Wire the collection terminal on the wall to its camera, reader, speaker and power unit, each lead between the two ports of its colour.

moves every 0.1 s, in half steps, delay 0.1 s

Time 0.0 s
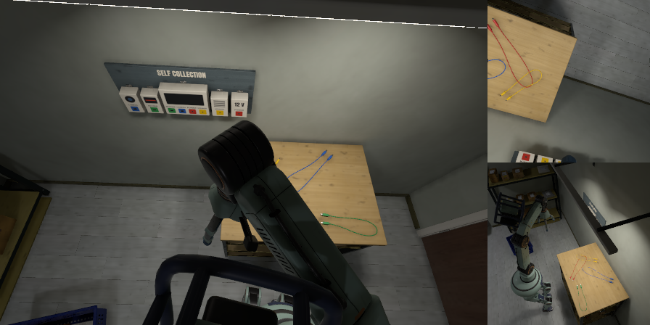C562 R503625285500600500402500520142t500418647i571541647m429541647e552602226

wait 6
R511534518494512497500t500509500i492495500m508495500
R525570536488526496500t500512500i490494500m510494500
R537584548483536495500t500511500i490495500m510495500
R547580550480540497500t500508499i491495499m509495499
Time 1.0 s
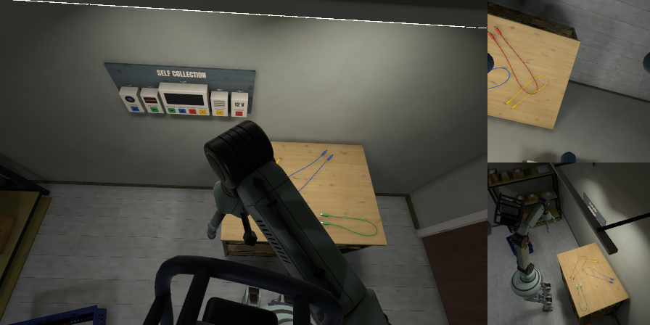C562 R506633289501600496404502529132t500426647i564537647m436537647e551602226

R557580548478544498500t500506500i491495500m509495500
R566580543476546498500t500505500i491494500m509494500
R571578538476548498500t500506500i490494500m510494500
R576578532476548498500t500507500i490494500m510494500
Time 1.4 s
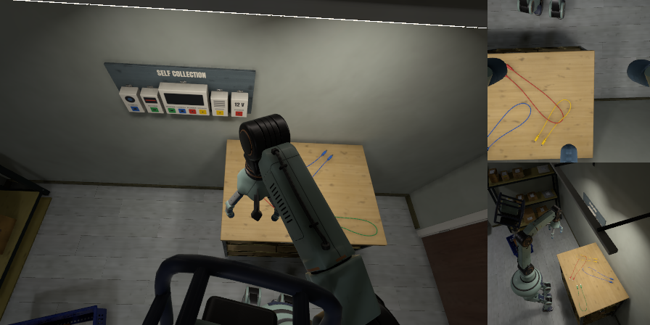C562 R517650299498598478418511557110t500435647i553531647m447531647e550604233

R579578527474548498500t500508500i490495500m510495500
R581578525472550498500t500508500i490494500m510494500
R581578523474550498500t500508500i490494500m510494500
R584580520474550498500t500508500i490494500m510494500
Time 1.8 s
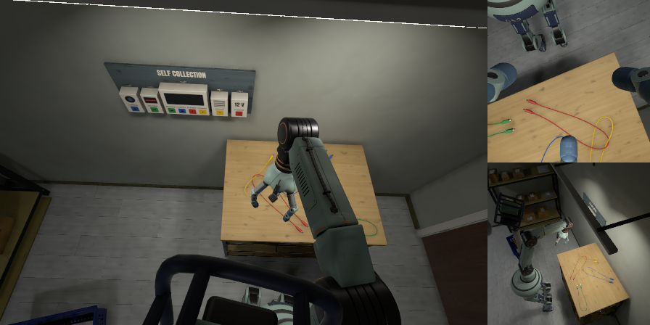C562 R534667305488591461444526579086t500444647i542524647m458524647e552607243

R585578516474548500500t500509500i489494500m511494500
R587580516474548500500t500511500i489494500m511494500
R587580516474550500500t500512500i489494500m511494500
R585578514476548500500t500512500i489494500m511494500
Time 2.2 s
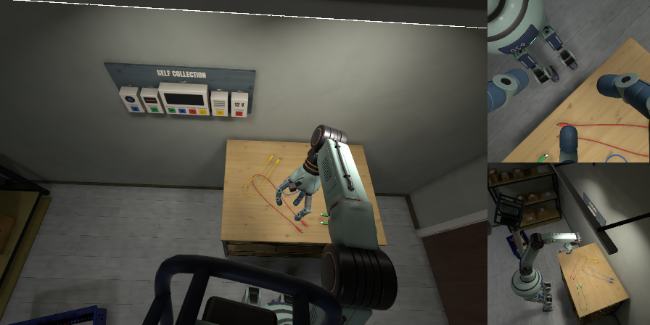C562 R552685308471582451476543587060t500455647i530517647m470517647e559613256

R583580511476548500500t500512500i495497500m505497500
R584580509476548500500t500513500i495497500m505497500
R584580509477548502500i499499500m502499500
R586582508477550502500t500510496i484491493m516491493
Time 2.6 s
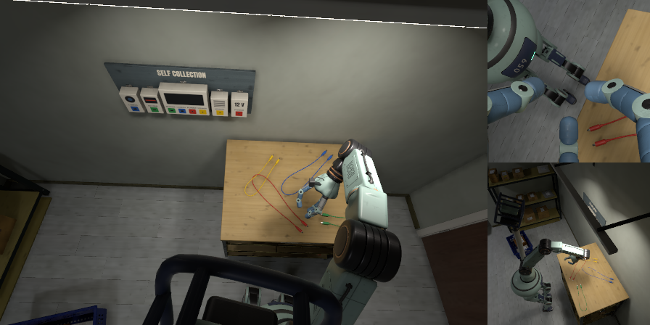C562 R570702311451572451507560580036t500470647i521512647m479512647e572623267

R584580505480548501500t500504500i499499500m501499500
R584580505480548501500t500510496i488493494m511493494
R584582505479548503500t500500502i507504503m493504503
R583582503479548503500
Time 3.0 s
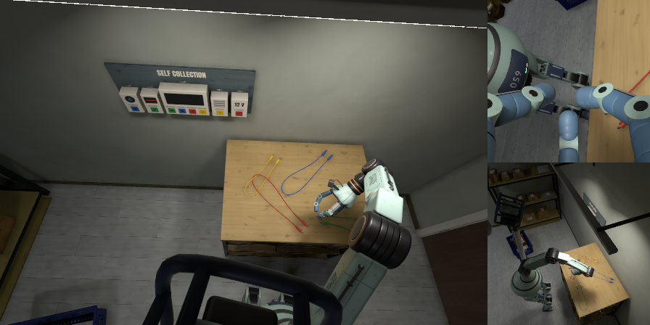C562 R588719313433563461533573560019t500479645i513508645m487508645e589637275

R583584501479550503500
R583582501482548501500
R581582501484548501500m499501500
R577578500483546503500
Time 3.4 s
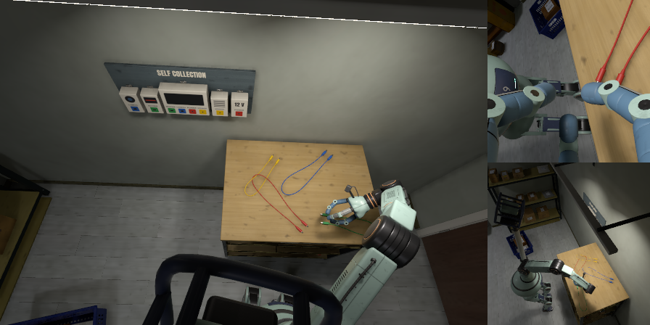C562 R606737314420556479548581533027t500478647i519511647m481511647e606654275

R571576499483544503500
R565574498486542502500
R555568499488536502500
R542560501489530502500
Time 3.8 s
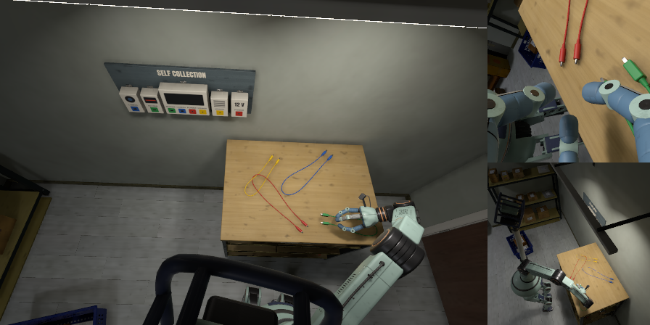C562 R622754315415552500552585506028t500478647i519511647m481511647e619671271

R518546501494518501500
R496532501
R491516503
R496504501
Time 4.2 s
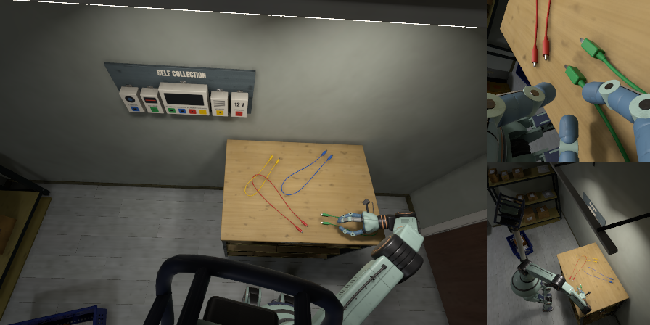C562 R627764315415551509551586494028t500478647i519511647m481511647e624680269

hold
hold
R488504502t500501500i499499500m501499500
R473510504
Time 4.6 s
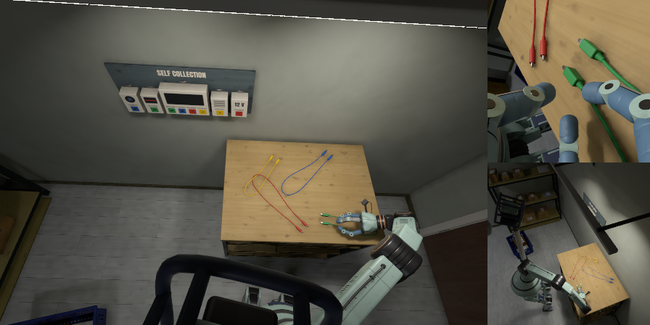C562 R626765315415551509551586494028t500478647i519511647m481511647e624680270

R461514506
R456516507502500498500
R467522505
R479526503
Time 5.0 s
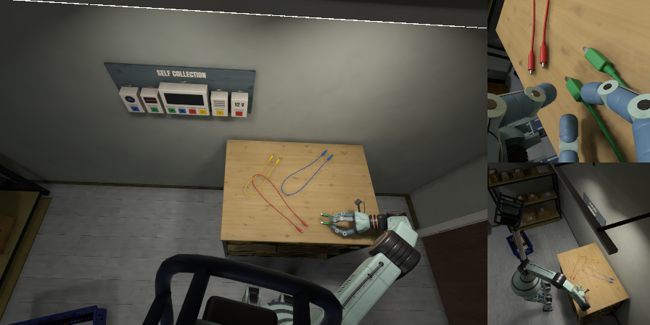C562 R619767316415552510551586495026t500479647i518510647m482510647e621677272

R489522502
R496514501
Ri499501500
hold
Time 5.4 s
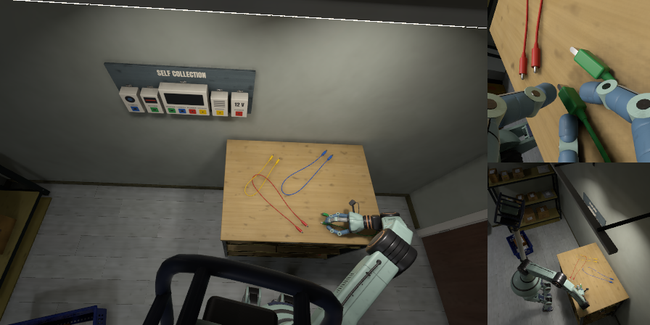C562 R616772317415552510552586495025t500479647i518509647m482509646e620678273

Ri499503500
Rm500502501
Ri499504500
R500504500
Rm500503500
Ri499505500
R498504500
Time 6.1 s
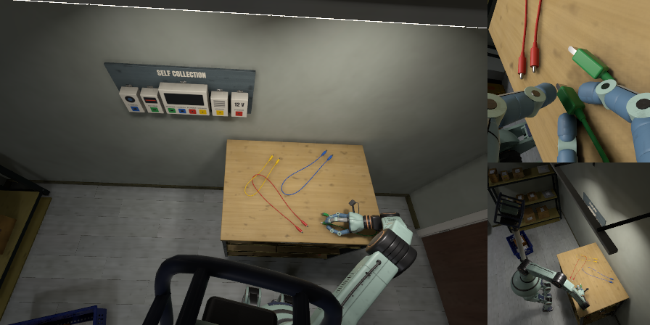C562 R616772317415552510552585495024t500479647i518508646m482509646e620679273

Ri499506501m500504501
hold
Ri499506501m500505501
R498504500499500496500
R498504500498500489500i499506501
R498504500497500481500i499507501
R498504500496500477500m499506501
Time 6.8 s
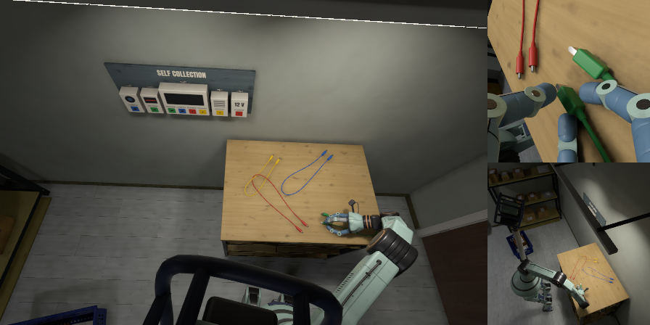C562 R616772317417555510555583495024t500479647i518509647m483509646e619676273

R498502500495500479500
R498502500496500485500
R500504498499500492500i499508501m499507502
hold
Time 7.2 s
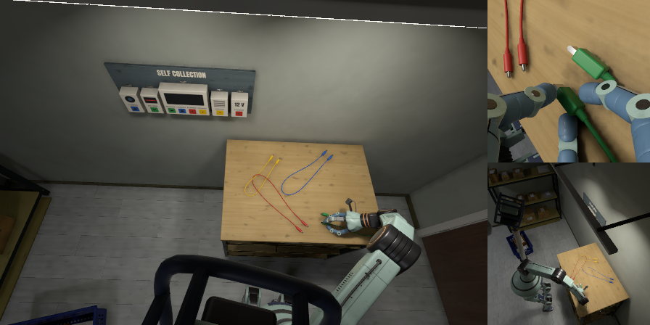C562 R615772317426566508566575493024t500479647i518509647m483509646e616668274

Ri499509501
Rm498508502
R502504500
hold
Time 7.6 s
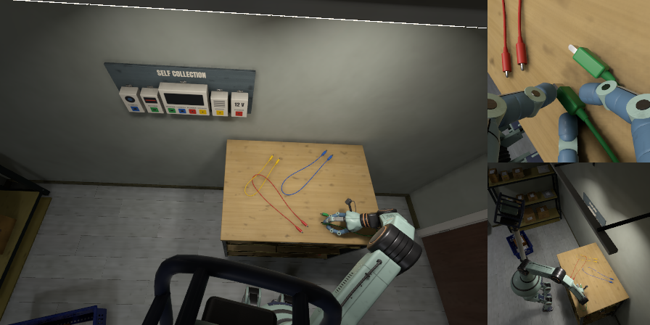C562 R615772317427567509567574494024t500479647i517509647m483509646e615667274

R502502500i500509500
Rm497508501
Ri501508501
hold
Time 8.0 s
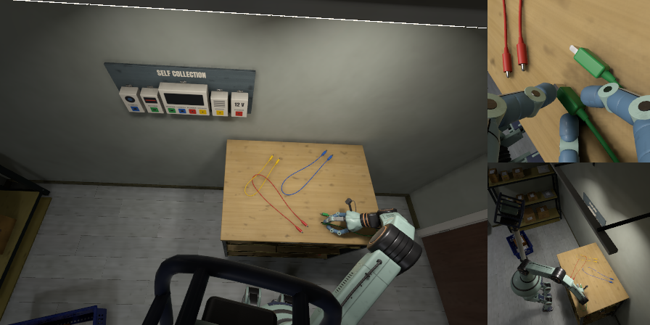C562 R615772317427567509567574494025t500479647i516512646m483511647e615666274

Ri502506502
Ri492493501m508494501
Ri482487492m519488493
hold
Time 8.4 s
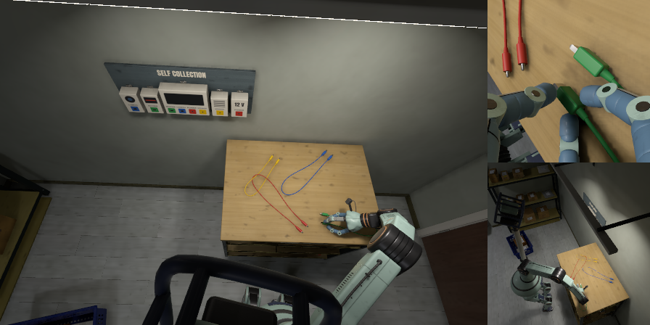C562 R615772317427568509567574493021t500479647i514509647m485509647e615666274

Ri486492492
Ri487499494m513499494
hold
hold
hold
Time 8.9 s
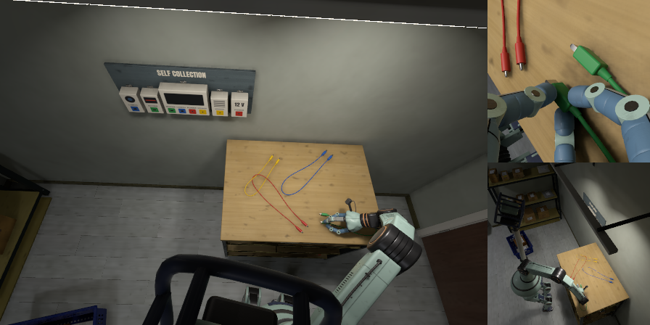C562 R615772317427567509567574493014t500479647i511502645m488502646e615667274

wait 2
Ri480493486m520493487
Ri479493485m521493486
hold
Rm520497488
Rt500501499i480497488
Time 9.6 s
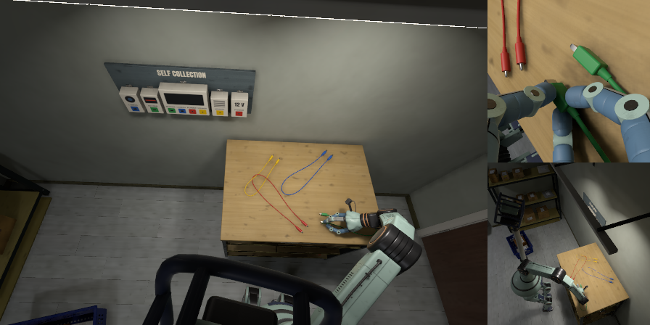C562 R615772317427567509567574493013t500478647i510500643m488500644e615667274

Rt500502499
Rt500503498
hold
hold
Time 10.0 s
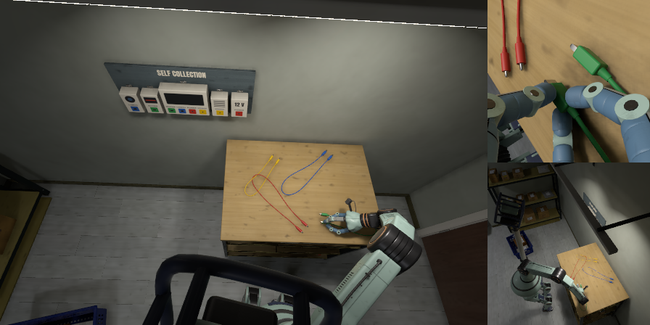C562 R615772317427567509567574493013t500479646i510500643m488500644e615667274

Rt500501501i479495485m522496485
Ri478495484m523495485
Rt500502501
Rm522496486
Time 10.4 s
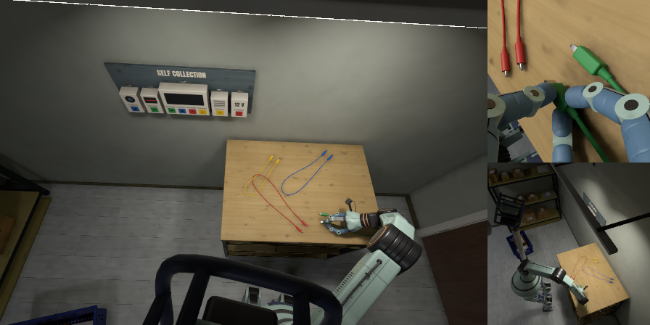C562 R615772317427567509567574493013t500479647i510499643m488499643e615667274

Rt500503500
Rt500503499
hold
hold
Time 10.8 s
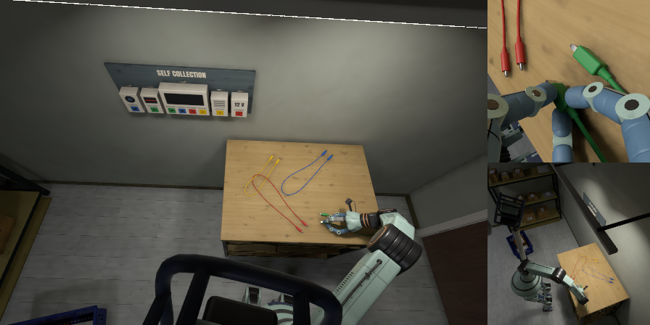C562 R615772317427567509567574493012t500479647i510500642m488499644e615667274

hold
R500490500
R500478500
R500462500
R500446500500502500500
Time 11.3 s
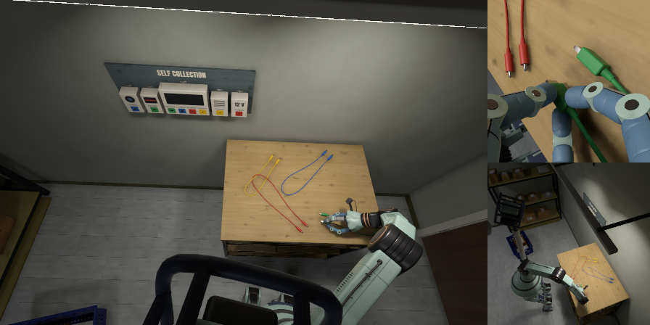C562 R615770317427568509567574493013t500479647i510500642m488499644e615665274

R499426506501514504500
R498412514505526509500
R497400518508536513500
R497392520510542516500
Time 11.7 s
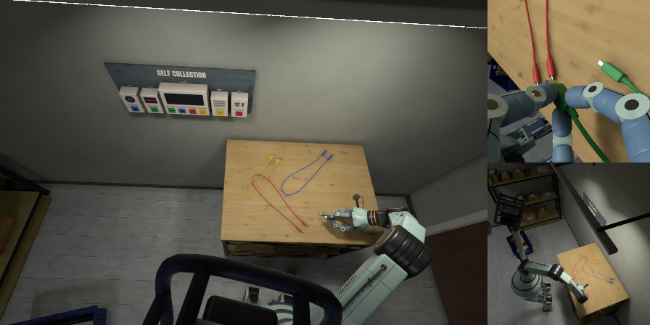C562 R615754319426565517564576488013t500479647i510500642m488499644e612653269

R497388520511546518500
R496386522511546518500
R498384522513548518500
R498380524515550521500
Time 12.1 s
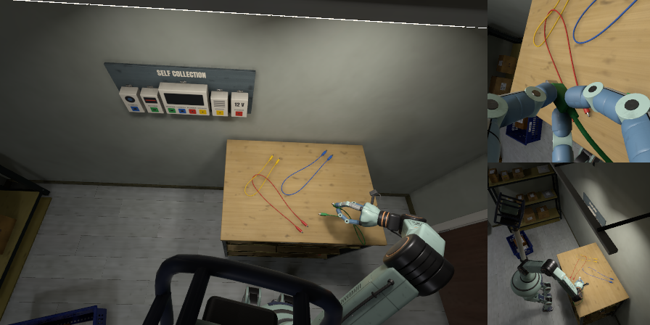C562 R614730324430554546548584475013t500479647i510500642m488499644e607636260

R498382522515548521500
R498380522515548521500
R499382520517548523500
R501382518517548523500
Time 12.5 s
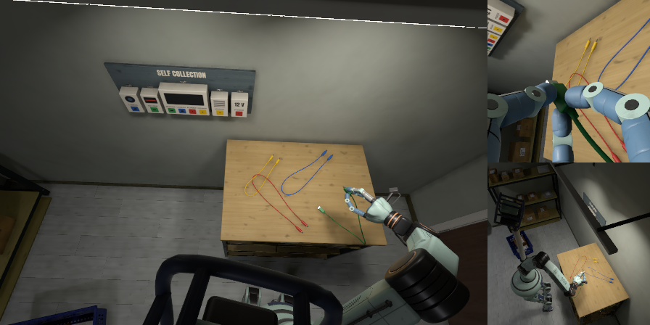C562 R615704330446538575525592471013t500479647i510500642m488499643e595621249

R501384516519544521500
R500380514521544524500
R500384512521544524500
R500384510521544524500
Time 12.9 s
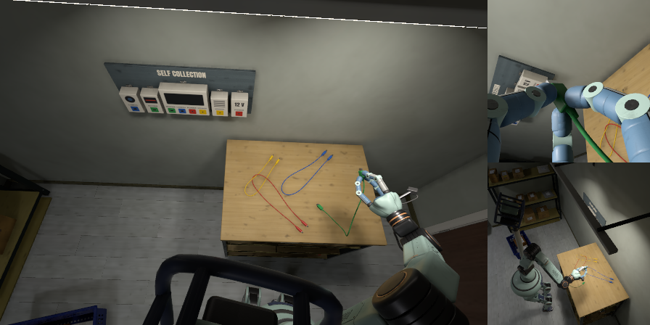C562 R615677334470519593500598480013t500479647i510500642m488499643e578610239

R503390505522540524500
R504390501522538524500
R505398497521536524500
R505406493521532524500
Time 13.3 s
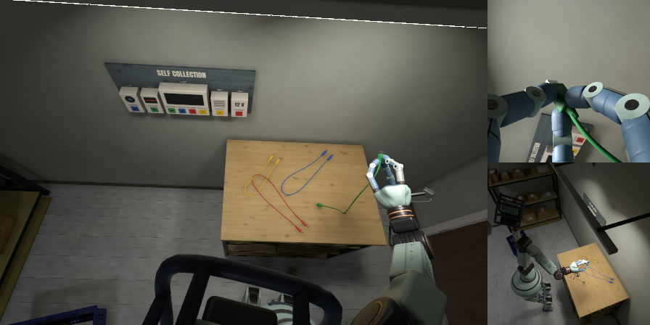C562 R617652335499501600478598499012t500479647i510500642m488499643e561603228

R507414493521528522500
R507432495516522517500
R504460499509514509500
R500488500504504503500
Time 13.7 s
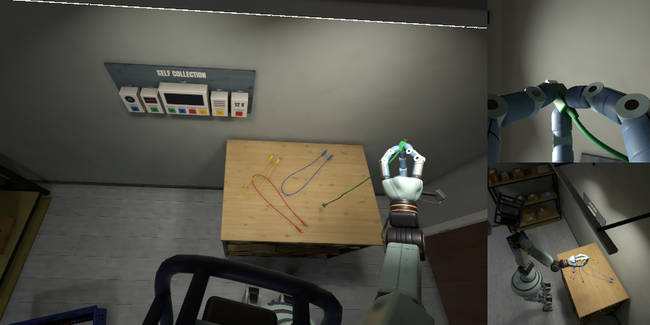C562 R619633334520488597465592518012t500479647i510500642m488499643e551601218

hold
hold
R500500500500500500500
B500502501
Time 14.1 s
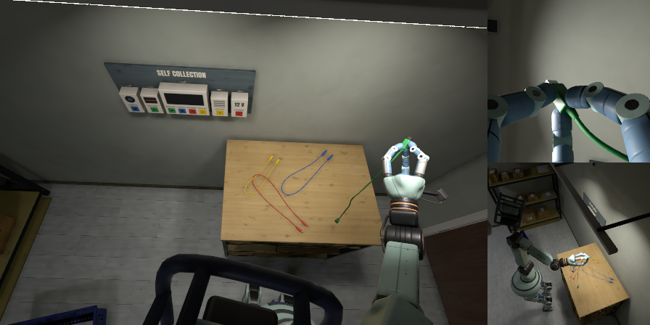C562 R619631334522487597464591520012t500479647i510500642m488499643e550601217

R500500500 B500505503
B501509505
B501514508
B501518510
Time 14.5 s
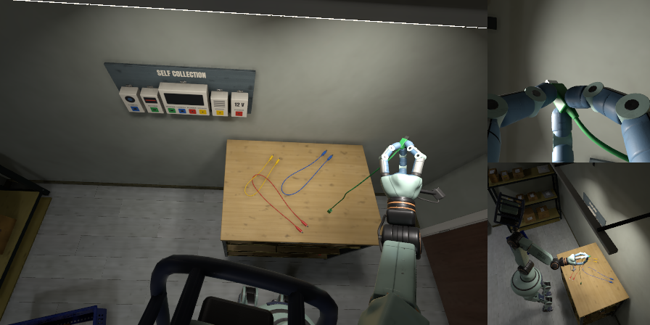C562 R616631334521487597463591520012t500479647i510500642m488499643e548601218

B501521512
B501524514
B501527516
B502530517
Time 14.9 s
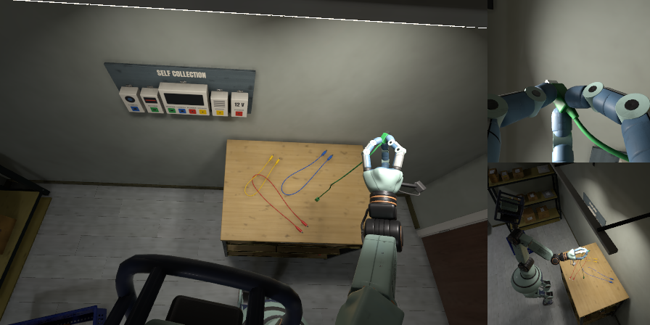C562 R603631339518487598463591519012t500479647i510500642m488499643e540601220

B502533519
B502534520
B502536521
B502538521
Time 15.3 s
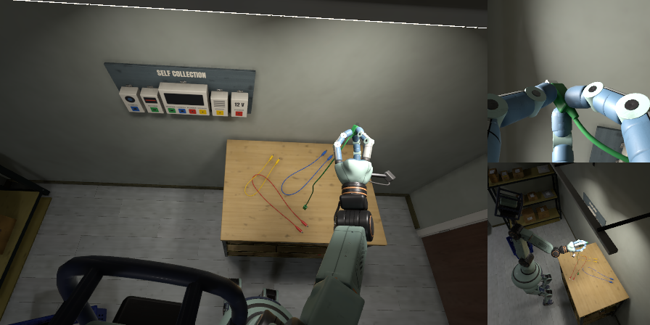C562 R583631345512487598462591517012t500479647i510500642m488499643e526601223

B501538521
B501539522
B502537522
B502537522
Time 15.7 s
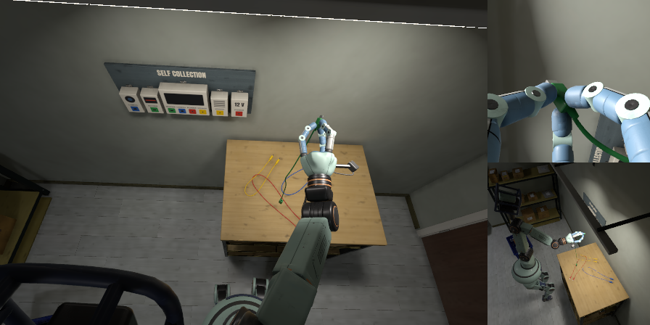C562 R558631350506487599461591514012t500479647i510500642m488499643e509601224

B502537521
B502535520
B501533519
B501531518
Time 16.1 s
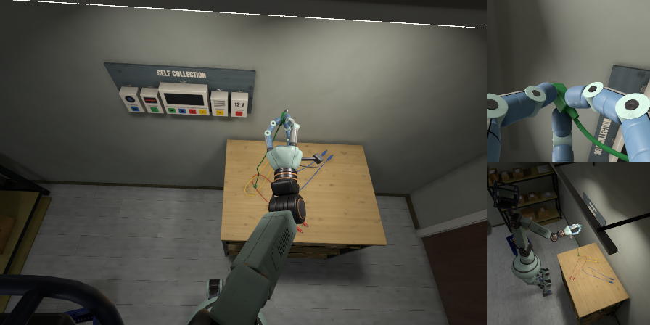C562 R533631354500487599460591512012t500479647i510500642m488499643e493601225

B502528516
B502525514
B501522513
B501519511
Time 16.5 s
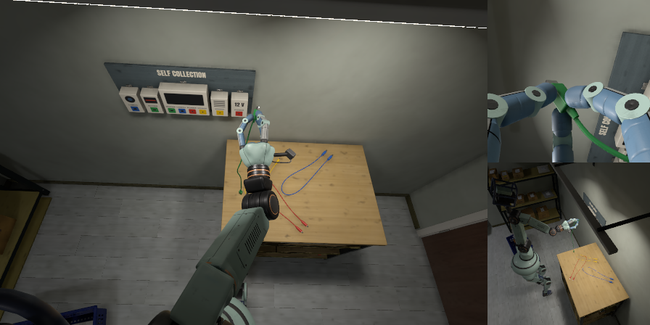C562 R514631356495487599460591510012t500479647i510500642m488499643e481601225

B501515509
B501511506
B500507504
hold
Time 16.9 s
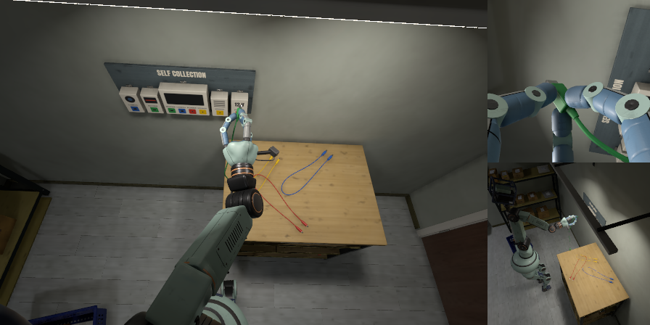C562 R504631356492487599459591508012t500479647i510500642m488499643e474601225

B503505503
B508512508
B513521513
B516526516
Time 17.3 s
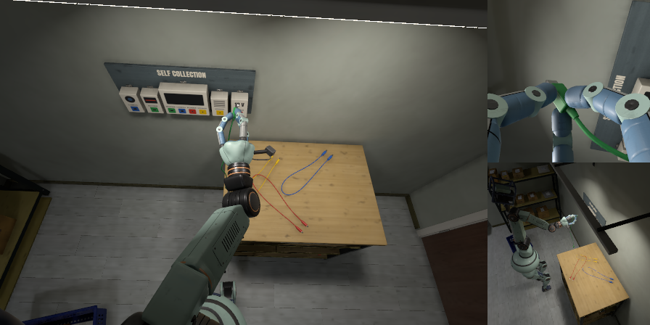C562 R500631357490487599459591508012t500479647i510500642m488499643e471601226

B517526517
B514522515
B509514509
hold
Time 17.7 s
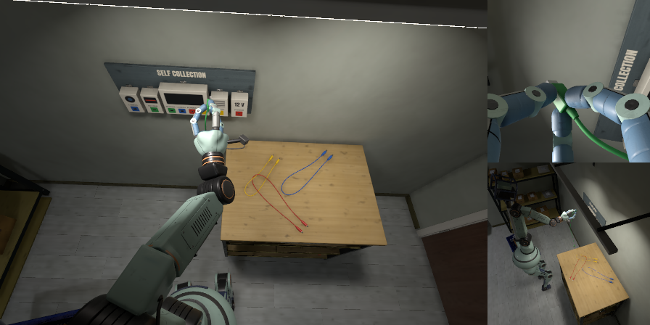C562 R481632365486487598459591506012t500479647i510500642m488499643e459601231

hold
R507500497
hold
hold
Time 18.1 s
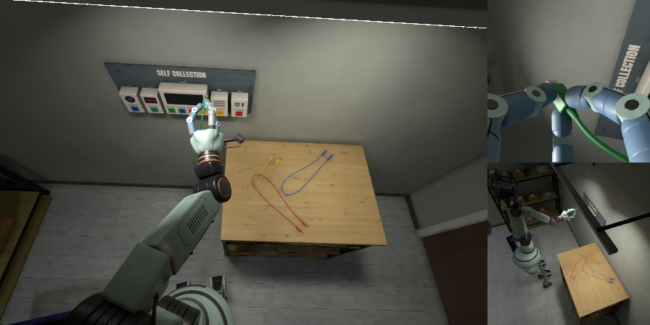C562 R480631365485487598459591506012t500479647i510500642m488499643e458601232

hold
hold
hold
hold
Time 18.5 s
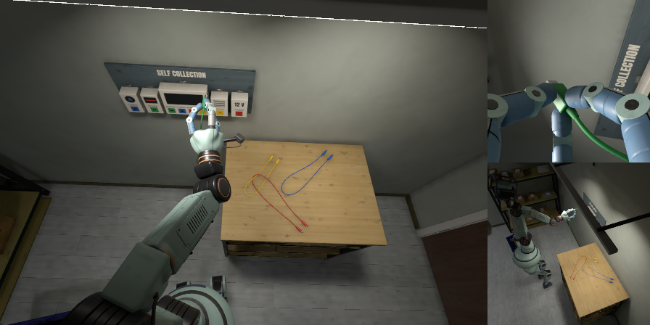C562 R480632365485487598459591506012t500479647i510500642m488499643e458601232

hold
hold
hold
hold
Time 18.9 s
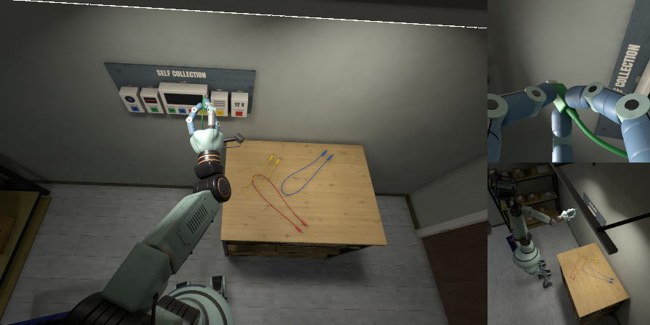C562 R479632365485487598459591506012t500479647i510500642m488499643e458601232

hold
hold
hold
hold
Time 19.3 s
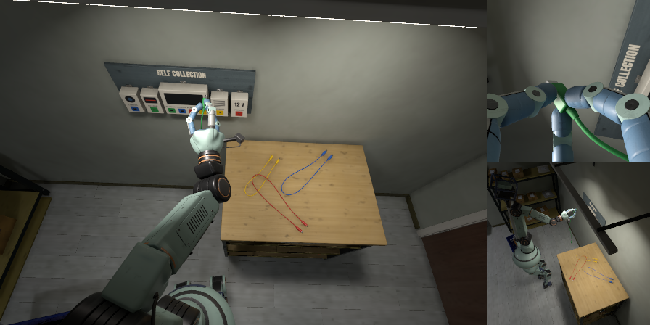C562 R479632365485487598459591506012t500479647i510500642m488499643e458601232

R466520511496492512500
R433540524490482523500
R428554533487480528500
R435562536485480530500
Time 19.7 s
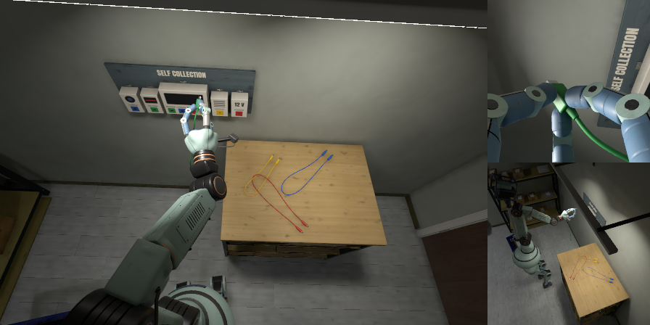C562 R472636367480489597451587500012t500479647i510500642m488499643e459602234

R454570537483482528500
R469574542483482528500
R480576547483484528500
R485578552483486528500
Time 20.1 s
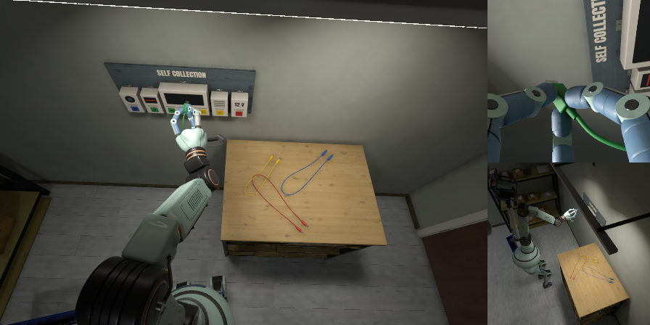C562 R461650375469494595435574483012t500479647i510500642m488499643e463604248

R479578553483486528500
R467580555483486530500
R452578557485486532500
R442578556485486532500
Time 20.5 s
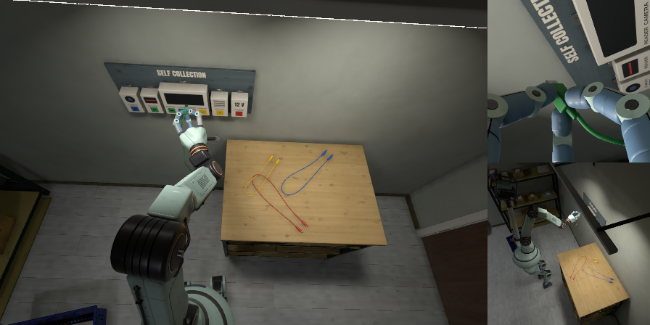C562 R456668387459498591423555467012t500479647i510500642m488499643e467611267

R441578549483486530500
R446576544483486530500
R457576538485486530500
R466576533485486530500
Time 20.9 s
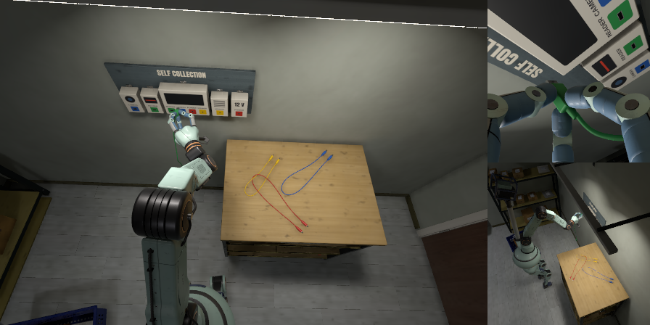C562 R443684398450499587417531453012t500479647i510500642m488499643e466622285

R475572528486488526500
R476568524486488524500
R472556520486490522500
R471548518489492518500
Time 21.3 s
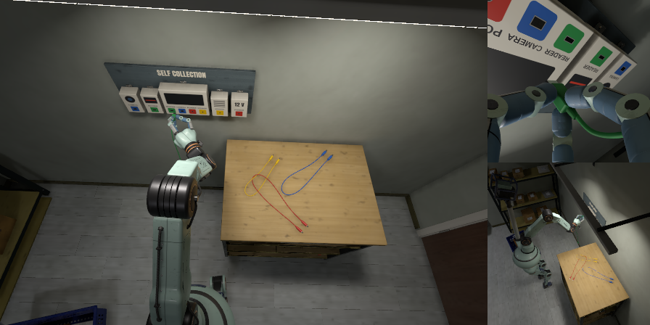C562 R437700405442496582419509443012t500479647i510500642m488499643e466636299

R482526509494496509500
hold
hold
hold
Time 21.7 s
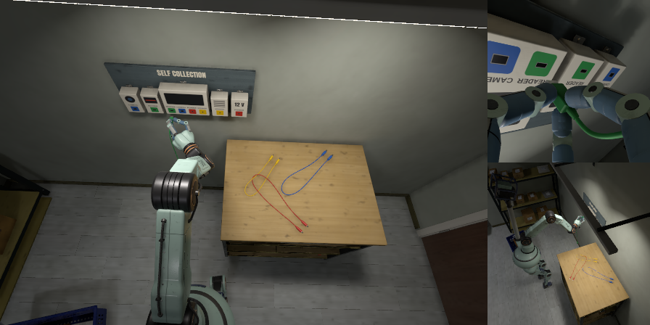C562 R433707407439496580420498439012t500479647i510500642m488499643e465642303

hold
hold
R499500508
R497500518
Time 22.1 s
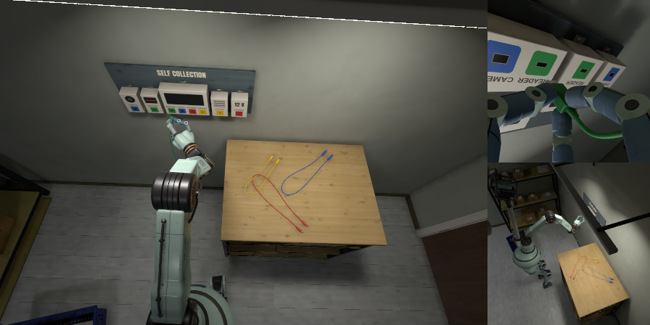C562 R433707407440496580420499439012t500479647i510500642m488499643e465642303

R498502524498500498500
R498500524
R497500520
R496500514
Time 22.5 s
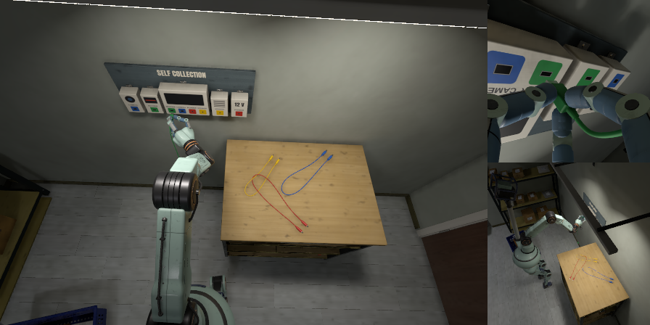C562 R432707412439497580420499439012t500479647i510500642m488499643e465644305

R496496512
R496496510
R497496508
R497496506
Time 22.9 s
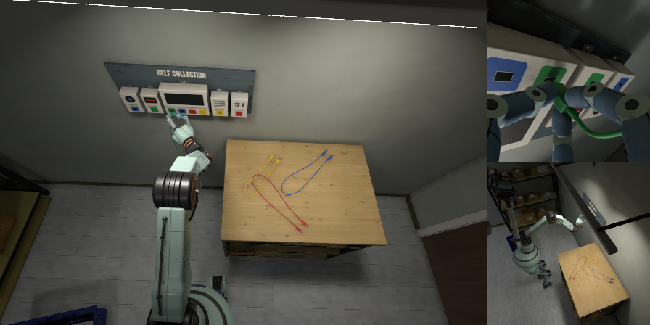C562 R431706414439497580420499439012t500479647i510500642m488499643e465645305

R497498504
R499500504
R499500504
hold
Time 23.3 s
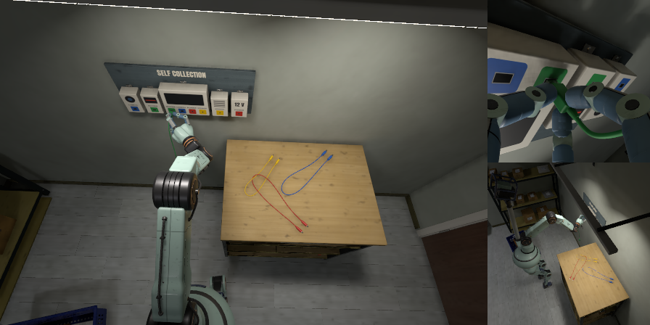C562 R431706415440497580420499440012t500480647i510500642m488500643e465646306

hold
R500500510
R502500514
R502500512
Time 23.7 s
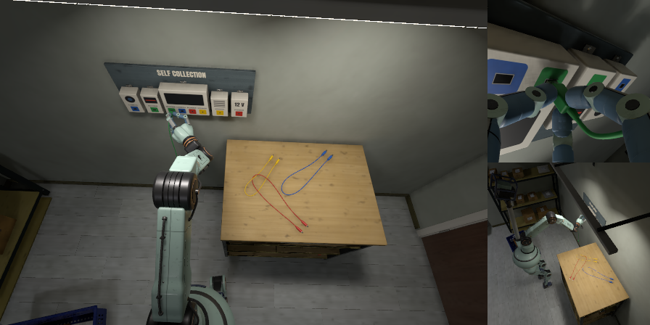C562 R431706416440497580420499439012t500480647i510500642m488500643e465646306

R500500512
hold
R498500510
hold
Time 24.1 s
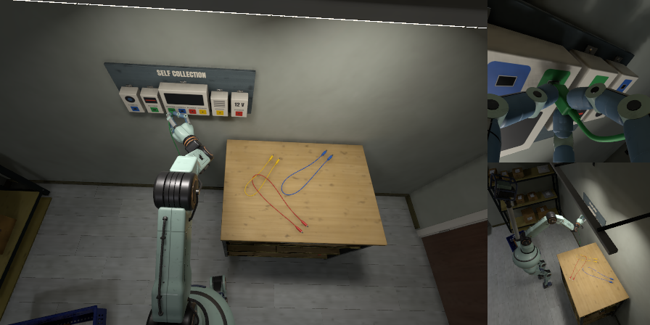C562 R431706416439497579421499439012t500481647i510501642m488501643e465646306

hold
R498500514
R497502516
hold
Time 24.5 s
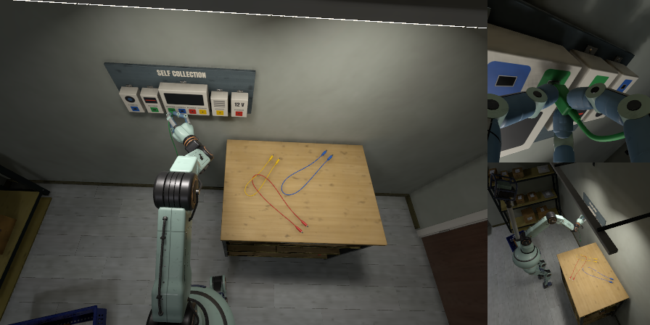C562 R431706416439497579421499439011t500481646i510502642m488501643e465646306

hold
hold
hold
R499502508
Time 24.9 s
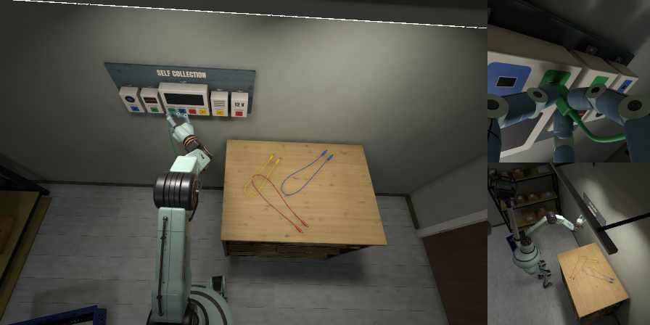C562 R431706416439497579421499439011t500481646i510502642m488501643e465647306

R497502504
R497502504
hold
hold
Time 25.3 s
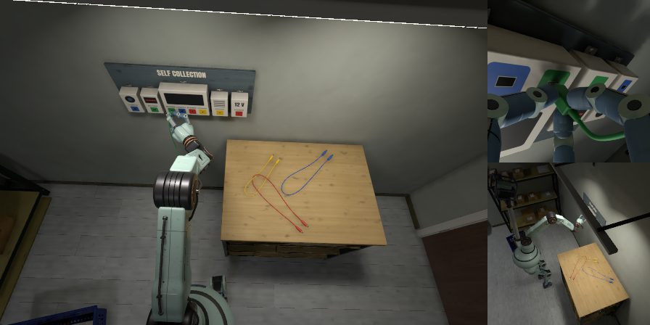C562 R431706416440497580420499440012t500481647i510501642m488501643e465646306

Rt500492500i492498495m508499495
Rt500485499i512507498m488507498
Rt500480498
Rt500493499i511507497m488507497
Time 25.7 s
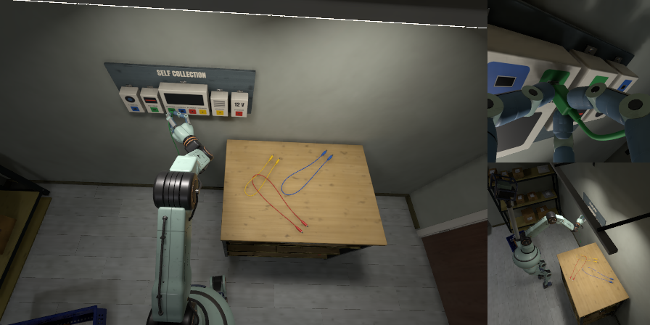C562 R431706416440497580420499439018t500474646i512502641m487502642e465646306

Rt500501502i510506499m491505500
Rt500508504i503502501m499500501
Ri499499502m502498502
Rt500506502i496497502
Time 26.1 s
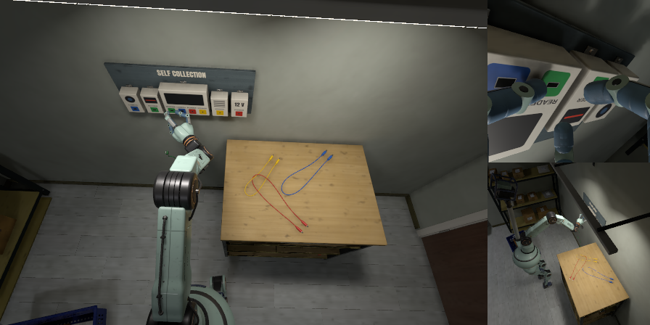C562 R431706416440497580420499440038t500471646i524510639m475509641e465646306

Ri496497501m503498501
Ri496500503m504501503
Ri496501504m504502504
Ri497502504m504502503
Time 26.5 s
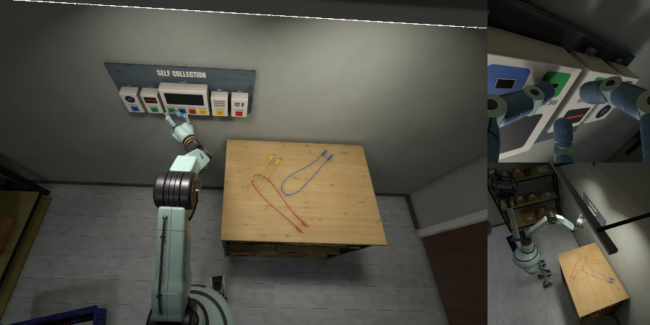C562 R431706417440497580420499440029t500477648i520507642m479507643e465647306

Rm503501502
R507500495500508500500i498501502
R514502490498520500500
R508500487498524500500m501501500
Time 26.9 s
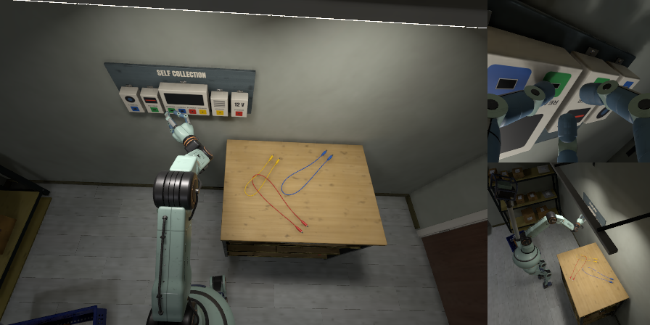C562 R432707416441497581419499441026t500477648i518509646m482509646e464646306

R500500486500524500500
R496500487500526500500
R496500489500526500500
R495500491500518500500
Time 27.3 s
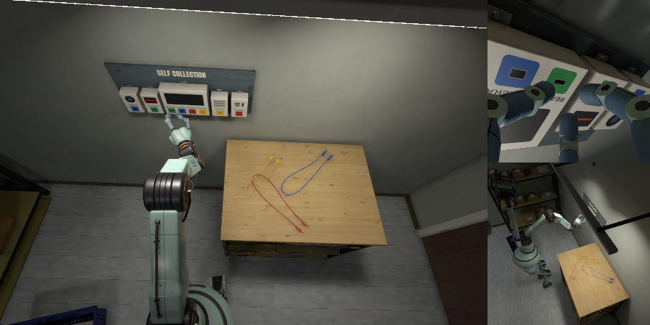C562 R433707414458498591409499458025t500477648i516510647m483510646e460641302

hold
hold
hold
hold
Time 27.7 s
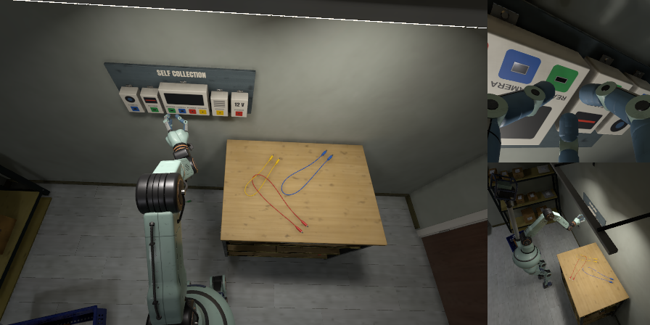C562 R433707413465498594406499465025t500477648i516510647m483510646e457640301

Rt500497499i489493499m512493499
hold
Rt500497499m510494499
Rt500498499
Ri498499499
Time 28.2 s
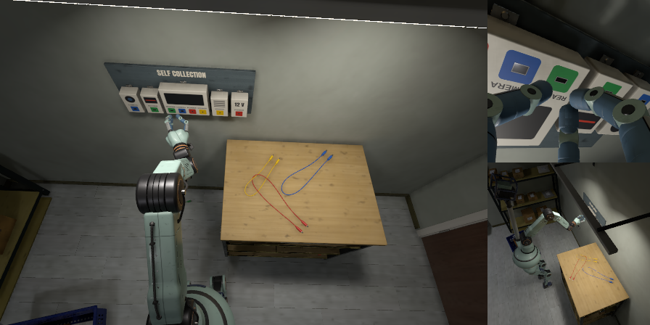C562 R433707413465498594406498465012t500475648i507504646m493504646e457640301

hold
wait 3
R504500488t500497500i518511501m482511501
R510502475t500486500i529517501m471517501
R517500460t500479500i533519500m467519500
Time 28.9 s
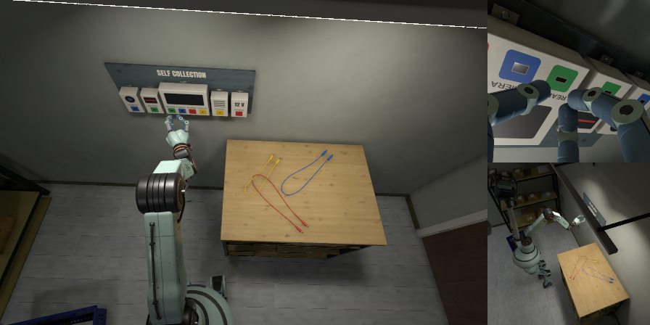C562 R433707412465498594406498465016t500473647i509505646m491505646e457639301

R518504448496500499500
R509524443481498493500i512507499
R497548443464498486500
R489566442452498482500
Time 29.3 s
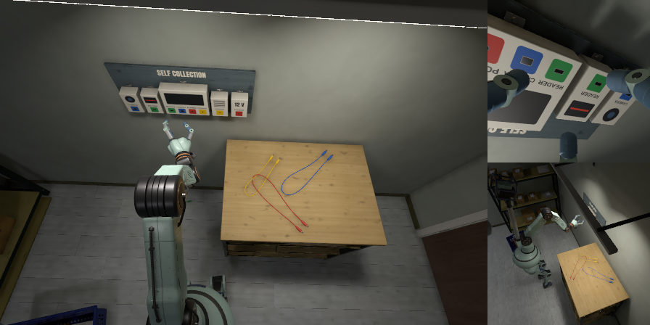C562 R436709401465504593406498465077t500453647i540523647m460523647e459633297

R486578439443500479500
R482584436439500476500
R481586432437500474500
R479588428436502471500
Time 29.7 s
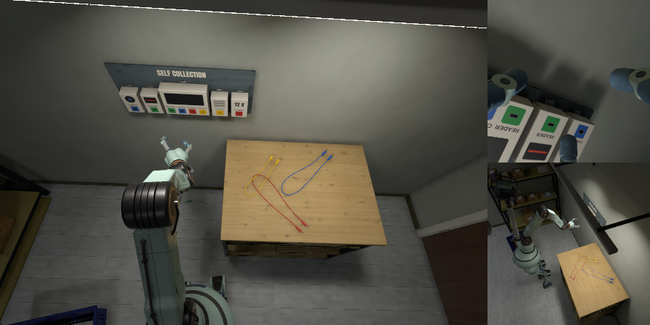C562 R433727388468545583406498465080t500452647i542524646m458524646e456626289

R482588426436506467500
R480588422437508465500
R479588420439510466500
R477582419443512466500
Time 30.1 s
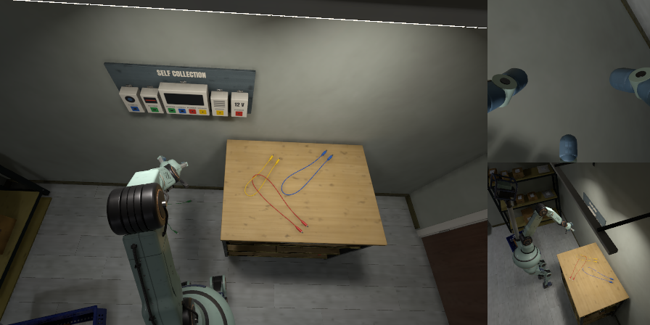C562 R430747371485583553405504468080t500452647i542524646m458524646e450625287

R477582415445512465500
R479574418447512465500
R482570422449512465500
R485558433458510471500
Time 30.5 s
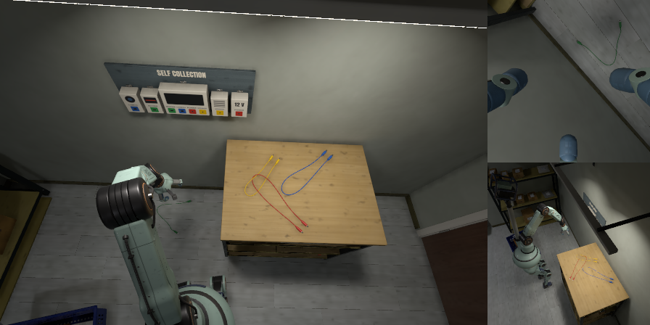C562 R426765352512598516405516473080t500452647i542524646m458524646e438635294

R487548441466508474500
R494528465478506484500
R498510489
hold
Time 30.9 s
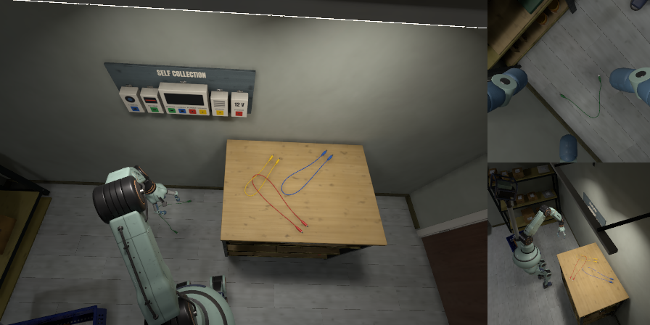C562 R424775339530595490407526474080t500452647i542524646m458524646e430647299

hold
hold
hold
B501501500
B505505502
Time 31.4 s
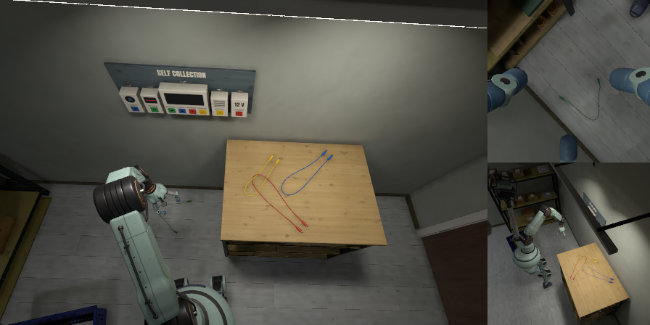C562 R424775339530595489407526474080t500452647i542524646m458524646e430647299

B511511504
B517517505
B522522506
B526526508
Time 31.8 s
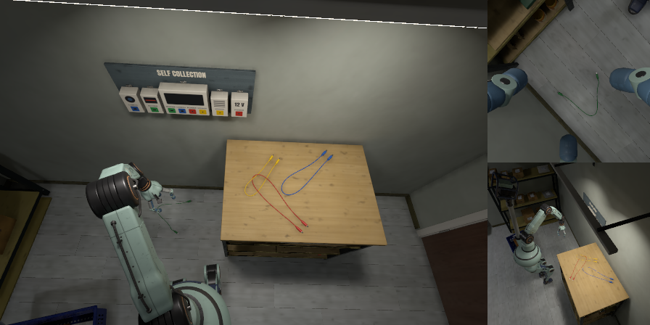C562 R416775343530595490407526473080t500452647i542524646m458524646e424647302

B530530510
B532533510
B534535511
B536537512
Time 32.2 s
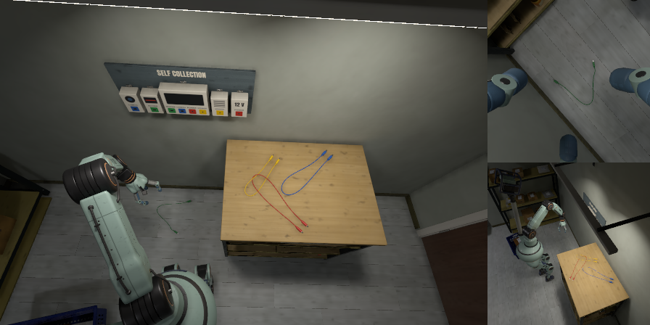C562 R397775353530595491408526470080t500452647i542524646m458524646e407647311

B535536511
B534534510
B533533510
B529529510
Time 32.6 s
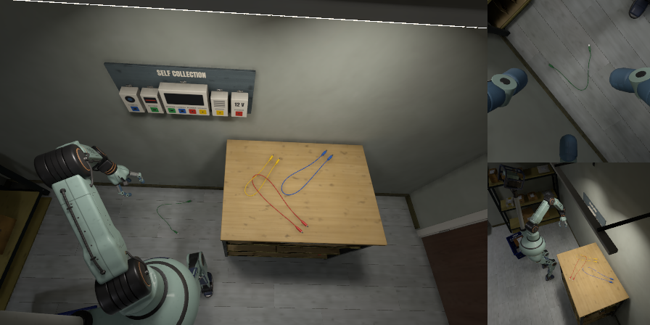C562 R375775363531595492409526467080t500452647i542524646m458524646e386647322

B526526509
B521522507
B516517505
B511511503
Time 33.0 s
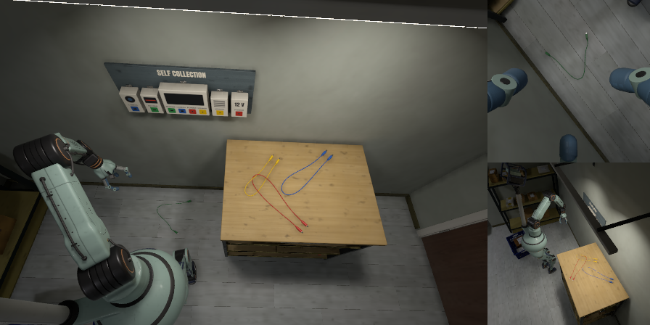C562 R359775369531595492410526465080t500452647i542524646m458524646e370647329

B505505502
hold
hold
hold
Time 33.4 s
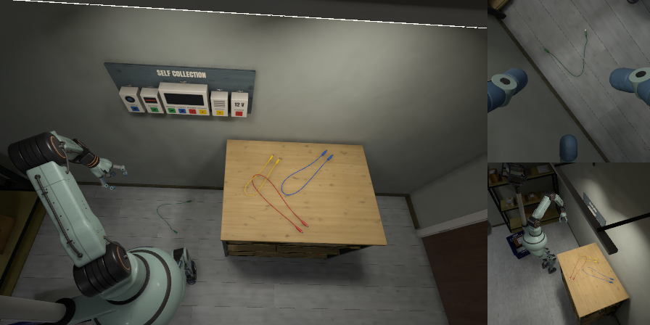C562 R356775370531595492410526464080t500452647i542524646m458524646e366647331

hold
hold
R500504498
R500512498e500514498
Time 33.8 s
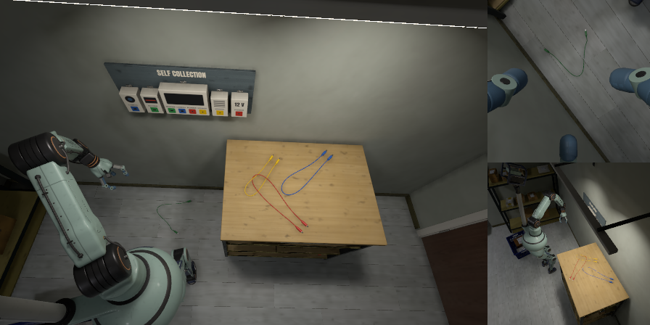C562 R356775370531595492410526464080t500452647i542524646m458524646e366647331

R500522498e503526496
R503532496e505538495
R500534498500500500500e505542493
R500544500e505550495
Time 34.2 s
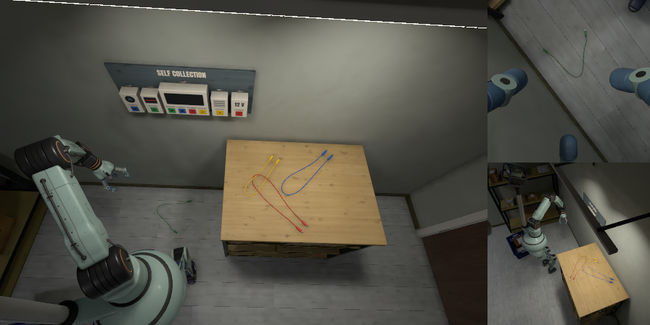C562 R357781369531595492410526464080t500452647i542524646m458524646e367652330

R500548502e502552498
R500548502e502550498
R500546502e502548498
R500542502e502544498
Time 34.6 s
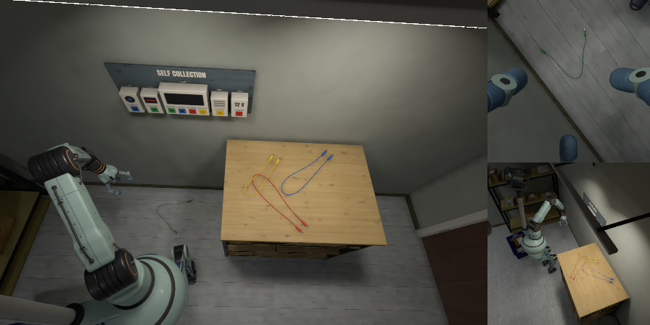C562 R356792370531595492410526464080t500452647i542524646m458524646e367663330

R500542502e500542500
R500536502e500538498
R500538500e502538498
R500542500e500542500
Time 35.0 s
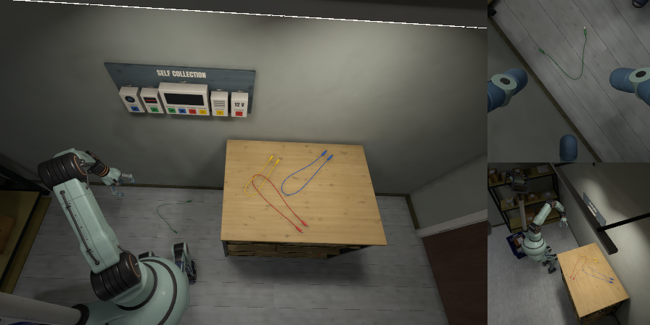C562 R356800370531595492410526464080t500452647i542524646m458524646e367672330

R500542500e500540502
R500540502e500538502
R500538502e500536502
R500538500e500536502
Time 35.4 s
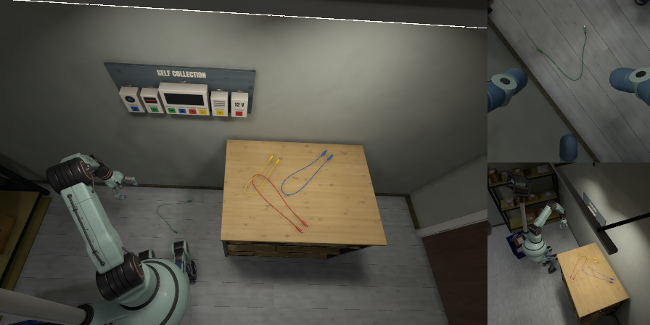C562 R356809370531595492410526464080t500452647i542524646m458524646e368681330

R500536500e500536502
R500538500e500536502
R500538500e500536502
R500538500e499538504
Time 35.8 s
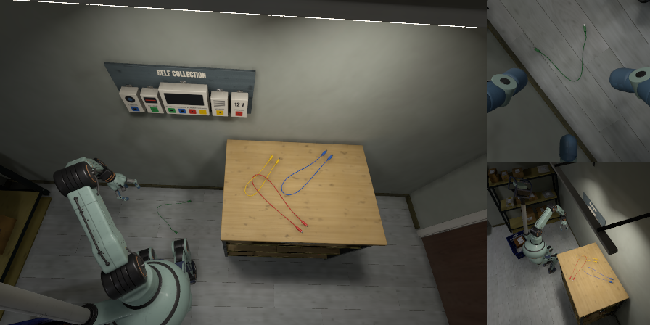C562 R356817370531595492410526464080t500452647i542524646m458524646e368689331

R500540500e499538504
R498540502e499538504
R500540502e499538504
R500540500e501536504
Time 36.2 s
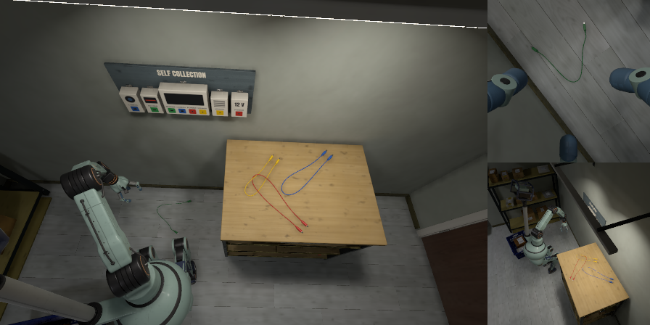C562 R356826370531595492410526464080t500452647i542524646m458524646e367697331

R500540500e501536504
R500540502e499536504
R500538500e499534504
R500530498e502528502
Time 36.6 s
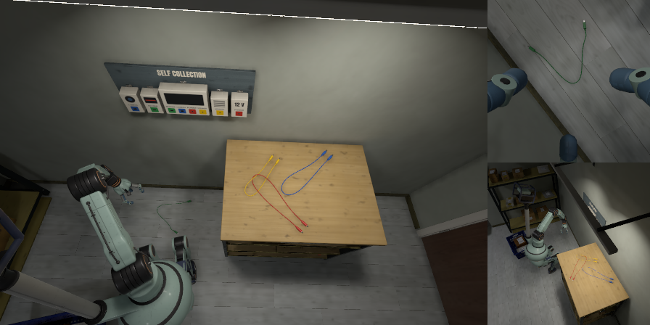C562 R356835370531595492410526464080t500452647i542524646m458524646e368706333

R500524500e502522500
R500516500e500514500
hold
hold
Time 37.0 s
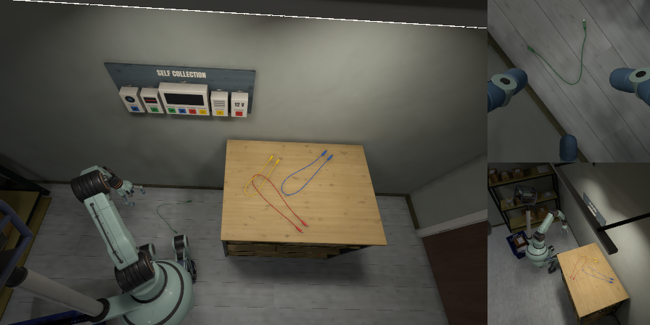C562 R356839370531595492410526464080t500452647i542524646m458524646e368711333

hold
hold
R504516499498482498500t500506500i495497500m505497500
R509532497496462497500t500512500i489494500m511494500
R511544496494448497500t500512500
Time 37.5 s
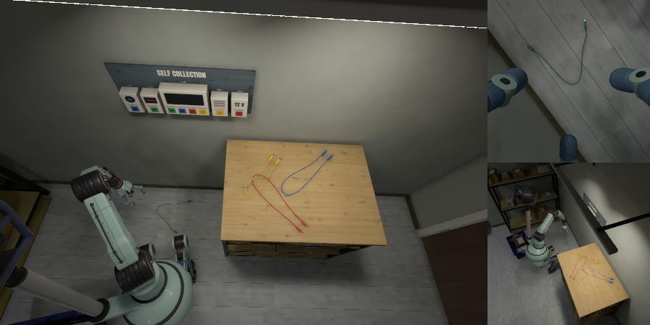C562 R357840370532595493413526459079t500453647i541523646m459523646e367711333

R511548498495442495500t500511500i490495500m510494500
R513552496493438495500t500512497i486492496m514492496
R515554496491434494500t500504500i497498500m503498500
R515556496490432496500t500513496i485491495m515492495
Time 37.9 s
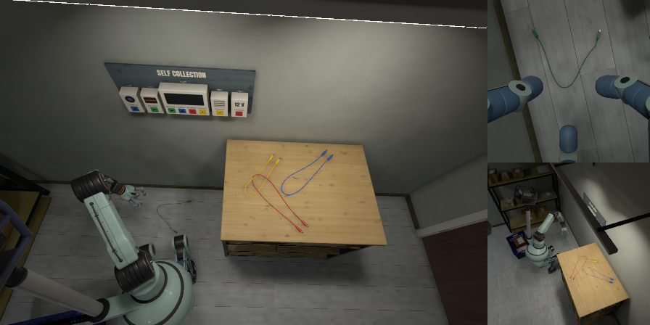C562 R359851370536593503439526425049t500468646i528516646m472516646e364717335

R513558496488430496500t500497501i503502502m497502502
R513556496486432496500
R515556496486432496500
R515556496485432495500
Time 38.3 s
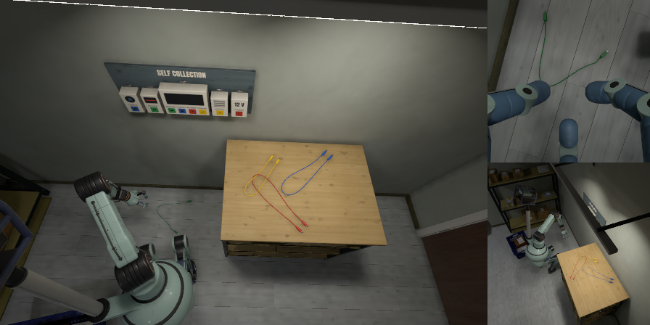C562 R362863369535593513486519403040t500471646i524514646m476514646e362724338

R513556496485430495500
R513556496484430497500
R513556494482430497500
R513556494482432497500
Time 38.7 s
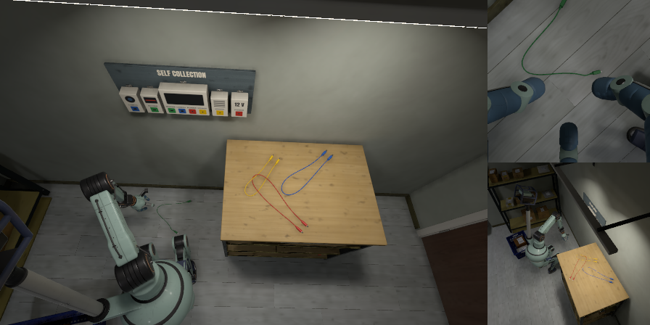C562 R365876368529594519537507408047t500468646i527516647m473516647e362733341

R513556494484430497500
R513554496484432497500
R513554494484432497500
R511556492484430497500
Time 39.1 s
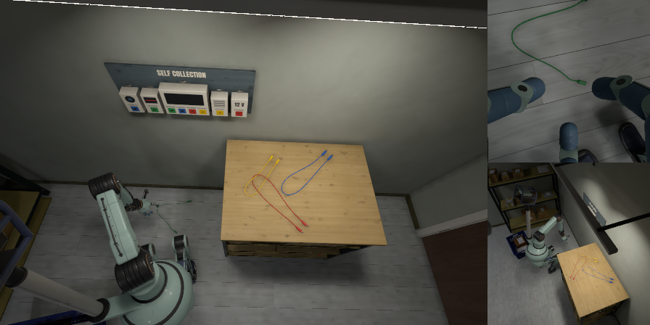C562 R368888367522596520578495438047t500468646i527516647m473516647e364742345

R513554492484432499500
R513552494484432499500
R513552492486430500500
R514554490486430500500
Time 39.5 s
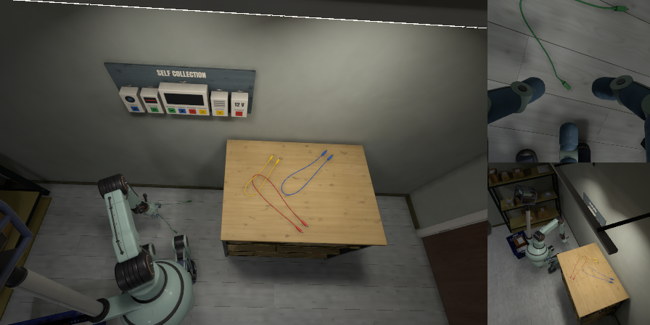C562 R371900365513598517599489487047t500468646i527516647m473516647e368752349

R514554490486430500500
R514552490488430500500
R514550490488432502500
R514552490488430502500
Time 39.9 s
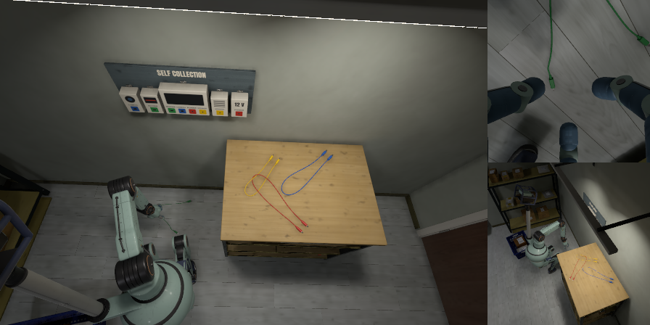C562 R374911363506599512591489540047t500468646i527516647m473516647e373763351

R516550490490430500500
R516550488490432500500
R516550486490430500500
R514548488490430500500
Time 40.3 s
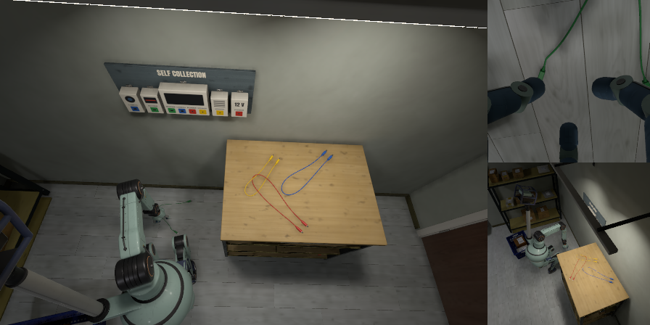C562 R377923360502600505557495582047t500468646i527516647m473516647e378774352

R516550486490430500500
R516550486492430501500
R516546486492432499500
R517546482492432497500
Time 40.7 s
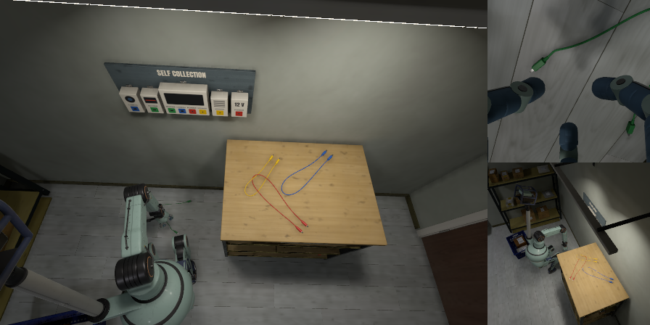C562 R380934357501600498508502600047t500468646i527516647m473516647e382785351

R519546481492432497500
R520546479493432495500
R520546475493432495500
R520546475493432495500
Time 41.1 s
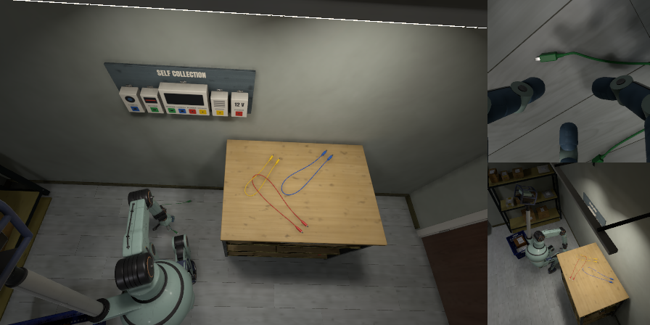C562 R385944352506600493458509590047t500468646i527516647m473516647e383795348

R520542475493436495500
R518538477493444495500
R513532480493454495500
R508518489496472497500
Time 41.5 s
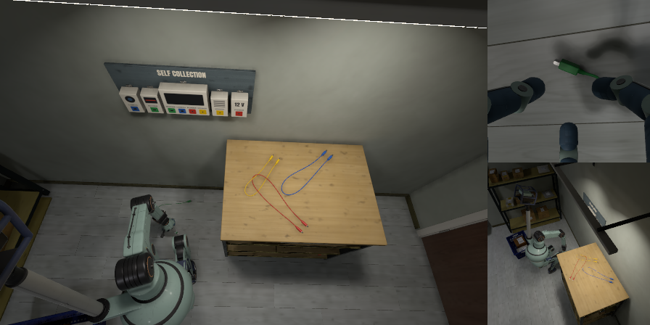C562 R389953347513599492421516560047t500468646i527516647m473516647e383805343

R503506496
hold
hold
R500510500
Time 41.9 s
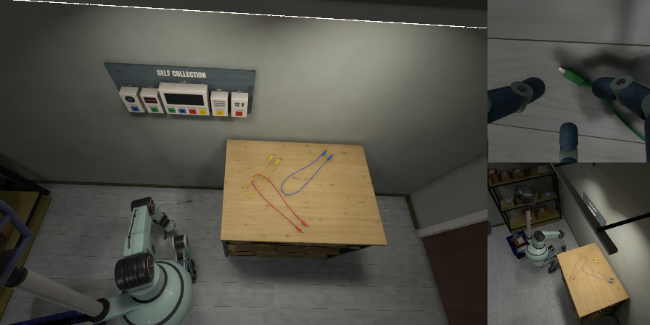C562 R391955345515598492415517549047t500468646i527516647m473516647e383807342

R502522498
R504536499
R506544501
R506546501
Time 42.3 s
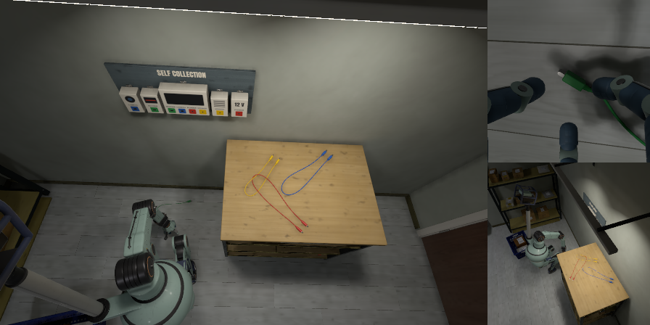C562 R391960345515598492415518549047t500468646i527516647m473516647e384812339

R504546499
R502538498500500500500
R500530500
R500522500
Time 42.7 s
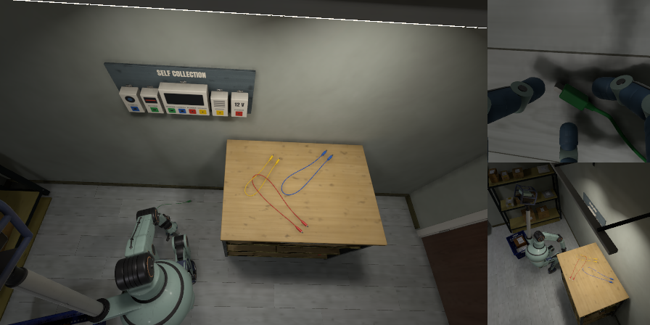C562 R392969345515598491415518550047t500468646i527516647m473516647e387823331

R500514500
hold
hold
hold
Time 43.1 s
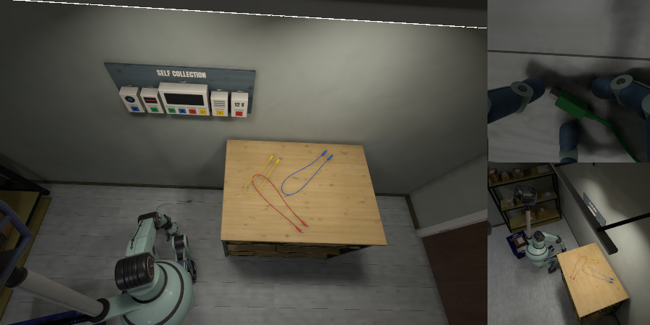C562 R392972345515598491415518550047t500468646i527516646m473515646e388827328

Rt500498500i487493502m512493502
Ri488493502
Ri488494502m511495502
Rm506497500
hold
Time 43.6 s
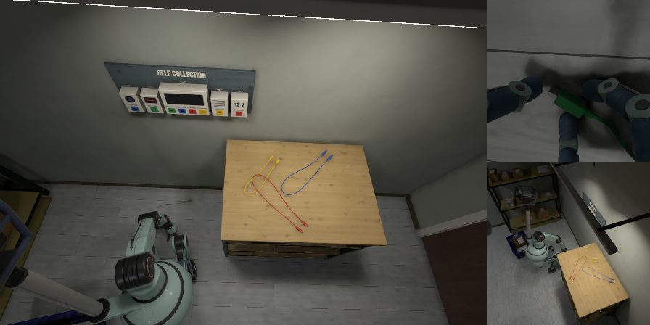C562 R391972345515598491415517550035t500466646i520510649m483510649e388827328

Rm501499500
hold
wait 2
Ri501502497m516491491
Ri490496497m520488487
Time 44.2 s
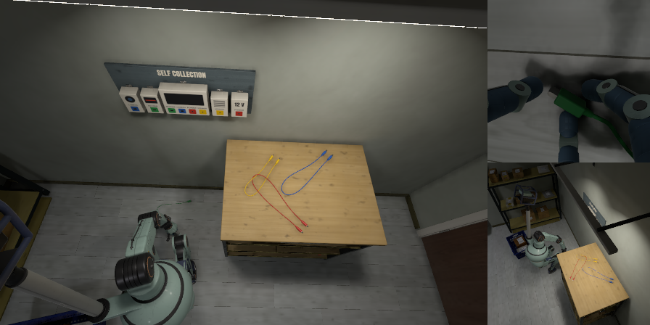C562 R391972345515599491415517550033t500466646i520510650m485509649e388826328

Ri475486485m518489487
Ri475486485m515492486
Rm520495483
Ri482490488m523501483
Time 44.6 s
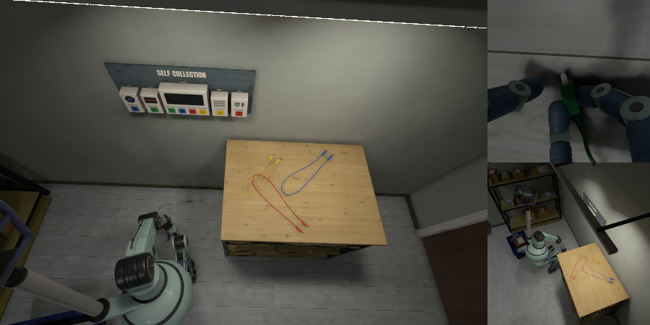C562 R392973345515598491415518550022t500466646i511507645m497491637e388827328

Ri487490491m514507494
Ri494491494m499510506
Ri496492496m490509513
Ri500493498m488507513
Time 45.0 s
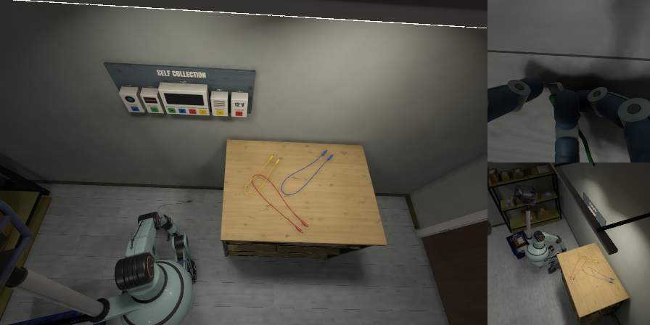C562 R392973345515598491415518550022t500466646i507504642m513492626e388827327

Ri488494491m507499493
Rt500504498i488494491
Rt500501498i491496493m506501495
R500496500t500473500i527516508m466520521
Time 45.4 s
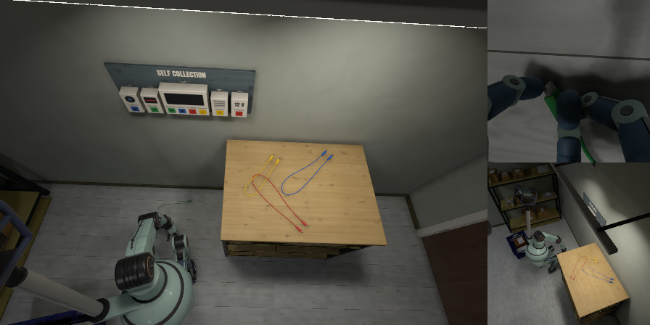C562 R392972345515598491415518550018t500468646i499500638m516491622e388827327

R500488500t500476501i529516509m456525524
R500482502t500482501
R500478500t500494500m477513507
R500478500t500495500
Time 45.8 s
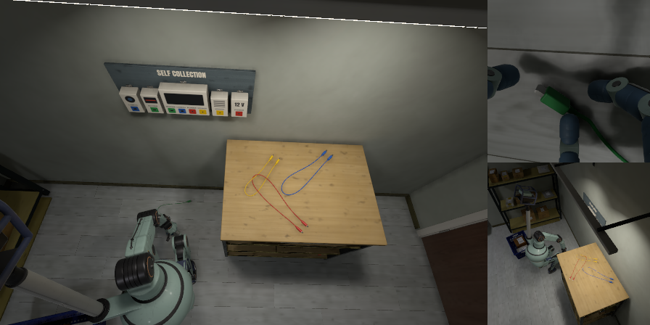C562 R392969345515598492415517550056t500445646i525515646m480512644e388824330

R500480500
R500488498t500500499
Rt500507500
Rt500512500
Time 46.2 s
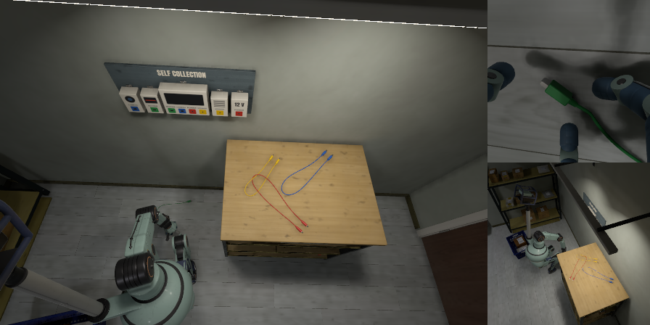C562 R392966345515598491415518550065t500442646i527516646m473516646e386819334

Rt500513500
Rt500512500
Rt500512500
Rt500512500
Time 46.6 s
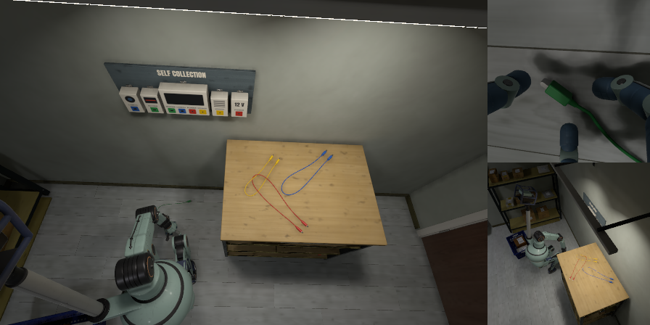C562 R392966345515598491415518550056t500457646i528516646m472516646e386819334

Rt500507499i490494497m510494497
Rt500496500i492495500m506496500
Ri492495501m508495501
hold
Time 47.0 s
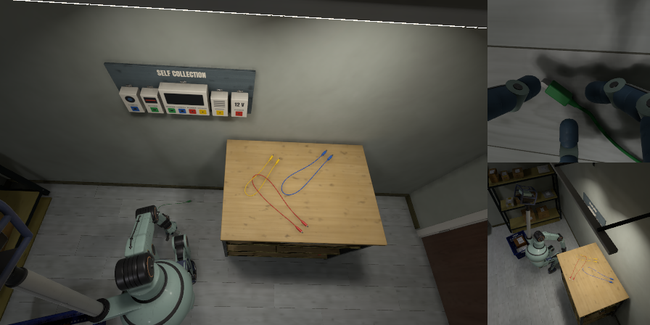C562 R392966345515598491415518550042t500462646i521512645m478513645e386819334

hold
hold
hold
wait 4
R508502501500504500500
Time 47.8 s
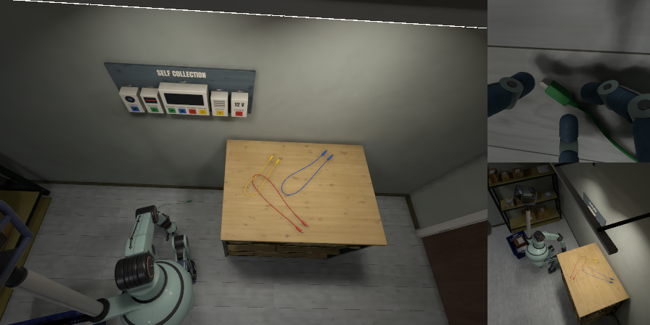C562 R392966345515598491415518550040t500459646i518510647m482511647e386819334

R514506502500508502500
R520512503500512502500
R522518504500514500500
R514520502
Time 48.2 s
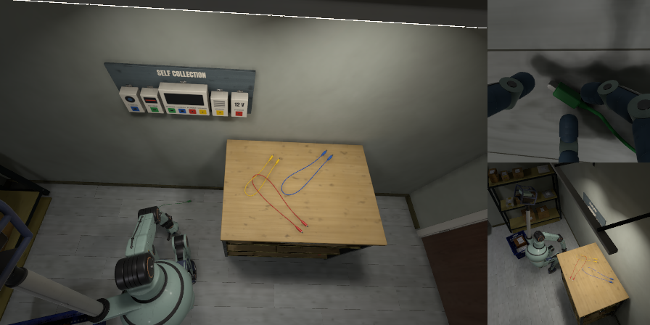C562 R395968345514599490418517555040t500459646i518510647m482511647e389821334

R506520501
R502516502
R500512500
hold
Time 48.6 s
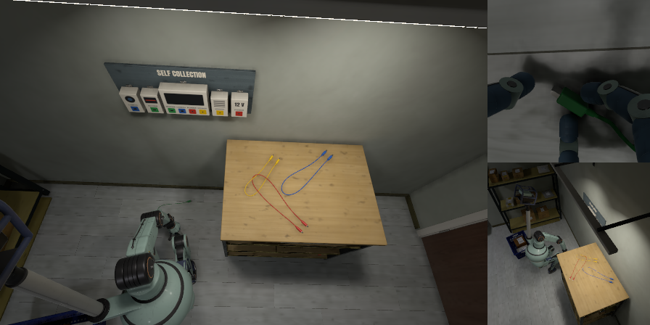C562 R396972345514598490420517557040t500459647i518510647m482511647e392826329

hold
hold
Ri492496500m508495500
Ri486492497m515491497
hold
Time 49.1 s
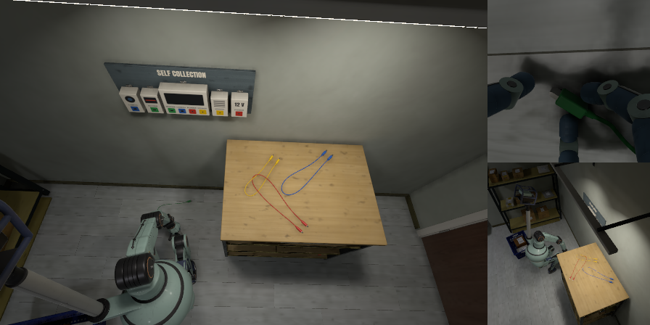C562 R396972345514599490420517557038t500459647i517510647m483510647e392827329

Ri489494496m511494496
Ri483493493m517494493
Ri481494492m518495492
Ri482496492
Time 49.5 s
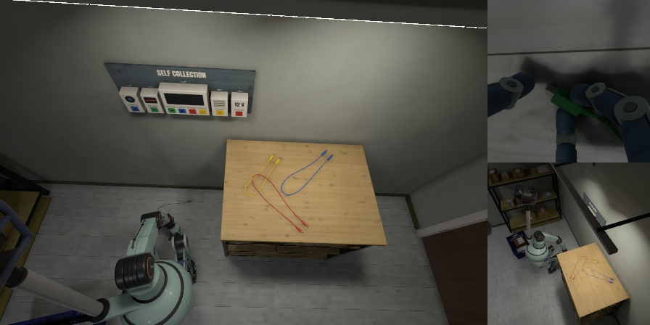C562 R396972345514599490420517557028t500459646i512503647m489503647e392827329

Ri482498492m517497492
hold
hold
Ri480495487m520495487
hold
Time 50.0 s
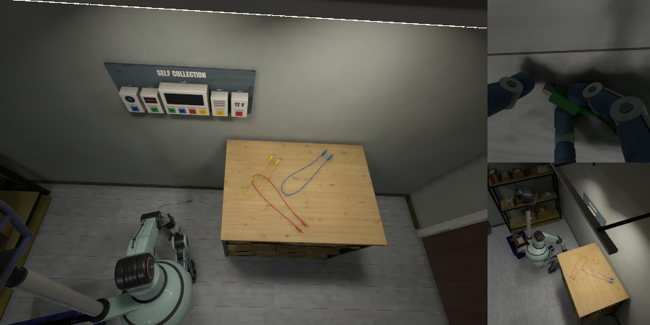C562 R396972345514599490420517557027t500459647i511501648m489501647e392827329

hold
Ri480498489m520498489
hold
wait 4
R500492500
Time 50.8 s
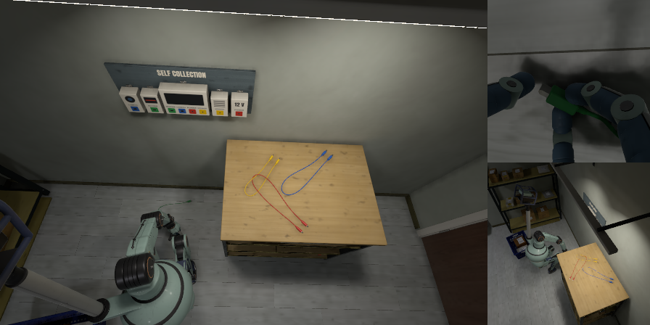C562 R396972345514599490420517557027t500459647i511499646m489499645e392827329

R500482500
R500470500500502500500
R501454504500500500500
R505438519498490502500
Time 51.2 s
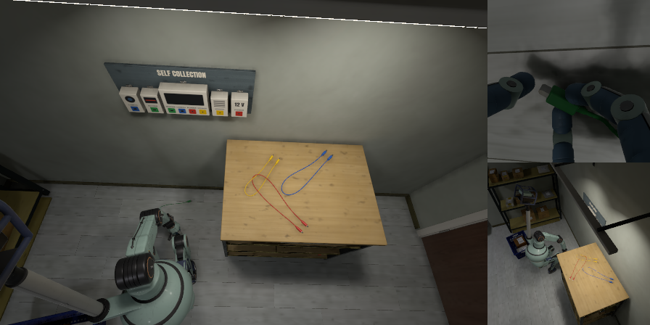C562 R396969345514599490420517557027t500459647i511499646m489499645e391822333

R509426534495482503500
R513418547495474503500
R513412555497470504500
R517408559497468504500
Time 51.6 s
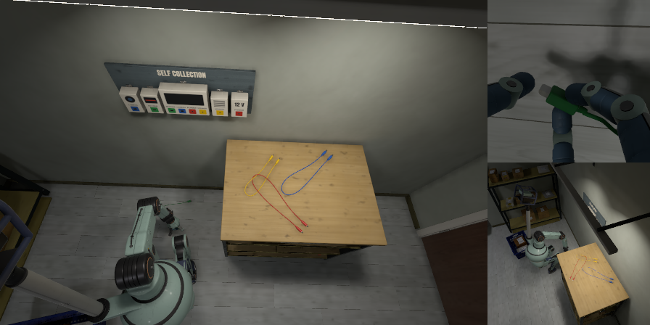C562 R398953352513599490413516547027t500459647i511499646m489499645e391806344

R518406562497466504500
R518406562499464504500
R518404562501464504500
R518402562501464504500
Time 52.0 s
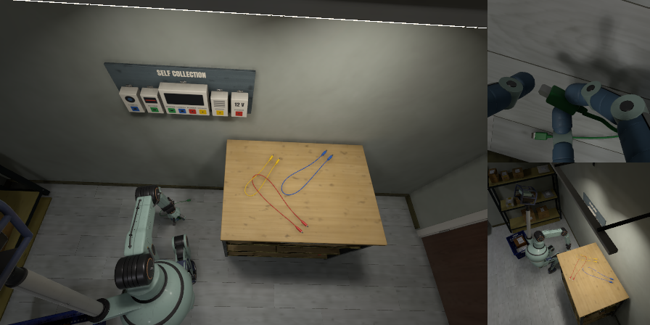C562 R402933365512599493404513523027t500459647i511499646m489499645e394786353

R517408557502466502500
R517408559504466503500
R515412555504468503500
R513426545504472501500
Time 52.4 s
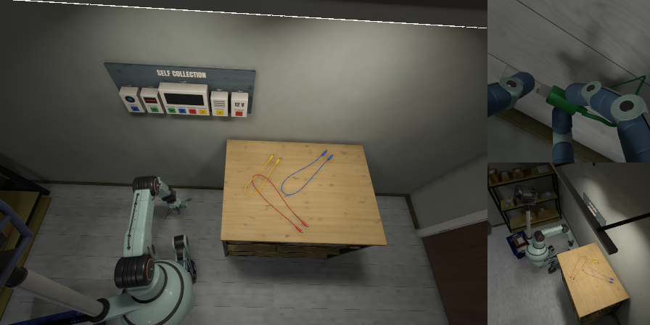C562 R406912379511599498401510497027t500459647i511499646m489499645e397766357

R512438538504476501500
R509464522502486500500
R503488507
hold
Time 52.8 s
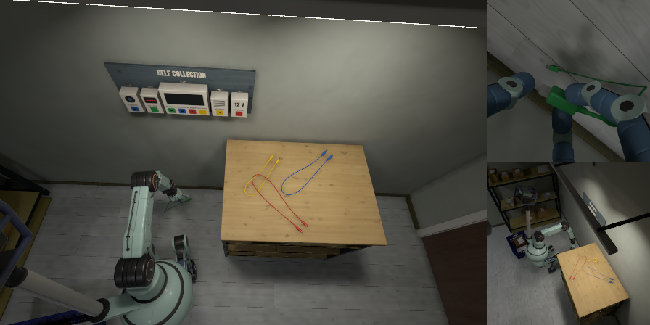C562 R408899386510599502402510481027t500459647i511499646m489499645e400754357

hold
hold
R500498500
R500490500e500490498
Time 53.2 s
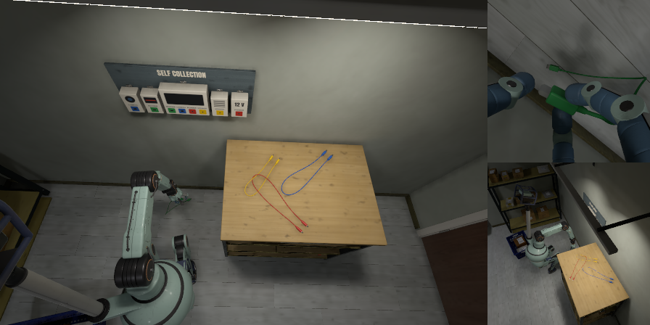C562 R408899386510599502402510481027t500459647i511499646m489499645e400754357

R500478500e501478496
R500466500e501468494
R500458498e501460492
R500456500e502460490
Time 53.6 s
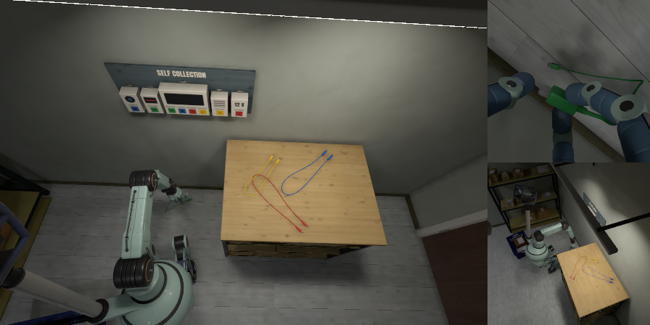C562 R408894386510599503402510481027t500459647i511499646m489499645e400750356

R500456500e502458490
R500462500e503466492
R500462500e503466492
R498458502e501460492
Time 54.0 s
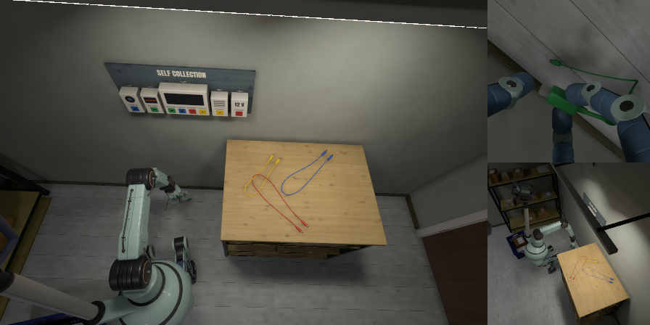C562 R408884386510599502402510481027t500459647i511499646m489499645e400741354

R498462502e503464494
R500466500e503468494
R502464500e503466494
R500464500e503466494
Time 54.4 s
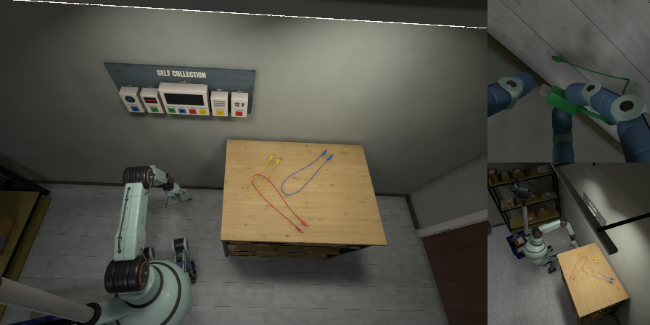C562 R408876387510599502402510481027t500459647i511499646m489499645e400733353

R500464500e503466496
R500458502e501460494
R500460500e502460498
R500454500e500454498
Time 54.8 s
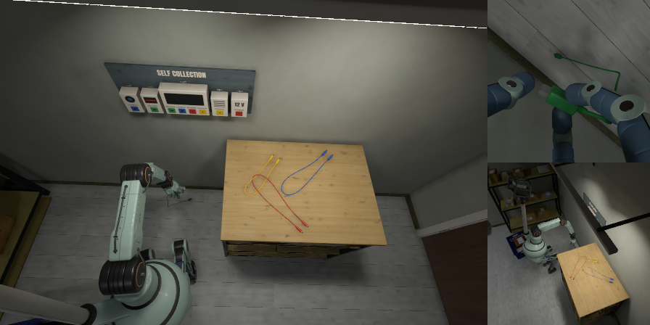C562 R408867387510599502402510481027t500459647i511499646m489499645e401725352

R500458500e500458500
R500456502e500458500
R500462500e500460500
R500460500e500460502
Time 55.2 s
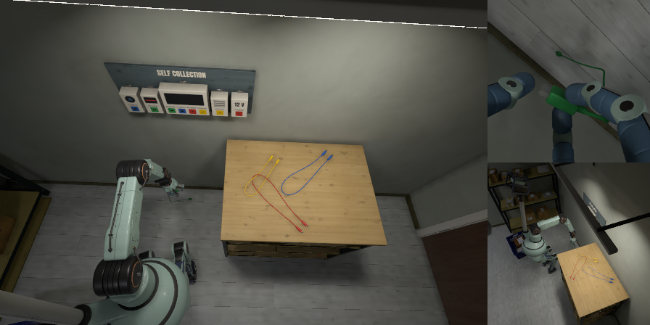C562 R408858387510599502402510481027t500459647i511499646m489499645e401716351

R500456500e500456502
R500460500e500458502
R500466498e501464504
R500472498e501468506
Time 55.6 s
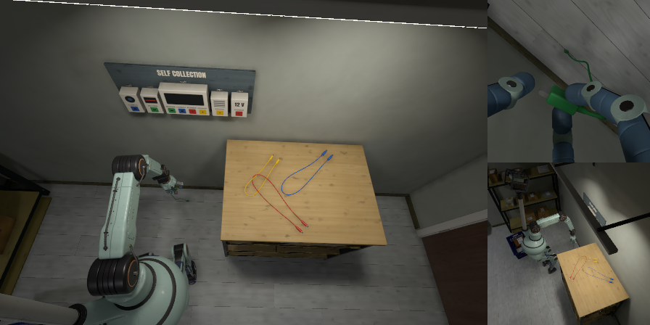C562 R408849387510599502402510481027t500459647i511499646m489499645e401707352

R500482500e501478504
R500492498
hold
hold
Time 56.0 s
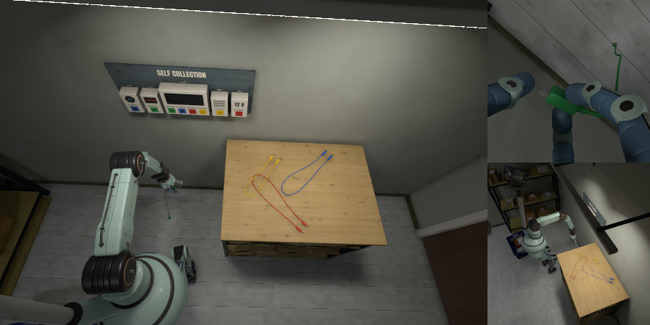C562 R408845387510599502402510481027t500459647i511499646m489499645e401702353

hold
hold
hold
hold
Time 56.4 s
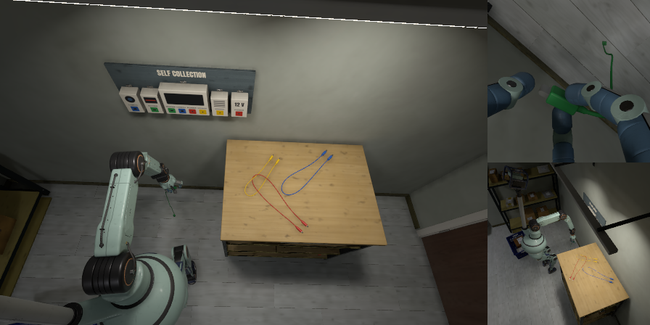C562 R408845386510599502402510481027t500459647i511499646m489499645e401702352

hold
hold
hold
hold
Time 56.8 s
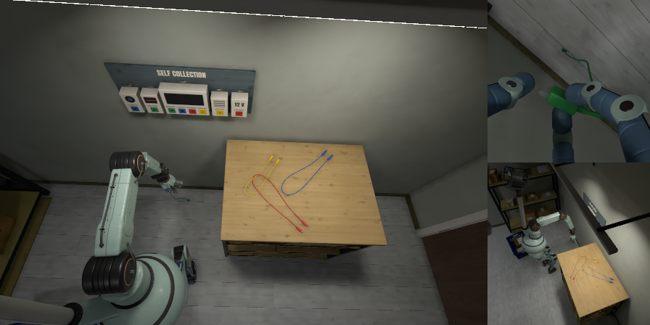C562 R408845386510599502402510481027t500459647i511499646m489499645e401702352

hold
hold
hold
hold
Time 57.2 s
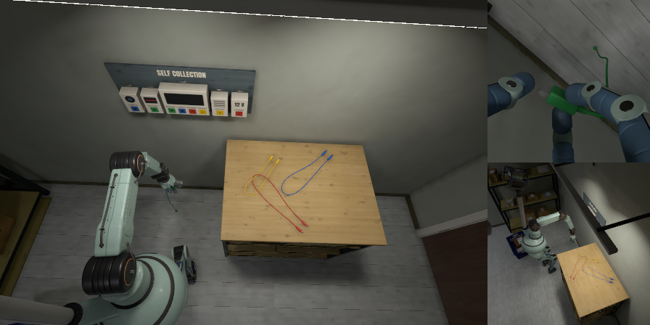C562 R408845386510599502402510481027t500459647i511499646m489499645e401702352

hold
hold
hold
hold
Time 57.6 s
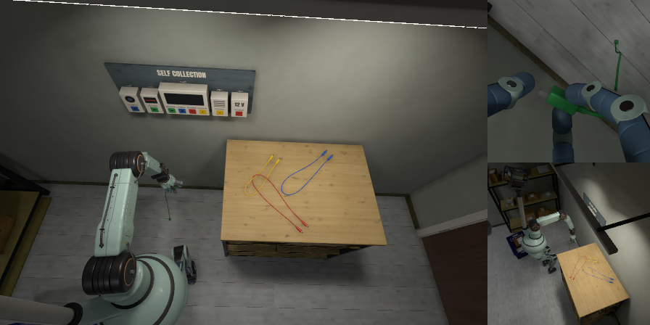C562 R408845386510599502402510481027t500459647i511499646m489499645e401702352

hold
hold
hold
hold
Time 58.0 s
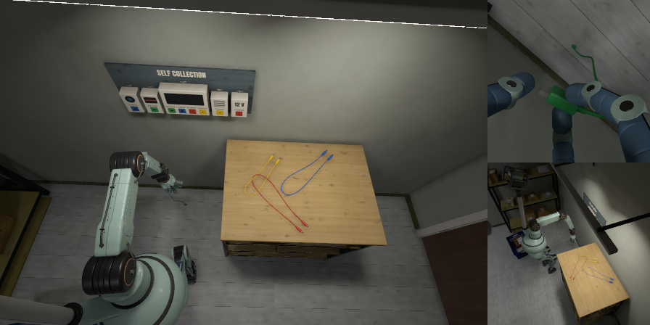C562 R408845386510599502402510481027t500459647i511499646m489499645e401702352

hold
hold
hold
hold
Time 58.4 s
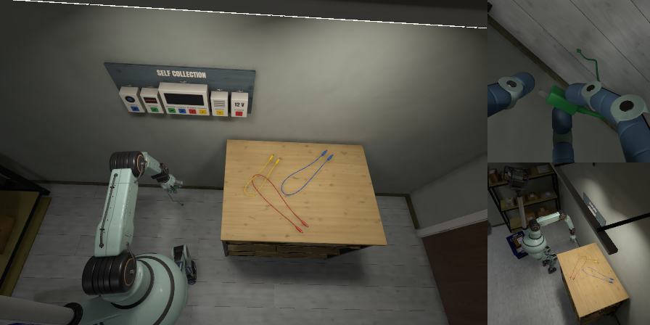C562 R408845386510599502402510481027t500459647i511499646m489499645e401702352

hold
hold
hold
hold
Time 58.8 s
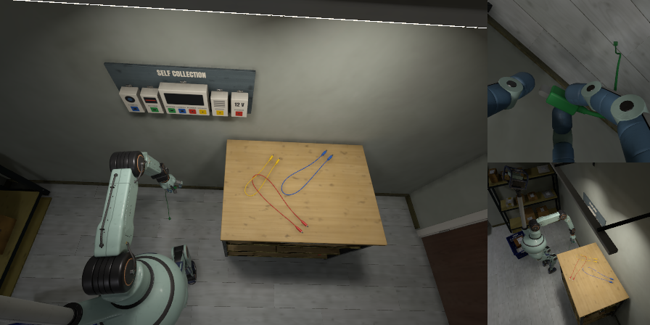C562 R408845386510599502402510481027t500459647i511499646m489499645e401702352

hold
hold
hold
hold
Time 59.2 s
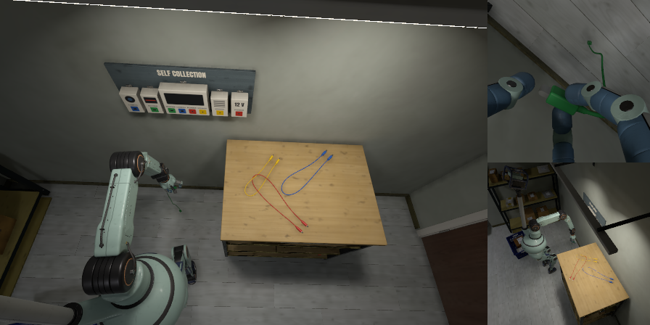C562 R408845386510599502402510481027t500459647i511499646m489499645e401702352

hold
hold
hold
hold
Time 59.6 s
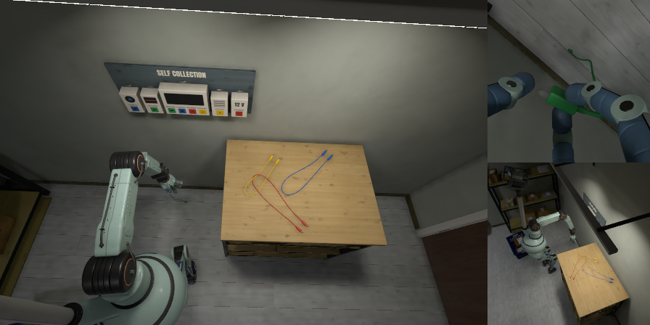C562 R408845386510599502402510481027t500459647i511499646m489499645e401702352

R502496500
R512472502
R522444502500498500500
R527424506502498500500
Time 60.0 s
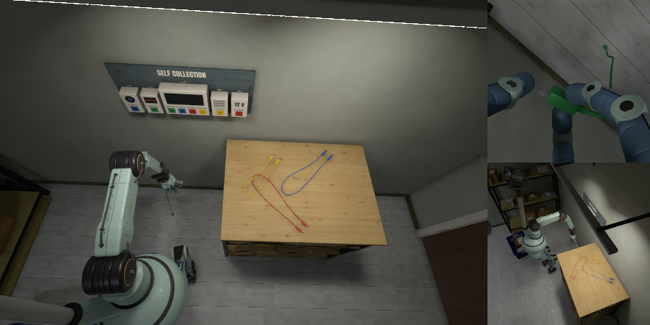C562 R409842387510599502402510481027t500459647i511499646m489499645e402699352

R531410511504500499500
R534400516506502499500
R535394520508502499500
R539390521510502500500
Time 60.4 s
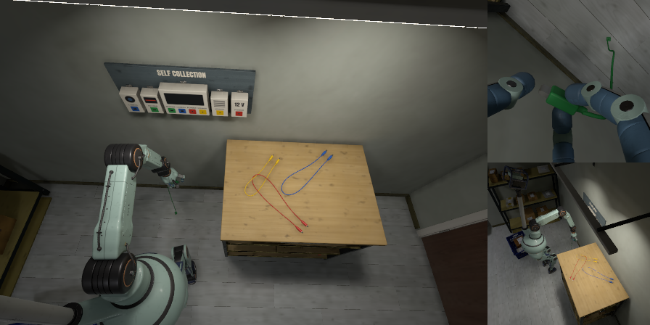C562 R416823389510599506402511481027t500459647i511499646m489499645e406682350

R542390517511502498500
R545388511509500497500
R545386507509500497500
R546386503511500496500
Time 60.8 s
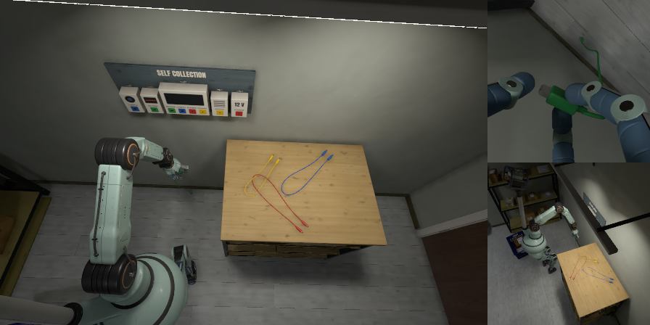C562 R425799392511598514402514483027t500459647i511499646m489499645e411662341

R547386499511500496500
R543388499509498495500
R541386498511498494500
R539384498513500494500
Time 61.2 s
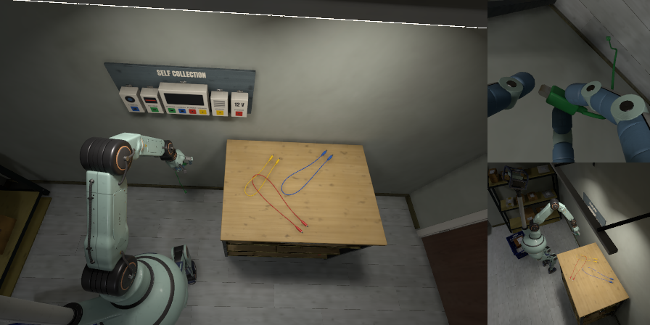C562 R435774393514597522403518483027t500459647i511499646m489499645e414644329

R537386498513500494500
R540382500513500492500
R543384499515500492500
R547384497516500490500
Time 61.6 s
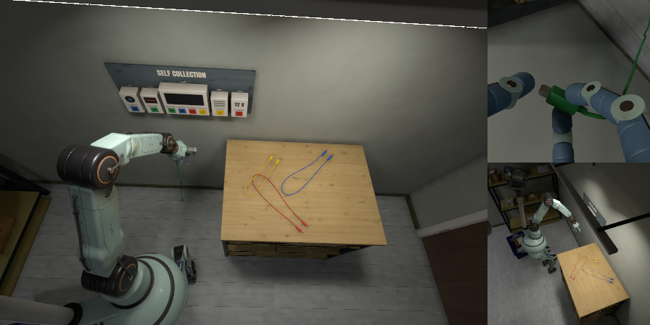C562 R443748392519593532404524485027t500459647i511499646m489499645e413630313

R549386496516502490500
R549384496516502488500
R551382496516502488500
R547384497518502489500
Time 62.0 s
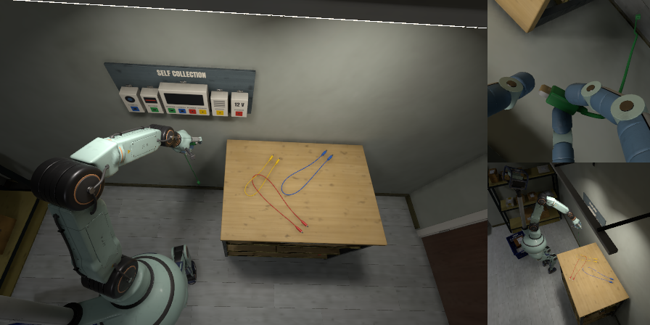C562 R454722392525587543406533489027t500459647i511499646m489499645e412621297

R544382501520502489500
R536382504518502489500
R530384505518502489500
R528384502520502489500
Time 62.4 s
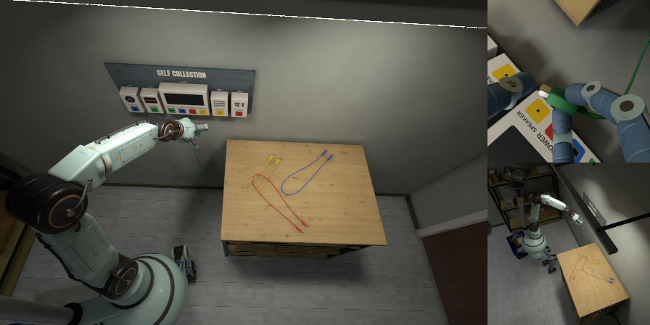C562 R463697392532578554409541496027t500459647i511499646m489499645e409616285

R529386499520502489500
R534384493518502489500
R540388490514502486500
R551392488513504484500
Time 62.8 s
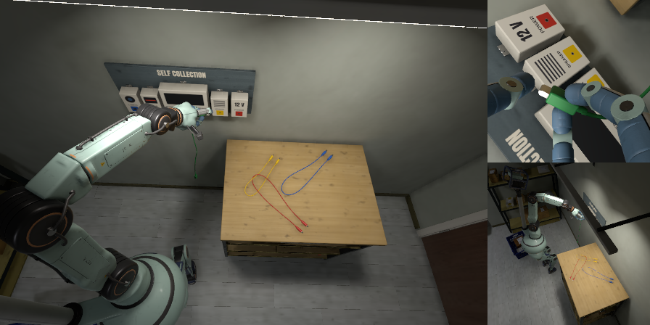C562 R470671392539566564413549503027t500459647i511499646m489499645e405614277

R559396487513506484500
R567400488511506482500
R572406491511506482500
R571416499511506482500
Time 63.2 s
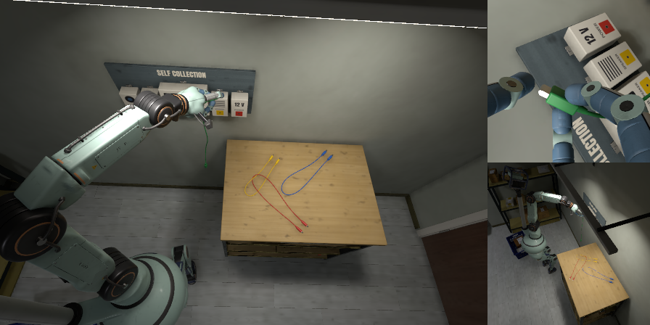C562 R483647389549555568420559510027t500459647i511499646m489499645e404614275

R572426506511506482500
R577448512509504481500
R582472519505504479500
R582492519503504480500
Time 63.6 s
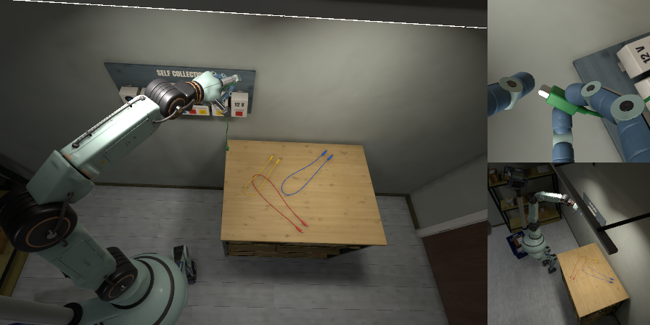C562 R499631390557543570428568517027t500458647i511499646m489499645e409615280

R579504513501504482500
R571516499499504484500
R562526490496504485500
R535544483495504493500
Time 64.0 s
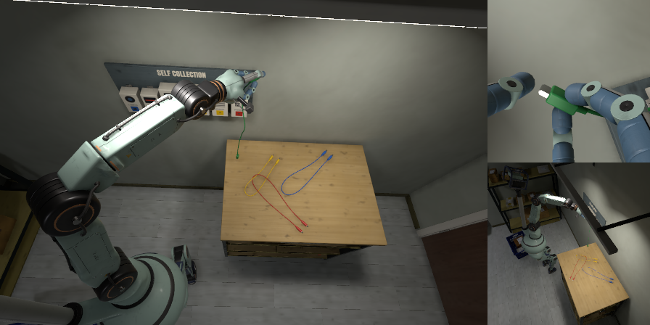C562 R516631393565535568439577519027t500458647i511499646m489499645e417617287

R509560479496504501500
R496576475497504506500
R494588473497502506500
R496592473495502507500
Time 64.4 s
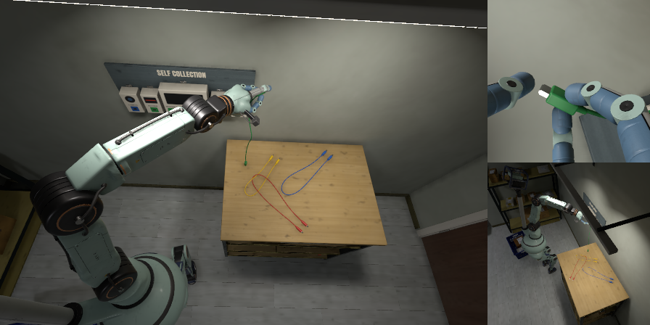C562 R521644388567536565440578519027t500458647i511499646m489499645e417617287

R497592469492504509500
R495588459492506513500
R494578446489506516500
R494576438485508520500
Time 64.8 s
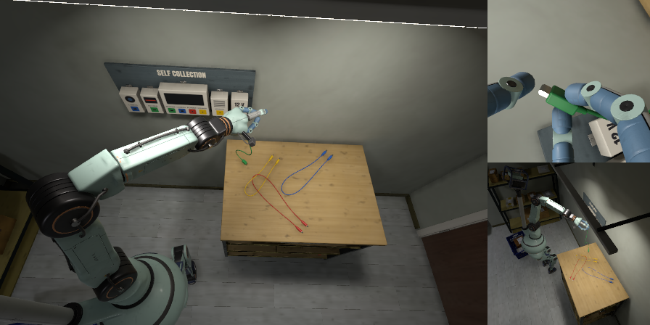C562 R520663382566543562436575517027t500458647i511499646m489499645e416617286

R496574439484508524500
R495576441484510526500
R495576441482510525500
R495576441480510525500
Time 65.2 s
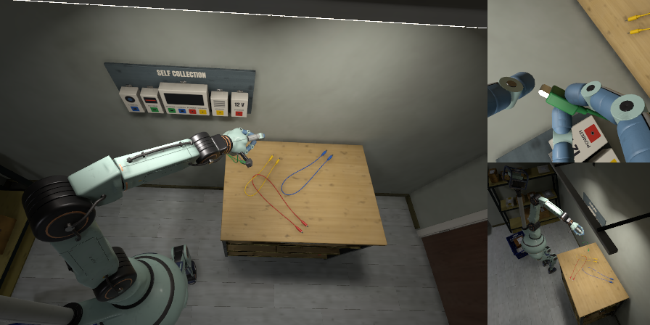C562 R518680368561560552425565514027t500458647i511499646m489499645e416616284

R495578441479510527500
R495574442481510527500
R495574442481510527500
R497574441481510527500
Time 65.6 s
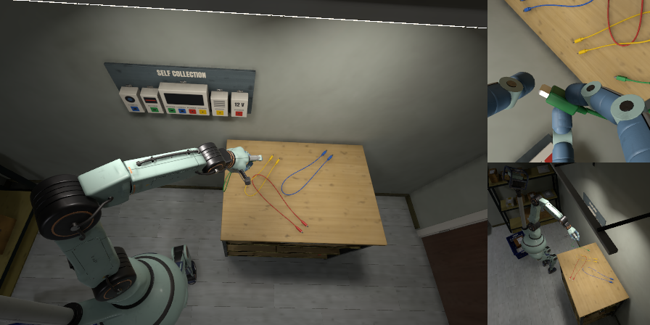C562 R517697355551577539414550511027t500458647i511499646m489499645e419617285

R499576441481510527500
R505574442482510525500
R511574443482510525500
R521574445482510523500
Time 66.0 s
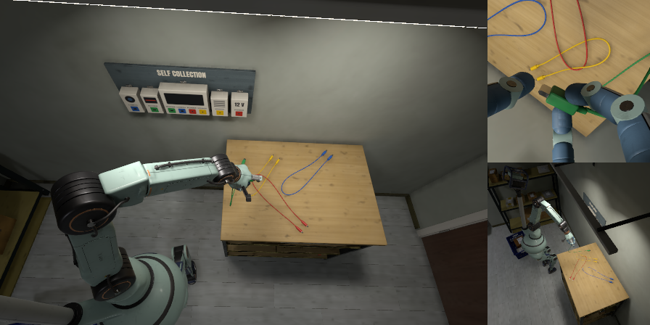C562 R516714342536590524407534512027t500458647i511499646m489499645e426619288

R529574448484510524500
R539574458484508522500
R548576463485508520500
R555576474487508518500
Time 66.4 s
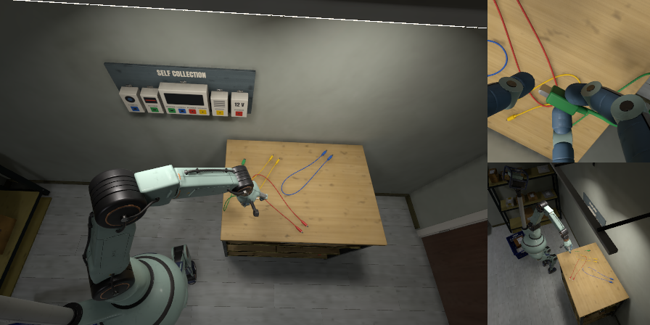C562 R522731330520597510403519516027t500458647i511499646m489499645e441626293

R560576481489506516500
R563576488490504515500
R564576492492504511500
R562576494
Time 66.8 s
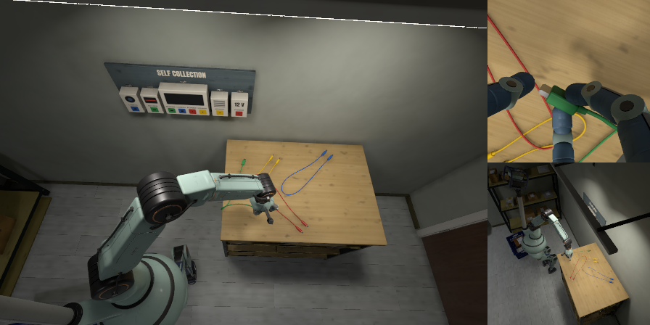C562 R534747325507600501402507519027t500458647i511499646m489499645e461640298

R560572491
R552562492
R543552495
R533538497500500498500
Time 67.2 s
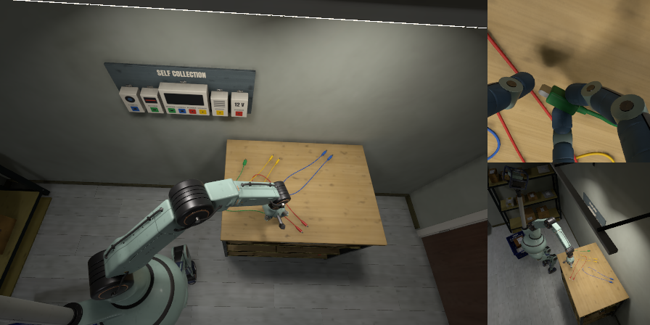C562 R547763324504600499402505520027t500458647i511499646m489499645e475655300

R523526498
R510512500
hold
hold
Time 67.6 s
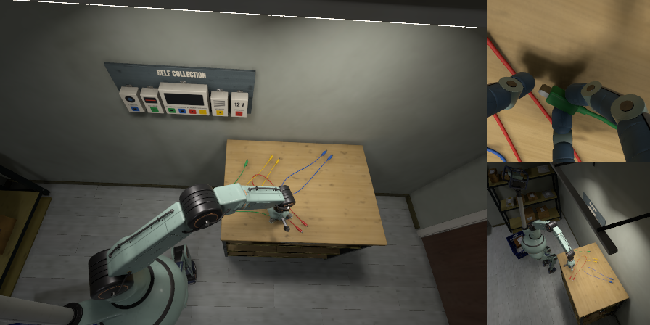C562 R552769323505600499402505520027t500458647i511499646m489499645e479662300

hold
R501502496500500498500
R499506492499500496500
R499506492
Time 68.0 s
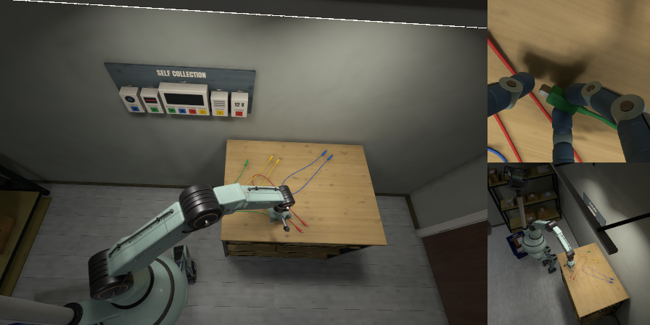C562 R552769323506600499402506520027t500458647i511499646m489499645e479661300

R499506492500500498500
R499508492501500496500
R498508489499500496500
R499508494
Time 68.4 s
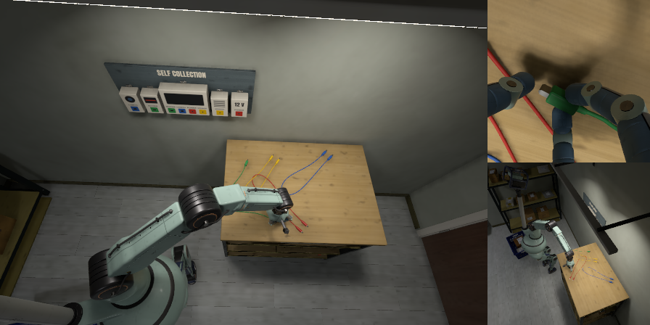C562 R552771321508600499402508520027t500458647i511499646m489499645e479660299

R500508498
R500510500
R500508500
hold
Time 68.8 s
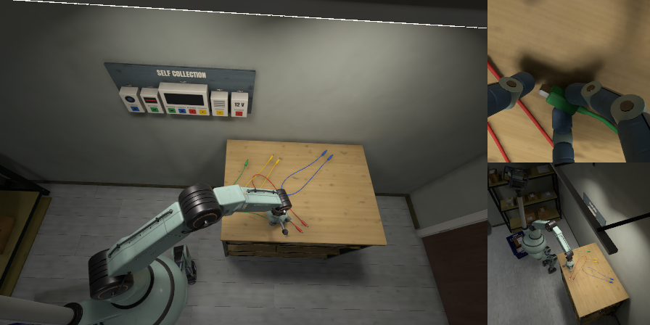C562 R552773320509600498402509520027t500458647i511499646m489499645e479661300

R500500500
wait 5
Ri510506500m491506499
Ri512507499m488507499
Ri512507498m488507498
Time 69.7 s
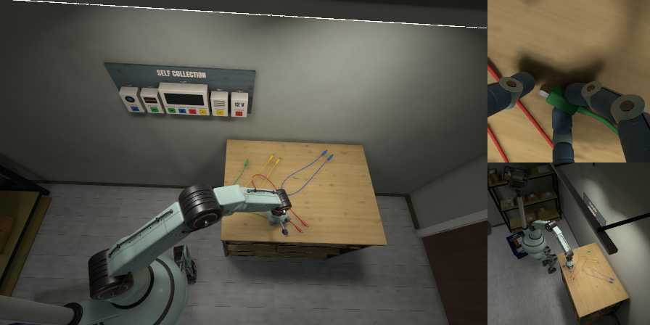C562 R552773320509600498402509520027t500458647i512499645m488500645e479661300

Ri511507499m487508499
Ri502505501m497505501
Ri497504503m503503503
Ri494502502m506501503
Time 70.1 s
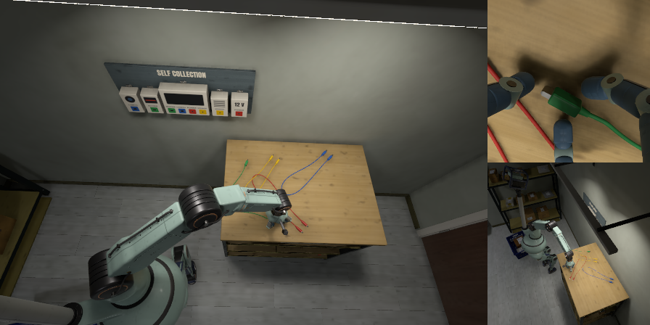C562 R552773320509600498402509520046t500458647i524508644m475509644e479661300

Ri495501501
Ri494501501m504500501
Ri497500501m505501501
Rm505502500
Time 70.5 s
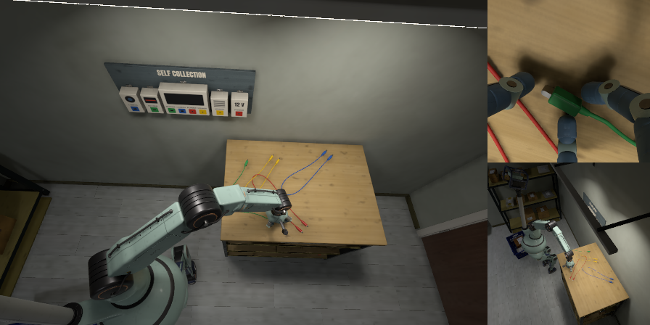C562 R552773320509600498402509520040t500458647i518510646m480509646e479661300

Ri501500500m505502500
R500500500t500506500i501500500m499500500
R502490500t500512500
R500480500t500512500
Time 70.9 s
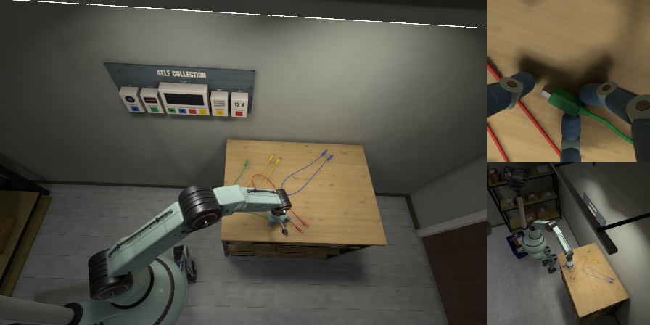C562 R552773320509600498402509520037t500459647i517510647m485511647e479661300

R498480502493504493500t500512500
R493484503486506486500t500512500
R491490505483506479500t500510496i487492493m513492493
R489494504480506474500t500504500i500500499m500500499
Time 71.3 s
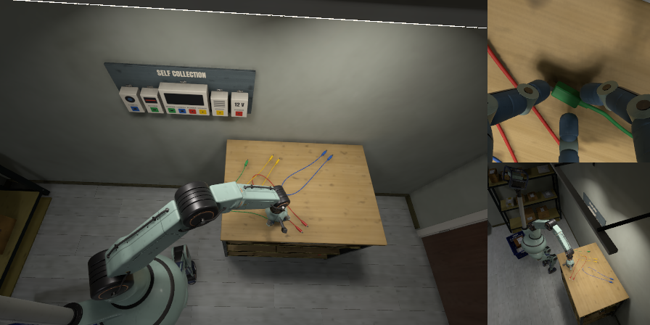C562 R552769320514599493404515522028t500475647i517510647m483510647e476657301

R489494506480504474500t500507497i491495495m509495495
R489496506482504473500t500515494i484491490m516491490
R487498504484502471500t500500501i500500501m499500501
R485498504488500474500i510506505m490506505
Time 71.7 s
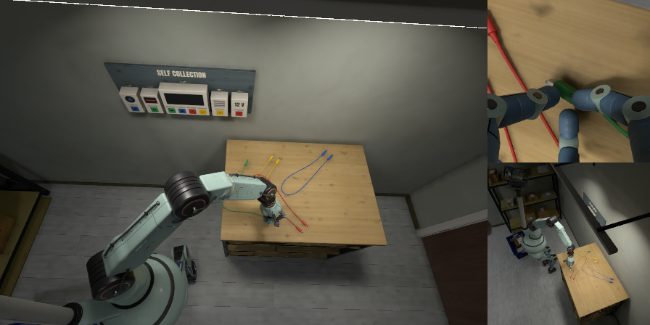C562 R550767321532592479409536522005t500486643i508504641m493504642e469654307

R485498504490500474500
R485500504490500472500t500496502
R485500504492498472500
R486498502494496475500
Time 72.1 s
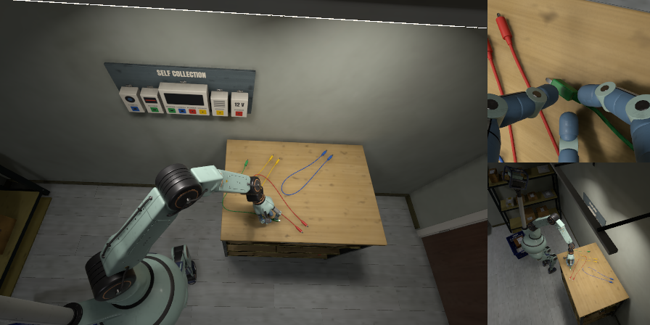C562 R547767321550582472419556518022t500481646i516509646m484509646e463652312

R484498501496494475500
R486498502498494473500
R486500500500494474500
R486500500502492474500
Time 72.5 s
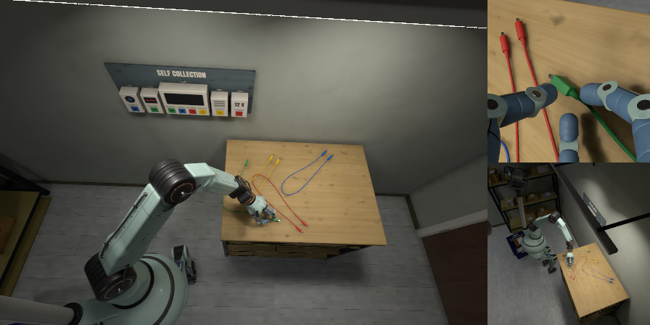C562 R544766322566570472431571513024t500480647i517510646m483510646e459652315

R486500500504490476500
R486500500505490479500
R488500500505490481500
R492500501505490483500
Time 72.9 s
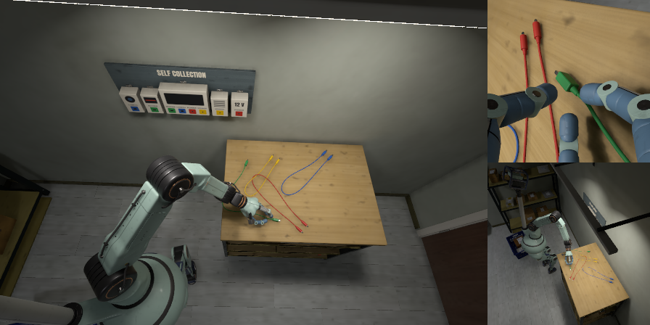C562 R542766322579558478443582510024t500480647i517510646m483510646e457653318

R494502501
R498500500503498496500
hold
hold
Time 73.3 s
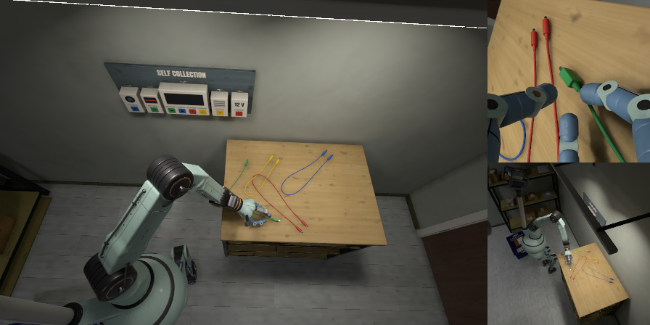C562 R540766322584551484450586510024t500480647i517510646m483510646e457654319

R510502500t500504500i497498500m503498500
R519506497498498500500t500509496i490494495m510494495
R528512492t500503500i497498500m503498500
R534516491500498502500t500509496i489494494m511493494
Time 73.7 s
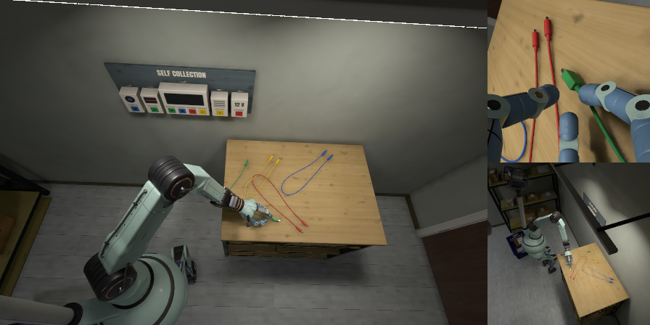C562 R542766322584551484450586510017t500484646i515508646m486508646e458654318

R527520494t500497501i503502502m497502502
R512520498500498500500t500497501i503502502
R504518501
R502510500m497502502
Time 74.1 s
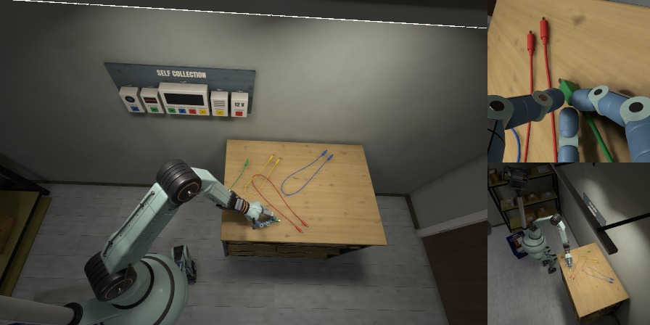C562 R548770321584552485449585509011t500485645i511507645m489507645e463658318

hold
R500502500
hold
R500500500
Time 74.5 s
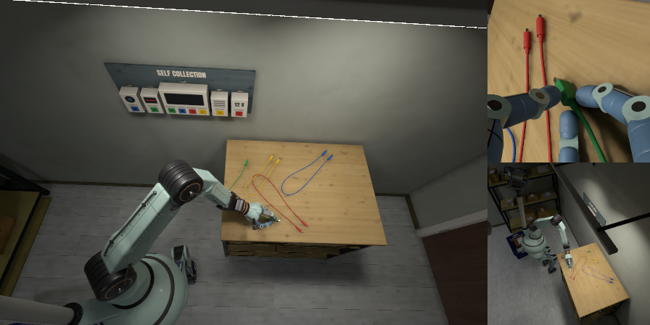C562 R548772321584552485449586509017t500483646i514508646m486508647e464660318

hold
hold
R500502500
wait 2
Rt500498500i491495499m499501500
Ri483490494m514492495
Ri482490493m517491494
Ri490495495
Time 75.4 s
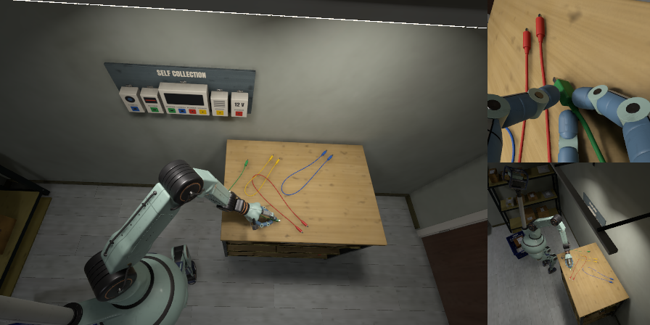C562 R548772321584552485449586509012t500482646i508504646m487507646e464660318

R500500500i487497493
Ri483499489
Ri479501487
Ri477503486
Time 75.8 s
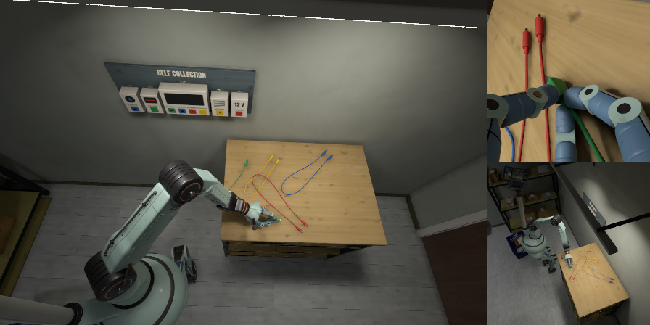C562 R548772321584552485449586509008t500481646i507499645m490502646e464660318

Rt500499501i475505484
Ri474504483
hold
hold
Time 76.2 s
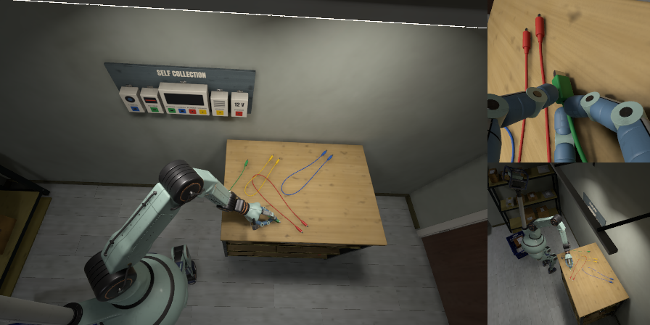C562 R548772321584552485449586509010t500481647i501504642m485503648e464660318

Rt500497499i513505505m494504500
Ri520503505m488509501
Ri521498504m486511501
Rt500499500i521498501m492506501
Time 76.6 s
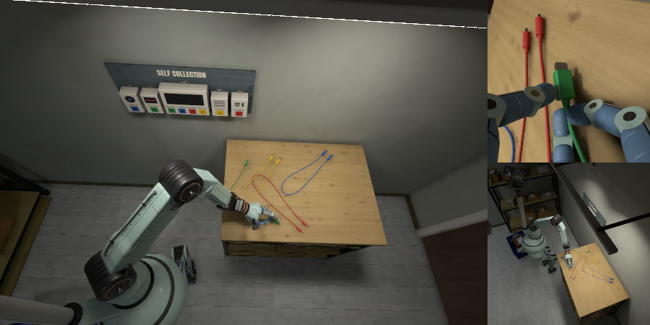C562 R548772321584552485449586509017t500478646i502509641m482504648e464660318

Ri520505502m500501501
Ri507509503m505498502
Ri498508502m509496502
Ri489510502m511495501
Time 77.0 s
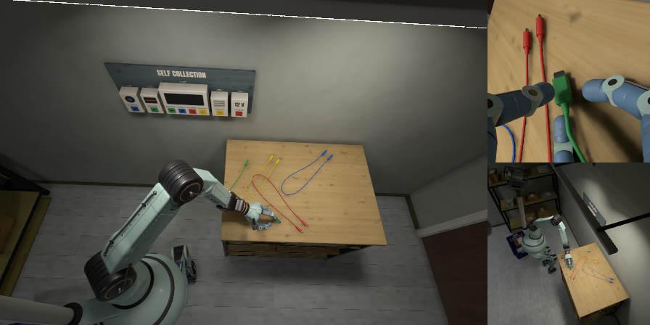C562 R548772321584552485449586509032t500477646i523509643m477507649e464660318

Ri482515500m504498499
Ri481515500m499500499
Ri485516499m496502499
Ri494517499
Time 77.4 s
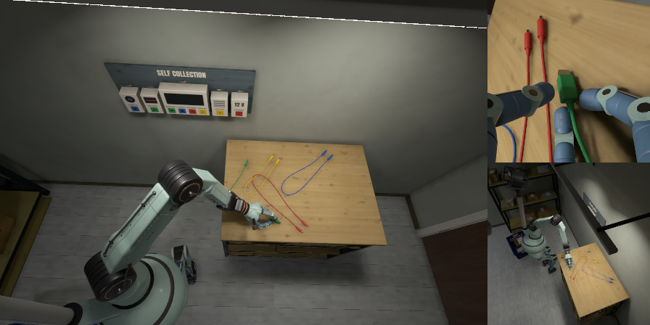C562 R548771320584552485449586508021t500477646i510512645m484503649e463659318

Rt500501500i509506502m498507497
R500502502i516502503
R500496502i518501504
R498486500i517501503
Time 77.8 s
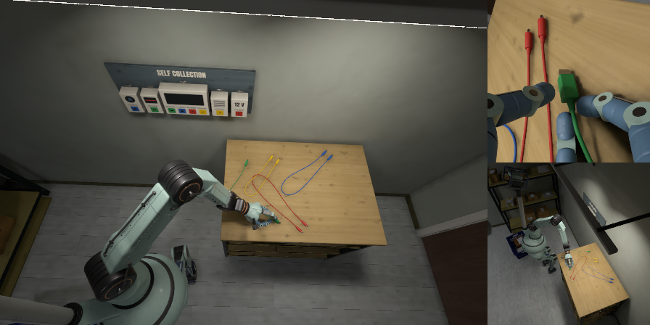C562 R548771321584552485449586508023t500478646i509513644m482509647e463659318

R496478499i510497502
R492478501i500497500
R491482503i495498499
R494490501
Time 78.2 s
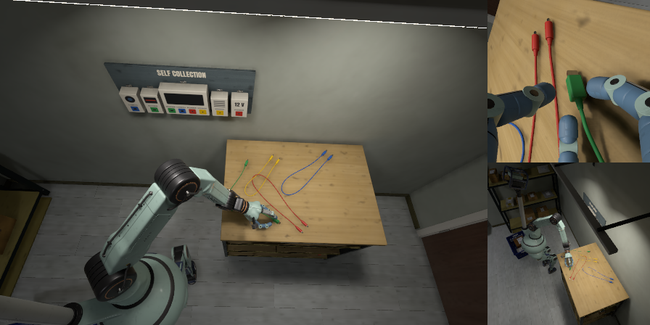C562 R547767321584552485449586509032t500478646i525511647m481511646e461656317

R498494500
R500498500
Ri499500500
hold
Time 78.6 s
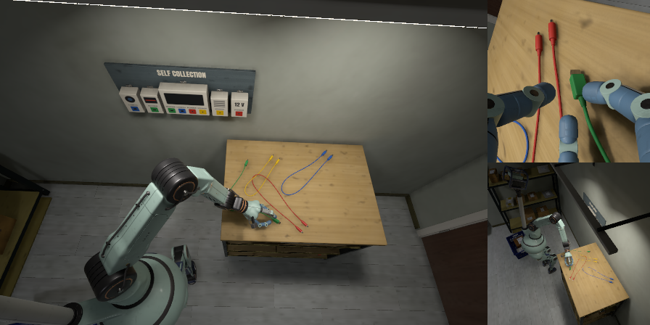C562 R546766321584552485449586509029t500478647i520511646m481511646e460654317

hold
R502502502500508500500t500505500i496498500m504498500
R504502503500516498500
R505502505500524498500t500505500i496498500m504498500
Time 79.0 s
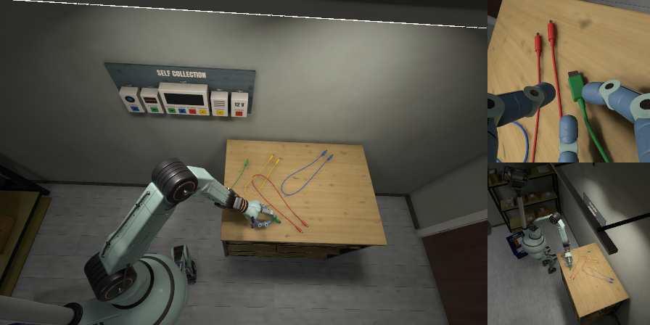C562 R546766321584552483449586510027t500479647i519511646m481511646e460655317

R505504505500528500500t500503499i496497498m504498498
R505506505500530500500t500512494i484491491m516491491
R507510505500530500500t500504498i495497498m505497498
R506516503500524500500t500509496i489494494m511493494
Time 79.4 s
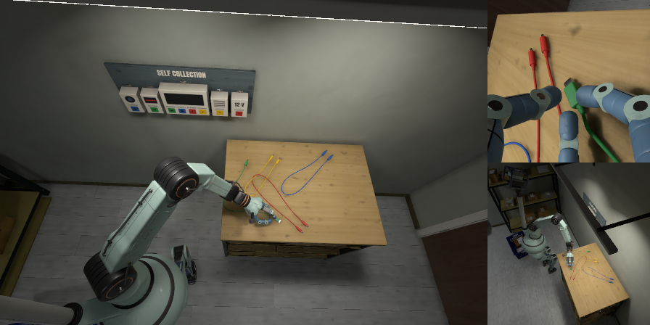C562 R547767321579551467453586520011t500486645i512507644m488507644e460659321

R506520501500514500500t500493503i507504504m493504504
R504516501500506500500t500494503i507504504m493504504
R502510500
R500506498
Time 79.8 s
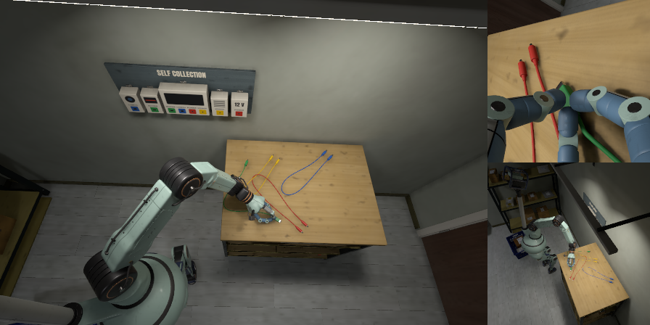C562 R548770322575551458455586525009t500486645i511506644m489506644e462665323

R500504498i501501501m498503502
Rm498504502
Rm498505502
Rm498506502
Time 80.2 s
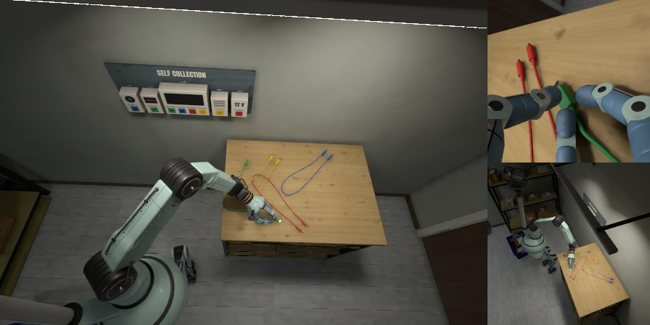C562 R548771322575551458455586525014t500484646i514508646m487504645e462666323

Rm498507503
hold
Rm497508503
Rm497508503
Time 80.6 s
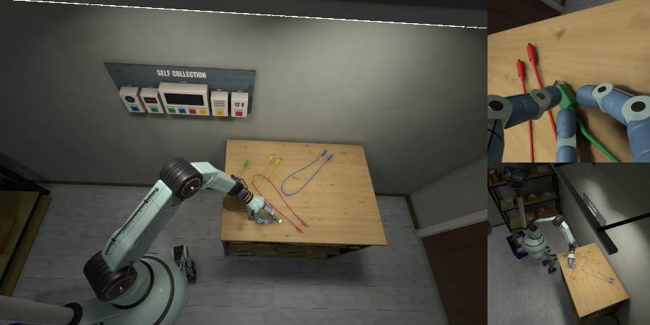C562 R548771322575551458455586525015t500484646i514508647m487505646e462666323

Rm497509503
Rm496509503
hold
Rm496509503
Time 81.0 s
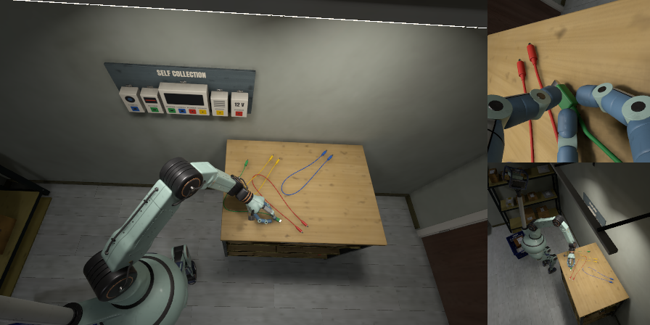C562 R548771322575551458456586526015t500484646i514508647m488506646e462665323

Rt500497500i502501500m493511503
R502500498t500493500i506503500m488514503
R502496498m487515503
R502490498m486514503
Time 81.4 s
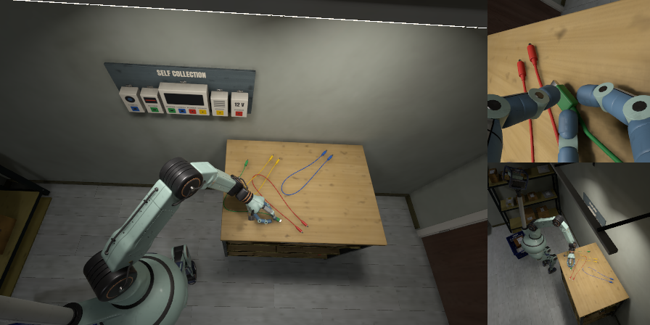C562 R548770322575551458456586526019t500481646i516509647m486508646e462665323

R500486500m490510502
R496482501m500497499
R493482503m505492498
R495486503m506491498
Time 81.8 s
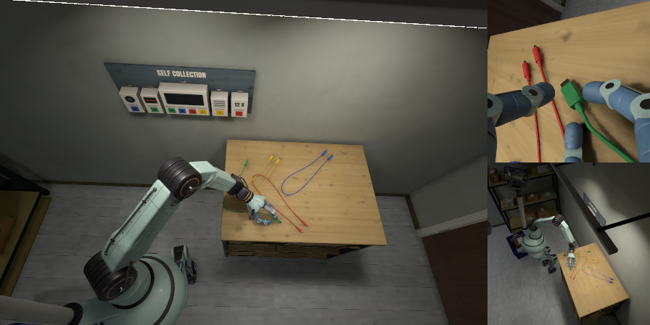C562 R548767322575551458455586525036t500477646i520511647m474520648e461663322

hold
hold
R493492503511514498500t500501500i499500500m502499500
R487484508523528498500t500503499i495497498m504497498
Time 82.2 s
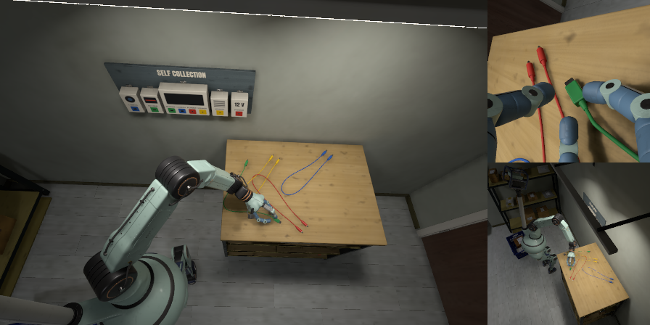C562 R547766322575551458455586525030t500477646i520511647m479512647e460661322

R482480511533536497500t500499500i499500500m501500500
R478482513537542498500t500505498i493496497m507496497
R477486515539546498500t500499501i502501501m499501501
R477490517540550500500
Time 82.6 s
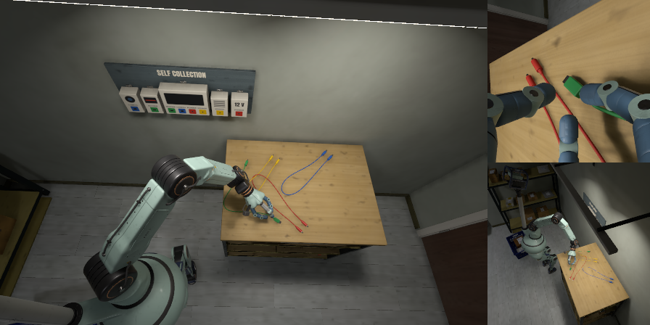C562 R543762324564560452467578554025t500479646i517510646m482510646e458658321

R475494516540550502500
R473496518542552503500
R475498518542554503500
R477500519542554505500
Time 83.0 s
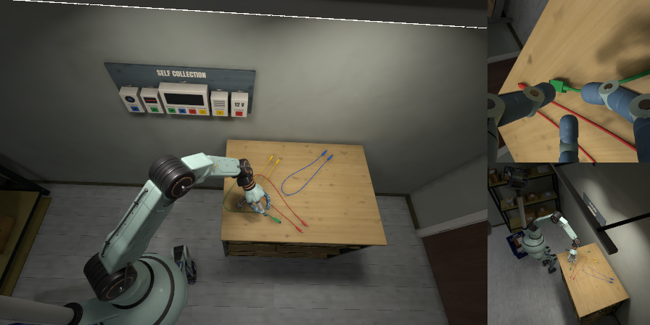C562 R537761328546575452494556583028t500478647i519511647m481511646e458655319

R476502521539554506500
R474502522539556508500
R474502524539558508500
R478500525539558510500
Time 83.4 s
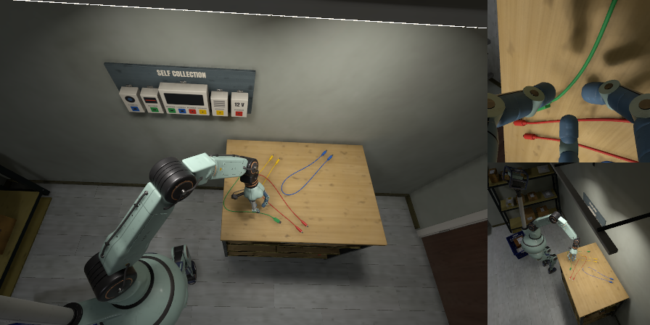C562 R531762333525590463529530591028t500478647i519511647m481511647e459653316

R478502525539558512500
R478502525536558514500
R479502527534558514500
R482500525534558516500
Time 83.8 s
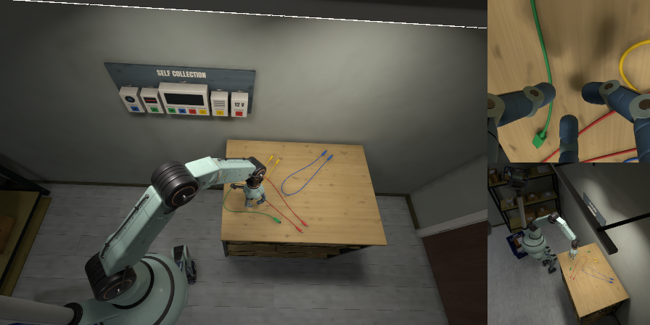C562 R525762339505598483565510575028t500478647i519511647m481511647e462651312

R481500527534558518500
R483500528531558519500
R483500530531558519500
R485500530529558521500
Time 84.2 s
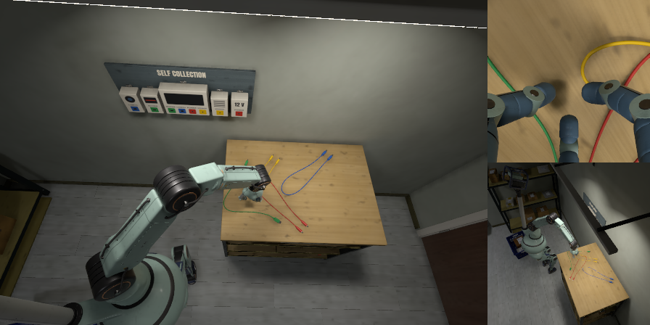C562 R521762346491599509591505542028t500478647i519511647m481511647e464650308

R485500528529558523500
R487500528527558523500
R487498530526556525500
R489498531526556525500
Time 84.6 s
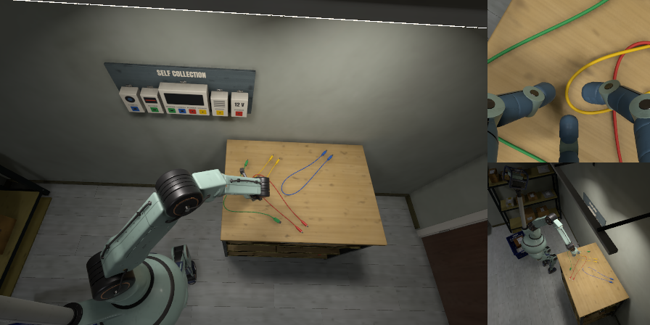C562 R518762354485592535599516501028t500478647i519511647m481511647e466649305

R489498531524558526500
R489498531524558528500
R491498533524558528500
R493498531522554528500
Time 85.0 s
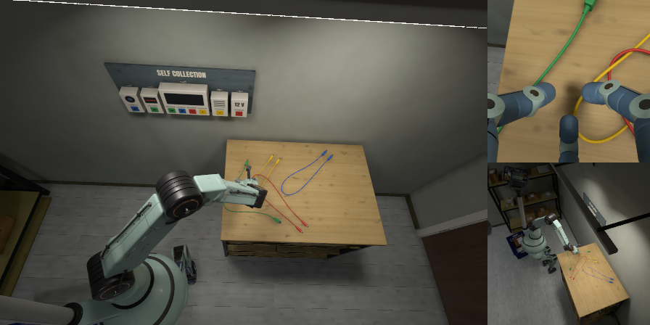C562 R515761361488581557585538464028t500478647i519511647m481511647e466648304

R493498531522556530500
R493500531522556530500
R493498531522556530500
R495498530522554530500
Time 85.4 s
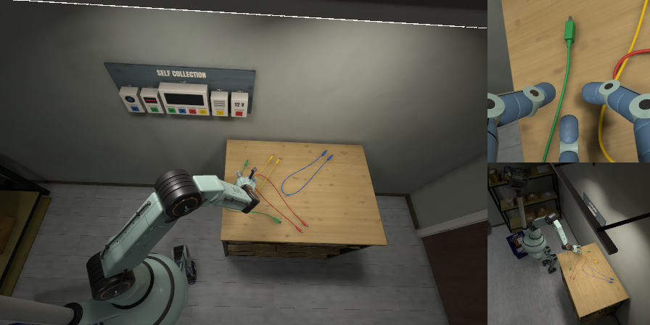C562 R514761368499569572554561442028t500478647i519511647m481511647e465649305

R496500528522552528500
R496500528522550528500
R496502528520548528500
R496504526518546525500
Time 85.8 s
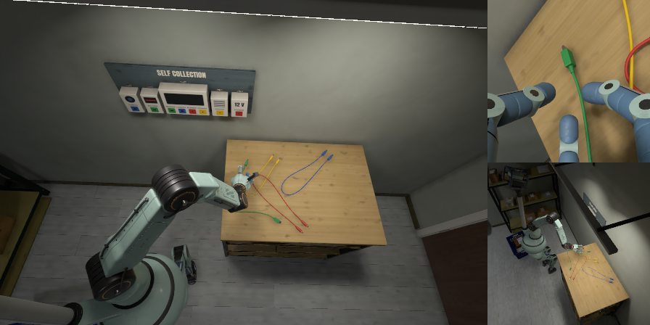C562 R513760375515558580515579440028t500478647i519511647m481511647e462649309

R496506522517542523500
R499508520515534519500
R501516518509518509500
R504524515502506502500
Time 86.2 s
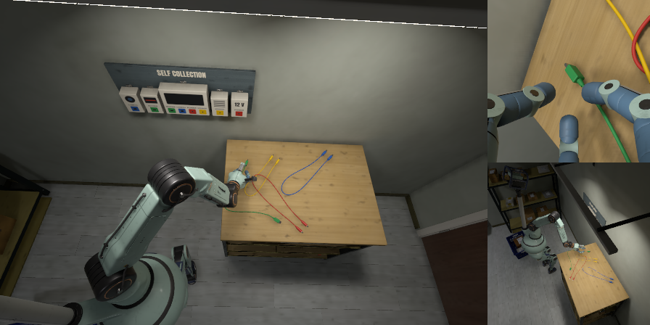C562 R513761380530552580483585451028t500478647i519511647m481511647e459651314

R505518509
hold
hold
hold
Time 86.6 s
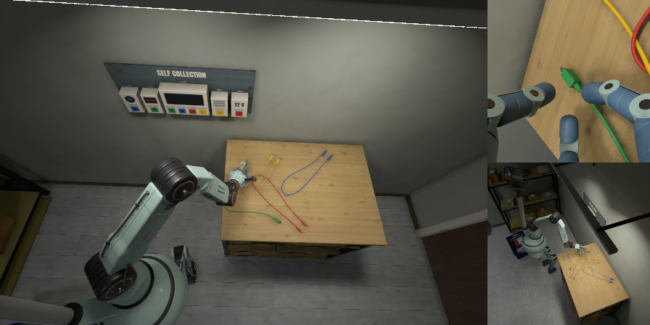C562 R514764382531552580481586452028t500478647i519511647m481511647e460654317

R504504511t500501500i499500500
R508508526t500507497i491495496m509495496
R512512538t500503500i498499500m502498500
R513514543t500509496i488493494m512493494
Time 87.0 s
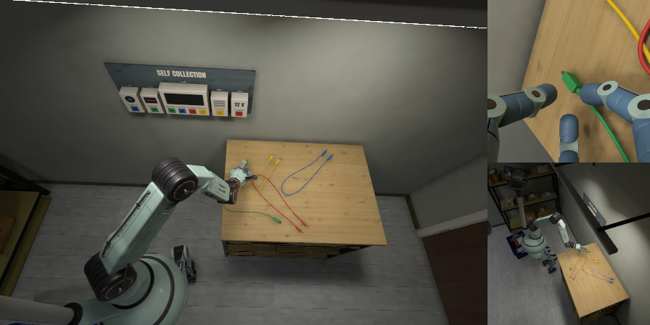C562 R515766386531552580481586452020t500482645i515509645m484509645e460655318

R511522534t500498501i502501501m498501501
R507524521i503502502m497502502
R502522511
R499514504i503502502
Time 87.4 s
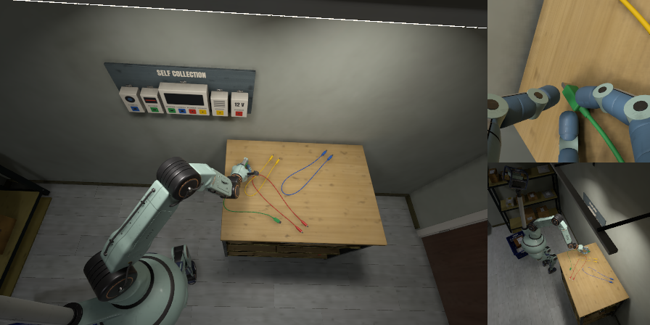C562 R517770392531552580481586452019t500482646i515509646m485509646e461661321

Rt500500501
hold
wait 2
Rt500498500i492495500m508495500
Ri486492496m514492496
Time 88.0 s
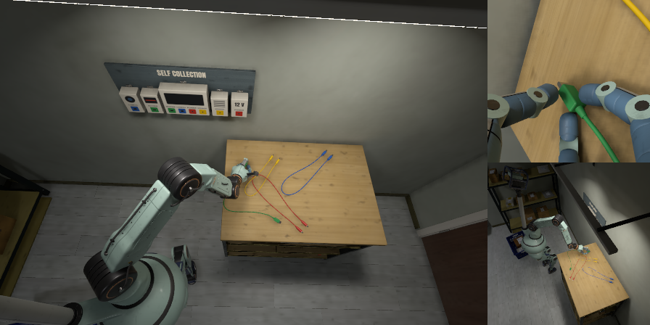C562 R517771392531552580481586452022t500481647i516510647m483510647e462663322

hold
Ri486492493m515492493
Ri482493491m518493491
Ri482495492m518495492
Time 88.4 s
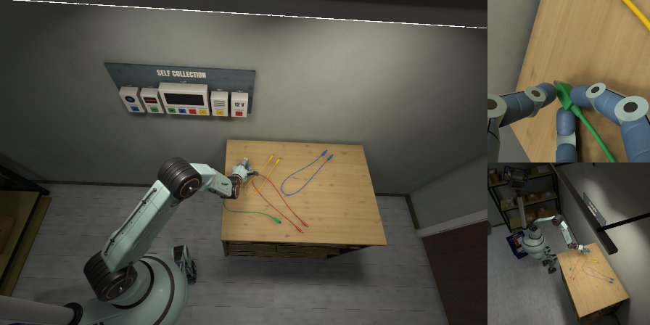C562 R517771392531552580481586452014t500479647i512503647m488503646e462663322

Ri483498492m517497492
Ri483499492m517499492
hold
hold
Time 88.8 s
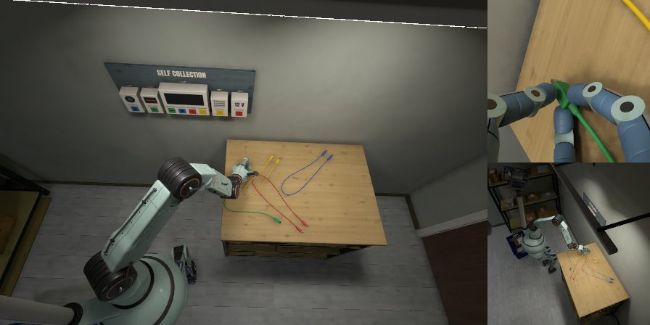C562 R517771392531552580481586452013t500479647i511501647m489501647e462663322

Ri483496489m517496489
Ri482496488m518496488
hold
Ri482499490m518498490
Rm517499491
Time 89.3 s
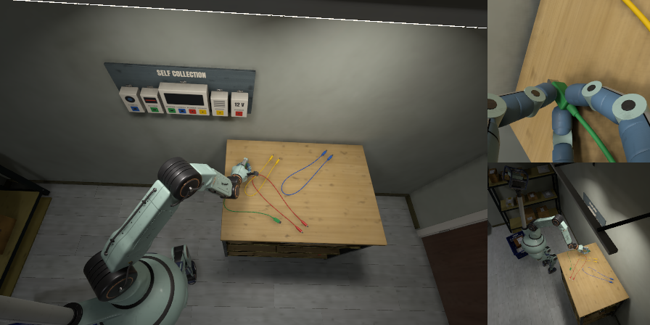C562 R517771392531552580481586452013t500479647i511499645m489499645e462663322

hold
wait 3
Ri480497487m520497487
Ri479497486m521497486
hold
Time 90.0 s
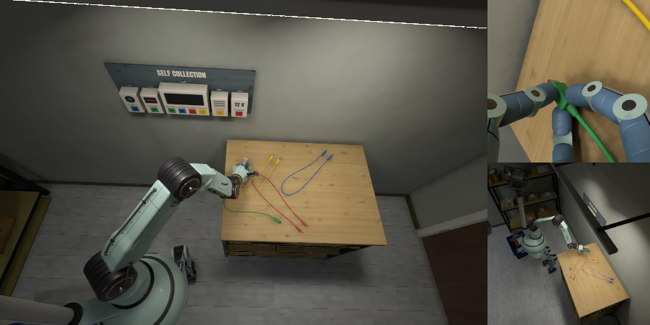C562 R517771392531552580481586452013t500479647i511499644m489499644e462663322

hold
hold
Ri479498488
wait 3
R500490500
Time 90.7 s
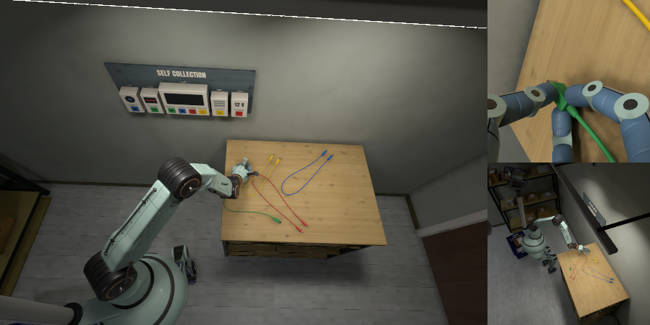C562 R517771392531552580481586452013t500479647i511499643m489499643e462663322

R500478500
R500462500
R500444500502500500500
R497426506506500503500
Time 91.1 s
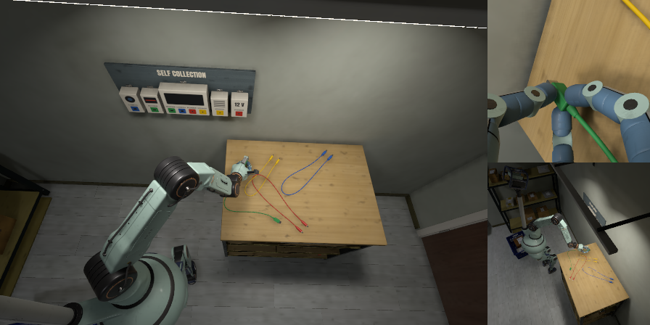C562 R517765392531552580481586452013t500479647i511499643m489499643e460659321

R492410513511500506500
R487400518515500506500
R484392522517500509500
R484390522519500509500
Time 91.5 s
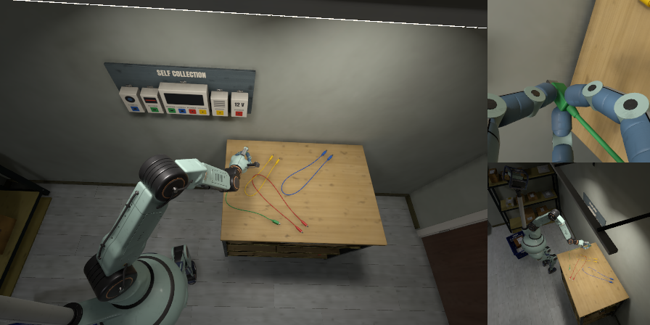C562 R515745395530545584477589460013t500479647i511499643m489499643e454648316

R484386522519500509500
R482384521520498511500
R480382521520498511500
R483386519521498509500
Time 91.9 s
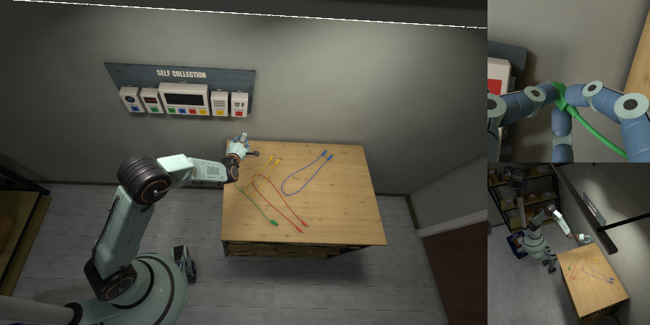C562 R511719400526535590470592473013t500479647i511499643m489499643e446637309

R483386519521498509500
R486390514520498511500
R487396508518498511500
R491410503516498511500
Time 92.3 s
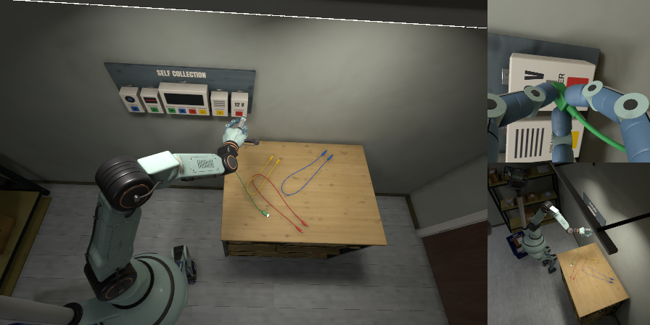C562 R507695404523523595463592486013t500479647i511499643m489499643e438629303

R499422496515498510500
R509442481513496508500
R519460469509496508500
R522466465507498509500
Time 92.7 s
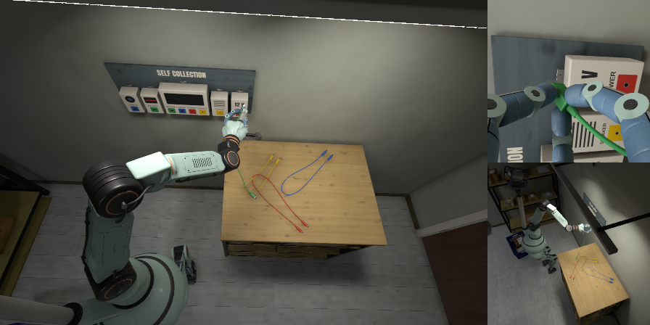C562 R507679401519515597457590494013t500479647i511499643m489499643e435626298

R520464467509498509500
R510450477511496508500
R500434488511496510500
R488420496512496512500
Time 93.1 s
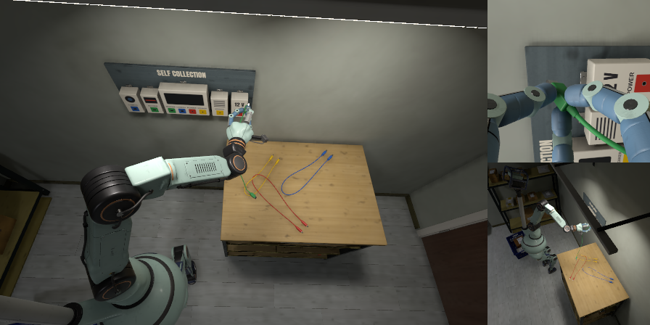C562 R511669395516510598451587499013t500479647i511499643m489499643e435624294

R479408503516496513500
R470406509516494513500
R462404512514492514500
R454414511514492516500
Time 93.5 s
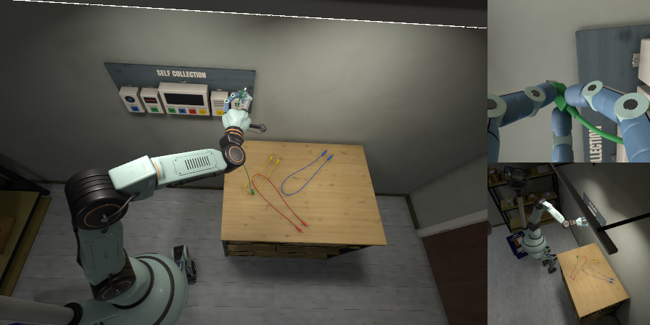C562 R505649396511501599442581506013t500479647i511499643m489499643e430621291

R448430510512492516500
R444462509508490515500
R442490509503488517500
R442514507501486518500
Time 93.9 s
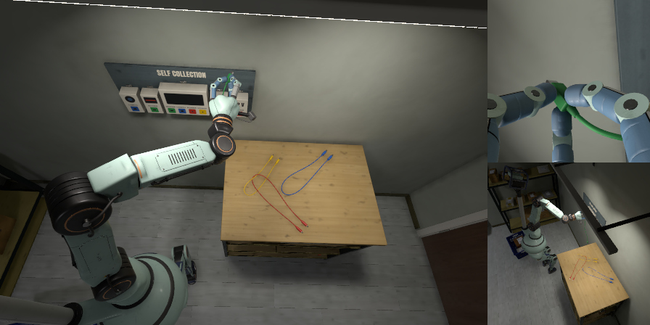C562 R493637398505495600432573507013t500479647i511499643m489499643e423618287

R442528505499484516500
R445538503497484516500
R442544505495484515500
R442548505495486515500
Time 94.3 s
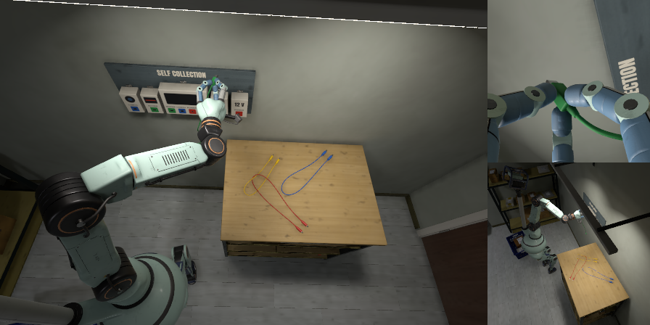C562 R480644399494496600423564498013t500479647i511499643m489499643e420618287

R442550505493486517500
R442552505493484517500
R444554509494484515500
R445554511494484515500
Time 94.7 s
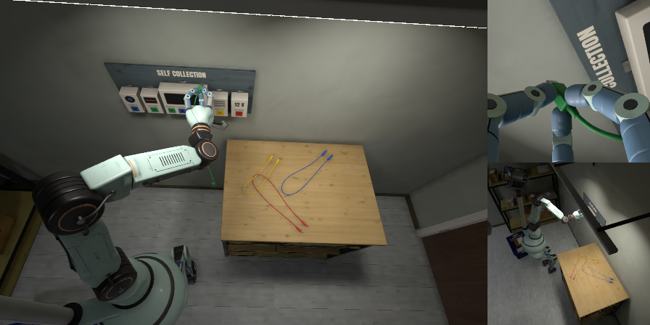C562 R468655400484499599416553487013t500479647i511499643m489499643e418618287

R443556513493484517500
R443556513493486517500
R443556513493486517500
R442554509493486517500
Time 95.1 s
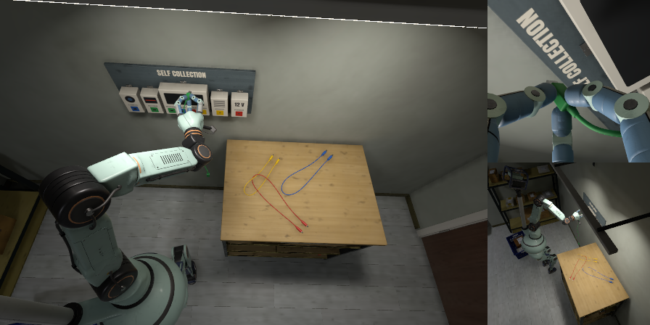C562 R455667403474500597412542476013t500479647i511499643m489499643e420619291

R442554505493486517500
R441552501494486515500
R440554496491484517500
R440554494491484517500
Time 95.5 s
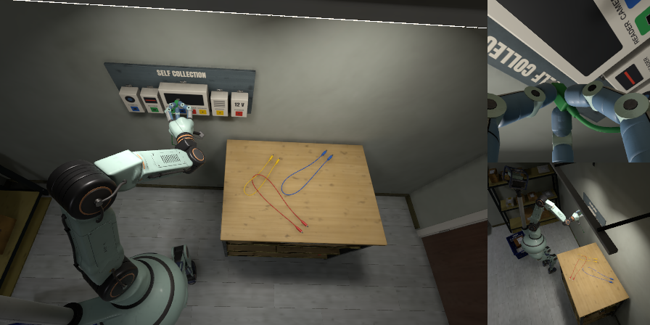C562 R442679404464501593411529465013t500479647i511499643m489499643e421621296

R442556495491486517500
R446554495492486515500
R448550498492486515500
R449552502492488515500
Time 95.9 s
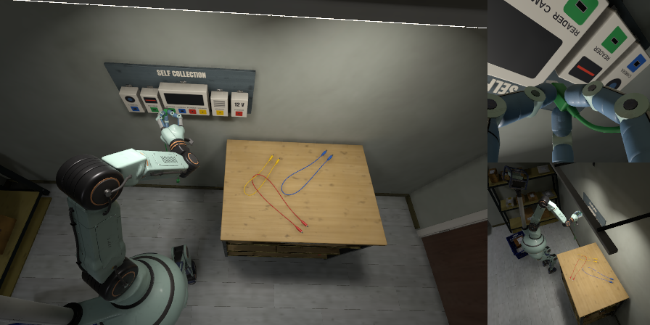C562 R429691403454502589412516454013t500479647i511499643m489499643e422624302

R450550508492488515500
R453548513494490515500
R457544513494492513500
R460540512494492511500
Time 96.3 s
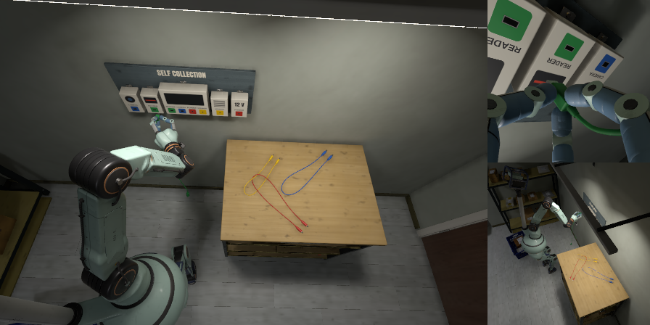C562 R418701405447501585415503447013t500479647i511499643m489499643e423629310

R466530509494492509500
R481518505
R494506501
hold
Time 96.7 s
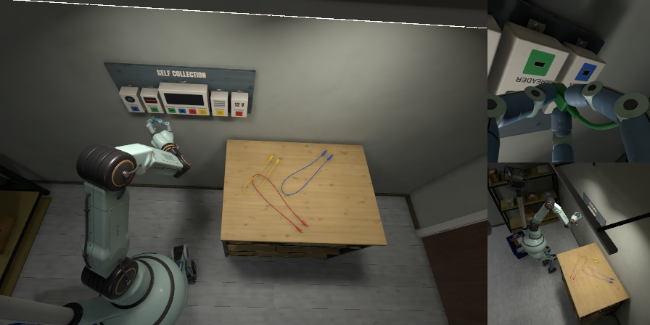C562 R412707406444500583418497444013t500479647i511499643m489499643e423633315

hold
hold
hold
hold
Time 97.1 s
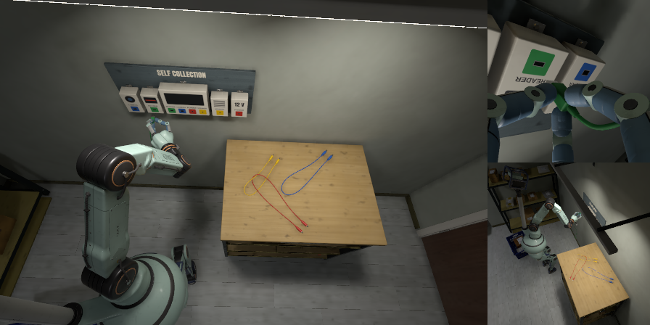C562 R413707406444500583417497444013t500479647i511499643m489499643e423633315

hold
hold
hold
hold
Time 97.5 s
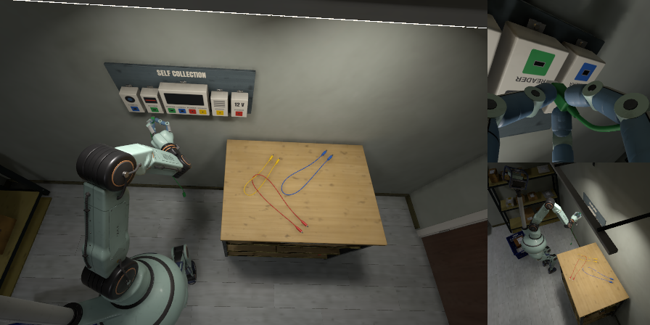C562 R413707406444500583417497444013t500479647i511499643m489499643e423633315

hold
hold
hold
hold
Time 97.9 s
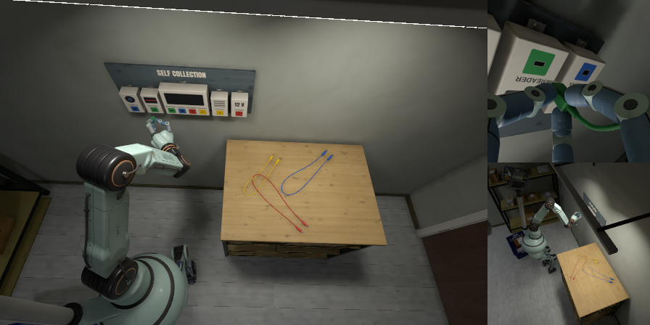C562 R413707406444500583417497444013t500479647i511499643m489499643e423633315

hold
hold
hold
hold
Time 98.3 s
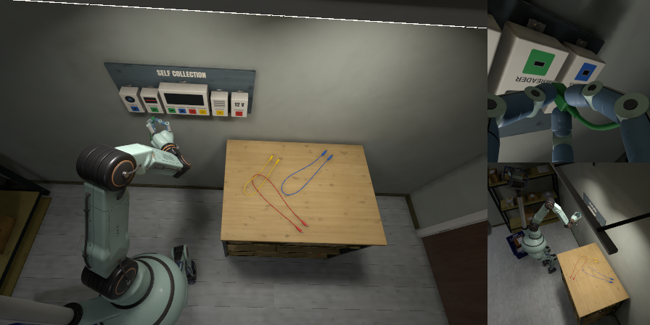C562 R413707406444500583417497444013t500479647i511499643m489499643e423633315

hold
hold
hold
hold
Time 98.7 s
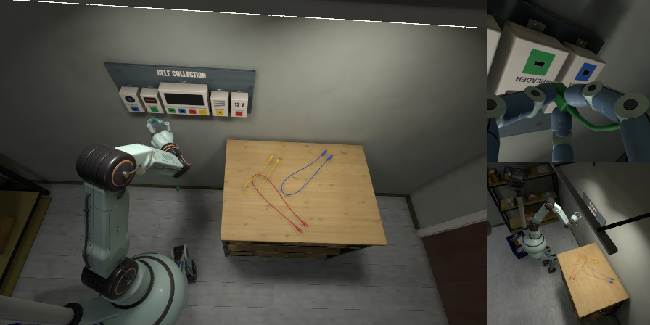C562 R413707406444500583417497444013t500479647i511499643m489499643e423633315

hold
hold
hold
hold
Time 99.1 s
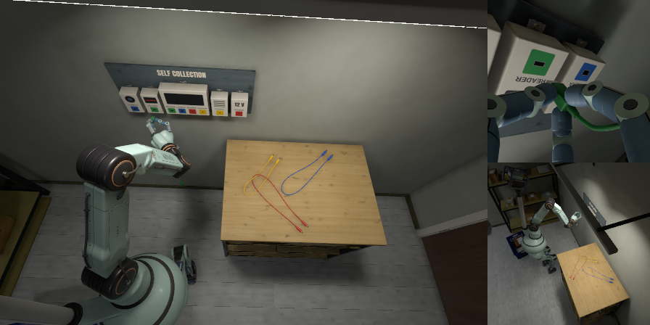C562 R413707406444500583417497444013t500479647i511499643m489499643e423633315

hold
hold
hold
hold
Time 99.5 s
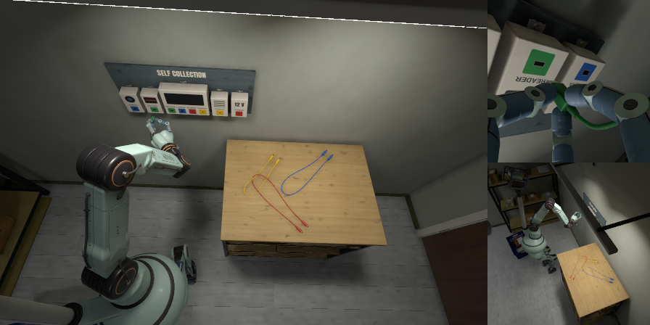C562 R413707406444500583417497444013t500479647i511499643m489499643e423633315

hold
hold
hold
hold
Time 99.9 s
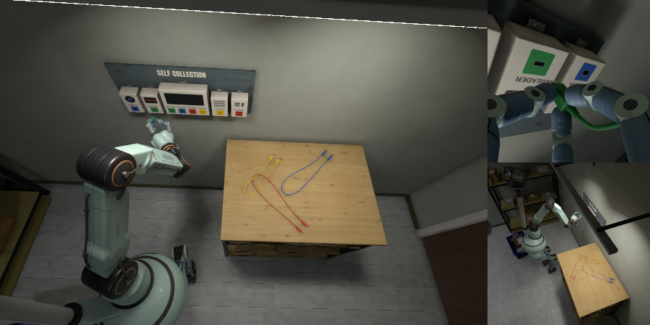C562 R413707406444500583417497444013t500479647i511499643m489499643e423633315

hold
hold
hold
hold
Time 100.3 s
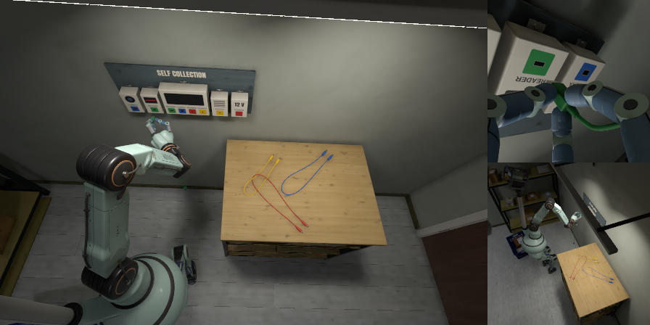C562 R413707406444500583417497444013t500479647i511499643m489499643e423633315

hold
hold
hold
R500500510498500500500
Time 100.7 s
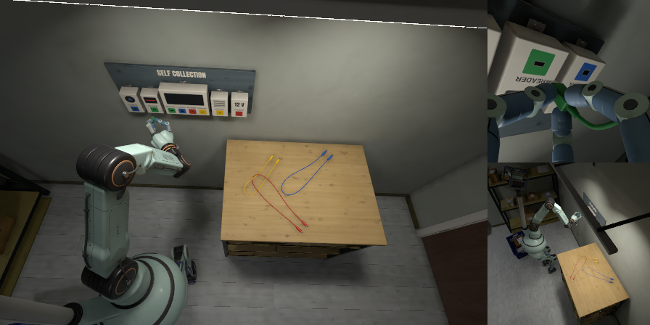C562 R413707406444500583417497444013t500479647i511499643m489499643e423633315

R501502520
R502502527498498500500
R503502529
R502500525498498498500
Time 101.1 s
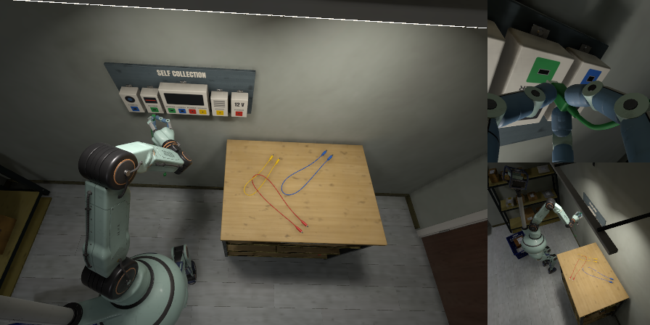C562 R413707411443502582418496443013t500479647i511499643m489499643e423634317

R499498518
R496498512
R494496509
R495496507
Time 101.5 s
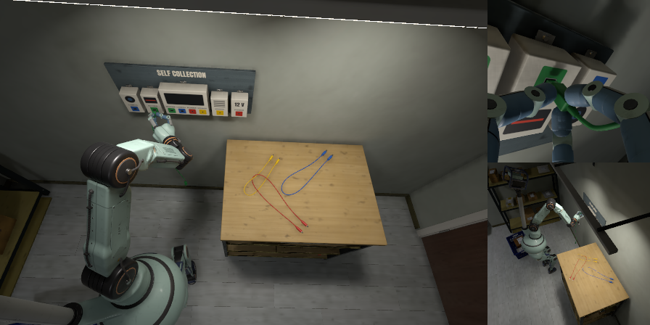C562 R412707414442503582418497442013t500479647i511499643m489499643e423635318

R497498506
R499500504
R499500504
R499500504
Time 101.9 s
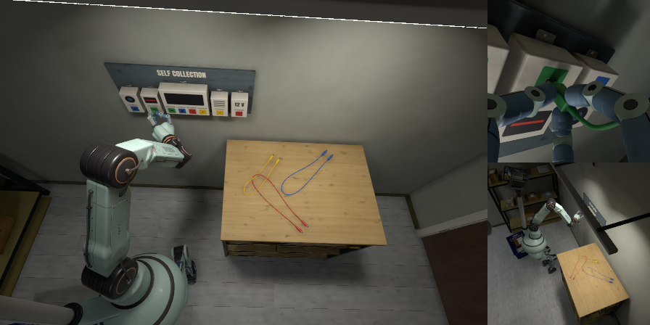C562 R412706415442503582418497442013t500479647i511499643m489499643e423636318

hold
hold
R500500510
R502500514
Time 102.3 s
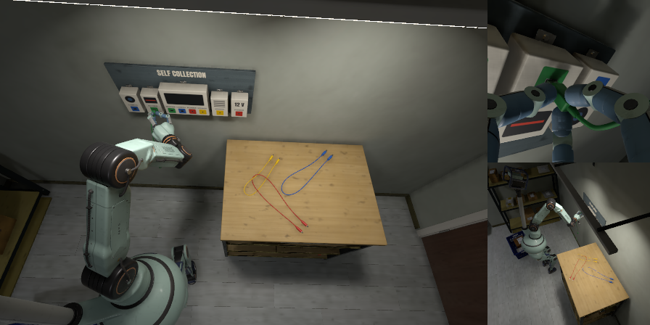C562 R412706415442503582418497442013t500479647i511499643m489499643e423636318

R502500512
hold
hold
R498502510
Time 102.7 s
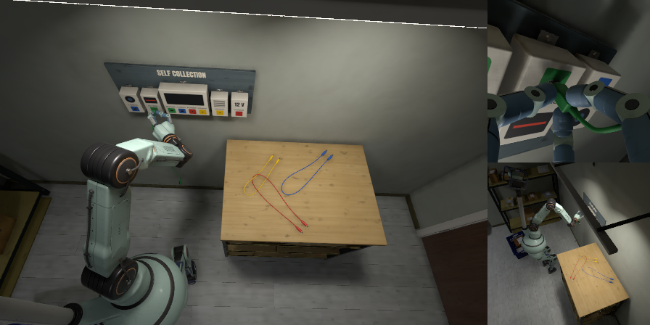C562 R412706416442503581418497442013t500479647i511500643m490500642e423636319

hold
hold
hold
Ri479496487m520496488
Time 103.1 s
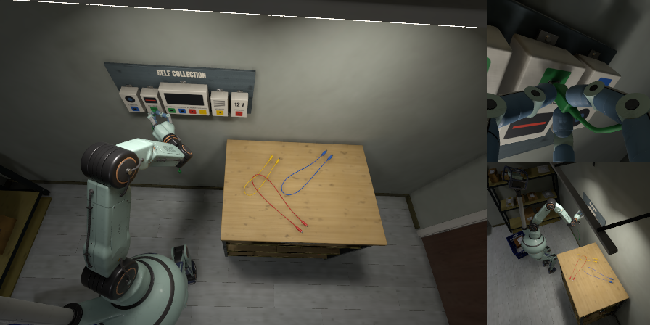C562 R412706416442503581418497442013t500479647i511500643m490500642e423636319

Ri476495484m523495485
hold
hold
hold
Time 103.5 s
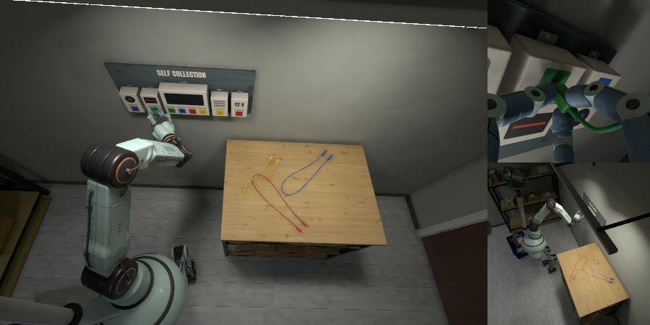C562 R412706416442503581418497442012t500479647i511499642m490500642e423636319

hold
hold
hold
hold
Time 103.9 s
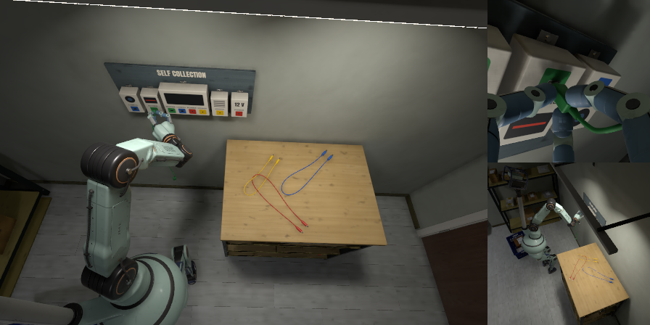C562 R412706416442503581418497442012t500479647i511499642m490500642e423636319

R500502514
R499502518
R499502518
hold
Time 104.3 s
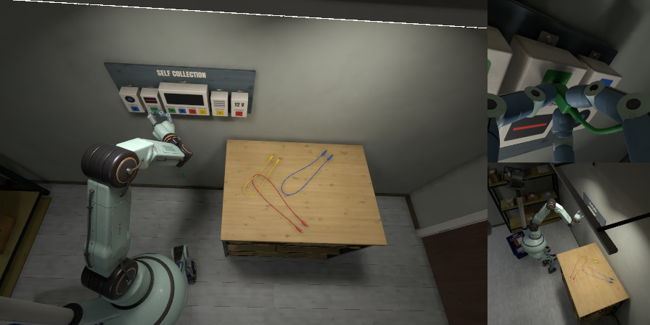C562 R412706417442503581419497442013t500479647i511500642m490500642e423636319

hold
hold
R499502516
R499502520
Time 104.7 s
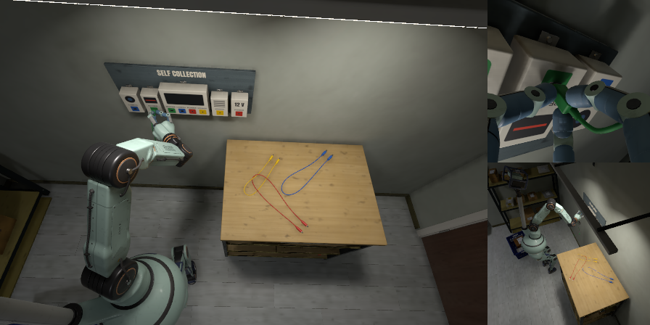C562 R412706417442503581419497442013t500479647i511500642m490500642e423636319

hold
hold
hold
Rt500495502
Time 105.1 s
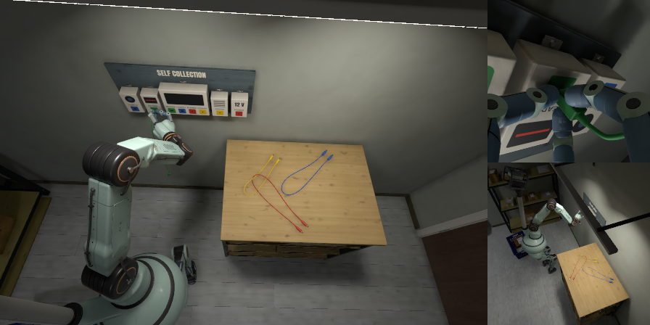C562 R412706419442503582418497442011t500481646i511499642m490499642e423637320

Rt500494502
Rt500493502
Rt500492503
Rt500491503
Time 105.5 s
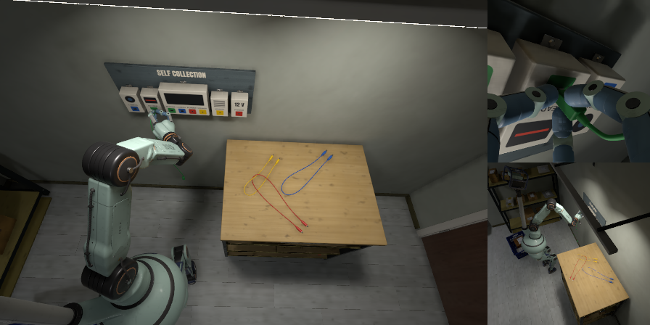C562 R412706418442503582418497442012t500481646i511498642m490499642e423637320

hold
hold
hold
hold
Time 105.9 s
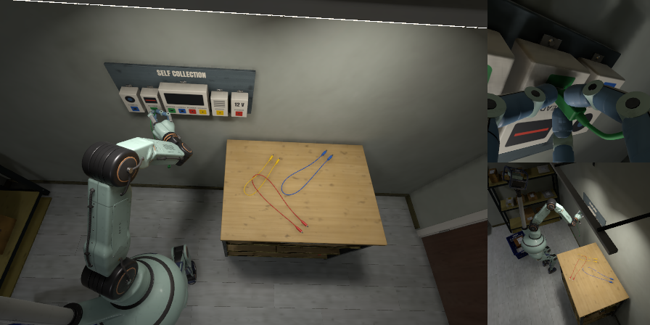C562 R412706418442503582418497442012t500480646i511498642m490499642e423637320

hold
hold
hold
R501500506
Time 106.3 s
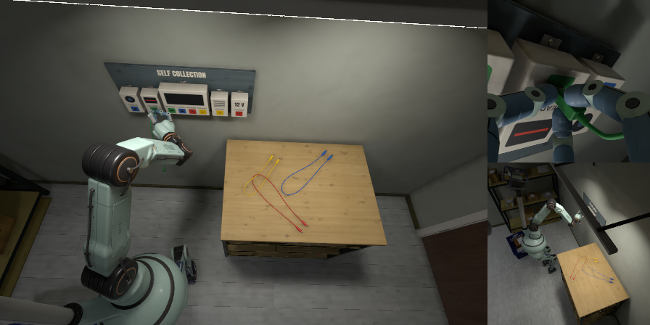C562 R412706418442503582418497442012t500480646i511498642m490499642e423637320

hold
hold
hold
hold
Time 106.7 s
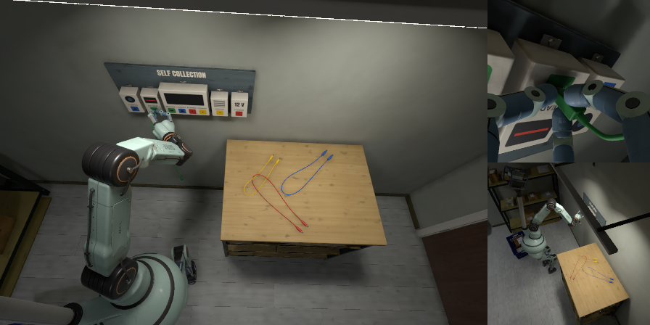C562 R412706418442503582418497442012t500480646i511498642m490499642e423637320

hold
hold
hold
hold
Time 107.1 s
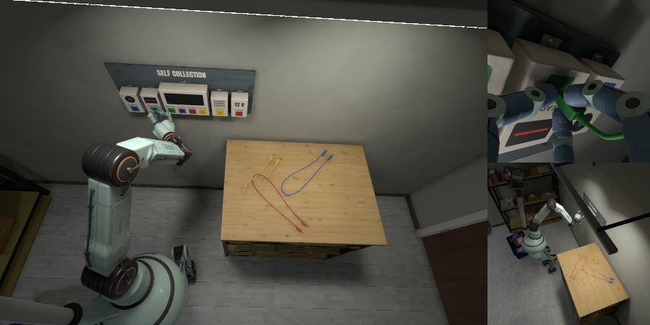C562 R412706418442503582418497442012t500480646i511498642m490499642e423637320

hold
hold
hold
hold
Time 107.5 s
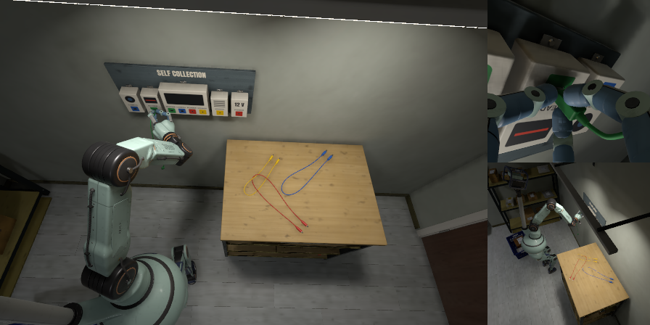C562 R412706418442503582418497442012t500480646i511497641m490499642e423637320

hold
hold
hold
hold
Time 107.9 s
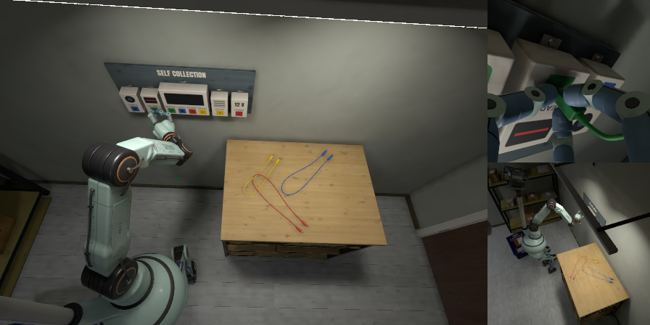C562 R412706418442503582418497442012t500480646i511497641m490499642e423637320

hold
hold
hold
hold
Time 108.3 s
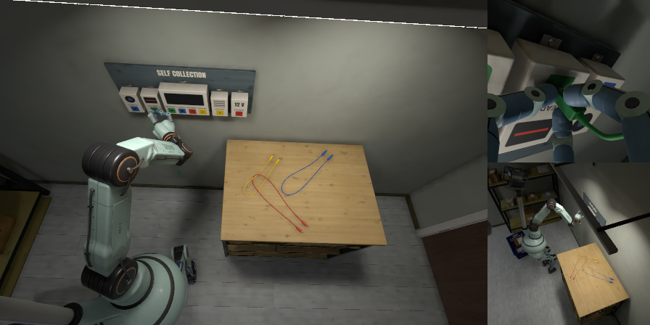C562 R412706418442503582418497442012t500480646i511497641m490499642e423637320

hold
hold
hold
hold
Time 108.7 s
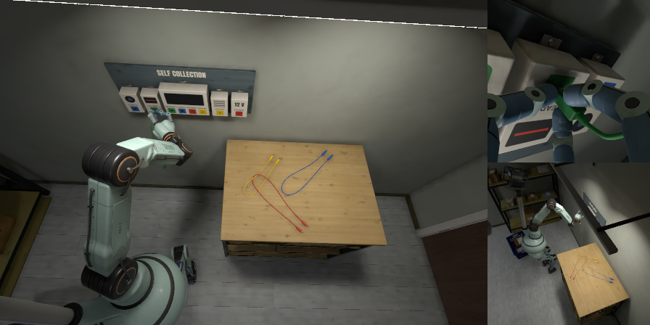C562 R412706418442503582418497442012t500480646i511497641m490499642e423637320

hold
hold
hold
hold
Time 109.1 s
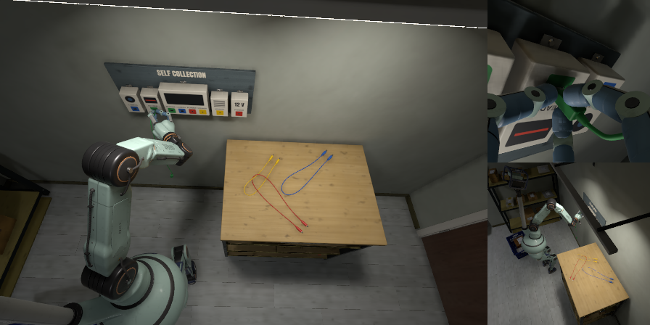C562 R412706418442503582418497442012t500480646i511497641m490499642e423637320

hold
hold
hold
hold
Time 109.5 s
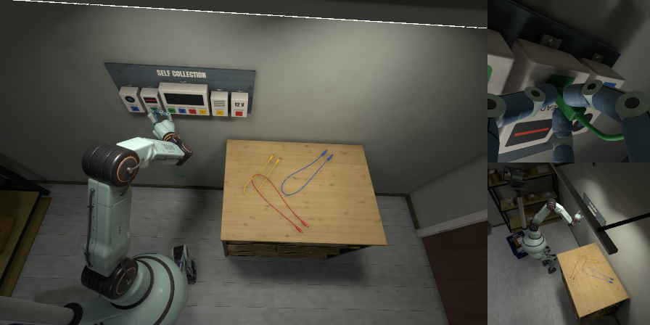C562 R412706418442503582418497442012t500480646i511497641m490499642e423637320

hold
hold
hold
hold
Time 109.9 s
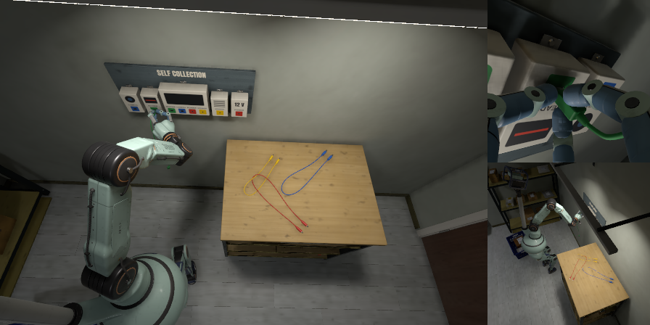C562 R412706418442503582418497442012t500480646i511497641m490499642e423637320

hold
hold
hold
hold
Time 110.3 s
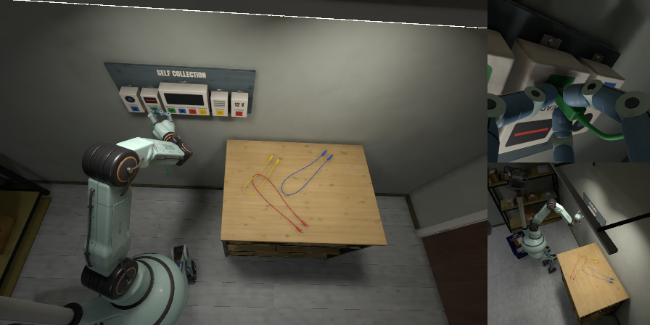C562 R412706418442503582418497442012t500480646i511497641m490499642e423637320

hold
hold
hold
hold
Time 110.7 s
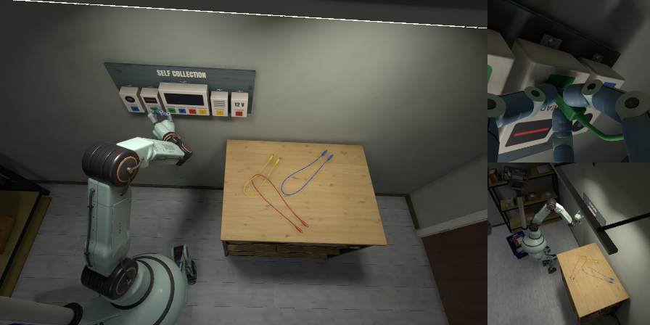C562 R412706418442503582418497442012t500480646i511497641m490499642e423637320

hold
hold
hold
hold
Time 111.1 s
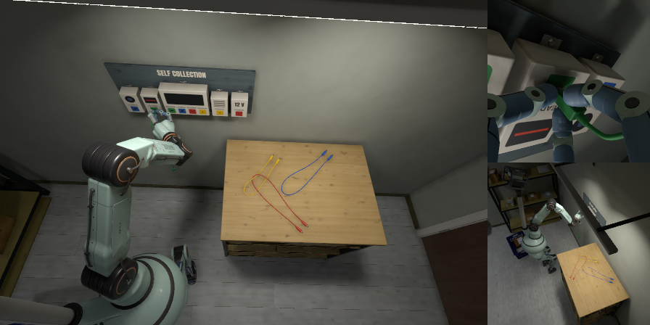C562 R412706418442503582418497442012t500480646i511497641m490499642e423637320

hold
hold
hold
hold
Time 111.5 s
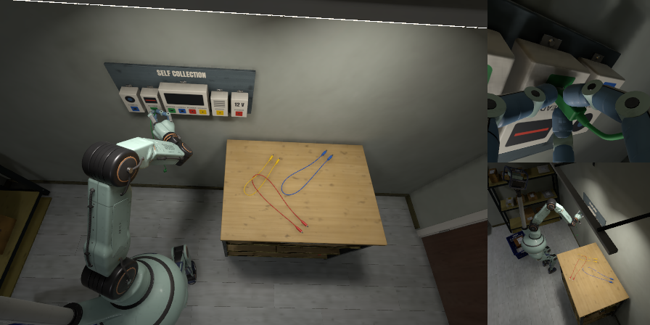C562 R412706418442503582418497442012t500480646i511497641m490499642e423637320

hold
hold
hold
hold
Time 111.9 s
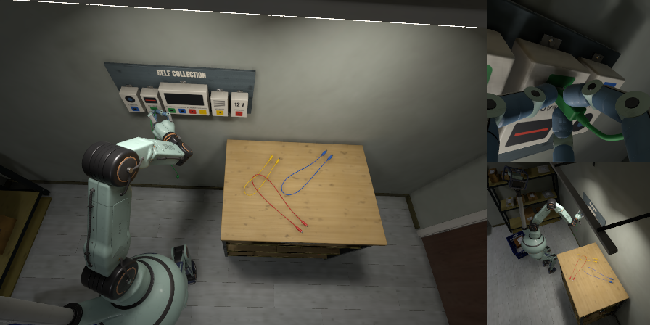C562 R412706418442503582418497442012t500480646i511497641m490499642e423637320

hold
hold
hold
hold
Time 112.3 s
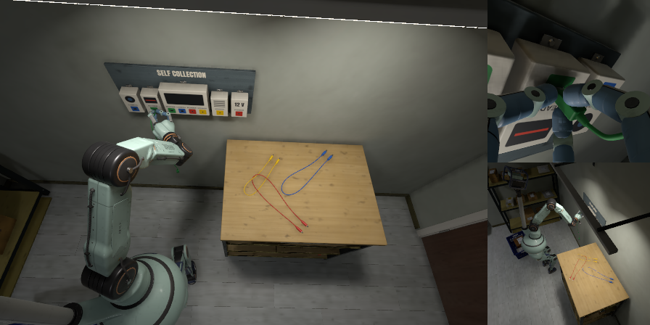C562 R412706418442503582418497442012t500480646i511497641m490499642e423637320

hold
hold
hold
hold
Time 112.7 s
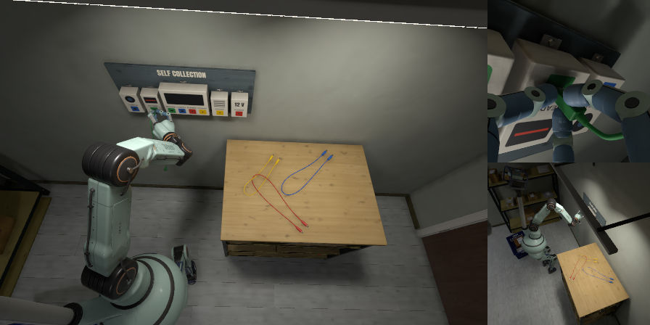C562 R412706418442503582418497442012t500480646i511497641m490499642e423637320

hold
hold
hold
hold
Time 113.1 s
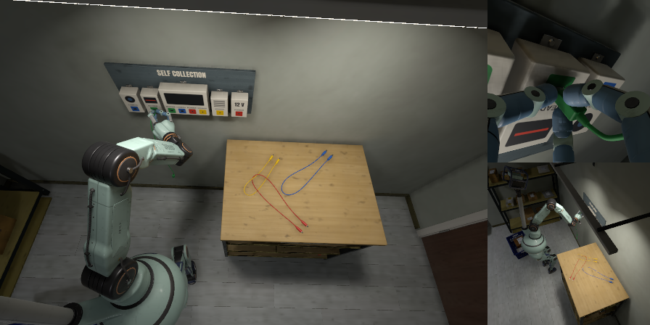C562 R412706418442503582418497442012t500480646i511497641m490499641e423637320

hold
hold
hold
hold
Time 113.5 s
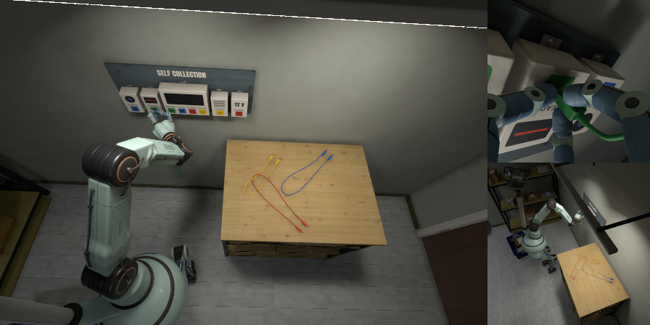C562 R412706418442503582418497442012t500480646i512497641m490499641e423637320

hold
hold
hold
hold
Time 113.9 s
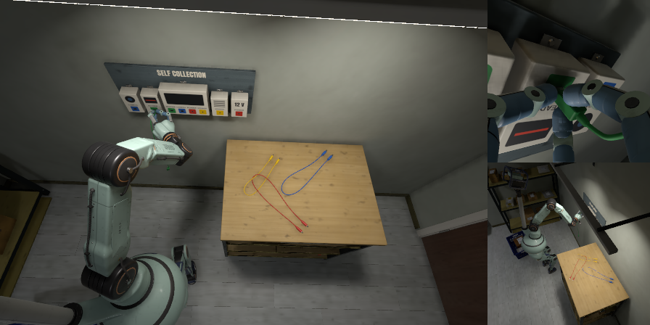C562 R412706418442503582418497442012t500480646i512497641m490499641e423637320

R499502504500508500500
R499502504500518500500
R499500504500524500500
R499500504500524500500
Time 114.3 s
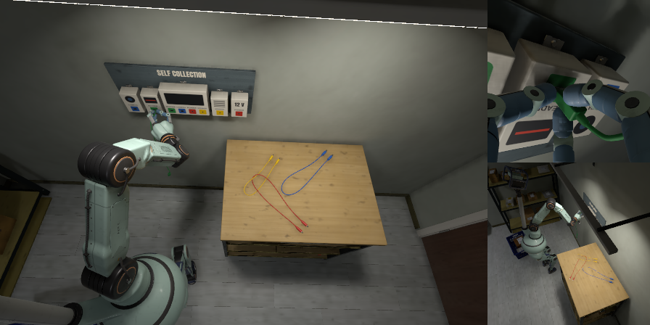C562 R412706418449502586414497449013t500479647i511497641m490500642e422636319

R502500502498524500500t500501500
R502502502498522498500t500503499
Rt500506498
R504502503500504500500t500502499
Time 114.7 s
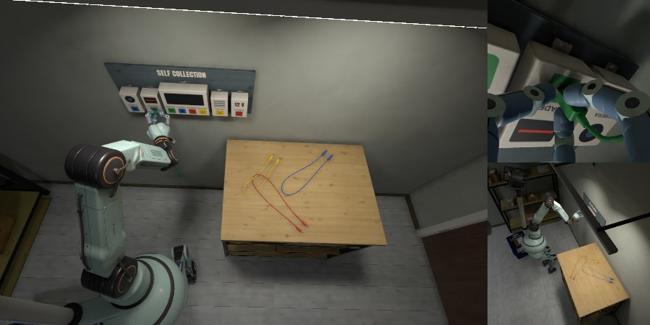C562 R412706418463503593407498463013t500479647i512497642m490500642e417633316

Rt500499500
hold
hold
hold
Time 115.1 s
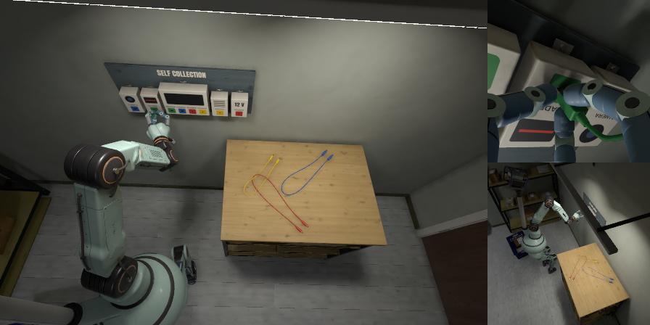C562 R412706418463503593407498463012t500480646i512497642m490501642e417632316

hold
hold
hold
hold
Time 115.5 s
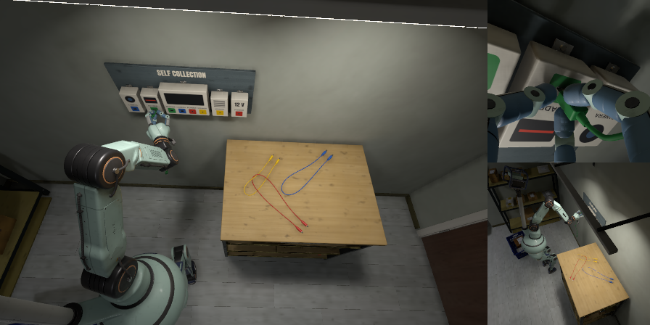C562 R412706418463503593407498463012t500479646i512497642m490501642e417632316

hold
hold
hold
hold
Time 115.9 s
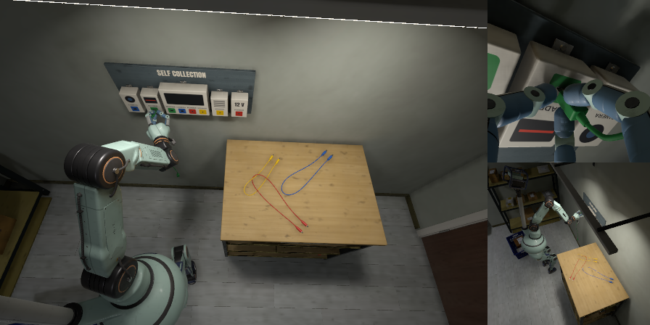C562 R412706418463503593407498463012t500479646i512497642m490501642e417632316

hold
hold
hold
hold
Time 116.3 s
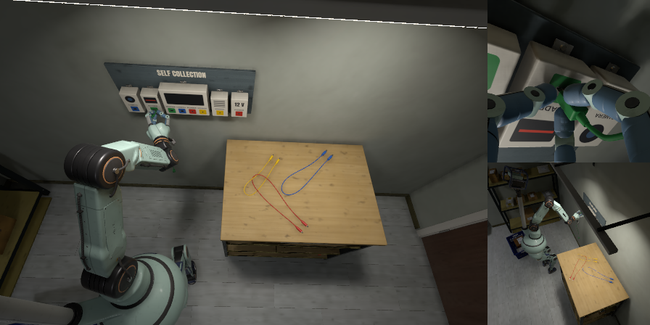C562 R412706418463503593407498463012t500479646i512497642m490501642e417632316

hold
hold
hold
hold
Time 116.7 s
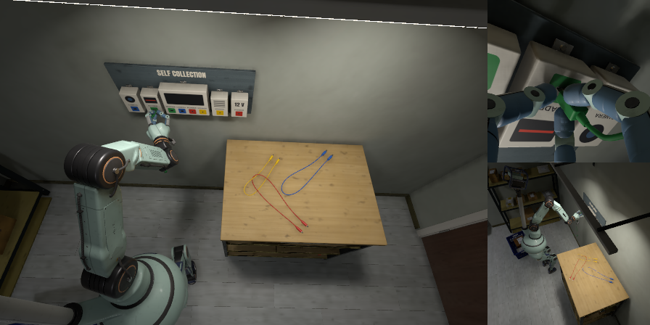C562 R412706418463503593407498463012t500479646i512497642m490501642e417632316

hold
hold
hold
hold
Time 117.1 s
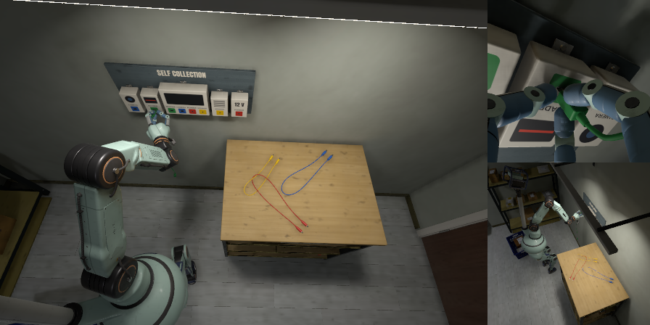C562 R412706418463503593407498463012t500479646i512497642m490501642e417632316

hold
hold
hold
hold
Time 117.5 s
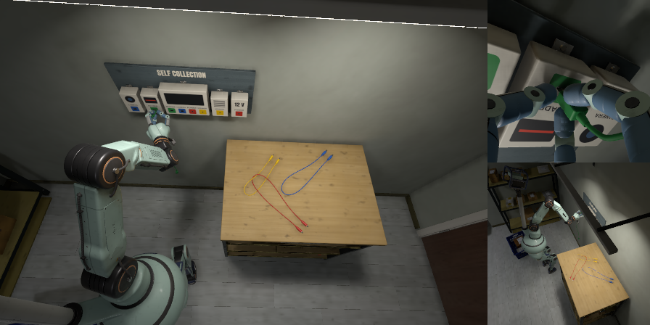C562 R412706418463503593407498463012t500479646i512497642m490501642e417632316

hold
hold
hold
hold
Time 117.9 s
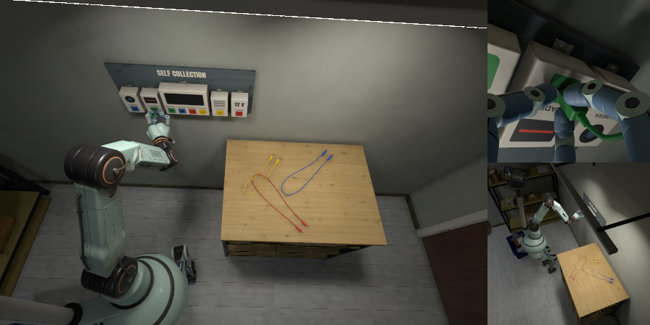C562 R412706418463503593407498463012t500479646i512497642m490501642e417632316

hold
hold
hold
hold
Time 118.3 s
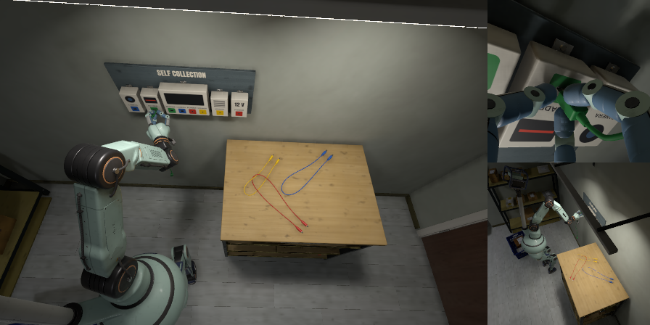C562 R412706418463503593407498463012t500479646i512497642m490501642e417632316

hold
hold
hold
hold
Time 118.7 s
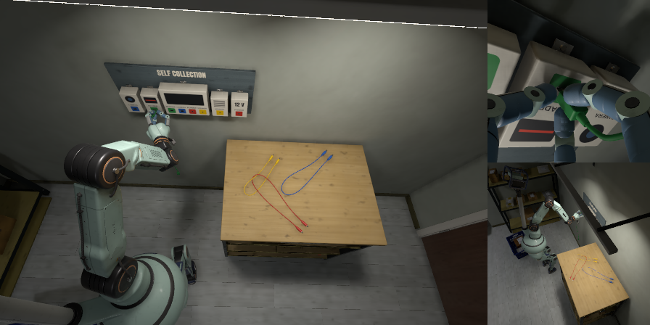C562 R412706418463503593407498463012t500479646i512497642m490501642e417632316

hold
hold
hold
hold
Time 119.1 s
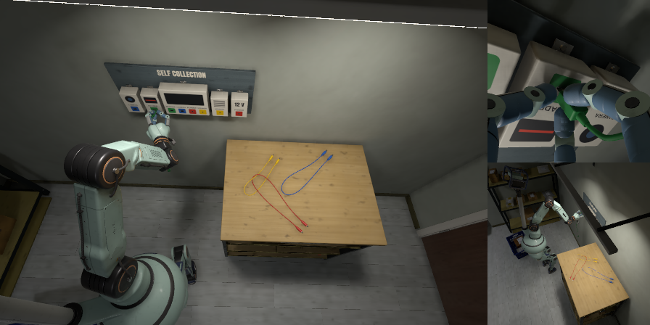C562 R412706418463503593407498463012t500479646i512497642m490501642e417632316

hold
hold
hold
hold
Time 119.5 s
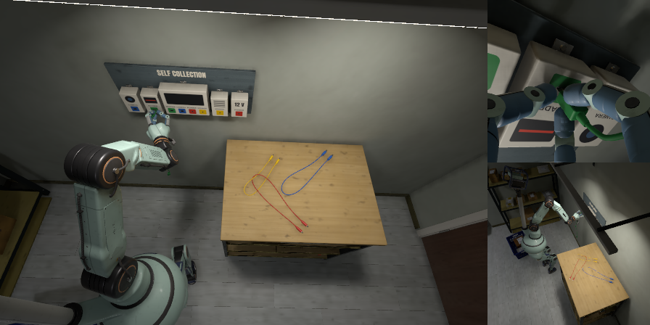C562 R412706418463503593407498463012t500479646i512497642m490501642e417632316

hold
hold
hold
hold
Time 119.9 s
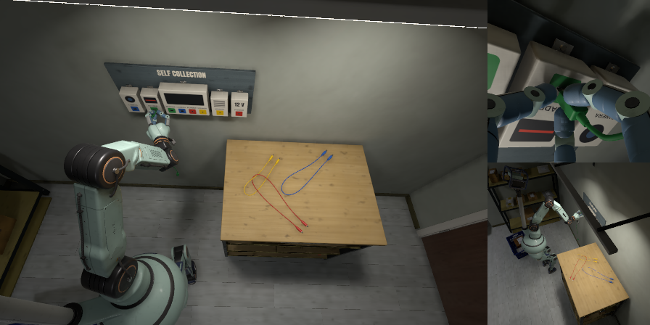C562 R412706418463503593407498463012t500479646i512497642m490501642e417632316

hold
hold
hold
hold
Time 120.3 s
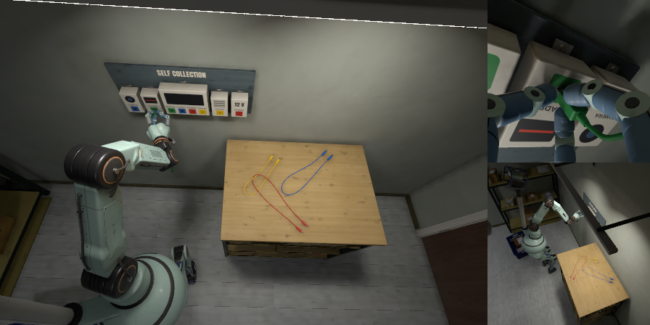C562 R412706418463503593407498463012t500479646i512497642m490501642e417632316

hold
hold
hold
hold
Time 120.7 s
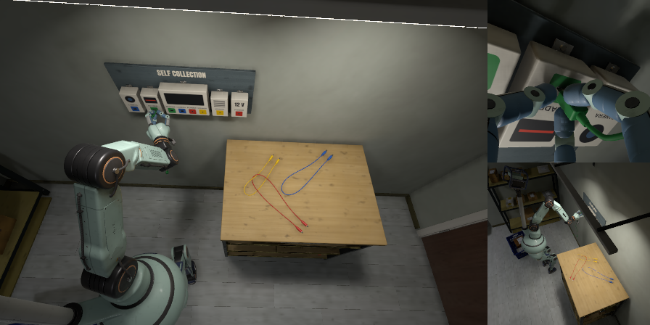C562 R412706418463503593407498463012t500479646i512497642m490501642e417632316

hold
hold
hold
hold
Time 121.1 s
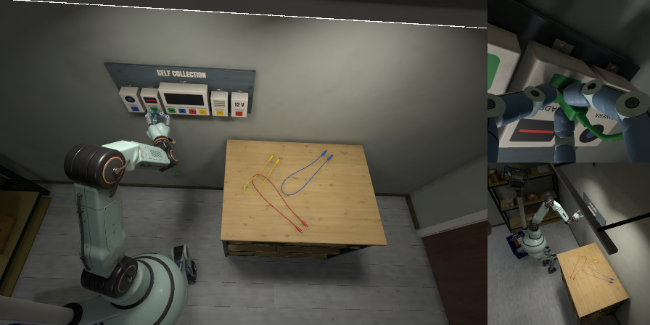C562 R412706418463503593407498463012t500479646i512497642m490501642e417632316

hold
hold
hold
hold
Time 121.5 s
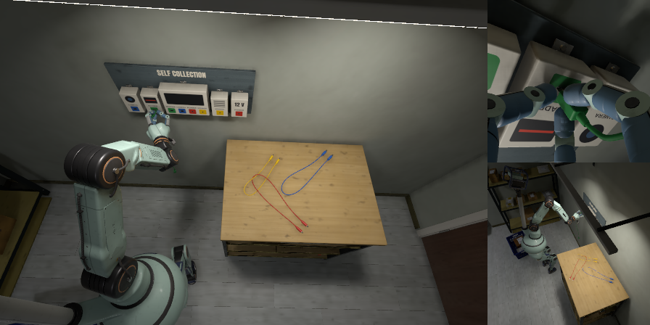C562 R412706418463503593407498463012t500479646i512497642m490501642e417632316

hold
hold
hold
hold
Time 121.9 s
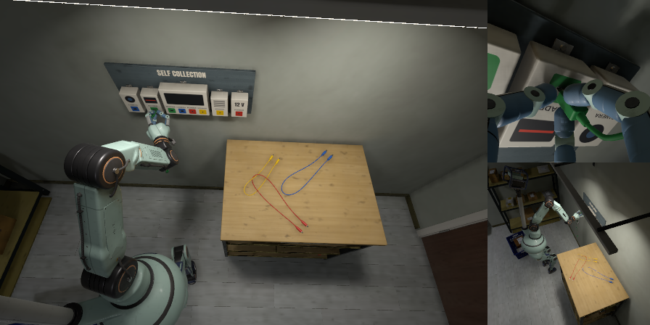C562 R412706418463503593407498463012t500479646i512497642m490501642e417632316

hold
hold
hold
hold
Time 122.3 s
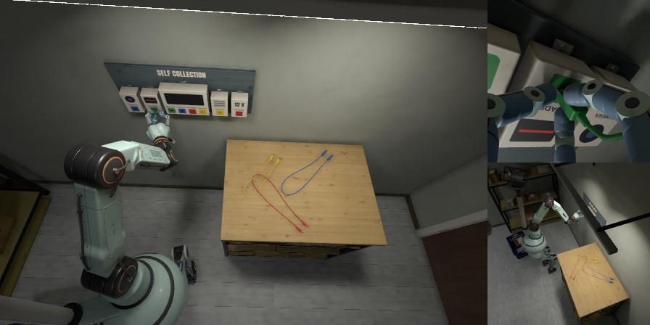C562 R412706418463503593407498463012t500479646i512497642m490501642e417632316

hold
hold
hold
hold
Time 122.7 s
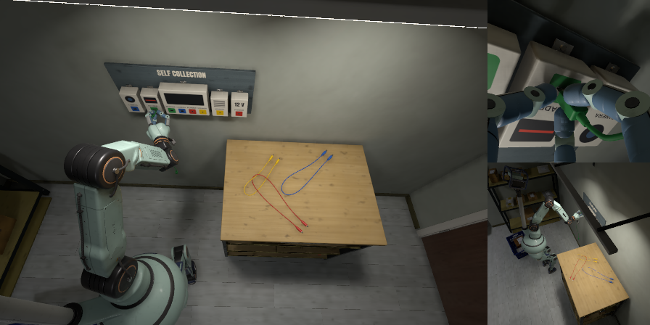C562 R412706418463503593407498463012t500479646i512497642m490501642e417632316

hold
hold
hold
hold
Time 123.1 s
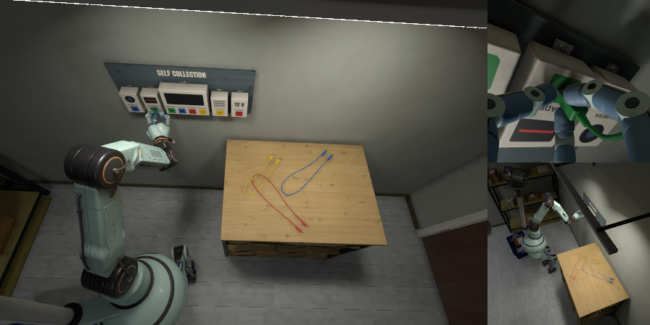C562 R412706418463503593407498463012t500479646i512497642m490501642e417632316

hold
hold
hold
hold
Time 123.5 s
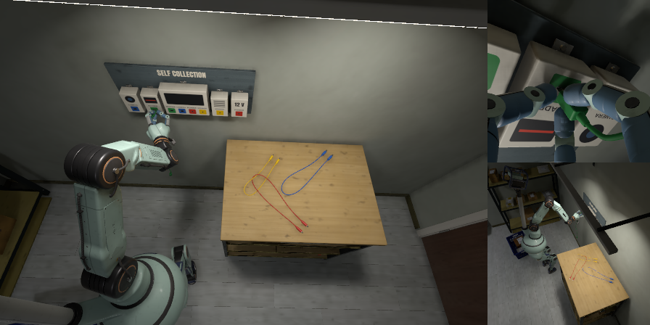C562 R412706418463503593407498463012t500479646i512497642m490501642e417632316

hold
hold
hold
hold
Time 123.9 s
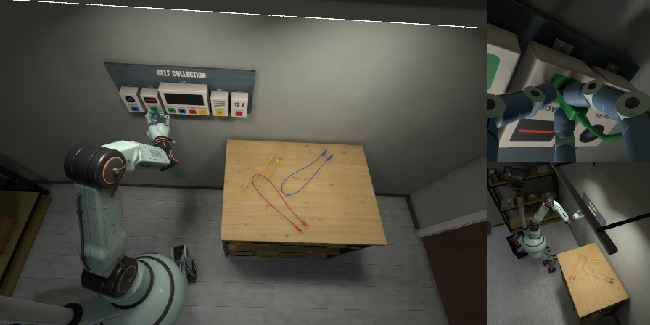C562 R412706418463503593407498463012t500479646i512497642m490501642e417632316

hold
hold
hold
hold
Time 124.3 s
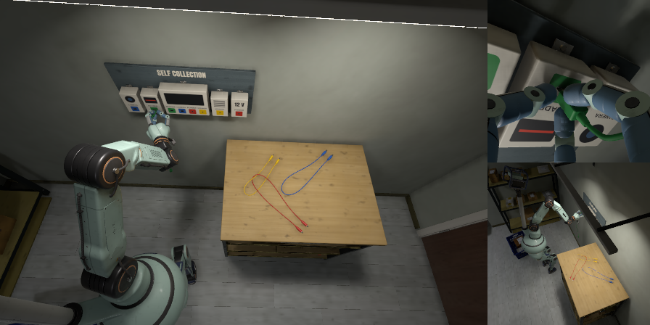C562 R412706418463503593407498463012t500479646i512497642m490501642e417632316

hold
hold
hold
hold
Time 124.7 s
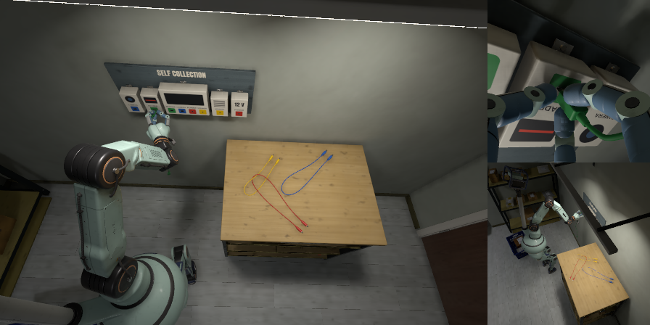C562 R412706418463503593407498463012t500479646i512497642m490501642e417632316

hold
hold
hold
hold
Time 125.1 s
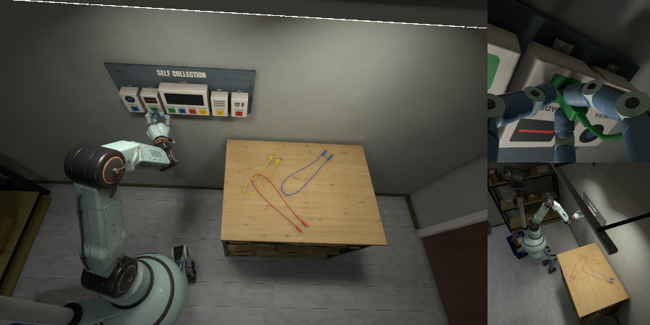C562 R412706418463503593407498463012t500479646i512497642m490501642e417632316

hold
hold
hold
hold
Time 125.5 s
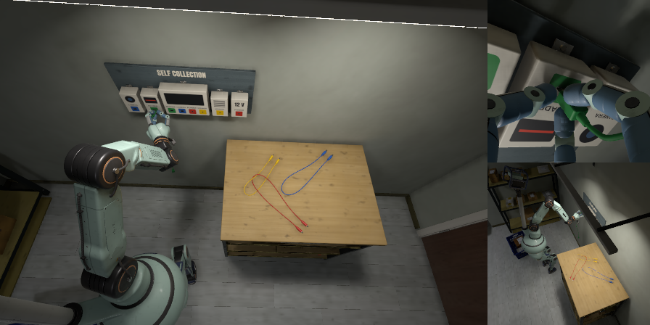C562 R412706418463503593407498463012t500479646i512497642m490501642e417632316

hold
hold
hold
hold
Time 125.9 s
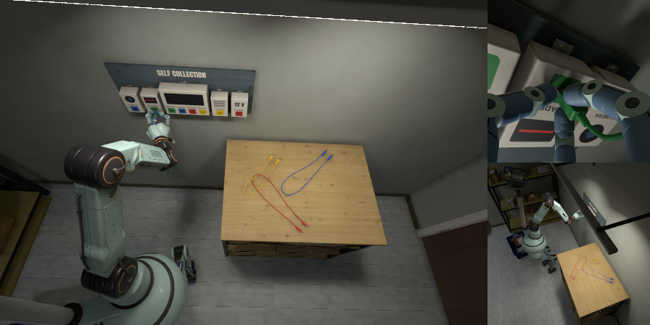C562 R412706418463503593407498463012t500479646i512497642m490501642e417632316

hold
hold
hold
hold
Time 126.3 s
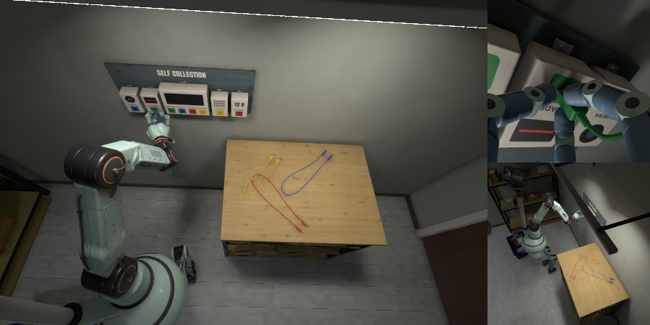C562 R412706418463503593407498463012t500479646i512497642m490501642e417632316

hold
hold
hold
hold
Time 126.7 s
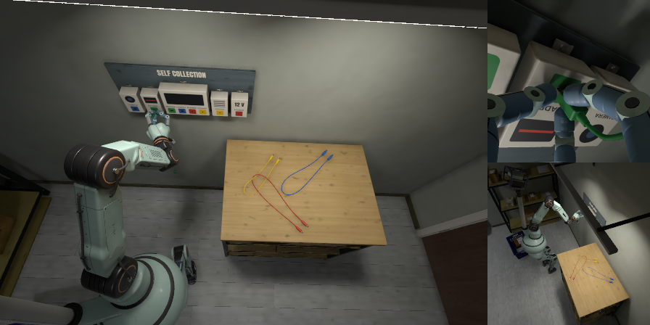C562 R412706418463503593407498463012t500479646i512497642m490501642e417632316

hold
hold
hold
hold
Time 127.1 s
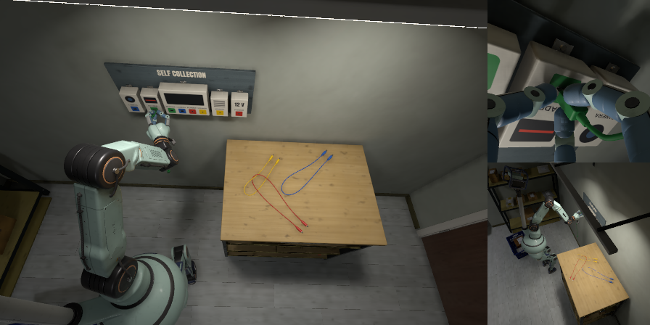C562 R412706418463503593407498463012t500479646i512497642m490501642e417632316

hold
hold
hold
hold
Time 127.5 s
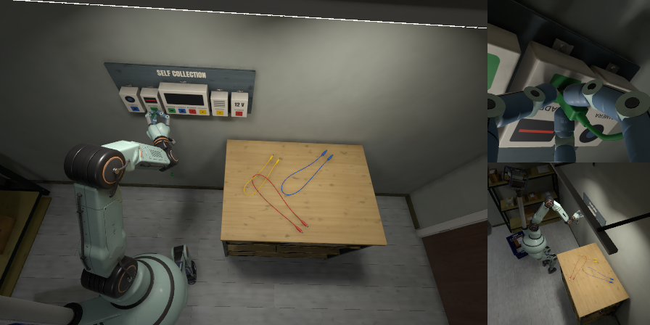C562 R412706418463503593407498463012t500479646i512497642m490501642e417632316

hold
hold
hold
hold
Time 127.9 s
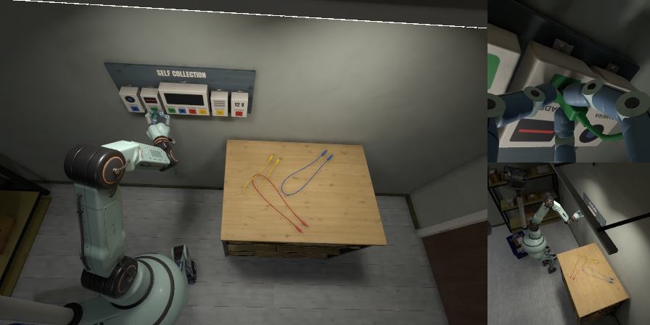C562 R412706418463503593407498463012t500479646i512497642m490501642e417632316

hold
hold
hold
hold
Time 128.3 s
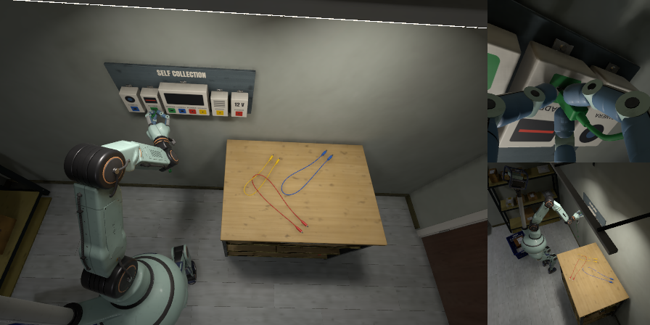C562 R412706418463503593407498463012t500479646i512497642m490501642e417632316

hold
hold
hold
hold
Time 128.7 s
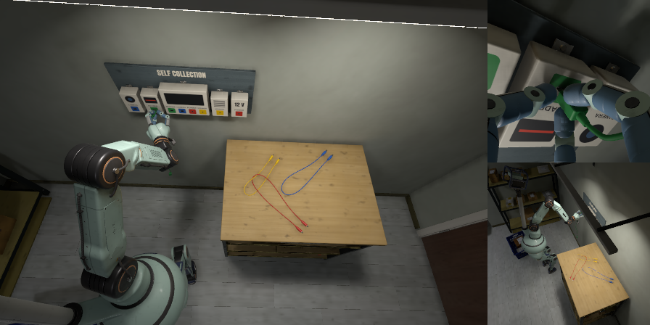C562 R412706418463503593407498463012t500479646i512497642m490501642e417632316

hold
hold
hold
hold
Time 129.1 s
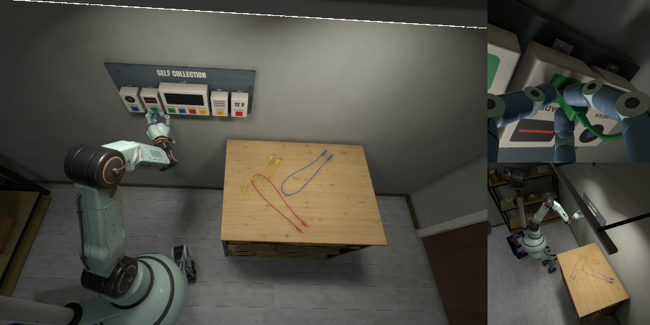C562 R412706418463503593407498463012t500479646i512497642m490501642e417632316

hold
hold
hold
hold
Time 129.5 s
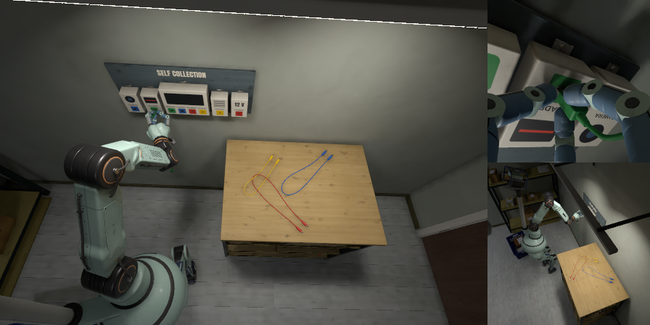C562 R412706418463503593407498463012t500479646i512497642m490501642e417632316

hold
hold
hold
hold
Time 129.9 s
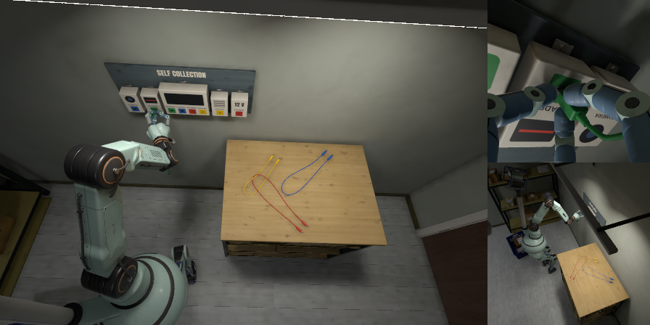C562 R412706418463503593407498463012t500479646i512497642m490501642e417632316

hold
hold
hold
hold
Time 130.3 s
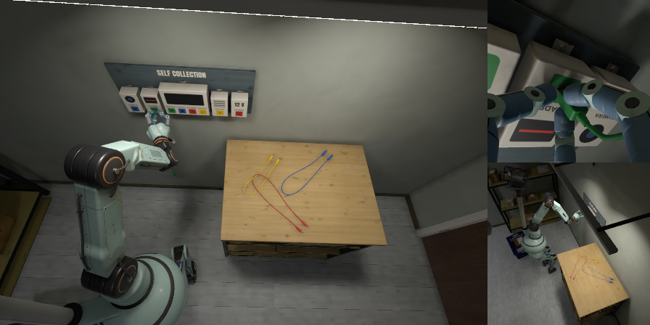C562 R412706418463503593407498463012t500479646i512497642m490501642e417632316

hold
hold
hold
hold
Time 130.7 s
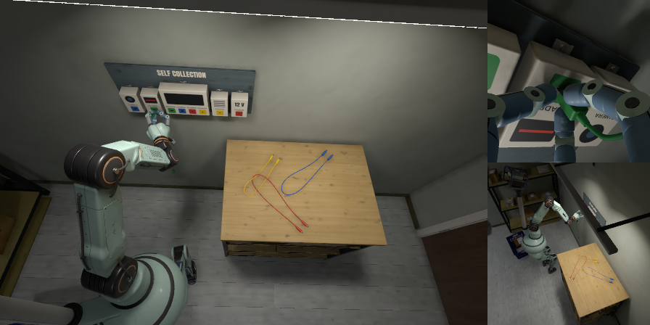C562 R412706418463503593407498463012t500479646i512497642m490501642e417632316

hold
hold
hold
hold
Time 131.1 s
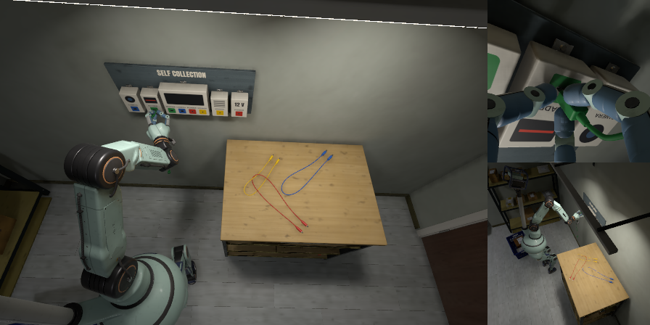C562 R412706418463503593407498463012t500479646i512497642m490501642e417632316

hold
R502500500
R503500494
R502500486
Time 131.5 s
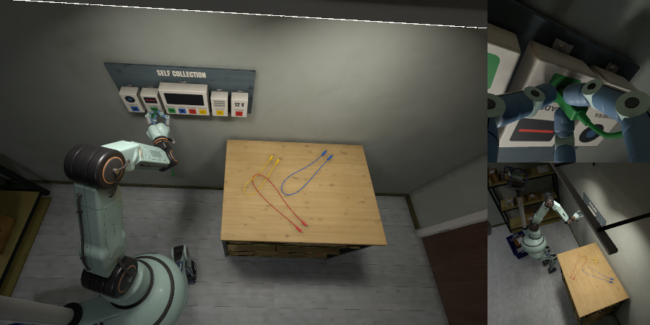C562 R412706418464503593407498464012t500479646i512497642m491501642e417632316

R500500476
R498498461
R502496450
R515482442503500494500
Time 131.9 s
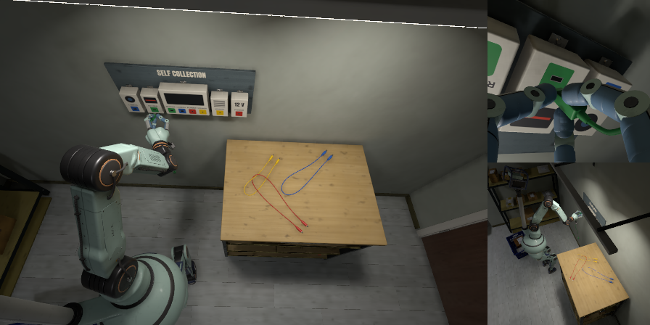C562 R412706411464503593407498464013t500479646i512496641m490501642e416630313

R530464438506498489500
R541448436506498485500
R549440435507498481500
R555434436509500479500
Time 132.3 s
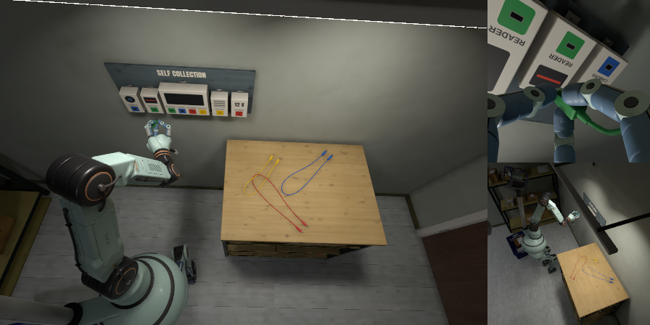C562 R419698398464503593407507464013t500479646i512496641m490501642e417624303

R562432443510502477500
R573428447510504475500
R583428453510506475500
R590426458510508473500
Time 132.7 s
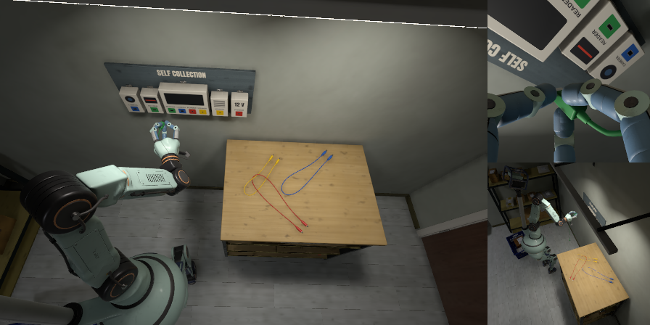C562 R434683385466502594409526467013t500479646i512496641m490501642e414617288

R595426463511510471500
R597424465511510471500
R595424465508510473500
R591424464506512473500
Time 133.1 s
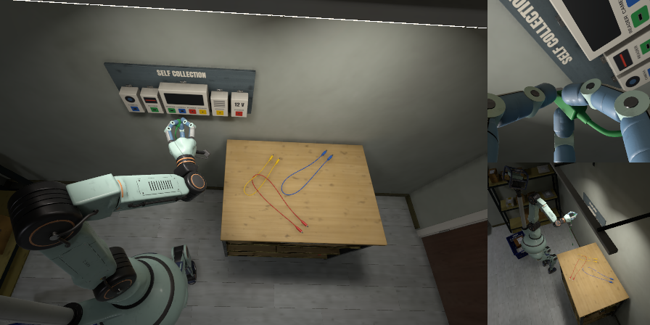C562 R454667376473502596415547475013t500479646i512496641m490500642e411615280

R581426462506512473500
R578424458506512473500
R574428455504512474500
R571432449502512474500
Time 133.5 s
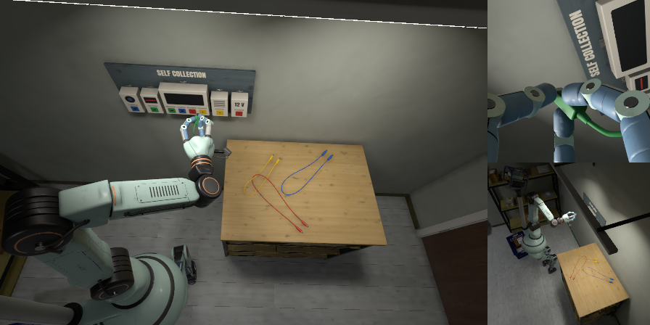C562 R472651368482503598425564484013t500479646i512496641m490501642e410614277

R573434439502512472500
R578442432501512472500
R589448423499512471500
R596462420498514473500
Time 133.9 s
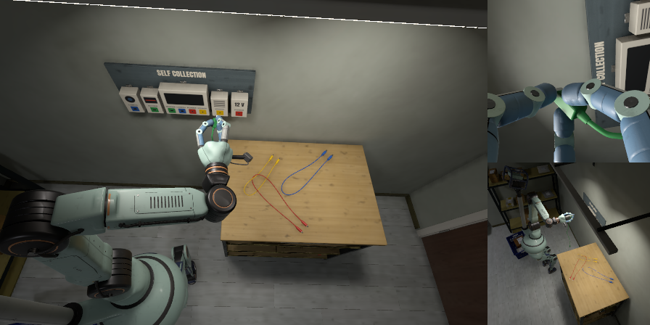C562 R489637354491506599439579490013t500479646i512496641m490500642e411614275

R600474421496514473500
R603482425496514473500
R606486436496514473500
R601492451498512475500
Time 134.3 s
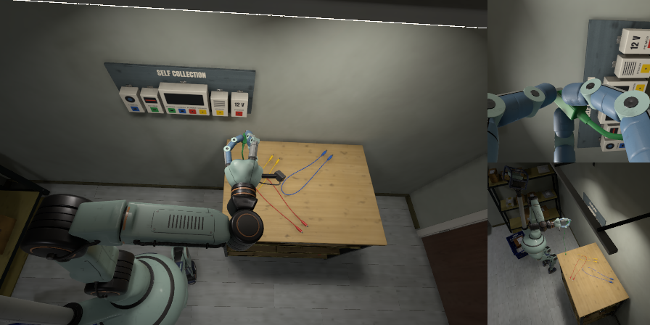C562 R511632337503510599456589492013t500479646i512496641m490500642e422615274

R599496465500510476500
R590500480500510476500
R583504489500510476500
R566514492501508480500
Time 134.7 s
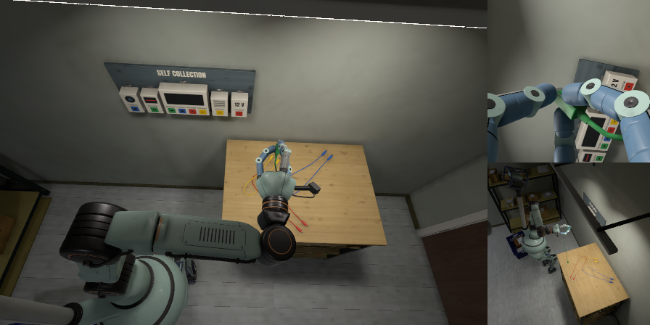C562 R532631330512510599473596494013t500479646i512496641m490500642e437618272

R556526493501508484500
R531548497
R506568501
R487582506
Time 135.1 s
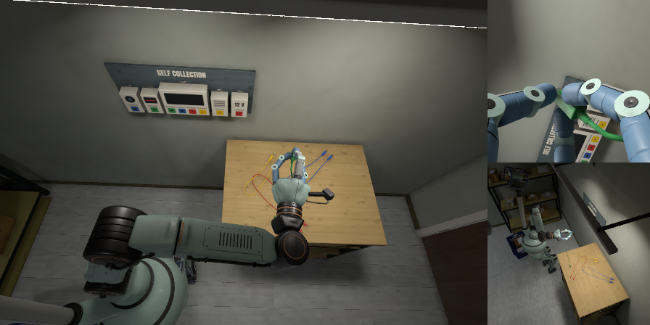C562 R542639329516508598482598495013t500479646i512496641m490500642e446622271

R474584512
R458578520
R446574524
R441572525
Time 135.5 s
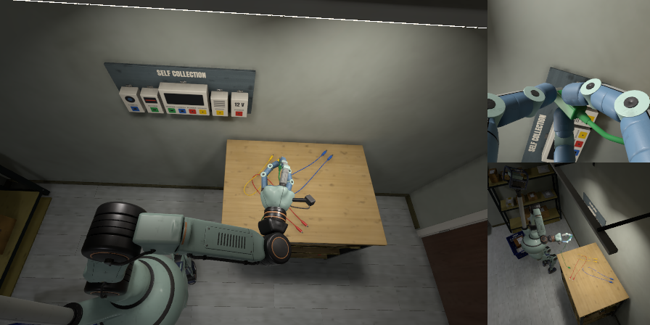C562 R535656332517508598482598495013t500479646i512496641m490500642e444621273

R441572525
R445572530
R446574534
R453574539
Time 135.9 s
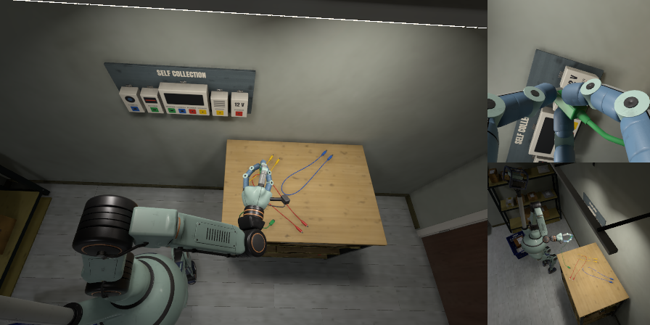C562 R523672338517508598482598495013t500479646i512496641m490500642e440620276

R458576544498498500500
R466574549496498501500
R471572552492500501500
R479574557488500502500
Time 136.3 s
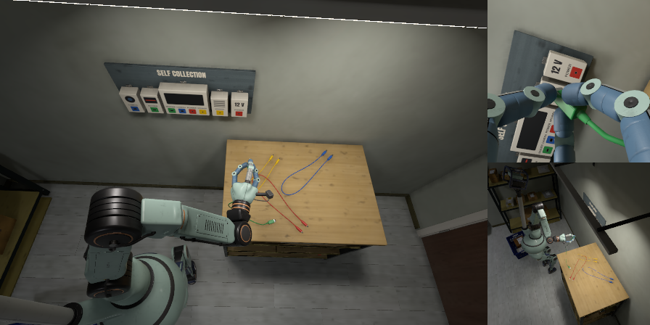C562 R514688348516510598481598493013t500479646i512496641m490500642e442622281

R485574556486500502500
R491574557486500502500
R495576558488500502500
R497576558488500502500
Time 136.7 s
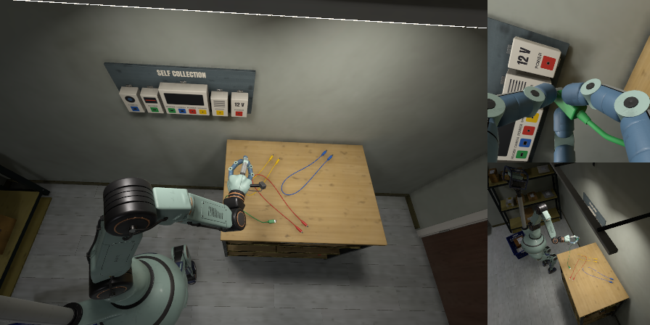C562 R511705361516519597480597484013t500479646i512496641m490500642e446626288

R499576557486500502500
R501578559485500504500
R501576557488500502500
R501578555488500502500
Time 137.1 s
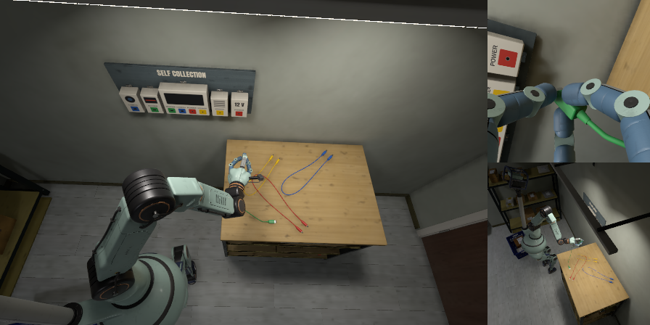C562 R511722373515529594478594475013t500479646i512496641m490500642e452633297

R504576553488500502500
R504576553488500502500
R506578554488502502500
R506578550488502502500
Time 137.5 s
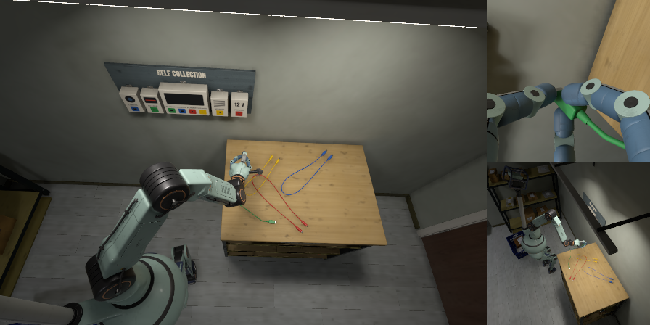C562 R512739385515538591477591466013t500479646i512496641m490500642e457643307

R508580550488500502500
R510582548488500500500
R509578544488502500500
R506570537490502500500
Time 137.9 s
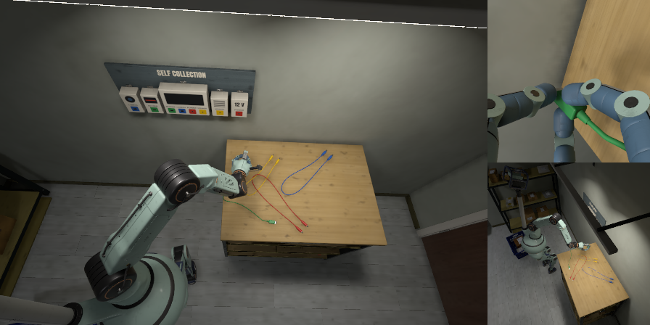C562 R514757396514546588476587458013t500479646i512496641m490500642e462656316

R505558529494500501500
R505544519496500501500
R502528511
R501514506
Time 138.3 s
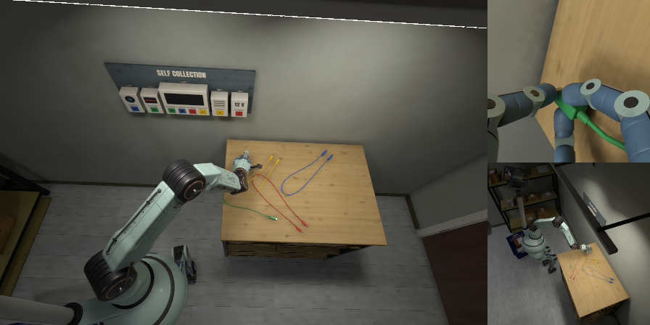C562 R515769402514550585475585454013t500479646i512496641m490500642e464666322

R500504502
hold
hold
R500504500493500503500
R500506500487500506500
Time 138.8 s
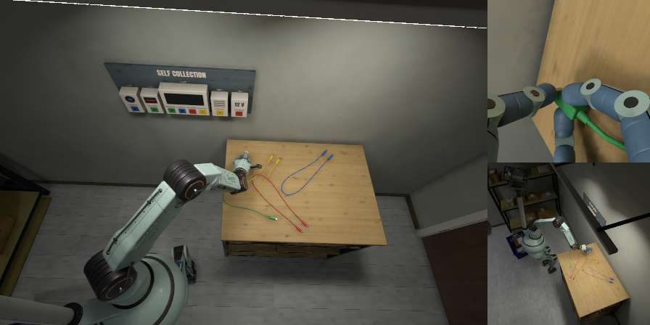C562 R515770402514550585475585454013t500479646i512496641m490500642e465667322

R502506502483500507500
R502508502480500509500
R502506502485500508500
R500504500489500504500
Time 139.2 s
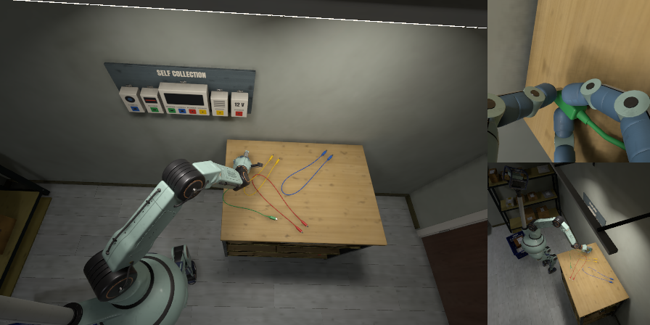C562 R515772402511561579470577444013t500479646i512496641m490500642e464666323

hold
R500500500
hold
hold
hold
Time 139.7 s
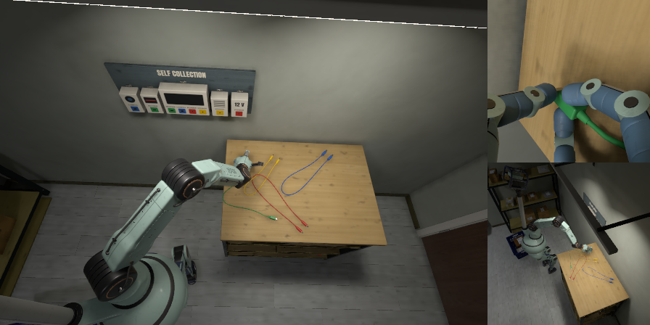C562 R516773402510565576469574440013t500479646i512496641m490500642e463666323

R500502500
hold
R500502500
R500502500
R500504500
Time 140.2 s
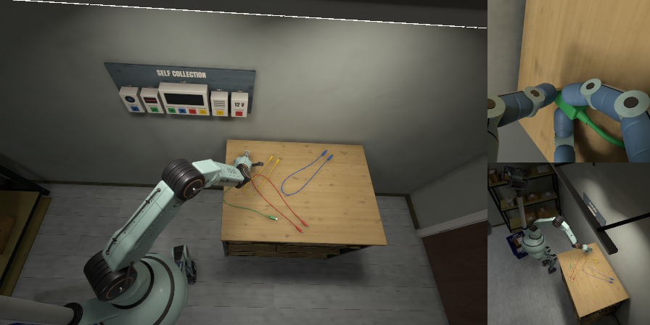C562 R516773402510565576469574441013t500479646i512496641m490500642e464666323

R500504500
R500504500
R500504500
R500500500
hold
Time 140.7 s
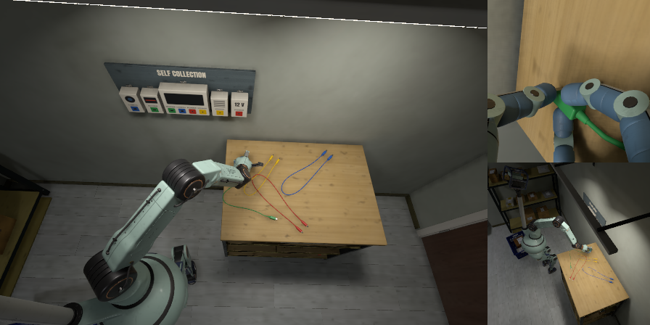C562 R516774402510565576469574441013t500479646i511495641m490500642e464667323

hold
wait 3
Ri483496489m516494490
Ri493500497m506499497
Rt500499500i501501500m499501500
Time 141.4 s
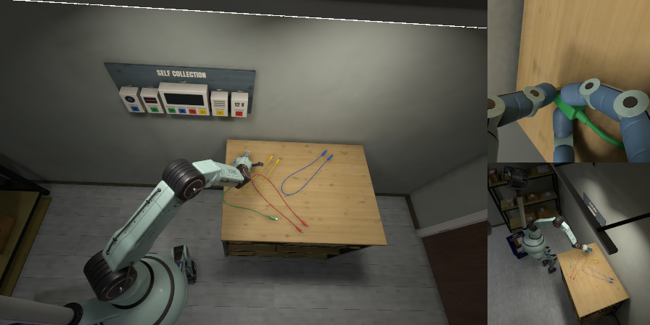C562 R516774402510565576469574441014t500479646i512494641m490499642e464667323

R500498500t500499500
Rt500499500
R500498500t500501500
Rt500502500
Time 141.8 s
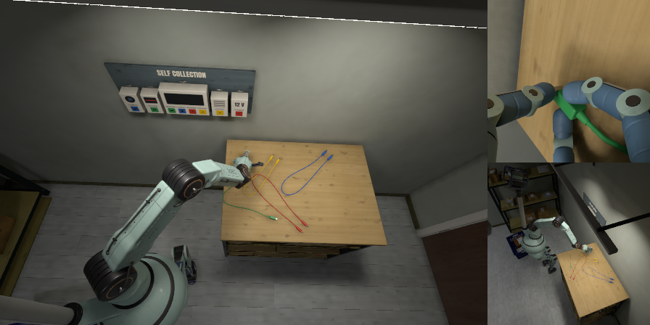C562 R516773402510565576469574441017t500478646i514496642m488501642e464667323

R500496500
hold
R500496500
Ri498500500m502500500
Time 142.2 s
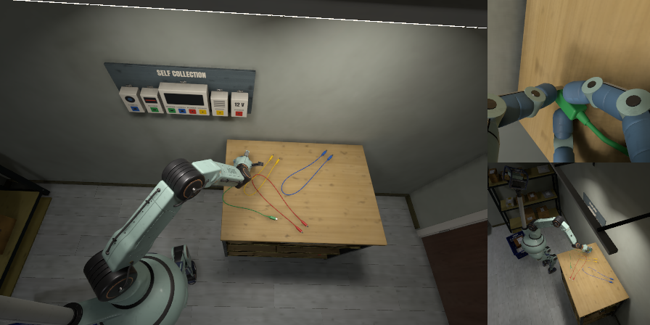C562 R516773402510565576469574440015t500480646i514496642m488501642e463666323

Rm502500499
hold
Rm502499499
Ri498500499m502499499
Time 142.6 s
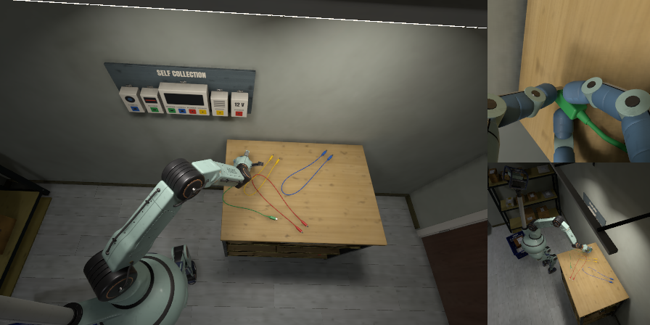C562 R516773402510565576469574441015t500480646i514496642m488501642e463666323

hold
Rm503499499
Ri498501499
hold
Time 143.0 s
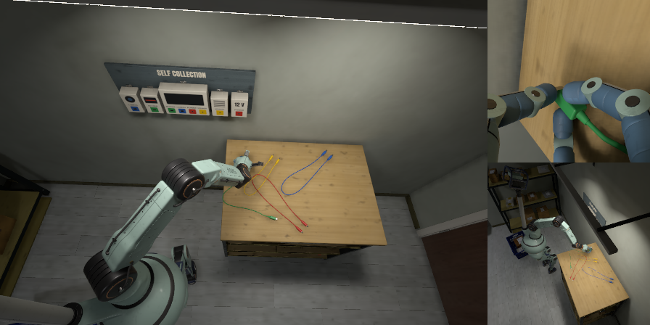C562 R516773402510565576469574441015t500480646i513496642m488501642e463666323

hold
Ri497500499
Rt500496500i501502499m499501499
Ri501503499m498502499
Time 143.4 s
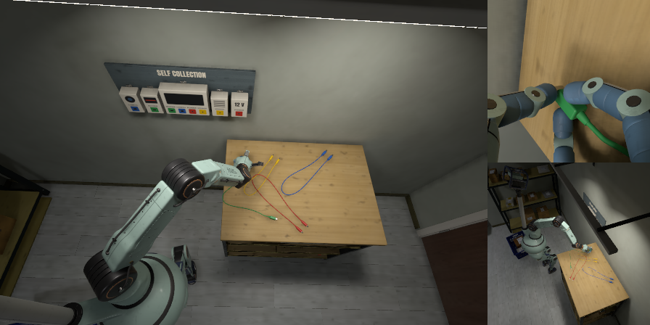C562 R516773402510565576469574441015t500480646i514496642m489501642e463666323

Ri502503499
hold
Ri501500501m499501501
Ri501499501m499500501
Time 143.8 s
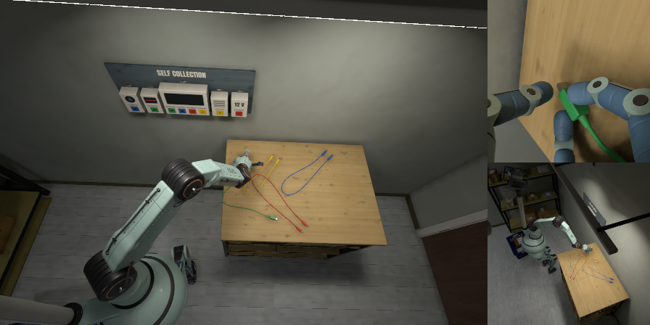C562 R516773402510565576469574441020t500476646i515499641m487502641e463666323

R500498500i502500501m498501501
R500496500i504507503m495505502
R500496500t500499500i505510504m494507503
R500494500i504511504m495507503
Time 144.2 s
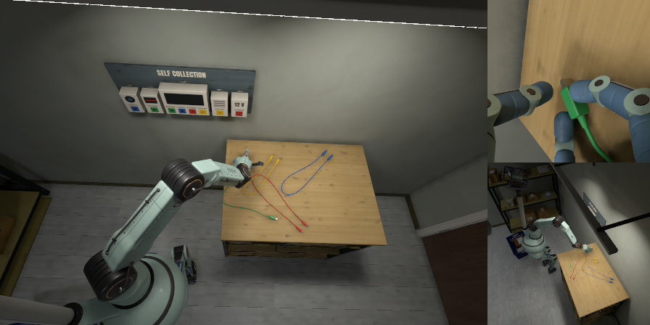C562 R516772402510565576469574441024t500476646i518502643m484505643e463666323

R500494500i504506502m496505502
R500494500i503506502m498503502
R498492498502498498500i502505502m499502501
R497490495505498495500
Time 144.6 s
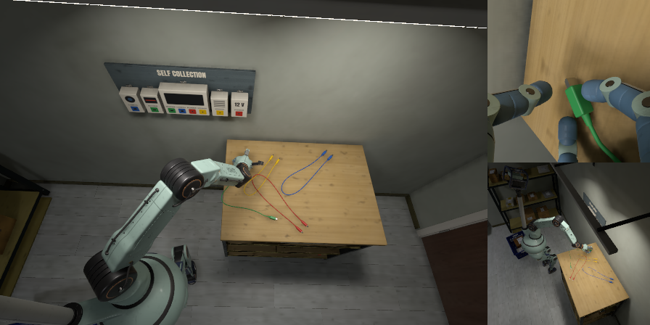C562 R516770402510565576469574441033t500475646i522510646m479511646e463665322

R497490491508498489500i500501500
R496492487511498484500
R494496485511498482500
R494498485511498482500m499501500
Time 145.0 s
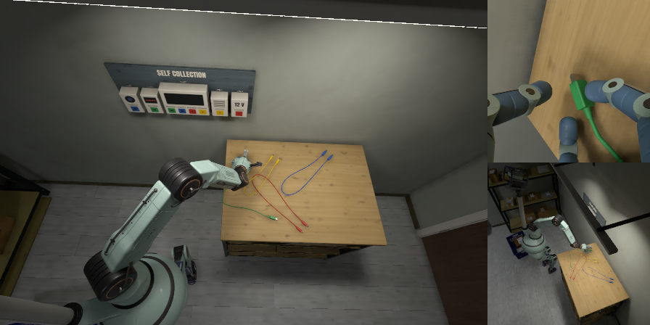C562 R515768400514558580478581445033t500475646i522512647m479512646e462663322

R496498487511496484500
R498498489508498487500
R499500494505500493500
hold
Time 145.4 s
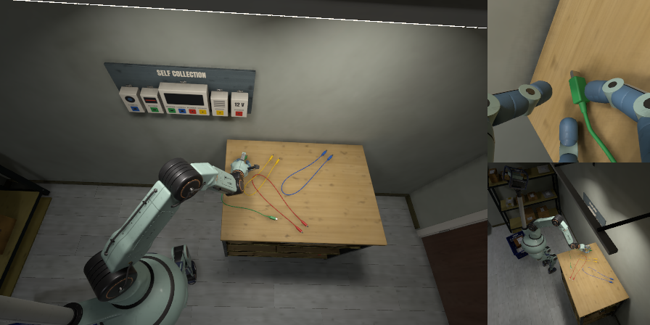C562 R514768398519551584488586450034t500475646i522512646m478513646e462663321

hold
hold
R500500498
R502500498 B501501500
R507500497 B502503500
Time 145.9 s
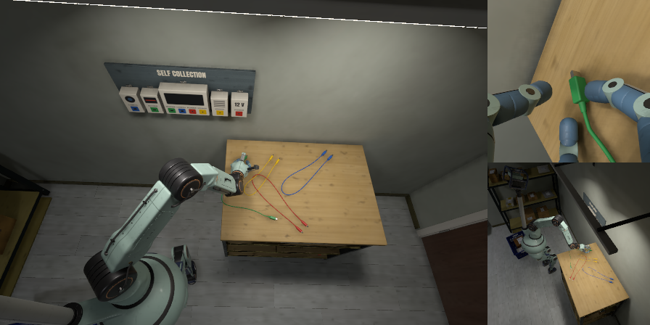C562 R514768397519550584488586451034t500475646i522512646m478513646e462663321

R511500498 B503505500
R513498496 B504506500
R517498495 B505507500
R519500493 B506508500
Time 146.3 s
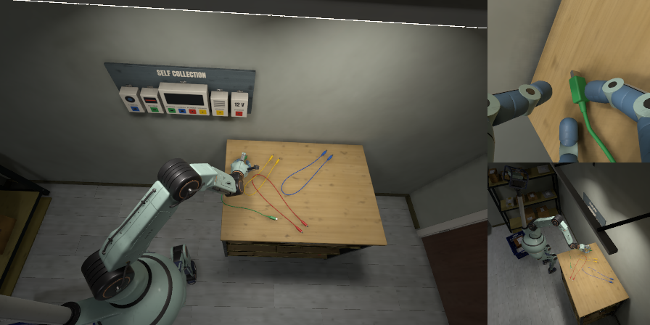C562 R514768397519550584488586451034t500475646i522512646m478513646e462663321

R521500493 B507509500
R524500492 B508510500
R526500490 B508511499
R528500488 B509512499
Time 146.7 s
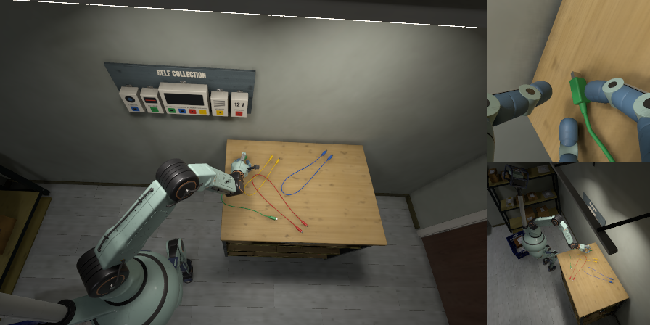C562 R514768398519550584488586451034t500475646i522512646m478513646e460664322

R528500488 B509513500
R528500490 B509513500
R530500489 B510513500
R530500491 B510513500
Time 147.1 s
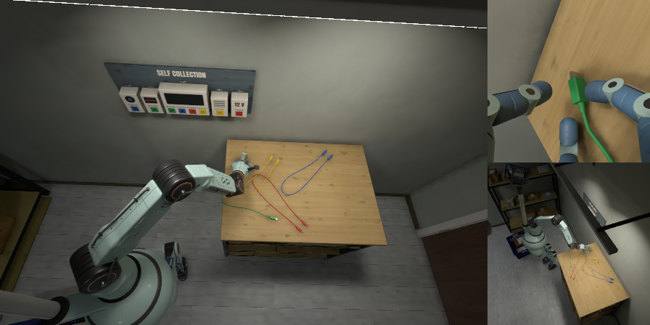C562 R514768397519550584488586451034t500475646i522512646m478513646e457666321

R532502489 B509513500
R530500489 B509513500
R528498488 B509512500
R528500490 B509512500
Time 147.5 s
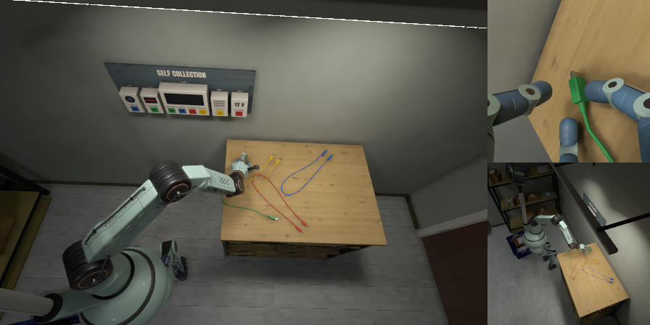C562 R514768397519550584488586451034t500475646i522512646m478513646e453668322

R526500492 B508511499
R524500492 B507510499
R522500491 B507509500
R519500493 B506508500
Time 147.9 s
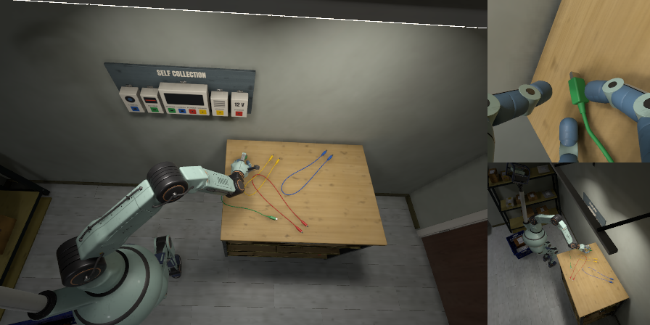C562 R515768397520550584488586451034t500475646i522512646m478513646e451671322

R515500496 B505507500
R513500496 B504505500
R509500495 B503504500
R507500497 B502503500
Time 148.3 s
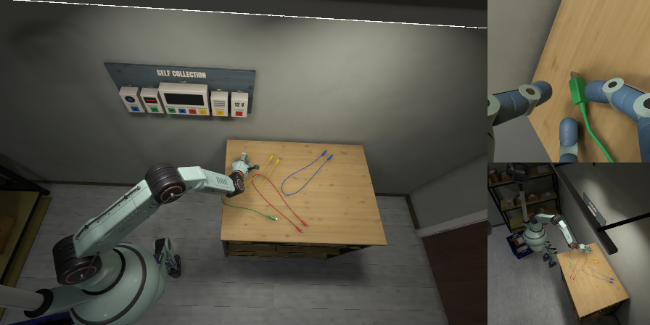C562 R514768397520550584488586451034t500475646i522512646m478513646e449672322

hold
R502500500
hold
hold
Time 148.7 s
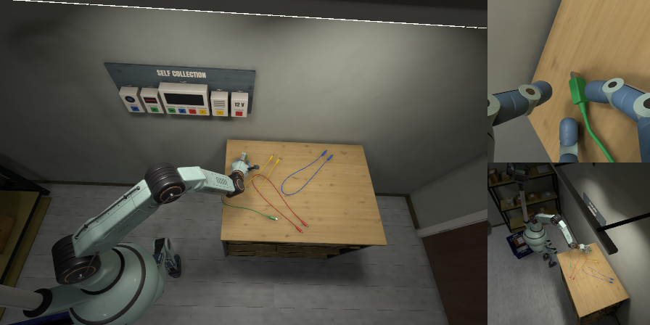C562 R515768397520550584488586451034t500475646i522512646m478513646e448672322

hold
R498500502500506500500t500503500i497499500m503499500
R498500502500514500500t500504500i496498500m504498500
R496500501500520500500t500504500i496498500
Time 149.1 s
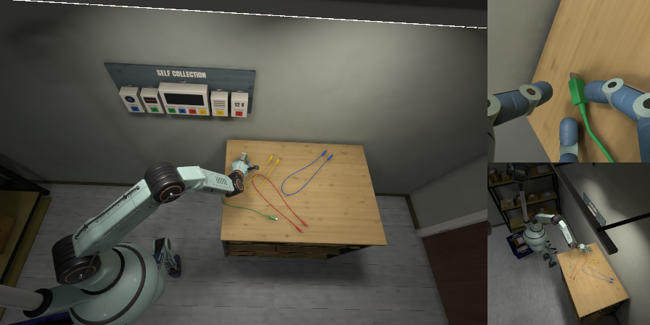C562 R515768398522550583486586452032t500476646i521512646m479512646e448672322

R493500503500524500500t500504499i495497498m505497498
R493502503500526500500t500513494i483490491m516490491
R493502505500528498500t500505498i494496497m506496497
R493502505498530498500t500510496i487493494m512493494
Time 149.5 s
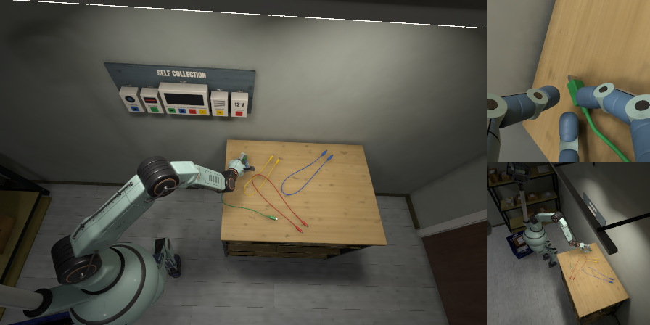C562 R514768398537550578478587455010t500486643i510506642m489506642e443668325

R493502503498528500500t500493504i509505505m492505505
R494502501500522500500
R496504501500516500500i510506505
R498504502500510500500
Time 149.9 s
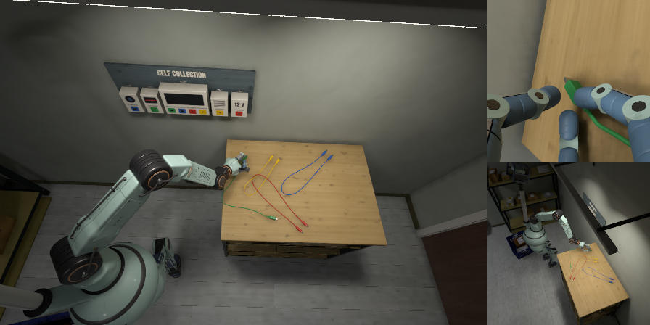C562 R513768398551550570470587460018t500482646i514508645m486508645e438666330

Rm498501501
hold
hold
Rt500503499i497498499m503498499
R500504500t500508496i490495495m510494495
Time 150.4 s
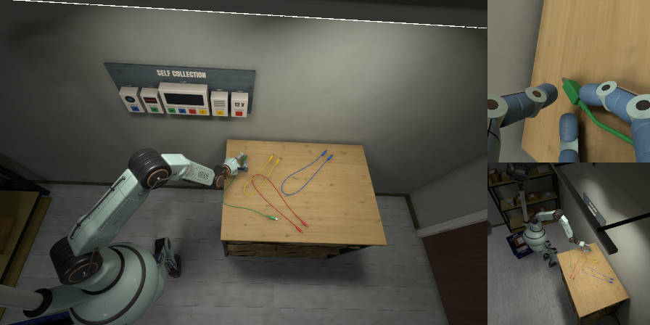C562 R513769398553550568469587460023t500480647i517510646m483510646e437666331

R500508500t500504498i496498498m504497498
R502510502500502500500t500508497i490495495m510494495
R502508502t500498501i501501501m499501501
R500506500t500503499i495497498m505497498
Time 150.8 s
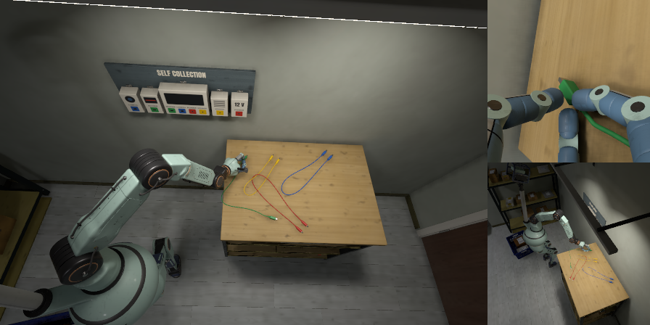C562 R513770399554550568469587461006t500488644i509505643m491505643e437667331

R500504500t500494503i508504504m493504504
R500504500
hold
hold
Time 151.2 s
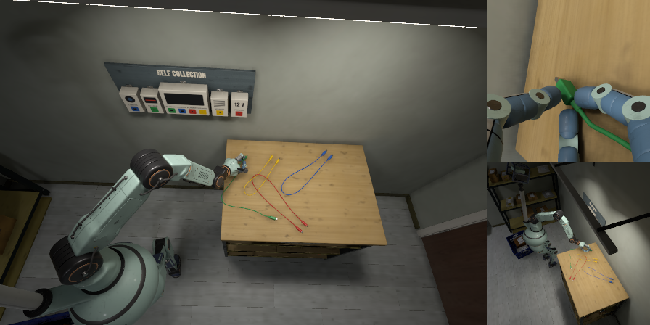C562 R513771399554550568469586461016t500483646i514508646m487507646e437668332

hold
R500500500t500503499i496498499m504498499
R500502502t500515493i483490490m518490490
R500504502t500505498i494496497m506497497
Rt500515492i482490488m518490488
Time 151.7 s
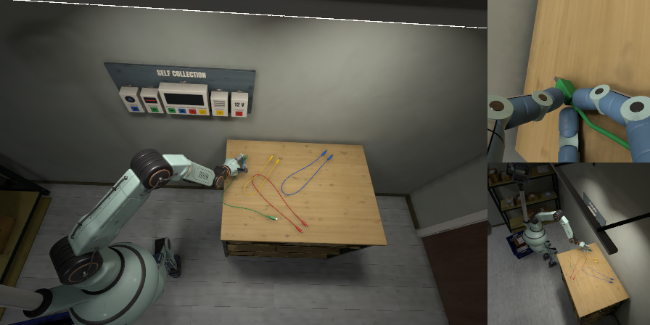C562 R513772399554550568469587461003t500490643i509504643m492504643e437668332

R500502500t500520487i473486478m527486477
R500502500t500519488i474487479m526486478
Rt500511493i480491486m521491485
Rt500506497i485494492m515494491
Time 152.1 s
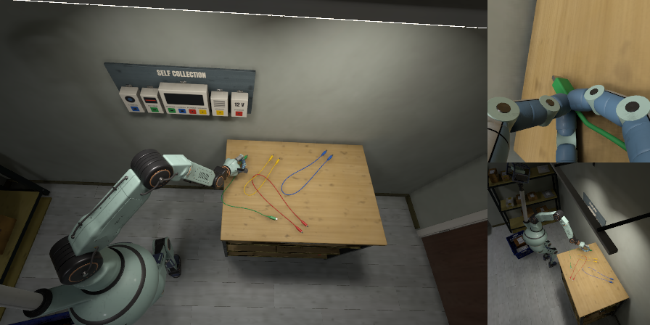C562 R513772399554550568469587461000t500494642i508502643m492502643e437669332

Rt500505498i487495493m514495493
Rt500505498m513495493
Rt500488504i505503500m496503500
Rt500484504i514508500m487507500
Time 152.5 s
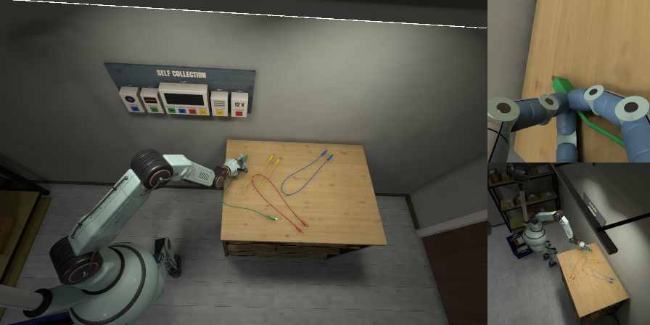C562 R513772399554550568469587461000t500493643i508502643m492502644e437669332

Ri512507499
Ri509506502m493504502
Ri501503504m501501503
Ri493500504m506500504
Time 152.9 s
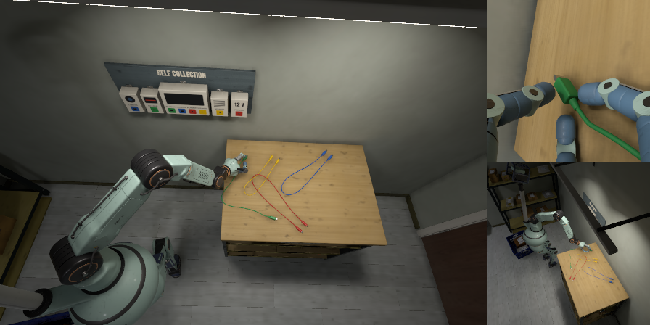C562 R513772399554550568469587461026t500477647i519508643m482507644e437669332

Ri486498501m510499502
Ri485499501m510500502
Ri487499499m508500499
Ri496500499m502501498
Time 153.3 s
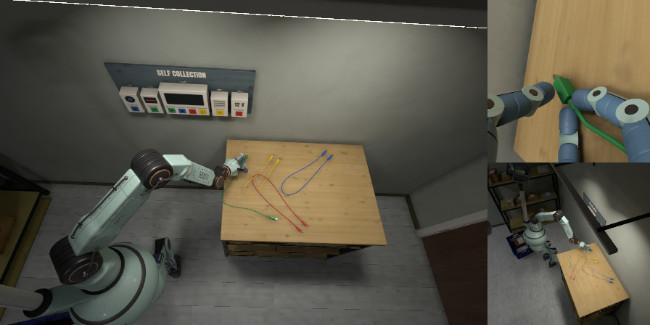C562 R513772399554550568469587461015t500477647i508507647m489506648e437669332

Ri503501496m495504497
Ri514504499m488507498
Ri515502499m488507498
Ri515501498m488507498
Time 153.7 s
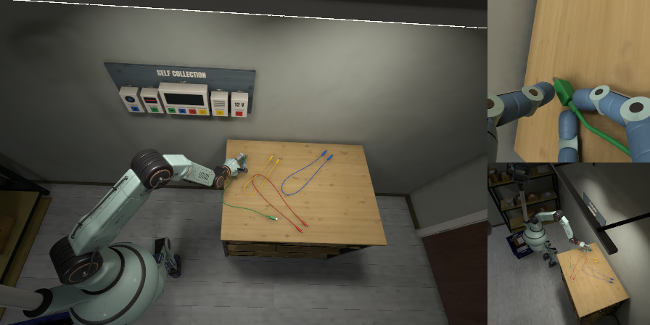C562 R513772399554550568469587461021t500477647i514507645m484508645e437669332

Ri512501497m493505499
Ri501500500m499503502
R498500502498500500500i493500502m507501504
R498500502496500501500i490499503m515498502
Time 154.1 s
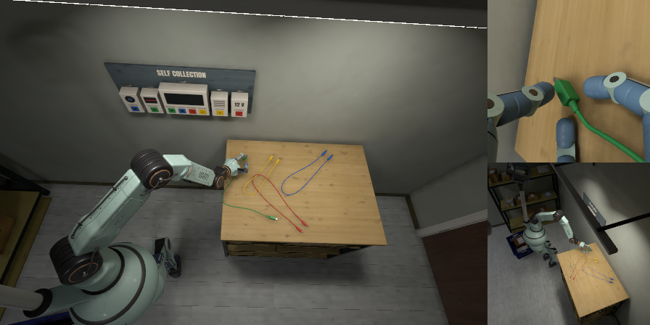C562 R513772399554550568469586461032t500477647i525508644m479509644e437669332

Ri492499501m516499501
Ri495499500m515498500
Rm509497500
R500498500495500503500m500497500
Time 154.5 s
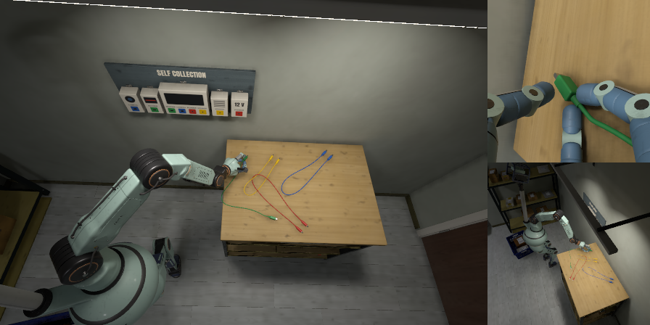C562 R513772399553552567468586459017t500477647i516507646m495507646e437668332

R500496502491502509500m489497498
R502494502488502510500i498500499m482497499
R502496500488502510500i498500500m485502499
Rm496504501
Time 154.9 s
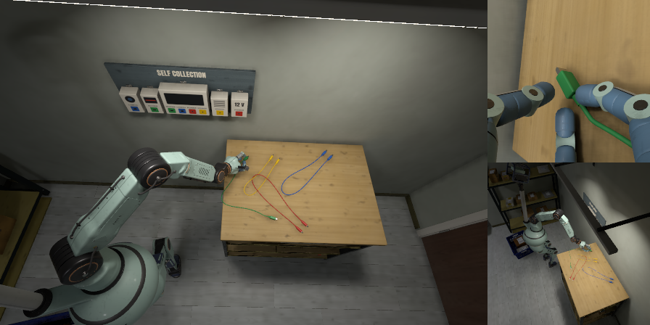C562 R513771399551559563463581454021t500477647i515507645m484503645e436666332

Ri499500501m504504501
R500500500498500500500
Rm504501501
hold
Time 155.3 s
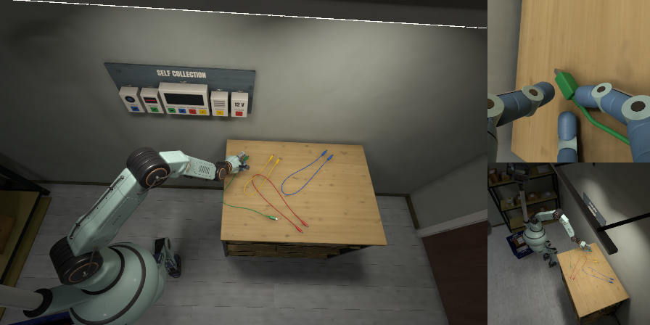C562 R513771399550561561461579452021t500477647i514507646m485507646e436665332

hold
R502500498500504502500
R506502499500510502500
R506504501500510500500
R502506500500506500500
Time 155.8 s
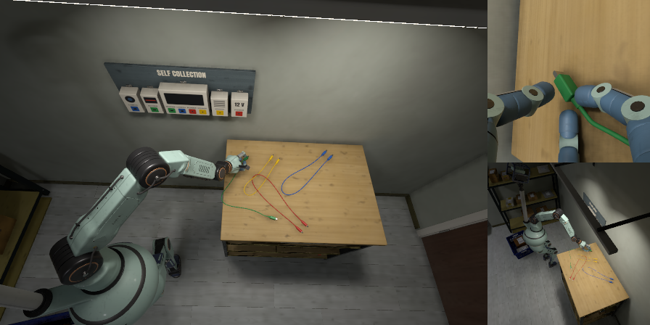C562 R514771399551562559459579453020t500477647i513507646m486508647e435665332

hold
hold
R503500496504500503500m501501500
R503500496507500505500
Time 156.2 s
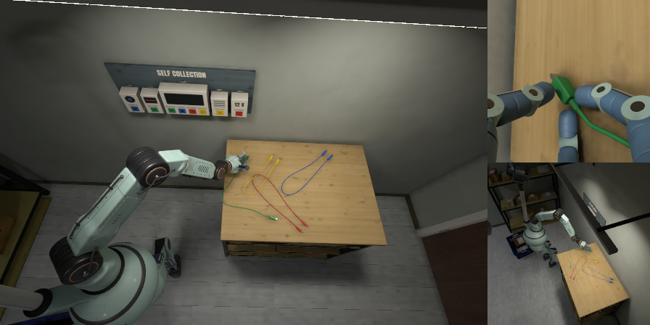C562 R514772399553562558458579455020t500477647i513507646m486507647e435666332

R503500496505500505500
hold
Ri500502501m500499500
Ri500501501
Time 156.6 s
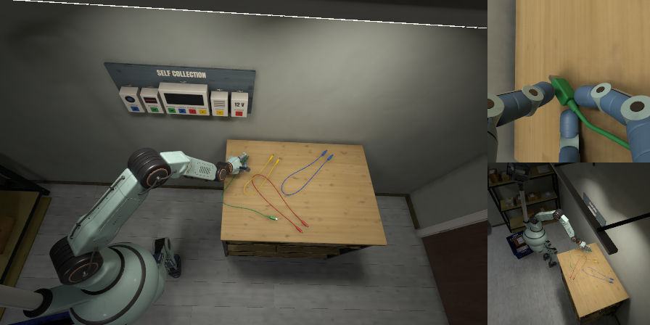C562 R514772398551561560456579457020t500477647i513507646m487508647e436666332

Ri496498501m504497500
Ri491496500
Ri487494499
Ri495498499
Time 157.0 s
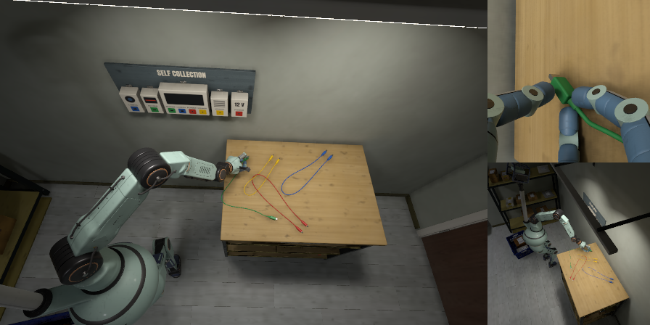C562 R514772398551561560456579457015t500477647i509505647m489506647e436666332

Ri497499498m505498499
Ri499501497m508498498
Ri501502497m511498497
Ri502503497m511498496
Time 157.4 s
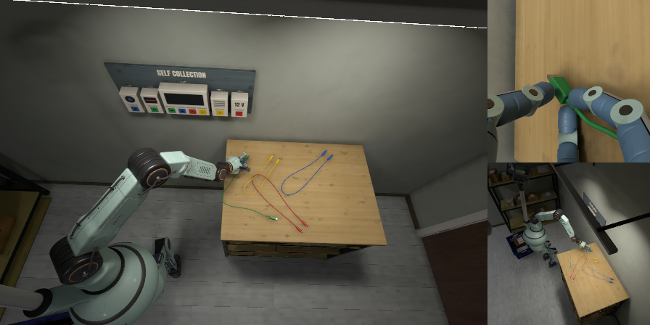C562 R514772398551561560456579457013t500477647i509504647m490505648e436666332

Ri499503496m510498495
Ri495503497m507498495
hold
hold
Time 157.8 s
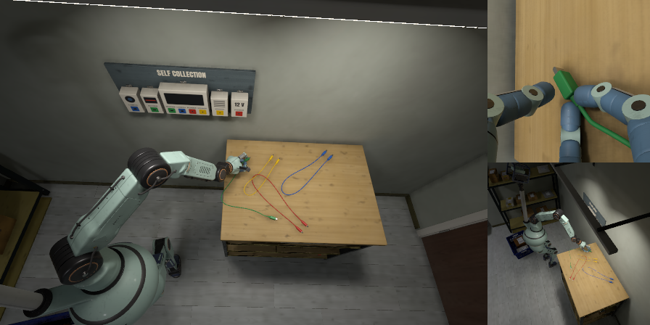C562 R514772398551561560456579457014t500477647i513507645m495505645e436666332

R500498500
R500496500
R500492500
R500490500
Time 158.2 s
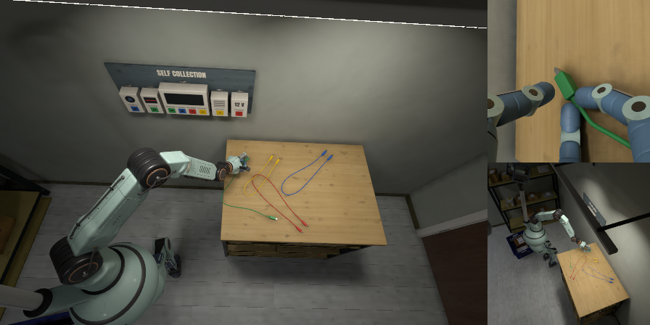C562 R514771398551561560456579457014t500477647i513508645m495505645e436666331

R500488500
R500490500
R500494500
hold
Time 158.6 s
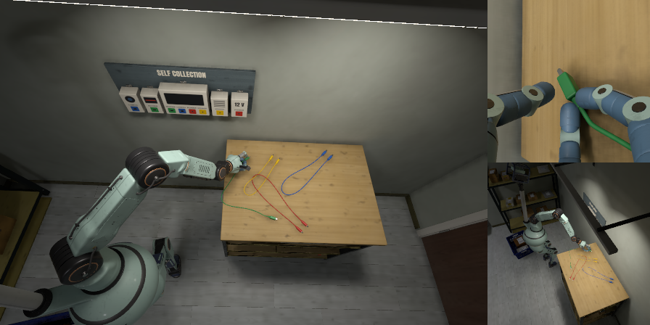C562 R514769398551561560456579457014t500477647i512509645m495504645e435664331

hold
hold
Ri495495501m499499501
Ri489490500m498498502
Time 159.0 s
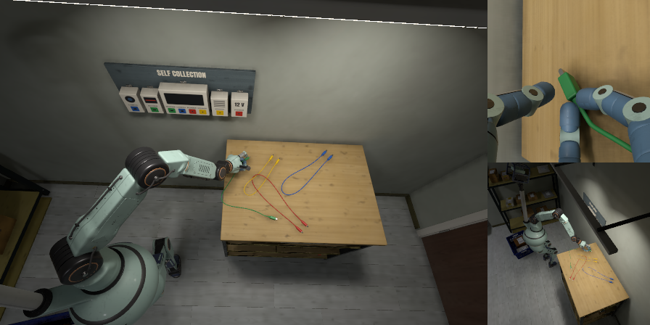C562 R514769398551561560456579457013t500477647i512509645m496504644e435664331

Rm497498503
Rm499499501
Rm502501499
hold
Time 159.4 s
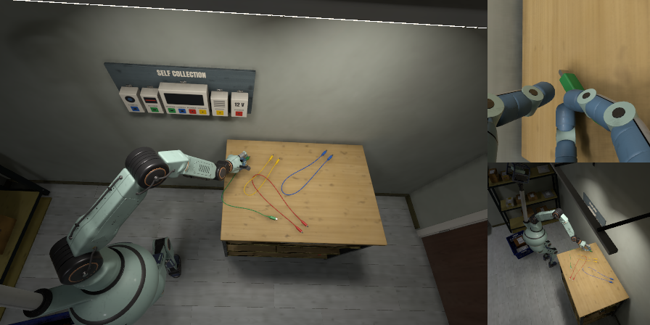C562 R514769398551561560456579457008t500477647i504501647m491502648e435664331

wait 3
Ri509507500m494506500
Ri510508500
Ri510508500
hold
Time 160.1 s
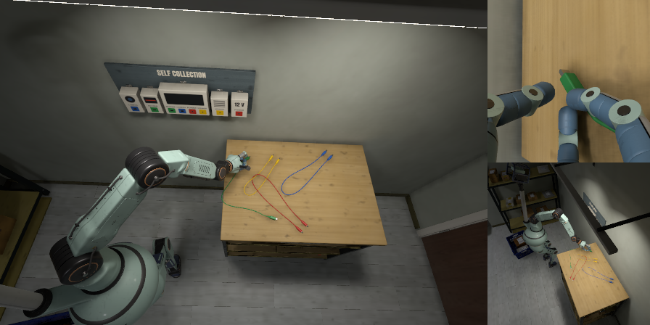C562 R514769398551561560456579457015t500477647i509504646m488506647e435664331

hold
hold
hold
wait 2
R506504503501494496500
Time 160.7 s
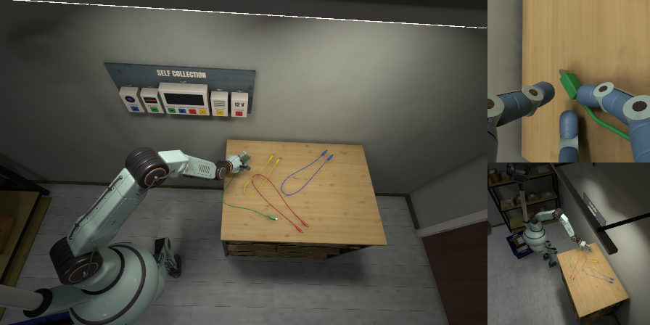C562 R514769398551561560456579457022t500477647i515509647m485509647e435664331

R509508506499488492500
R510510504499486492500
R510508504501488494500
R506506501
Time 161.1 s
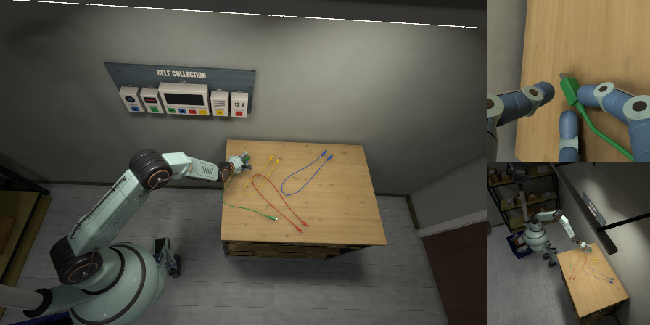C562 R516770399549559564463581454022t500477647i515509647m485509647e437666331

R502506500500498498500
hold
hold
hold
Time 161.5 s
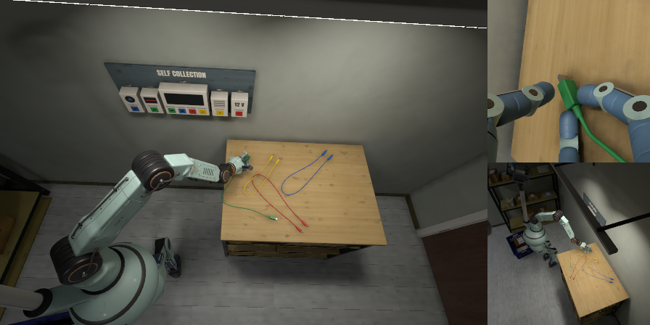C562 R516771399549558565465581453022t500477647i515509647m485509647e438668330

Ri490495499m508495500
Ri489494497m511494497
Rm510494497
Ri486493494m515492493
Ri485494493m514494493
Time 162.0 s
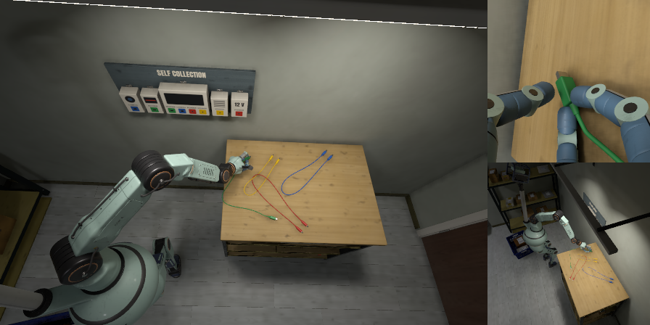C562 R516771400549558565465581453015t500477647i511504647m489504647e438668330

Rm514496494
Ri486498494m513499494
Ri486499494
hold
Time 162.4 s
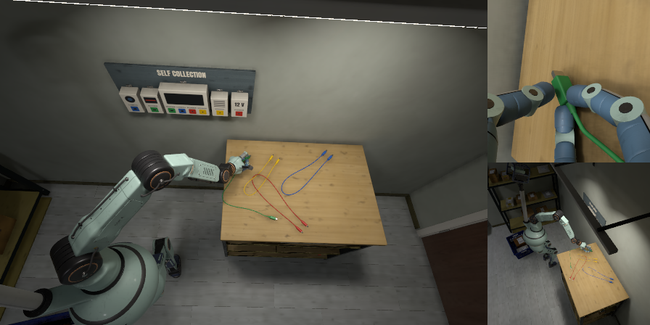C562 R516771400549558565465581453013t500477647i510501647m489502647e438668330

hold
Ri485497490m516496490
Ri484497489m516496489
hold
Rm515498491
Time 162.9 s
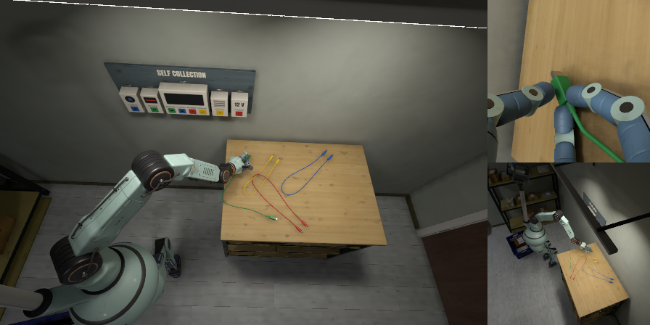C562 R516771400549558565465581453013t500477647i510500646m489500646e438668330

Ri484499492m515499493
hold
hold
hold
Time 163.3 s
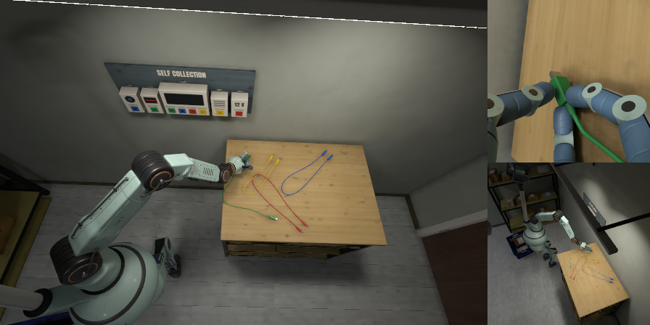C562 R516771400549558565465581453013t500477647i510500645m489500645e438668330

hold
Ri482496487m519496487
Ri481496487m520496487
Rm520496487
Ri480498488m519498489
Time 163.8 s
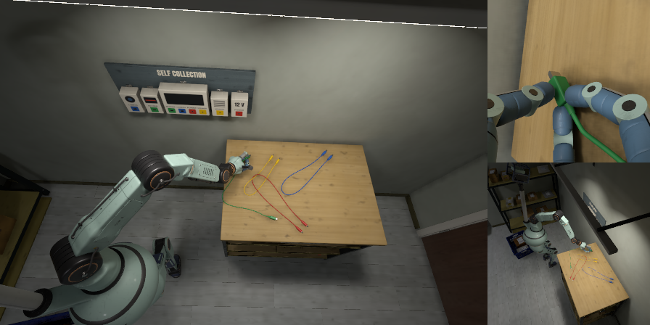C562 R516771400549558565465581453013t500477647i511499644m490499644e438668330

hold
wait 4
R500492500
R498482500
R498466498
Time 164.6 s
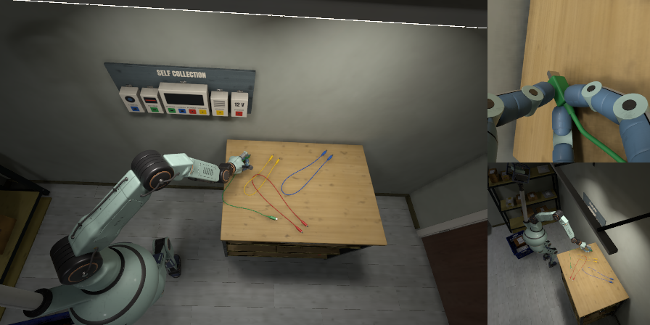C562 R516770400549558565465581453013t500477647i511499644m490499644e438668330

R499452492
R497432479
R493414466
R491400456
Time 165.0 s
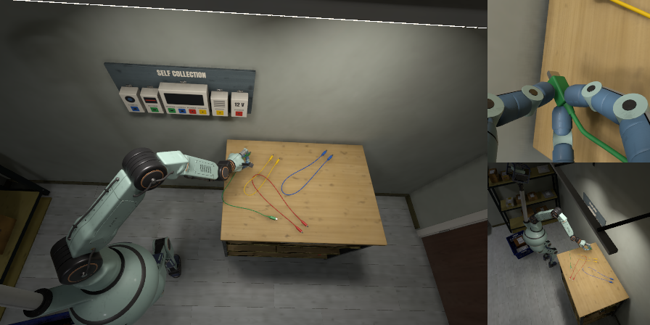C562 R516758396549558565465581453013t500477647i511499644m490499644e435659327

R492394452
R494394448500496502500
R497396445500494502500
R502398439500492500500
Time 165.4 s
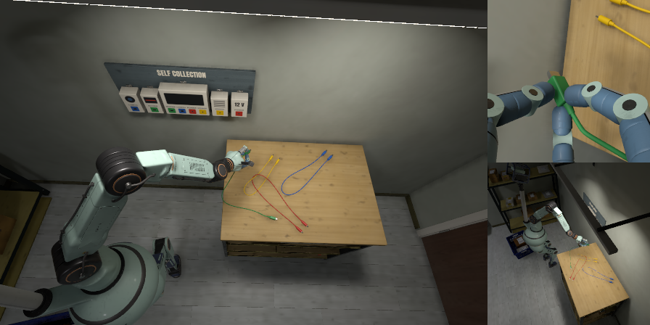C562 R514735386547558566466581453013t500477647i511499644m490499644e427642317

R506398438500488500500
R508400436500484500500
R509402435500484500500
R509402433500484502500
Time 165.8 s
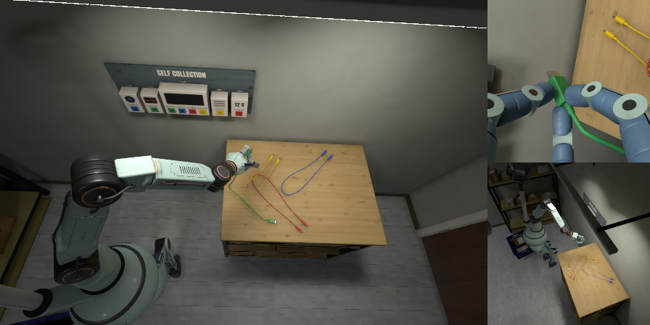C562 R515713372541558570470581450013t500477647i511499644m490499644e421631305

R511400433500484502500
R516400436500486500500
R522400439500488500500
R530400442500492500500
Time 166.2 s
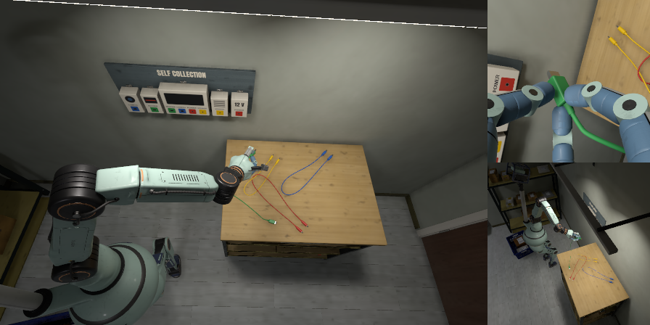C562 R517691358533558574476581447013t500477647i511499644m490499644e417625295

R537404447500496500500
R543402448
R546406451500498500500
R544414456
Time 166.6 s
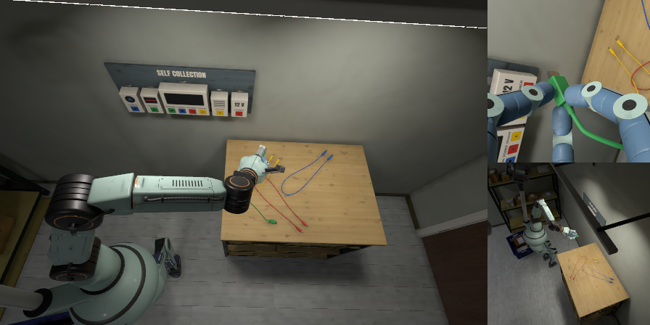C562 R525670346531559575477581446013t500477647i511499644m490499644e419624289

R536426465
R515438484506500503500
R496444499509498506500
R482452511511496508500
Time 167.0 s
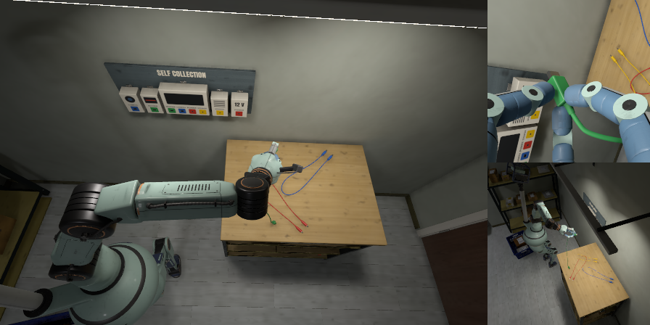C562 R530654340529558576476581447013t500477647i511499644m490499644e426627286

R475460518513496510500
R466466523512496512500
R455468525512494514500
R441468527511492518500
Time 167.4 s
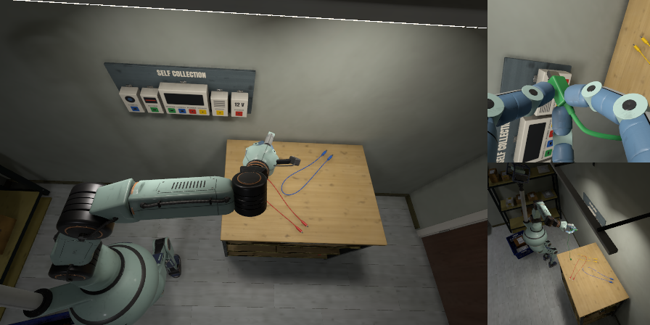C562 R524646344523553581471584453013t500477647i511499644m490499644e425627285

R428468531511490520500
R417478535510490524500
R408490542510488528500
R406502546510486528500
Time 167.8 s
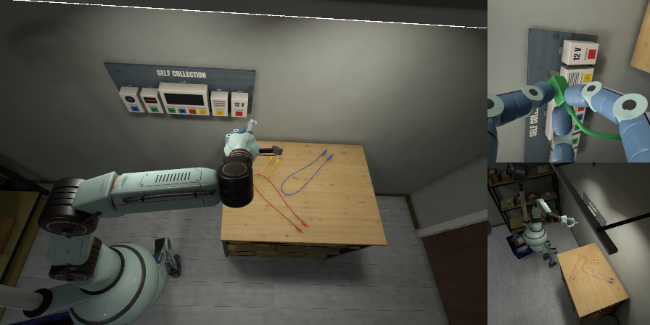C562 R507640351508549587460582458013t500477647i511499644m490499644e418623287

R408512546508486528500
R411524548508484528500
R419536550508484528500
R432546548508486528500
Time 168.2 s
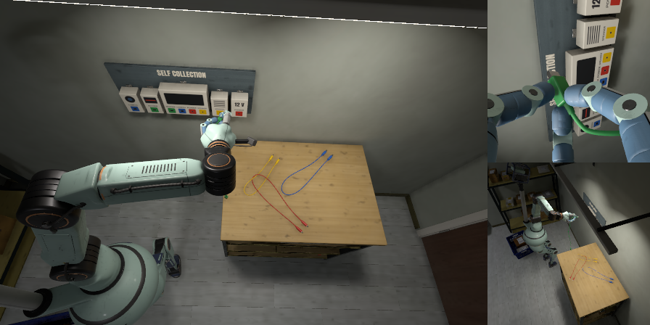C562 R487643362489543590449575458013t500477647i511499644m490499644e409620289

R443552541506486527500
R447556538506486525500
R452558537506486523500
R450560536506486523500
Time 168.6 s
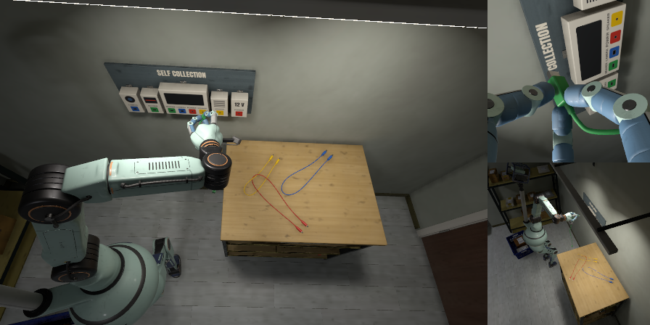C562 R474655371473535590439566456013t500477647i511499644m490499644e407620293

R448560534506486525500
R446558534506488525500
R442558535506488525500
R435558538506488525500
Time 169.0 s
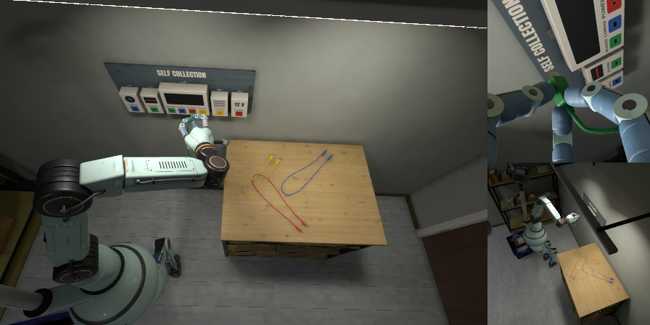C562 R461667379459524588432556453013t500477647i511499644m490499644e410622297

R429558541504488525500
R427556541504488525500
R423556540504490525500
R420556542504490527500
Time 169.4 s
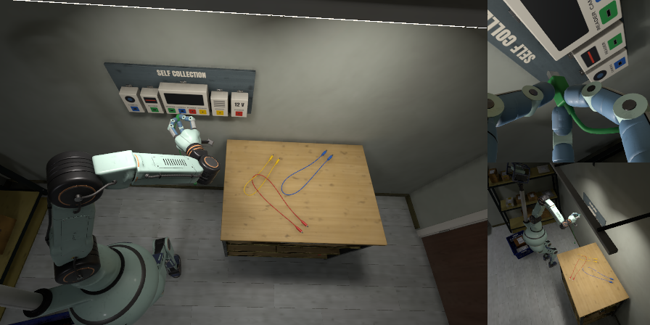C562 R445679387448511585426544449013t500477647i511499644m490499644e412625303

R422554542502490525500
R427554539502492525500
R429552535502492525500
R434552532502494523500
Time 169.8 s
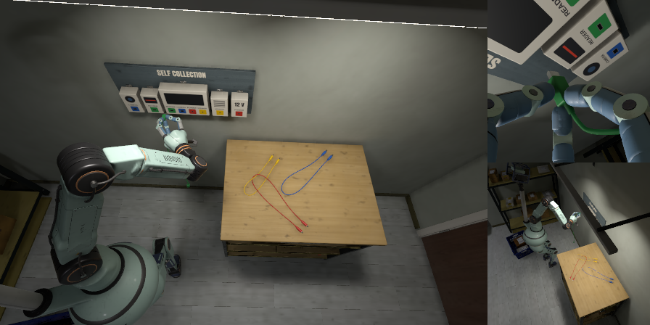C562 R429691396442498581422531445013t500477647i511499644m490499644e412630312

R443550529500494522500
R451548527501494520500
R460544524501496518500
R467540519501496516500
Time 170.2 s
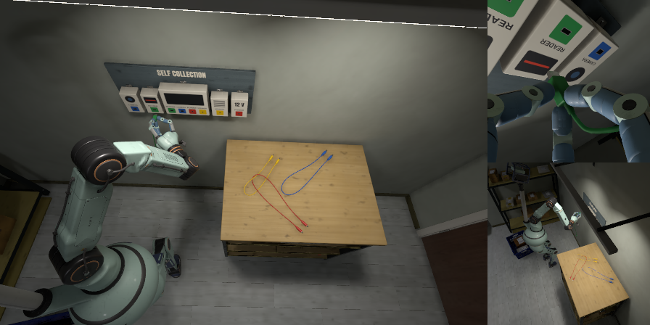C562 R417701403439487578421519442013t500477647i511499644m490499644e414638322

R475532514502498514500
R487518508
R493506503
R500500500
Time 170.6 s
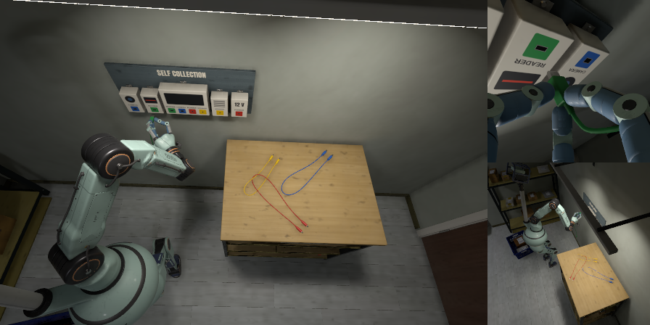C562 R412707405440482578420513441013t500477647i511499644m490499644e415644329

hold
hold
hold
hold
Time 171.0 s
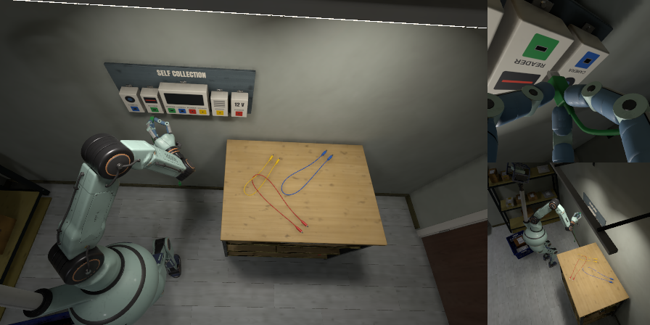C562 R412707405440482578420513441013t500477647i511499644m490499644e415644329

hold
hold
hold
hold
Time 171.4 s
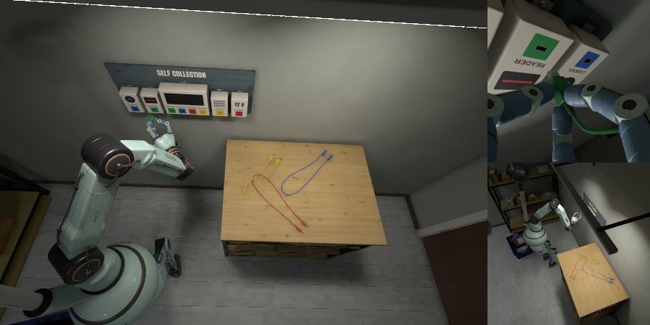C562 R412707405440482578420513441013t500477647i511499644m490499644e415644329

hold
hold
hold
hold
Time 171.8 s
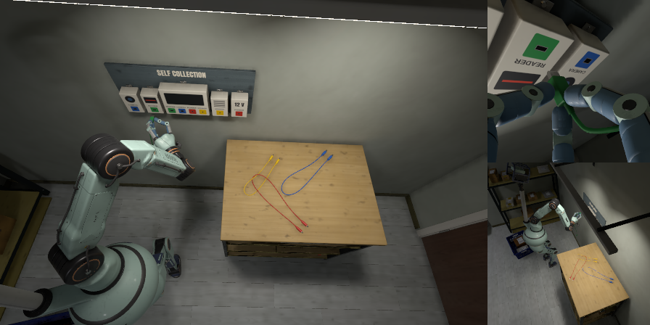C562 R412707405440482578420513441013t500477647i511499644m490499644e415644329

hold
hold
hold
hold
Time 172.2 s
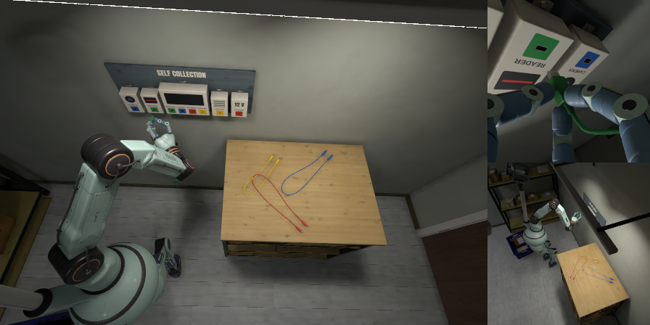C562 R412707405440482578420513441013t500477647i511499644m490499644e415644329

hold
hold
hold
hold
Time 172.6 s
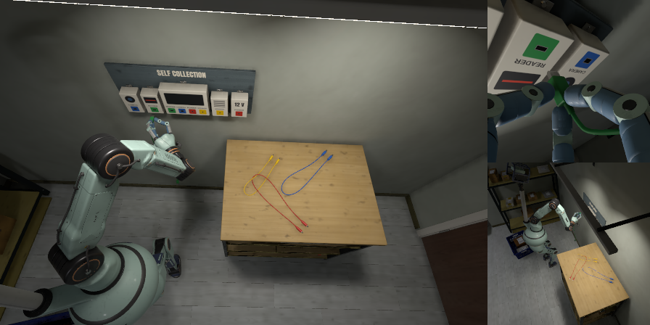C562 R412707405440482578420513441013t500477647i511499644m490499644e415644329

hold
hold
hold
hold
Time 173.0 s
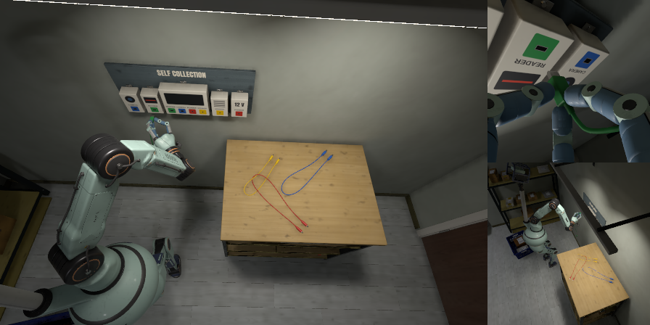C562 R412707405440482578420513441013t500477647i511499644m490499644e415644329

hold
hold
hold
hold
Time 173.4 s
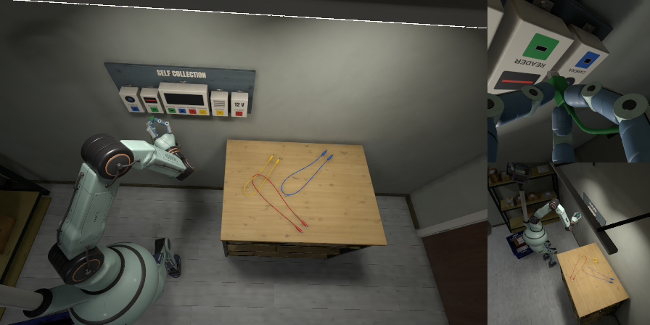C562 R412707405440482578420513441013t500477647i511499644m490499644e415644329

hold
hold
hold
hold
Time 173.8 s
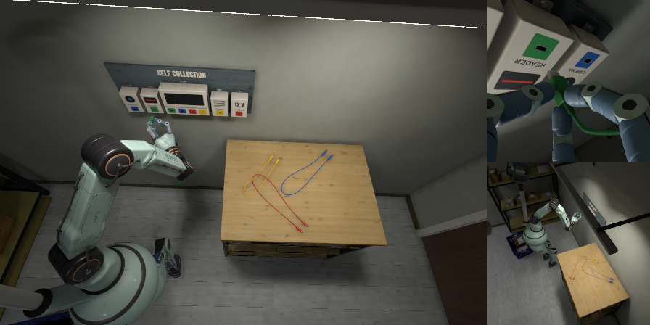C562 R412707405440482578420513441013t500477647i511499644m490499644e415644329

hold
hold
hold
hold
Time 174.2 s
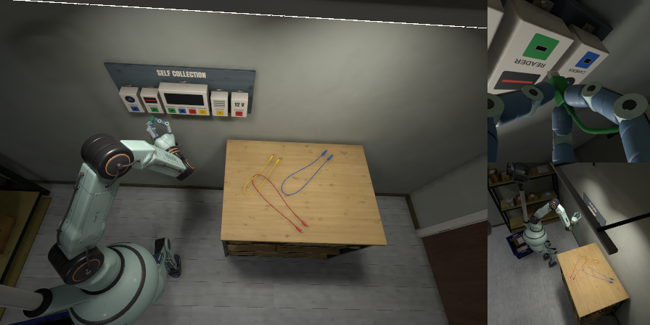C562 R412707405440482578420513441013t500477647i511499644m490499644e415644329

hold
hold
hold
hold
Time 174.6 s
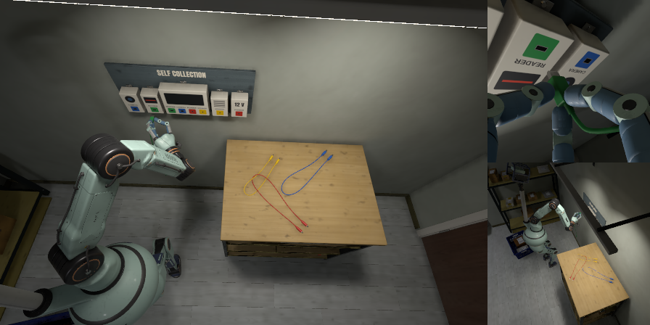C562 R412707405440482578420513441013t500477647i511499644m490499644e415644329

hold
hold
hold
R503502509
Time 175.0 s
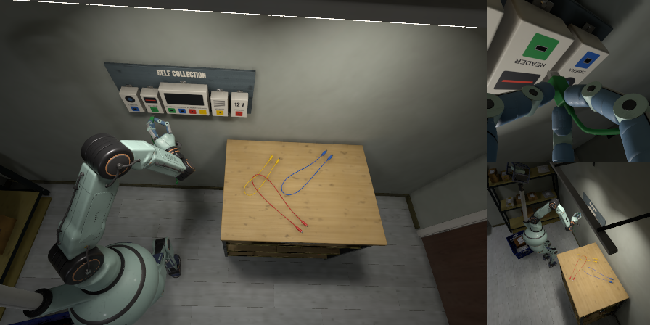C562 R412707405440482578420513441013t500477647i511499644m490499644e415644329

R503504519500498502500
R504504527
R503504529
R500502522
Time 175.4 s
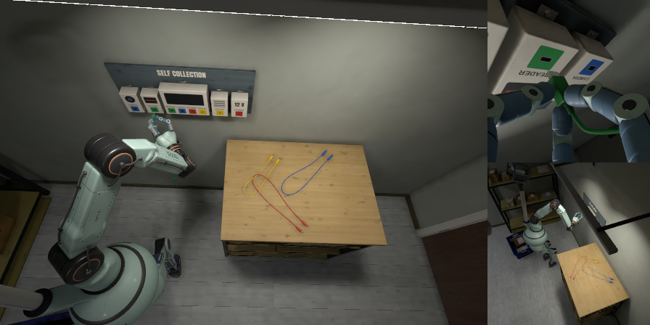C562 R413707410439481577421512440013t500477647i511499644m490499644e415646331

R499500516
R498496512
R496496510
R497496508
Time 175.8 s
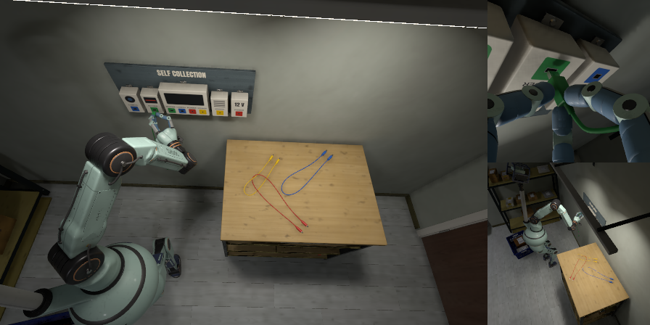C562 R413707413439481577421512440013t500477647i511499644m490499644e415647332

R497496506
R497498504
R499500504
hold
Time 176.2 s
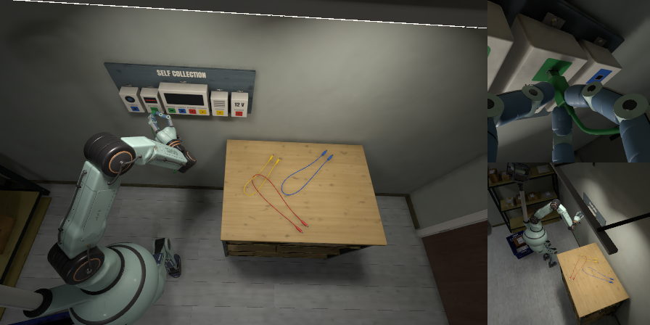C562 R412706414439481577421512440013t500477647i511499644m490499644e414647332

hold
hold
R499500506500506502500
R499500506500512502500
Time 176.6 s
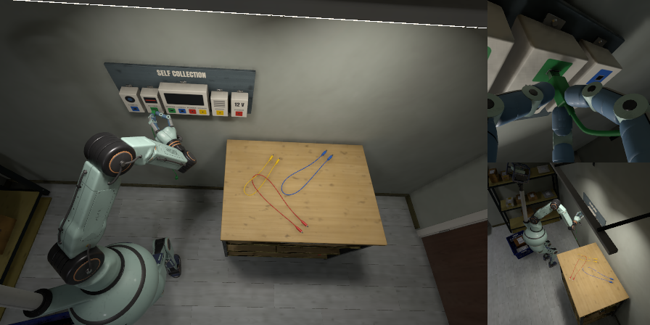C562 R412707414440481577420512441013t500477647i510499644m490499644e414647333

R499500508500516502500
R499502508499516504500
hold
hold
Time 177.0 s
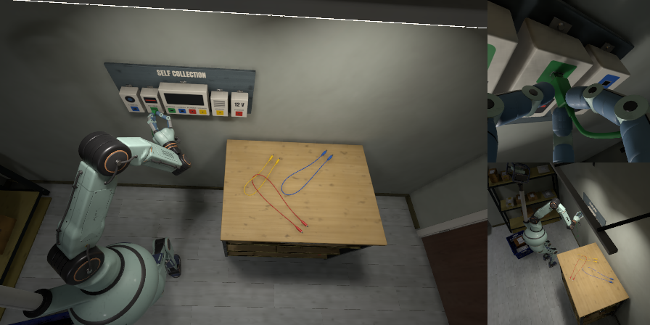C562 R412707415448480583415510449013t500477647i510501644m489500644e412645332

R501500506498502500500
hold
hold
hold
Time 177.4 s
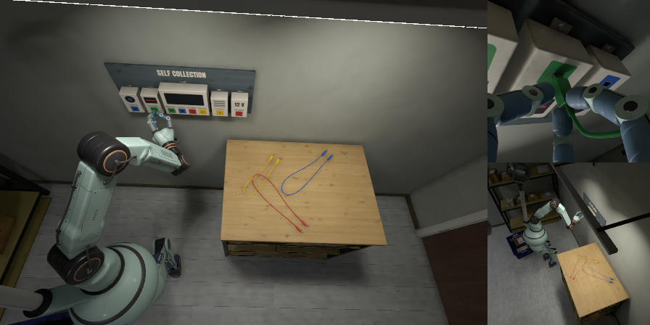C562 R412707415449481584414510450013t500477647i509501644m489500644e412645332

hold
hold
hold
hold
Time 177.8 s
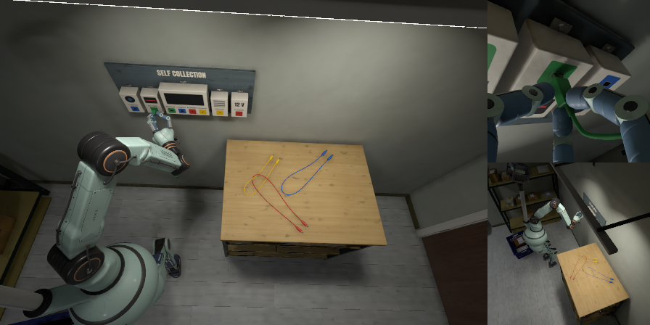C562 R412707415449481584414510450013t500477647i509501644m489500644e412645332

hold
hold
hold
hold
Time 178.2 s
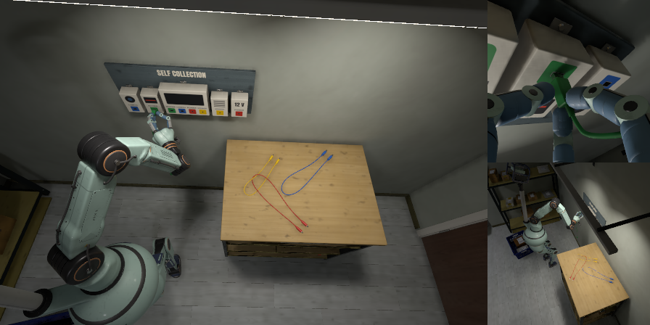C562 R412707415449481584414510450013t500477647i509501644m489500644e412645332

hold
hold
hold
hold
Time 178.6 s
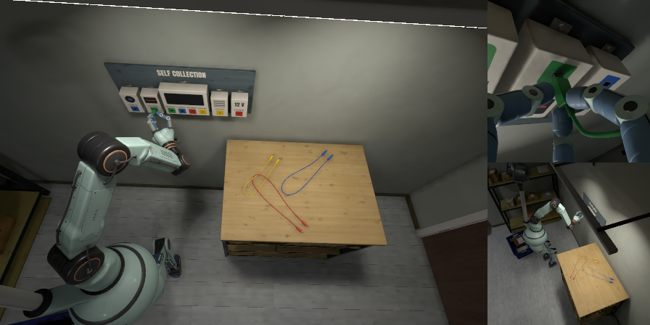C562 R412707415449481584414510450013t500477647i509501644m489500644e412645332

hold
hold
hold
hold
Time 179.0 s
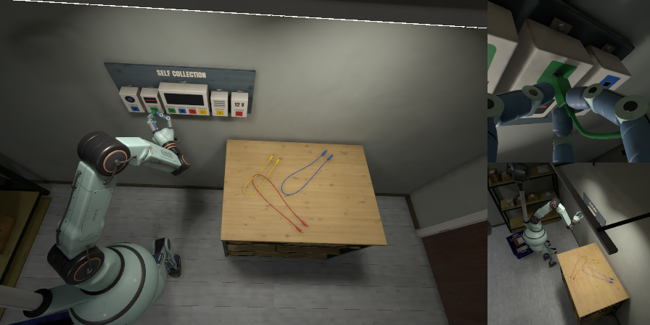C562 R412707415449481584414510450013t500477647i509501644m489500644e412645332

hold
hold
hold
hold
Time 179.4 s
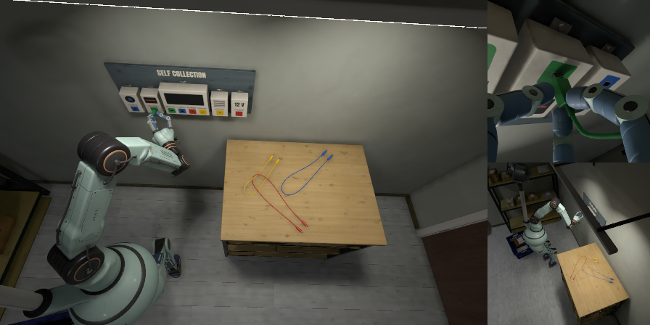C562 R412707415449481584414510450013t500477647i509501644m489500644e412645332

hold
hold
hold
hold
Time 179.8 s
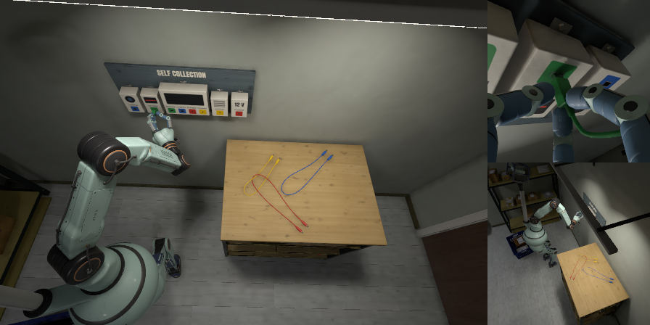C562 R412707415449481584414510450013t500477647i509501644m489500644e412645332

hold
hold
hold
hold
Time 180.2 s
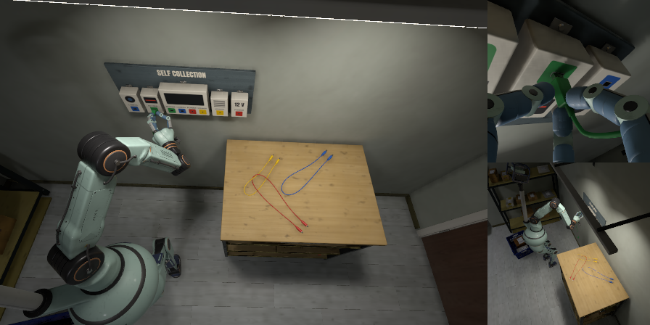C562 R412707415449481584414510450013t500477647i509501644m489500644e412645332

hold
hold
hold
hold
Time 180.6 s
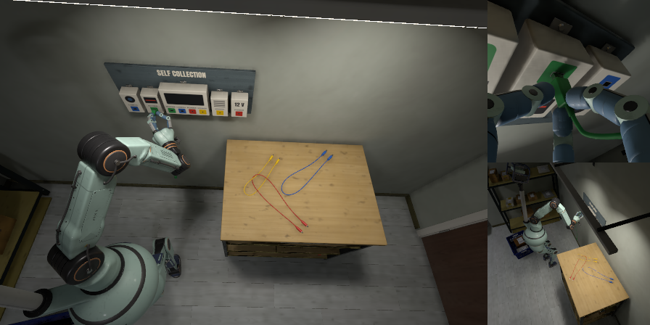C562 R412707415449481584414510450013t500477647i509501644m489500644e412645332

hold
hold
R500502510500508502500
R500502512500514502500
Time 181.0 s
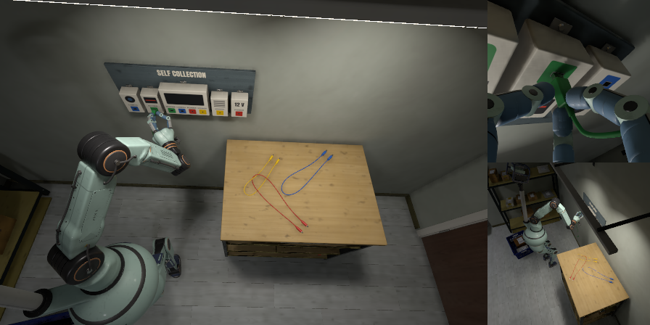C562 R412706415449481584414510450013t500477647i509501644m489500644e412645332

R500502514499516504500
R500502514499516504500
R500502514
R500502514
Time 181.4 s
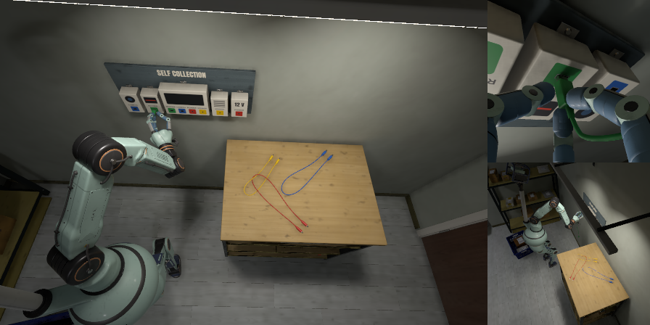C562 R413707415459479589409507460013t500477647i509501643m488501644e409644332

hold
hold
hold
hold
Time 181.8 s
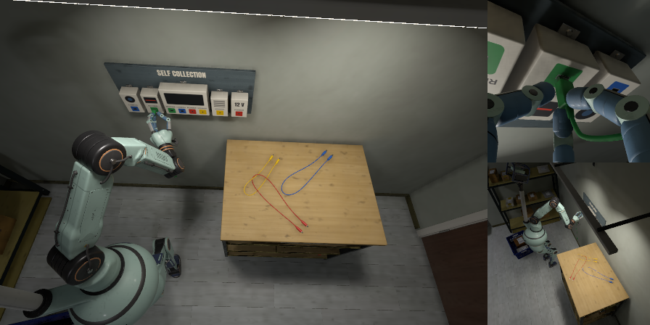C562 R413707415459479589409507460013t500477647i509501643m488501644e409643332

hold
hold
hold
hold
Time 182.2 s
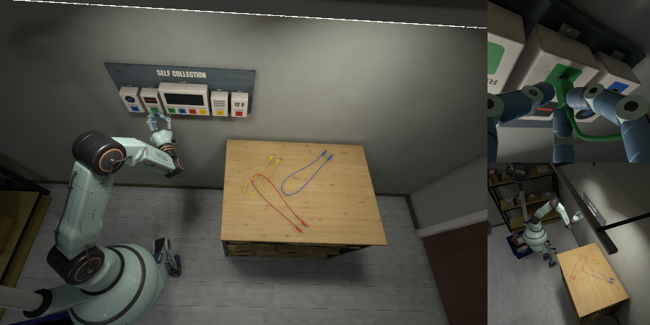C562 R413707415459479589409507460013t500477647i509501643m488501643e409643332

hold
hold
hold
hold
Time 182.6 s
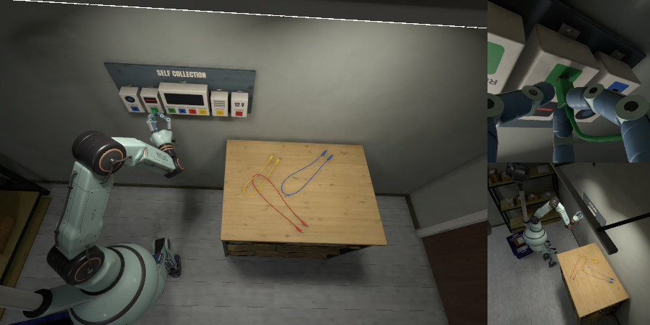C562 R413707415459479589409507460013t500477647i509501643m488501643e409643332

hold
hold
hold
hold
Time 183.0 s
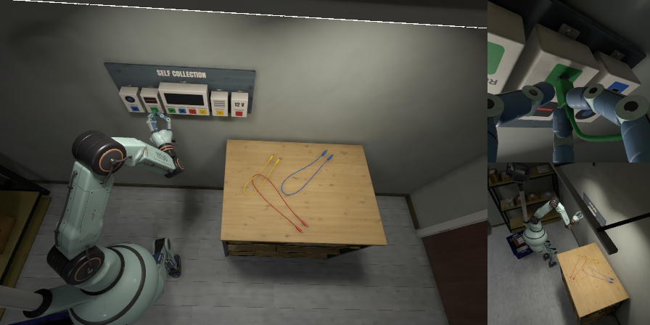C562 R413707415459479589409507460013t500477647i509501643m488501643e409643332

hold
hold
hold
hold
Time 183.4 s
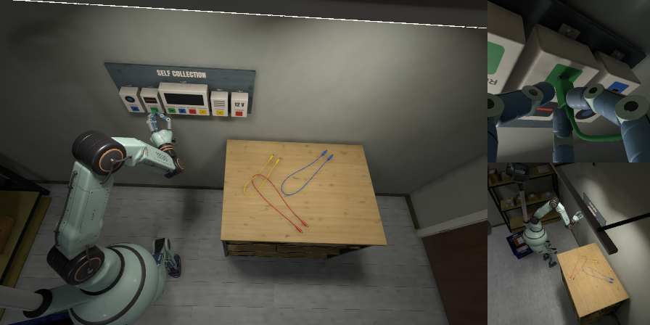C562 R413707415459479589409507460013t500477647i509501643m488501643e409643332

hold
hold
hold
hold
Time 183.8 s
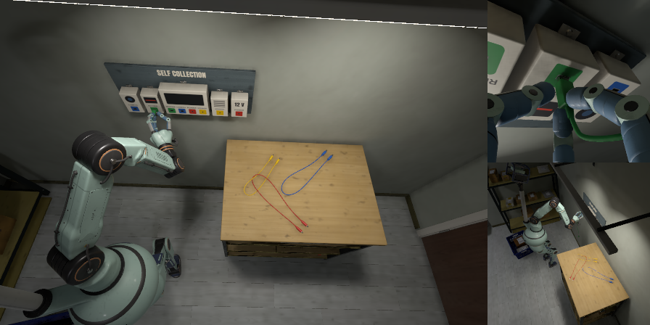C562 R413707415459479589409507460013t500477647i509501643m488501643e409643332

hold
hold
hold
hold
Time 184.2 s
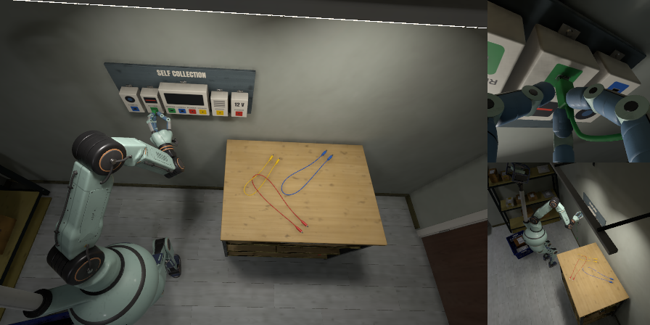C562 R413707415459479589409507460013t500477647i509501643m488501643e409643332

hold
hold
hold
hold
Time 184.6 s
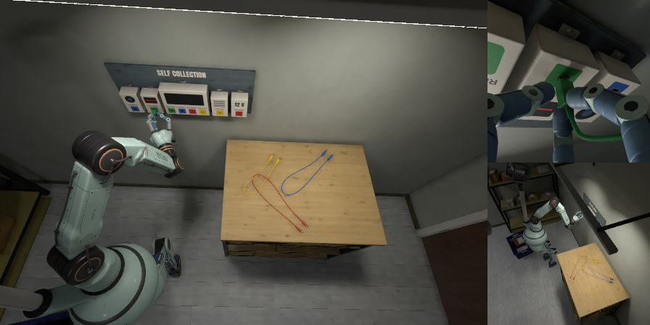C562 R413707415459479589409507460013t500477647i509501643m488500643e409643332

hold
hold
hold
hold
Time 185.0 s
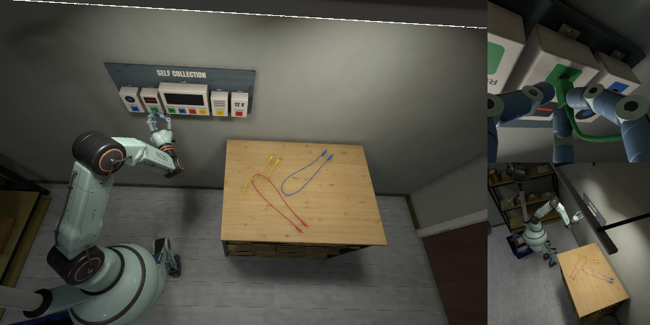C562 R413707415459479589409507460013t500477647i509501643m488500643e409643332

hold
R497502518498502498500
R497502520499502494500
R497502520499500494500
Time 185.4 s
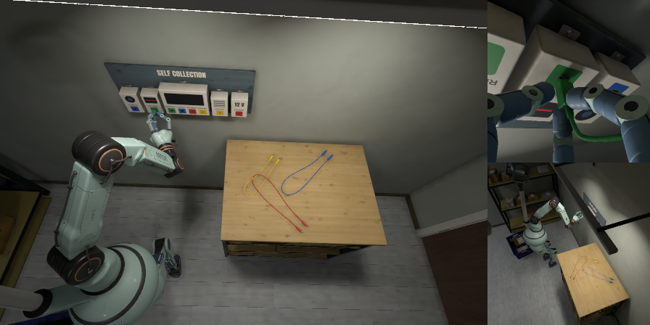C562 R413707415459480589409508460013t500477647i509501643m488500643e409643332

R496502522499500494500
hold
R497502520
hold
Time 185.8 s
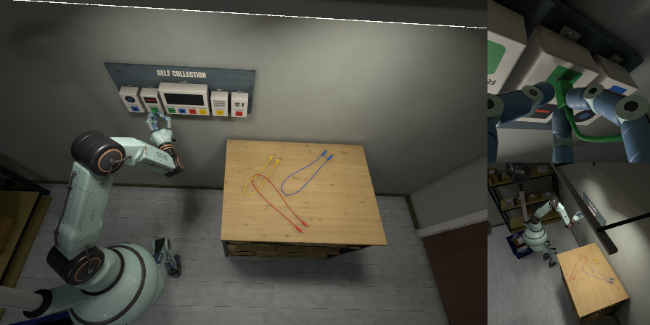C562 R413707416458481589409512460014t500477647i509501643m488500643e409643332

hold
hold
hold
hold
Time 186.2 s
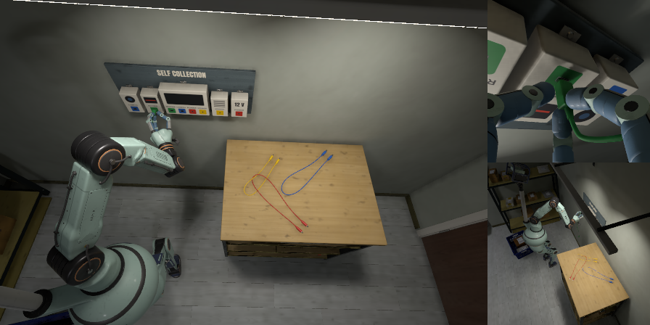C562 R413707416458481589409512460014t500477647i509501643m488500643e409643332

hold
hold
hold
hold
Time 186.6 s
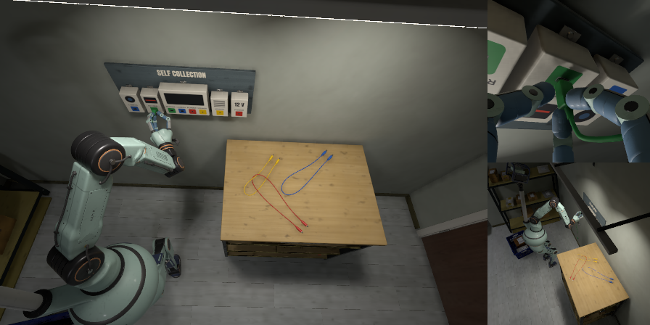C562 R413707416458481589409512460014t500477647i509501643m488500643e409643332

hold
hold
hold
hold
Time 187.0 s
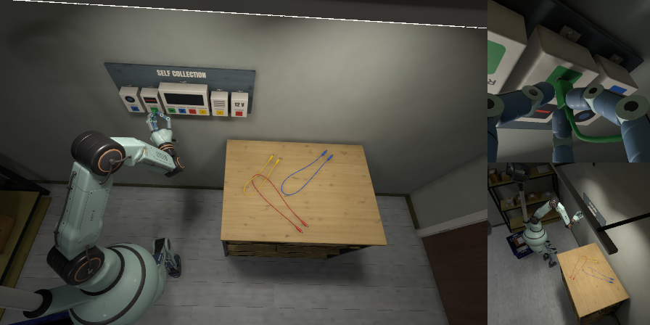C562 R413707416458481589409512460014t500477647i509501643m488500643e409643332

hold
hold
hold
hold
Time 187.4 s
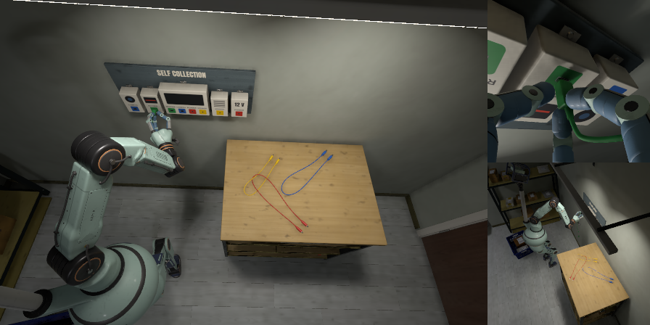C562 R413707416458481589409512460014t500477647i509501643m488500643e409643332

hold
hold
hold
hold
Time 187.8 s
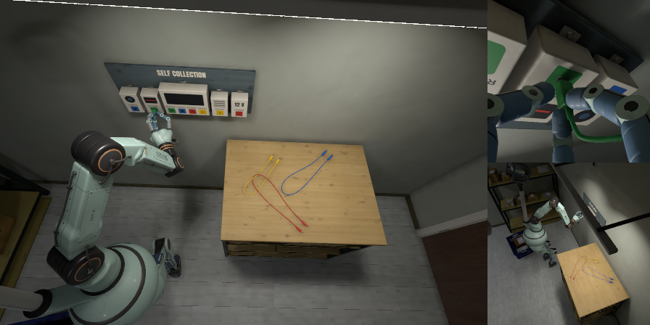C562 R413707416458481589409512460014t500477647i509501643m488500643e409643332

hold
hold
hold
hold
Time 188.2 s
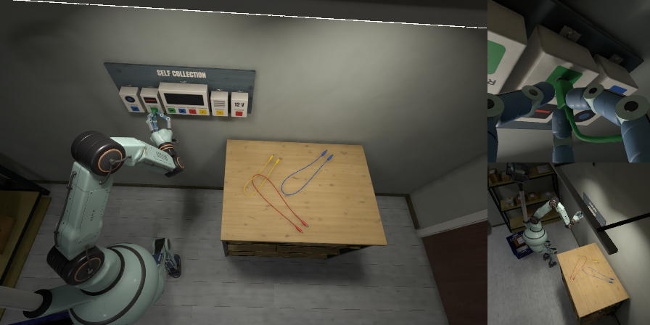C562 R413707416458481589409512460014t500477647i509501643m488500643e409643332

hold
hold
hold
hold
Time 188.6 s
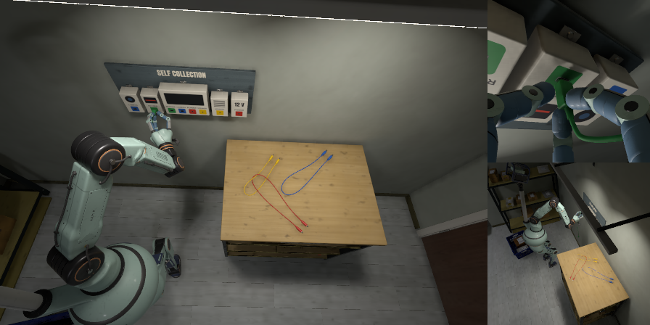C562 R413707416458481589409512460014t500477647i509501643m488500643e409643332

hold
hold
hold
hold
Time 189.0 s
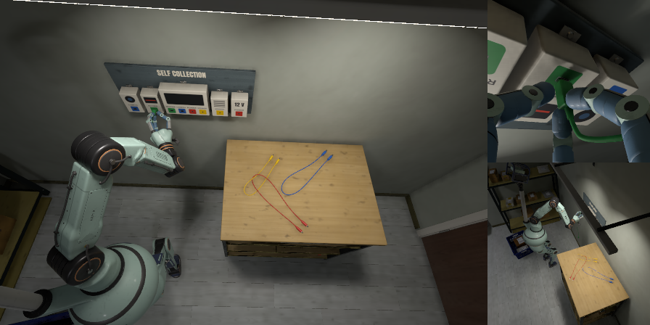C562 R413707416458481589409512460014t500477647i509501643m488500643e409643332

hold
hold
hold
hold
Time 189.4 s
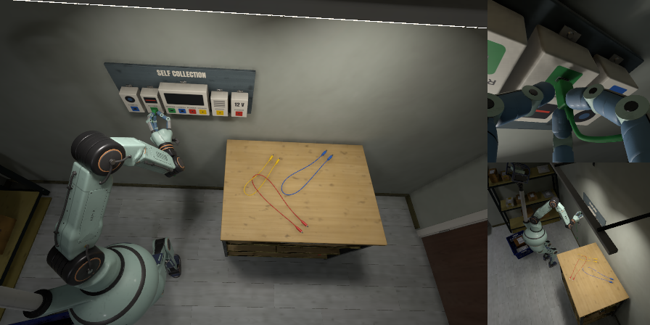C562 R413707416458481589409512460014t500477647i509501643m488500643e409643332

R496502524
R496502528
hold
hold
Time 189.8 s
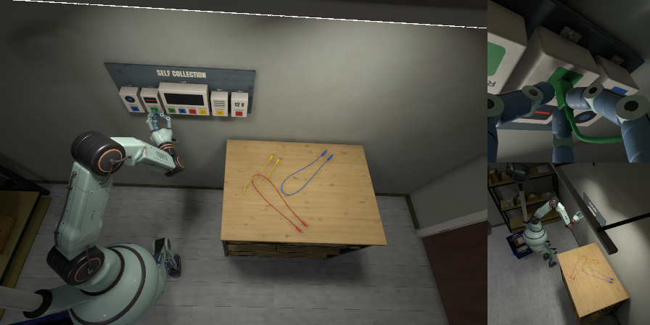C562 R413707417459481589409512460014t500477647i509501643m488500643e409643332

hold
hold
hold
hold
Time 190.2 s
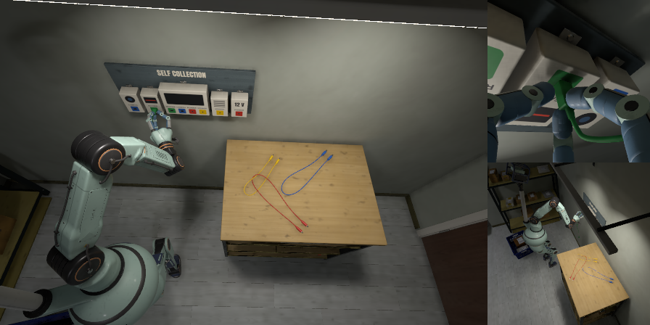C562 R412707417459481589409512460014t500477647i509501643m488500642e408643332

hold
hold
hold
hold
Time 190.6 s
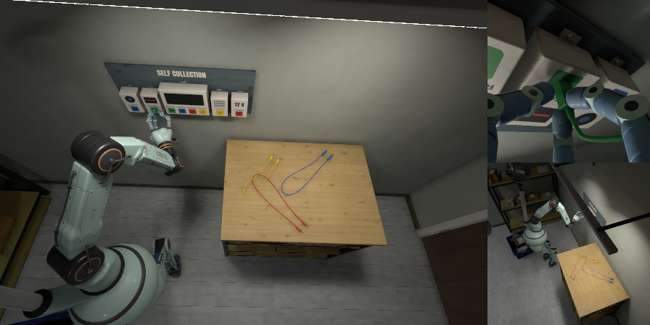C562 R412707417459481589409512460014t500477647i509501643m488500642e408643332

hold
hold
hold
hold
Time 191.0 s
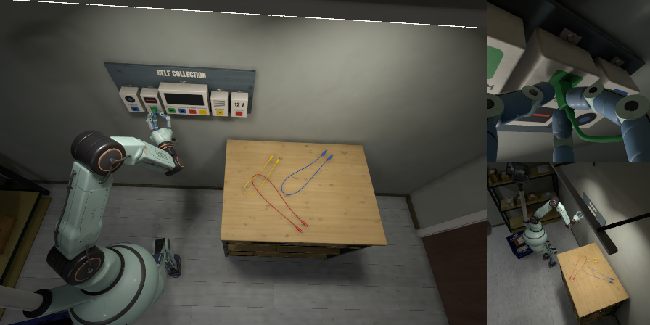C562 R412707417459481589409512460014t500477647i509501643m488500642e408643332

hold
hold
hold
hold
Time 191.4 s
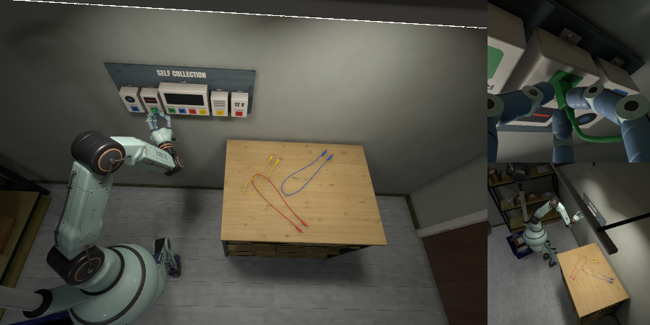C562 R412707417459481589409512460014t500477647i509501643m488500642e408643332

hold
hold
hold
hold
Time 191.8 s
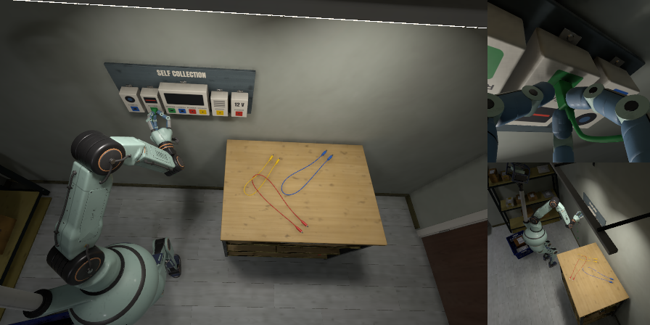C562 R412707417459481589409512460014t500477647i509501643m488500642e408643332

hold
hold
hold
hold
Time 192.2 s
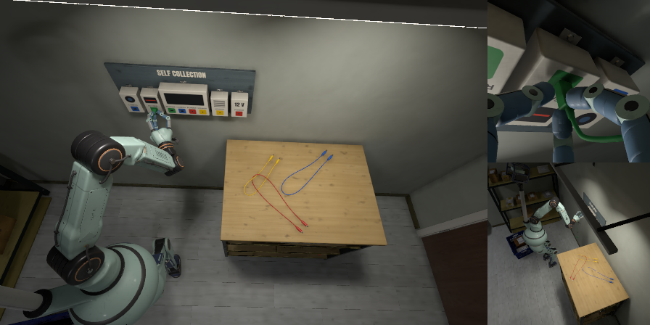C562 R412707417459481589409512460014t500477647i509501643m488500642e408643332

hold
hold
hold
hold
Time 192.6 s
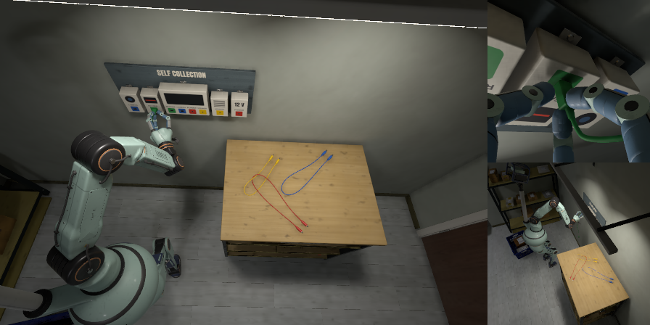C562 R412707417459481589409512460014t500477647i509501643m488500642e408643332

hold
hold
hold
hold
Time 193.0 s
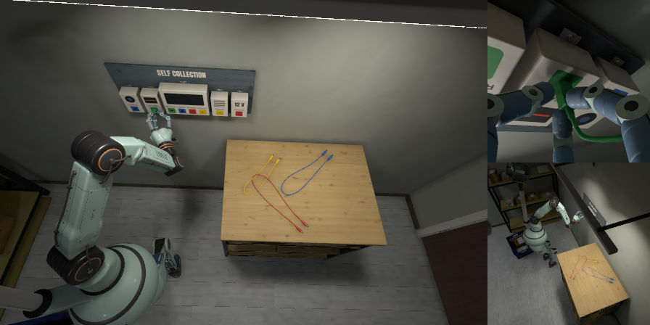C562 R412707417459481589409512460014t500477647i509501643m488500642e408643332

hold
hold
hold
hold
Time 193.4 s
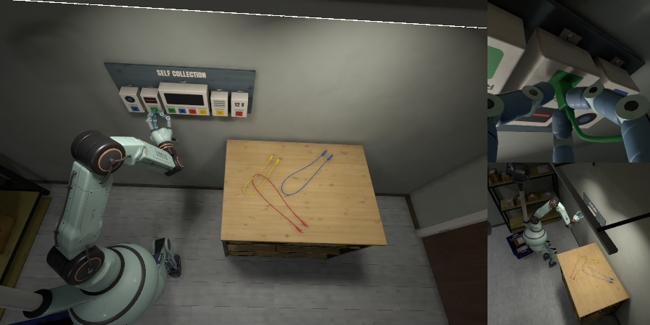C562 R412707417459481589409512460014t500477647i509501643m488500642e408643332

R498502510
R498500502
R499500496
R499502494
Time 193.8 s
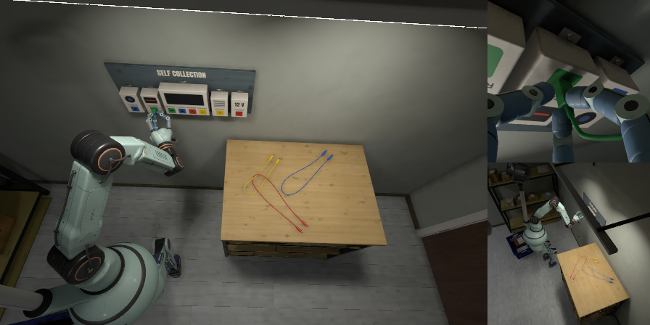C562 R412707417459481589409512460013t500477647i510500643m489500643e408643332

R499502494
hold
hold
hold
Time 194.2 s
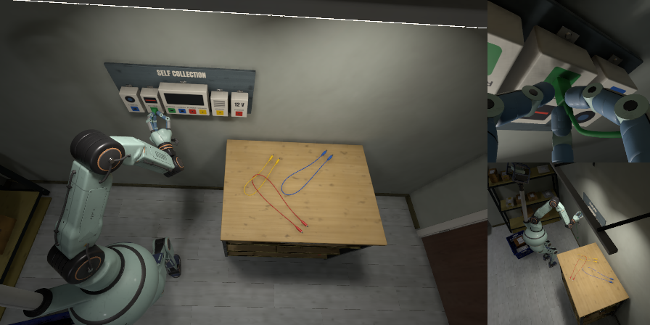C562 R412707416459482589409512460013t500477647i510500643m489499643e408643332

hold
hold
hold
hold
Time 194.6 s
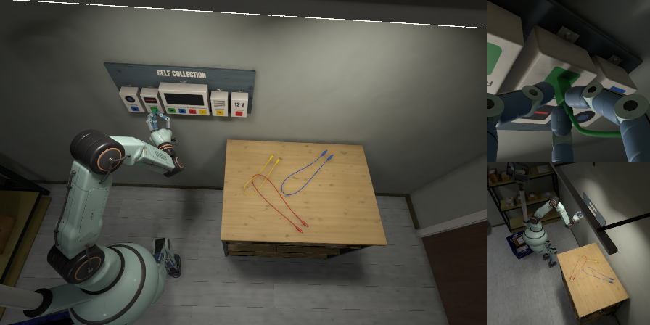C562 R412707416459482589409512460013t500477647i510500643m489499644e408642331

hold
hold
hold
hold
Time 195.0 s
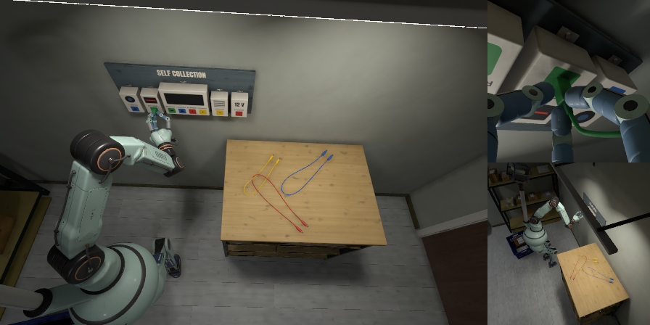C562 R412707416459482589409512460013t500477647i510500643m489499644e408642331

hold
hold
hold
hold
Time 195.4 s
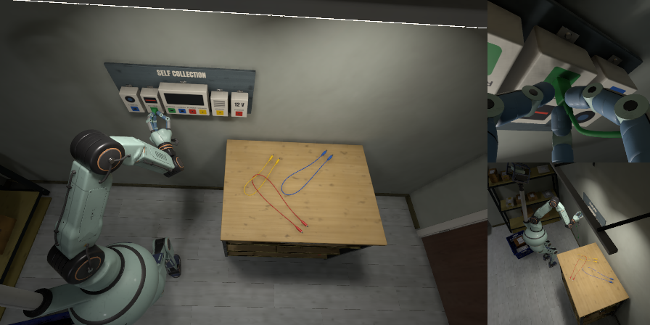C562 R412707416459482589409512460013t500477647i510500643m489499644e408642331

hold
hold
hold
hold
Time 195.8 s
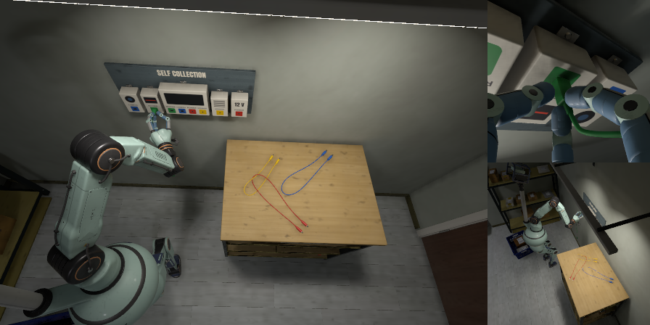C562 R412707416459482589409512460013t500477647i510500643m489499644e408642331

hold
hold
hold
hold
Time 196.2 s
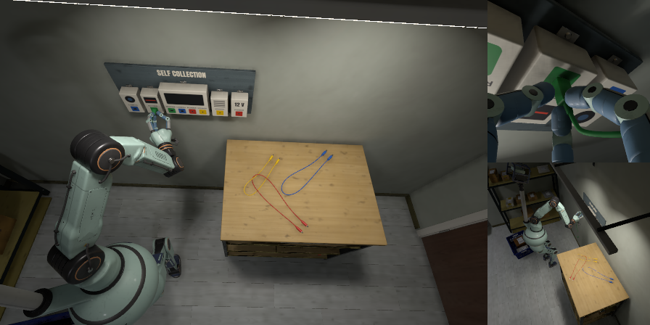C562 R412707416459482589409512460013t500477647i510500643m489499644e408642331

hold
hold
hold
hold
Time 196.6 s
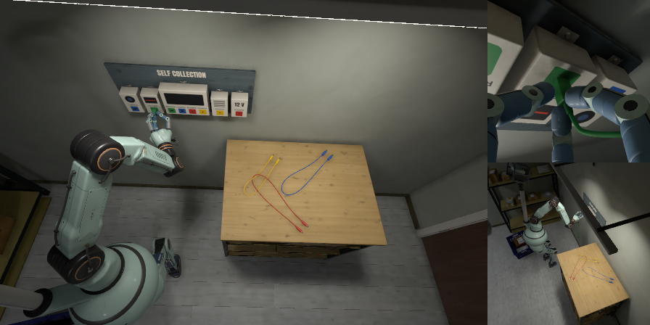C562 R412707416459482589409512460013t500477647i510500643m489499644e408642331

hold
hold
hold
hold
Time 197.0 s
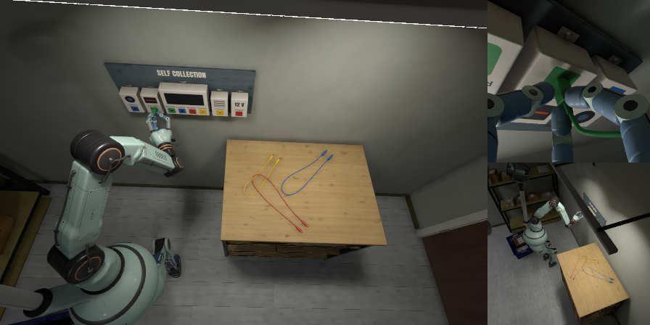C562 R412707416459482589409512460013t500477647i510500643m489499644e408642331

hold
hold
hold
hold
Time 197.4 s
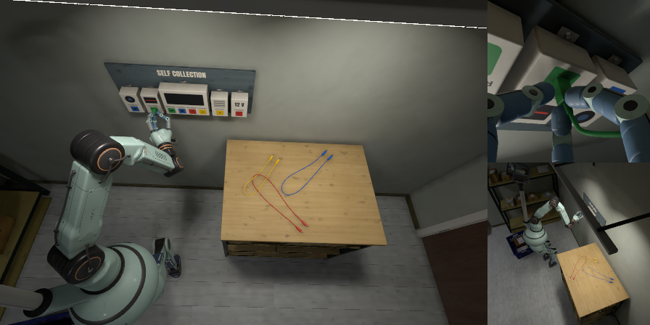C562 R412707416459482589409512460013t500477647i510500643m489499644e408642331

hold
hold
hold
R500500500t500495500i513512503m488512503
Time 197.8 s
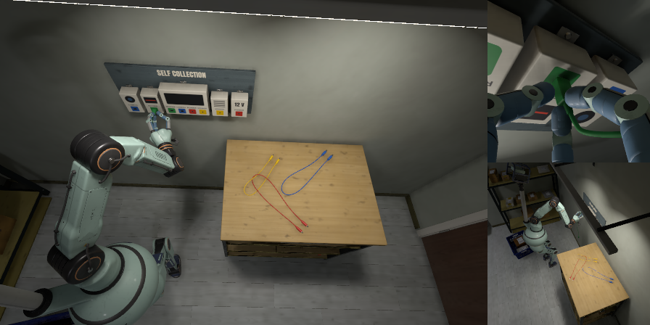C562 R412707416459482589409512460013t500477647i510500643m489499644e408642331

Rt500492500i523518504m478518503
Ri526521504m475521503
R500500498i514511502m487513502
R503500492i501502500m499503500
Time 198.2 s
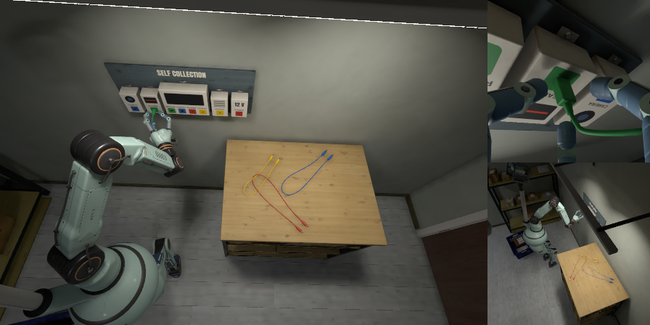C562 R412707416459482589409512460050t500470647i530517647m470516647e408643331

R506502487i495497500m505498500
R509504479
R515506470
R519508456
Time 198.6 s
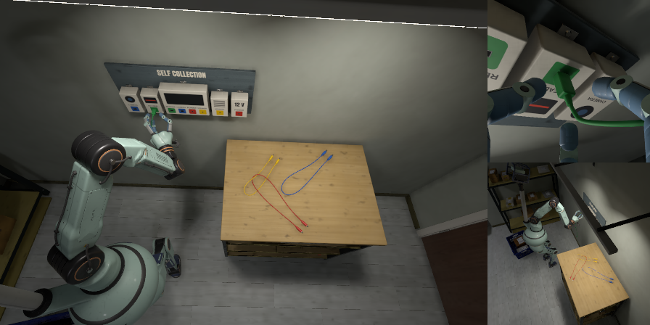C562 R414708412459482589409512460047t500469647i527516647m473516647e409642331

R524512449500498498500
R522522449503494484500
R519532456503490468500
R514538464503484458500
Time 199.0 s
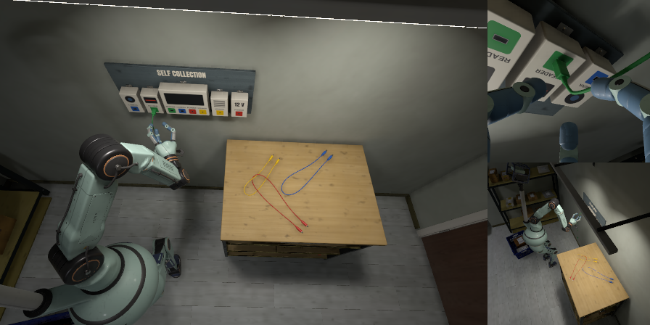C562 R418712402455484588411519458046t500469647i526515647m473516647e415643328

R507544467504480450500
R501548468505476446500
R497550469507474442500
R494552473508470440500
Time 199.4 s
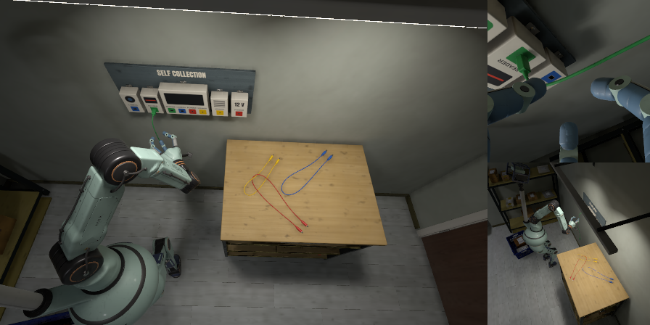C562 R419722394440502580432552447046t500469647i526515647m473516647e421644325

R492554474508468440500
R490554476510466441500
R487554480509464443500
R487554482509462443500
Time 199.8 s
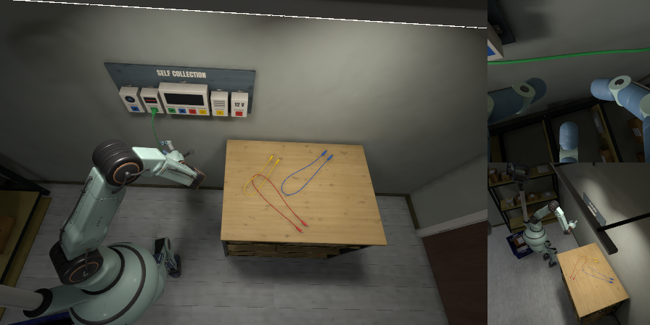C562 R417735388428526564475577441046t500469647i526515647m473516647e423645325

R487554482511460443500
R487556482511458443500
R489556482511458445500
R489556482511454445500
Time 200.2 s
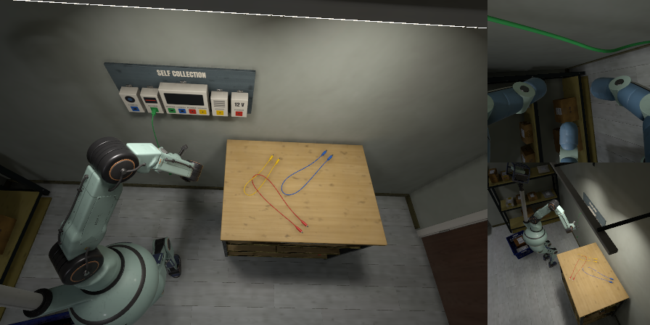C562 R414748383428553546527581449046t500469647i526515647m473516647e419644326

R490554484510454449500
R490554486510452449500
R492554487510450449500
R492554489510448451500
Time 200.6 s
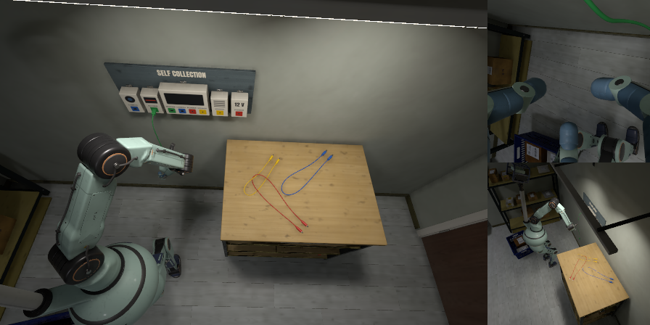C562 R412761380441576528571565473046t500469647i526515647m473516647e413643329

R492554489510448451500
R491554492508448453500
R492554497508446453500
R492554501507444455500
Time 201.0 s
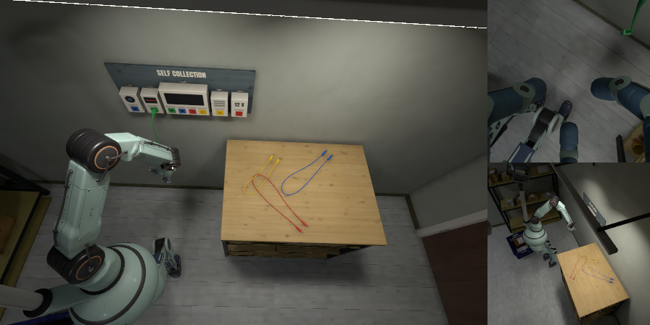C562 R411773377463592514593536511046t500469647i526515647m473516647e406642332

R489552504509444455500
R491552509509444457500
R491552509509444457500
R492552515511444457500
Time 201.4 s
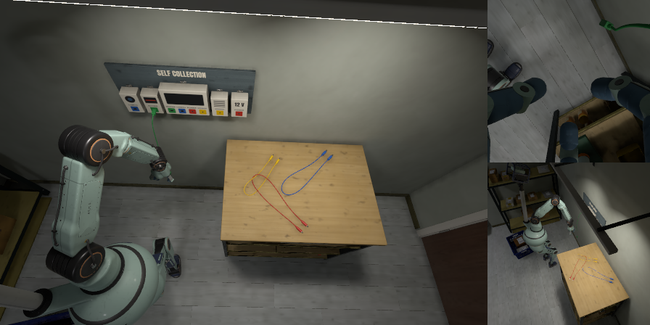C562 R410785378490599510586503551046t500469647i526515647m473516647e397645338

R491550519513444459500
R493548521512444461500
R494548523514444464500
R495548530516444466500
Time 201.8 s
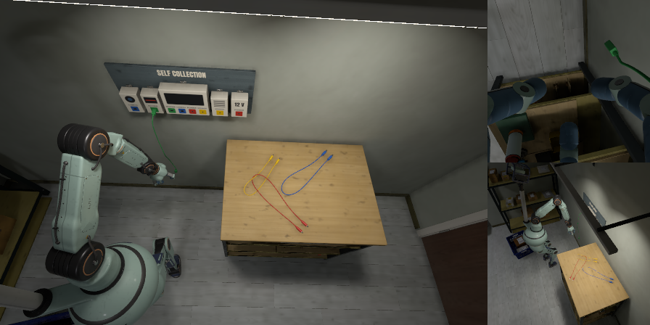C562 R409796383514597520553476581046t500469647i526515647m473516647e390652345

R495546534517448468500
R497544534517450468500
R499538532519452471500
R501534531518458475500
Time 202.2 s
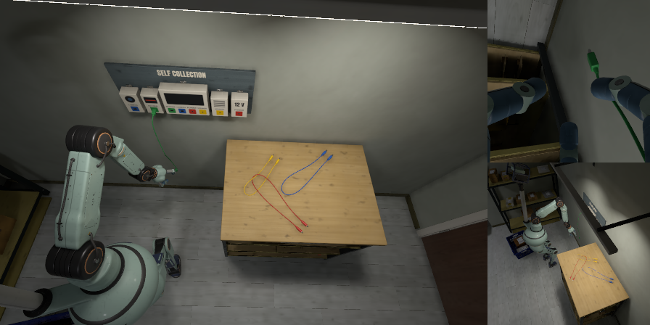C562 R409806390524589539511458590046t500469647i526515647m473516647e386663353

R504528527515466480500
R503516517510482489500
R501506504503494496500
hold
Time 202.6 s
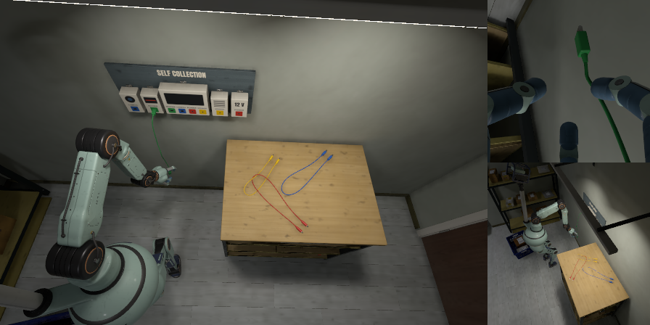C562 R409810396525582552487450585046t500469647i526515647m473516647e387673357

hold
hold
hold
hold
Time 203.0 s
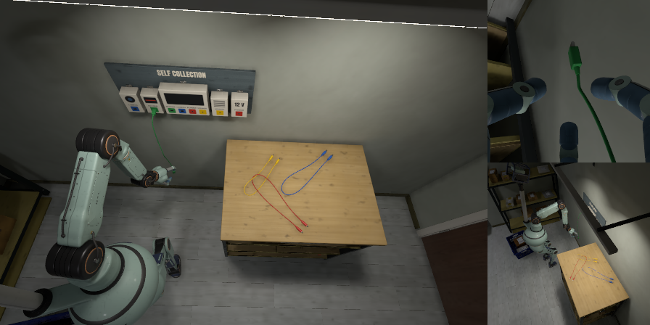C562 R409810396525582552487450585046t500469647i526515647m473516647e387673357

hold
hold
hold
hold
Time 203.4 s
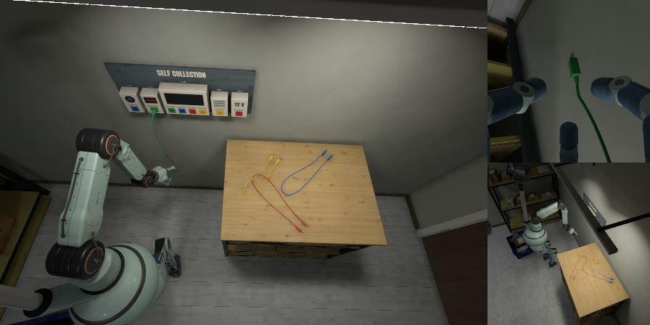C562 R409810395525582552487450586046t500469647i526515647m473516647e387673357

hold
hold
hold
hold
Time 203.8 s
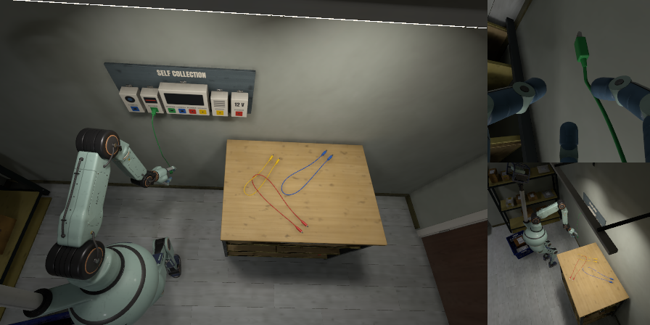C562 R409810395525582552487450586046t500469647i526515647m473516647e387673357

hold
hold
hold
hold
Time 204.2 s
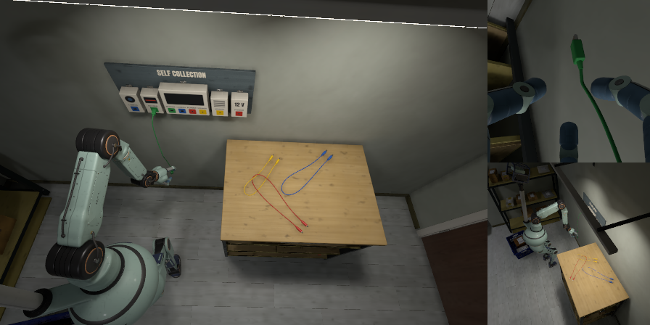C562 R409810395525582552487450586046t500469647i526515647m473516647e387673357

hold
hold
hold
hold
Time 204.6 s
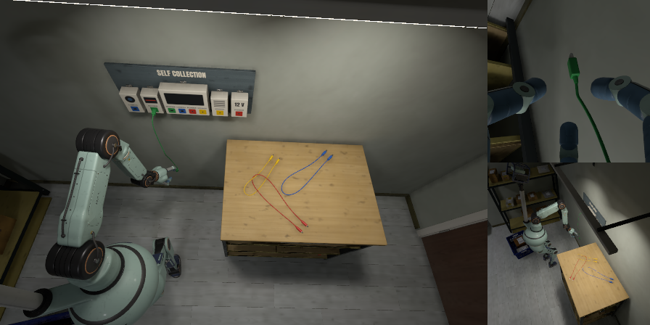C562 R409810395525582552487450586046t500469647i526515647m473516647e387673357

hold
hold
hold
hold
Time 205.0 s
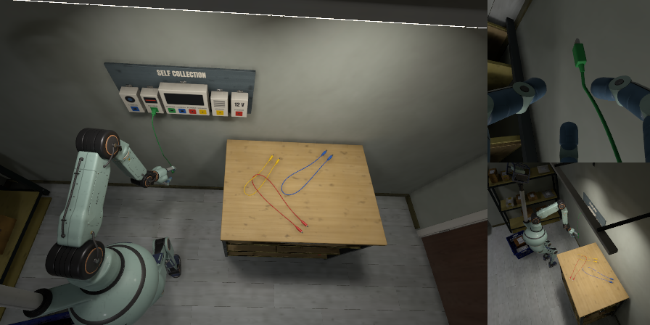C562 R409810395525582552487450586046t500469647i526515647m473516647e387673357

hold
R502496490
R501492480
R505496479501490504500
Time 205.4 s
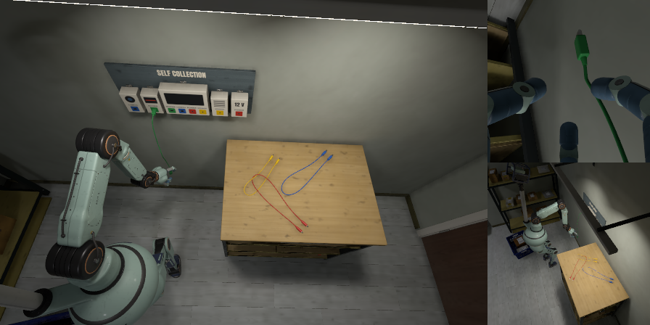C562 R409810394525582552487450586046t500469647i526515647m473516647e387673357

R513502482501480506500
R519508483500474510500
R520510489500468512500
R521510497502466512500
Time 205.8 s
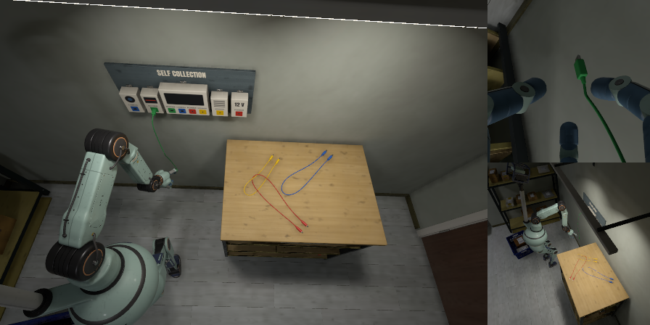C562 R412811390512583555476448582046t500469647i526515647m473516647e394672356

R523510506504466513500
R522508516506466513500
R519506523508468511500
R514504527508470511500
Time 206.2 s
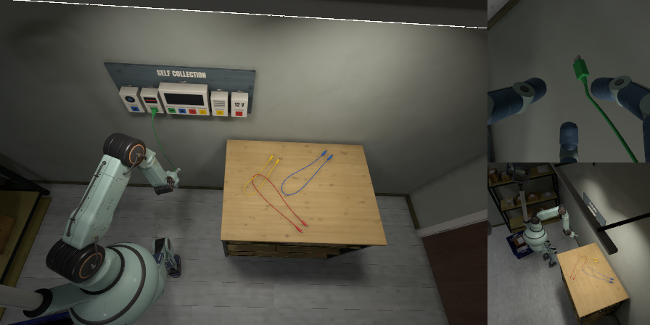C562 R416812393491581558461443573046t500469647i526515647m473516647e409675353

R508504524507474509500
R504502513503484505500
hold
hold
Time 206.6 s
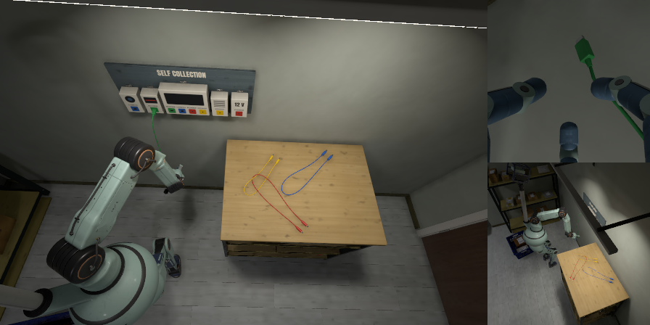C562 R417813396478578559454438564046t500469647i526515647m473516647e416679351

hold
hold
hold
hold
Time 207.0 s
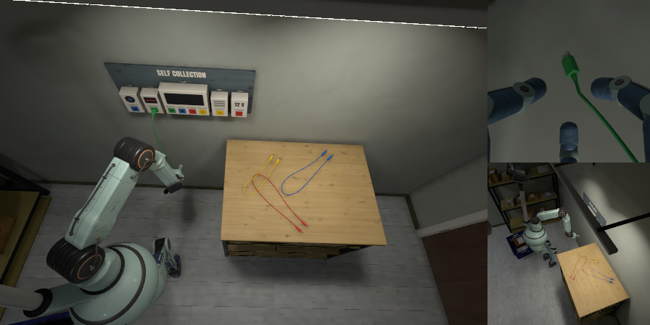C562 R417813396478578559454438564046t500469647i526515647m473516647e416679351

hold
hold
hold
hold
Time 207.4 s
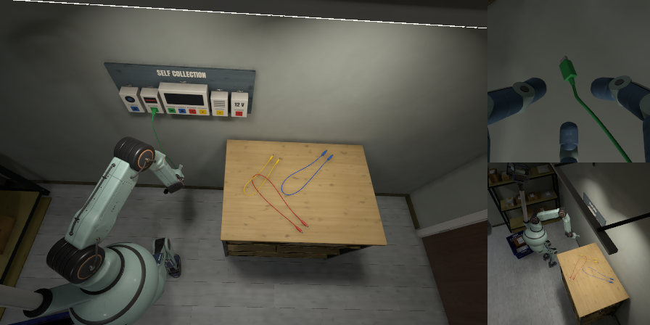C562 R417813396478578559454438564046t500469647i526515647m473516647e416679351

hold
hold
hold
hold
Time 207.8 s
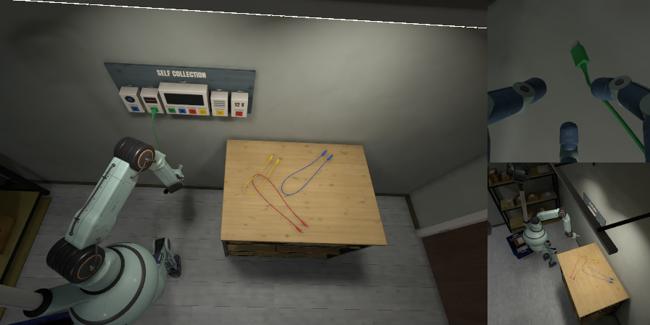C562 R417813396478578559454438564046t500469647i526515647m473516647e416679351

hold
R497500508t500495500i505503500m495502500
R495502517500500502500t500493500i506503500m494503500
R494504525498498502500
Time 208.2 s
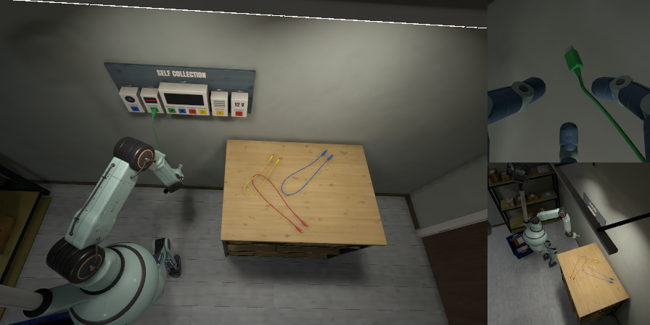C562 R417813398478578559454438564050t500467647i528516647m471516647e416679351

R491506529496498501500
R491504529495498503500
R492502523
R495502517
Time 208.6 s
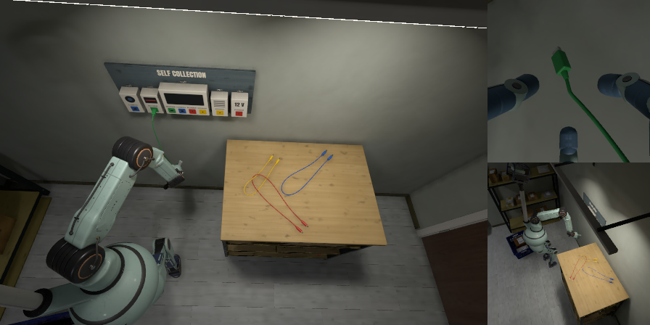C562 R415814403475579557455439565059t500462647i532518647m467519647e414681353

R496502512500500502500
hold
R500500502
hold
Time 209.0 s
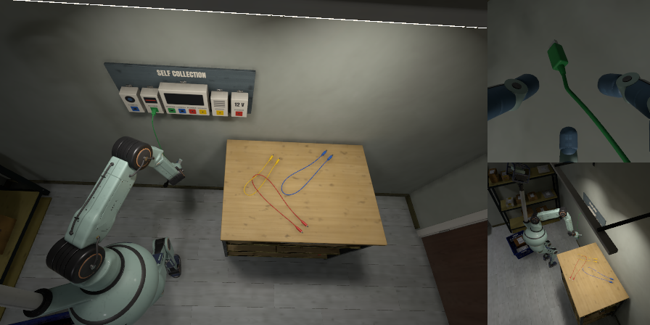C562 R414814405475579556455439565059t500462647i532518647m467519647e413682353

hold
Rt500503500i497498500m502499500
Rt500513500i489494500m511494500
Ri489494500
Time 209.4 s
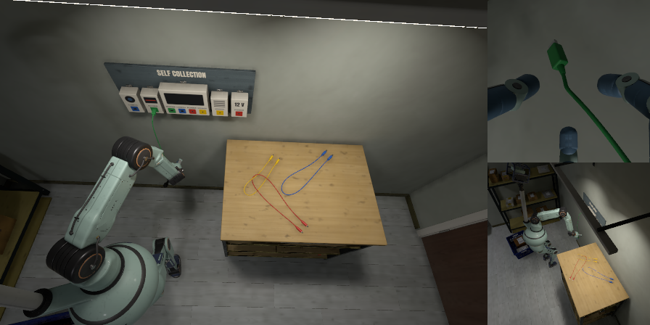C562 R414814406475579556455439565056t500464647i531518647m468518647e413682353

Rt500508500i494497500m510494500
Rt500505500i495497500
Rt500506498i493496497m506497497
Rt500502500i498499500m501499500
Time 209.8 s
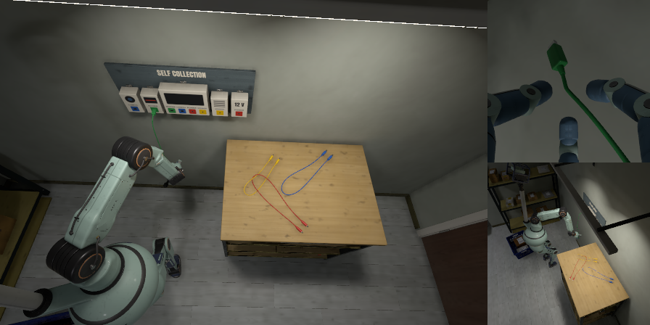C562 R414814406475579556455439565033t500476647i522513647m479512647e413682353

Ri499500500
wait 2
Rt500504500i497498500m503499500
Rt500511500i491494500m510494500
hold
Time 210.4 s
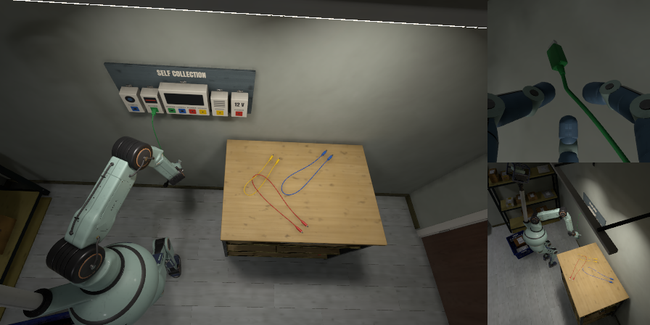C562 R414814406475579556455439565027t500479647i518511647m481511647e413682353

hold
hold
hold
Ri499500500m501500500
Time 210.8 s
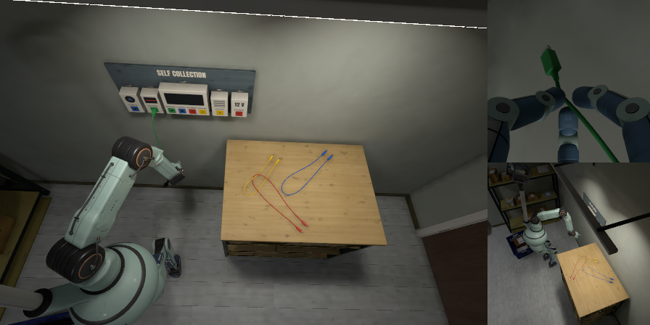C562 R414814406475579556455439565009t500488647i511506647m489506647e413682353

hold
hold
R498510498t500491500i508505500m492505500
R496522497498500500500t500487500i512507500m488507500
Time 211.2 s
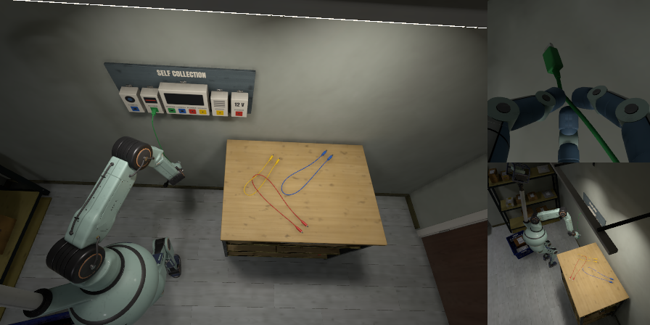C562 R414814406475579556455439565008t500488647i510506647m490506647e413682353

R494534497t500488500
R495538495
R495536495
R496528497500500498500
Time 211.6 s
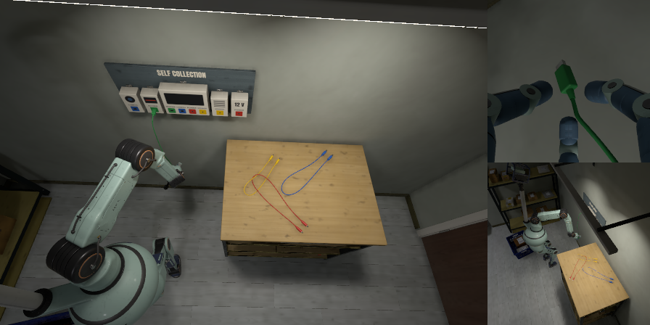C562 R413822404475579556455440566034t500475647i522513647m479512647e413687355

R496518497
R498510498
R500506498
hold
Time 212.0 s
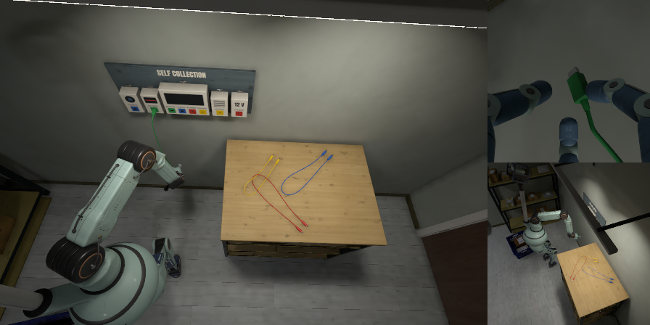C562 R413825404475579556455440566035t500475647i522513647m478513647e413691356

R500500500
hold
hold
hold
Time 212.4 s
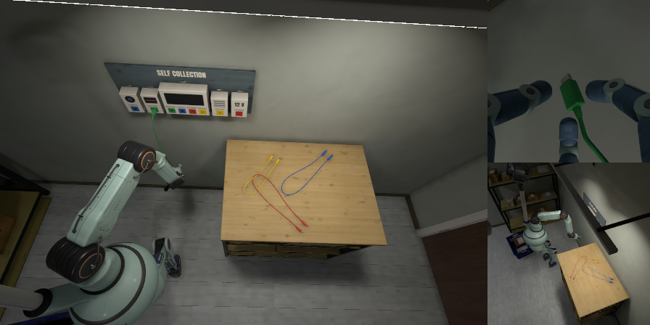C562 R413826404475579556455440566035t500475647i522513647m478513647e413692356

hold
hold
hold
hold
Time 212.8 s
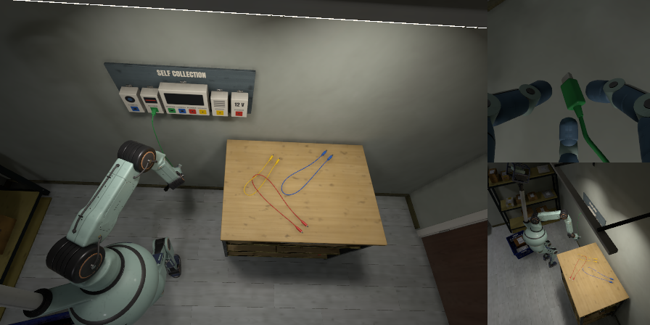C562 R413826404475579556455440566035t500475647i522513647m478513647e413692356

hold
R498500502
R497500504498500500500
R497500504
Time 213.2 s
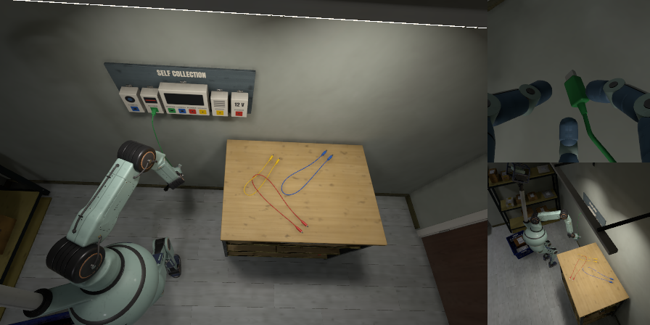C562 R412826404475579555455440566035t500475647i522513647m478513647e413692356

R497500504
R498500502
hold
hold
hold
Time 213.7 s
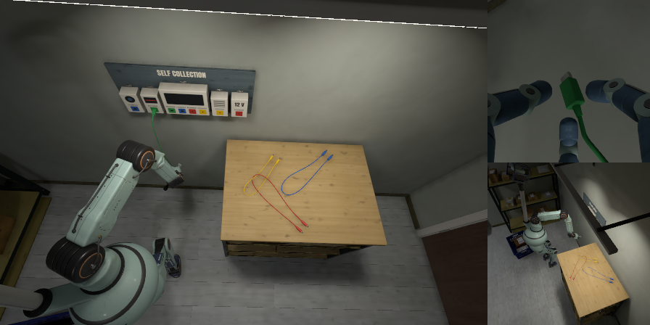C562 R412825405475580555455440566035t500475647i522513647m478513647e412691356

hold
hold
R498500500
R496500499502500500500
R496500499
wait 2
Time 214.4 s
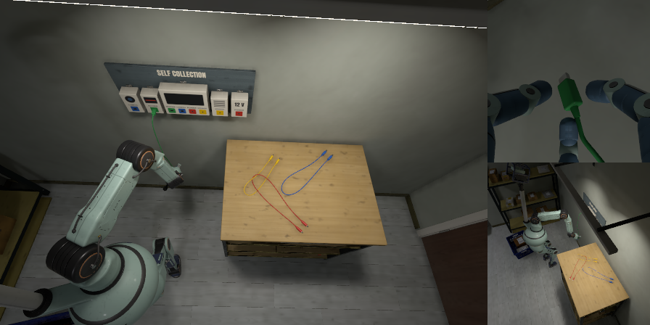C562 R411825405475579556455440566035t500475647i522513647m478513647e412692356

Rt500504500i491495500m509495500
Ri479488492m521488492
Rt500504500i477487488m523487488
Ri478487486m522487486
Ri478488482m522489482
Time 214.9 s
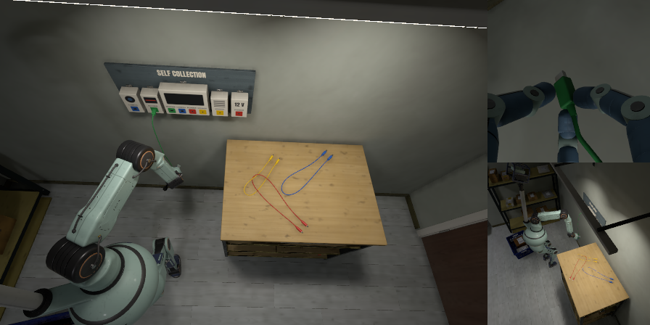C562 R411825405475579556455440566011t500478647i508504643m492504643e412692356

Rt500503499
Rt500507497i485494490m515495490
Rt500511495i487496492m514497492
Rt500514493i488497492m513497492
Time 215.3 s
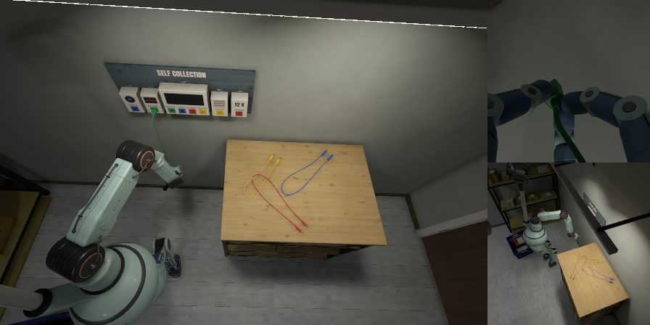C562 R411825405475579556455440566008t500475648i505499639m494499640e412692356

Rt500517492
Rt500517492i488496492
Rt500517493
Rt500504499i498501499m501501499
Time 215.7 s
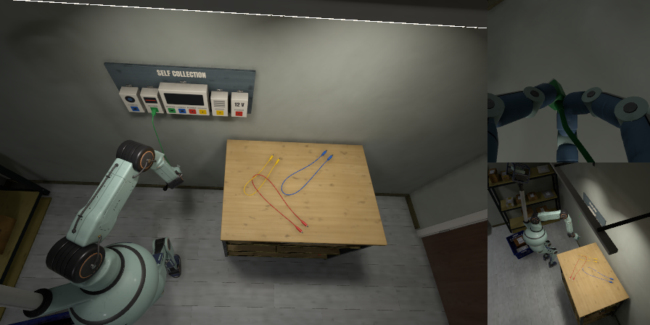C562 R411825405475579556455440566005t500480646i505501640m494502641e412692356

Rt500495501i515510506m481512506
Rt500492502i516511506m482510506
Rt500492502m481510506
Rt500498501m495503502
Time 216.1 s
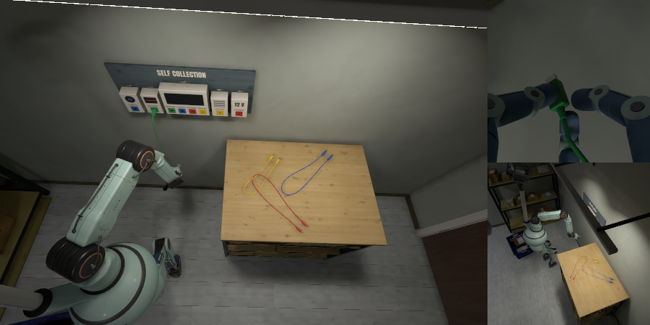C562 R411825405475579556455440566023t500478646i514508645m483510645e412692356

Rt500501500m501499500
hold
hold
R500498500t500499499m500500499
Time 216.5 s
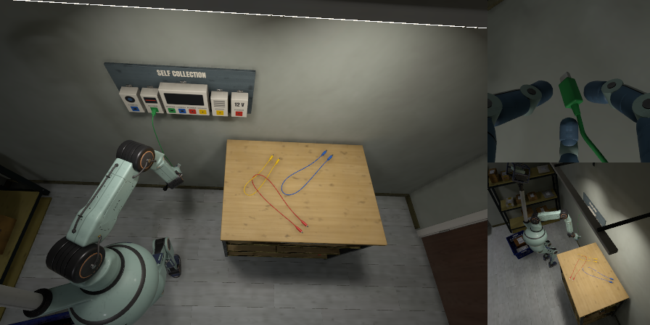C562 R411825405475579556455440566033t500476647i521512646m478513647e412692356

R503492496t500494499i506503500m495503499
R507486493t500494500m495503500
R512478490
R516472486
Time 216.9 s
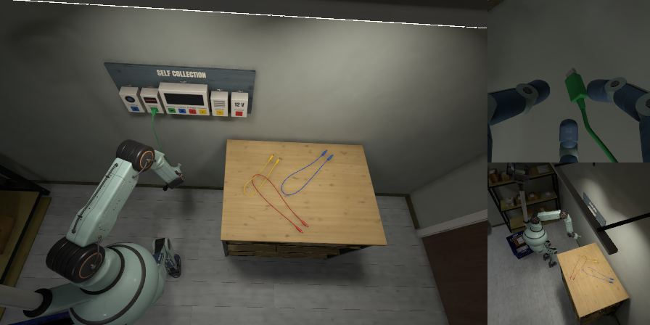C562 R412824404475579556455440566041t500471646i525514647m476514646e412690356

R519468485
R517468484
R514472486
R512478490
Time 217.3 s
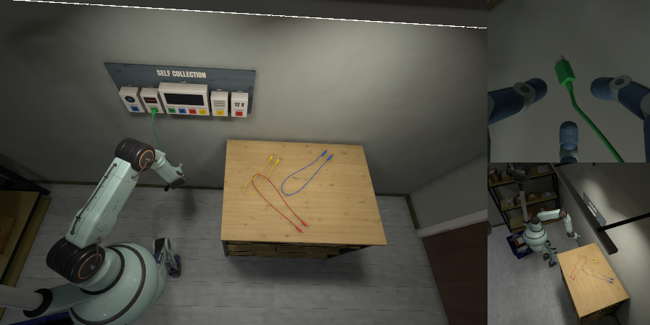C562 R415817401475579556455440566045t500470647i527515647m474515647e415684353

R509484491
R509488495
hold
R500500498
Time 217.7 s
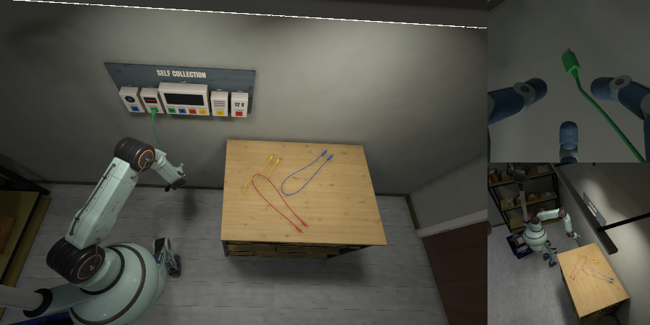C562 R418813399475579556455440566045t500470647i527515647m474515647e416680351

hold
hold
hold
hold
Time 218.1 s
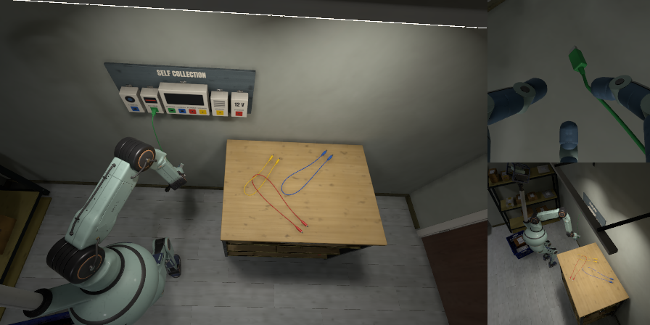C562 R418813399475579556455440566045t500470647i527515647m474515647e416680351

hold
hold
hold
hold
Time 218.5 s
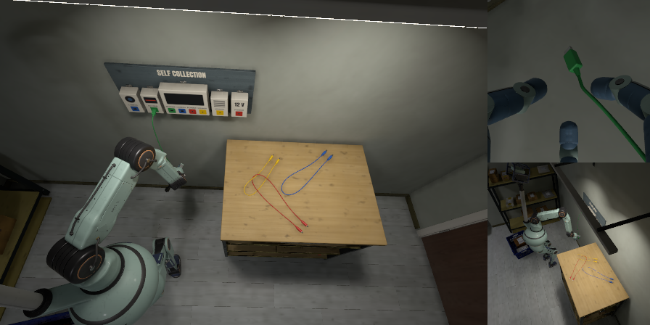C562 R418813399475579556455440566045t500470647i527515647m474515647e416680351

hold
hold
R498510502t500505500i496498500m504498500
R493522503502502500500
R489534504t500502500i498499500m501499500
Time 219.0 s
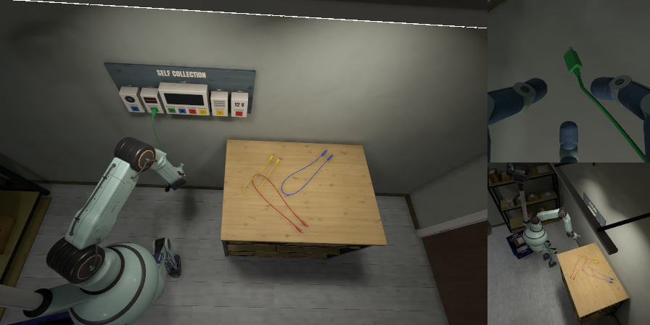C562 R418814399475579556455440566044t500471647i526515647m474515647e416680352

R487540506500504498500t500508497i490495496m510494496
R483536516t500501500i498499500m501499500
R478528523
R480522525502500500500
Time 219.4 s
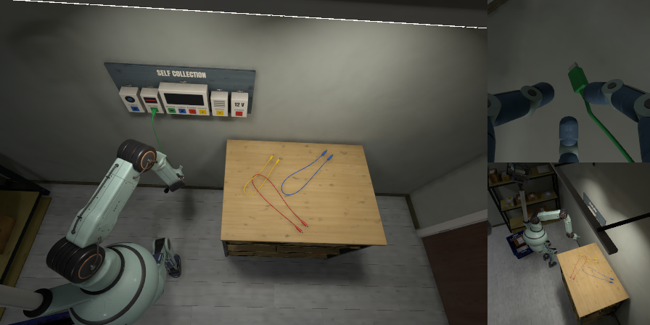C562 R415822401477579557456440566028t500478645i519511645m481511645e414688354

R483516519
R490510513t500499500
R495506507
R497504504
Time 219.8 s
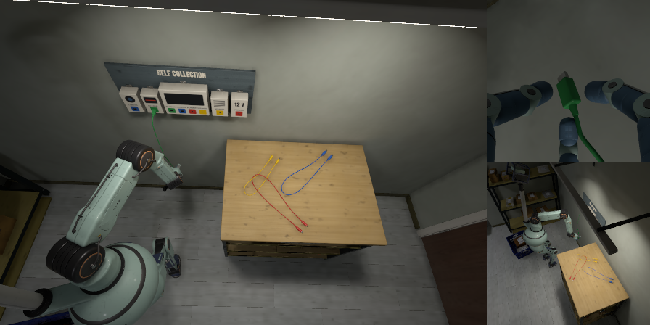C562 R411826405477579557456439566034t500475647i521512646m478512647e411692356

hold
hold
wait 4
R502500498498500500500
hold
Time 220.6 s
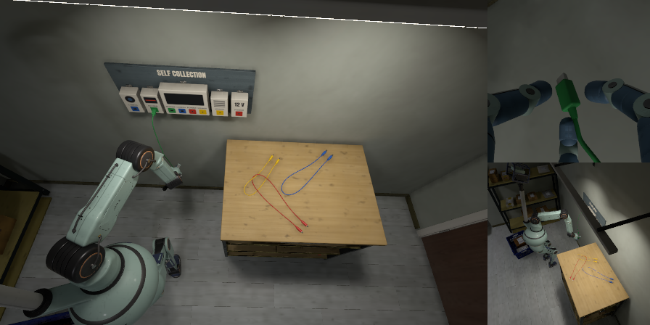C562 R411826405477579557456439566034t500475647i521512646m478512647e411692357

R502500498
hold
hold
hold
Rt500504500i484491498m515491499
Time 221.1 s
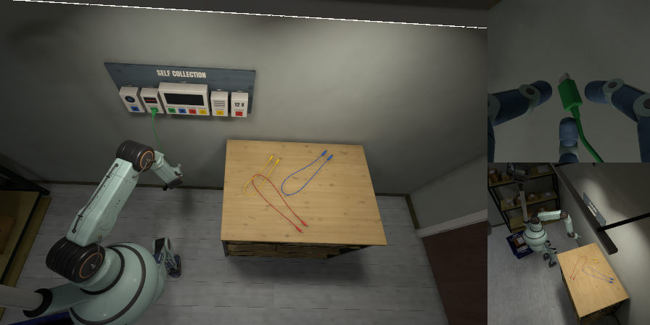C562 R411826405477579557456440566034t500475647i521512646m478512647e411692356

Ri478487489m522487489
Rt500504500i478487488m523487488
Ri477487483m524487483
Ri478490481m522490481
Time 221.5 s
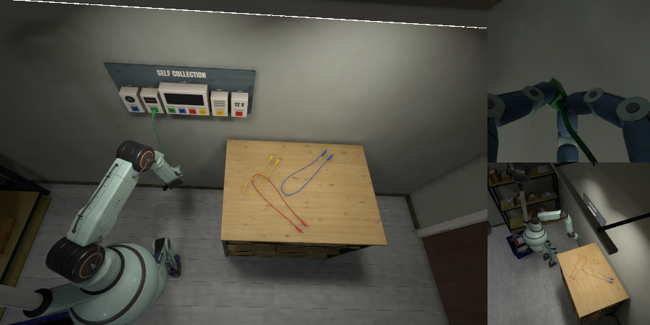C562 R411826405477579557456440566007t500477647i505502640m495502640e411692356

Rt500504499i481492485m518492486
Rt500509497i486496490m514496490
Rt500513496i487497493m513497492
Rt500516494i488497493
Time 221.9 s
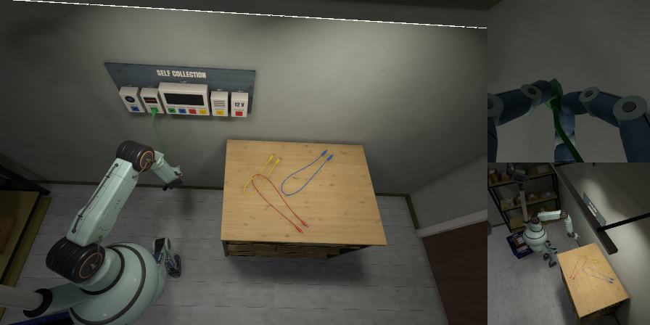C562 R411826405477579557456440566008t500476648i505498639m494499640e411692356

Rt500517493i488497493m513496492
Rt500517491
Ri487496491m514493490
Rt500511494i489496492m516489486
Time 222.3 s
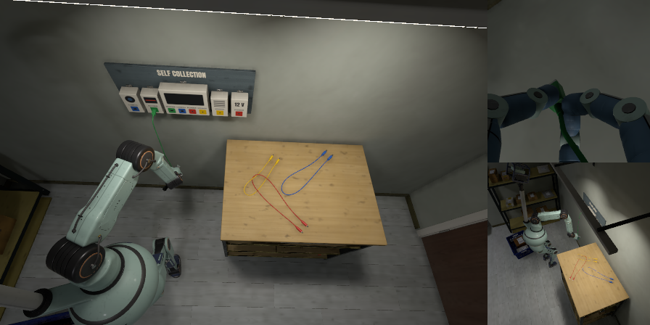C562 R411826405477579557456440566002t500483645i504499639m495505642e411692356

Rt500501500i497500498m506493494
Rt500491503i510507505m491502502
Rt500491503i515512507m486505504
Ri516512507m486505504
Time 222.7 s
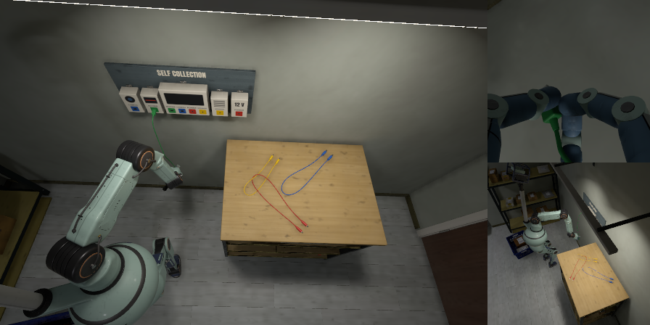C562 R411826405477579557456440566007t500482645i506499640m493506642e411692356

Ri511509505m490504504
Ri506505503m494503502
Rt500499500i503503502
hold
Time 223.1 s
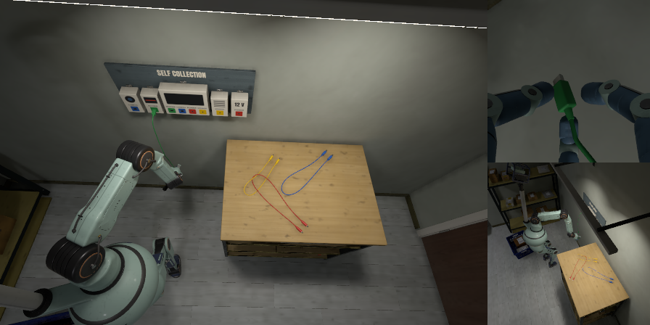C562 R411826405477579557456440566029t500477646i519511646m481511646e411692356

Ri501501500
hold
Rt500498500i503502500m497501500
R502494498500500502500t500493500i506504500m494503500
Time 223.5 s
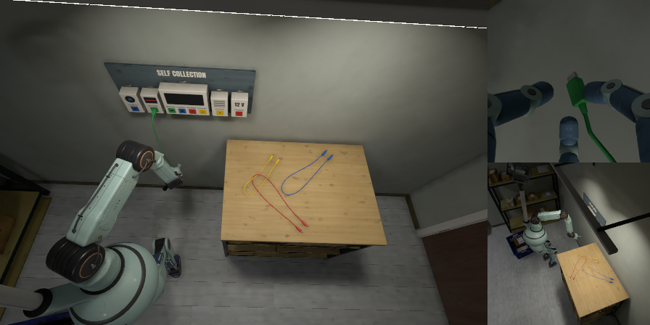C562 R411826405477579557456440566032t500476646i520512646m480512646e411692356

R507488495t500494500
R512480490
R514474486i502501500
R517470484
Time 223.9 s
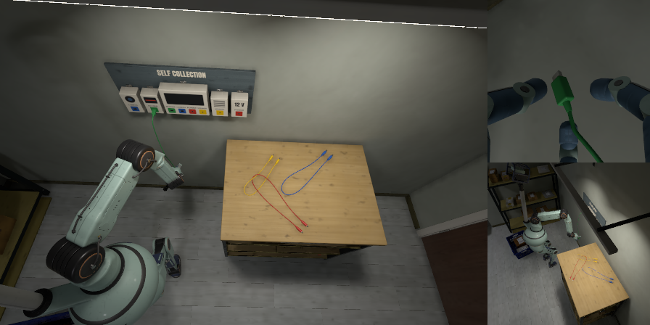C562 R413823403476579557456439566044t500470646i526515646m474515646e412690356

R517468484
R516470486
R514476488
R510482489
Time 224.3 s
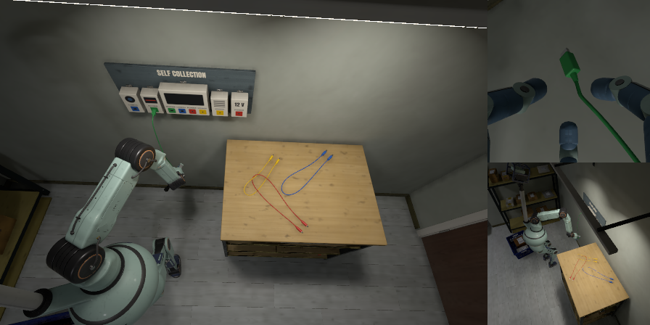C562 R417816400476579557456439566045t500470646i526515646m474515646e415683353

R507488493
R505492497
hold
hold
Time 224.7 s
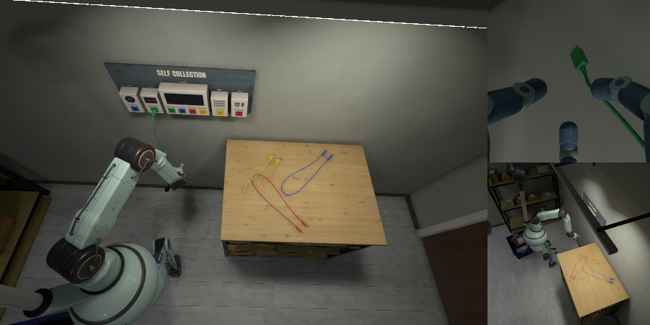C562 R418814399476579557456439566045t500470646i526515646m474515646e416680352

hold
hold
hold
hold
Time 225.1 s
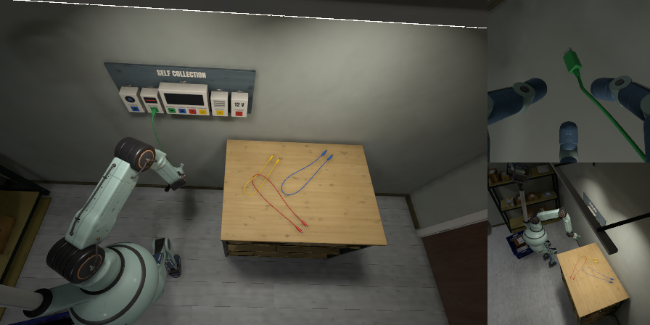C562 R418814399476579557456439566045t500470646i526515646m474515646e416680351

hold
hold
hold
hold
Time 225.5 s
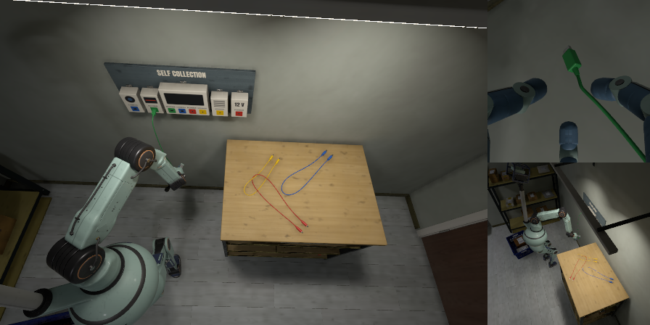C562 R418814399476579557456439566045t500470646i526515646m474515646e416680352

hold
R495502507t500502500i498499500m502499500
R492504515t500503499i495497499m504498499
R487504520t500512496i485491494m515492494
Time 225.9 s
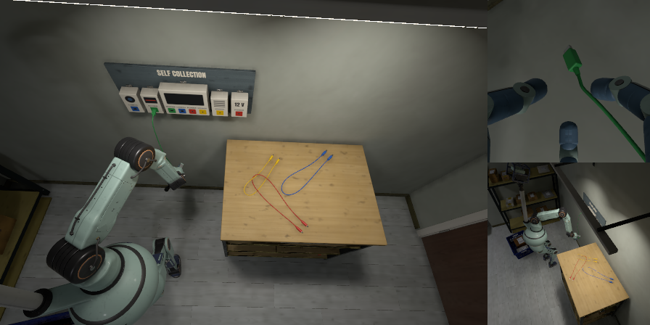C562 R417814400476579556456439566043t500471646i526515646m474515646e416680352

R484504524t500505499i494496498m506497498
R484504524t500511496i487492494m513492494
R487504520t500494503i508505504m492504504
R491504517
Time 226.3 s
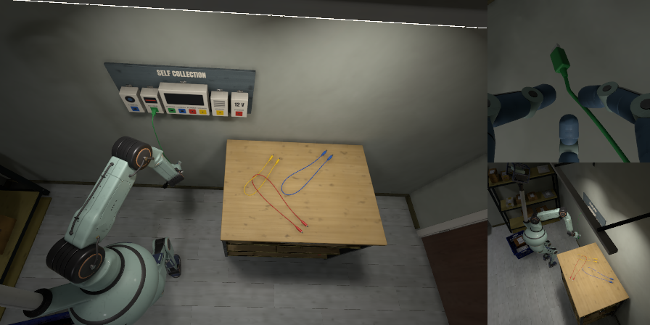C562 R414815405476579556456439566019t500481643i514508642m486508642e413682354

R494502511i510506504
R497502506
R498500502502498500500t500499500
hold
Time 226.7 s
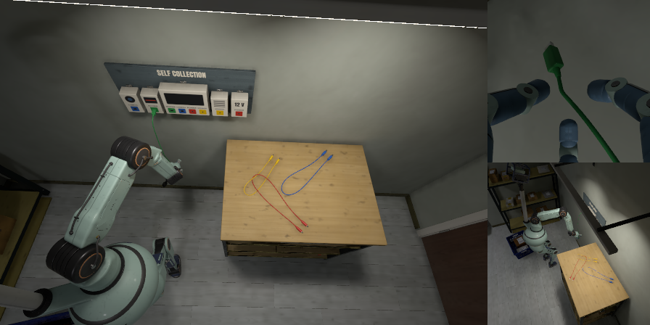C562 R413816407476579557456439566039t500472647i524514646m476514647e411683354

R500500498500500500500
Rt500511500i491495500m509495500
Rt500516500i486492500m514492500
hold
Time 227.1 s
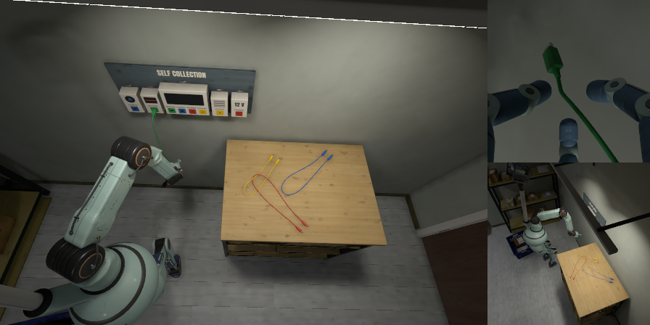C562 R413816407476579557456439566031t500477647i520512647m479512647e411683354

hold
hold
Ri499499500
hold
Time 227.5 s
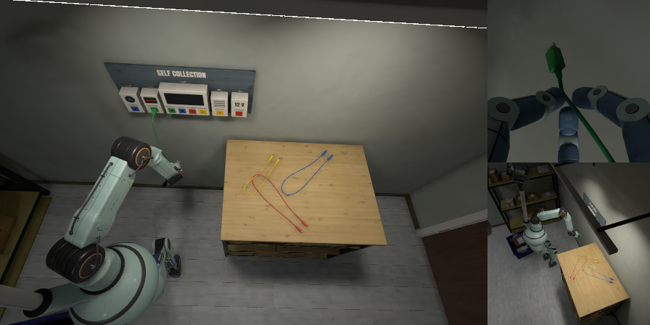C562 R413816407476579557456439566008t500488647i510506647m489506647e411683354

hold
hold
hold
R500510500t500491500i508505500m492505500
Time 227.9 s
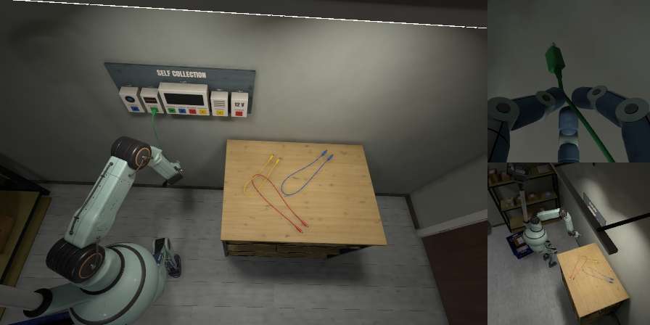C562 R413816407476579557456439566008t500488647i510506647m490506647e411683354

R498522500t500486500i512507500m488507500
R494532497t500488500
R495536495500500498500
R495534495
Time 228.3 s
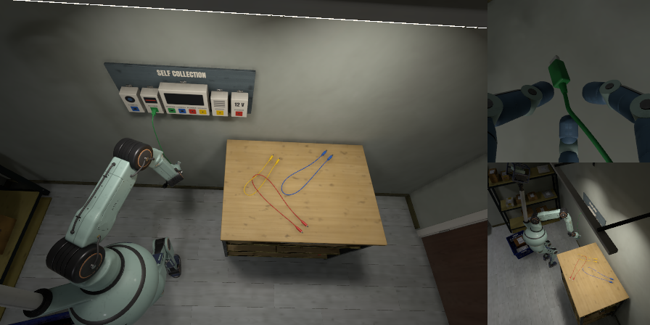C562 R412821406476579557456439566032t500476647i520512647m479512647e411687355

R494528497
R496518499
R498512498
hold
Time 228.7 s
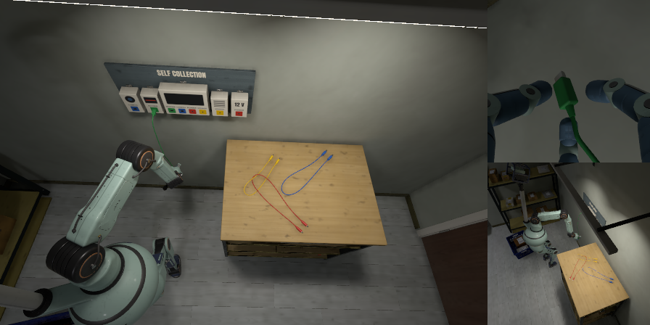C562 R411826406476579557455439566035t500475647i522513647m478513647e411692356

hold
R500500502
hold
hold
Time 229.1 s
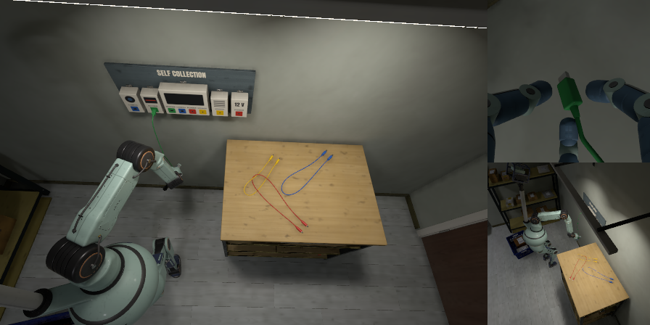C562 R411827406476579557455439566035t500475647i522513647m478513647e411693357

Rt500504500i498499500m503499500
Ri483490496m517490496
Ri477487489m523487489
Ri478487488m523487487
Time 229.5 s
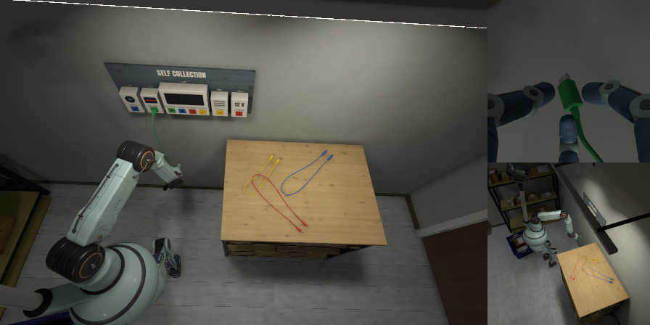C562 R411827406476579557455439566021t500478647i515509646m486508646e411693357

Ri477488483m523488483
Ri479489481m521490481
Rt500505498i481491486m518491486
Rt500510496i485495490m514495491
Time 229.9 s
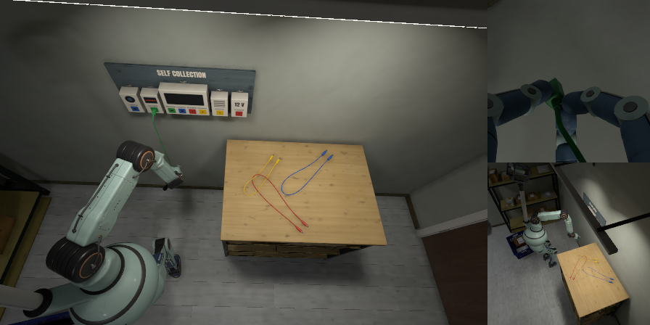C562 R411826406477579557455439566008t500474648i505499639m496499638e411693357

Rt500515494i487497492m512497493
Rt500518493i487498493
Rt500520492i487497492m512496492
Rt500519492
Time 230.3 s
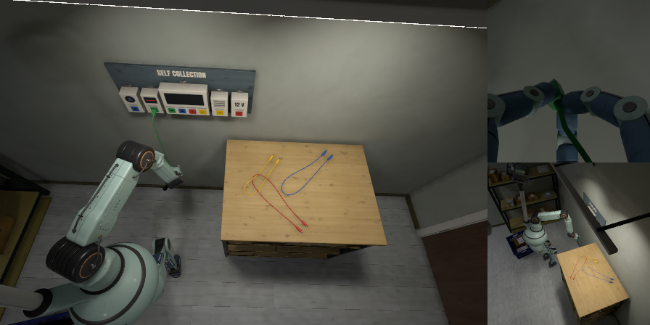C562 R411827406476579557455439566006t500479647i505500640m495502641e411693357

Rt500501499i502504501m498502501
Rt500493501i516511506m485509506
Rt500491501i518511507m481508506
Ri514508505m483508505
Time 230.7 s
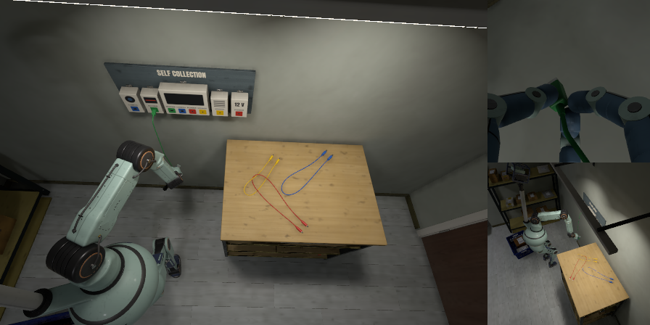C562 R411827406476579557455439566017t500479646i512506644m488508644e411693357

Rt500499500m494503501
Ri501501500
Rt500502500m502499500
Rm502499500
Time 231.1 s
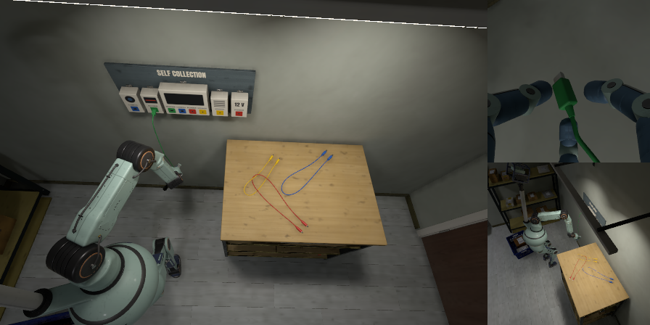C562 R411827406476579557455439566034t500475647i521512647m478513647e411693357

hold
hold
R505492497t500498500i502501500m498501500
R508484491t500494500i506503500m494503500
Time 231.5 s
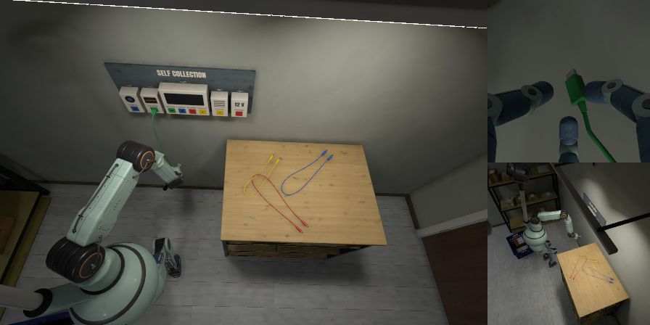C562 R411826406476579557455439566032t500476647i521512647m479512647e411693357

R512478488t500494500m495503500
R515474484
R517470482
R517470482
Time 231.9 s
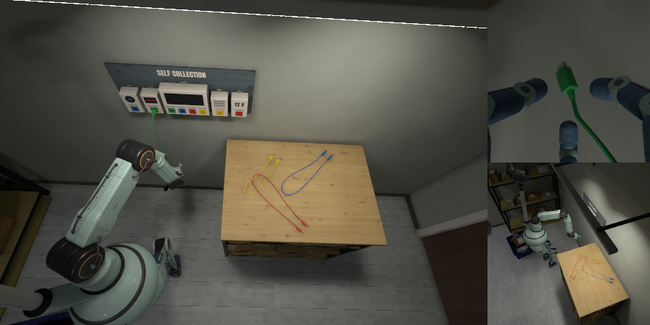C562 R414821403477579557455439566044t500470647i526515647m474515647e413688355

R514474486
R512478488
R509484491502500500500
R507490495
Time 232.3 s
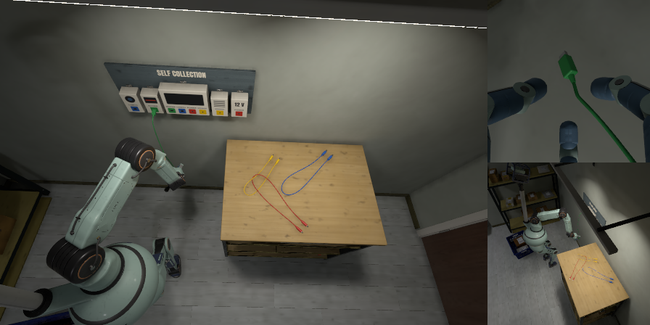C562 R417816400477579557455439566045t500470647i527515647m474515647e415682352

R503496496
hold
hold
hold
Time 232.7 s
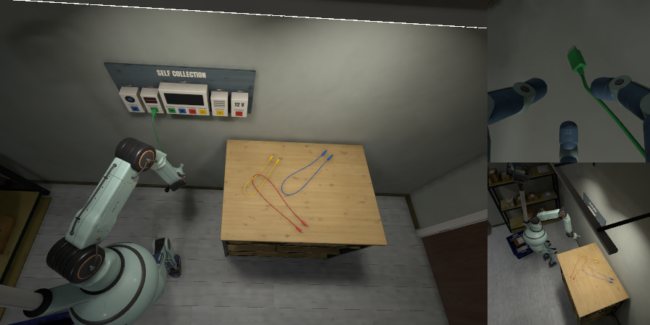C562 R418815399477578558455439565045t500470647i527515647m474515647e416681352

hold
hold
hold
hold
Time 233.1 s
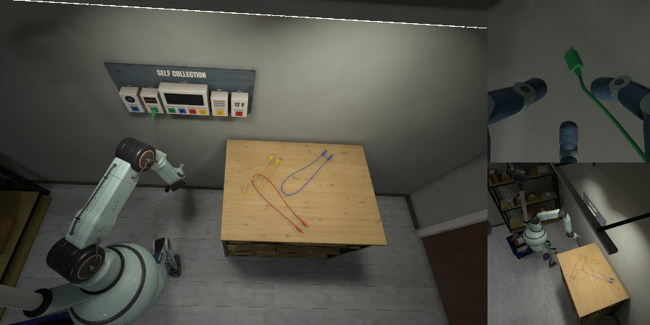C562 R418815399476578558455439565045t500470647i527515647m474515647e416681352

hold
hold
hold
R498510502t500505498i495497498m506497498
R495522503498500502500t500518493i479488490m522488490
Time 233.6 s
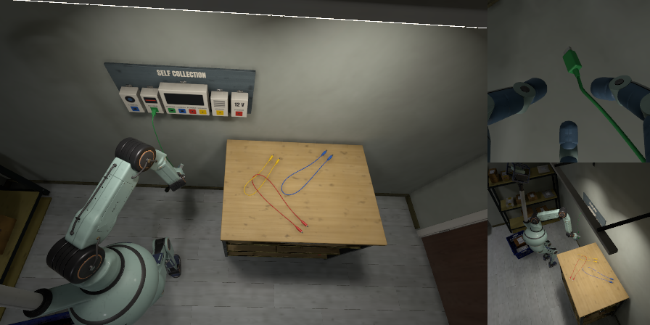C562 R418815399476578558455439565045t500470647i527515647m474515647e416681352

R491532505498502502500t500506498i492496497m508495497
R489536506t500517493i478488489m521487488
R483534516t500493504i508505505m490505505
R480528525
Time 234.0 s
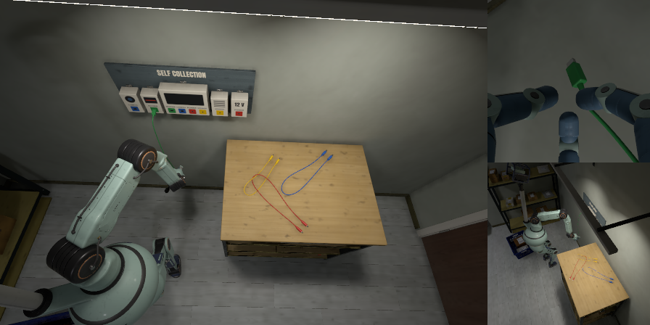C562 R416821400476579557456439566015t500482643i512507641m488507641e415687354

R480522523i514508507
R485514520
R490510513
R493506507
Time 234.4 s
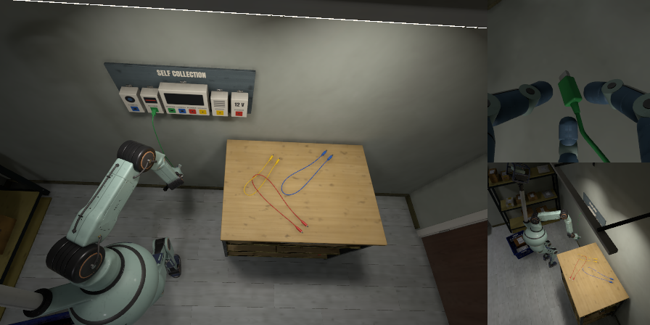C562 R412826405476579557456439566033t500475646i521512646m479512646e412692356

hold
R500500502
hold
hold
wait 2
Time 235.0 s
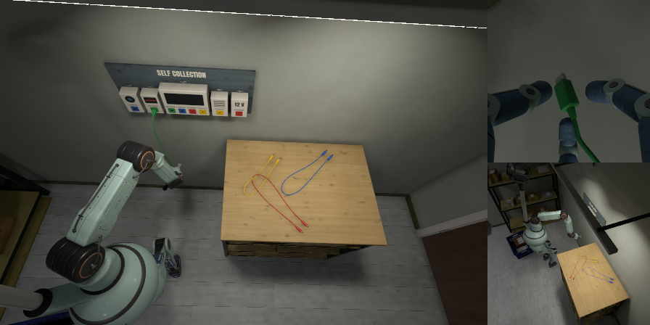C562 R411827406476579557456439566035t500475647i522513646m478512646e411693357

hold
R500500498498502500500
R502500498
R502500498
R502502498500500498500
hold
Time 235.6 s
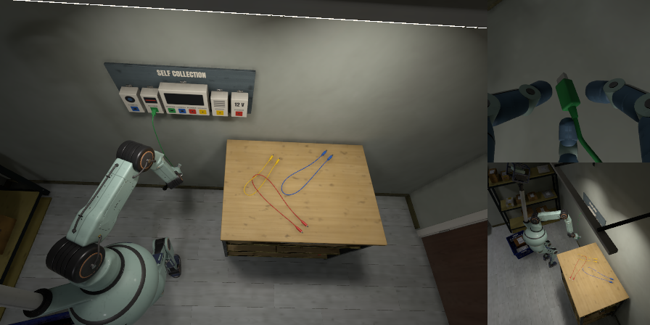C562 R411827406477579557457440567035t500475647i522513646m478512646e411693357

R500500500
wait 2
Rt500504500i492495500m509495500
Ri480488492m520489492
Ri478487489m523487489
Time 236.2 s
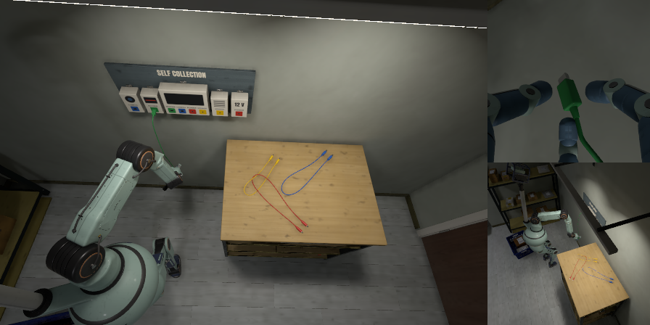C562 R412827405478579557456440567033t500475647i521512646m479512647e411693357

Ri478487486m522488486
Ri478489483m522489482
Rt500503499i480490484m520490483
Rt500507498i484493489m516494489
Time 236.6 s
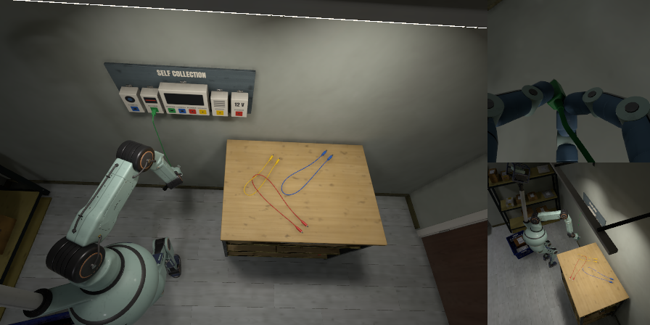C562 R412827405478579557456440567007t500476647i505501640m495500640e411693357

Rt500511497i487496492m514496492
Rt500515495m513497492
Rt500518494i488497492m513497492
Rt500519493
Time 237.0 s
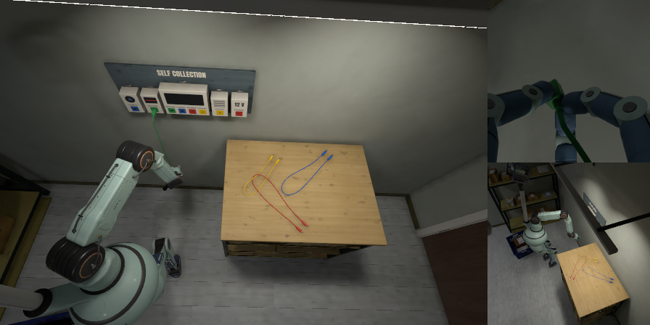C562 R412827405478579557456440567007t500477648i505500640m494500640e411693357

Rt500518492
Rt500503498i499501500m501500500
Rt500494500i515509506m485508506
Rt500493500i516510506
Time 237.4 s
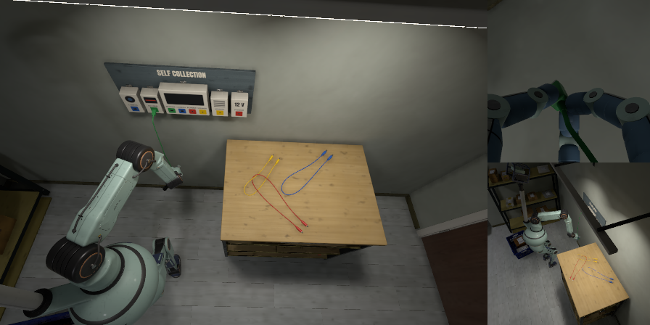C562 R412827405478579557456440567005t500482647i505503641m494504641e411693357

Rt500493500m483508505
Rt500498500m493504502
Rt500501500i502501500
Rm501500500
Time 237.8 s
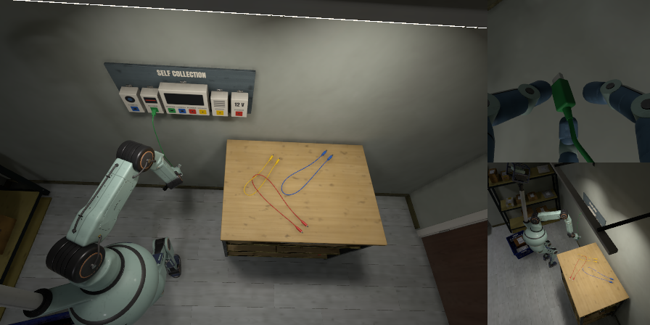C562 R412827405478579557456440567033t500474647i520512647m478512647e411693357

hold
hold
R505492497t500494500i506503500m495503499
R509486491
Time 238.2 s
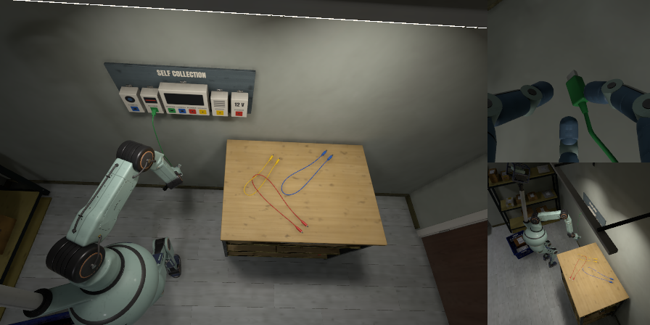C562 R412827405478579557456440567032t500476647i521512646m479512647e411693357

R512478488m495503500
R514474486t500498500
R517468484t500499500
R517468482
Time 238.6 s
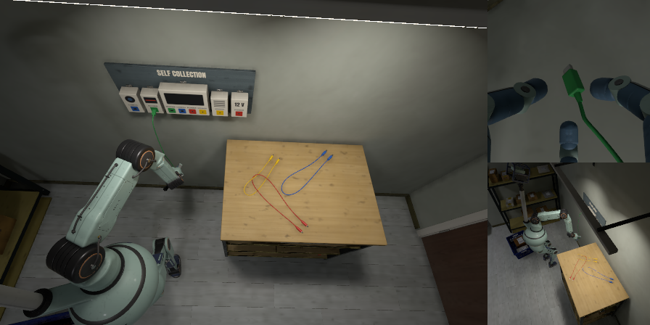C562 R414823403478579557456440567044t500470647i526515646m474515647e413688355

R517472484500498500500
R514478488
R509484493
R505490495
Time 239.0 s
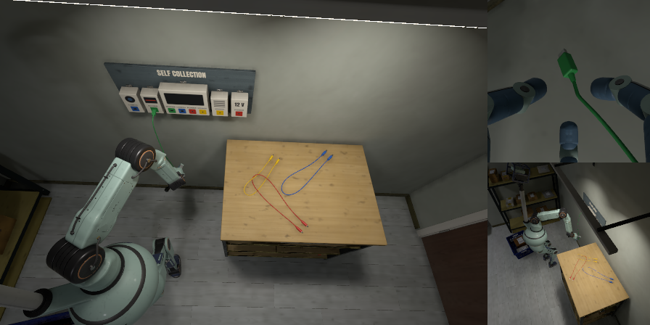C562 R417816400477579557456440567045t500470647i526515646m474515647e415682352

R503494496
hold
hold
hold
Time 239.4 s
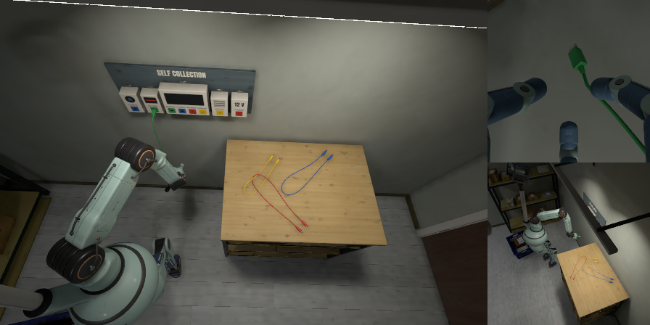C562 R418815399477579557456440567045t500470647i526515646m474515647e416681352

hold
hold
hold
hold
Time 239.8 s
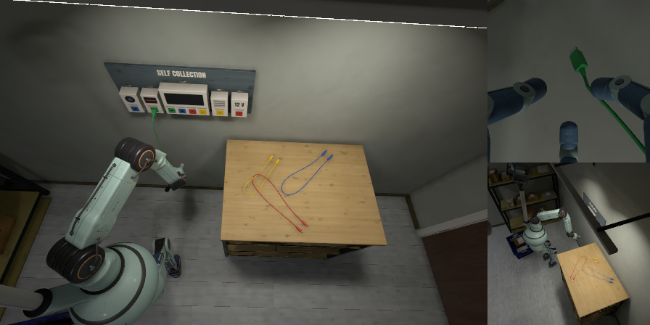C562 R418815399477579556456440567045t500470647i526515646m474515647e416681352

hold
hold
hold
hold
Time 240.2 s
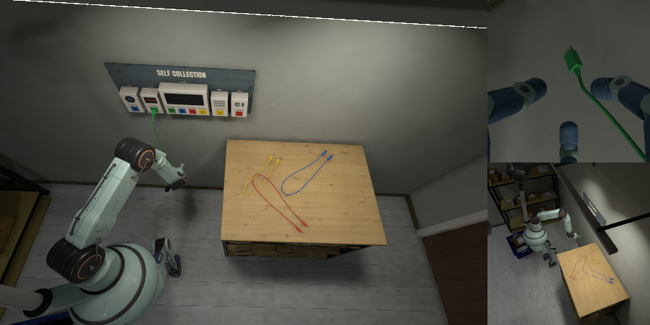C562 R418815399477579556456440567045t500470647i526515646m474515647e416681352

R497502508t500502500i498499500m502499500
R492502515t500506498i494497498m507496497
R487504520500500502500t500502500i498499500m502499500
R482504525t500508498i491495497m509494497
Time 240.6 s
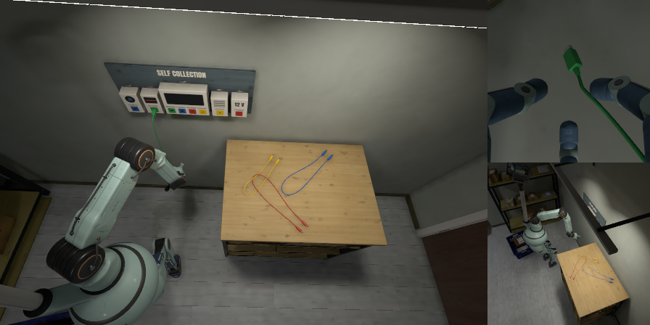C562 R417815401477579556456440567041t500472646i525514646m476514646e415681352

R482504523502500500500t500499501i501501501m498501501
R486504522
R489504516t500496501
R492502511
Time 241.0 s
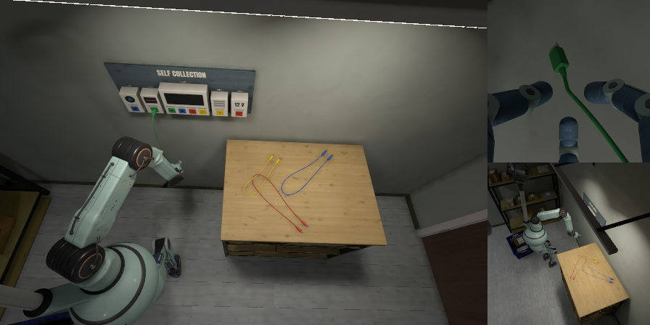C562 R414816406477579557456439566035t500474646i522513646m478512646e412683354

hold
hold
hold
Rt500516500i486492500m514492500
hold
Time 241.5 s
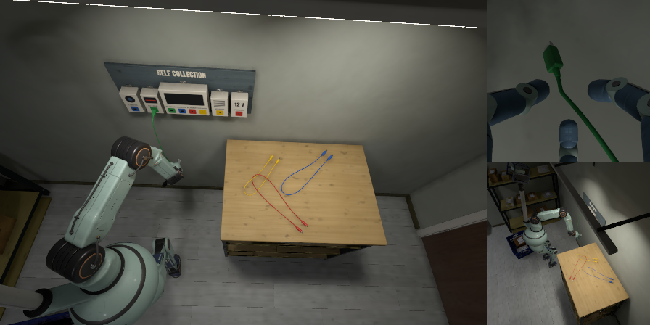C562 R413816407477579557456439566039t500472647i524514646m476514646e411683355

Ri488493500m512493500
hold
hold
hold
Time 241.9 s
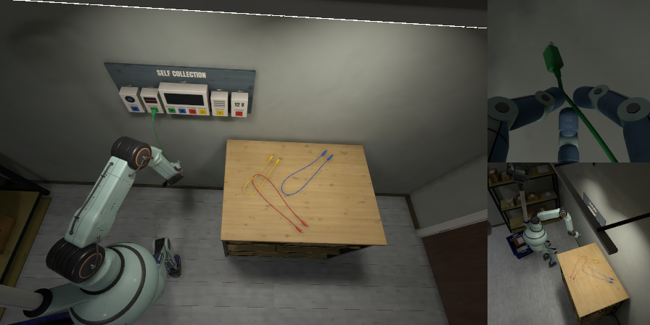C562 R413816407477579557456439566009t500488647i511506647m489506647e411683355

hold
hold
hold
R498510500t500491500i508505500m492505500
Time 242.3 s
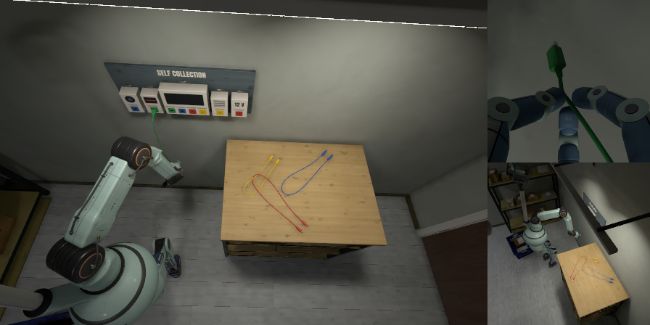C562 R413816407477579557456439566008t500488647i510506647m490506647e411683355

R496522497t500487500i512507500m488507500
R494532497t500488500i511506500
R493540495
R495534495502498500500
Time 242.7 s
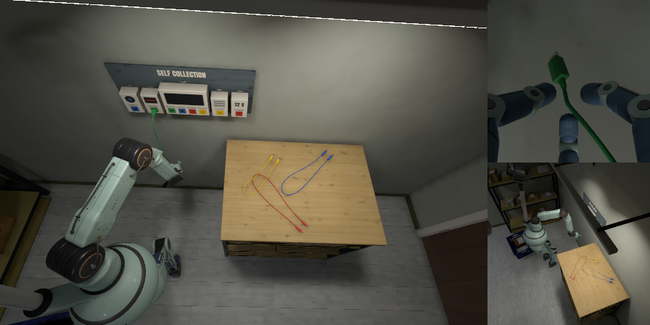C562 R412820407477579557456439566029t500477647i519511647m481511646e411687356

R494528497
R496520497
R498512498
R500504500
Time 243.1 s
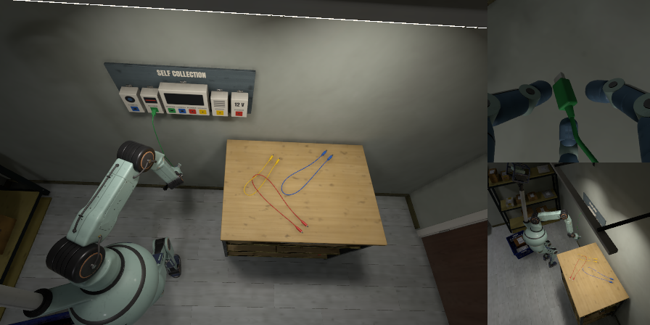C562 R411827406476578557456438565035t500475647i522513647m478513647e411693356

hold
hold
hold
hold
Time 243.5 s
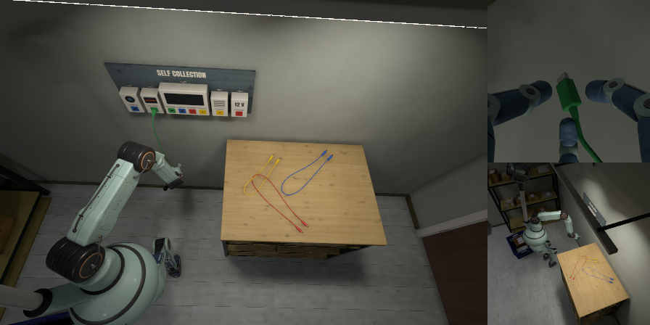C562 R411827406476578558456438565035t500475647i522513647m478513647e412694357

hold
hold
hold
hold
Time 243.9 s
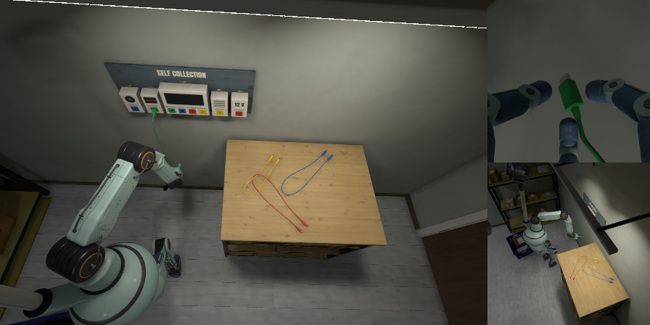C562 R411827406476578558456438565035t500475647i522513647m478513647e412694357

hold
hold
hold
hold
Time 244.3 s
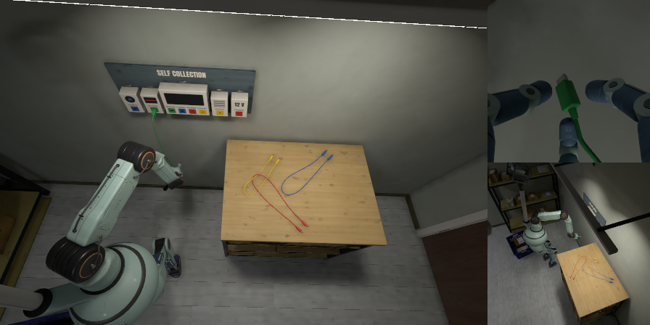C562 R411827406476578558456438565035t500475647i522513647m478513647e412694357

hold
R500500500498502500500
R500498498
hold
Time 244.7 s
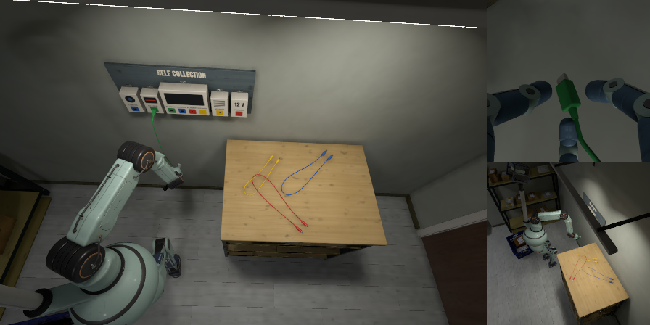C562 R411827406477579557456439566035t500475647i522513647m478513647e411694357

hold
hold
Rt500504500i485491499m515491499
Ri477487489m522487489
Ri477487488m523487488
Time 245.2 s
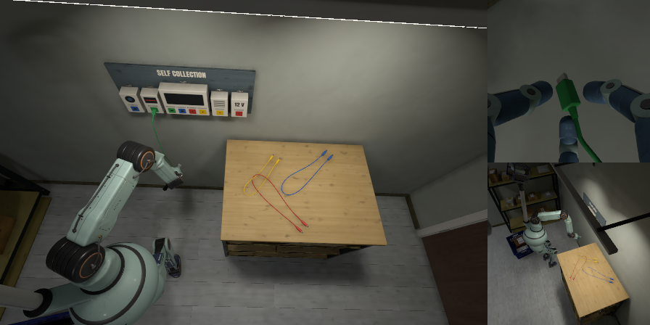C562 R411827406477579557456439566025t500476647i516509647m483509647e411693357

Ri477487483m523487483
Rt500503499i480490483m520490484
Rt500505499i485494490m515493490
Rt500509498i487497492m514496492
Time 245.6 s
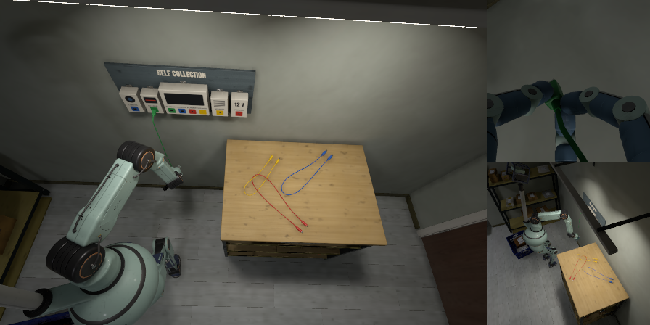C562 R411827406477579557456439566008t500475648i505498639m494499640e411693357

Rt500512496i488498493m513496492
Rt500515495m513496492
Rt500515493
Rt500516492
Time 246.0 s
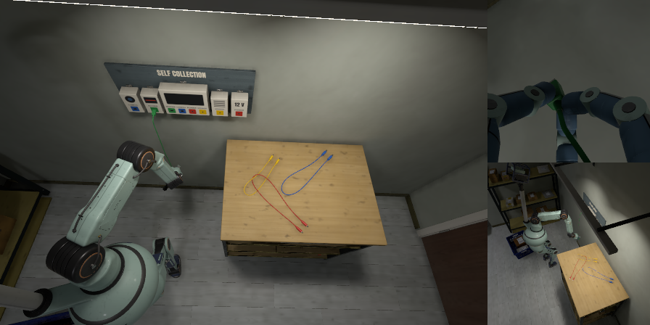C562 R411827406477579557456439566006t500479648i505500640m494502641e411693357

Rt500514491i488496492
Rt500511493i490495492m514491488
Rt500502499i497499497m505495495
Rt500495504i504503502m497498500
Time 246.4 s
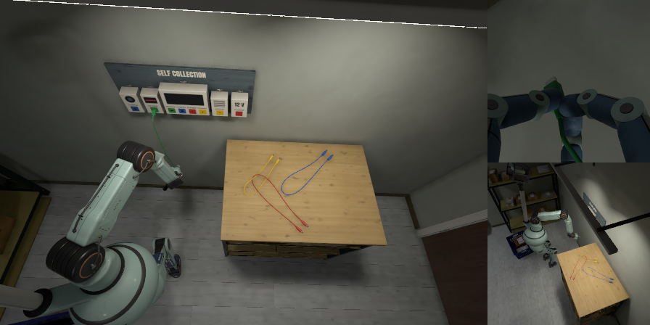C562 R411827406477579557456439566001t500485643i502498638m496506642e411693357

Rt500493504i506504503m495499500
Rt500492502i507505503m494500500
Rt500493500i511508504m491504502
Rt500498500i511509505m490505504
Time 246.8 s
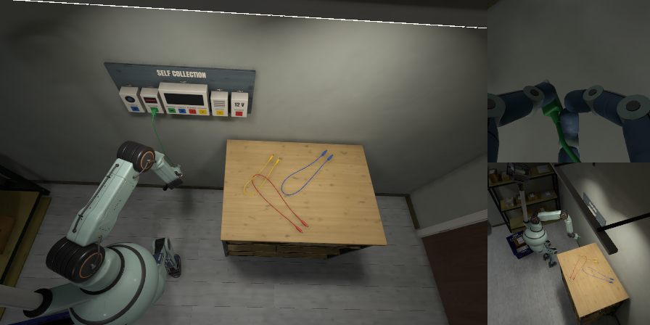C562 R411827406477579557456439566012t500477647i508501641m490506642e411693357

Ri510508505m491505504
Rt500501500i507506503m494503502
Ri504503502m496502501
Ri502502501
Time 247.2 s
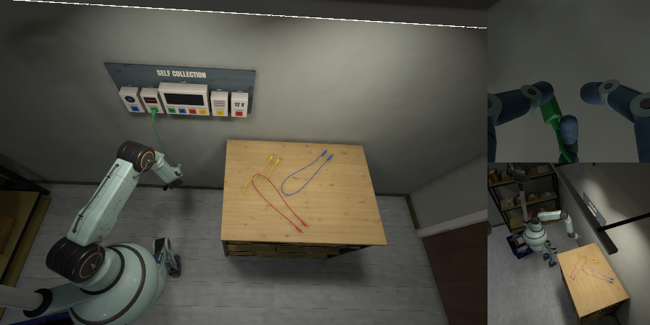C562 R411827406477579557456439566029t500476647i519510646m481511646e411693357

Rm499501501
hold
Rt500497500i503502500m497502500
R502496498t500493500i506504500m494503500
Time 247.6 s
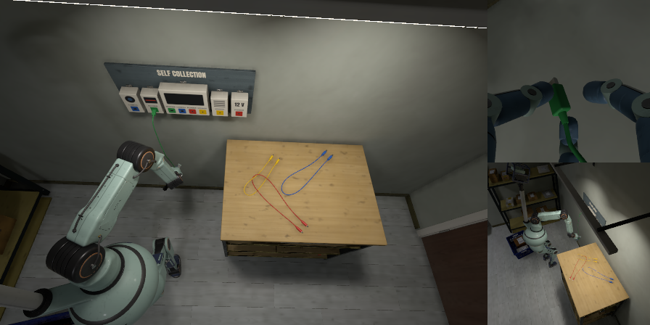C562 R411827406477579557456439566032t500476646i520511646m479512647e411693357

R507488495m495503500
R512480490
R514474486
R517470484
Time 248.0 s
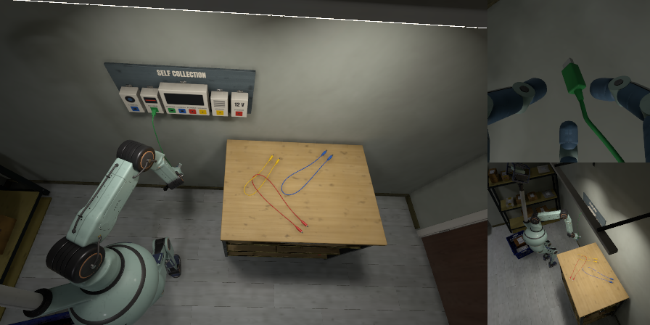C562 R413824404477579557456439566044t500469646i526515646m474515647e412691356

R517468482
R515472484498500502500
R514476488
R512482490
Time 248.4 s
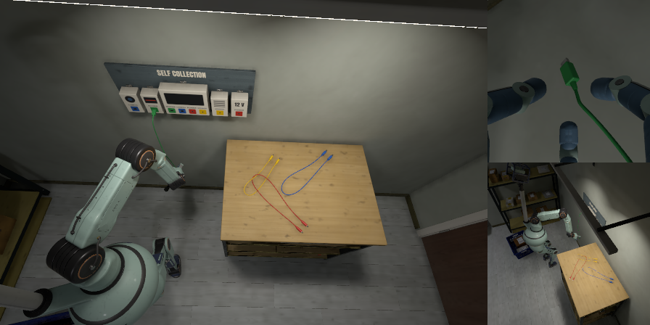C562 R416817401476579557457439567045t500469646i526515646m474515647e415684353

R507488493
R505494497
hold
R500500500
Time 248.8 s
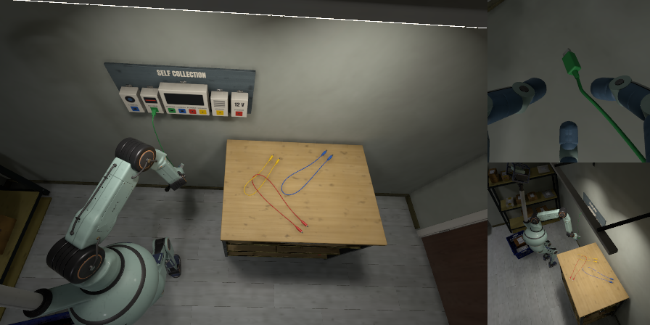C562 R418815399476579556457439567045t500469646i526515646m474515647e416681352

hold
hold
hold
hold
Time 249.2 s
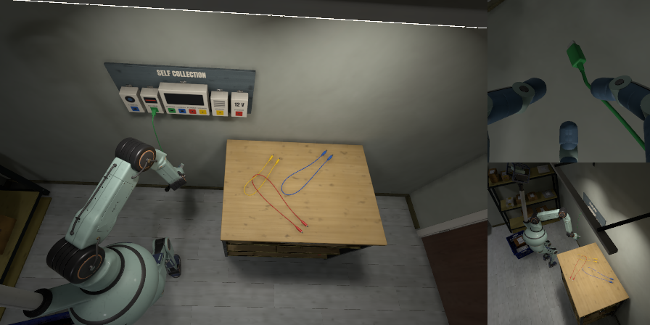C562 R418815399476579556457439567045t500469646i526515646m474515647e416681352

hold
hold
hold
hold
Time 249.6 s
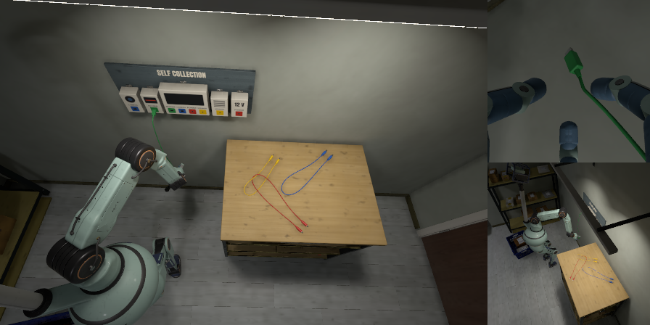C562 R418815399476579556457439567045t500469646i526515646m474515647e416681352

hold
R500500498t500501500i499500500m501499500
R506496491t500504500i496498500m504498500
R511492482t500501500i499500500m501499500
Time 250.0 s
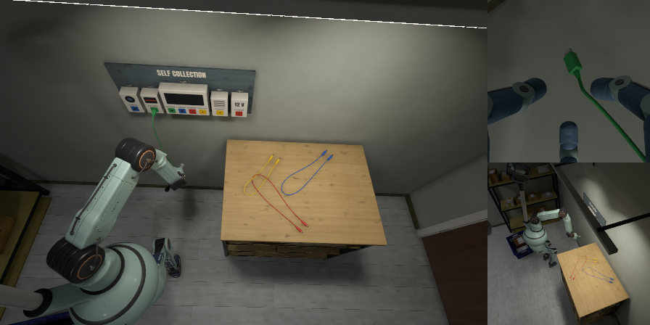C562 R418815399476579556457439567044t500470646i526515646m474515647e416681352

R505496479497508495500t500511496i486492494m514492494
R496500477493518493500t500502500i498499500m501499500
R487502480491524492500t500510497i487492495m513493495
R483502481489530492500t500496502i504502503m496502503
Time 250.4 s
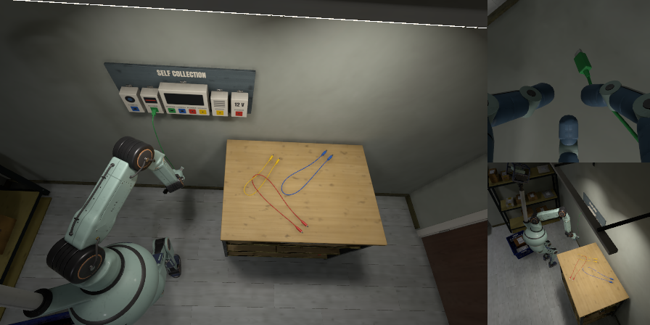C562 R419814394484582556461443572028t500476645i518511644m482510644e415679351

R480504485489532490500t500497501i504502502m496503502
R478504488490532488500t500495502i507504503
R475502492490534488500
R474500496489536490500
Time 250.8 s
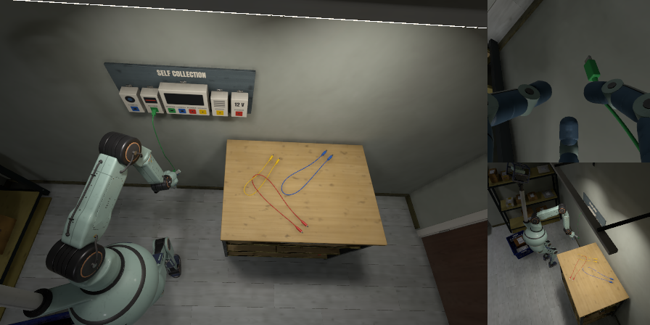C562 R414815391503586551476451584034t500474646i521512646m479512646e405676354

R476502498491536491500
R476500500493538491500m499500500
R476500500493538493500
R475498502495538495500
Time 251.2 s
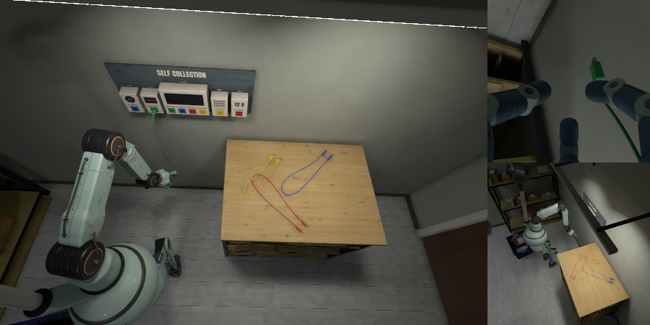C562 R409815390521588542497457590036t500474646i522513646m478513646e391674357

R477498504497538495500
R477498506496538497500
R477498506498540498500
R480498509500540500500
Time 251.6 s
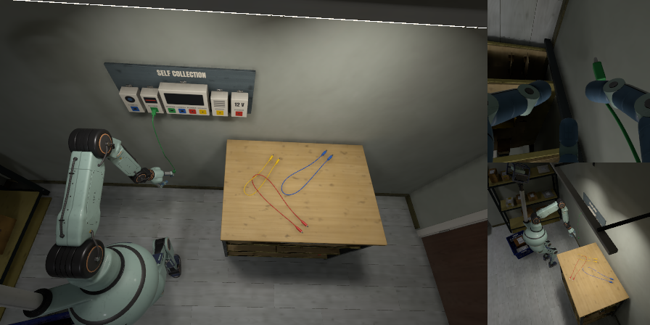C562 R404815391533589532522460589036t500474646i522513646m477513646e380674358

R486498512502538500500
R491496517504538501500
R495496521504540503500
R500496526506538503500
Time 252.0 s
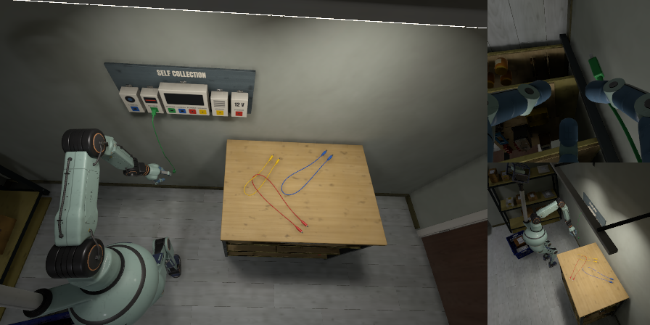C562 R402814394541588523547458578036t500474646i522513646m477513646e374675358

R507496530506538503500
R513496531506536503500
R514496527503532505500
R514496525503528505500
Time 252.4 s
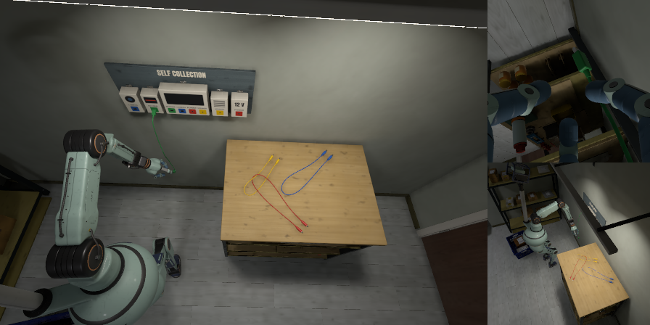C562 R403813401544589515567457561036t500474646i522513646m477513646e373677359

R508496515504516503500
R503498505
hold
hold
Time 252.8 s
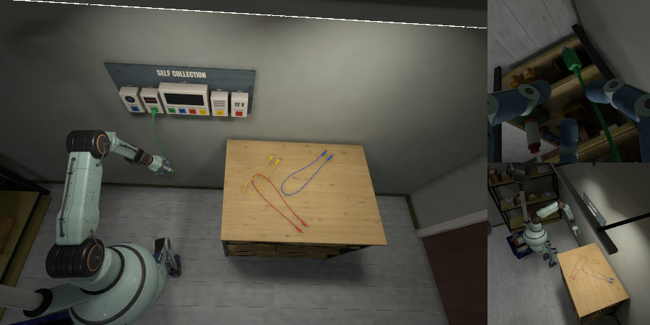C562 R405813403543589512573458553036t500474646i522513646m477513646e375678359

hold
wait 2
R500508502t500504500i496498500m504498500
R497516504500498498500
R497522504501496496500t500504500i496498500m504498500
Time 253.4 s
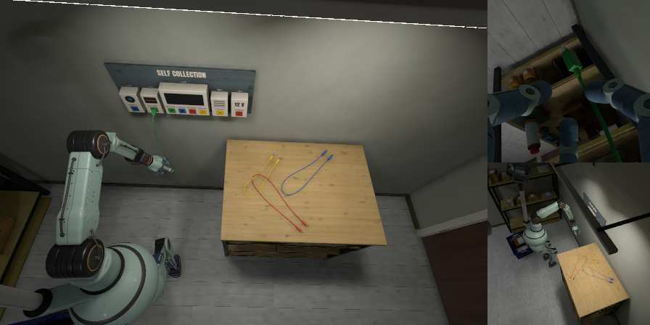C562 R405814403543589512573457553033t500476646i521512646m479512647e375679360

R497528504501496496500t500503499i496497498m505497498
R501532508500496498500t500514494i483490491m517490491
R504530511t500504499i494497498m506497498
R510526512500498498500t500511495i486492493m513492493
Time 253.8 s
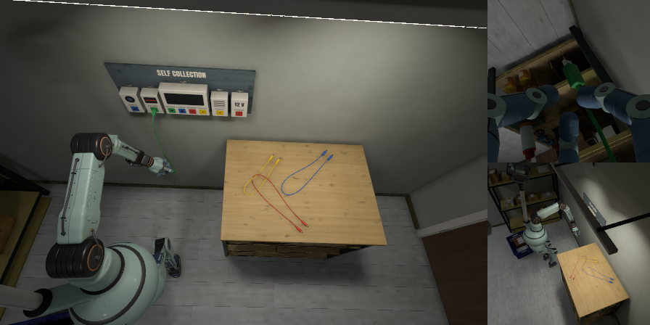C562 R405820405545588513571456555010t500485643i510506642m489506642e374685361

R515522510t500494504i509505505m491505505
R513518510t500494503
R507516507
R503512505m496503502
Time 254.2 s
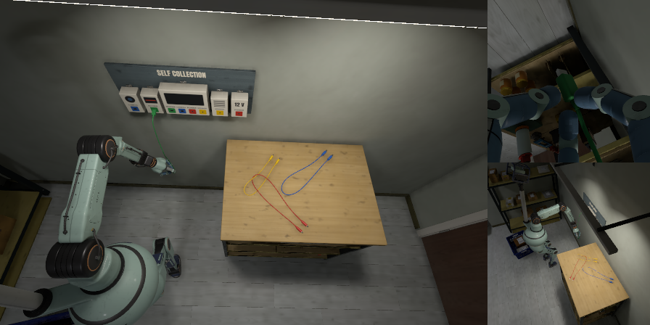C562 R407825407546588513570455556019t500482646i514508645m485508645e376691362

R502508502
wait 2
R500500500
hold
Ri499500500m501499500
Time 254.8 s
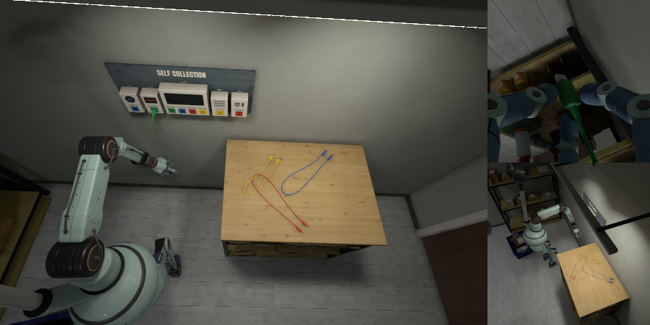C562 R408826407546588514570455556024t500480646i517510646m483510647e376693363

R502500498t500505498i493497497m507496497
R504502499t500501500i499500500m501499500
Rt500507497i492495496m508495496
R502502500t500498501i502501501m498501501
R502502500t500499501
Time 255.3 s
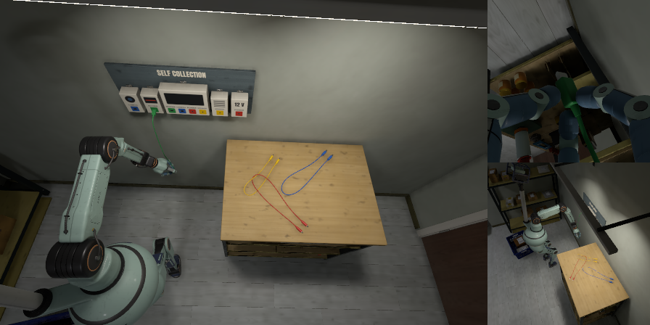C562 R408827407546588514570455556013t500485645i512507644m488507645e376693363

Rt500497502i504503503m495503503
Rm497502502
Rm499501500
hold
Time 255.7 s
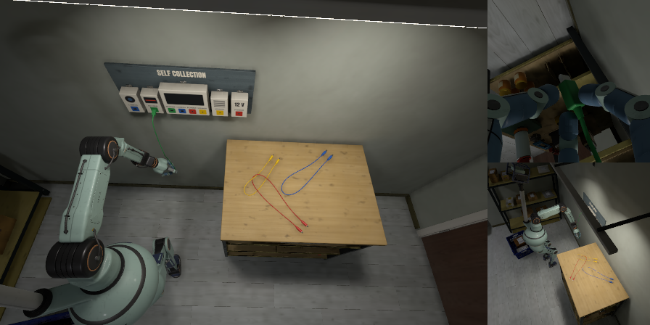C562 R408827407546588514570455556021t500482647i516510647m484509647e376693363

Ri492495500m508495500
Ri487492497m512493498
hold
Ri487493494m513493495
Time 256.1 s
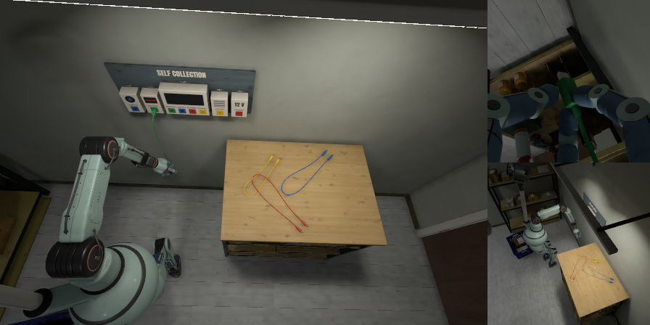C562 R408827407546588514570455556013t500482647i512505648m488505647e376693363

Ri484494492m516495493
hold
Ri485497493m515498493
Ri485498493
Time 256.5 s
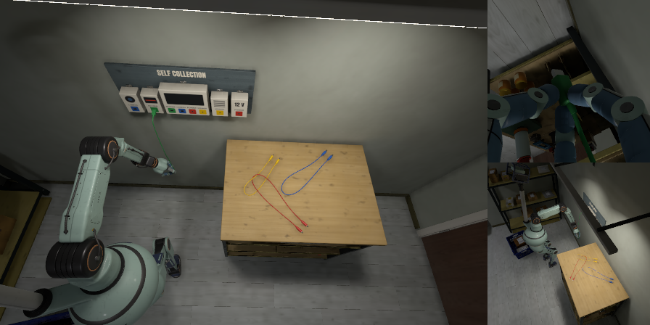C562 R408827407546588514570455556011t500482647i511501647m490501647e376693363

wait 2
Rt500495500i484496489m515496489
Ri483496489m516496489
hold
Rt500499500i484498491m516499492
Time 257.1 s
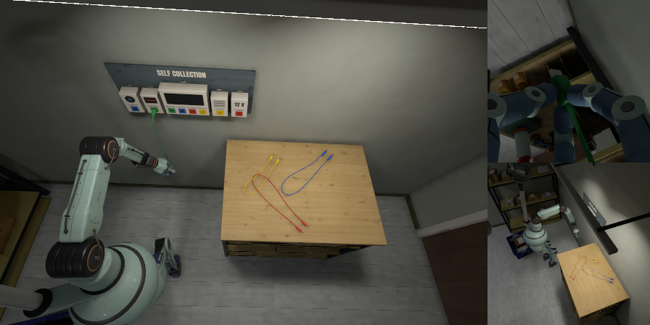C562 R408827407546588514570455556013t500478647i511500645m489500645e376693363

hold
hold
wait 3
Ri481496487m519497487
Ri480496487m520497487
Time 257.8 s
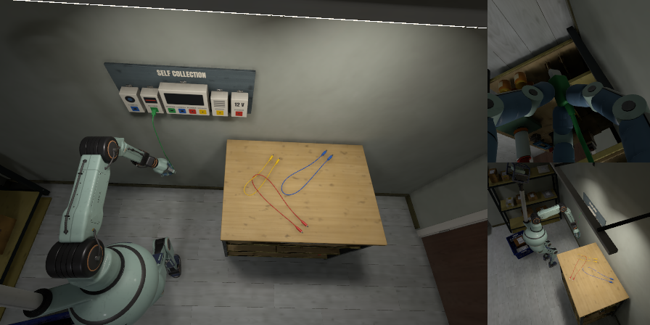C562 R408827407546588514570455556014t500477647i511500645m490499645e376693363

hold
Ri480498488m519498489
hold
hold
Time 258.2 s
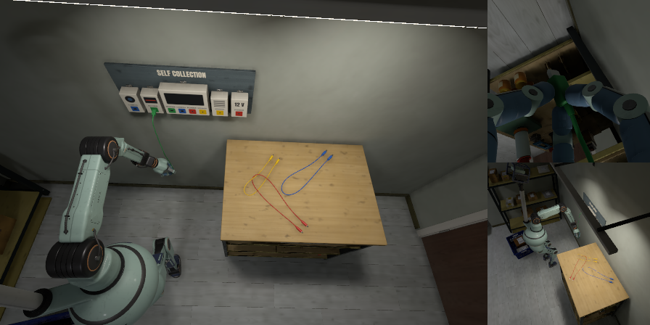C562 R408827407546588514570455556013t500477647i511499644m490499644e376693363

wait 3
R496494497
R491488492
R482478487
R478470484500498498500
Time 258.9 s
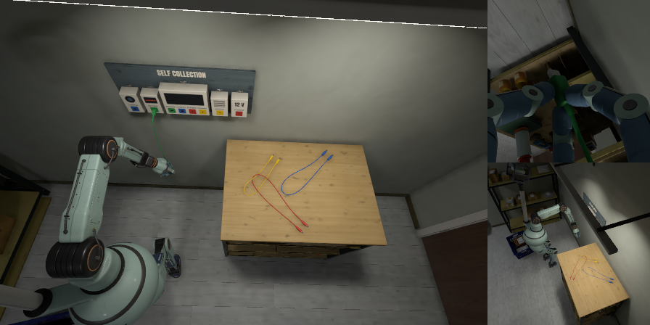C562 R407825407546588514570455556013t500477647i511499644m490499644e376691362

R490456488498484489500
R508446491493470481500
R523438496492458472500
R531432497491450466500
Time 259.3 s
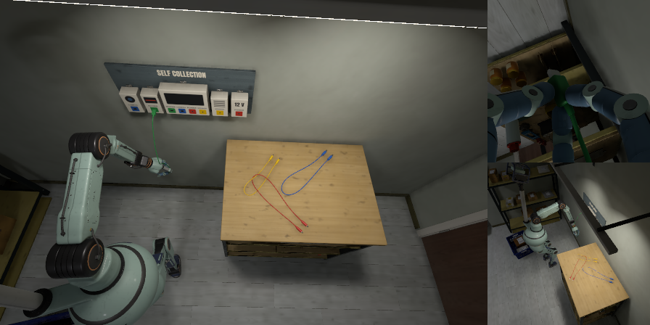C562 R406816404550585518559451564013t500477647i511499644m490499644e373683361

R535428498492446462500
R536428500494446461500
R540426500496442461500
R540424500496440461500
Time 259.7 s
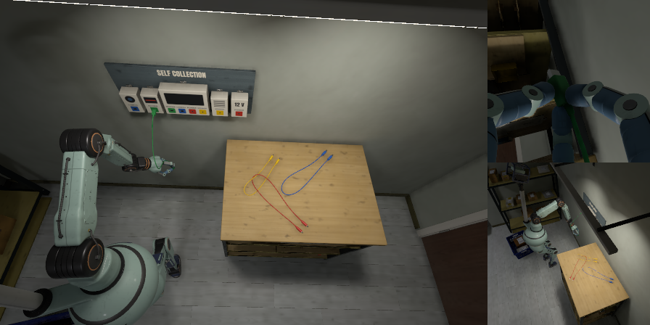C562 R414801404561571536516445582013t500477647i511499644m490499644e373673357

R538424502498442461500
R536424502500442462500
R534422503504440464500
R534420505506440464500
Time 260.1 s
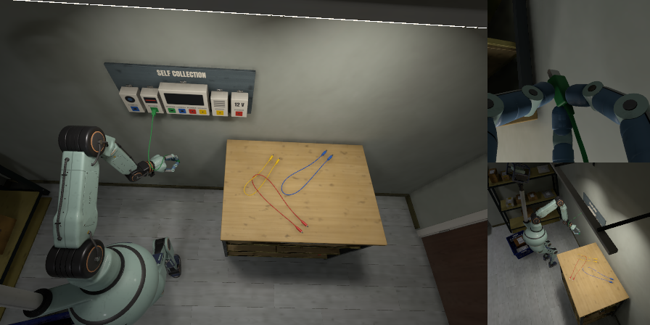C562 R422783405558554561463450579013t500477647i511499644m490499643e380664353

R530418505510442465500
R528414504512442465500
R524416504515446468500
R522412504520446467500
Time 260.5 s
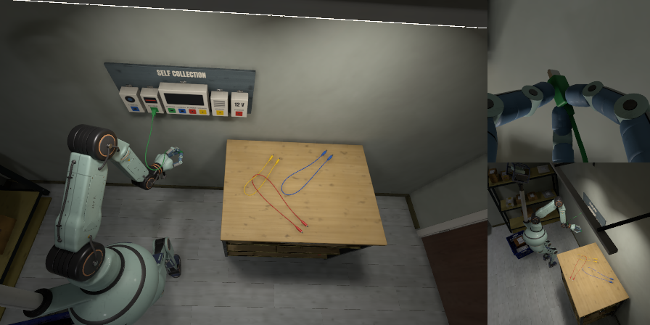C562 R428765406537537585423462551013t500477647i511499644m490499643e395655347

R518410503524444467500
R514410502527446470500
R512408500531446473500
R511408498532446475500
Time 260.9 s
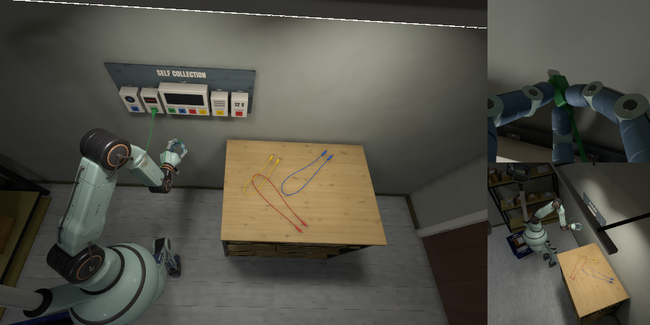C562 R431745407507517598403478510013t500477647i511499644m490499643e410650337

R509408495536448477500
R507410493535448481500
R506414491535450483500
R506420491532452487500
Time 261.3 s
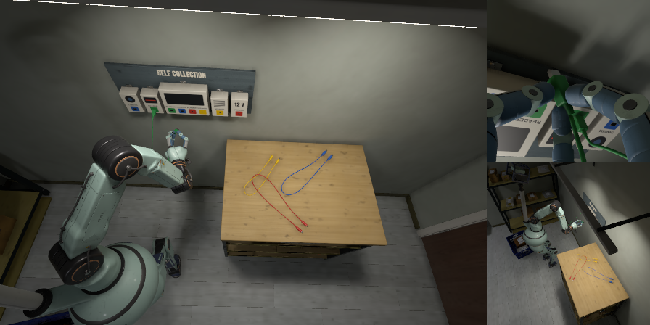C562 R431724406469494595405498469013t500477647i511499644m490499643e421648330

R505430493528456490500
R505442495524464492500
R501468506515478494500
R500490514
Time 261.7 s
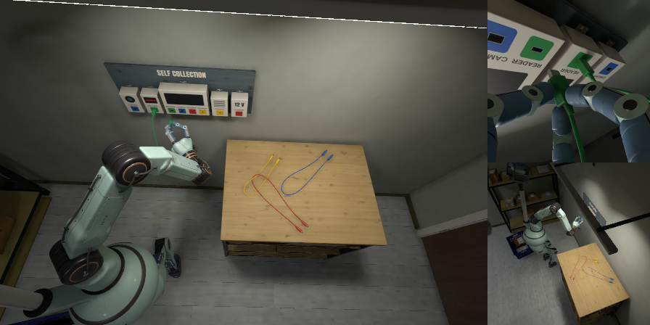C562 R431708403440480577420515442013t500477647i511499644m490499643e426650328

R500498512
hold
hold
hold
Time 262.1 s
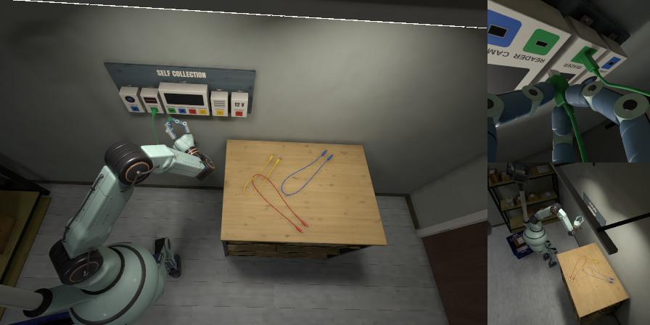C562 R431706405437479575422517439013t500477647i511499644m490499643e426652329

hold
R502502511500500498500
R503504521501500496500
R504506527501500494500
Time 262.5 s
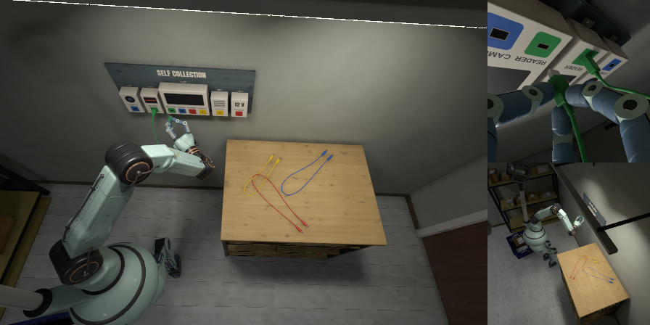C562 R431707407437479575422518440013t500477647i511499644m490499643e426652329

R505506529501500494500
R502502523501500496500
R499500518
R496498512
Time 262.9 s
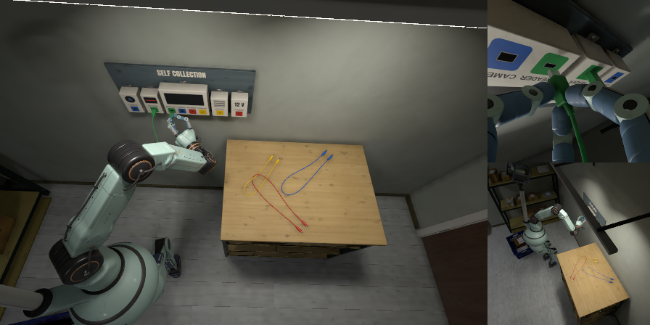C562 R432708412436481574423521439013t500477647i511499644m490499643e427655331

R496496510
R497496508
R497496506
R499498504
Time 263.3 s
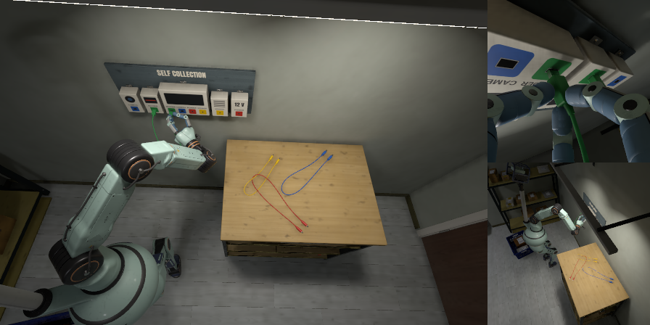C562 R431707414436481574423521440013t500477647i511499644m490499644e426655332

R499500506
hold
hold
hold
R499502506500508498500
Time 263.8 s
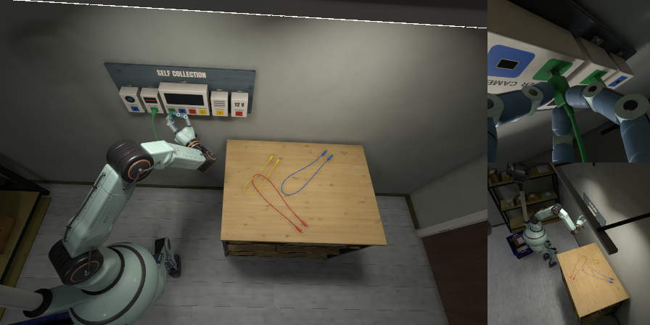C562 R431707414436481574423521440013t500477647i510500644m489499644e426655332

R499502508500516498500
R498502510500520500500
R498502512500518500500
R500502512500512500500i482495489
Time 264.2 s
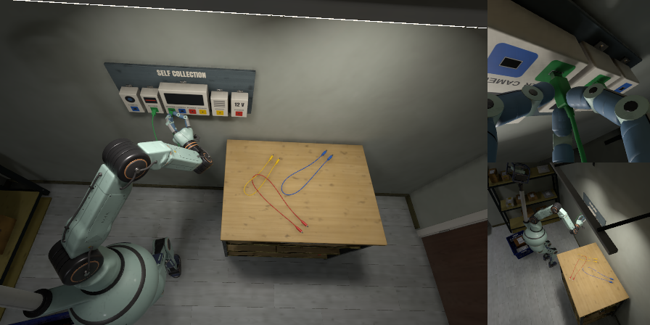C562 R431707415443481580418522447013t500477647i509501644m488500644e424652331

hold
Ri483494489m522496488
hold
hold
R498502514500508500500
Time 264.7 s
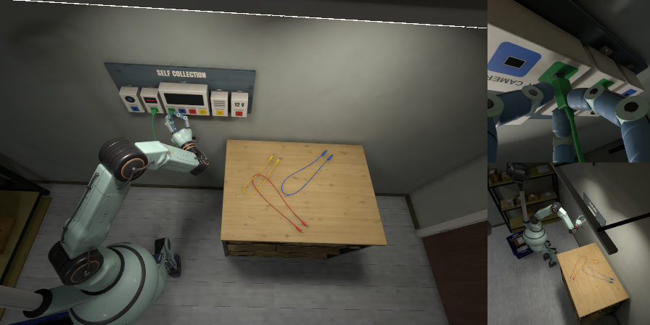C562 R431707415447480583416522451013t500477647i509502644m488500644e423651331

R497504516500516500500
R497504518500520500500
R499504520500518500500
R501504518500512500500
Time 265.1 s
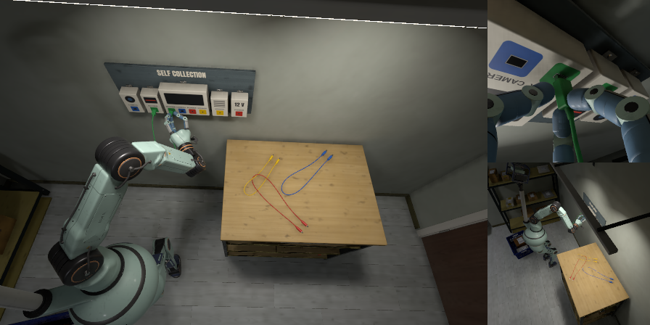C562 R431707415455479587412523459014t500477647i509503644m487500644e420649331

hold
R501502518
hold
hold
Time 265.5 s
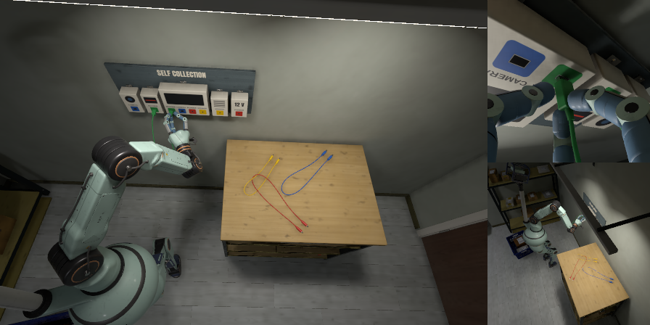C562 R431707416459479589410523463014t500477647i508503643m487501644e419649331

R501504520498504500500
R502504523500508500500
R502504525500510500500
R502504525498510500500
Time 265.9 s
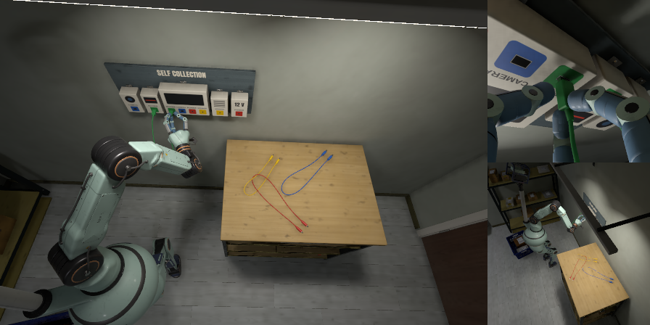C562 R432707416461479589409523466014t500477647i508503643m487501644e419648331

hold
R499502518500504502500
hold
R501502518
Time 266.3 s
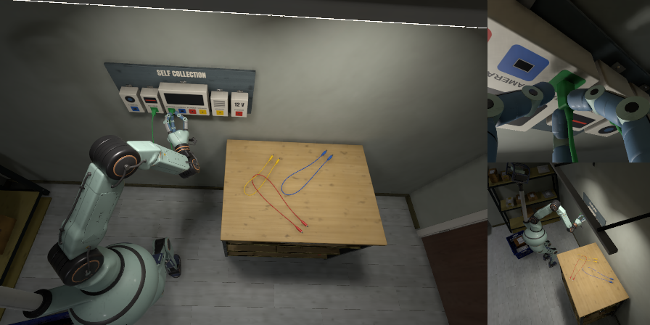C562 R432707417464478591408523469014t500477647i508503643m487500643e418648332

hold
R500502510
R500500502
R501502496
R501502492
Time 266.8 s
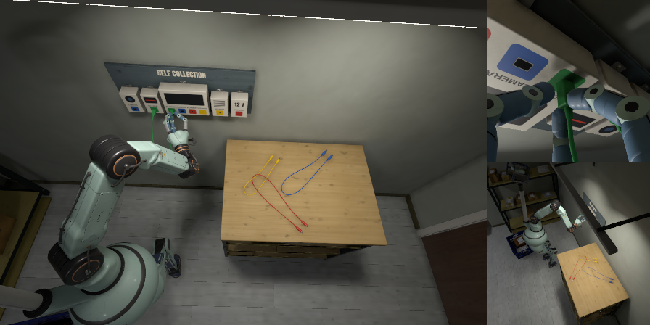C562 R432707416465478591407523470013t500477647i509502644m488500643e418648331

hold
R501500494
hold
hold
R503502496i497503498m504504498
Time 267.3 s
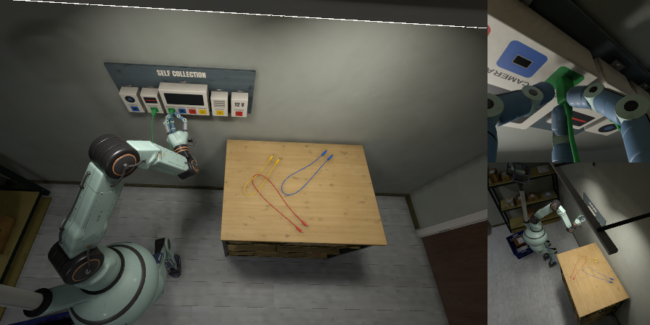C562 R431707416465478591407523470013t500477647i510501644m490498643e418647331

R502502498t500495500i518515503m481516503
Ri521517503m478519503
R501500496i519515503m478520503
R501500492i505504501m495507501
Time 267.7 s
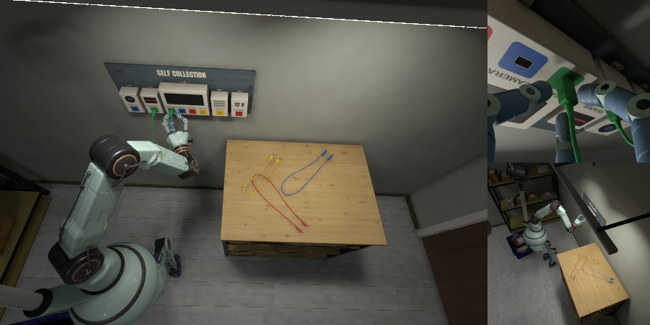C562 R432708416465478591407523470033t500474647i521511646m478510646e418647331

R504502486i497499500m504499500
R509506479i495497500
R517508470
R526506466
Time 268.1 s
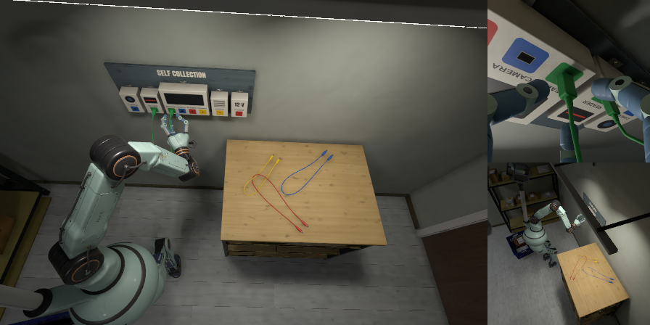C562 R433708413465479591407523470043t500472647i526515647m474516647e419647330

R534506465m501499500
R544508465
R555510462
R559508461
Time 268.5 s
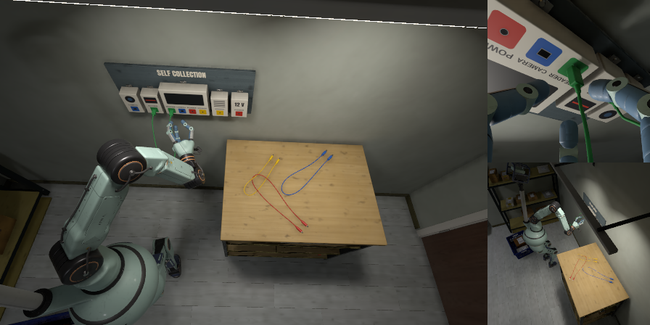C562 R440710405465479591407523470040t500472647i524515647m475514647e424648327

R559504461
R552502466
R544500469
R532500475
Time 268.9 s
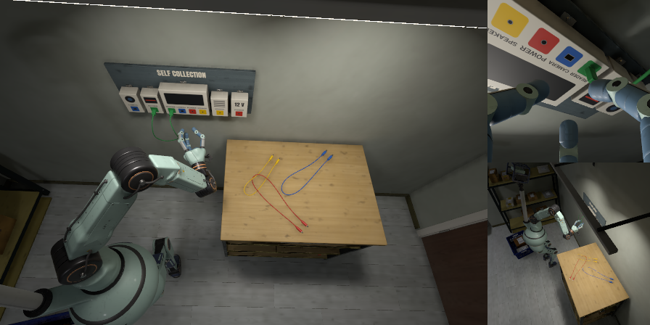C562 R453711397465479591407523470040t500472647i524515647m476514647e432651322

R524500479
R512500490
hold
hold
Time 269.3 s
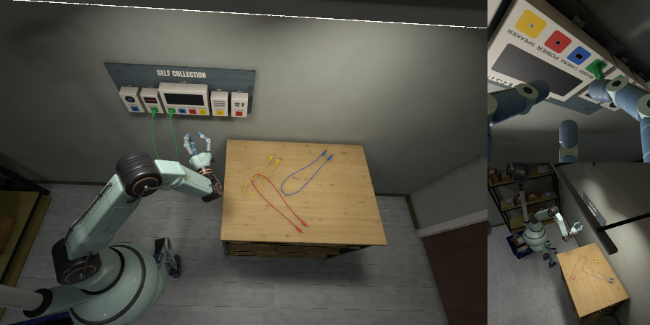C562 R458711392465479591407523470040t500472647i524515647m476514647e436652319

hold
hold
hold
B498498500
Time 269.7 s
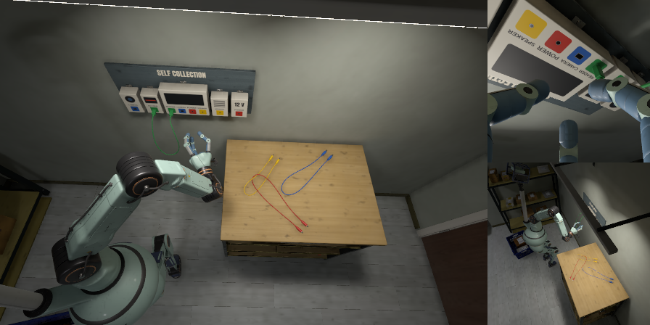C562 R458711392465479591407523470040t500472647i524515647m476514647e436652319

B494494500
B490490500
B486486500
B481481500
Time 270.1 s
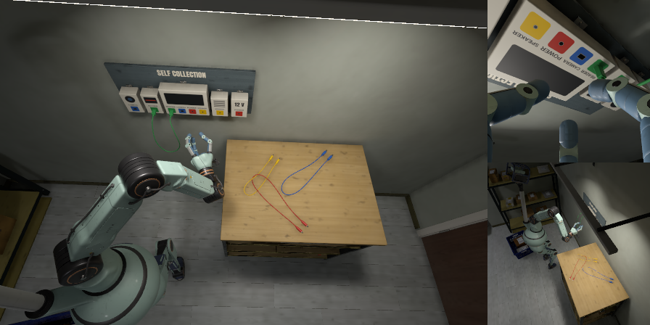C562 R460711391465479591407523470040t500472647i524515647m476514647e439652318

B477477500
B474474500
B472472499
B469469499
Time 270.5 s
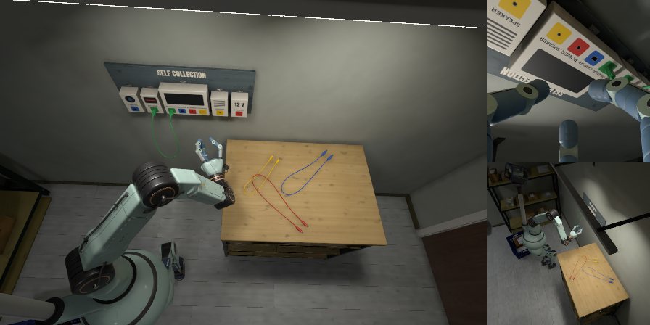C562 R472711384465479591407523470040t500472647i524515647m476514647e450652311

B467467500
B465464500
B463463499
B463463499
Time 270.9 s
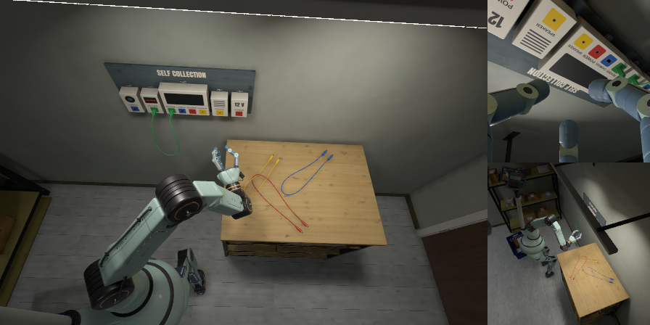C562 R490711374465479591407523470040t500472647i524515647m476514647e468652301

B463463500
B463463500
B463464500
B465465499
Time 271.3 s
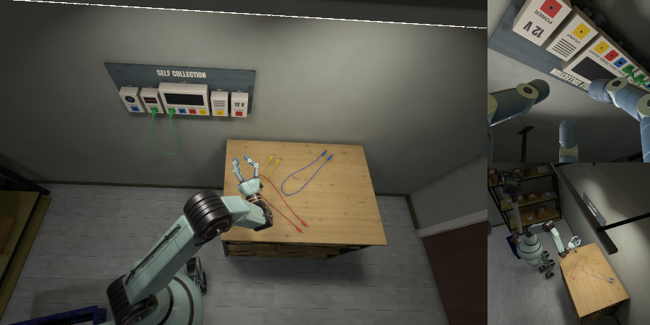C562 R511711363465479591407523470040t500472647i524515647m476514647e488652290

B466466499
B469468500
B472472500
B475475500
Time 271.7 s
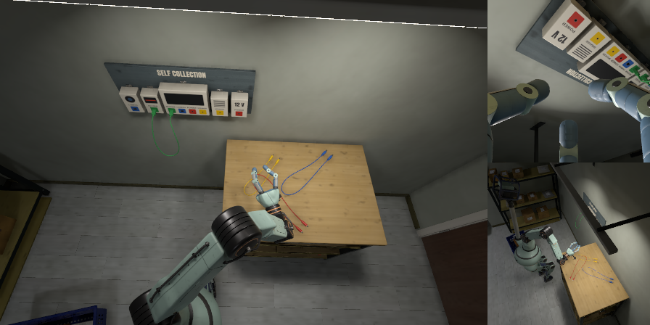C562 R529711352466479591407523470040t500472647i524515647m476514647e507652279

B478479500
B482482500
B487486500
B491491500
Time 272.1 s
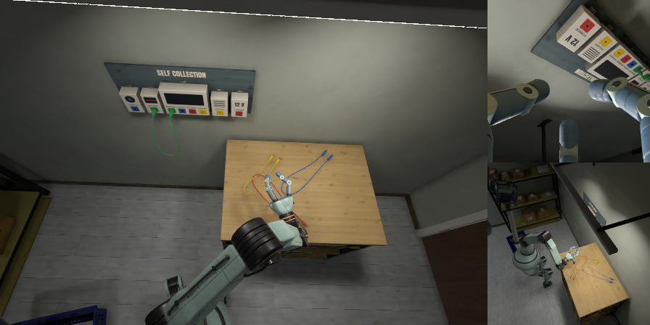C562 R541711345466479591407523470040t500472647i524515647m476514647e519652273

B495496500
B498498500
B499495500
B497490500
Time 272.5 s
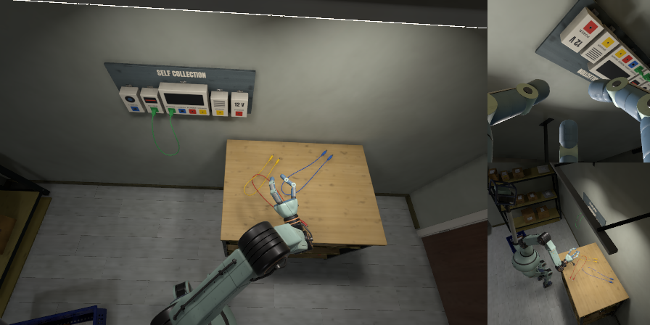C562 R544711344466479591407523470040t500472647i524515647m476514647e522652271

B495484500
B493479499
B491474499
B490470500
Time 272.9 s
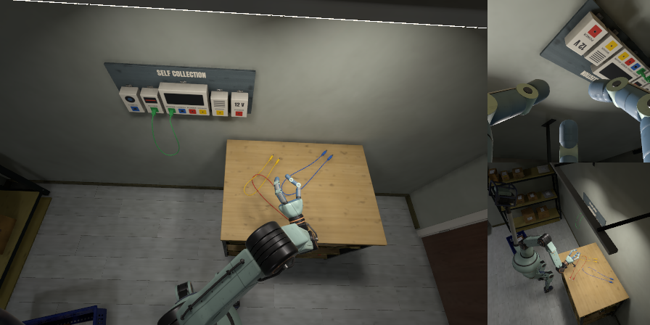C562 R551711344466479591407523470040t500472647i524515647m476514647e528652271

B489467500
B488465500
B488465500
R500500500 B488464500
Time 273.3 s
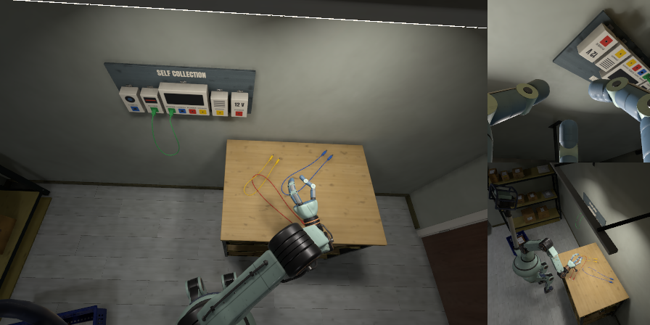C562 R566711343466479592407523471040t500472647i524515647m476514647e543652270

B488465500
B488465500
B489467500
B490470500
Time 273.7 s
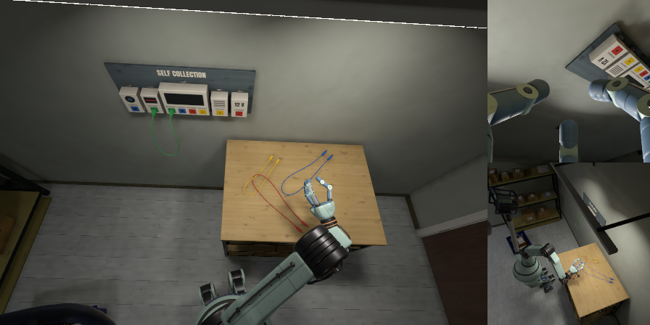C562 R582711342466479591407523470040t500472647i524515647m476514647e560652269

B492474500
B493478500
B494483500
B495487500
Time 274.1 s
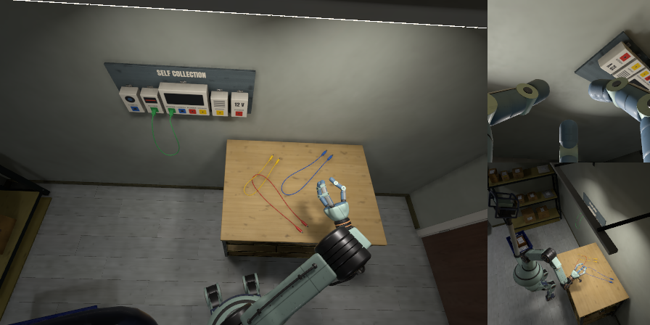C562 R595711341466479591407522470040t500472647i524515647m476514647e572652268

B497493500
hold
hold
hold
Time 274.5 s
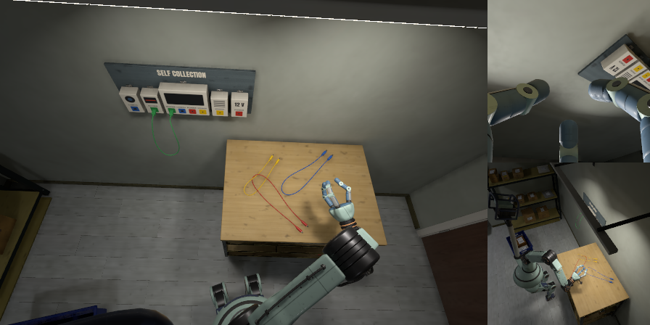C562 R599711341466479591407522470040t500472647i524515647m476514647e576652268

hold
hold
hold
hold
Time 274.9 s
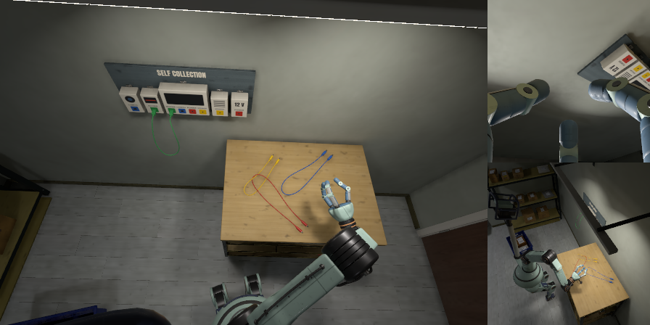C562 R598711341466479591407523470040t500472647i524515647m476514647e576652268

R507514519485502492500t500505500i495497500m504498500
R516528541471504481500
R521536556460504473500t500505500m504498500
R525542561454506470500t500504499i495497498m504497499
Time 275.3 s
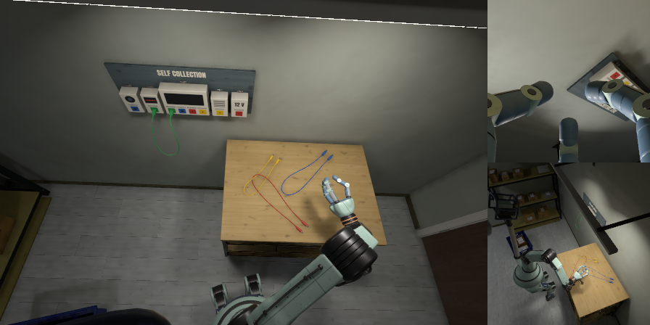C562 R600716347466495594409527468032t500476647i520512647m479513647e574650268

R526546565452510468500t500510496i487492494m513493495
R526550567451512466500t500501500i500499500m501499500
R525552569449514461500t500498501
R525552569452514460500t500495502
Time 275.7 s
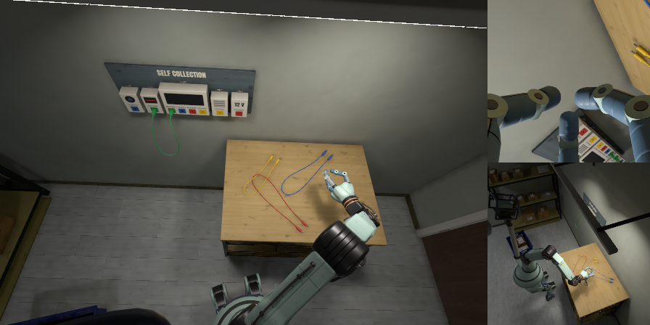C562 R607727361476535590414536463018t500482645i514508645m485509645e568647271

R526552567456516458500i503502501
R526552567459518455500
R524554565463520452500
R522554562469520451500
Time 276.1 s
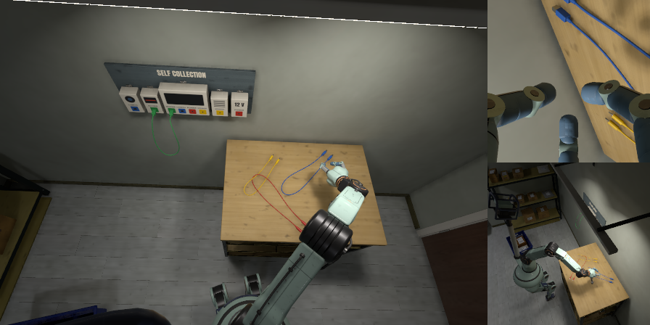C562 R613739375502566575424550459027t500478646i519511647m481511646e561648278

R519556558478520448500
R516552553486518449500
R510538540492512462500
R506524525496508475500
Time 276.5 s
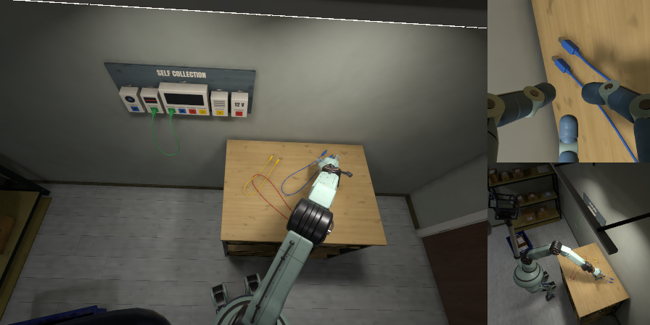C562 R618750387536569563440568459027t500478646i519511647m481511646e554656289

R507522509497506483500
R505520509498504486500
R504516515500502486500
R503512517503502484500
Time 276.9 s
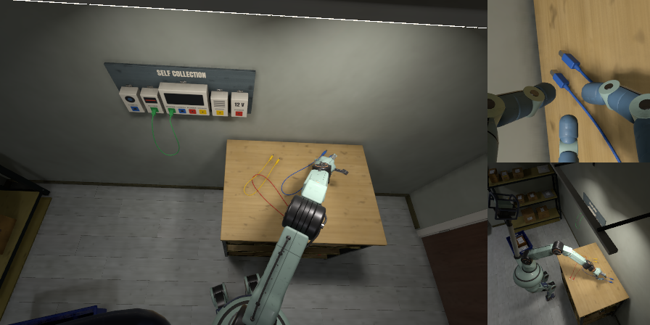C562 R620754390547565560447575460027t500478646i519511647m481511646e552662294

R505520517503504482500
R508532524504504474500
R510540526505504470500
R511536522503502480500
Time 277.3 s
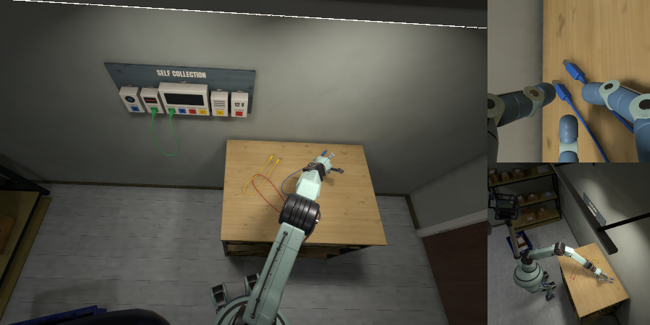C562 R622759394558556560459583463027t500478646i519511647m481511646e551669298

R510528514
hold
R502502500
hold
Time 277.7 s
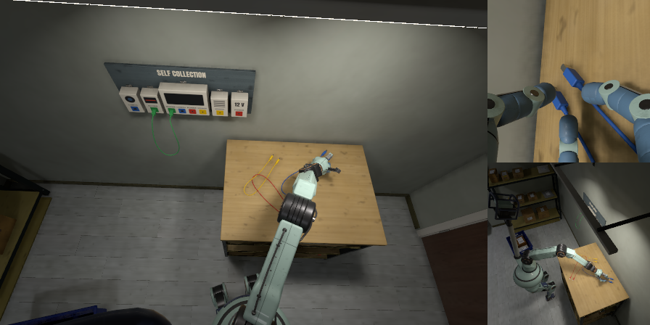C562 R624764397561551560464586464027t500478646i519511647m481511646e552677301

hold
R505506505t500501500i498499500m501499500
R512510514t500506498i492496497m507496497
R521512522t500503499i496498499m504498499
R526514526502500500500t500500501i501500501m500500501
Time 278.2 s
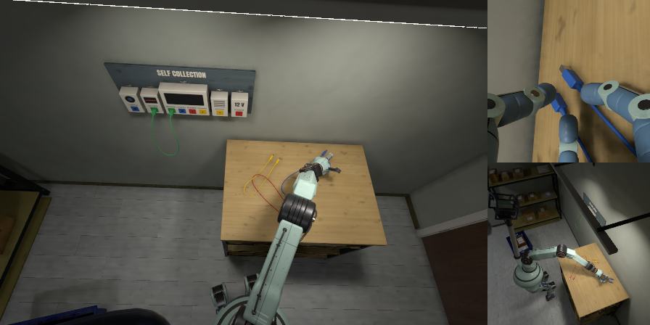C562 R625765398561552560463586464024t500480646i517510646m483510646e552679301

R526518526m497502502
R522520524t500498501
R516522517
R509522509i501501500
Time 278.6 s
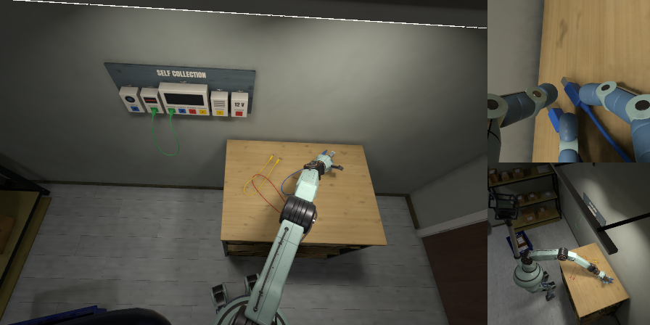C562 R630768403561551560463586464024t500480647i517510647m483510647e556689303

R503516505
R501510504
hold
hold
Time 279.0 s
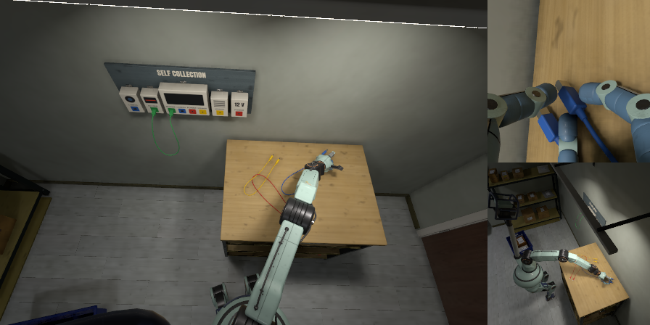C562 R631772405561551560463586464023t500480647i517509646m483509646e557694303

R500506500m499502500
Ri500503501m499503501
hold
Rt500499500i490496501m510496501
Ri476488485m521490491
Rm519490490
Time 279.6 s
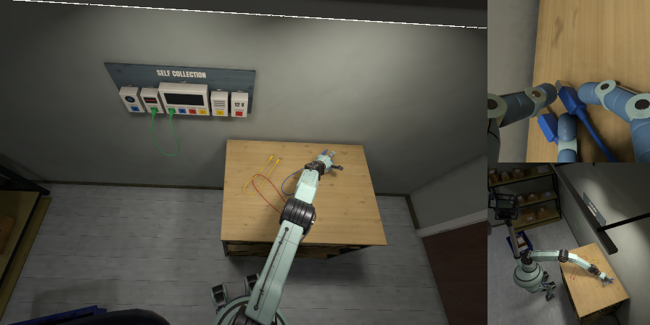C562 R631772405561551560463586464022t500480647i516508647m484508647e557694303

Ri481493486m515496492
Ri483499490m515500493
hold
hold
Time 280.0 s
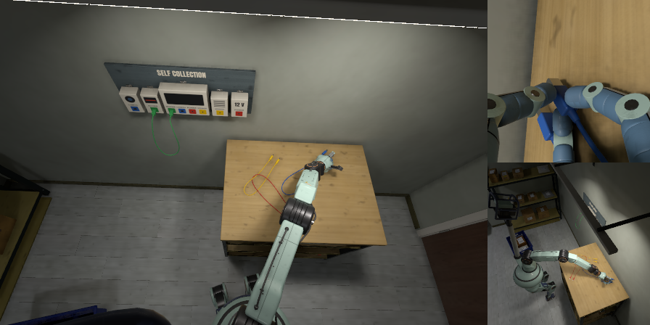C562 R631772405561551560463586464013t500479647i510500643m488501645e557694303

hold
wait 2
Ri479494486m521494486
Ri478494484m522494485
hold
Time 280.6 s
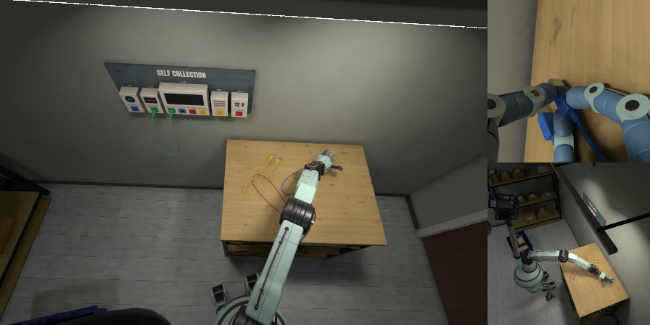C562 R631772405561551560463586464013t500479647i510500643m488501645e557694303

Ri477496485m521497488
Rt500502500
hold
Rt500503499
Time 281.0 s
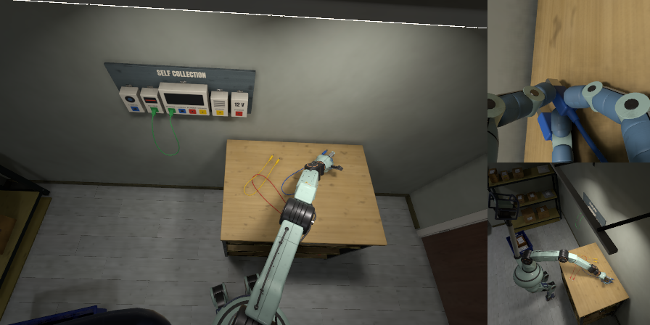C562 R631772405561551560463586464013t500478647i510498642m488499643e557694303

hold
hold
R500490500
R500478500
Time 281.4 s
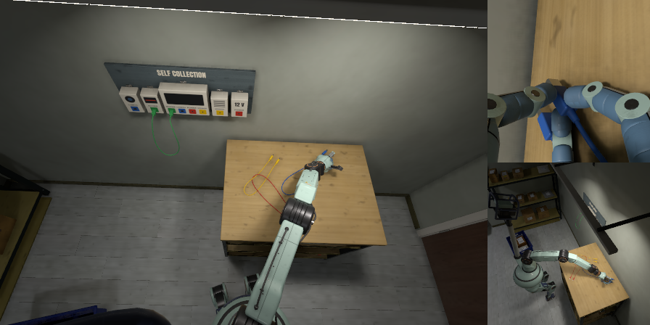C562 R631772405561551560463586464013t500479647i510499642m488499643e557694303

R500462500
R500444500
R503424494500500498500
R504408488499500494500
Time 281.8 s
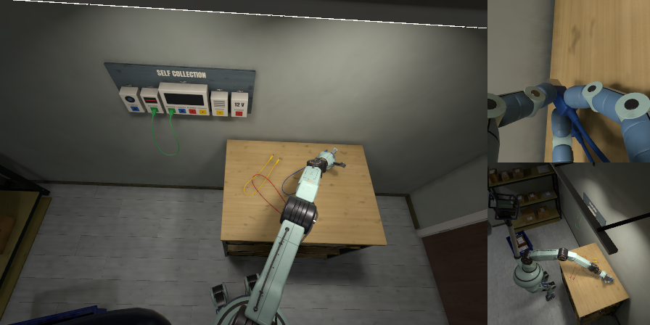C562 R632762405561551560463586464013t500479647i510499642m488499643e556688302

R504390486500500490500
R504384486502500488500
R504380488504498488500
R501378492506498487500
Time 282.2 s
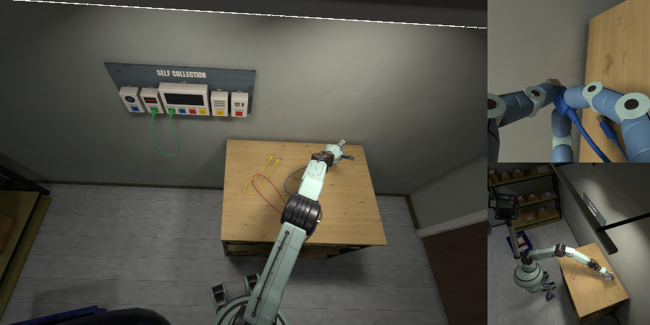C562 R632739402565546561470589465013t500479647i510499642m488499643e553672298

R500372498508498485500
R498374500508498485500
R498372500509498483500
R498370498511498484500
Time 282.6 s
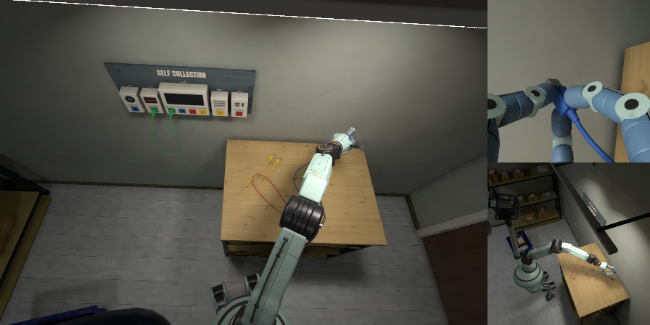C562 R632710401568535565481593470013t500479647i510499642m488499643e550658292

R496372497511498484500
R496368499513496482500
R494368499513496482500
R494370499513498482500
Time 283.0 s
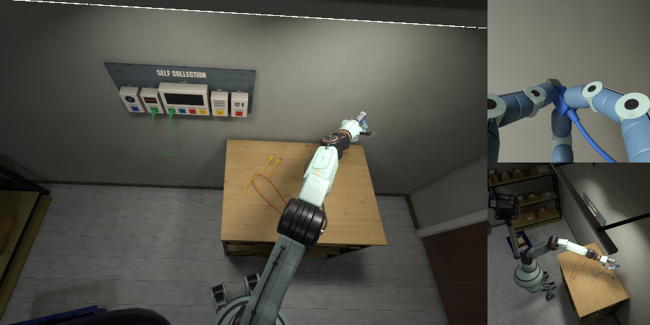C562 R632682401570520569494597478013t500479647i510499642m488499643e546648286

R494370499513498482500
R492370499515496482500
R490372496515496482500
R490370496515496480500
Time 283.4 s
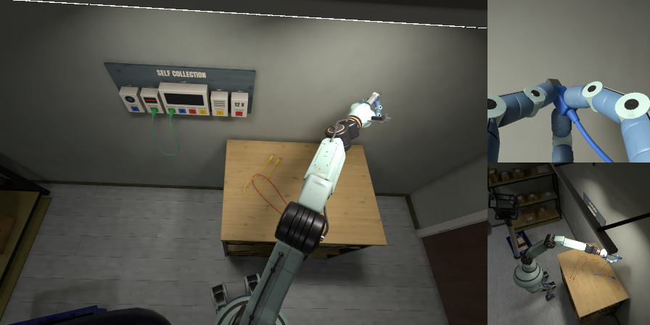C562 R630653400570503571507599488013t500479647i510499642m488499643e543642282

R488376496515498480500
R486378496515498480500
R485378495515496480500
R485380494515496480500
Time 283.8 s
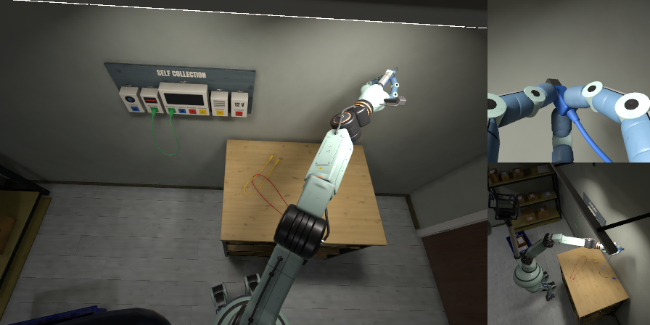C562 R627625399568486572522598499013t500479647i510499642m488499643e542639279

R483388491515498480500
R483398491513498482500
R481412491513498484500
R481426491512498486500
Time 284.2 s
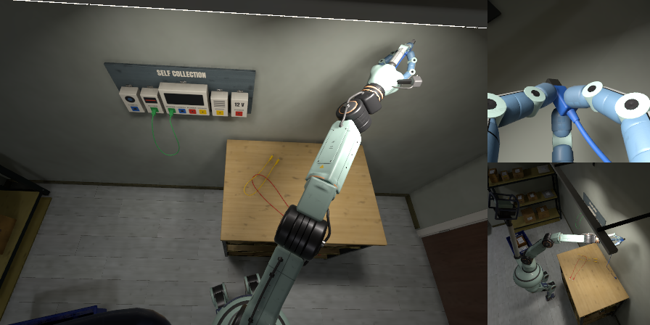C562 R623601397563469571535593509013t500479647i510499642m488499643e543638278

R480442489510500487500
R477452480506502489500
R462456457503502492500
R450456433499504496500
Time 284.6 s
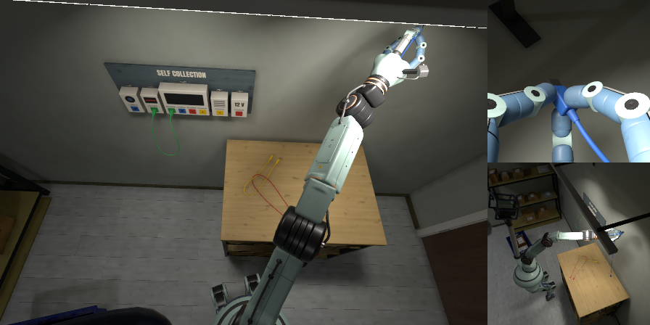C562 R618589393560460569543589514013t500479647i510499642m488499643e541637277

R444462410496506497500
R444472398494506499500
R446482394494506499500
R450490395494506499500
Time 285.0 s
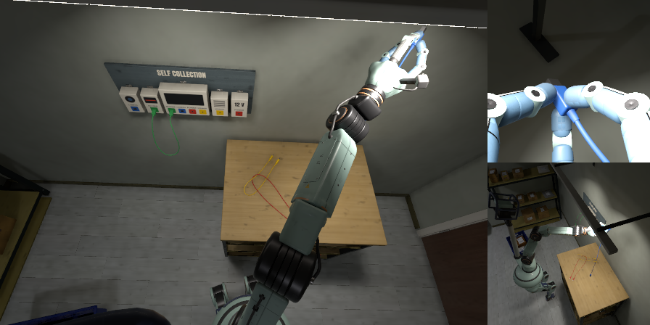C562 R606582373562460568545588511013t500479647i510499642m488499643e528622259

R453496399494506497500
R454498408496504497500
R451500415496504497500
R448502419496502497500
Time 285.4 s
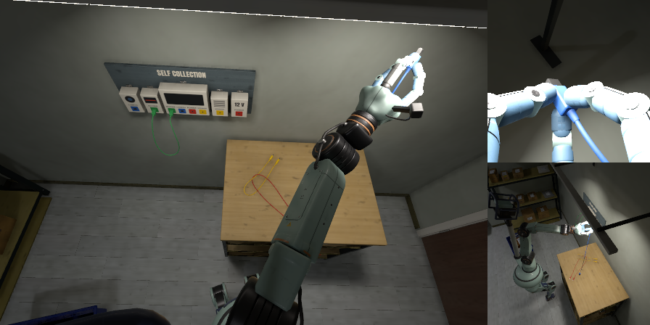C562 R595581352563460567548587507013t500479647i510499642m488499643e515614237

R448502423498500498500
R451500429500500498500
R469500456
hold
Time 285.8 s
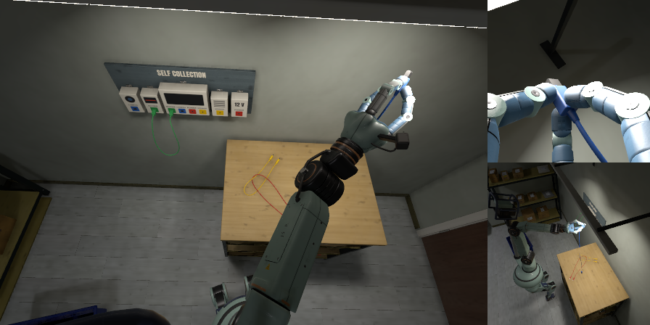C562 R584581336562459567550586506013t500479647i510499642m488499643e506613219

R501502504498500500500
hold
hold
hold
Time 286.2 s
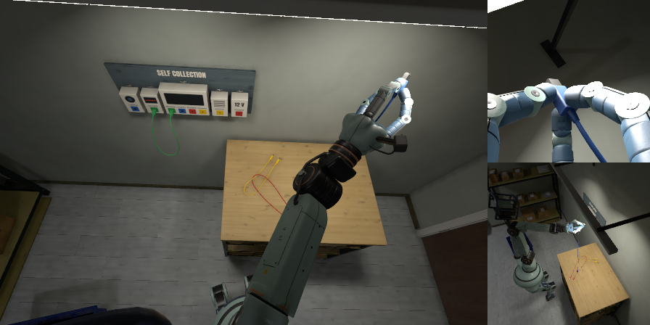C562 R584581336562460567550586505013t500479647i510499642m488499643e505613217

hold
B500501500
B501504500
B502510500
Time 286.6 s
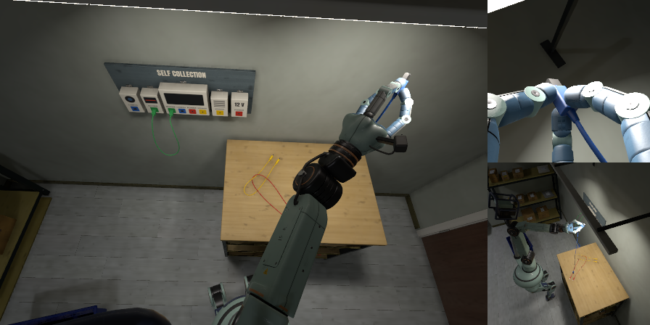C562 R584581336563460567550586505013t500479647i510499642m488499643e504613217

B504517500
B505524500
B506529500
B507532500
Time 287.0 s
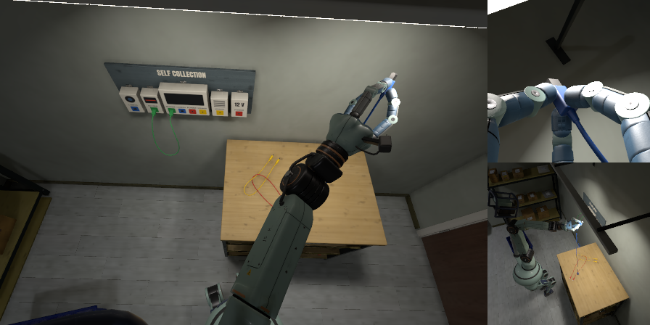C562 R575581335562460567550586505013t500479647i510499642m488499643e498613217

B508533501
B507533501
B507532500
B506529500
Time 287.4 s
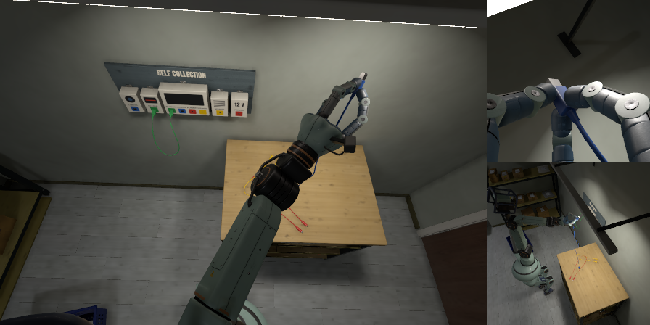C562 R560581335562460567550586505013t500479647i510499642m488499643e483613216

B506525500
B504519500
B503513500
R506500499 B501507500
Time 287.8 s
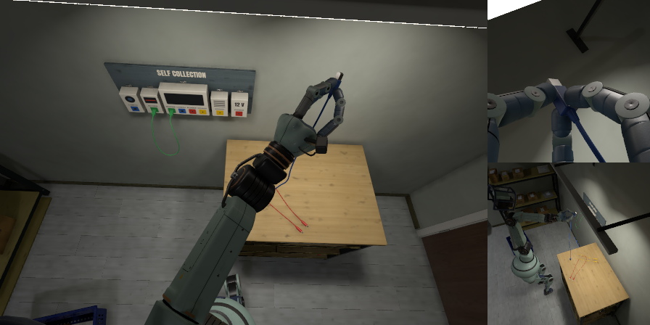C562 R549581334562460567550586505013t500479647i510499642m488499643e472613215

B502504500
B506508500
B511516500
B516524501
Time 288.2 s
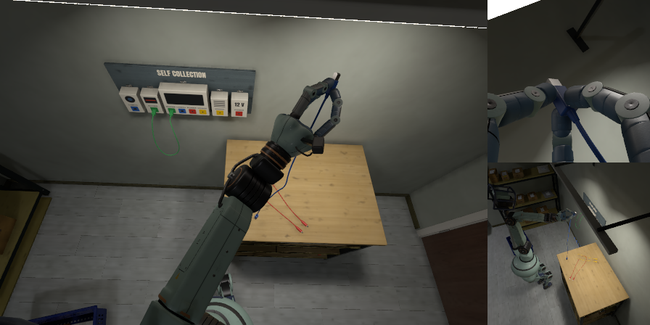C562 R547581334562460567550587506013t500479647i510499642m488499643e468613216

B519530501
B520531500
B519530500
B518528501
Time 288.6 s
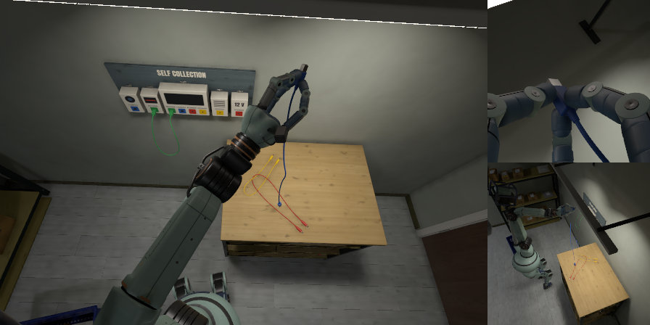C562 R532581339562460567550586506013t500479647i510499642m488499643e455613220

B514522501
B510516500
B505508500
B506504500
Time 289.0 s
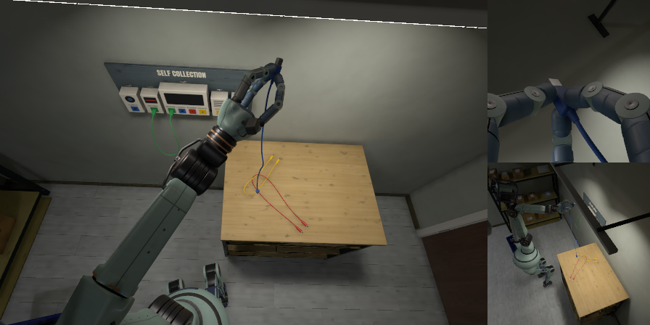C562 R521581343562460567550586506013t500479647i510499642m488499643e443613224

B515509500
B527518500
B537525500
B542528501
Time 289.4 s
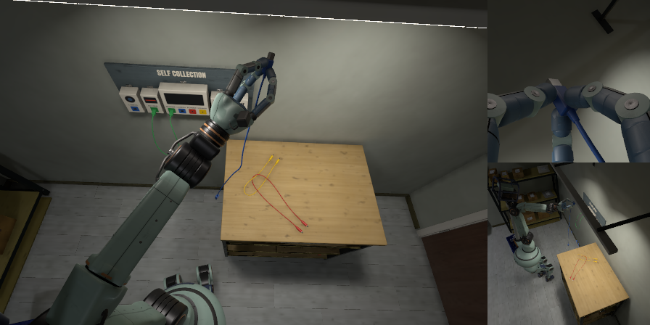C562 R515581348562460567550586506013t500479647i510499642m488499643e437613229

B541527501
B534522500
B522515500
B510507500
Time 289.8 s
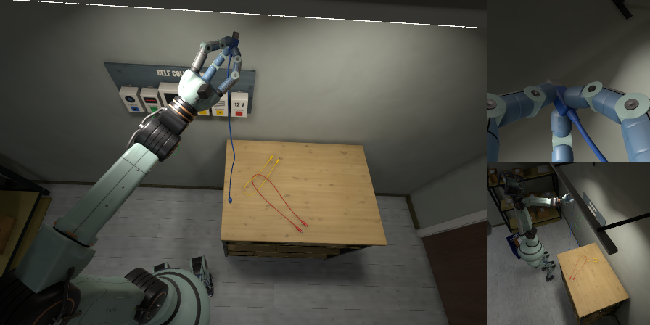C562 R498581363562460567550586505013t500479647i510499642m488499643e422613242

B510502500
B523501500
B538502501
B545504501
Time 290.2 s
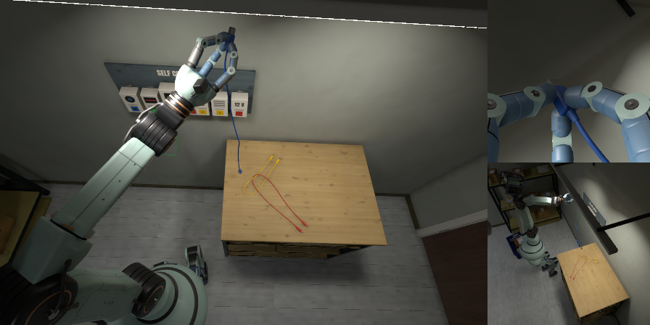C562 R497581367562459567550587506013t500479647i510499642m488499643e418613248

B542504500
B530503500
B513501500
hold
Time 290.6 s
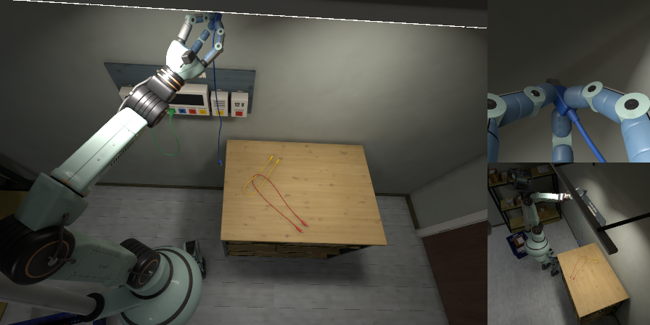C562 R489581385562460567550586505013t500479647i510499642m488499643e412613264

hold
hold
hold
hold
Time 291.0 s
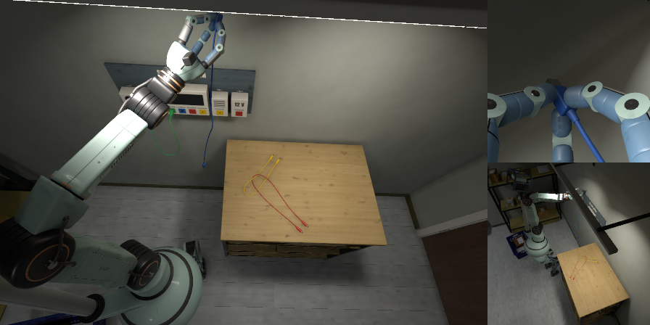C562 R490581383562460567550586506013t500479647i510499642m488499643e412613264

hold
hold
hold
hold
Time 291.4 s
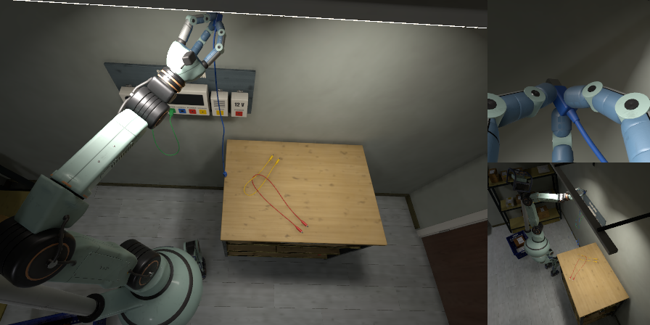C562 R490581383562460567550586506013t500479647i510499642m488499643e412613264

hold
hold
hold
hold
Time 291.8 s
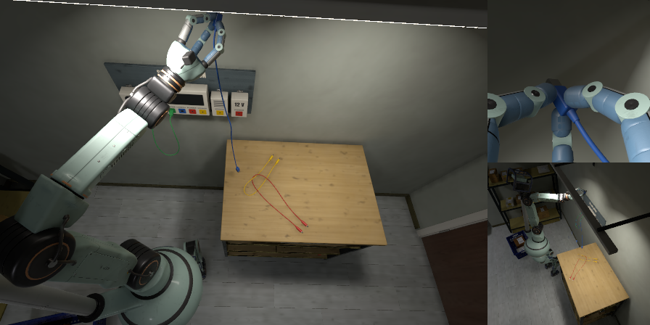C562 R490581383562460567550586506013t500479647i510499642m488499643e412613264

hold
hold
hold
hold
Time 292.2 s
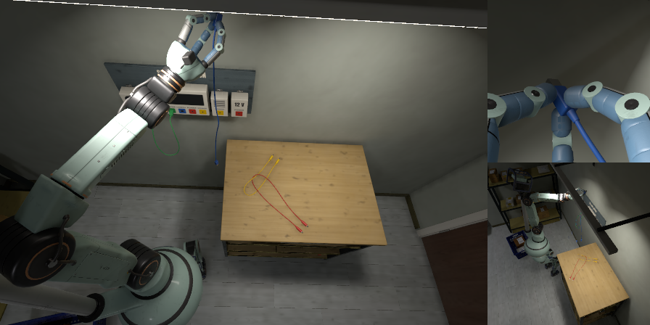C562 R490581383562460567550586506013t500479647i510499642m488499643e412613264

R499500504500498502500
R499500520494490513500
R498502536488480526500
R500506540484472538500
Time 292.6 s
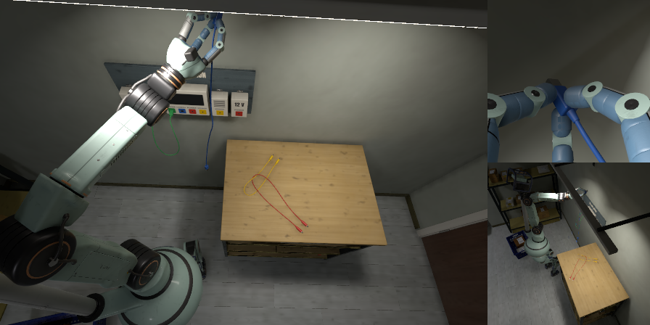C562 R490581387561466572544590505013t500479647i510499642m488499643e412613265

R500508536483468542500
R497512532481466542500
R492516527481466542500
R479526527483464542500
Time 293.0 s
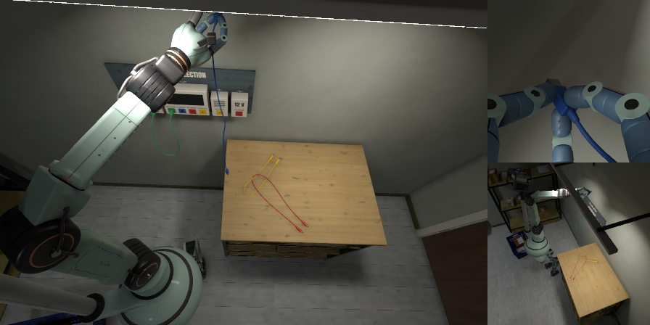C562 R489584395548493588514599500013t500479647i510499642m488499643e413613270

R473538528485462542500
R475556532487464542500
R478574533489468541500
R476590533489470541500
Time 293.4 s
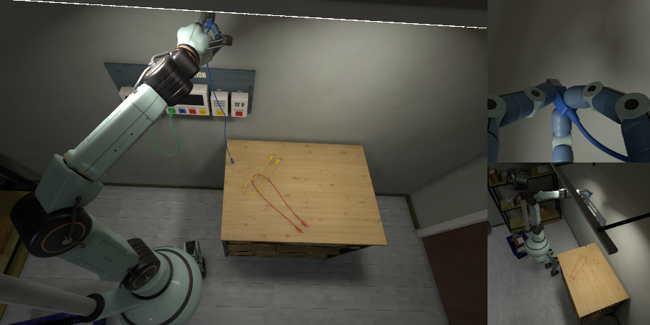C562 R483595402523514596484598489013t500479647i510499642m488499643e417613277

R473598528491472541500
R471598520492476539500
R468602513491478541500
R463606506491478541500
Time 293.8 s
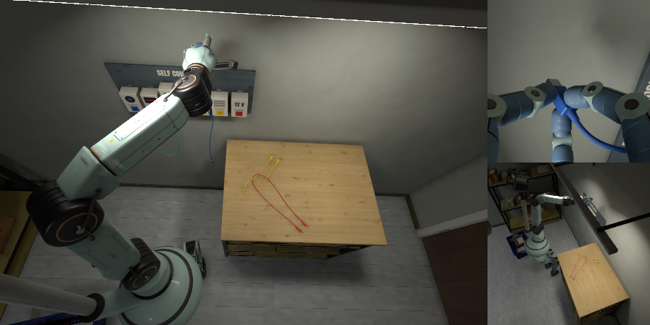C562 R477616407498523597458588478013t500479647i510499642m488499643e421614281

R461610502491480541500
R458608499491482541500
R454608497493482543500
R454606495493482541500
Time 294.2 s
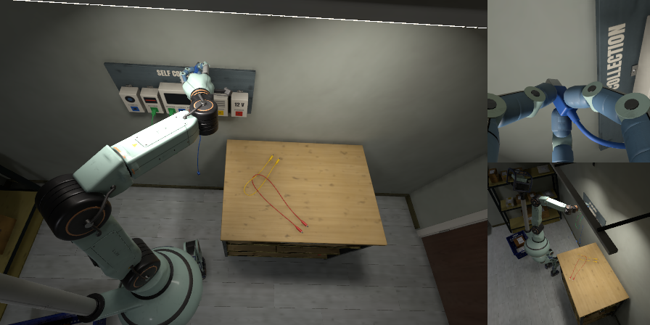C562 R467640407476524594437570466013t500479647i510499642m488499643e424614284

R454610495493484541500
R456610497493486541500
R458608499493486541500
R465604501494488539500
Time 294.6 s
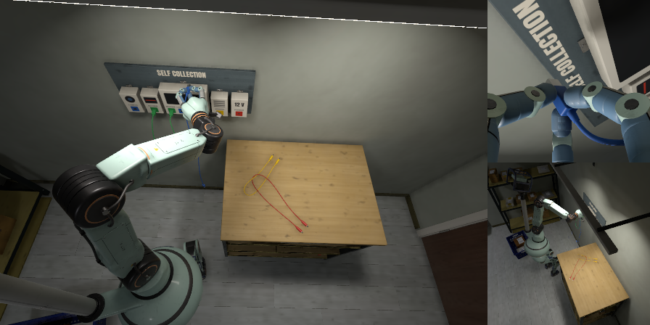C562 R457663406459517590423546456013t500479647i510499642m488499643e429616291

R467606501494490539500
R470602499494492538500
R470600499494494536500
R471596501497494534500
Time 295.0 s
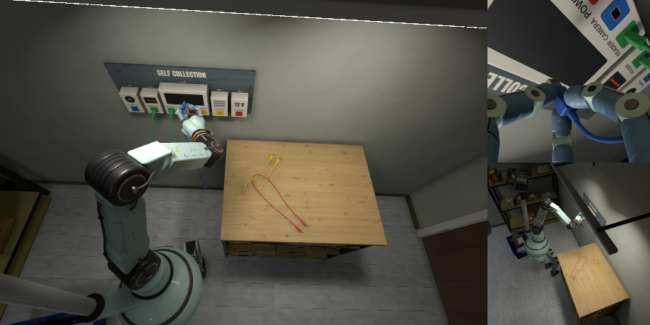C562 R449686406450507586416520449013t500479647i510499642m488499643e438621303

R473590502497496532500
R475580504495498530500
R475562504496498522500
R484538501498498512500
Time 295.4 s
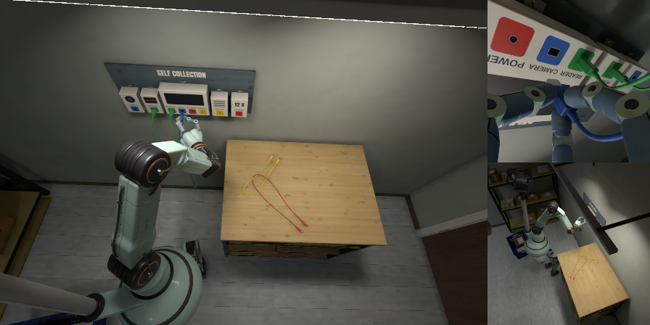C562 R443704407447498585415499447013t500479647i510499642m488499643e445631318

R496512501499500504500
hold
hold
hold
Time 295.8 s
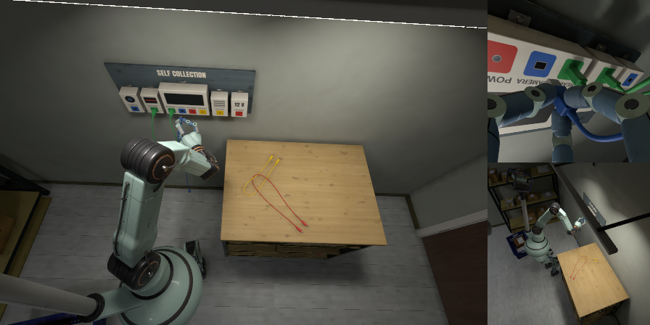C562 R442707407447496585415496447013t500479647i510499642m488499643e447635322

hold
hold
hold
hold
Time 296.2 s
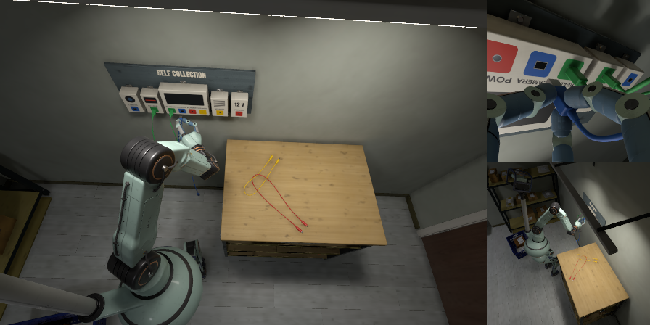C562 R442707407447496585415496447013t500479647i510499642m488499643e447634322

hold
hold
hold
hold
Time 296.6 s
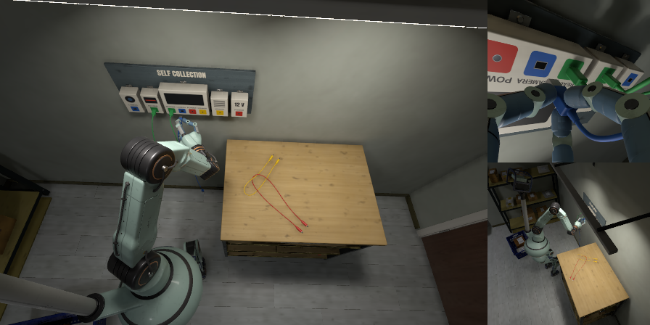C562 R442707407447496585415496447013t500479647i510499642m488499643e447634322

hold
hold
hold
hold
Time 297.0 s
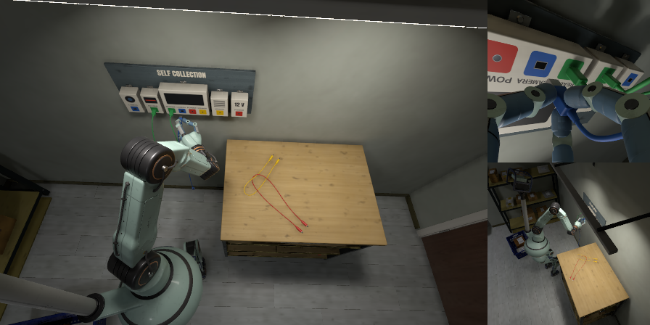C562 R442707407447496585415496447013t500479647i510499642m488499643e447634322

hold
hold
hold
hold
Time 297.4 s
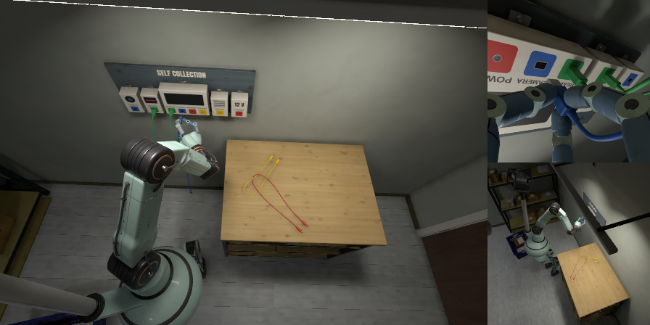C562 R442707407447496585415496447013t500479647i510499642m488499643e447634322

hold
hold
hold
hold
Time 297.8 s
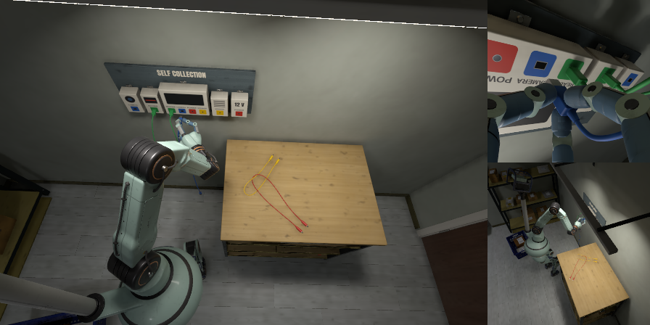C562 R442707407447496585415496447013t500479647i510499642m488499643e447634322

hold
hold
hold
hold
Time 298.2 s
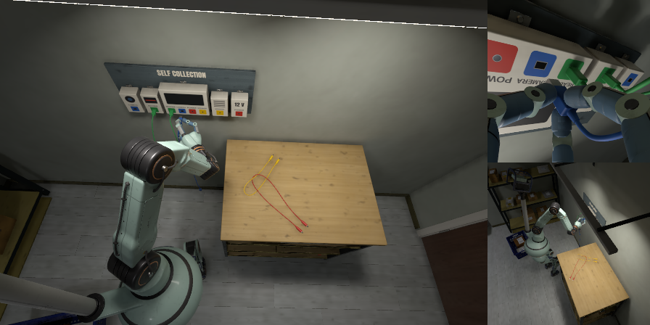C562 R442707407447496585415496447013t500479647i510499642m488499643e447634322

hold
hold
hold
hold
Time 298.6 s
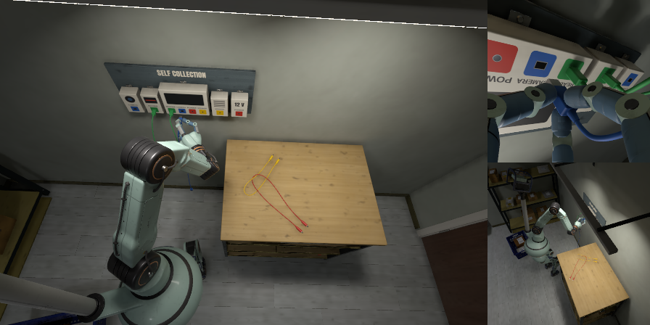C562 R442707407447496585415496447013t500479647i510499642m488499643e447634322

hold
hold
hold
hold
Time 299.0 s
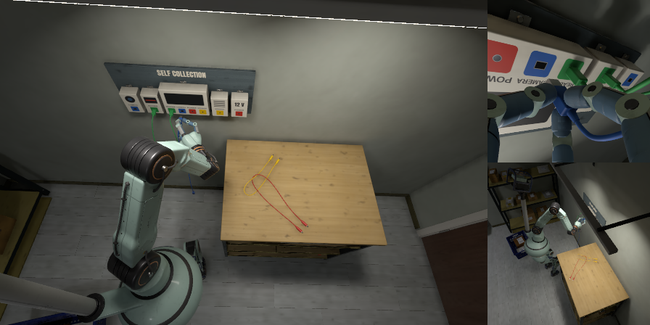C562 R442707407447496585415496447013t500479647i510499642m488499643e447634322

hold
hold
hold
hold
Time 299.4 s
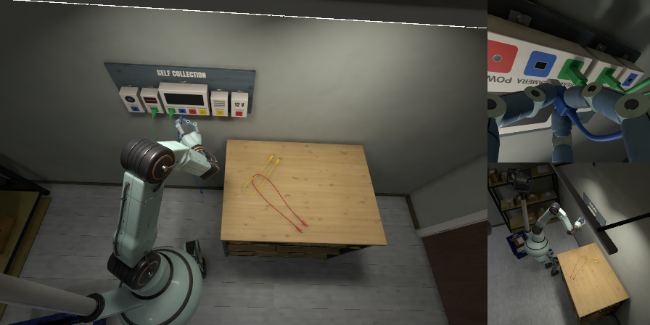C562 R442707407447496585415496447013t500479647i510499642m488499643e447634322

hold
R501502506
R504504515
R505504521500498502500
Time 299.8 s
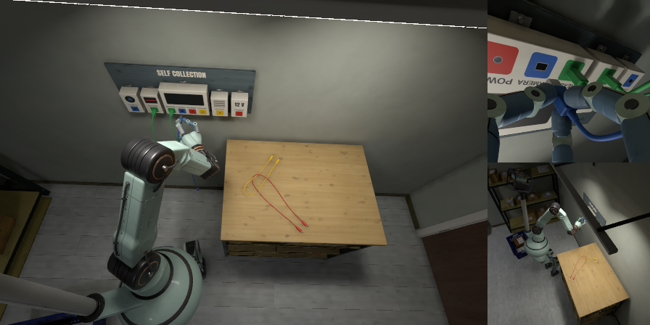C562 R442707408447496585415496447013t500479647i510499642m488499643e447635322

R504504523
R503502519
R500498514
R496496510
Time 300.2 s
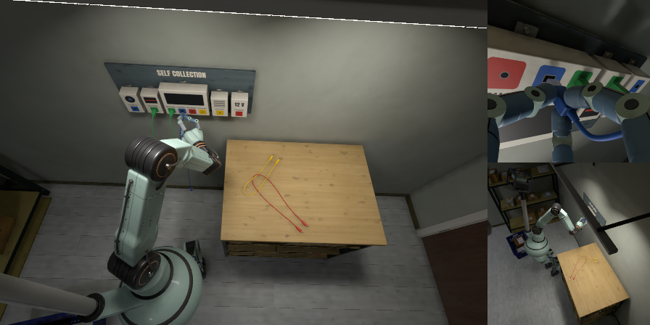C562 R443708413446496584416495446013t500479647i510499642m488499643e448637325

R495496507
R497496508
R497498508
hold
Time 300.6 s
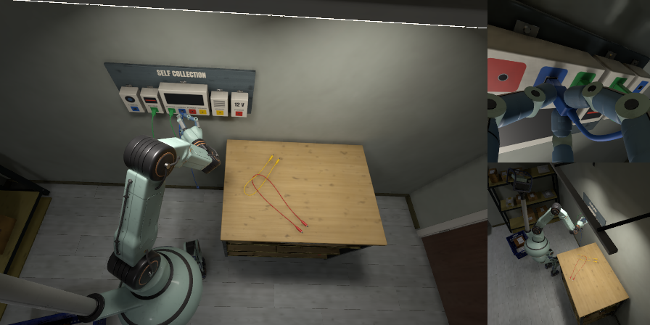C562 R442707415446496584416495446013t500479647i510499642m488499643e447637325

R502500502
R502500502
hold
hold
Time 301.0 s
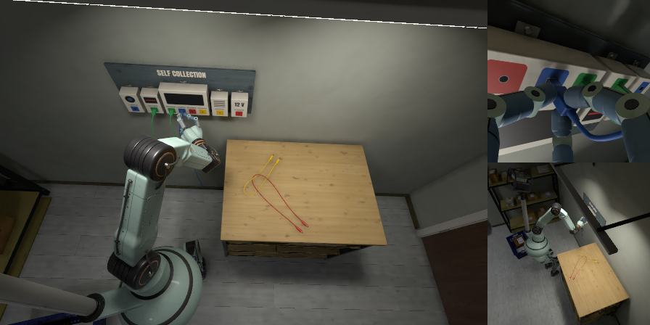C562 R442707415446496584416495446013t500479647i510499642m488499643e447637325

R501500506
R500500512
R500500514
R499500516
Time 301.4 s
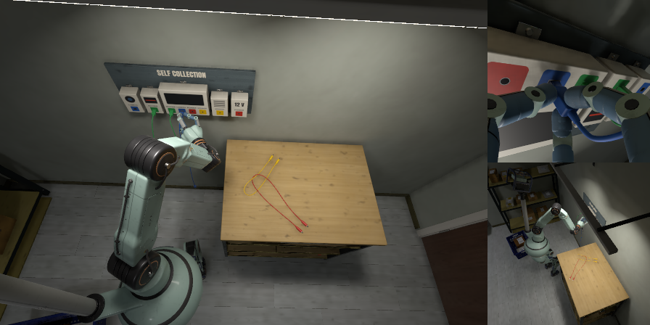C562 R443707416446496584416495446012t500480646i510499642m488499643e447637325

hold
hold
hold
hold
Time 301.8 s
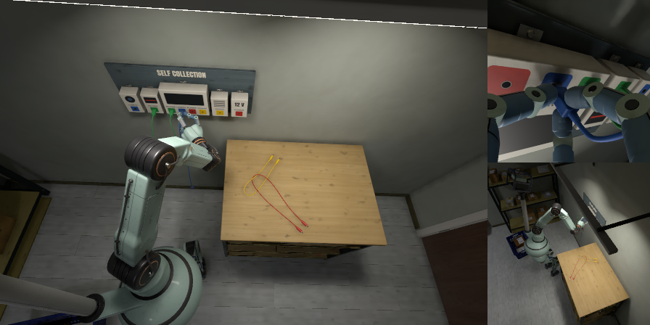C562 R443707417446496584416495446012t500480646i510499642m488500643e447638326

hold
hold
hold
hold
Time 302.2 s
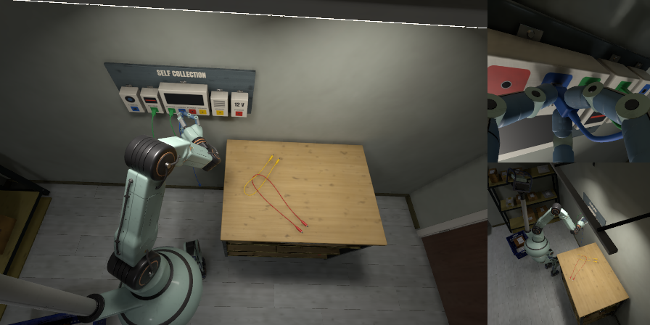C562 R443707417446496584416495446012t500480646i510499642m488500643e447638326

hold
hold
hold
hold
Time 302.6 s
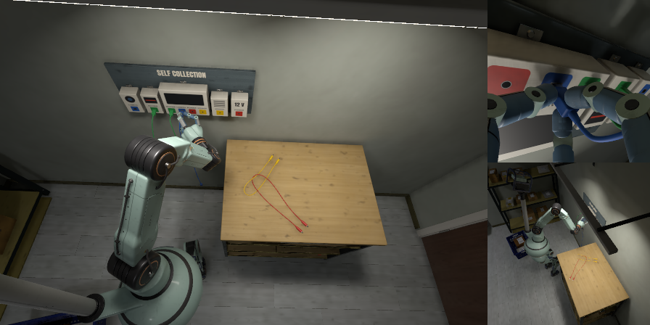C562 R443707417446496584416495446012t500480646i510499642m488500643e447638326

R500500514
R501500520
hold
R497500516
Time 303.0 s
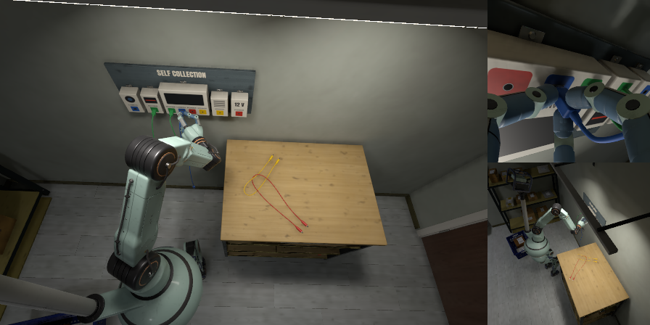C562 R443707418446496584416495446012t500481646i510499642m488501643e447638326

Rt500497501
Rt500494503
Rt500492503
Rt500490503
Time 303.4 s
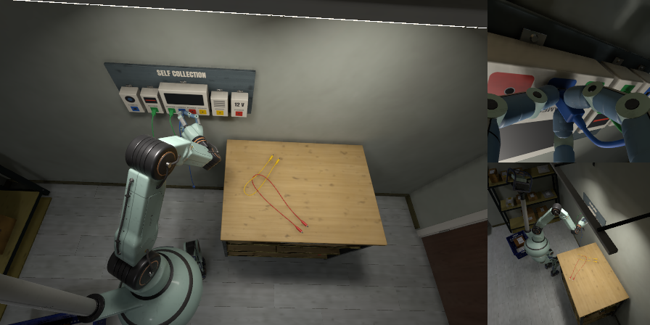C562 R443707418446496584416495446011t500482645i510499642m488501643e447638327

Rt500489504
Rt500487504i477497486
Rt500487504
hold
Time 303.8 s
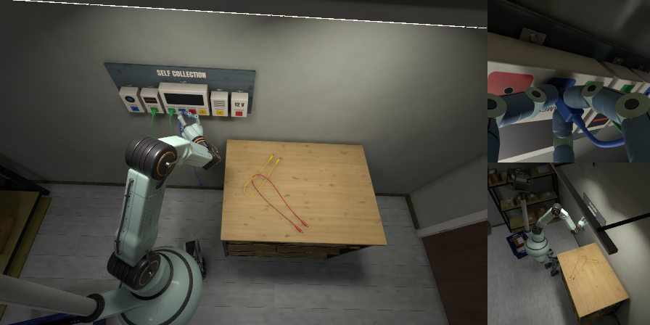C562 R443707418446496584416495446012t500481646i510498641m488500643e447638327

hold
hold
hold
hold
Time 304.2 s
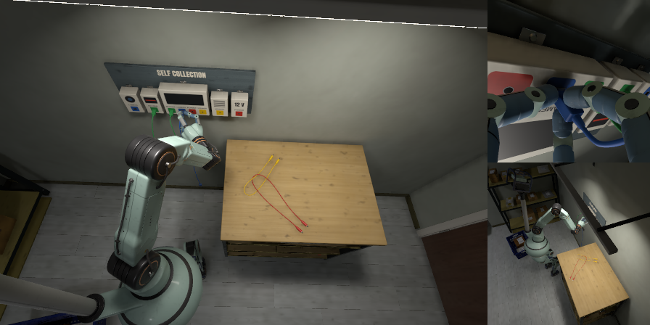C562 R443707418446496584416495446012t500481645i510498641m488500643e447638327

hold
hold
hold
hold
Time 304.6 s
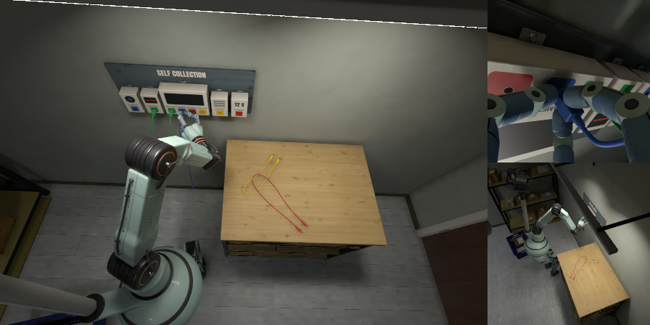C562 R443707418446496584416495446012t500481645i510498641m488500643e447638327

hold
hold
hold
hold
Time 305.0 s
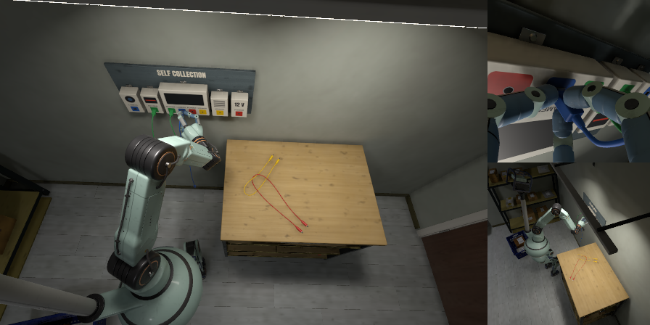C562 R443707418446496584416495446012t500481645i510498641m488500643e447638327

hold
hold
hold
hold
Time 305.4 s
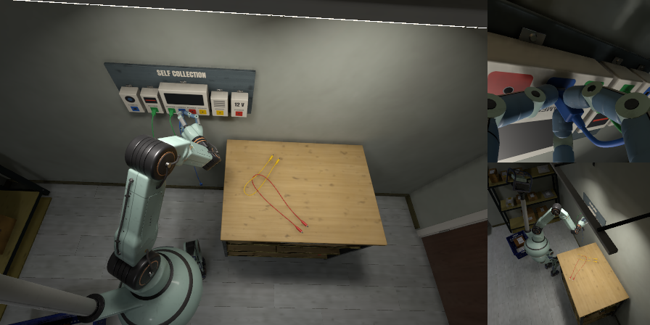C562 R443707418446496584416495446012t500481645i510498641m488500643e447638327

hold
hold
hold
hold
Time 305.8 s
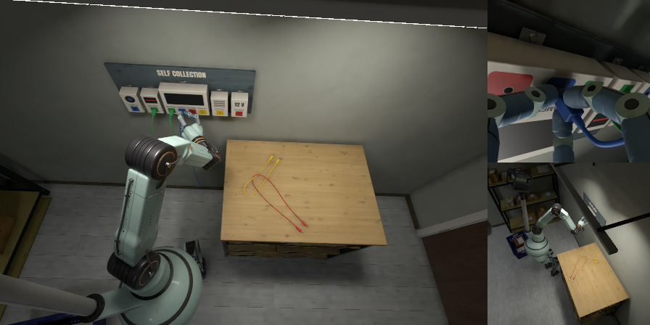C562 R443707418446496584416495446012t500481645i510498641m488500643e447638327

hold
hold
hold
hold
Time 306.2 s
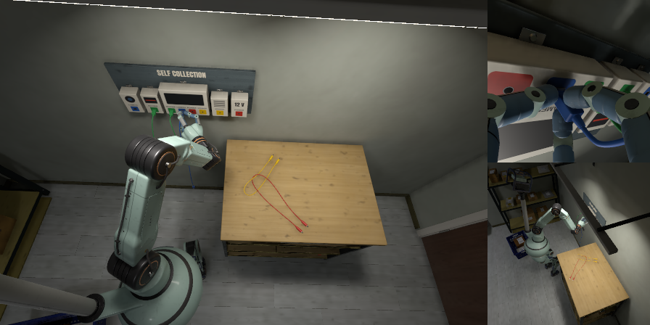C562 R443707418446496584416495446012t500481645i510498641m488500643e447638327

hold
hold
hold
hold
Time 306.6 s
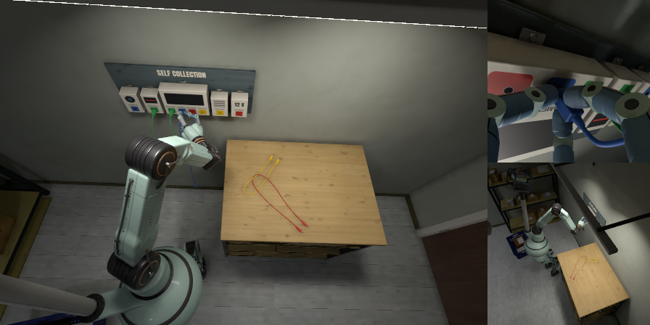C562 R443707418446496584416495446012t500481645i510498641m488500643e447638327

hold
hold
hold
hold
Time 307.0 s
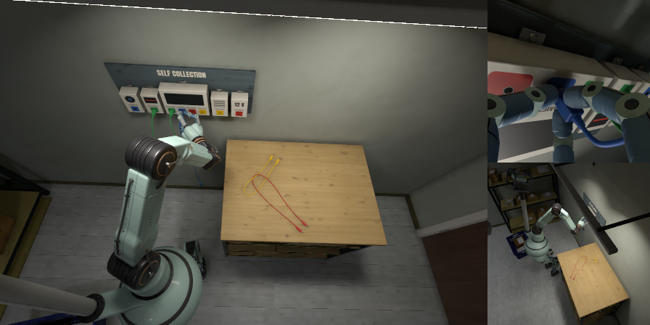C562 R443707418446496584416495446012t500481645i510498641m488500643e447638327

hold
hold
hold
hold
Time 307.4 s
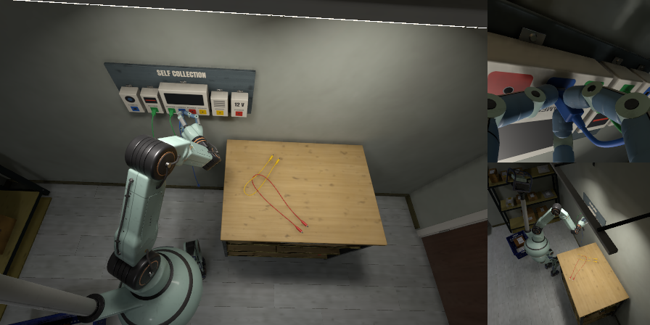C562 R443707418446496584416495446012t500481645i510498641m488500643e447638327

hold
hold
hold
R499500508
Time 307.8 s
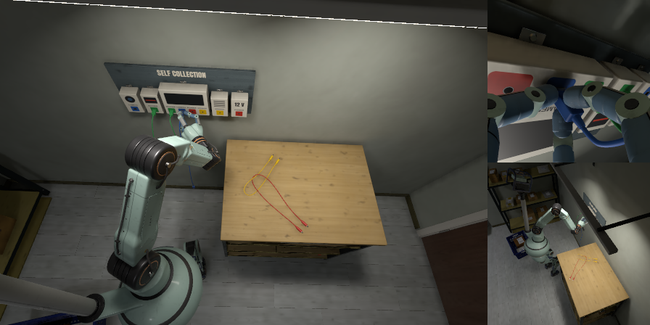C562 R443707418446496584416495446012t500481645i510498641m488500643e447638327

R499500506
hold
hold
Rt500491500i509506501m491506499
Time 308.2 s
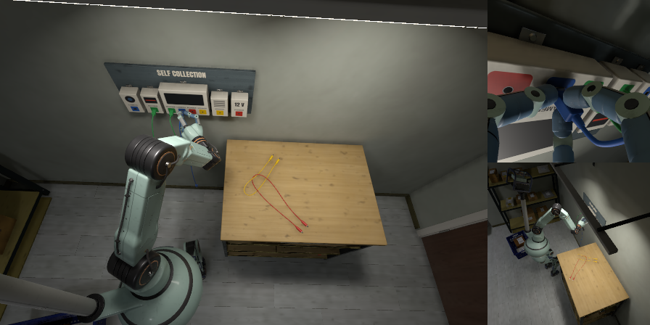C562 R443707418446496584416495446012t500480646i510498641m488500643e447638327

Rt500486499i512507498m488507498
Rt500482499
Rt500479502i513507499m488506499
Rt500479505i505503502m497501501
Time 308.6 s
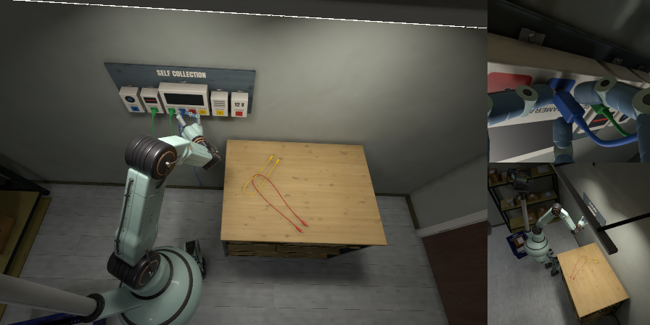C562 R442707418446496584416495446029t500475641i520504640m478506641e447638327

Rt500480508i501500502m501499501
Rt500486509i497498502m504498501
hold
hold
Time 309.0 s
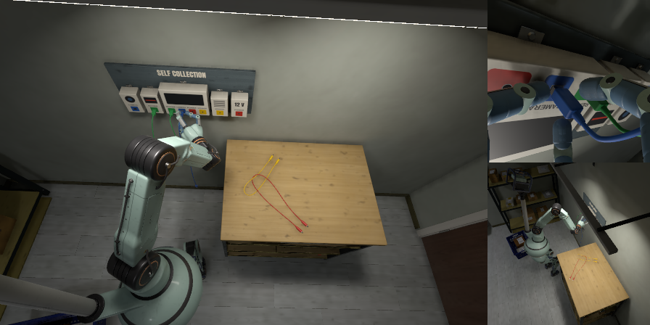C562 R443707417447496584416495446033t500474645i523505642m477506642e447638326

hold
hold
R501500506500506500500
R506502501498512500500
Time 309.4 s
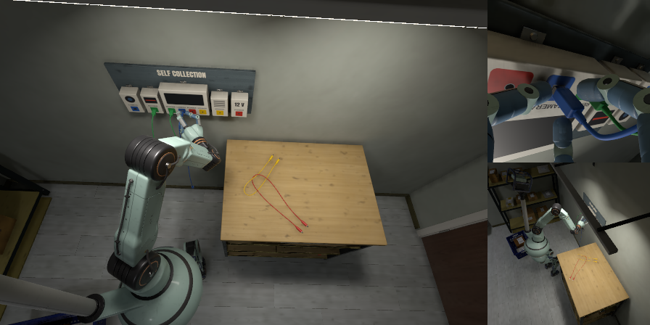C562 R443707417447496585415495447030t500475646i521504642m479506642e447638326

R505502497498516500500
R501502492500518500500
R498500489500518500500
R496500489498516500500t500491502
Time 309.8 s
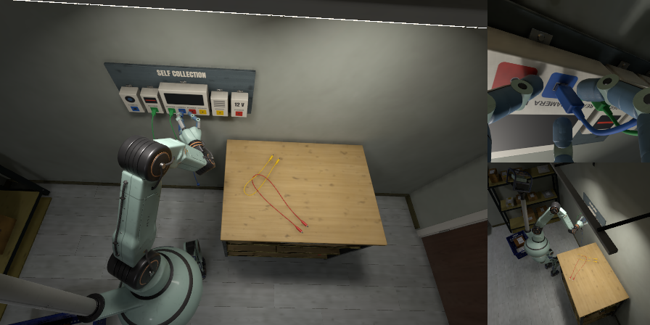C562 R444707416459496591409494458038t500463650i521504642m479506642e444635324

R497500493498510500500t500494503m501500501
Rt500496502i498502503m503502503
R500500500i497504503m504503503
Ri496504504m504503503
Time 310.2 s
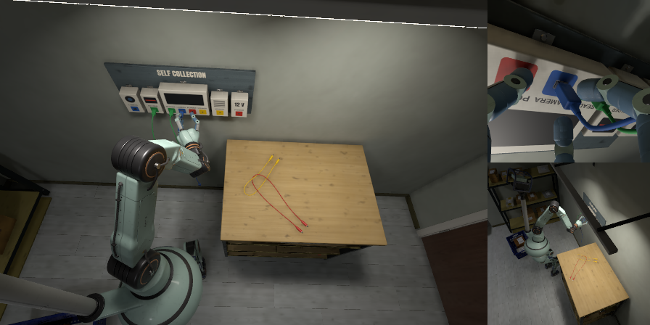C562 R444707414464497593407494464042t500455653i521505644m480507644e442633322

Ri497503502
hold
R500500498
R499500492
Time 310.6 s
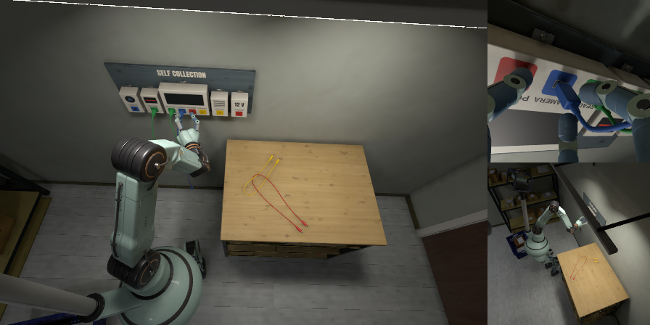C562 R444707414464497593407494464040t500455653i518509646m483509646e442633322

R500500490i499500500
R499500494
hold
hold
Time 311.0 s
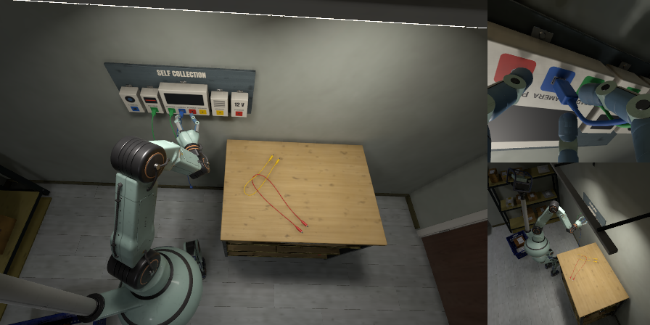C562 R444707413464497593407494464039t500455653i517509646m483509646e442633322

Rt500504499i497499501m504499501
Rt500513496i489494499m512494499
Rt500516495
Rt500513495
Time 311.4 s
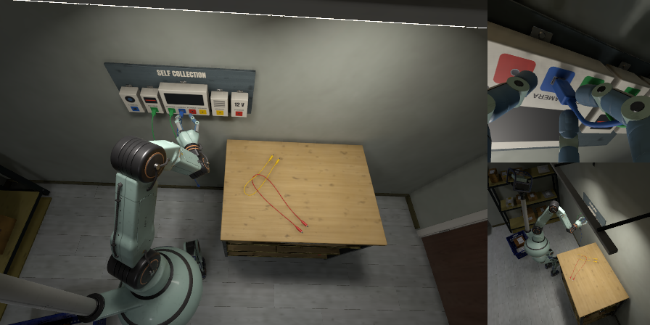C562 R444707413464497593407494464026t500463650i512506647m489507647e442633322

Ri494497499m507496498
Ri491496497m510495496
Rt500501500i487496495m513493494
Ri484495493m516493492
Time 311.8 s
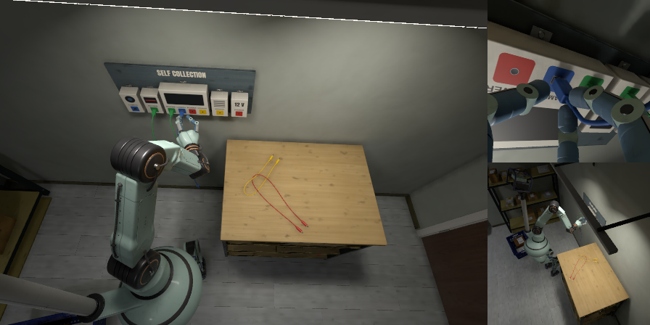C562 R443707413464497593407494464015t500473647i509503647m491504647e442633322

Ri481496490m519493489
Ri479497488m521493487
Ri478498486m522495485
hold
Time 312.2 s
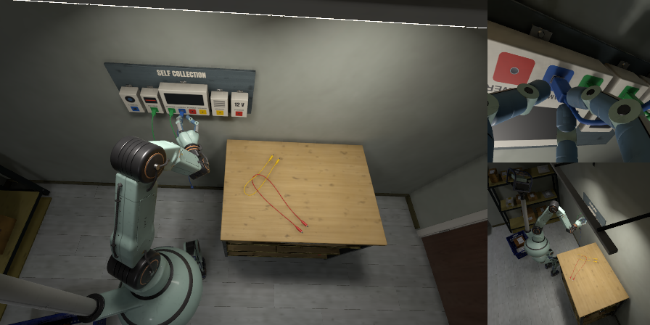C562 R443707412464497593407494464014t500473647i508502647m491502647e442633322

hold
R501500508i496501499m504501499
R502500512i494502498m507501498
R502498514i491502497m510501497
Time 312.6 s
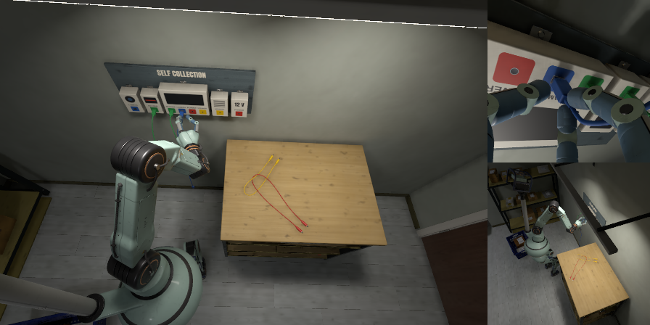C562 R443707413464497593407494464015t500473647i509504647m491504647e442633322

R501498516i488500495m514498494
R501498516i484496493m517494492
Ri481493490m519490489
hold
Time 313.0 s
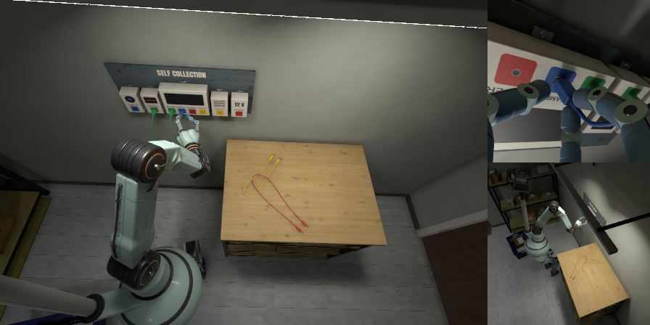C562 R444707413463498593407494463018t500473647i510507647m491508648e442633322

hold
R505500519
R508498524
Ri494495497m504495497
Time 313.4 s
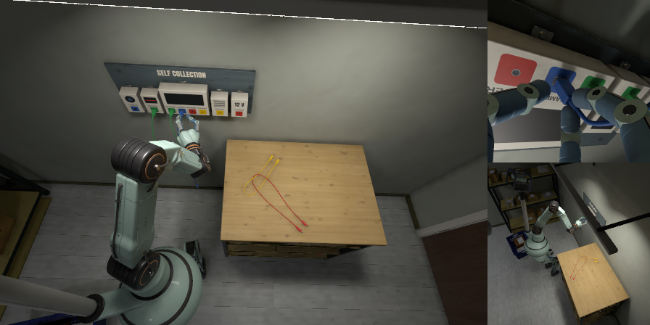C562 R444707414463498593407494463017t500473647i509506647m492506648e442633322

R503500517i491493496m507493495
Ri488490493m509491492
Ri486487491m514489489
R502498514i484484489m518489487
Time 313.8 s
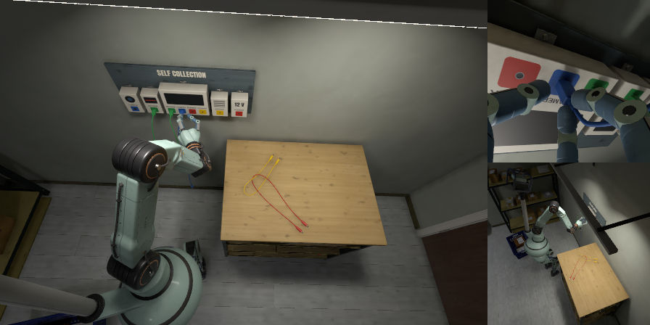C562 R444707414463498593407494463016t500473647i508506647m490503647e442633322

R503498509i483483488m522491486
R504498499
R505498493
R503500492i497505500m504505501
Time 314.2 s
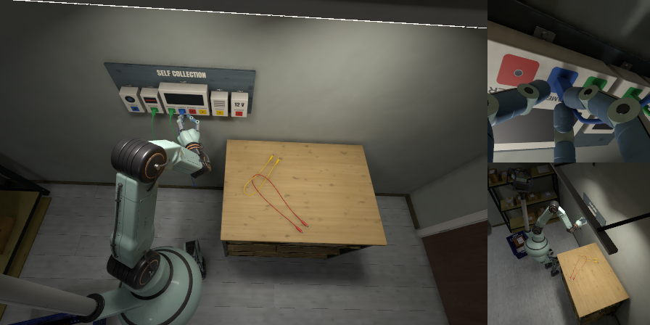C562 R445707413464498593407494464010t500473647i506496644m495497643e442633322

R499500492
Ri499512502m497505503
Rm499502501
hold
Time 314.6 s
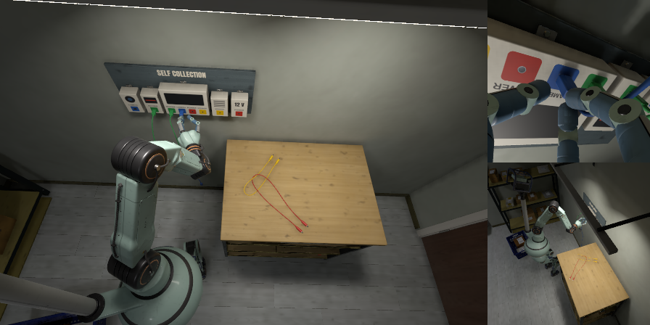C562 R445707412464497593407494464012t500473647i507502646m494503646e442632321

hold
hold
hold
hold
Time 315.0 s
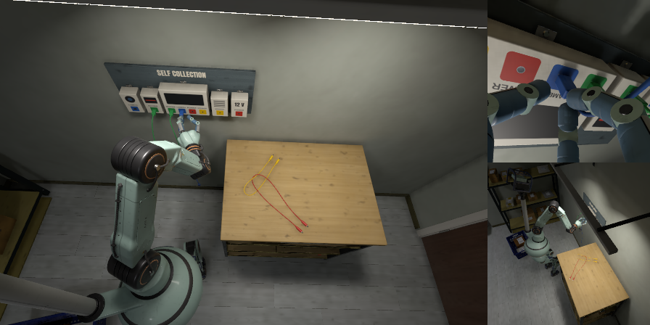C562 R445707412464497593407494464012t500473647i507502646m494503646e442632321

hold
hold
hold
hold
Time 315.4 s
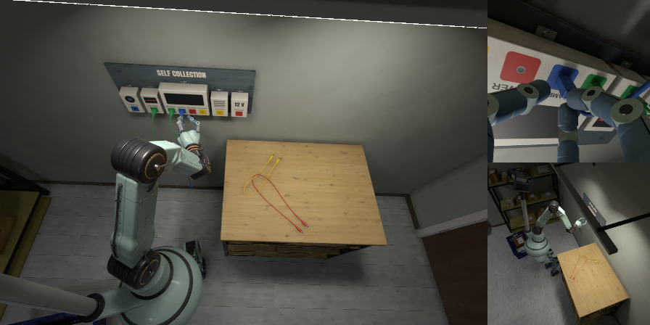C562 R445707412464497593407494464012t500473647i507502646m494503646e442632321

hold
hold
hold
hold
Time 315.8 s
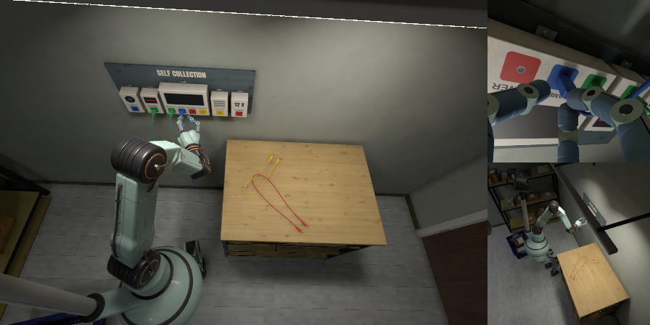C562 R445707412464497593407494464012t500473647i507502646m494503646e442632321

hold
hold
hold
hold
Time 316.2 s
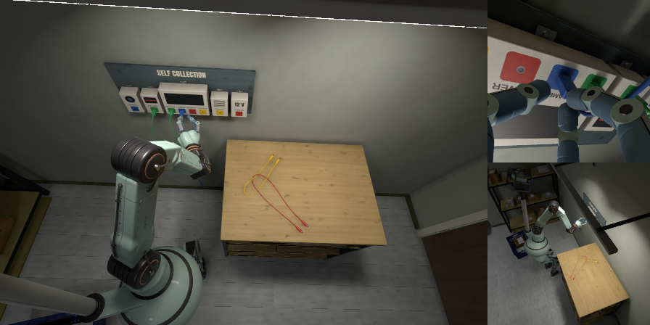C562 R445707412464497593407494464012t500473647i507502646m494503646e442632321

hold
hold
hold
hold
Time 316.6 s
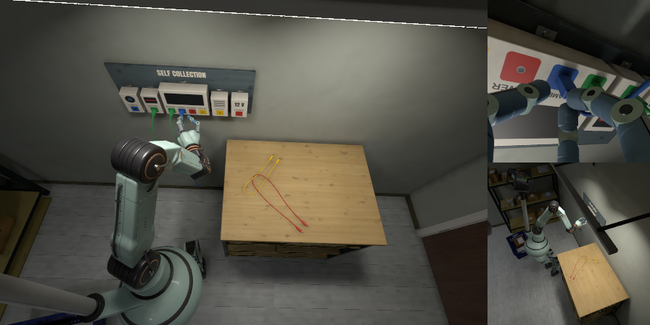C562 R445707412464497593407494464012t500473647i507502646m494503646e442632321

hold
hold
hold
hold
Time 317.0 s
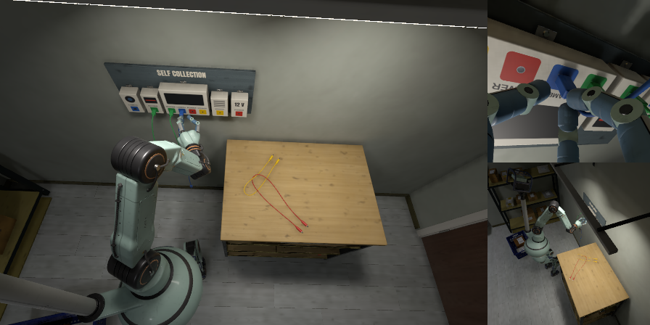C562 R445707412464497593407494464012t500473647i507502646m494503646e442632321

hold
hold
hold
hold
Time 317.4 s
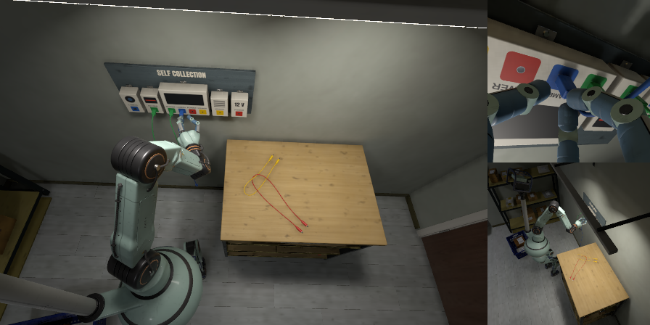C562 R445707412464497593407494464012t500473647i507502646m494503646e442632321

hold
hold
hold
hold
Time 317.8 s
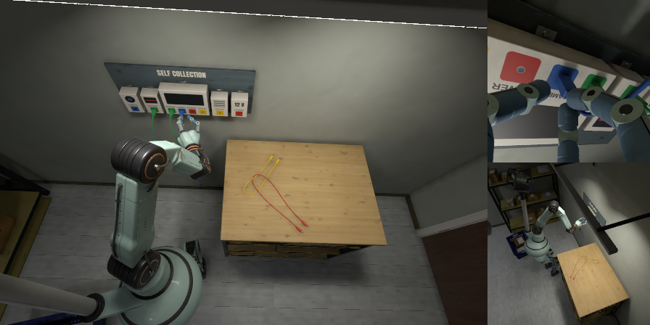C562 R445707412464497593407494464012t500473647i507502646m494503646e442632321

hold
hold
hold
hold
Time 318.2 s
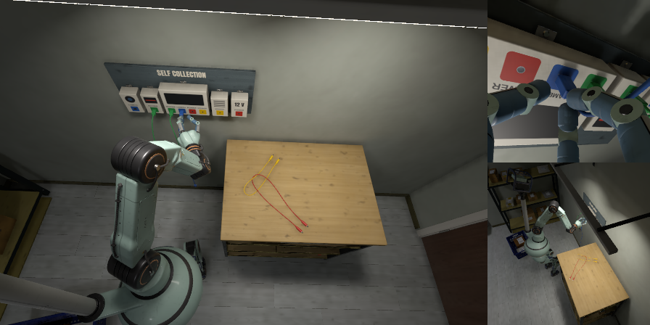C562 R445707412464497593407494464012t500473647i507502646m494503646e442632321

hold
R500500502t500506500i506506501m493505501
Rt500496500i520513501m476515500
Ri521513500m474516499
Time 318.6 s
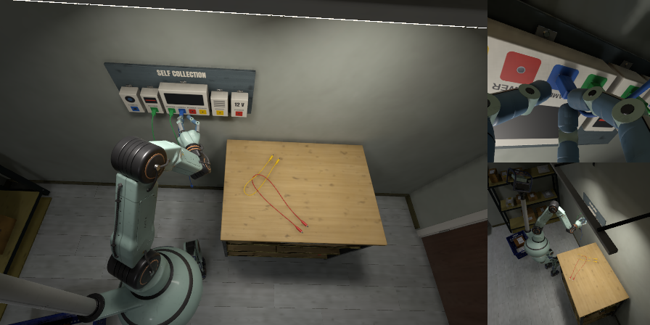C562 R445707412464497593407494464014t500476647i509504646m491505646e442632321

R500500498i520512500m484509500
R501500492i513509499m496502500
R504500486i508506500
R510500477
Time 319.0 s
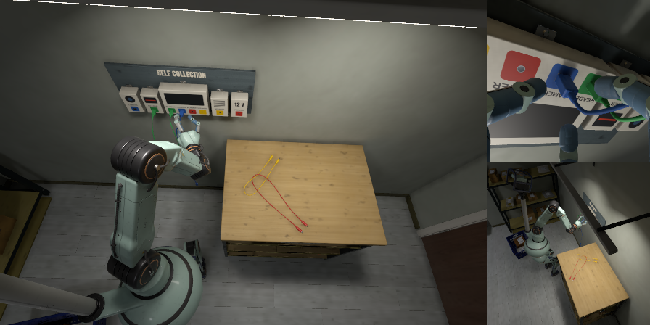C562 R445707411464497593407494464050t500469647i531518646m472516646e442632321

R513500468i501501500
R517502456i499500500
R521508447498500502500i496497500
R524534451491504509500i494496501
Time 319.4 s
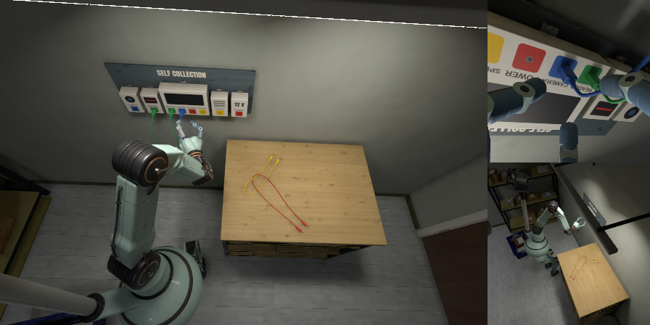C562 R448707403464498593407494464051t500469647i533520646m473516646e444631318

R528566462481508517500
R524594476474510526500
R517610484469512529500i498499500
R508618491465514529500
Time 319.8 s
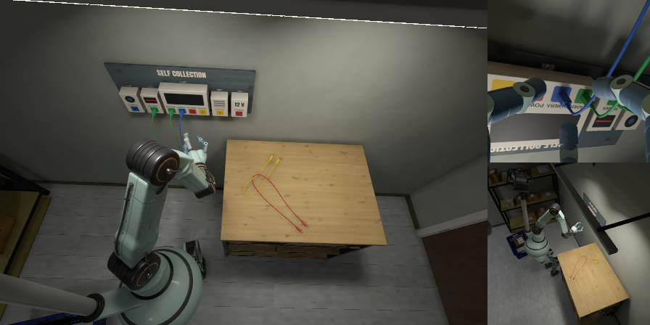C562 R454723396470507595407475472046t500469647i527516647m473515646e450635321

R502626490463516530500
R497624491463518530500
R495628491461520530500
R491630491461522528500
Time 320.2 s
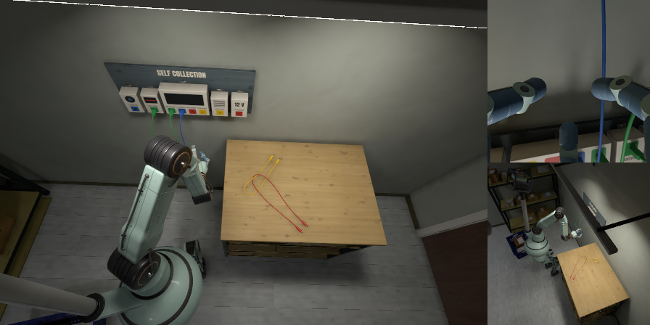C562 R454751394478527594414449494046t500469647i527516647m473515646e455647332

R491630491463522528500
R489632492463524528500
R485630492463524526500
R483628491466526525500
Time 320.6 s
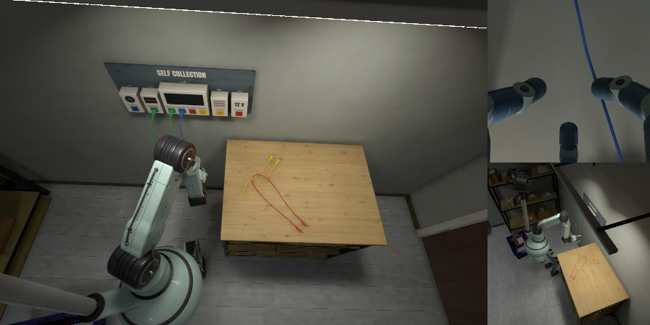C562 R452780392485548587429434524046t500469647i527516647m473515646e455662343

R483626491468526523500
R483630491468528523500
R483628493468530523500
R481622495470530522500
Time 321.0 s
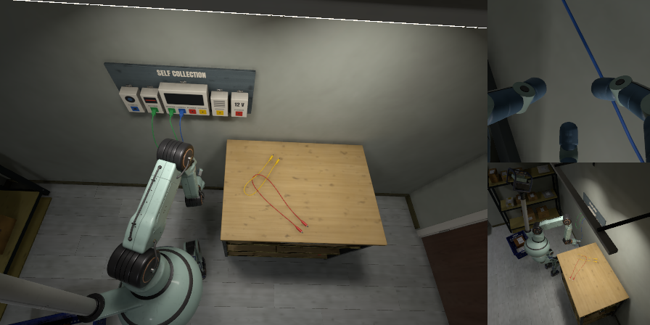C562 R449809390491565576449432552046t500469647i527516647m473515646e451681352

R478624496471530520500
R480618501475530518500
R481612507477532517500
R481606515479532515500
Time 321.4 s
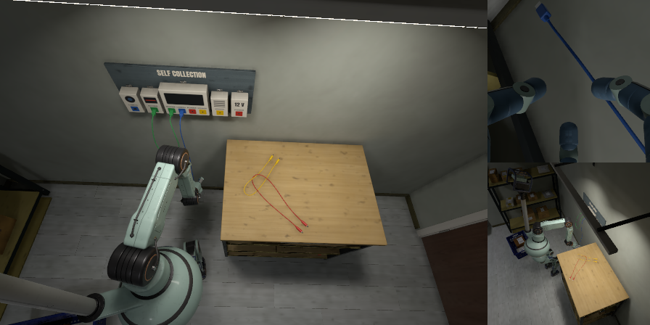C562 R445836389496577563474438574046t500469647i527516647m473515646e443699358

R482602521484532514500
R484588524488528512500
R487568520490522511500
R492538511493514505500
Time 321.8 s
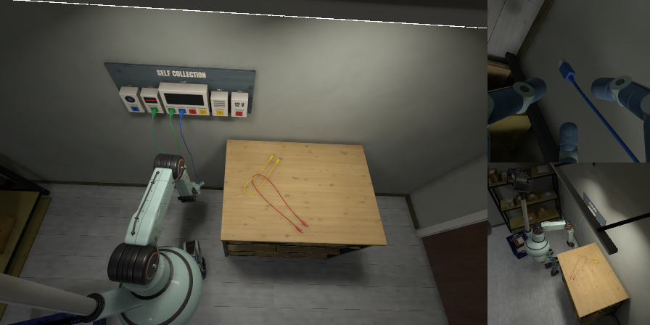C562 R441857394500584554498446584046t500469647i527516647m473515646e436717359

R497512504
hold
hold
hold
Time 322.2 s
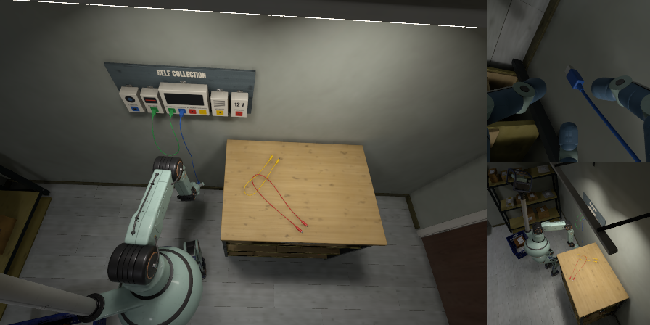C562 R440861395501585552502448585046t500469647i527516647m473515646e434721358

hold
hold
hold
hold
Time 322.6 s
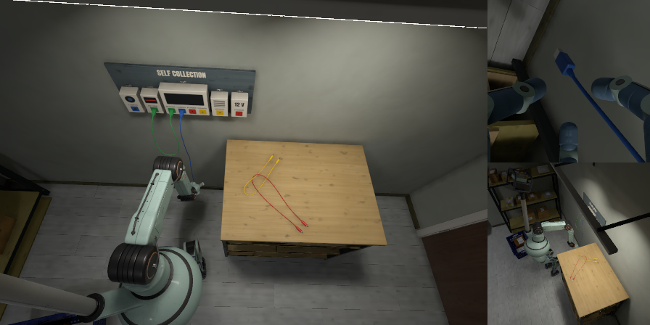C562 R440860395501585553502447585046t500469647i527516647m473515646e434721358

hold
hold
hold
hold
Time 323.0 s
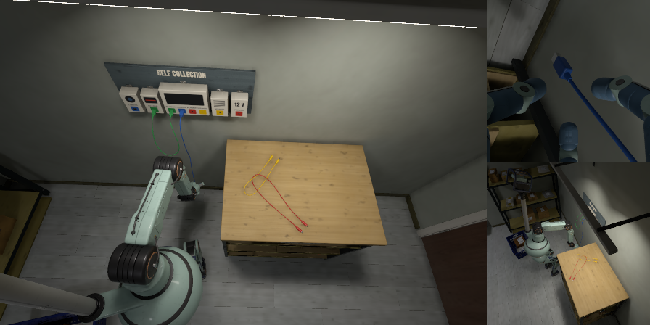C562 R440860395501585553502447585046t500469647i527516647m473515646e434721358

hold
hold
hold
hold
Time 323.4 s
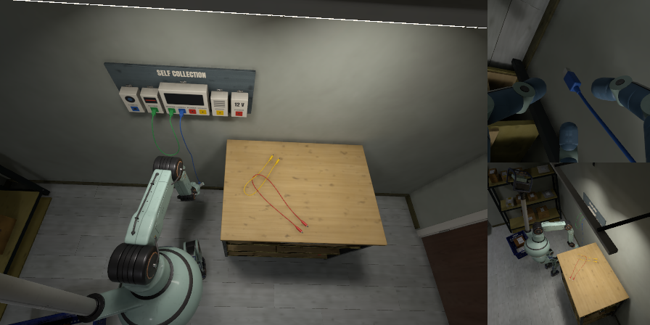C562 R440860395501585553502447585046t500469647i527516647m473515646e434721358

hold
hold
hold
R501502506502498502500t500494500i505503500m495503501
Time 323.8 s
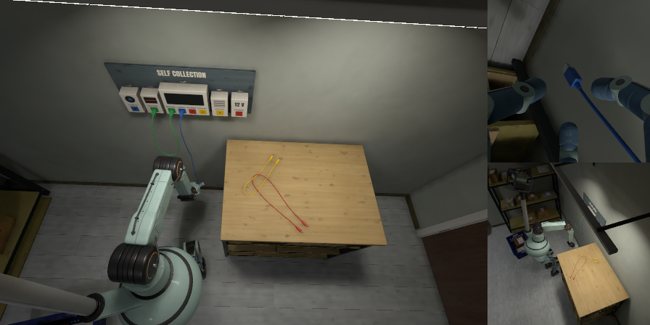C562 R440860395501585553502447585046t500469647i527516647m473515646e434721358

R502504512504496503500t500493500i506503500m494503501
R503506519506492503500m495503500
R504506523506492503500
R504506523506492503500
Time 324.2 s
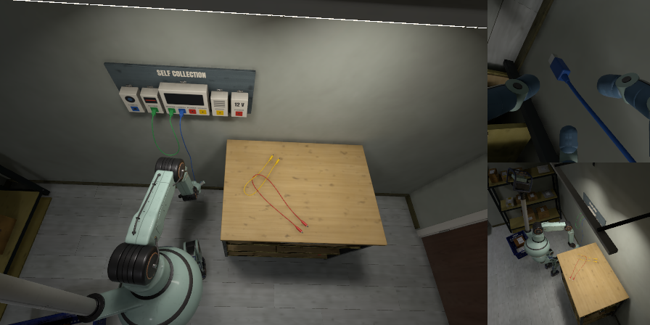C562 R441861398498583555499445583058t500463647i532518647m468518647e436722358

R505506519506492503500
R504504515504494503500
R502502511504496503500
hold
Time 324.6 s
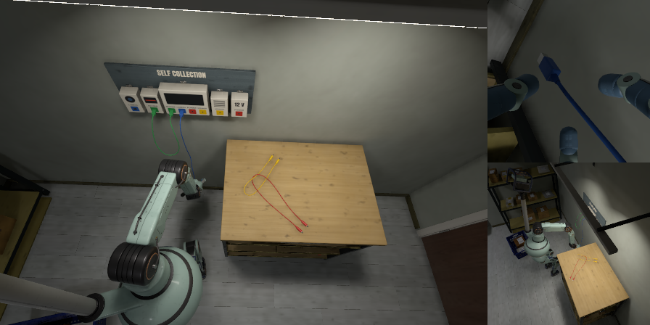C562 R441862402493582558496442582059t500462647i533519647m468519647e438725357

hold
hold
Rt500512500i490495500m509495500
Rt500513500i489494500m510494500
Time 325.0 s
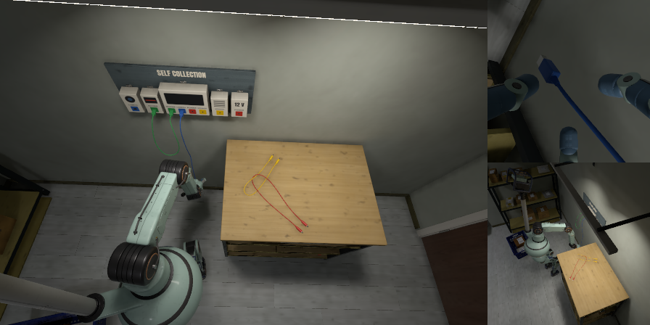C562 R442862402492581558496442581059t500463647i532519647m468519647e439726357

Rt500513500i489494500m510494500
Ri495497500m505497500
Rt500501500i499499500
Rt500501500i498499500m502499500
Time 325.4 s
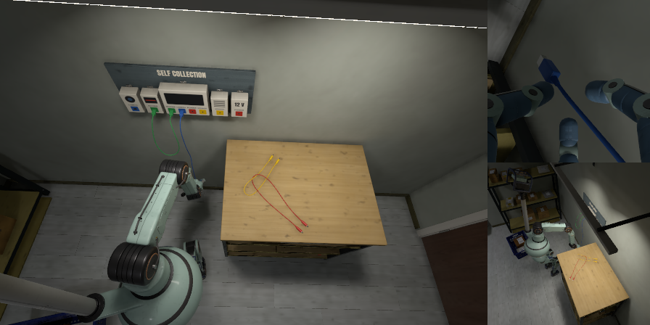C562 R442862402492581558496442581033t500476647i521513647m478512647e439726357

Rm502499500
hold
hold
hold
Rt500511500i490494500m510494500
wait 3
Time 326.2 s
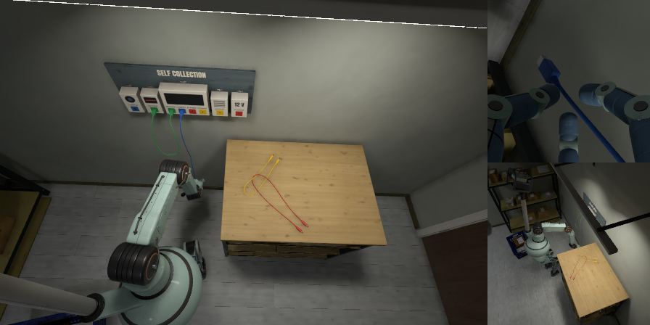C562 R442862402492581558496442581016t500485647i514508647m486508647e439726357

hold
hold
hold
hold
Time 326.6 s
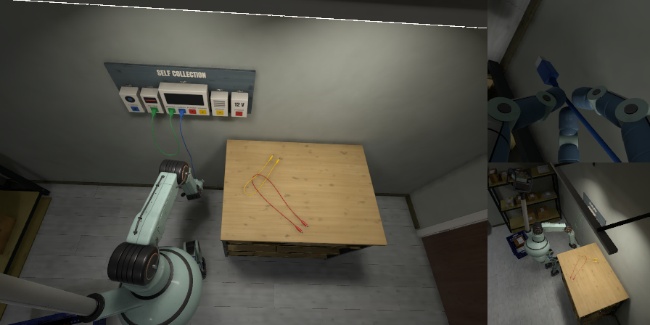C562 R442862402492581558496442581008t500488647i510506647m490506647e439726357

hold
R498510500t500492500i507504500m493504500
R498522500t500486500i512507500m488507500
R498534500
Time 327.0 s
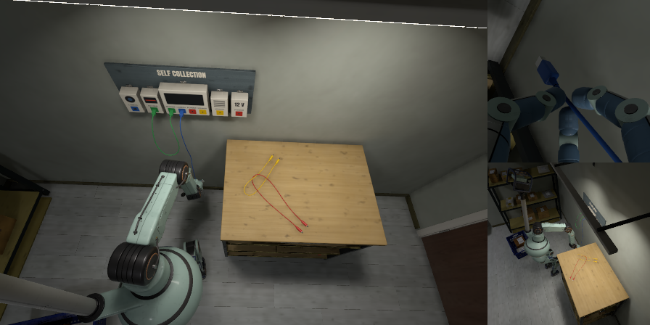C562 R441863402492581558496441581010t500487647i511506647m489506647e439727357

R498538500
R498536498498500500500
R498528498
R498520498
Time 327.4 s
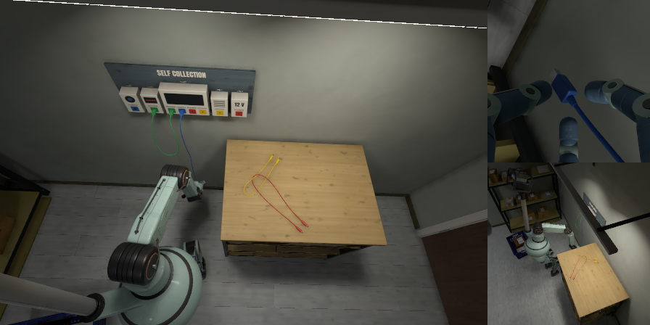C562 R441871402492581558496442581035t500474647i522513647m478512647e438734355

R500512500
hold
hold
hold
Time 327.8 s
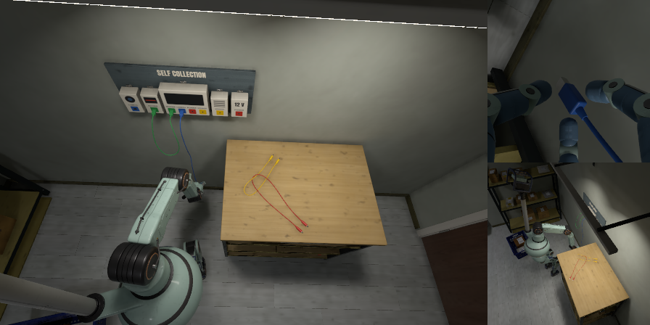C562 R441874402492581557496442582035t500474647i522513647m478513647e438737354

Rt500505500i485491499m515491499
Ri477487489m522487490
Ri477486487m523487488
Ri476487483m524488483
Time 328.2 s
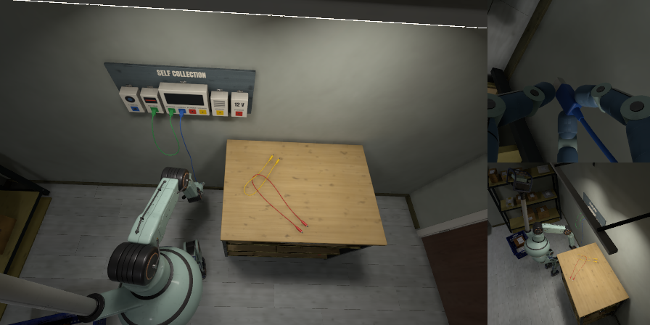C562 R441874402493582557496442582017t500478647i513505645m486504645e438737354

Ri475492483m526493483
Ri472497482m528498482
Rt500501499i472499483m528499483
Rt500501498
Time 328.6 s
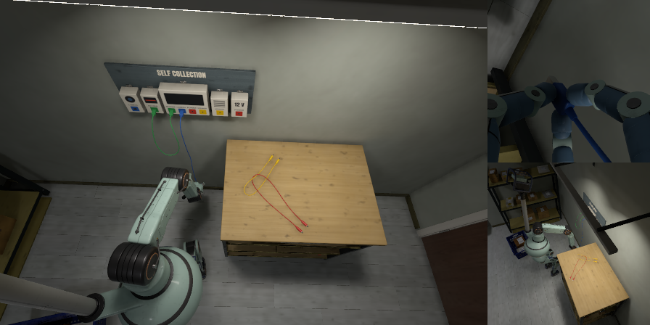C562 R441874402493582557496442582015t500479647i513500643m487500643e438737354

hold
hold
hold
Rt500500501
Rt500500502
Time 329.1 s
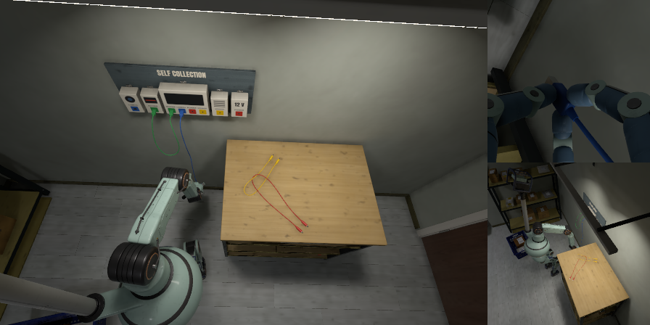C562 R441874402493582557496442582015t500479646i512500643m487500643e438737354

hold
R501496494t500501502
R500488488t500502501
R501478480t500502500
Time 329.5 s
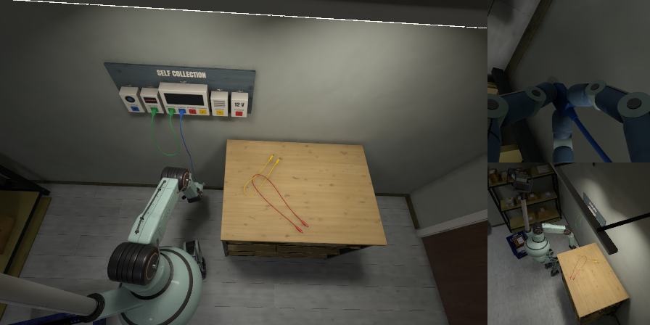C562 R441873401493582557496442582015t500479648i512500643m487500643e438737354

R500470474500502500500
R491454470497514506500
R478436470494526513500
R466422470491536519500
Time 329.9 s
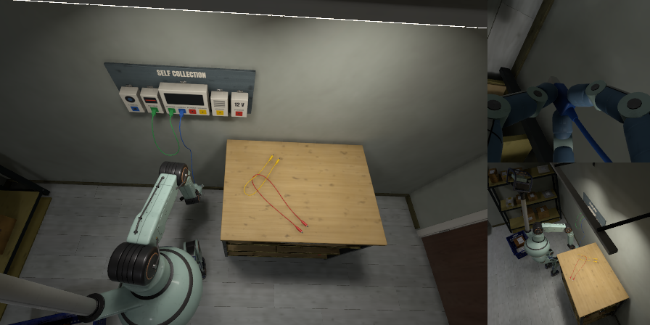C562 R440865395494582557504443582014t500480648i512500643m487501643e438729356

R460416469491544521500
R456408469490548523500
R454406468491550521500
R452400468493552521500
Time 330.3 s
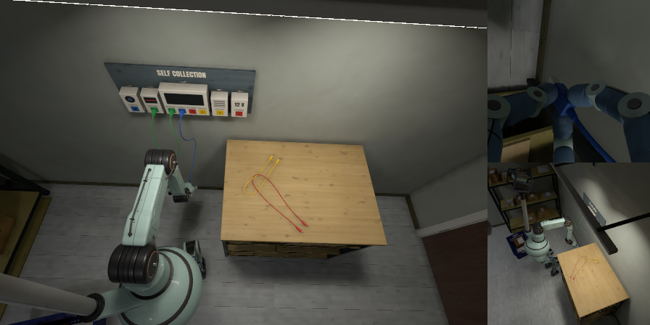C562 R431846388499585552539452579014t500480648i512500643m487501643e429709360

R451400468493552521500
R450398470494552523500
R450398470496552524500
R450394472498554522500
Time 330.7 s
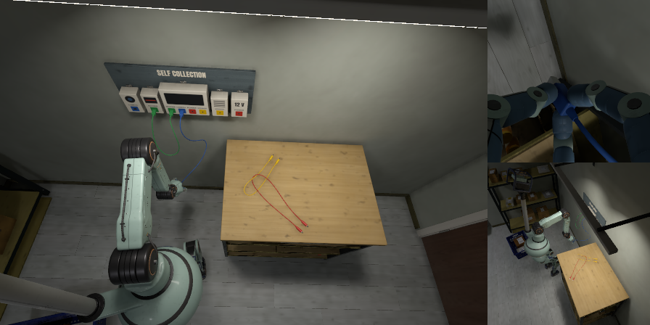C562 R421824381504588548573465558014t500480648i512500643m487501643e417685357

R449394476500554522500
R452396486504554525500
R454396495506552527500
R457396505510552528500
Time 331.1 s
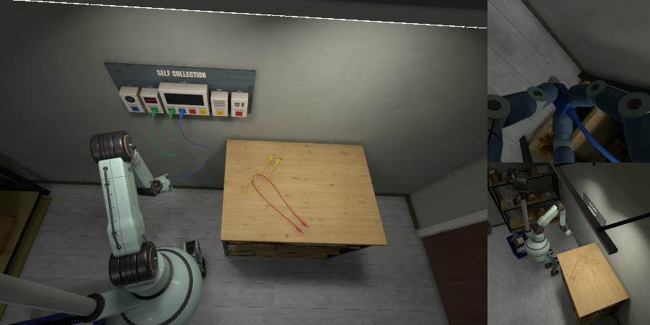C562 R410800376507588547595480523014t500480648i512500643m487501643e406661346

R459396514511552530500
R464394523513552532500
R469394529515550533500
R472392534517550535500
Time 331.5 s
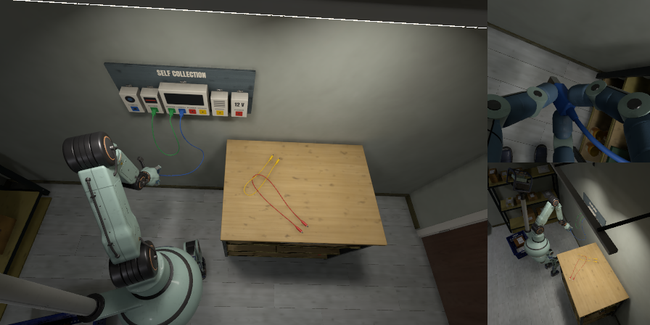C562 R402777380506585552598503483014t500480648i512500643m487501643e404642331

R476392537518550539500
R478394537518548541500
R479390539520548542500
R482394538518548541500
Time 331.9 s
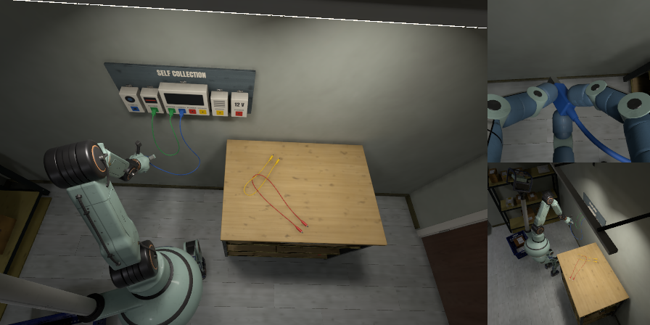C562 R396753388503579562580535451014t500480648i512500643m487501643e408628315

R484394538517546543500
R486396538519542546500
R486396538521542546500
R486402536517540545500
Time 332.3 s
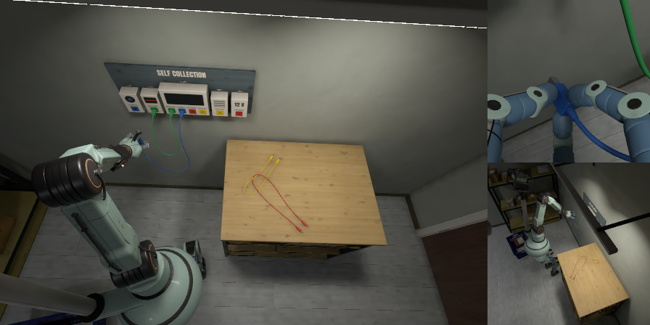C562 R393730396500570572542565437014t500480648i512500643m487501643e413620301

R488408535515536543500
R491418533514532539500
R493430531513526532500
R496458526509516520500
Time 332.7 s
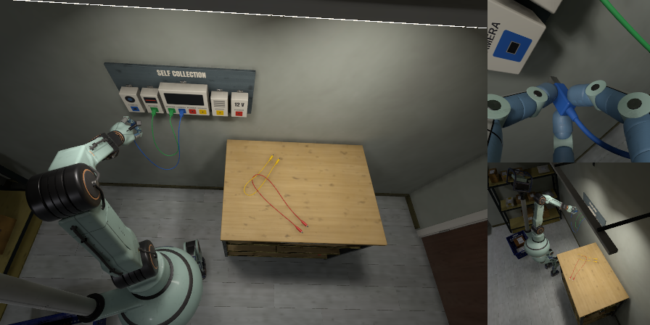C562 R390710404500561579503579439014t500480648i512500643m487501643e415617293

R498484522
R500498514
hold
hold
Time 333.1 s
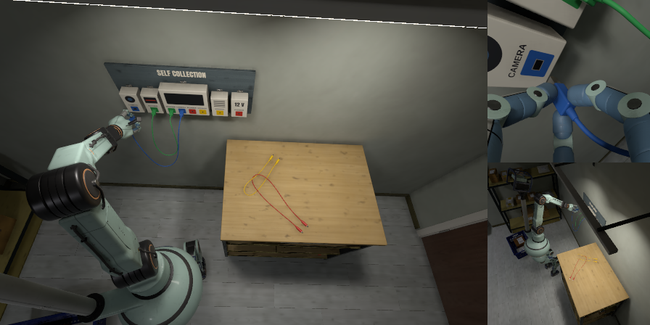C562 R390707408500559581495580441014t500480648i512500643m487501643e415617293

hold
hold
hold
hold
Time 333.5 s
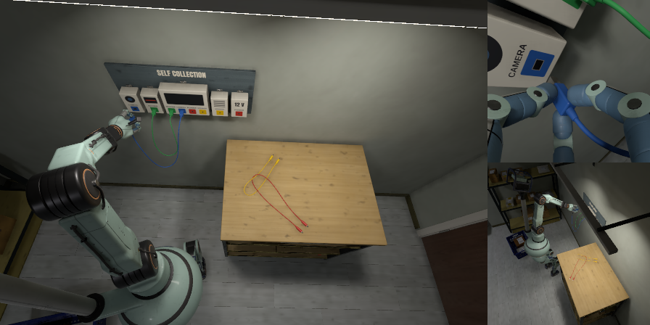C562 R390707408500559581496581441014t500480648i512500643m487501643e415617293

hold
hold
hold
hold
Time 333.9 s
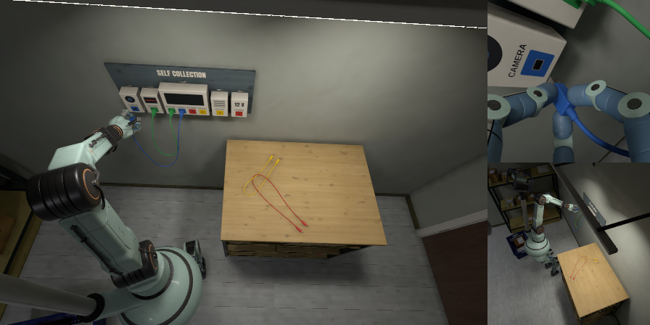C562 R390707408500559581496581441014t500480648i512500643m487501643e415617293

R501500508502500500500
R502498514504500499500
R503498521506500499500
R502496523506500499500
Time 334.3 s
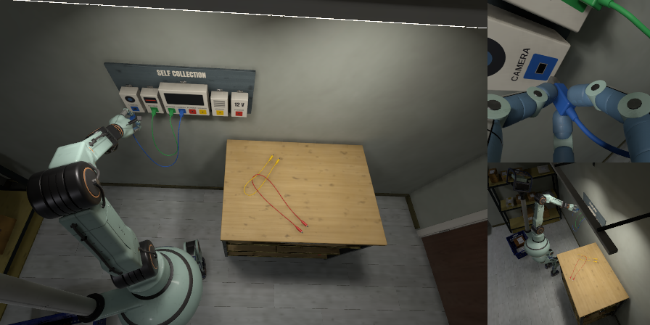C562 R390706410500558582496582442014t500480648i512500643m487501643e415617294

R501498520504500499500
R500502514
R498504510
R497504508
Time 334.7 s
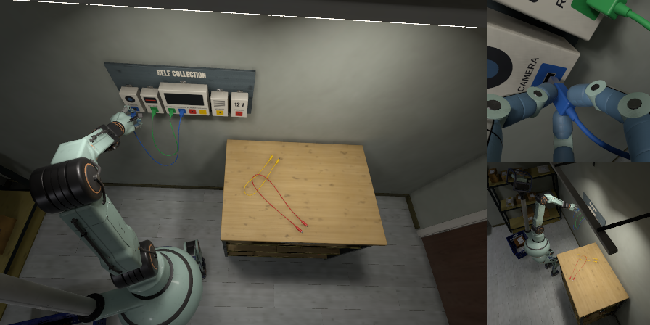C562 R390706414500556583497583444014t500480648i512500643m487501643e414618297

R497504508
R497504508
R499502506
R501498504
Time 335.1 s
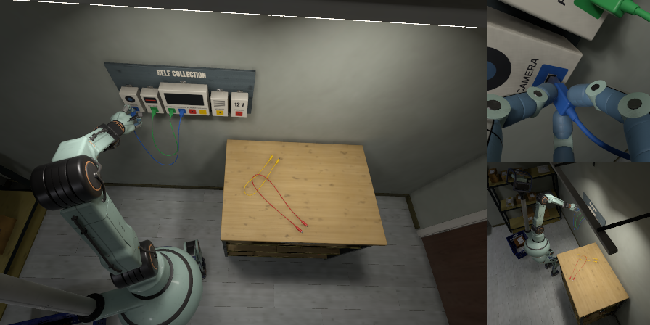C562 R390707415501556583497583445014t500480648i512501643m487501643e413619299

hold
Rt500499498
Rt500498497
Rt500497496
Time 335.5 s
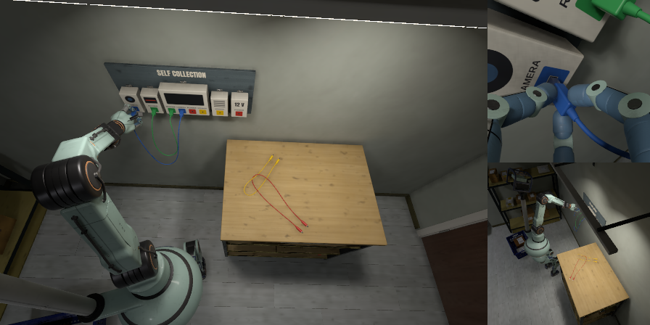C562 R390707416501555583497583445015t500480647i512501643m487501643e413619299

Rt500498498
R499500504t500500501
R500498510
R500498514
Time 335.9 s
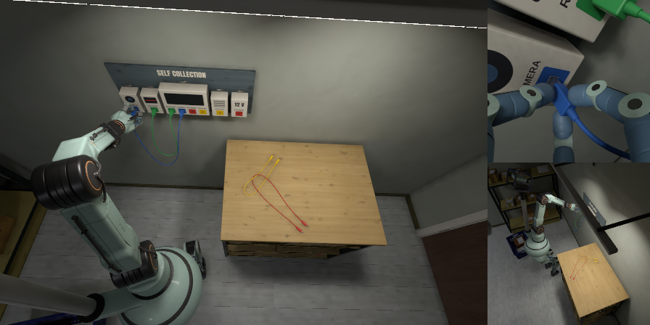C562 R390707416501556583497583445016t500478645i512501643m487501643e413619299

R499498516
R500498514
R500498512502500500500
hold
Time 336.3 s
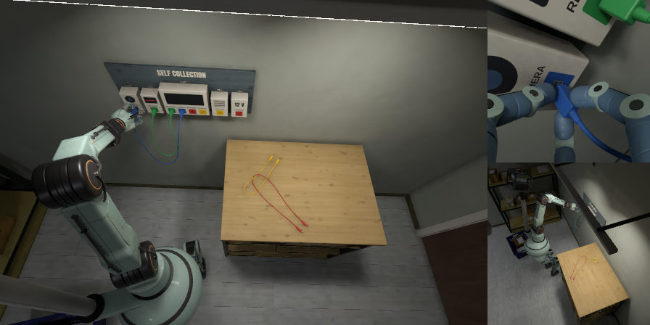C562 R390706418501556583497583445016t500478646i512503643m487503643e413620301

hold
hold
R499500516
R500498522
hold
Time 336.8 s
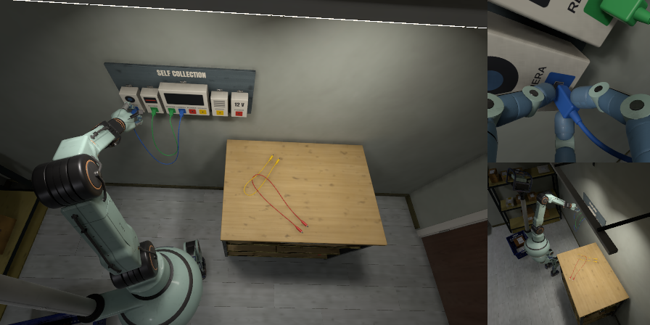C562 R390706418500555583497583445016t500478646i512504643m486504643e413620301

hold
Rt500498502
Rt500498503
Rt500498504
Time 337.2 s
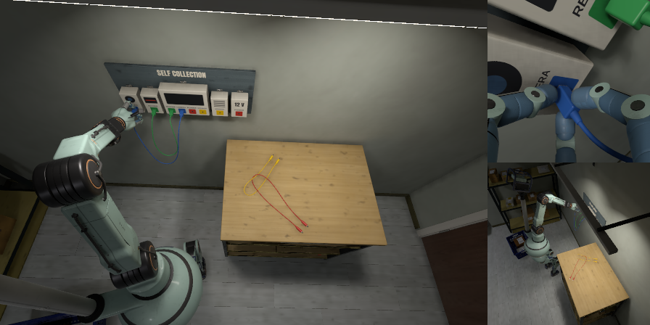C562 R390706419500555583497583445015t500481646i512505643m487504644e413620301

R499502508t500496504
R500502502t500493503
R500502498t500491501
R499502496
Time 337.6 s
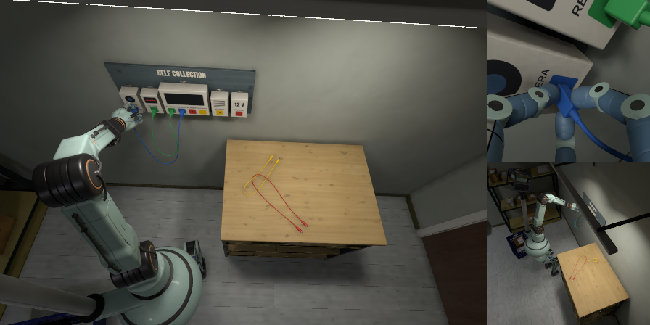C562 R390706419501555584497584445014t500481648i512504643m487503644e413620301

R499500496
Rt500500499
hold
R501498496t500502498
Rt500501499i478494486m523495486
R500500498t500500501i491498496m509498496
Rt500498501i501501500m499501500
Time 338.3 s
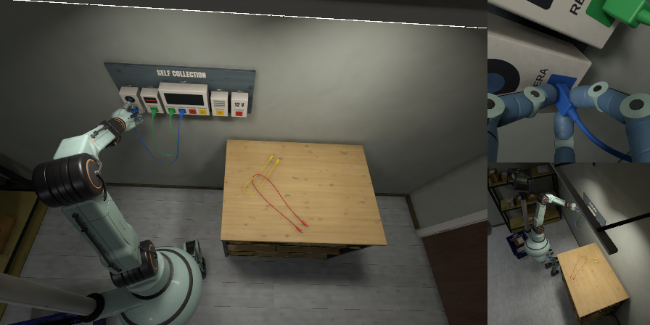C562 R390706418501555584497584445015t500480645i512503643m486502643e413620301

hold
R499498496
R499496492
R500494488
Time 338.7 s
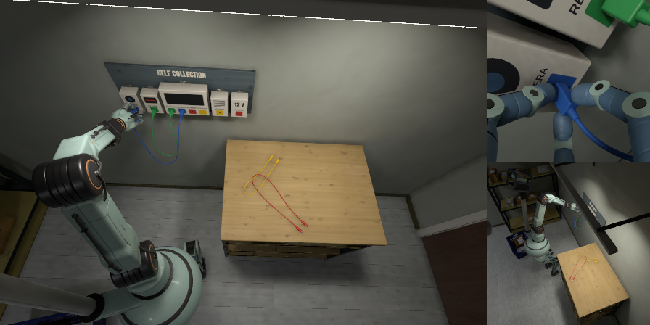C562 R390706418501555584497584445019t500478646i514503643m484503644e413620300

R501488482
R500482474
R500474462i503503501m498503501
R504468452500502500500i504505502m497505502
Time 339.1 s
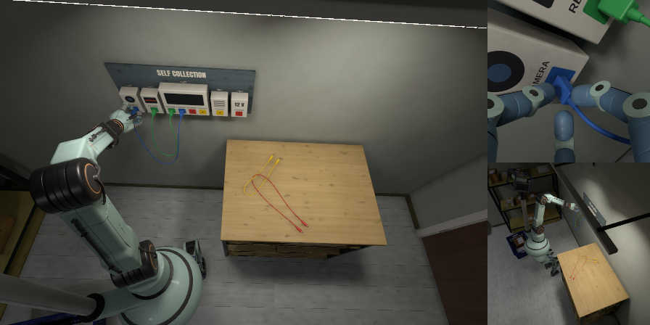C562 R390704414500555584497584445018t500478646i514504643m485503644e415618296

R528474454500510500500i504506503m497506503
R557484461500522500500i503505502m497505502
R580494470500532498500
R594498473500538498500i502501501
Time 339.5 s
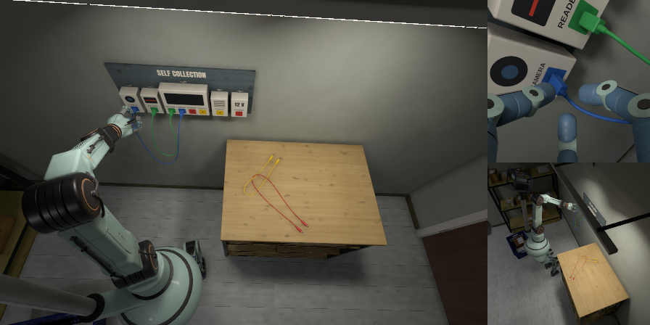C562 R396698404507555584492584446025t500478646i517509646m482509646e418615286

R604504472500540498500
R610504473500542498500
R612504471498546498500i500501500
R615506468498546498500
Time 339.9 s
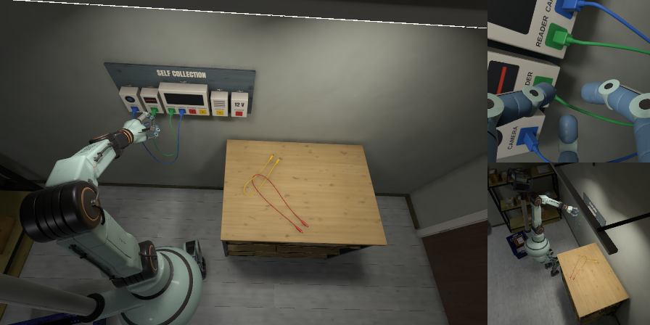C562 R419698398531554578478584451028t500478646i519510646m481510646e420614282

R617508464500546498500
R618510460500546498500
R616516460498546498500
R612524459494546499500
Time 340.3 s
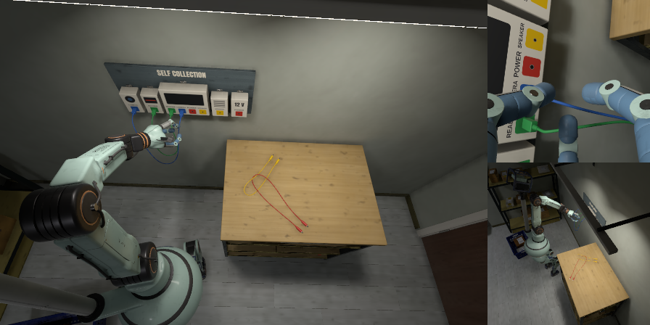C562 R444700390555554564463584460028t500478646i519511646m481510646e420614282

R614534460494546499500
R612538461494544499500
R610542459494544499500
R610546459494546497500
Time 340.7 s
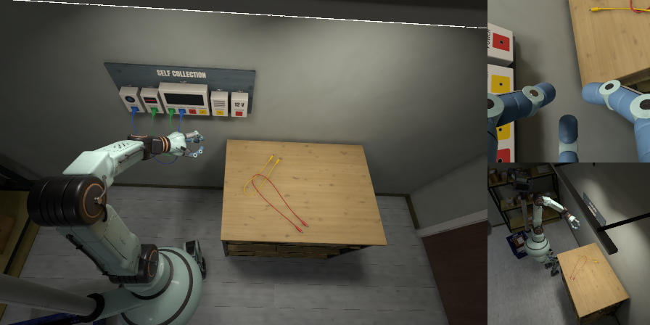C562 R469706380572556541452583471028t500478646i519511646m481510646e420615289

R608548461494544497500
R610552461494544499500
R608552461494542499500
R606552458494540497500
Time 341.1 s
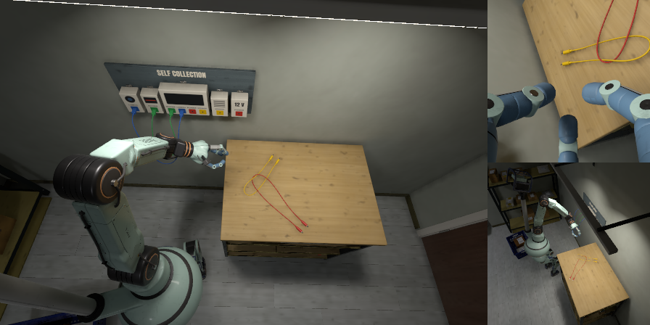C562 R493717371581557513445582484028t500478646i519511646m481510646e425620303

R606552456496540497500
R604552456496540497500
R604554456498538498500
R602554456498536498500
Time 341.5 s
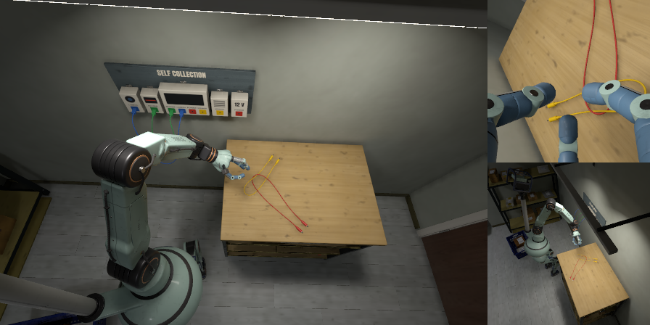C562 R515728360582556486443582499028t500478646i519511646m481510646e437629317

R601554453501536496500
R601554453501536496500
R601552453501534496500
R599552453501532494500
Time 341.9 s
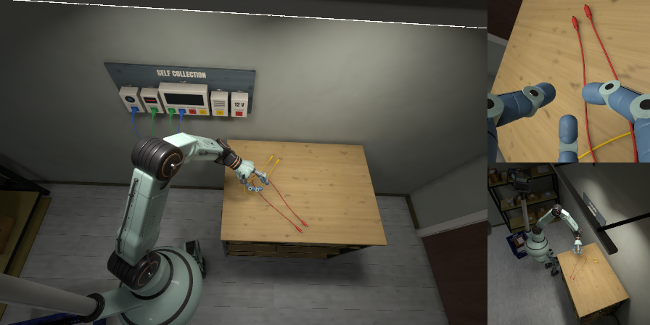C562 R537739350576555464446583514028t500478646i519511646m481510646e453641327

R597552451503530492500
R593552452503528494500
R589552452503526494500
R582550455505524493500
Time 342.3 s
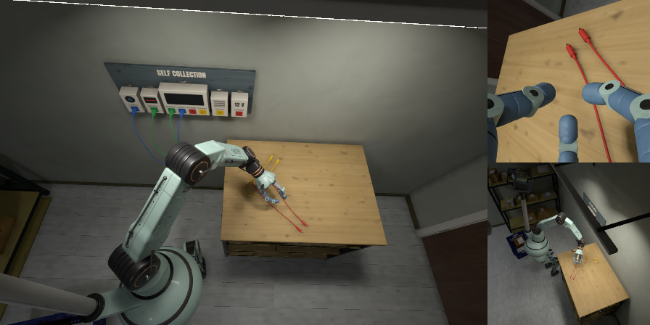C562 R558751339567553448454585527028t500478646i519511646m481510646e470656331

R574546457505520493500
R563542464503516494500
R543538472503508496500
R521530485502502498500
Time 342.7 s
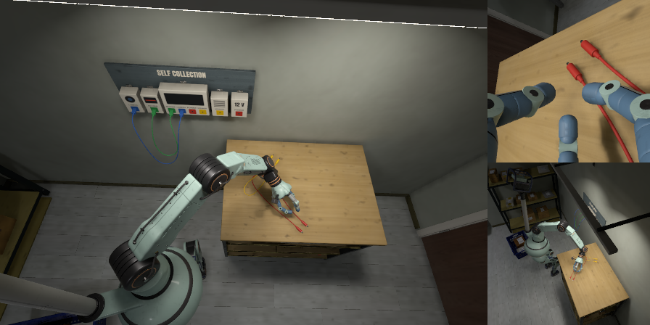C562 R574761329560552439463586536028t500478646i519511646m481510646e484671329

R507516493
hold
hold
hold
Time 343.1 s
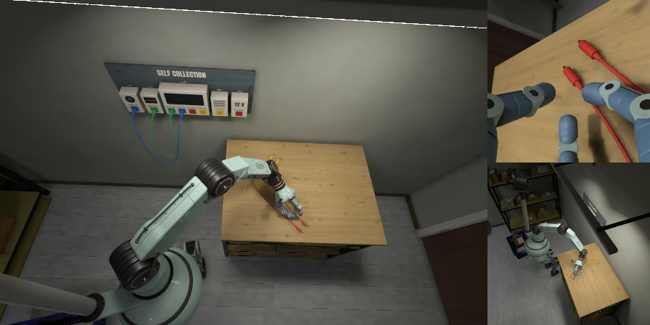C562 R577765327559552439464585537028t500478646i519511646m481510646e487675329

R505504495t500502499i497498499m503499499
R512508486t500510496i488492494m513493494
R522514479500498500500t500504499i495497498m505497498
R524516476t500511496i486492493m514492493
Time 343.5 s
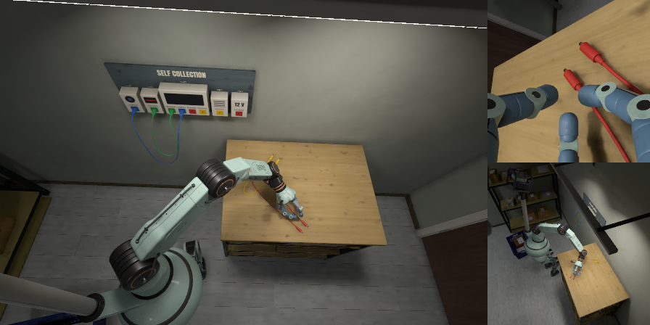C562 R579766325560552439464585537015t500483644i513507644m487507644e488675328

R526518474498498500500t500499501i500500501m500500501
R525520474498498498500t500495503i507504504m493504504
R517524482500498498500
R509522491
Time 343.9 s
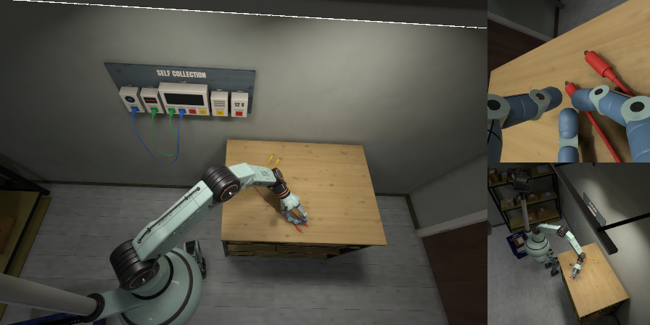C562 R584770319561551439464586536015t500483646i513507645m488507645e492679326

R503516496
R500512498
Ri501503501m499503501
Ri502505501m499505501
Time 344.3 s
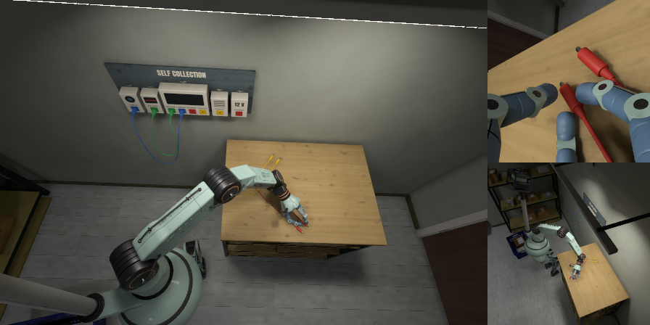C562 R585773319561551440464586536021t500480647i516506646m484506646e493681325

Ri502506501
Ri502507501m498507501
Ri502508502
R501506496m498508502
R501504496i503509502m498508502
R501504496i503509502m498508502
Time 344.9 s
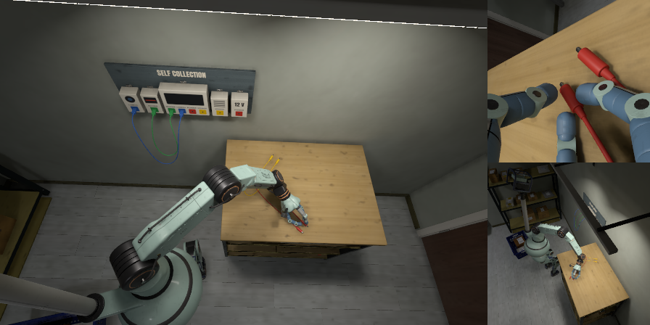C562 R585772319561551440464586537021t500480647i516507646m483507646e493681325

R501506496m498508502
R499508496
R499510496i504508503
Rm498507502
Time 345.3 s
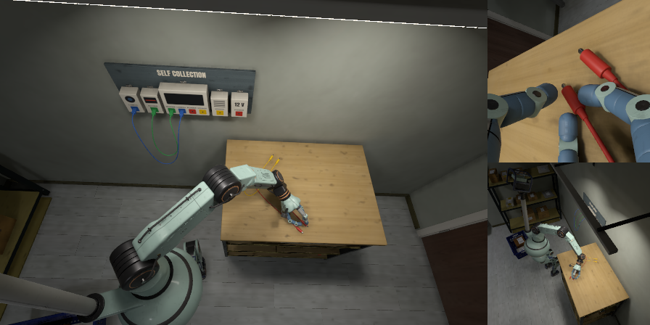C562 R585772319561551440464586536022t500480647i516509646m483509646e493680325

Ri505508503
Rm498508502
hold
Ri506509503
R501506496i507509503
R499504496
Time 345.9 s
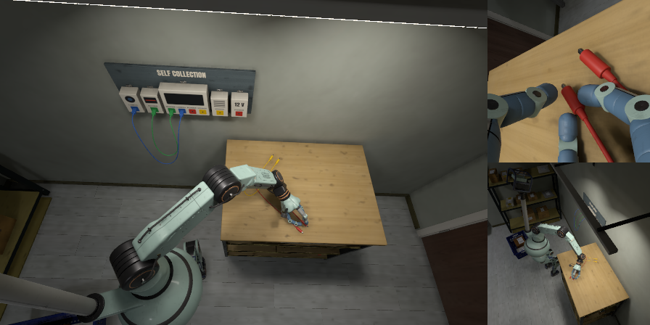C562 R585772319561551440464586536023t500480647i515509646m483509647e493680325

Rm498508501
R497506495i507508502
hold
R498508498
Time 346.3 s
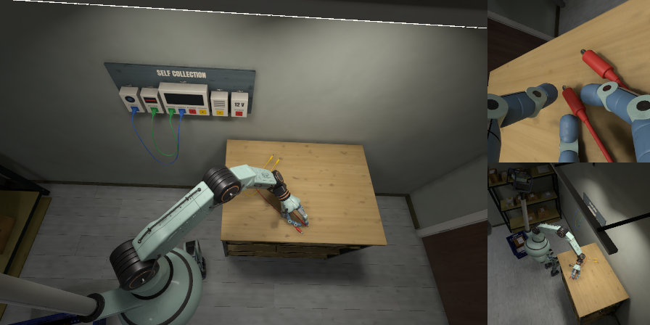C562 R585771318561551440464586536026t500480647i517511647m481511647e492679325

Ri506507502m500506501
Ri506506502m501506501
Rm501505501
Ri505506502
hold
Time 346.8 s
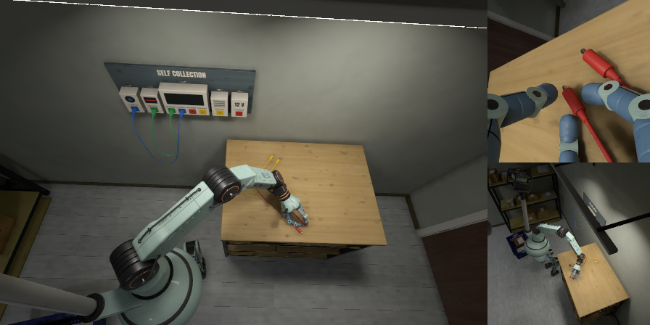C562 R585771318562551440464586536026t500480647i518511647m482511647e492679325

Rt500499500i487492499m513492499
Ri481489492m519489493
Ri482490493m517490494
Rm513494494
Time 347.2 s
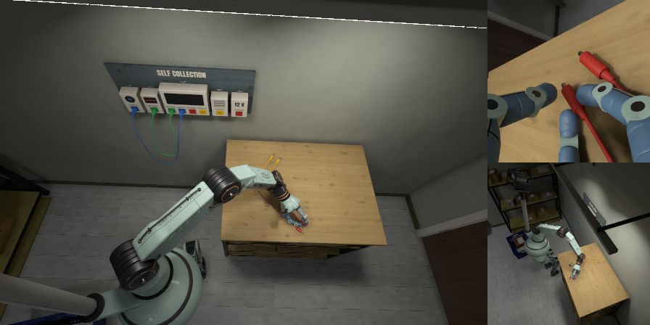C562 R585772318561551440464586536015t500479647i512506647m489506647e492680325

Ri489499496m512498495
Rm512500495
hold
Rm511499495
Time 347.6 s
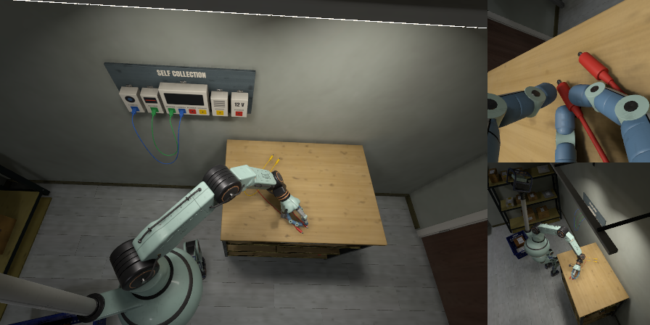C562 R585772318561551440464586536013t500479647i512502646m489503646e493680325

hold
hold
Ri486496492m513496492
Ri480493486m518493487
hold
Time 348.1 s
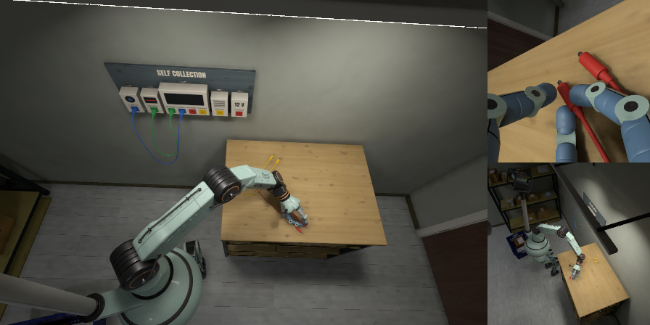C562 R585772318561551440464586536013t500479647i512502646m489503646e493680325

Ri481496489m517496490
Ri482500491m517499491
Ri483500492
hold
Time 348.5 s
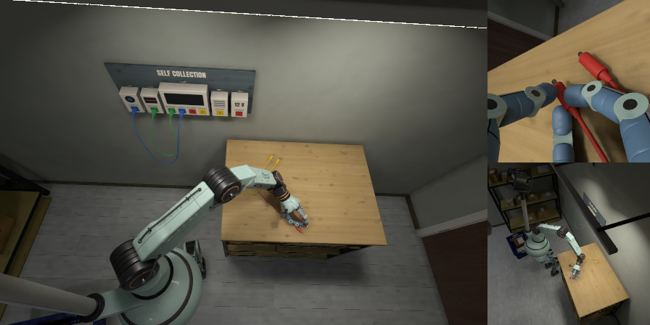C562 R585772318561551440464586536012t500479647i511498643m489499644e493680325

hold
hold
Ri478497485m520496486
Ri477497485m521495486
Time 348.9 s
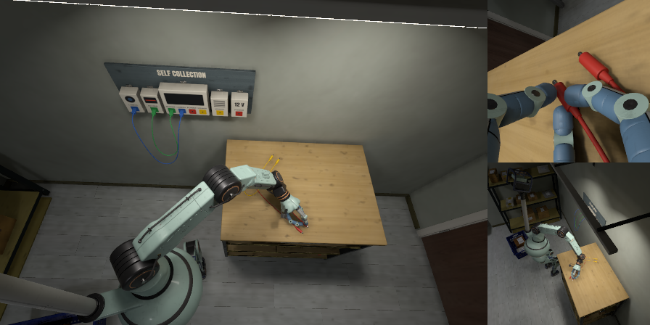C562 R585772318561551440464586536012t500479647i511499643m489500644e493680325

hold
Ri478498486m521497487
hold
hold
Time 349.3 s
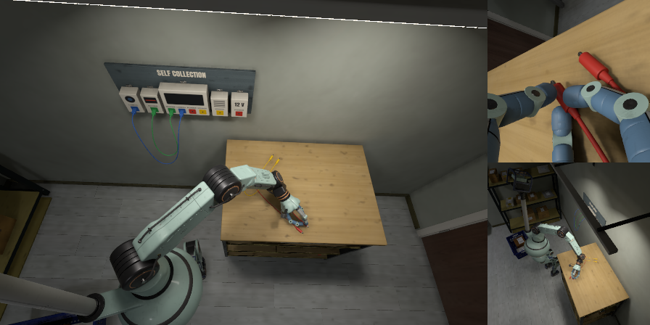C562 R585772318561551440464586536012t500479647i510498642m489499643e493680325

hold
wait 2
R500492500
R500480500
R500462500
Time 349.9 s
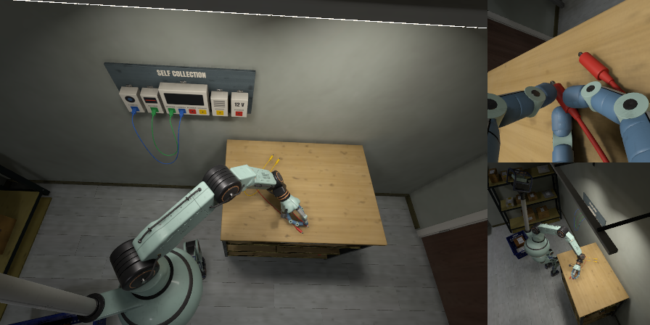C562 R585772318561551440464586536012t500479647i510498642m489499643e492679325

R498446502500498500500
R489434518502492502500
R478432535504486503500
R468432548506480503500
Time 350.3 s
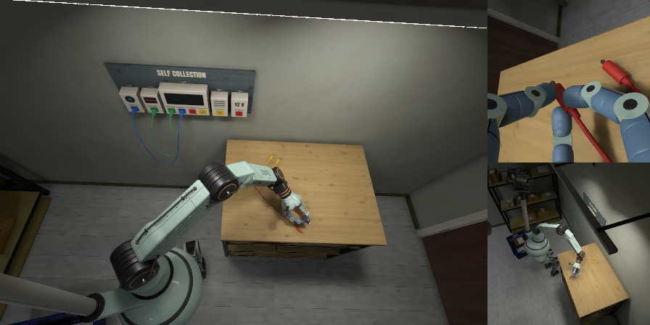C562 R584761320563552442462585536012t500479647i510498642m489499643e489670324

R461428556508476503500
R456428562508472503500
R453426565510470504500
R451428565510470504500
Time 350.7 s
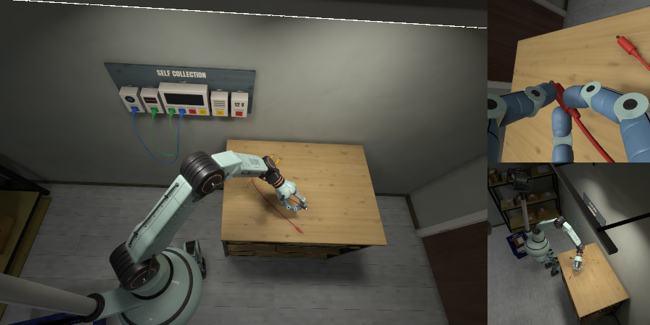C562 R576746332571556457455583532012t500479647i510498642m489499643e477654323

R451426565510468502500
R448424569512466502500
R447426564512468502500
R447426564510468500500
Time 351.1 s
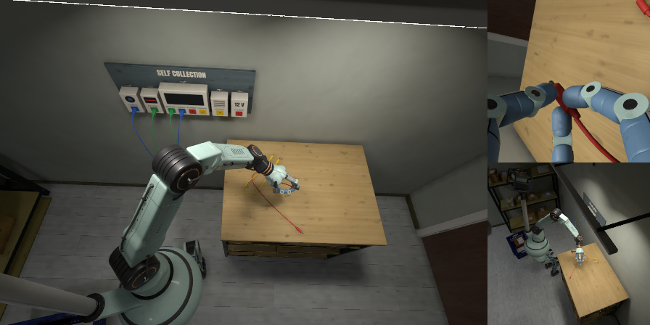C562 R565729347578559479446580526012t500479647i510498642m489499643e463638318

R447426564511466498500
R443424566512464498500
R443422564512466498500
R443420562513466496500
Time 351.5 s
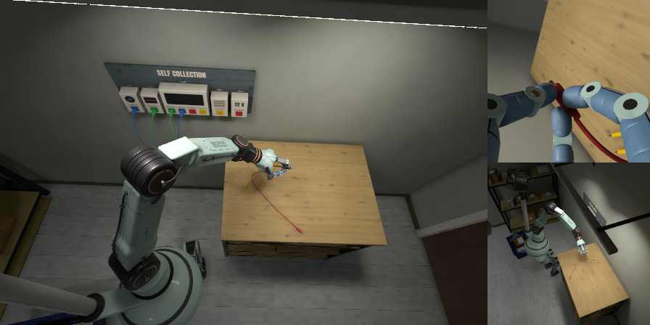C562 R553713362581559505441579518012t500479647i510498642m489499643e449628310

R443418562513464494500
R444416558513464494500
R444406558515464492500
R449398551516466490500
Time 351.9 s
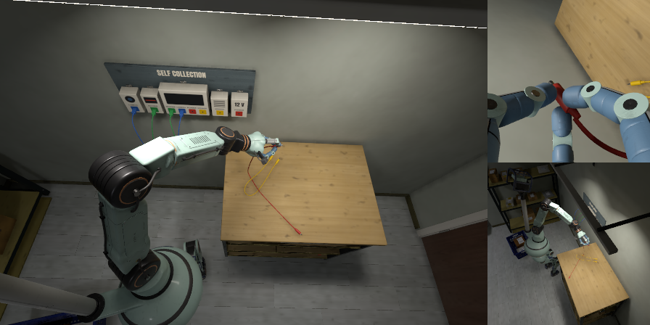C562 R540695376578554532441580510012t500479647i510498642m489499643e438620301

R452386547516464488500
R462380534514466486500
R472370524515466482500
R479370515515468482500
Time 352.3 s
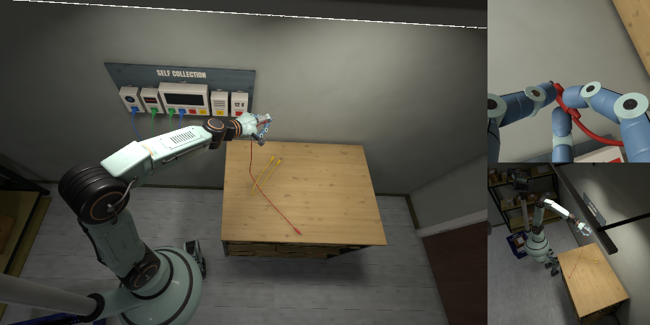C562 R529670387571542556447584505012t500479647i510498642m489499643e429616291

R482366509513470480500
R483368505512472478500
R483368503512472478500
R484364501512470476500
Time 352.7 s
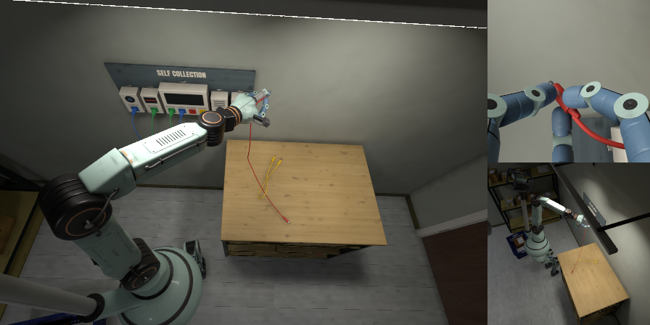C562 R525642390561526575459591502012t500479647i510498642m489499643e424614284

R486370502512472476500
R484374501512474478500
R483380503510474477500
R483388505510474475500
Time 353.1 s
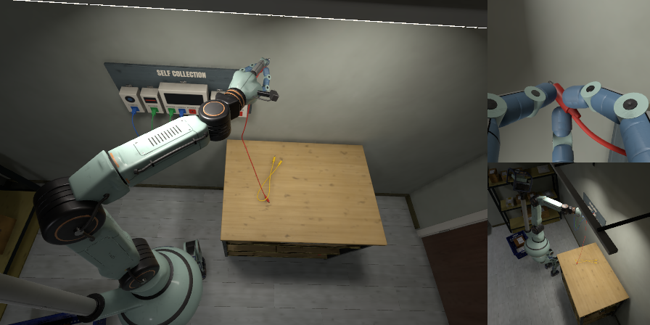C562 R520613390547510588475597503012t500479647i510498642m489499643e423614282

R484400510510474477500
R487416516507476479500
R489426518507478481500
R493442507507480483500
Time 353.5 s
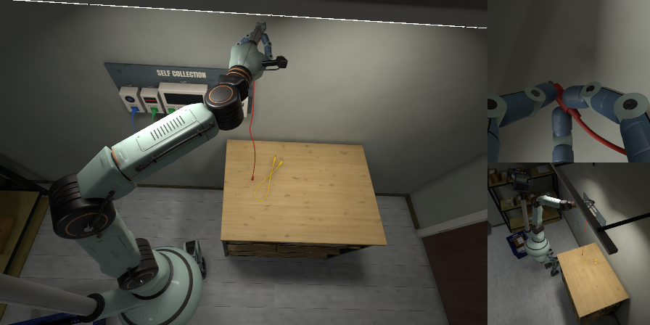C562 R516590393530498595492600505012t500479647i510498642m489499643e428615286

R495452491505484485500
R498472488502492490500
hold
hold
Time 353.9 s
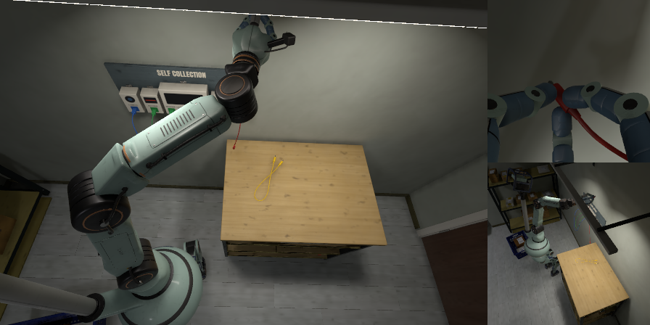C562 R515580392519493598501600507012t500479647i510498642m489499643e434616288

hold
hold
hold
hold
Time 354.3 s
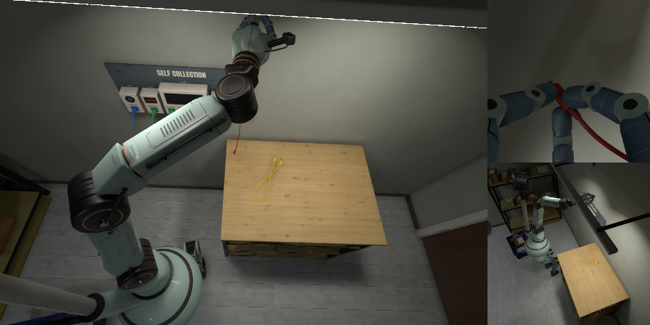C562 R515580392519493598502600507012t500479647i510498642m489499643e434616288

hold
hold
hold
hold
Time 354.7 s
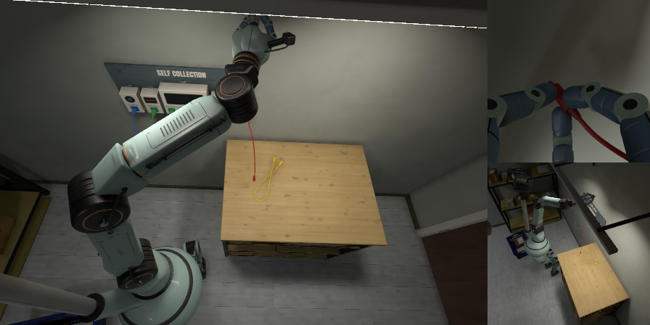C562 R515580392519493598502600507012t500479647i510497642m489499643e434616288

hold
hold
hold
hold
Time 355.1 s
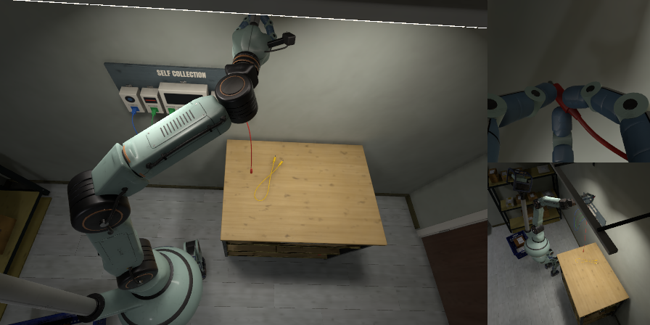C562 R515580392519493598502600507012t500479647i510497642m489499643e434616288

hold
hold
hold
hold
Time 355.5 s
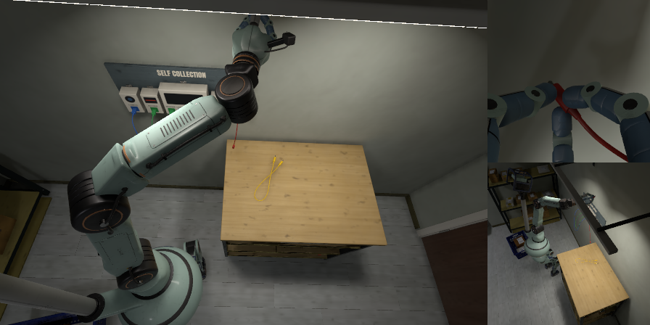C562 R515580392519493598502600507012t500479647i510497642m489499643e434616288

hold
hold
hold
hold
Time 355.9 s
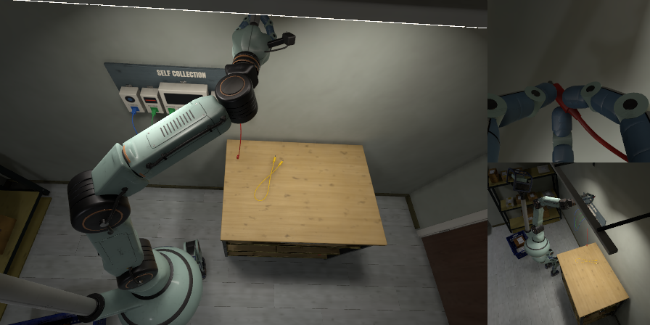C562 R515580392519493598502600507012t500479647i510497642m489499643e434616288

hold
hold
hold
hold
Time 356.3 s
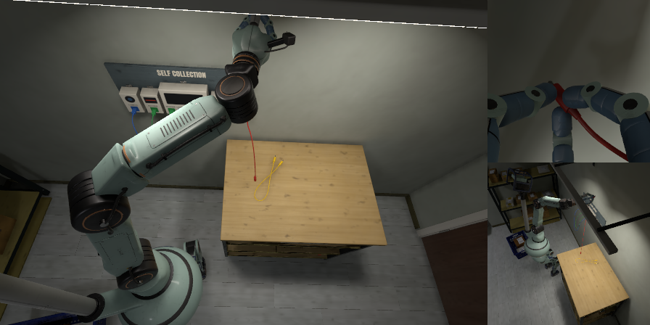C562 R515580392519493598502600507012t500479647i510497642m489499643e434616288

hold
hold
hold
hold
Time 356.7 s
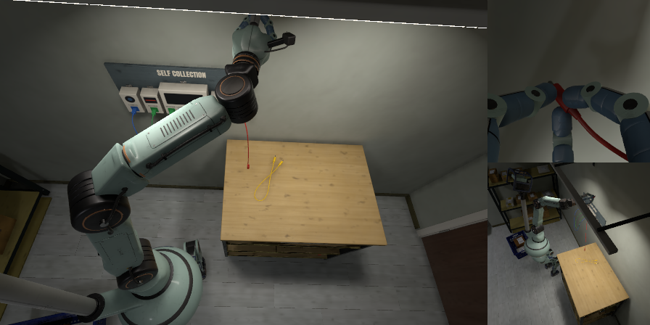C562 R515580392519493598502600507012t500479647i510497642m489499643e434616288

hold
hold
hold
hold
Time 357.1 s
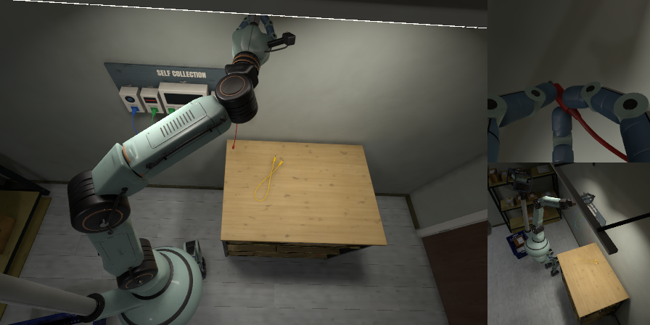C562 R515580392519493598502600507012t500479647i510497642m489499643e434616288

hold
hold
hold
hold
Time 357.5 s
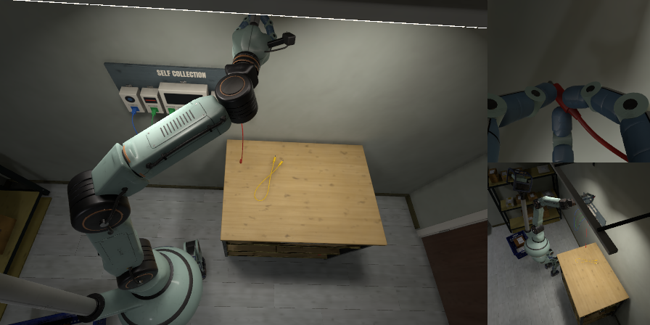C562 R515580392519493598502600507012t500479647i510497642m489499643e434616288

hold
hold
hold
hold
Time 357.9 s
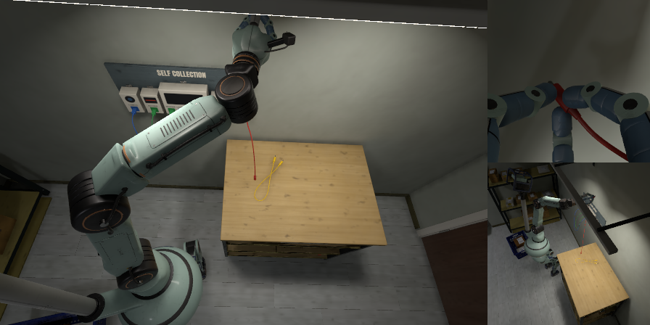C562 R515580392519493598502600507012t500479647i510497642m489499643e434616288

hold
hold
hold
hold
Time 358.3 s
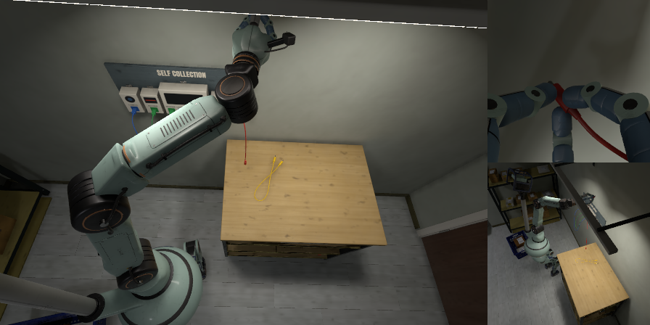C562 R515580392519493598502600507012t500479647i510497642m489499643e434616288

hold
hold
hold
hold
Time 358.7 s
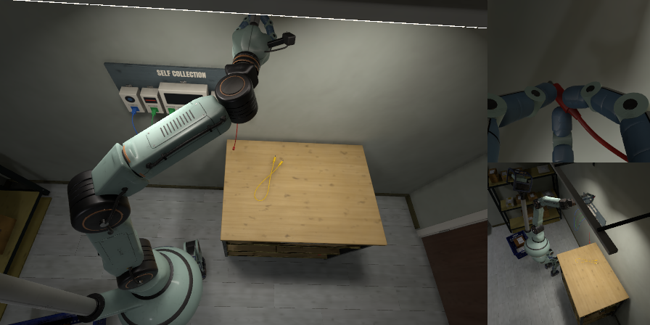C562 R515580392519493598502600507012t500479647i510497642m489499643e434616288

hold
hold
hold
hold
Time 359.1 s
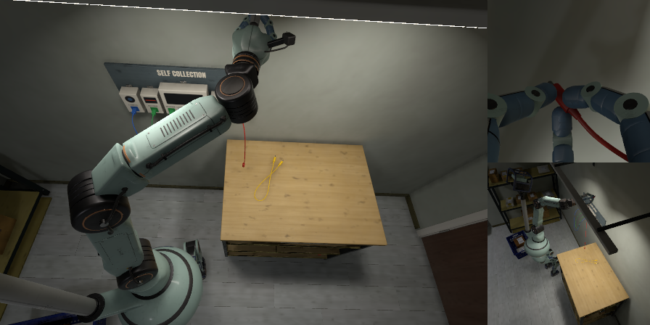C562 R515580392519493598502600507012t500479647i510497642m489499643e434616288

hold
hold
hold
hold
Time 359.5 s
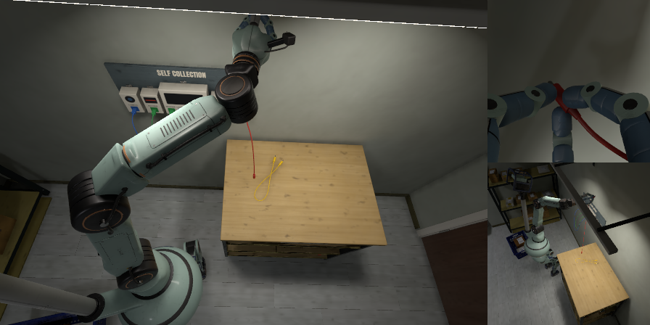C562 R515580392519493598502600507012t500479647i510497642m489499643e434616288

hold
hold
hold
hold
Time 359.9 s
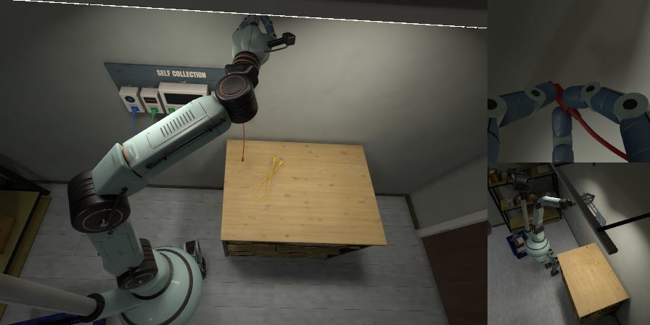C562 R515580392519493598502600507012t500479647i510497642m489499643e434616288

hold
hold
hold
hold
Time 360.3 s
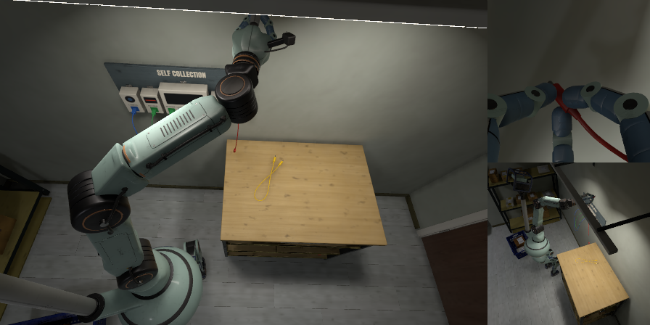C562 R515580392519493598502600507012t500479647i510497642m489499643e434616288

hold
R474504510501494506500
R448508520500488510500
R434512530502484512500
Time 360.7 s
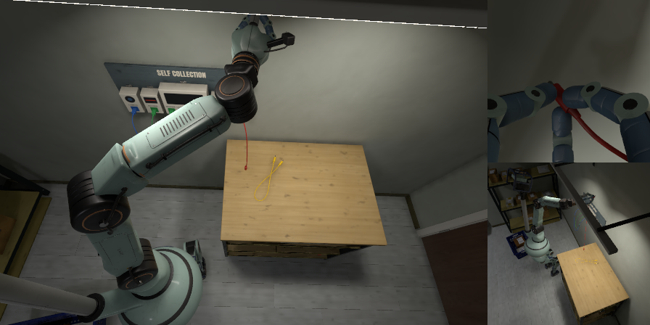C562 R513581393517493598500600507012t500479647i510497642m489499643e433615288

R433514540502484514500
R431510541502482514500
R429508537500482514500
R429516525498482514500
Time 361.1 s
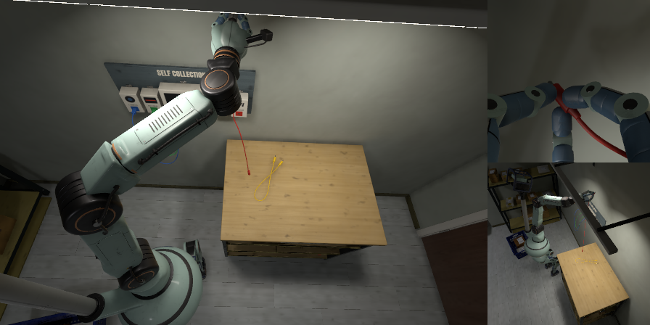C562 R498583401506492600489599508012t500479647i510497642m489499643e430615287

R433530512494482511500
R445554499488482510500
R457578491484484510500
R466594484481484507500
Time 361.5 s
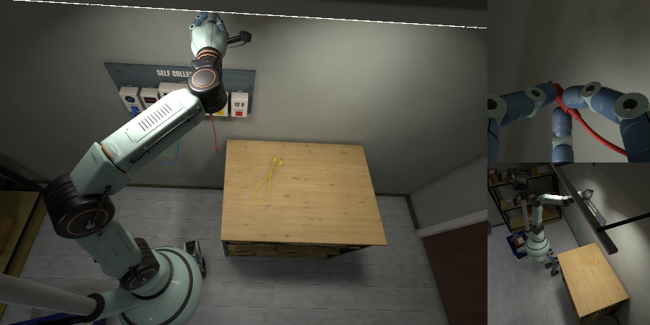C562 R483590404494497600479598502012t500479647i510497642m489499643e425614285

R467606480478484509500
R466614482476486508500
R464616486476486508500
R462620494478488509500
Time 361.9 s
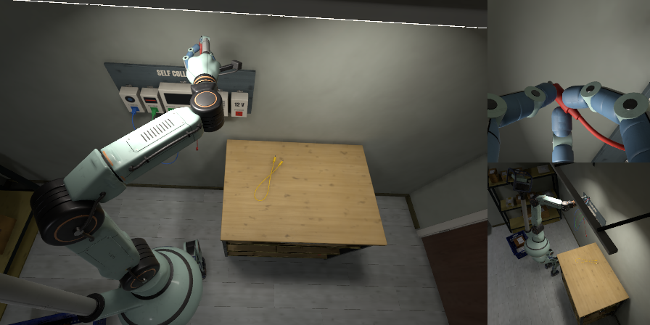C562 R475613400483511598473595485012t500479647i510497642m489499643e421614282

R461620502480490509500
R463620506481494507500
R466622509479496505500
R472620510479498503500
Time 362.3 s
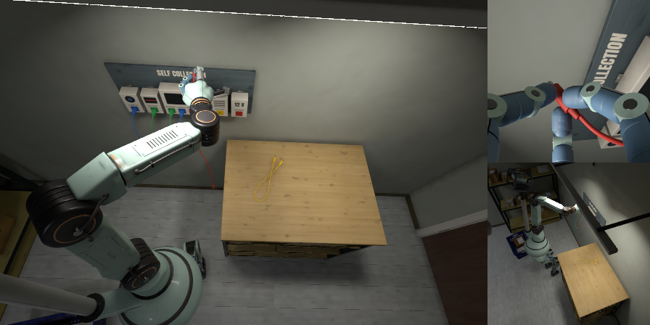C562 R467640400475523594469590470012t500479647i510497642m489499643e421614281

R478620509481500503500
R485616506482502501500
R487618504480502499500
R487614504480502499500
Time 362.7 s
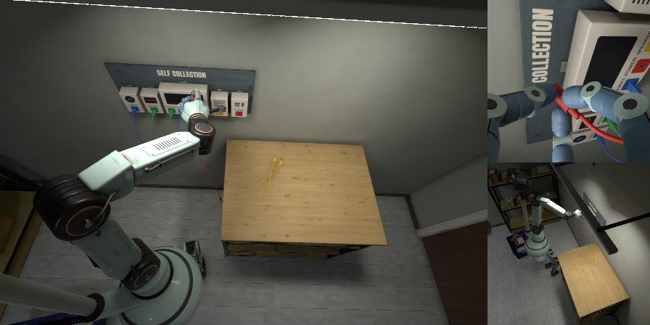C562 R462667402475535590467584458012t500479647i510497642m489499643e424614285

R485610506482504501500
R480604509482504501500
R476600512482502501500
R473588516486502500500
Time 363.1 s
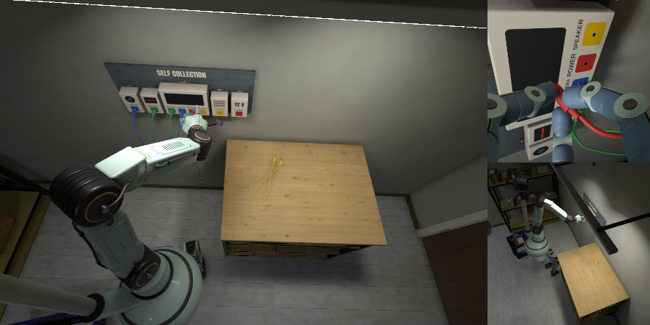C562 R458691403477547585465578447012t500479647i510497641m489499643e428616292

R475570516488502500500
R485538508492502501500
R496512501
R500500498
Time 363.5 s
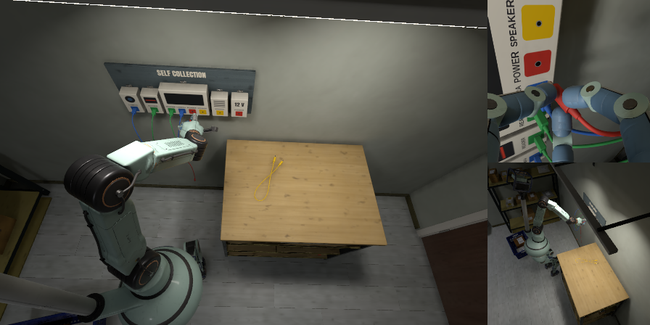C562 R454706406478555581464572441012t500479647i510497641m489499643e430619299

hold
hold
hold
hold
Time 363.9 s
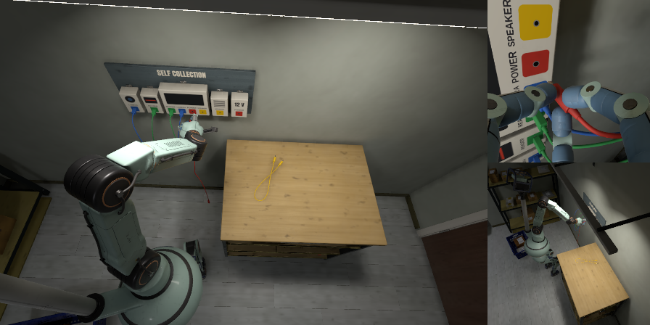C562 R454707406478555581464572441012t500479647i510497641m489499643e430619299

hold
hold
hold
hold
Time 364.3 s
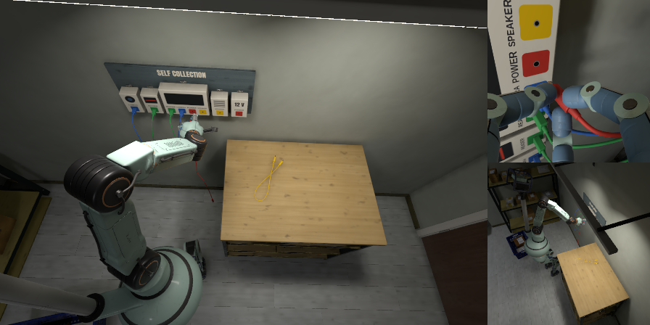C562 R454706406478555581464572441012t500479647i510497641m489499643e430619299

hold
hold
hold
hold
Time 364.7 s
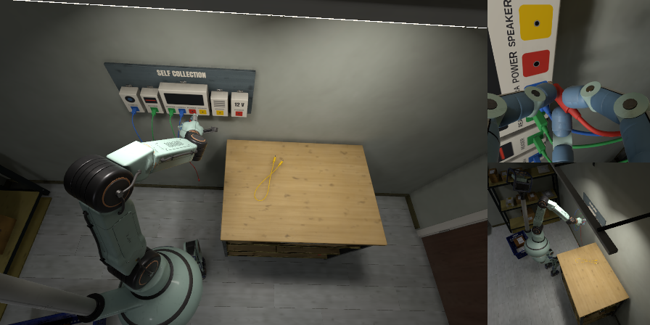C562 R454706406478555581464572441012t500479647i510497641m489499643e430619299

hold
hold
hold
hold
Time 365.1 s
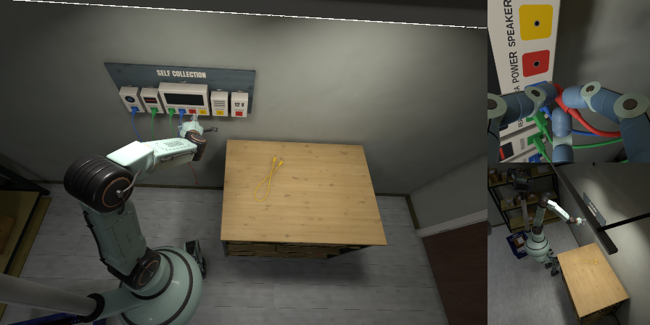C562 R454706406478555581464572441012t500479647i510497641m489499643e430619299

hold
hold
hold
hold
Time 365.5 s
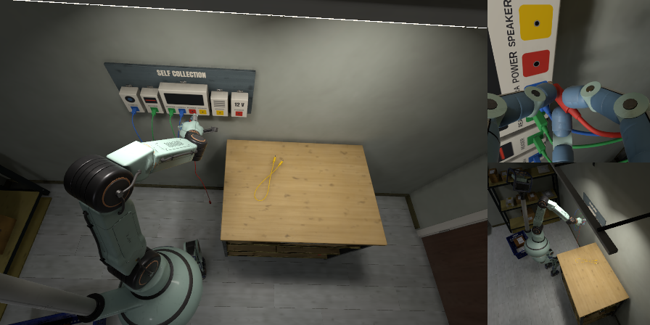C562 R454706406478555581464572441012t500479647i510497641m489499643e430619299

hold
hold
hold
hold
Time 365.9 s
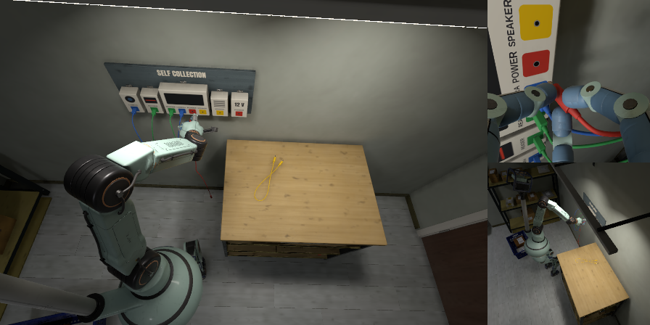C562 R454706406478555581464572441012t500479647i510497641m489499643e430619299

hold
hold
hold
hold
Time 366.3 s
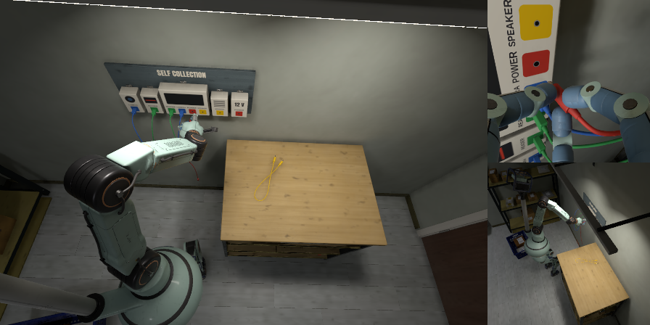C562 R454706406478555581464572441012t500479647i510497641m489499643e430619299

hold
hold
hold
hold
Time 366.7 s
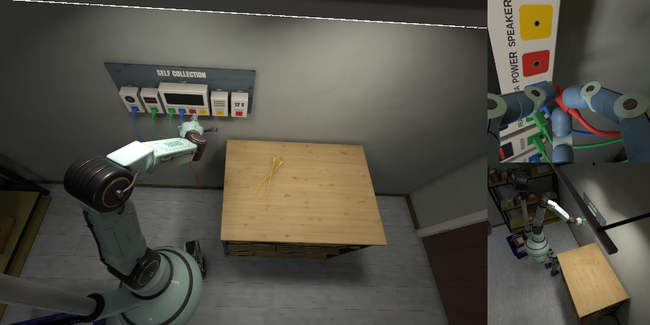C562 R454706406478555581464572441012t500479647i510497641m489499643e430619299

hold
hold
hold
hold
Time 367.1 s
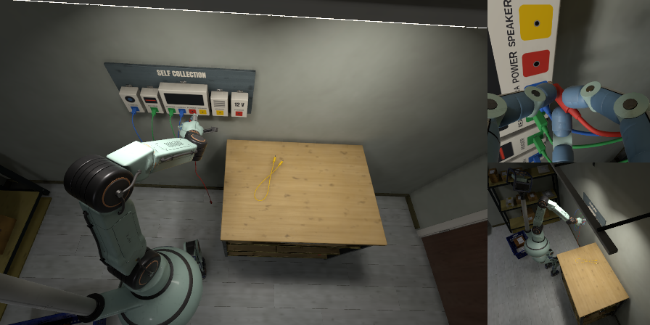C562 R454706406478555581464572441012t500479647i510497641m489499643e430619299

hold
hold
hold
hold
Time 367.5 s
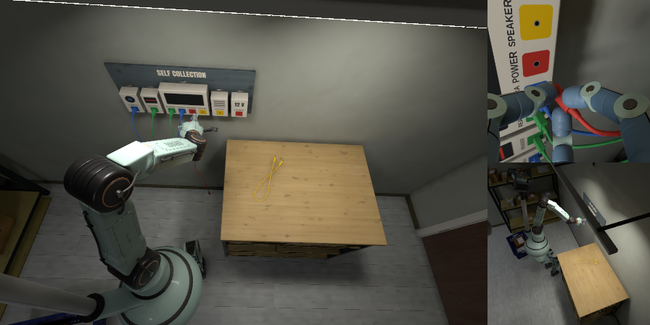C562 R454706406478555581464572441012t500479647i510497641m489499643e430619299

R502498511496498501500
R505494521490496500500
R508494528486494500500
R508494528486494500500
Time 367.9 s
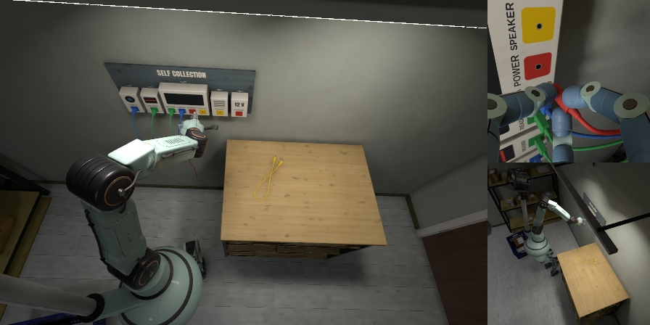C562 R454706408476558578465570438012t500479647i510497641m489499643e431619300

R502496523490498500500
R499500518
R496502512
R494502509
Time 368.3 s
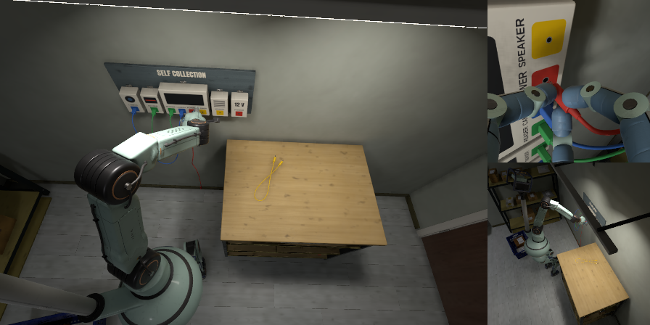C562 R455706413475563573466565432012t500479647i510497641m489499643e433621304

R495502507
R497502506
R499500506
hold
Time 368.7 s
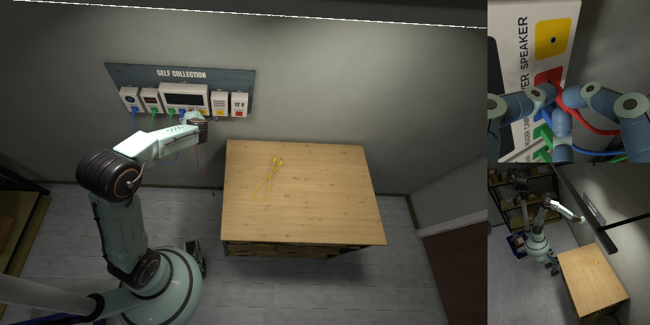C562 R454706415475563573466565432012t500479647i510497641m489499643e433621305

hold
hold
R501500508
R502500514
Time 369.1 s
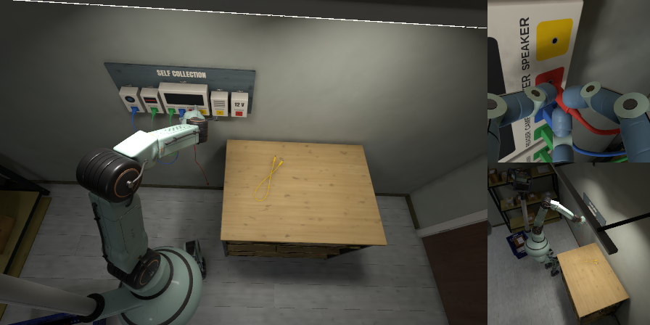C562 R454706415475563573466565432012t500479647i510497641m489499643e433621305

hold
hold
hold
hold
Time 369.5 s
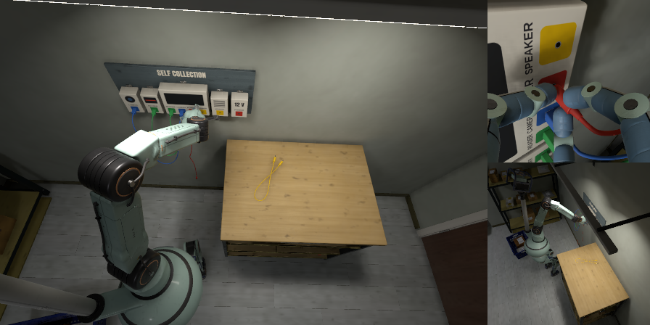C562 R454706416475563573466565432012t500479647i510498642m489501643e433622306

R500500512
R499498518
R499500516
hold
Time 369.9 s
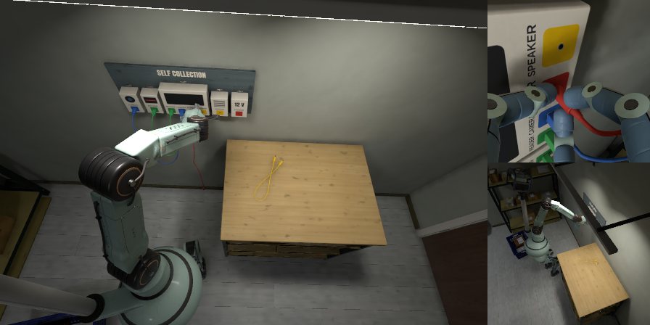C562 R454706417475563573466565432012t500480647i510499642m489501643e434622306

Rt500497500
hold
Rt500496500
R499500504t500495501
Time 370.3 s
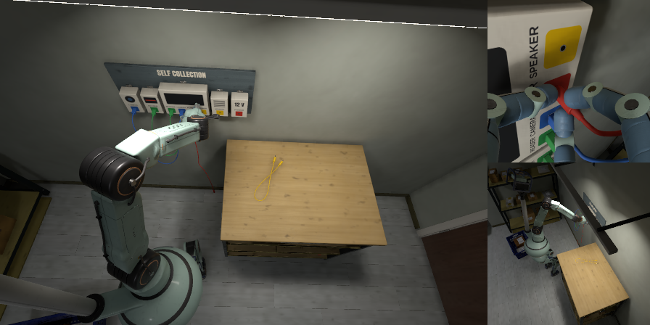C562 R454706417475563573466565432011t500480646i510499642m489501643e434622307

R498500500t500495502
R498500498
R499500494
hold
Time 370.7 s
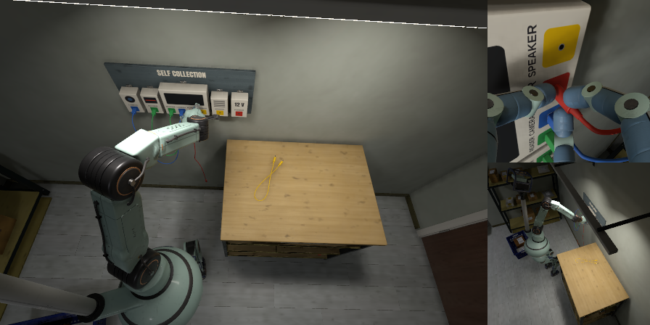C562 R454706417475563573466565432013t500478646i510498642m489501643e433622306

hold
hold
hold
hold
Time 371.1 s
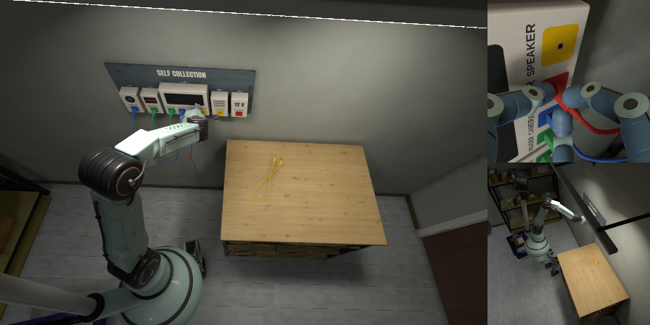C562 R454706417475563573466565432013t500478646i510497642m489500643e433622306

hold
hold
hold
hold
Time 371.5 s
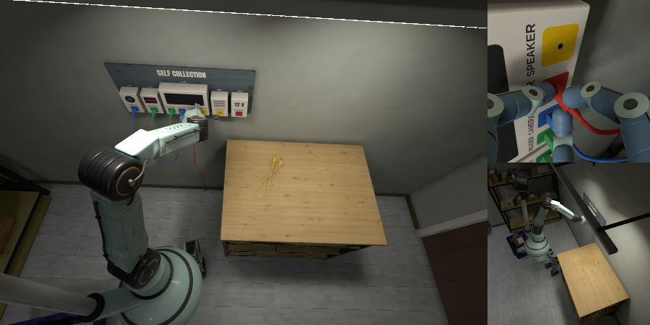C562 R454706417475563573466565432013t500478646i510497642m489500643e433622306

hold
hold
hold
hold
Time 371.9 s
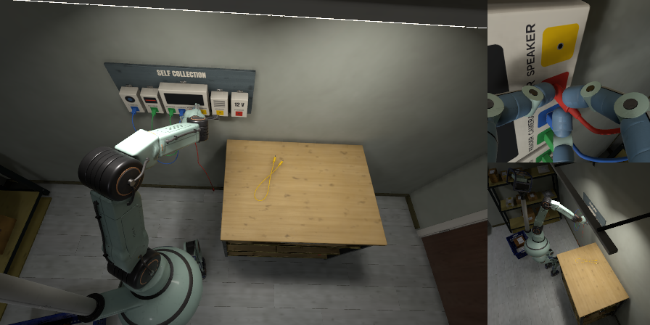C562 R454706417475563573466565432013t500478646i510497642m489500643e433622306

hold
hold
hold
hold
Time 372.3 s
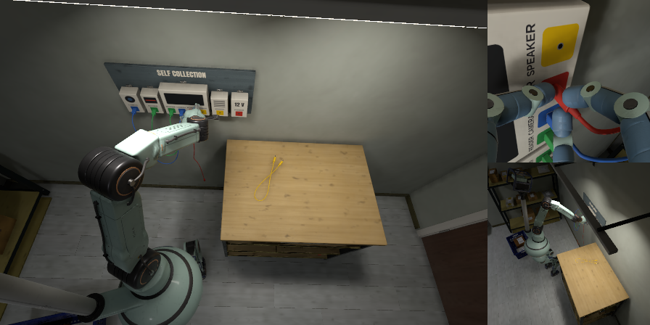C562 R454706417475563573466565432013t500478646i510497642m489500643e433622306

hold
hold
hold
hold
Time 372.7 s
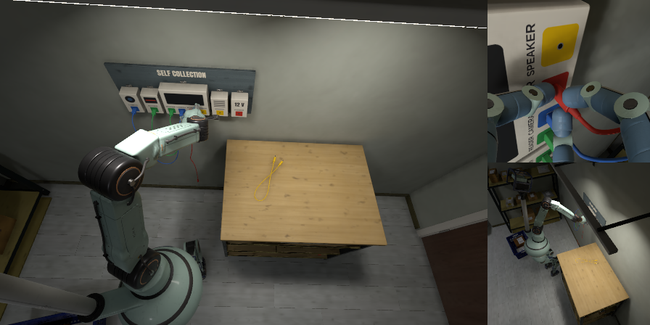C562 R454706417475563573466565432013t500478646i510497642m489500643e433622306

hold
hold
hold
hold
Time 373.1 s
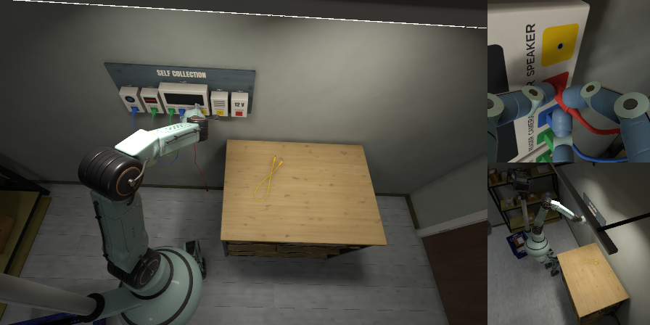C562 R454706417475563573466565432013t500478646i510497642m489500643e433622306

hold
hold
hold
hold
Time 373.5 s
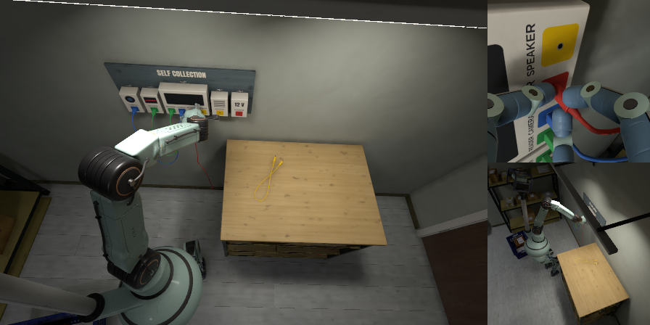C562 R454706417475563573466565432013t500478646i510497642m489500643e433622306

hold
hold
hold
hold
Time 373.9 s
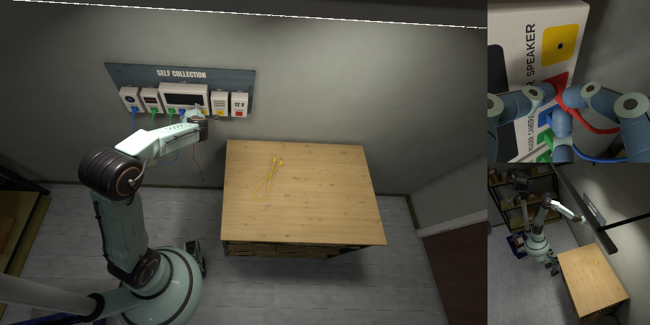C562 R454706417475563573466565432013t500478647i510497642m489500643e433622306

hold
hold
hold
hold
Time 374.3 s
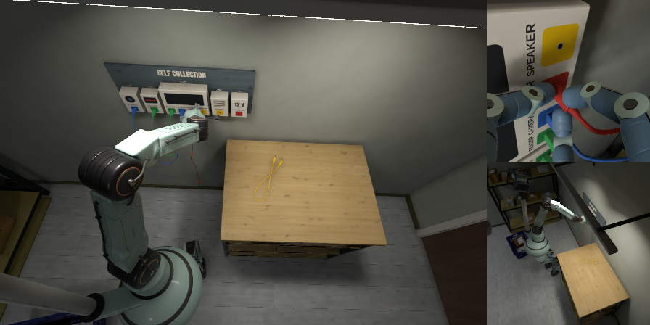C562 R454706417475563573466565432013t500478647i510497642m489500643e433622306

hold
hold
hold
hold
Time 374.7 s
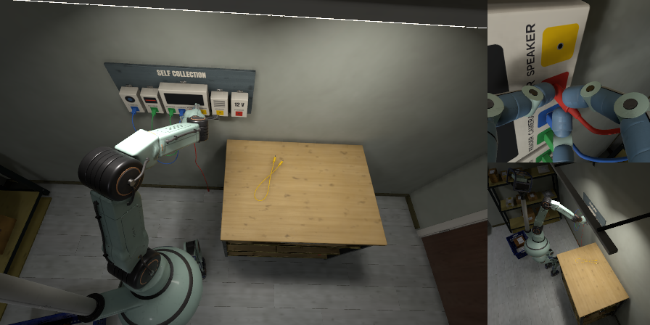C562 R454706417475563573466565432013t500478647i510497642m489500643e433622306

hold
hold
hold
hold
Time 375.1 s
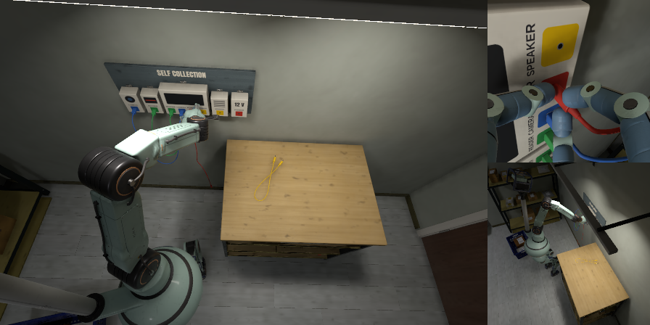C562 R454706417475563573466565432013t500478647i510497642m489500643e433622306

hold
hold
hold
hold
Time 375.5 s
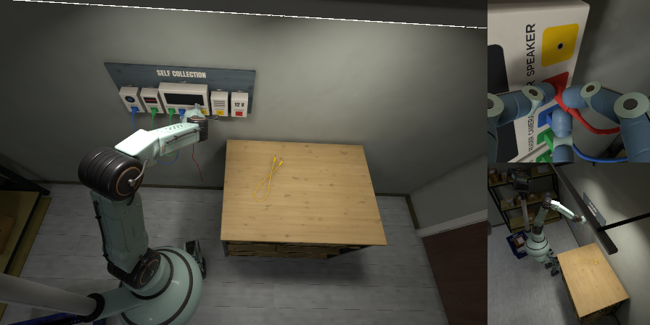C562 R454706417475563573466565432013t500478647i510497641m489500643e433622306

Rt500501500i488497493m512497494
R500498500t500501500i499500500m501500500
R500498498t500498500i502501500m498501500
R501498496t500495500i503503500m497502500
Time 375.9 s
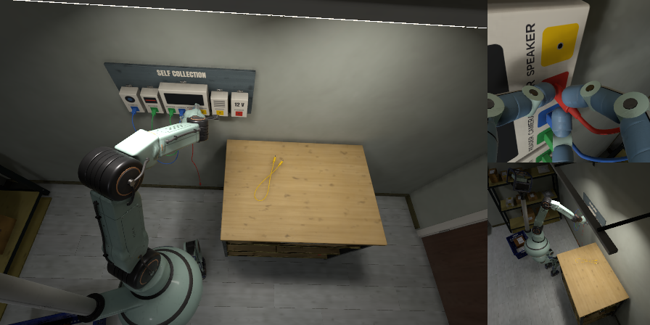C562 R454706417475563573466565432014t500478647i510497642m488500644e433622306

R501498494t500490500i511509502m489508501
R504494490t500493500i515515503m487512502
R507486483i512514504m489512502
R508478475m494508502
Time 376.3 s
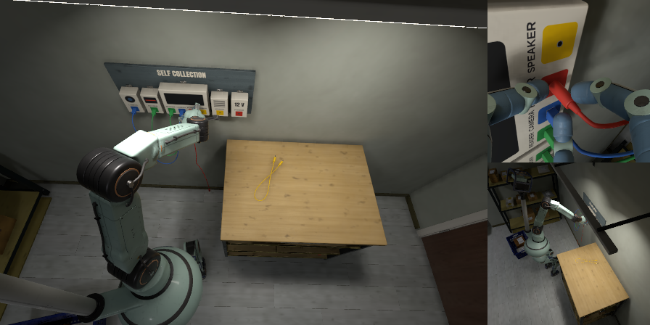C562 R455705415475563573466565432031t500470646i519504643m480506645e433621305

R512470465i503505502m498504501
R518466454498498498500m499502501
R529486444496490487500
R540514440492482472500m499501500
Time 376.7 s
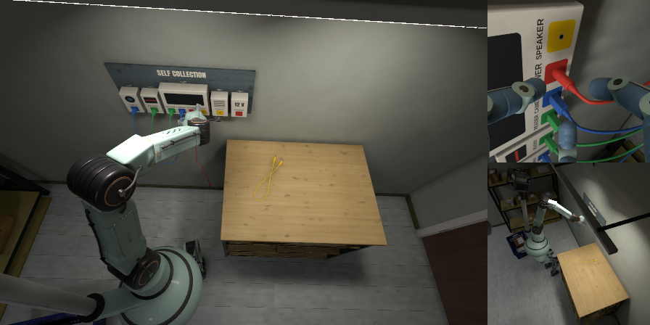C562 R457699408475563573467565432044t500469647i526514646m474514646e431618298

R539546444488472464500i500501500
R530570450482466459500
R519588458481462456500
R510600461481456454500
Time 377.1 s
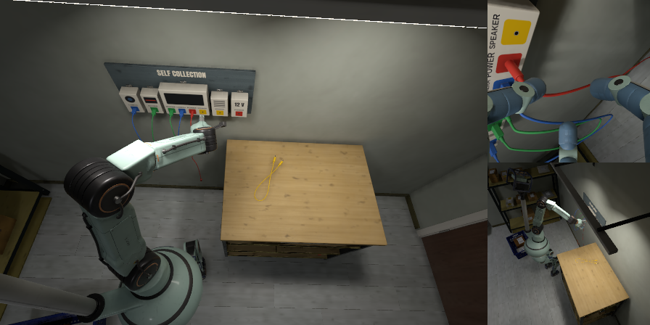C562 R465707395479575563497564423045t500469647i526515646m474515646e432618297

R504604464481452454500
R499608465479450456500
R497608469478448460500
R495614469480444460500
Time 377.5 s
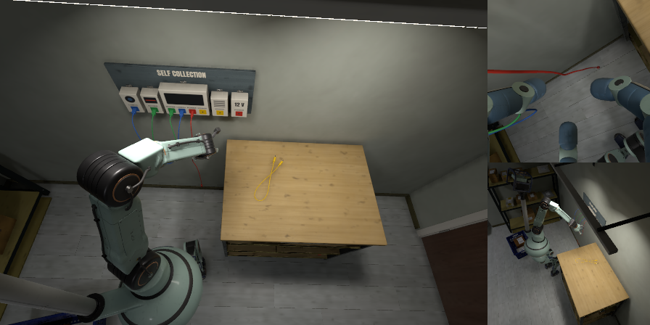C562 R467730387487588545543546422045t500469647i526515646m473515646e435621304

R495612469482444461500
R493612470482444463500
R492610474483442465500
R492612476483440465500
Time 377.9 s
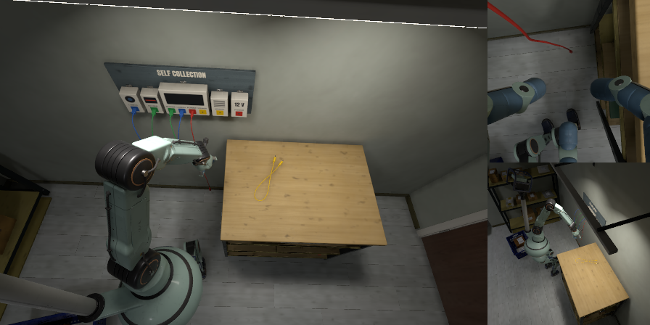C562 R466755380499596529582517445045t500469647i526515646m473515646e438628316

R488610484485440467500
R485614492488438472500
R484616499490436474500
R483616505492434474500
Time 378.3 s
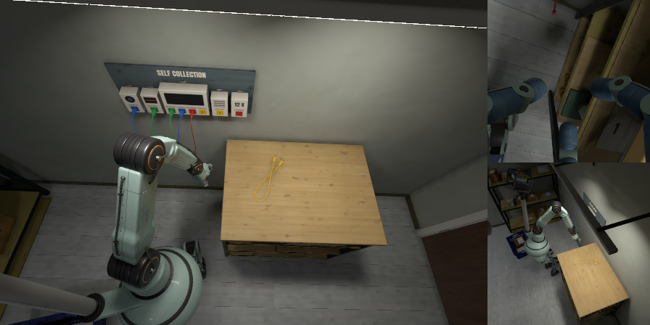C562 R464780376511597520599491488045t500469647i526515646m473515646e439641331

R480612511496436477500
R480614513499436480500
R479616515501434482500
R477614517503434484500
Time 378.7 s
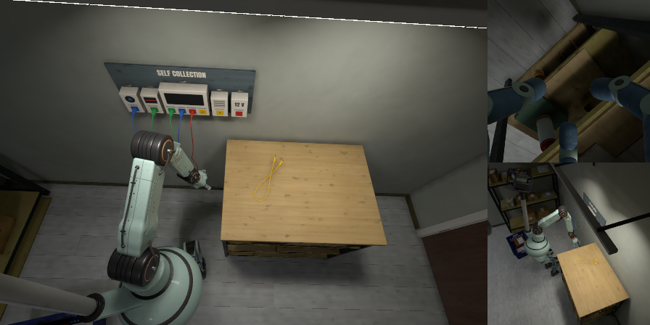C562 R460805378518596523590474536045t500469647i526515646m473515646e439661347

R479612519504436486500
R479612519506436487500
R482608521510438487500
R484606526512438488500
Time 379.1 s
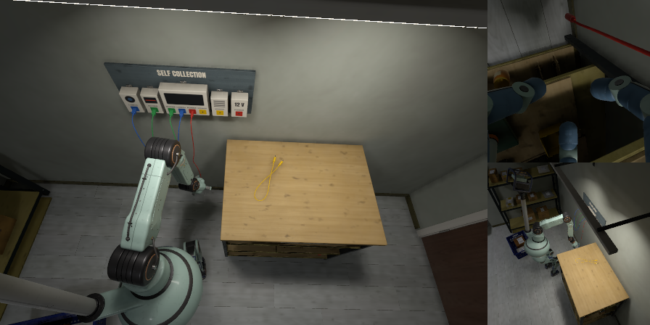C562 R455830382515593533559465573045t500469647i526515646m473515646e439685356

R487598532514442488500
R492588537516448488500
R498578538516456488500
R501562535514466490500
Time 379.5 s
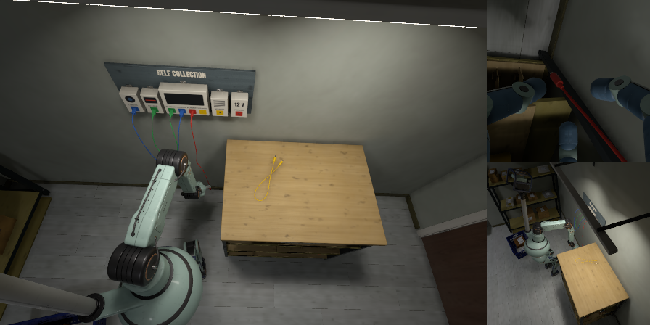C562 R452852389505588547519453586045t500469647i526515646m473515646e441710358

R502536523509480495500
hold
hold
R500498502500500500500
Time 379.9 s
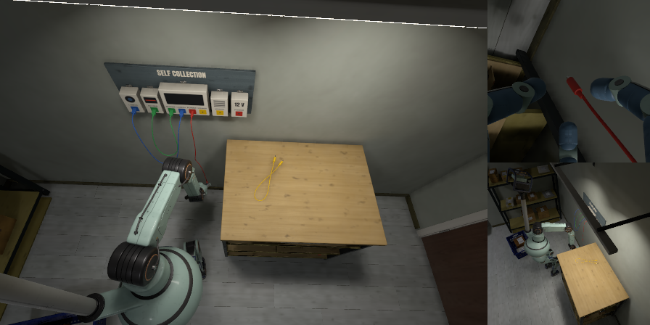C562 R452861394501585553502447585045t500469647i526515646m473515646e443721357

hold
hold
hold
hold
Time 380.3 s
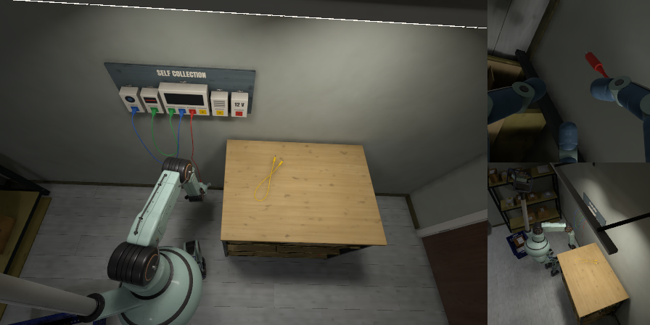C562 R451860394501585553502447585045t500469647i526515646m473515646e443721357

hold
hold
hold
hold
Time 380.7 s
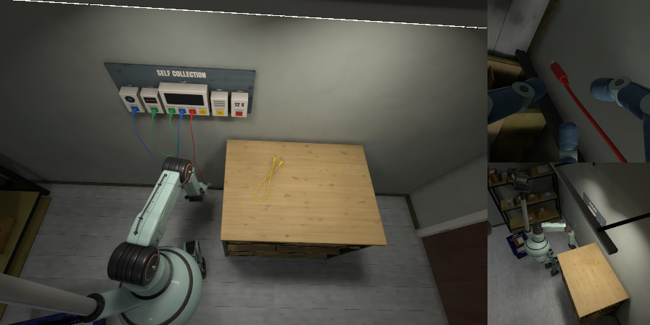C562 R452860394501585553502447585045t500469647i526515646m473515646e443721357

hold
Rt500495500i505503500m496503500
Rt500485500i514508500m486508500
Rm487508500
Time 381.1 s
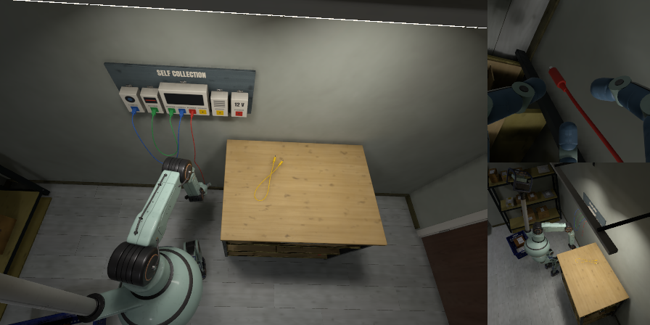C562 R452860394501585553502447585047t500468647i527515646m473515646e443721357

Rt500490500
hold
hold
hold
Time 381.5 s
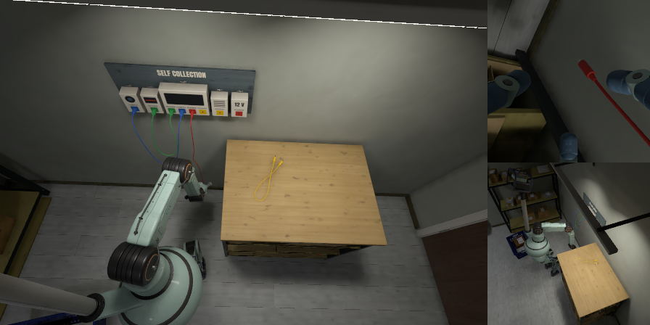C562 R452860394501585553502447585075t500454647i539523646m461523646e443721357

hold
R503502507t500494500i506503500m494503500
R505504517500500502500
R506506525499500504500
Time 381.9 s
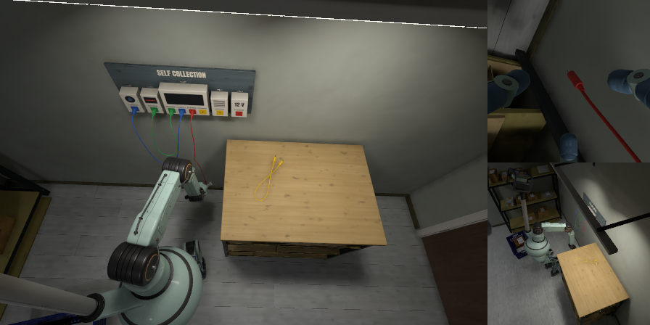C562 R452860395501585553502447585078t500453647i541523646m459523646e443721357

R505508529499500506500t500498500
R506508527t500499500
R504506523501500504500
R503504519
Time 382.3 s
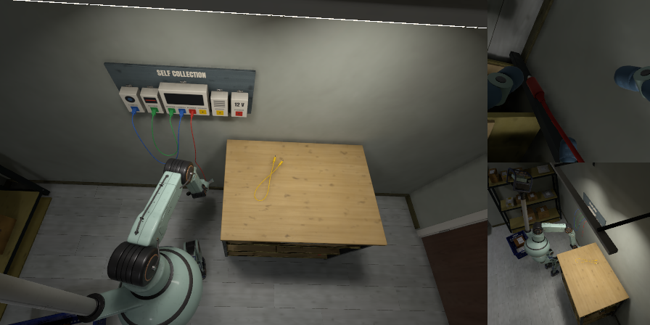C562 R453862401498585552504448585088t500448647i545526646m455526646e445723356

R504502515500500502500
hold
hold
hold
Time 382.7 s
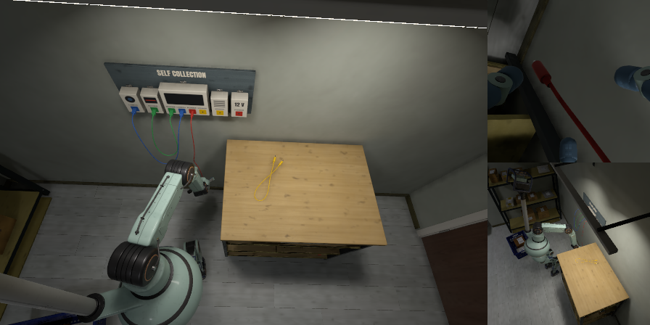C562 R454863404497585552504448585088t500448647i545526646m455526646e445725356

Rt500509500i492495500m509495500
Rt500512500i489494500m511494500
Rt500512500i489494500m511494500
Rt500512500i489494500m510494500
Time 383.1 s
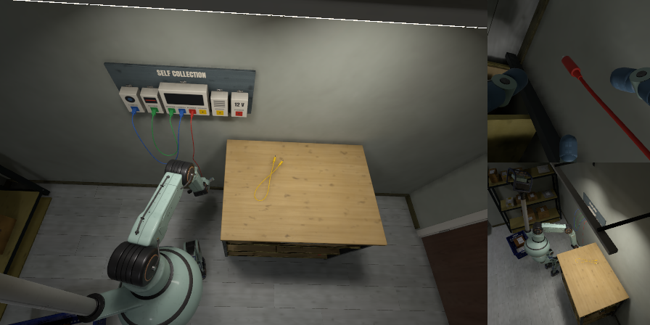C562 R453863404497585552504448585075t500455647i540523647m460523646e445725356

Rt500512500i490494500m510494500
Rt500512500i490494500m510494500
Rt500511500i490494500m510494500
Rt500506500i496498500m504498500
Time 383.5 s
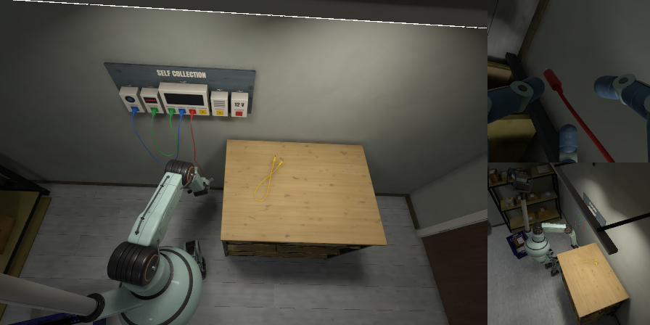C562 R453863404497585552504448585047t500469647i528516647m472516646e445725356

Rt500504500i495498500m504498500
Rt500503499i497498499m503499499
Rt500510496i488493495m512493495
Rt500503499i497498499m503499499
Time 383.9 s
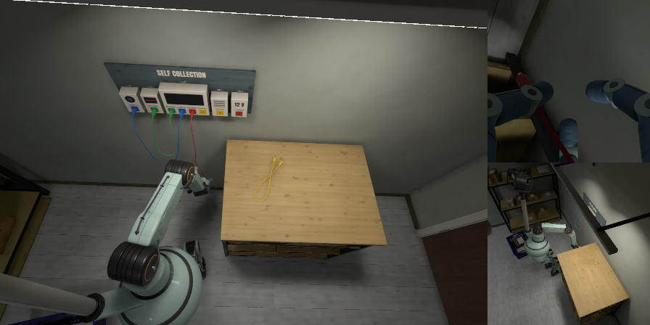C562 R453863404497585552504448585034t500476647i522513647m478513646e445725356

Rt500508497i490495496m509495496
Rt500495502i504503503m496502503
hold
Ri506503503
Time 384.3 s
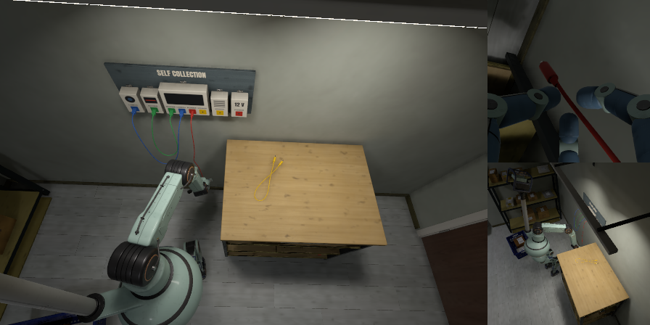C562 R453863404497585552504448585017t500483644i514508644m485509644e445725356

hold
Rt500510500i492495500m509495500
hold
Rt500509500i492495500
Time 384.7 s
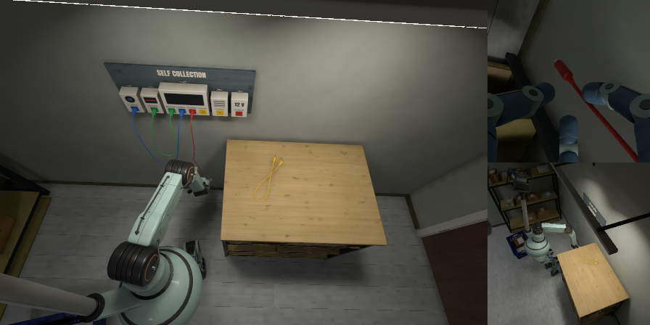C562 R453863404497585552504448585026t500479646i518511647m481511647e445725356

hold
hold
hold
hold
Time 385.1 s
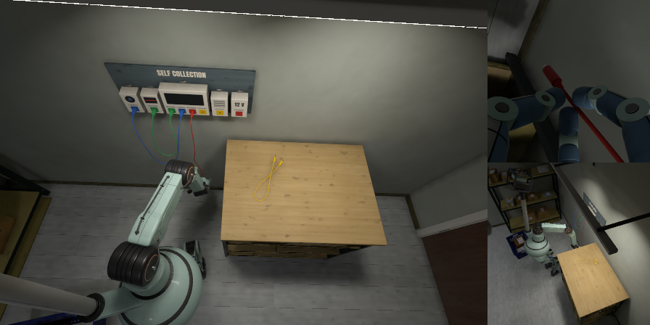C562 R453863404497585552504448585008t500488646i511506647m490506646e445725356

hold
hold
hold
R500510500t500493500i506504500m494504500
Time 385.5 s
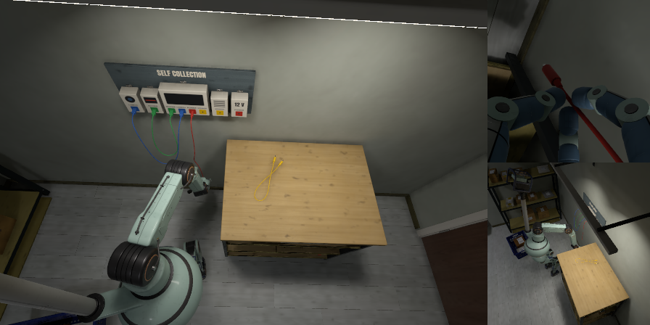C562 R453863404497585552504448585008t500488646i510506647m490506646e445725356

R498522498t500489500i510506500m490506500
R497534495
R497538495502500502500t500494500
R497534493
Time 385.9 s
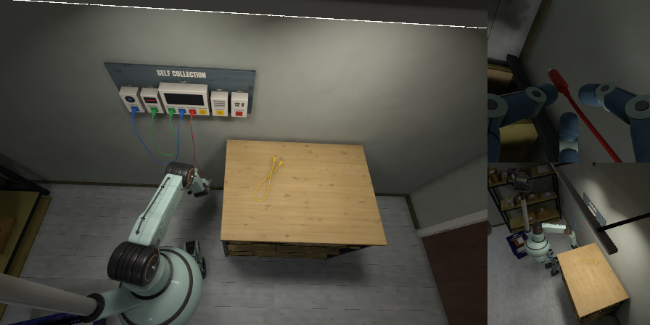C562 R453867404497585552504448585025t500479646i518510647m482510646e445729355

R499528496
R500518498
R500512498
hold
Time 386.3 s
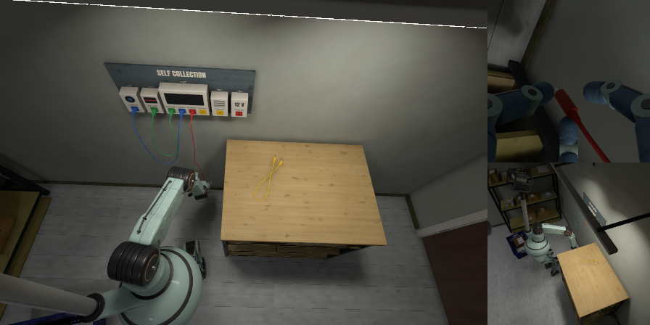C562 R453873403496585553505447585031t500477647i520512647m480512646e445735353

hold
hold
hold
hold
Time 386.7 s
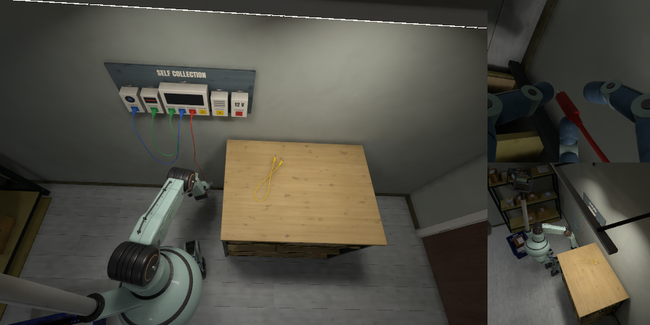C562 R453874403496585553505447585031t500477647i520512647m480512646e445736353

hold
hold
hold
hold
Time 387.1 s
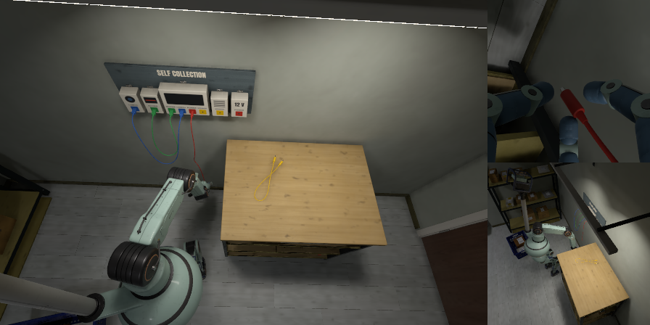C562 R453874403496585553505447585031t500477647i520512647m480512646e445736353

hold
hold
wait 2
R504500503
R506502503
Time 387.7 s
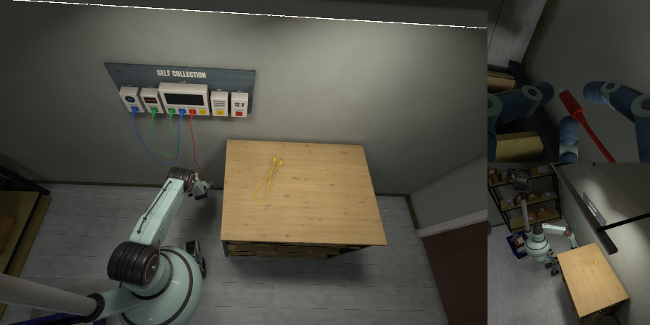C562 R453874403496585553505447585031t500477647i520512647m480512646e445736353

R506502503
R506500503
hold
hold
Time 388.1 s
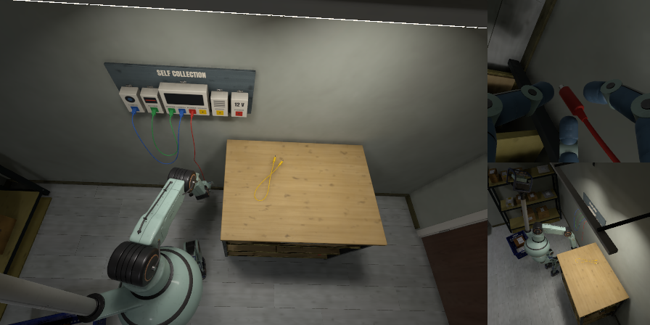C562 R454874403496585553505447585031t500477647i520512647m480512646e446737352

hold
Rt500503500i483490496m516491497
Ri477487488m522487489
Rt500502500i477487487m522487487
Ri477488483m523488483
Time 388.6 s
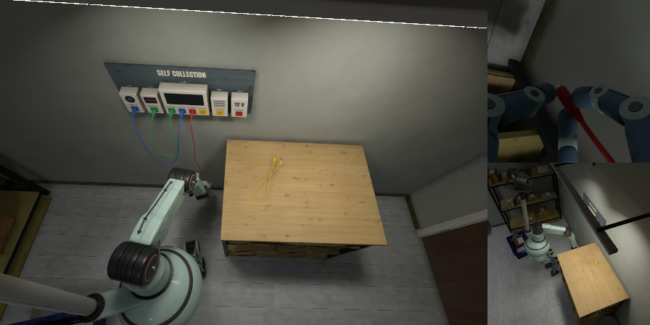C562 R454874403496585553505447585014t500479646i511503644m488503644e446737352

Ri475493482m525493482
Ri473496482m528498482
Rt500501500i474498482m528500482
Rt500502500
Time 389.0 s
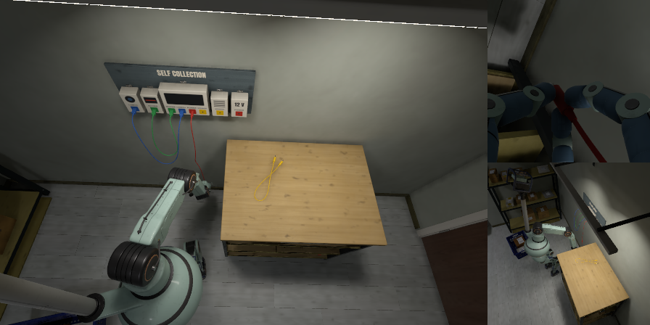C562 R454874403496585553505447585013t500478647i510499642m489499642e446737352

Rt500503499
hold
hold
hold
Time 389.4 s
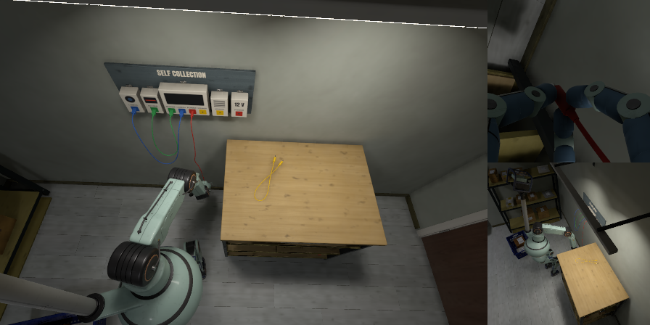C562 R454874403496585553505447585012t500480646i511500642m490500642e446737352

R501496496
R500488488
R499478480
R500466474
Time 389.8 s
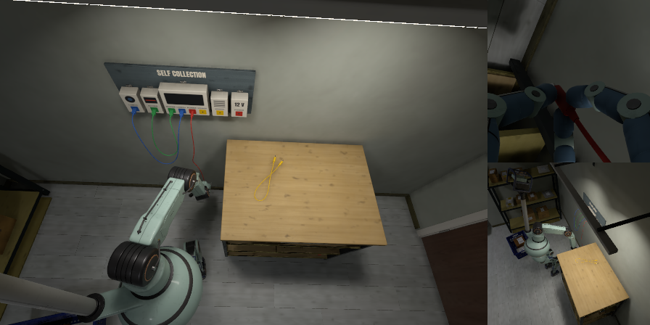C562 R454872401496585553505447585012t500480646i511500642m490501642e446735353

R505444483499488494500
R509420493498472486500
R512400502500460478500
R515388506500456474500
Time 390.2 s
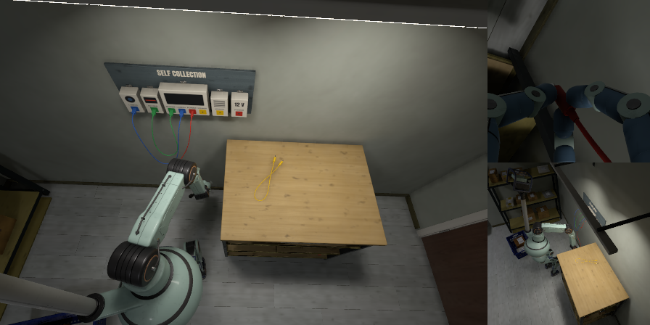C562 R455858398495585552489448585012t500480646i511500642m490501642e448722356

R515382508502452472500
R516376511502450472500
R518368513503448468500
R518368511505448468500
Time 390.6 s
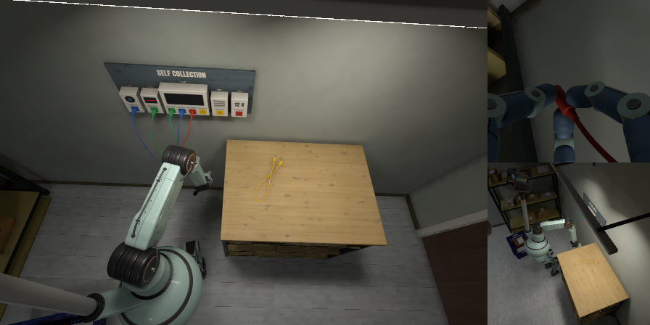C562 R459831400495585552450453572012t500480646i511500642m490501642e450696356

R519370509505448466500
R521368509508448465500
R523366510508448463500
R527372508508450461500
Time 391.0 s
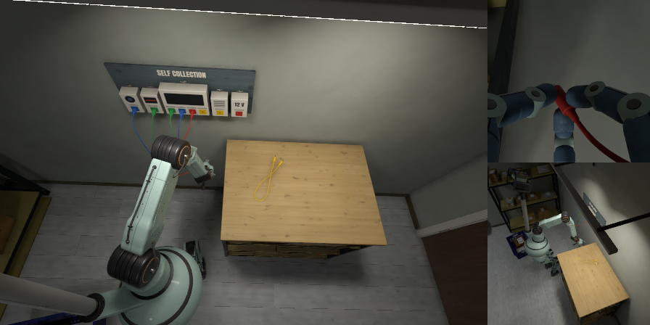C562 R463802402496584554416468544012t500480646i511500642m490501642e450670349

R534374505511450459500
R540378504511452459500
R544382503511452457500
R546392503511452455500
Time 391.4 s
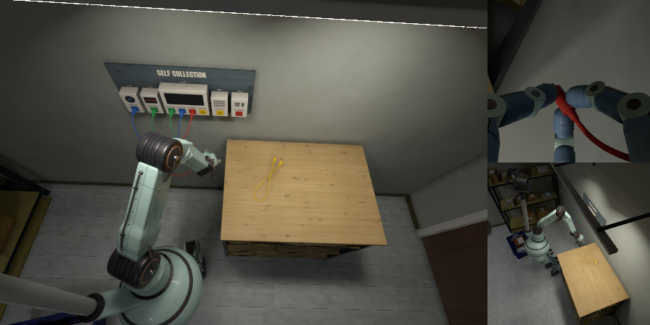C562 R471775403501580560400496507012t500480646i511500642m490501642e448649336

R552396502514452454500
R551404500513454456500
R553402500512454453500
R553402500512454451500
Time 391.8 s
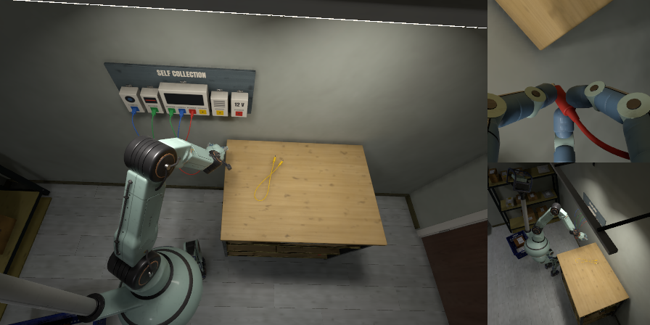C562 R482752403504573568409531473012t500480646i511500642m490501642e448636324

R553404500512456451500
R551408498512458451500
R547410497512460449500
R547408499512460449500
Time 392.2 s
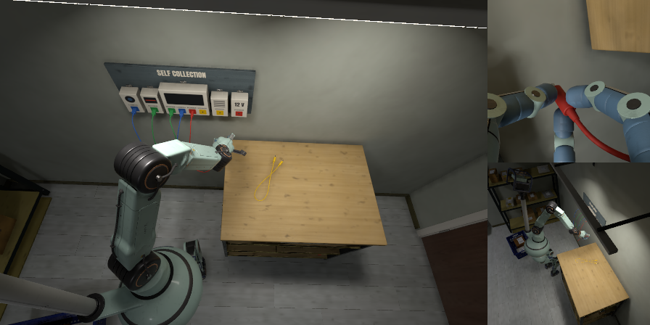C562 R493731403506565576439563451012t500480646i511500642m490501642e447629314

R545414499510462451500
R543418499510464453500
R538428502509468459500
R529442507507474467500
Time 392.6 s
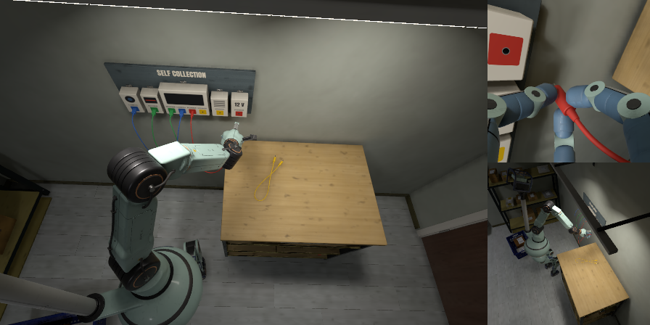C562 R502713403506557582481582445012t500480646i511500642m490501642e446625307

R516468513503486480500
R505488517501496492500
R500500512
hold
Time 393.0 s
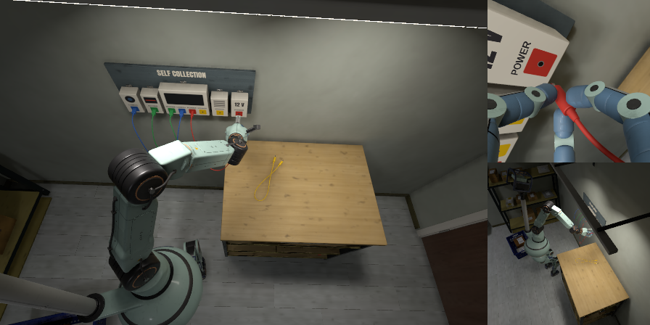C562 R505706406505554584497584446012t500480646i511500642m490501642e447625306

R500500500
hold
hold
hold
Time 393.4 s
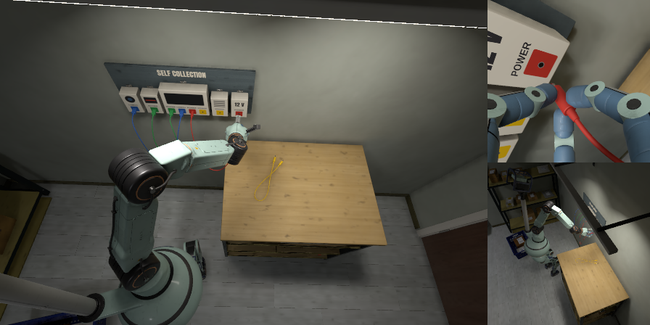C562 R505707406506554584497584446012t500480646i511500642m490501642e447625306

hold
hold
hold
hold
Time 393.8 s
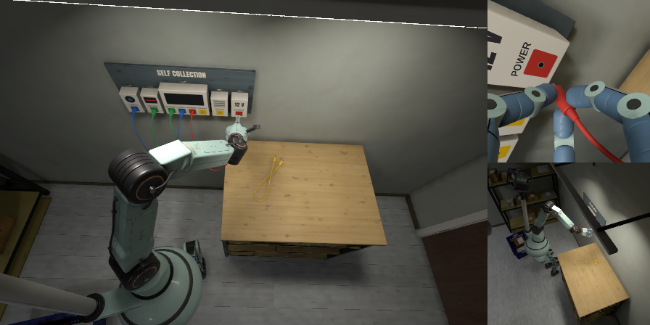C562 R505707406506554584497584446012t500480646i511500642m490501642e447625306

hold
hold
R503498509
R505498519
R506498527
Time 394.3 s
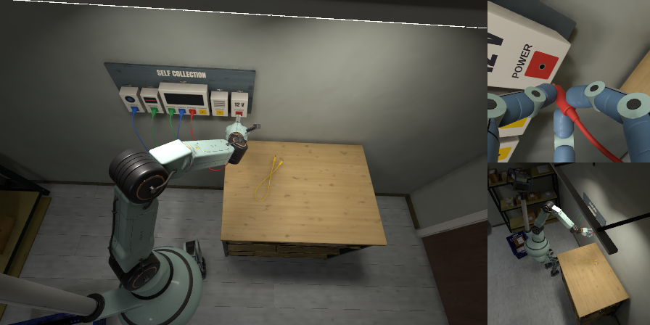C562 R506706407506554584497584446012t500480646i511500642m490501642e447625307

R506498527
R504498523
R499500516
R498504512
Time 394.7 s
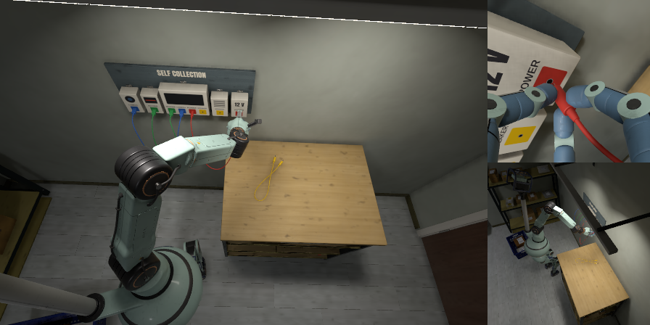C562 R507706412506554584497584446012t500480646i511500642m490501642e449627309

R496506510
R497506508
R497502506
R499500506
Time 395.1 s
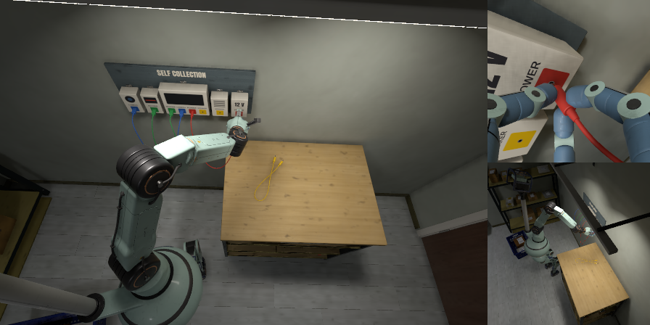C562 R506707414506554584497584446012t500480646i511500642m490501642e449628311

hold
hold
hold
R501498508
R502498514
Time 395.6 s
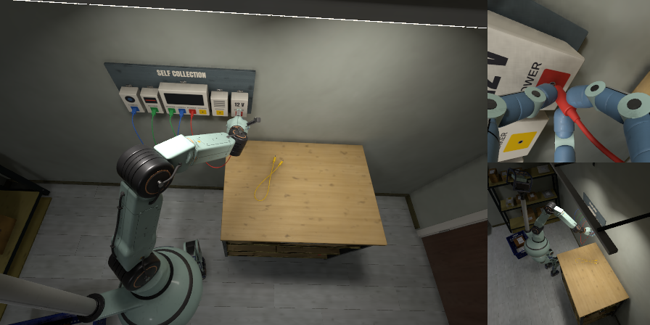C562 R506707415506554584497584446012t500480646i511500642m490501642e449628311

R500500512
hold
hold
hold
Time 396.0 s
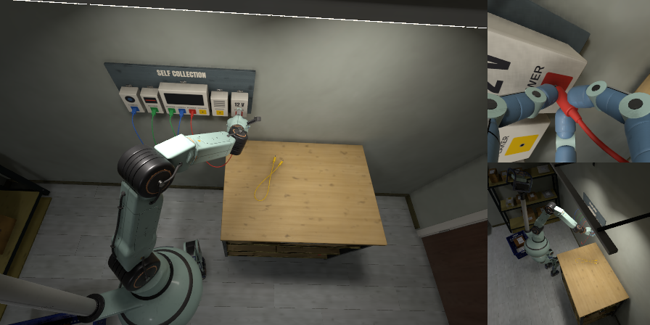C562 R506707416506554584497584446011t500481646i512501642m491502641e450628311

hold
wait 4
R498502514
R497502520
R497500518
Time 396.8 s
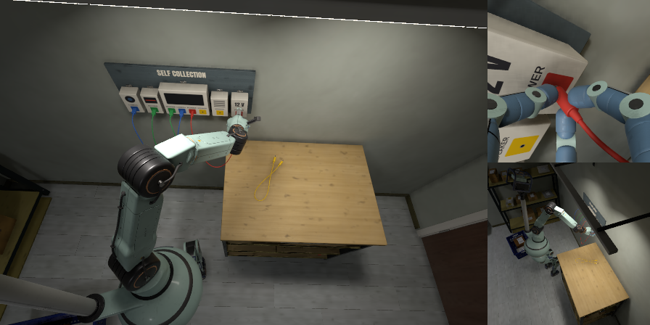C562 R506707416506554584496584446011t500481646i512502642m491503641e450628312

hold
hold
R498502514500500500500
hold
hold
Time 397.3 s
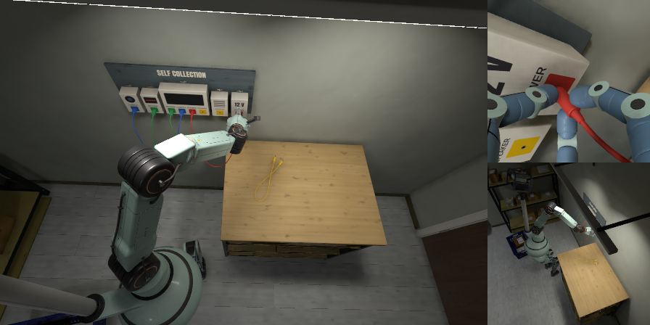C562 R506707416506554584496584446011t500481646i512503642m491503641e450629312

hold
Rt500496502
Rt500495502
Rt500493503
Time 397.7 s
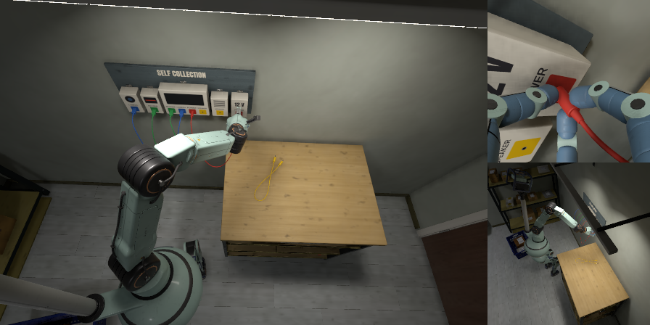C562 R506707417506554584496584446011t500481646i512503642m491503641e450629312

Rt500492503
R498502512t500491503
R497500516t500490503
R499500520
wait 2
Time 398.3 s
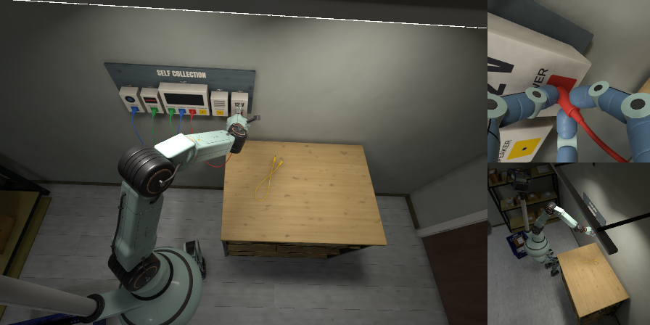C562 R506707417506554584496584446011t500482645i512503642m491503641e450629312

R498502510
R498502502
R498502498
R497500493
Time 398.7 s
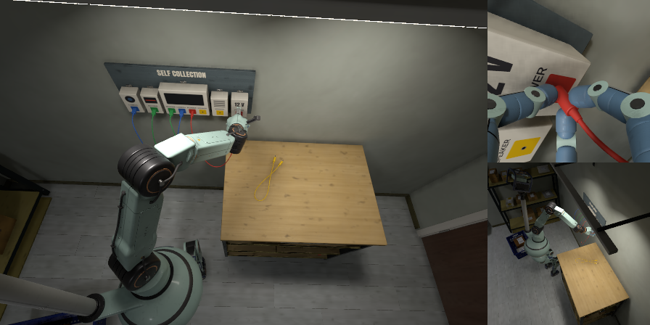C562 R506707417506554584496584446012t500480646i512502642m491502641e450628312

hold
hold
Rt500500501i477494486m521496486
R498498500t500501500i491498496m508499496
R498498498t500499500i501501500m500501500
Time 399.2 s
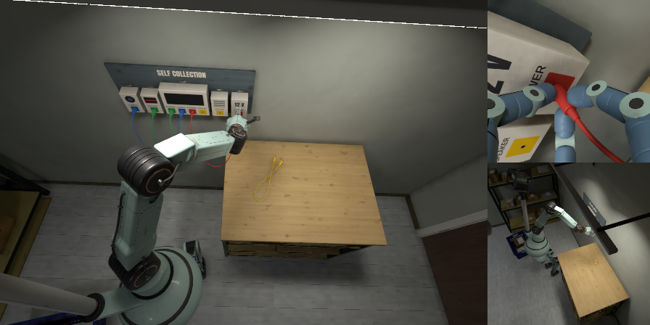C562 R506707416506554584496584446013t500479646i512500642m491501641e449628312

R499500496t500498500m499501500
R499498492
R500492488t500500499
R499486480t500501500
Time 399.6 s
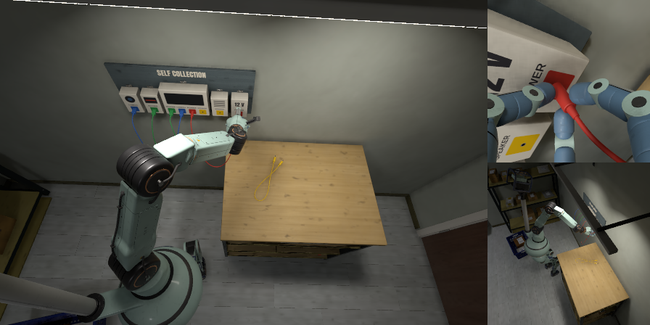C562 R506707416506554584496584446016t500478647i515501643m489502642e449628311

R497480471
R496474459i501503502m497503502
R502472450i503506503m495506503
R522482439500508500500t500499500i504507503m494507504
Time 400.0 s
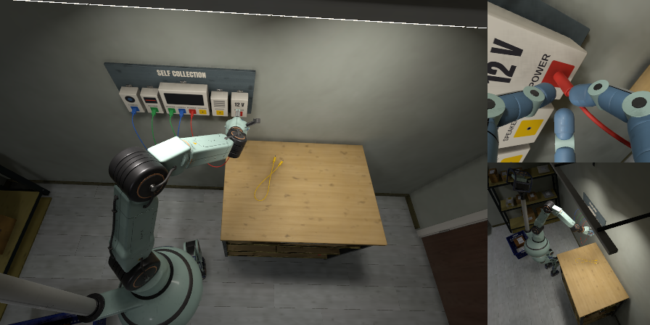C562 R505703409506554584496584446015t500479646i514502642m489502641e446625306

R545500432502514500500i504506502m495506503
R562532445502518500500i503504502m496504502
R569560459502522502500
R572582469500524502500i501502501m498502501
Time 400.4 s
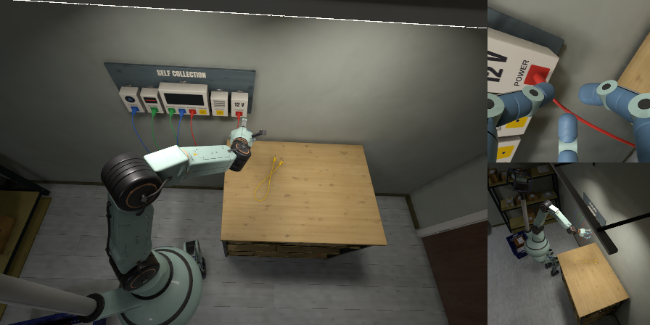C562 R514703396513553584492585448025t500478646i518509645m483509645e446622302

R573594475498526502500m499501501
R572600479498526502500
R572606481496526501500
R572606483496528501500
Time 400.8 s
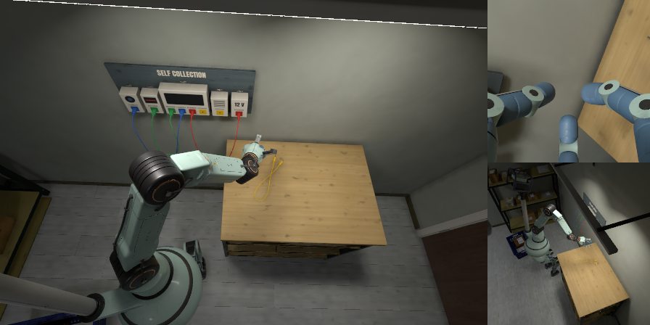C562 R530722390527554580481584450028t500478646i518511646m481511646e458630308

R569606485496528499500
R565604486496526499500
R561596488498524500500
R554590491498522500500
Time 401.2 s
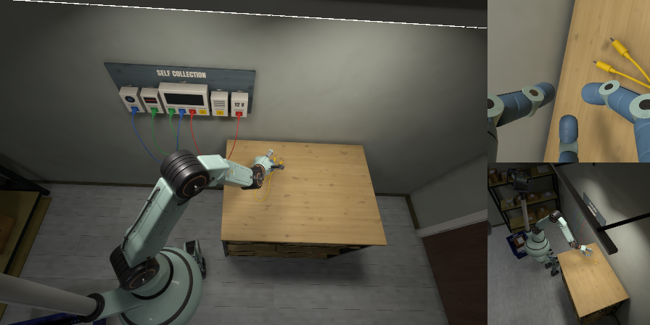C562 R545746386541557571470582452028t500478646i519511646m481511647e472643316

R545578495496518497500
R530558503498512498500
R515534508
R505514507
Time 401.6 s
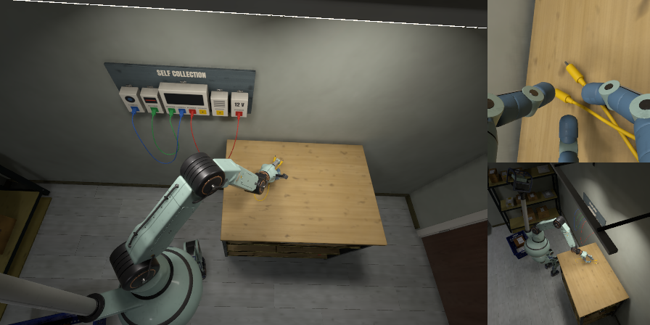C562 R556763385550558564464582455028t500478646i519511646m481511647e480655322

hold
hold
hold
R500500502
R503502505t500503499i497498499m504498499
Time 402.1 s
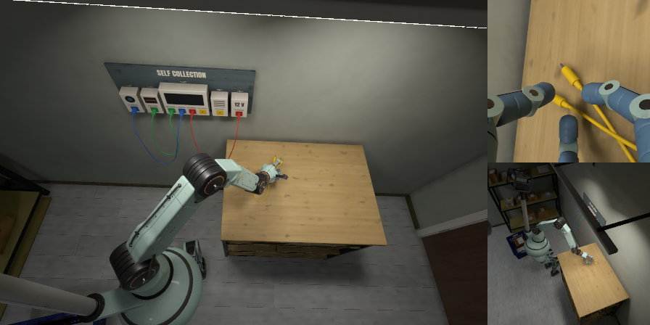C562 R556765386551557564464582455028t500478646i519511646m481511647e481657323

R508506511t500510496i488493494m513493494
R513510518t500505498i494496497m506497497
R518514525t500511496i487492493m513492493
R522516528t500495503i506503504m494504504
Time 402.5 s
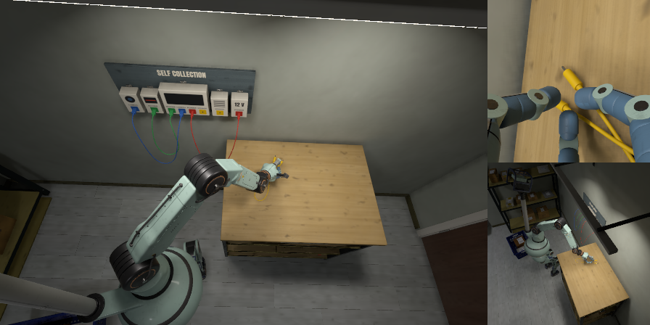C562 R558766388551557564464582455011t500485644i511507643m489506643e482659324

R522518528
R517522523t500493503
R510524514500502500500
R505518505
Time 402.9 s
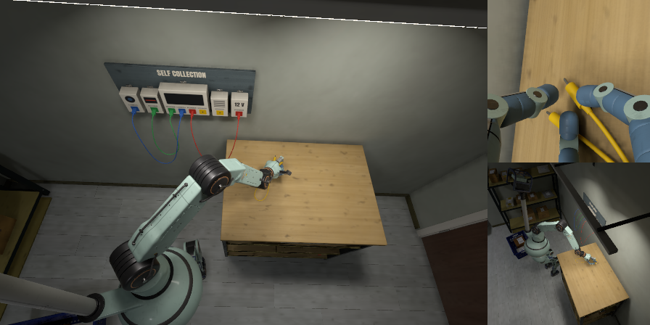C562 R562770394551557564464582455021t500481646i515509646m485509646e484666326

R502514502i501501500m498501500
R502510502
R502510502498500500500m497505501
Ri501503501m497506502
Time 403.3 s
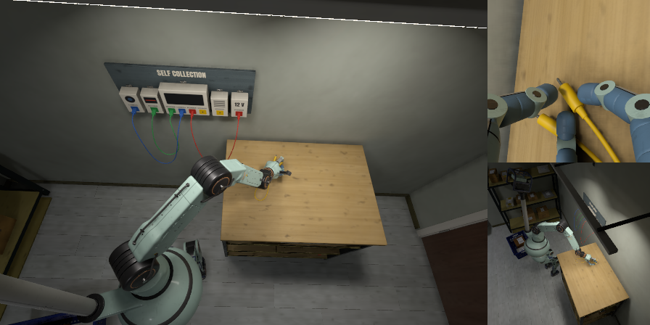C562 R563772394551557564464582456020t500480646i517508646m485506645e485668327

Rm497507502
Ri502504501m496508502
Ri502505501m496509503
R502506502m496510503
Rm495511503
R502506500i502505501m495511503
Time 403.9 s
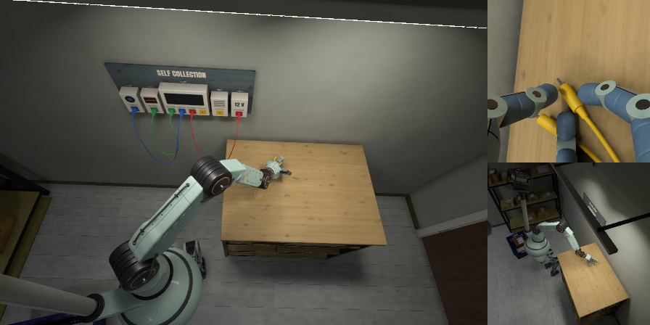C562 R563772394551558564464582455021t500480646i517509646m485507645e485668327

Ri502505502
Rm494511503
Rm494511503
Rt500499500i481489492m518490492
Ri477486484m521489489
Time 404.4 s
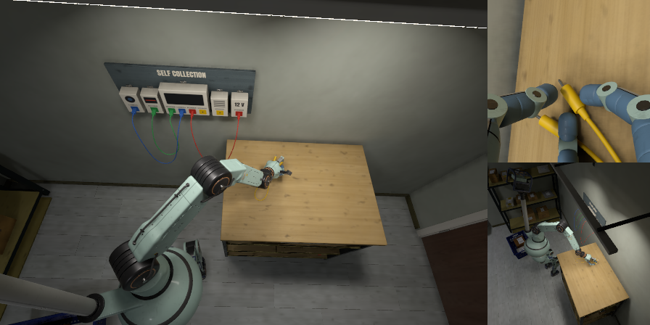C562 R563772394551557564464582455022t500480646i516510646m484509646e485668327

Rm519490490
Ri484494488m514497493
Ri485499492m514502495
hold
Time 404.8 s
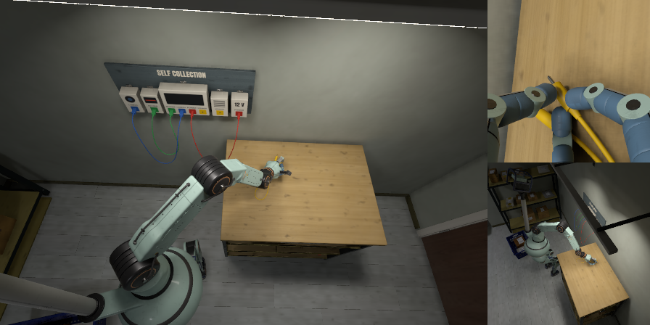C562 R563773394551558564464582455012t500480646i510500642m489499643e485669327

hold
Rm514501494
hold
hold
Ri479493486m521495485
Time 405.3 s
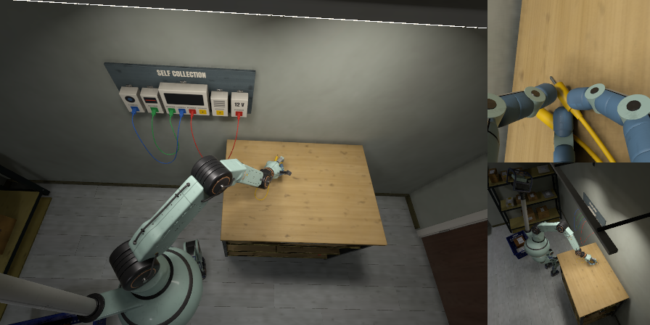C562 R563773394551558564464582455012t500480646i510502642m489501644e485668327

Ri478492485m523494484
Ri478493485m522495485
Ri479495486m521498487
hold
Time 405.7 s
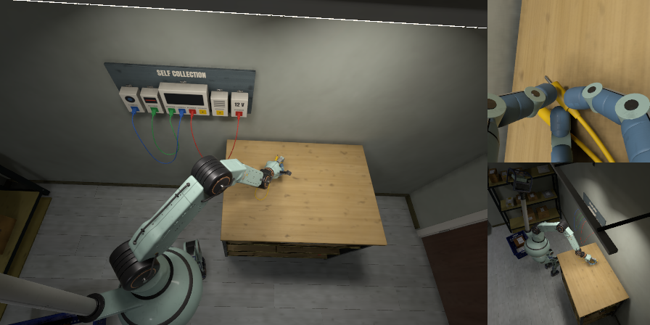C562 R563773394551558564464582455011t500480646i509499642m489497642e485668327

Rm521499488
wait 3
Rm522498487
Ri477496485m524498486
hold
hold
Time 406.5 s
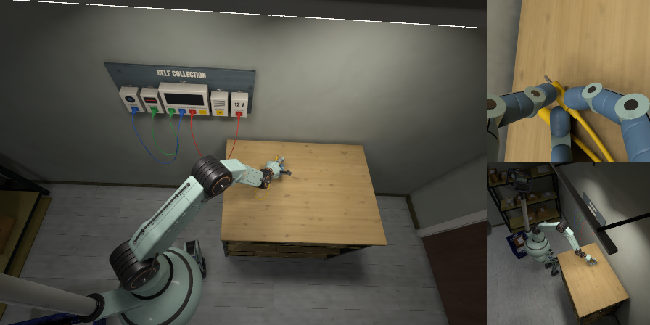C562 R563773394551558564464582455011t500480646i509499642m489497642e485668327

hold
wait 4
R500490500
R500478500
R500462500
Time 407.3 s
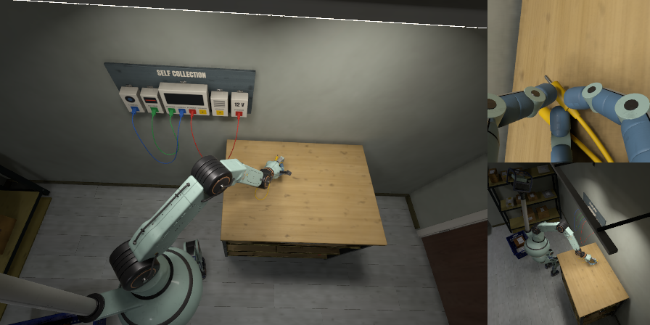C562 R563772394551558564464582455011t500480646i509499642m489497642e485668327

R500448500
R498438502502496498500
R497434504504494499500
R497434504504494499500
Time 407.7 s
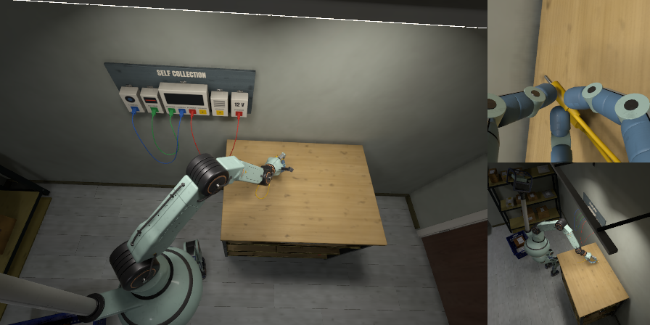C562 R563761395551557565465582455011t500480646i509499642m489497642e482661325

R497432504505492497500
R495430503505492495500
R495428503505490495500
R495430503507490497500
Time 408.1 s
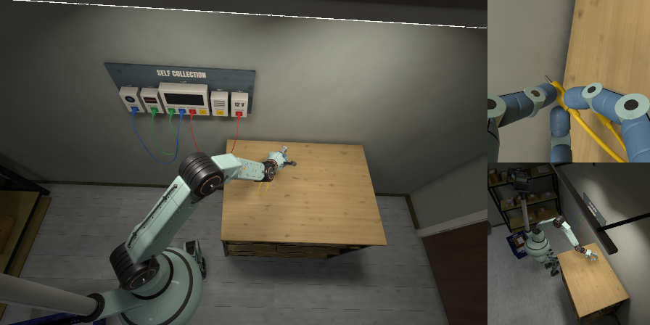C562 R562746395549553569469585456011t500480646i509499642m489497642e478652321

R495430503507490497500
R495430503505490495500
R493430503505490495500
R493428503507490497500
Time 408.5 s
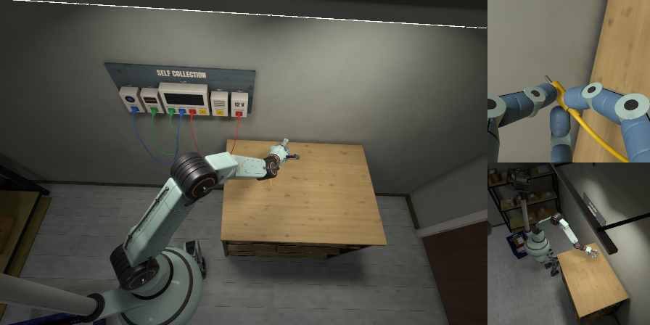C562 R561731396545549575476587458011t500480646i509499642m489497642e475645316

R494428501507490497500
R494428501505490495500
R493428503505490495500
R493428503505490497500
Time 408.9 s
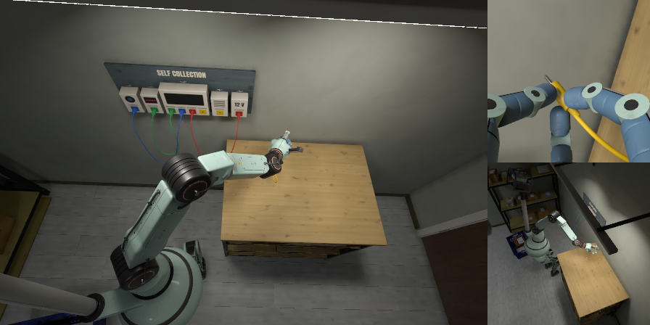C562 R559715397541544580482590460011t500480646i509499642m489497642e471639312

R494428501505490497500
R492428501505490495500
R492430501505490495500
R492428501505490497500
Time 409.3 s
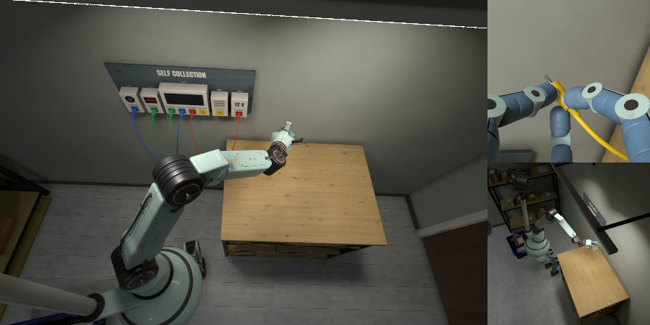C562 R557699397536540584488592462011t500480646i509499642m489497642e467634308

R492428499505490497500
R490426498505490497500
R490428500503490496500
R490428500503492496500
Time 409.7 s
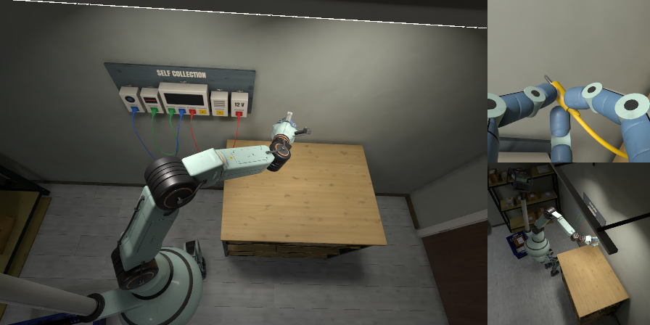C562 R555683397531536588493593464011t500480646i509499642m489497642e464630304

R490428500503492494500
R488430500503492494500
R486432498503492496500
R486432500502492498500
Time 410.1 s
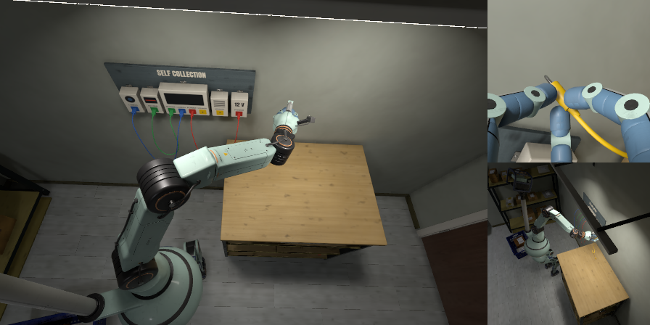C562 R553668397527534590498594465011t500480646i509499642m489497642e461627301

R486438500500492498500
R482442501500492498500
R475446502500492500500
R465448504500492502500
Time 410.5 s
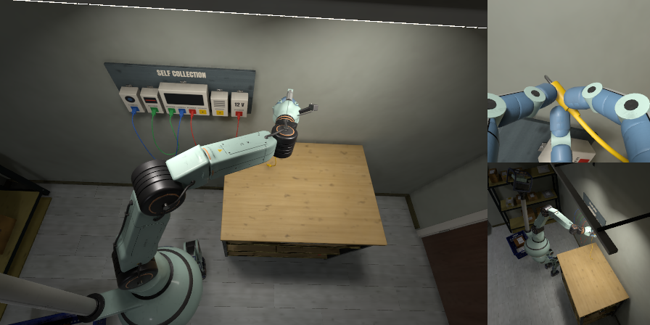C562 R549654397522533592502594466011t500480646i509499642m489497642e459626299

R455448503499490504500
R438444496499490506500
R417438485496490510500
R396446469492490513500
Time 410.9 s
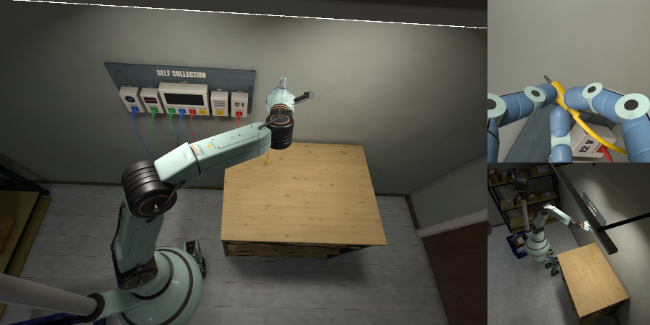C562 R539642397515534593502594466011t500480646i509499642m489497642e454623297

R385462457489490516500
R376478452489490520500
R372490451486490522500
R379500460487488520500
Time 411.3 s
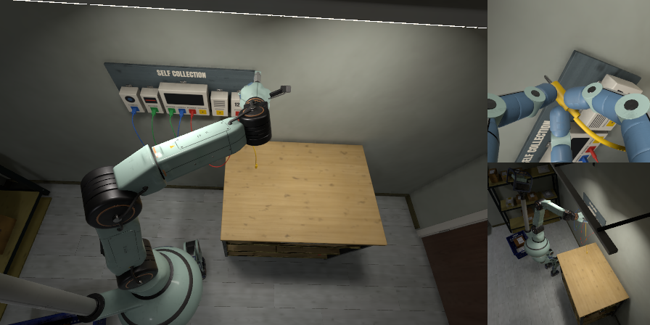C562 R514633389504541591493591459011t500480646i509499642m489497642e437616289

R391510474487488518500
R406524491487488518500
R420542505487488518500
R439574516487490516500
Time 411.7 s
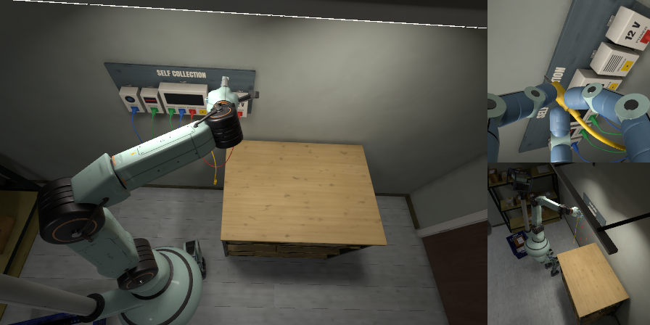C562 R489636383491549587484586451011t500480646i509499642m489497642e423614282

R454604523487490516500
R474622524486490512500
R491628521485492508500
R493620519485494508500
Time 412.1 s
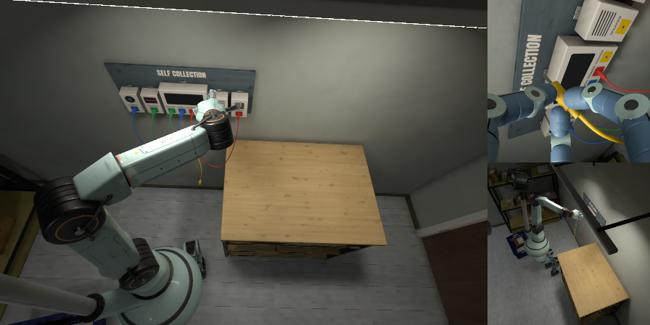C562 R478657387479555581479578441011t500480646i509499642m489497642e424614283

R485602518487494508500
R469578519489494508500
R456550519490496511500
R448542522492496511500
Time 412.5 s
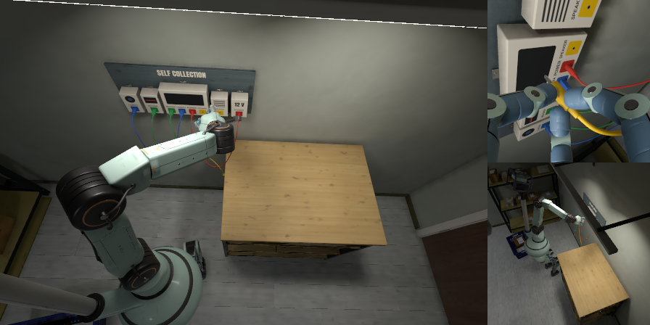C562 R475679391472561574477571433011t500480646i509499642m489497642e430616290

R451544529492496509500
R470560538493496507500
R489576545493498505500
R503582545496498501500
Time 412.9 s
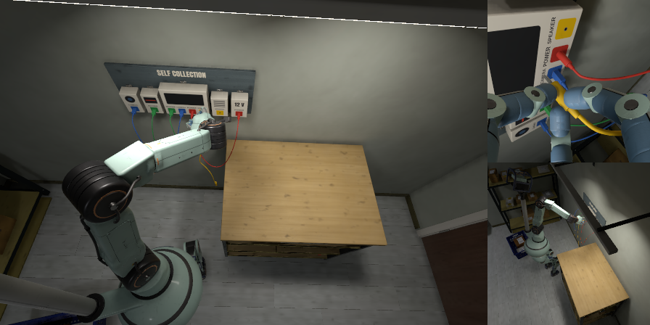C562 R465690398466563569475565428011t500480646i509499642m489497642e433617295

R508576538496498497500
R507546519
R503516507
R500500498500500500500
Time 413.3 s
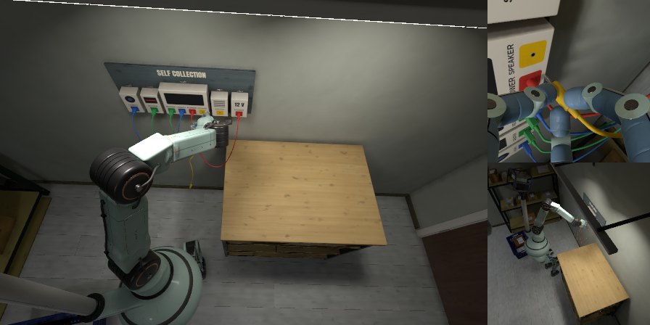C562 R466705405465565567476563426011t500479646i509499642m489497642e439622305

hold
hold
hold
hold
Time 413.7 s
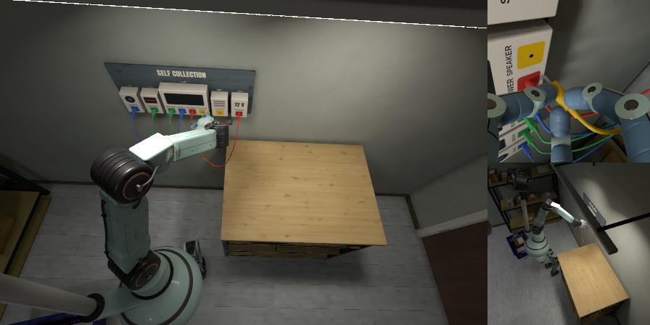C562 R466705405465565567476563426011t500479646i509499642m489497642e439622305

hold
hold
hold
hold
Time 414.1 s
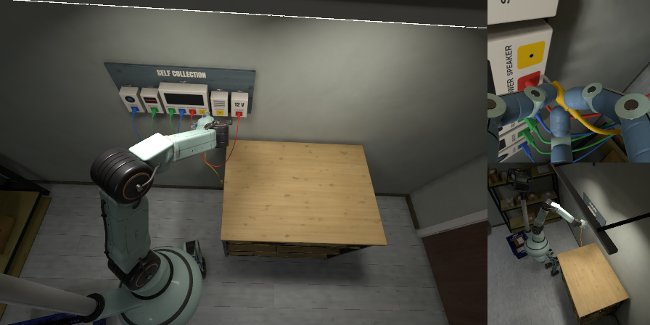C562 R466705405465565567476563426011t500479646i509499642m489497642e439622305

hold
hold
hold
hold
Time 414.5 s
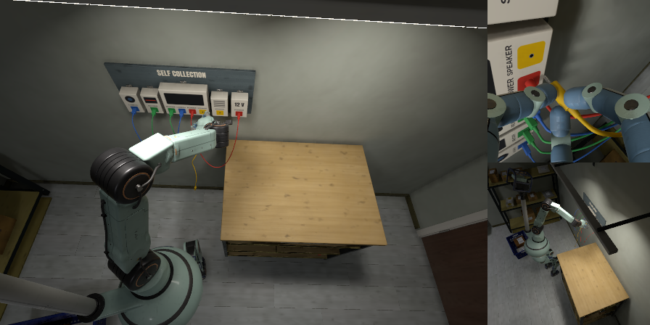C562 R466705405465565567476563426011t500479646i509499642m489497642e439622305

hold
hold
hold
hold
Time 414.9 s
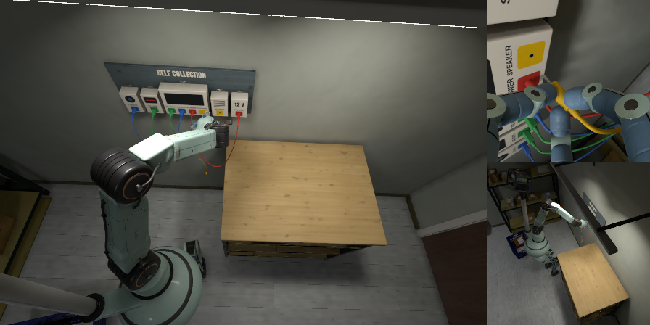C562 R466705405465565567476563426011t500479646i509499642m489497642e439622305

hold
hold
hold
hold
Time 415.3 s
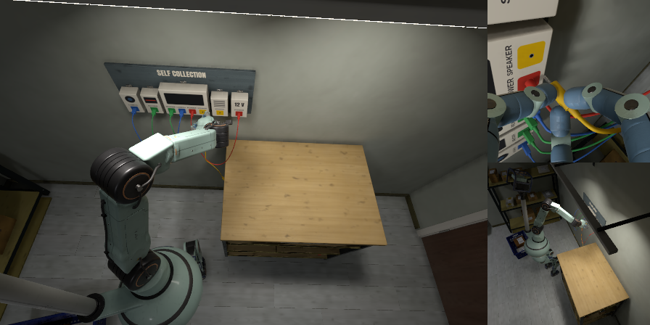C562 R466705405465565567476563426011t500479646i509499642m489497642e439622305

hold
hold
hold
hold
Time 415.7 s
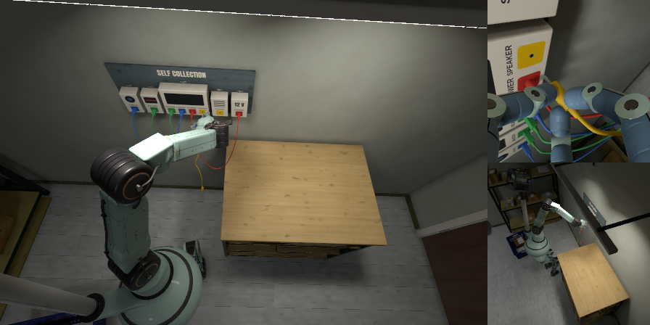C562 R466705405465565567476563426011t500479646i509499642m489497642e439622305

hold
hold
hold
hold
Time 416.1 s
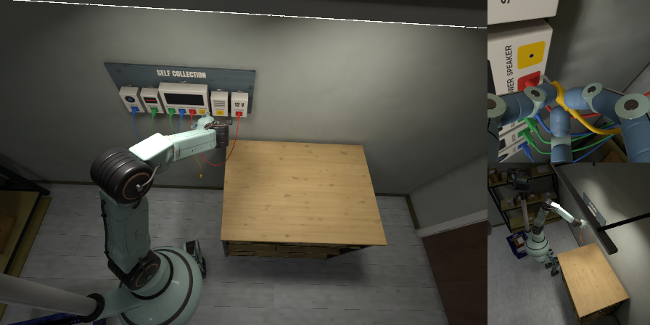C562 R466705405465565567476563426011t500479646i509499642m489497642e439622305

hold
hold
hold
hold
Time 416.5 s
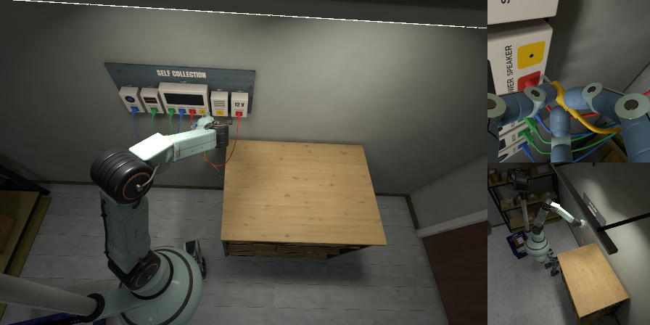C562 R466705405465565567476563426011t500479646i509499642m489497642e439622305

hold
hold
hold
hold
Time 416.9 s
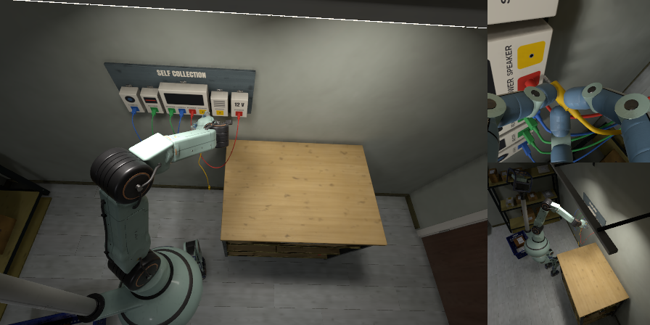C562 R466705405465565567476563426011t500479646i509499642m489497642e439622305

hold
hold
hold
R503500509498498500500
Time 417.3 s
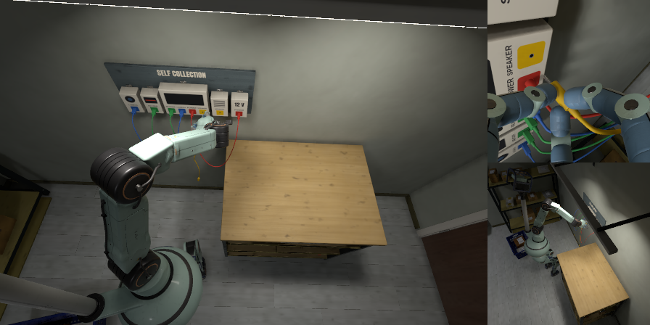C562 R466705405465565567476563426011t500479646i509499642m489497642e439622305

R505500517496496499500
R506500525494496501500
R506500527494496501500
R503500521
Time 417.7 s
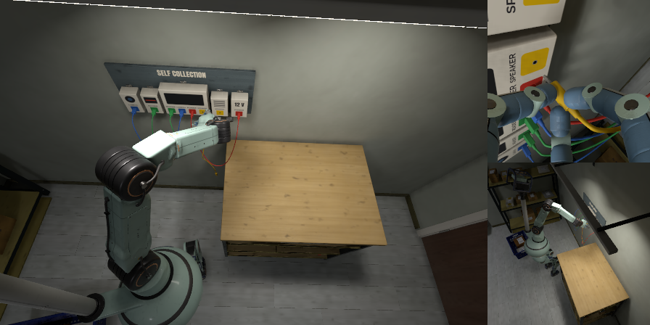C562 R467705408463567564477561424011t500479646i509499642m489497642e441624308

R497500516
R496500512
R495502507
R495504507
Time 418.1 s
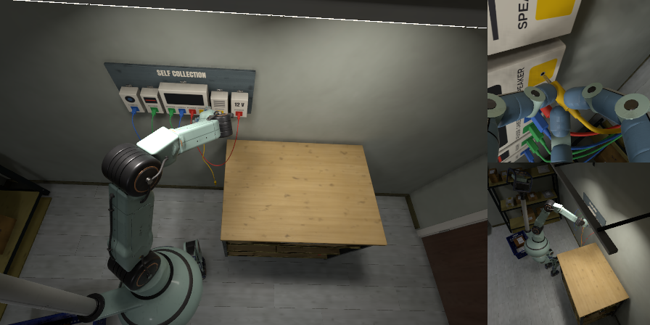C562 R467705412463568563478560423011t500479646i509499642m489497642e442626311

R497502506
R499500504
R501500504
hold
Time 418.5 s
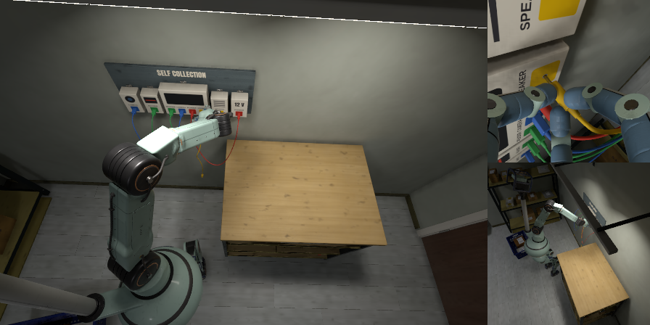C562 R466706413463568563478560423011t500479646i509499642m489497642e442626311

hold
hold
R499500504
R501500506
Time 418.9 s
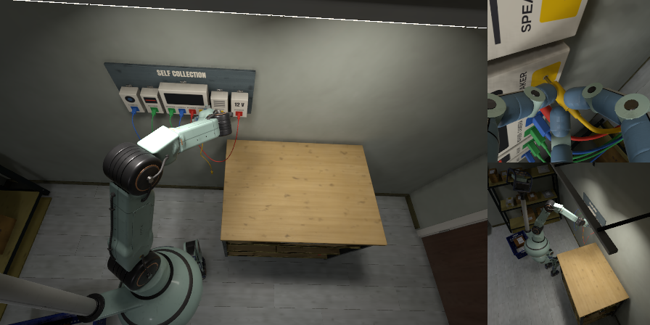C562 R466706414463568563478560423011t500479646i509499642m489497642e443626312

R499500506510506500500
R499502506522510500500
R497502504526512500500
R499502504524512500500
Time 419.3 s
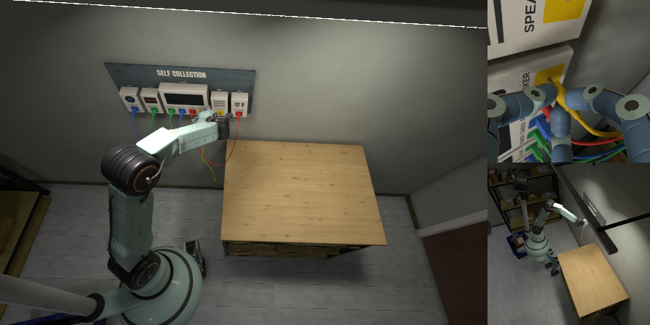C562 R466706414465563569476565428011t500479646i509500642m489498642e442626310

R502502502516508499500
hold
hold
hold
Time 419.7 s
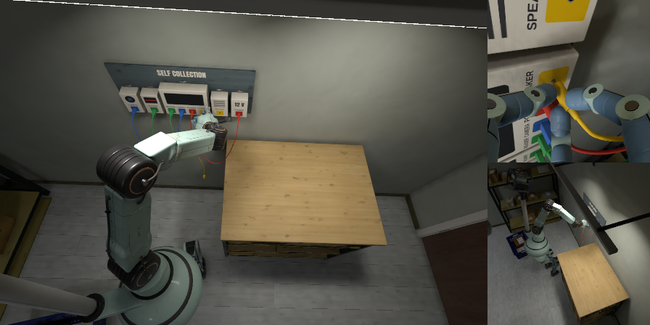C562 R466706415469554578472573438011t500479646i509500642m489498642e441625309

hold
hold
hold
hold
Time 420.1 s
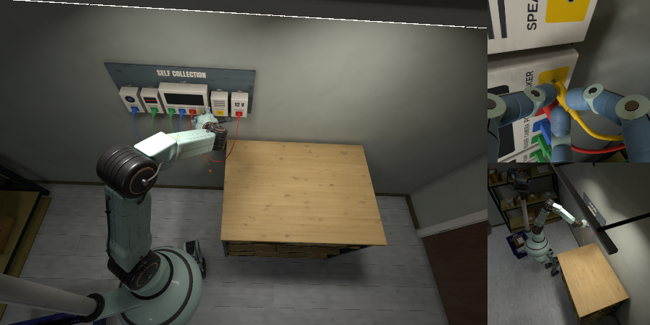C562 R466706415469554578472573438011t500479646i509500642m489498642e441625309

hold
hold
hold
hold
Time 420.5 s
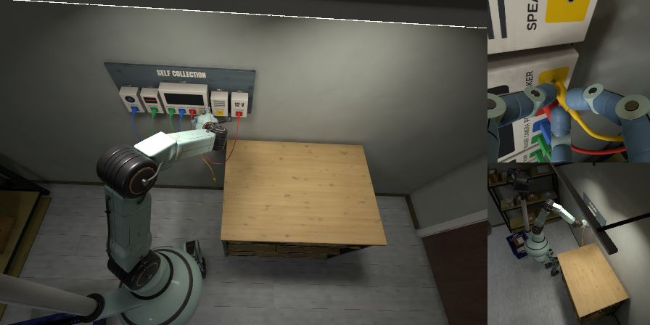C562 R466706415469554578472573438011t500479646i509500642m489498642e441625309

hold
hold
hold
hold
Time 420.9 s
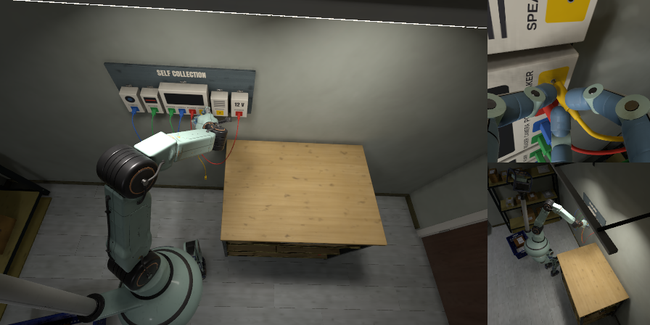C562 R466706415469554578472573438011t500479646i509500642m489498642e441625309

hold
hold
R503498509
R504496515
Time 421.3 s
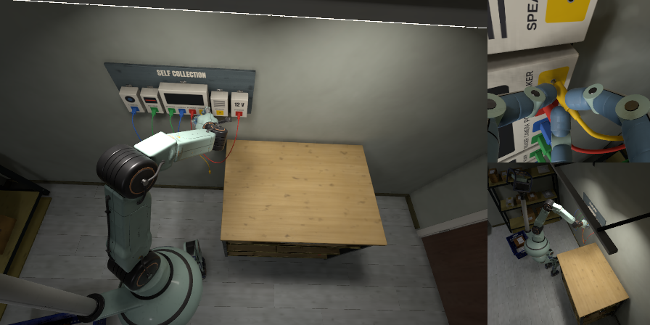C562 R466706415469554578472573438011t500479646i509500642m489498642e441625309

hold
hold
hold
hold
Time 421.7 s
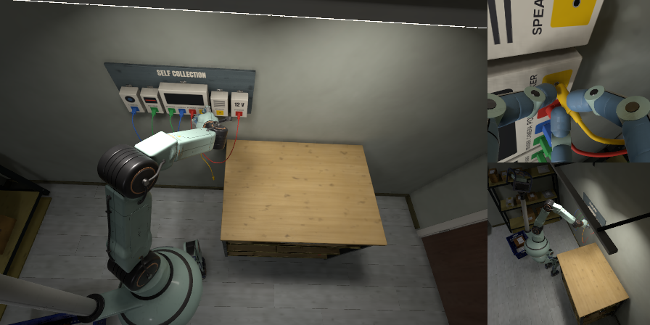C562 R466706416469554578472573438011t500479646i508502642m488498643e441625310

hold
hold
hold
hold
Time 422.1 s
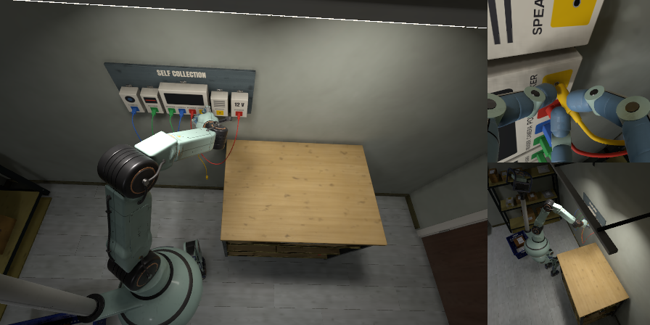C562 R466706416469554578472573438011t500479646i508502642m488498643e441625310

hold
hold
hold
hold
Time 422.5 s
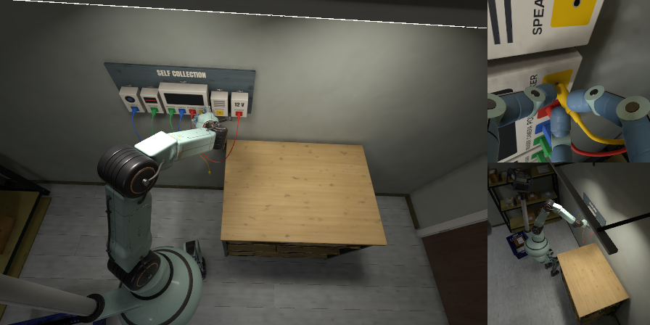C562 R466706416469554578472573438011t500479646i508502642m488498643e441625310

R502502514
R503502519
R503502519
hold
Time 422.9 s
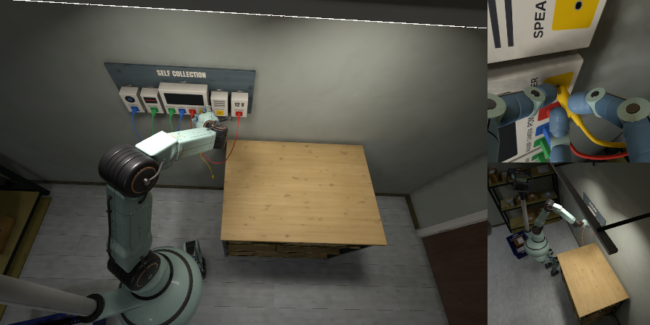C562 R467706417469554578472573438012t500479646i506505642m487497643e441625310

R498502510500502500500
hold
hold
hold
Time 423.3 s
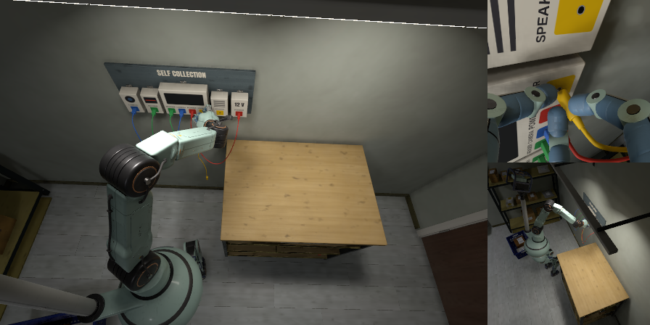C562 R467706417469554578472573438012t500480646i505506641m487496643e441625310

hold
hold
hold
hold
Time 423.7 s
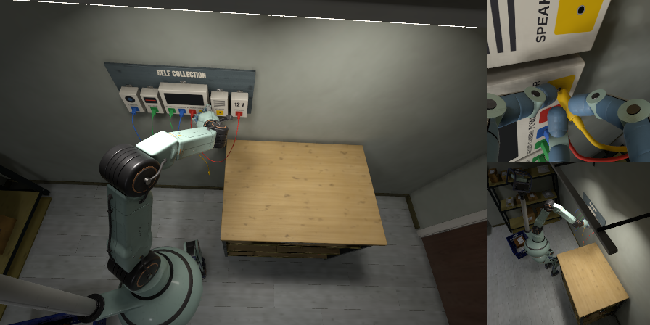C562 R467706417469554578472573438012t500480646i505506641m487496643e441625310

hold
hold
hold
hold
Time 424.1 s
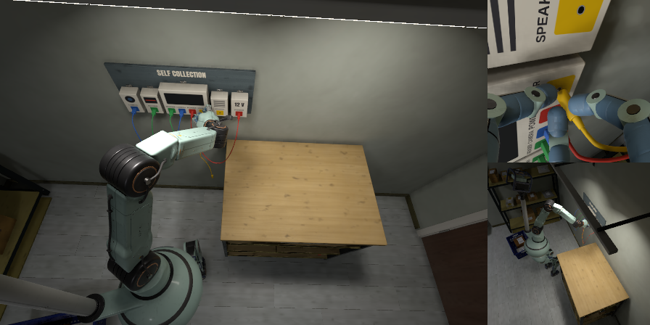C562 R467706417469554578472573438012t500480646i505506641m487496643e441625310

hold
hold
hold
hold
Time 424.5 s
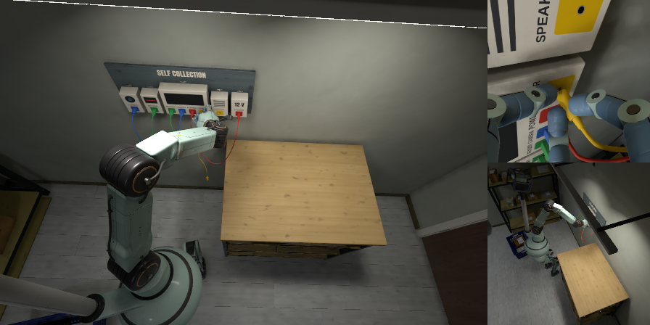C562 R467706417469554578472573438012t500480646i505506641m487496643e441625310

hold
hold
hold
hold
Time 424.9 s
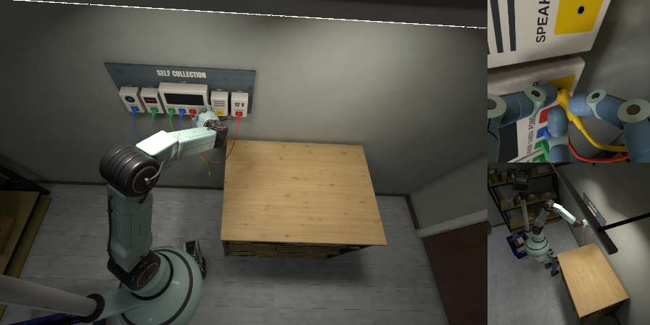C562 R467706417469554578472573438012t500480646i505506641m487496643e441625310

hold
hold
hold
hold
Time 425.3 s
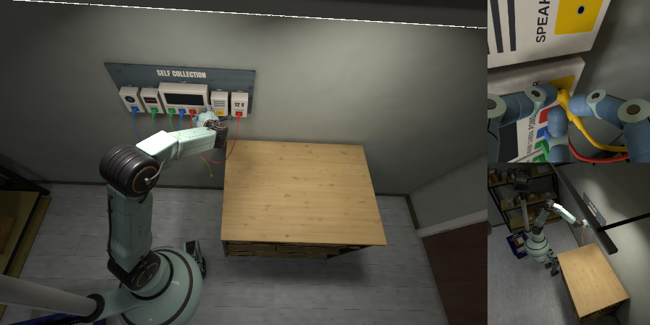C562 R467706417469554578472573438012t500480646i505506641m487496643e441625310

hold
hold
hold
hold
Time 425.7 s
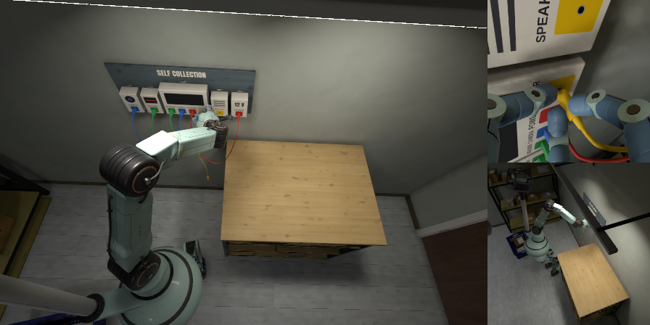C562 R467706417469554578472573438012t500480646i505506641m487496643e441625310

hold
hold
hold
hold
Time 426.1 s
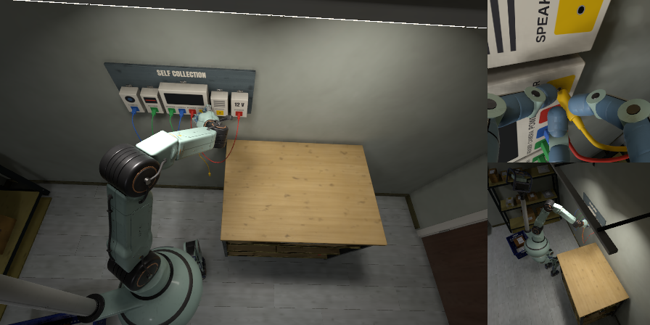C562 R467706417469554578472573438012t500480646i505506641m487496643e441625310

hold
hold
hold
hold
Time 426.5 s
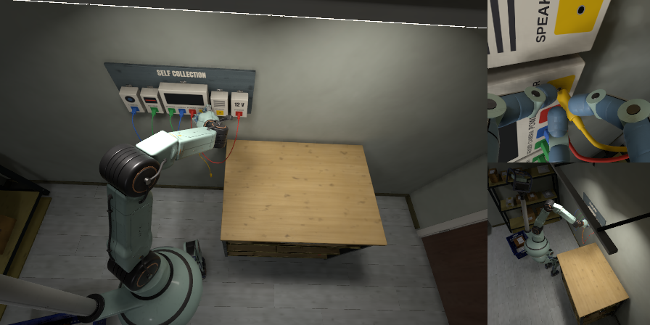C562 R467706417469554578472573438012t500480646i505506641m487496643e441625310

hold
hold
hold
hold
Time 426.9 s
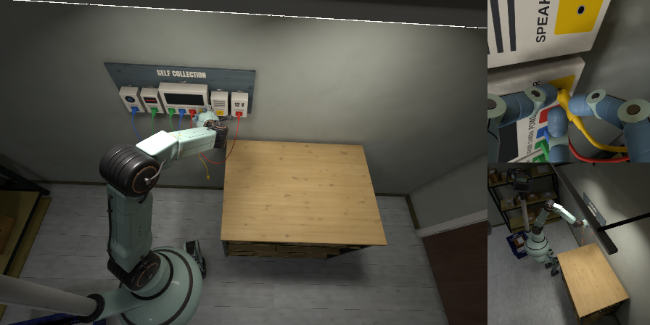C562 R467706417469554578472573438012t500480646i505506641m487496643e441625310

hold
hold
hold
hold
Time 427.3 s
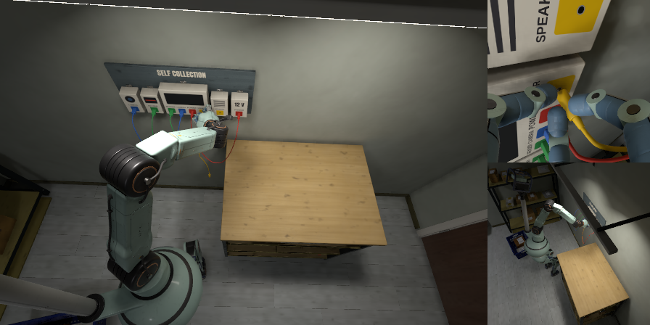C562 R467706417469554578472573438012t500480646i505506641m487496643e441625310

hold
hold
R499502506
R499502504
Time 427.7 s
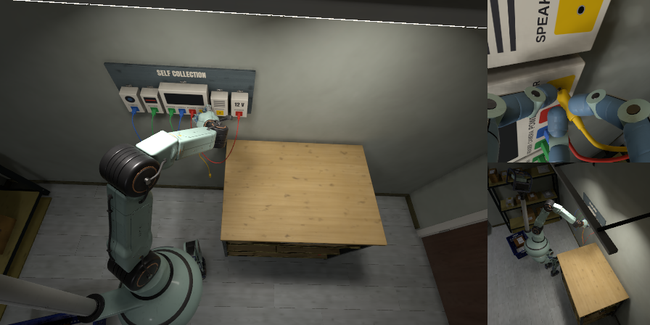C562 R467706417469554578472573438012t500480646i505506641m487496643e441625310

hold
hold
R499500504t500496500i506504499m496505498
Ri512507498m488507498
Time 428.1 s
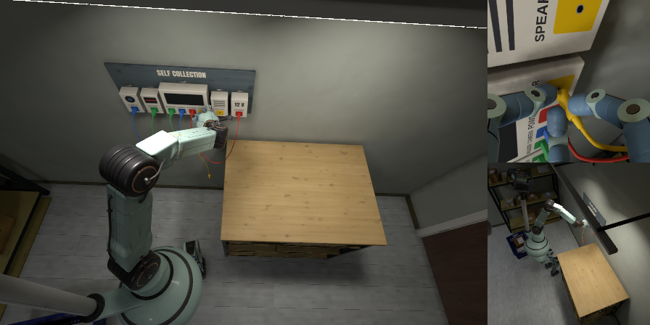C562 R467706417469554578472573438012t500480646i505505641m487495643e441625310

Rt500495501
Rt500492501i513508499m487507498
Rt500489502i507504502m494503501
Rt500487503i502501503m499500502
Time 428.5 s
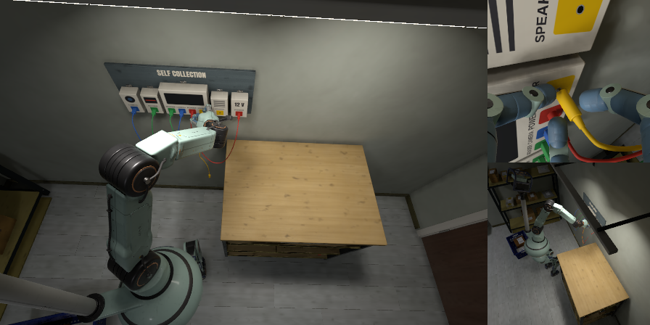C562 R467706417470554578472573438027t500479645i517511639m477502640e441625310

Rt500487504i499499503
Rt500487505
Ri498499500
Rt500488505
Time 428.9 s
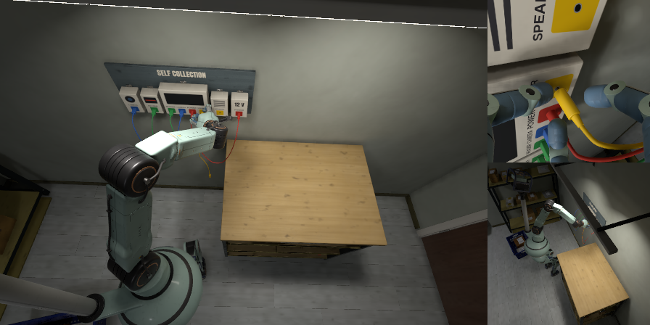C562 R467706417470554578472573438032t500476645i519513642m475502642e441625310

Rt500488505
Rt500489505m501500500
Rt500488504
R497502504510506500500t500488502
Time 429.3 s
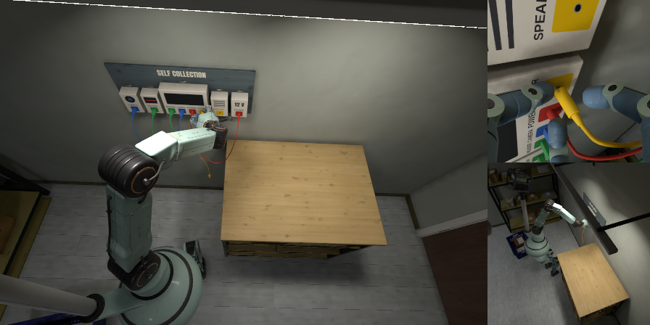C562 R467706416470554578472573438030t500477648i518512642m476502642e441625310

R495506495524514500500t500488501
R492506489536520500500t500488499
R490508484547526499500t500493498
R495510483549530500500t500503498i500500501m501501501
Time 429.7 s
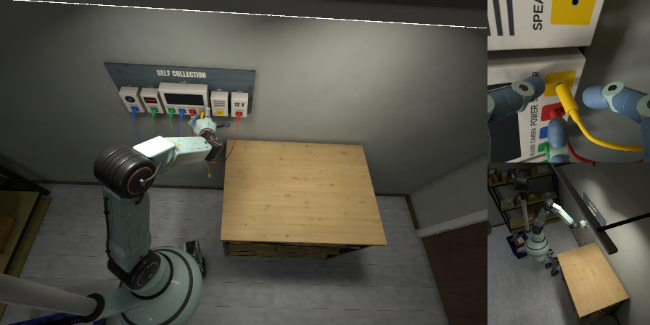C562 R466706415479537591466584458037t500466648i518512642m476502642e439624309

R498510488547528499500t500508500i500499503m503504503
R497508491541524498500t500508500m504506503
R497508493533520499500i500499503m504506503
R499504496520514499500t500503500i500499502
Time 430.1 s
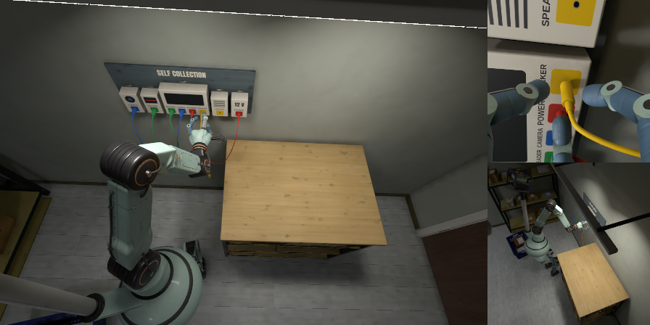C562 R466707413498506600462592493031t500473646i518512645m479506645e440628315

R500502500510506500500m502503501
hold
hold
R498502500m501502501
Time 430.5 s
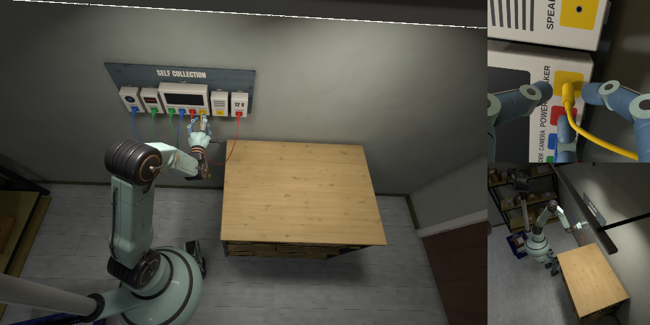C562 R466707412502500600462593501029t500475647i518511646m481509646e440630319

hold
hold
R496500497
R495502495
hold
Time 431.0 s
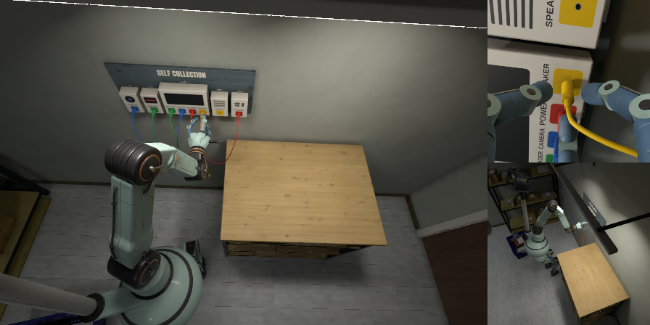C562 R465707412502500600462592501028t500475647i518511646m482510647e440630319

R498500498
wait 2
Rt500509500i492495500m509495500
Rt500520498i485491498m514492497
hold
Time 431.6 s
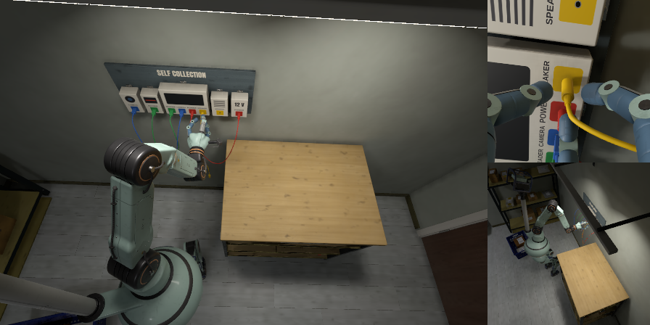C562 R465707412502500600462593501026t500477647i517510647m483509647e440630318

hold
Rt500508498i494496497m506497498
Rt500512496i491494495m510494496
Rt500515493i487491491m513492493
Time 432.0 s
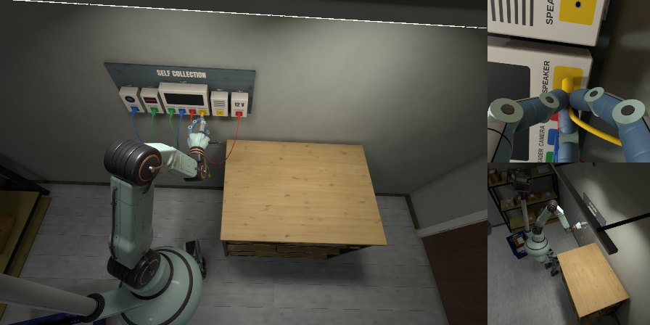C562 R465707411502500600462593501002t500491647i508505647m492505646e440630318

Rt500517490i484488488m516489490
Rt500519488i481485485m519487487
Rt500520485i480483483m521485483
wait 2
R502498502
R504498501
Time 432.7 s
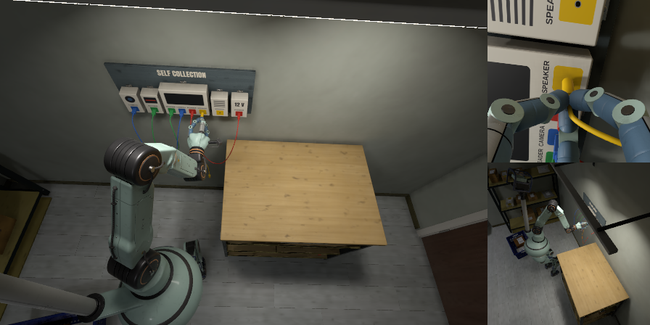C562 R465707412502500600462593501001t500492646i507505646m493504646e440630318

R505498505
R503498509
R500498512t500505498i495497497m504498497
R500500514t500508497i492494495m507497495
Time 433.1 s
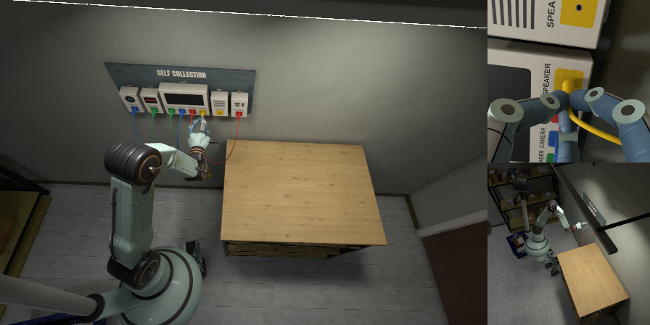C562 R465707412502500600462592501001t500492646i507505646m493504646e440630318

R500500514t500511496i489492493m510495494
Rt500514495i486488491m513492492
Rt500515493i483485488m516489490
Rt500516491i482482487m519486488
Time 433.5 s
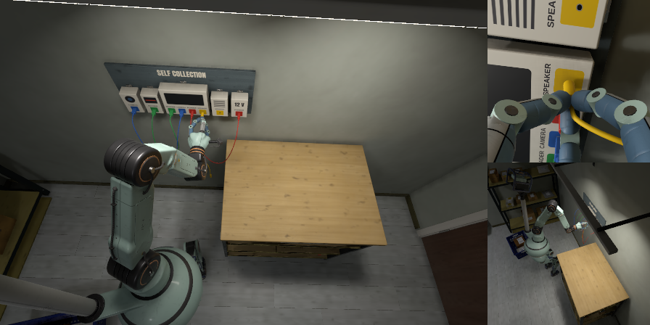C562 R465707412502500600462592501001t500494646i508507646m493506646e440630318

R502500514
R501500518
R501500520
R501500520
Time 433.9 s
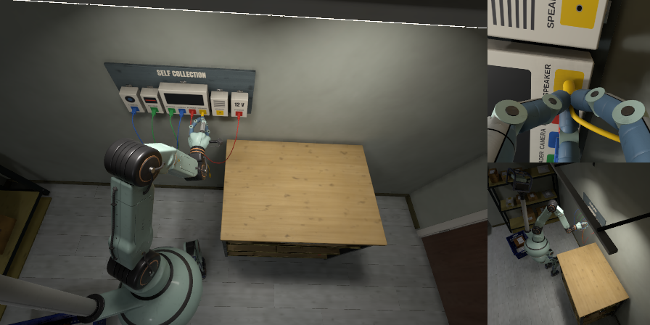C562 R465707412502499600462592501001t500493647i508505647m493505646e440630319

hold
Rt500504496i492498495m506495496
R500502514t500506494i489497492m509493493
Rt500508492i486496490m512491491
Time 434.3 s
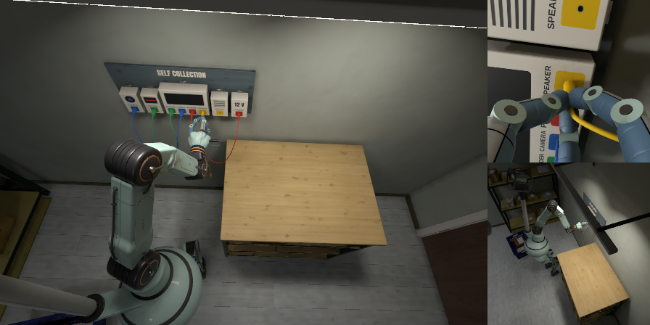C562 R466707413502499600462592501001t500492646i509503647m493504646e440630319

R501502506t500511491i482495487m515490489
R500500500t500514491i478494486m517489489
R501500494t500518492i475494485m519489489
R500500490
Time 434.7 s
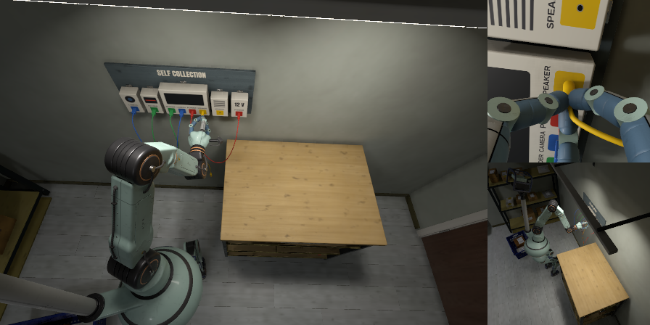C562 R465707413502500600462593501001t500492644i508504645m493504644e440630319

hold
hold
hold
hold
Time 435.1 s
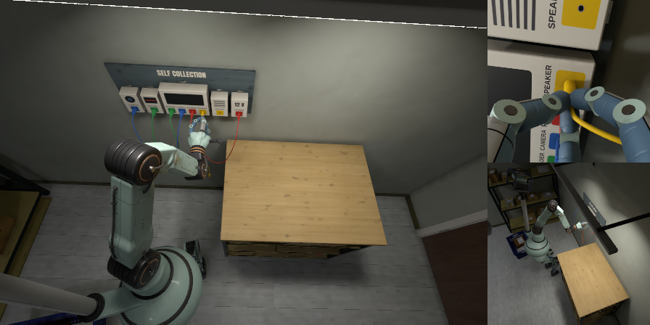C562 R466707413502499600462593501001t500494646i508505647m493505646e440630318

hold
hold
hold
hold
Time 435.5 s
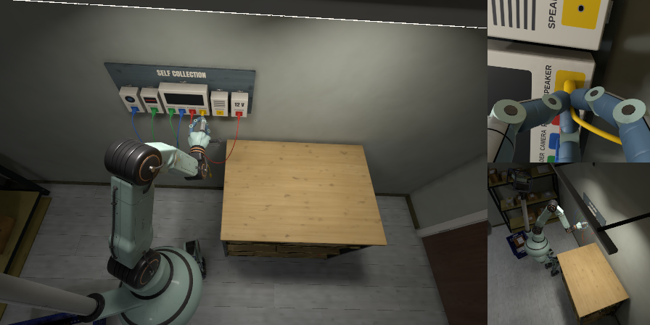C562 R465707413502499600462593501001t500494646i508505647m493505646e440630318

hold
hold
hold
hold
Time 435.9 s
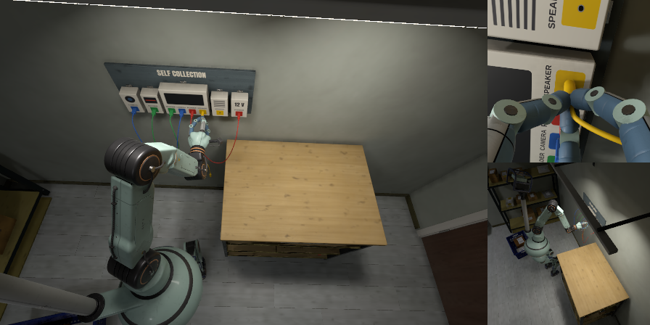C562 R465707413502499600462593501001t500494646i508505647m493505646e440630318

hold
hold
hold
hold
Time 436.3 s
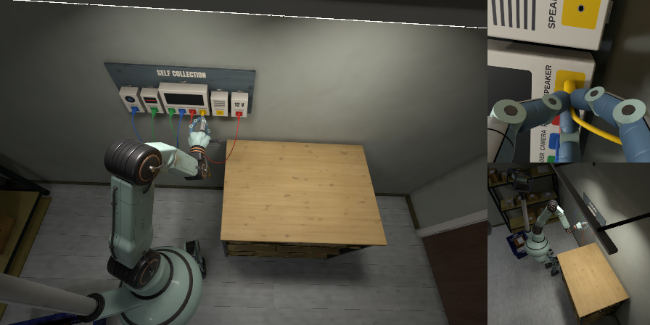C562 R465707413502499600462593501001t500494646i508505647m493505646e440630318

hold
hold
hold
hold
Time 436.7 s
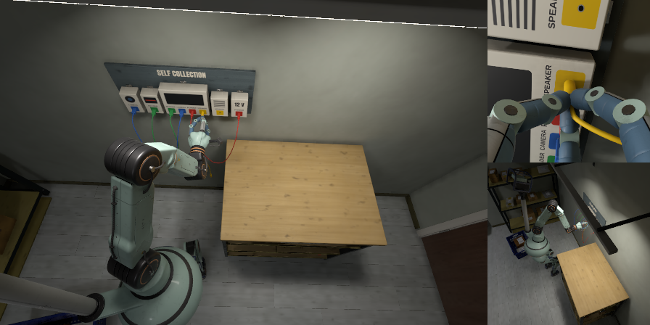C562 R465707413502499600462593501001t500494646i508505647m493505646e440630318

hold
hold
hold
hold
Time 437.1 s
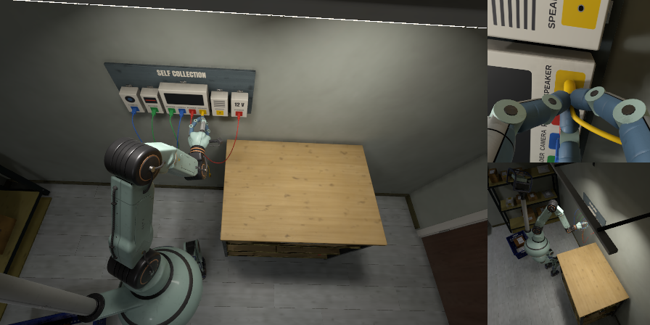C562 R465707413502499600462593501001t500494646i508505647m493505646e440630318

hold
hold
hold
hold
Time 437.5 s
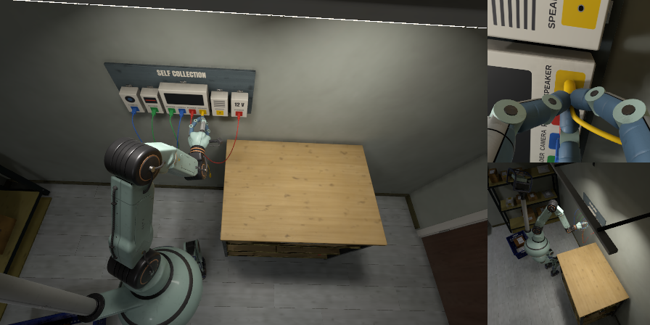C562 R465707413502499600462593501001t500494646i508505647m493505646e440630318

hold
hold
hold
hold
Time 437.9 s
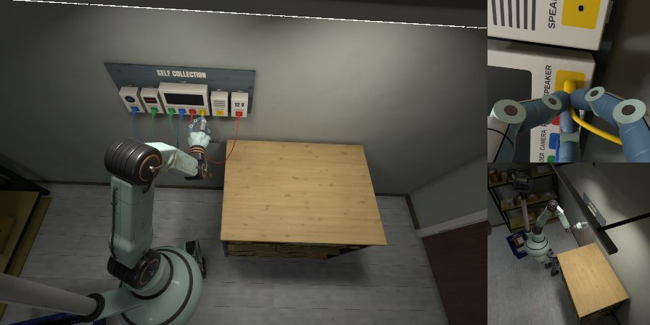C562 R465707413502499600462593501001t500494646i508505647m493505646e440630318

hold
hold
hold
hold
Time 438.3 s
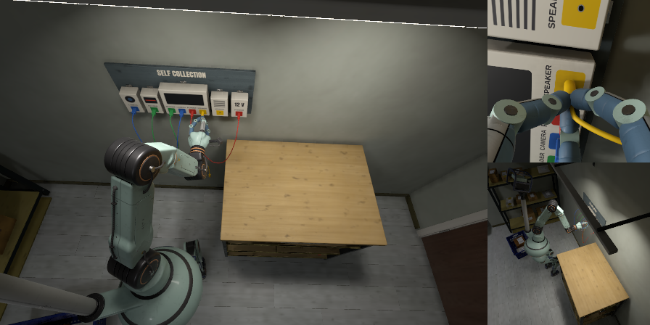C562 R465707413502499600462593501001t500494646i508505647m493505646e440630318

hold
hold
hold
hold
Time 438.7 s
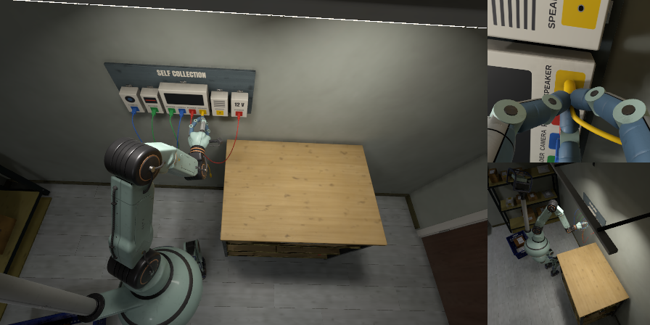C562 R465707413502499600462593501001t500494646i508505647m493505646e440630318

hold
hold
hold
hold
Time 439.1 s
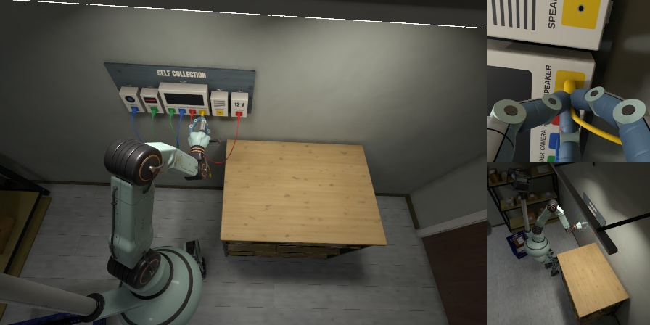C562 R465707413502499600462593501001t500494646i508505647m493505646e440630318

hold
hold
hold
hold
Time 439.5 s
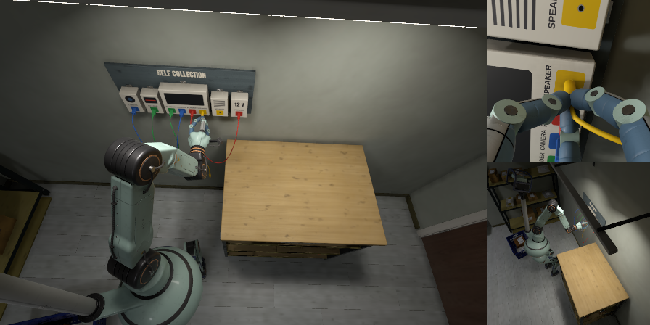C562 R465707413502499600462593501001t500494646i508505647m493505646e440630318

hold
hold
hold
hold
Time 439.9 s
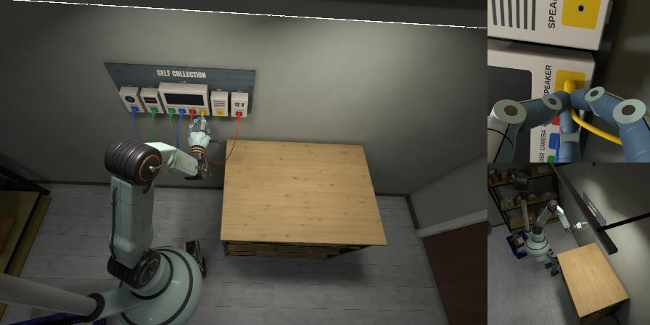C562 R465707413502499600462593501001t500494646i508505647m493505646e440630318

hold
hold
hold
hold
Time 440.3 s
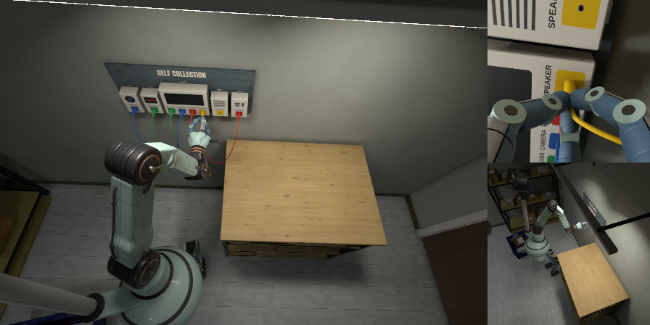C562 R465707413502499600462593501001t500494646i508505647m493505646e440630318

hold
hold
hold
hold
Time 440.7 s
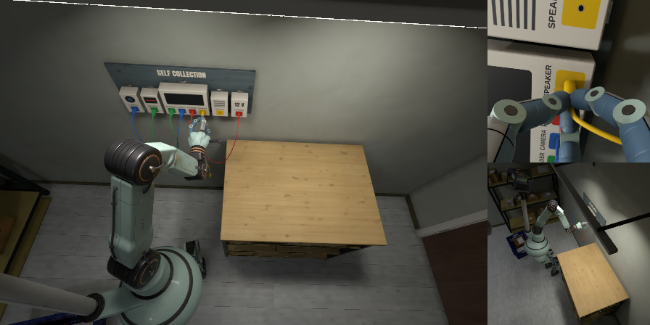C562 R465707413502499600462593501001t500494646i508505647m493505646e440630318

hold
hold
hold
hold
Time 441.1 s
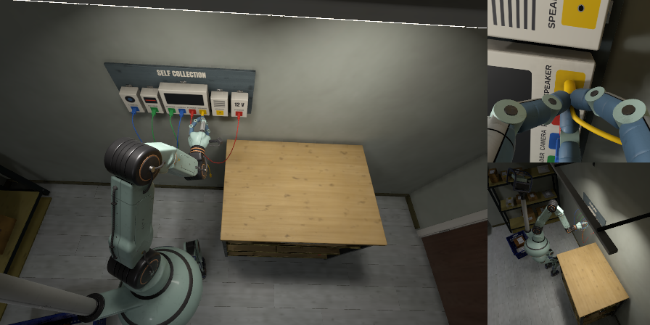C562 R465707413502499600462593501001t500494646i508505647m493505646e440630318

hold
hold
hold
hold
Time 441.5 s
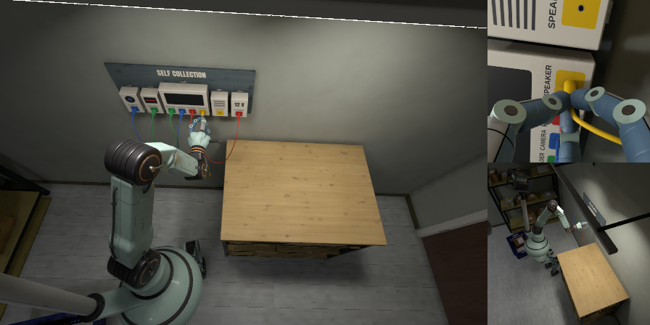C562 R465707413502499600462593501001t500494646i508505647m493505646e440630318

hold
hold
hold
hold
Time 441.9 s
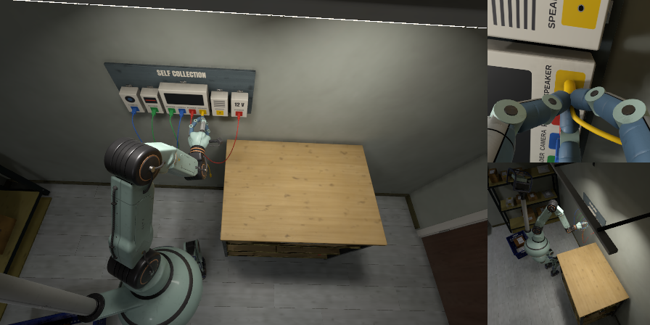C562 R465707413502499600462593501001t500494646i508505647m493505646e440630318

hold
R501502496t500488501i507503500m492503501
R500502498t500473500i520511499m479511500
R501502496t500468499i524514499m474513499
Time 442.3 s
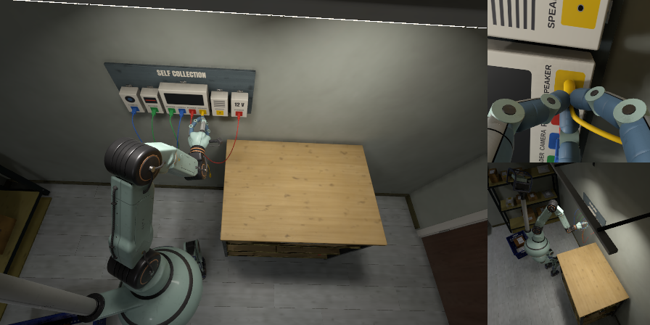C562 R465707412502500600462593501005t500490646i509506646m491505646e440630318

R501500496t500481500i518510500m482510500
R499500492t500497500i506503500m492505500
R498500486t500504501i499499501m497502501
R498500475m498502501
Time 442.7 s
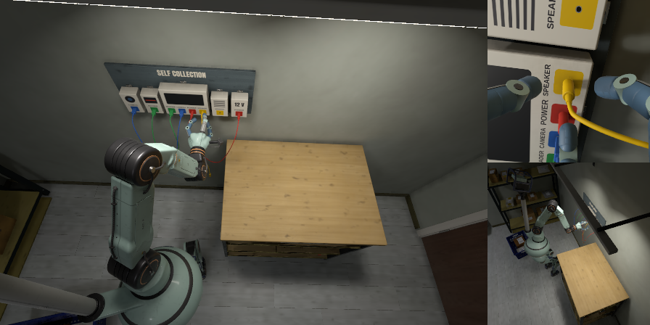C562 R466707411502500600462593501050t500467646i529517646m472516646e440630318

R499500465
R499500453t500501500m499501501
R501500443500498502500i499500500m502499500
R511500445494490513500
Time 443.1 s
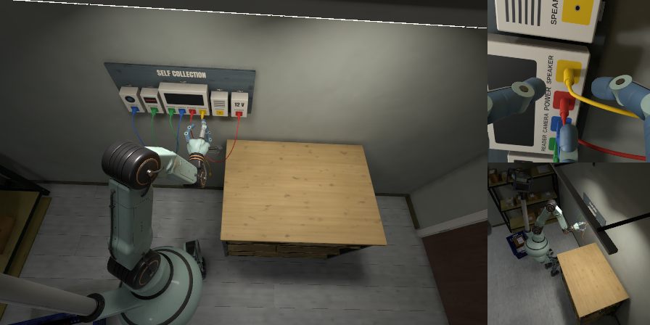C562 R465707402502500600462592501048t500469646i527515647m471517647e440628315

R526502450490480525500m503498500
R538512455482478536500
R541524460477482543500
R534540463472492546500
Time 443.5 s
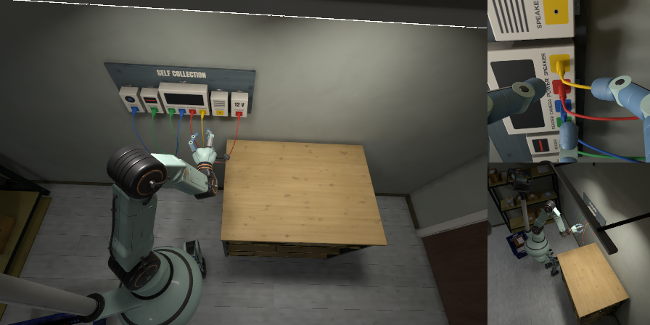C562 R471709392489508599445582487046t500469646i527516647m473515647e445626309

R528556462468500549500
R522564467467506551500
R514572474467510553500
R507576483467516553500
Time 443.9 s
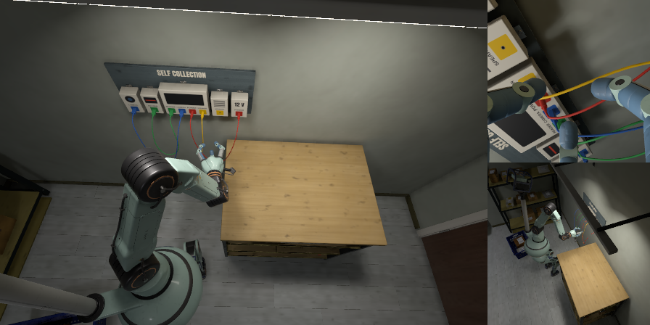C562 R476722384483525595418550472045t500469646i527516647m474515647e453627308

R500580490467520553500
R493580495467524551500
R490580496467528551500
R486578498468530549500
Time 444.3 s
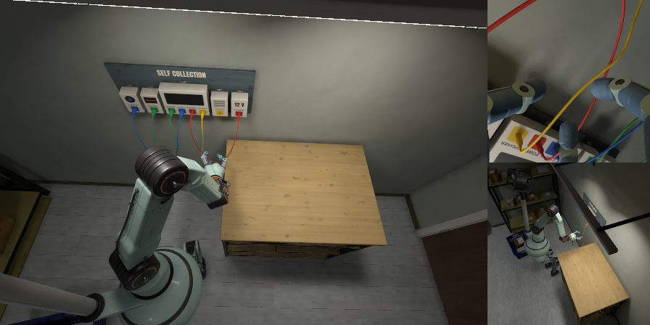C562 R476740382484541590402507480045t500469646i527516647m474515647e458632313

R482578497468532549500
R481576495470534546500
R481576495470538546500
R478576496471540544500
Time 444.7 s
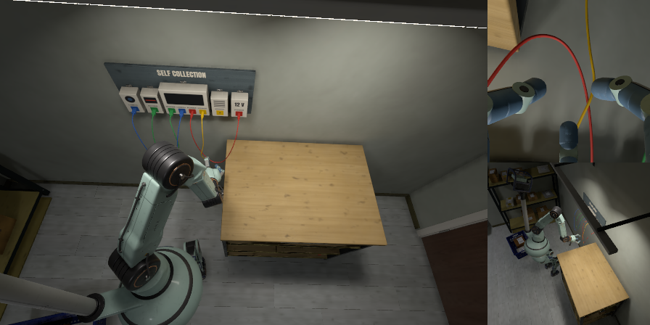C562 R472757380488555582405469507045t500469646i527516647m474515647e459638321

R478578496471542544500
R480580499473544542500
R486584502475546541500
R489584506476546537500
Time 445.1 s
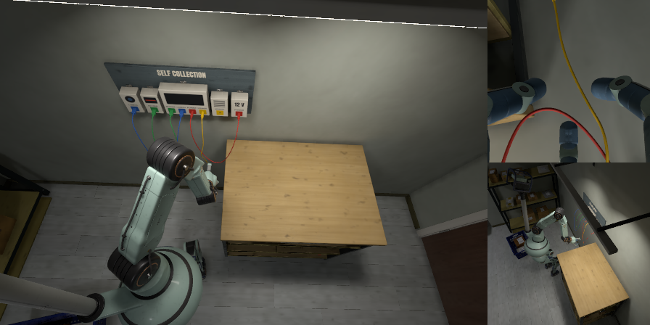C562 R468775380493568573428446543045t500469646i527516647m474515647e458646329

R490584511476546535500
R489582516478546533500
R490580523481546529500
R491578531484544526500
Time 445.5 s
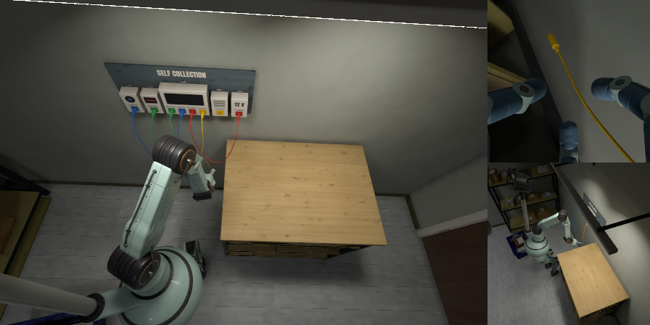C562 R466794383497578562463441572045t500469646i527516647m474515647e456657339

R493572533484542524500
R493562531487536520500
R494548527492530515500
R495528515495518507500
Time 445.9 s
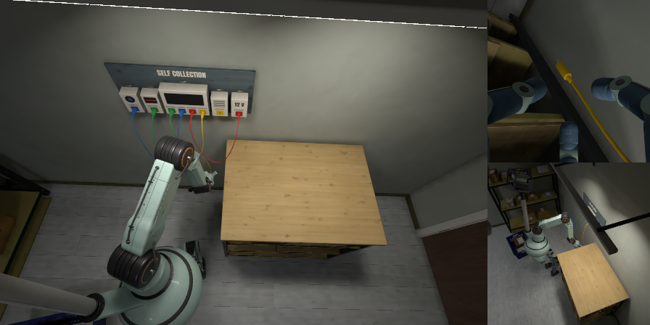C562 R465809389500584554496446584045t500469646i527516647m474515647e453669348

hold
R500500500
R500500500500500500500
hold
R500500500
hold
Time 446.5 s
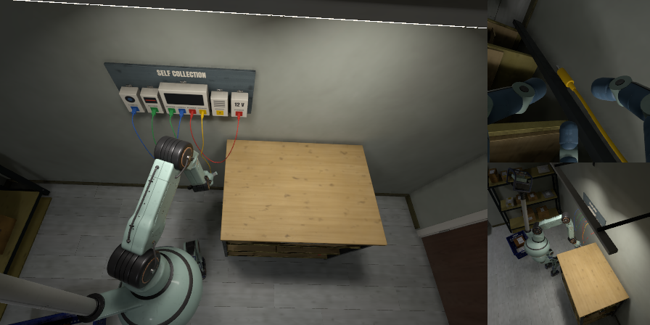C562 R464811391502585553502447585045t500469646i527516647m474515647e451672349

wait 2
R504508503500500502500t500505500i496497500m505497500
R506518503
R509526506499500504500t500505500i496497500m505497500
R511532508501500504500t500501500i498499499m502499499
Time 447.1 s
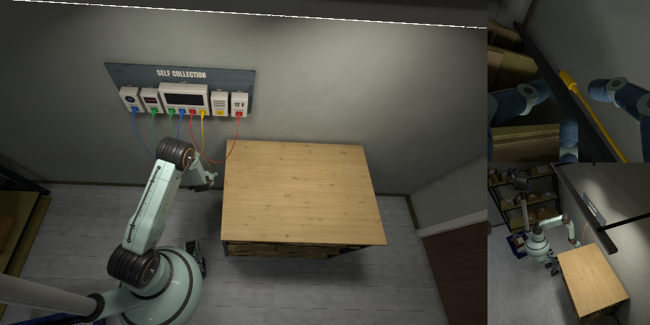C562 R465814391500585552502448585037t500474646i524513647m478513647e452674350

R511534510501500504500t500508497i489494495m511494495
R510536514499500504500t500501500i499500500m501499500
R506530523t500508497i490494496m510494496
R502524527t500513494i484491491m516490491
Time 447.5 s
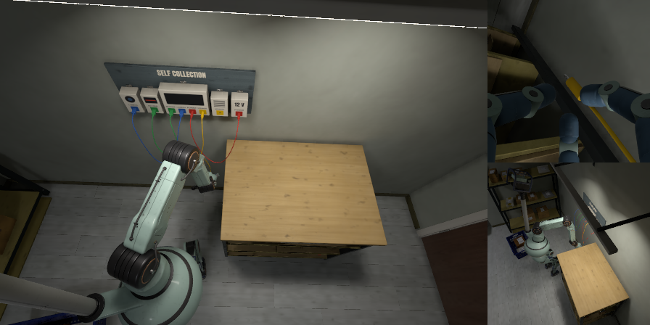C562 R467821394498585552504448585025t500478645i518510645m483510645e455682351

R498518524t500498502i503501502m496502502
R499514518t500493503
R500510510m487508506
R501506506
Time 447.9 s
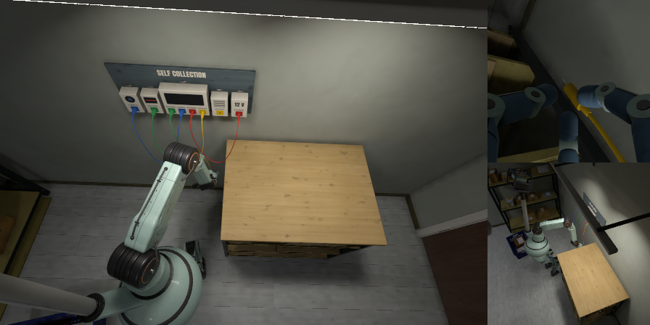C562 R467825399498585552504448585024t500478646i517510646m483509646e455687353

hold
R500500502
hold
hold
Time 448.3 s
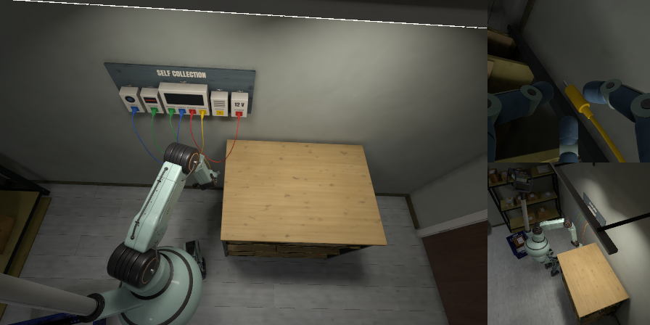C562 R467825399498585552504448585031t500476646i520511647m480512646e455688353

hold
hold
hold
hold
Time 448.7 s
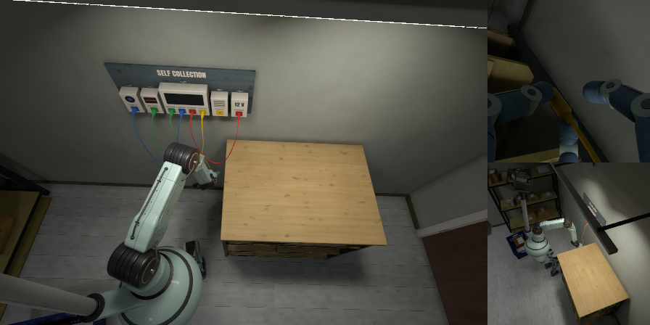C562 R467825399498585552504448585031t500476646i520511647m480512647e455688353

hold
hold
hold
hold
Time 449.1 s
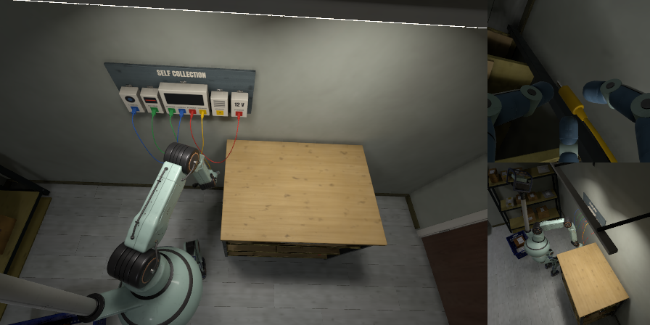C562 R467825399498585552504448585031t500476646i520511647m480512646e455688353

hold
hold
hold
hold
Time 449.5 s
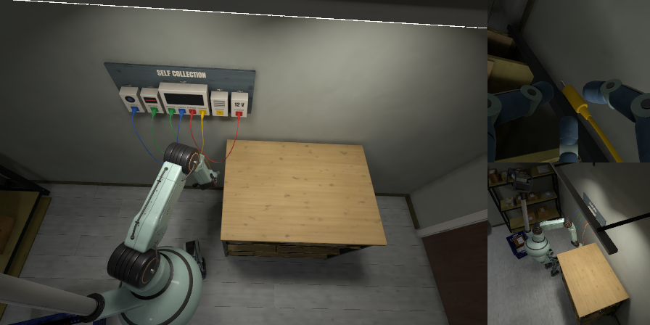C562 R467825399498585552504448585031t500476646i520511647m480512646e455688353

hold
hold
hold
hold
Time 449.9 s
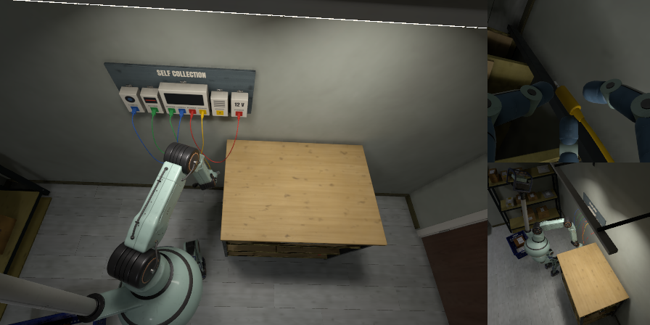C562 R467825399498585552504448585031t500476646i520511647m480512647e455688353

hold
hold
hold
hold
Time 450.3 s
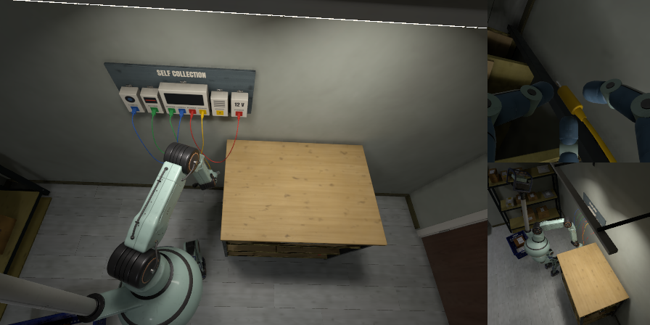C562 R467825399498585552504448585031t500476646i520511647m480512646e455688353

hold
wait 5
Rt500503500i483491496m516491497
Ri477487488m522487488
Ri477487487m522487487
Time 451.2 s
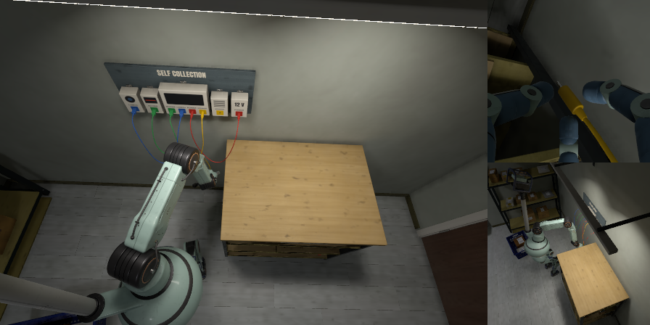C562 R467825399498585552504448585027t500477646i518510646m482510646e455688353

Ri477488483m523488483
Ri475494482m525493482
Ri474497482m527498482
Ri474499483
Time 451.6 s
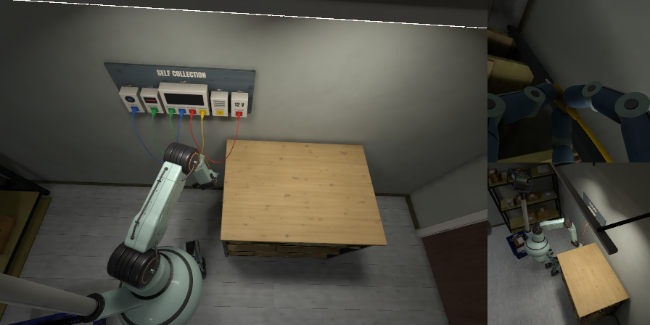C562 R467825399498585552504448585013t500479646i510497641m489498642e455688353

Rt500500501
hold
hold
hold
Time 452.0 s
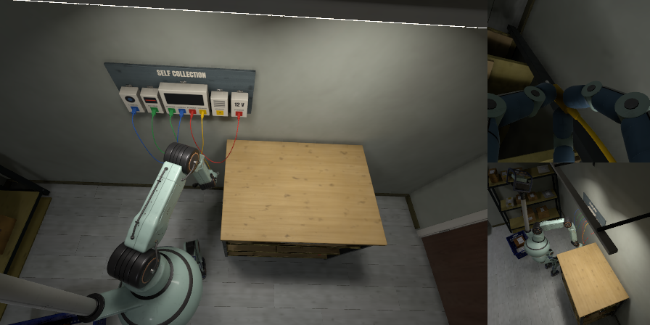C562 R467825399498585552504448585012t500479647i510498641m489500642e455688353

R499496494
R500488488
R500478478
R499472467500496500500
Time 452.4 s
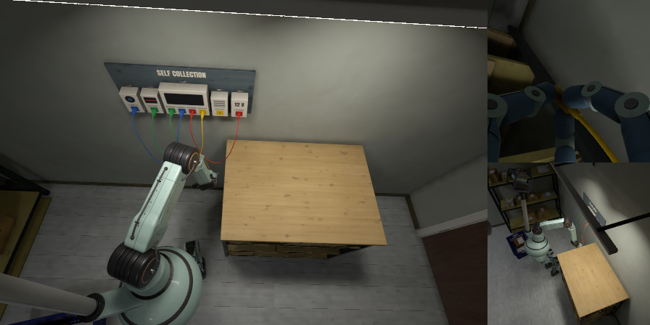C562 R467824398498585553504448585012t500479647i510497641m489502642e455686353

R498464451495484493500
R494458436490470486500
R493446430489458480500
R497432429492450476500
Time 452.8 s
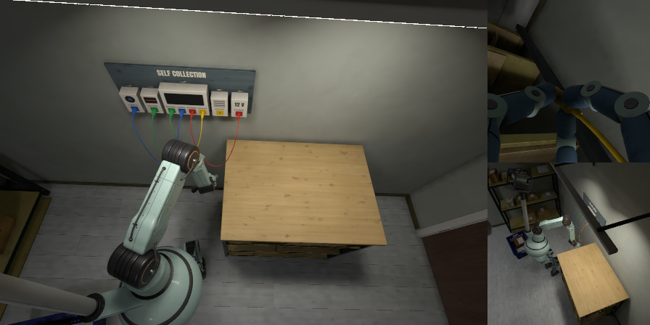C562 R466817388496587549491451587012t500479647i510496641m490504642e456677349

R501418441494446475500
R503412458496444473500t500500499i495507500
R506404473499442469500i495503497m513493487
R509406483501444468500i496503498
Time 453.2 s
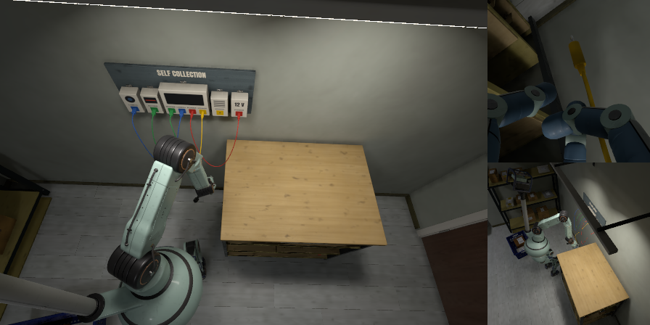C562 R466800375495590544450460577012t500479647i488492625m504505636e455658340

R505442493501464480500t500502499
R502480498t500504498
Rt500504497
Rt500503497
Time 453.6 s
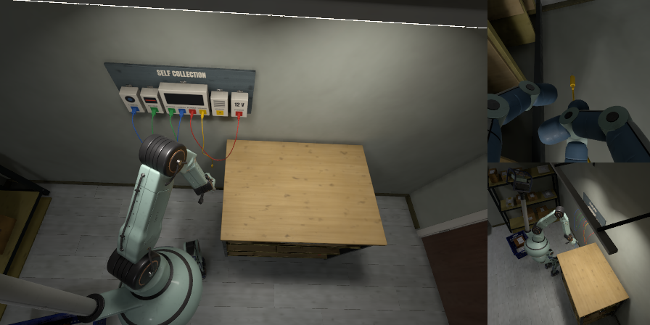C562 R468787372497590544426469560015t500481646i484491621m506506635e452646333

Rt500502498
hold
R500500500t500501499
hold
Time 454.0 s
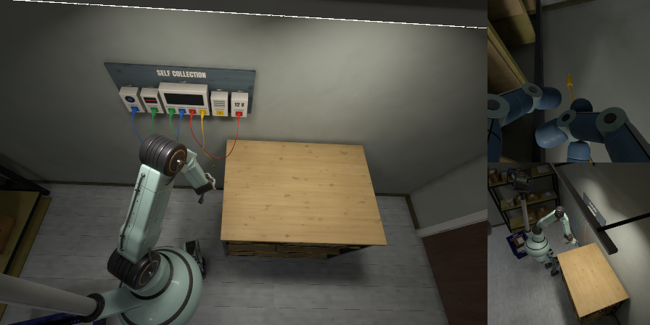C562 R468787372497590543426469560016t500484643i483490619m509506633e452646333

hold
hold
hold
hold
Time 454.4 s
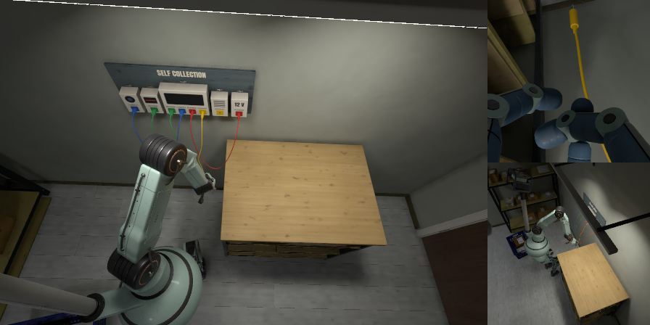C562 R468787372497590543426469560016t500485642i482490619m510506632e452646333

hold
hold
hold
hold
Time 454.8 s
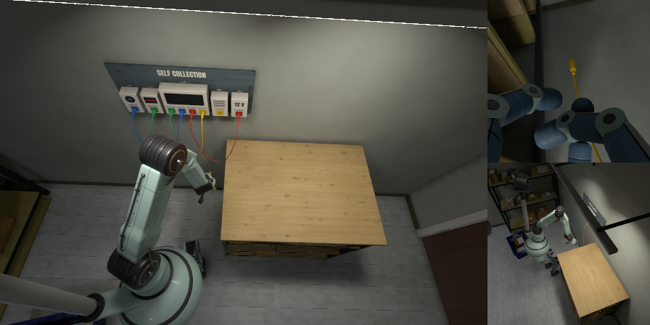C562 R468787372497590543426469560016t500485642i482490619m511506631e452646333

hold
hold
hold
hold
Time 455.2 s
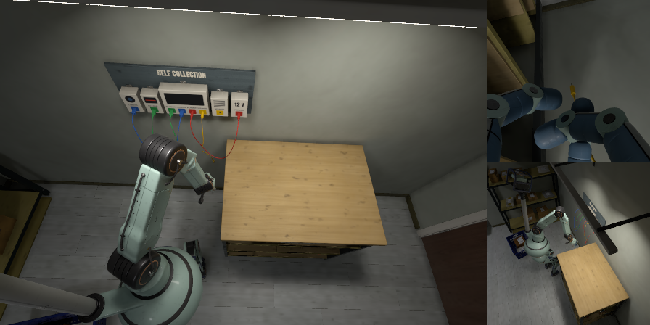C562 R468787372497590543426469560016t500485642i482490619m511506631e452646333

hold
hold
hold
hold
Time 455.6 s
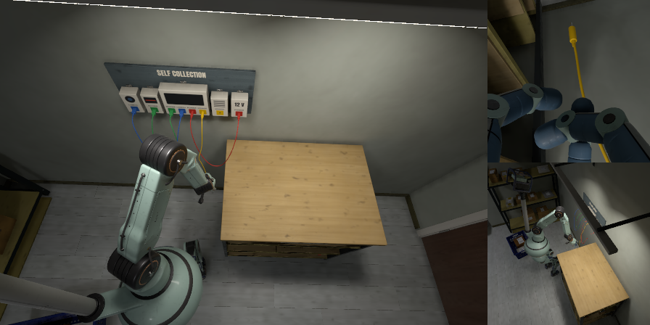C562 R468787372497590543426469560016t500485642i482490619m511506631e452646333

hold
hold
hold
hold
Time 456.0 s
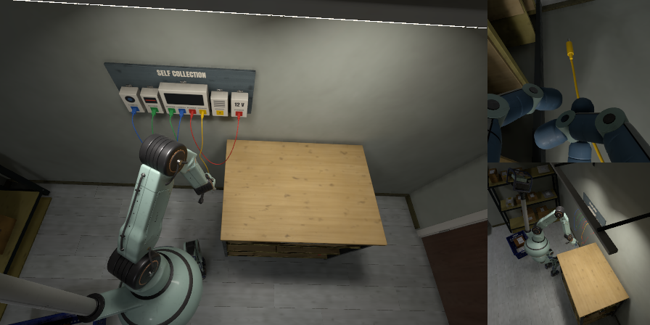C562 R468787372497590543426469560016t500485642i482490619m511506631e452646333

hold
hold
hold
hold
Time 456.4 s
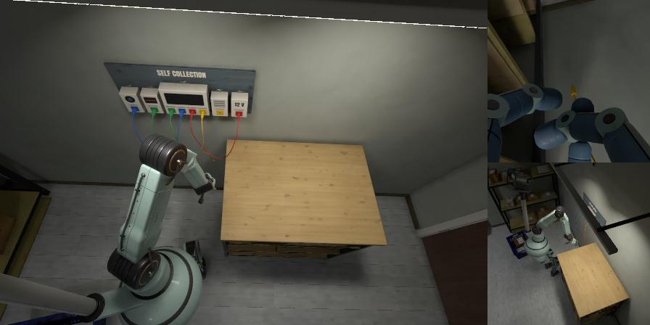C562 R468787372497590543426469560016t500485642i482490619m511506631e452646333

hold
hold
hold
hold
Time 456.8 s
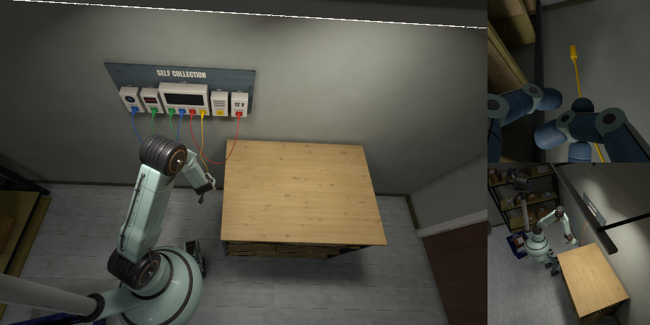C562 R468787372497590543426469560016t500485642i482490619m511506631e452646333

hold
hold
hold
hold
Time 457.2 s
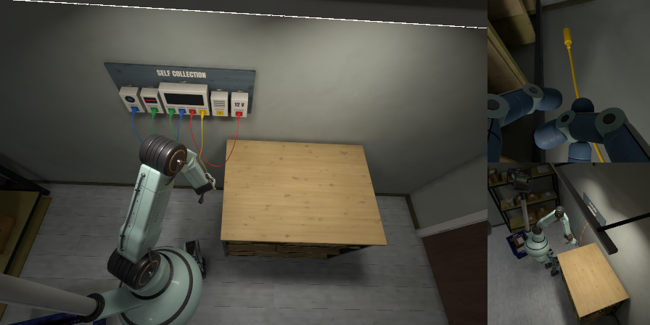C562 R468787372497590543426469560016t500485642i482490619m511506631e452646333

hold
hold
hold
hold
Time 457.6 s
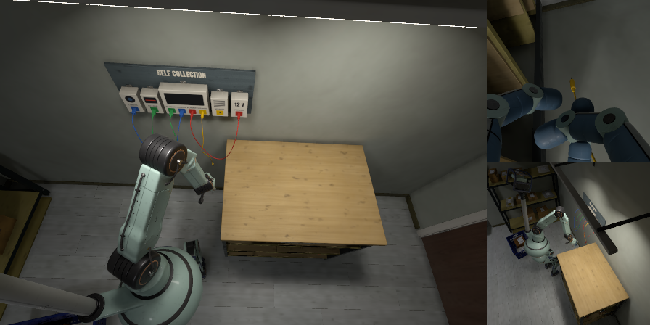C562 R468787372497590543426469560016t500485642i482490619m511506631e452646333

hold
hold
hold
hold
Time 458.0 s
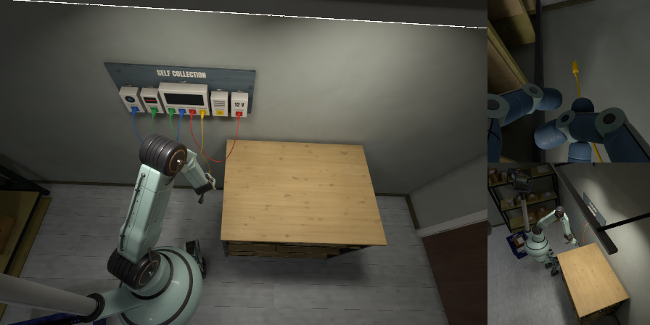C562 R468787372497590543426469560016t500485642i482490619m511506631e452646333

hold
hold
hold
hold
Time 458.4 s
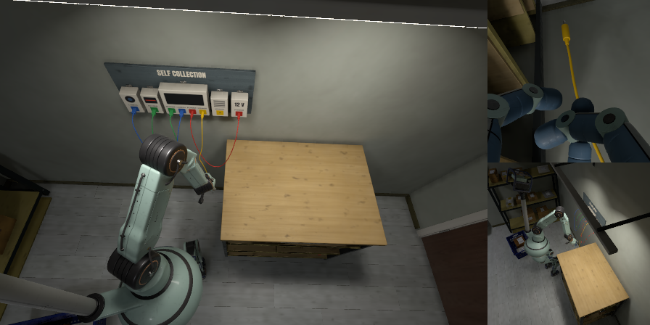C562 R468787372497590543426469560016t500485642i482490619m511506631e452646333

hold
hold
hold
hold
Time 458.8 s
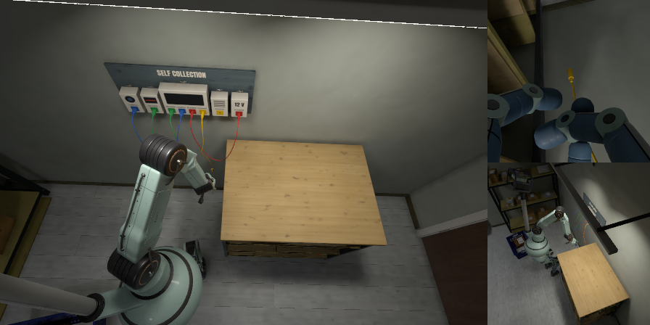C562 R468787372497590543426469560016t500485642i482490619m511506631e452646333

hold
hold
hold
hold
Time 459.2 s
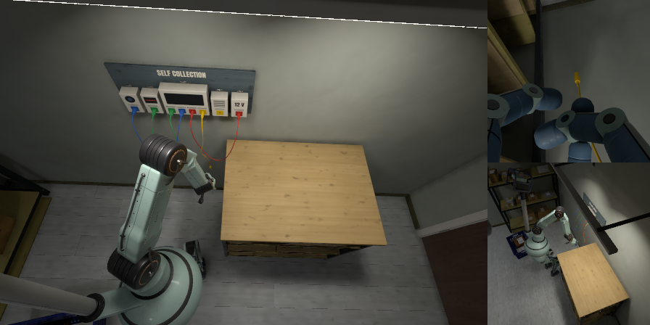C562 R468787372497590543426469560016t500485642i482490619m511506631e452646333

hold
hold
hold
hold
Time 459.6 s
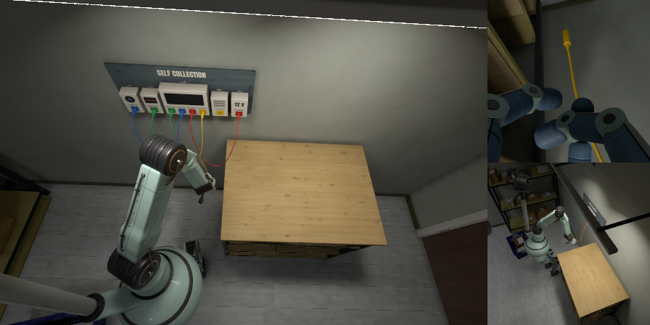C562 R468787372497590543426469560016t500485642i482490619m511506631e452646333

hold
hold
hold
hold
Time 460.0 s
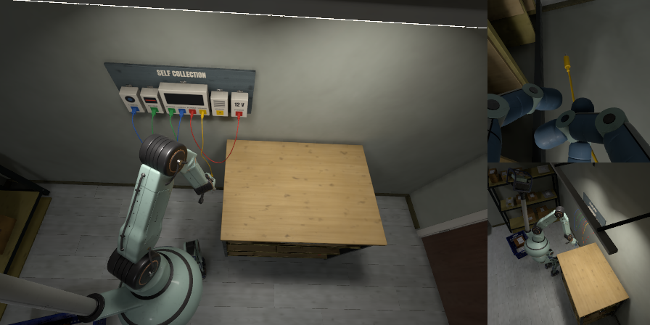C562 R468787372497590543426469560016t500485642i482490619m511506631e452646333

hold
hold
hold
hold
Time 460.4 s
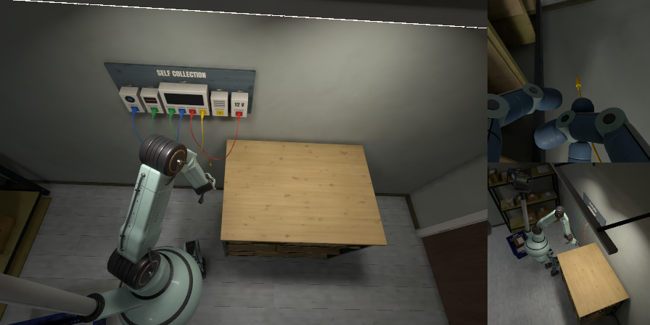C562 R468787372497590543426469560016t500485642i482490619m511506631e452646333

hold
hold
hold
hold
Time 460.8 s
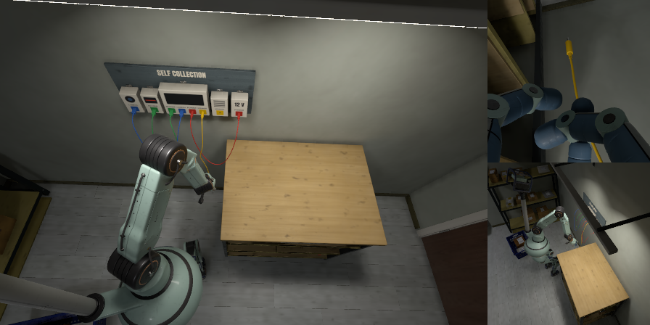C562 R468787372497590543426469560016t500485642i482490619m511506631e452646333

hold
hold
hold
hold
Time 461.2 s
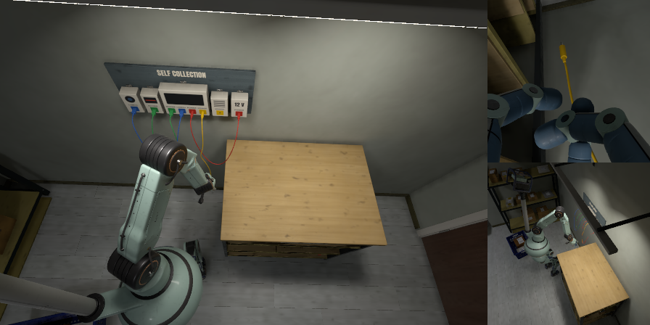C562 R468787372497590543426469560016t500485642i482490619m511506631e452646333

hold
hold
hold
hold
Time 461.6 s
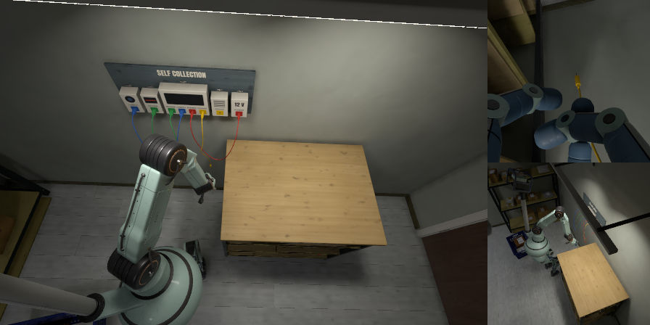C562 R468787372497590543426469560016t500485642i482490619m511506631e452646333

hold
hold
hold
hold
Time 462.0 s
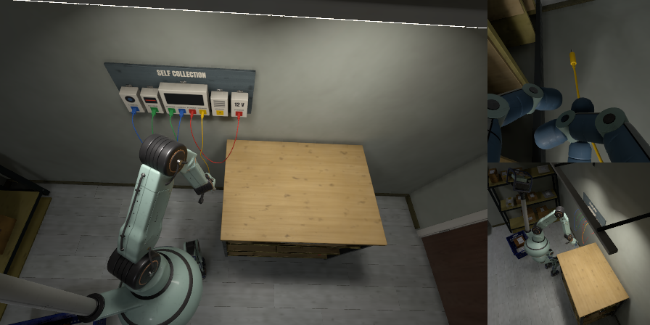C562 R468787372497590543426469560016t500485642i482490619m511506631e452646333

hold
hold
hold
hold
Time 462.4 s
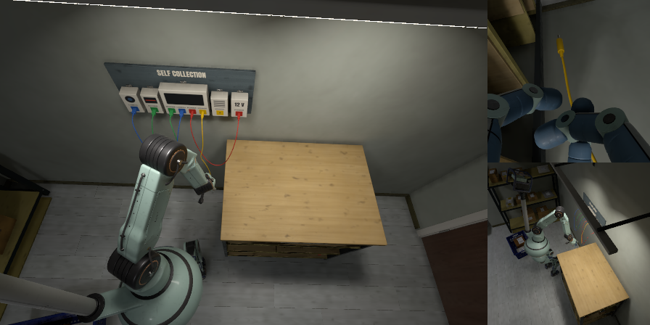C562 R468787372497590543426469560016t500485642i482490619m511506631e452646333

hold
hold
hold
hold
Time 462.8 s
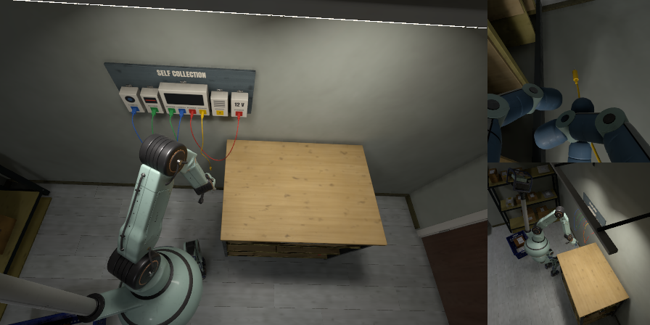C562 R468787372497590543426469560016t500485642i482490619m511506631e452646333

hold
hold
hold
hold
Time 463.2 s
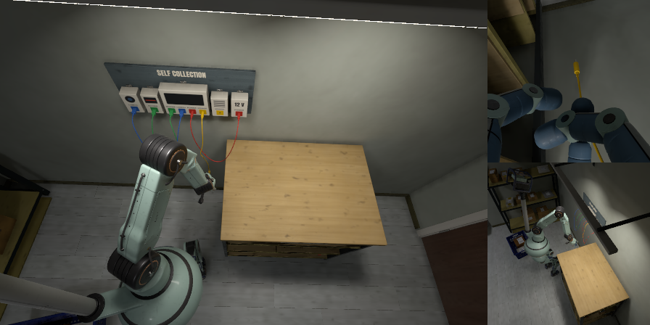C562 R468787372497590543426469560016t500485642i482490619m511506631e452646333

R498512510501516506500t500460507i530518524m476503511
R495526519502536511500t500462508i529516524m482498508
R492536527504548515500t500460502i543524526m465508513
R491540529505554517500t500480497
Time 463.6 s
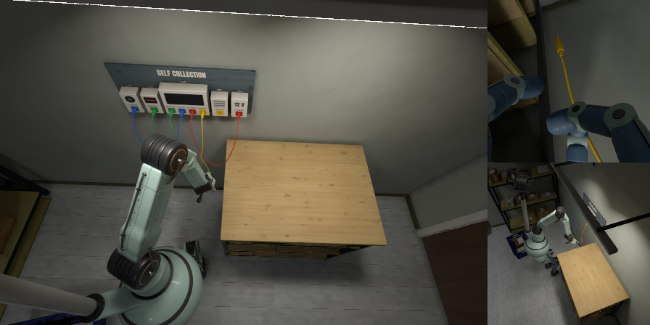C562 R467789375499590544436465569023t500457649i497497633m496510640e452649335

R491544531505558517500t500488497
R491546533507560517500t500495499
R491546533508562515500t500501500m497501501
R491544533510560516500t500505500
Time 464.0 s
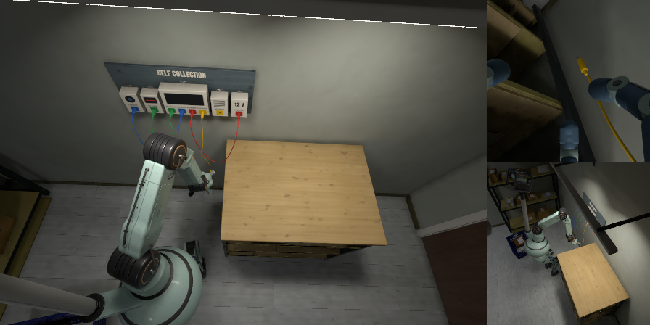C562 R465799382507588547476456586066t500436647i526514647m475515646e449659343

R489544533510558514500t500510500
R489542533510556514500t500514500
R489538531510550512500t500514500
R492530527509540509500t500512500
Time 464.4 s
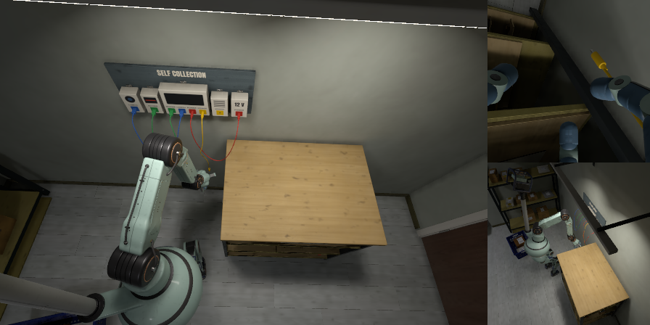C562 R464809389518586547520450584061t500446647i526515647m473515647e443669350

R496516514505522505500t500512500
R499504504502508502500t500512500
Rt500512500
Rt500517494i476487489m524486489
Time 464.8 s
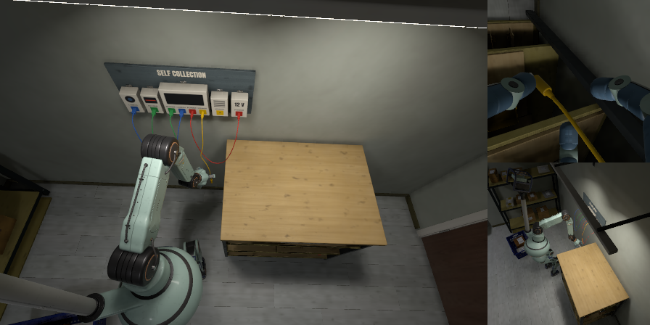C562 R463813392523585547538448576050t500462647i526515647m473515647e439674353

Rt500504500i500501500m501500500
Rm496502501
Ri512507504
hold
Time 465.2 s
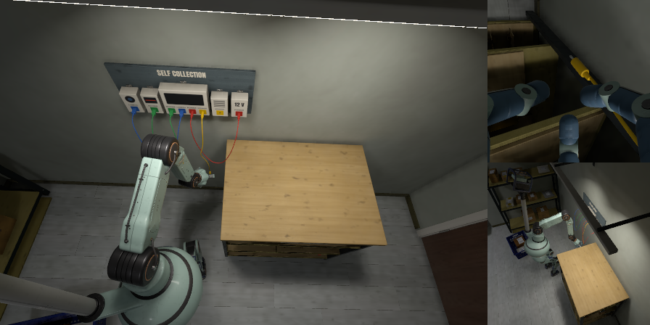C562 R463812392523585547538448576035t500471646i520512645m480512645e439673353

hold
hold
hold
hold
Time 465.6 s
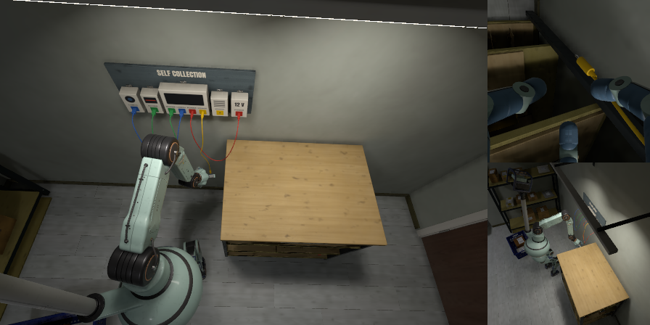C562 R463812392523585547538448576045t500469647i526515646m474515646e439673353

hold
hold
hold
hold
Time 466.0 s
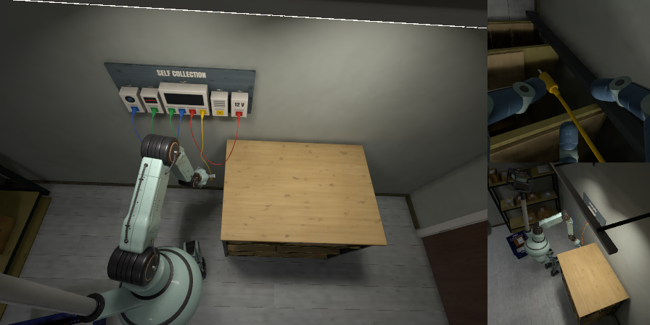C562 R463812392523585547538448576045t500469647i526515646m474515646e439673353

Rt500492500i508504500m493505500
hold
Rm494504500
hold
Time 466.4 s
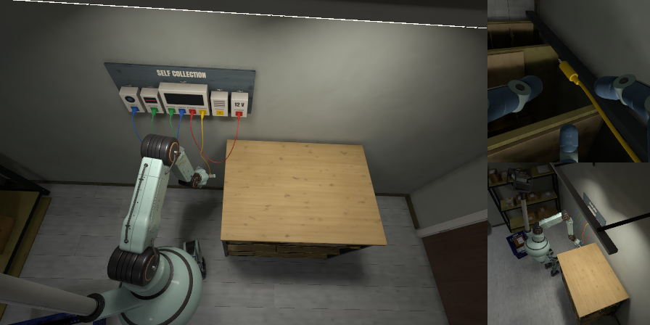C562 R463812392523585547538448576056t500464647i531518646m469518647e439673353

hold
hold
hold
hold
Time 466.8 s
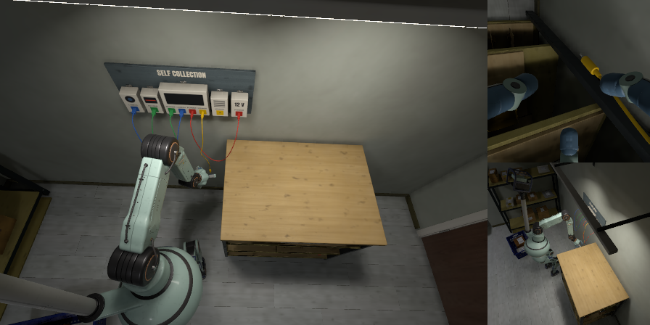C562 R463812392523585547538448576062t500461647i534519646m467520646e439673353

R503502507t500494500i505503500m495503500
R508502515m494503500
R510504524
R514504529502500498500
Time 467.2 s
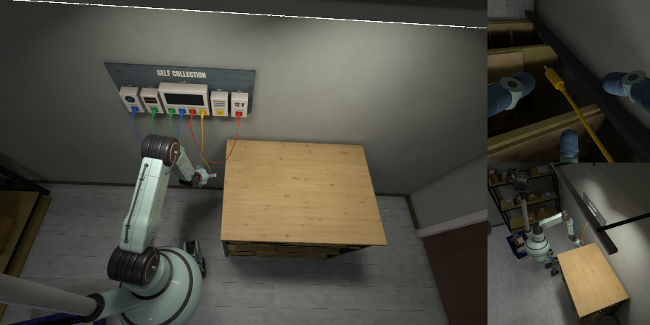C562 R463813394523585547538448576069t500457647i537521646m464521647e440674353

R514504529
R511502522
R507502517
R506502511
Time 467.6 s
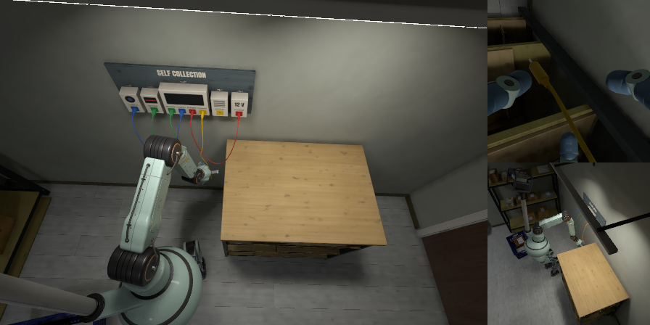C562 R466814400524585548537447576073t500456647i539522646m461522646e441676353

R503502507
hold
hold
R500498500
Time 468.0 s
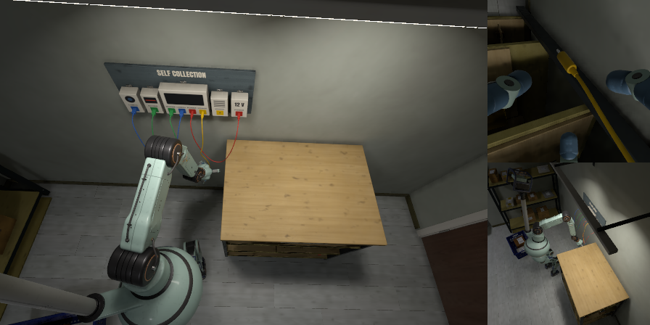C562 R467814401524585548537447576073t500456647i539522646m461523646e441677354

hold
hold
Rt500511500i491495500m509495500
Rt500512500i490494500m510494500
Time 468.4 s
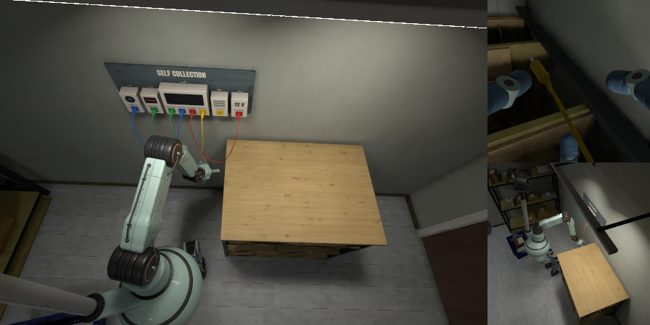C562 R467814401524585548537447576073t500456647i539522646m461523646e441677353

Rt500512500i490494500m510494500
Rt500513500i490494500m510494500
Rt500506500i490494500m510494500
Rt500506500i496498500m504497500
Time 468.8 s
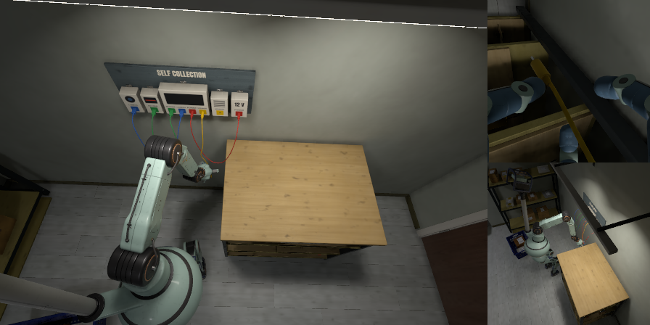C562 R467814401524585548537447576047t500470647i528516646m472516647e441677353

Rt500504500i496498500m505497500
Rt500505499i496498499m504498499
Rt500512495i486492494m515492494
Rt500503499i496498499m504498499
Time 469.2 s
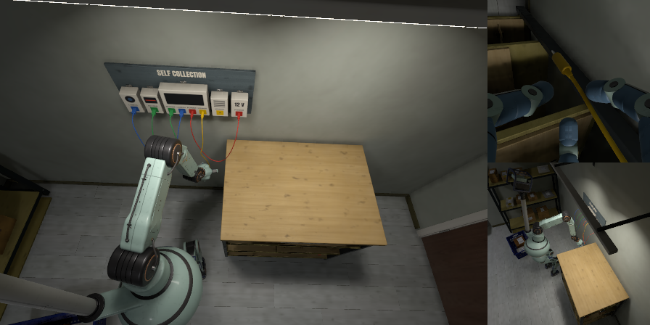C562 R467814401524585548537447576032t500477647i522512646m479512647e441677353

Rt500497501i502501501m498501501
hold
Ri504502502
hold
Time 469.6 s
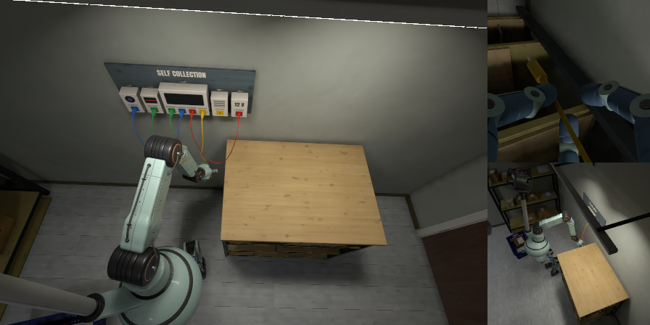C562 R467814401524585548537447576027t500478646i519511646m482511646e441677353

hold
Rt500511500i490494500m510495500
hold
Ri491495500
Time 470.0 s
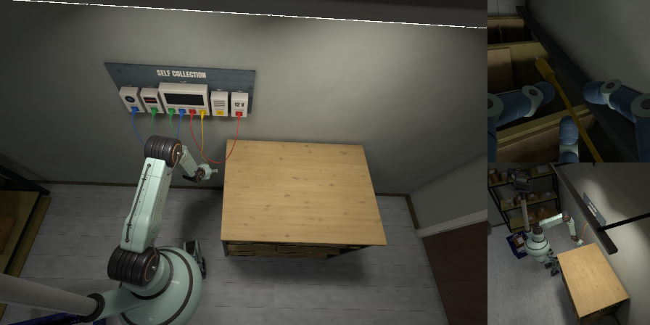C562 R467814401524585548537447576027t500479647i519511647m481511647e441677353

Rm504497500
hold
hold
hold
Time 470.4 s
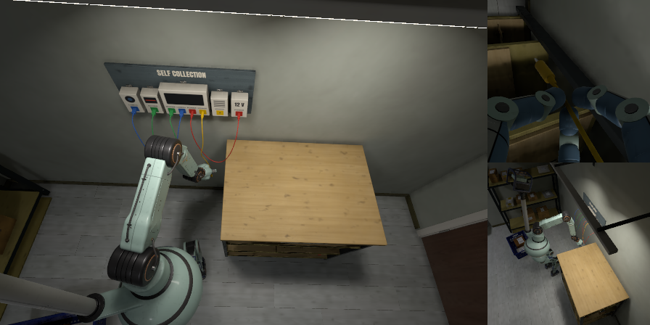C562 R467814401524585548537447576008t500488646i510506647m490506647e441677353

hold
hold
R498510498t500491500i508505500m492505500
R499522496t500489500i510506500m490506500
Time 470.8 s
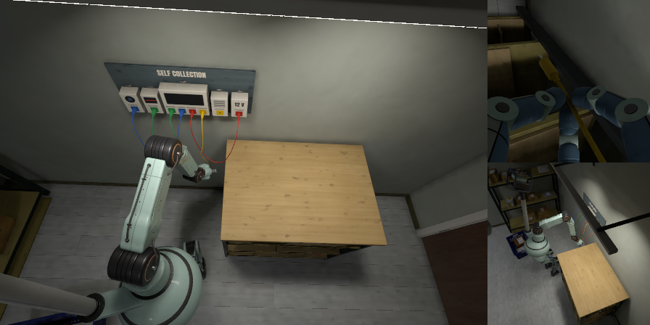C562 R467814401524585548537447576008t500488646i510506647m490506647e441677353

R499534494t500490500
R497540493498500500500
R497536493
R499526496
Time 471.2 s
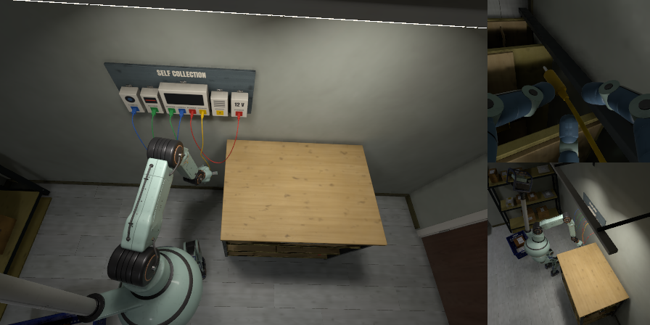C562 R466820400524585547537447576029t500477647i519511647m481511647e441683355

R499518496
R498512498
hold
hold
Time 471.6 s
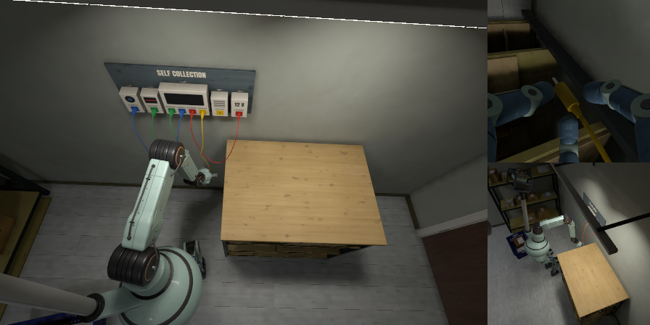C562 R466825399524585547537447576031t500476647i520512647m480512647e441687356

hold
hold
Rt500503500i488493500m512493500
Ri477487488m523487488
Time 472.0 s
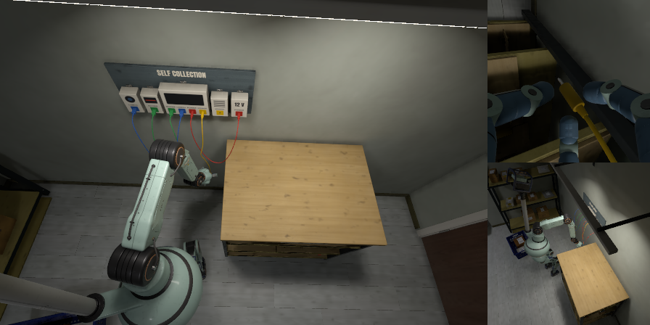C562 R466825399524585547537447576031t500476647i520512647m480512647e441687356

Rt500502500i477486486m523486486
Ri478488484m523487483
Ri475493482m525492482
Ri472498482m528498482
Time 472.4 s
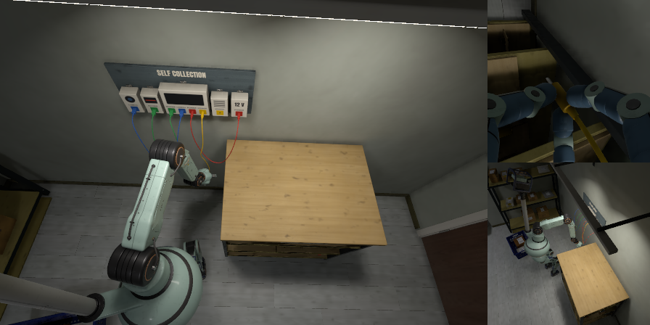C562 R466825399524585547537447576013t500479647i511500643m489500643e441687356

Rt500502500
hold
Rt500503500
Rt500503499
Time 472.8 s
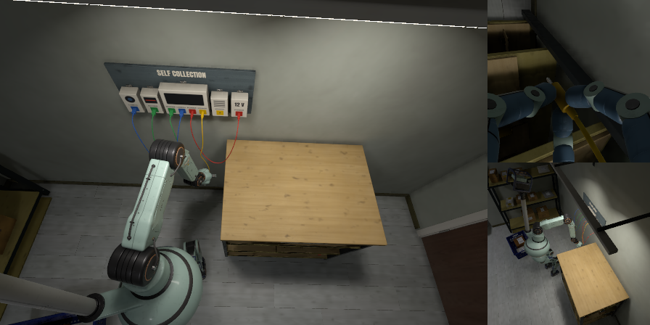C562 R466825399524585547537447576012t500479647i511500642m489500642e441687356

hold
hold
R497494493
R494488489
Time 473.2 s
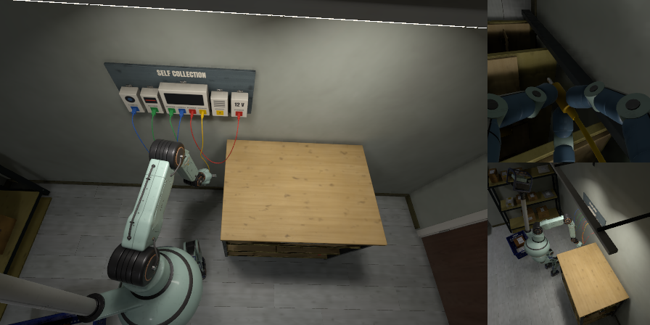C562 R466825399524585547537447576012t500480647i511500642m489500643e441687356

R491478480
R490472472498498500500
R493474456493486495500
R501474441485472490500
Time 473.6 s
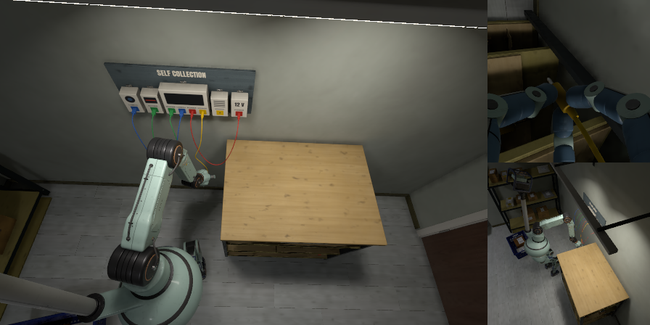C562 R464821395524585547537448577012t500480647i511500642m489500643e441682355

R507470434480460485500
R511460433477454480500
R513446443479450480500
R517434456481446479500
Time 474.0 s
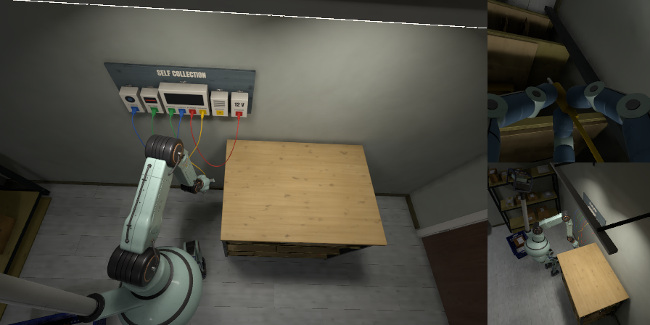C562 R465814381521589541508456590012t500480647i511500642m489500643e443672351

R519424469483444477500
R517418481485444477500
R518412489488442476500
R519412495490442474500
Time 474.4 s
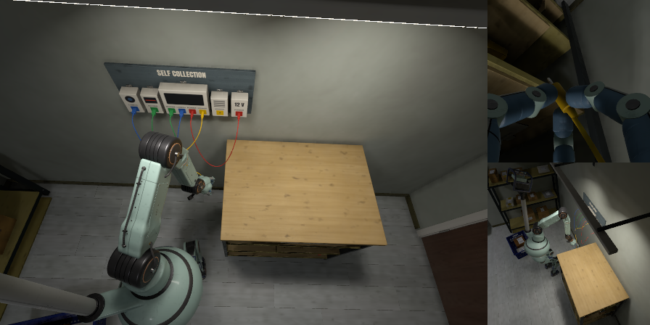C562 R469797374519590539464470588012t500480647i511500642m489500643e445655342

R519410497490444472500
R518410499491444470500
R518410499491442468500
R520406499491442466500
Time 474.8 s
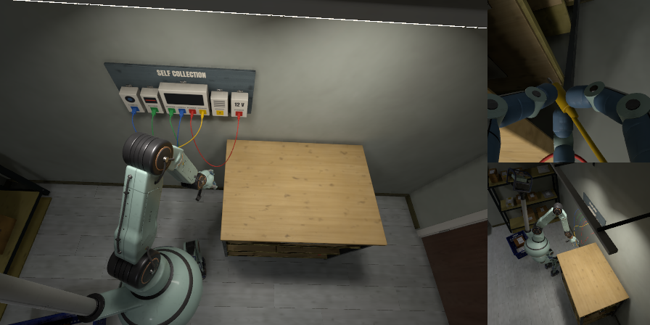C562 R473778373521589541425488565012t500480647i511500642m489500643e443639329

R520406499491444466500
R520406501492444464500
R520410501492446462500
R520406503493444458500
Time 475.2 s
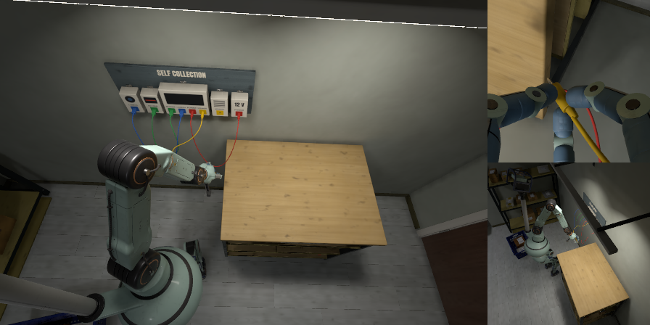C562 R477758373525586545405513528012t500480647i511500642m489500643e437626313

R518410501491448458500
R518410501491448458500
R515410505493448456500
R514410504493450454500
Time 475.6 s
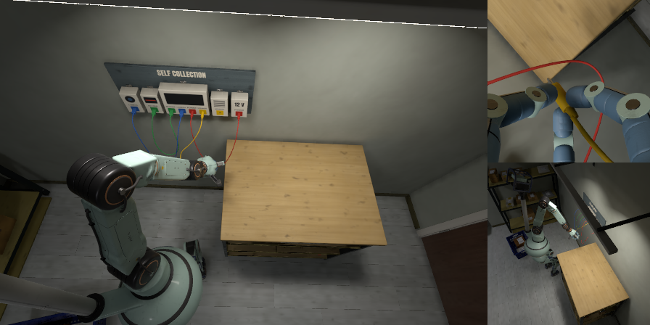C562 R481737373531580551411543487012t500480647i511500642m489500643e430618298

R511414508494452452500
R510418516494452450500
R508422528496450451500
R506430539496450451500
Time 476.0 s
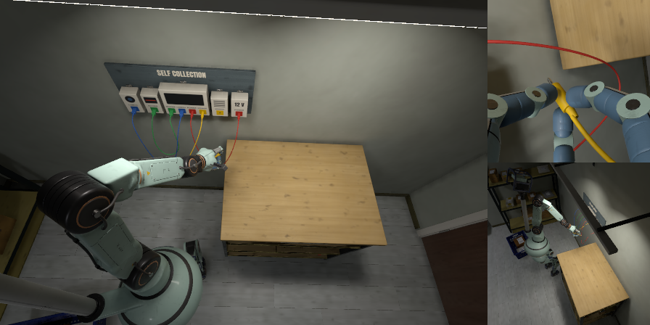C562 R484718375537570560443569455012t500480647i511500642m489500643e423615286

R505446556495450453500
R503460567495450455500
R502480573493450458500
R500496575492452460500
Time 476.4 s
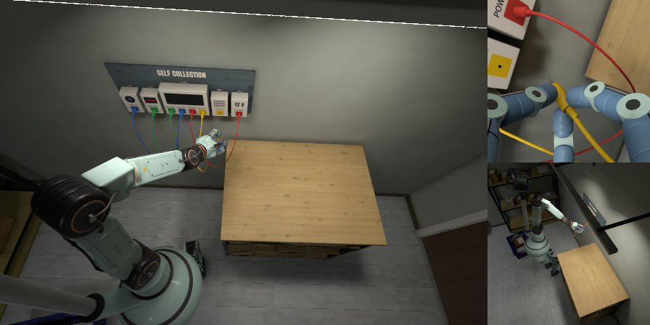C562 R485705387536560572490579439012t500480647i511500642m489500643e423615286

R499510571493458466500
R500516561496468473500
R501512543499482484500
R500504526
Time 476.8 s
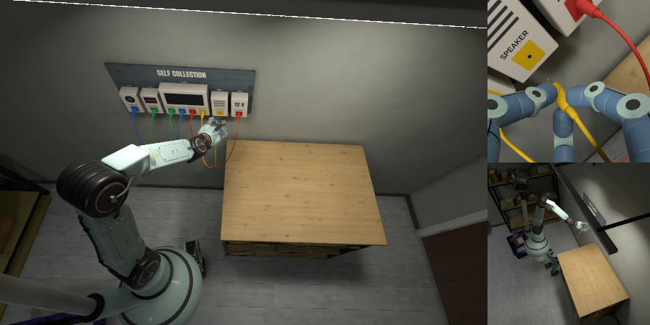C562 R484706402527556578530572438012t500480647i511500642m489500643e429618297

R498498512500498500500
R500498502
hold
hold
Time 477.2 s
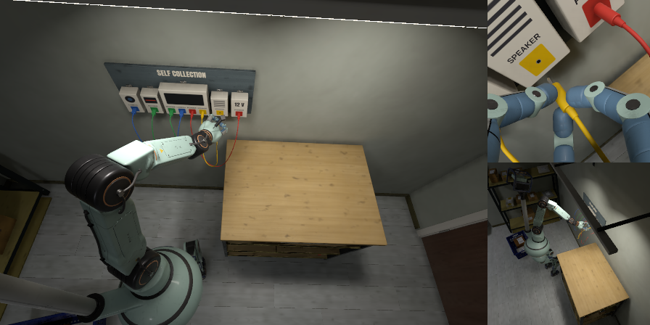C562 R484707406526556579533572439012t500480647i511500642m489500643e431619299

hold
hold
hold
hold
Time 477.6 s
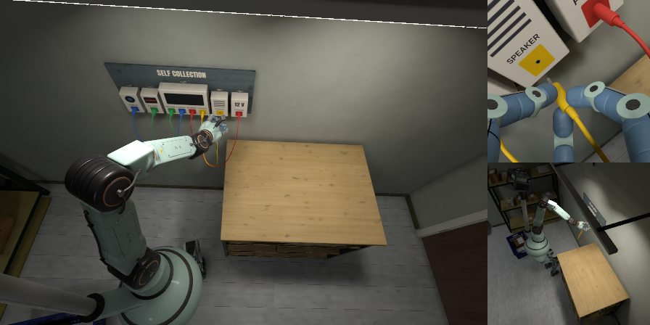C562 R484707406526556579533572439012t500480647i511500642m489500643e431619299

hold
hold
R501498506
R502496514500502500500
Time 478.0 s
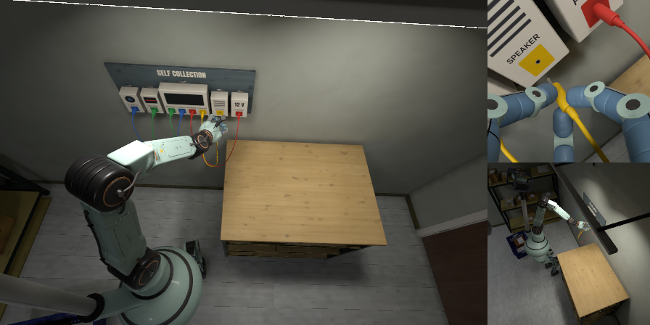C562 R484707406526556579533572439012t500480647i511500642m489500643e431619299

R503494521
R502496523
R501498518
R500502514
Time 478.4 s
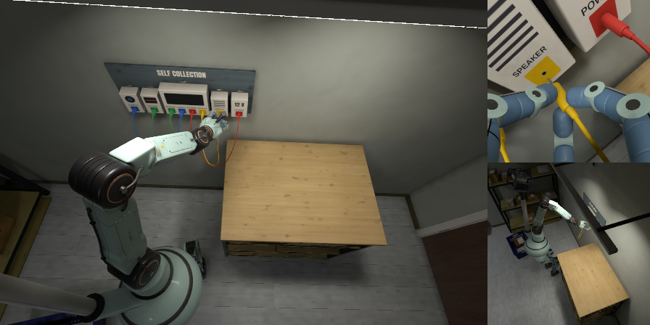C562 R485706410527556579533572438012t500480647i511500642m489500643e431620301

R498504510
R499504508
R499504508
R501504506
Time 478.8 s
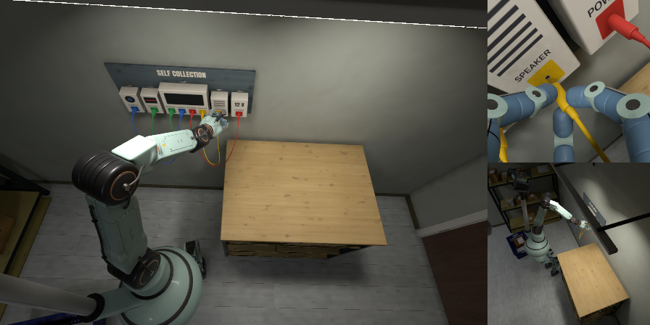C562 R485706412527556579533572438012t500480647i511500642m489500643e432620303

R501502504
R499500504
hold
hold
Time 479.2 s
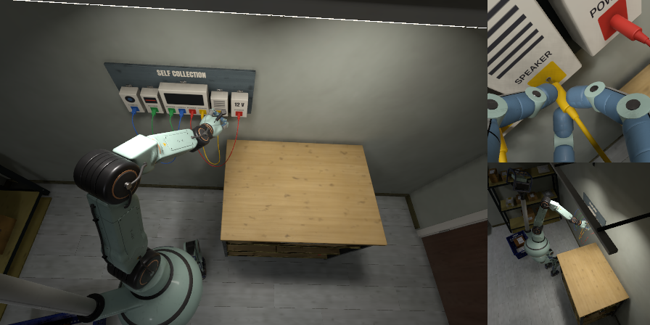C562 R485707413527556579533572438012t500480647i511500642m489500643e432621304

hold
R501500506
R500500510
R500500512
R500500514
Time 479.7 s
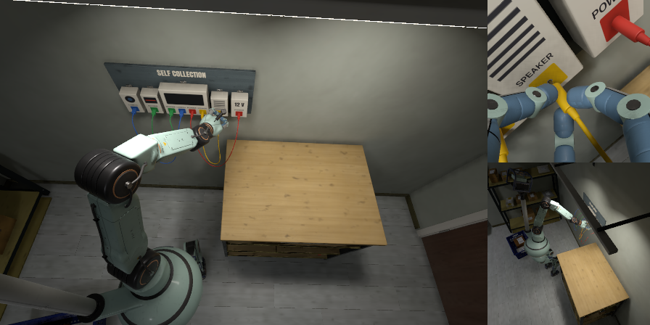C562 R485707414527556579532572438011t500481646i511501642m489501643e433621304

R501500516
R500500514
R500500512
R500502512
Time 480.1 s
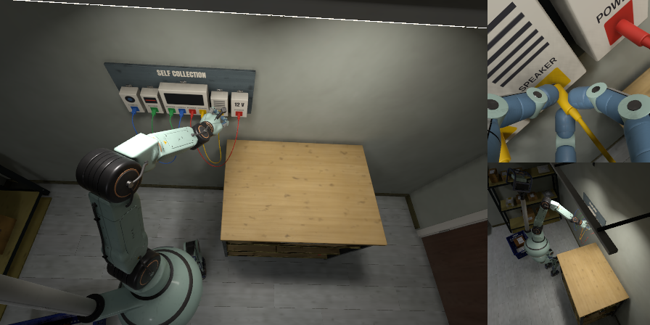C562 R485707415527556579533572438011t500481646i511502643m489503643e433622305

hold
hold
R499500518
R498498522
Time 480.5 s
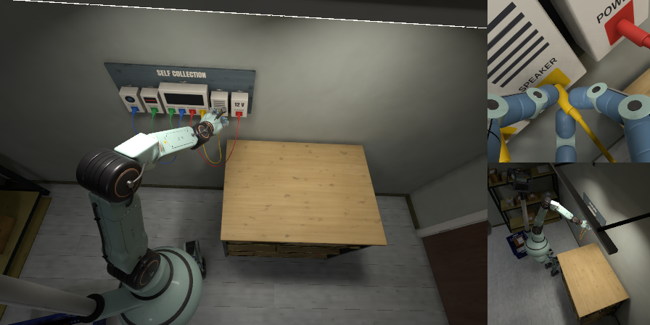C562 R485707416527556579532572438011t500482646i511503643m489503643e433622305

R498498522
Rt500496501
Rt500497501
Rt500497501
R500502512t500496501
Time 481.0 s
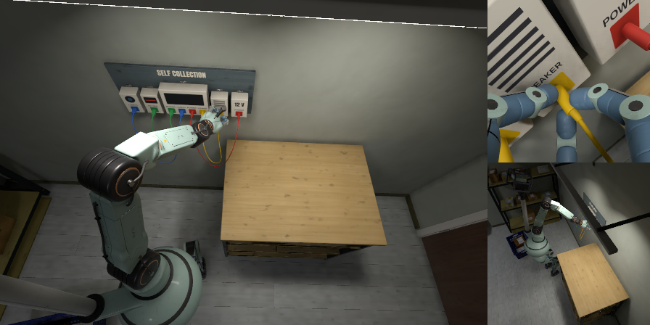C562 R485706417527556578533571438012t500481646i510503642m489504643e433622306

R499502508
R500502502t500495501
R500502498
R499500496
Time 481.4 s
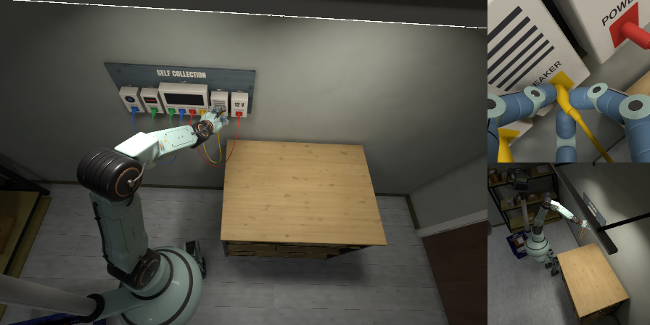C562 R485706417527556579532572438013t500479646i511503642m489503643e433622306

R499500496
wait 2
R500500498t500501500i482497490m518497490
R500500500i497500499m503500499
R500500498t500498500i501501500m499501500
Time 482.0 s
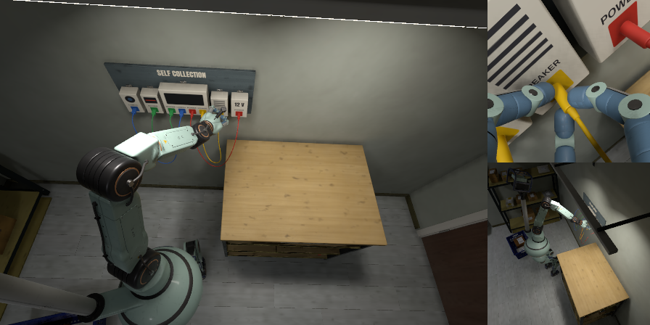C562 R485706416527556579533572438014t500478647i511501642m489502643e433622305

R499500496t500495500i503503500m497503500
R497498493t500491500i509507501m491507501
R496494489t500485500i521516502m480516502
R493486481t500489500i519515503m482514503
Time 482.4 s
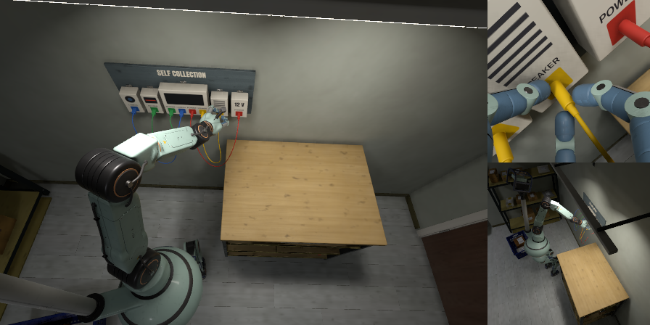C562 R484706415527556579533572438027t500471647i517506643m483506643e433621305

R492480472i513510502
R488472462
R484468451i501502501m498502501
R488470437
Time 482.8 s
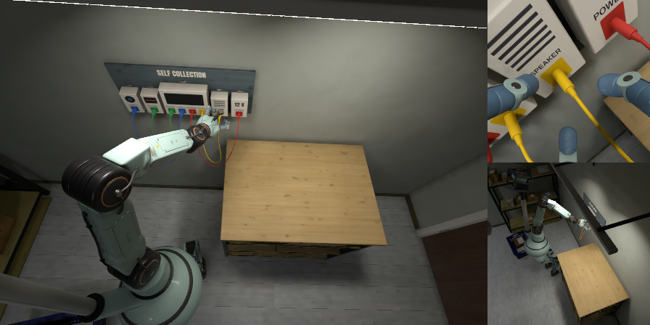C562 R482701408527555579533572439058t500462647i533518646m468518646e430618298

R494476426
R496478414
R498480411
R500484411
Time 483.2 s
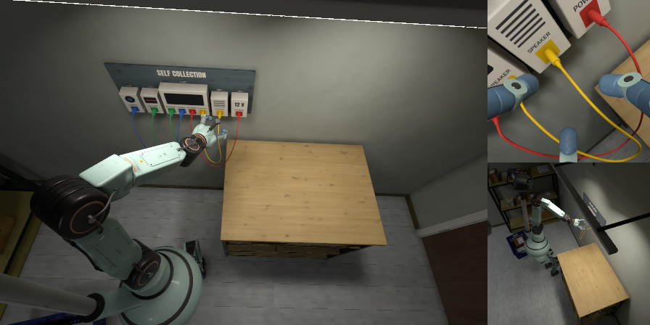C562 R481695391527555579533572439060t500462647i533519646m467519647e423614284

R499488417
R500488425
R500490437
R499496465
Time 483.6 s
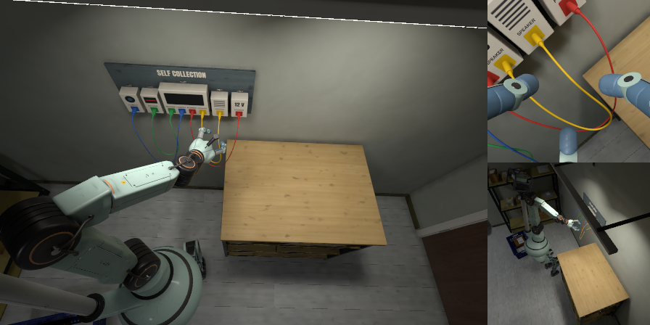C562 R480692374527555579533572439060t500462647i533519646m467519647e413613272

R500500490
hold
hold
R522502530510498512500t500506500i495497500m505497500
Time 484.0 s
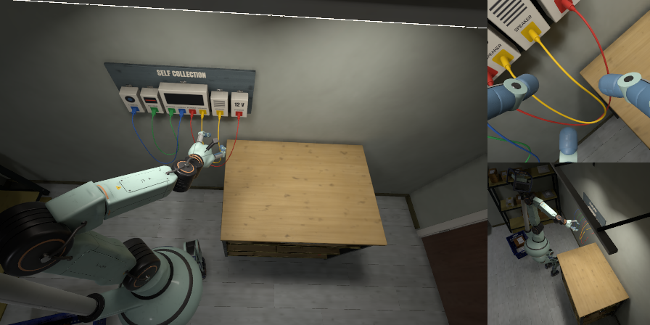C562 R480692371527555579533572438060t500462647i533519646m467519647e410614269

R545502562522496524500t500512500i490494500m511494500
R564506583531494531500t500512500i490494500
R571508588539492533500t500511496i486492495m514492495
R571510588546492532500t500503500i497498500m503498500
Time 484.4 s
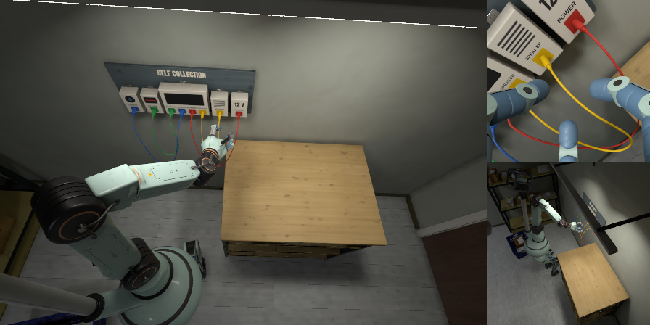C562 R490693385514545588520586453038t500474647i524514647m476514647e422614283

R571512588550492530500t500511496i486492494m514492494
R566516584549494524500t500521491i476486486m525486485
R553520571544496519500t500503499i495497498m505497498
R531526549527498510500t500490505i511507506m488507506
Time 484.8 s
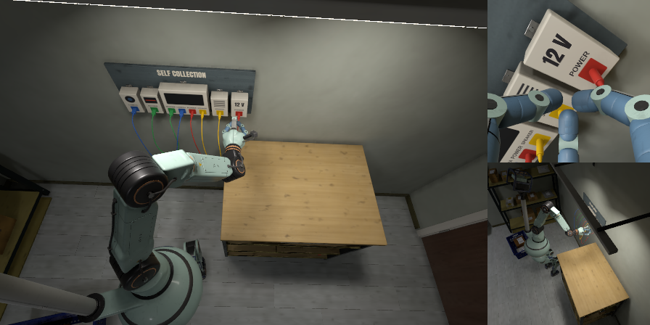C562 R504695403503515599503599485000t500490640i506503638m494503638e448624304

R510530528t500485506i515510508
R499530518m489507505
R497534516
R500532514
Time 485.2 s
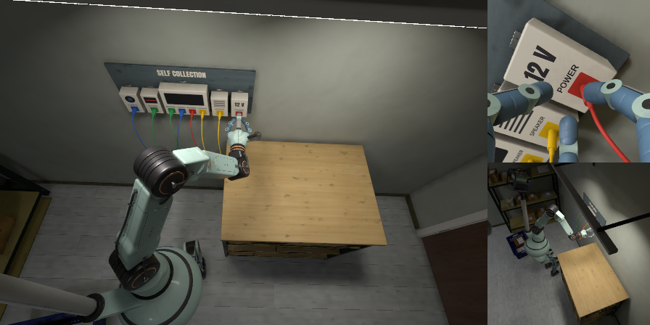C562 R506701410502507600500600493032t500475646i520512646m479512646e457632313

R500526510
R499518504
R500512502
hold
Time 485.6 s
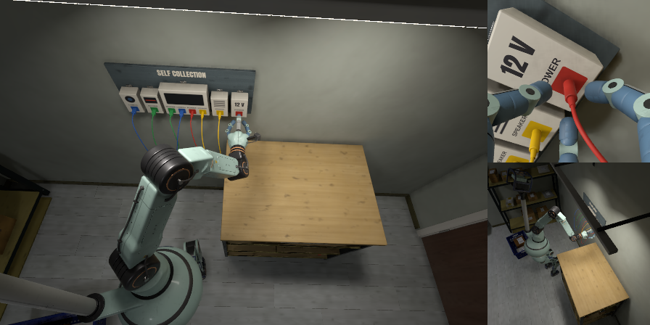C562 R506706411502507600500600493034t500475646i521512646m479512647e460635316

hold
R500500500
hold
Rt500508500i491495500m508495500
Rt500521499i485491499m515491499
Rt500519498i485491498m516491498
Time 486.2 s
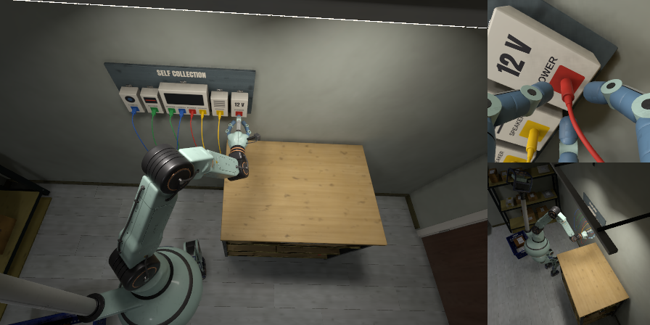C562 R506707412502507600500600493026t500479646i518511647m481511647e460636317

Rt500513498i488493497m512493497
Rt500505499
Rt500508497i492495496m510494495
Rt500511495i489493494m514492492
Rt500513493i485491492m518490489
Rt500515492i482489490m521487486
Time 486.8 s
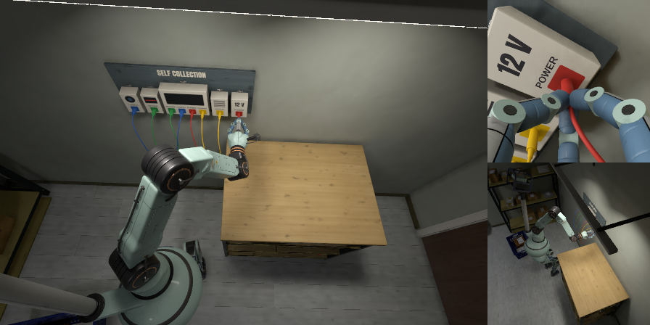C562 R506707411502507600500600493001t500493646i508505646m492505647e460636317

Rt500517489i480488486m522487484
Rt500518488i477487483m523486482
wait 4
R499500504
R501500508
R500500512t500504498i496499497m506497497
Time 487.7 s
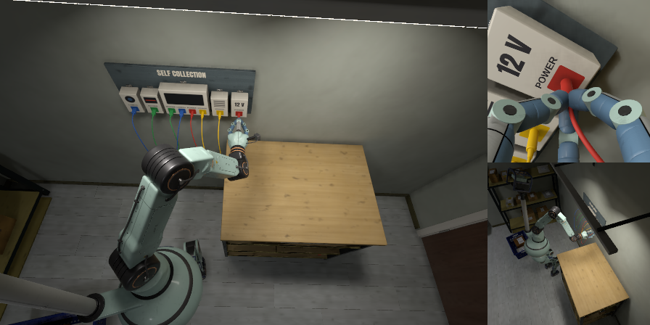C562 R506707412502507600500600493000t500493646i507503646m492505646e460636317

R500500514t500506497i494498495m509494494
Rt500508496i491497493m513492492
Rt500510494i487495491m517489489
Rt500512493i484493489m520487486
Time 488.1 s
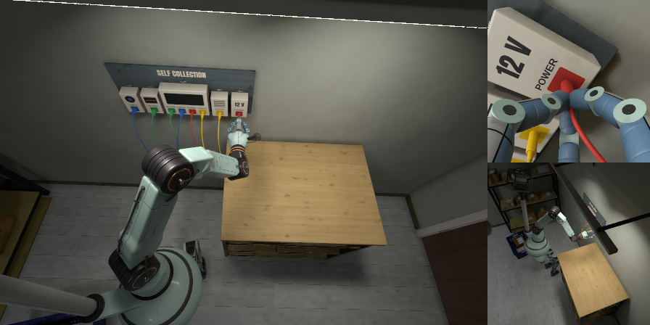C562 R506707412502507600500600493001t500493646i508504645m492506646e460636317

Rt500514492i481491488m520486486
hold
R498500514
R499500518
hold
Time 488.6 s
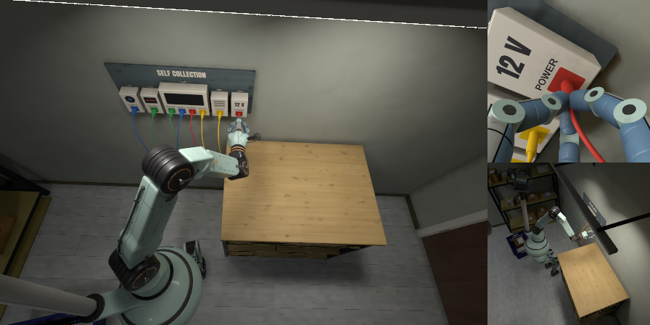C562 R506707412502507600500600493000t500494645i507504645m492506646e460636317

Rt500503499i495497499m506495498
Rt500504499i492495498m509493496
Rt500506498i489494497m513490494
Rt500509497i485492494m517487491
Rt500511495i482491490m519486489
Rt500513493i480491486m520485486
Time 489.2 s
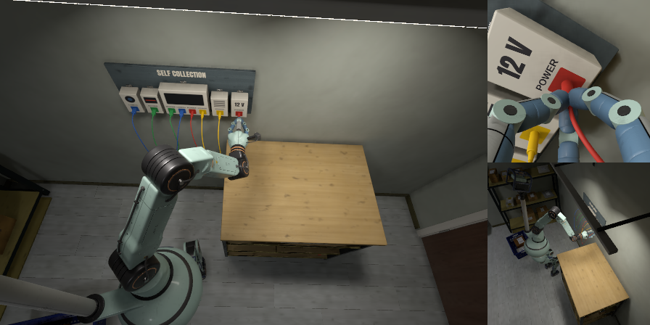C562 R507706412502507600500600493001t500493647i508503647m492505647e460636317

R498502514
R499502508
R498502502
R498502500
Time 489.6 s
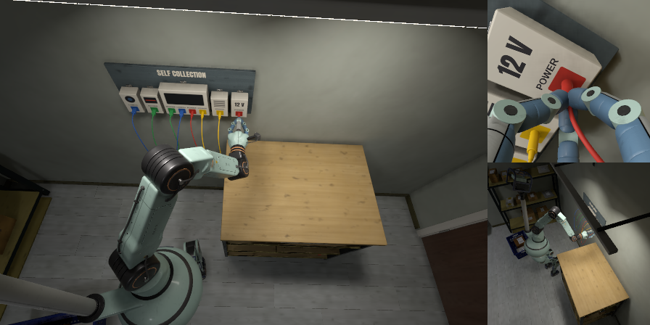C562 R506706412502507600500600493000t500493647i507503647m492504647e460636317

R498502500
hold
hold
Rt500488500i509507500m492505500
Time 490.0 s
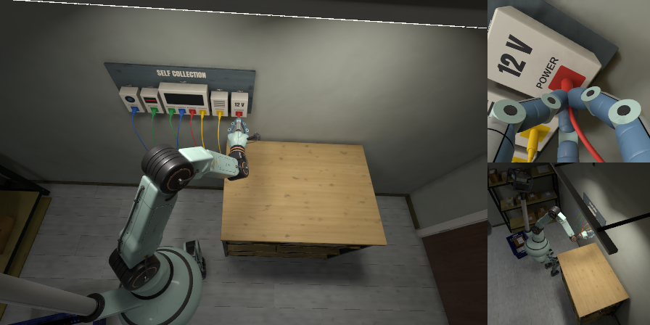C562 R506707412502507600500600493000t500492647i507502647m492504647e460636317

Rt500473499i522515499m479513499
R500500500t500462497i532522497m468520497
Rt500476499i524515499m476515499
Rt500492500i511506500m489506500
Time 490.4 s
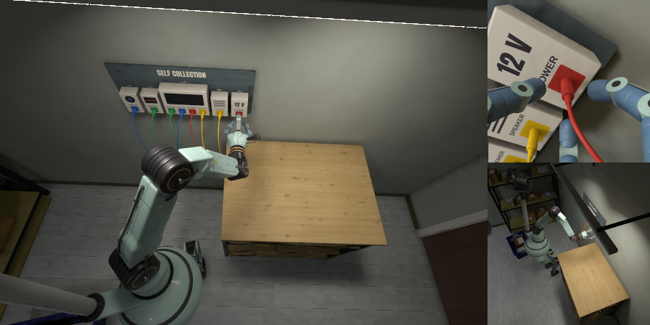C562 R506707412502507600500600492054t500463645i529517646m471517646e460636317

Ri500500501m500500501
Rt500503501i498498501
Rt500502501
hold
hold
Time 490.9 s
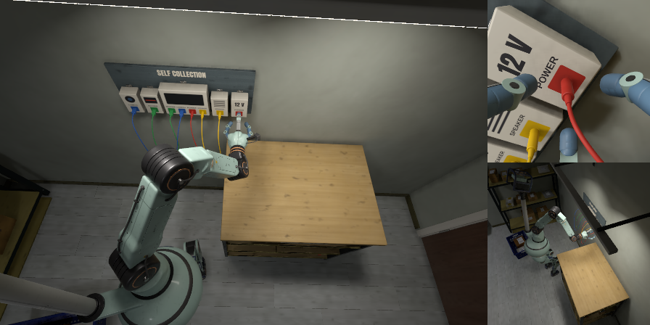C562 R506707412502507600500600493061t500462646i534519646m467519646e460636317

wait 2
R501498496
R500496486
R500488474
R500476464
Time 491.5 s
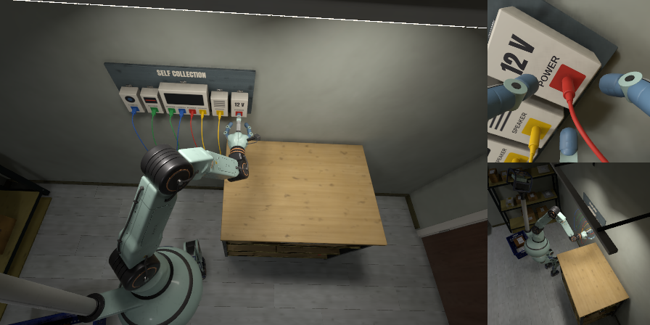C562 R506706409502507600500600493060t500462647i533519646m467519646e460635316

R498462451
R498454437
R498454423
R500468415502500502500
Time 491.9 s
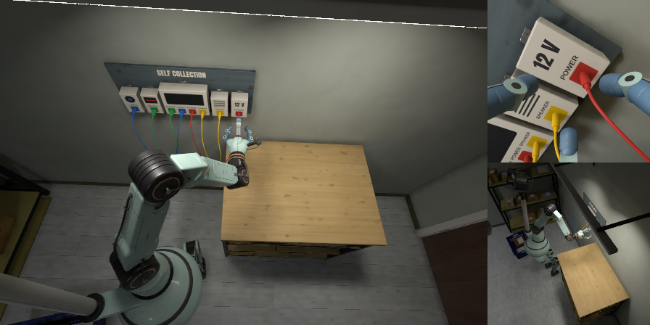C562 R506698397502507600500600493060t500462647i533519646m467519646e456629308

R500478415
R498484425
R498488437
R500490451
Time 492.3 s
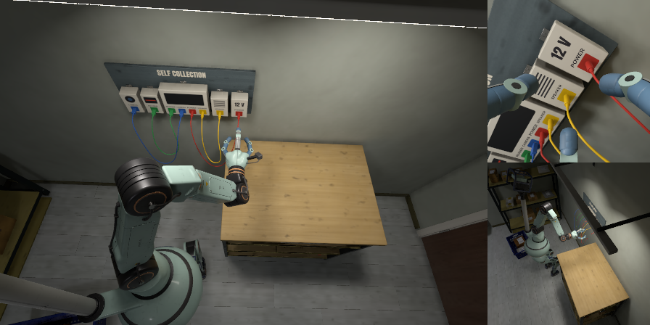C562 R505693380502507600499600493060t500462647i533519646m467519646e452623299

R499494467
R500498486
R500500498
hold
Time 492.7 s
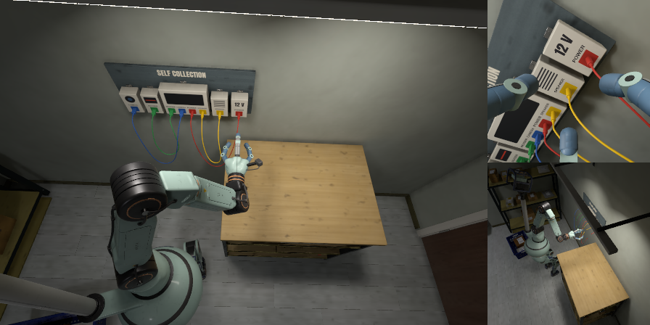C562 R505692374502507600499600493060t500462647i533519646m467519646e451621295

hold
hold
hold
hold
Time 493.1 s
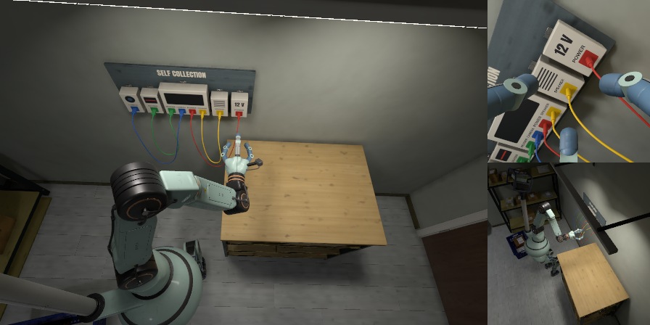C562 R505692374502507600499600493060t500462647i533519646m467519646e451621295

hold
hold
hold
hold
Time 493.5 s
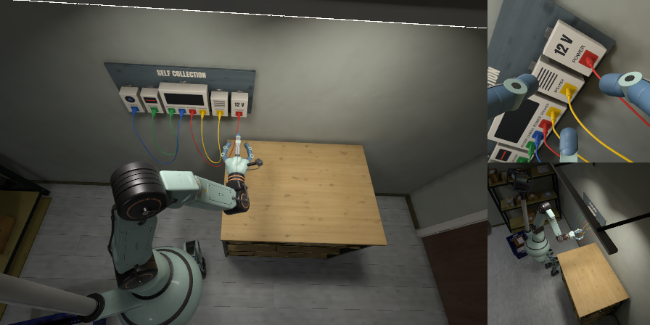C562 R505692374502507600499600493060t500462647i533519646m467519646e451621295

done
